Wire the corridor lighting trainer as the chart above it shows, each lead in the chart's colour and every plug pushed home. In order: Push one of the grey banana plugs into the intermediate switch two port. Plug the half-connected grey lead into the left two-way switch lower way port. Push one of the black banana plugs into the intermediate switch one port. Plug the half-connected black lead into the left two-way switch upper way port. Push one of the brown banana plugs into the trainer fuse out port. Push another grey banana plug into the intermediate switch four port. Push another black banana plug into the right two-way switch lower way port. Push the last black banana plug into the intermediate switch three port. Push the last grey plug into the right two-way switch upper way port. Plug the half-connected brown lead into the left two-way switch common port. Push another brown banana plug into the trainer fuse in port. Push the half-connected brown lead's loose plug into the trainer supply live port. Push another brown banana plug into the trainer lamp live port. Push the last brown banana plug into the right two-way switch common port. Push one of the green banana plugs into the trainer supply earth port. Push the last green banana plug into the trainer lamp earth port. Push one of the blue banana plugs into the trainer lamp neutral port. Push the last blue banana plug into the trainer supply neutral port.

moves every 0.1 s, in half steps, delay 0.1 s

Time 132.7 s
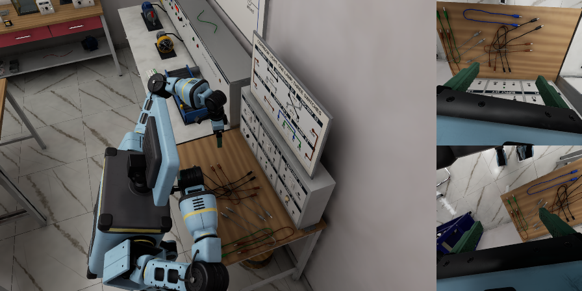C549 R473767397501600500483500599110e486727323 L491770497501600500483500598110e427728539

hold
B500497496
B499490484
B499482470
B498476461
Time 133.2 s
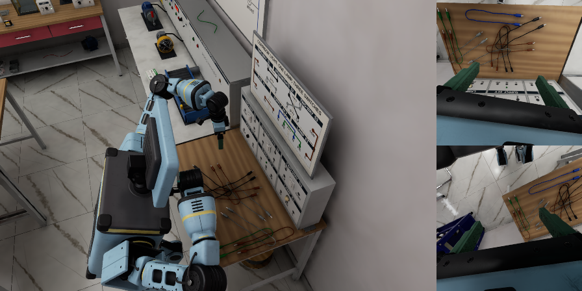C549 R473767394501600499486501599110e485727320 L494770492501600499486501599110e430728536

B498474458
B498477462
B499483473
B500492488
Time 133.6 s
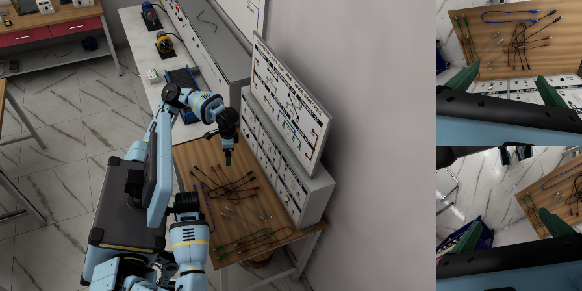C549 R471767373501600500498500600110e474728300 L504770469501600500497500600110e445728521

hold
hold
hold
hold
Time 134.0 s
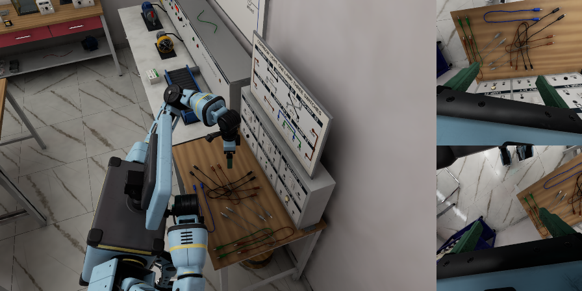C549 R471767372501600500499500600110e472728297 L504770468501600499498501600110e448728518

hold
hold
hold
R502500502502508500500 L499502510500498500500
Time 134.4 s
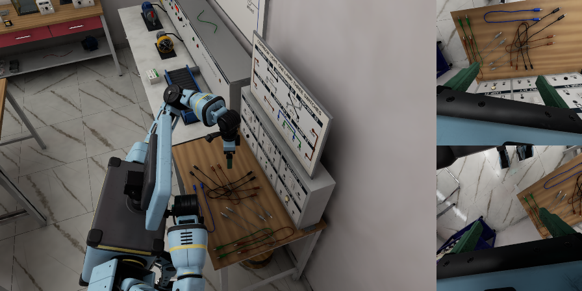C549 R471767372501600500499500600110e472727297 L504770467501600500498500600110e448728519

R504500500502518500500 L498502518502494498496
R508500501504532502500 L497502530504490498500
R512500501506542505500 L494504542504488498495
R516500502508552505500e485494486 L493508552504486496500
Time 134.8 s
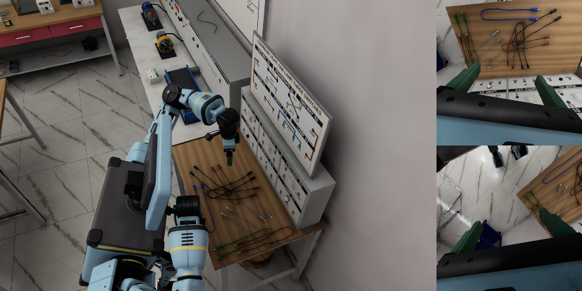C549 R472767372500600502516498599110e472727296 L504770472501600502493499600101e446728520

R518502504508558505500e486496484 L490510555504484496496
R518502502507562507500e501512488 L486510557504482498500
R518502502507562509500 L486514557504482498496
R518502500507562509500 L486514555504482498500
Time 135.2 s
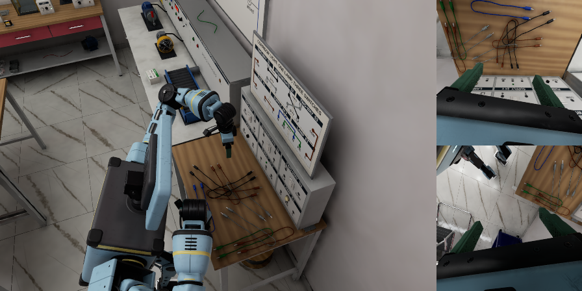C549 R476767373497600509557495582110e470728293 L501772484503600504481496598093e440733526

R518502500507562509500 L482518554504484498495
R518502500507562511500e501514488 L480520552502484498500
R518502500505562513500e505516488 L480524552502484498496
R520504498505562513500e497508488 L481528550502484500500
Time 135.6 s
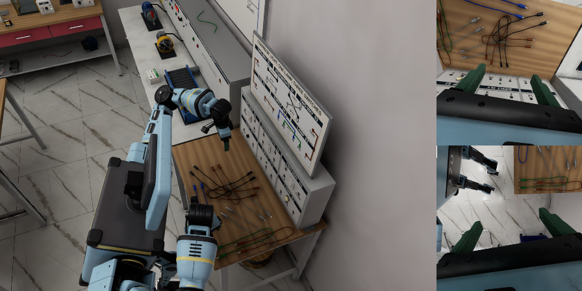C549 R480768373495599515588497547110e469730290 L497777496504600507469495595084e434740532

R520504498505560513500 L479528546502484500496
R518504498505560515500e501514488 L476532542500484500500
R518504498505562515500e503516488 L476536540500484500495
R521506496504562517500e495508487 L478542536500486502500
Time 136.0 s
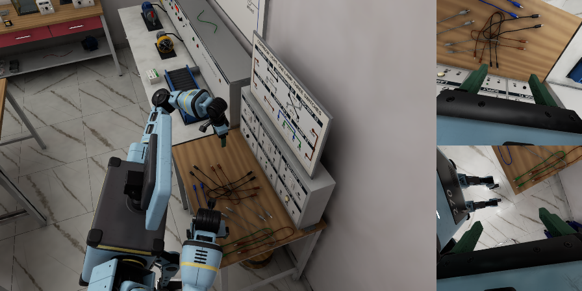C549 R484769372494597522600506504110e469732288 L493783505503600507458495590075e428749537

R523504496504562517500 L481544530498486502496
R521504496502562518500 L479548524498488502500
R521506496502562518500 L480548518498490502495
R521506494502560518500e499514486 L485550512498492502500
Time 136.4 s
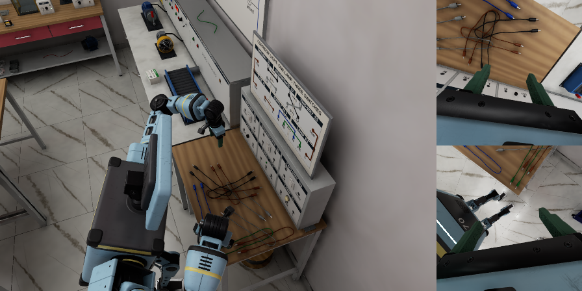C549 R488770371492596527589519459110e468733285 L488793511501600506449495586066e423761541

R521506494502560520500e501516488 L487550505498494504496
R521508494502562520500e495506489 L490550497496494504500
R521508494502562520500 L493550491496496502496
R521506492502560522500 L495548485
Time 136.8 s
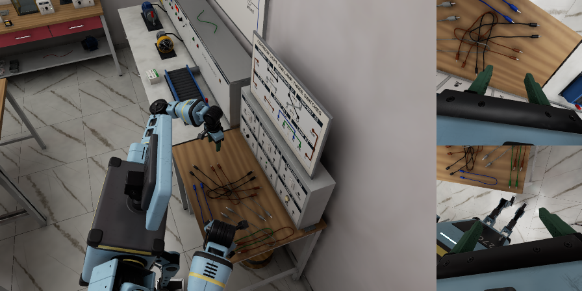C549 R493771370492594533558531425110e468735283 L486804512499600504445496583058e420770542

R521510492501560524500 L498550478498500500495
R521508490502560522500 L503544472496502500500
R521508490502560522500e499516488 L503542468496504500496
R521510490501560524500e499514490 L506540464498506500500
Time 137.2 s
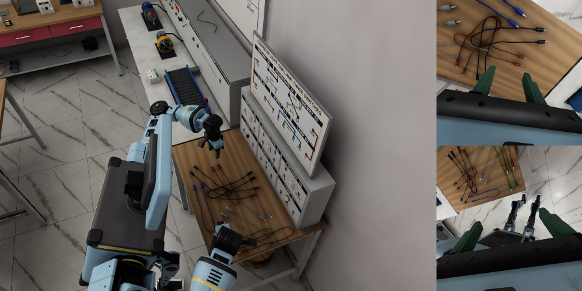C549 R497773368492592538513538409110e466735281 L486814507499600502446498584049e419773543

R521512490501560526500 L508536459498506500495
R521510490501560526500 L511532455498508498500
R521510488501560526500 L511530451498510496496
R521512488501560526500 L513526449500510496500
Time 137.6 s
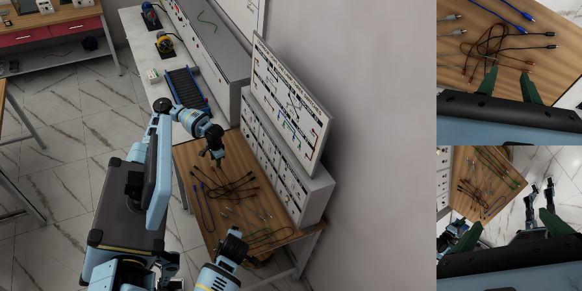C549 R502776366492590542465537414110e465737279 L488822498500600501450499587040e424767542

R521512488501560528500 L514522447500510496496e544462486
R522512486501560528500 L514518445501512494500e546464483
R520512486499558528500 L514516445501512494495
R517514488499552526500 L511512449501512494500
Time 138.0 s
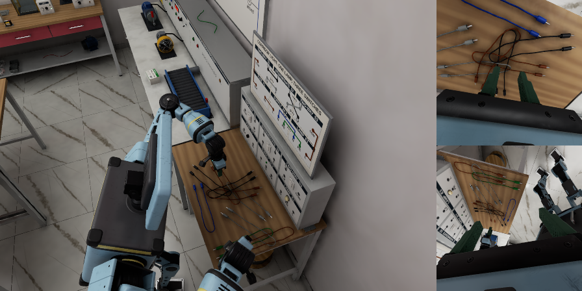C549 R506778364494589546425526439110e463737278 L491827487504600502458500591031e433758539

R515510490502546522500e501514492 L511508455501512494496
R511508491500534518500e503516492 L508504467501508494500
R509506493501522512500 L504500478500504496500
R504502498499512506500 L501500490500502498500
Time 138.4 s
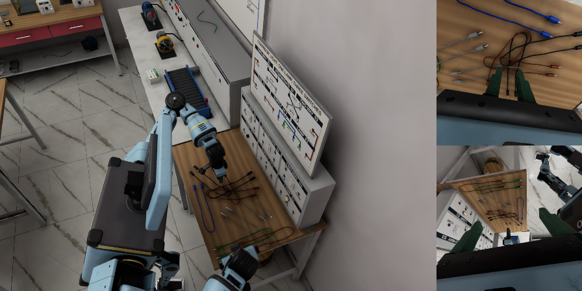C549 R509780361494588548407513465110e463739276 L493828478508600503464500593027e442751534

hold
hold
hold
E502501
E519512
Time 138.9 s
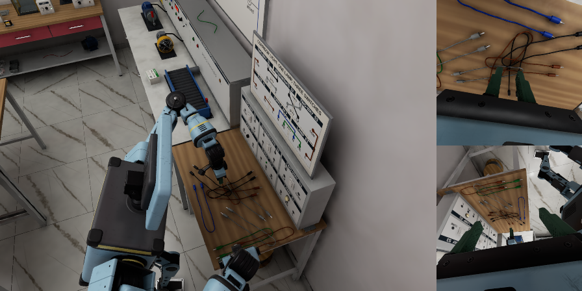C549 R510780361495588548406511469110e463739276 L493828477508600503465500594027e443751534

E548530
E577549
E593559
E585555
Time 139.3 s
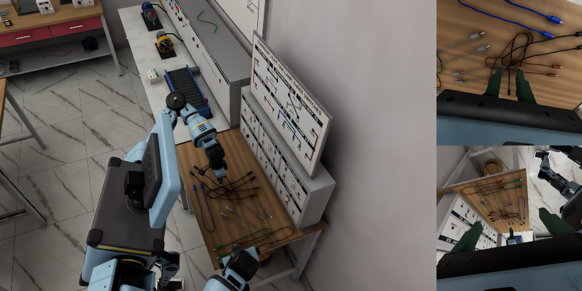C549 R510780361495588548406511469110e463739276 L493828477508600503465500594027e443751534

E559537
hold
hold
hold
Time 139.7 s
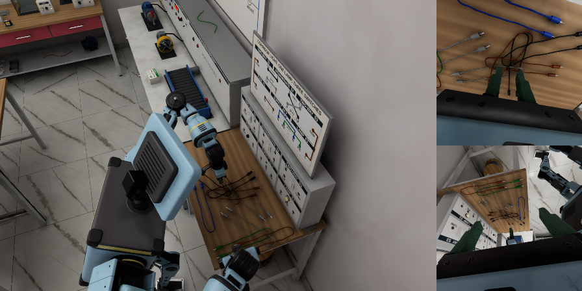C549 R510780361495588548406511469110e463739276 L493828477508600503465500594027e443751534

hold
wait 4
L501500503500502500500
L501498510502504501500
L499498516503506499500
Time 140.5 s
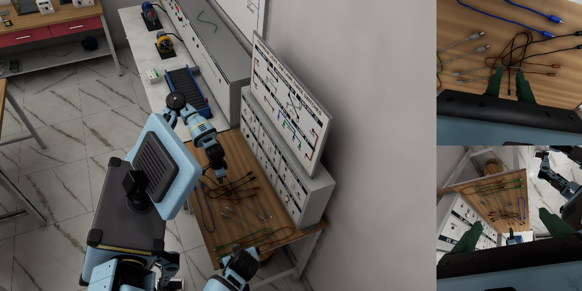C549 R510780361495588548406511469110e463739276 L493828478508600503466500594027e442751534

L500498519503508499500e483498508
L499498523502510501500e480500509
L499498528502512501500e477502509
R500502500 L498500532502512501500e475506510
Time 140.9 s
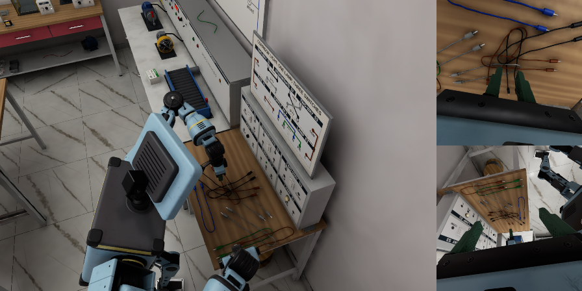C549 R510780361495588548406511469110e463739276 L492828482508600504472498596027e439751535

L497498534502516501500e472508510
L493500536501518503500e469512511
L493500536501520503500e468514513
L493504536501524503500e468518513
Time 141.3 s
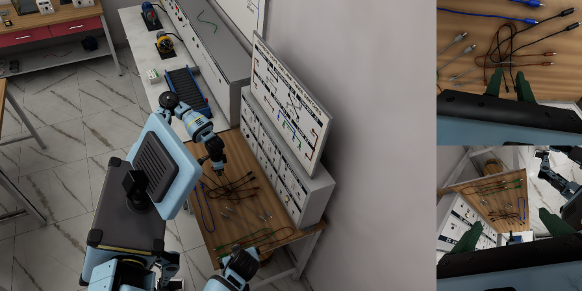C549 R509781361495588548406511468110e463739276 L491827490507600504484498599027e433753537

L492506535501526503500e468522513
L489510531498528503500e469526511
L489510528495532504500e469532511
L488514523495534504500e472536510
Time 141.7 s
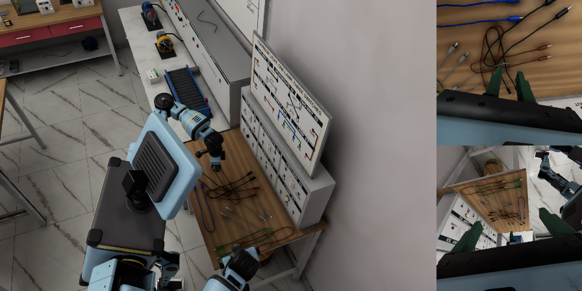C549 R510781361495588548406511469110e463739276 L490829497506600501504499600027e426758540

L488518518493538503500e477536506
L490522512492542505500e481542507
L492522505491546503500e485548505
L492524497489550502500e493550503
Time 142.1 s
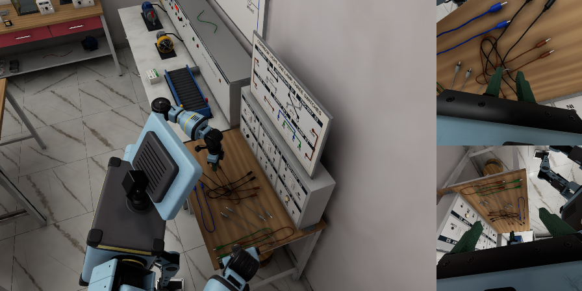C549 R509781361495588548406511469110e463739276 L487833500502600494533505594027e420767542

L495526490488552500500e494550501
Re500500500 L497528482487556499500e503554499
L502526475485560497500e509554497
L507526467483566496500e518556495
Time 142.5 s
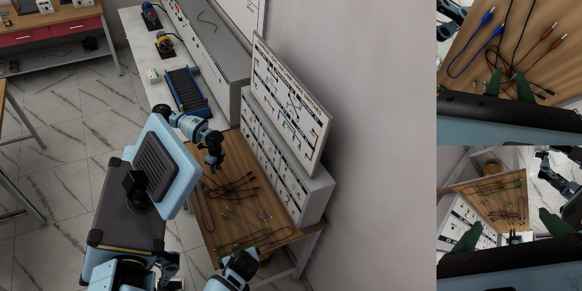C549 R510781361495588548406511469110e463739276 L486838498498599485566512574027e419778543

L509526460484568495500e527552491
L511522457485568493500e534544488
L511518453485570493500e539542487
L514514452487570491500e546536484
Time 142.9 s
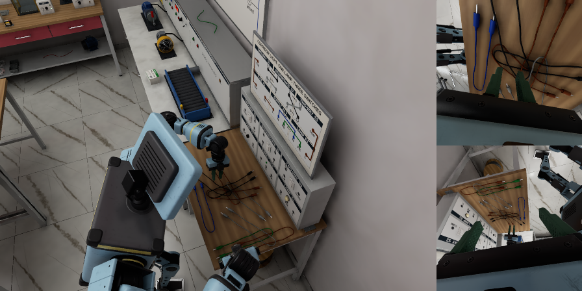C549 R510780361495588548406511469110e463739276 L488844489492597476594515530027e425789541

L515512450488570490500e547532483
L517508451489570491500e551524480
L514506452489572491500e553518480
L516502453490570489500e553510480
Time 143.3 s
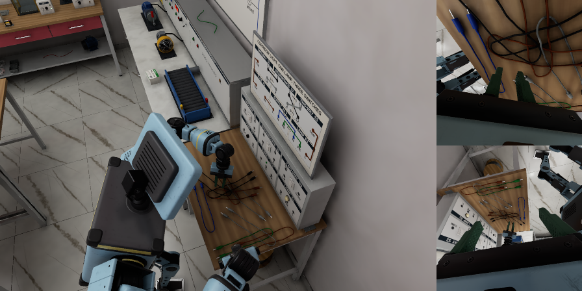C549 R509780361495588548406511469110e463739276 L492846478485595474597509477027e435796537

L515500458492568490500e555506478
L516496460494566491500e556498476
L514496464495564492500e553496477
L513494468497562491500e548492476
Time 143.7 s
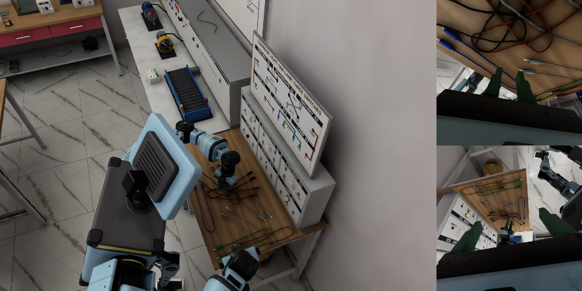C549 R509780361495588548406511469110e463739276 L495846469479595478574501433027e447797532

L513494473498558492500e546488477
L512490477499554494500e543482478
L512492482500550496500e540482478
L513492484500546496500e536482481
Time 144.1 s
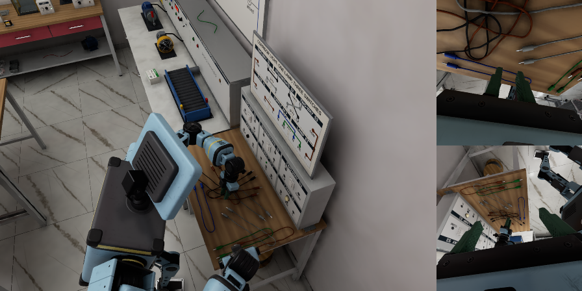C549 R509781361495588548406511469110e463739276 L498844463476596487539497408027e457795527

L510492488502542497500e534482481
L509490489502538497500e528482482
L508492491502532497500e524482485
L508494495503526499500e520484487
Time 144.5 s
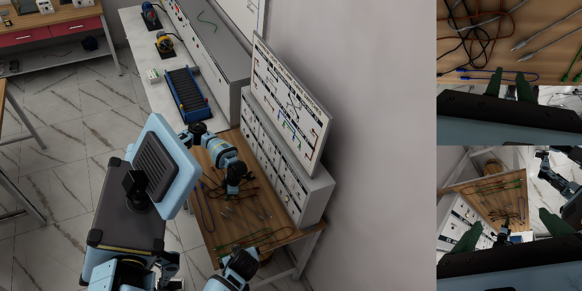C549 R509780361495588548406511469110e463739276 L500842461476597496509498400027e464791523

L507494497503522499500e516486489
L505494496503518499500
L502498497502512501500
L503498499500506500500
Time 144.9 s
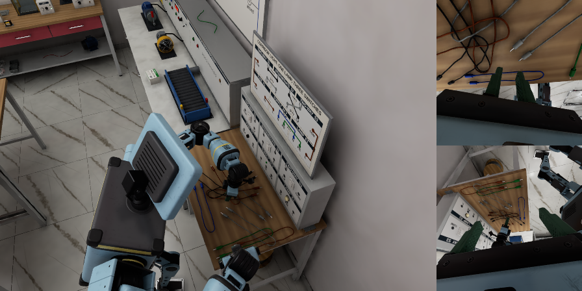C549 R510781361495588548406511469110e463739276 L501841460476597502494500400027e468788521

hold
hold
hold
L503488499
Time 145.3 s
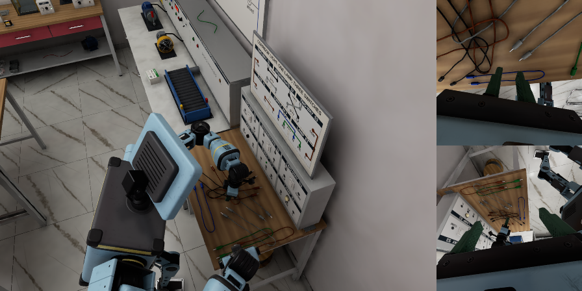C549 R509781361495588548406511468110e463739276 L501841460476597502492500400027e468788521

L507478497502504501500
L514486490501518506500
L518506483501532510500e534498465
L515526481504544517500e544500454
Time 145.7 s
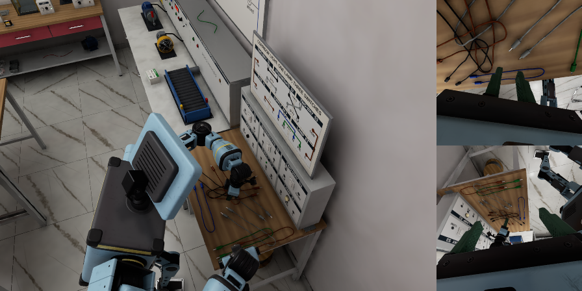C549 R509781361495588548406511469110e463739276 L503839459474596504484500401027e470787519

L511540483506550520500e548492448
L508548484509548523500e549490439
L509546487513546520500e547492435
L505552489511536516500e538496441
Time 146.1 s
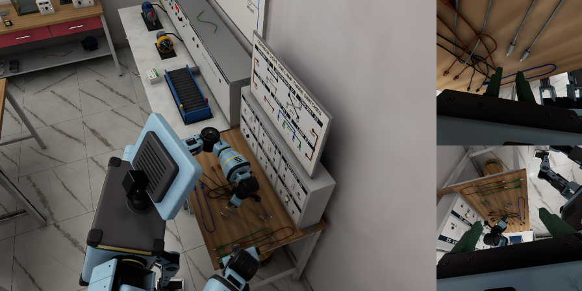C549 R510780361495588548406512469110e463739276 L506847455463591521451500413027e480786508

L500556493507524512500e525504457
L499542497504512505500
L497532501
L499514502
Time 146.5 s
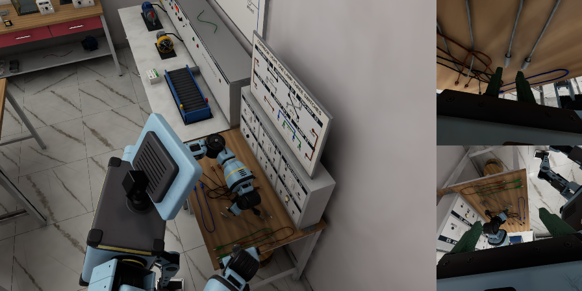C549 R510781361495588548406511469110e463739276 L506857454461586531437500422027e486787498

hold
hold
L500502500
L498506503503498502500
L495508504504498505500
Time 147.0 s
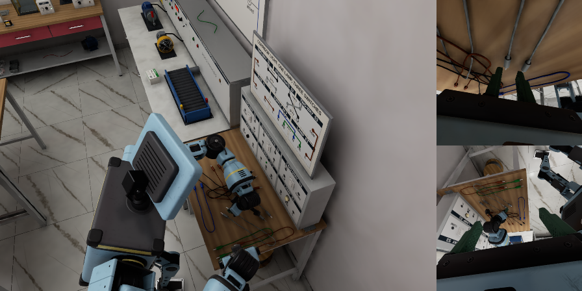C549 R510781361495588548406511469110e463739276 L506858454461587531438500422027e486788498

L495508504505498508500
L497508505505498508500
L495510504504498505500
L495510504504496505500
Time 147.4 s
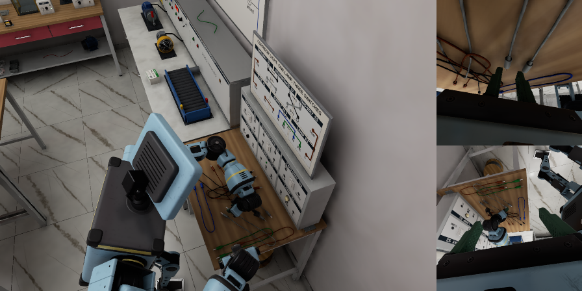C549 R510781361495588548406511469110e463739276 L505860455456584533439500421027e486789496

L497510505506496506500
L497508505506498506500
L495508504505498508500
L495510504505498508500
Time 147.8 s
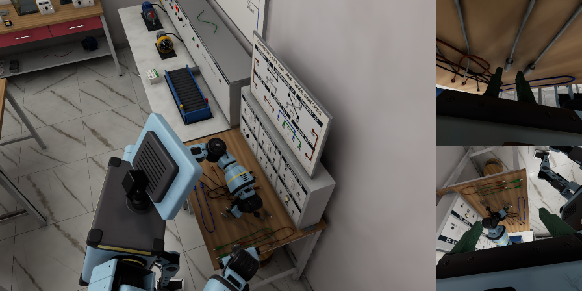C549 R510781361495588548406511469110e463739276 L504862456452580535441500419027e487791494

L497510505506498506500
L497510505504498505500
L495510504
L495510504
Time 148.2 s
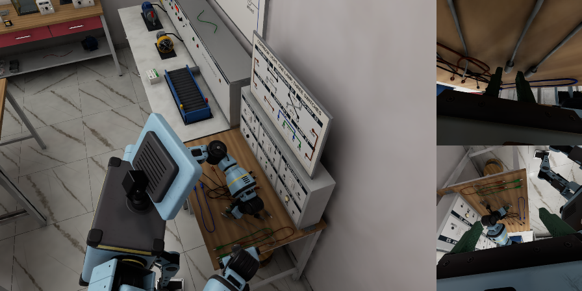C549 R510781361495588548406511469110e463739276 L503864457448577537442500419027e487793492

L495510504
L496510502
L496510502
L500500500
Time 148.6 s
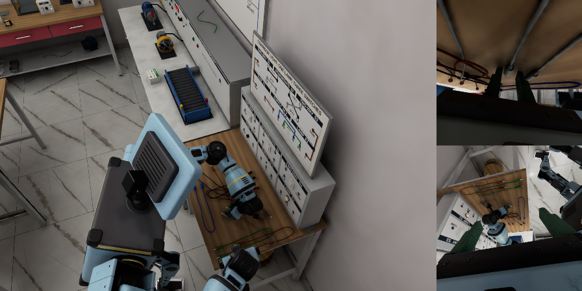C549 R509781361495588548406511469110e463739276 L502866458448577537442500418027e487794493

hold
hold
hold
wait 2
L500500500500500500473
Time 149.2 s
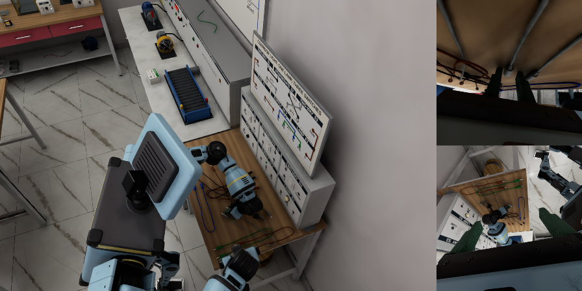C549 R509781361495588548406511469110e463739276 L502866458448577537442500418027e487794493

hold
hold
hold
hold
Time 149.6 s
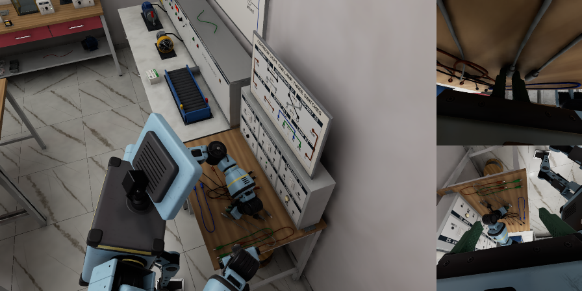C549 R510781361495588548406511469110e463739276 L502866458448577537442500418013e487794493

hold
L500488500e504484500
L500472500500498500500e506466502
L500446496500494500500e505458508
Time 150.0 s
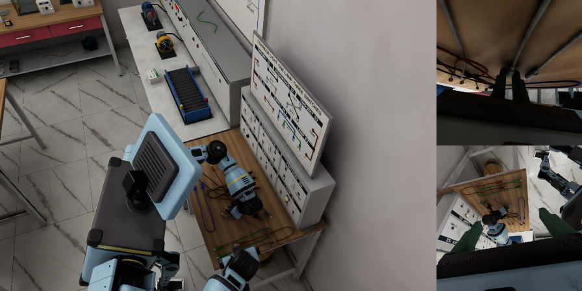C549 R510781361494588548406511469110e463739276 L502865458448577537442500418013e487793493

L499424490498488499500e504446512
L497412482498478499500e502438516
L496406476499468497500e496442517
L498408473499460497500e493454519
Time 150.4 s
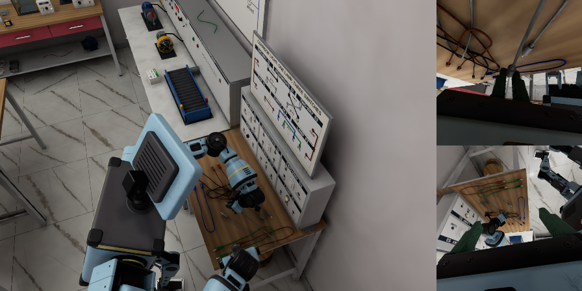C549 R510781361495588548406511468110e463739276 L502848455445578530453500412013e488782496

L501408472499458497500e489460521
L503412473498456499500e490464520
L507412471499452497500e488460518
L508418472499450497500e489466517
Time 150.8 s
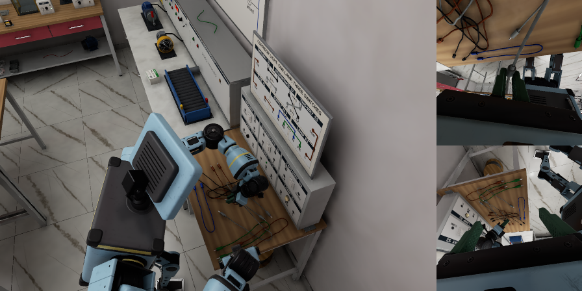C549 R510781361494588548406511468110e463739276 L502829449440579510483500401013e486772500

L510416473499450497500e485464519
L513418475501450498500e484464518
L516418475501448498500e486464515
L516420475500448500500e483462515
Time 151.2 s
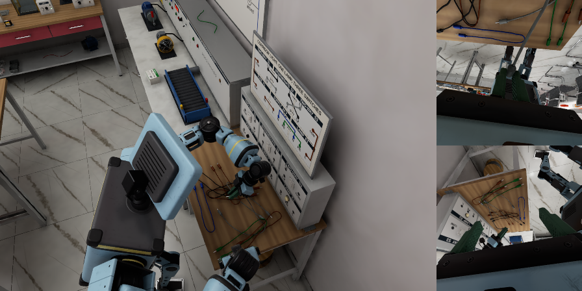C549 R510780361495588548406511469110e463739276 L505811443442581488521500402013e483764504

L518420476500448500500e483470515
L520416477500448500500
L521420478499448502500
L523420479498448503500
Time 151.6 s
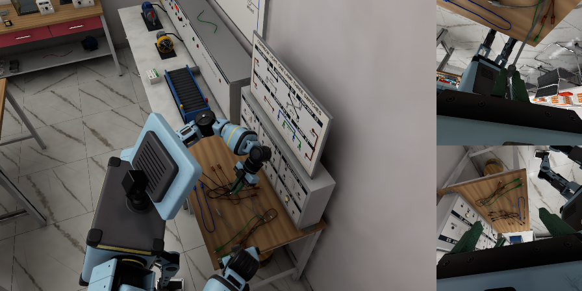C549 R509781361495588548406511469110e463738276 L509793438451581467556501417013e479757507

L524416477496448502500
L524418477496450502500e480466509
L523418479495450504500e478462508
L525418480495450504500e481462504
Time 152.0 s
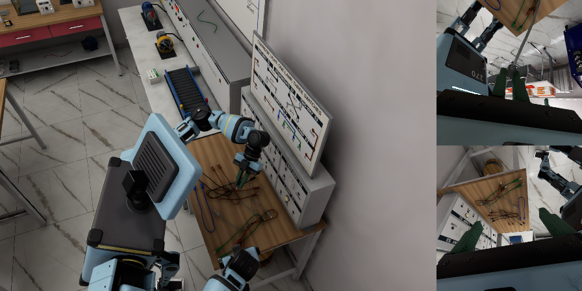C549 R510781361494588548406511468110e463739276 L514776433465579449583500444013e475751509

L527414480493450503500e479462503
L527416480492450502500
L529416481492452502500e488478500
L529410481491454499500
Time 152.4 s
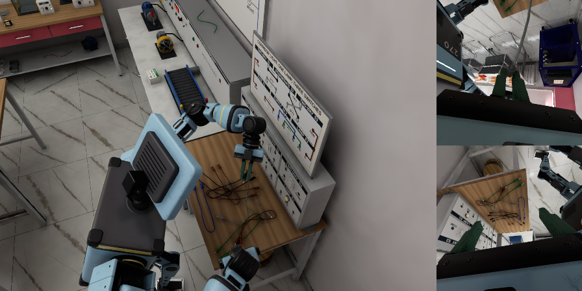C549 R510781361494588548406511468110e463739276 L520757429486575435598500479013e471743510

L531414482491454499500
L531410482491456499500e498476484
L530408483491460499500e502476478
L530408483491462499500e500466471
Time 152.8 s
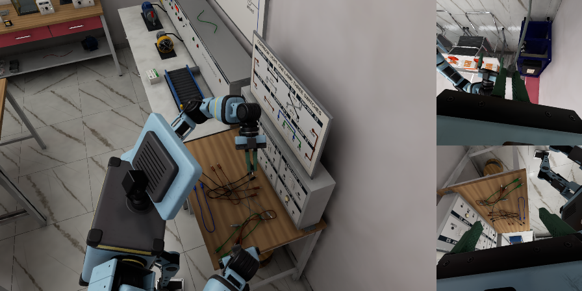C549 R509781361495588548406511468110e463739276 L526738425508570429599500511013e470737508

L530406483492464497500e501464465
L529404485494466498500
L526406486494470498500
L520416487495480497500
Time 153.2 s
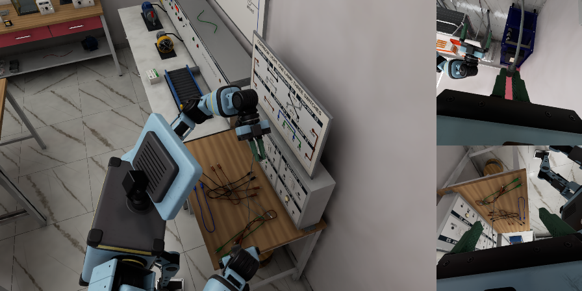C549 R509781361495588548406511469110e463739276 L532717422527566430593501536013e470730500

L515430491498490496500e506472449
L509452497498496499500
L504472498
L503488499
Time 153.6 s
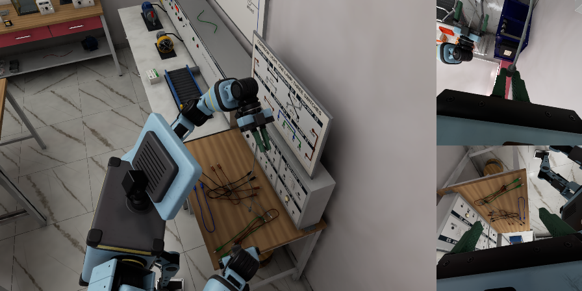C549 R510781361495588548406511469110e463738276 L535704420533565431590501543013e471723489

L500494500
hold
hold
hold
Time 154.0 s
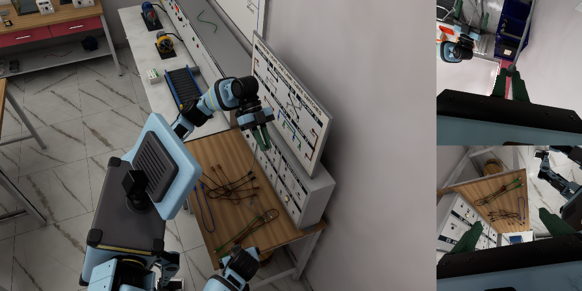C549 R509781361495588548406511468110e463739276 L535703420533564431590500543013e471722488

hold
hold
hold
hold
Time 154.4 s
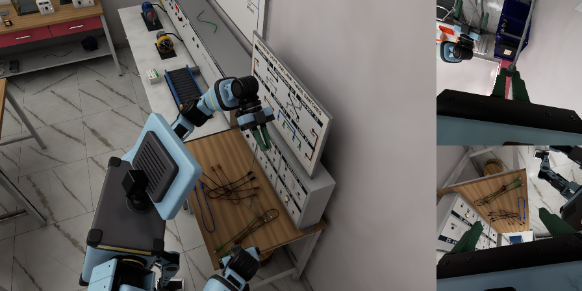C549 R510781361495588548406511468110e463739276 L535703420533564431590500543013e471722488

hold
hold
hold
hold
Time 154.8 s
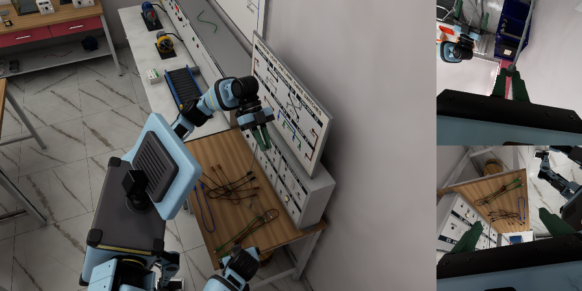C549 R510781361495588548406511469110e463739276 L535703420533564431590500543013e471722488

hold
hold
hold
hold
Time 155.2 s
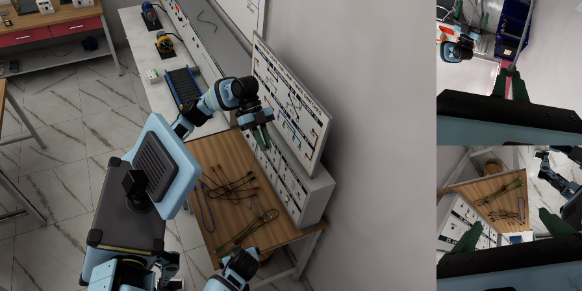C549 R510781361495588548406511469110e463739276 L535703420533564431590500543013e471722488

hold
hold
hold
hold
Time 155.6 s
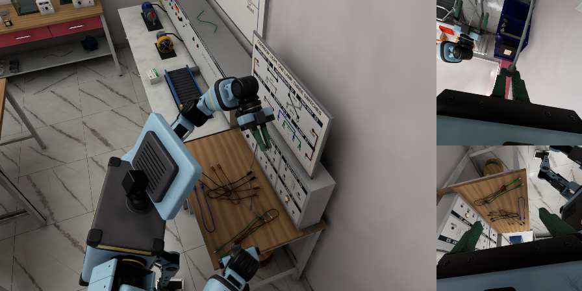C549 R510781361495588548406511469110e463739276 L535703420533564431590500543013e471722488

hold
hold
hold
hold
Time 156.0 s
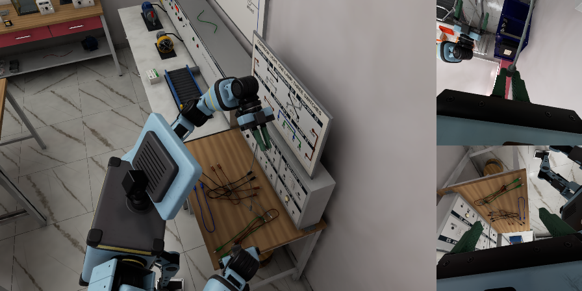C549 R510781361495588548406511469110e463739276 L535703420533564431590500543013e471722488

hold
hold
hold
hold
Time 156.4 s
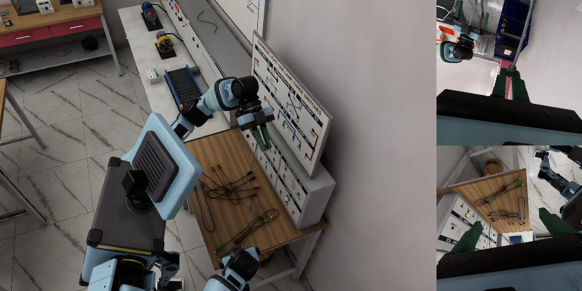C549 R510781361495588548406511469110e463739276 L535703420533564431590500543013e471722488

hold
hold
hold
hold
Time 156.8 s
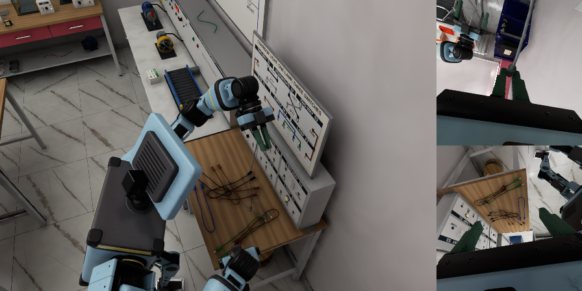C549 R510781361495588548406511469110e463739276 L535703420533564431590500543013e471722488

hold
hold
hold
hold
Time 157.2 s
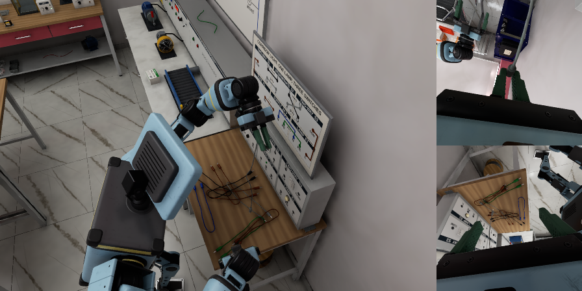C549 R510781361495588548406511469110e463739276 L535703420533564431590500543013e471722488

hold
hold
hold
hold
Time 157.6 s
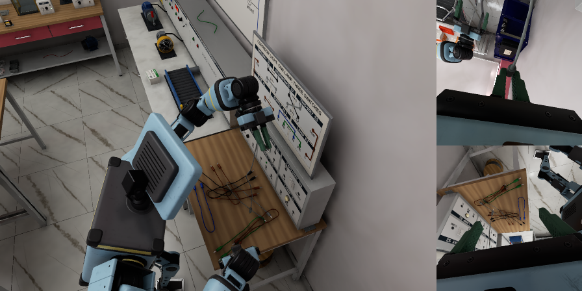C549 R510781361495588548406511469110e463739276 L535703420533564431590500543013e471722488

hold
hold
hold
hold
hold
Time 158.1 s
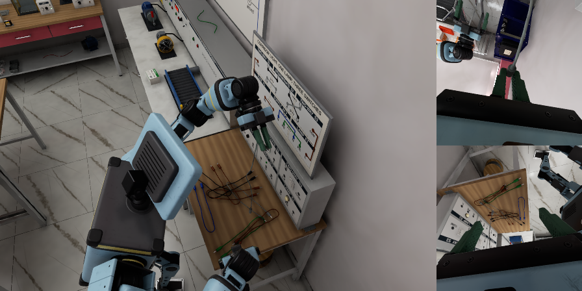C549 R510781361495588548406511469110e463739276 L535703420533564431590500543013e471722488

L488502523498498499500
L474504552495494497500
L453508591492492495500
L437512621489490495500
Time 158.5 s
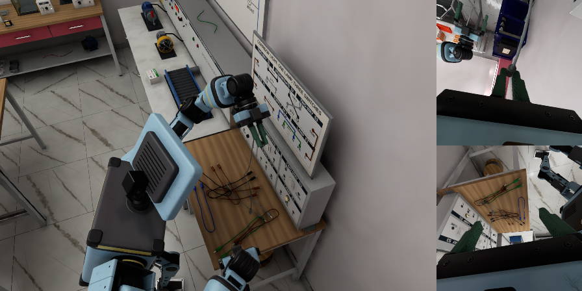C549 R510781361495587548406511469110e463739276 L532704427536562430589500546013e469724495

L425512642489488495500
L423514650489488495500
L421514652490488494500e426578597
L423514650488488492500
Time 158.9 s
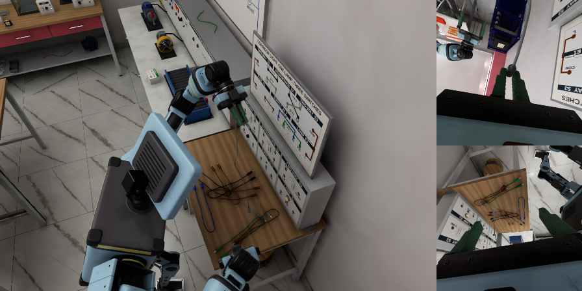C549 R509781361495587548406511469110e463739276 L516706458545554429584500554013e455736521

L423514650488488492500
L419512652490488494500
L420514651490488494500
L421514652489488491500
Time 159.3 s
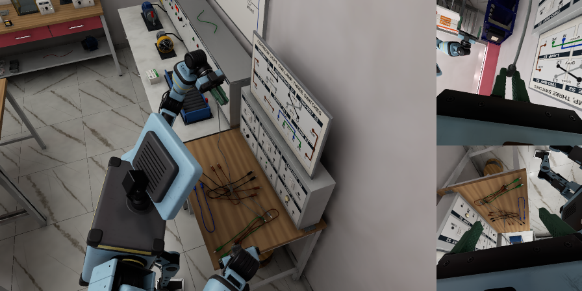C549 R509781361495588548406511469110e463739276 L499709490555544429579500562013e437752536

L423514653489486491500
L424514648491486492500
L435524627493490493500
L449540601494490494500
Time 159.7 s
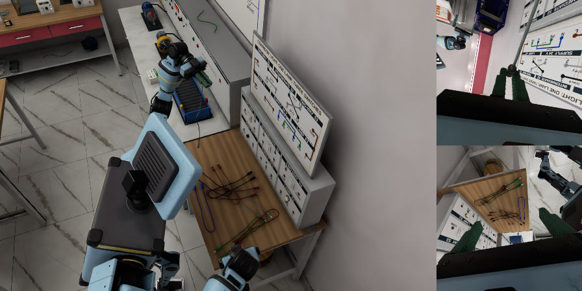C549 R509781361495588548406511469110e463739276 L482713522565535432572500569013e421763542

L471570564498486499500
L490594534502480504500
Re500500500 L506608513506476506500e412564493
L518612502508472510500e417560485
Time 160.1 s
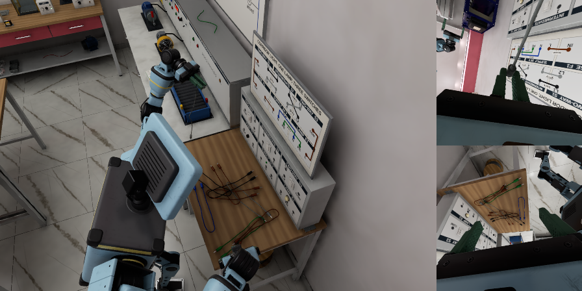C549 R510781361495588548406511469110e463739276 L477729535573534440564500577013e406774543

L531612496509468513500e428546482
L542608494509464515500e438534482
L549598491510460518500e457514486
L555594488509458520500e473500490
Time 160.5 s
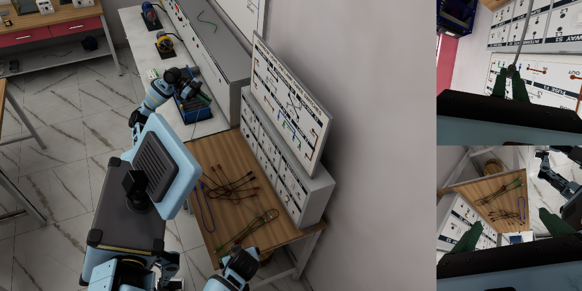C549 R509780361495588548406511469110e463739276 L484753534581545462543500591013e390784539

L561588487506458520500e488488500
L564584486504460519500e508480505
L565582485503462521500
L567580484503462521500
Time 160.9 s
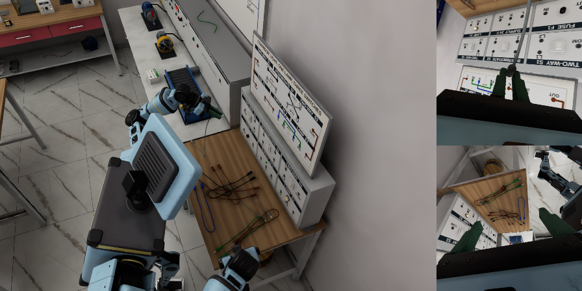C549 R509781361495588548406511469110e463739276 L497771531581558489514500599013e387782539

L570580481501462520500
L572580480500462519500
L574580481499464516500
L577580480497466515500
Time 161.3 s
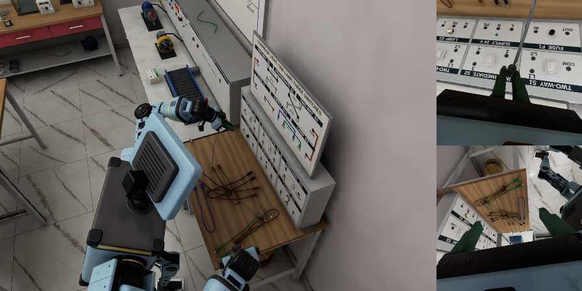C549 R509781361495588548406511469110e463739276 L512789527571570510486500599013e400776542

L581578481497470512500
L584576485498476511500
L578564490498484506500
L568550498500492504500
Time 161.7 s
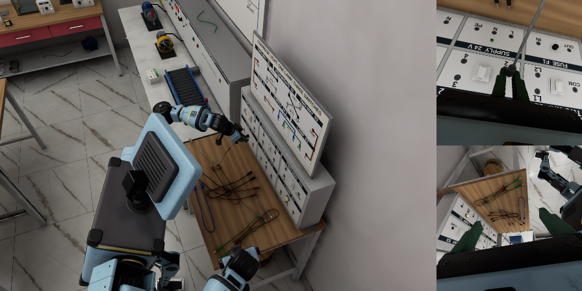C549 R510781361495588548406511469110e463739276 L529806523562576522467500594013e423774542

L547530504
L529514507e525496495
L514506504
hold
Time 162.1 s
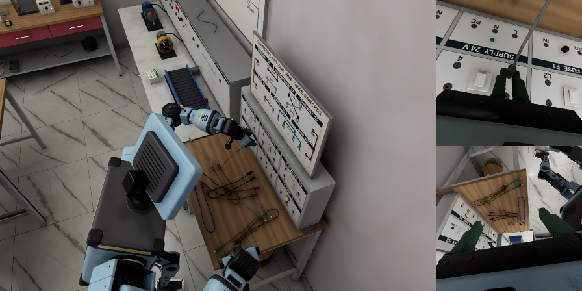C549 R510781361495588548406511468110e463739276 L538812524560577523465499594013e433774540

hold
hold
hold
hold
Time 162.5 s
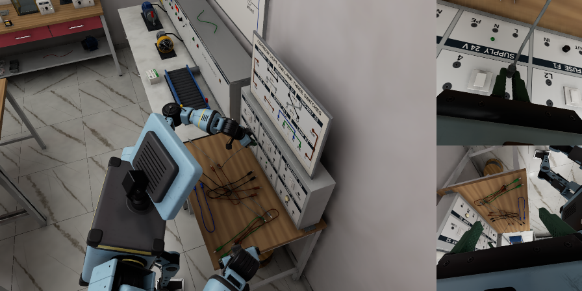C549 R510781361495588548406511469110e463739276 L539812524560576523465499594013e434774540

hold
hold
hold
hold
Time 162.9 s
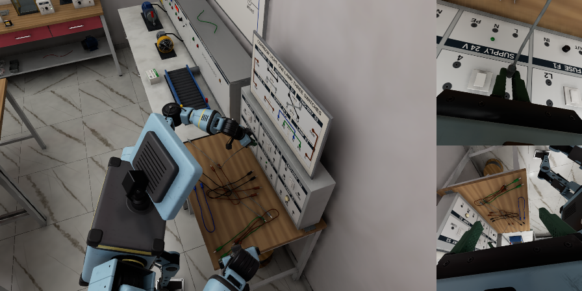C549 R510781361495588548406511469110e463739276 L538812524560576523465499594013e434774540

hold
hold
hold
hold
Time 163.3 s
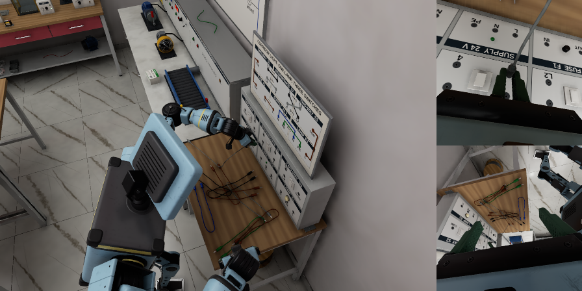C549 R510781361495588548406511469110e463739276 L538812524560576523465499594013e434774540

hold
hold
hold
hold
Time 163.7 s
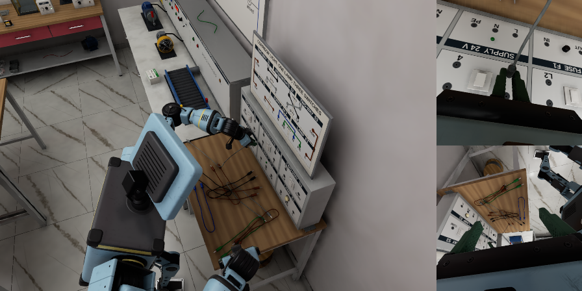C549 R510781361495588548406511469110e463739276 L538812524560576523465499594013e434774540

hold
hold
hold
hold
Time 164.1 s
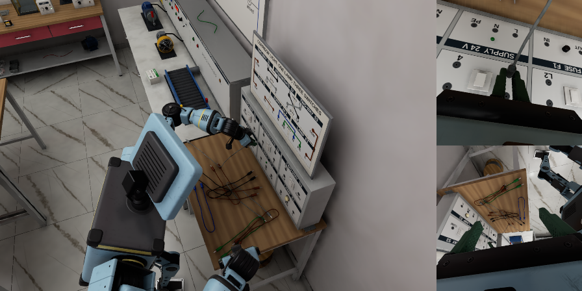C549 R510781361495588548406511469110e463739276 L538812524560576523465499594013e434774540

hold
hold
hold
hold
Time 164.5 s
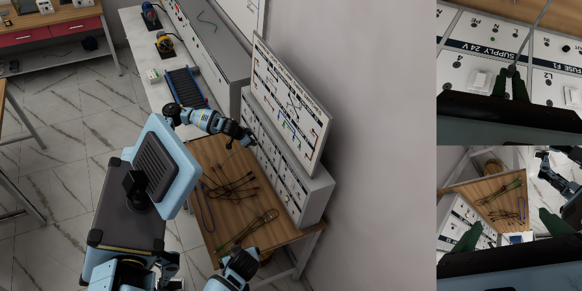C549 R510781361495588548406511469110e463739276 L538812524560576523465499594013e434774540

hold
hold
hold
hold
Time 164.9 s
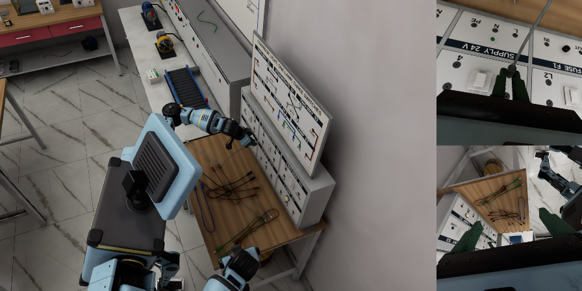C549 R510781361495588548406511469110e463739276 L538812524560576523465499594013e434774540

hold
hold
hold
hold
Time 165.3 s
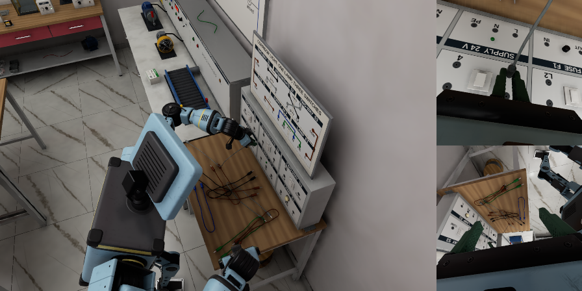C549 R510781361495588548406511469110e463739276 L538812524560576523465499594013e434774540

hold
hold
hold
hold
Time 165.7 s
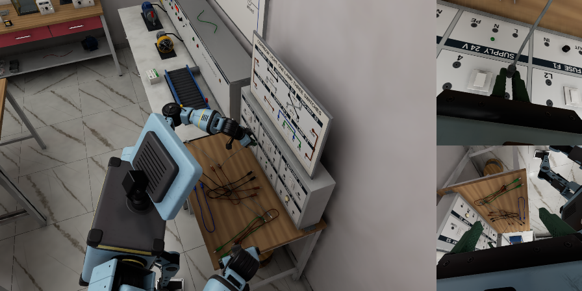C549 R510781361495588548406511469110e463739276 L538812524560576523465499594013e434774540

hold
hold
hold
hold
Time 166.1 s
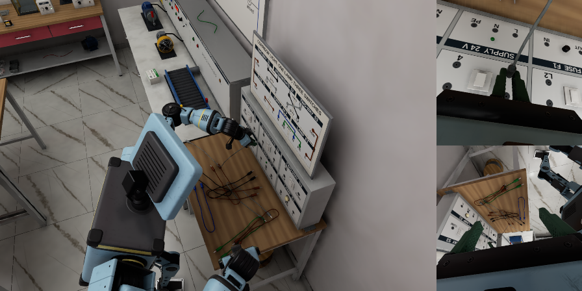C549 R510781361495588548406511469110e463739276 L538812524560576523465499594013e434774540

hold
hold
hold
hold
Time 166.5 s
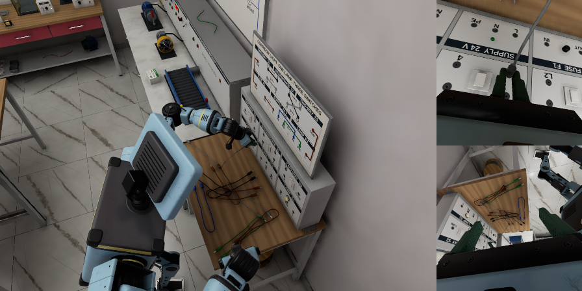C549 R510781361495588548406511469110e463739276 L538812524560576523465499594013e434774540

hold
hold
hold
hold
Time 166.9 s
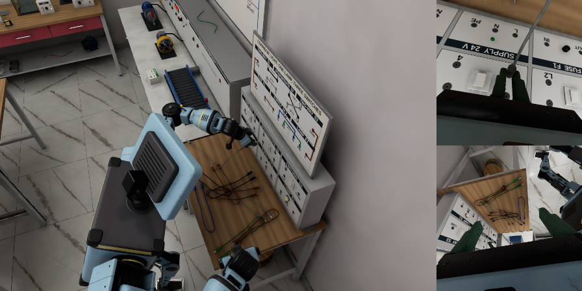C549 R510781361495588548406511469110e463739276 L538812524560576523465499594013e434774540

hold
hold
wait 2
L502500501
L505504503499498502500
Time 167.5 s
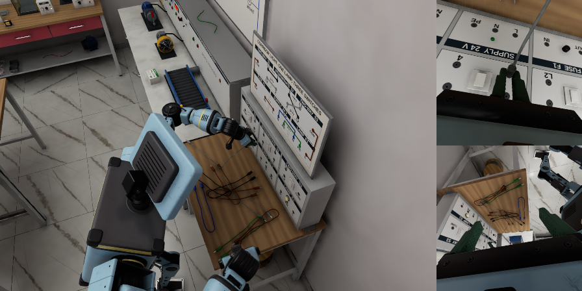C549 R510781361495588548406511469110e463739276 L538812524560576523465499594013e434774540

L507506504
L508506505
L507506507499500502500
L506508506
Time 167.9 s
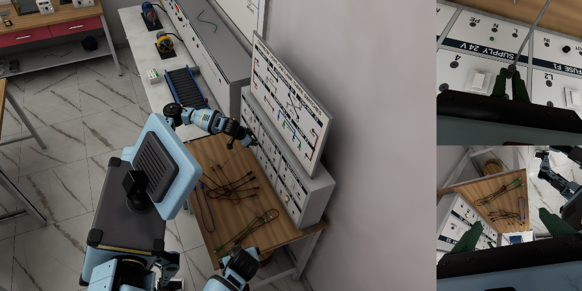C549 R510781361495588548406511469110e463739276 L540813525559577523464499593013e435774540

L507508504499500502500
L508506505
L508506505499500502500
L506506506
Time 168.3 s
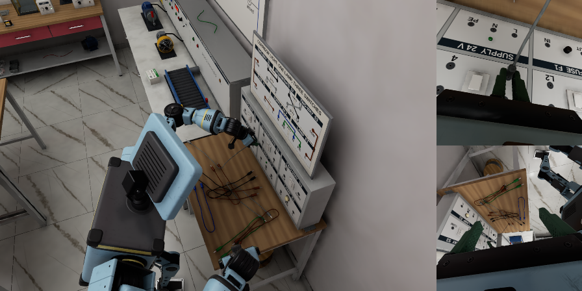C549 R510781361495588548406511469110e463739276 L541814526558578523464500593013e436774539

L507508504499498502500
L508508505
L508504505
L508502505
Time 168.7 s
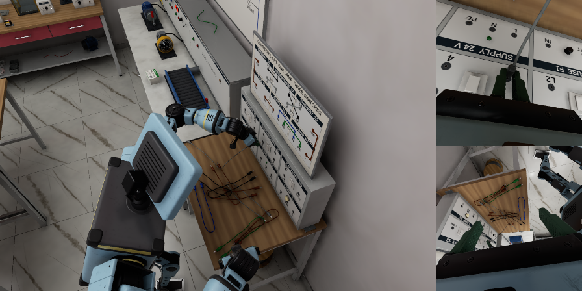C549 R509781361495588548406511469110e463739276 L543816527557579522464500593013e438775539

L509500504
L509500504
L509498504
L509500504
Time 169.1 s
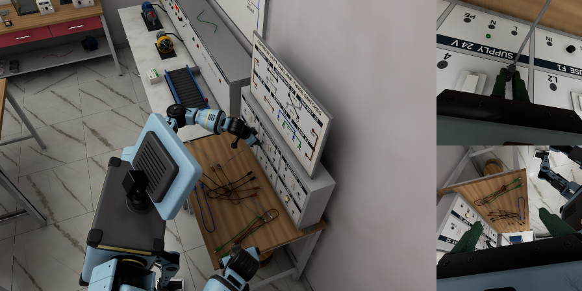C549 R509781361495588548406511469110e463739276 L545816528557579523464500593013e440775539

L509500504
L509500504
L511500505
L511502505
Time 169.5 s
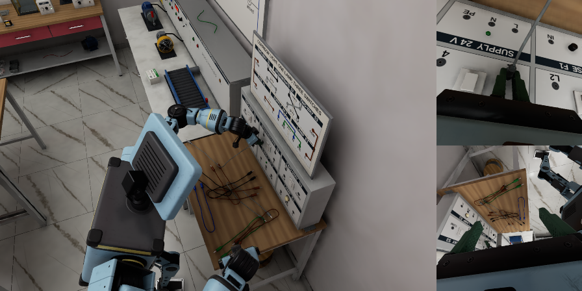C549 R509781361495588548406511469110e463739276 L547816529557579522464500593013e441775538

L513502506
L515502507500500500500
L511502505
hold
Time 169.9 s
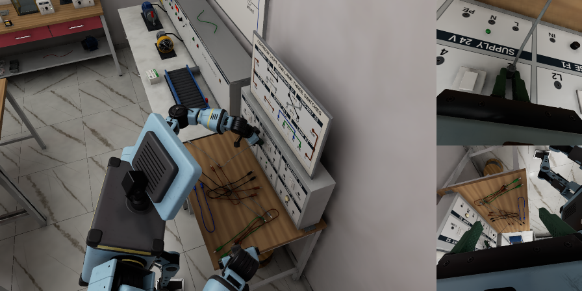C549 R509780361495588548406512468110e463739276 L548816529557579522464500593013e442775537

hold
L515502507
L516502508
hold
L517502506501498498510
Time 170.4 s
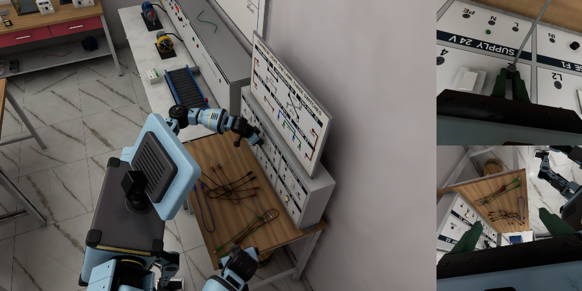C549 R509780361495588548406512468110e463739276 L548816529556580522464500593013e443775537

L513502506
L508502503
L506502494
L500502493
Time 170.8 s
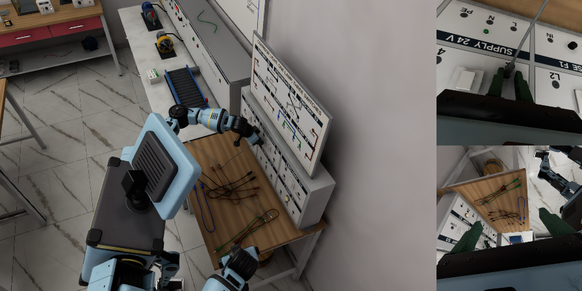C549 R509780361495588548406512468110e463739276 L547816530556580523463499593022e443775537

L497502491
L492502495
hold
hold
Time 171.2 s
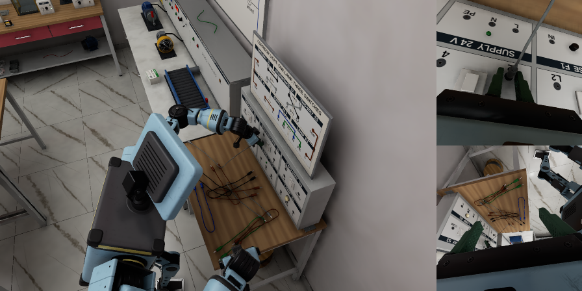C549 R510781361495588548406511469110e463739276 L547816529557579523464500593023e442775538

hold
L500500500500500500477
hold
hold
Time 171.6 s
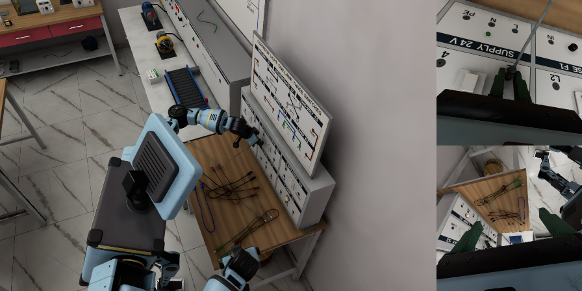C549 R510781361495588548406511469110e463739276 L547816529557579523463500593014e441775538

hold
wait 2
L502498501
L505498503
L511500505
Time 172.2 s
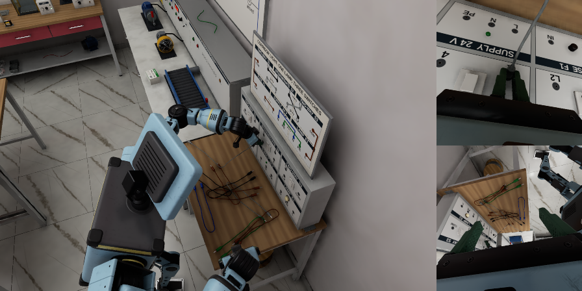C549 R509781361495588548406511469110e463739276 L547816529556579522464500593013e441775538

L515500507
L516500508
L521500509
L524500511
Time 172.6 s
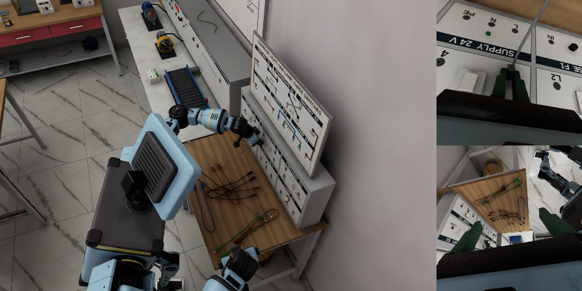C549 R509780361495588548406512468110e463739276 L547816529555580522464500593013e443775537

L526500512
L527500513502500494500
L532500513
L506506502500500500500
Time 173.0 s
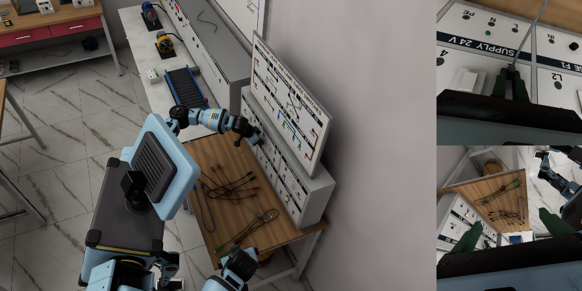C549 R508780361495587548406512468110e463739276 L548816529555581521464499593013e444775537

hold
hold
hold
hold
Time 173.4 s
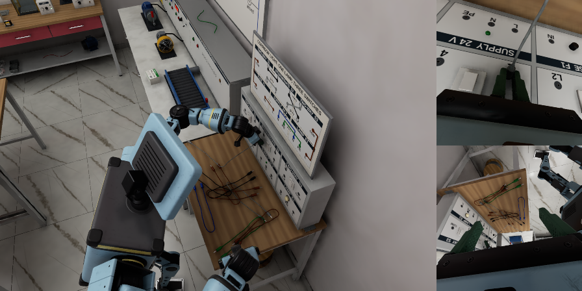C549 R509781361495588548406512469110e463739276 L548816529554581521464499593013e444775537

hold
L503502502500500500500
hold
hold
hold
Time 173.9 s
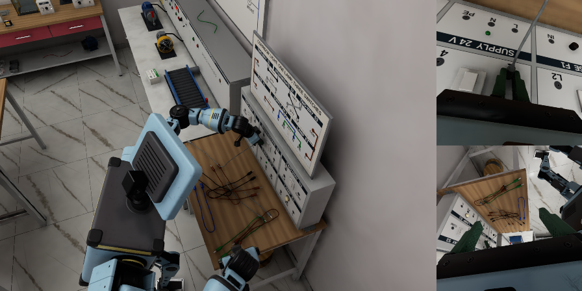C549 R509781361495588548406511469110e463739276 L548816529554581521464499593013e443775537

L500500500
hold
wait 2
L500500500500500500510
hold
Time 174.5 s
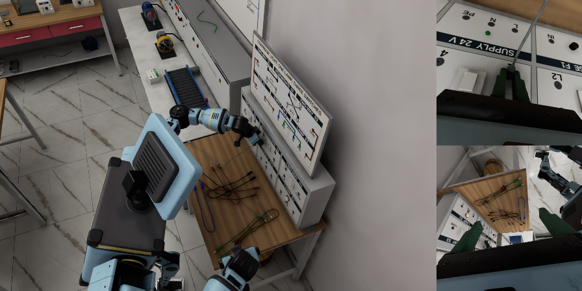C549 R510781361495588548406511469110e463739276 L548816529555581521464499593013e443775537

hold
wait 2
L496502500
L491504496
L491504496
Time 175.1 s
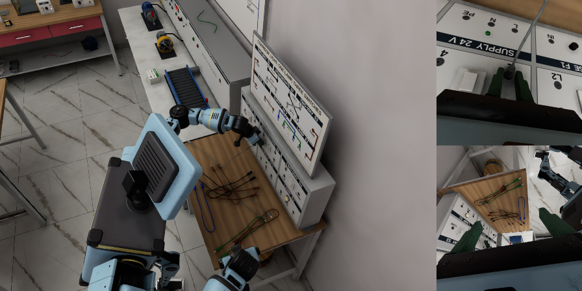C549 R510781361495588548406511469110e463739276 L547816529555581521464499593023e443775537

hold
hold
L500500500500500500477
hold
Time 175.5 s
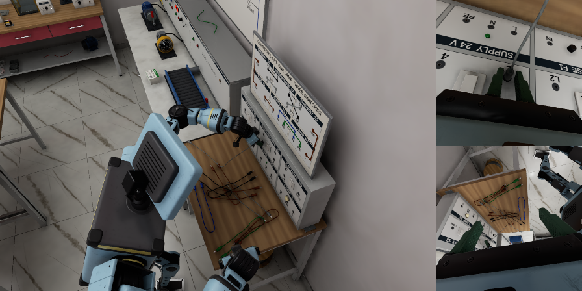C549 R509781361495588548406511469110e463739276 L546816529555581521464499593023e442775538

L500500500
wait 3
L502500501
L506500502
L511500505
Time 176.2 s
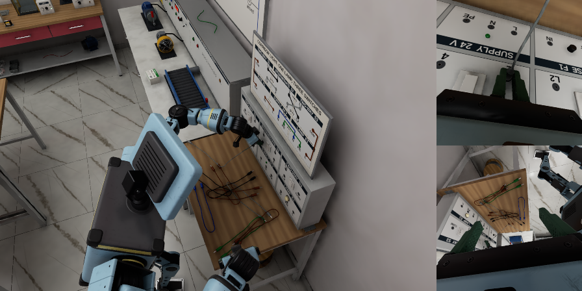C549 R509781361495588548406511469110e463739276 L546816529554581521464499593013e442775538

L515500507
L519502507
L521502509
L524502511
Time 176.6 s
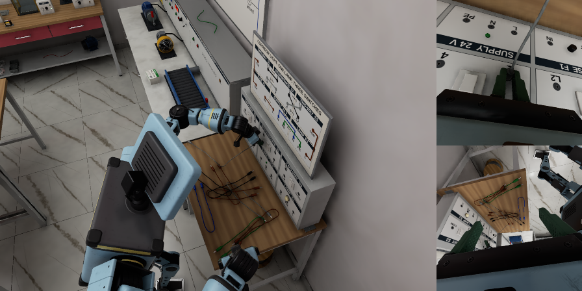C549 R509780361495588548406512468110e463739276 L547816529553582521464499593013e443775537

L527502513
L534502514
L535502516
L506506502500500500500
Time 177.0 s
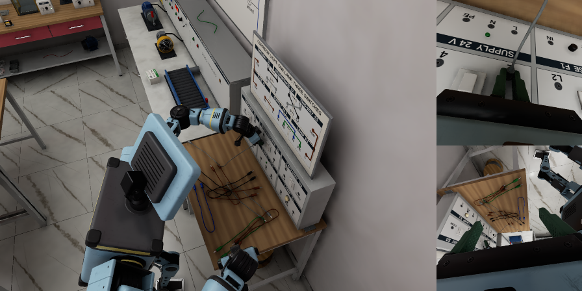C549 R509780361495587548406512468110e463739276 L548816529552583520465499594013e445775536

hold
hold
L508506503
hold
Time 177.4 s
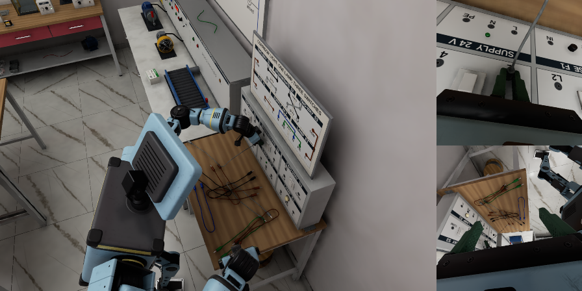C549 R509781361495588548406512469110e463739276 L548816529552583520465499594013e445775537

hold
L503502502
hold
hold
hold
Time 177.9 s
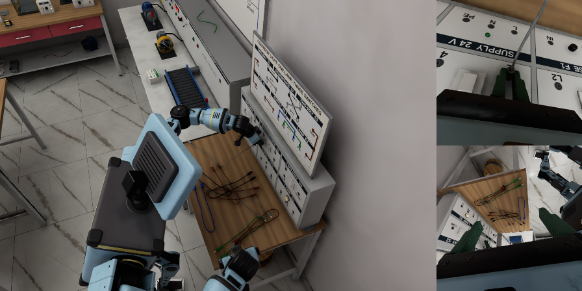C549 R509781361495588548406511469110e463739276 L548816529552583520465499594013e444775537

hold
L500500500
hold
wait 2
L500500500500500500510
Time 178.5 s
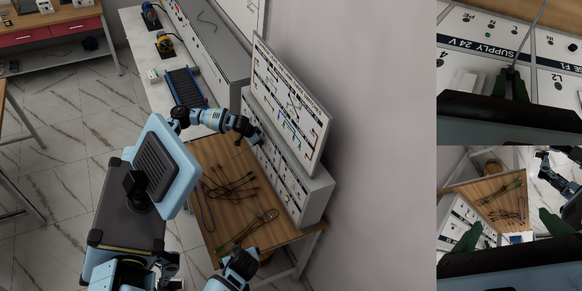C549 R510781361495588548406511469110e463739276 L548816529552583520465499594013e444775537

L500500500500500500506
hold
hold
L496498500500500500508
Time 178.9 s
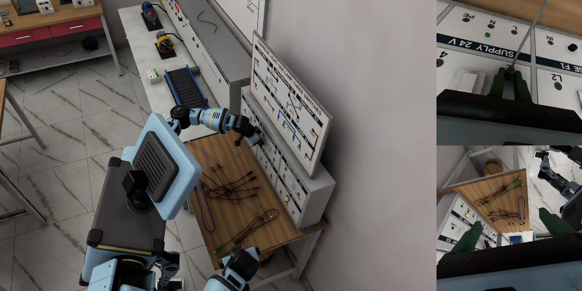C549 R510781361495588548406511469110e463739276 L548816529552583521465499594019e444775537

L482490498
L460484500499496502500
L430482512497484505500
L408486529497472508500
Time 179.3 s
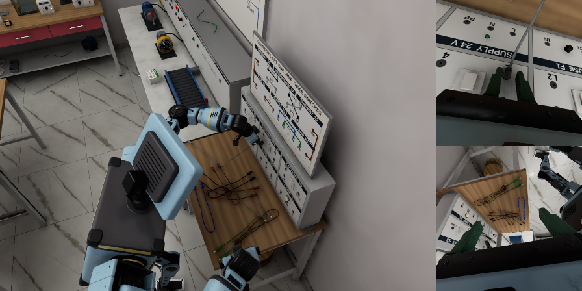C549 R510781361494588548406511469110e463739276 L544815529552583521464499593027e441775538

L397498541495462511500
L395512549492456512500
L401522550490450512500
L406526546490446512500
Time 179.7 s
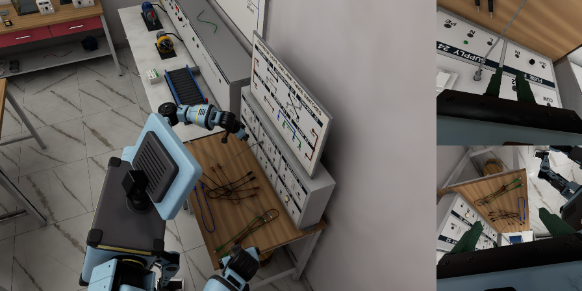C549 R509781361495588548406511469110e463739276 L523814537540587529441500581027e427774542

L412530544488444511500
L416534541490442508500
L417536540491442506500
L420536539492442505500
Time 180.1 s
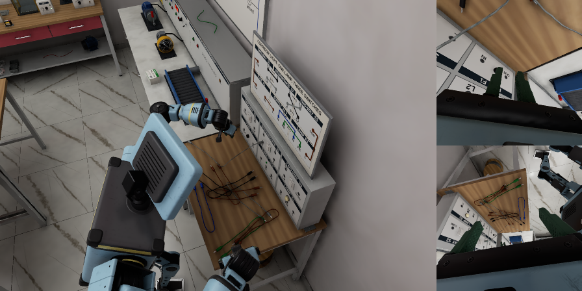C549 R510781361495588548406511469110e463739276 L504820546520592534414500550027e417774543

L421538537495442504500
L424540537499440502500e463504502
L424540537502440501500e465506499
L424540537504442500500
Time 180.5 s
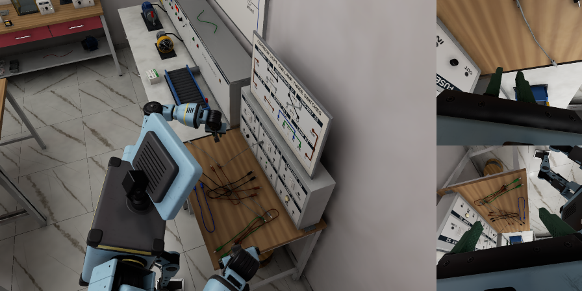C549 R510781361495588548406511469110e463739276 L486829555502593535400499509027e408774543

L421542537506442502500
L420544539509444501500
L420546539511446505500
L415550540510448506500
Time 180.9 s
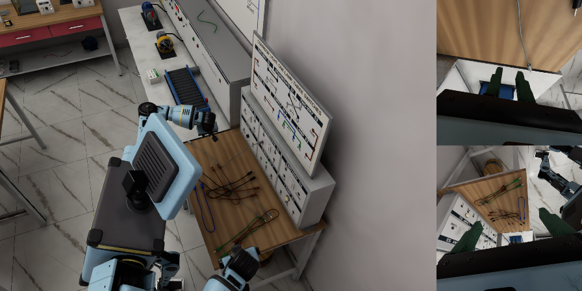C549 R509781361495588548406511469110e463739276 L470838563486592537406500466027e401774542

L415554540510452506500e481504497
L417556540510460506500
L431558534507472504500
L448552526505482503500
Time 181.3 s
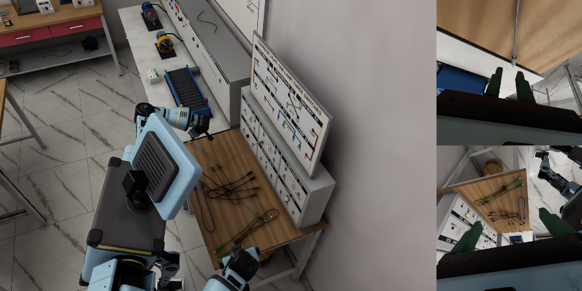C549 R509781361495588548406511469110e463739276 L452849571469588536424499436027e397774541

L471540515
L488526507
L496512502
hold
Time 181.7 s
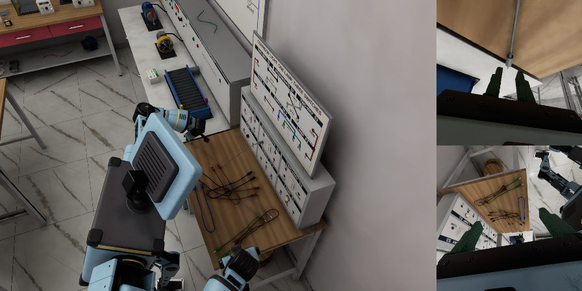C549 R510781361495588548406511469110e463739276 L444858575465587535429500430027e397774541

hold
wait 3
L503500499
hold
hold
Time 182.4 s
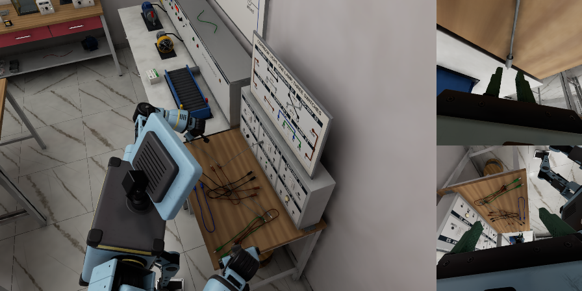C549 R509781361495588548406511469110e463739276 L444859575465587535429500430027e397774541

hold
L500502500501498503500
L500504500506496506500
L503508499509496508500
L503510499508496510500
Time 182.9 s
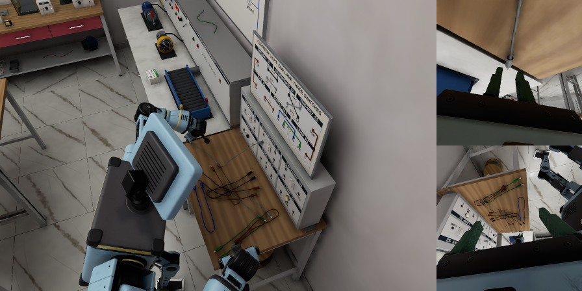C549 R509781361495588548406511469110e463739276 L444859575462585537430500428027e399774542

L503508499508496510500
L502508501509494508500
L500508500509494508500
L501510498508494510500
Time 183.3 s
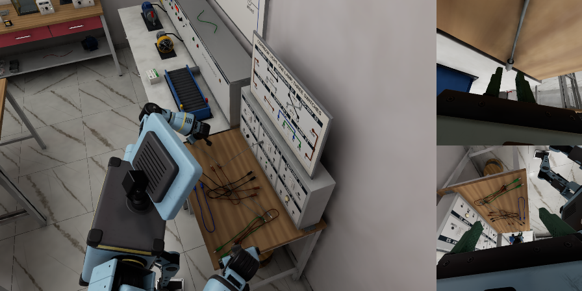C549 R510781361495588548406511469110e463739276 L445861575455580540433500426027e405776543

L500510500507496507500
L499510502
L496510502500500500500
L496510502
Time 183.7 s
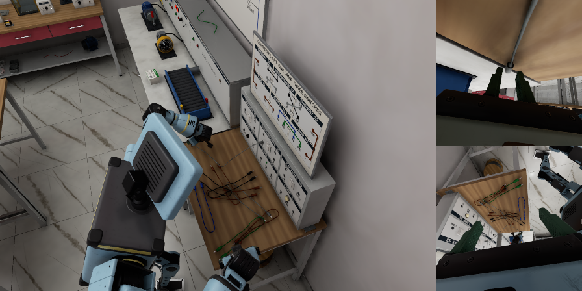C549 R510781361495588548406511469110e463739276 L445863575451576542435500424027e409777543

L495510504
L498510503
L498510503
L496510502
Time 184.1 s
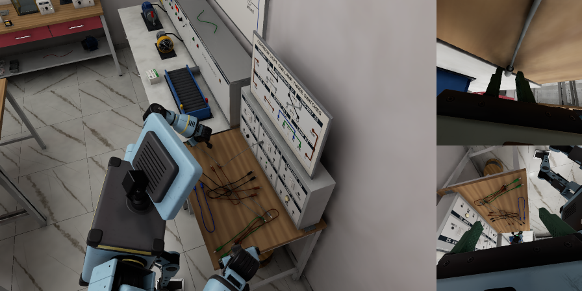C549 R510781361495588548406511469110e463739276 L444865576451576542435500424027e410777543

L496510502
L498510503
L500500500
hold
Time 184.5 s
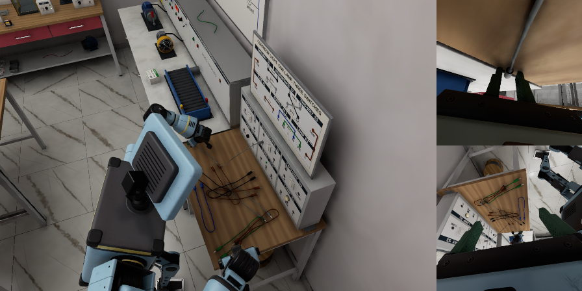C549 R509781361495587548406511469110e463739276 L443866576451576542435500424027e410777543

hold
hold
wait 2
L502500501500500500473
hold
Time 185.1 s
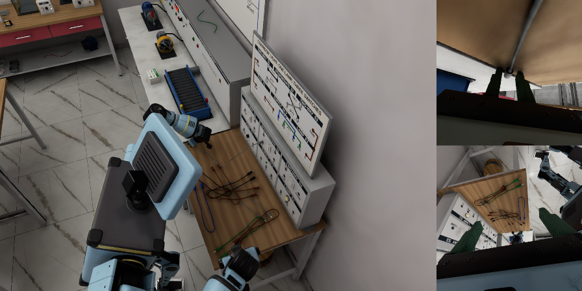C549 R510781361495588548406511469110e463739276 L443866576451576542435500424027e410777543

hold
hold
hold
hold
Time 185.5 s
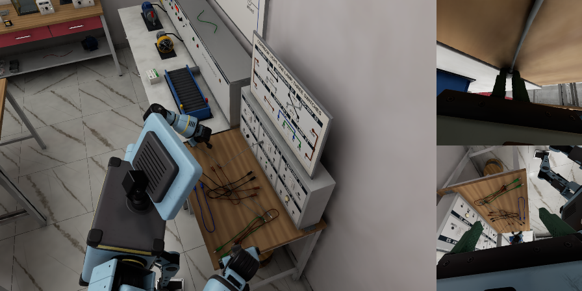C549 R510781361495588548406511469110e463739276 L444866576451576542435500424013e410777543

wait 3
L498502499
hold
hold
L501486498
L507468497498502499500
L523446494495512497500
L541432488494526494500
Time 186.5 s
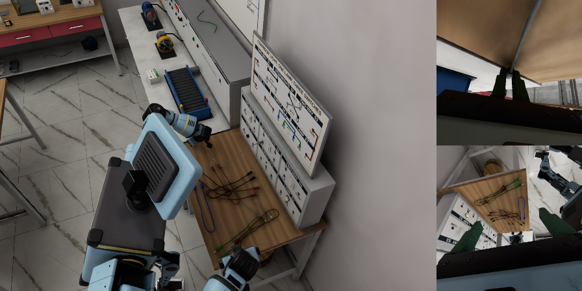C549 R510781361494588548406511468110e463739276 L444863576451577542434500425013e408777543

L560430481491538492500
L570438476487546491500
L573448478485552490500
L572454477482554491500
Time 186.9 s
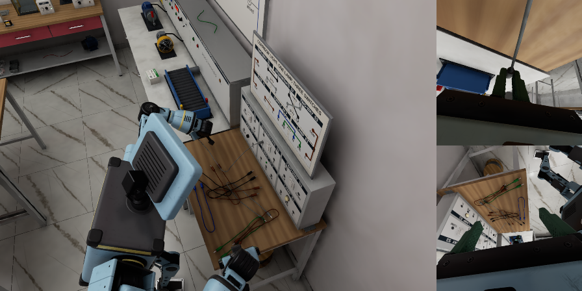C549 R509781361495588548406511469110e463739276 L456849572468582547417499444013e403774542

L567458477483556494500
L566460476484558495500e491504499
L563462476488560497500e498506499
L565462477491560499500e504502500
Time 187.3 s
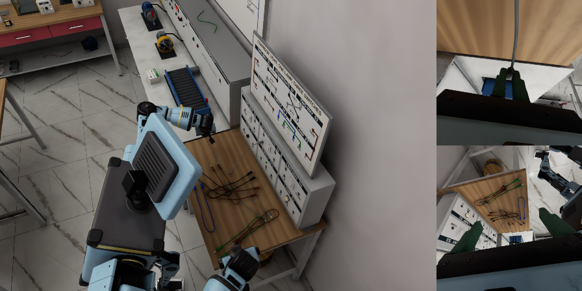C549 R509781361495588548406511469110e463739276 L471840567492589545401499483013e400774542

L562464478494560501500e509500501
L565462477498560499500e511502502
L565462477504560498500
L565460477507560497500
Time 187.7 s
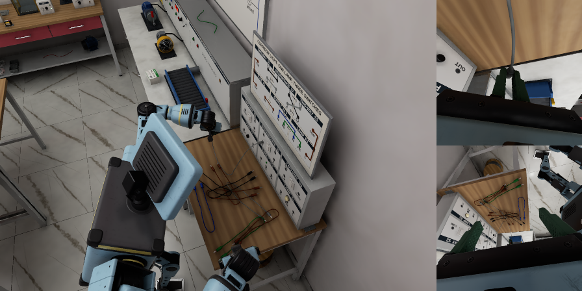C549 R510781361494588548406511469110e463739276 L484831562511591540404500528013e401774542

L565464477510560495500
L569460478511558490500
L573458476512556489500
L576458475511556486500
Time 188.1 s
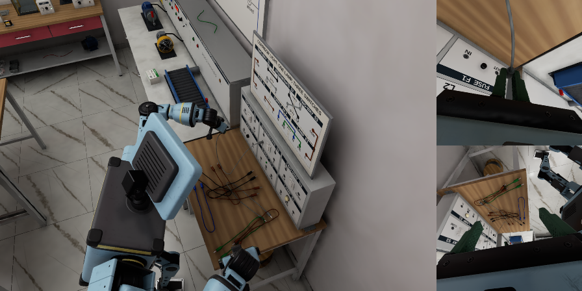C549 R510781361494588548406511468110e463739276 L499823557532587537425500566013e404774542

L583458475511552483500
L589460476511548483500
L586470484509534487500
L577484495504520491500
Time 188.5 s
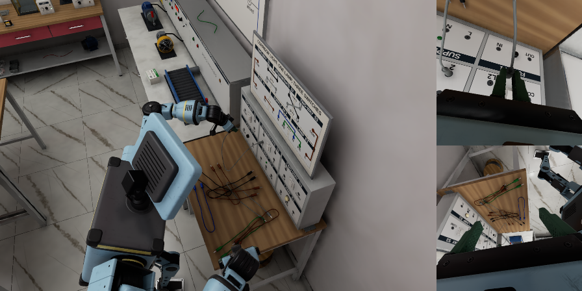C549 R509781361495588548406511469110e463739276 L516814552554580527456499590013e410774543

L557498504502510494500
L534504506
L514504504
hold
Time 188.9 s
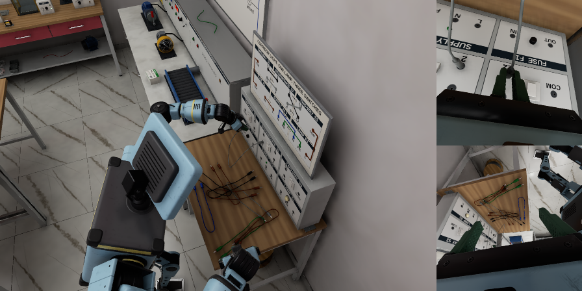C549 R510781361495588548406511469110e463739276 L529812552560576523465499594013e419774543

hold
hold
hold
L502504501
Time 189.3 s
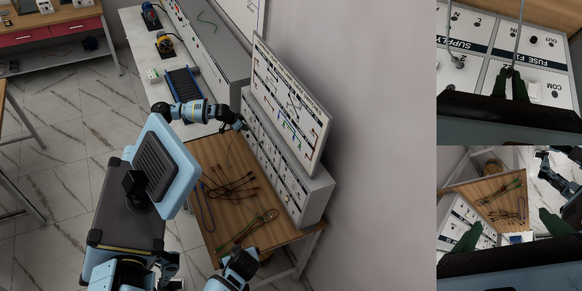C549 R509781361495588548406511468110e463739276 L530813552560576524465499594013e419774543

L504508500
L506510502
L505510503501500498500
L503510502
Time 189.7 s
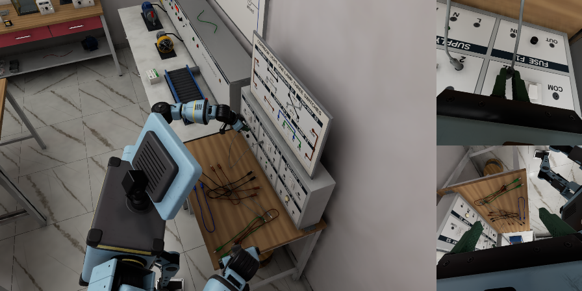C549 R510781361495588548406511469110e463739276 L530814552560576524464499593013e420775543

L504510500501498498500
L506508502
L508504503
L509500504
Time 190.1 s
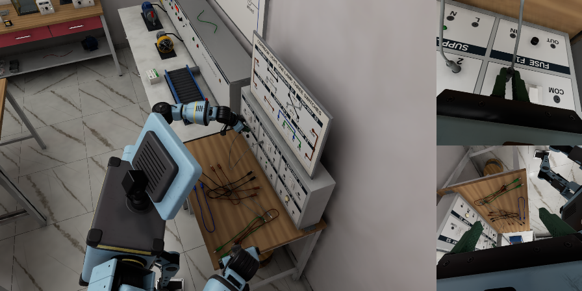C549 R509781361495588548406511469110e463739276 L531816553561576525464499593013e421775543

L512500503
L512500503
L511500505
L511500505
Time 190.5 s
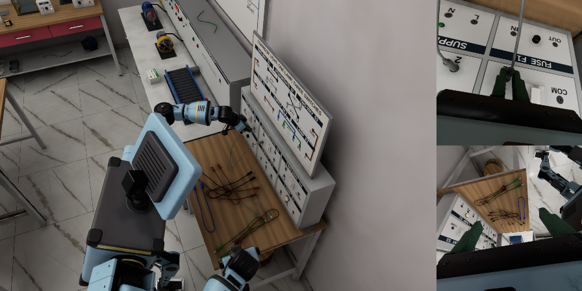C549 R510781361495588548406511469110e463739276 L534816554561576524464499593013e423775542

L513502506
L513502506
L515502507
L515502507
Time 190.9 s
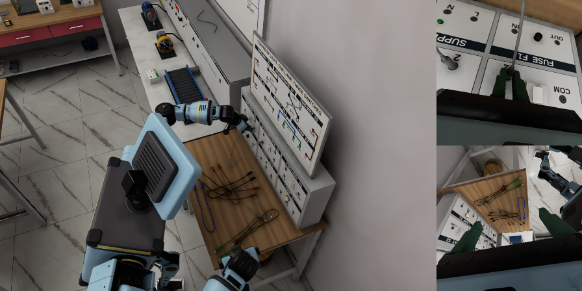C549 R509781361495588548406511469110e463739276 L536816554561576524464499593013e425775542

L515502507
L518502509
L520502510
L520502510
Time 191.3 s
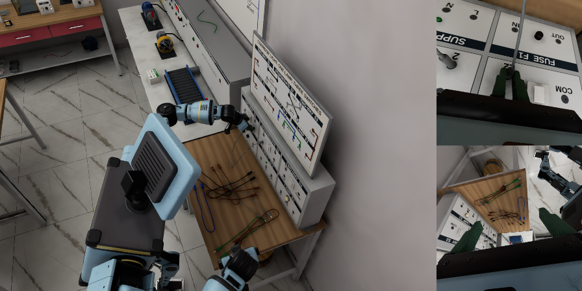C549 R509780361495588548406512468110e463739276 L537816555560576524464499593013e427776542

L522502510
L526502512
L529502514
L505504503502500497500
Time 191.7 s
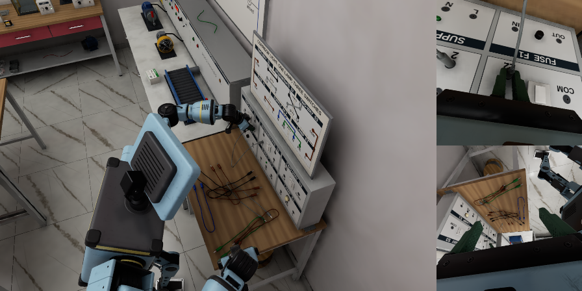C549 R509780361495587548406512468110e463739276 L538816555559577524464499593013e429776541

hold
hold
L504502500
hold
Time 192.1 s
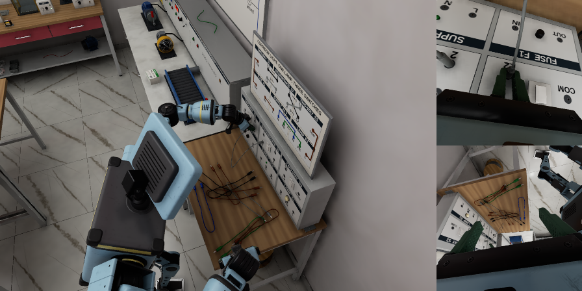C549 R509781361495588548406511469110e463739276 L538816555560576524464499593013e428776542

hold
L502502501500500500500
hold
hold
hold
L500500500
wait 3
L500500500500500500510
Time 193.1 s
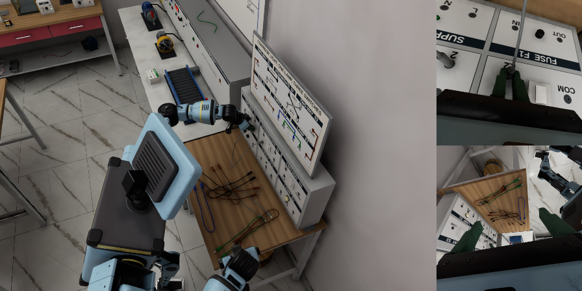C549 R510781361495588548406511469110e463739276 L538816555560576524464499593013e428776542

L500500500500500500506
L500500500500500500508
L492496497499500497500
L480488494
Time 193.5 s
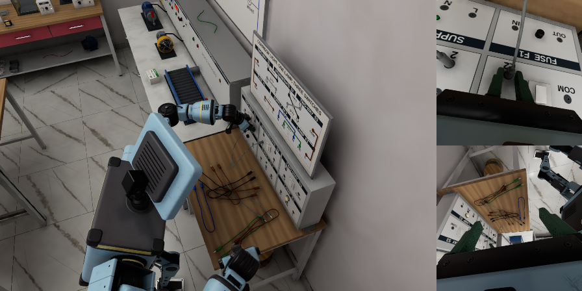C549 R510781361495588548406511469110e463739276 L538816555560576524464499593023e428776541

L456480484500494500500
L430478469498484503500
L413488461495472508500
L407504457492462512500
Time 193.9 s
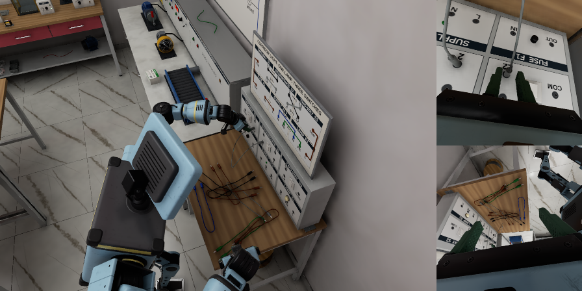C549 R510781361494588548406511468110e463739276 L529813551559576527459499591028e420774543

L409520456491454513500
L414530459489450514500
L421538464487448516500
L425542466487446513500
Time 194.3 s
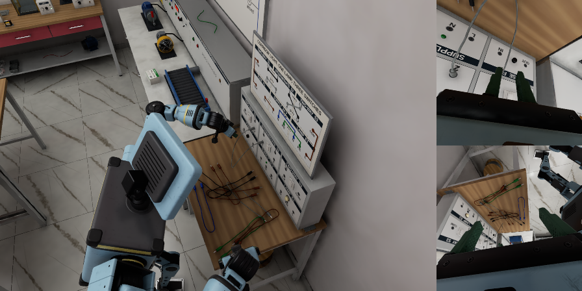C549 R509781361494588548406511469110e463739276 L510815542542583537433500574028e413773543

L429546466487444509500
L431548467488444507500
L431548467492444505500
L432550468496444502500
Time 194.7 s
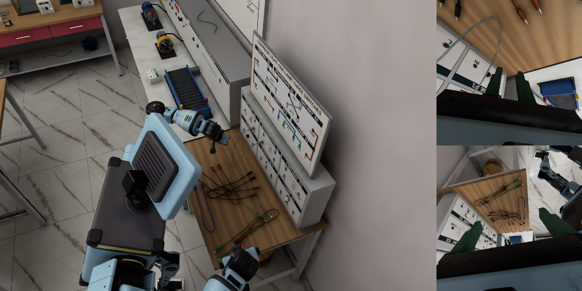C549 R510781361495588548406511469110e463739276 L494825535519589542409501541028e413774543

L431552467499444502500
L431550467500444500500
L427552465503446499500
L424552463506448502500
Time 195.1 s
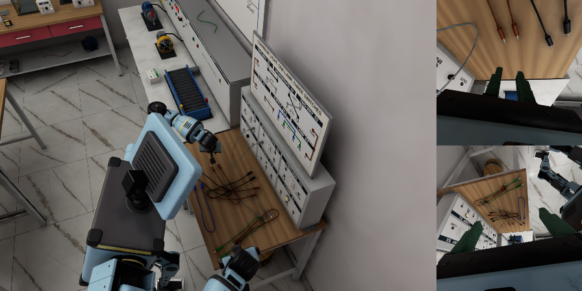C549 R510781361495588548406511469110e463739276 L479836528501589545400500501028e414774543

L418554461508452503500
L414556459508456503500
L421556464506464502500
L436554471503476502500
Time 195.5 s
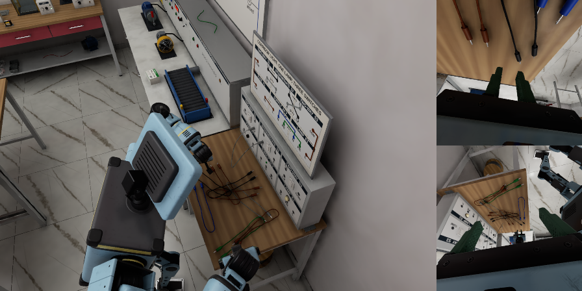C549 R510781361495588548406511469110e463739276 L462848520483587547406500466028e416776543

L455548481502488501500
L477536492500496500500
L491520499
hold
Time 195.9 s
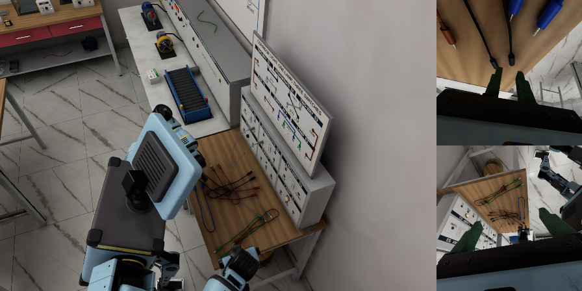C549 R510781361495588548406511469110e463739276 L452858515478586546411501455028e417779543

hold
L502500501
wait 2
L502500501
hold
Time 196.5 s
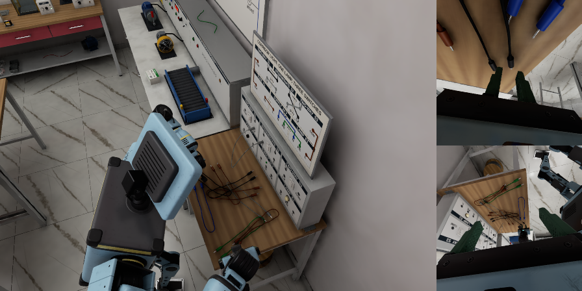C549 R510781361495588548406511469110e463739276 L452859516478586546411501455028e417779543

hold
hold
L500502500502500501500
L500502500503500502500
L500504500505500503500
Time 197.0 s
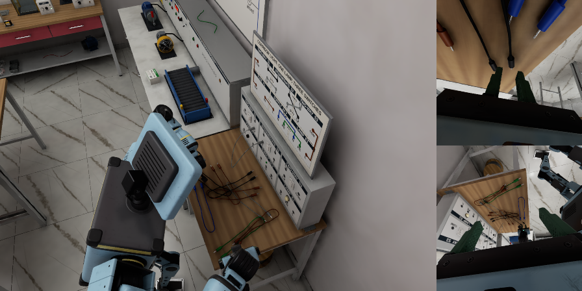C549 R509781361495588548406511469110e463739276 L452859516477585547411500455028e418779543

L500504500
L501504498505500503500
L503504499505500503500e512516496
L503504499505500503500e502526497
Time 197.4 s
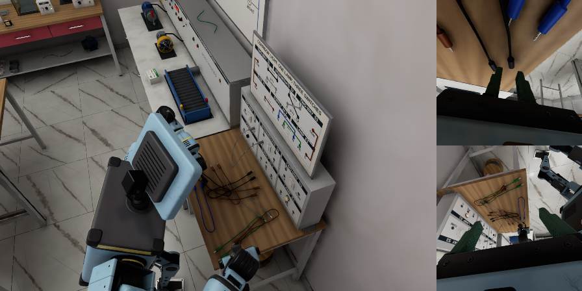C549 R509781361495588548406511469110e463739276 L452860515475583550410500455028e420781542

L498504499505500503500e497528498
L497508498506500502500e496536495
L496512500509500504500e499544494
L496510500511498505500e501548491
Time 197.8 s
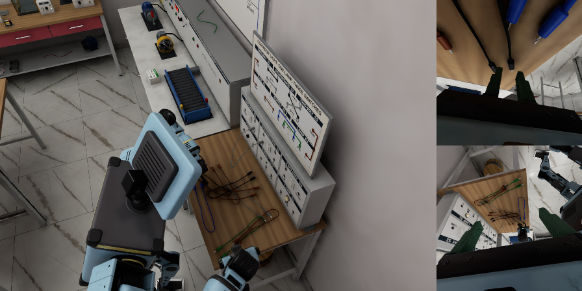C549 R509781361494588548406511469110e463738276 L452861515474581553410500456028e421786542

L498508499511498505500
L500510500508500505500
L499512502
L498510503
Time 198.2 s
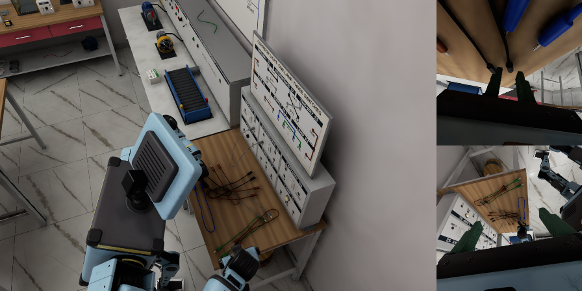C549 R510781361495588548406511469110e463738276 L452863515471576558411500455028e422795540

L497510505
L497510505
L498510503
L498510503
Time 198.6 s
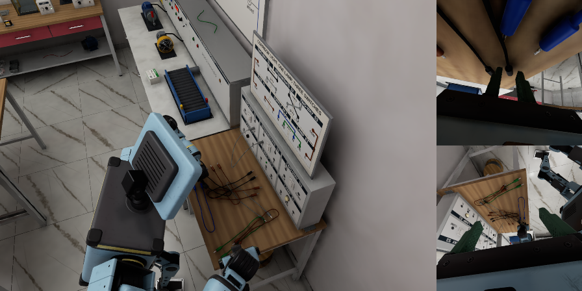C549 R509781361495588548406511469110e463738276 L451865516471576558411500455028e421795540

L498512503
L497512505
L500510504
L500500500
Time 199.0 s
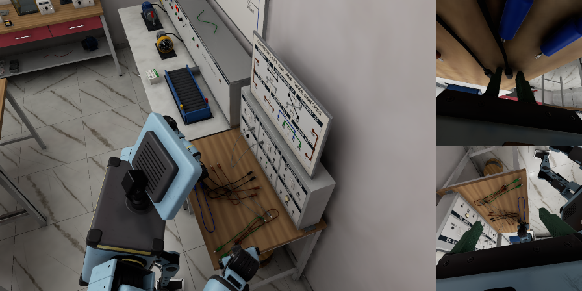C549 R509781361495587548406511469110e463738276 L451867517471576558411500455027e421795540

hold
hold
hold
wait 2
L500500500500500500473
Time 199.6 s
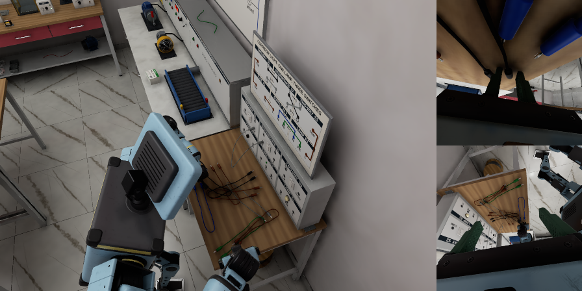C549 R509781361495588548406511469110e463738276 L451867517471576558411500455028e421796540

hold
hold
hold
hold
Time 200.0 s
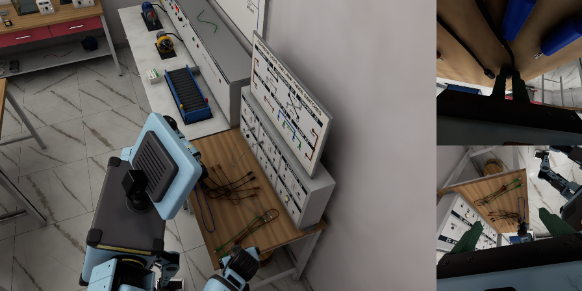C549 R510781361495588548406511469110e463738276 L451867517471576558411500455013e421796540

hold
hold
hold
hold
L498500499
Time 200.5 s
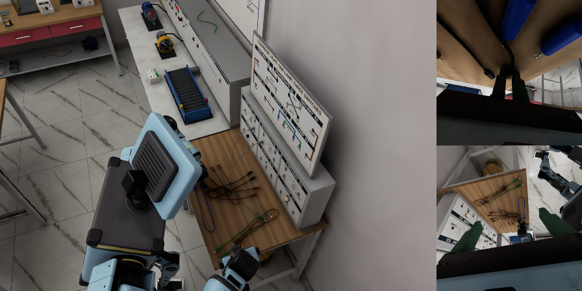C549 R509781361495588548406511469110e463738276 L451867517471576558411500455013e421796540

hold
hold
hold
hold
L502488501
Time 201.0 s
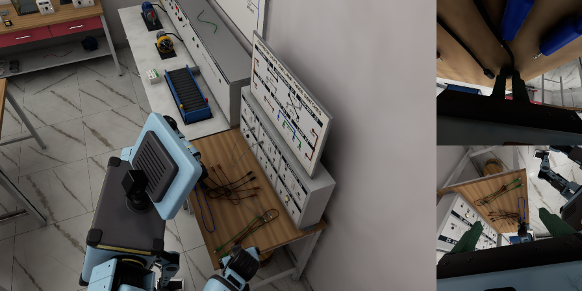C549 R510781361495588548406511469110e463738276 L451867517471576558411500455013e421796540

L507474504
L522456514498504499500
L539444525498510499500
L558442535498518499500
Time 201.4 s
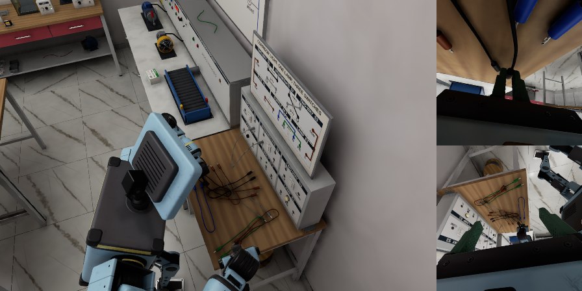C549 R509781361495588548406511469110e463738276 L454860519472577558410500457013e421792541

L570446543500524500500
L576450544498528499500
L578450541498532499500
L574444533498534499500
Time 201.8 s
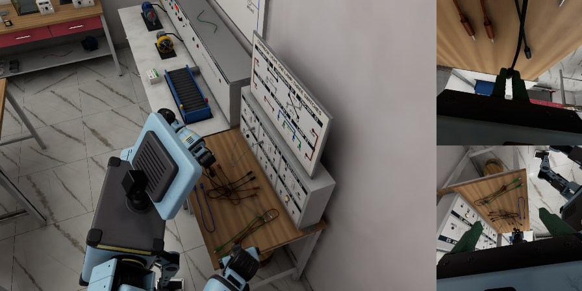C549 R510781361495588548406511469110e463738276 L469848527484578561403500474013e421785542

L569436526498536499500
L563428517498540499500
L556424510497542501500
L548420503497542501500
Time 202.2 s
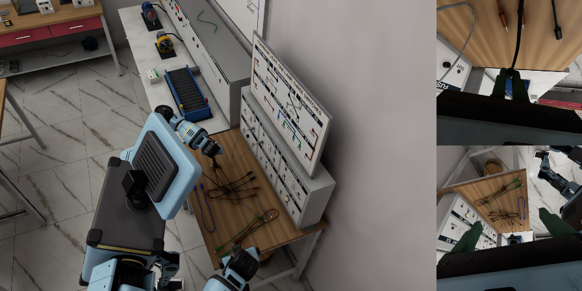C549 R510781361495588548406511469110e463738276 L483834532501579562400500502013e421780542

L545418496498542499500
L539416492501542498500
L535414487500542500500
L530412483500542500500
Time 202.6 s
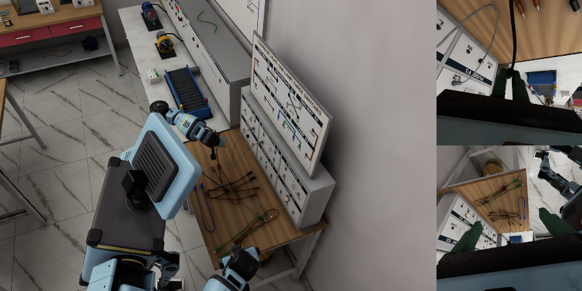C549 R510781361495588548406511468110e463738276 L492816531520579558406500533013e418773543

L527412480501540498500
L526412479504540498500
L524412477504540498500
L521412475502540497500
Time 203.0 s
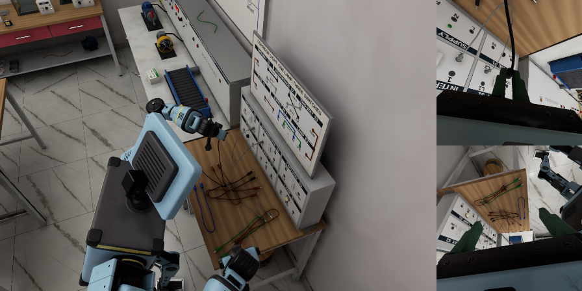C549 R509781361495588548406511468110e463738276 L498797527538578550420500560013e415768543

L518410471502540497500
L517410470505538496500
L515410469505538496500e559542497
L512410470503536495500
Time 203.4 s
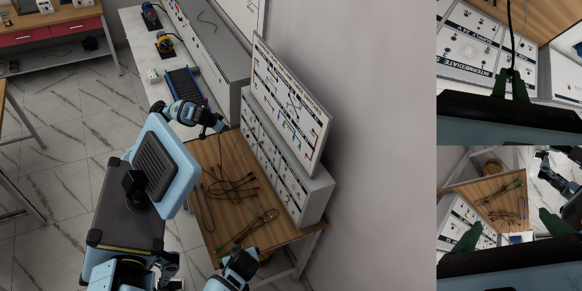C549 R509781361495588548406511469110e463738276 L502777520553576539441500580013e420772543

L512408467503536495500e572514487
L511410464503534495500e562492488
L508410465503532492500e552474486
L507408464503532492500e545462486
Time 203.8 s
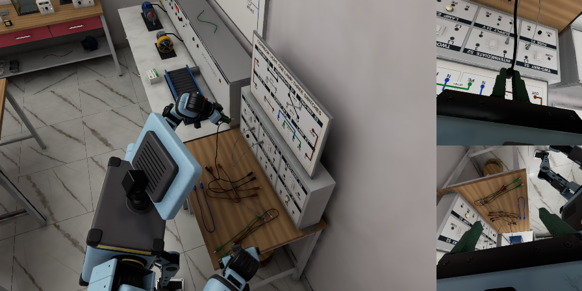C549 R510781361494588548406511468110e463738276 L504757513564573525464500593013e434775540

L507408464503532492500e538454486
L505406463501528491500e531444485
Re497494501 L503404462500526493500e526438481
L503406462500526493500e523436479
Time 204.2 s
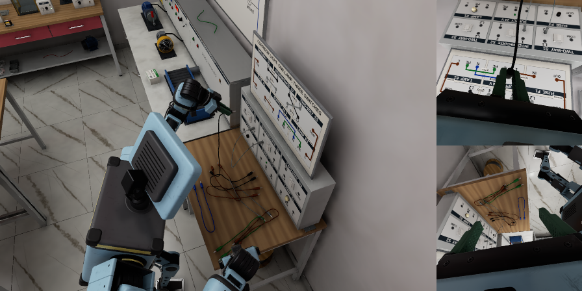C549 R510780361495588548406512469110e463738276 L505737505572569510485500599013e443766537

L502408463500524493500e523436475
L501402465500522493500e521430471
L501408465500520496500e518432469
L501418472500512496500e507434471
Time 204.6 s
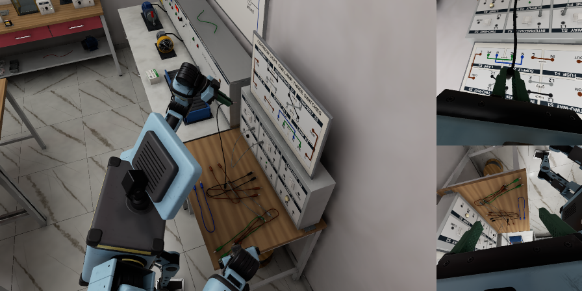C549 R509780361495588548406511468110e463738276 L506717497575566497503500600013e448751531

L500432481499504497500e500444474
L499450490e499460480
L499470494e499476487
L501486498
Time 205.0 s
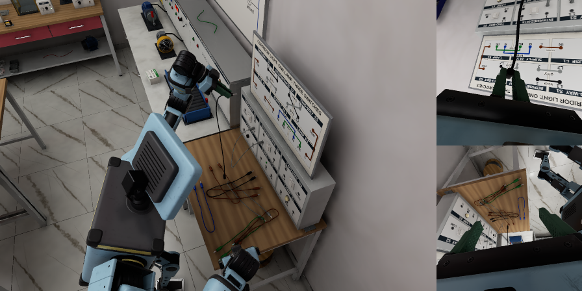C549 R509781361494588548406511468110e463738276 L506704494576565495507501600013e449739526

hold
hold
hold
hold
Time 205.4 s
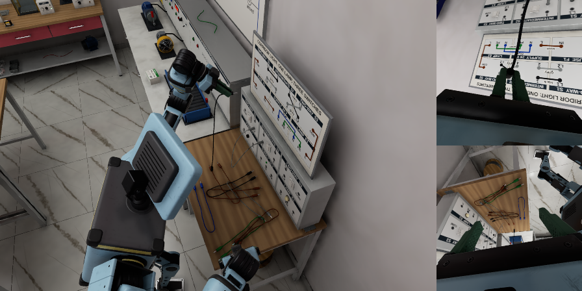C549 R510781361495588548406511469110e463738276 L506703494576565495506501600013e449738525

hold
hold
hold
hold
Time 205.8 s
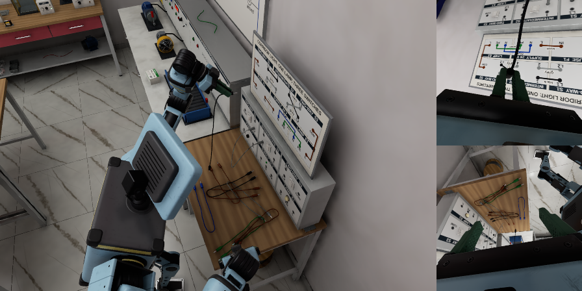C549 R510781361495588548406511469110e463738276 L506703494576565495506501600013e449738525

hold
hold
hold
hold
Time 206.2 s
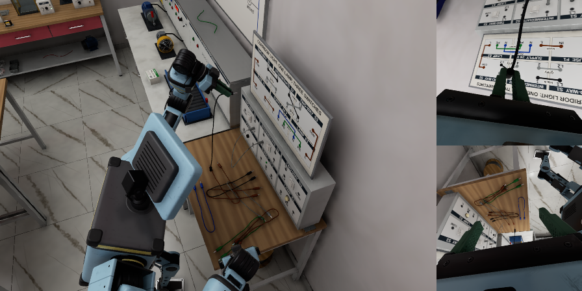C549 R510781361495588548406511469110e463738276 L506703494576565495506501600013e449738525

hold
hold
hold
hold
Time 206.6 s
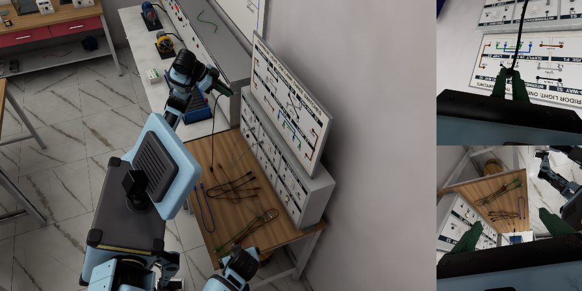C549 R510781361495588548406511469110e463738276 L506703494576565495506501600013e449738525

hold
hold
hold
hold
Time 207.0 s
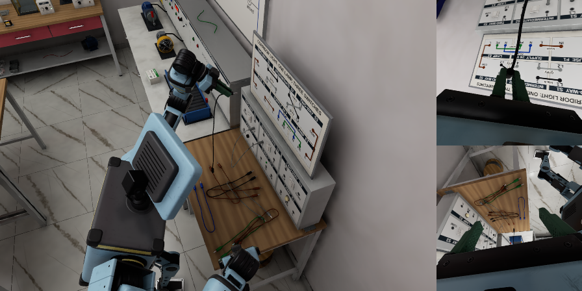C549 R510781361495588548406511469110e463738276 L506703494576565495506501600013e449738525

hold
hold
hold
hold
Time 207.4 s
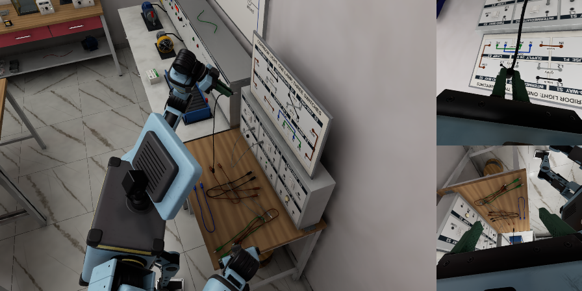C549 R510781361495588548406511469110e463738276 L506703494576565495506501600013e449738525

hold
hold
hold
hold
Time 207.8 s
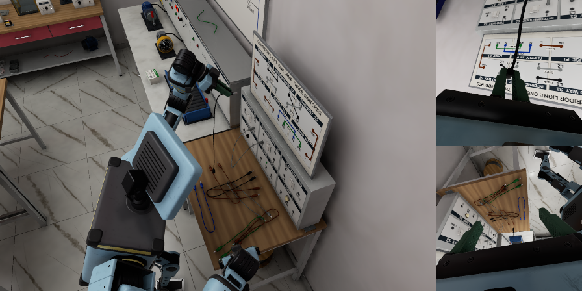C549 R510781361495588548406511469110e463738276 L506703494576565495506501600013e449738525

hold
hold
hold
hold
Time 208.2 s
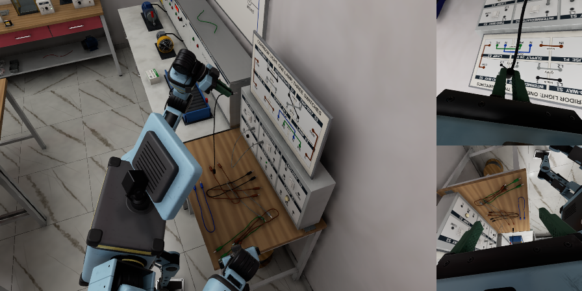C549 R510781361495588548406511469110e463738276 L506703494576565495506501600013e449738525

hold
hold
hold
hold
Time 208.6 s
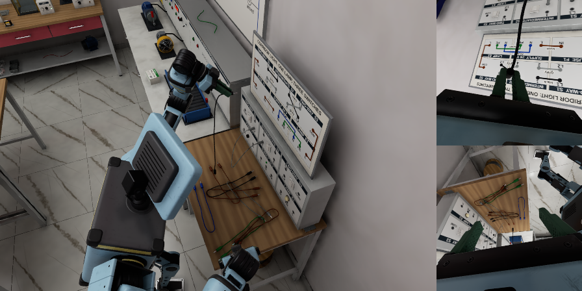C549 R510781361495588548406511469110e463738276 L506703494576565495506501600013e449738525

hold
hold
hold
hold
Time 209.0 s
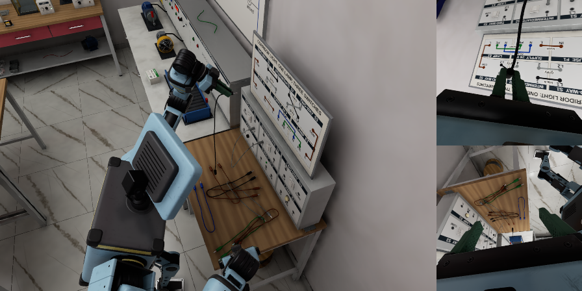C549 R510781361495588548406511469110e463738276 L506703494576565495506501600013e449738525

hold
hold
hold
hold
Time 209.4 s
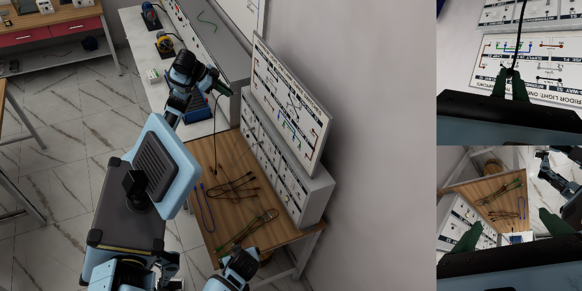C549 R510781361495588548406511469110e463738276 L506703494576565495506501600013e449738525

hold
L493502507500502496500
L487504516501506491500
L478508526499508487500
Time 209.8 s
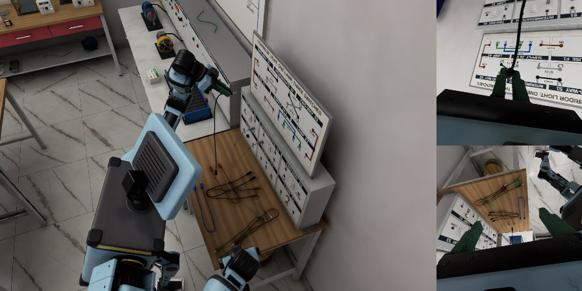C549 R510781361495588548406511469110e463738276 L505703494577563494507500600013e449738525

L471510534496510483500
L465512539496514481500
L463512543497514479500
L463512543497514479500
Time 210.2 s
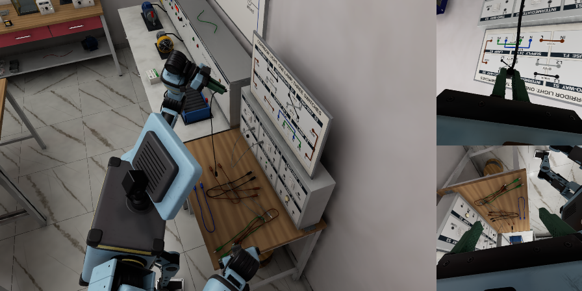C549 R510781361495588548406511469110e463738276 L499705502584552486516501599013e441747533

L463512543496514481500
L464512541496514481500
L463512543494514480500
L461510542494514480500
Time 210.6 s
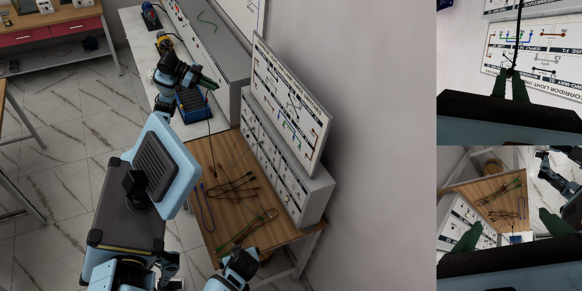C549 R510781361495588548406511469110e463738276 L491708511589538476526500597013e428759540

L461510542494514480500
L461512542491514480500
L464514541491512480500
L467524536494510484500
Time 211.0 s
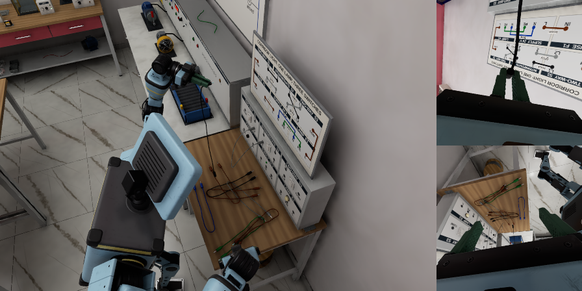C549 R510781361495588548406511469110e463738276 L482711520591523465535500594013e410770543

L474542529496508488500e430544491
L485570519498502496500e429548485
Re500498500 L495594511501492503500e424550477
L508610505504484512500
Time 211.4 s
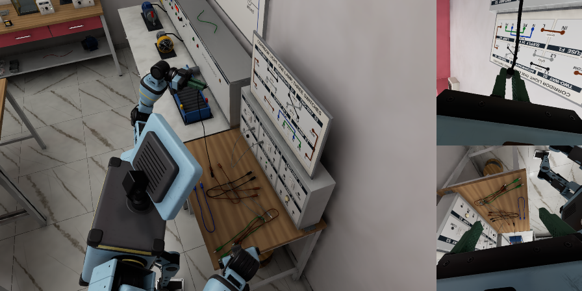C549 R510781361494588548406511469110e463738276 L478722526591516463538500593013e393780540

L519618503505480518500
L534618503506474523500
L545608500508470529500e470492490
L556598498507470530500
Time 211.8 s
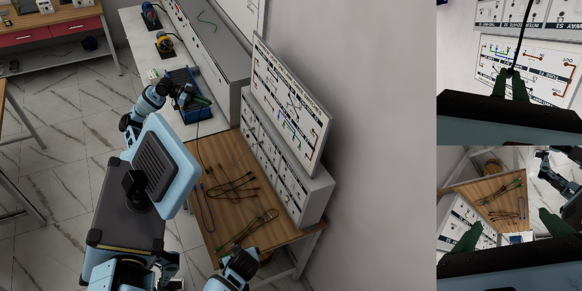C549 R509781361495588548406511469110e463738276 L483747527593530479522500598013e378786535

L565590499504470531500
L569584499504468531500
L572582499501466532500e573456528
L576578497499466531500e599470531
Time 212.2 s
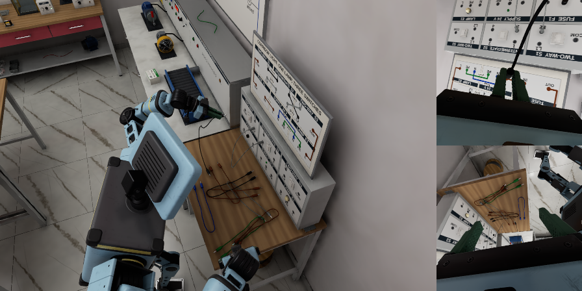C549 R509781361495588548406511468110e463738276 L497766526586551501499500600013e382777537

L579574496498468529500
L584574495497472527500
L587572494495474523500
L590572496494476520500
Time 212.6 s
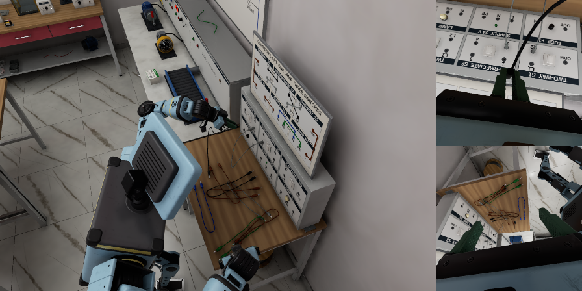C549 R510781361495588548406511469110e463738276 L515783525571568517477500597013e405772542

L591568499496480517500
L584558502497486512500
L572544506
L551528509499498502500
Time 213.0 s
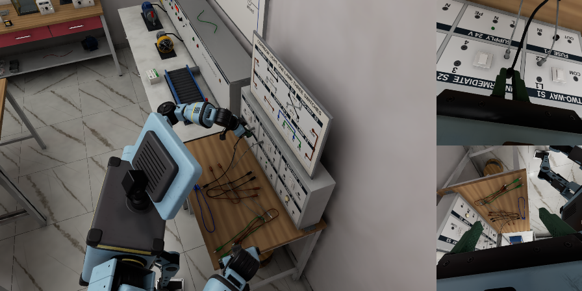C549 R510781361495588548406511469110e463738276 L533796525561576523465499594013e429773541

L530514510
L513504506
hold
hold
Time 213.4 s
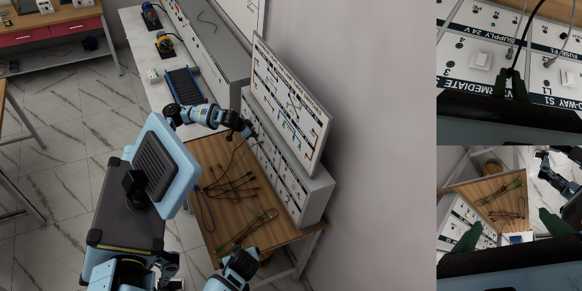C549 R509781361495588548406511468110e463738276 L539799527561576523465500594013e435775540

L500500500
L503502499501500498500
L504506500502500497500
L507510500500500496500
L506510502500500496500
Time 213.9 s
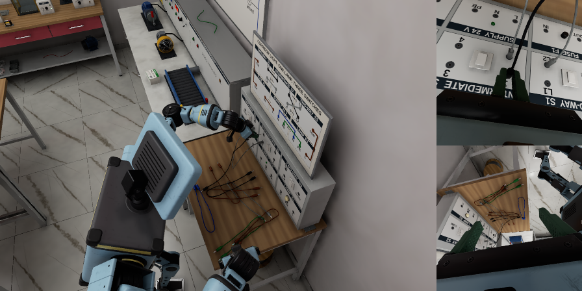C549 R510781361495588548406511469110e463738276 L540800527562575524465499594013e435775540

L506510502500500496500
L506508502503500495500
L506506502
L508504503
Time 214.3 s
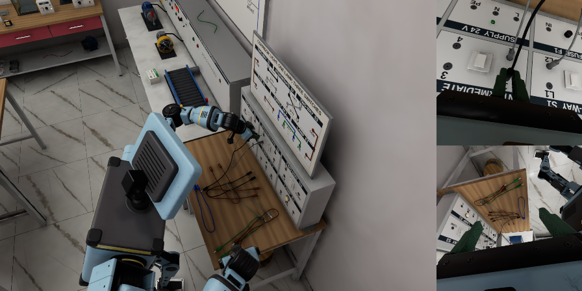C549 R509781361495588548406511469110e463738276 L541802527564573525465499594013e435775540

L512500503
L512500503
L511500505
L511500505
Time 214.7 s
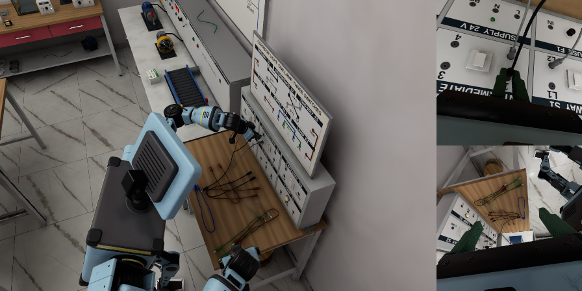C549 R510781361495588548406511469110e463738276 L543803528564573525465499594013e436776539

L511500505500498500500
L513500506
L515500507
L515500507
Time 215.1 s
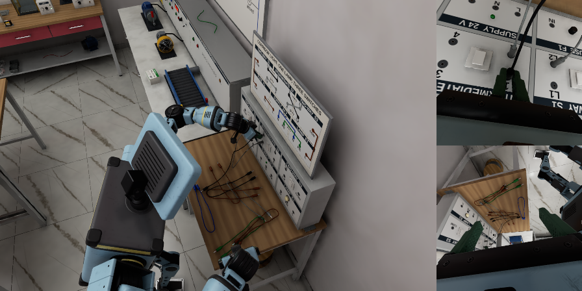C549 R509781361495588548406511469110e463738276 L545803528564573525464499593013e438776539

L515500507
L518500509
L521500509
L522500510
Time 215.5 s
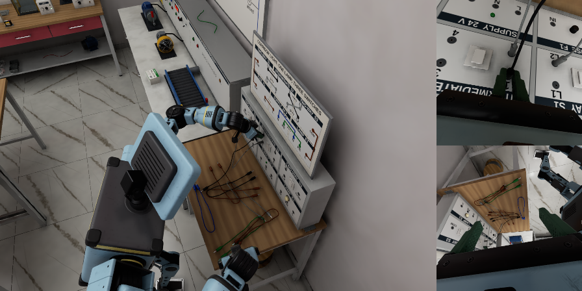C549 R509780361495588548406512468110e463738276 L547802529563573525464499593013e440776538

L522500510500500496500
L526500512
L530500512
L506502502501500498500
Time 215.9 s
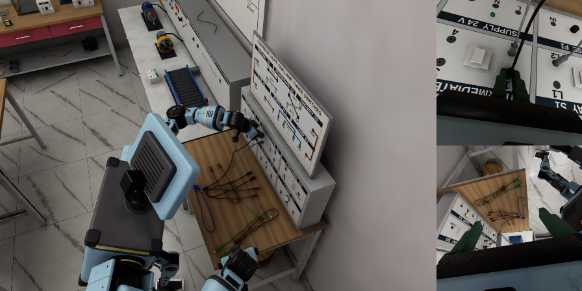C549 R508780361495587548406512468110e463738276 L547802529562574524464499593013e441776538

hold
hold
L504502500499500497500
hold
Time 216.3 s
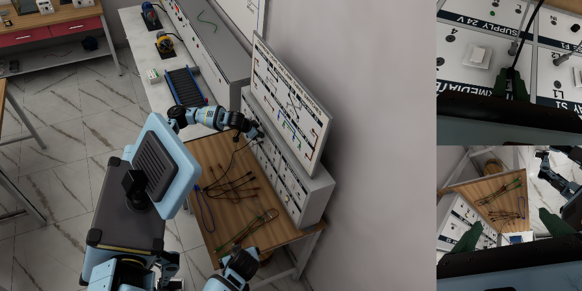C549 R509781361495588548406511469110e463738276 L548802529563574525464499593013e441776538

hold
L502502501500500500500
hold
hold
hold
L500500500
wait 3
L500500500500500500510
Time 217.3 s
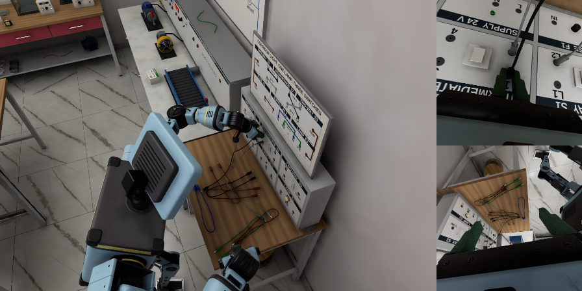C549 R510781361495588548406511469110e463738276 L548803529563573525464499593013e440776538

L500500500500500500506
hold
hold
L498498499500500500508
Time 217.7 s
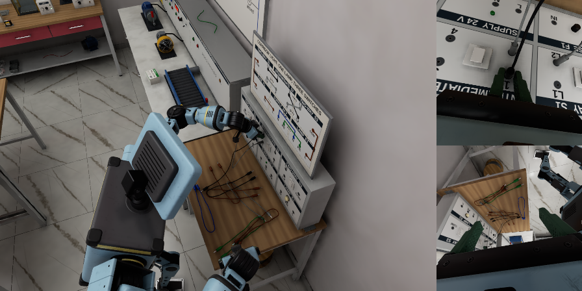C549 R509781361495588548406511469110e463738276 L547803529563573525464499593019e440776538

L489492495501500498500
L473484490499502497500
L453482477499514502500
L436486463497530508500
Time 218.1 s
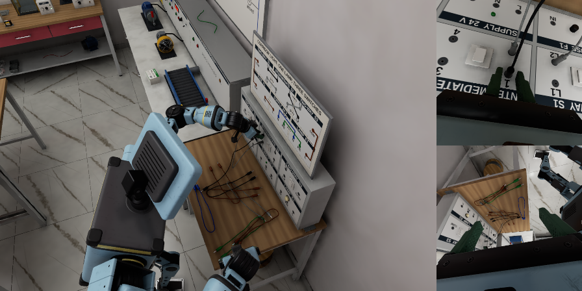C549 R510781361494588548406511469110e463738276 L545801528564573525465500594027e438776539

L431496456497544515500
L432508454498554518500
L437520457497558519500
L444526462500560519500
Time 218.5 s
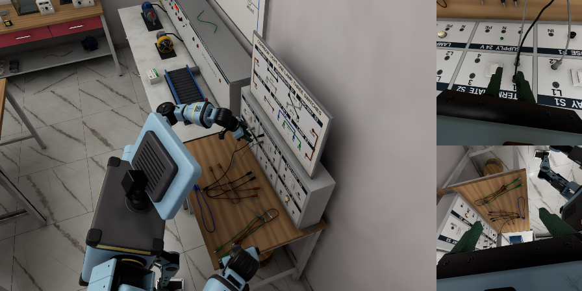C549 R509781361495588548406511469110e463738276 L531800519562578505493499600027e426774542

L449528465503562518500
L451530469504562519500
L455532474505562518500
L457534477506562513500
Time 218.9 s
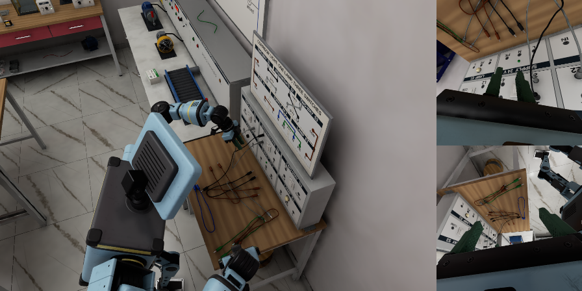C549 R509781361495588548406511469110e463738276 L519806512547586482537499593027e421773542

L459536478507562512500
L458536480508562510500
L460536481507562507500
L461538482507562504500
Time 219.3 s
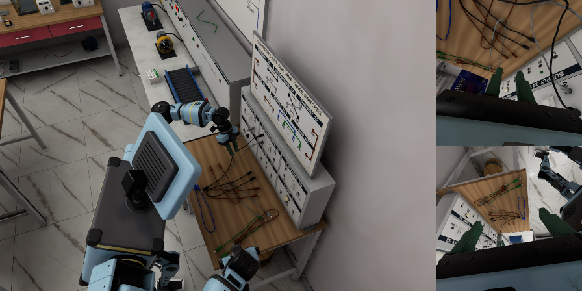C549 R509781361495588548406511469110e463738276 L511813507528591469574500567027e421774542

L461538482505562503500
L461538482503564502500
L461538482502564501500
L461540482499562502500
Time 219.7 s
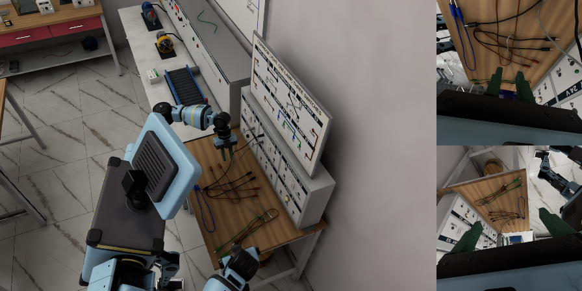C549 R509781361495588548406511469110e463738276 L502821503510593464597500526027e422775542

L460542484497562501500
L462542485494562501500
L460542484492562502500
L460544484492560502500
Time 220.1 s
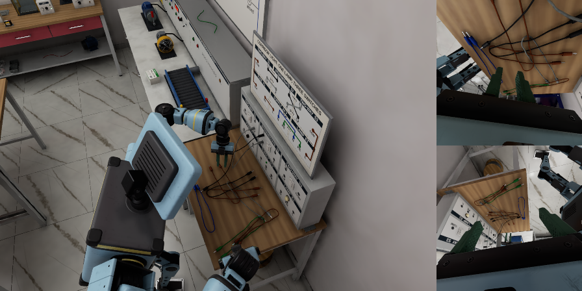C549 R509781361495588548406511468110e463738276 L494830500492592462598500479027e424777542

L455550485491560503500e516508498
L453554484491560506500e522512495
L453558484491558506500e525514495
L451564483493554507500
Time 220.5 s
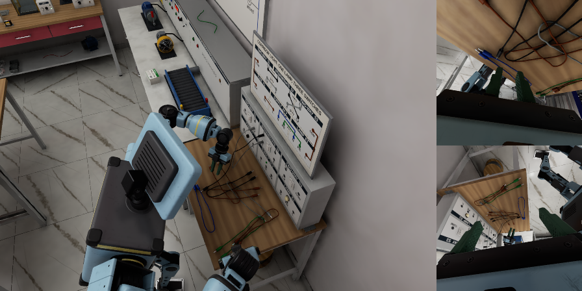C549 R509781361495588548406511469110e463738276 L484841496472589464579500439027e428779541

L459564483494540506500
L465562484495526504500
L478548490498512503500
L488532497
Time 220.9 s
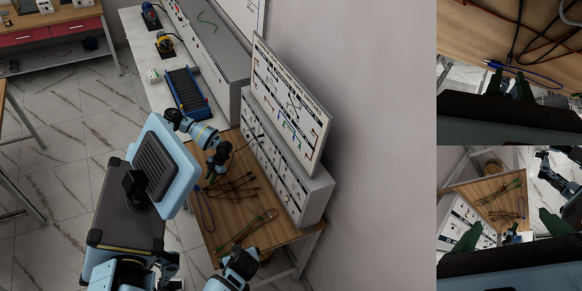C549 R510781361495588548406511468110e463738276 L475854493458586471557499418027e432783540

L497516498
hold
hold
hold
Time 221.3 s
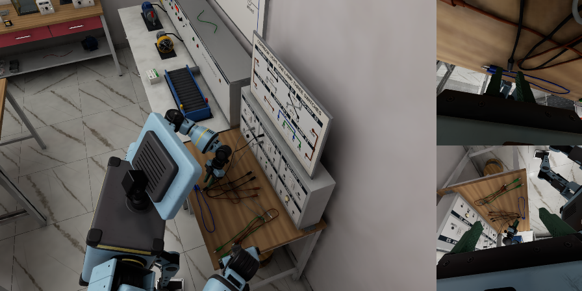C549 R509781361495588548406511469110e463738276 L474859492457586471555500417027e433785540

L498500499497498501494
L495504497496496502500
L492506495497496505500
L493506493496494507500
L493506493496494507500
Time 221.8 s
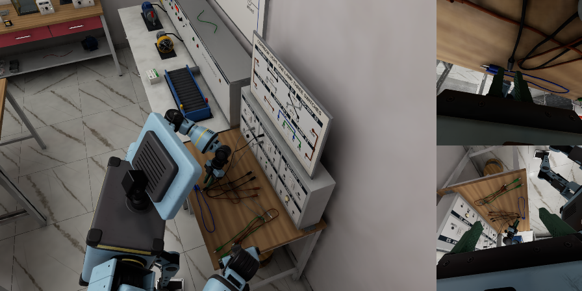C549 R509781361495588548406511469110e463738276 L473859491456584469557499418021e432785540

L492508495496494507500
L492508495496496507500
L493506493496496507500
L491506492496494507500
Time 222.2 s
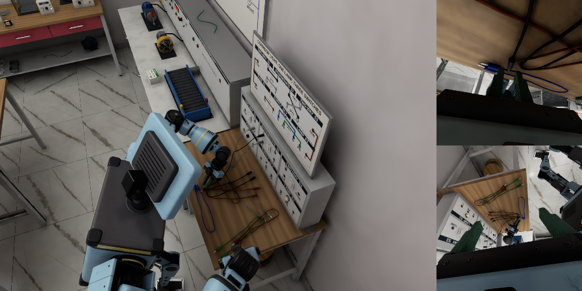C549 R509781361495588548406511469110e463738276 L471861490453581464560500420021e433786540

L492506495494494506500
L492506495495494504500
L493508496498496503500
L495510497
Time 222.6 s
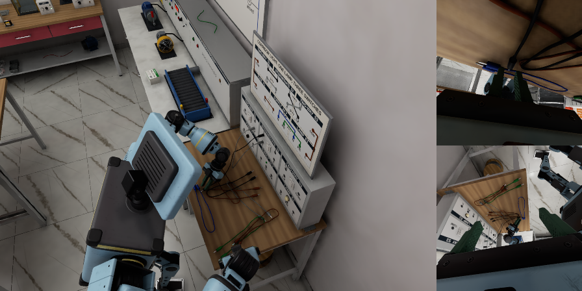C549 R510781361495588548406511469110e463738276 L469862489452577459564499423021e432787540

L498512496
L498510496
L495510497
L495510497
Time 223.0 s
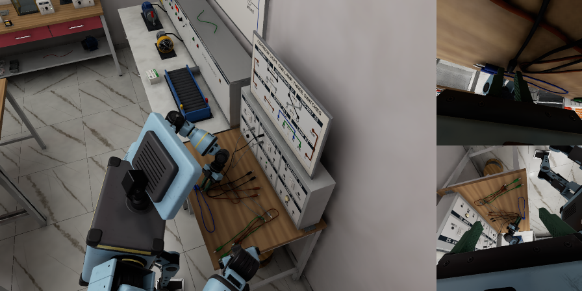C549 R510781361495588548406511469110e463738276 L469865488451577459564500423021e433787539

L497508498
L499504497
hold
L500500500
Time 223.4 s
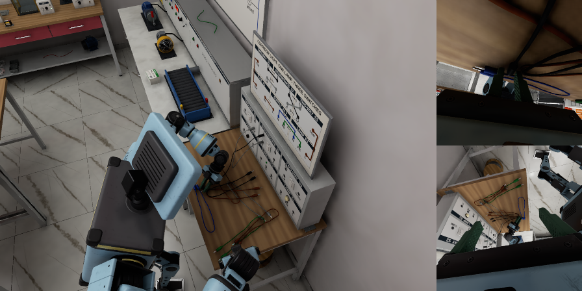C549 R510781361495588548406511469110e463738276 L468866487451577459564500423021e433788539

hold
L502500501
L507500504
L513500509
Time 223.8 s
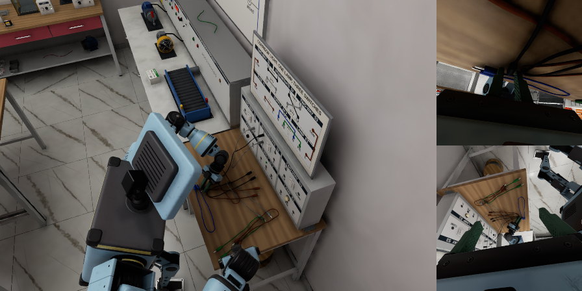C549 R509781361495588548406511469110e463738276 L468866487451577459564500423021e433788539

L515502510
L512502510
L507500507
hold
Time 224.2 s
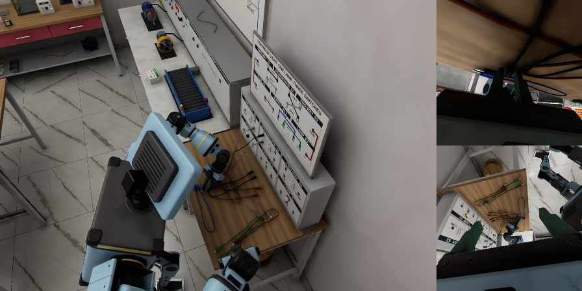C549 R509781361495588548406511469110e463738276 L470866489451577459564500423021e434789539

hold
L500500500500500500479
hold
hold
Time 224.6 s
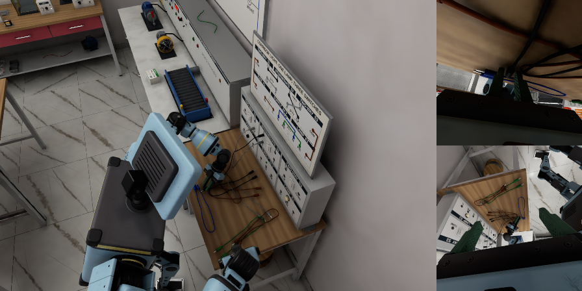C549 R509781361495588548406511469110e463738276 L471866490451577459564500423020e434789539

hold
hold
hold
L500498500
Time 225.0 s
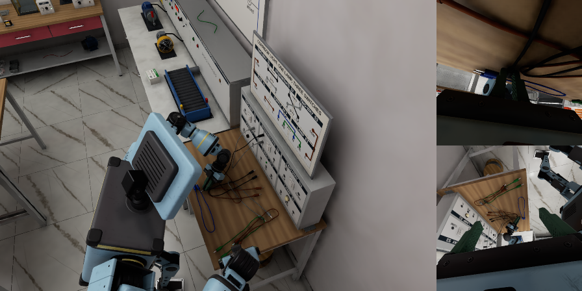C549 R509781361495588548406511469110e463738276 L471866490451577459564500423012e434789539

L502486501
L504470505501498498500
L513448513505486496500
L521432523506474494500
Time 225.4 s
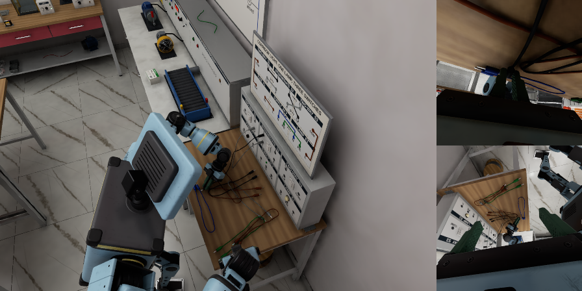C549 R510781361495588548406511469110e463738276 L471863490452577459565500424012e433787539

L532430532510460492500
L537438538513450491500
L539446539515446491500
L539452539517444492500
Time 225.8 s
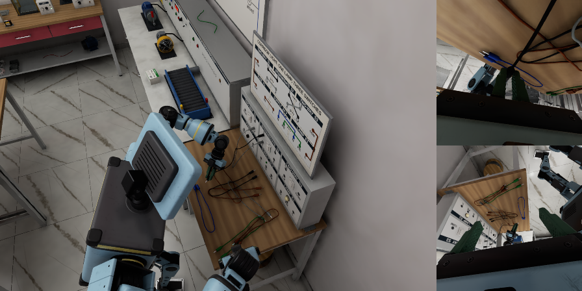C549 R509781361495588548406511468110e463738276 L477849496469583454583500444012e424780542

L537456538519442493500
L536458537518442495500
L533460538516442498500
L533462538514442500500
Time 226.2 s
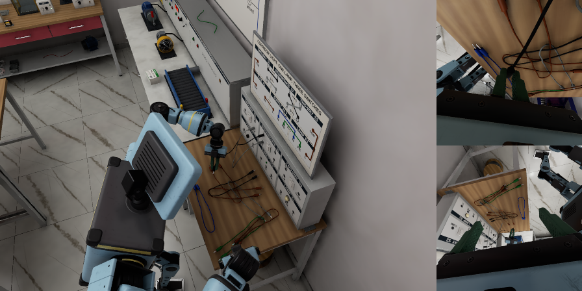C549 R509781361495588548406511469110e463738276 L485839505493590457599500484012e415774543

L532464535512440500500
L531464537511440502500
L531464537508440503500
L531462537504438500500
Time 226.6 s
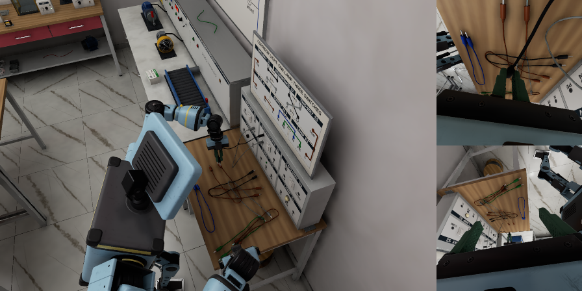C549 R509781361495588548406511469110e463738276 L492831513510593466596500528012e411772543

L531462537501438498500e489504502
L531462537498438499500e494502498
L532462535497438498500e496496500
L531466537496438495500e493496500
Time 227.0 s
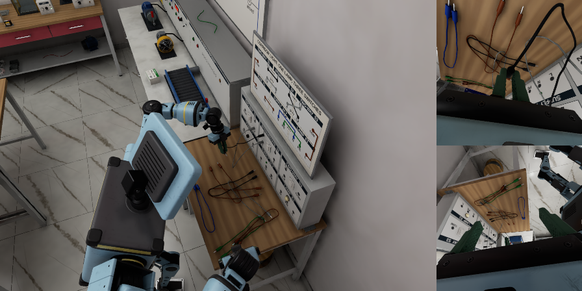C549 R509781361495588548406511468110e463738276 L499822521524594474573500568012e409771543

L533462538495440490500
L532460539494440487500
L533460541495440485500
L537460543496442483500
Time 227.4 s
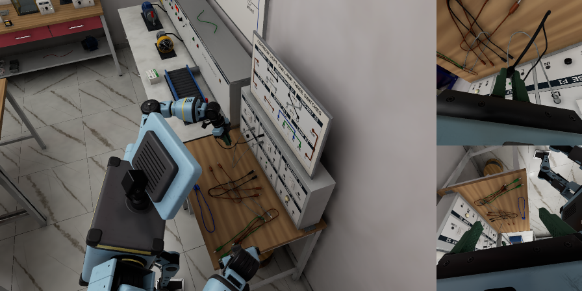C549 R509781361495588548406511469110e463738276 L506815529539591485536500593012e408771543

L539458547499442480500
L541456550501444479500
L546454554501446479500
L550456556503450481500
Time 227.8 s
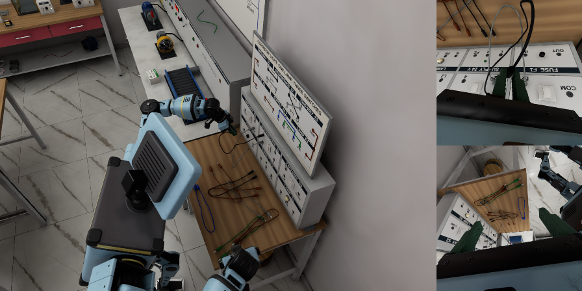C549 R509781361495588548406511469110e463738276 L514805539554584504494500600012e408770543

L555466552505462484500
L556480546505476489500
L544494531502488494500
L530504517501496498500
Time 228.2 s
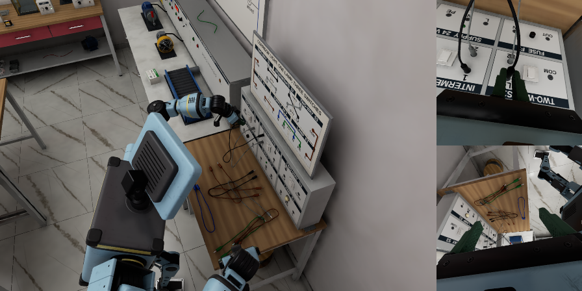C549 R510781361495588548406511469110e463738276 L525798550559578521466500594012e417772543

L516504505
L504502500
hold
hold
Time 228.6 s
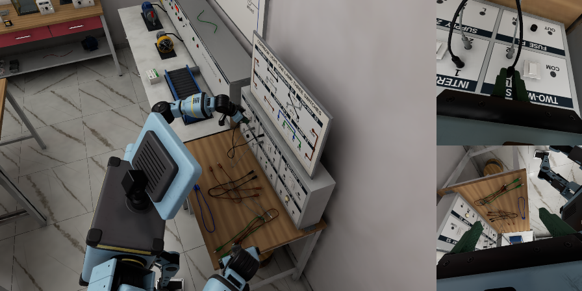C549 R510781361495588548406511468110e463738276 L529799552560577523465500594012e421774542

hold
hold
L502502501
L503506502501500498500
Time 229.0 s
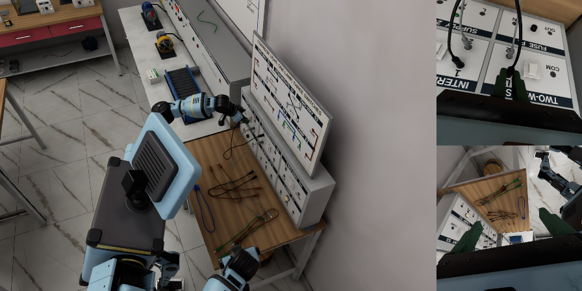C549 R510781361495588548406511468110e463738276 L529799552560577523465499594012e421774542

L504510500
L504510500501500498500
L506510502499500497500
L506512502499498497500
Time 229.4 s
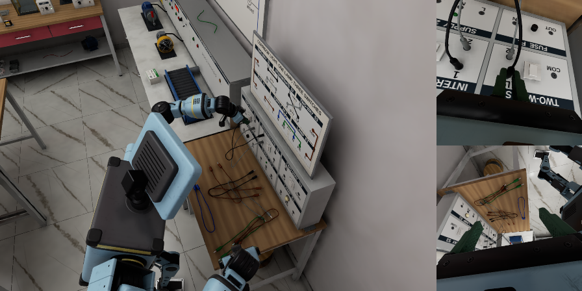C549 R510781361495588548406511469110e463738276 L530800552560576523465499594012e421774542

L506510502501498498500
L508504503501500498500
L509500504
L511500505
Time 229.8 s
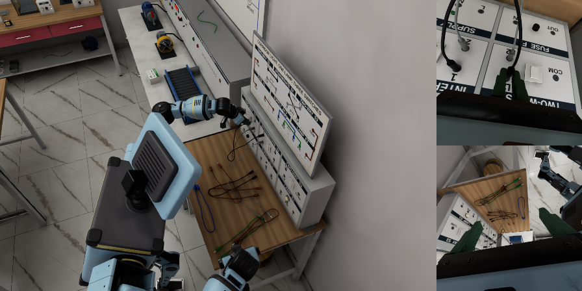C549 R509781361495588548406511469110e463738276 L532802553561575524464500593012e422774542

L511500505
L509500504
L509500504
L511500505
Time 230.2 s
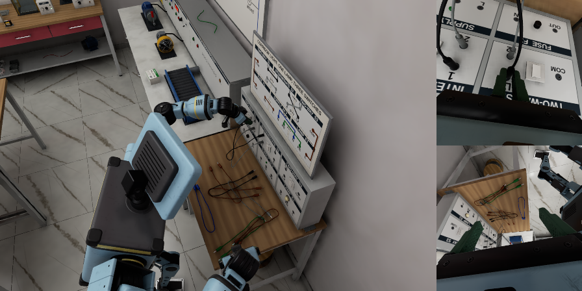C549 R510781361495588548406511469110e463738276 L534802554561575524464500593012e424775542

L511500505
L514500504
L517500506
L516500505
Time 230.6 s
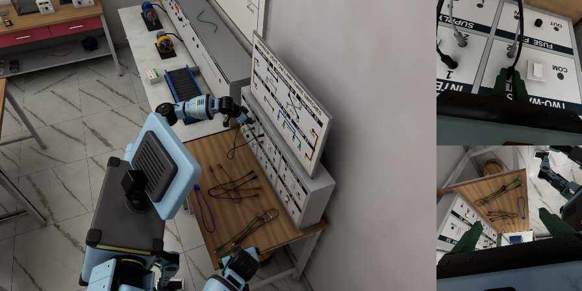C549 R509781361495588548406511469110e463738276 L536802554561575524464500593012e426775542

L517500506
L519500507
L522500510
L521500509
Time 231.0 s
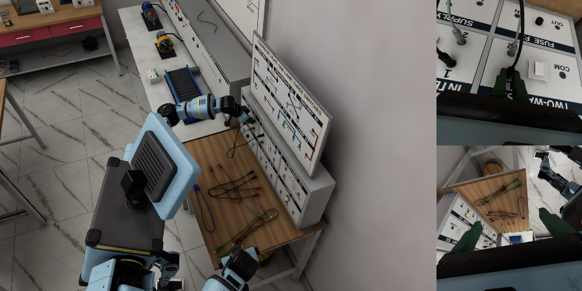C549 R509780361495588548406512468110e463738276 L537802555561576524464500593012e429776541

L524500511
L528500511
L505506503500500500500
L503506502
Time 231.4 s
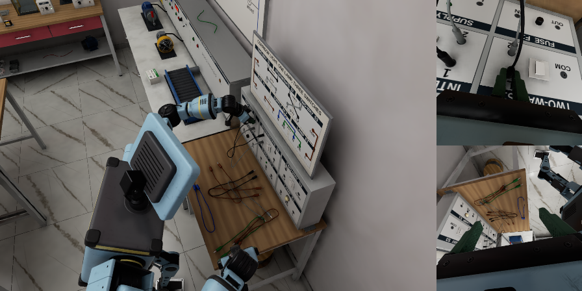C549 R509780361495587548406512468110e463738276 L538802555559577523464500593013e431776541

hold
hold
hold
hold
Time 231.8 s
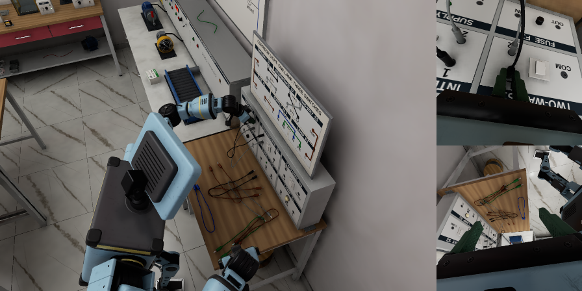C549 R509781361495588548406511469110e463738276 L538802555559577523464500593012e430776541

L502502501
hold
hold
hold
L500500500
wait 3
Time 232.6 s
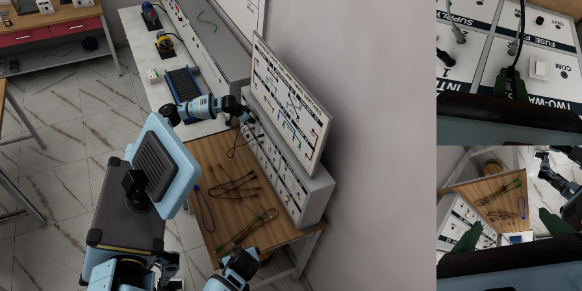C549 R510781361495588548406511469110e463738276 L538802555559577523464500593012e430776541

hold
L500500500500500500510
L500500500500500500507
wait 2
L492496497500500500508
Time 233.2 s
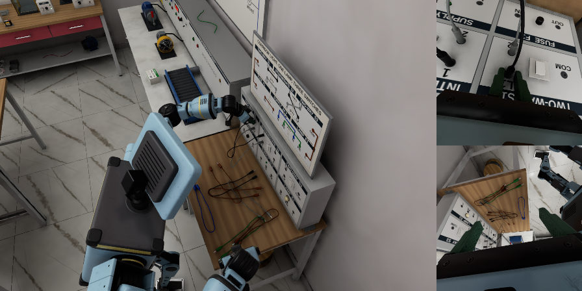C549 R509781361495588548406511469110e463738276 L538802555559577523464500593019e430776541

L481490493
L460484481499494502500
L433484467498482506500
L418496457495470511500
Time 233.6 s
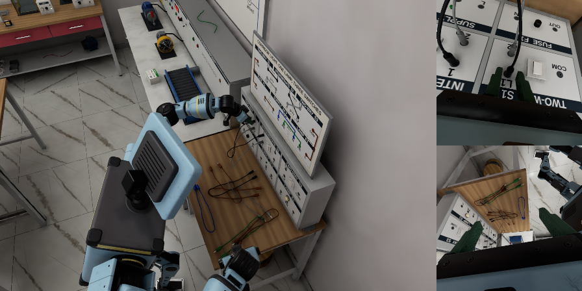C549 R510781361494588548406511468110e463738276 L533800553559577524463500593027e426775542

L415516450491460513500
L422534452490452515500
L429546459487446516500
L436554463486442515500
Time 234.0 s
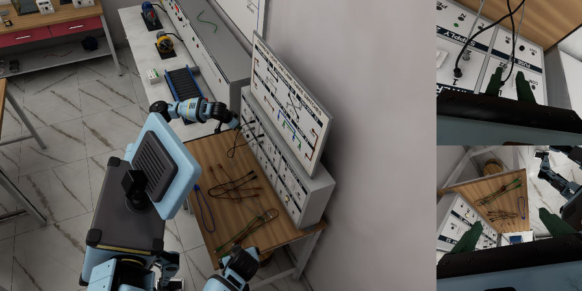C549 R509781361495588548406511468110e463738276 L516803543544583534439500579027e419773543

L442560465488442511500
L447564468490442508500
L448568469491440506500
L448568469493442503500
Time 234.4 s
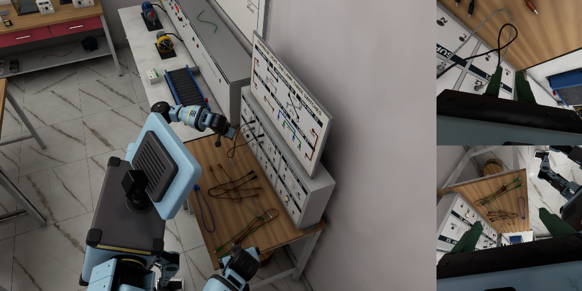C549 R509781361495588548406511469110e463738276 L503815536521589540412500547027e420774543

L450570470497442501500
L450572470502442501500
L450576470506444502500
L450580470507448500500
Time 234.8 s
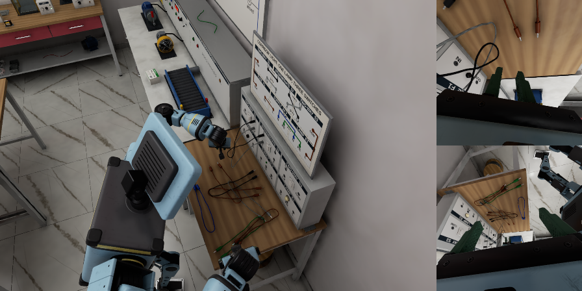C549 R509781361495588548406511469110e463738276 L492830529502590543400500505027e423777542

L449586472509452501500
L452586474506462502500
L463582481504474500500e515520495
L474566488503486502500
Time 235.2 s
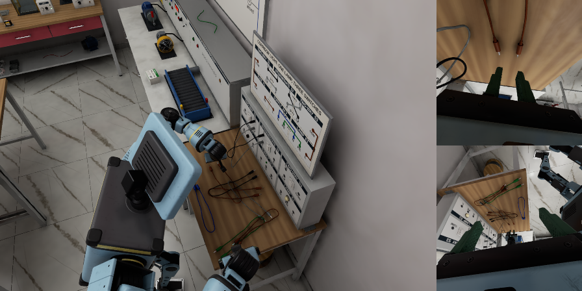C549 R510781361495588548406511469110e463738276 L482848523486587546404500471027e428784541

L488544497502494501500
L494524501
L499510502
hold
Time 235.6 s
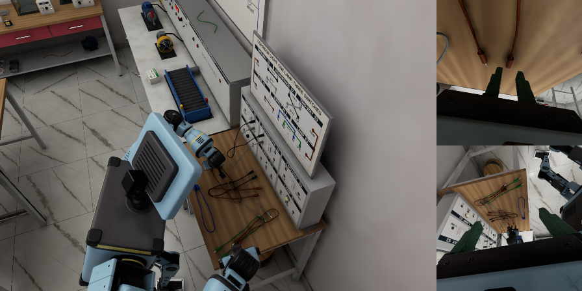C549 R510781361495588548406511469110e463738276 L478859522482587547407499464027e430786540

hold
hold
L499506502508500503500
L499514502517498506500
L499520502522498507500
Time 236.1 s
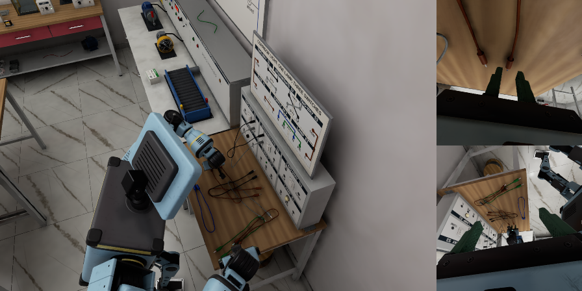C549 R509781361495588548406511469110e463738276 L478859522481585548407500464027e430787540

L501520503522498507500
L497520505516500505500
L496520507
L497514508500500500500
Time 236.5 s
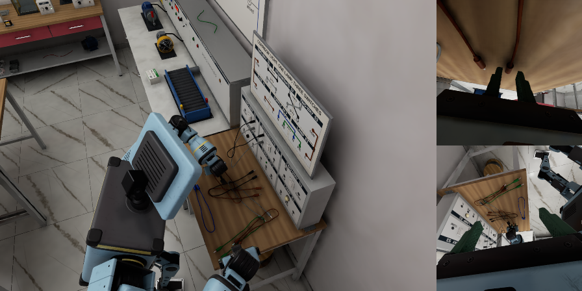C549 R510781361495588548406511469110e463738276 L478864523477577560407500463027e436793537

L500510504
hold
L500502500
L500500500500500500473
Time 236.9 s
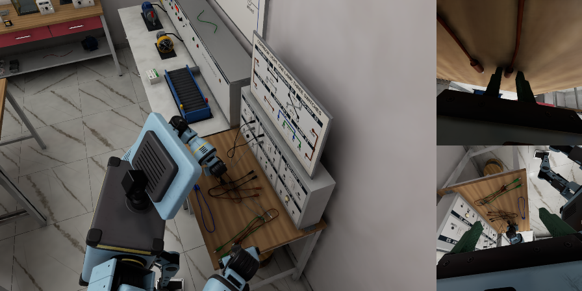C549 R509781361495588548406511469110e463738276 L477866524476577560407500463027e436794537

hold
hold
hold
hold
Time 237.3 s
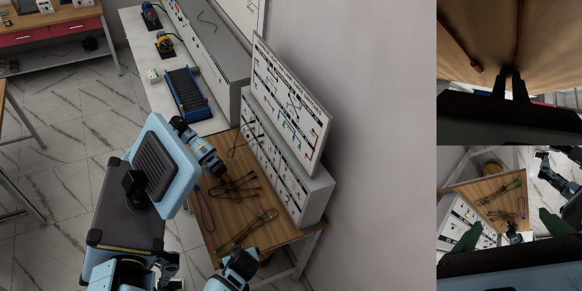C549 R509781361495588548406511469110e463738276 L477866524476577560407500463013e436794537

hold
hold
L502486501500502500500
L504468500500506500500
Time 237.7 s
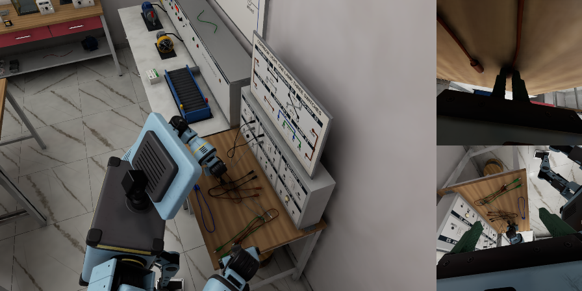C549 R509781361495588548406511469110e463738276 L477866524476577560407500463013e436794537

L516440498497516498500
L528420497494528498500
L535406497494536498500
L539400494494542498500
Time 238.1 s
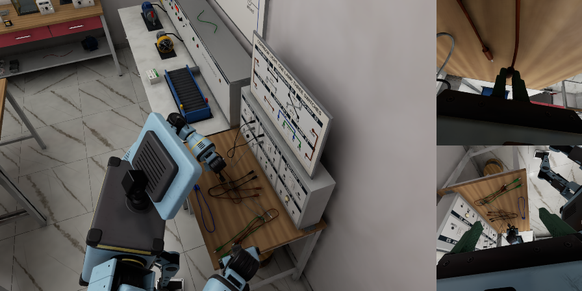C549 R510781361495588548406511468110e463738276 L481855524485578560403500475013e434789539

L541396491493544500500
L539396487493544500500
L536398485493544500500
L530398483493544503500
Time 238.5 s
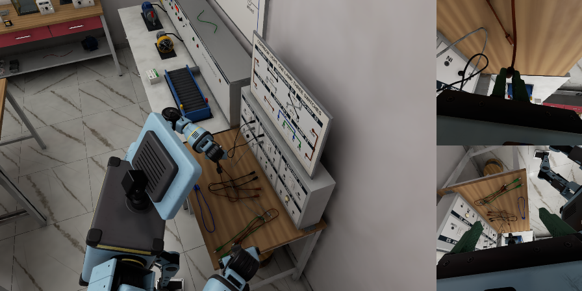C549 R510781361494588548406511468110e463738276 L489832522504581558400500507013e429781541

L523396479493544503500
L516396475493544503500
L510394473493542503500
L503398473493536503500e508476498
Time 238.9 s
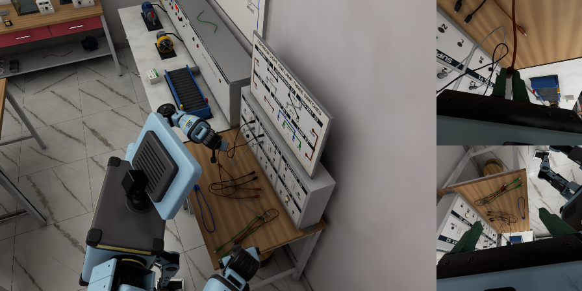C549 R510781361494588548406511468110e463738276 L494810517521584549408500539013e427776542

L499426480496522502500e507484500
L498456489499510502500e509486501
L497472493e507482500
Re499496502 L497472493e504476498
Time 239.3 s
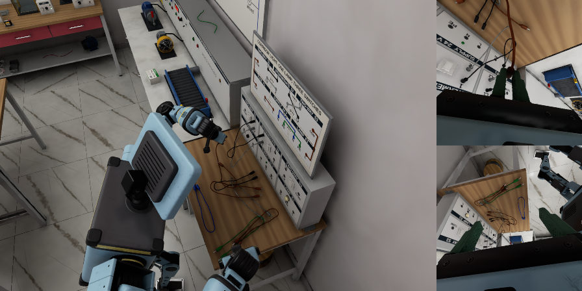C549 R509781361495588548406511468110e463738276 L494793513528586542417500555013e428772541

Re501498503 L497472491500502500500e501472498
L495472492e498476496
Re498500499 L497470493498502499500e498474499
L497472493e498474496
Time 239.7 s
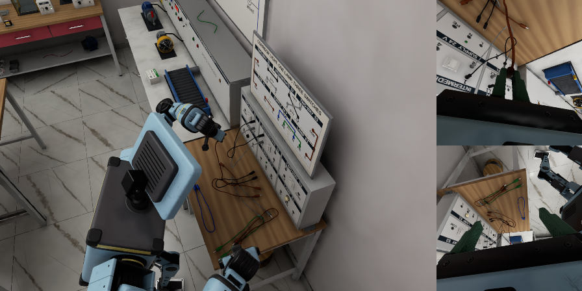C549 R509781361494588548406511468110e463737276 L494787511528586542417500556013e429767541

L490460501501510498500e487482499
L482442510505522496500e470488502
L483460530506530494500
L500512559506534494500
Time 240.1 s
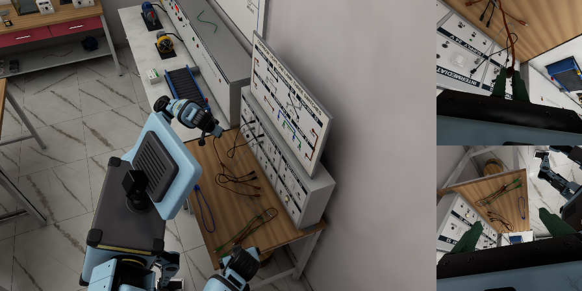C549 R510781361494588548406511468110e463738276 L492779511533585540422500563013e426763541

L515562581506532494500
L522580588506526494500e412572503
Re500502500 L523582586506522494500e417554492
L525584583504518493500e430540491
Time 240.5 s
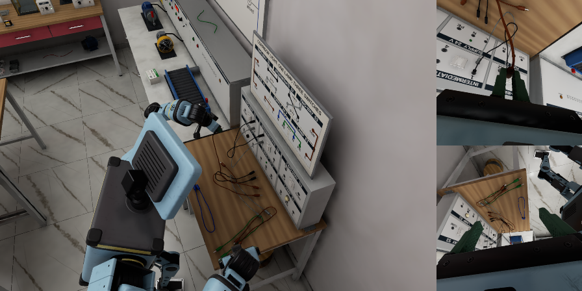C549 R510781361494588548406511469110e463737276 L494787526545582535438500579013e410777543

L527588584503516495500e442536491
L530582583502516494500e460522491
L529590585502516497500e471516493
L529586585503514495500e486510496
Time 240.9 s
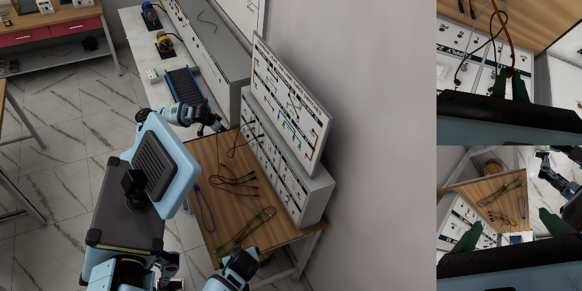C549 R509781361495588548406511469110e463738276 L499806544552580530449500586013e398784541

L531584584503512495500e498504499
L530588583500510496500
L534584584500510496500
L537586583502510497500
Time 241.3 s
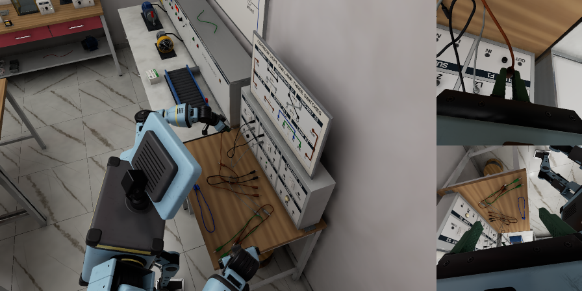C549 R509780361495588548406512469110e463737276 L505824562557578526458500591013e398785541

L539578575502510497500
L540566564
L536546547501502498500
L531528529
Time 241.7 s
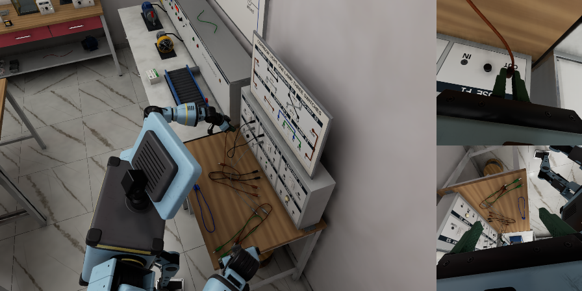C549 R510781361495588548406511469110e463737276 L513841578559577523464500593013e409780543

L521514516
hold
hold
L500500500
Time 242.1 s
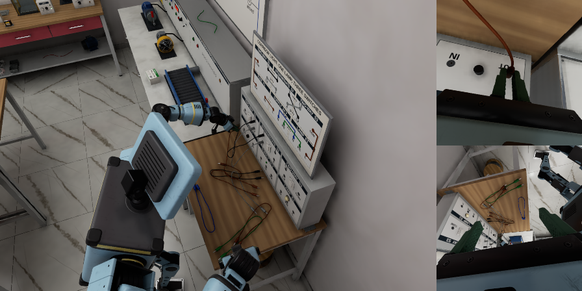C549 R510781361495588548406511469110e463737276 L517845583560577523464500593013e417777543

hold
L503502499
L504506500
L504508500
L504510500501502498500
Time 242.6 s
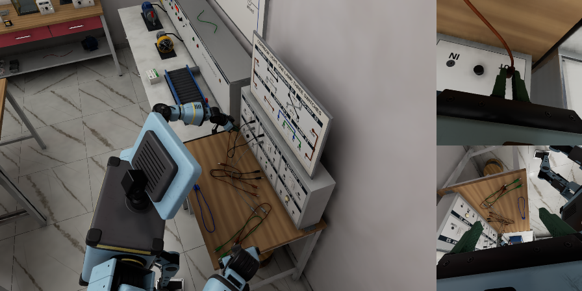C549 R509781361495588548406511469110e463737276 L518846583560577523464500593013e418777543

L506510502
L505510503
L505510503
L506508502
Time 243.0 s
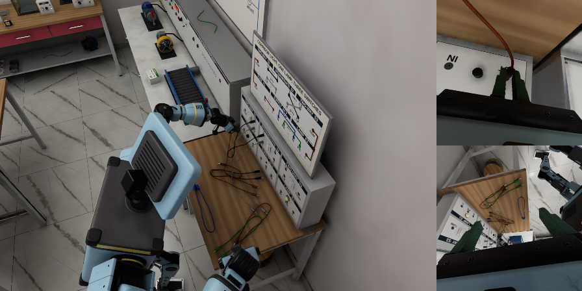C549 R509781361495588548406511469110e463737276 L519848583561576523465500594013e420777543

L511502502
L512500503e511502498
L511500505e511504498
L509500504e511502498
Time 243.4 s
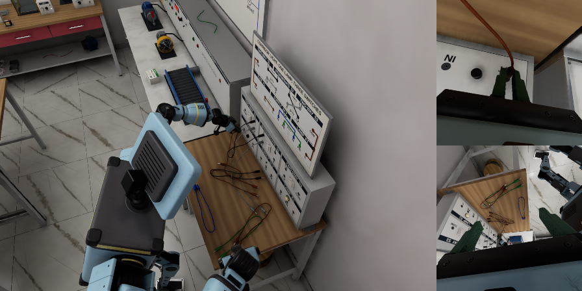C549 R510781361495588548406511468110e463738276 L521849584561576523465500594013e423777542

L511498505e514498497
L511500505e515504495
L511502505e513502499
L513502506
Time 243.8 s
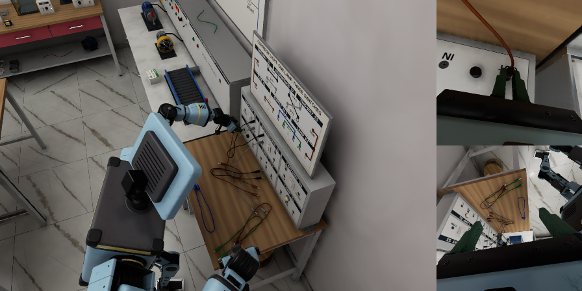C549 R509780361495588548406511469110e463738276 L523849584561576523465500594013e425777542

L515502507
L515502507
L516500508
L519500507
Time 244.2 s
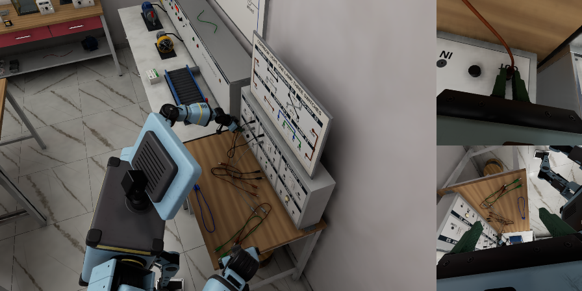C549 R509781361495588548406512468110e463738276 L524849585560576523465500594013e428777542

L522502510
L522502510
L522500510
L528500511
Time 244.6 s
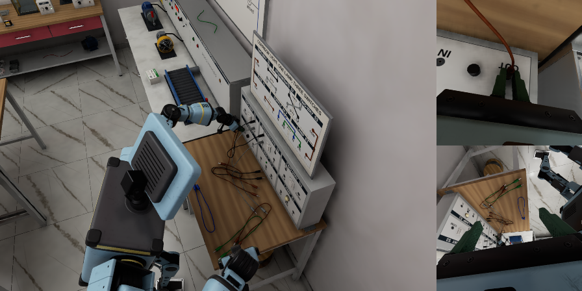C549 R509780361495587548406512468110e463738276 L526849586559577522465500594013e430777541

L532500513
L532500513
L503506502500500500500
hold
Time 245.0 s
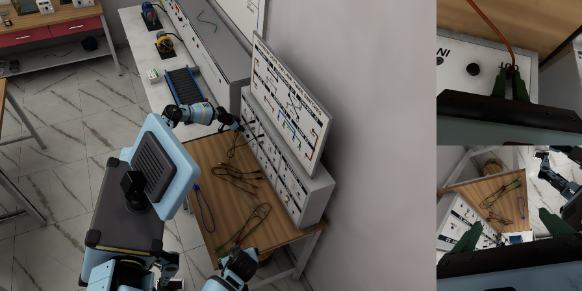C549 R509780361495587548406512468110e463738276 L526849586558578522465500594013e432777540

hold
hold
hold
hold
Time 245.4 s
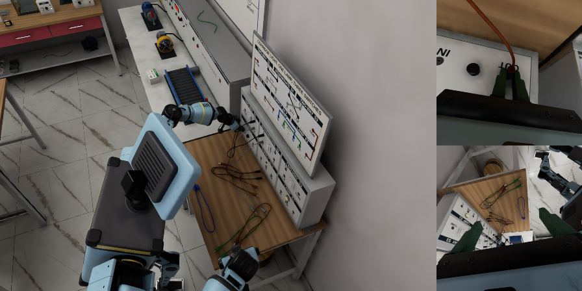C549 R509781361495587548406511469110e463738276 L526849586559578522465500594013e431777541

L502502501
hold
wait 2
L500500500
hold
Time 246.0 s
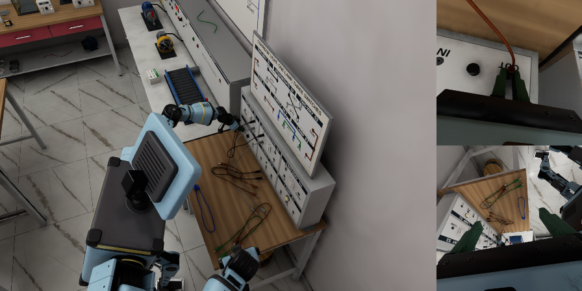C549 R509781361495588548406511469110e463738276 L526849586559578522465500594013e431777541

hold
hold
L500500500500500500510
L500500500500500500506
hold
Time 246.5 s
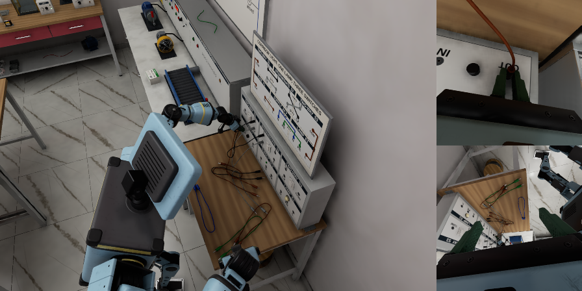C549 R510781361495588548406511469110e463738276 L526849586559578522465500594017e431777541

hold
L500500500500500500508
L491494496
L479484489
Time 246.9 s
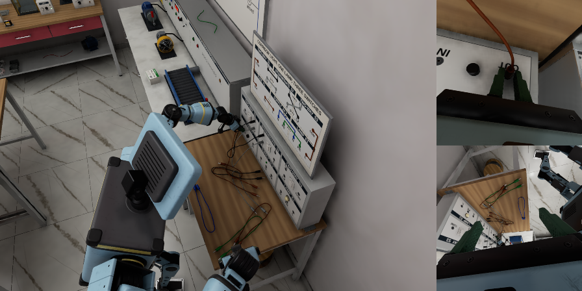C549 R510781361495588548406511469110e463738276 L526849586559578522465500594021e431777541

L464466467499500502500
L452450441498500506500
L449446417498500511500
L452450398496500514500
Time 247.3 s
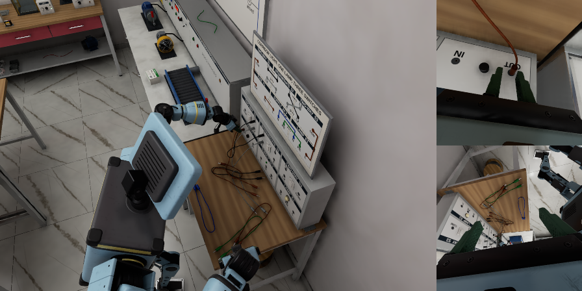C549 R510781361494588548406511468110e463738276 L519842579557579521465500594027e418777543

L456460384491500521500
L460472377490500527500
L465484373489502528500
L469492371488502530500
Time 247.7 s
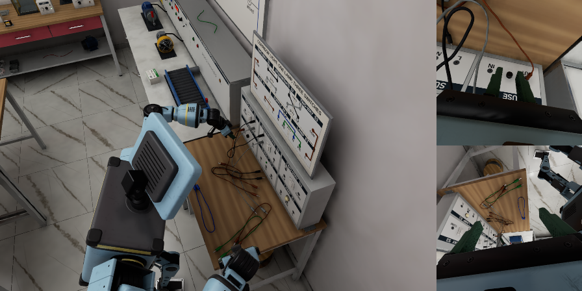C549 R509781361494588548406511468110e463738276 L510834555546587518465500594027e408778543

L476498368488500530500
L481504367489500528500
L487514380492500523500
L491520399495500516500
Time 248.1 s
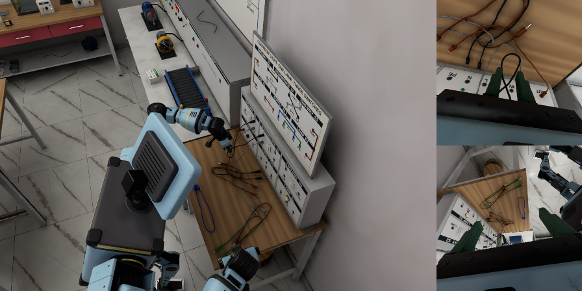C549 R509781361494588548406511468110e463738276 L504832528527596510465500594027e415776543

L495524430496500509500
L498524463497502505500
L500518486
hold
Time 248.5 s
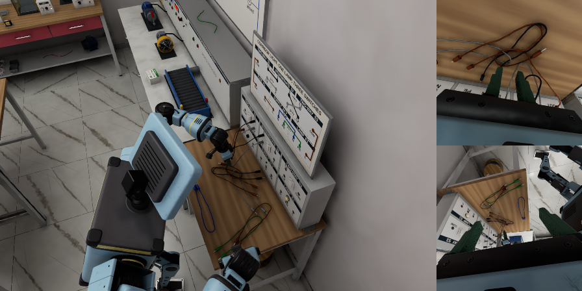C549 R510781361495588548406511468110e463738276 L503837512520598508465499594027e424775542

hold
hold
L498486496
L501474487500504500500
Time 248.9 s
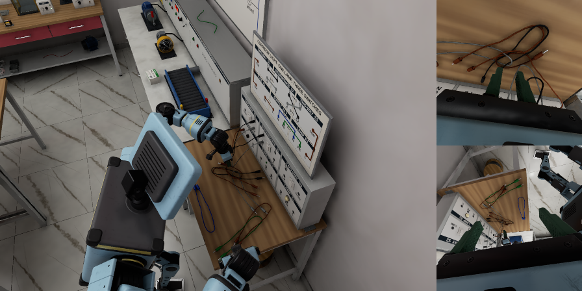C549 R509781361495588548406511468110e463738276 L503838512520598508465500594027e424775542

L516478465499522497500
L531492441499540497500
L540510431500554496500
L545520429500560493500
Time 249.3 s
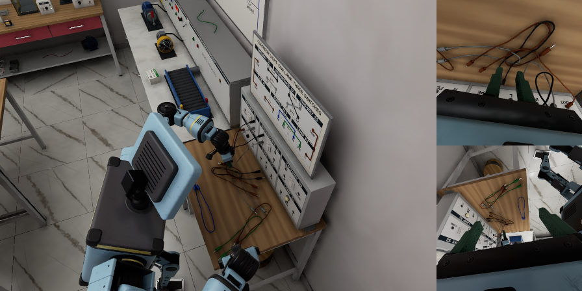C549 R509781361495588548406511469110e463738276 L506834505522598504480500598027e428774541

L543524433499562490500
L541526436498562489500
L540526438496564488500e539502487
L540526438493564486500e538502486
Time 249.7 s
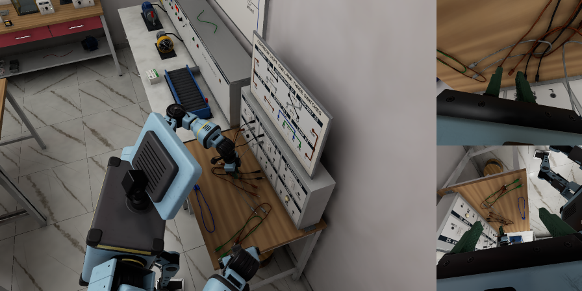C549 R509781361495588548406511469110e463738276 L516839490527596493525500597027e439775539

L539526435491562485500
L539530432488560485500
L541534429487558487500
L541540429487554487500
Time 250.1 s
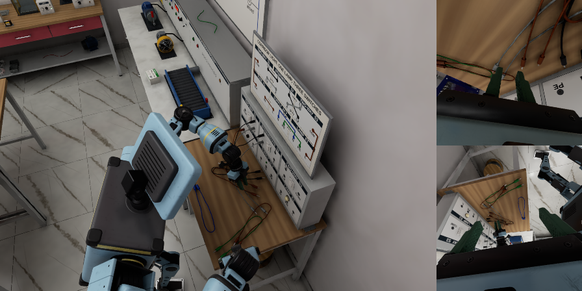C549 R509781361495588548406511469110e463738276 L524845476529592473567500575027e448777535

L538546434488542490500
L532548447490528494500
L519542467495514497500e532518476
L507532485
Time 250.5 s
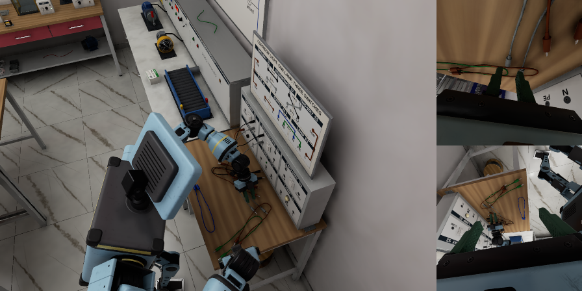C549 R510781361495588548406511469110e463738276 L533855462524587457587500550027e459783528

L503516495
L500506500500500500500
hold
hold
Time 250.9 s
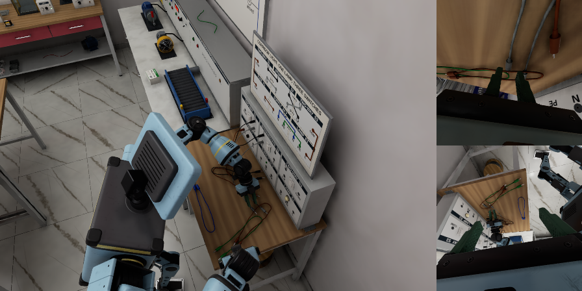C549 R509781361495588548406511469110e463738276 L534859460524587456588500548027e462785526

L500508496492496495500
L501516491485490490500
L500522488482486488500
L503520488480486487500
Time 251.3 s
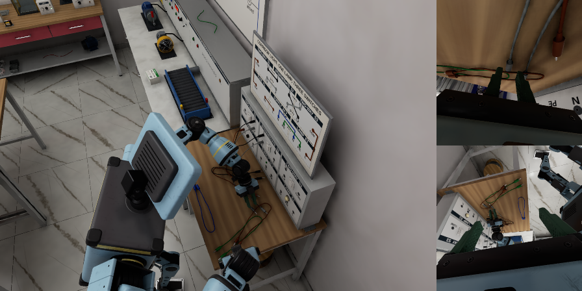C549 R510781361495588548406511469110e463738276 L534861459528583453586500551027e460786527

L504522491487490491500
L505520492
L504514493
L502510497
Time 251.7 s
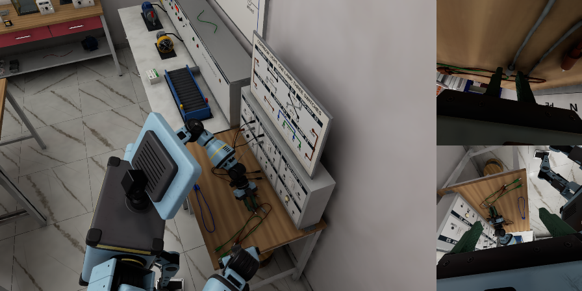C549 R509781361495588548406511469110e463738276 L535865457537576447582500557027e458790527

L500506500
L500502500
hold
L500500500500500500473
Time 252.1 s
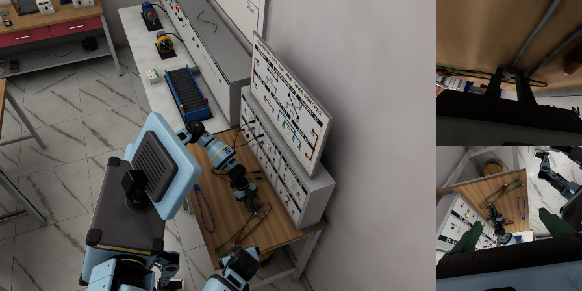C549 R509781361495588548406511469110e463738276 L535866456537577447582500557027e459791527

hold
hold
hold
hold
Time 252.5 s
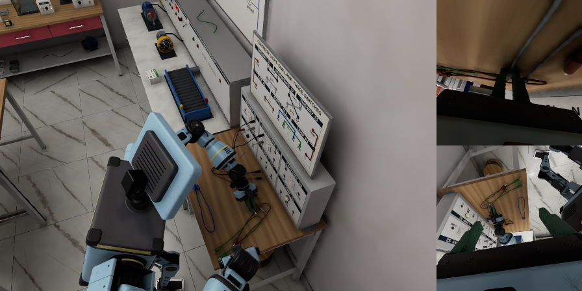C549 R510781361495588548406511469110e463738276 L535866456537577447582500557013e459791527

hold
L496496507
L489488517
L482468529
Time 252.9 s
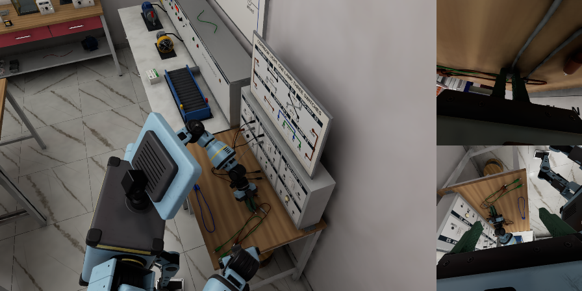C549 R510781361494588548406511469110e463738276 L534866457537577447582500557013e458791527

L475450536498500499500
L473436538498498499500
L474426533498496499500
L480418528497494498500e452464526
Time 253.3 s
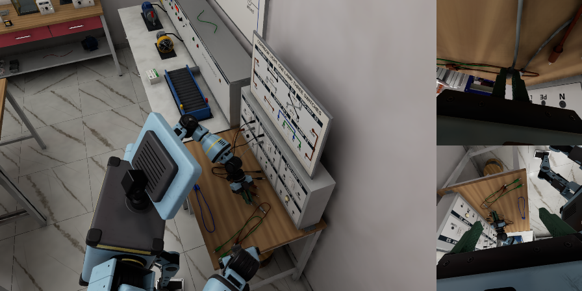C549 R509781361495588548406511468110e463738276 L530856464538576447582499558013e449786533

L482416524495492497500e452466524
L484416521495492497500
L484416521495494497500
L485414519495494497500
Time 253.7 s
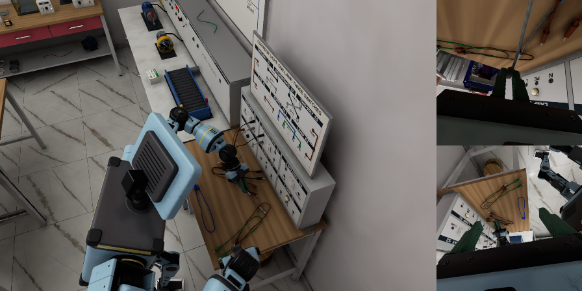C549 R510781361494588548406511468110e463738276 L526838469543573447578499562013e439779539

L485414519496492495500
L486414517494490494500
L488414518492490495500
L488414518492490495500
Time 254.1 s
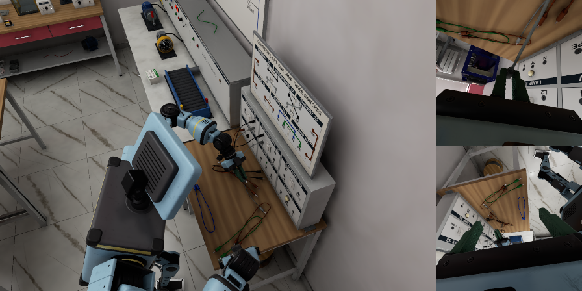C549 R510781361494588548406511469110e463738276 L522820474549570448574499567013e429776541

L488414518494490494500
L486412517494490491500
L487412516493490493500
L489414517493490493500
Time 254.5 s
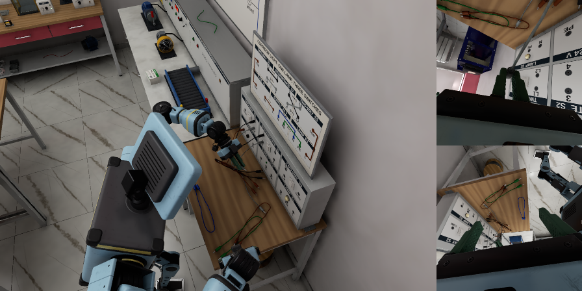C549 R510781361494588548406511469110e463738276 L520801478556564448569499573013e421774543

L490414520492490490500
L488414518492490490500
L488412518492488490500
L489412517492488490500
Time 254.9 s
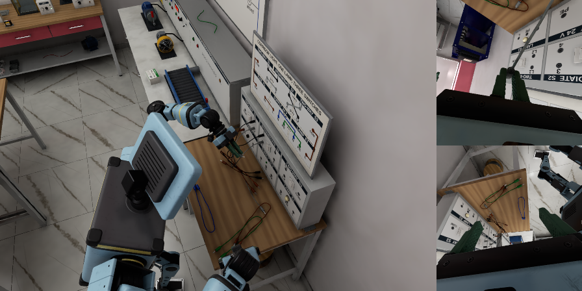C549 R510781361494588548406511468110e463738276 L517782482564558449563499578013e415772543

L489412517492490490500
L488412518494490491500
L488410518495490490500
L489412517493490488500
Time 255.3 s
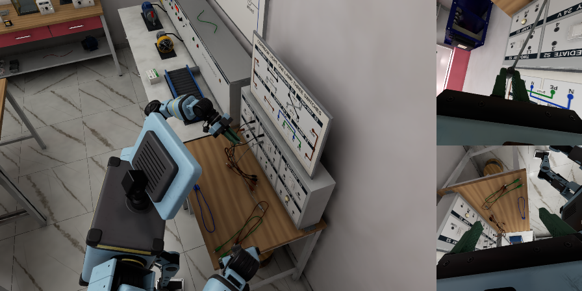C549 R510781361494588548406511469110e463738276 L514763486572550452556499583013e414771543

L488412518493490488500
L488412518494490491500
L488412518495490492500
L489412517497492491500
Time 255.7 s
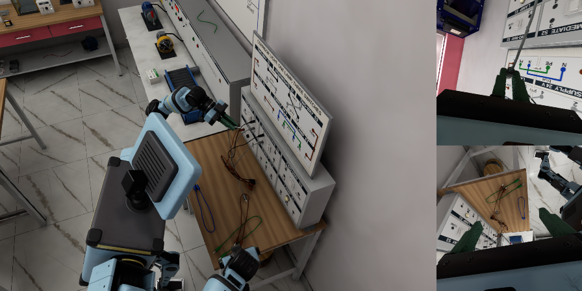C549 R509781361495588548406511468110e463738276 L511744490579542455550499587013e416770543

L489412517497492491500
L488412518495492492500e529474492
L486412517497492493500e530466491
L487410516497494493500e533464490
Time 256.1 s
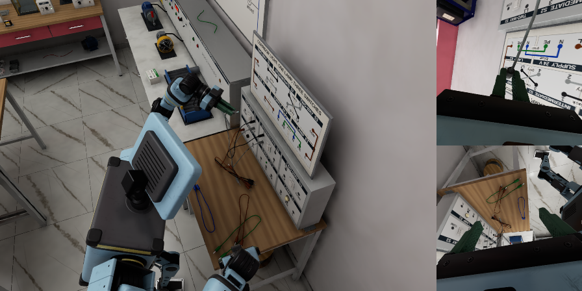C549 R510781361495588548406511469110e463737276 L509725493584536459544499590013e422766542

L490416515497494493500e536464488
L492424512e532464487
L493438507499498497500
L495456504
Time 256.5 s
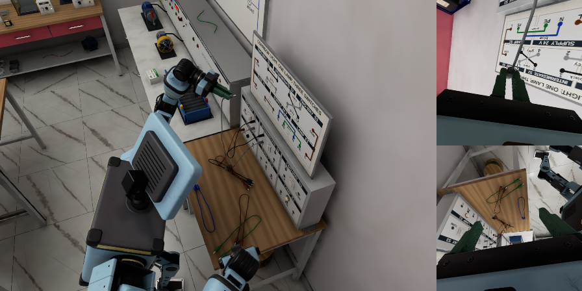C549 R509780361495588548406511468110e463738276 L506707497587532461541499591013e429758539

L499474502
L501488503
hold
L500500500
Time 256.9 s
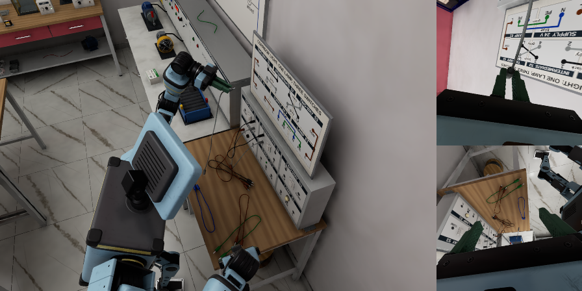C549 R510781361495588548406511469110e463738276 L506700497587531462541499591013e433754538

hold
hold
hold
hold
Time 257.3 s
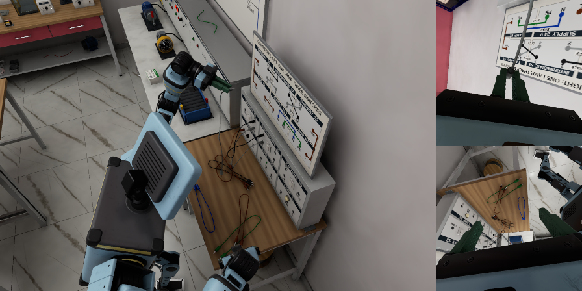C549 R509781361495588548406511468110e463738276 L506700497587531462541499591013e433754538

hold
hold
hold
hold
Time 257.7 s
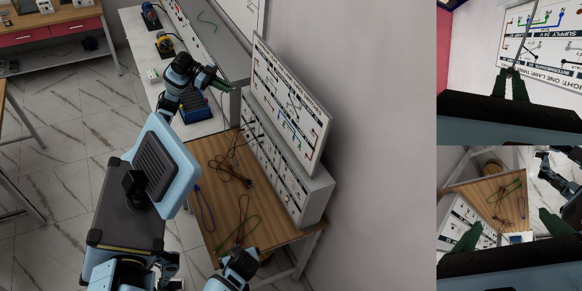C549 R510781361495588548406511469110e463738276 L506700497587531462541499591013e433754538

hold
hold
hold
hold
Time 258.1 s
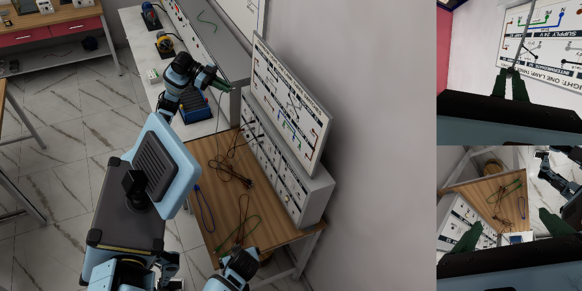C549 R510781361495588548406511469110e463738276 L506700497587531462541499591013e433754538

hold
hold
hold
hold
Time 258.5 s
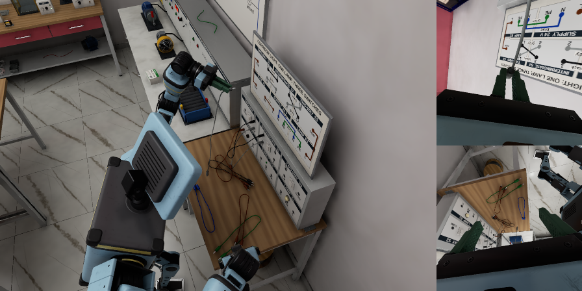C549 R510781361495588548406511469110e463738276 L506700497587531462541499591013e433754538

hold
hold
hold
hold
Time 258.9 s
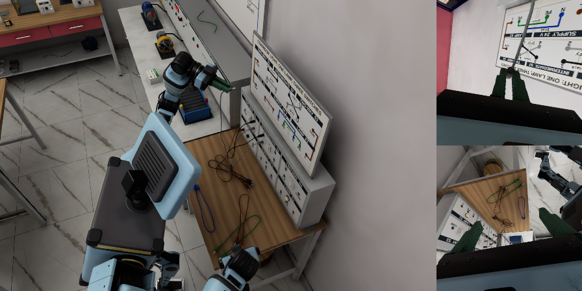C549 R510781361495588548406511469110e463738276 L506700497587531462541499591013e433754538

hold
hold
hold
hold
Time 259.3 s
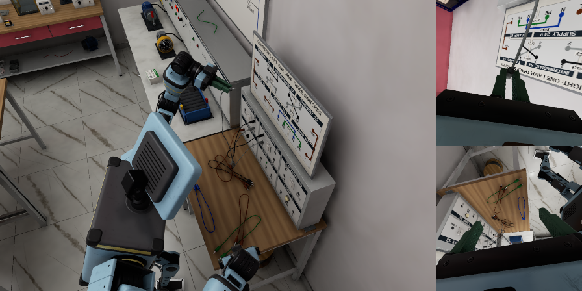C549 R510781361495588548406511469110e463738276 L506700497587531462541499591013e433754538

hold
hold
hold
hold
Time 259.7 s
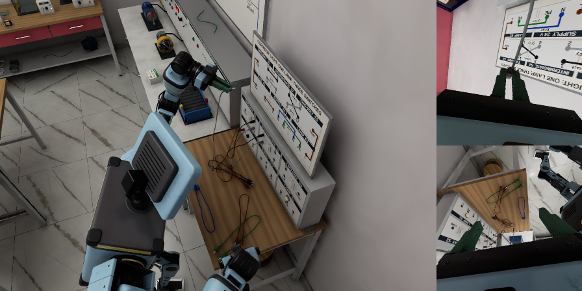C549 R510781361495588548406511469110e463738276 L506700497587531462541499591013e433754538

hold
hold
hold
hold
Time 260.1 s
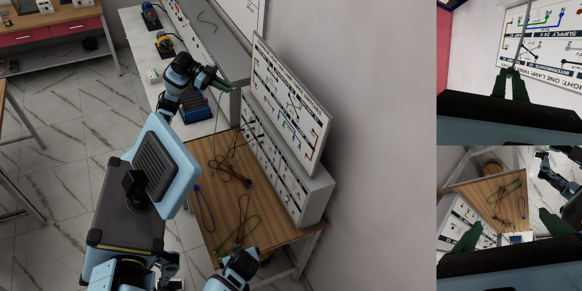C549 R510781361495588548406511469110e463738276 L506700497587531462541499591013e433754538

hold
hold
hold
hold
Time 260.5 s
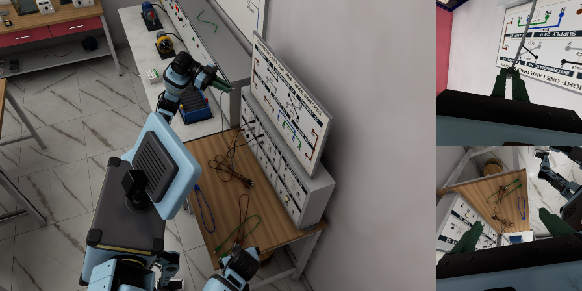C549 R510781361495588548406511469110e463738276 L506700497587531462541499591013e433754538

hold
hold
hold
hold
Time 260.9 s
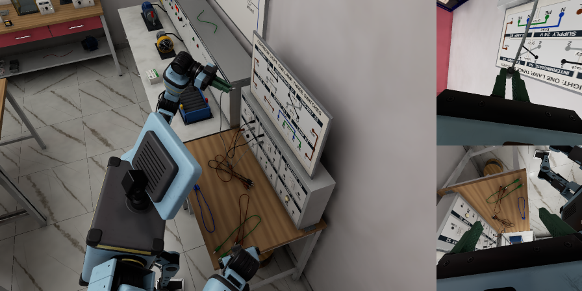C549 R510781361495588548406511469110e463738276 L506700497587531462541499591013e433754538

hold
hold
hold
hold
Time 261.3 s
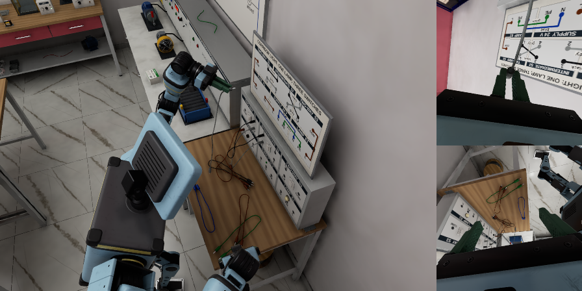C549 R510781361495588548406511469110e463738276 L506700497587531462541499591013e433754538

hold
hold
hold
hold
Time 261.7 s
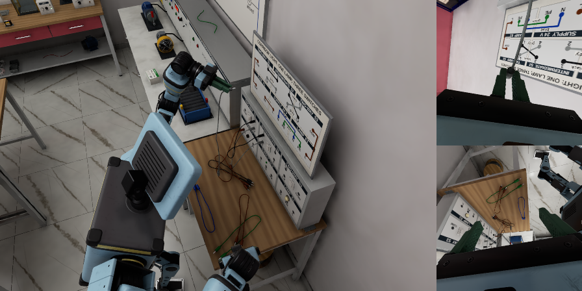C549 R510781361495588548406511469110e463738276 L506700497587531462541499591013e433754538

hold
hold
hold
hold
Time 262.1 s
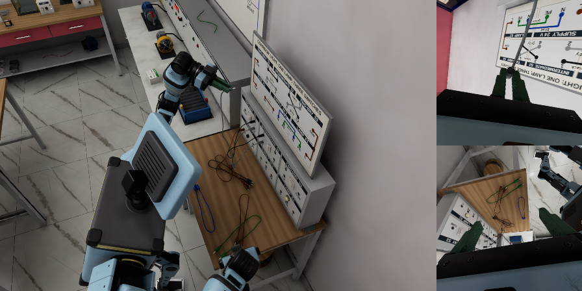C549 R510781361495588548406511469110e463738276 L506700497587531462541499591013e433754538

hold
hold
hold
hold
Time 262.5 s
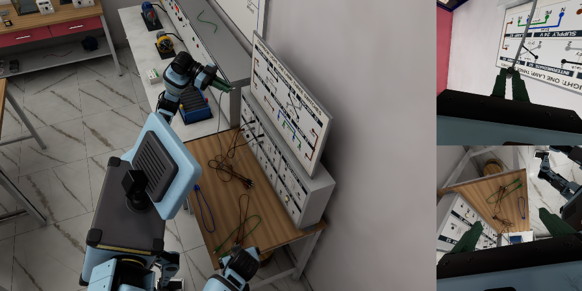C549 R510781361495588548406511469110e463738276 L506700497587531462541499591013e433754538

hold
hold
hold
hold
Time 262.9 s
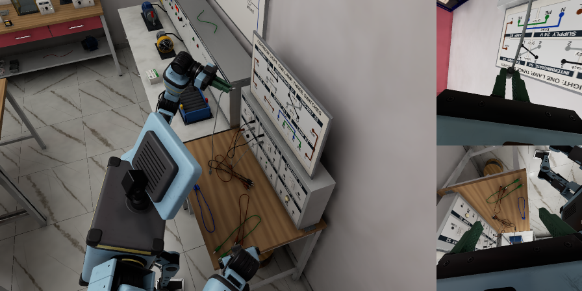C549 R510781361495588548406511469110e463738276 L506700497587531462541499591013e433754538

hold
hold
hold
hold
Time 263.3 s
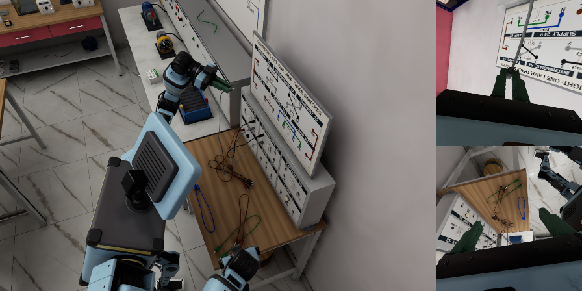C549 R510781361495588548406511469110e463738276 L506700497587531462541499591013e433754538

hold
hold
hold
hold
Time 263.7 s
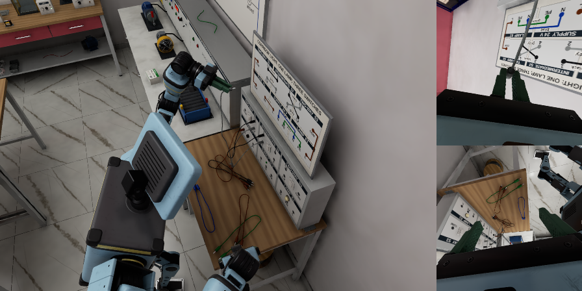C549 R510781361495588548406511469110e463738276 L506700497587531462541499591013e433754538

hold
hold
hold
hold
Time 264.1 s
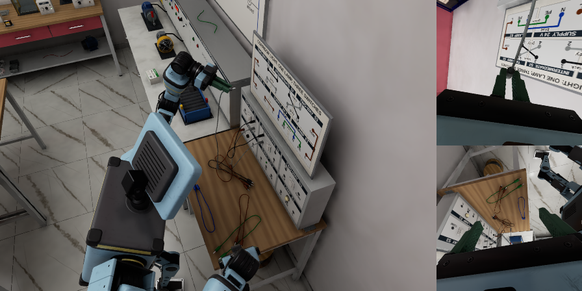C549 R510781361495588548406511469110e463738276 L506700497587531462541499591013e433754538

hold
hold
hold
hold
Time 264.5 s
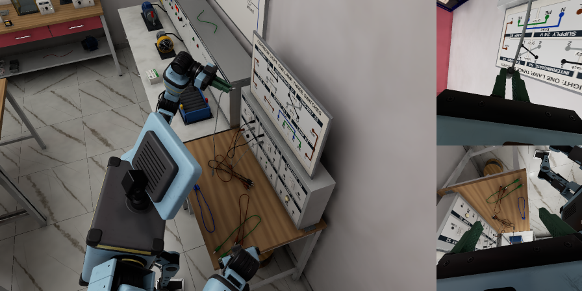C549 R510781361495588548406511469110e463738276 L506700497587531462541499591013e433754538

hold
hold
hold
hold
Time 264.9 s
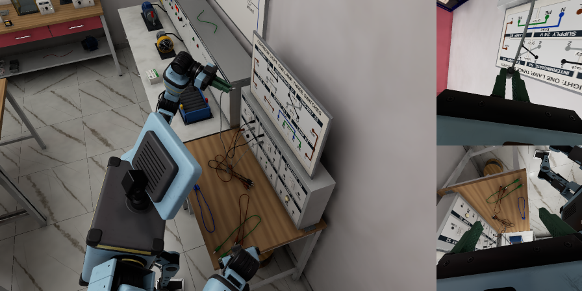C549 R510781361495588548406511469110e463738276 L506700497587531462541499591013e433754538

hold
hold
hold
hold
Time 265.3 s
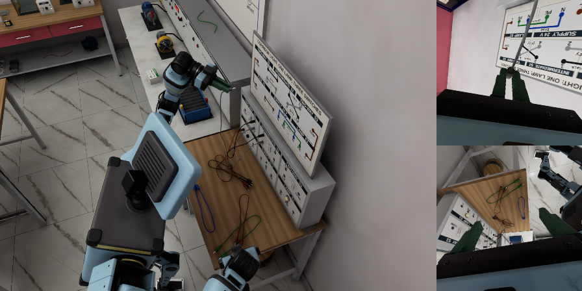C549 R510781361495588548406511469110e463738276 L506700497587531462541499591013e433754538

hold
hold
L501504491501498503500
L503506481502494504500
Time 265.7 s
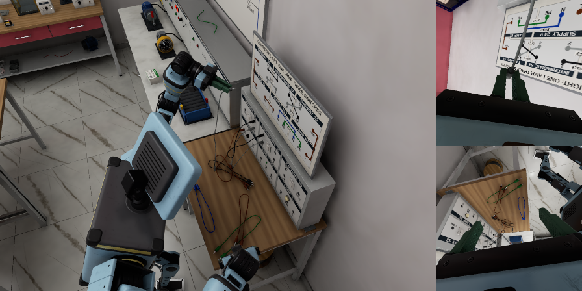C549 R510781361495588548406511469110e463738276 L506700497587531462541499591013e433754538

L504512464503492507500
L506516454503490509500
L507518445506488513500
L506518442505486515500
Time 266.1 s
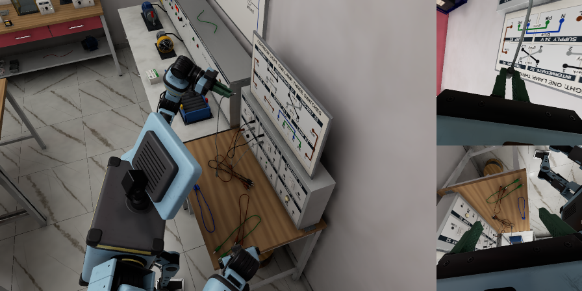C549 R509781361495588548406511469110e463738276 L507703490587536467536499593013e435751536

L507520441505486515500
L507520441505488515500
L506520442503488514500
L506520442503486514500
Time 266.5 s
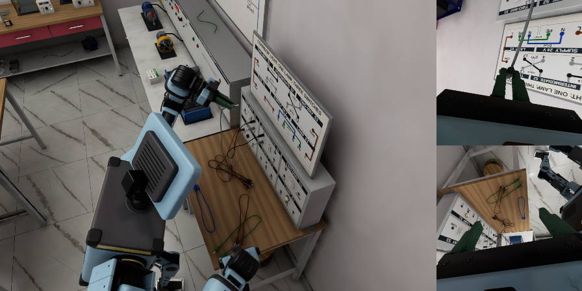C549 R510781361495588548406511468110e463738276 L508707478585547477526499596013e443744531

L506520442503486514500
L506520439503488514500
L506520439503488514500
L505520444503488514500
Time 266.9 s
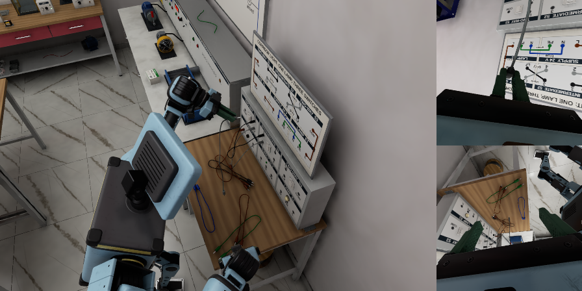C549 R509781361495588548406511468110e463738276 L510711465582556486517500599013e450737524

L505530451501488513500
L504546460501490510500
L502572478500492507500
L503594492500492504500e499528521
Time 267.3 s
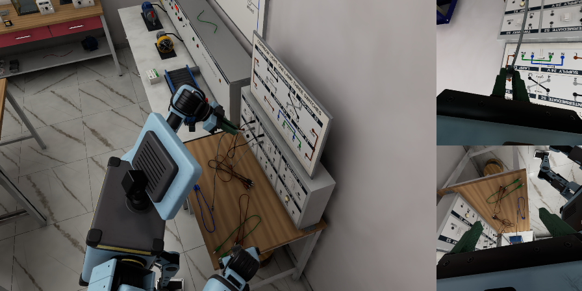C549 R510781361495588548406511469110e463738276 L511718454577563494508499600013e457732516

L506612506500490504500e489536531
L509616515500488504500
L517618525500488507500
L525614535500486507500
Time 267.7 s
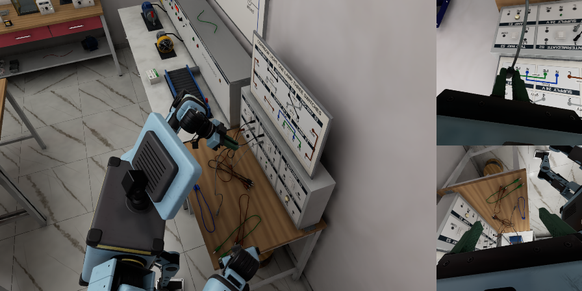C549 R509781361495588548406511469110e463738276 L512741454576565500500500600013e456740522

L533608545499482509500
L539604551499480509500e492546523
L543600556500482507500e487546525
L543596559498482506500e487544520
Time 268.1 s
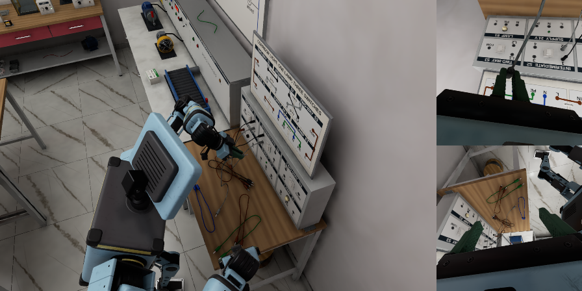C549 R510781361495588548406511469110e463738276 L519765463571570509488500599013e455751527

L546594561497482508500e494552517
L549590560498484506500
L551592561498484506500
L554586561500486504500
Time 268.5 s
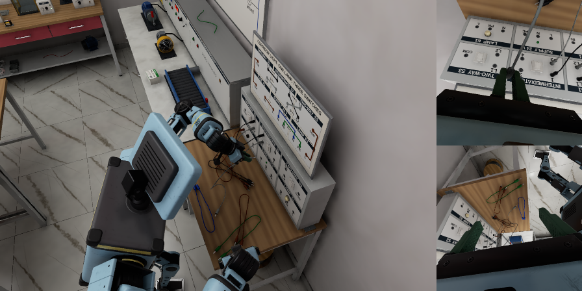C549 R509781361494588548406511469110e463738276 L529785476565574517475500597013e454762531

L558584561500488504500
L559580560498490503500
L558568550499494502500e506518499
L556550538
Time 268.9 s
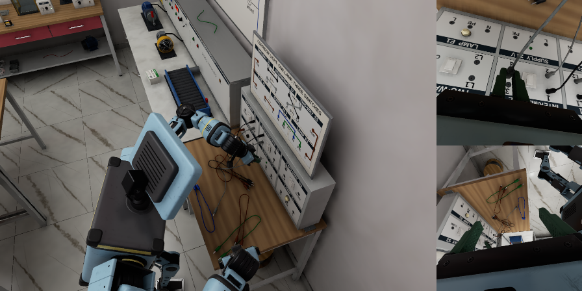C549 R509781361495588548406511469110e463738276 L541804490560577522466499594013e454770532

L543530525
L527516513
L514504504
hold
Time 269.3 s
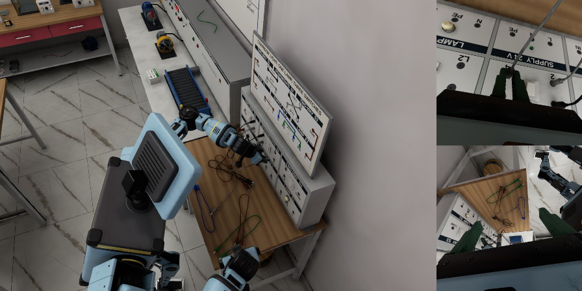C549 R510781361495588548406511469110e463738276 L550812496560577523465499594013e456772531

hold
L499498497500498500500
hold
hold
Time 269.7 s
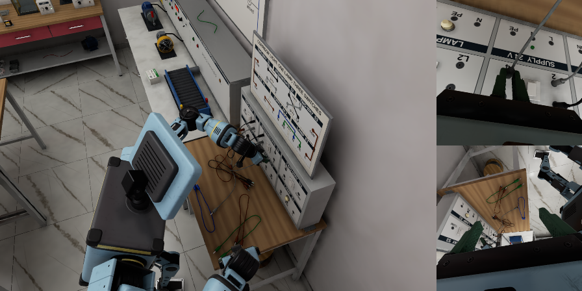C549 R509781361495588548406511468110e463738276 L551812496560576523465499594013e457772530

hold
L502500501
L502506501
L503510499499500502500
L504512500
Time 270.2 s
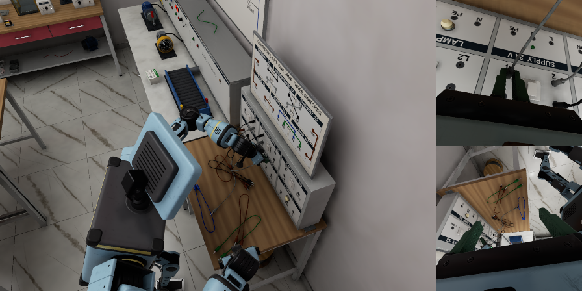C549 R509781361495588548406511469110e463738276 L551812496560576523464499593013e457772530

L504510500
L503510502499502502500
L503510502
L506508502
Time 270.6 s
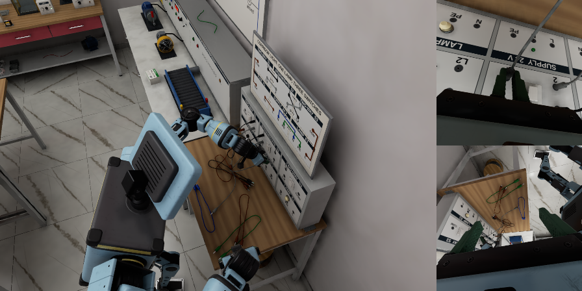C549 R510781361495588548406511469110e463738276 L552815496559577523465500594013e457773530

L509504504
L511500505
L511498505
L511500502
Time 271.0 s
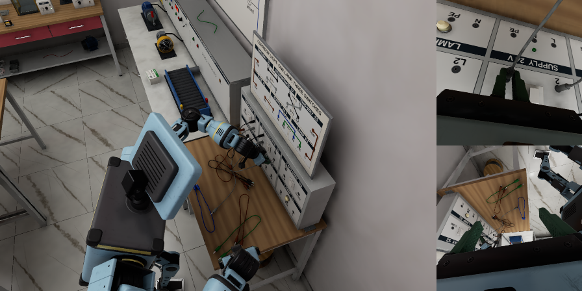C549 R510781361495588548406511469110e463738276 L554816497559578522465500594013e458773529

L511500502
L511500505
L511500505
L511500505
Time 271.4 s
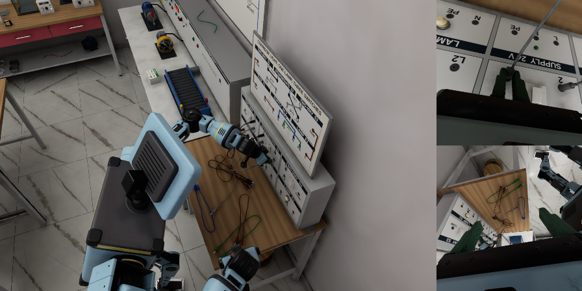C549 R509781361495588548406511469110e463738276 L556816498559578522465500594013e459773529

L513500506
L516500508
L515500507
L516500508
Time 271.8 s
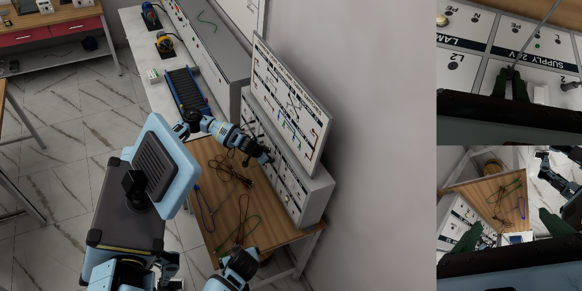C549 R509781361495588548406511468110e463738276 L558816498559578522465500594013e460773528

L521500509
L522500510
L522500510
L524500511
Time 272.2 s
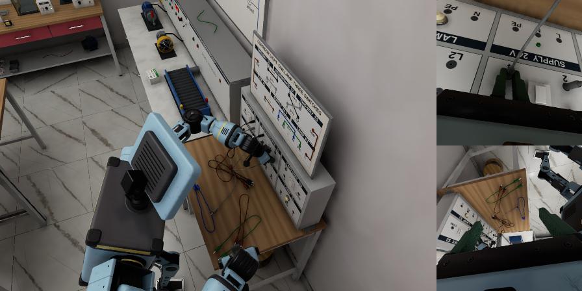C549 R509780361495588548406512468110e463738276 L559816499558579522465500594013e462773527

L529500514
L506504502500500500500
L505502503500500496500
L504502500
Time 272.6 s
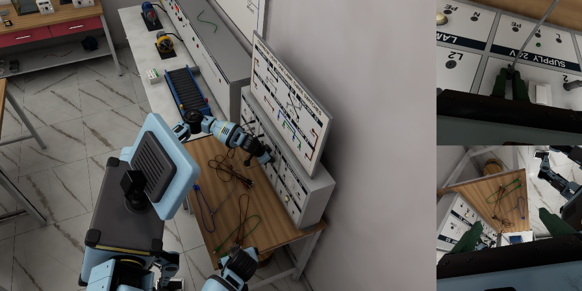C549 R509780361495588548406512469110e463738276 L559816499557579522465499594013e462773527

hold
hold
hold
L502502501500500500500
hold
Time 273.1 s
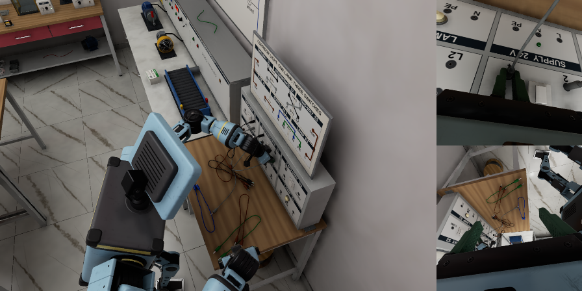C549 R509781361495588548406511469110e463738276 L559816499558579522465500594013e462774527

hold
hold
hold
L500500500
hold
hold
hold
L500500500500500500510
L500500500500500500506
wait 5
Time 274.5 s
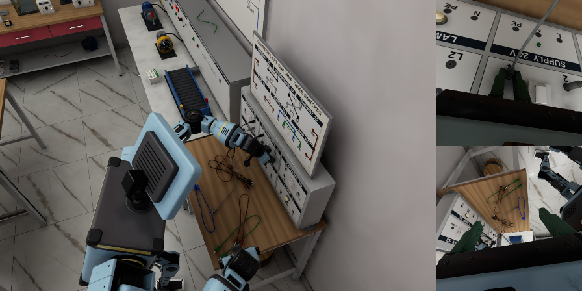C549 R510781361495588548406511469110e463738276 L559816499558579522465500594019e461774527

hold
L497498501501500498508
L485486497502500497500
L465474499501500498500
L434464503498500503500
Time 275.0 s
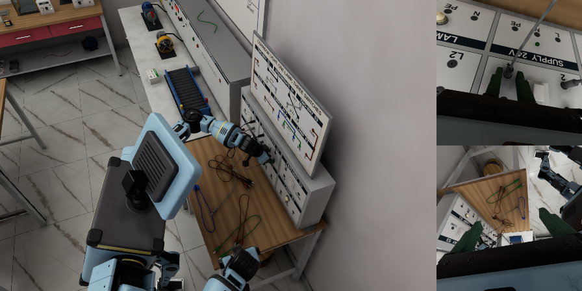C549 R510781361494588548406511469110e463738276 L557814499559578522465499594027e460773528

L408468514496498509500
L392492528493500519500
L385522538489500528500
L390548541487500535500
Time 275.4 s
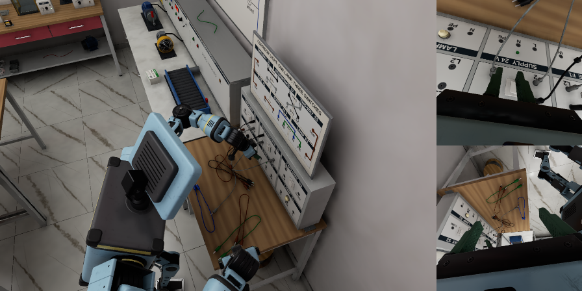C549 R509781361495587548406511469110e463738276 L537810503551584519465500594027e448772535

L396566540486500536500
L400578538487500535500
L408578536490500530500
L426574531493500522500
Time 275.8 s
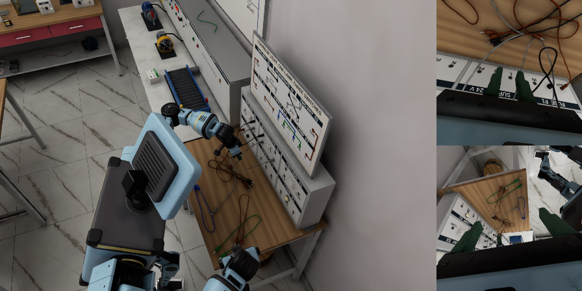C549 R510781361494587548406511469110e463738276 L515824511529595511465500594027e432774541

L447564523494500513500
L471548512
L487532506
L497514501501498503500
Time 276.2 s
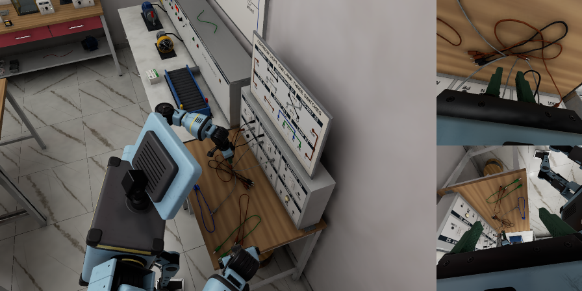C549 R509781361495588548406511469110e463738276 L505837515522597508465500594027e423776542

hold
L501498498500500500500
hold
L502500501500502500500
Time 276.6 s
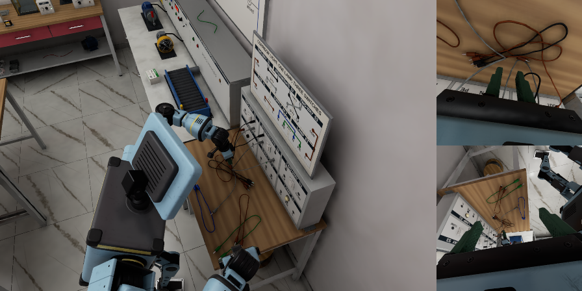C549 R510781361495588548406511469110e463738276 L505838515521597508464500593027e424776542

L509502501501508498500
L519504500500516496500
L531506501502530494500
L540510500501542491500
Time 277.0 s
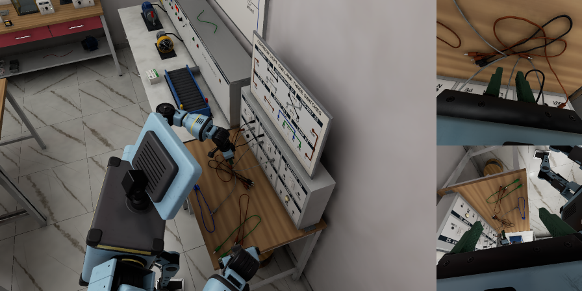C549 R510781361495588548406511469110e463738276 L508838515524597507473500596027e424776542

L547516497499548490500
L548518495500552488500
L547522490500554486500e521500497
L544526488498552484500
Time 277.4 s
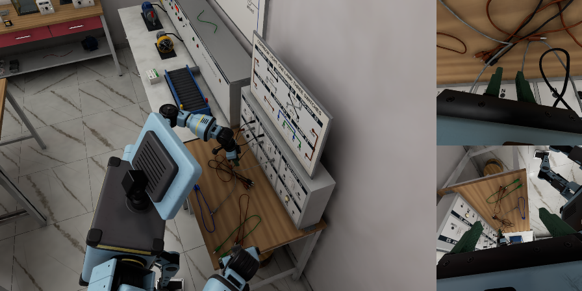C549 R510781361495588548406511469110e463738276 L518842514532595497509500600027e428777541

L542530482495550485500
L538536477494550487500
L536540473494548484500
L530542472493540486500
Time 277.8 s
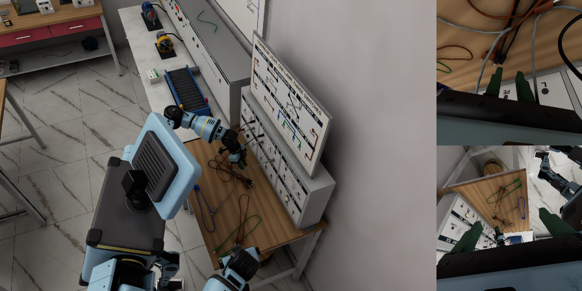C549 R509781361495588548406511469110e463738276 L527849510537591481545500589027e433779540

L521544471495528490500
L516538475495518492500
L509526482496510495500
L505516492
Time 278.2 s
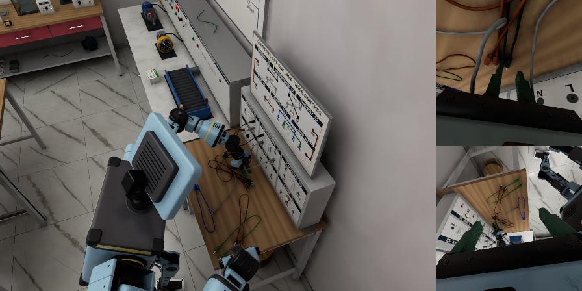C549 R510781361495588548406511469110e463738276 L531857505539587470562500579027e439782538

hold
hold
hold
hold
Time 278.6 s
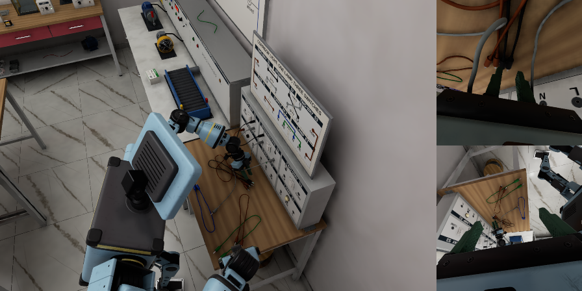C549 R509781361495588548406511469110e463738276 L531859504539587469562500578027e440783538

hold
hold
hold
hold
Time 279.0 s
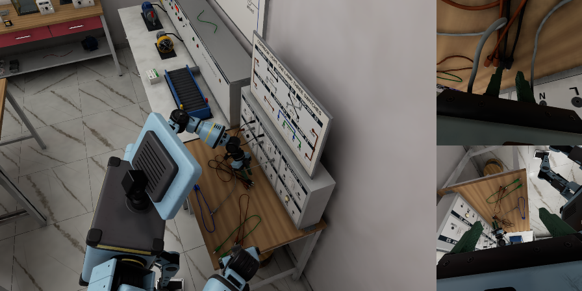C549 R509781361495588548406511469110e463738276 L531859504539587469562500578027e440783538

hold
hold
hold
hold
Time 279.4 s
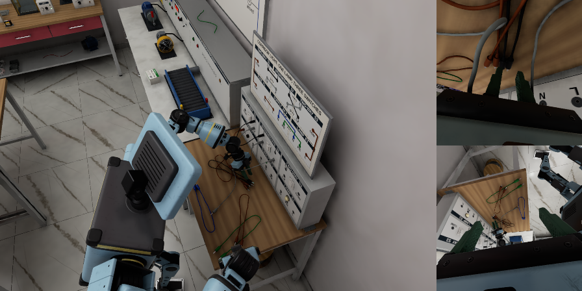C549 R509781361495588548406511469110e463738276 L532859504539587469562500578027e440783538

hold
hold
hold
hold
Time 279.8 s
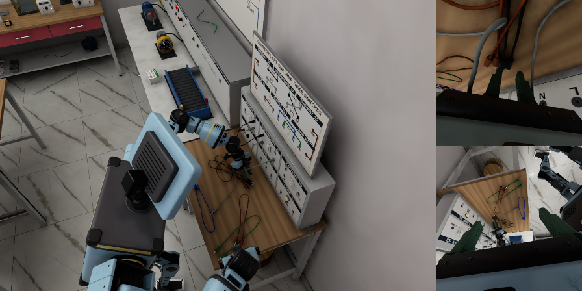C549 R509781361495588548406511469110e463738276 L532859504539587469562500578027e440783538

L501500498498500499485
L502502497
L506504494498500496500
L509506494496500495500
L509506494494500494500
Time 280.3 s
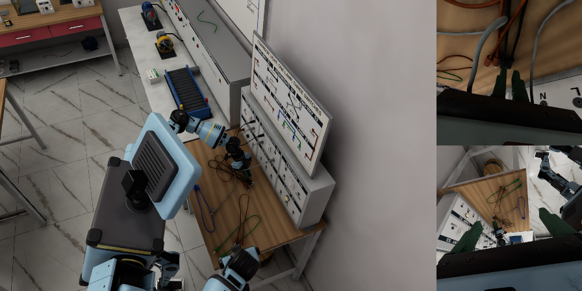C549 R509781361495588548406511469110e463738276 L532859503541586468562500578012e440784538

L510504492494500494500
L510504492496500495500
L510504492497500493500
L509506494497500493500
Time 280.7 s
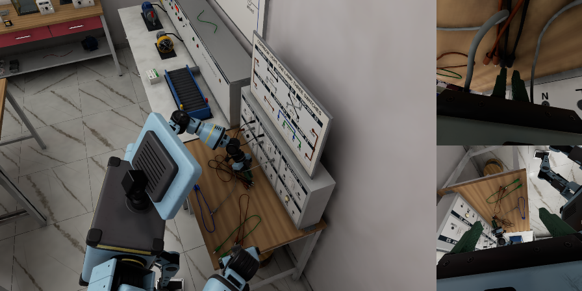C549 R509781361495588548406511469110e463738276 L534860502544583465562500579012e441785537

L509506494496500495500
L510506495496500495500
L510504495494498494500
L509506494494498494500
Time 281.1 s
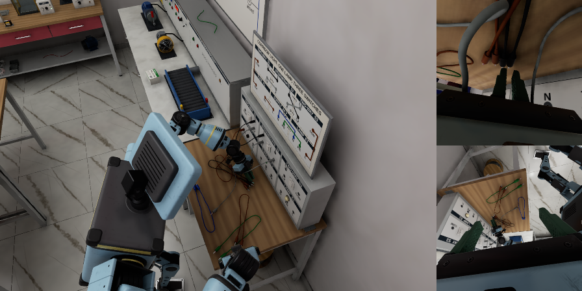C549 R509781361495588548406511469110e463738276 L536861501548580463562499578012e441786537

L509506494496500495500e507500497
L509506494498500496500
L508506495
L503512495498500499500
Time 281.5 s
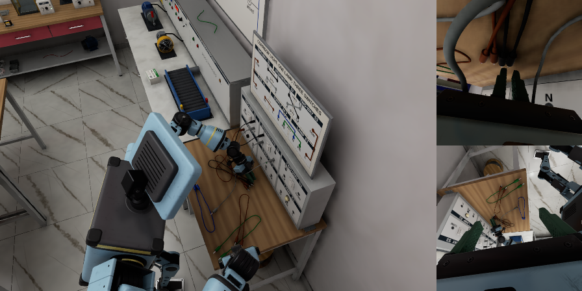C549 R509780361495588548406511469110e463738276 L538862499551577461561499579012e442787536

L504510498
L504510498
L504512498
L502514497
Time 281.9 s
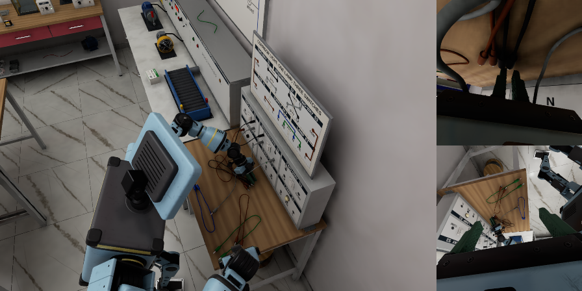C549 R509781361495588548406511469110e463738276 L539864499551576461561500579012e444788536

L497500501
hold
hold
hold
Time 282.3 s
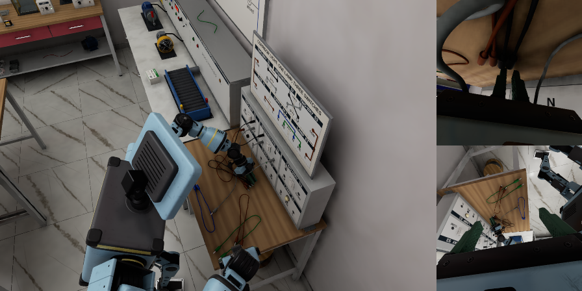C549 R510781361494588548406511469110e463738276 L539864499551576460561500579012e444788536

hold
hold
L502500497
L506502494
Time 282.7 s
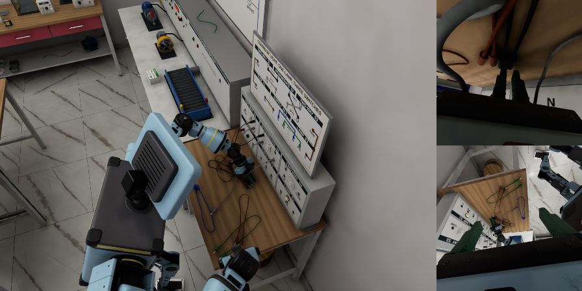C549 R509781361495588548406511469110e463738276 L539864499551576461561500579012e444788536

L507504493
L506508494
L504510498
L500512500500500500523
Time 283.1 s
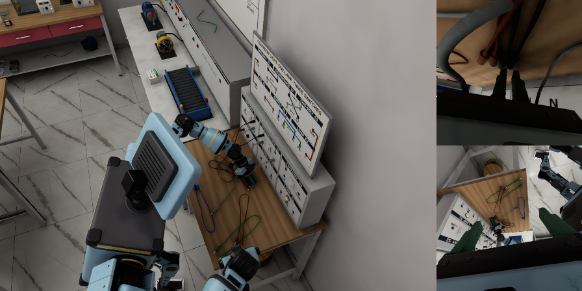C549 R509781361495588548406511469110e463738276 L541865497551576460561500579012e445789535

L498510499
L495508497
L494508494
L496508495502500501500
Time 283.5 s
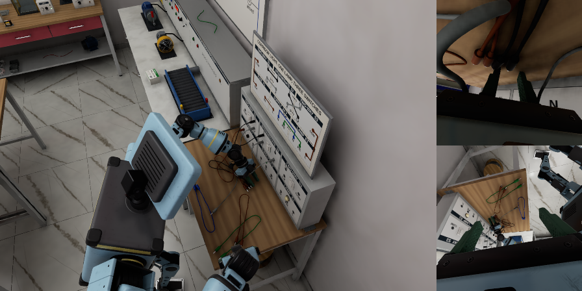C549 R509781361495588548406511468110e463738276 L541865497552576460561500579034e445789535

hold
hold
hold
hold
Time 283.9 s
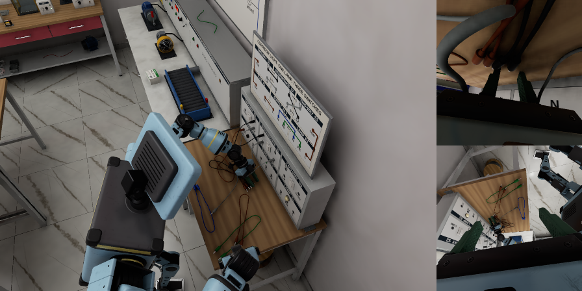C549 R509781361495588548406511468110e463738276 L540865497552576461561499579034e445789535

L498508499500502500487
L498506499500504500500
L499504502502506501500
hold
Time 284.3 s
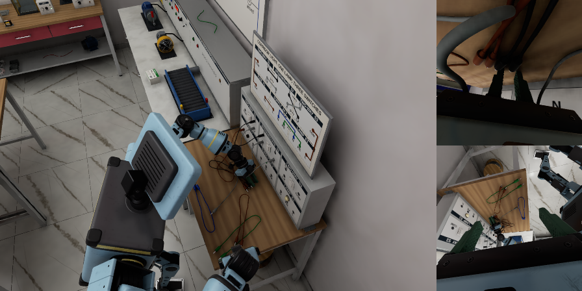C549 R509781361495588548406511469110e463738276 L540866496551576460562500578021e445789535

L498504503
L494504506500500500500
L490504508
L488504511
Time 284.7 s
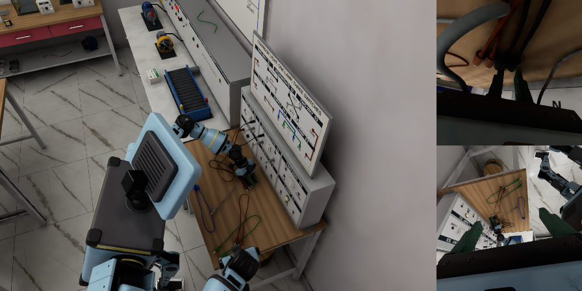C549 R509781361495588548406511469110e463738276 L540866497550576459563500577021e445789535

L488504511
L489504510
L490504508
L489504510
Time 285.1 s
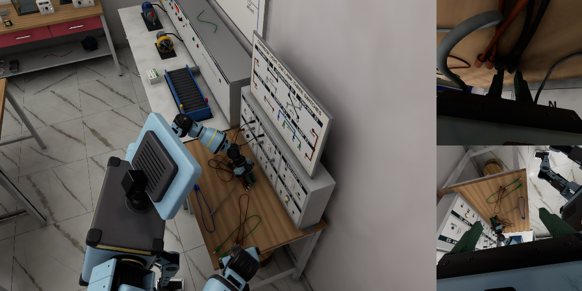C549 R509781361495588548406511469110e463738276 L538866499550576459563500577021e443789536

L489504510
L489504510
L489504510
L489504510
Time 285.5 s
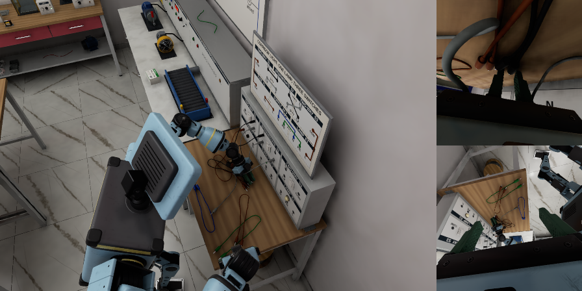C549 R509781361495588548406511469110e463738276 L536866500550576459563500577021e441789537

L489504510
L489504510
L492504509
L494504506
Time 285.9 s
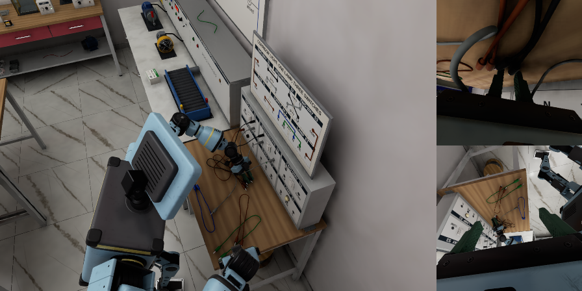C549 R509781361495588548406511469110e463738276 L534866502550576459563500577021e439788537

hold
hold
hold
L501502503
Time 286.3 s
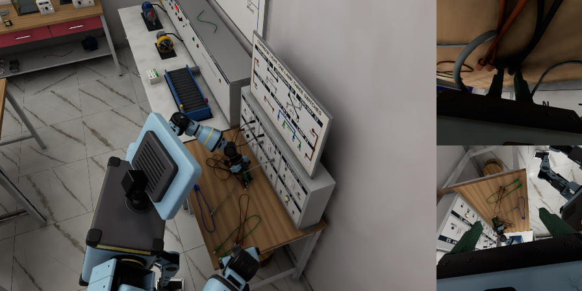C549 R509781361495588548406511469110e463738276 L534866502550576459563500577021e439788537

L502502504500500500479
hold
L503502502
hold
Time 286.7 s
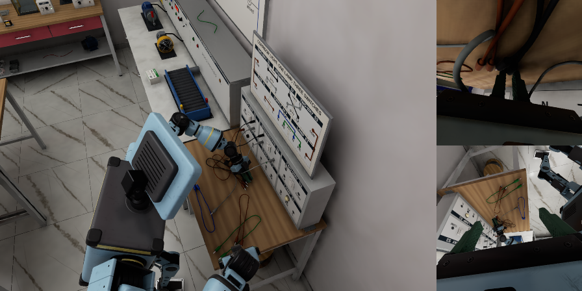C549 R509781361495588548406511468110e463738276 L534866502550576459563500577013e439788537

hold
hold
L506496506
L512492510
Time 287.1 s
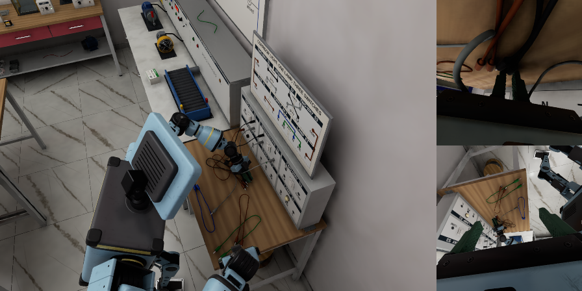C549 R509781361495588548406511468110e463738276 L534866503550576459564500577013e439788537

L519492515
L521496519
L519502519
L515506514
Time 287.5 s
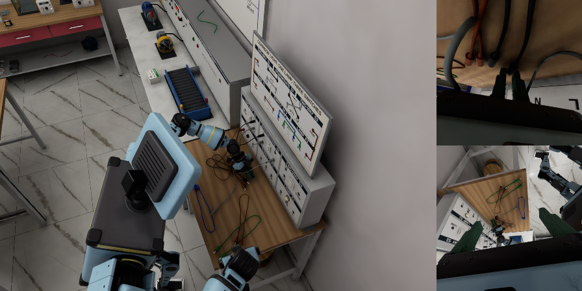C549 R509781361495588548406511469110e463738276 L538865506550576459563500577013e441789537

L509506508
L505504503500500500512
hold
hold
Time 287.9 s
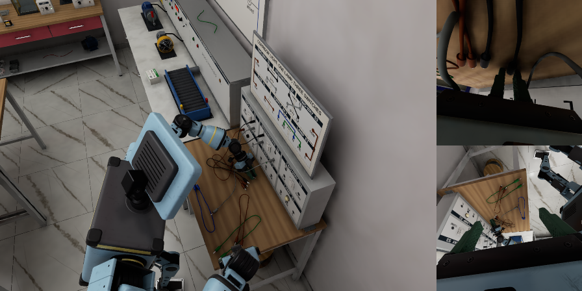C549 R509781361495588548406511469110e463738276 L539866508550576459564500577024e443790536

hold
hold
hold
hold
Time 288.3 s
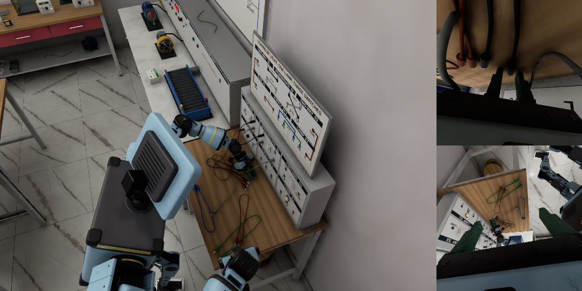C549 R509781361495588548406511469110e463738276 L539866508550576459564500577025e443790536

L491502506
L485502512
L484502514
L488502511
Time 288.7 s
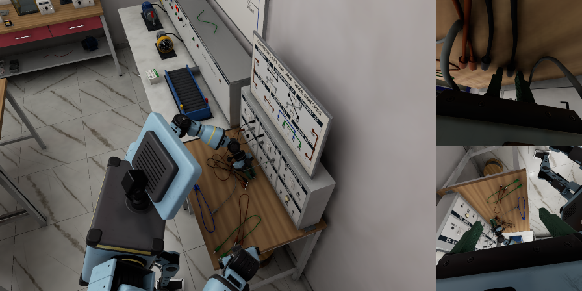C549 R509781361495588548406511469110e463738276 L537866509550576459564500577025e441790536

L492502505
hold
hold
L502500501500500500475
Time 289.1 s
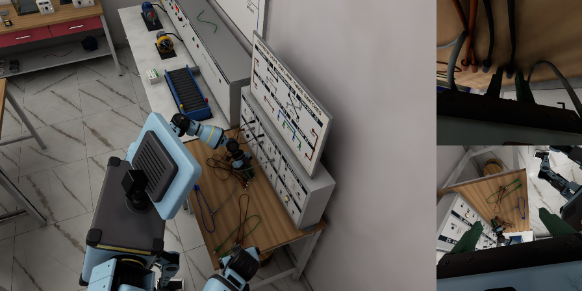C549 R510781361495588548406511469110e463738276 L536866510550576459564500577025e440790537

hold
L500500500
hold
hold
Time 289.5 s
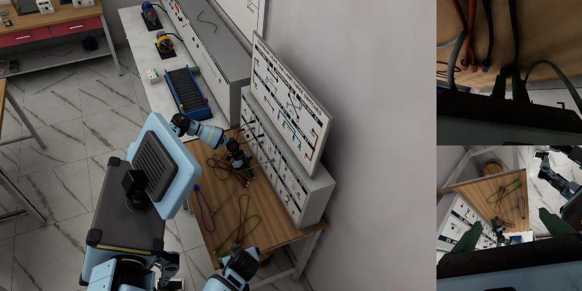C549 R509781361495588548406511469110e463738276 L536866510550576459564500577013e440790537

hold
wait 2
Le496510500
Le491516499
Le491518499
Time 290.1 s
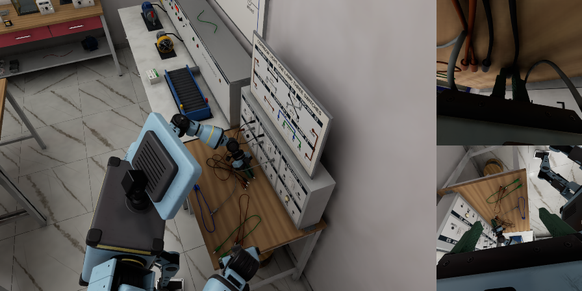C549 R510781361495588548406511469110e463738276 L536866510550576459564500577013e439790537

hold
Le491516499
L500498500
L494492501502498501500
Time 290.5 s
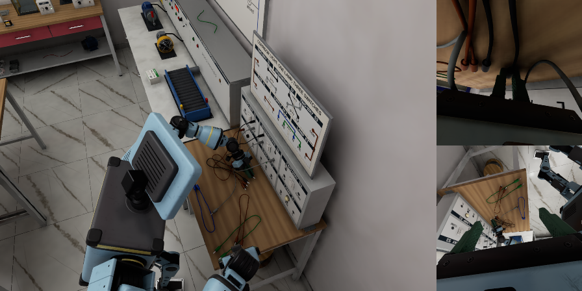C549 R510781361494588548406511468110e463738276 L536866510550576459564500577013e438794537

L487476501503496502500
L476456501504492505500
L465438503504490505500
L455428507504486505500
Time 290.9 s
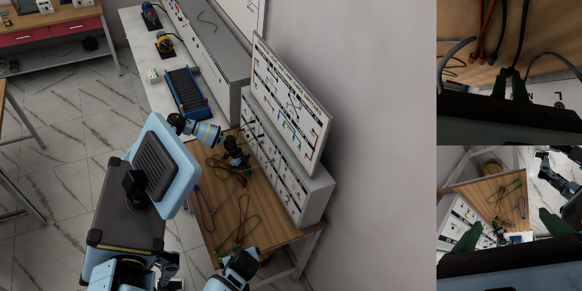C549 R510781361494588548406511468110e463738276 L532859510550578463560499580013e434790539

L450426508504484505500
L450424511501484503500
L452424512499484502500
L454422513498484499500
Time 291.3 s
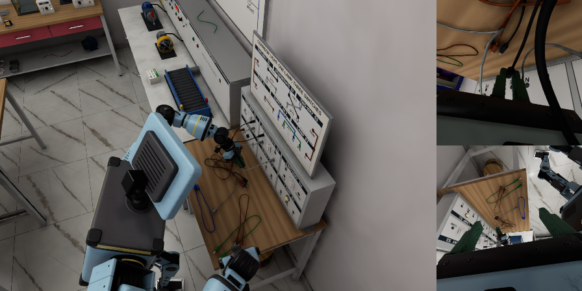C549 R509781361494588548406511468110e463738276 L522843513552580471550499587013e422779542

L458418513498484496500
L462416511496486495500
L466414509497488493500
L469412508495488492500
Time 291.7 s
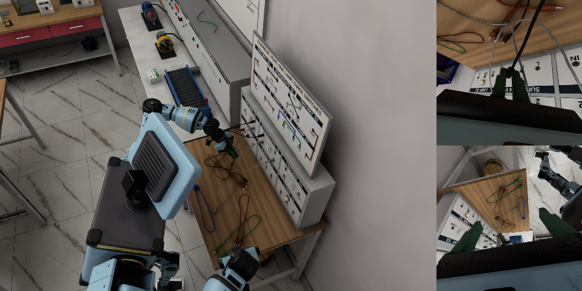C549 R509781361494588548406511468110e463738276 L513825515558578476540499592013e408769543

L474410507497490491500
L477410506497490491500
L480410506497490491500
L482408505497490491500
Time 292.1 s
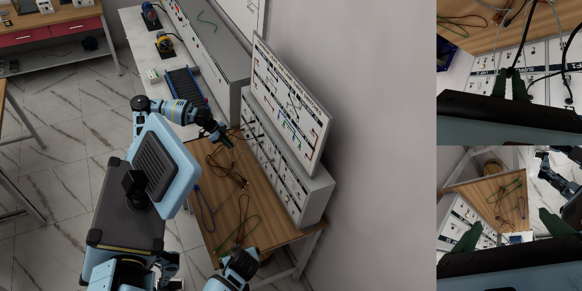C549 R509781361494588548406511468110e463738276 L507806517565573479532499595013e397761540

L484406506497488491500
L484408506498488492500
L487408506498486492500
L490408505497486493500e491498496
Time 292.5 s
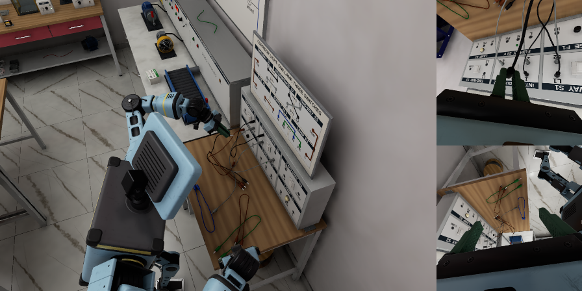C549 R509781361495588548406511468110e463738276 L503786518571568484523499597013e389757538

L490408508499484494500e500500500
L490408508500484496500
L491406506500484496500
L494408506499482497500
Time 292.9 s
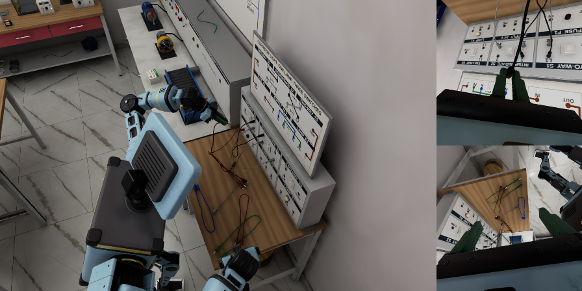C549 R509781361495588548406511468110e463737276 L501766519575565492512499599013e388756537

L496408507499480497500
L496408507499480497500
L496406507501480498500e531460496
L496408507500480500500e521438485
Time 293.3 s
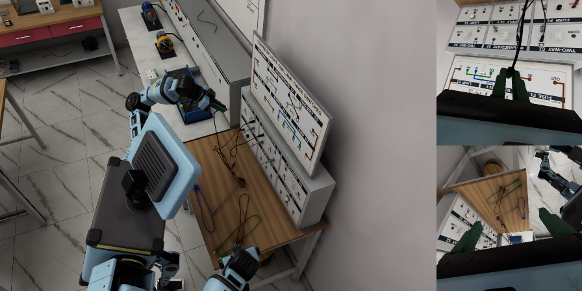C549 R510781361494588548406511468110e463738276 L500746521577564502497500600013e395754538

L497406505500480500500e507420471
L498406503501480498500
L498406503501480498500
L498404503500478500500
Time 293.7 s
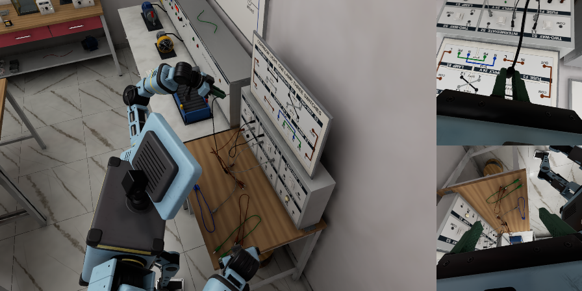C549 R509781361494588548406511468110e463738276 L499726522575565514482499598013e397737533

L498410503500480500500
L499422502500482500500
L500438504500486500500
L500458504500490500500
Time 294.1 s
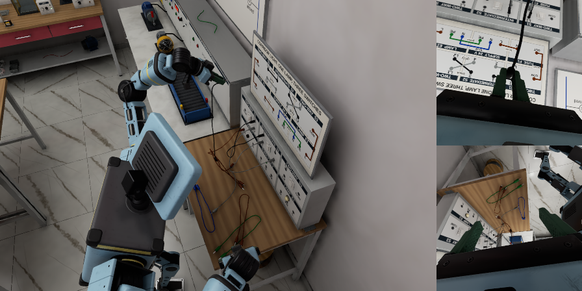C549 R510781361495588548406511469110e463738276 L499708523572565525468500595013e399720521

L499474502501494498500
hold
hold
hold
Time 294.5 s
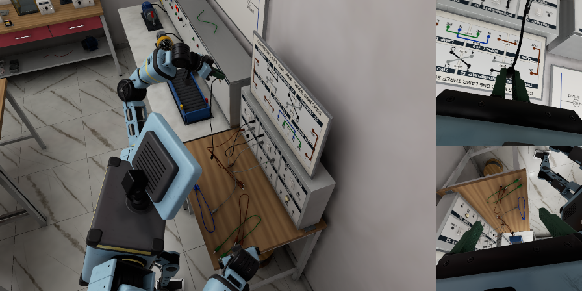C549 R509781361495588548406511468110e463738276 L498703523571564528464499593013e400716517

hold
hold
hold
hold
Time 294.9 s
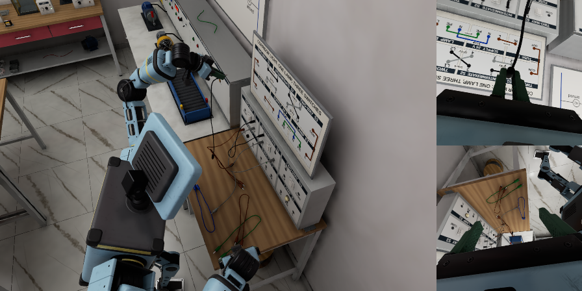C549 R510781361495588548406511469110e463738276 L498703523571564528464499593013e400716517

hold
hold
hold
hold
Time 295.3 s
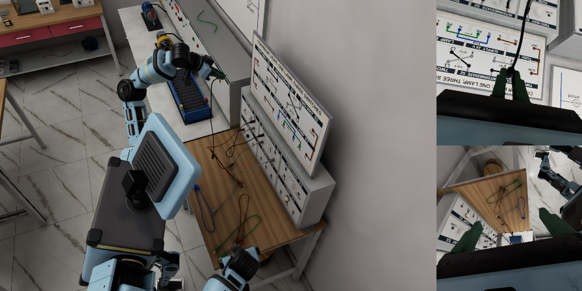C549 R510781361495588548406511469110e463738276 L498703523571564528464499593013e400716517

hold
hold
hold
hold
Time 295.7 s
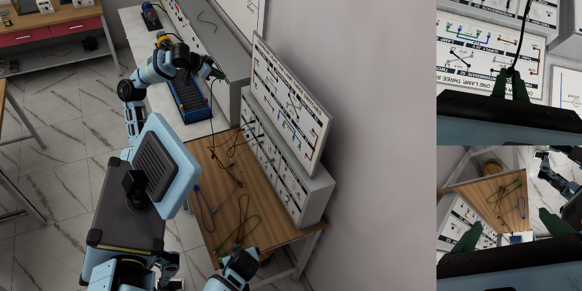C549 R510781361495588548406511469110e463738276 L498703523571564528464499593013e400716517

hold
L500498500
L500488500
L500476500
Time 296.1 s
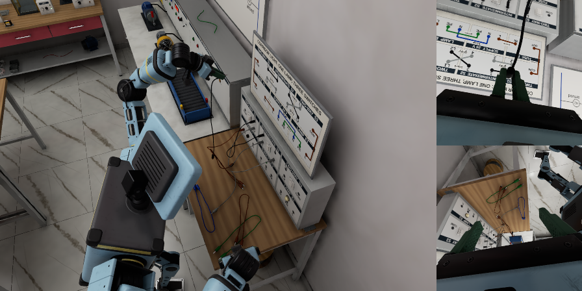C549 R509781361495588548406511469110e463738276 L498703523571564527464499593013e400716517

L499456494e520482487
L498440489502498497500e524480485
L497440472506498483500e509494497
L494448453512500470500e487508506
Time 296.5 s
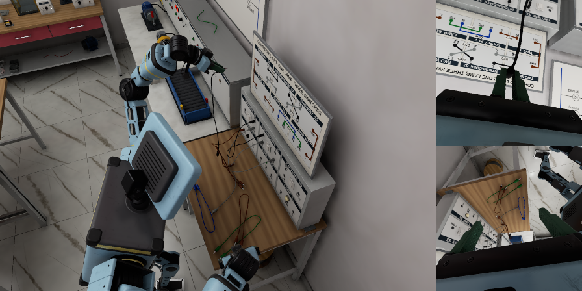C549 R510781361495588548406511469110e463738276 L498693521573563529464499593013e403712515

L491458444514500459500
L487466442515500458500
L489466450512502467500
L494462465507502481500
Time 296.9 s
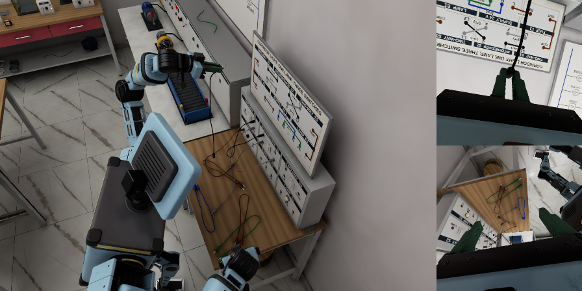C549 R509781361495588548406511468110e463738276 L496684510587536534463500593013e398715516

L500466481
L502478494499500497500
L500488500
hold
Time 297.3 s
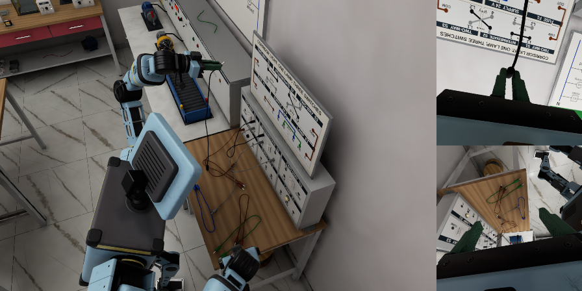C549 R510781361495588548406511469110e463738276 L496678506589531534464500593013e397713514

L500500500
hold
hold
hold
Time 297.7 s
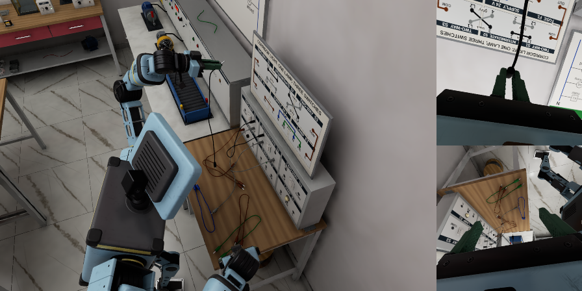C549 R510781361495588548406511469110e463738276 L496678506589531534464500593013e397713514

hold
hold
hold
hold
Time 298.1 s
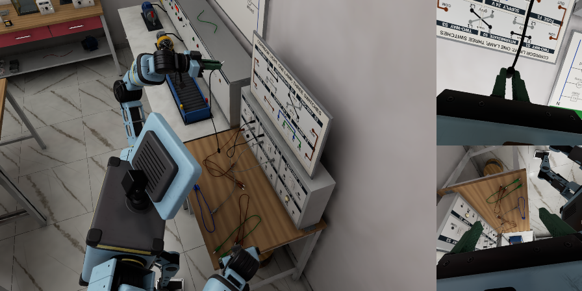C549 R509781361495588548406511469110e463738276 L496678506589531534464500593013e397713514

hold
hold
hold
hold
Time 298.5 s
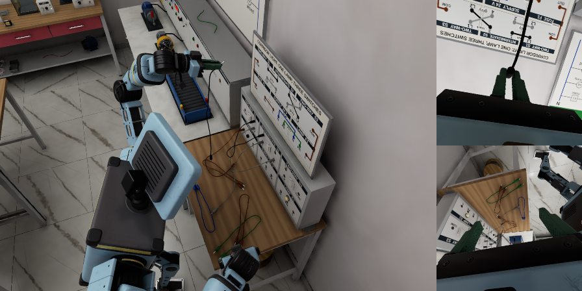C549 R510781361495588548406511469110e463738276 L496678506589531534464500593013e397713514

hold
hold
hold
hold
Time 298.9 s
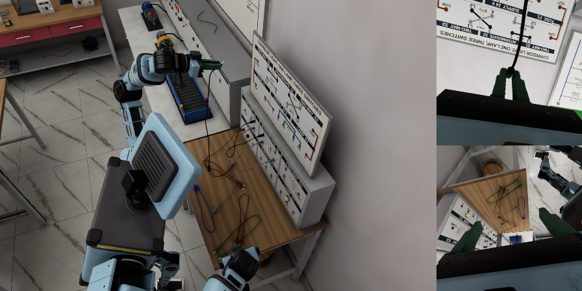C549 R510781361495588548406511469110e463738276 L496678506589531534464500593013e397713514

hold
hold
hold
hold
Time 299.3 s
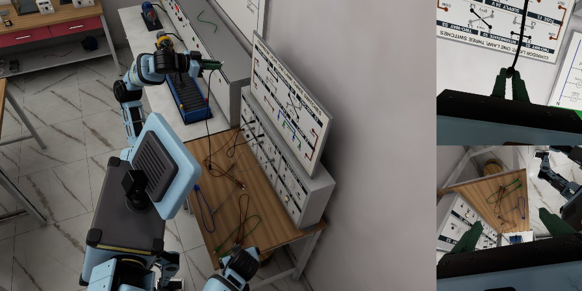C549 R510781361495588548406511469110e463738276 L496678506589531534464500593013e397713514

hold
hold
hold
hold
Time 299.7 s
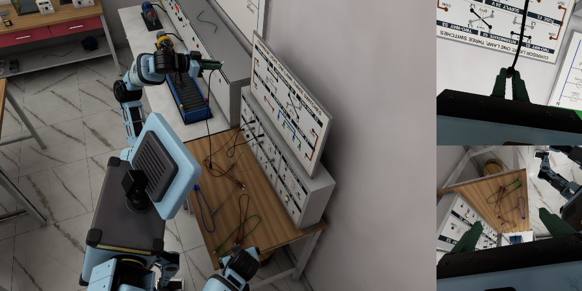C549 R510781361495588548406511469110e463738276 L496678506589531534464500593013e397713514

hold
hold
hold
hold
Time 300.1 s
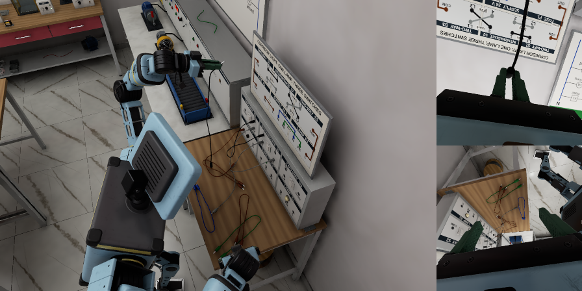C549 R510781361495588548406511469110e463738276 L496678506589531534464500593013e397713514

hold
hold
hold
hold
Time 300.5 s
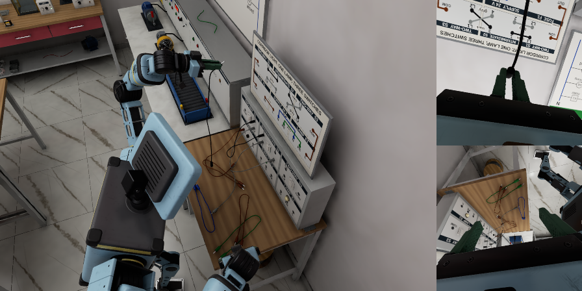C549 R510781361495588548406511469110e463738276 L496678506589531534464500593013e397713514

hold
hold
hold
hold
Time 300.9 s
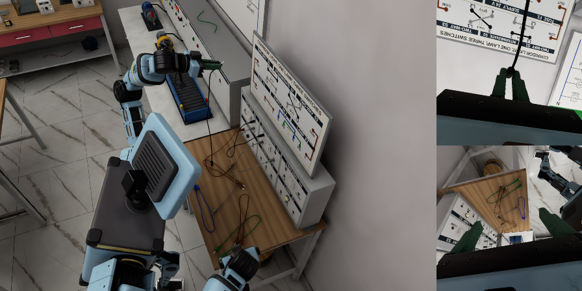C549 R510781361495588548406511469110e463738276 L496678506589531534464500593013e397713514

hold
hold
hold
hold
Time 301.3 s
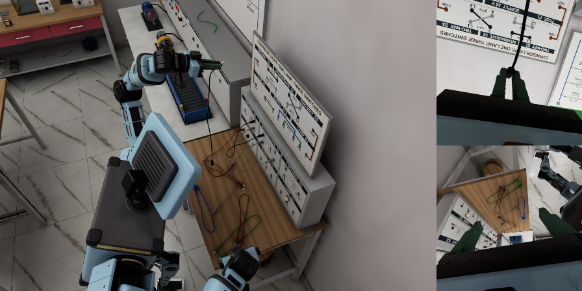C549 R510781361495588548406511469110e463738276 L496678506589531534464500593013e397713514

hold
hold
hold
hold
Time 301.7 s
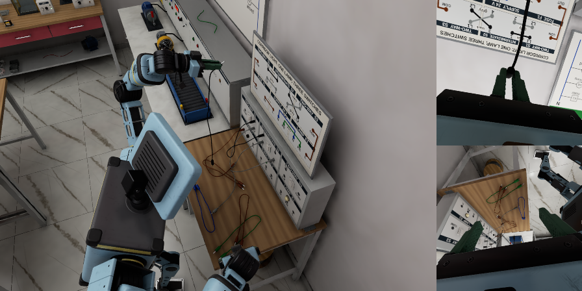C549 R510781361495588548406511469110e463738276 L496678506589531534464500593013e397713514

hold
hold
hold
hold
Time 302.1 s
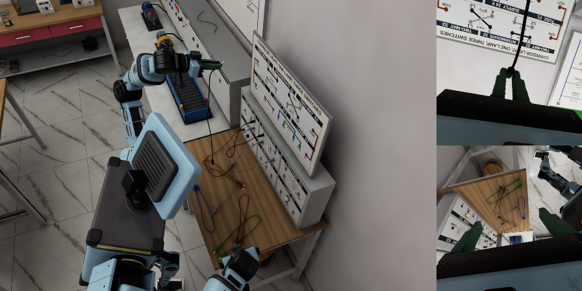C549 R510781361495588548406511469110e463738276 L496678506589531534464500593013e397713514

hold
hold
hold
hold
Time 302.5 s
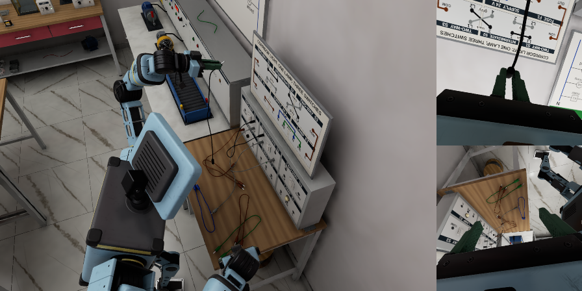C549 R510781361495588548406511469110e463738276 L496678506589531534464500593013e397713514

hold
hold
L504508486501506503500
L511518469498510506500
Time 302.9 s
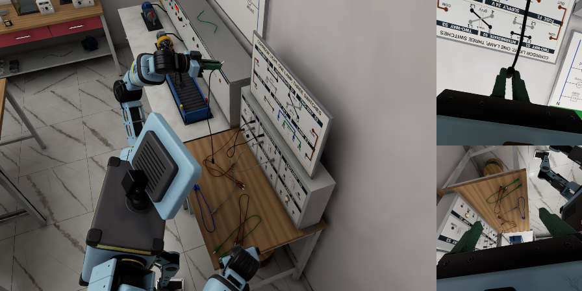C549 R509781361495588548406511469110e463738276 L496678506589531534464500593013e397713514

L519530448497518508500
L526540431497524512500
L529546421497528512500
L531548415497530515500
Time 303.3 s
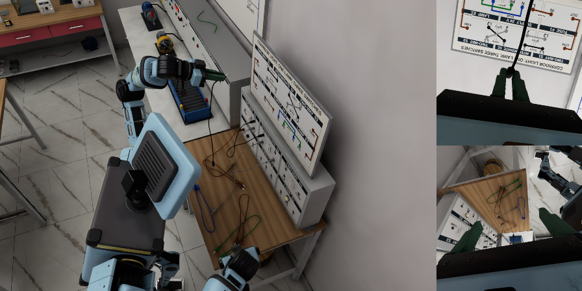C549 R509781361495588548406511469110e463738276 L500685494590538520478500598013e399713514

L530550412497532515500
L530552412497530515500
L529552414500530514500
L529550414500532514500
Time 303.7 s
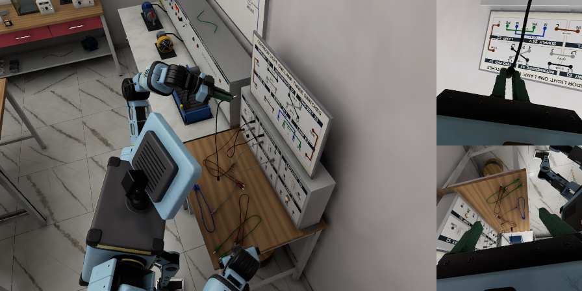C549 R509781361495588548406511468110e463738276 L507696475588548500500500600013e406712514

L527550413500532514500
L527550413502530516500
L529550414503530514500
L527550417503530514500
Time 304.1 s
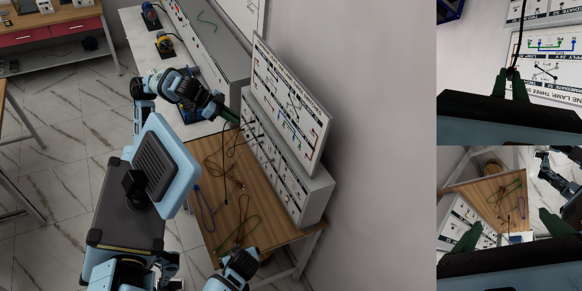C549 R509781361495588548406511468110e463738276 L513706456580557482523500597013e415709512

L522556429504526512500e558504495
L516564446503520509500e552512505
L511582469501508506500
L509598487502498504500
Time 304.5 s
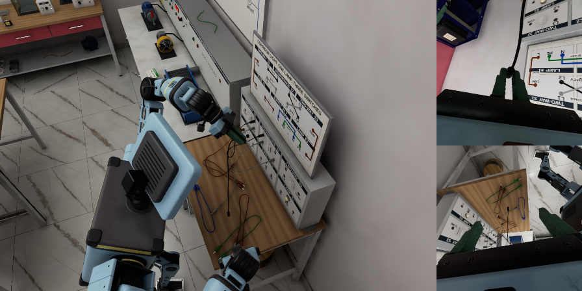C549 R510781361495588548406511469110e463738276 L518720442571564471539499592013e427710510

L509610501502486504500
L510614511501480506500e515510507
L517614518501476506500e532518509
L527612525501472506500e551524509
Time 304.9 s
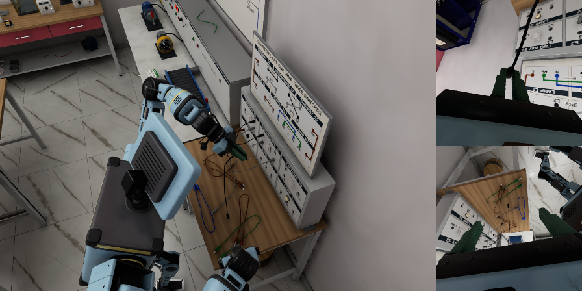C549 R509781361495588548406511469110e463738276 L520743443572567479529500596013e429711512

L535608530501468506500e561524501
L542602532500468507500e566526497
L547598535502468508500e573532494
L549596539502466508500e574538493
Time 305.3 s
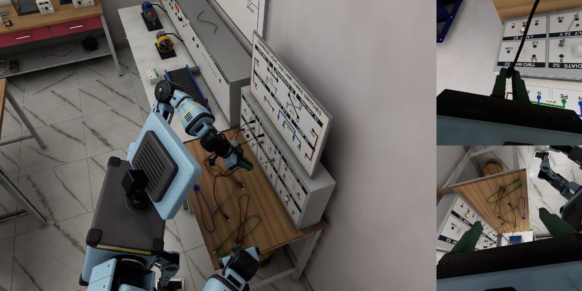C549 R509781361495588548406511469110e463738276 L528766449571570496506500600013e441716512

L551594540500466507500e574546495
L553594539498468506500e573556497
L555590540500472504500e567558496
L557592541500474504500e564568496
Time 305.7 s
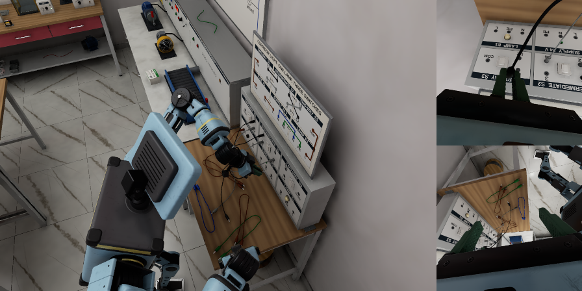C549 R510781361495588548406511469110e463737276 L539787458566574512482500598013e457726511

L562588540500478504500e556564494
L565586539498482503500e550564492
L561568535499488502500e542562494
L555552529500494500500
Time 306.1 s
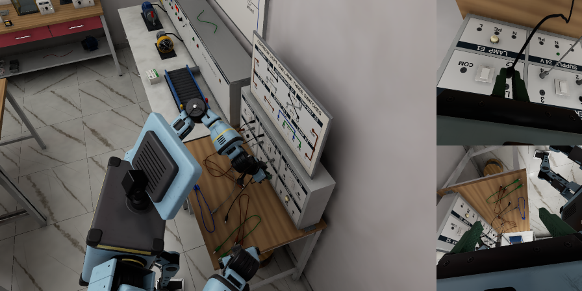C549 R510781361495588548406511469110e463738276 L553806466560577522467499594013e470740510

L542532520500498500500
L528516511
L514504504
hold
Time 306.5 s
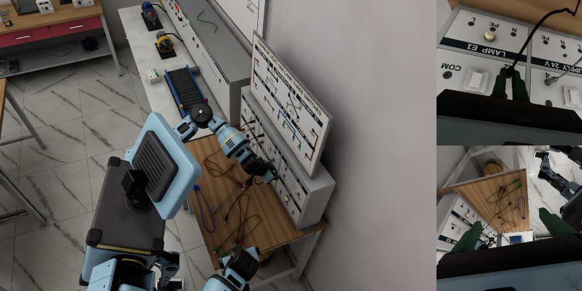C549 R510781361495588548406511469110e463738276 L561812470560577523465499594013e475747508

hold
hold
L502504501
L504508500501500498500
L504510500
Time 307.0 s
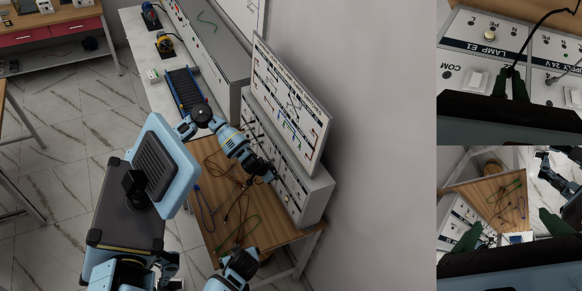C549 R509781361495588548406511469110e463738276 L561812470560577523465499594013e475747508

L504510500
L503512502499498497500
L503510502
L507506504
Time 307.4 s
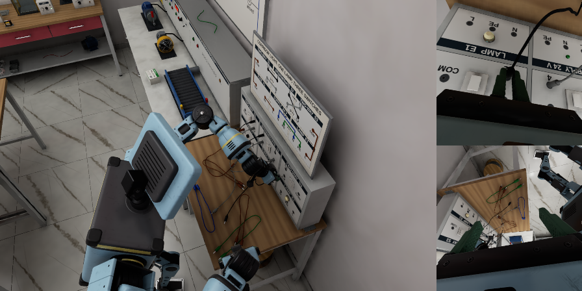C549 R510781361495588548406511469110e463738276 L562815471561576524465499593013e476748508

L509500504
L511500502
L511500502
L511500505
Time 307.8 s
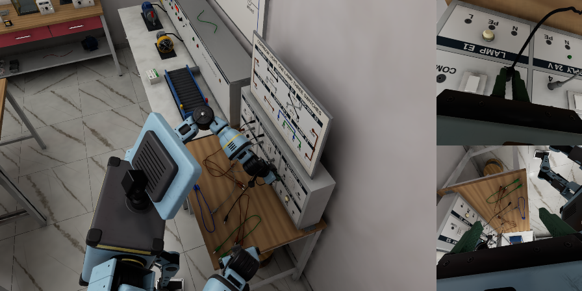C549 R510781361495588548406511469110e463738276 L564815471561576524464499593013e476749507

L511500505
L511500505
L511498505
L511498505
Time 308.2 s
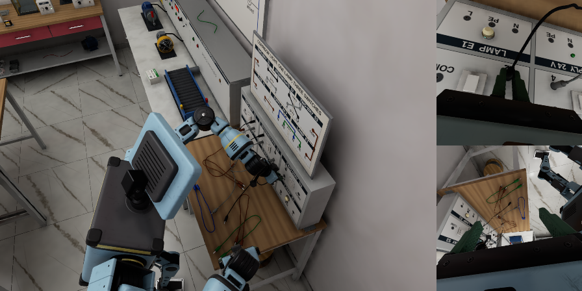C549 R509781361495588548406511469110e463738276 L566816472561576524464499593013e477749506

L516498505
L517498506
L515498507
L517498506
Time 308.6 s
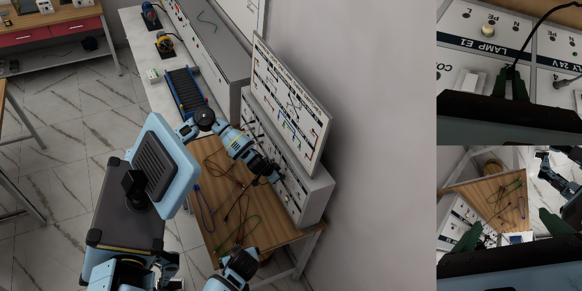C549 R509780361495588548406511468110e463738276 L568816473560576524464499593013e478750506

L521498509
L524498511
L521498509
L525498509
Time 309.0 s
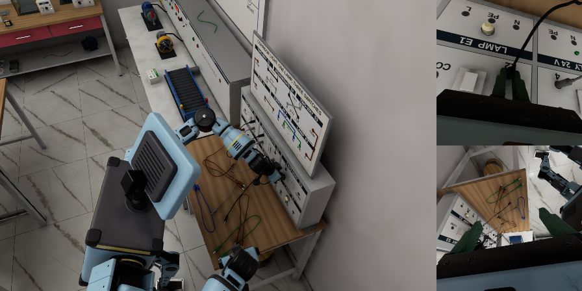C549 R509780361495588548406512468110e463738276 L569816473560577523464499593013e478750505

L530498512
L506504502500500500500
L503502502500500496500
hold
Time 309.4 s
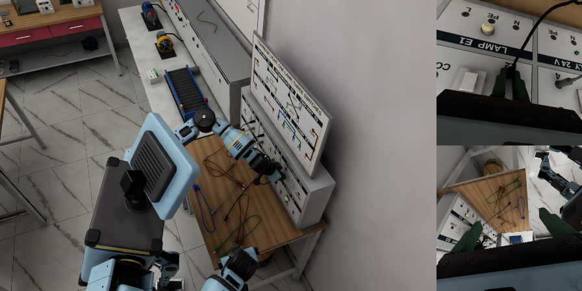C549 R509780361495588548406512469110e463738276 L569816473559577523464499593013e478750505

hold
L506500502
hold
L502502501500500500500
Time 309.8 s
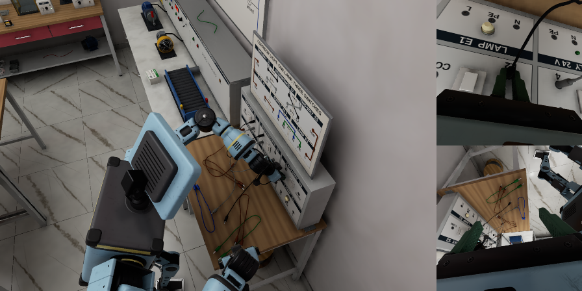C549 R509781361495588548406511469110e463738276 L569816473560577523464499593013e478750505

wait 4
L500500500
hold
hold
hold
L500500500500500500510
L500500500500500500506
hold
hold
hold
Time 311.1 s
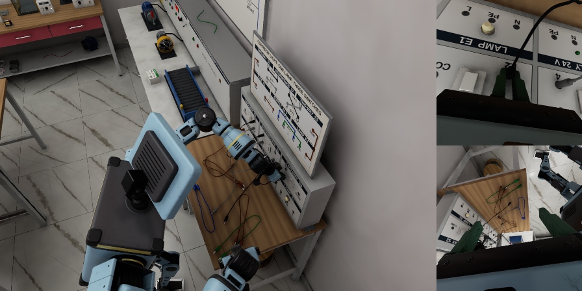C549 R510781361495588548406511469110e463738276 L569816473560577523465500594015e478750505

hold
L496496500501500498508
L484488495
L465480487500506500500
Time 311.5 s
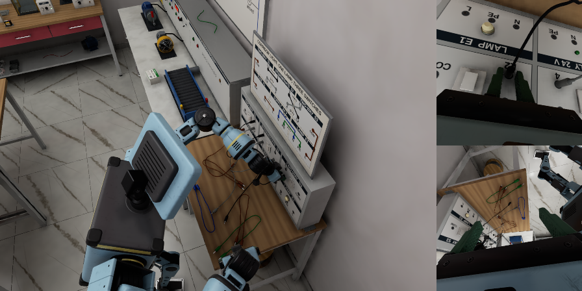C549 R510781361494588548406511469110e463738276 L569815473561576524465499594027e478750505

L441476477498520506500
L425480468498534511500
L421494464496548517500
L426510464497556519500
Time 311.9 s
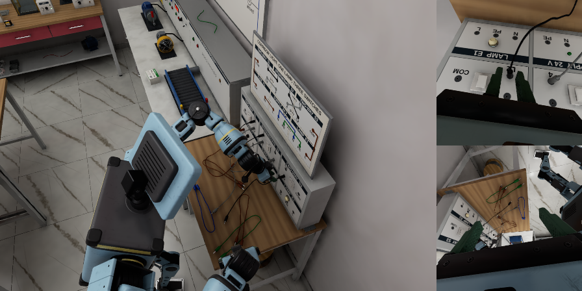C549 R509781361495587548406511468110e463738276 L556811468560579512482499598027e471746512

L434520469499560521500
L441526474500562522500e474522533
L444530476504564519500
L447534478505564518500
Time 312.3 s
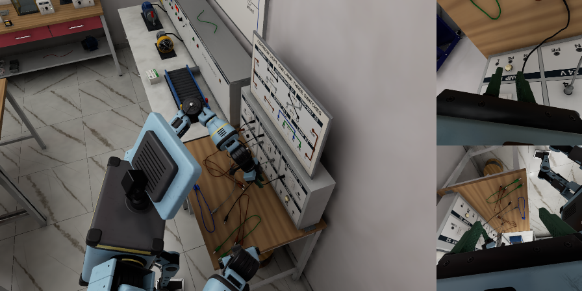C549 R509781361495588548406511469110e463738276 L542815461547587488526499596027e463748520

L451536480506564513500
L454536482505564510500
L453538484505566508500
L455538485502566504500
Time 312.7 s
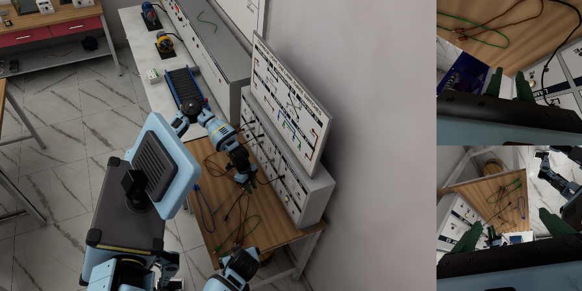C549 R509781361495588548406511469110e463738276 L531823457529592474568499573027e462752523

L455540485502566501500e499538513
L453542484498566499500e497536512
L453544484496566500500e499536509
L451544483492564497500e501534506
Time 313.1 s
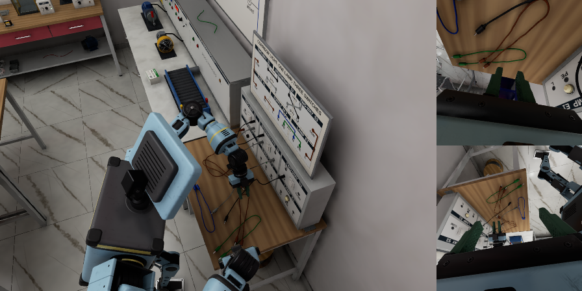C549 R510781361495588548406511468110e463738276 L521832454513592463594499533027e461759526

L449548484489564498500e503524502
L447552483488562500500e510516495
L445560481487560501500e521510485
L444566483486552503500e528506478
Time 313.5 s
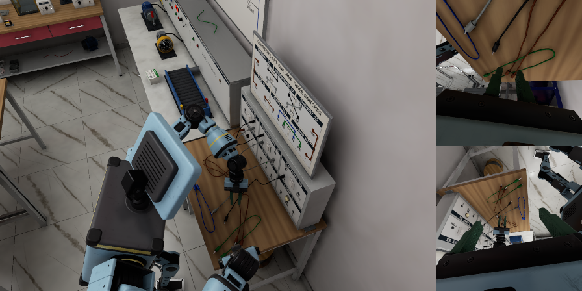C549 R509780361495588548406511469110e463737276 L510843450495589455599499487027e462764526

L453566484489538502500e528510478
L465558487494524501500e524514482
L481544493497512501500e520512484
L493528496e511506490
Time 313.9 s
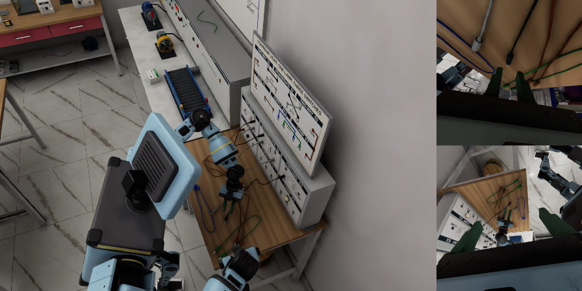C549 R510781361495588548406511468110e463738276 L501856447481586452593499463027e468767522

hold
L498502499
hold
hold
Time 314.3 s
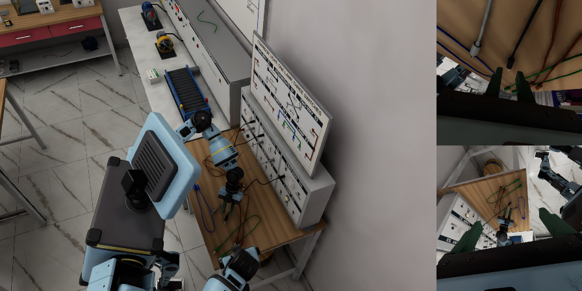C549 R510781361494588548406511469110e463737276 L501859446481586452593499462027e469767520

L499508497493500503500
L498516496487498506500e497524505
L498522496481496507500e497528505
L499522494481496507500e498532503
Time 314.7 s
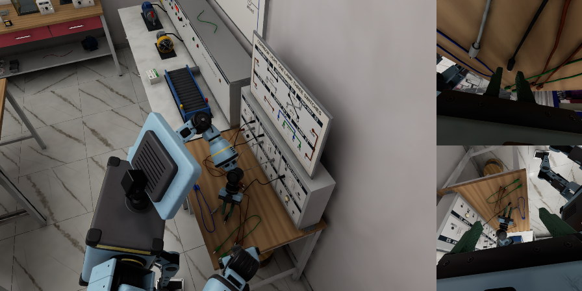C549 R510781361495588548406511468110e463737276 L500861446479582447593499463027e469770521

L498524492487498506500e499528502
L497520491
L498514492
L499510494
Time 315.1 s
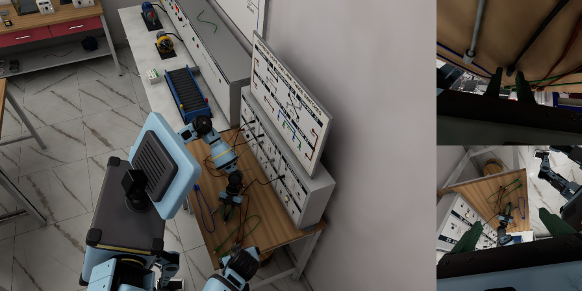C549 R509780361495588548406511469110e463737276 L500865444477577440593500464027e469776521

hold
hold
L499500502500500500473
hold
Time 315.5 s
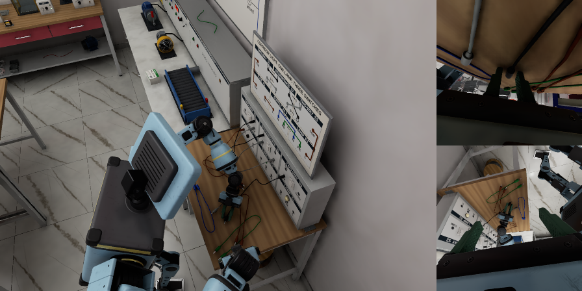C549 R509781361495588548406511469110e463737276 L500866444478577440593499464027e470776520

L500500500
hold
hold
hold
L502486501
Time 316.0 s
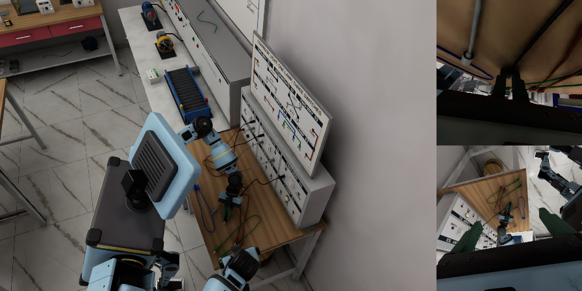C549 R510781361495588548406511469110e463737276 L500866444478577440593499464012e470776520

L504468505503498499500
L513444513506486499500
L522428521508474498500
L530426531514464497500
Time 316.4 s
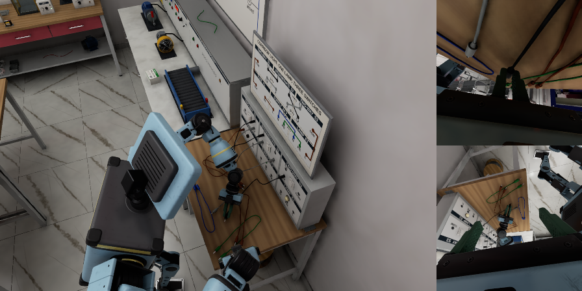C549 R510781361494588548406511469110e463737276 L501860445481578441595500468012e467772522

L536432537518454497500
L539438539520448499500
L539444539521446501500e477420495
L536450540519444503500e485418483
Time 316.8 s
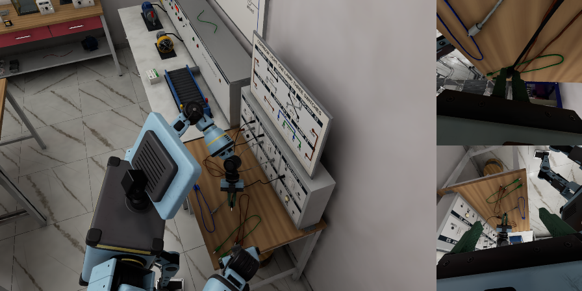C549 R509781361494588548406511468110e463737276 L508845453501585447600500500012e460758526

L534454539518442505500e487416475
L531454537516442505500e490420467
L531456537511440505500e491422463
L531456537508440505500e489438469
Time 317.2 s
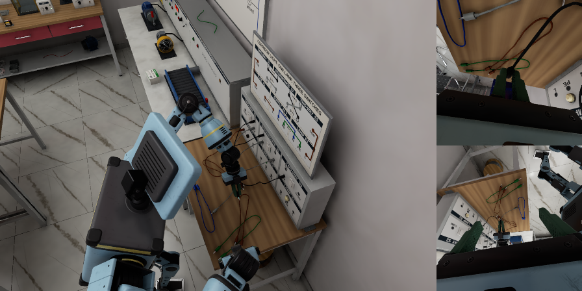C549 R509781361494588548406511468110e463738276 L515834461518591462591500541012e457740522

L531454537505440503500e484460485
L531458537502438501500e478480500
L534456536499438497500e480484501
L534456536499440494500e480486501
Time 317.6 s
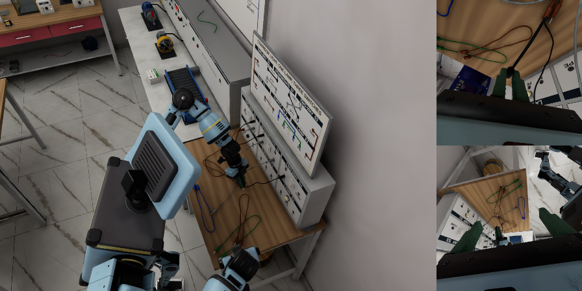C549 R510781361494588548406511469110e463738276 L522824469530592476564500577012e453731518

L534452536497440491500e480486501
L533454538496440488500e482488503
L536452540496440483500e486492503
L537452543497442482500e491492499
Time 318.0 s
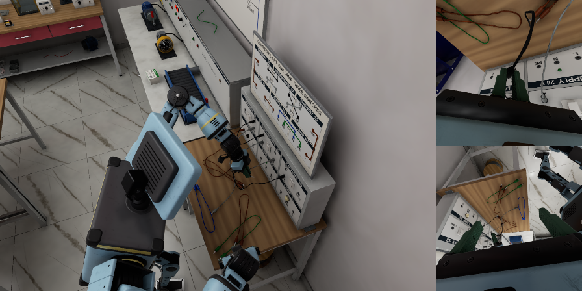C549 R509780361495588548406511468110e463738276 L529814477543590490525499597012e449728519

L540450545500444481500e497496498
L547446549503446481500e505492492
L552450552503450481500e514498490
L557460548504464483500e522506492
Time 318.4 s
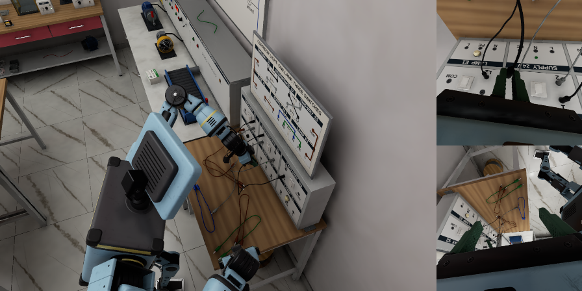C549 R509781361494588548406511469110e463738276 L538804487555583510483499599012e448727518

L557480541505478489500e527512491
L546492528502488494500e523512494
L528502516501496498500e517516499
L513502506
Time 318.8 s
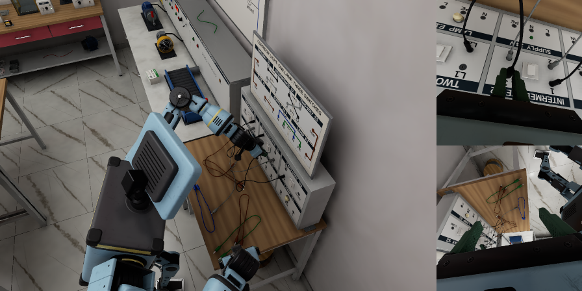C549 R510781361494588548406511469110e463738276 L549798495559578523464499593012e453729516

hold
hold
hold
L500500500
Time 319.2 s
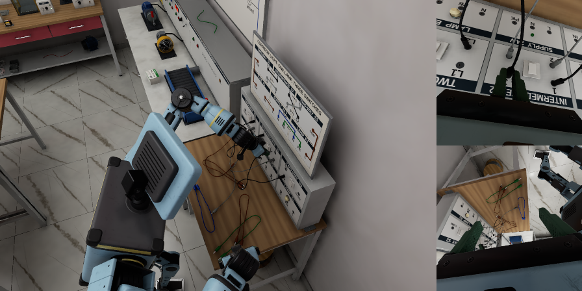C549 R509781361495588548406511468110e463738276 L551798496559577523464499593012e454730517

hold
L502504501
L503508499501500498500
L504510500
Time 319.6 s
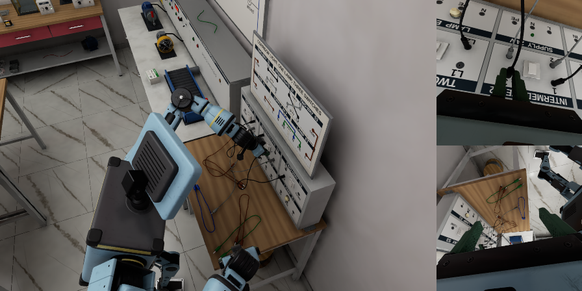C549 R509781361495588548406511469110e463738276 L551798496559577523464499593012e454730517

L504510500499500497500
L504510500499500497500
L503510499501500498500
L504508500501500498500
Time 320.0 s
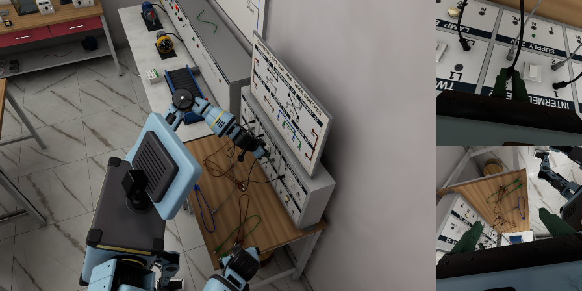C549 R510781361495588548406511469110e463738276 L552801496560576523464500593012e455731517

L508506503501500498500
L511502505
L511500505
L511498505
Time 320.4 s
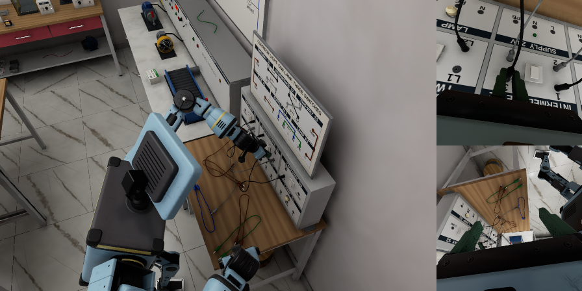C549 R510781361495588548406511469110e463738276 L553802497561576524464499593012e456731516

L511500502e504510505
L511500502e507516507
L511500505e505516508
L511500505e504512505
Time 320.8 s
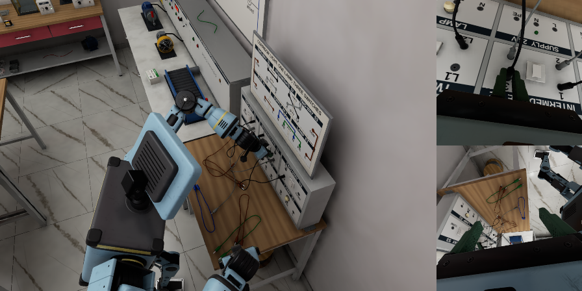C549 R509781361495588548406511469110e463738276 L556802498561576524464499593012e458733517

L513500506
L517500506
L516500505
L517500506
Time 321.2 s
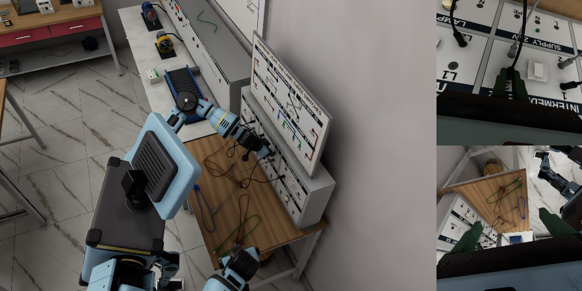C549 R509780361495588548406511468110e463738276 L557802498560576524464499593012e459735517

L521500509
L522500510
L522500510
L522500510
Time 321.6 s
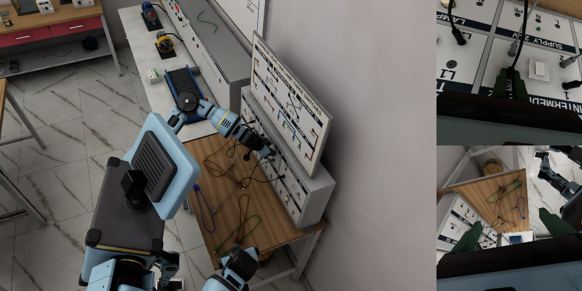C549 R509780361495588548406512468110e463738276 L559802499560576524464499593013e460735516

L528500511
L532500513
L532500513
L506504502499500497500
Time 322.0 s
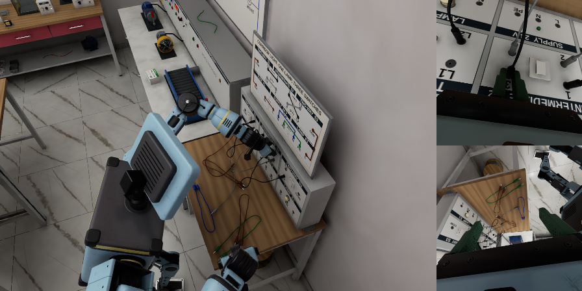C549 R509780361495588548406512468110e463738276 L560802499559577524464499593013e461736515

L506502502
hold
L508502503
hold
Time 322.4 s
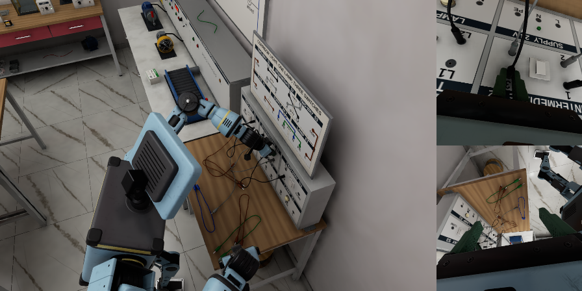C549 R509781361495588548406511468110e463738276 L559802499559577523464499593012e460735516

hold
L502502501500500500500
hold
hold
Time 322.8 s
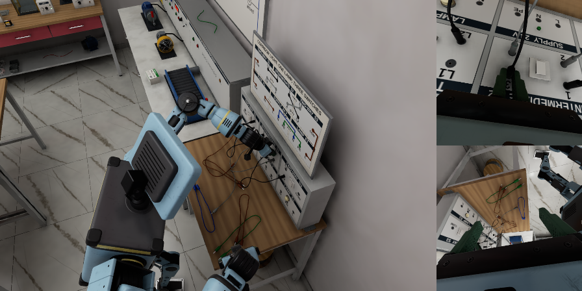C549 R509781361495588548406511469110e463738276 L559802499559577523464499593012e460735516

hold
L500500500
hold
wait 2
L500500500500500500510
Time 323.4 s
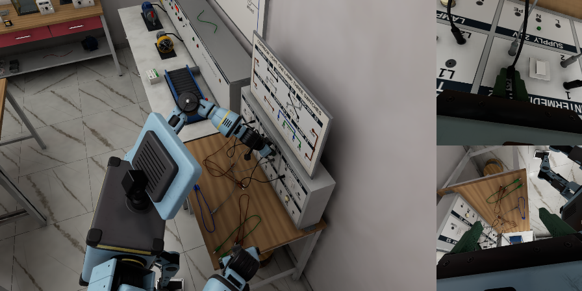C549 R510781361495588548406511469110e463738276 L559802499559577523464499593012e460735516

L500500500500500500507
hold
hold
L498500499500500500508
L489492495502500497500
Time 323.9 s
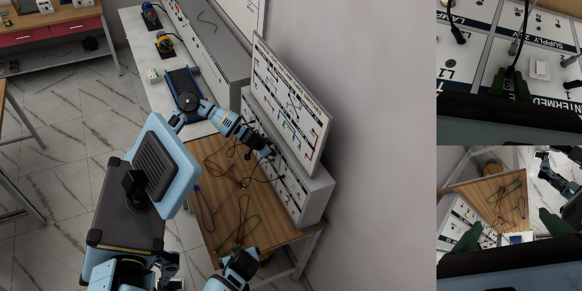C549 R509781361495588548406511469110e463738276 L559802499559577523464499593019e460735516

L475484491502502497500
L453482477499514502500
L435486461497528508500
L426498452496544514500
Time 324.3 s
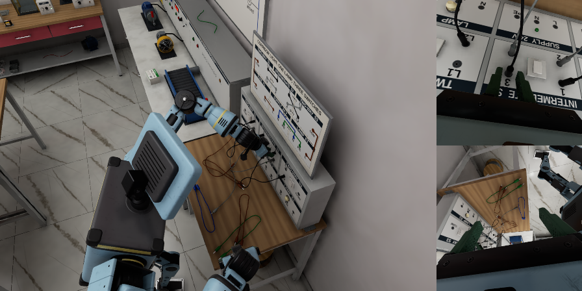C549 R510781361494588548406511468110e463738276 L554799496561576521468499595027e455734519

L428514449496554517500
L435526453499558521500
L440530457501560520500
L445532460501562520500
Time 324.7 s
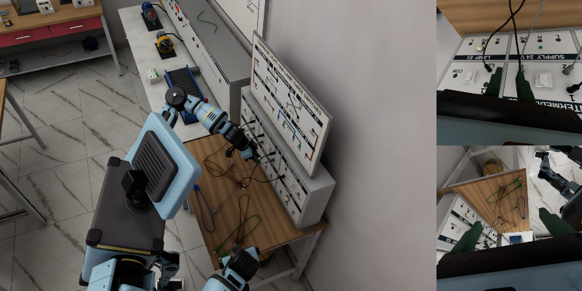C549 R509781361495588548406511469110e463738276 L539801486555583499504499600027e445737527

L448534466503564518500
L452536471505564515500
L454538472506564513500
L455538474507564512500
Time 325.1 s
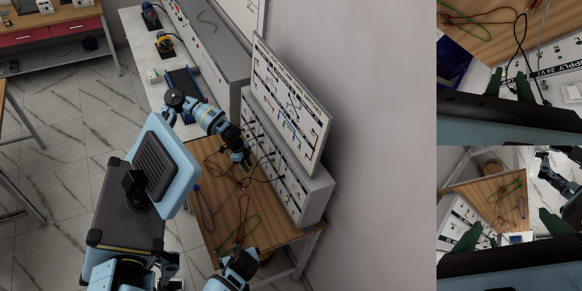C549 R509781361495588548406511469110e463738276 L528809479539590479549499587027e443744531

L457540475507564507500
L456540476506564506500
L456540476502566504500
L457542477502566501500
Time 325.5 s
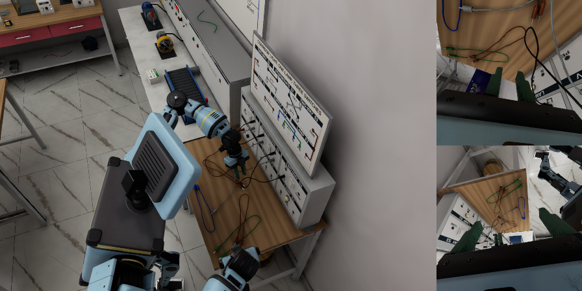C549 R510781361495588548406511469110e463738276 L518817473521593470583500555027e445748532

L457542477500564500500
L457542477497564501500
L457544477494564498500
L456546479491564499500
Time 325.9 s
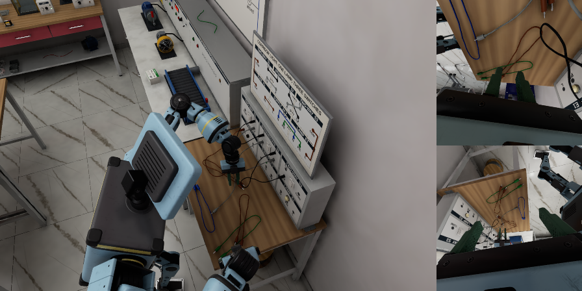C549 R509781361495588548406511469110e463738276 L509826468504593464599500510027e448752532

L455548478490564501500
L451550476488562504500
L449554476490560505500
L449560476490558505500
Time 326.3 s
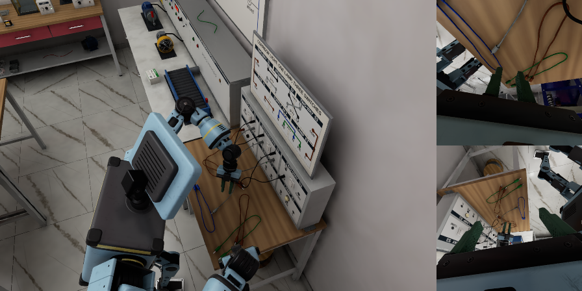C549 R509781361495588548406511469110e463738276 L499837463485590460593500464027e453757531

L447566475488554507500
L452568479491542506500
L461564482494528506500
L475550487496514502500
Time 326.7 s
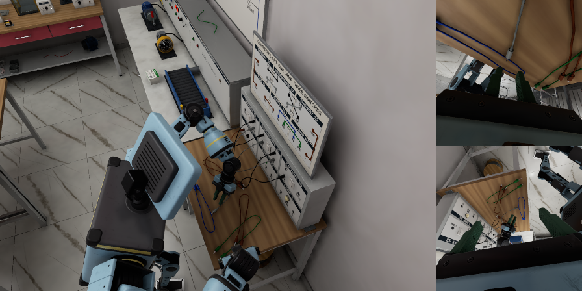C549 R510781361495588548406511469110e463738276 L488851458466586463573500431027e461764526

L487534491
L495518497
L497506501500500500500
hold
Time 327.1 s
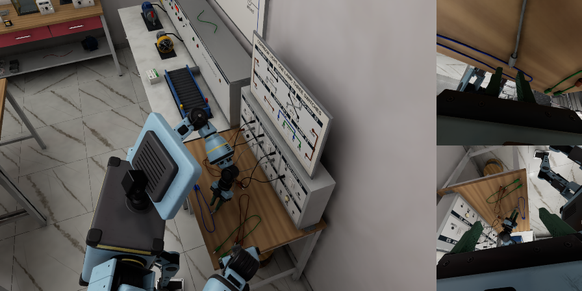C549 R509781361495588548406511468110e463738276 L484859456462585464568500427027e465767524

hold
L503508499496498507500e509504494
L506516499490496512500e514512490
L508522498487494513500e514520490
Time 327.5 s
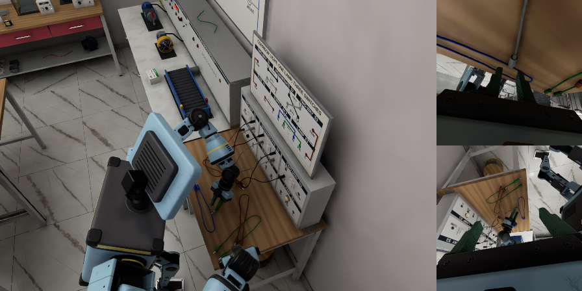C549 R509781361494588548406511468110e463738276 L485860456460583462569500427027e465768524

L509522497487494513500e514524490
L500522496492498509500
L496520495
L496514495
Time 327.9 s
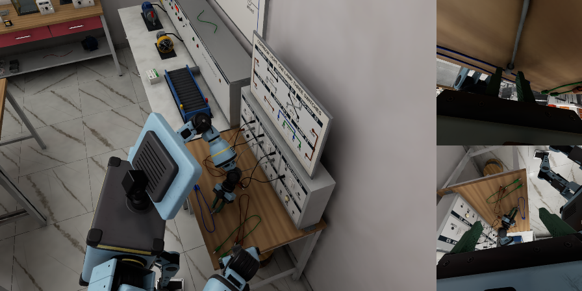C549 R510781361494588548406511469110e463738276 L485865456455577455570500429027e468772522

L497510498
L498504499
hold
hold
L500500500500500500473
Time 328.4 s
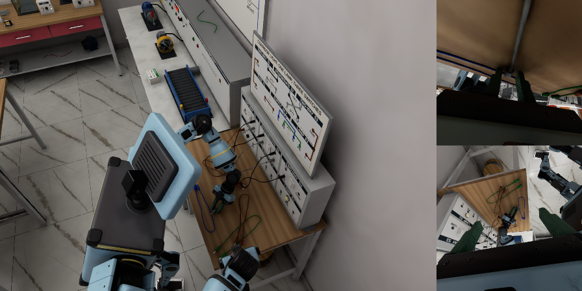C549 R510781361495588548406511469110e463738276 L485866455455577455570500429027e469773521

hold
hold
hold
hold
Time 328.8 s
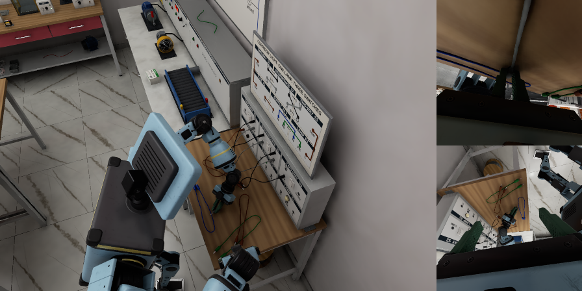C549 R509781361495588548406511469110e463738276 L485866455455577455570500429013e469773521

hold
L503486499
L507468500501496498500
L519444500503484495500
L532430502506472494500
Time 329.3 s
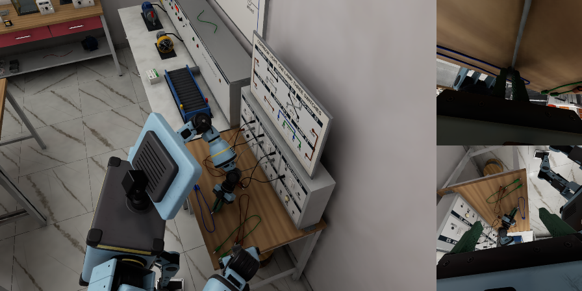C549 R510781361494588548406511469110e463738276 L486863455456578455571500430012e468772522

L546426503512458493500
L554434504517448492500
L556444505520444491500
L553450506520442491500
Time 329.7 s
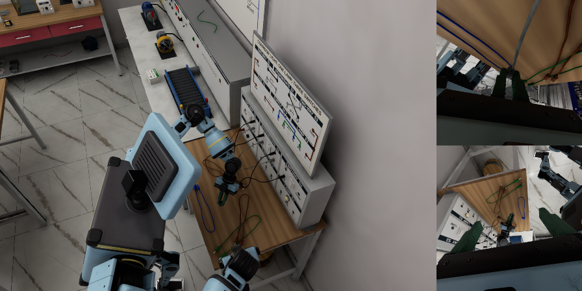C549 R509781361494588548406511468110e463738276 L495848456474583451589500454012e461761526

L551454506520440494500
L548456507518438497500e494430480
L548458507516438501500e501432472
L547460509515438503500e503430466
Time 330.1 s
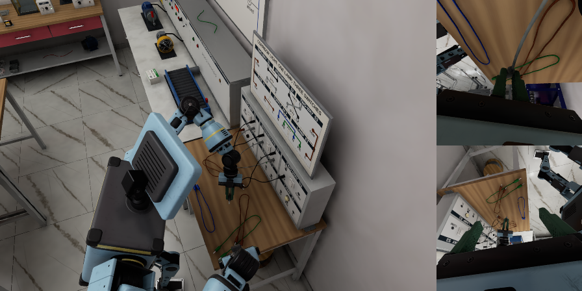C549 R509781361494588548406511468110e463738276 L506838457499591458600500496012e457749525

L544460509512436503500
L544460509509434501500e502444463
L545460508506436502500e500466478
L545460508502436501500e498486492
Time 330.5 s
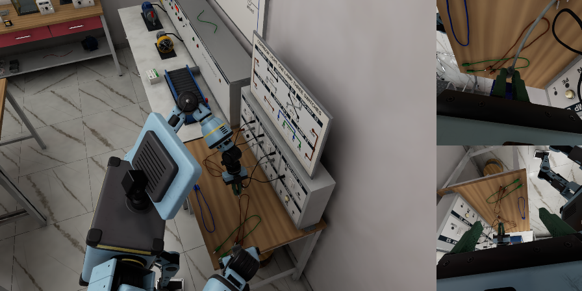C549 R510781361494588548406511468110e463738276 L516829459515594469591499542012e458735518

L545460508499436497500e496494500
L544460509496434495500e496500502
L547460509495434492500e498496499
L548460510493436488500e502494494
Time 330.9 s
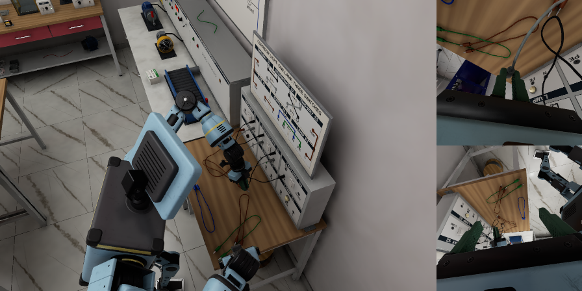C549 R510781361494588548406511468110e463738276 L525820461529593479561499579012e457733517

L548458510495438485500e505494492
L550456511495438482500e512504493
L553454513497438479500e516504489
L557454515500438478500e524508485
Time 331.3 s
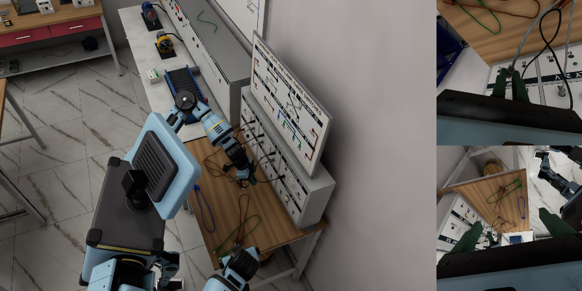C549 R509780361495588548406511469110e463738276 L536811463545589492519499598012e458733515

L561450516502442478500e535514479
L567452517502446478500e543524478
L571462519502460482500e543530478
L568480520503474488500e538526477
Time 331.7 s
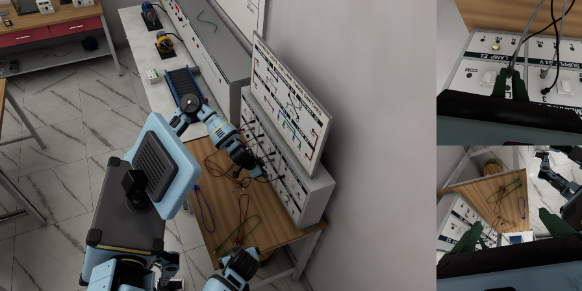C549 R509780361495588548406512469110e463737276 L549800466557581515476499597012e465736511

L550494518e525516483
L533498512e514508490
L515506507501500498500
hold
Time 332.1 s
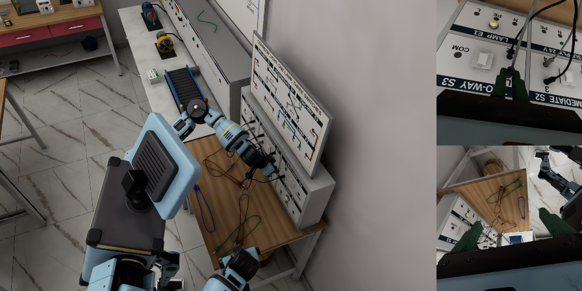C549 R510781361495588548406511469110e463738276 L560798470559577523465499594012e471740508

L500500500500500500500
hold
hold
hold
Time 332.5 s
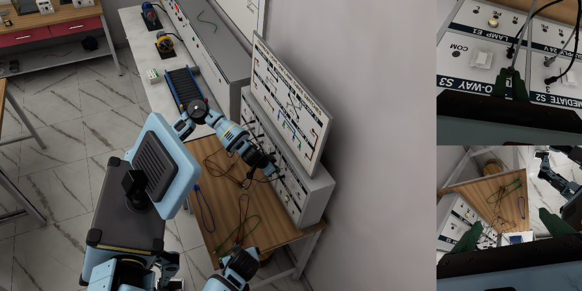C549 R509781361495588548406511468110e463738276 L561798470560577523465499593012e472740508

hold
L503506499
L504510500e506512502
L504510500501500498500e505514503
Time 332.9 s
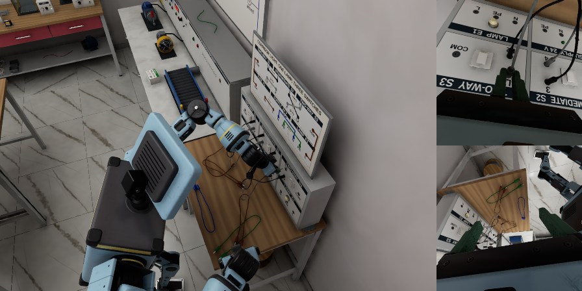C549 R509781361495588548406511469110e463738276 L561799470560577523465499594012e472740507

L506510502e505514503
L504512500e506514502
L504508500499500497500e503510502
L506508502e503510502
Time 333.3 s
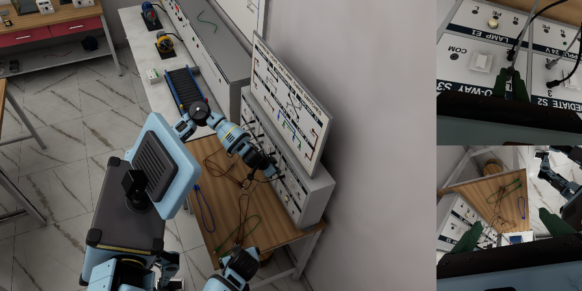C549 R510780361495588548406511469110e463737276 L562801470560576524465499594012e473743508

L509504504e507508497
L511500505
L511500505
L511498505
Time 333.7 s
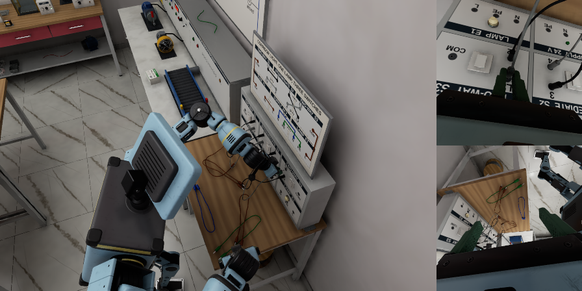C549 R510781361495588548406511469110e463738276 L564802471561576524465499593012e474745508

L509500504
L511500502
L511500502
L512500503
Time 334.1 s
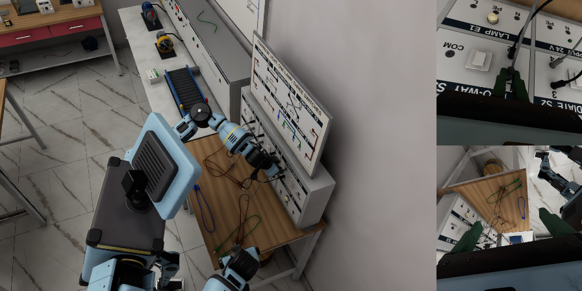C549 R509781361495588548406511468110e463738276 L566802472561576524464499593012e474745507

L516500505
L517500506
L514500504
L518500505
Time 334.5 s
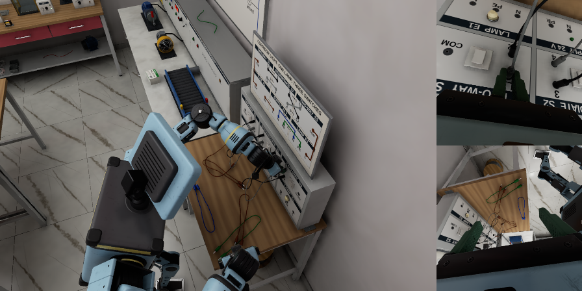C549 R509781361495588548406511468110e463738276 L567802473560576524464499593012e475745506

L522500507
L523500508
L522500507
L525500509
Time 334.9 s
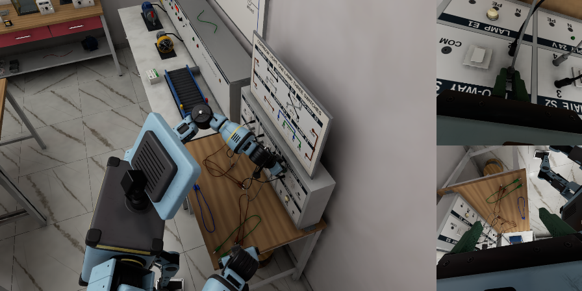C549 R509780361495588548406512468110e463738276 L569802473559577524464499593012e476746506

L531500511
L535500513
L506502502500500496500
hold
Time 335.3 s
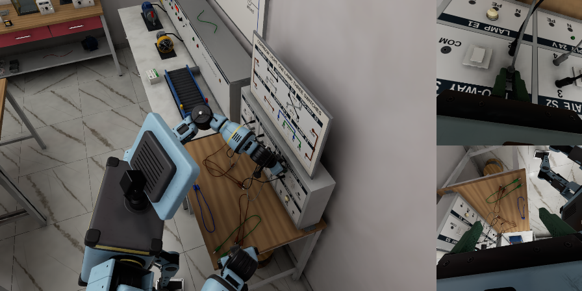C549 R508780361495588548406512468110e463738276 L569802473558578523465499594013e477746505

hold
hold
hold
hold
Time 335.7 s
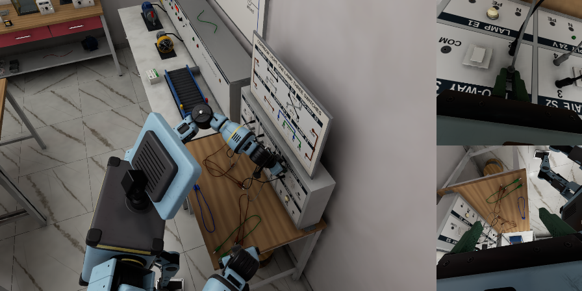C549 R509781361495588548406511469110e463738276 L569802473560577523465499593012e476746506

L502502501500500500500
hold
hold
hold
L500500500
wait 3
L500500500500500500510
L500500500500500500507
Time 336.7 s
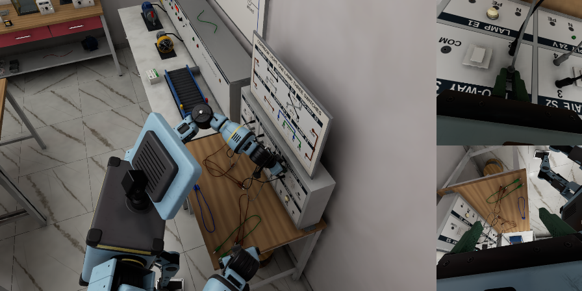C549 R510781361495588548406511469110e463738276 L569802473560577523465499594012e476745506

hold
hold
L500500500500500500508
L492494497501500498500
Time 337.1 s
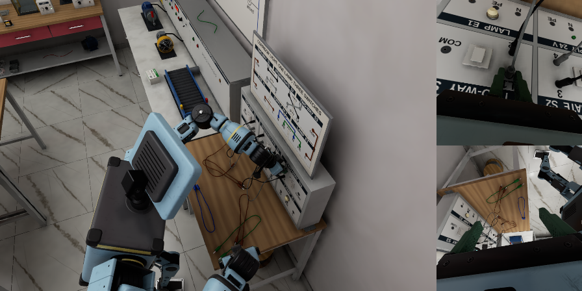C549 R509781361495588548406511469110e463738276 L569802473560577523465499594020e476745506

L480486490
L461484472500508500500
L443486449497518505500
L436500433497532512500
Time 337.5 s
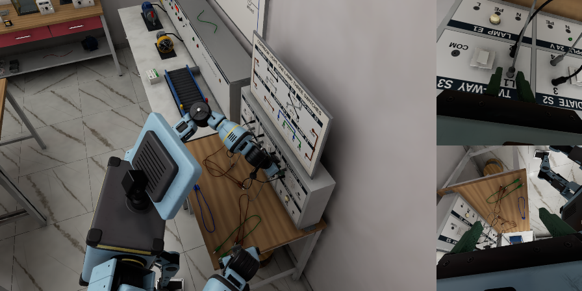C549 R510781361494588548406511468110e463738276 L563800469561577521469499595027e474743507

L438516427497542515500
L442534427498550518500
L448542433499552521500
L454548442500554519500e505528510
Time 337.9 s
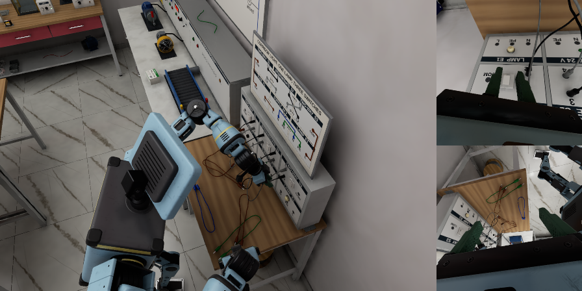C549 R509781361495588548406511469110e463738276 L550804454555583501500498600027e471742510

L456552446501556517500
L457554449503558514500
L460554451503558509500
L459558452501558506500
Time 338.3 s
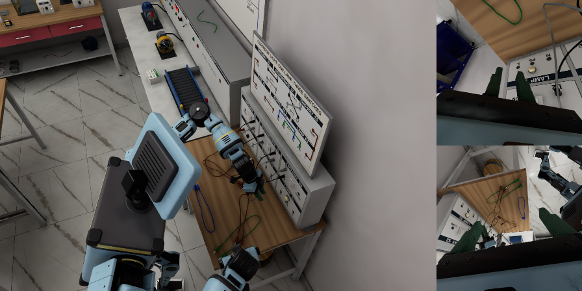C549 R510781361495588548406511469110e463738276 L541815442542589483541499591027e472748511

L461558453500556504500
L460560455499556502500
L461562453498556499500e516546498
L459566452495556497500
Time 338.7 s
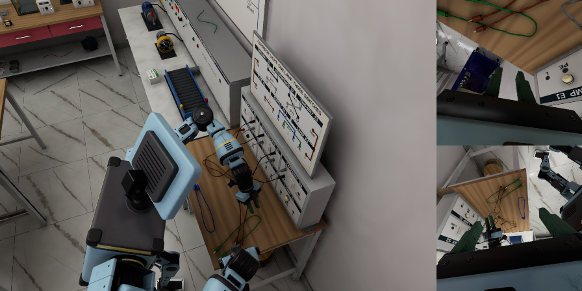C549 R509781361495588548406511469110e463738276 L532828432529590468575499567027e475754511

L459568452493554496500
L458572451491550496500
L458578451491546496500
L463578457492534497500
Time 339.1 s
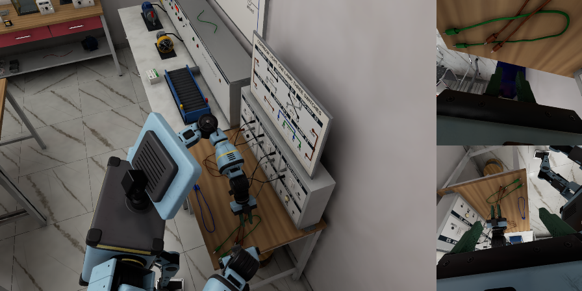C549 R509781361495588548406511469110e463738276 L524843422516587454594500533027e479765509

L473572464494522498500e522534474
L485556476496512500500e518518476
L491538487
L499518494
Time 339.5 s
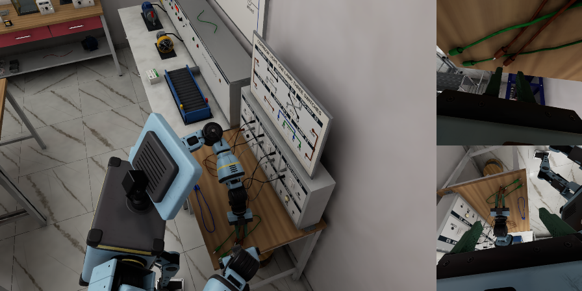C549 R510781361494588548406511468110e463738276 L519857415510585449598500519027e483773504

L498508499
hold
L500500500
hold
L501490503
L498476506
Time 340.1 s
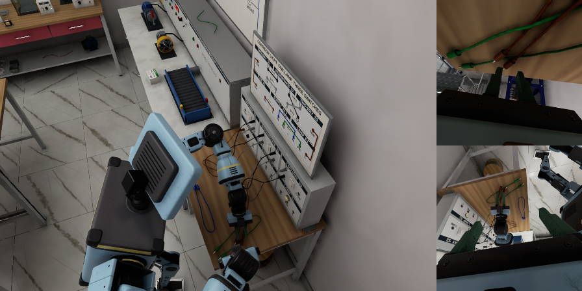C549 R510781361495588548406511469110e463738276 L518859414510585449598500519027e484774503

L493462526503490499500
L485458552506476502500
L480464575508464503500e454462556
L477476587511454505500e448474559
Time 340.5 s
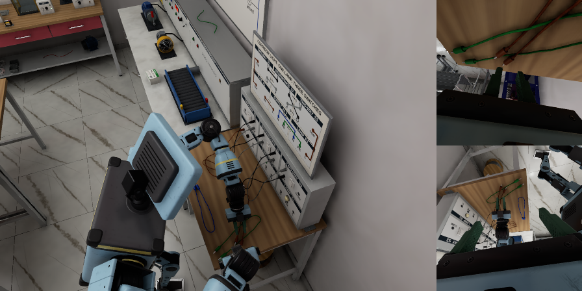C549 R510781361494587548406511469110e463738276 L517852420514586452596499527027e480767508

L476486589513450506500e447484556
L477490587513448506500
L475498584511446509500
L477494580511446509500
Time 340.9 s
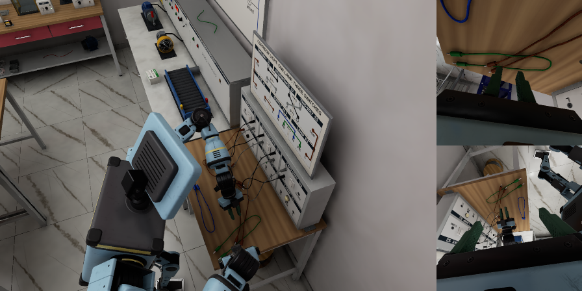C549 R510781361494588548406511469110e463738276 L512848439525591466581499559027e469764520

L477496580510444511500
L476496577510444511500
L477496576507444512500e458506528
L475498576506444513500e456510528
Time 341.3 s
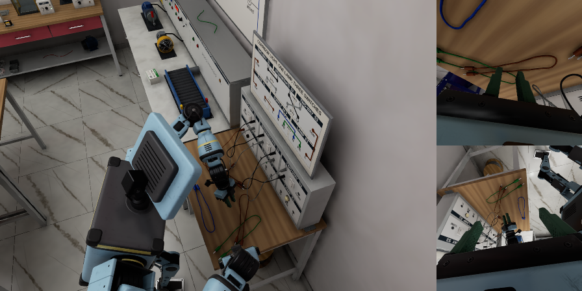C549 R509781361495588548406511469110e463738276 L506847456529594484550499586027e459763528

L475498576504444512500e454510527
L475498576503444509500e449510527
L473500575502444511500e447516527
L473496575501444510500
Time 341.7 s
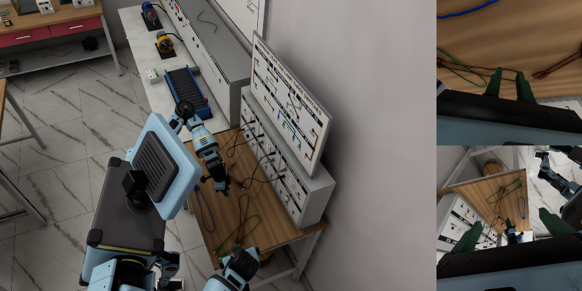C549 R509781361494588548406511469110e463738276 L501846473525597498510500599027e448766534

L471500579501444510500
L472498580500444507500
L470498583498446506500
L468498587498448506500
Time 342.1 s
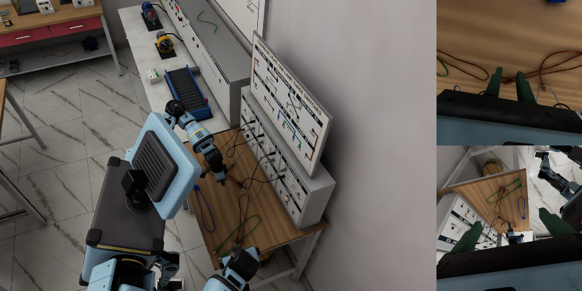C549 R510781361494588548406511469110e463738276 L495846490517598506469499595027e435769540

L468500591498452506500
L469502596500456504500
L472506591501466503500
L477508580499478502500
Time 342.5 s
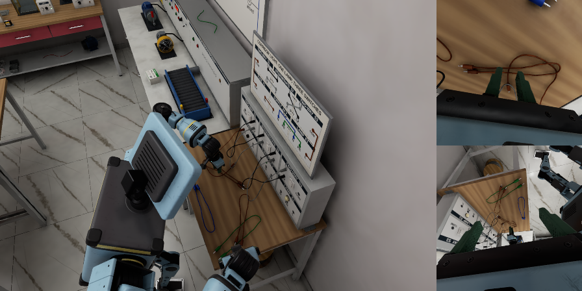C549 R509781361495587548406511469110e463738276 L488846509511599510437499578027e417777543

L484510561500488500500
L491510540
L497506519502500501500
hold
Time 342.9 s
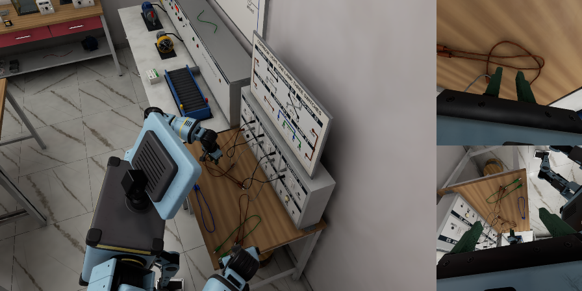C549 R509781361495588548406511469110e463738276 L484848523509599510429499570027e407783542

L500500500
hold
hold
L507506500501500498500
L517512499502498497500
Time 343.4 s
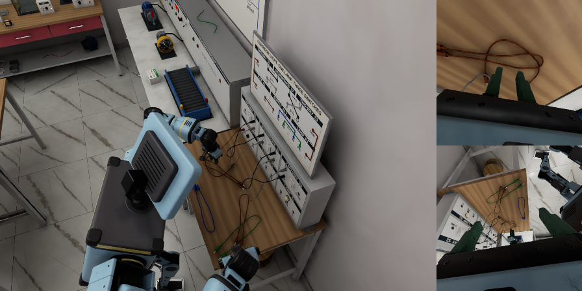C549 R509781361495588548406511469110e463738276 L484848524508599511429499570027e407783542

L530514493509494489500
L542514487519490481500
L547516483528486475500
L549516486532484473500
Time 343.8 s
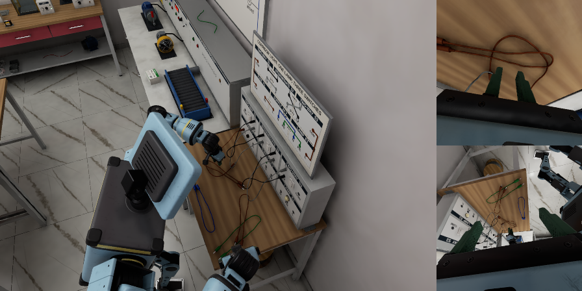C549 R509781361495588548406511468110e463738276 L490851522515597518426499567027e413780543

L549522494528488475500e575474491
L549528501519492481500
L537530505511494490500
L522522507503498495500
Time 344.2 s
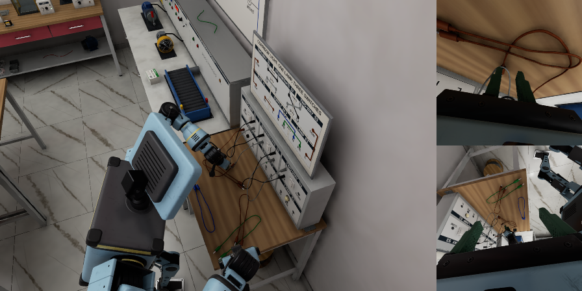C549 R510781361494588548406511468110e463738276 L500856521528588539420499560027e429774541

L507514504
L501504503
hold
hold
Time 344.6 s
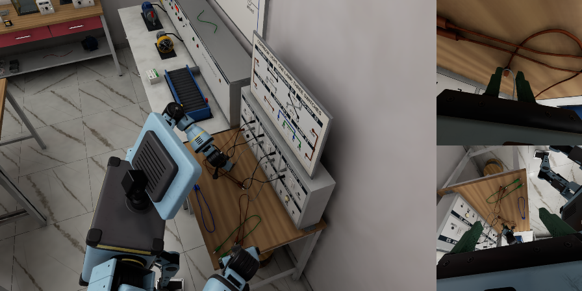C549 R509781361495588548406511468110e463738276 L503859522530587540419500559027e434773540

L503514502509498494500
L504528505516498489500e545494486
L504532505520498487500e558492480
L507524507518498488500e553492480
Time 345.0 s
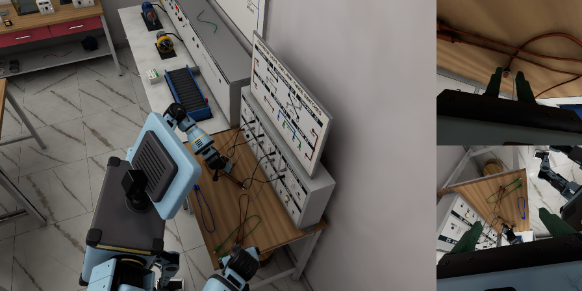C549 R509781361495588548406511469110e463738276 L504862522533583546419499559027e438773539

L506518509512498493500e539496484
L510508514e520494491
L511504519e503494499
L515502521e500496500
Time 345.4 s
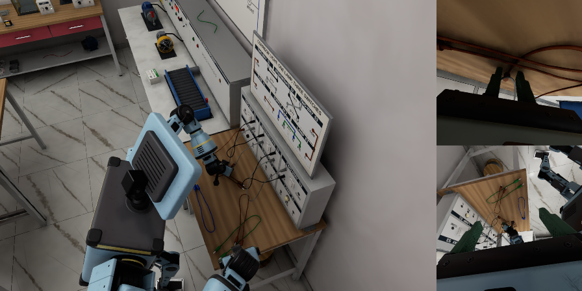C549 R510781361494588548406511469110e463738276 L505866524537576553418499557027e446771536

L515502521
L514500519
L512500515
L510500511
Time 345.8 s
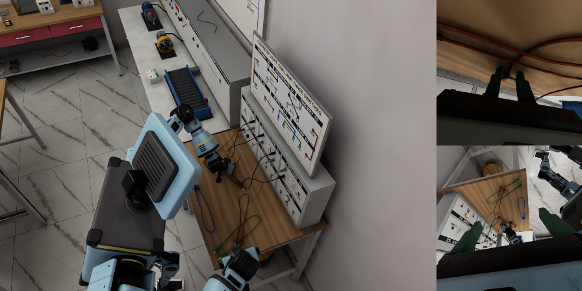C549 R509781361495588548406511468110e463738276 L508866529537576553418499558027e446771536

hold
L501500503
hold
hold
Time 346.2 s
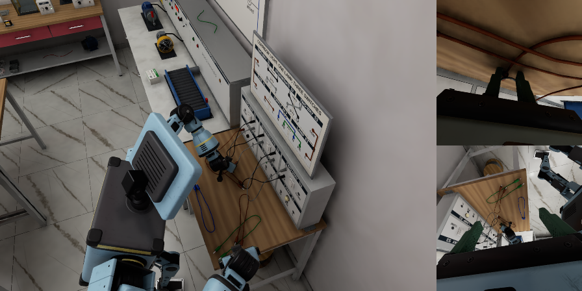C549 R510781361495588548406511469110e463738276 L510866530537576553418499558027e446771536

hold
L499492497
L499484497
L507482504500502500500
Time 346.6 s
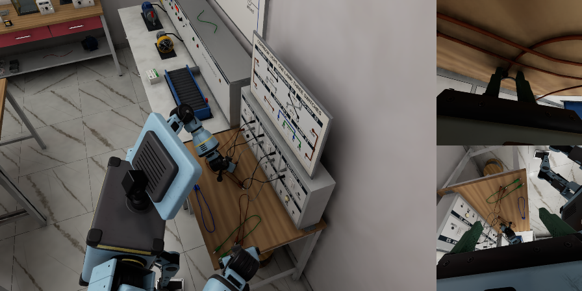C549 R510781361495588548406511469110e463738276 L510866530537576553418499558027e446771536

L513488513500506500500
L520496517499506497500
L521502519499506497500
L517510514500504500500
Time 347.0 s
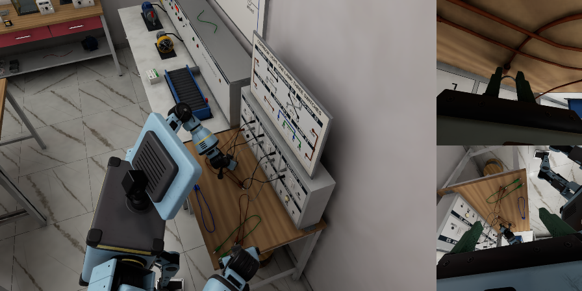C549 R509781361495588548406511469110e463738276 L512863532539576552420500560027e444770537

L511514509500504500500
L507514504
L502512501
hold
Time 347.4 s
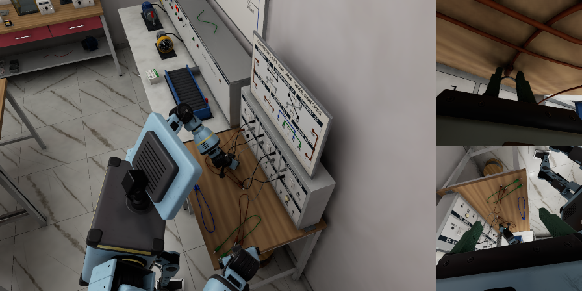C549 R510781361495588548406511469110e463738276 L515865534540576551422500562027e445770536

L500502500
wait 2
L498500499
L498498496500500500473
hold
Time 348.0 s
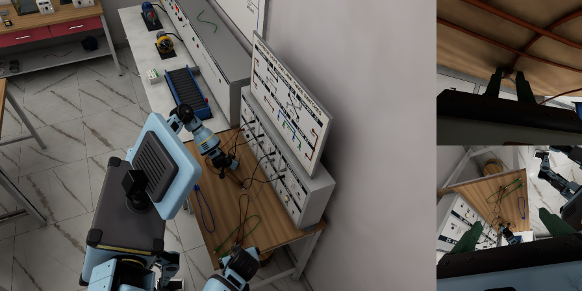C549 R510781361495588548406511469110e463738276 L515866534541576551422500562027e446771536

hold
hold
hold
hold
L490500494
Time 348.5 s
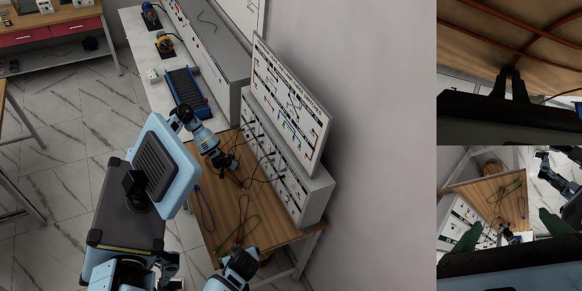C549 R509781361495588548406511469110e463738276 L514866534541576551422500562013e446771536

L478498490500502500500
L459496493499508502500
L445492500499514502500
L444486521499516502500
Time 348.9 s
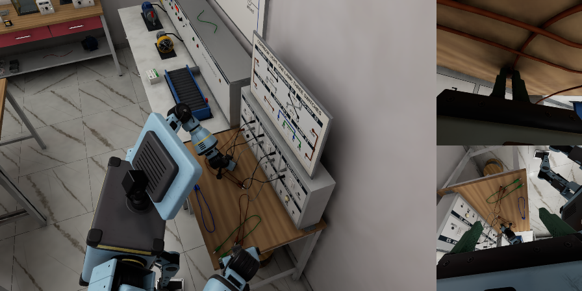C549 R510781361494588548406511469110e463738276 L510866532541576550423500564013e441771538

L451484542496518502500
L462478556496520502500e338576508
L466468564499520502500e356566491
L470458569502518501500
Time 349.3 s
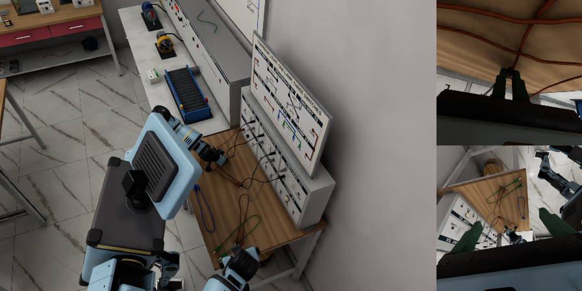C549 R509781361494587548406511469110e463738276 L499862540546578542433500574013e411783542

L477450566502518501500
L489442562500516500500
L495438559499514502500
L505434555502514501500
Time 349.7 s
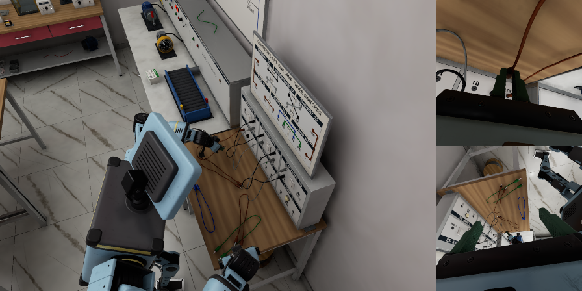C549 R509781361495587548406511469110e463738276 L494851554551578535443500582013e392789539

L511432553502514501500
L519430548500512500500
L524426544501512498500e519486507
L527424539503510499500e521482509
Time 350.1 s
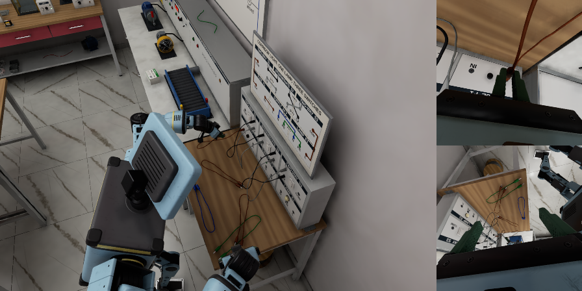C549 R509781361495588548406511469110e463738276 L496837565554579530451500587013e390788539

L529426536503510499500e530484510
L533424533502510497500e534484510
L532424532502508497500
L535426530501506498500
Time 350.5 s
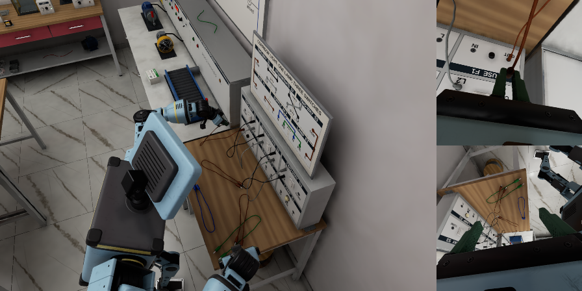C549 R510781361495588548406511468110e463738276 L503820573557577527458500591013e396784541

L544430531501506498500
L550450530501506498500
L550472525501504498500
L542490520
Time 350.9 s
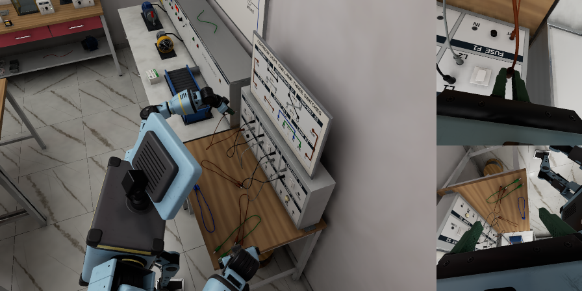C549 R509781361495588548406511469110e463738276 L511806580559577524463500593013e407780543

L527500513500502500500
L513502506
L503500502
hold
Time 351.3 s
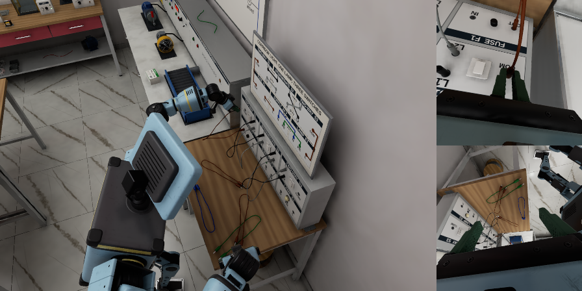C549 R510781361495588548406511469110e463738276 L518805583560577523464500593013e414776543

L500500500
hold
hold
hold
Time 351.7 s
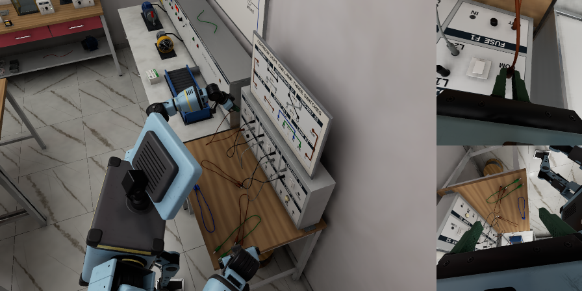C549 R510781361495588548406511469110e463738276 L518805583560577523464500593013e414776543

hold
hold
hold
hold
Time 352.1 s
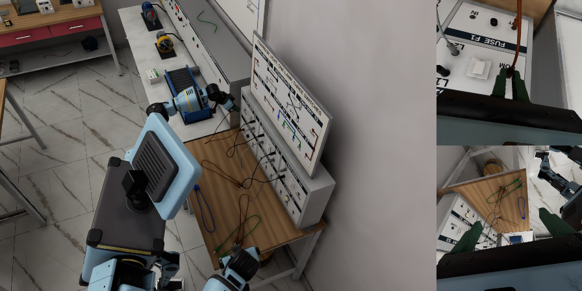C549 R509781361495588548406511469110e463738276 L518805583560577523464500593013e414776543

hold
hold
hold
hold
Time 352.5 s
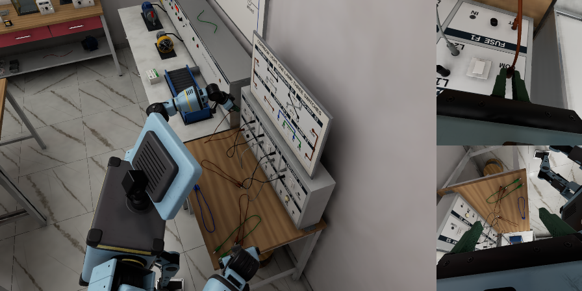C549 R510781361495588548406511469110e463738276 L518805583560577523464500593013e414776543

hold
hold
hold
L502506501
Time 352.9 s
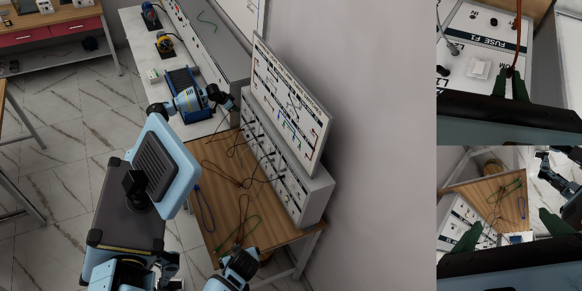C549 R510781361495588548406511469110e463738276 L518805583560577523464500593013e414776543

L503510502501500498500
L504512500
L503510499501502498500
L503510499501502498500
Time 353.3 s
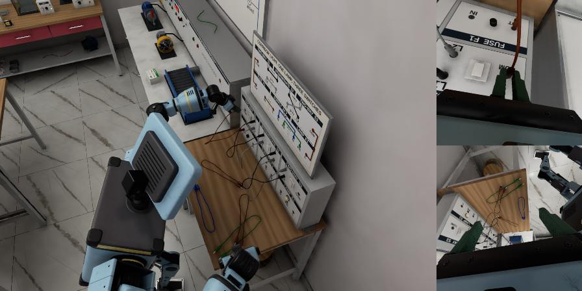C549 R510781361495588548406511469110e463738276 L519807583561576524464499593013e414776543

L502512501499500497500
L505508503
L508504503
L512500503
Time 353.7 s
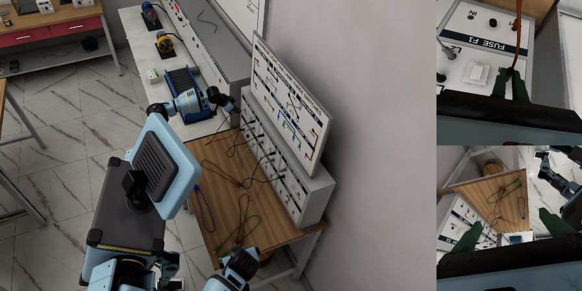C549 R509781361495588548406511469110e463738276 L519809584562575523465500594013e414777543

L511500505
L511500505
L509500504
L511500505
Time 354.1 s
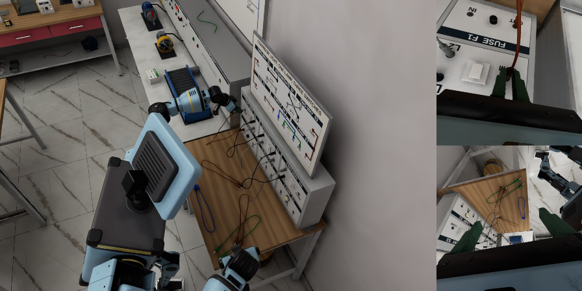C549 R509781361495588548406511469110e463738276 L522809584562575523465500594013e416775543

L511500505
L513500506
L515502507
L515502507
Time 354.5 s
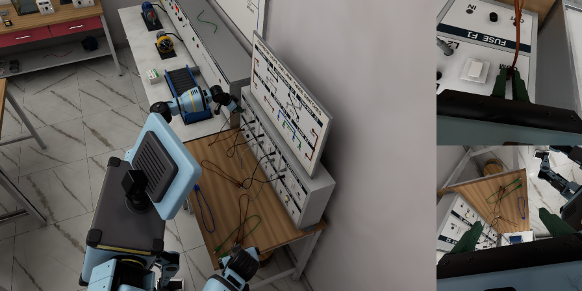C549 R509781361495588548406511469110e463738276 L524809585562575523465500594013e419774543

L515502507
L518502509
L522502510
L522502510
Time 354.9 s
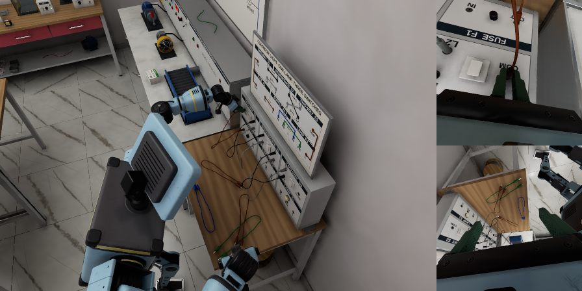C549 R509780361495588548406512468110e463738276 L525809585561576523465500594013e421773542

L522502510
L526502512
L532502513
L534502514
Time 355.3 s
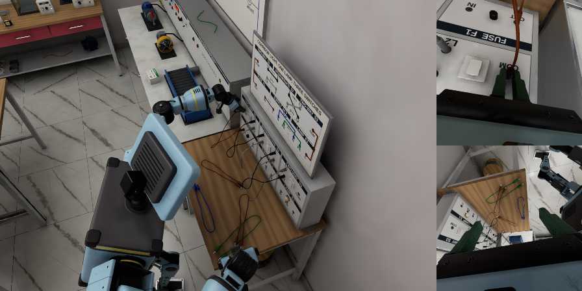C549 R509780361495587548406512468110e463738276 L526809586560577522465500594014e423772542

L502506501500500500500
hold
L502506501
hold
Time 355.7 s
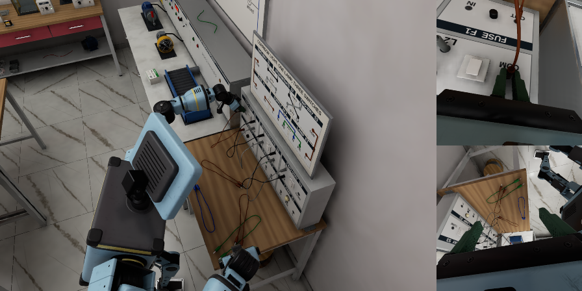C549 R510781361495588548406511469110e463738276 L526809586560577522465500594013e423772542

hold
hold
L502502501
hold
hold
hold
L500500500
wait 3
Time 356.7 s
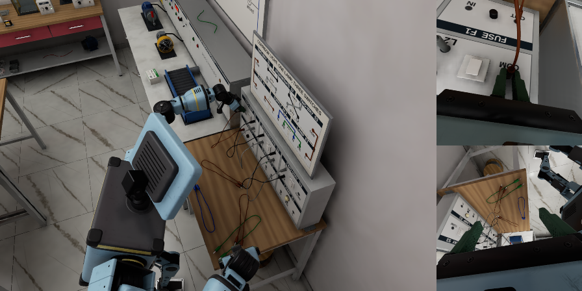C549 R510781361495588548406511469110e463738276 L526809586560577522465500594013e423772542

L500500500500500500510
L500500500500500500506
hold
hold
L498500499500500500508
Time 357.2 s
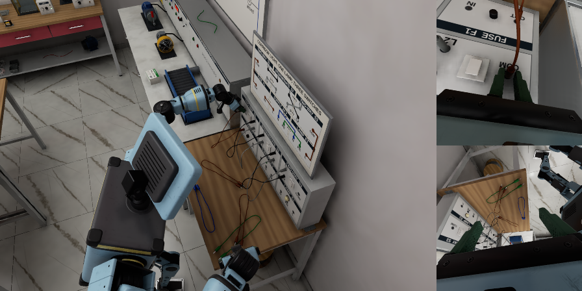C549 R509781361495588548406511469110e463738276 L526809586560577522465500594019e423772542

L488492497
L473480490
L451464473499502502500
L431452456500506504500
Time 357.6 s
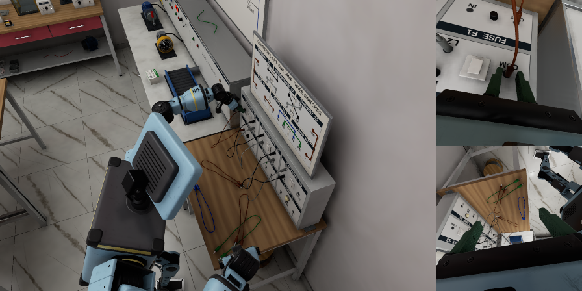C549 R510781361494588548406511469110e463738276 L523807585560577522465500594027e420773543

L415460436498512511500
L406476421496516514500
L403498414496522517500
L403518414496524517500e430540486
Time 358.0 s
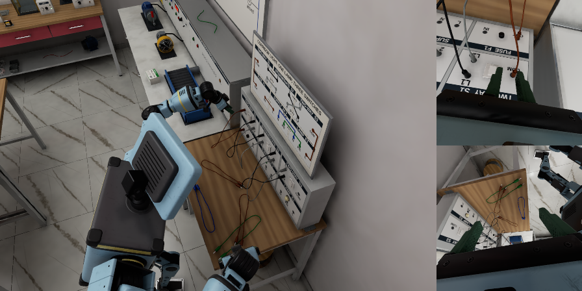C549 R509781361494588548406511468110e463738276 L506799572557581517472500596027e406782542

L406532413496522514500e425540480
L410538411498520511500
L423536417498514506500
L441530426
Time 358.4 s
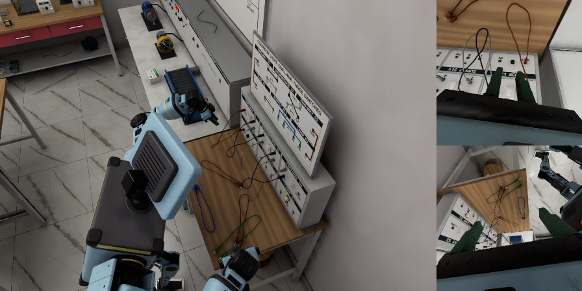C549 R509781361495588548406511469110e463738276 L487805553551586507487499599027e390791538

L461522446
L478516467499502502500
L491508485
L497504493
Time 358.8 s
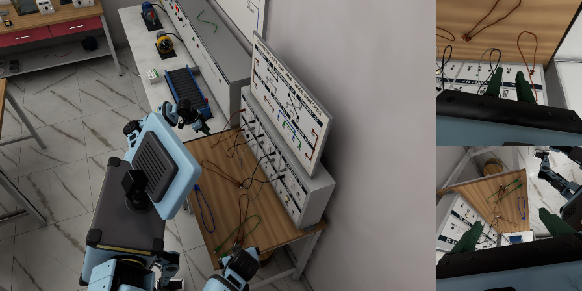C549 R509781361495588548406511469110e463738276 L477809542550586506490499599027e382797533

hold
hold
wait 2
L504502498
L509506494497502501500
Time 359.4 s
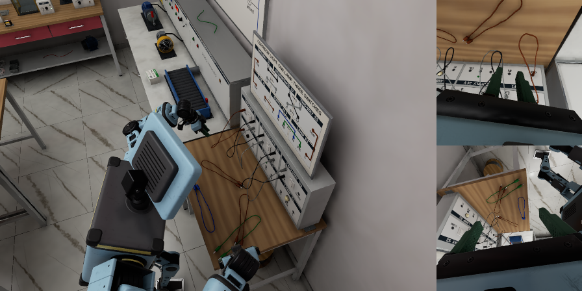C549 R509781361495588548406511468110e463738276 L477810541550587505490500600027e381798533

L514510490496506500500
L518514488497508498500
L522516484497508498500e517508504
L527520480496508500500e521516504
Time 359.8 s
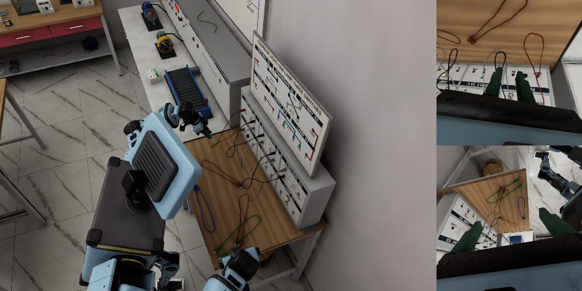C549 R509781361495588548406511468110e463738276 L480812539550586501494502600027e382797534

L531522475494510498500e524516504
L535524472494512498500e526514505
L537526469494514498500e527512506
L539526466493516496500e528512504
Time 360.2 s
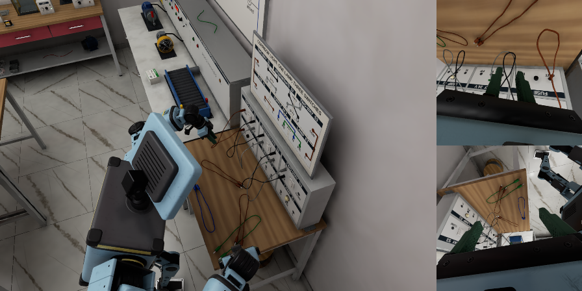C549 R509781361495588548406511469110e463738276 L487817533551586493502506600027e388800535

L539528461493516496500e528512504
L541530458495516497500e533512504
L543530456495518497500e536510504
L544528454495518497500e537508505
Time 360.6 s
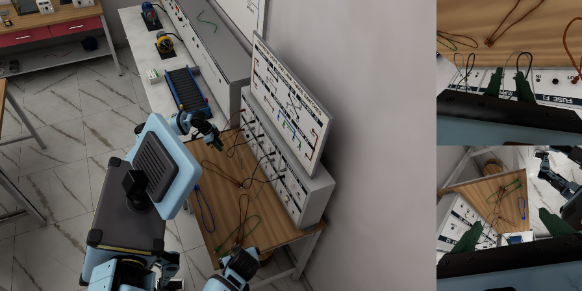C549 R509781361495588548406511469110e463738276 L496824524551584484515510598027e394803536

L540530452495518497500e538508503
L539530451497518498500e538506503
L538528453497518498500e538502503
L534532455498518499500e536500504
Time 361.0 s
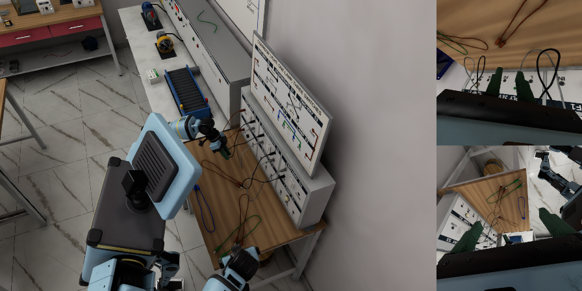C549 R509780361495588548406512469110e463738276 L505830514550583474528513595027e402804537

L533530457499516497500e536498504
L530530457501516498500e534498503
L525530461501516498500
L522528466502516497500
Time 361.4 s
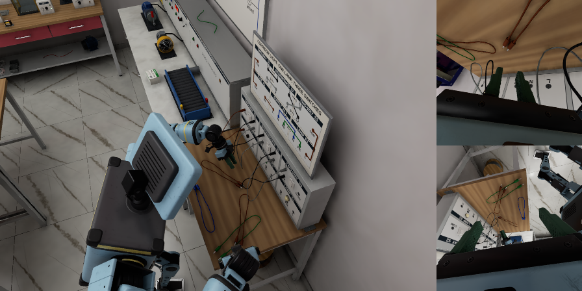C549 R509780361495588548406511469110e463738276 L512837505547582468540512591027e410803538

L519530470504514498500
L518528476504512500500e528488504
L515528481504512500500e527480506
L511528483506512499500e521484504
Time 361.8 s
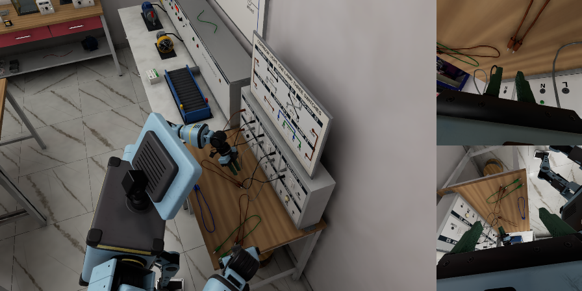C549 R510781361494588548406511468110e463738276 L516843499544583466549510587027e417802538

L508528488506510499500e517486504
L506526494506508499500e515486503
L504524498504508500500e512484503
L503524499504506500500e512484503
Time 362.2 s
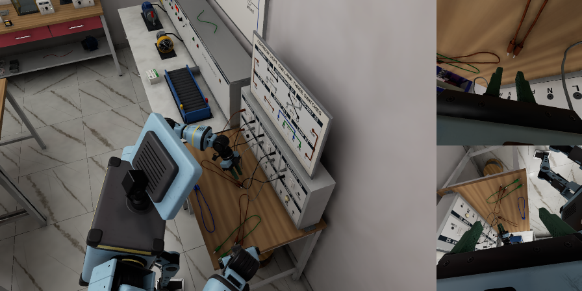C549 R509780361495588548406511469110e463738276 L518849497542584466555506583027e421798539

L501524503504506500500e511488502
L501520503506506499500e508488503
L500516504506504499500e508484503
L498514506504502500500e506488502
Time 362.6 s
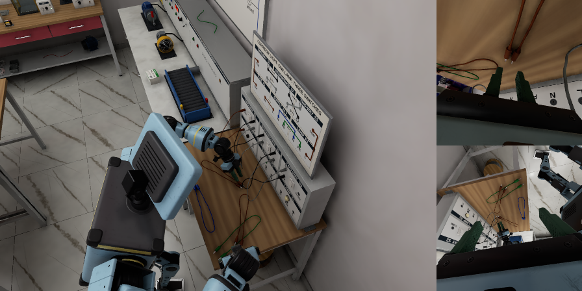C549 R510781361495588548406511468110e463738276 L518854497540586468559502581027e423795540

L500512507504502500500e504494500
L498514506e502494501
L498510506503502499500e502494501
Le502494501
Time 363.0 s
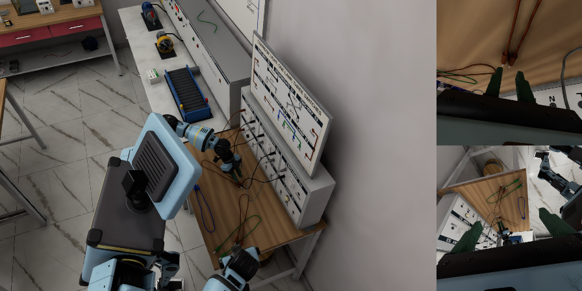C549 R510781361495588548406511469110e463738276 L518857499540586469560501580027e424794540

L499502502
hold
L500502500
hold
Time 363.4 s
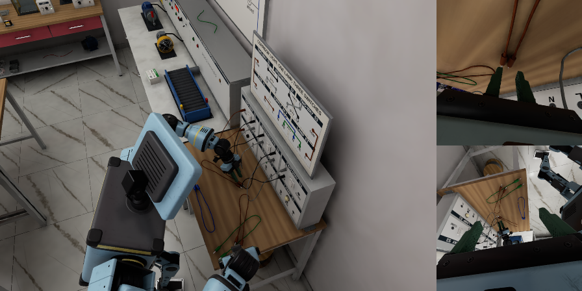C549 R509781361495588548406511468110e463738276 L518857499540587470561500579027e424793540

hold
L500500500500500500485
L501502498498502499500
L505506496497502498500
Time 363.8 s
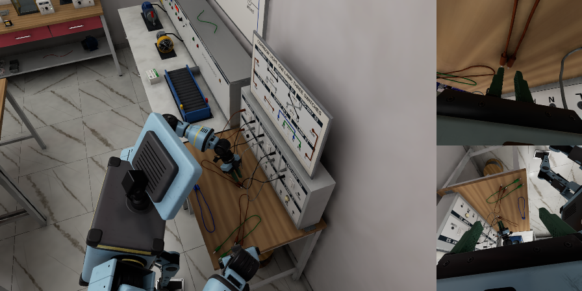C549 R509781361495588548406511469110e463738276 L518857499540586470561500579014e424793540

L508508495496502495500
L509508494496502495500
L509506494496502495500
L508506495498504496500
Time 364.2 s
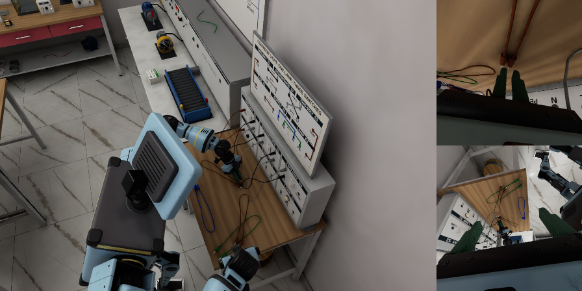C549 R509781361495588548406511469110e463738276 L519859498542584466562500578012e425794540

L508508495498504496500
L509508494496502495500
L506508494496502495500
L506506494496502495500
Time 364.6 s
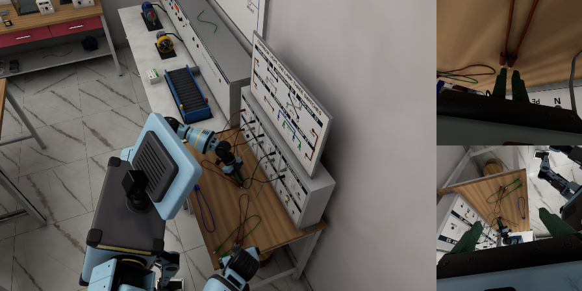C549 R510781361495588548406511469110e463738276 L521860497544582463564500577012e425797539

L508506495496502495500
L508508495496502495500
L508508495496502495500
L509508494496502495500
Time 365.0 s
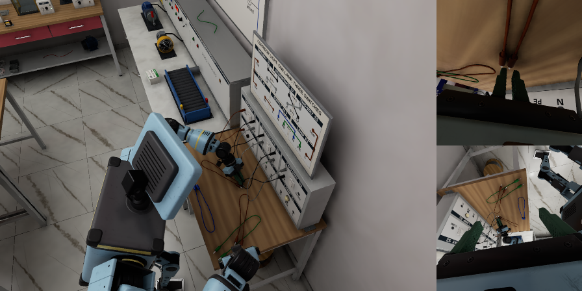C549 R510781361495588548406511469110e463738276 L522862496546579460565500576012e425799538

L509506494498504496500
L506506494498504496500
L505508496
L505510496498500499500
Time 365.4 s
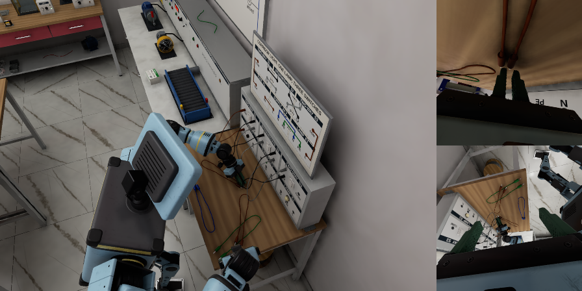C549 R510781361495588548406511469110e463738276 L524863494548577458567500574012e426801538

L505510496
L504510498
L504510498
L502510497
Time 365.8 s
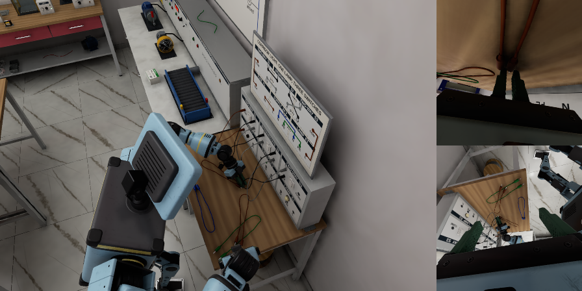C549 R509781361495588548406511469110e463738276 L525865494548577457567500574012e426803537

L499498502
L496496502
hold
hold
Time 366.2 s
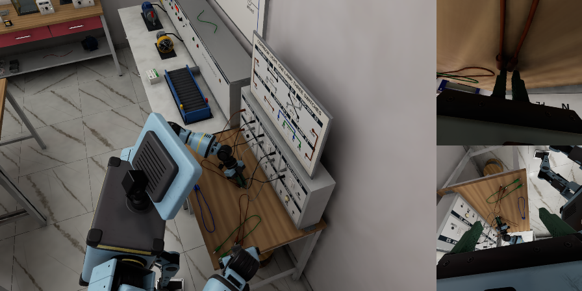C549 R510781361495588548406511468110e463738276 L525865494548577457567500574012e426803537

hold
hold
L500500500500500500528
L502498501
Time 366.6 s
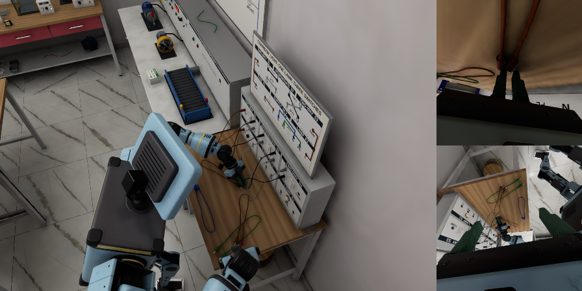C549 R510781361495588548406511469110e463738276 L525865494548577457567500574012e426803537

hold
hold
hold
hold
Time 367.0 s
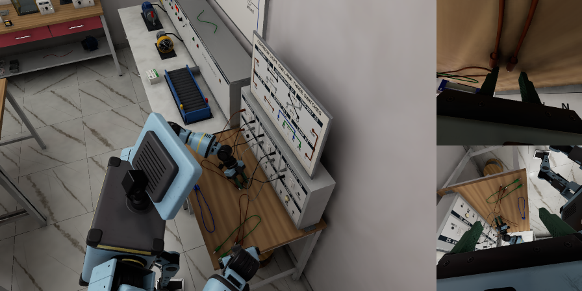C549 R510781361495588548406511469110e463738276 L525865494548577457567500574040e427803537

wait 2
L499500502500500500481
L495500504
L490500508
L484500514
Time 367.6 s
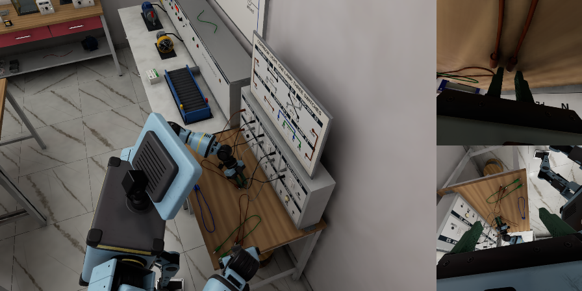C549 R510781361495588548406511469110e463738276 L525865494548577457567500574021e426803537

L482500517
L483500515
L487500513
hold
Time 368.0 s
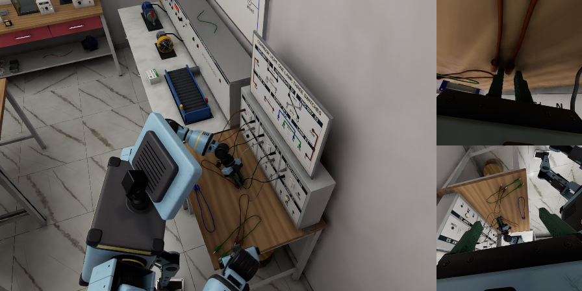C549 R509781361495588548406511469110e463738276 L521865497548577457567500574021e424799538

L497500501
hold
hold
L499506502
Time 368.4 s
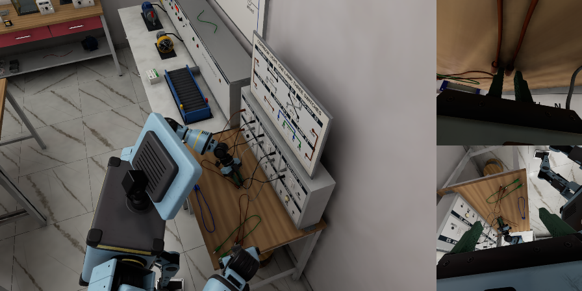C549 R510781361495588548406511469110e463738276 L520865498548577457567500574021e423798539

L497510501
hold
L500502500
L500500500500500500479
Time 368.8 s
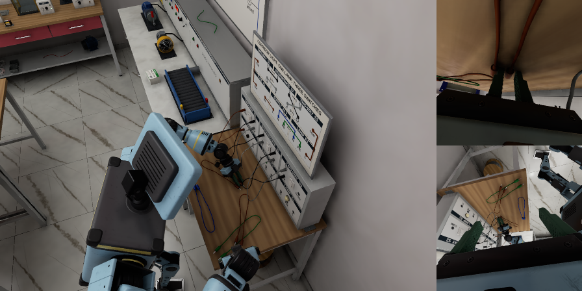C549 R510781361495588548406511469110e463738276 L520866498548577457567500574021e423799539

hold
hold
hold
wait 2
L498486499
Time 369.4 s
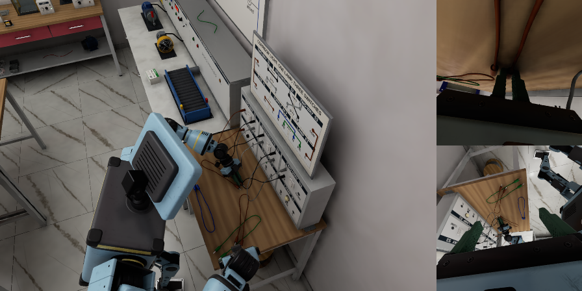C549 R510781361495588548406511469110e463738276 L520866498548577457567500574012e423799539

L489470498
L466452494502494501500
L439442492502488504500
L420446491506482506500
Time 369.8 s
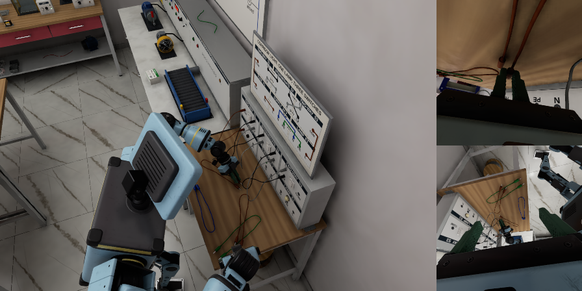C549 R510781361494588548406511468110e463738276 L515859497549577460564499577012e421791541

L408456491505478508500e478344500
L409464505503472509500e469370489
L416466527505466510500e453402484
L441474555505462510500
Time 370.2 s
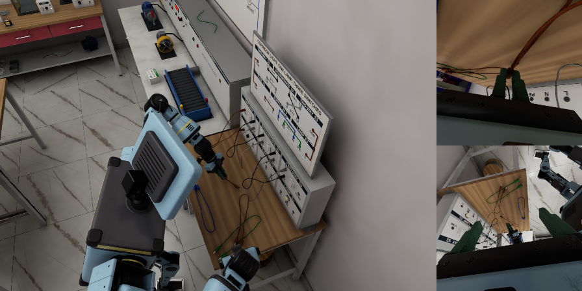C549 R510781361494587548406511469110e463738276 L496849498551582472549499587012e415760542

L475480586503460509500
L507484607502464508500e493460486
L529488614501468506500e505478492
L543488614501472503500e510496499
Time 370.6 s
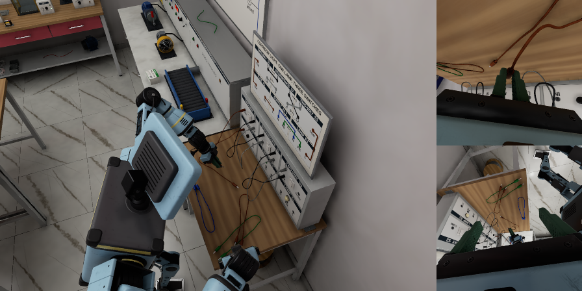C549 R509781361494588548406511469110e463738276 L492845517551585488524500597012e408747538

L548490614500474500500
L552488615501476498500
L553490613500476496500
L553490610500476496500
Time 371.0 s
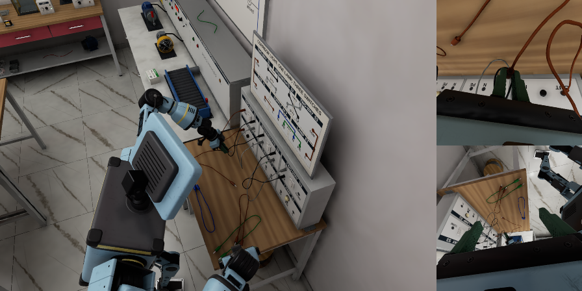C549 R509781361495588548406511469110e463738276 L503843541552585497506500600012e411750539

L553492610502476494500
L557492608503472492500
L564494600502468489500
L561504556505466489500
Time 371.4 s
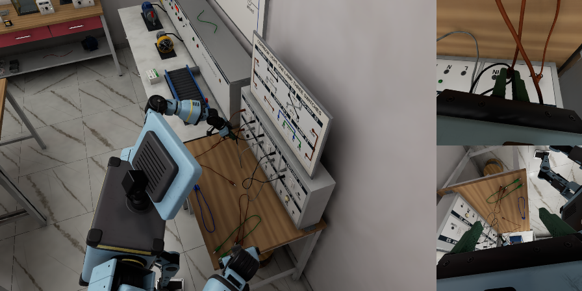C549 R509781361495588548406511469110e463738276 L514841564556583508487500599012e414763542

L558516492505468489500
L551518447505474489500
L540514431503484492500
L528512435503492495500
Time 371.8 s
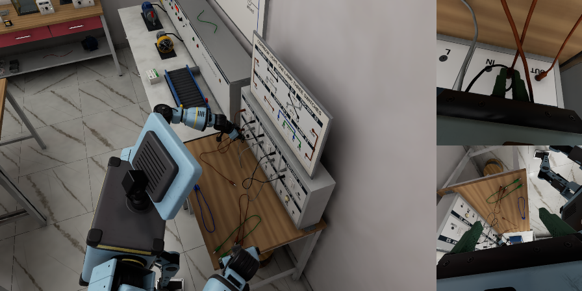C549 R510781361495588548406511468110e463738276 L526844561559578521467499594012e419778543

L517510451
L510506470
hold
hold
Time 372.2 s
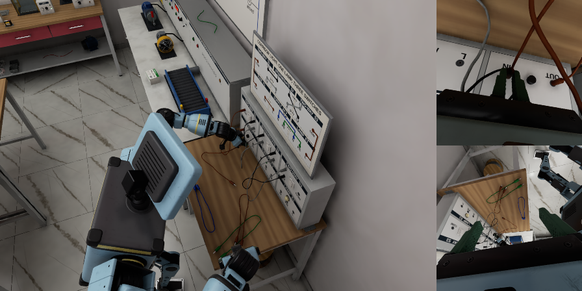C549 R510781361495588548406511468110e463738276 L529845552560577523464499593012e421785542

hold
hold
hold
hold
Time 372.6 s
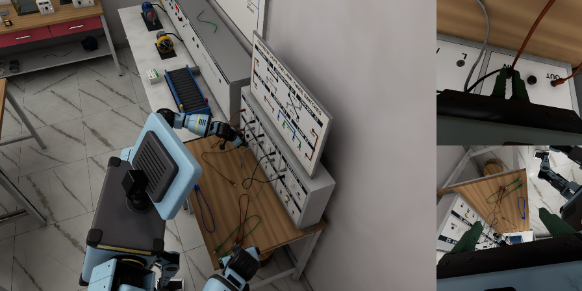C549 R509781361495588548406511468110e463738276 L529845552560577523465499594012e421785542

hold
hold
hold
hold
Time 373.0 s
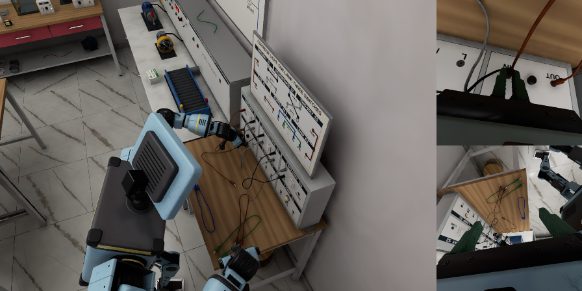C549 R509781361495588548406511469110e463738276 L529845552560577523465499594012e421785542

hold
hold
hold
hold
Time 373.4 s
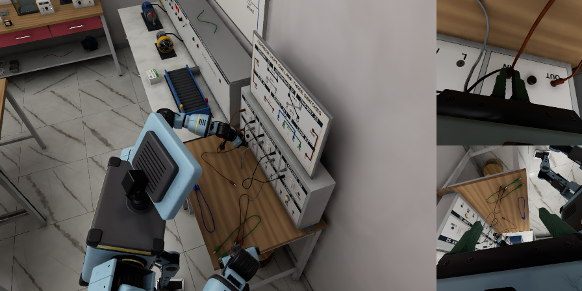C549 R509781361495588548406511469110e463738276 L529845552560577523465499594012e421785542

hold
hold
hold
hold
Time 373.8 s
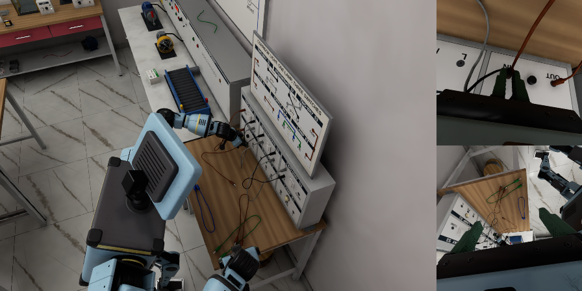C549 R509781361495588548406511469110e463738276 L529845552560577523465499594012e421785542

hold
hold
hold
hold
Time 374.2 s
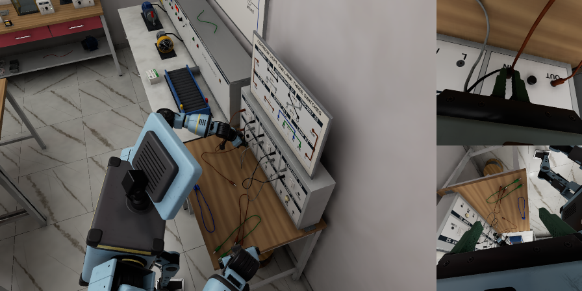C549 R509781361495588548406511469110e463738276 L529845552560577523465499594012e421785542

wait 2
L503504499
L503508499
L504512500
L504512500
L503512499
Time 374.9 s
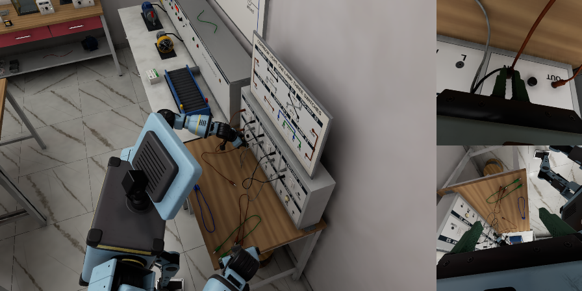C549 R509781361495588548406511469110e463738276 L530847552560577523465499594012e422786542

L503510499
L504510500
L508504503
L511502505
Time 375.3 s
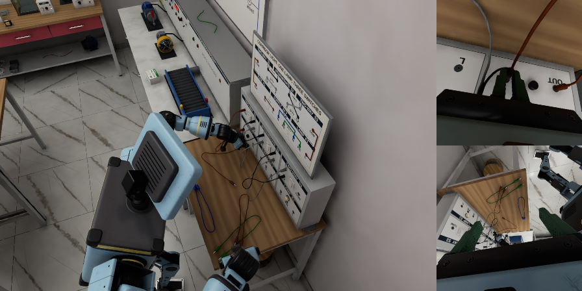C549 R509781361495588548406511469110e463738276 L531849552560577523465499594012e423789541

L511500505
L511498505
L511498505
L512500503
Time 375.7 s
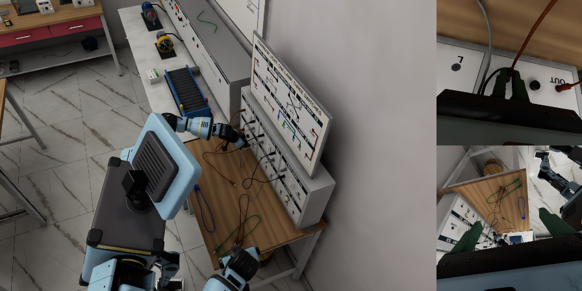C549 R510781361495588548406511469110e463738276 L533849553560577523465499594012e424791540

L511500505
L511500505
L513500506
L515500507
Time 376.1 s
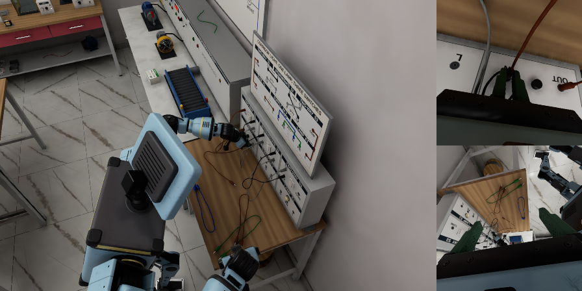C549 R509781361495588548406511468110e463738276 L535849554559577523465499594012e426794540

L515500507
L517500506
L519500507
L522500510500500496500
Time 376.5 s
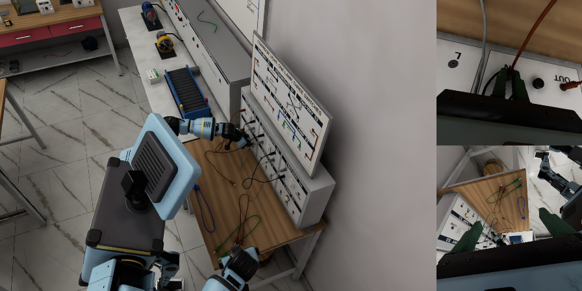C549 R509780361495588548406512468110e463738276 L536849554559578523465499594012e428796539

L521500509
L524500511
L527500513
L532500513
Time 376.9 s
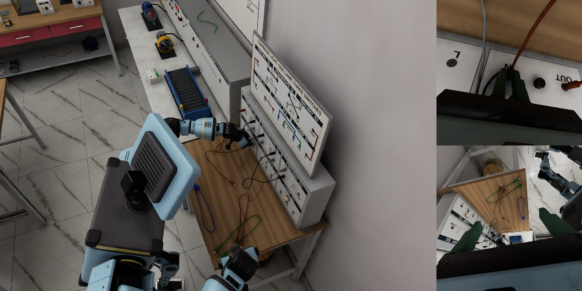C549 R509780361495587548406512468110e463738276 L537849555558578523465499594013e429797538

L532500513
L503502502500500500500
L503502502499500497500
hold
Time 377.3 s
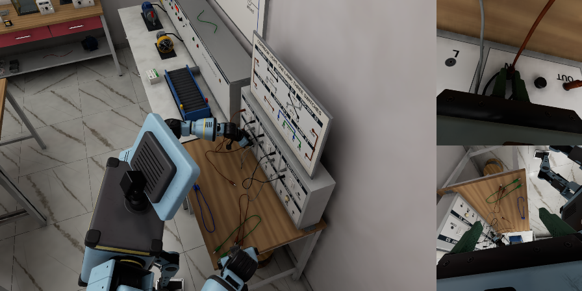C549 R509780361495588548406512469110e463738276 L538849555558578523465498594013e430798538

hold
hold
hold
L502502501500500500500
hold
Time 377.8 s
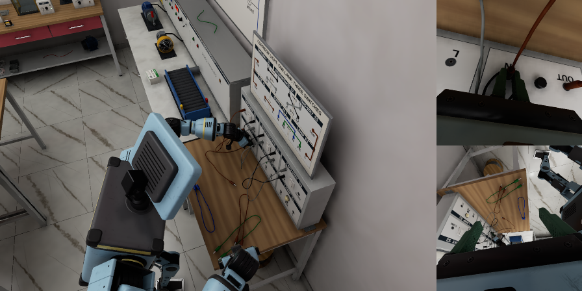C549 R509781361495588548406511469110e463738276 L538849555559577523465499594012e429797538

hold
hold
L500500500
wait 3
L500500500500500500510
L500500500500500500507
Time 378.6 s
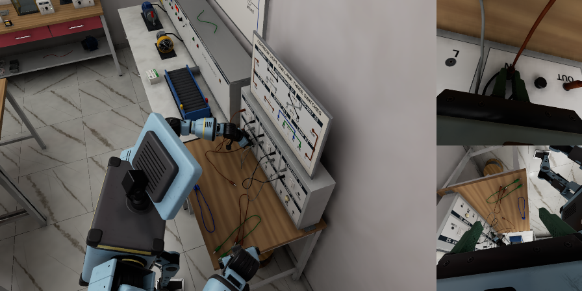C549 R510781361495588548406511469110e463738276 L538849555559577523465499594012e429797538

L499500502500500500507
L490494505
L474486512
L444474521
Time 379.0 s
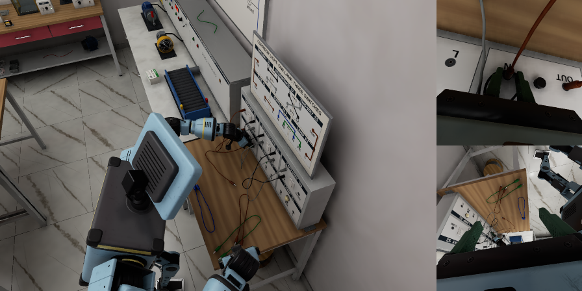C549 R510781361495588548406511469110e463738276 L537849556560577523465499594026e428796539

L419464526
L402460523499504502500e445334512
L396462507498510503500e451330495
L397466486497518508500e458352480
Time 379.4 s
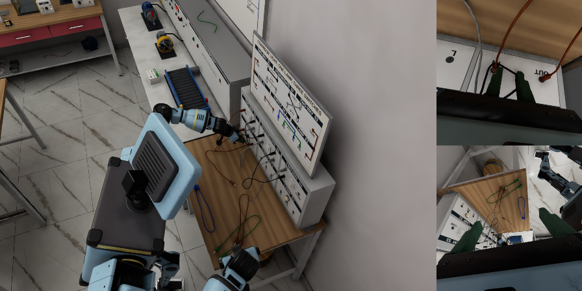C549 R509780361495588548406511469110e463738276 L523843559560577522467500594026e418772543

L405478451497530515500e467384474
L432494418498544518500e477432480
L460508407497552519500
L481520404497556519500
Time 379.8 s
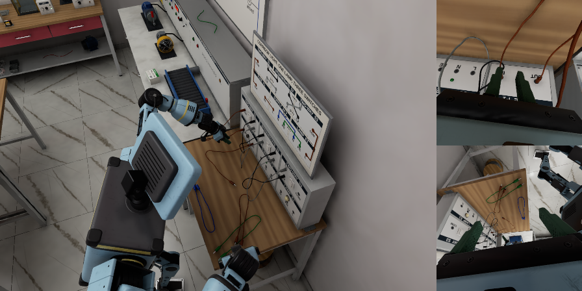C549 R509780361495588548406512468110e463738276 L504838550557582508487499599027e410748539

L492526402499558516500
L499528402501560510500
L504528405501558503500
L511530402498556499500
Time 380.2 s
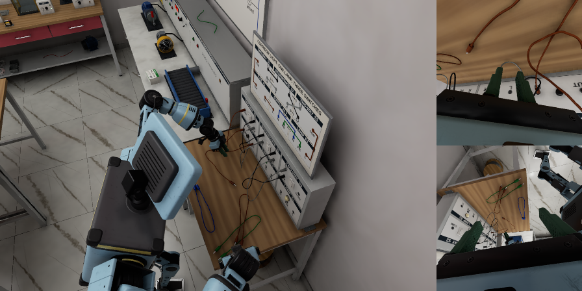C549 R509781361495588548406511468110e463738276 L501843530546588487529499596027e410754540

L513536402497552498500
L514542409496542495500
L514550423496530495500
L513546447497518498500
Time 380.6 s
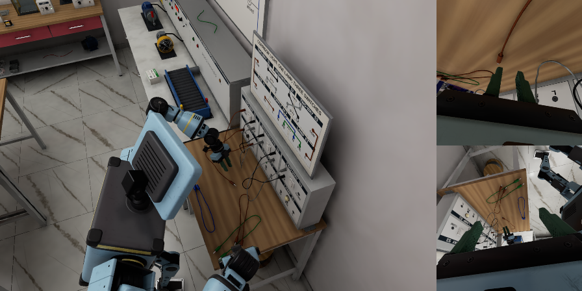C549 R510781361495588548406511469110e463738276 L504850509539587469562500578027e415768543

L508536472
L504522491
hold
hold
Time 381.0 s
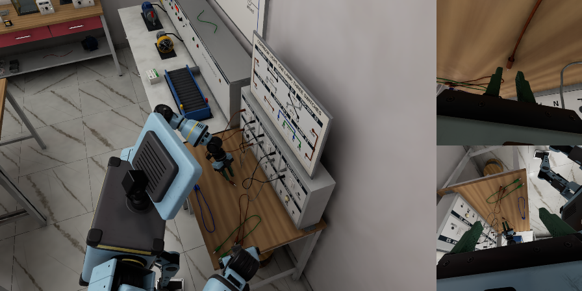C549 R510781361495588548406511468110e463738276 L506858501537586465569500573027e419779543

hold
hold
hold
hold
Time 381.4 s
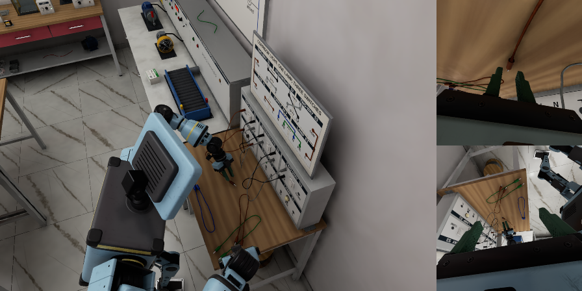C549 R510781361495588548406511468110e463738276 L506858501537586465568500573027e419779543

L502510497494500494500
L506518494490500486500
L506524494486500484500
L508522495486500484500
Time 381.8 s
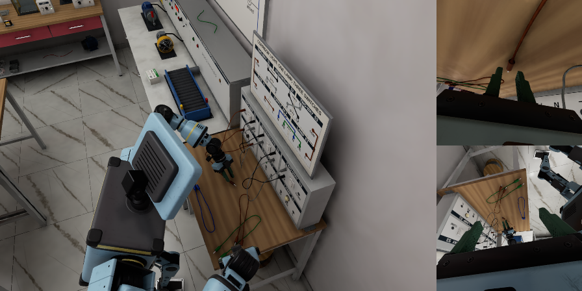C549 R510781361495588548406511469110e463738276 L506860501541583462568500573027e419779543

L506524494490498489500
L507520493
L506514494
L504508498
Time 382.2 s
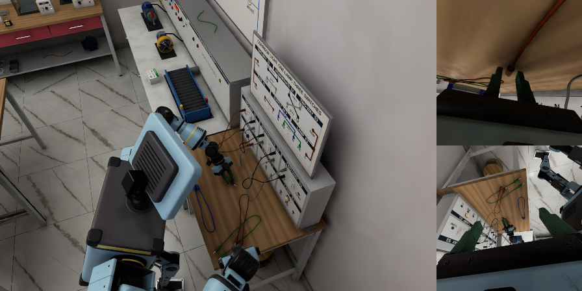C549 R509781361495588548406511469110e463738276 L508865500548576457568499573027e419783542

L501506498
hold
L500500500
L500500500500500500473
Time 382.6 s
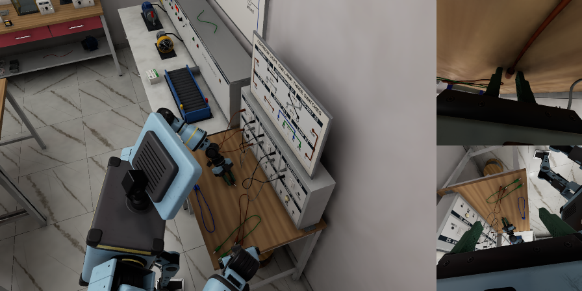C549 R509781361495588548406511469110e463738276 L508866499548576457568499573027e419784542

hold
hold
hold
hold
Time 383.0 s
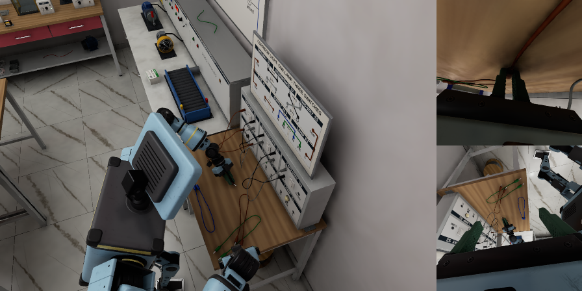C549 R509781361495588548406511469110e463738276 L508866499548576457568499573013e419784542

hold
L503486499
L506468499502500501500
L522444495503492502500
L541428488504480505500
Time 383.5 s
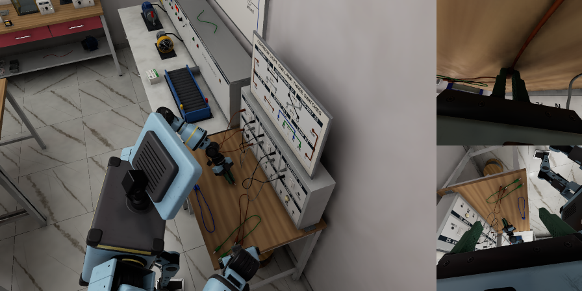C549 R510781361495588548406511468110e463738276 L509863499548577457568499573013e419782542

L559432486505470510500
L570444488509462513500
L574454495509452513500
L578458500507446512500
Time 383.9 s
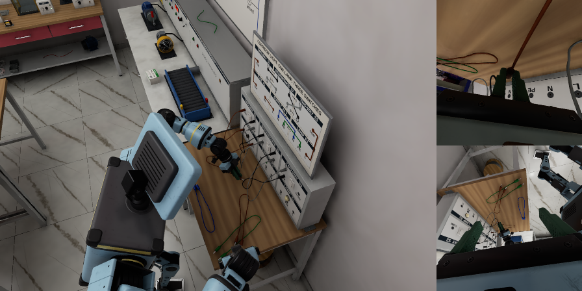C549 R509781361495588548406511469110e463738276 L520850496550581470552500585013e423787541

L577466507503442507500
L574476514501440503500
L560488529500440496500
L544500543500440488500
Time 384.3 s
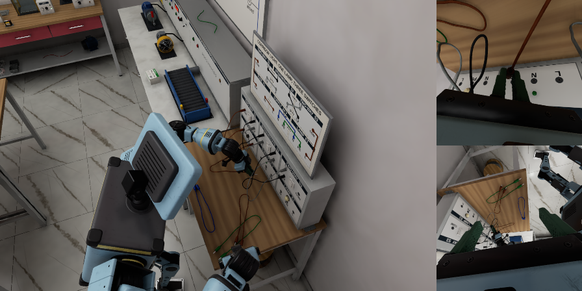C549 R510781361495588548406511468110e463738276 L537842498552585493513500599013e438801534

L522512569503446485500
L503520592504454483500
L490520596503468488500
L485520586503482492500
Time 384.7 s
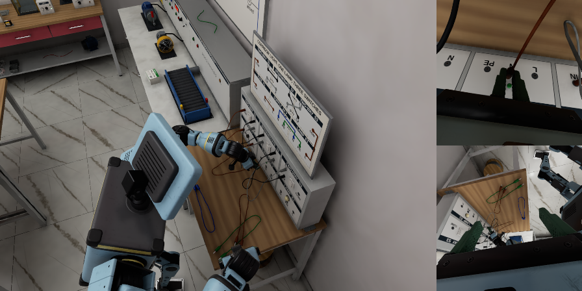C549 R510781361495588548406511469110e463738276 L542843512559579517473499596013e439805533

L486514562502492497500
L488508540
L493504519
hold
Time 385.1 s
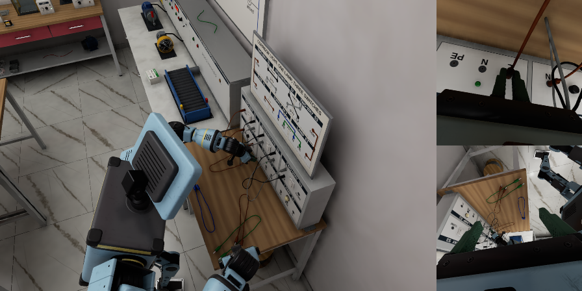C549 R509781361495588548406511469110e463738276 L540846526560577523465499594013e433801536

hold
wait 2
L503506499499500502500
L503510499
L503514499499500502500
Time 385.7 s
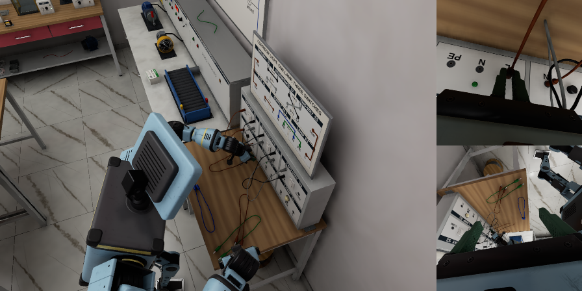C549 R509781361495588548406511469110e463738276 L539847526559577523465499594013e433801536

L503512499499500502500
L503512499
L504510500499498502500
L506506502
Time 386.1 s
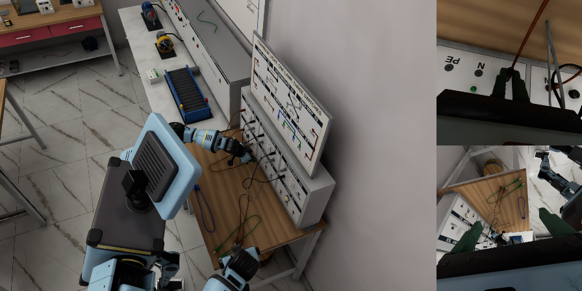C549 R509781361495588548406511469110e463738276 L540850526558578522465499594013e434803535

L509500504
L511500505
L511500505
L511500505
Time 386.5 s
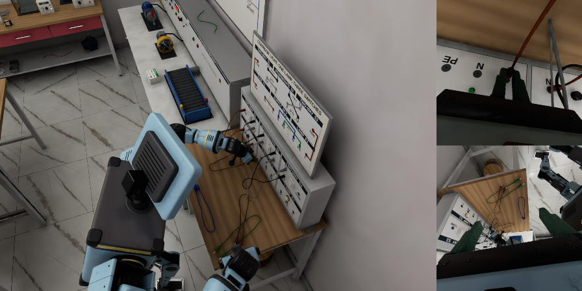C549 R509781361495588548406511468110e463738276 L542851527558578523464499593013e435804534

L511498505
L511500505
L511500505
L513500506
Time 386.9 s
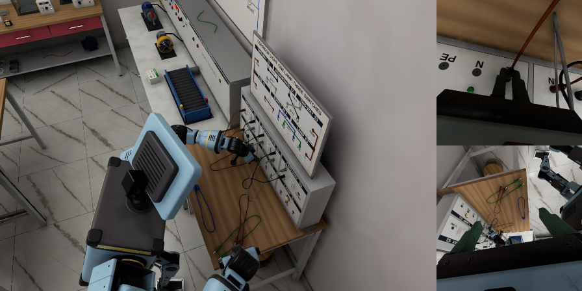C549 R509781361495588548406511469110e463738276 L544851528558579522464500593013e437805533

L515500507
L515500507
L515500507
L516500508
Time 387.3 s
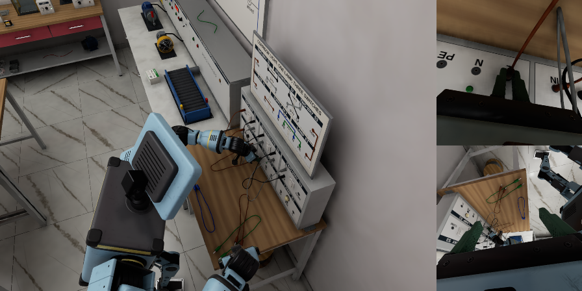C549 R509781361495588548406511468110e463738276 L546851528557579522464499593013e439806532

L521500509
L524500511
L522498510
L526498512
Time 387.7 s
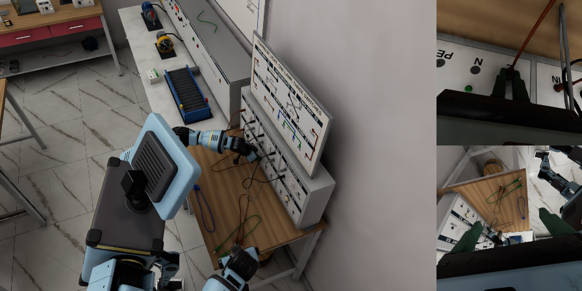C549 R509780361495588548406512468110e463738276 L547851529556580522464499593013e440807531

L529498514
L503500502502500497500
hold
L501500498
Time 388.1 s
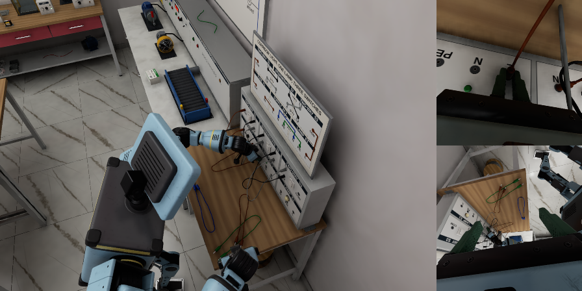C549 R509780361495588548406512469110e463738276 L548851529556580522465499593013e441807531

hold
L503500499
hold
L503498499499502497510
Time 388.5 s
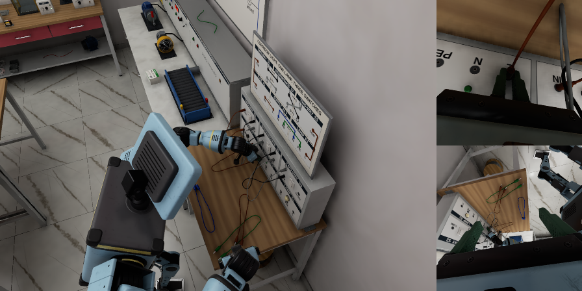C549 R509781361495588548406511469110e463738276 L548851529556579523464499593013e441807531

L503498499500502496506
hold
hold
L496498495500500500508
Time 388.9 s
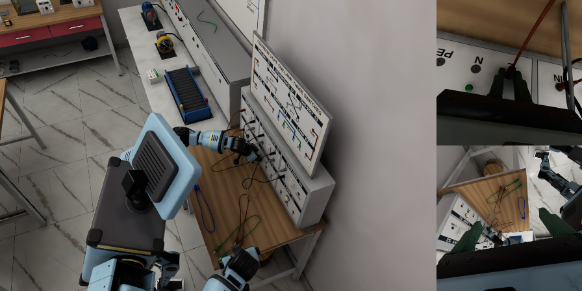C549 R509781361495588548406511469110e463738276 L548850529558578522465499594019e440807531

L489492484
L477482462
L467472433499500502500
L460468407498504503500
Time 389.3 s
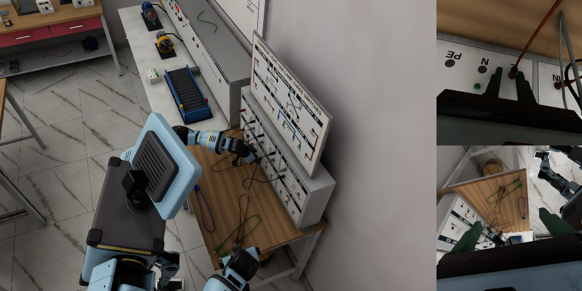C549 R510781361494588548406511468110e463738276 L544848524558578523465499594027e439806532

L453466399500510504500
L451472392498518506500
L450478389497526508500
L454486390497534512500e511498498
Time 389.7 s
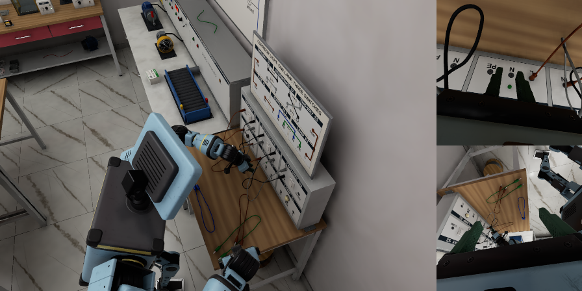C549 R510781361494588548406511469110e463738276 L535841502557580516474499597027e438806533

L459494393497542515500
L466500402498548518500
L471504408498552518500
L476506416501556517500
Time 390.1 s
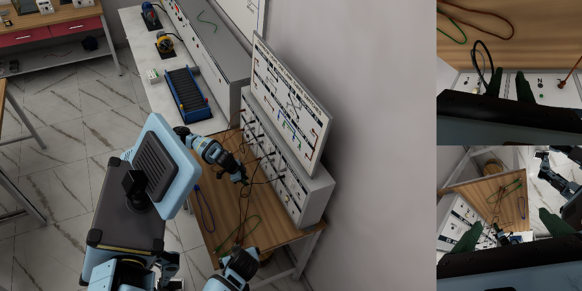C549 R509781361494588548406511468110e463738276 L527840480551586498505499600027e441806531

L480508420502558516500
L484510425503558514500
L488510430504558512500
L491510432505560508500
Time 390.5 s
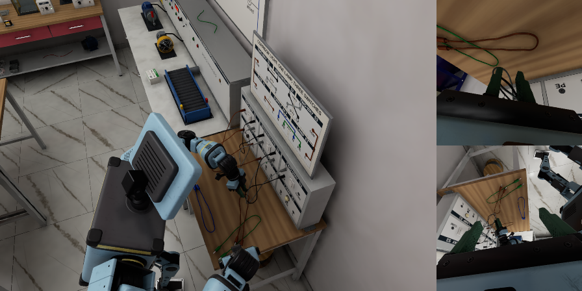C549 R509781361495588548406511468110e463738276 L523842463536591481546500589027e448809527

L490510434502560504500
L490512434501560503500
L492512435500560500500
L495514435497562498500
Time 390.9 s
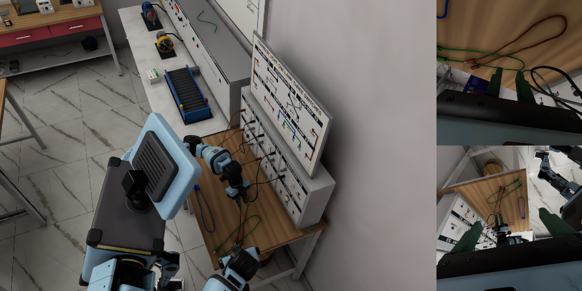C549 R509781361495588548406511468110e463738276 L521844449522593470580500560027e456812520

L496514433494560498500
L496514433492560497500
L495516430489558498500
L494520427487556499500
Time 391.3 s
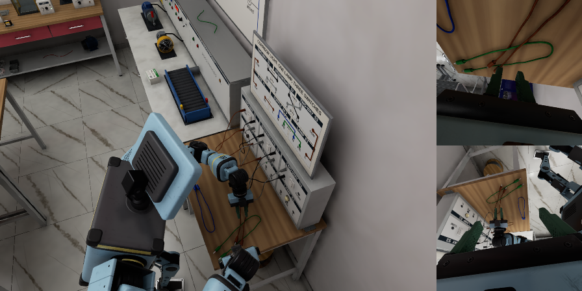C549 R510781361495588548406511468110e463738276 L520847434508591459598500519027e463815513

L496522421487554499500
L497528424488548500500
L495536435490534501500
L495538452493520500500
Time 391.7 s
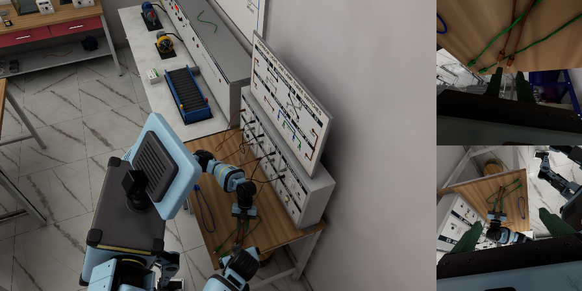C549 R510781361495588548406511469110e463738276 L519853418490587451598500481027e470819501

L497532475
L499520490
hold
hold
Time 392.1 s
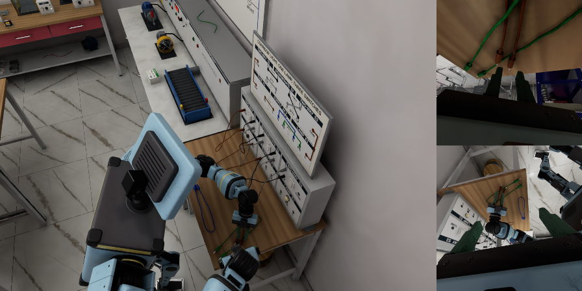C549 R509781361495588548406511468110e463738276 L518859413488586450597500476027e471822495

hold
L500500500500500500493
L501504498497500501500
L500506496493500503500
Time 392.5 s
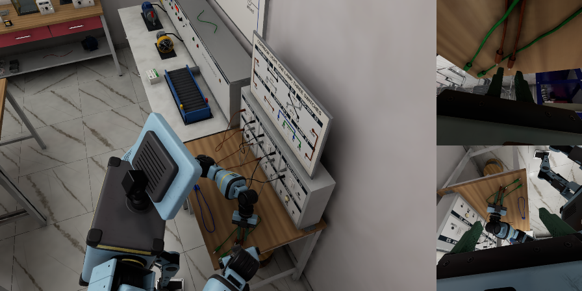C549 R509781361495588548406511469110e463738276 L518859413488586450597500476020e471822495

L500508493491500503500
L500508493490498501500
L500508493490498501500
L500508493492500502500
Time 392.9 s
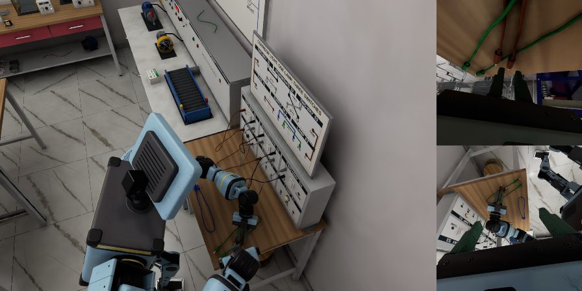C549 R510781361495588548406511469110e463738276 L518860411487582444597500477020e470824495

L498510492491500503500
L500510493491498503500
L500510493492498502500
L500508493494500501500
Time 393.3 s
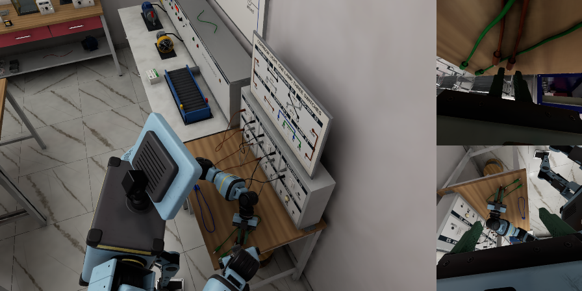C549 R510781361495588548406511469110e463738276 L518862410486578439597500477020e468826495

L499510494
L500510496
L498512496
L498510496
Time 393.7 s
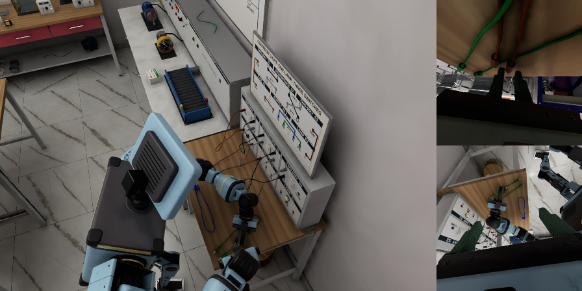C549 R510781361495588548406511469110e463738276 L518865409485577437597500477020e468828494

L498510496
L500508496
hold
hold
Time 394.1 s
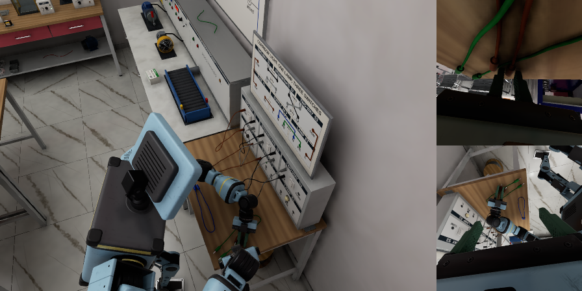C549 R509781361495588548406511469110e463738276 L518867408485577438597500477020e467828493

hold
L498500506
L499500513
L499500516
L501500513
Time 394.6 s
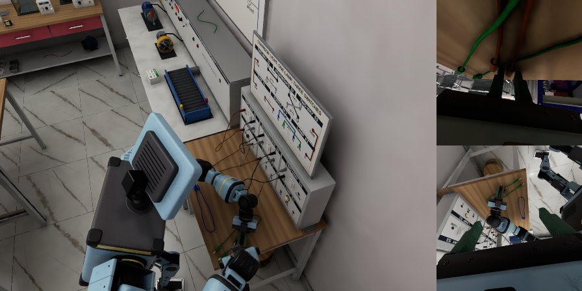C549 R510781361495588548406511469110e463738276 L517867409485577438597500477020e467828494

L500500507
hold
hold
L500500500500500500480
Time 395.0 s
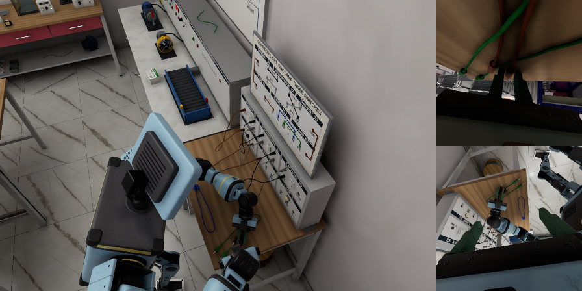C549 R510781361495588548406511469110e463738276 L517866411485577437597500477020e466828495

hold
hold
hold
hold
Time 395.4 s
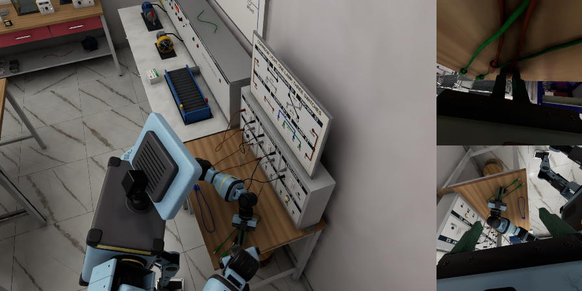C549 R510781361495588548406511469110e463738276 L517867411485577437597500477013e466828495

hold
L500490500
L501474503e507486512
L500448507500498500500
L498428511500496500500
L499414516500490500500
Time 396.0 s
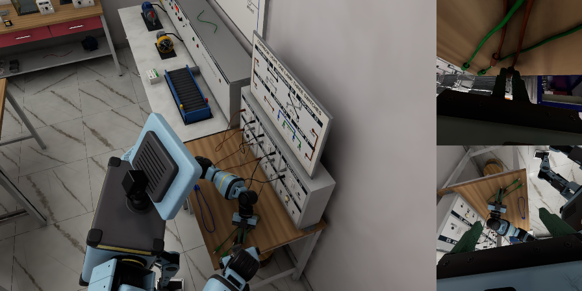C549 R510781361494588548406511468110e463738276 L517861411486577437598500478013e467826497

L499408521500486500500
L498406525500484500500
L497408527500482500500
L499408528502480501500
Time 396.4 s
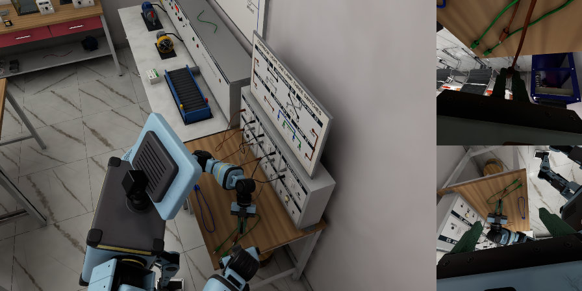C549 R510781361495588548406511469110e463738276 L517842416492577436599500487013e468819503

L500408529502478501500
L499410531500476500500
L499410531500474500500
L499410531500472500500
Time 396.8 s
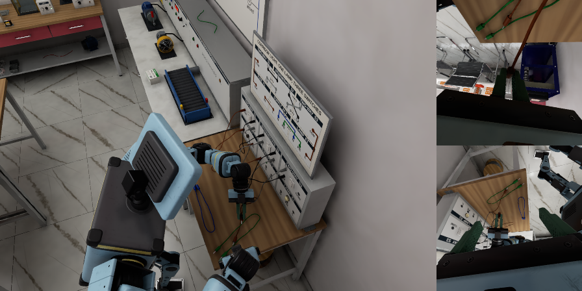C549 R510781361494588548406511469110e463738276 L517822422503577436600500504013e469812509

L499410531500472500500
L499412531500470500500
L498412532500470500500e502450523
L501412532498470499500e501448520
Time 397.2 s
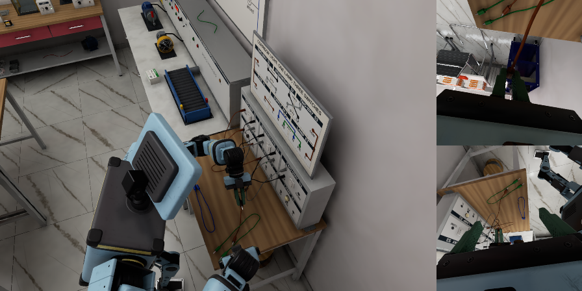C549 R510781361494588548406511469110e463738276 L517802429517577439597500526013e469803514

L501412532497468498500
L501412532496468500500
L500412533497470498500
L500410533497470498500
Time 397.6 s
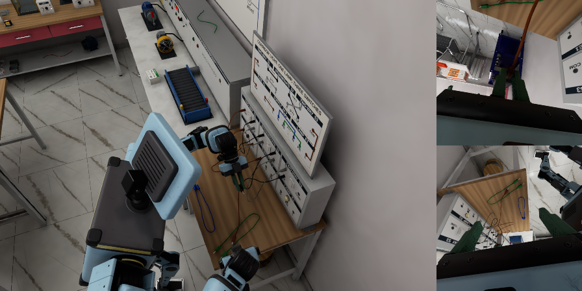C549 R510781361495588548406511469110e463738276 L517783436531576443588500547013e470792518

L500412533495470497500
L500410533495468497500
L500410533496470495500
L501410532496472495500
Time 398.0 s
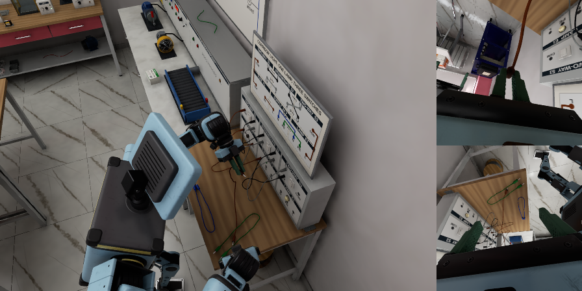C549 R509781361494588548406511468110e463738276 L517764443545573449575500566013e471781519

L501410532494472494500e495434504
L498410532494474494500e486426507
L496408536497474493500e481424507
L497406534497476493500e478422505
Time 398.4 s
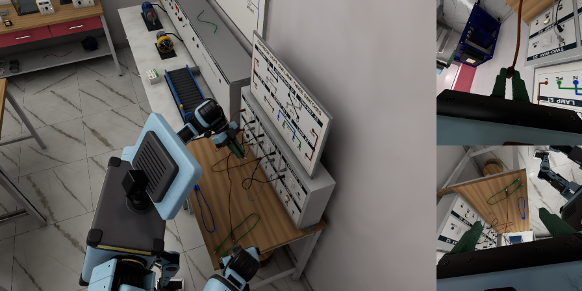C549 R510781361494588548406511468110e463738276 L517744450558569457560500580013e470767519

Re500500500 L498410532496480495500e473424502
L498406532498482496500e469422499
L499410531499482494500e475428491
L498418522499488494500e483440486
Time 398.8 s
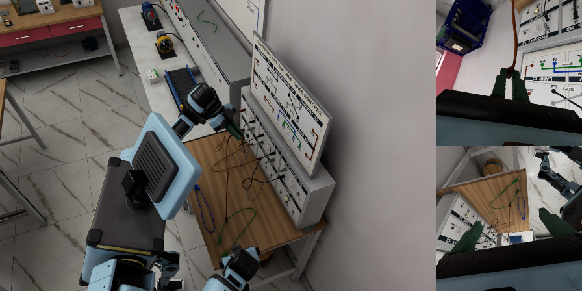C549 R510781361494588548406511468110e463738276 L516724457566567465546500589013e465750520

L497434515e484452487
L499454509e488464490
L501472506e493480493
hold
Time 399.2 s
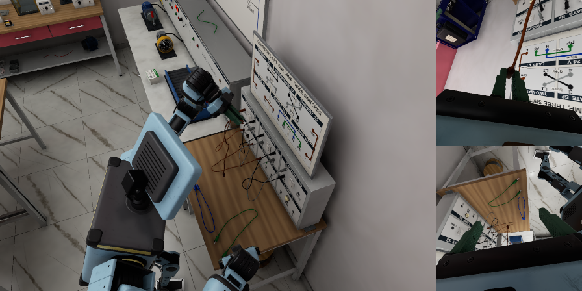C549 R509781361495588548406511469110e463738276 L515710461569565469541500591013e461739517

L500496500
hold
hold
hold
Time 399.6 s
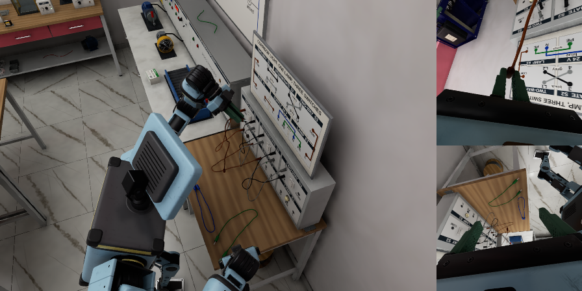C549 R509781361495588548406511468110e463738276 L516708461569565469541500591013e461738516

hold
hold
hold
hold
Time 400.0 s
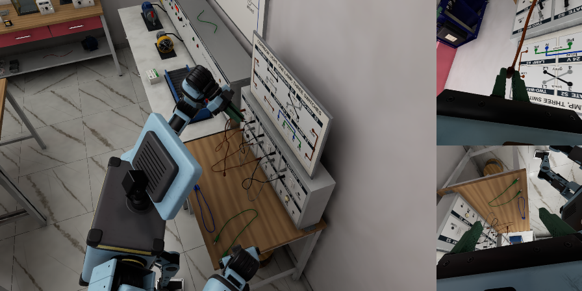C549 R510781361495588548406511469110e463738276 L516708461569565469541500591013e461738516

hold
hold
hold
hold
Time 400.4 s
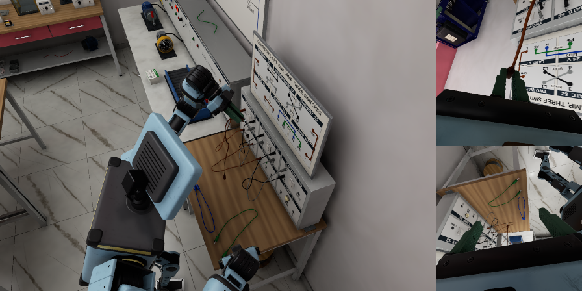C549 R510781361495588548406511469110e463738276 L516708461569565469541500591013e461738516

hold
hold
hold
hold
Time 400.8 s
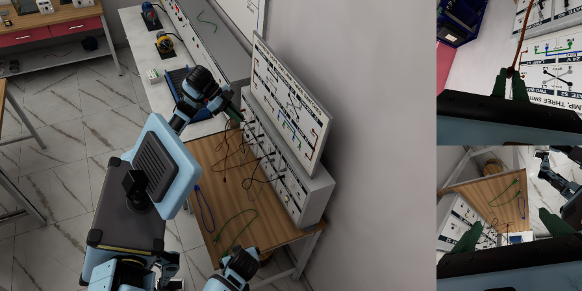C549 R510781361495588548406511469110e463738276 L516708461569565469541500591013e461738516

hold
hold
hold
hold
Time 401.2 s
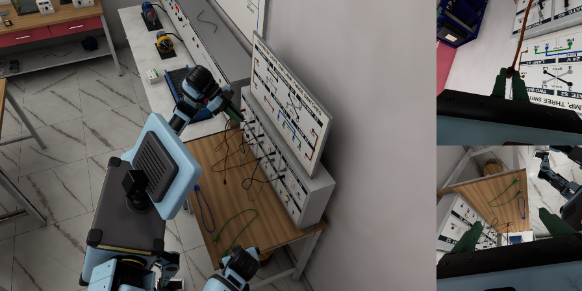C549 R510781361495588548406511469110e463738276 L516708461569565469541500591013e461738516

hold
hold
hold
hold
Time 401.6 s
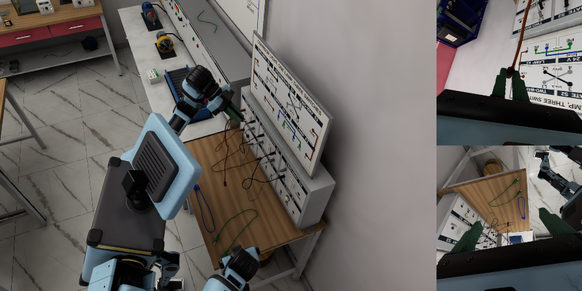C549 R510781361495588548406511469110e463738276 L516708461569565469541500591013e461738516

hold
hold
hold
hold
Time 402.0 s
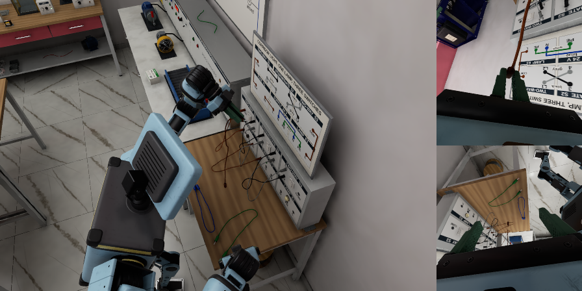C549 R510781361495588548406511469110e463738276 L516708461569565469541500591013e461738516

hold
hold
hold
hold
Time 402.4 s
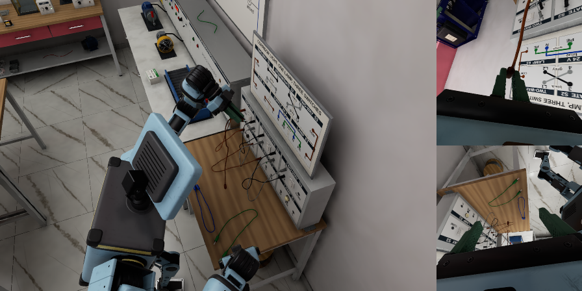C549 R510781361495588548406511469110e463738276 L516708461569565469541500591013e461738516

hold
hold
hold
hold
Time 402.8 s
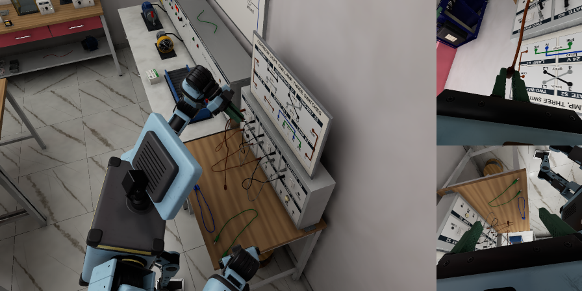C549 R510781361495588548406511469110e463738276 L516708461569565469541500591013e461738516

hold
hold
hold
hold
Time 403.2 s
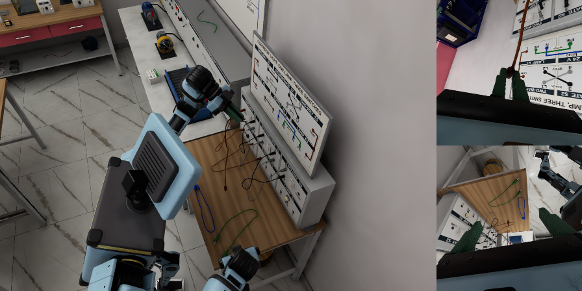C549 R510781361495588548406511469110e463738276 L516708461569565469541500591013e461738516

hold
hold
hold
hold
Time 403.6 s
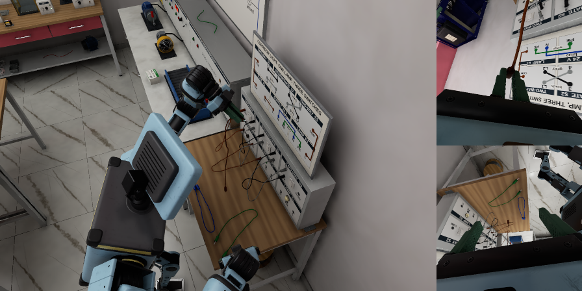C549 R510781361495588548406511469110e463738276 L516708461569565469541500591013e461738516

hold
hold
hold
hold
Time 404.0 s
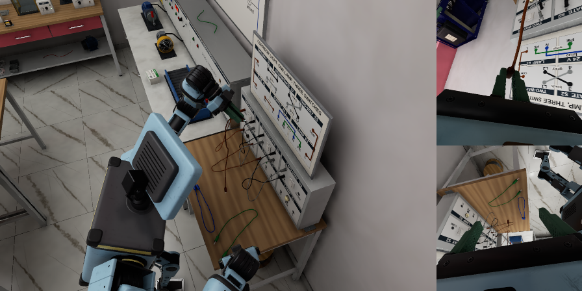C549 R510781361495588548406511469110e463738276 L516708461569565469541500591013e461738516

hold
hold
hold
hold
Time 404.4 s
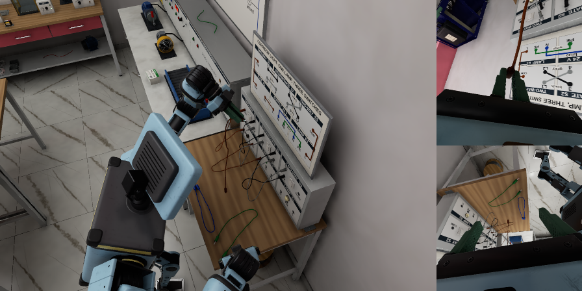C549 R510781361495588548406511469110e463738276 L516708461569565469541500591013e461738516

hold
hold
hold
hold
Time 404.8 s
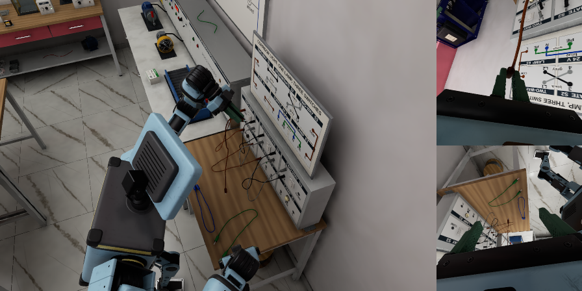C549 R510781361495588548406511469110e463738276 L516708461569565469541500591013e461738516

hold
hold
hold
hold
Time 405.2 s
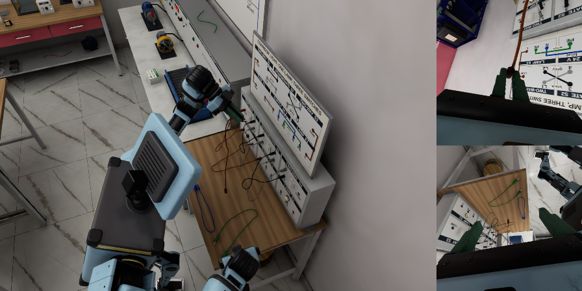C549 R510781361495588548406511469110e463738276 L516708461569565469541500591013e461738516

hold
hold
L499502497
L497504493
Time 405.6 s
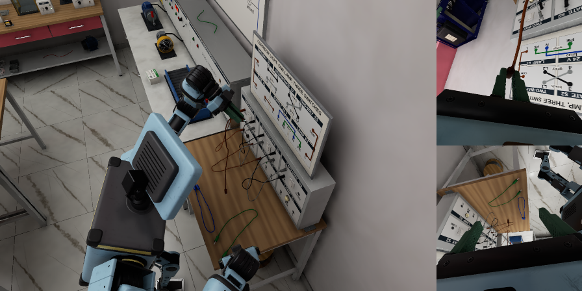C549 R510781361495588548406511469110e463738276 L516708461569565469541500591013e461738516

L495506490
L493508486
L494508484
L492508483
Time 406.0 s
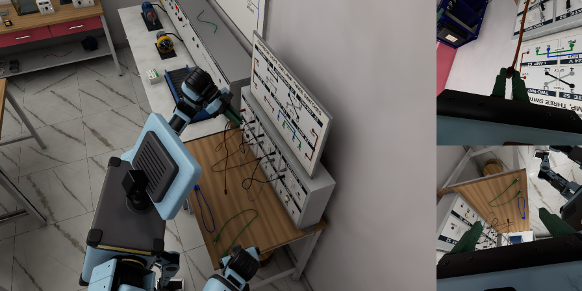C549 R509781361495588548406511469110e463738276 L515709459570565469541500591013e461738516

L492510483
L492510483498498499500
L492510483
L491510485500500500500
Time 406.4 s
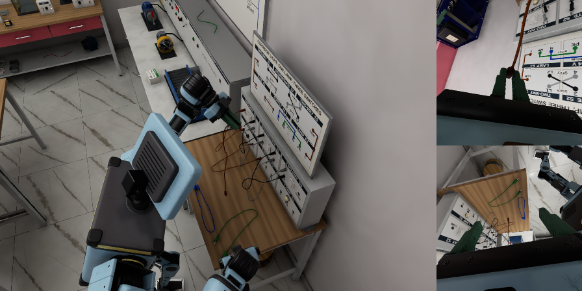C549 R510781361495588548406511469110e463738276 L513712455570564469541500591013e462738516

L492510483
L492510483
L492510483
L492512483
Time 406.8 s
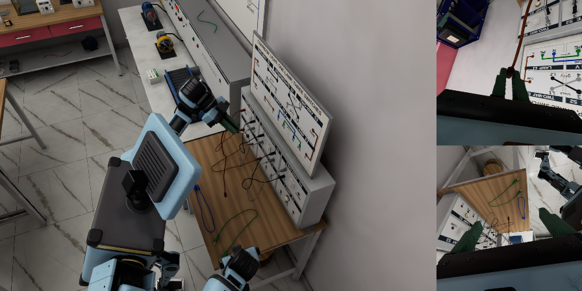C549 R510781361495588548406511469110e463738276 L511714452570564469541500591013e462739516

L493524486
L495540490
L500570496500496500500
L504596498502490501500e489542531
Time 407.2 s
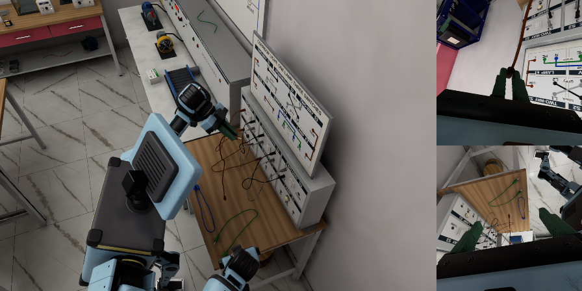C549 R509781361495588548406511469110e463738276 L510720449570564469540500591013e463741517

L510616499501486503500
L513622499501484503500
L521626497501482506500
L529622495501480506500
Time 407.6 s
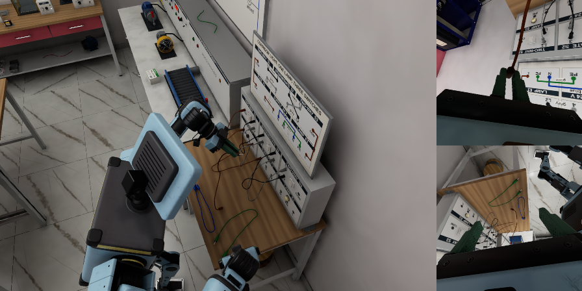C549 R509781361495588548406511469110e463738276 L512746448572565478530499595013e461751523

L538620493501478506500e518536497
L544616490501476506500
L550612489501476506500
L555612488501474506500
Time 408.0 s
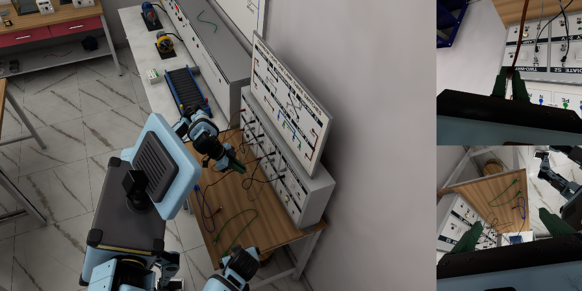C549 R509781361495588548406511469110e463738276 L521771447572569490514500599013e465760523

L558608487501474506500
L559608486500474504500e542542460
L561606487500474504500e540540457
L564606486500474504500e539544454
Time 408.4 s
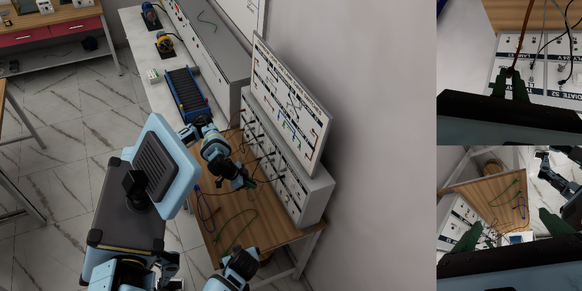C549 R510780361495588548406511469110e463738276 L534795444570572504494499600013e474770516

L565606485498476506500e539548451
L566604486498478506500e535550449
L569604485500480504500e531552444
L571602486499480502500e528548442
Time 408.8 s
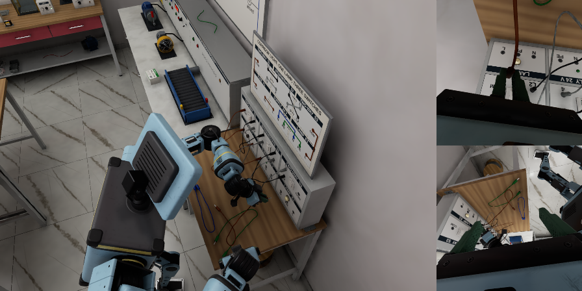C549 R510781361494588548406511468110e463738276 L547818441564575516477499597013e482780505

L574600488499484502500e525544440
L575596491499486502500e522544440
L572580496499490502500e517534447
L563562502
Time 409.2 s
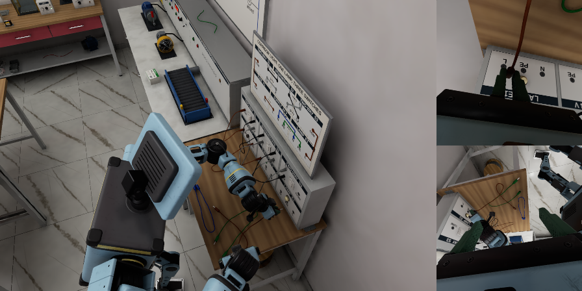C549 R510781361495588548406511469110e463738276 L563839438561576523465499594013e488790492

L548534507
L532518509
L516506505
L506500502
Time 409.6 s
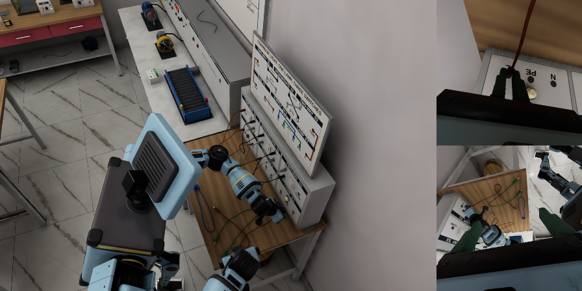C549 R509781361495588548406511469110e463738276 L572847440560576524465499594013e490794486

hold
hold
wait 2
L502502501
L503506499
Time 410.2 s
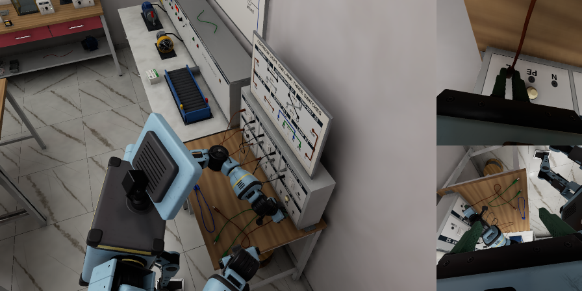C549 R510781361495588548406511469110e463738276 L572847440560576524465499594013e490794485

L504510500
L504512500
L504510500
L506510499
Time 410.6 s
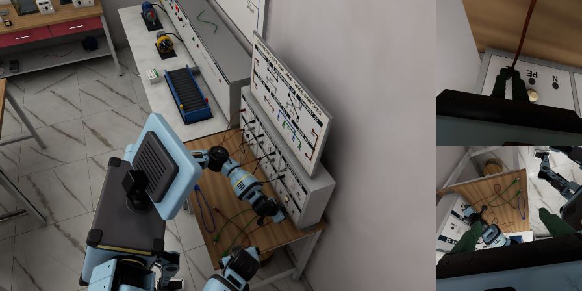C549 R510781361495588548406511469110e463738276 L573849440560576524465499593013e490795485

L507508500
L508506503
L509502504
L509500504
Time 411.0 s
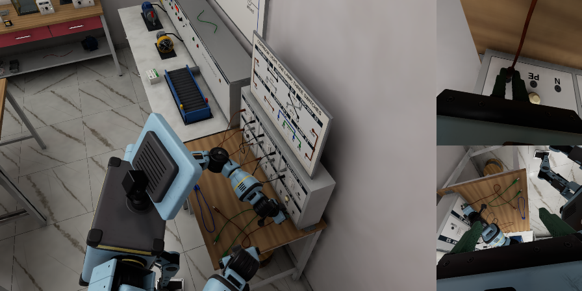C549 R510781361495588548406511469110e463738276 L574850440560576524465499594013e490796484

L509498504
L511498505
L511500505
L511500505
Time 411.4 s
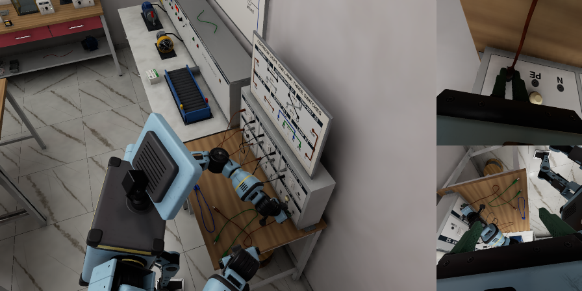C549 R509781361495588548406511469110e463738276 L577850441560576524465499594013e490796483

L511500505
L514500504
L516500505
L516500505
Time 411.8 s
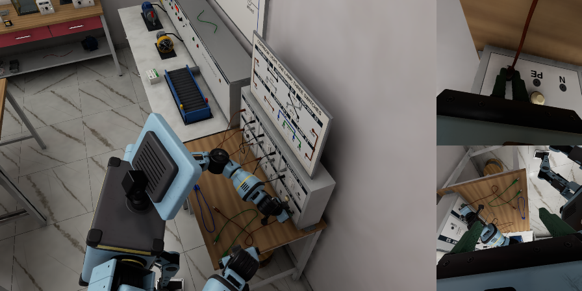C549 R509781361495588548406511469110e463738276 L578850442560576524465499594013e490796482

L516500505
L519500507
L521500509499500497500
L522500510
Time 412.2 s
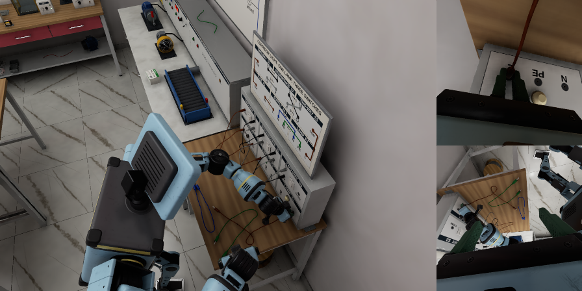C549 R509780361495588548406512468110e463738276 L580850442559577524464499593013e491796480

L522500510
L527500510
L532500513
L504504500501500498500
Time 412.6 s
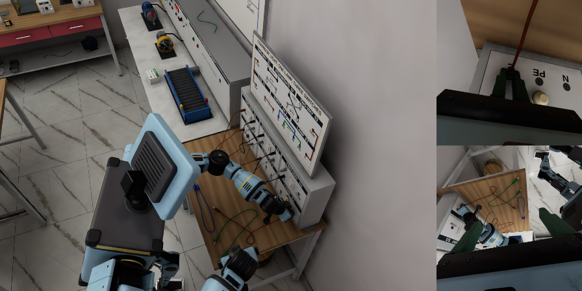C549 R509780361495588548406512469110e463738276 L580850443558578523464499593013e491796479

L502502501500500496500
hold
hold
hold
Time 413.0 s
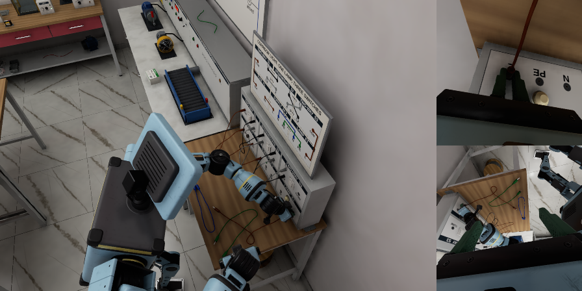C549 R510781361495588548406511468110e463738276 L581850443559577523464499593013e491796480

hold
L502502501500500500500
hold
hold
hold
L500500500
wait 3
L500500500500500500510
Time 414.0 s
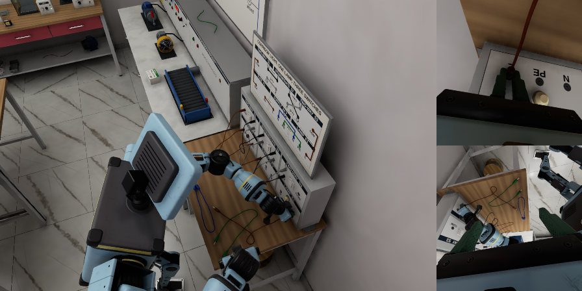C549 R510781361495588548406511469110e463738276 L581850443559577523465499593013e491796480

L500500500500500500506
L500500500500500500506
L491492499501500498500
L479482496
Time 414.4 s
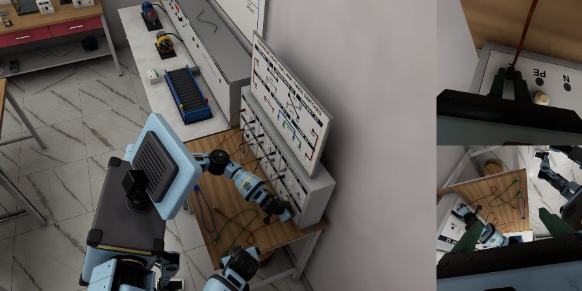C549 R510781361495588548406511469110e463738276 L581850443559577523465499593024e491796480

L458474492499510502500
L439470487497528505500
L431474489497544508500
L430480491498556511500e467478581
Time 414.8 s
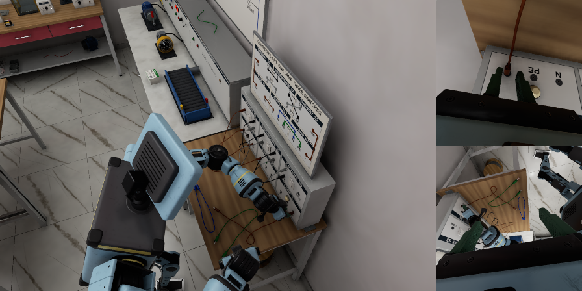C549 R510781361494587548406511469110e463738276 L572846441560578517473499596027e488795489

L433486490499562513500
L436488492500564514500
L438494493502566516500
L444496495503566514500
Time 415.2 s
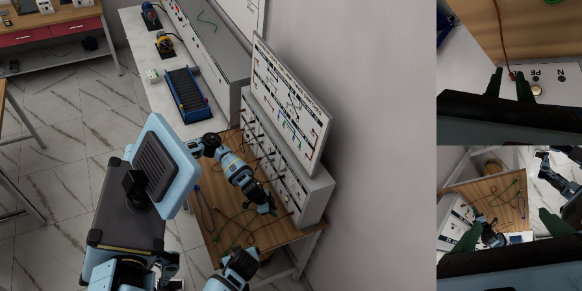C549 R509781361495587548406511469110e463738276 L558842439555583492516499599027e481791505

L446500496504566512500
L449500498507566512500e483482527
L451500499507566512500e488482518
L452502500508566510500e491490513
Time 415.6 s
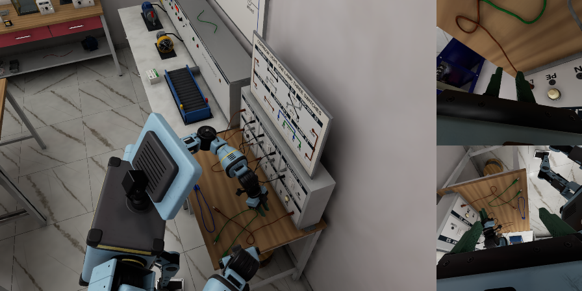C549 R509781361494588548406511468110e463738276 L546842438538588472560499580027e476788513

L456502502507566507500e492496509
L455504504507568504500e498498503
L456502505507568504500
L456508505508566503500
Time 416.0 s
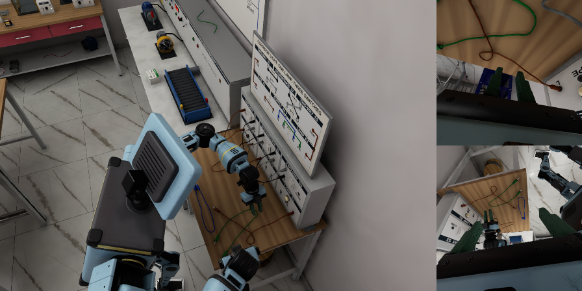C549 R510780361495588548406512469110e463738276 L536842439517591463591499542027e474786515

L459504505504566500500
L458506506504566500500
L460506507504568500500
L461506508503568499500e506496494
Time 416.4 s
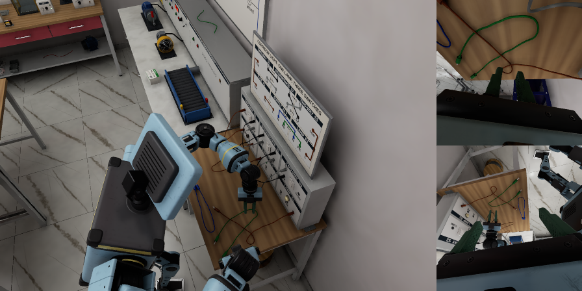C549 R509781361495588548406511469110e463738276 L527843440498593464600500494027e474787515

L461506508500566500500
L462504511500566500500
L462506511500568500500
L465506511499568502500
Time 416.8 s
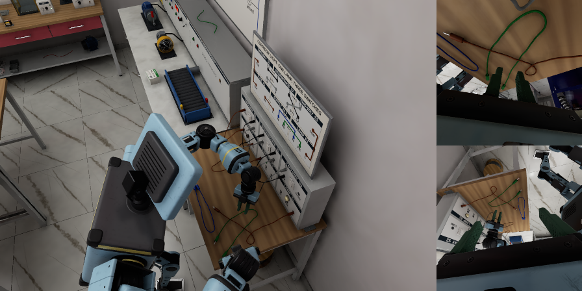C549 R510781361495588548406511469110e463738276 L518845442482594470584500446027e475787514

L464508512498566503500e509500489
L465508513498566503500e509496489
L465506513497566505500
L464508515497566505500
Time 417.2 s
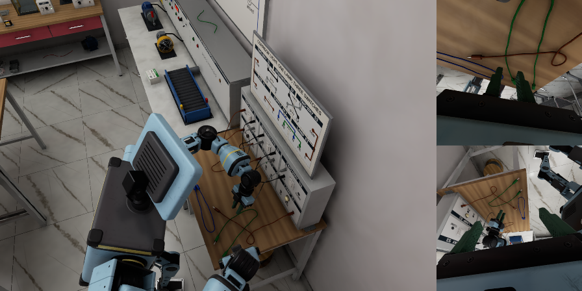C549 R510781361495588548406511469110e463738276 L511846445468593482548500413027e477787512

L463510517497566508500
L463510517499566509500
L465510518500566507500e511498486
L464512519502566508500
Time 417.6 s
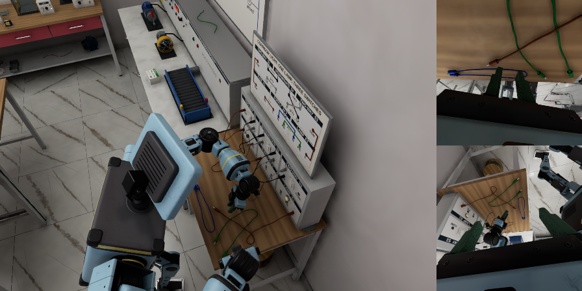C549 R510781361495588548406511469110e463738276 L503848448458591499501499400027e479789509

L464514522503564509500
L463518524503564509500e506498490
L463524524503556509500e507488493
L465530521503540507500e503494495
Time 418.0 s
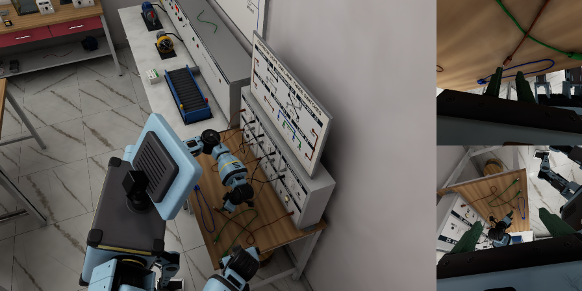C549 R510781361495588548406511469110e463738276 L495851453457588522454499411027e480789506

L474532514502524504500e501504498
L486528507
L492520505
hold
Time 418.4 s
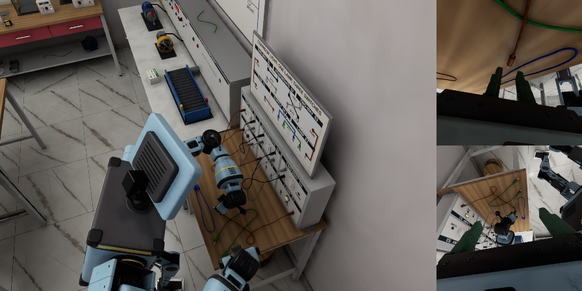C549 R509781361494588548406511468110e463738276 L489858456460586532437499423027e481789506

hold
L498508499506502506500
L496518500511504512500
L494524498516504515500e523508460
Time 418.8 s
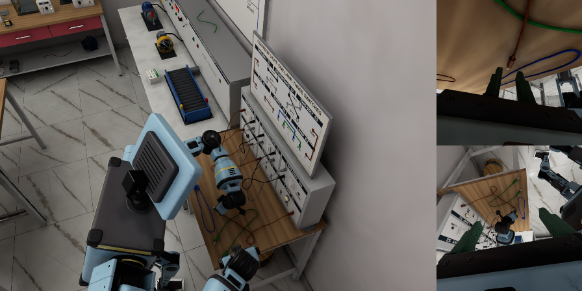C549 R509780361495588548406511469110e463738276 L489859456459585533437499423027e481790505

L496524500516504515500e525498457
L496522502510502511500e516500472
L493518503
L494514506500500500500
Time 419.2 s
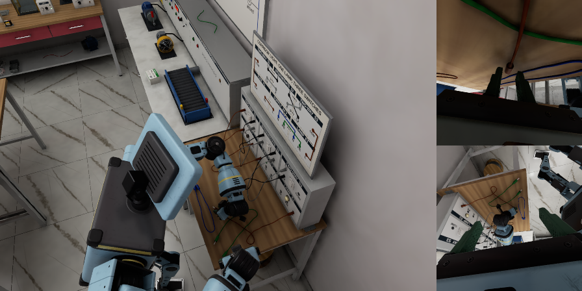C549 R510781361495588548406511469110e463738276 L488864456451577542435500424027e485791497

L495510504
hold
L500502500
L502500501500500500473
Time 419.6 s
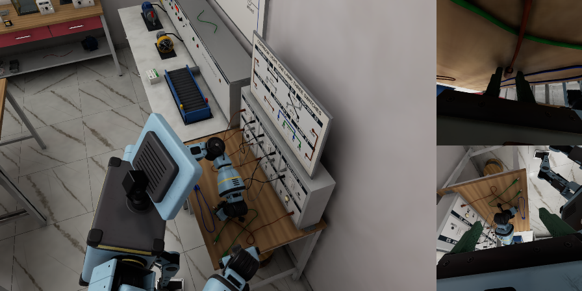C549 R509781361495588548406511468110e463738276 L487866457451576542435500424027e485792498

hold
L500500500
hold
hold
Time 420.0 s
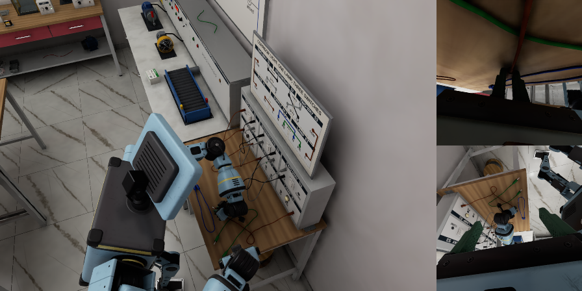C549 R510781361495588548406511469110e463738276 L487867457451576542435500424013e485792498

hold
L501486498
L504468498498498499500
L513450494498482496500
L524444489497466493500
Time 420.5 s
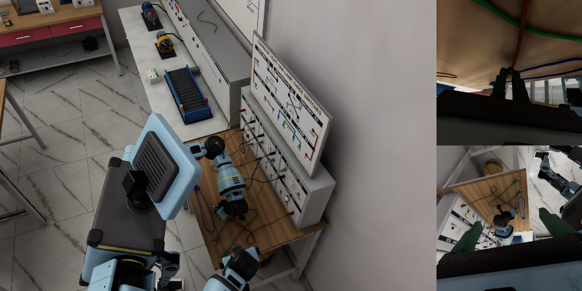C549 R510781361495588548406511469110e463738276 L487862456451577541436500423013e485791498

L532444483495452492500
L537450479495444490500e489472524
L540458478494440487500e488474523
L539464480497438486500e485480526
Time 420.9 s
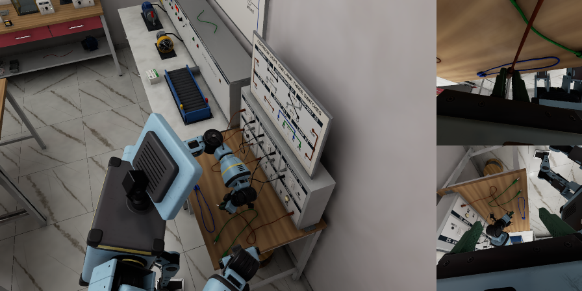C549 R510781361495588548406511469110e463738276 L495850453446582519468501405013e483785503

L536468481499438487500e483484527
L536470481500440486500e484486525
L538470482501438484500e484482525
L534476484503438488500e482486524
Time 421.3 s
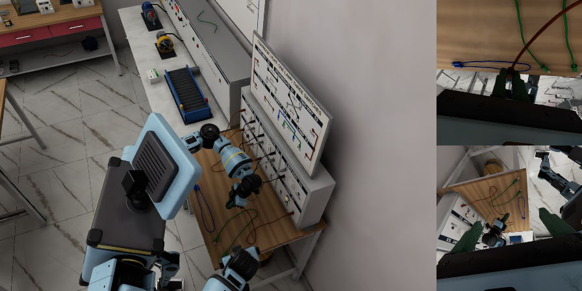C549 R510781361495588548406511469110e463738276 L503843448452588494514501401013e480781508

L536474485505438489500e484484521
L536476485505436489500e485484519
L534480488505436492500e486486517
L535474489505436492500
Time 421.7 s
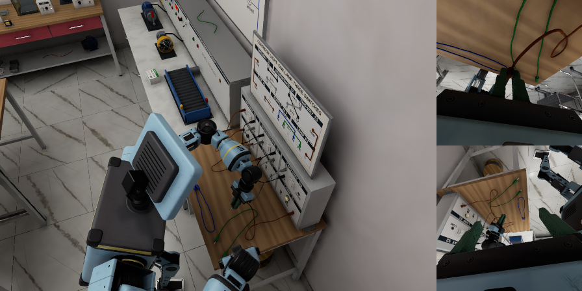C549 R510781361494588548406511469110e463738276 L510838445467592477558501418013e477778513

L534476488506438494500
L535478489505438496500
L535478489504436498500
L535478489504436498500e494480506
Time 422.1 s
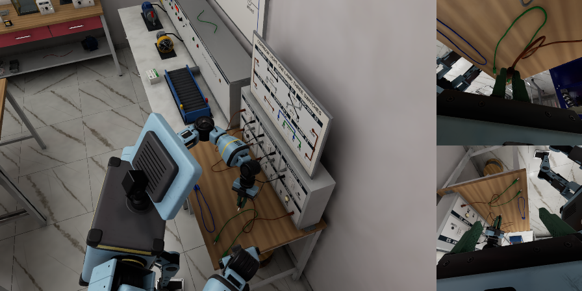C549 R510781361495588548406511469110e463738276 L518833443483594469589501453013e475775516

L534476491503436499500e495476504
L534476491500436500500e495478504
L534478491500436500500
L536478492498436499500
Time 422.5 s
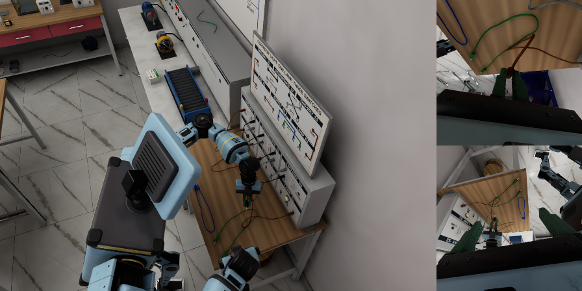C549 R509781361494588548406511469110e463738276 L526828441500594466600500500013e474771516

L536476492497436498500
L536478492495436497500
L536476492495436497500e504480493
L538476493493436496500e506478490
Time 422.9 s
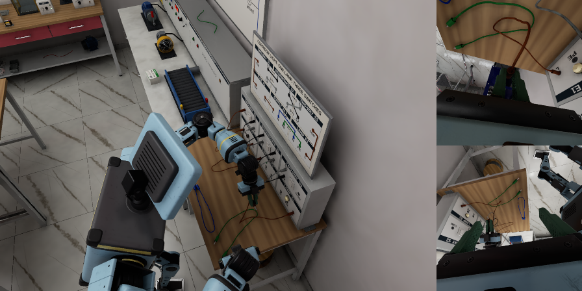C549 R509781361495588548406511468110e463738276 L533823439517593467589500545013e474768516

L538476493492436495500e508480488
L539474494493436493500e510480485
L540476497494436491500e512480482
L540474497493436488500e516480475
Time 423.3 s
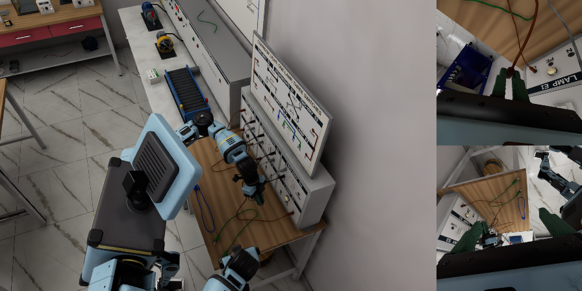C549 R509781361495588548406511469110e463738276 L542818438535590475559500581013e475763514

L542474498494436487500e519480470
L544474498497438486500e525480461
L547468497498438484500e529478452
L549468498498438484500e531480444
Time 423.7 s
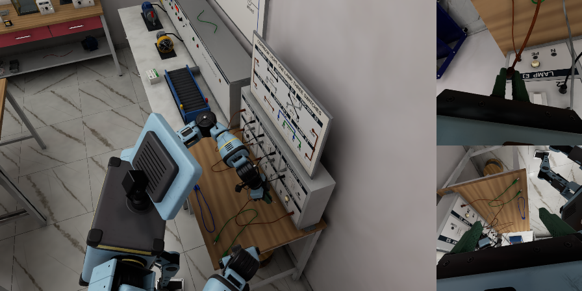C549 R509781361494588548406511468110e463738276 L551812438552585492516500599013e479759507

L554468501501440484500e533478433
L557472504503444485500
L562478504503456488500
L561490508501472491500
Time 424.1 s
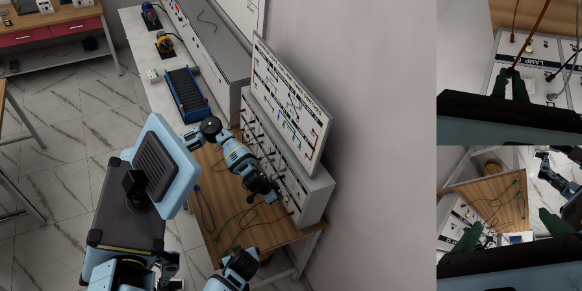C549 R509781361495588548406511468110e463738276 L563805438559579517473500596013e486755494

L548498510502486494500
L532502509
L514504504
L504502500
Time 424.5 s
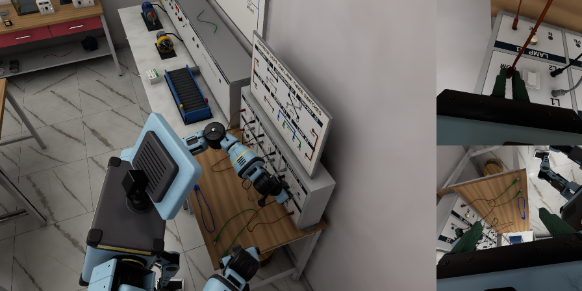C549 R510781361495588548406511468110e463738276 L572805440560577523464500593013e490756486

hold
hold
hold
hold
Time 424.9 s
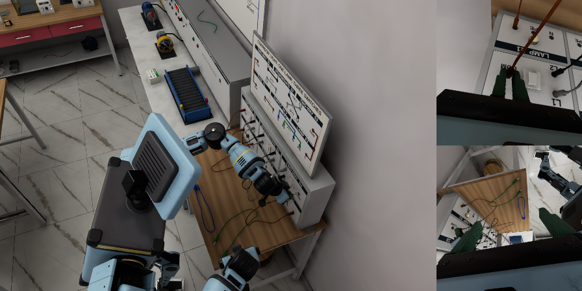C549 R510781361495588548406511468110e463738276 L572805440560577523465500594013e490757486

L502504501
L503508502
L503510502501500498500
L504510500
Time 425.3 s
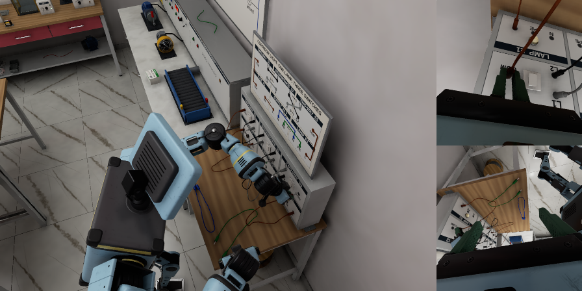C549 R509781361495588548406511469110e463738276 L573806440560576523465500594013e490757486

L504510500499500497500
L504510500499500497500
L505510503501500498500
L508508503
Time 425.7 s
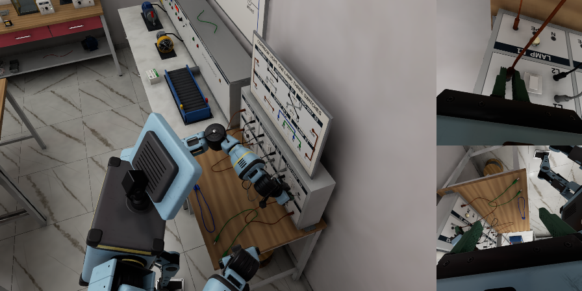C549 R509781361495588548406511469110e463738276 L573808440562575523465500594013e490758486

L509502504
L511500505
L511498505
L511500502
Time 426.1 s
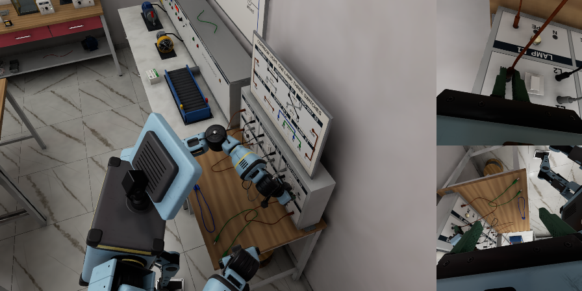C549 R509781361495588548406511469110e463738276 L576809441562575524465500594013e491759485

L511500502
L511500505e500496496
L511500505
L513500506
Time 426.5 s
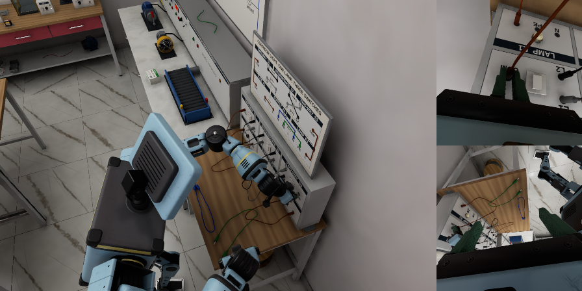C549 R509781361495588548406511469110e463738276 L577809442562575523465500594013e491759484

L516500505
L516500505
L515500507
L519500507
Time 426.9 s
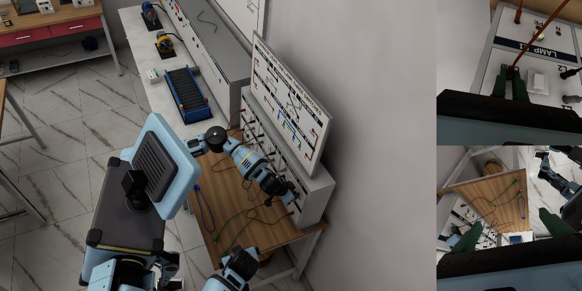C549 R509780361495588548406512468110e463738276 L579809442561576523465500594013e491760483

L522502510
L524502511500500496500
L522502510
L526502512
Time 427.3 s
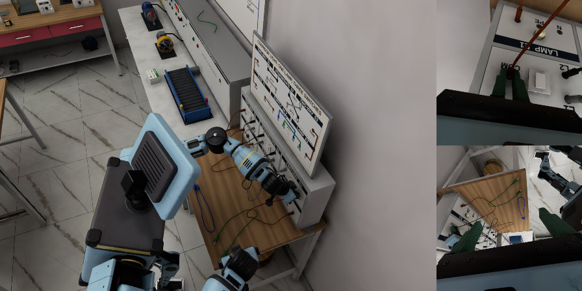C549 R509780361495588548406512468110e463738276 L580809443561576523465500594013e492760483

L532502513
L506506502500500500500
L503504502500500496500
hold
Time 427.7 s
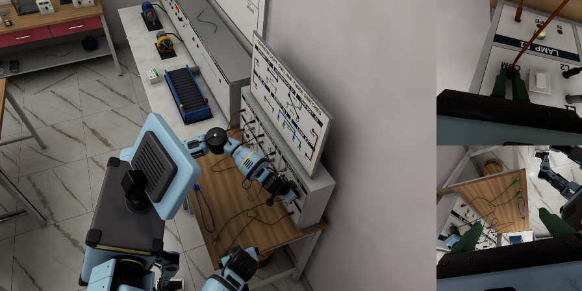C549 R509781361495588548406511469110e463738276 L581809443560576523465499593013e492761482

hold
L504502500500500500500
hold
L502502501
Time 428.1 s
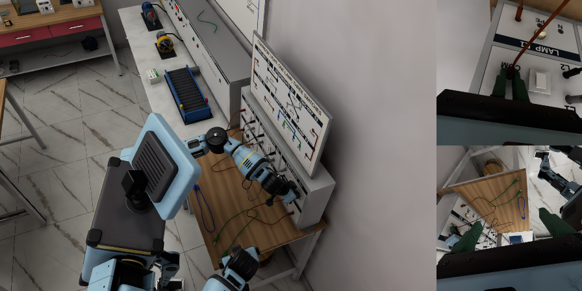C549 R509781361495588548406511469110e463738276 L581809443561576523465500594013e492761483

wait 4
L500500500
hold
hold
hold
L500500500500500500510
L500500500500500500506
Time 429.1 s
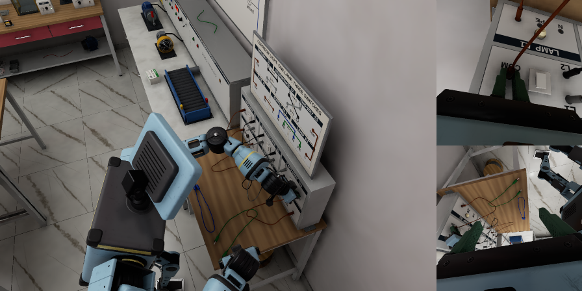C549 R510781361495588548406511469110e463738276 L581809443561576523465500594013e492761483

hold
hold
L496498500500500500508
L484490495501500498500
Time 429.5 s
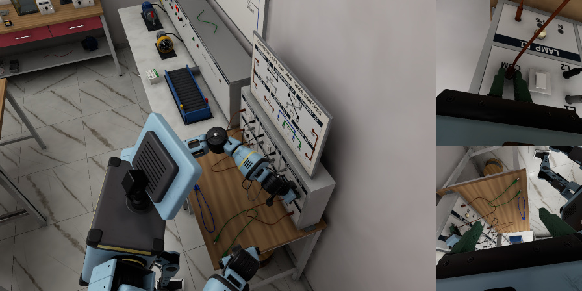C549 R510781361495588548406511469110e463738276 L581809443561576523465500594019e491761483

L467482488500504500500
L444480473498516503500
L428486461496530509500
L422500455497542515500e481488540
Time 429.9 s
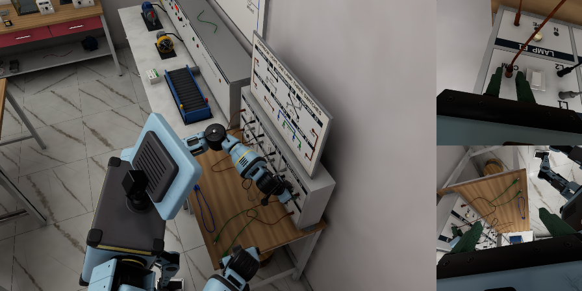C549 R510781361494588548406511469110e463738276 L574806440562576520470500595027e490758487

L425512454498550518500e482496539
L431520456500554519500e484504535
L434526458501556520500e488512530
L440528464501558520500e491510521
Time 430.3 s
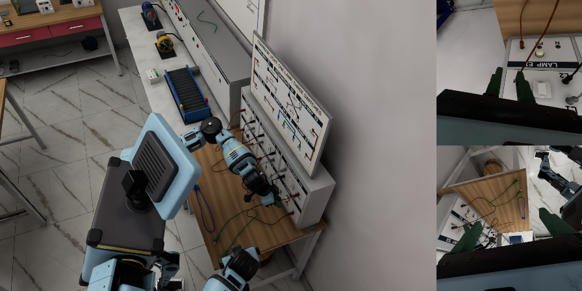C549 R509781361494588548406511468110e463738276 L558808430556583498504499600027e486757496

L443530466503558518500
L446534470505560515500
L449534472506560513500
L451534476507560512500
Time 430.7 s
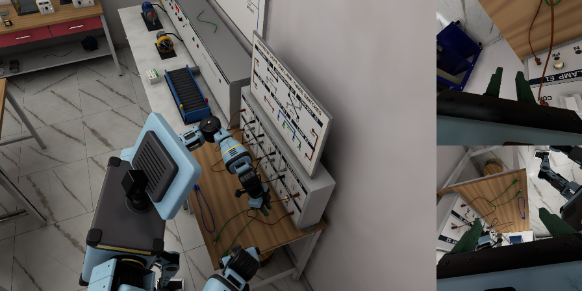C549 R509781361495588548406511469110e463738276 L545814423540590480546500589027e484760500

L450536475506560509500
L450536475504560505500e503518499
L451536476503560502500
L453538477502560501500
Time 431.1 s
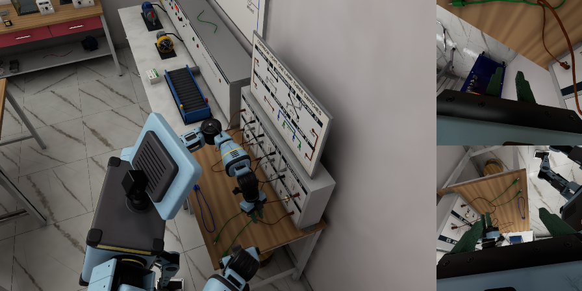C549 R510781361495588548406511469110e463738276 L535822417523593470580500561027e485765501

L451540476499560502500
L451540476497562501500
L451540476494560498500
L451540476491560499500e502532497
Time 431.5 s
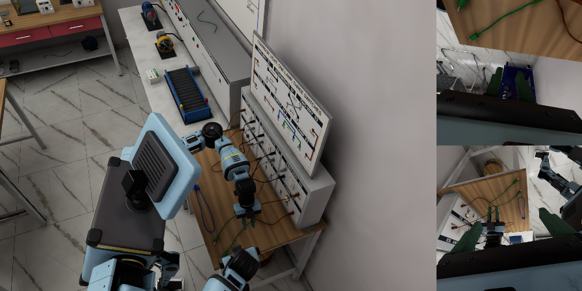C549 R510781361495588548406511469110e463738276 L524830412507593464598500520027e485772501

L449544476490558501500
L447546475490556501500
L442552475489556502500
L439558473488554504500
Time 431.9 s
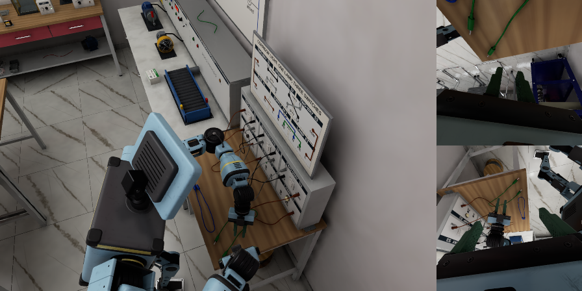C549 R509781361495588548406511469110e463738276 L513840407490590458597500477027e486780499

L441562474490546505500
L450560477492534505500e505540477
L464554482494520501500e503530481
L482542488497508501500e500522488
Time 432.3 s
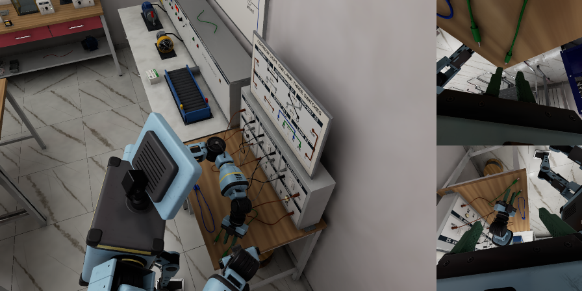C549 R510781361495588548406511468110e463738276 L501852401473586458584500446027e487791495

L492526495
L497512498
hold
hold
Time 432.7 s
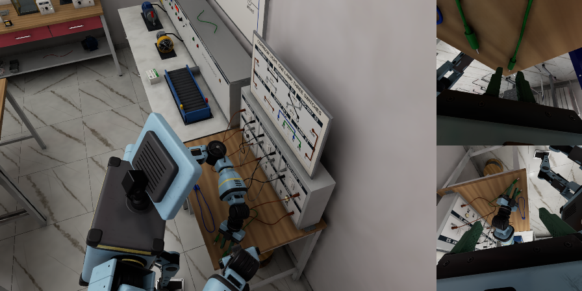C549 R510781361495588548406511468110e463738276 L498859400471586458582499442027e487794493

L499508497494500506500
L499516494487500509500
L500522493484498511500
L498522492482498512500
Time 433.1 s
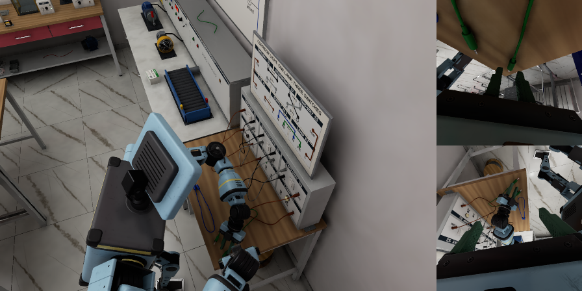C549 R509781361495588548406511469110e463738276 L498861399468583454582500442027e486797493

L497520491
L495520492496500502500
L497514493
L498512496
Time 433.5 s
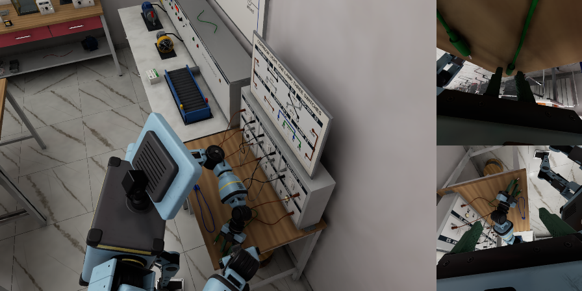C549 R510781361495588548406511469110e463738276 L498865397464577447582500443027e484803493

hold
hold
L500500500500500500473
hold
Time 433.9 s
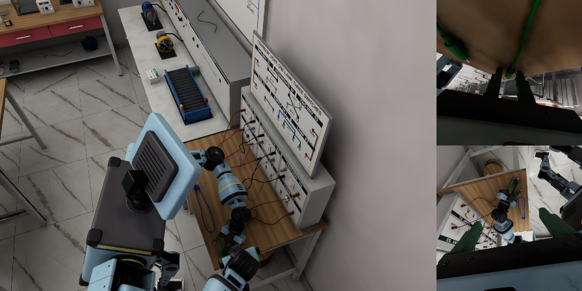C549 R510781361495588548406511469110e463738276 L497866397464577447582500443027e484804492

hold
hold
hold
hold
L497484501
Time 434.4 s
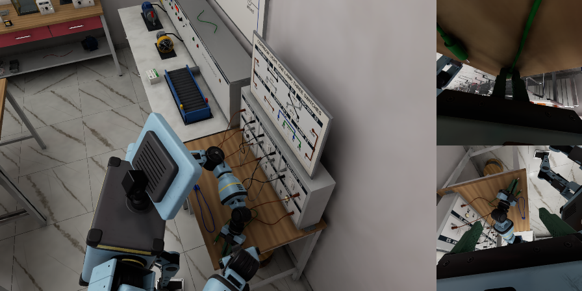C549 R510781361495588548406511469110e463738276 L497867397464577447582500443012e484804492

L495468504501496498500
L486452515505484496500e498460537
L471446527510470495500
L464452541516456494500
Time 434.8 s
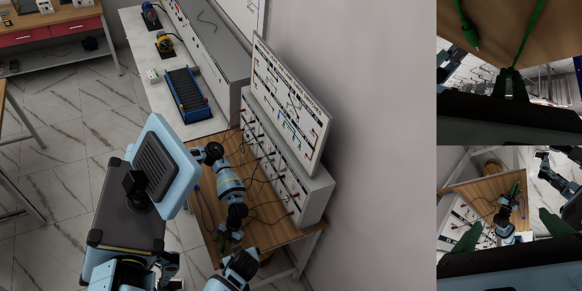C549 R510781361494588548406511468110e463738276 L495859399470579447587499450012e484799496

L465466551518448495500
L473478561519444496500
L483484570521442497500
L497488579520442499500
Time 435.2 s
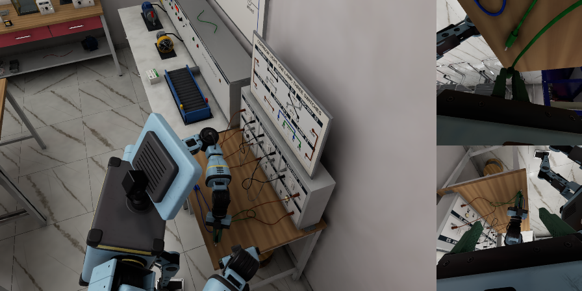C549 R509781361495588548406511469110e463738276 L488852410494587451599499486012e478789510

L507492585518444502500
L519494593515446503500e446480554
L529494599512448503500e440480552
L538492603509452504500e436480552
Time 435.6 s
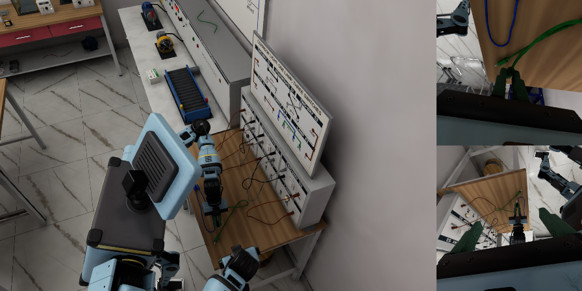C549 R510780361495587548406511469110e463738276 L491850429511592462596499527012e467784522

L545494603507456504500e436482547
L550492603503458502500e436486540
L554492604504460500500e442486534
L557492603503460499500
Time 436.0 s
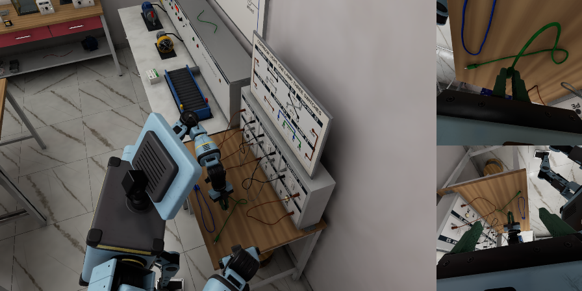C549 R510781361494588548406511469110e463738276 L500848452520594471582500557012e453781532

L559490604500460500500
L560490603498460499500
L560490603499462497500
L563490602499460494500
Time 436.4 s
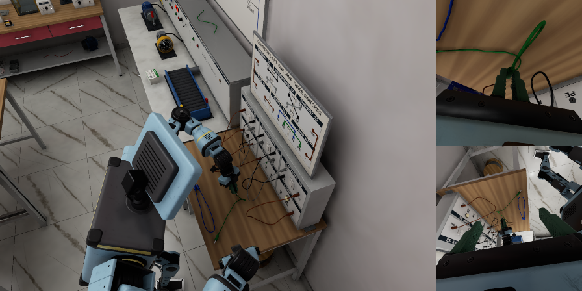C549 R509781361495588548406511469110e463738276 L513846474528593478562500579012e443779537

L561490601497458493500
L560490598497458491500
L561490597498456489500e493492503
L563490591499452487500
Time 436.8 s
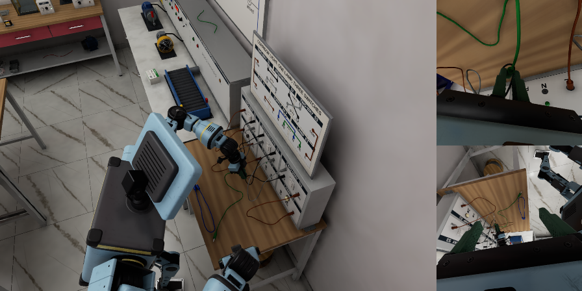C549 R509781361495588548406511469110e463738276 L526844496538591486535500594012e438778539

L564490582498450484500
L563494562499448480500
L559500538502444478500
L552506493504444479500
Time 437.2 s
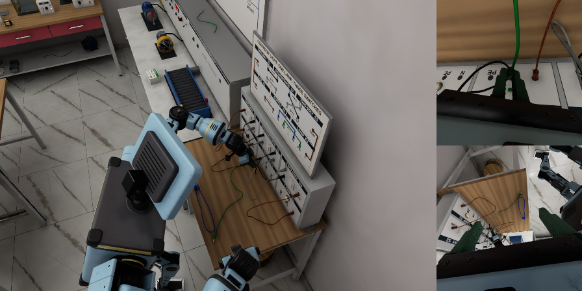C549 R509781361495588548406511469110e463738276 L540842512552586502497499600012e440778538

L545514453506450480500
L538516429504466483500
L528516427503482488500
L516512446502492494500e543508473
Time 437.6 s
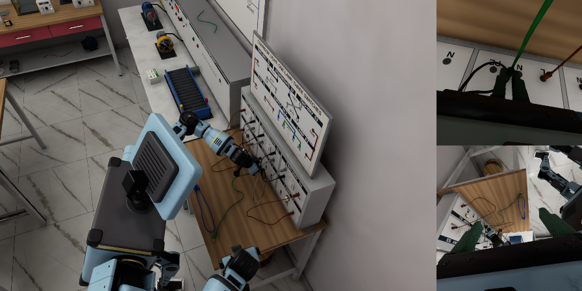C549 R510781361494588548406511469110e463738276 L549845503559578521467499594012e452782533

L508506465
L504502483
hold
hold
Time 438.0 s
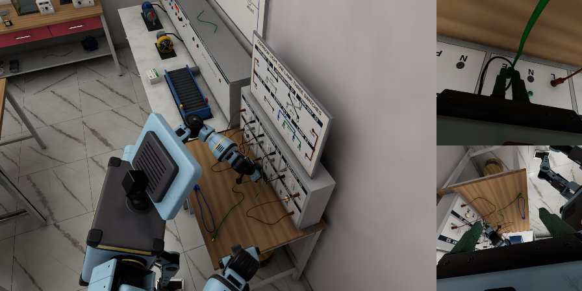C549 R509781361495588548406511468110e463738276 L550847496559577523465499594012e459783529

hold
hold
hold
hold
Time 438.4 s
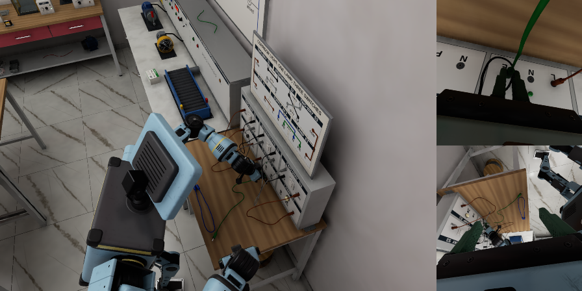C549 R509781361495588548406511468110e463738276 L550847496559577523465499594012e459783529

hold
hold
hold
hold
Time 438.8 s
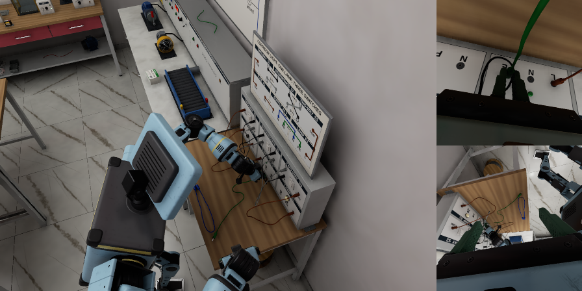C549 R510781361495588548406511469110e463738276 L550847496559577523465499594012e459783529

hold
L502500501
L504504500
L506508499
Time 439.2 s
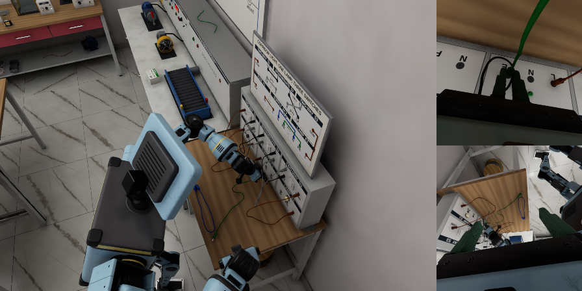C549 R509781361495588548406511469110e463738276 L551847496559577523465499594012e459783529

L504510500
L506510502501500498500
L506510502
L506510499
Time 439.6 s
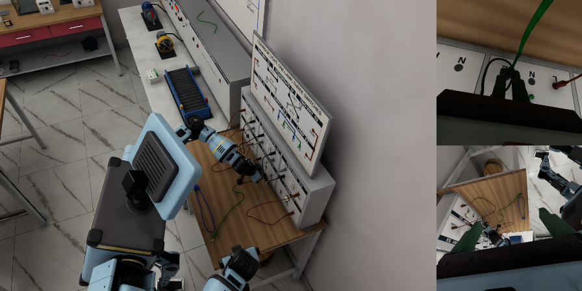C549 R509781361495588548406511469110e463738276 L552849496560577523465499594012e460784528

L504510500
L508506503
L511502505
L511500505
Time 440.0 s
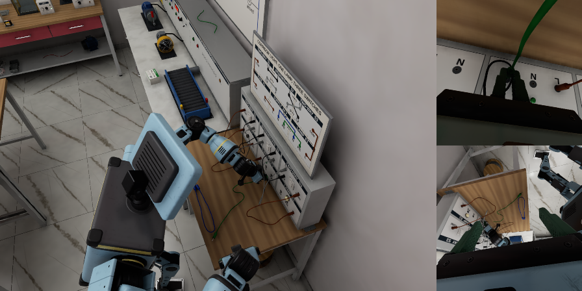C549 R509781361495588548406511469110e463738276 L553850497560576523465499594012e461785527

L511500505
L511500505
L511500502
L512500503
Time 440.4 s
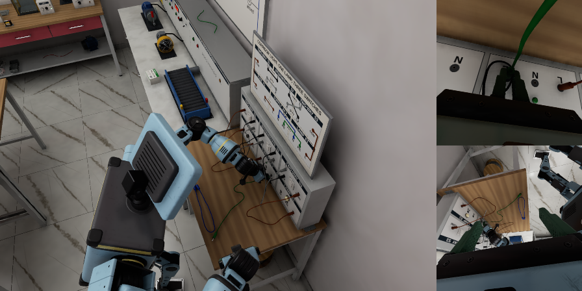C549 R509781361495588548406511469110e463738276 L556850498560576523465499594012e462785526

L511500505
L514500504
L517500506
L516500505
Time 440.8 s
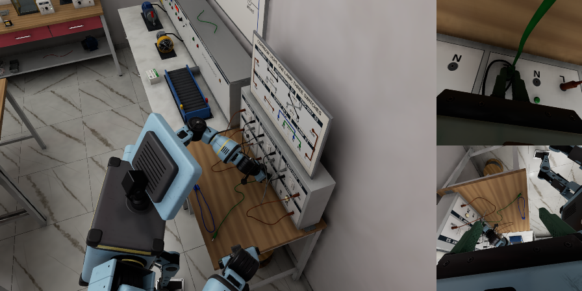C549 R509781361495588548406511468110e463738276 L557850498560577524465499594012e463786526

L517500506
L521500509
L522500510
L522500510
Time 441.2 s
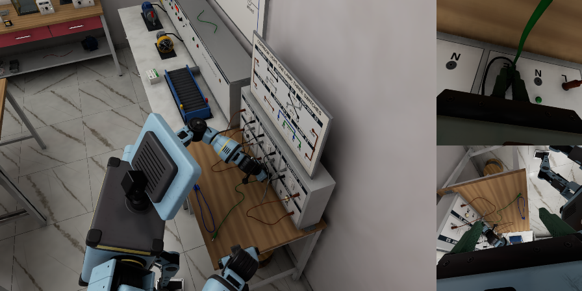C549 R509780361495588548406512468110e463738276 L559850499559577523465499594012e464786525

L525500509
L530500512
L506504502500500500500
L505502503500500496500
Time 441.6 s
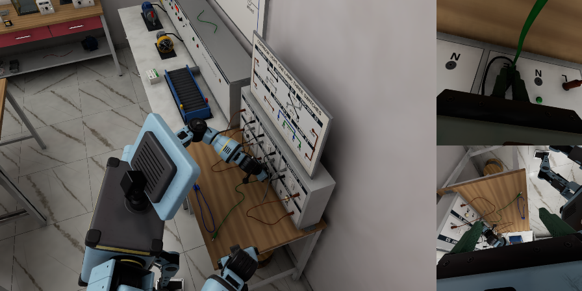C549 R508780361495588548406512468110e463738276 L559850499558578523465498594012e464786524

hold
hold
L506502502500500500500
hold
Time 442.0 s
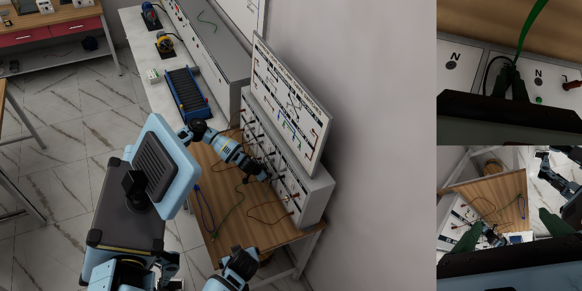C549 R509780361495588548406511469110e463738276 L559850499559577523465499594012e464786525

hold
L502502501500500500500
hold
hold
hold
L500500500
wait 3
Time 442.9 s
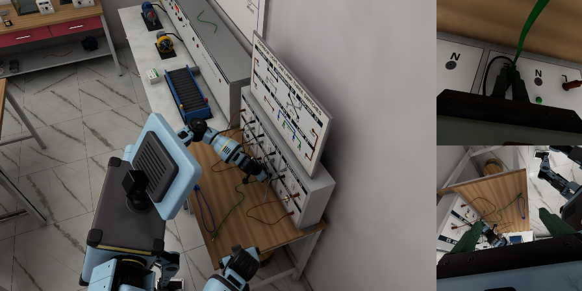C549 R510781361495588548406511469110e463738276 L559850499559577524465499594012e463786525

hold
L500500500500500500510
L500500500500500500507
hold
hold
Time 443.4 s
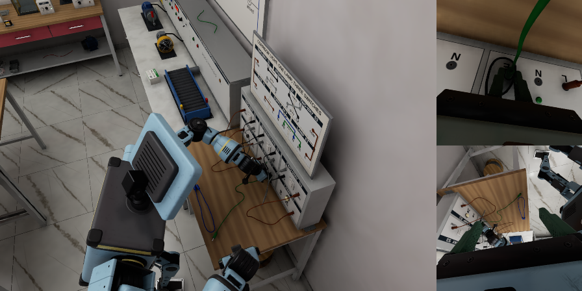C549 R509781361495588548406511469110e463738276 L559850499559577524465499594019e463786525

L495496504500500500508
L482490510501500498500
L456480517
L427470524
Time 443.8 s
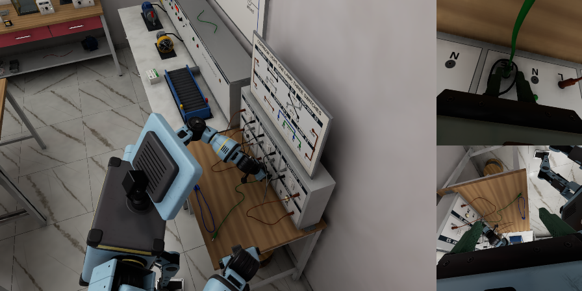C549 R510781361494588548406511469110e463738276 L556849500560576524465498594028e462786526

L403464525498506503500
L390460512497516505500
L389468488496528509500
L399480461497540515500
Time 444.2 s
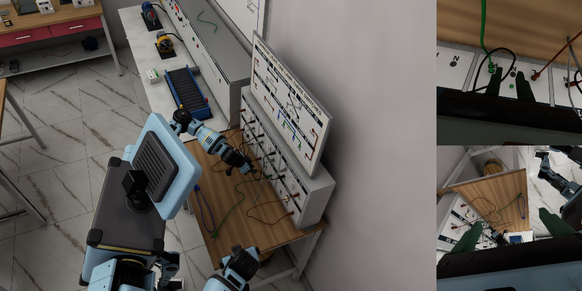C549 R509781361494588548406511468110e463738276 L535841503560578518472499596027e444782536

L415490443498550518500
L431500434497556519500
L442506432499558521500
L452508431501560520500
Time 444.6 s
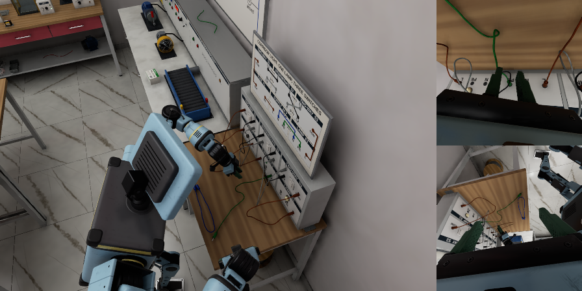C549 R509781361494588548406511469110e463738276 L518839491552585497508499600027e431779541

L458508432504562517500e514494497
L461508435505562515500e526492493
L466510435506562513500e530498493
L467512436505564510500e534504491
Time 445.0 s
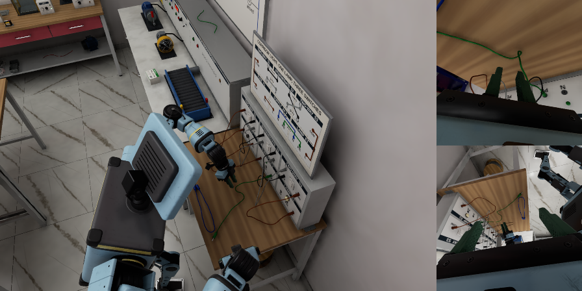C549 R509781361494588548406511468110e463738276 L509841477536591480551499586027e433777540

L469512437505564508500e538502489
L471512438502564504500
L472510437502564501500
L473512435498564499500
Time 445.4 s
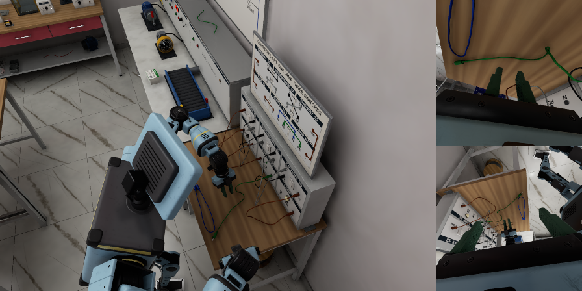C549 R509781361495588548406511468110e463738276 L503844464520593469585500553027e441778538

L471514434496562500500
L471514434493562500500
L472514432491562499500
L472514429488560500500
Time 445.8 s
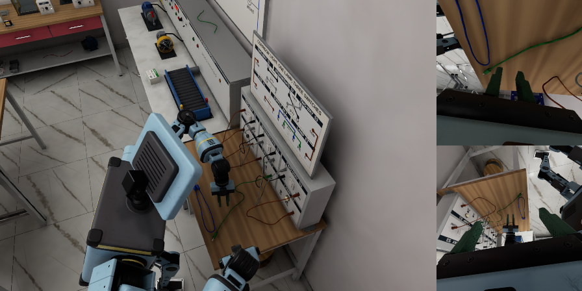C549 R509781361495588548406511468110e463738276 L497847449503592461600500509027e450781534

L470518424486558500500e557514463
L468522420486556503500
L470528424489548502500
L476534434492534502500
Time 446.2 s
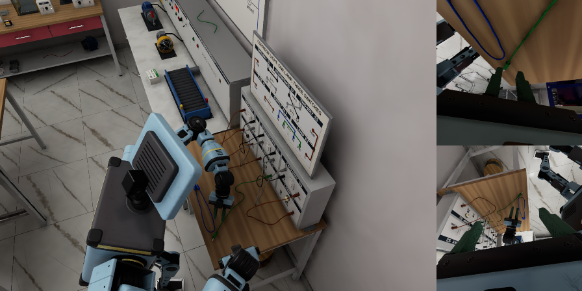C549 R509781361495588548406511469110e463738276 L490851433484588455594500467027e462784526

L481534452493520503500
L488530474
L495522490498502499500
hold
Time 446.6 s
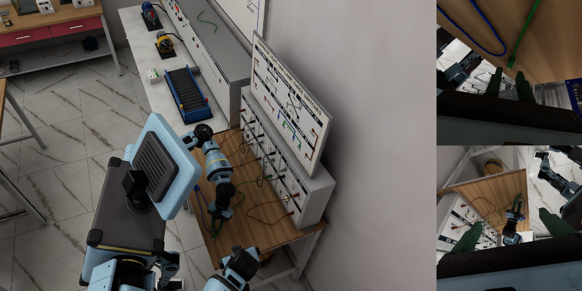C549 R510781361495588548406511468110e463738276 L487858424477586454589500455027e470790518

hold
hold
hold
L500508496492498505500
L499518490486496507500
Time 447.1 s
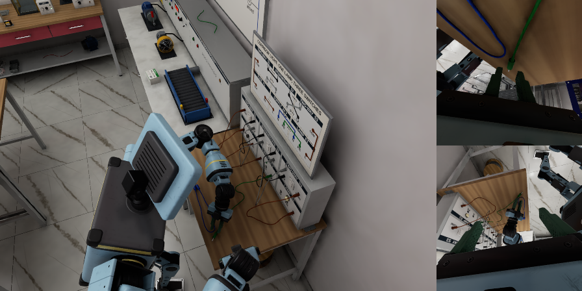C549 R509781361495588548406511469110e463738276 L487859424477586453589499454027e470791518

L499522490482494510500
L498522492482494510500
L497524491488496507500
L497520491
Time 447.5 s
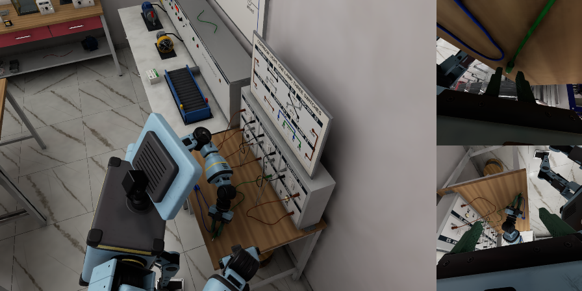C549 R510781361495588548406511469110e463738276 L486864422474577442591500458027e467797519

L497514493e506502494
L498510496
hold
hold
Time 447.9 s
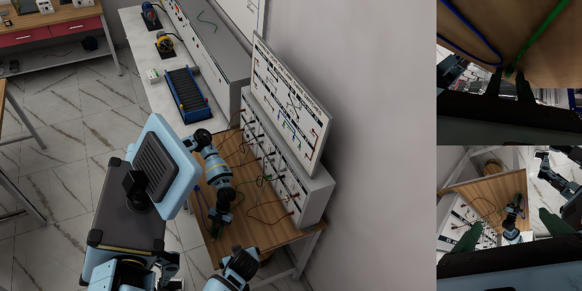C549 R510781361495588548406511469110e463738276 L486866420473577442591500458027e468798518

L498500499500500500473
hold
L500500500
hold
hold
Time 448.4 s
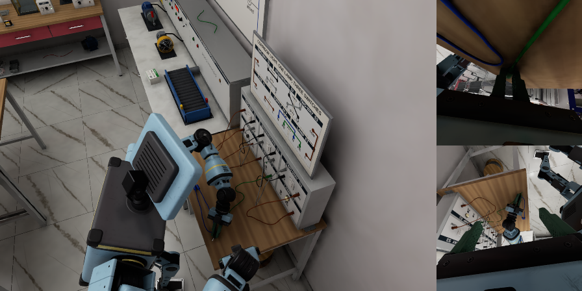C549 R510781361495588548406511469110e463738276 L485866420473577442591500458013e468798518

hold
L501488503500496500500
L505474508503488499500
L510456514507472497500
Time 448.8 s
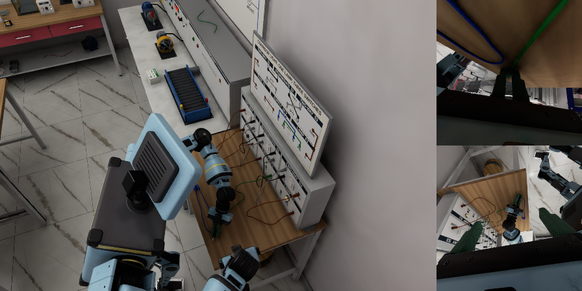C549 R510781361494588548406511469110e463738276 L486865421475577441592500460013e468798518

L514442519511458498500
L515444524513446499500
L517454525513438499500
L519464526512434500500
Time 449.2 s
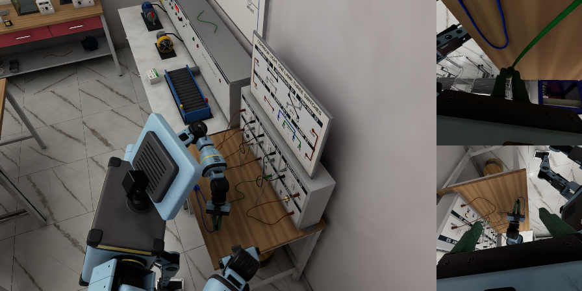C549 R509781361495588548406511468110e463738276 L489854425496582443600500493013e463790525

L520470527511432502500
L522476528508432503500e485486512
L522478528508432503500e494490506
L524482530506430502500
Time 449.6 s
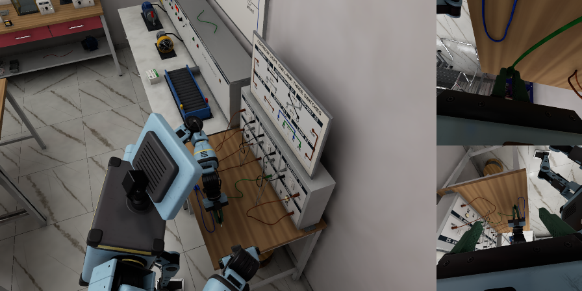C549 R509781361495588548406511469110e463738276 L493847431521586453591500541013e458787529

L524486530503430502500
L527488532502432501500
L530488531500432500500
L533490531498432496500
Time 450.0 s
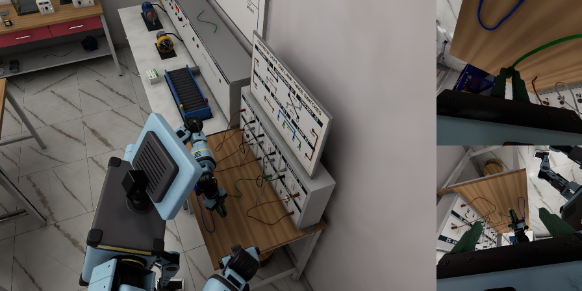C549 R509781361495588548406511469110e463738276 L499844438540587471560499580013e458788529

L535492530499432494500
L542494532498432492500e531512475
L550494530499434490500e537512469
L563496528499436487500e539516461
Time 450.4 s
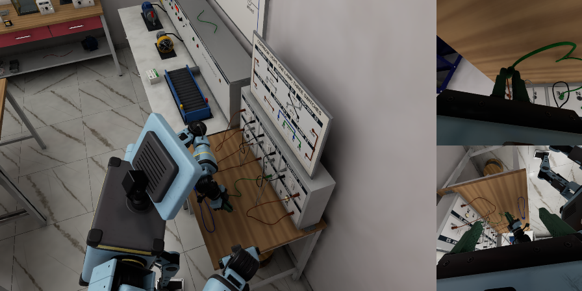C549 R509781361495588548406511468110e463738276 L507842444553584493513499599013e462791525

L575498527501440484500e541516458
L591500528503450485500e539512458
L605502529503462488500e533506464
L613506532503476492500e525500473
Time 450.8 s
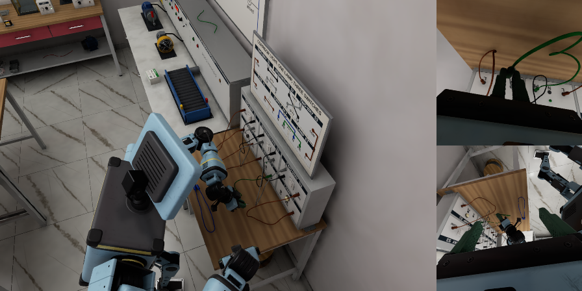C549 R509781361495588548406511469110e463738276 L524842450560578517473499596013e471794516

L617508533502490497500e521496478
L617512525500498500500e523498475
L615514517e527500465
L605512503e530500457
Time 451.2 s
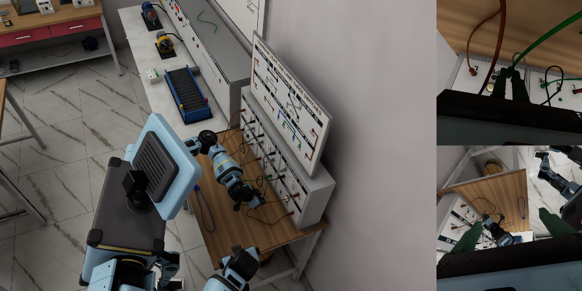C549 R509781361494588548406511468110e463738276 L549844457559577524464499593013e476794510

L586510491e529502455
L558508487e524504463
L535504489e515502476
L516502494
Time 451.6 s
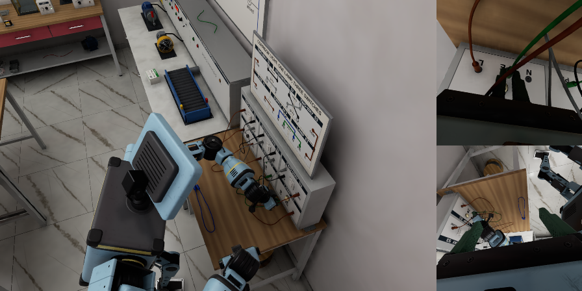C549 R510781361494588548406511468110e463738276 L565846456559577523465499594013e482794501

hold
hold
hold
hold
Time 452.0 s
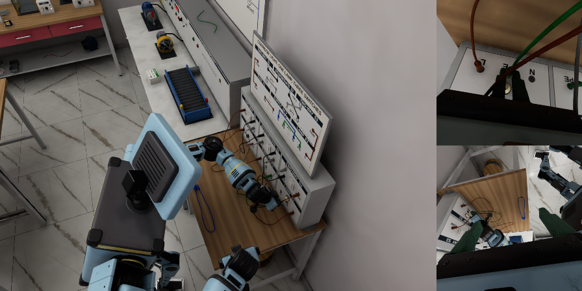C549 R509781361495588548406511468110e463738276 L566846455560577523465499594013e483794500

hold
hold
hold
hold
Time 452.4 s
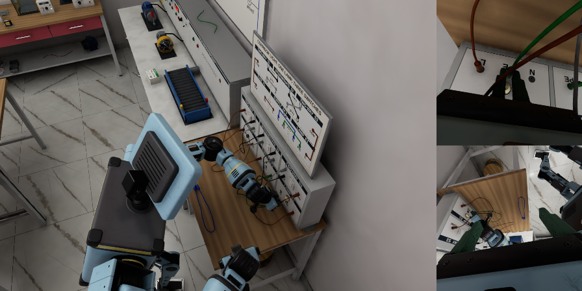C549 R510781361495588548406511469110e463738276 L566847455560577523465499594013e483794500

hold
hold
hold
hold
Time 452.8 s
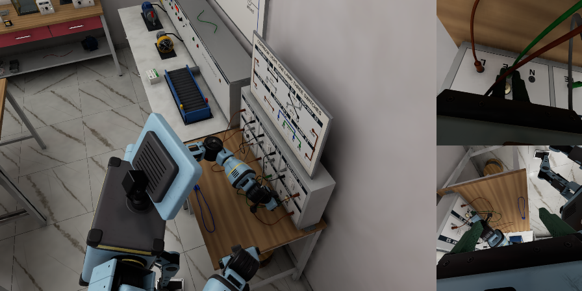C549 R510781361495588548406511469110e463738276 L566847455560577523466499594013e483794500

hold
hold
hold
hold
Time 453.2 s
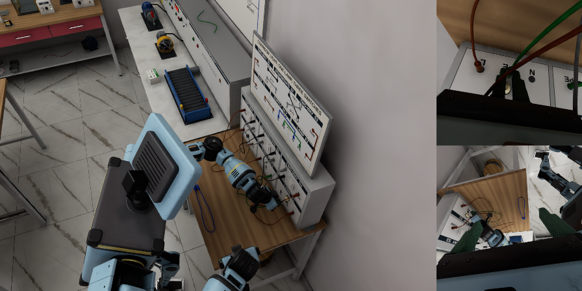C549 R510781361495588548406511469110e463738276 L566847455560577523466499594013e483794500

hold
hold
hold
L502502501
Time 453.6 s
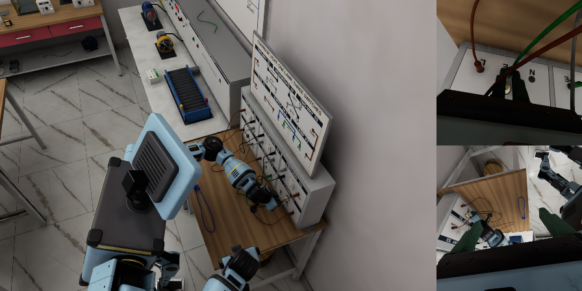C549 R510781361495588548406511469110e463738276 L566847455560577523466499594013e483794500

L504506500500498500500
L504510500
L504512500
L504512500
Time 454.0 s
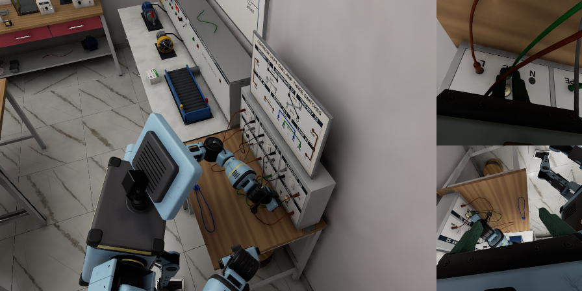C549 R510781361495588548406511469110e463738276 L567848455559577523465499594013e483795499

L503510499
L504508500
L508506503
L509502504
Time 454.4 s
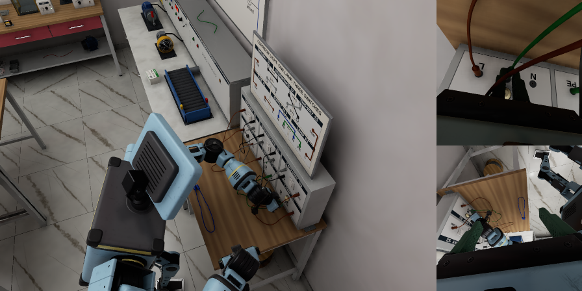C549 R509781361495588548406511469110e463738276 L568850455560577523465499594013e483796499

L509500504
L511498505
L511500505
L511500505
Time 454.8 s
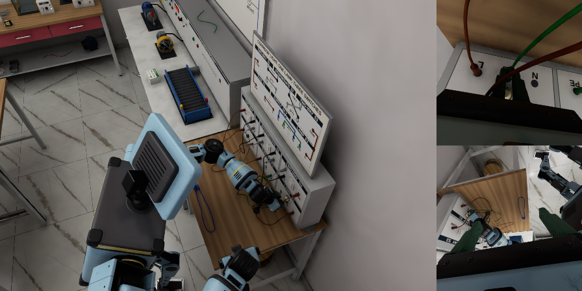C549 R509781361495588548406511469110e463738276 L570850456560577523465499594013e484796498

L511500505
L511500505
L513500506
L516500505
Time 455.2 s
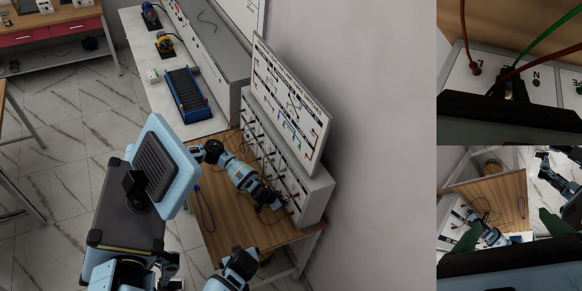C549 R509781361495588548406511469110e463738276 L572850457559577523465499594013e484796497

L516500505
L516500505
L517500506
L521500509
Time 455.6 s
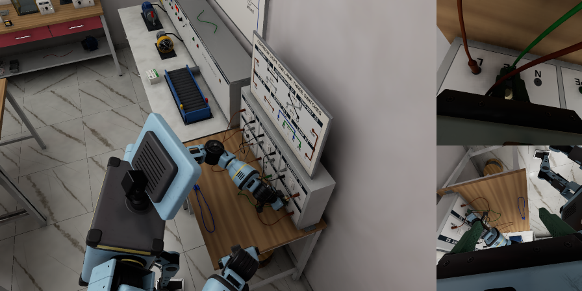C549 R509780361495588548406512468110e463738276 L574850457559578523465499594013e485796496

L524500511500500496500
L521500509
L526500512
L530500512
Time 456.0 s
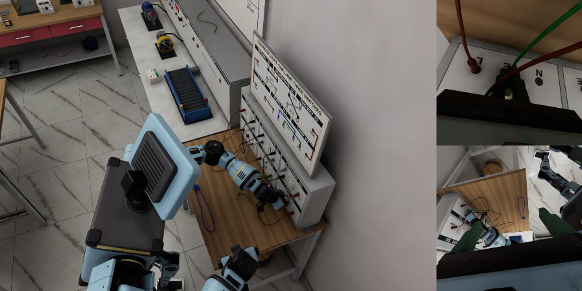C549 R509780361495588548406512468110e463738276 L575850458558578523465499594013e485796495

L504504500500500500500
L502502501500500496500
hold
hold
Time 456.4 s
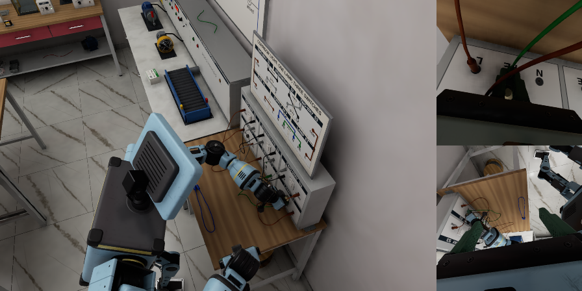C549 R510781361494588548406511469110e463738276 L575850458559577523465499594013e485796495

hold
hold
L502502501500500500500
hold
hold
hold
L500500500
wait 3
L500500500500500500510
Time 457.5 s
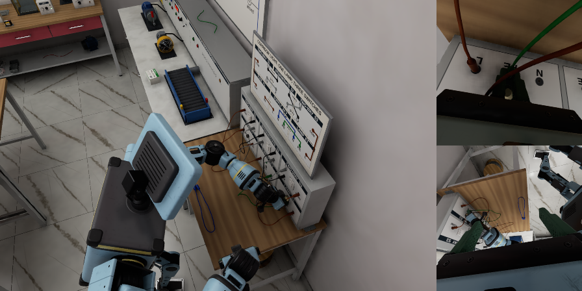C549 R510781361495588548406511469110e463738276 L575850458559577523465499594013e485796495

L500500500500500500506
hold
hold
L500500500500500500508
L492494497501500498500
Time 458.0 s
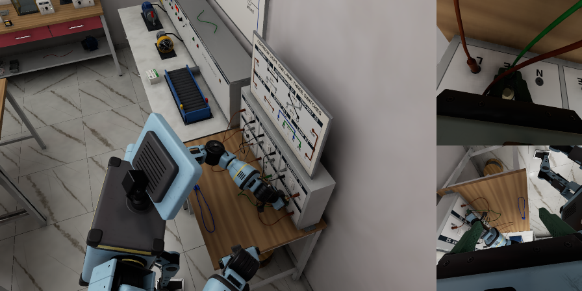C549 R509781361495588548406511469110e463738276 L575850458559577523465499594019e485796496

L478486493
L453474489
L426462481499504502500
L408460481498518503500e469480559
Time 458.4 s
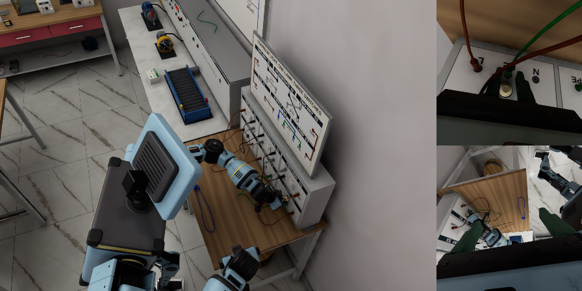C549 R510781361494588548406511469110e463738276 L570848456560577523465499594027e483796499

L401464484498536506500e455476573
L401476491499550509500e445476579
L408486498500558512500e439476577
L417494504500560514500
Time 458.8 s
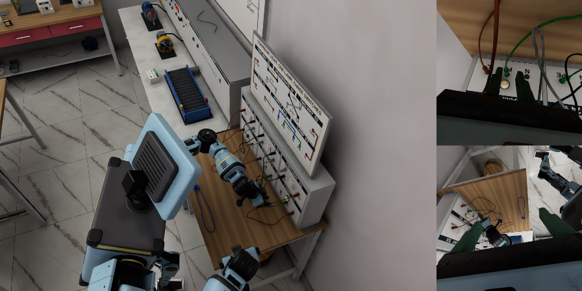C549 R509780361495587548406511469110e463738276 L550840453561579508488499599027e474791513

L427496506500564514500
L434500507501566513500
L438502508504566512500
L443504511504566512500
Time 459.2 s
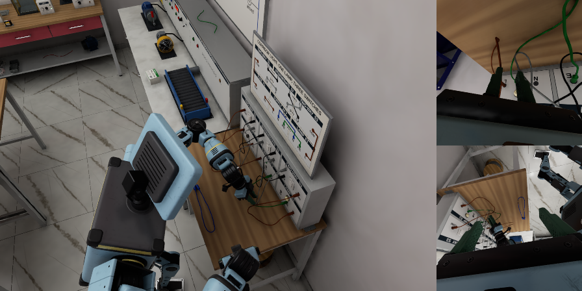C549 R509781361495588548406511469110e463738276 L533839454551585483533499594027e461787526

L447504511505566510500
L449506512506566509500e472482518
L452506512508566510500
L455506514507566507500
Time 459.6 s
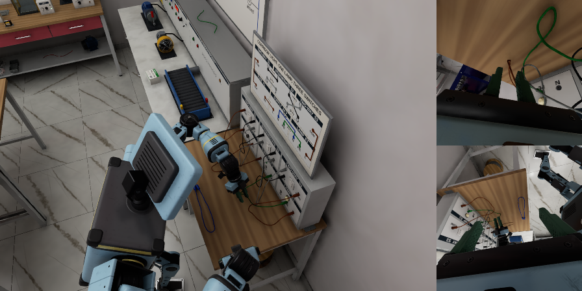C549 R509781361495588548406511469110e463738276 L521840457532589467574499568027e453784532

L456508517508568505500
L458506518508568503500
L459506516506568502500
L460508517506568502500
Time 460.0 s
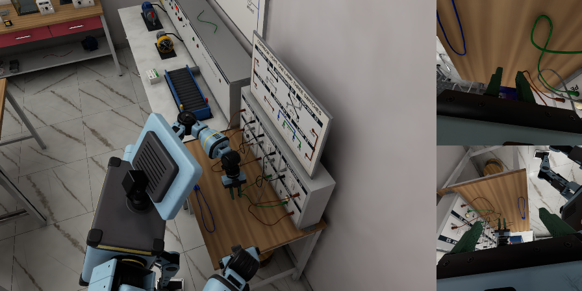C549 R510781361495588548406511469110e463738276 L512841460510592462597499524027e450783534

L459508519506568502500
L459508519504568500500e503494499
L461508520503568499500
L464506519501568498500
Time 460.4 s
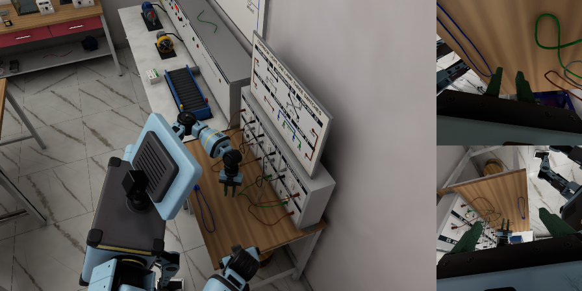C549 R510781361495588548406511469110e463738276 L503843464491593465597500475027e451783533

L464508519501568498500
L464508522500568500500
L464508522499568502500
L464508522499566502500
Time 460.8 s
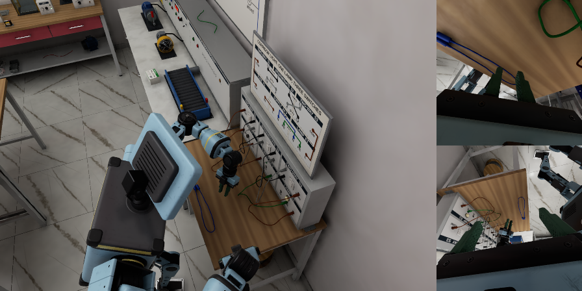C549 R510781361495588548406511469110e463738276 L495845468476594474572499431027e451783533

L464508522499566502500e503498499
L463508524498568503500e507494497
L463506524498568503500
L462508526498566506500
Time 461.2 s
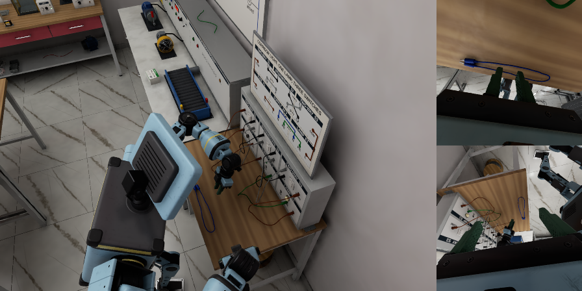C549 R509781361495588548406511468110e463738276 L487846473465593488530499405027e452783533

L464508527500566507500
L464510527500566507500
L463510528502566508500
L460510529505566508500
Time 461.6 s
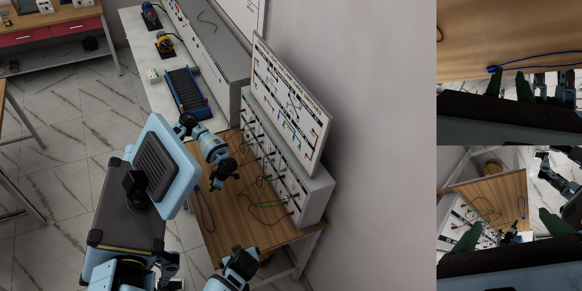C549 R510781361495588548406511469110e463738276 L479848479460591507481499402027e452784533

L457510530505566508500
L454512530505564508500e490498505
L453516532505562508500
L456520531506554506500
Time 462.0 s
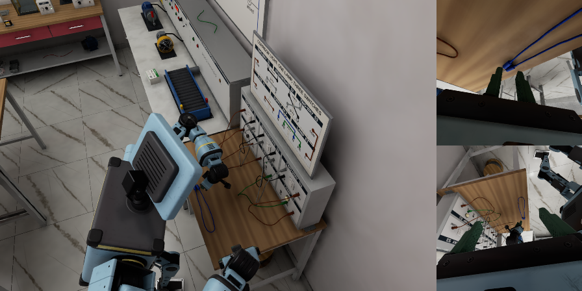C549 R510781361495588548406511469110e463738276 L470851485464588529437499423027e450785533

L458528528505542503500
L468530520503526502500
L480528513
L491518506
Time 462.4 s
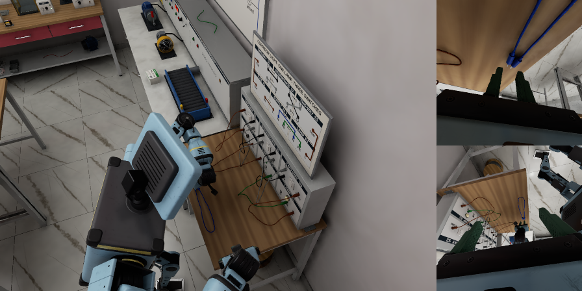C549 R509781361495588548406511468110e463738276 L462856491472586542415499447027e446787535

L498508503
L500502500
hold
L500500500500500500485
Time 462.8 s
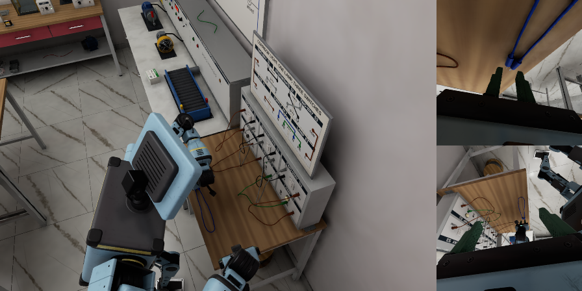C549 R510781361495588548406511469110e463738276 L460858492472586543415499447027e445787535

L499502502502500501500
L498504506503502502500
L498504511503502502500
L498504511503502502500
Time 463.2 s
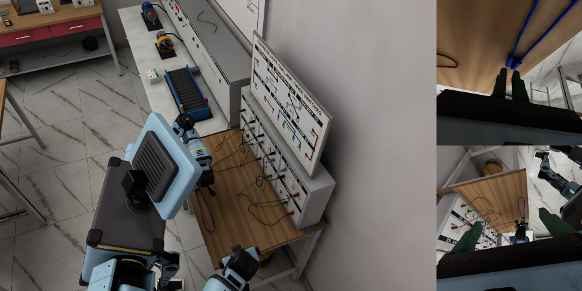C549 R510781361495588548406511469110e463738276 L460859493472585544415499448012e446788535

L496506509506502502500
L496506509506502502500
L495506511503502502500
L497506512503502502500
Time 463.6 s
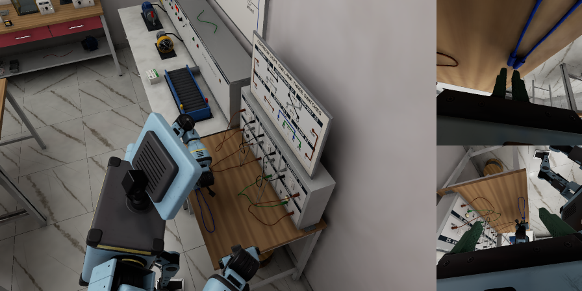C549 R510781361495588548406511469110e463738276 L459860495471583548414500449012e446788535

L498506511505502503500
L497504508505502503500
L496504509503502502500
L495506511504502500500
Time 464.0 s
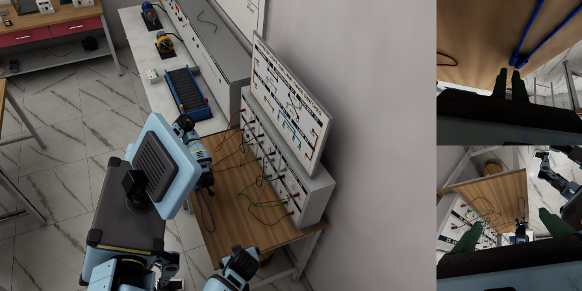C549 R510781361495588548406511469110e463738276 L459861497470581551413499450012e446789535

L495506511506502502500
L498506511e507496497
L499506509503502502500e508494498
L496504509505502503500e506498499
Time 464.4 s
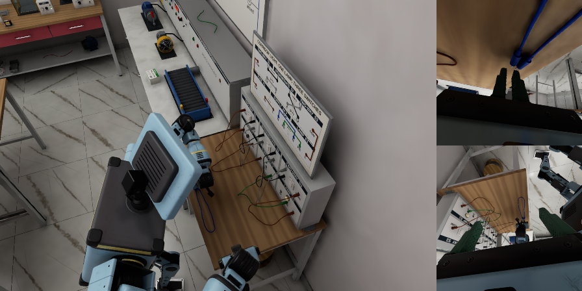C549 R509781361494588548406511468110e463738276 L458863500470579554413500451012e446789535

L496504509505502503500e506498499
L496506509503502502500e504498498
L497508508e501500498
L497508505
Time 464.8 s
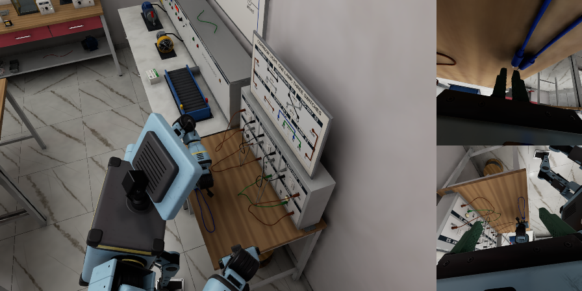C549 R509781361495588548406511469110e463738276 L457864502470577556412500453012e447788535

L498510503
L498510503
L500512504
L498510506
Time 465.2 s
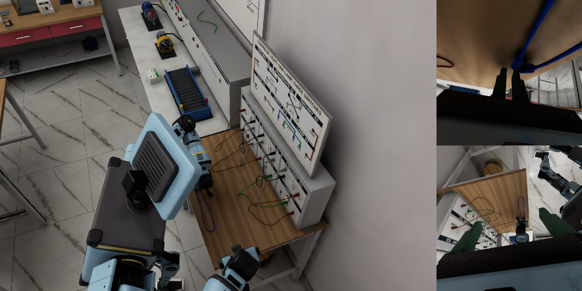C549 R509781361495588548406511469110e463738276 L457866502470577556412500453012e446789535

L500498500
hold
hold
hold
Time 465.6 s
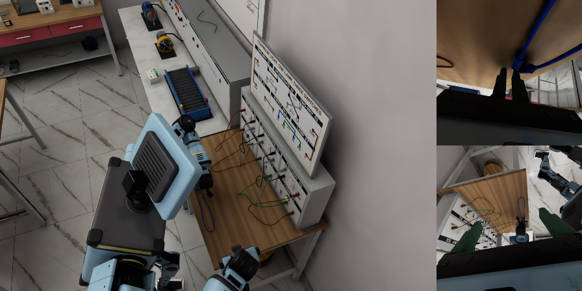C549 R510781361494588548406511469110e463738276 L457866503470577556412500453012e446789535

hold
hold
L497500498500500500534
L492500495
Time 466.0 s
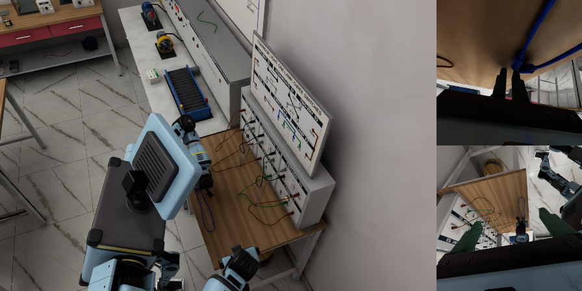C549 R510781361495588548406511469110e463738276 L457866502470577556412500453014e446789535

L495500492
L502500489500500500485
L505502489
L508504488
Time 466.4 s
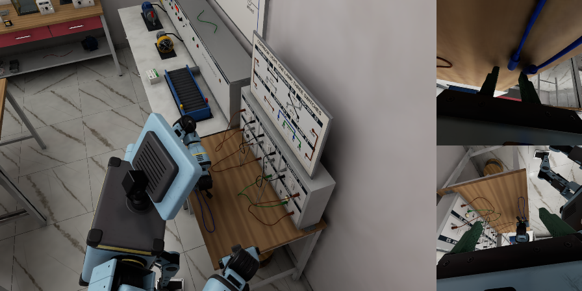C549 R509781361495588548406511469110e463738276 L456866501470577557412500453032e447789534

L512506482e529502485
L516504472e541500477
L518502469e541498477
L517504470
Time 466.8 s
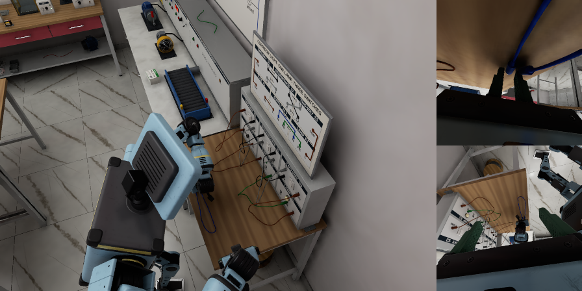C549 R509781361495588548406511468110e463738276 L458866496469576557412500453021e453790531

L512504482
hold
L501504498499500497500
hold
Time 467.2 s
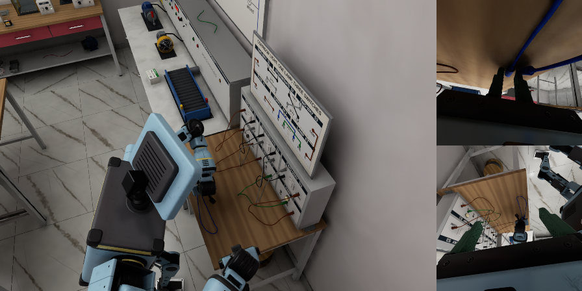C549 R509781361495588548406511468110e463738276 L460866493469576557412499453021e458790528

hold
L501504498498500499479
hold
hold
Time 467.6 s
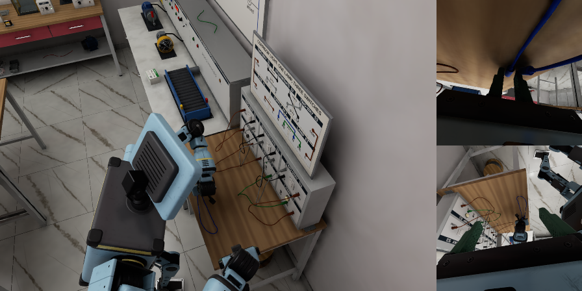C549 R509781361495588548406511468110e463738276 L460866493470576557412500453014e458790528

L502504501
hold
hold
hold
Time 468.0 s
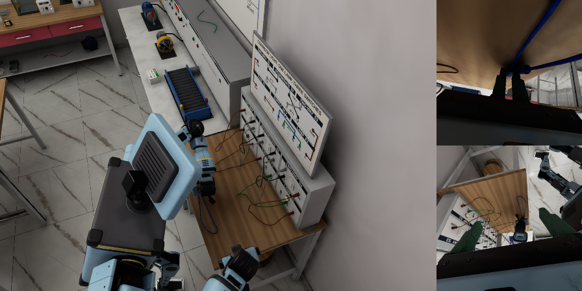C549 R509781361495588548406511469110e463738276 L460866493470576557412500453012e458790528

L502492501497494498500
L503478502493486496500
L505456503491474492500
L509440504488464490500
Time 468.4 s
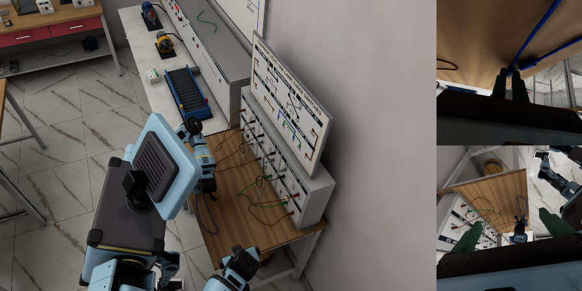C549 R510781361494588548406511469110e463738276 L461863493467579552415500447012e455788530

L518440502486452489500
L525448502486444489500
L532458499489438488500
L534464496493436488500
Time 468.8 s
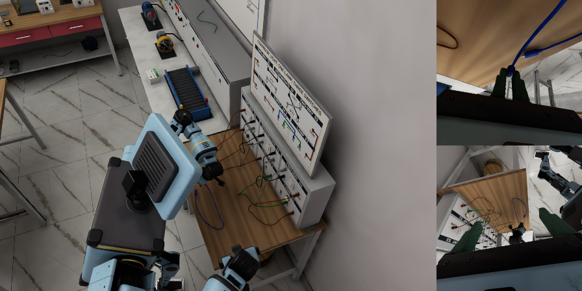C549 R509781361495588548406511469110e463738276 L465850494460586530440500420012e445781536

L534470491496436488500
L534474488496438488500
L533478486498436489500
L532480483499436490500
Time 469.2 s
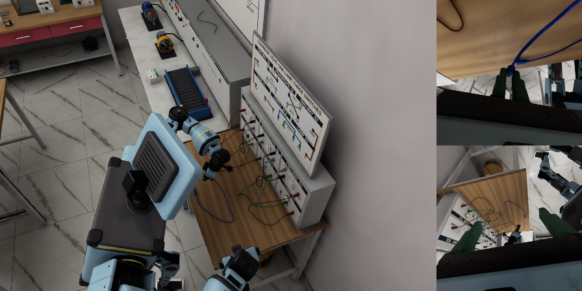C549 R510781361495588548406511469110e463738276 L472844491459591507484500401012e439779538

L531482477501436491500e493488503
L529482473502436494500
L529484469502434494500
L528486468502434497500
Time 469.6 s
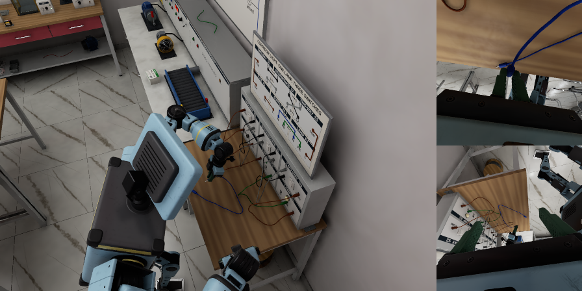C549 R510781361494588548406511469110e463738276 L479840486465593489532500405012e438777539

L526486467502436497500
L527486462501436498500
L525490461501434498500
L524490459501434498500
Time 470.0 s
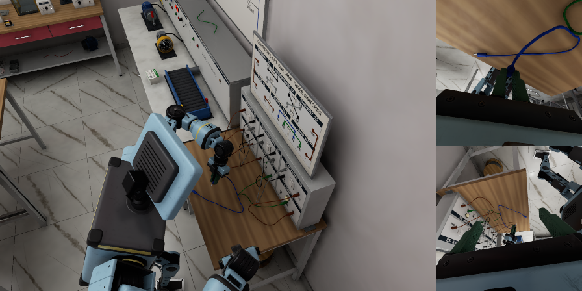C549 R509781361495588548406511469110e463738276 L485837479476594476572501431012e437777539

L524492459501434498500
L526492460500436500500e506492499
L526494460500434500500
L526494460498434499500
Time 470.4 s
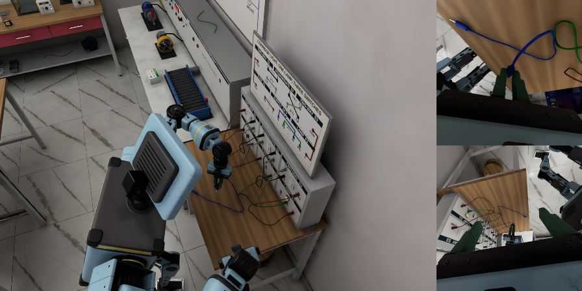C549 R509781361495588548406511468110e463738276 L490835470491594468596501473012e438776539

L526496460497434501500
L528498461496434500500
L529500462496434500500
L528500463495434497500
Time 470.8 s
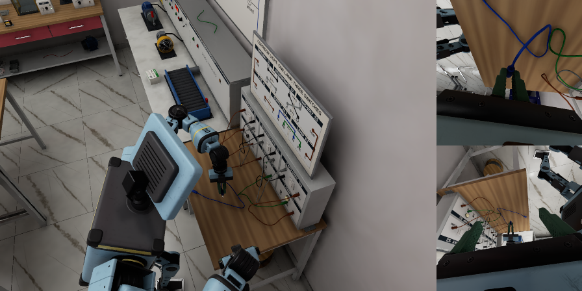C549 R509781361495588548406511468110e463738276 L496835461507593465598500522012e441776538

L529498466495434497500e522498492
L531500467493434496500e529496488
L531500470493434496500
L532502473493436493500
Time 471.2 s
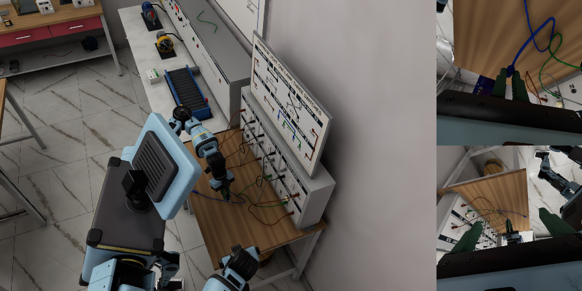C549 R509781361495588548406511469110e463738276 L503835454526592469576500565012e446776536

L535500475494434491500
L536502478495434490500
L538500482496434488500
L540502485496434488500e563510457
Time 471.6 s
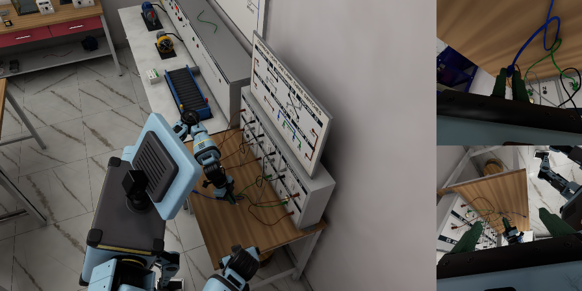C549 R509781361495588548406511468110e463738276 L510835449544588483537499593012e456778531

L549502491497436486500
L557502496498438484500
L569504507501442484500
L582508517503446485500e549516446
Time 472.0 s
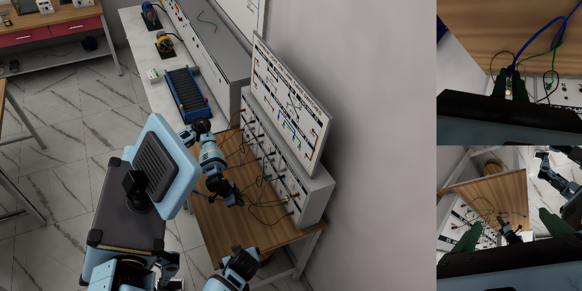C549 R509781361495588548406511468110e463738276 L521835447556583505492500600012e469781521

L594512527501458487500e536508459
L604518531502472489500e525508469
L610524521502486494500e526508467
L609528511
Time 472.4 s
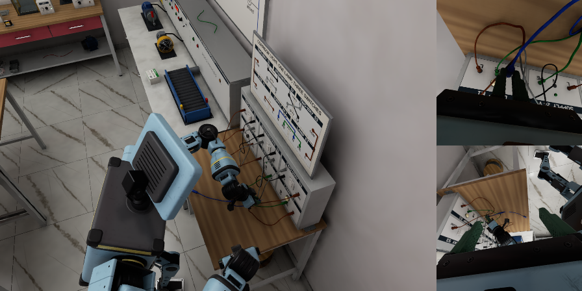C549 R509780361495588548406511469110e463738276 L542838453559577522464500593013e478784511

L596532524
L576528544
L543524566
L515518574e475496536
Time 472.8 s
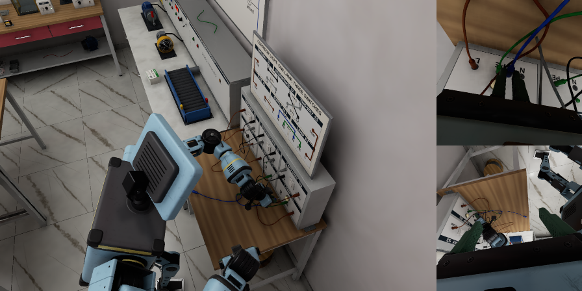C549 R510781361495588548406511469110e463738276 L561845459559577523464500593013e481787506

L500510559e476494534
L496504536
L496502517
hold
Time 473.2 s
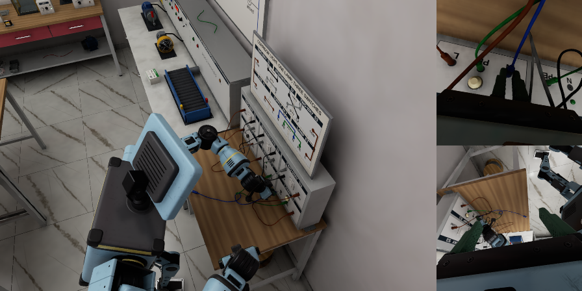C549 R509781361495588548406511469110e463738276 L561847470560577523464500593013e477787512

hold
hold
hold
hold
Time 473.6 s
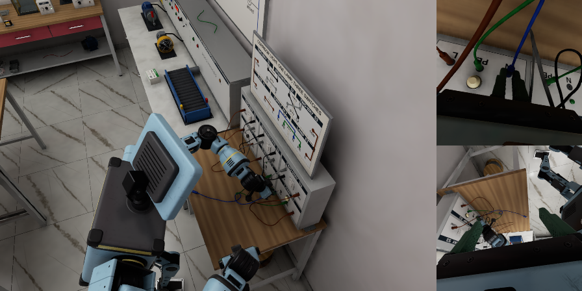C549 R510781361495588548406511469110e463738276 L561846471560577523464500593013e476787512

hold
hold
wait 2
L502504501
L504508500
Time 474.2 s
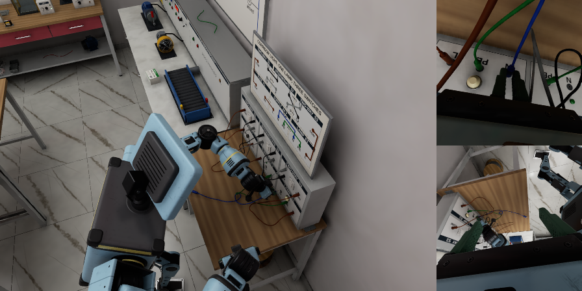C549 R510781361495588548406511469110e463738276 L561846471560577523464500593013e476787512

L504510500
L504510500499500502500
L504512500
L504512498499502502500
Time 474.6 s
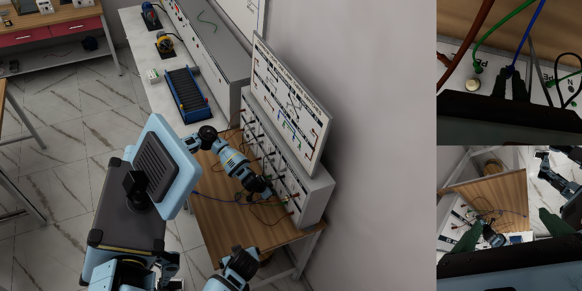C549 R510781361495588548406511469110e463738276 L562848471559577523464500593013e477788512

L507508500
L509502504
L511500505
L511500505
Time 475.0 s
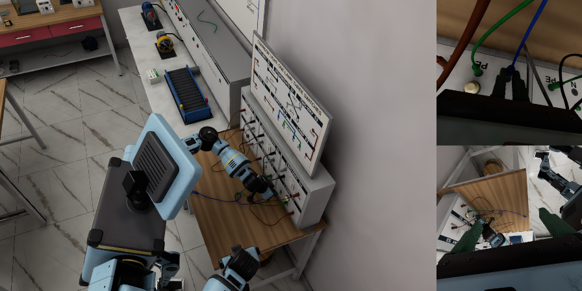C549 R510781361495588548406511469110e463738276 L564850471559578522465500594013e477788511

L511500505
L509500504
L509500504
L513500506
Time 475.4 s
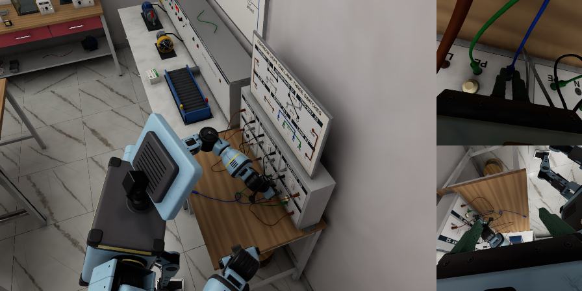C549 R509781361495588548406511469110e463738276 L566850472559578522465500594013e478788510

L516500505
L516500505
L515500507
L519500507
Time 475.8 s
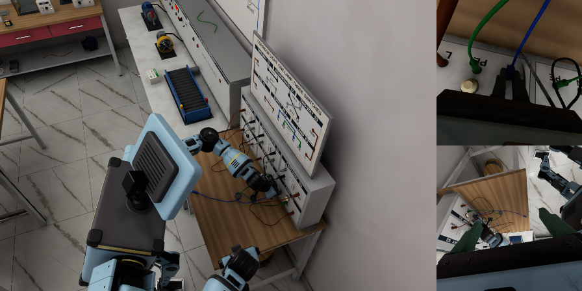C549 R509780361495588548406511468110e463738276 L567850472558578522465500594013e478789509

L522500510501500498500
L526500512
L528500511
L528500511
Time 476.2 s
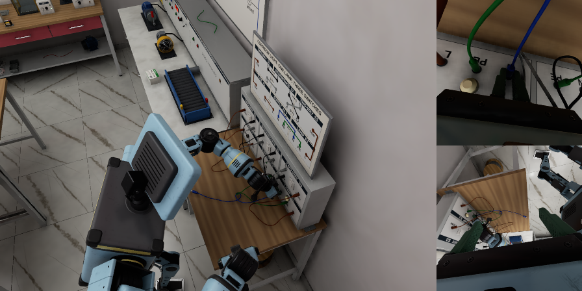C549 R509780361495588548406512468110e463738276 L568850473558579521465500594014e479789509

L528500511
L530498512
L503502502500500500500
L503500502501500498500
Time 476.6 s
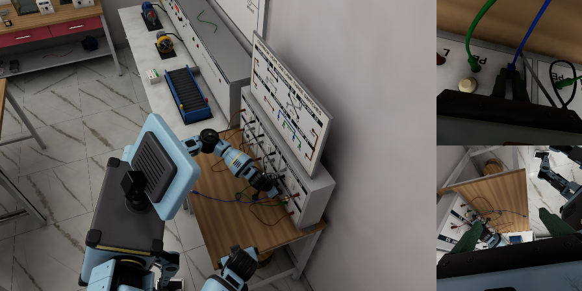C549 R508780361495588548406512468110e463738276 L569850473557579521465500594013e479789508

hold
hold
hold
hold
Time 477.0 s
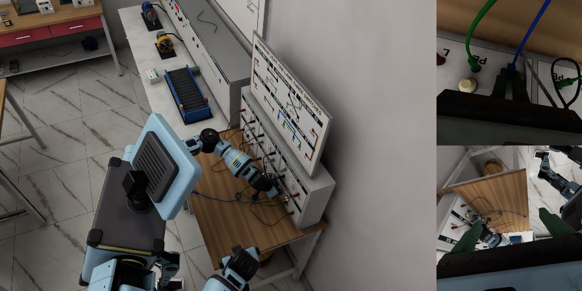C549 R509781361495588548406511469110e463738276 L569850473558579522465500594013e479789508

L506500502
L509498504501500498500
L514498504
L519498507
L522498510
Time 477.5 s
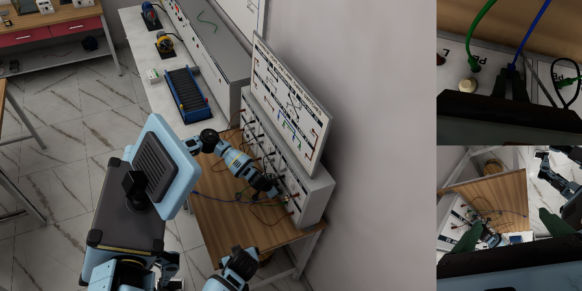C549 R509780361495588548406512468110e463738276 L569850473558579522465500594013e479789508

L527498510
L530498512
L536498514
L540498516
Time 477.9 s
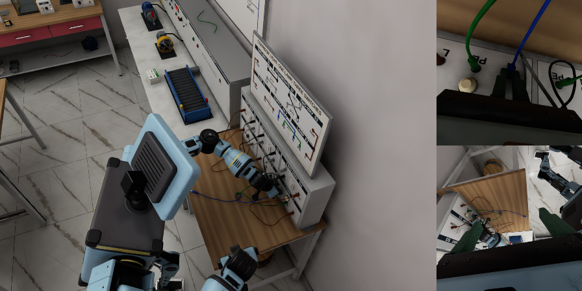C549 R508780361495588548406512468110e463738276 L569850473557579522465500594013e479789508

L506506502500500500500
hold
hold
hold
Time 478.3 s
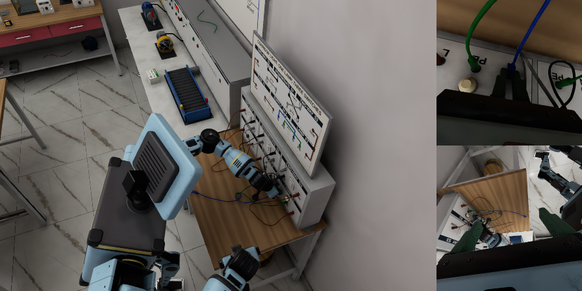C549 R510781361495588548406511468110e463738276 L569850473557579522465500594013e479789508

hold
hold
L507506500500500500510
L503506499
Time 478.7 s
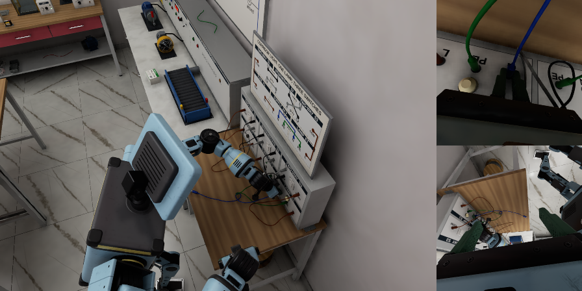C549 R509781361495588548406511469110e463738276 L569850473557579522465500594013e479789508

L495506497502502497500
L488504497504500493500
L487502499502500494500
hold
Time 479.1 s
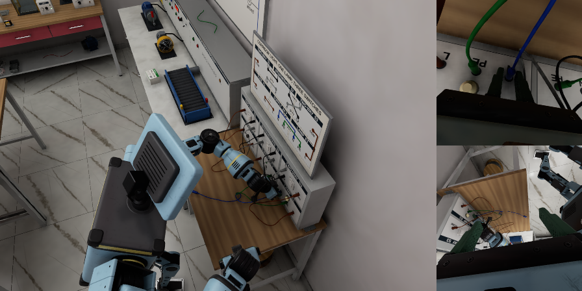C549 R510781361494588548406511469110e463738276 L568851472560577523465499594023e479790509

hold
L501500498
L501500498500500500477
hold
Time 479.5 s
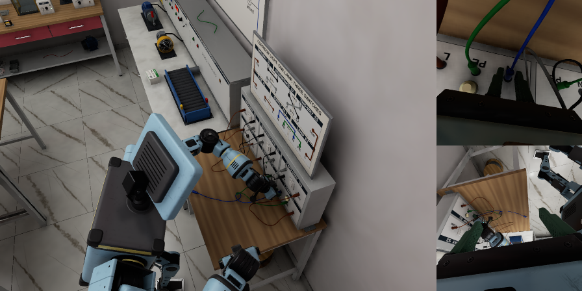C549 R510781361495588548406511469110e463738276 L567851472560577523465500594023e478790510

hold
hold
hold
hold
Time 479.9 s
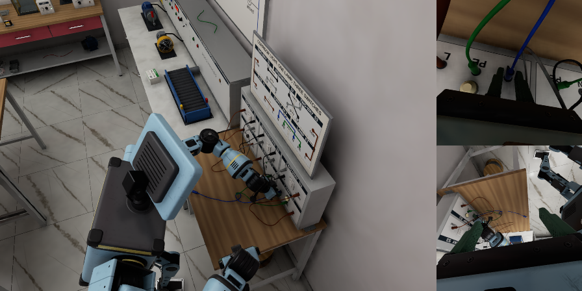C549 R510781361495588548406511469110e463738276 L567851472560577523465500594016e478791509

hold
hold
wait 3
L503500502
L509500504
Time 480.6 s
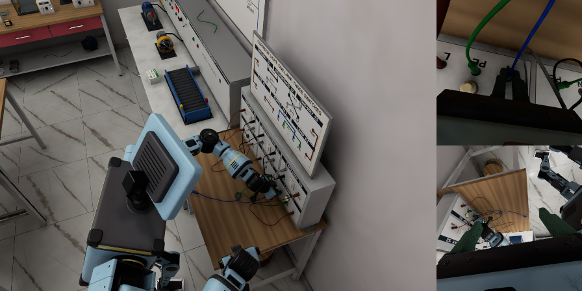C549 R509781361495588548406511469110e463738276 L567851472560577523465500594013e478791509

L513500506
L517500506
L522500510
L524500511
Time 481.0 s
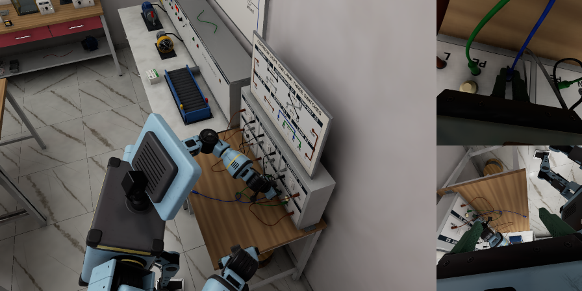C549 R509780361495588548406512468110e463738276 L568851473559577523465500594013e478791509

L522500510
L528500511
L532500513
L535500516
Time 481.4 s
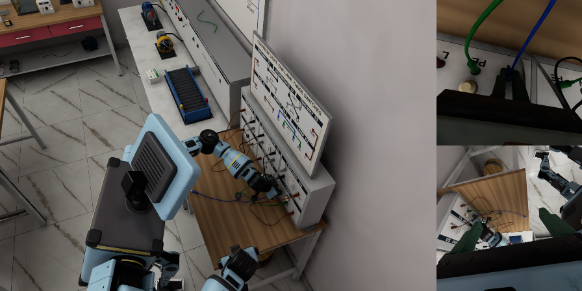C549 R509780361495588548406512468110e463738276 L569851473558578522465499594013e479791508

L538500515
L504504500500500500500
hold
hold
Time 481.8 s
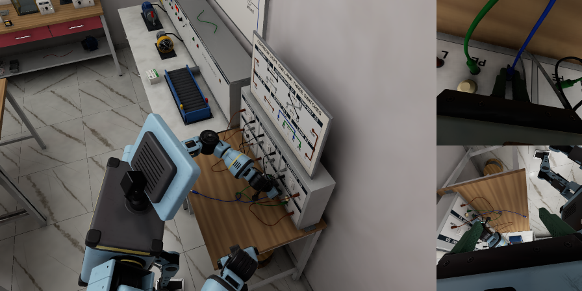C549 R509780361495588548406512469110e463738276 L569851473558579522465499594013e479791508

hold
hold
hold
L502502501
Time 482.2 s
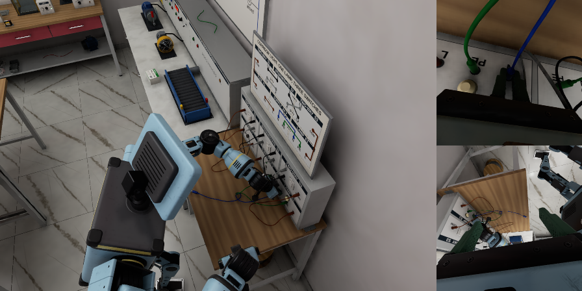C549 R509780361495588548406511469110e463738276 L569851473558579522465499594013e479791508

hold
hold
hold
L500500500
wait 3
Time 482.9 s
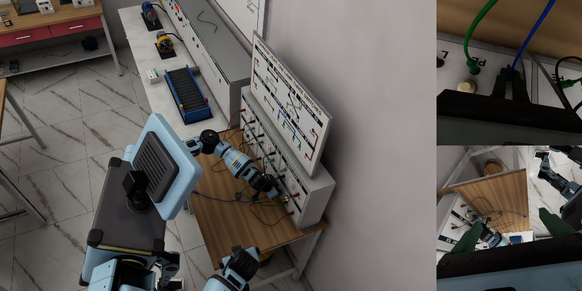C549 R510781361495588548406511469110e463738276 L569851473558579522465499594013e479791508

hold
L500500500500500500510
L500500500500500500506
hold
hold
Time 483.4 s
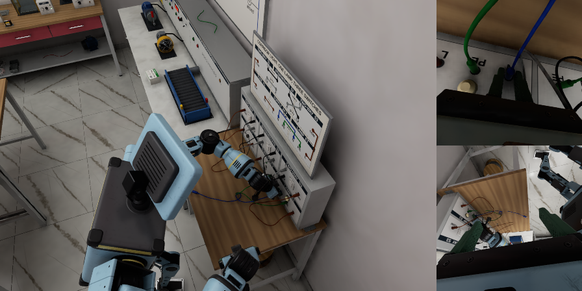C549 R510781361495588548406511469110e463738276 L569851473558578522465499594019e479791508

L496498495500500500508
L489492484
L477482462
L460470436499500502500
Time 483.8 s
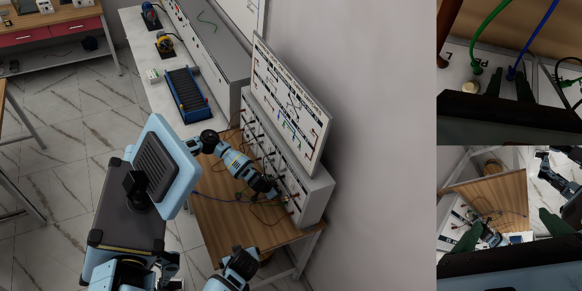C549 R510781361495588548406511469110e463738276 L567850471558579522465499594027e479791508

L443462418498510503500
L428462416498524506500e496480509
L420470432497538508500e485476526
L414478452498548511500e471478541
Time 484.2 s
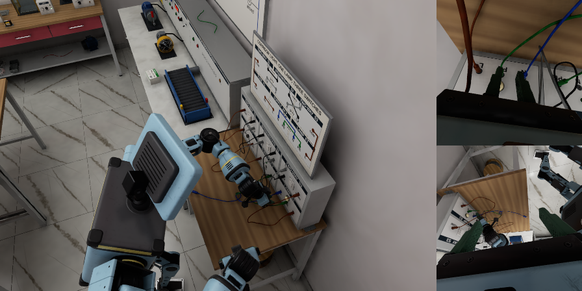C549 R510781361495587548406511469110e463738276 L555842454558580515476499597027e479788508

L416488472500554512500e460484551
L423490483500558512500e454482553
L426500493500562514500e451484550
L432500499502564516500
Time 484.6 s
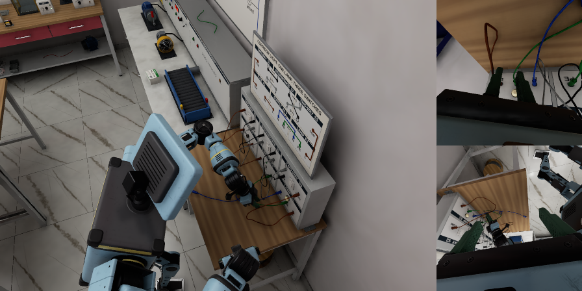C549 R509781361494588548406511468110e463738276 L538840449552585493516499599027e472784518

L437502502503564514500
L442504505504562512500
L445504508507564512500
L449504510508564510500
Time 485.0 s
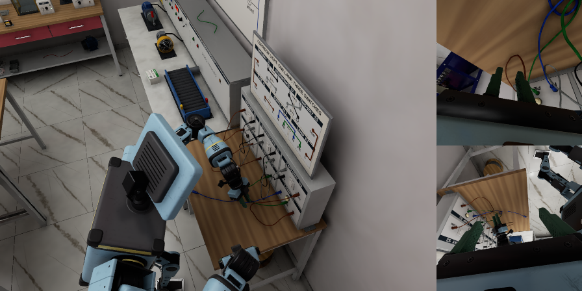C549 R509781361495588548406511469110e463738276 L524840450536590474558500581027e462781526

L450506511507564507500
L454506513506564506500e479492515
L454506516507564504500e484492511
L456506517508564503500e487494509
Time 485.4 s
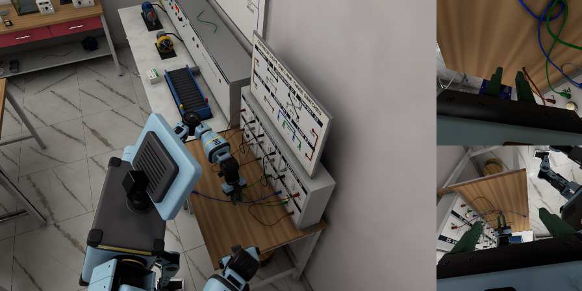C549 R509780361495588548406511469110e463738276 L514841452517593466589500545027e457780530

L454508516505564503500e488500507
L458506518504564500500e490500505
L456508520504566500500e492500505
L456508520504566500500e496500502
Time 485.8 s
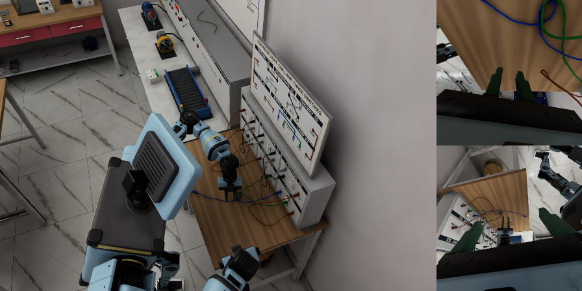C549 R510781361495588548406511469110e463738276 L504843456500594466600499500027e454779532

L458506521502564501500
L458506521500566500500
L457508522497564501500
L457508522497564501500
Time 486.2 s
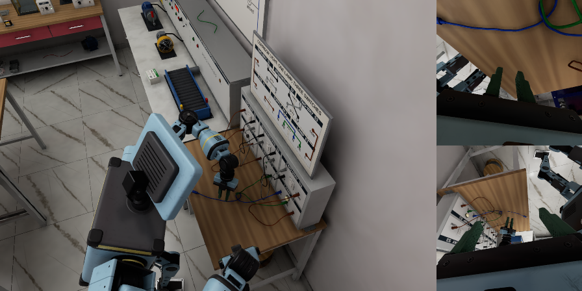C549 R509781361495588548406511469110e463738276 L495844460485595471588500453027e453780533

L459508523498564503500
L459508523498566503500e504498498
L460510524497564505500
L459508526496564507500
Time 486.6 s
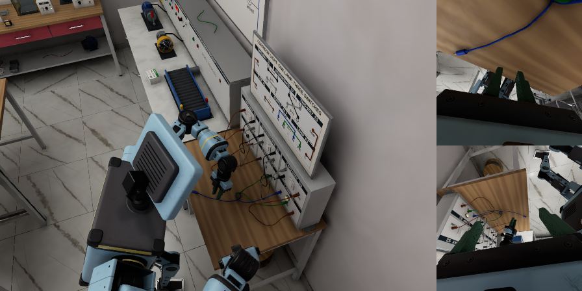C549 R510781361494588548406511468110e463738276 L486846465471594480556500417027e452780533

L456510528496564507500
L454510530497564508500
L453512532499562509500
L452514533499562509500e501498498
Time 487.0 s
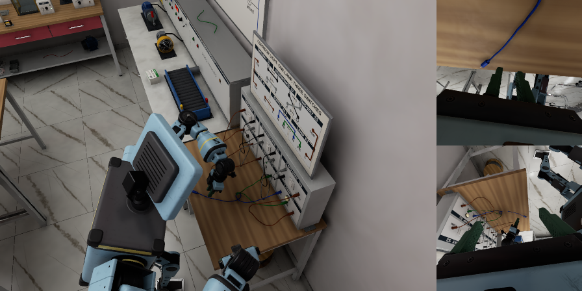C549 R509781361495588548406511469110e463738276 L477848472460591495512499401027e451781533

L448516536501562510500e496500502
L447518537501560510500e494504501
L447524537502552508500e488510504
L455530533503540507500
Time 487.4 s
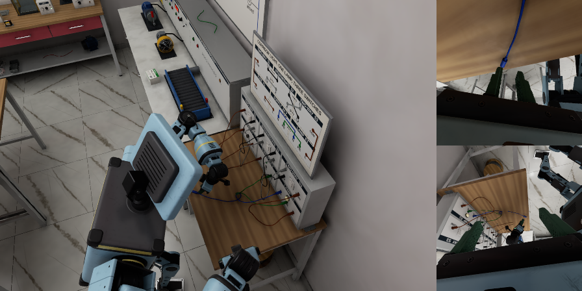C549 R510781361495588548406511469110e463738276 L465852479455588514468499405027e450782534

L465532525504524505500
L479528515
L490520505500502500500
hold
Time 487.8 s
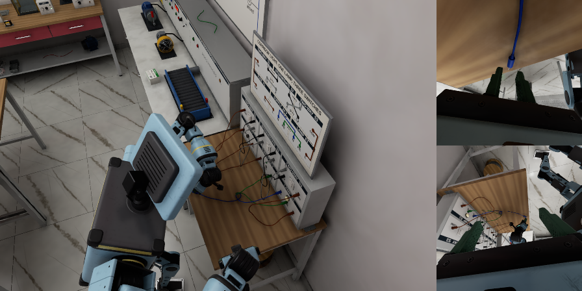C549 R509781361495588548406511469110e463738276 L459858484456587523454500411027e448784535

hold
hold
hold
L498508499505496508500
L497516501508494517500
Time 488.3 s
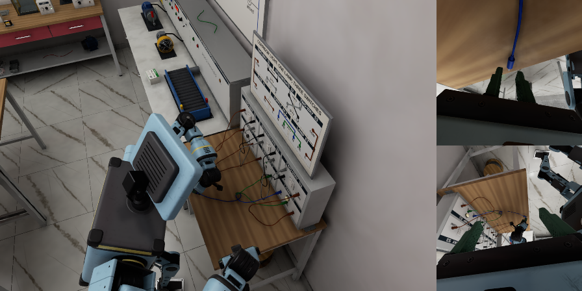C549 R509781361495588548406511469110e463738276 L459859484455587523454499411027e448785535

L496522500510492521500
L493522500510492521500
L492522502509494513500
L493520503
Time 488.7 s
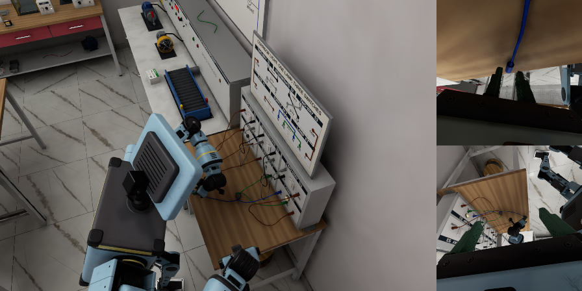C549 R510781361495588548406511469110e463738276 L457864484442577526459500409027e454789531

L493516503500500500500
L494510501
hold
hold
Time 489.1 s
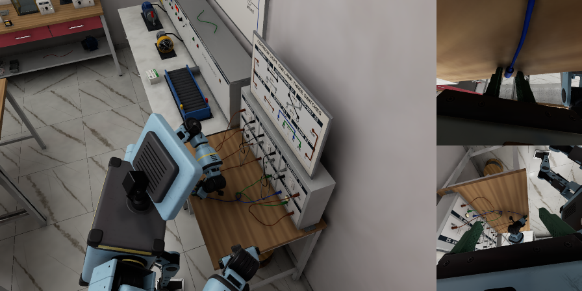C549 R509781361495588548406511468110e463738276 L456867484441577526459500409027e454790530

L500500500500500500473
hold
hold
hold
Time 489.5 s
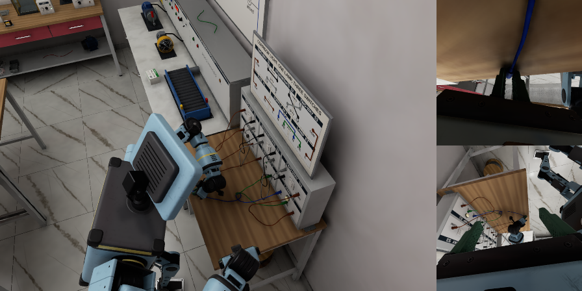C549 R509781361495588548406511469110e463738276 L456867484441577526459500409013e454790530

hold
hold
L502486501
L506468502499496497500
L513456501499480494500
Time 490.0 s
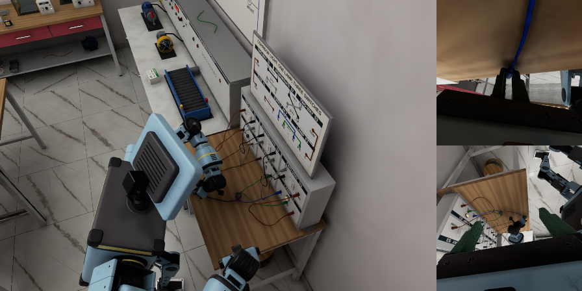C549 R510781361494588548406511469110e463738276 L457865485441577526460500409013e454790531

L522454500498462492500
L528464501498446489500
L533474500497438486500
L533482500498436484500e454476520
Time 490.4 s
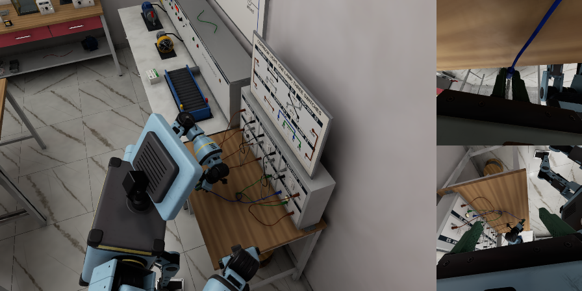C549 R510781361495588548406511469110e463738276 L462856485442581506490500401013e447785535

L535484501501436484500
L535488501504436483500
L532490502505434484500
L532492502506434487500
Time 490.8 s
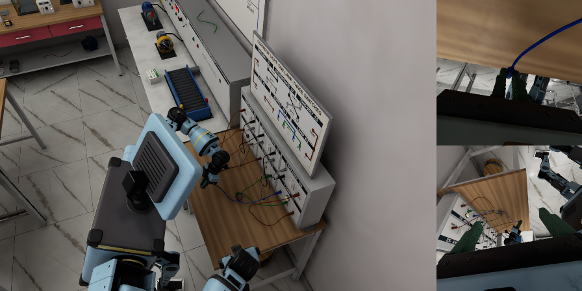C549 R510781361495588548406511469110e463738276 L469853485456588482537500407012e437781539

L531492503508436488500
L531492503508436491500
L531492503509434494500
L530492505508434495500
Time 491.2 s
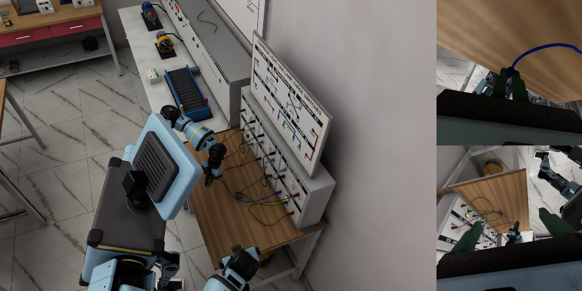C549 R509781361495588548406511469110e463738276 L476851486474592470576500435012e428779541

L531492508508434495500
L531492508505434496500
L530494505504434498500
L531492508503432499500
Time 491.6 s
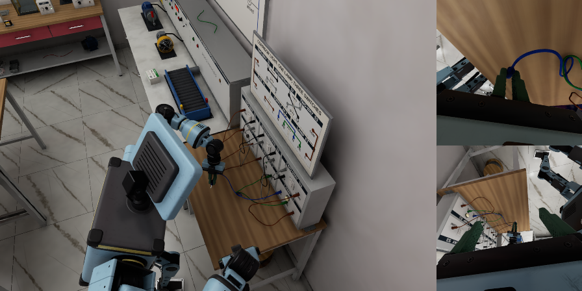C549 R509781361495588548406511469110e463738276 L482849487493594466598500480012e422778542

L531492508500432500500
L532492509498432499500
L532492509498434499500
L532492509497434498500
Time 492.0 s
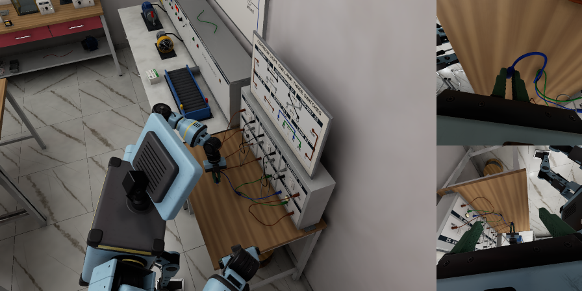C549 R509781361495588548406511469110e463738276 L489848489511594467596499529012e418777543

L532494509493432496500
L533492512492432495500
L535492513493434493500
L536492514494434491500
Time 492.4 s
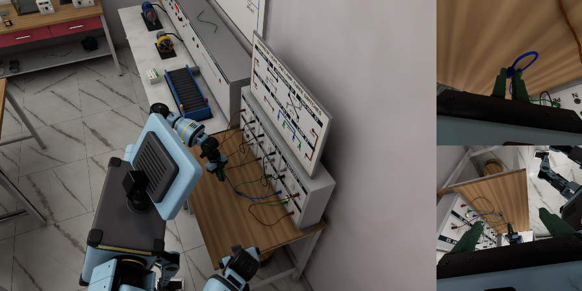C549 R509781361495588548406511469110e463738276 L496846491529592472570500572012e415776543

L538492515493434488500
L541492517494434487500
L545492519495434485500
L548492521496436483500
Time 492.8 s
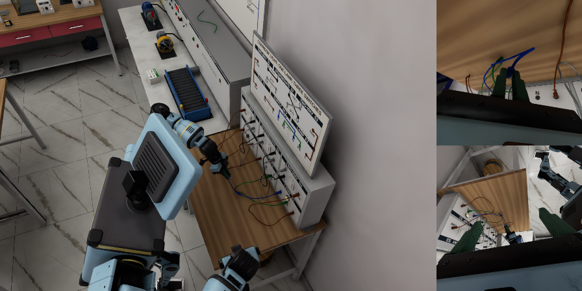C549 R509781361495588548406511469110e463738276 L505844495547587487528499596012e416777543

L555492526499436483500
L566494531501438484500e566508493
L579498536501442484500
L597502541503456485500
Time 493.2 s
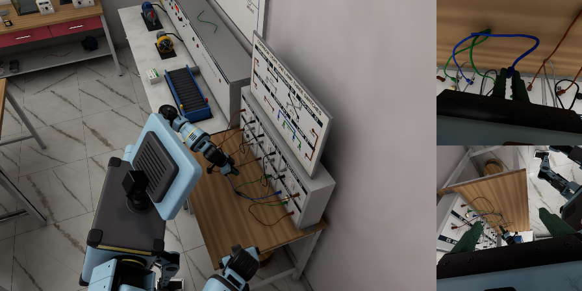C549 R509780361495588548406511469110e463738276 L518843500558581511483499599012e426779542

L602514542504470491500
L597516538
L582516531501496498500
L558512521
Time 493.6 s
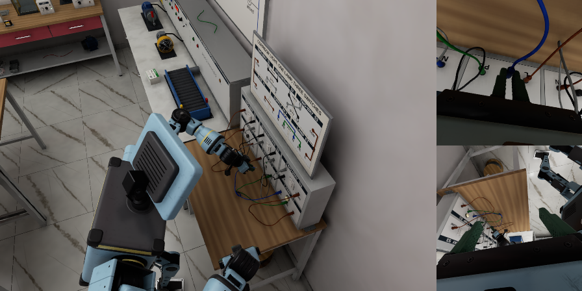C549 R510781361495588548406511469110e463738276 L539845509559577523465499594012e442781537

L535508513e523498491
L515504507
hold
hold
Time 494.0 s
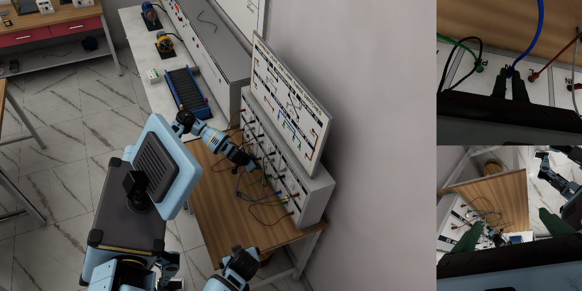C549 R510781361494588548406511468110e463738276 L545847511560577523465499594012e448782535

hold
L500502500
L503506499
L504508500
L504510500
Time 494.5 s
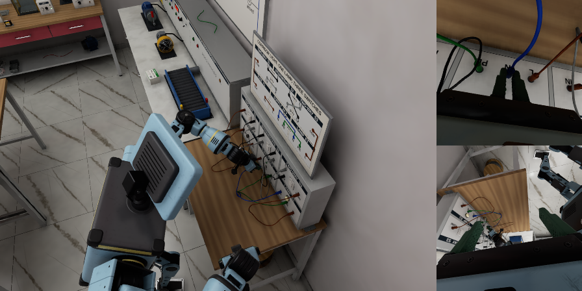C549 R509781361495588548406511469110e463738276 L545847511560577523465499594012e448782535

L504510500499500497500
L504512500
L504510500
L506510499
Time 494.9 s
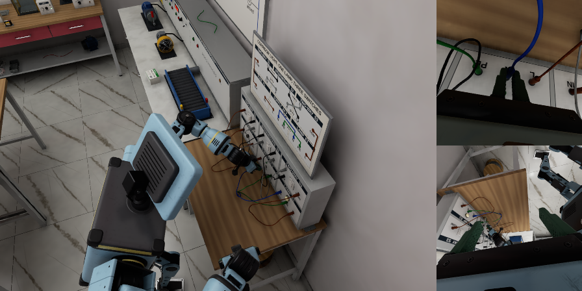C549 R510781361495588548406511469110e463738276 L546849512561576523465500594012e449783534

L508506503
L509502504
L509500504
L511500505
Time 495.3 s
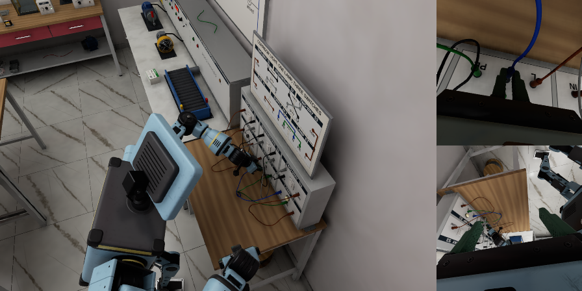C549 R510781361495588548406511469110e463738276 L548851512561576523465500594012e450784534

L511500505
L511500502
L511500505501498498500
L516500505
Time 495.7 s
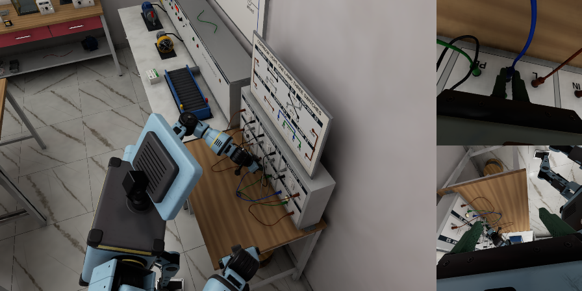C549 R509781361495588548406511468110e463738276 L550851513560576523465499594012e451784533

L515502507
L515502507
L513502506
L515502507
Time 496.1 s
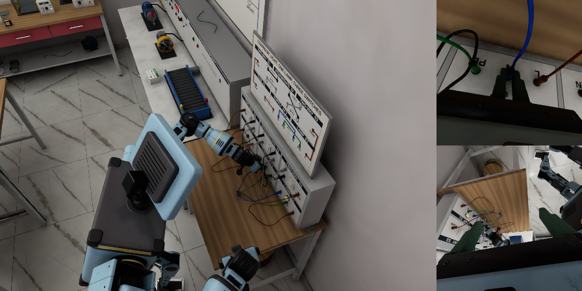C549 R509781361495588548406511469110e463738276 L552850514561576524464500593012e453784532

L519502507
L521502509
L522502510
L522502510
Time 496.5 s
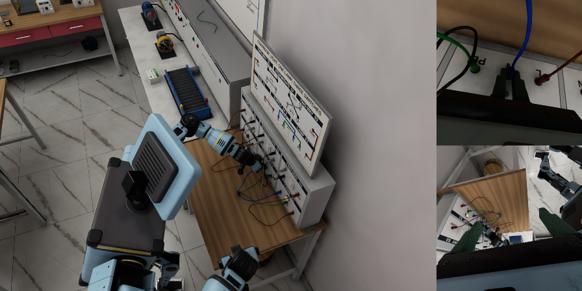C549 R509780361495588548406512468110e463738276 L553850514560576524464499593012e454784532

L526502512
L532502513
L506504502501500498500
L503502502
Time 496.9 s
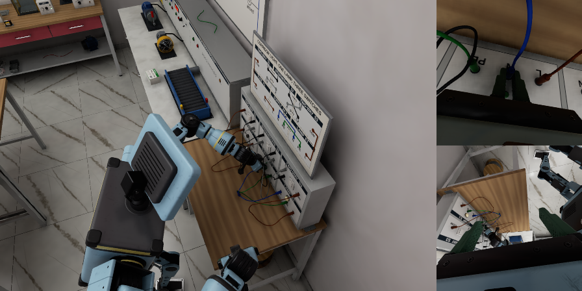C549 R509780361495588548406512468110e463738276 L554850514559578523464499593013e455784531

hold
hold
hold
hold
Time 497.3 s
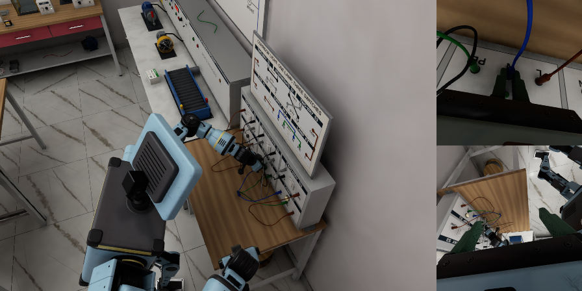C549 R509780361495588548406511469110e463738276 L554851514559577524464499593012e454784531

L502502501500500500500
hold
hold
hold
L500500500
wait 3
L500500500500500500510
L500500500500500500507
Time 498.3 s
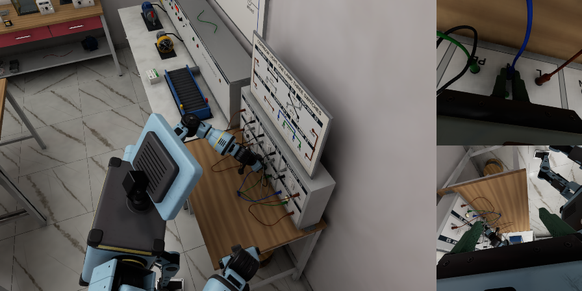C549 R510781361495588548406511469110e463738276 L554851514559577523464499593012e454784531

L500500500500500500540
L489492498500500496540
L474484493500500496540
L447468483501500498540
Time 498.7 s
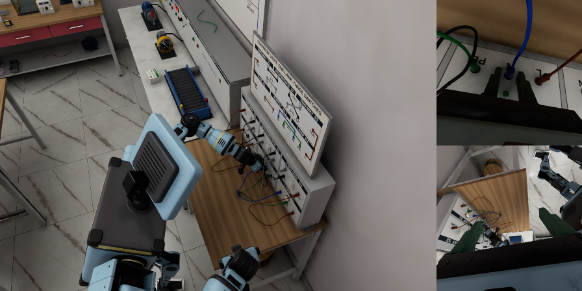C549 R510781361495588548406511469110e463738276 L553850514560576523464499593038e453784532

L427450472500500500540
L412436467500500500534
L405426467
L411414469501500498500
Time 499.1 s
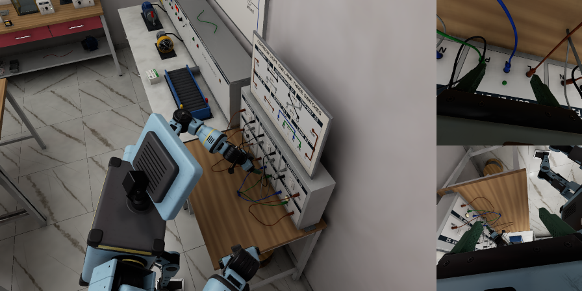C549 R510781361494588548406511468110e463738276 L538840509561576524464499593095e442781537

L420402472502500494500
L438390479503500492500
L455384485503500492500
L466392486503500492500
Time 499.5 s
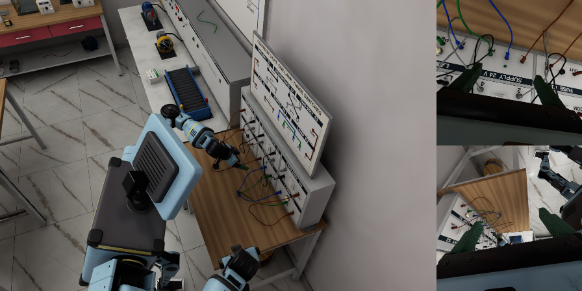C549 R509781361494588548406511468110e463738276 L521819503564573525464500593100e429776541

L473408487503500495500
L478438490502500497500
L481464493
L488486497500500500500
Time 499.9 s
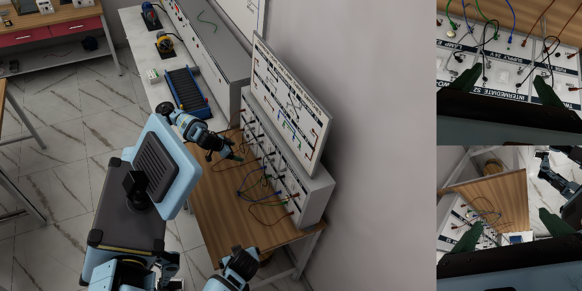C549 R510781361494588548406511469110e463738276 L515800500567569526464500593100e426774542

L495496497
hold
hold
hold
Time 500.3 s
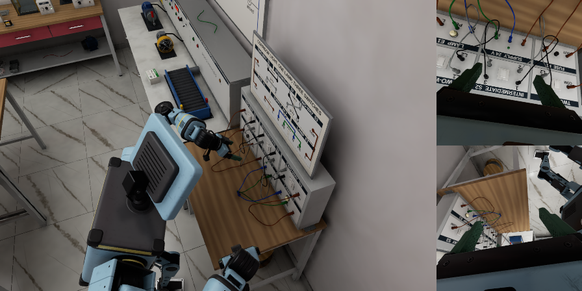C549 R509781361495588548406511469110e463738276 L513798499567569526465500593100e425773542

hold
hold
hold
hold
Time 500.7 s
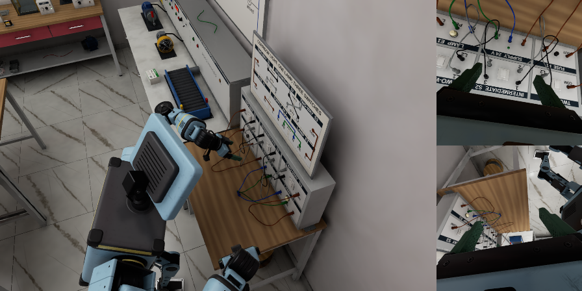C549 R509781361495588548406511469110e463738276 L513798499567569526464500593100e426773542

hold
hold
hold
hold
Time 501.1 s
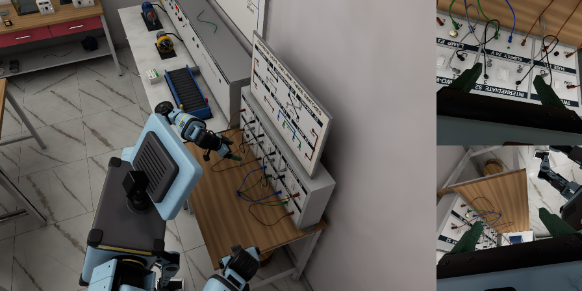C549 R510781361495588548406511469110e463738276 L513798499567569526464500593100e426773542

done
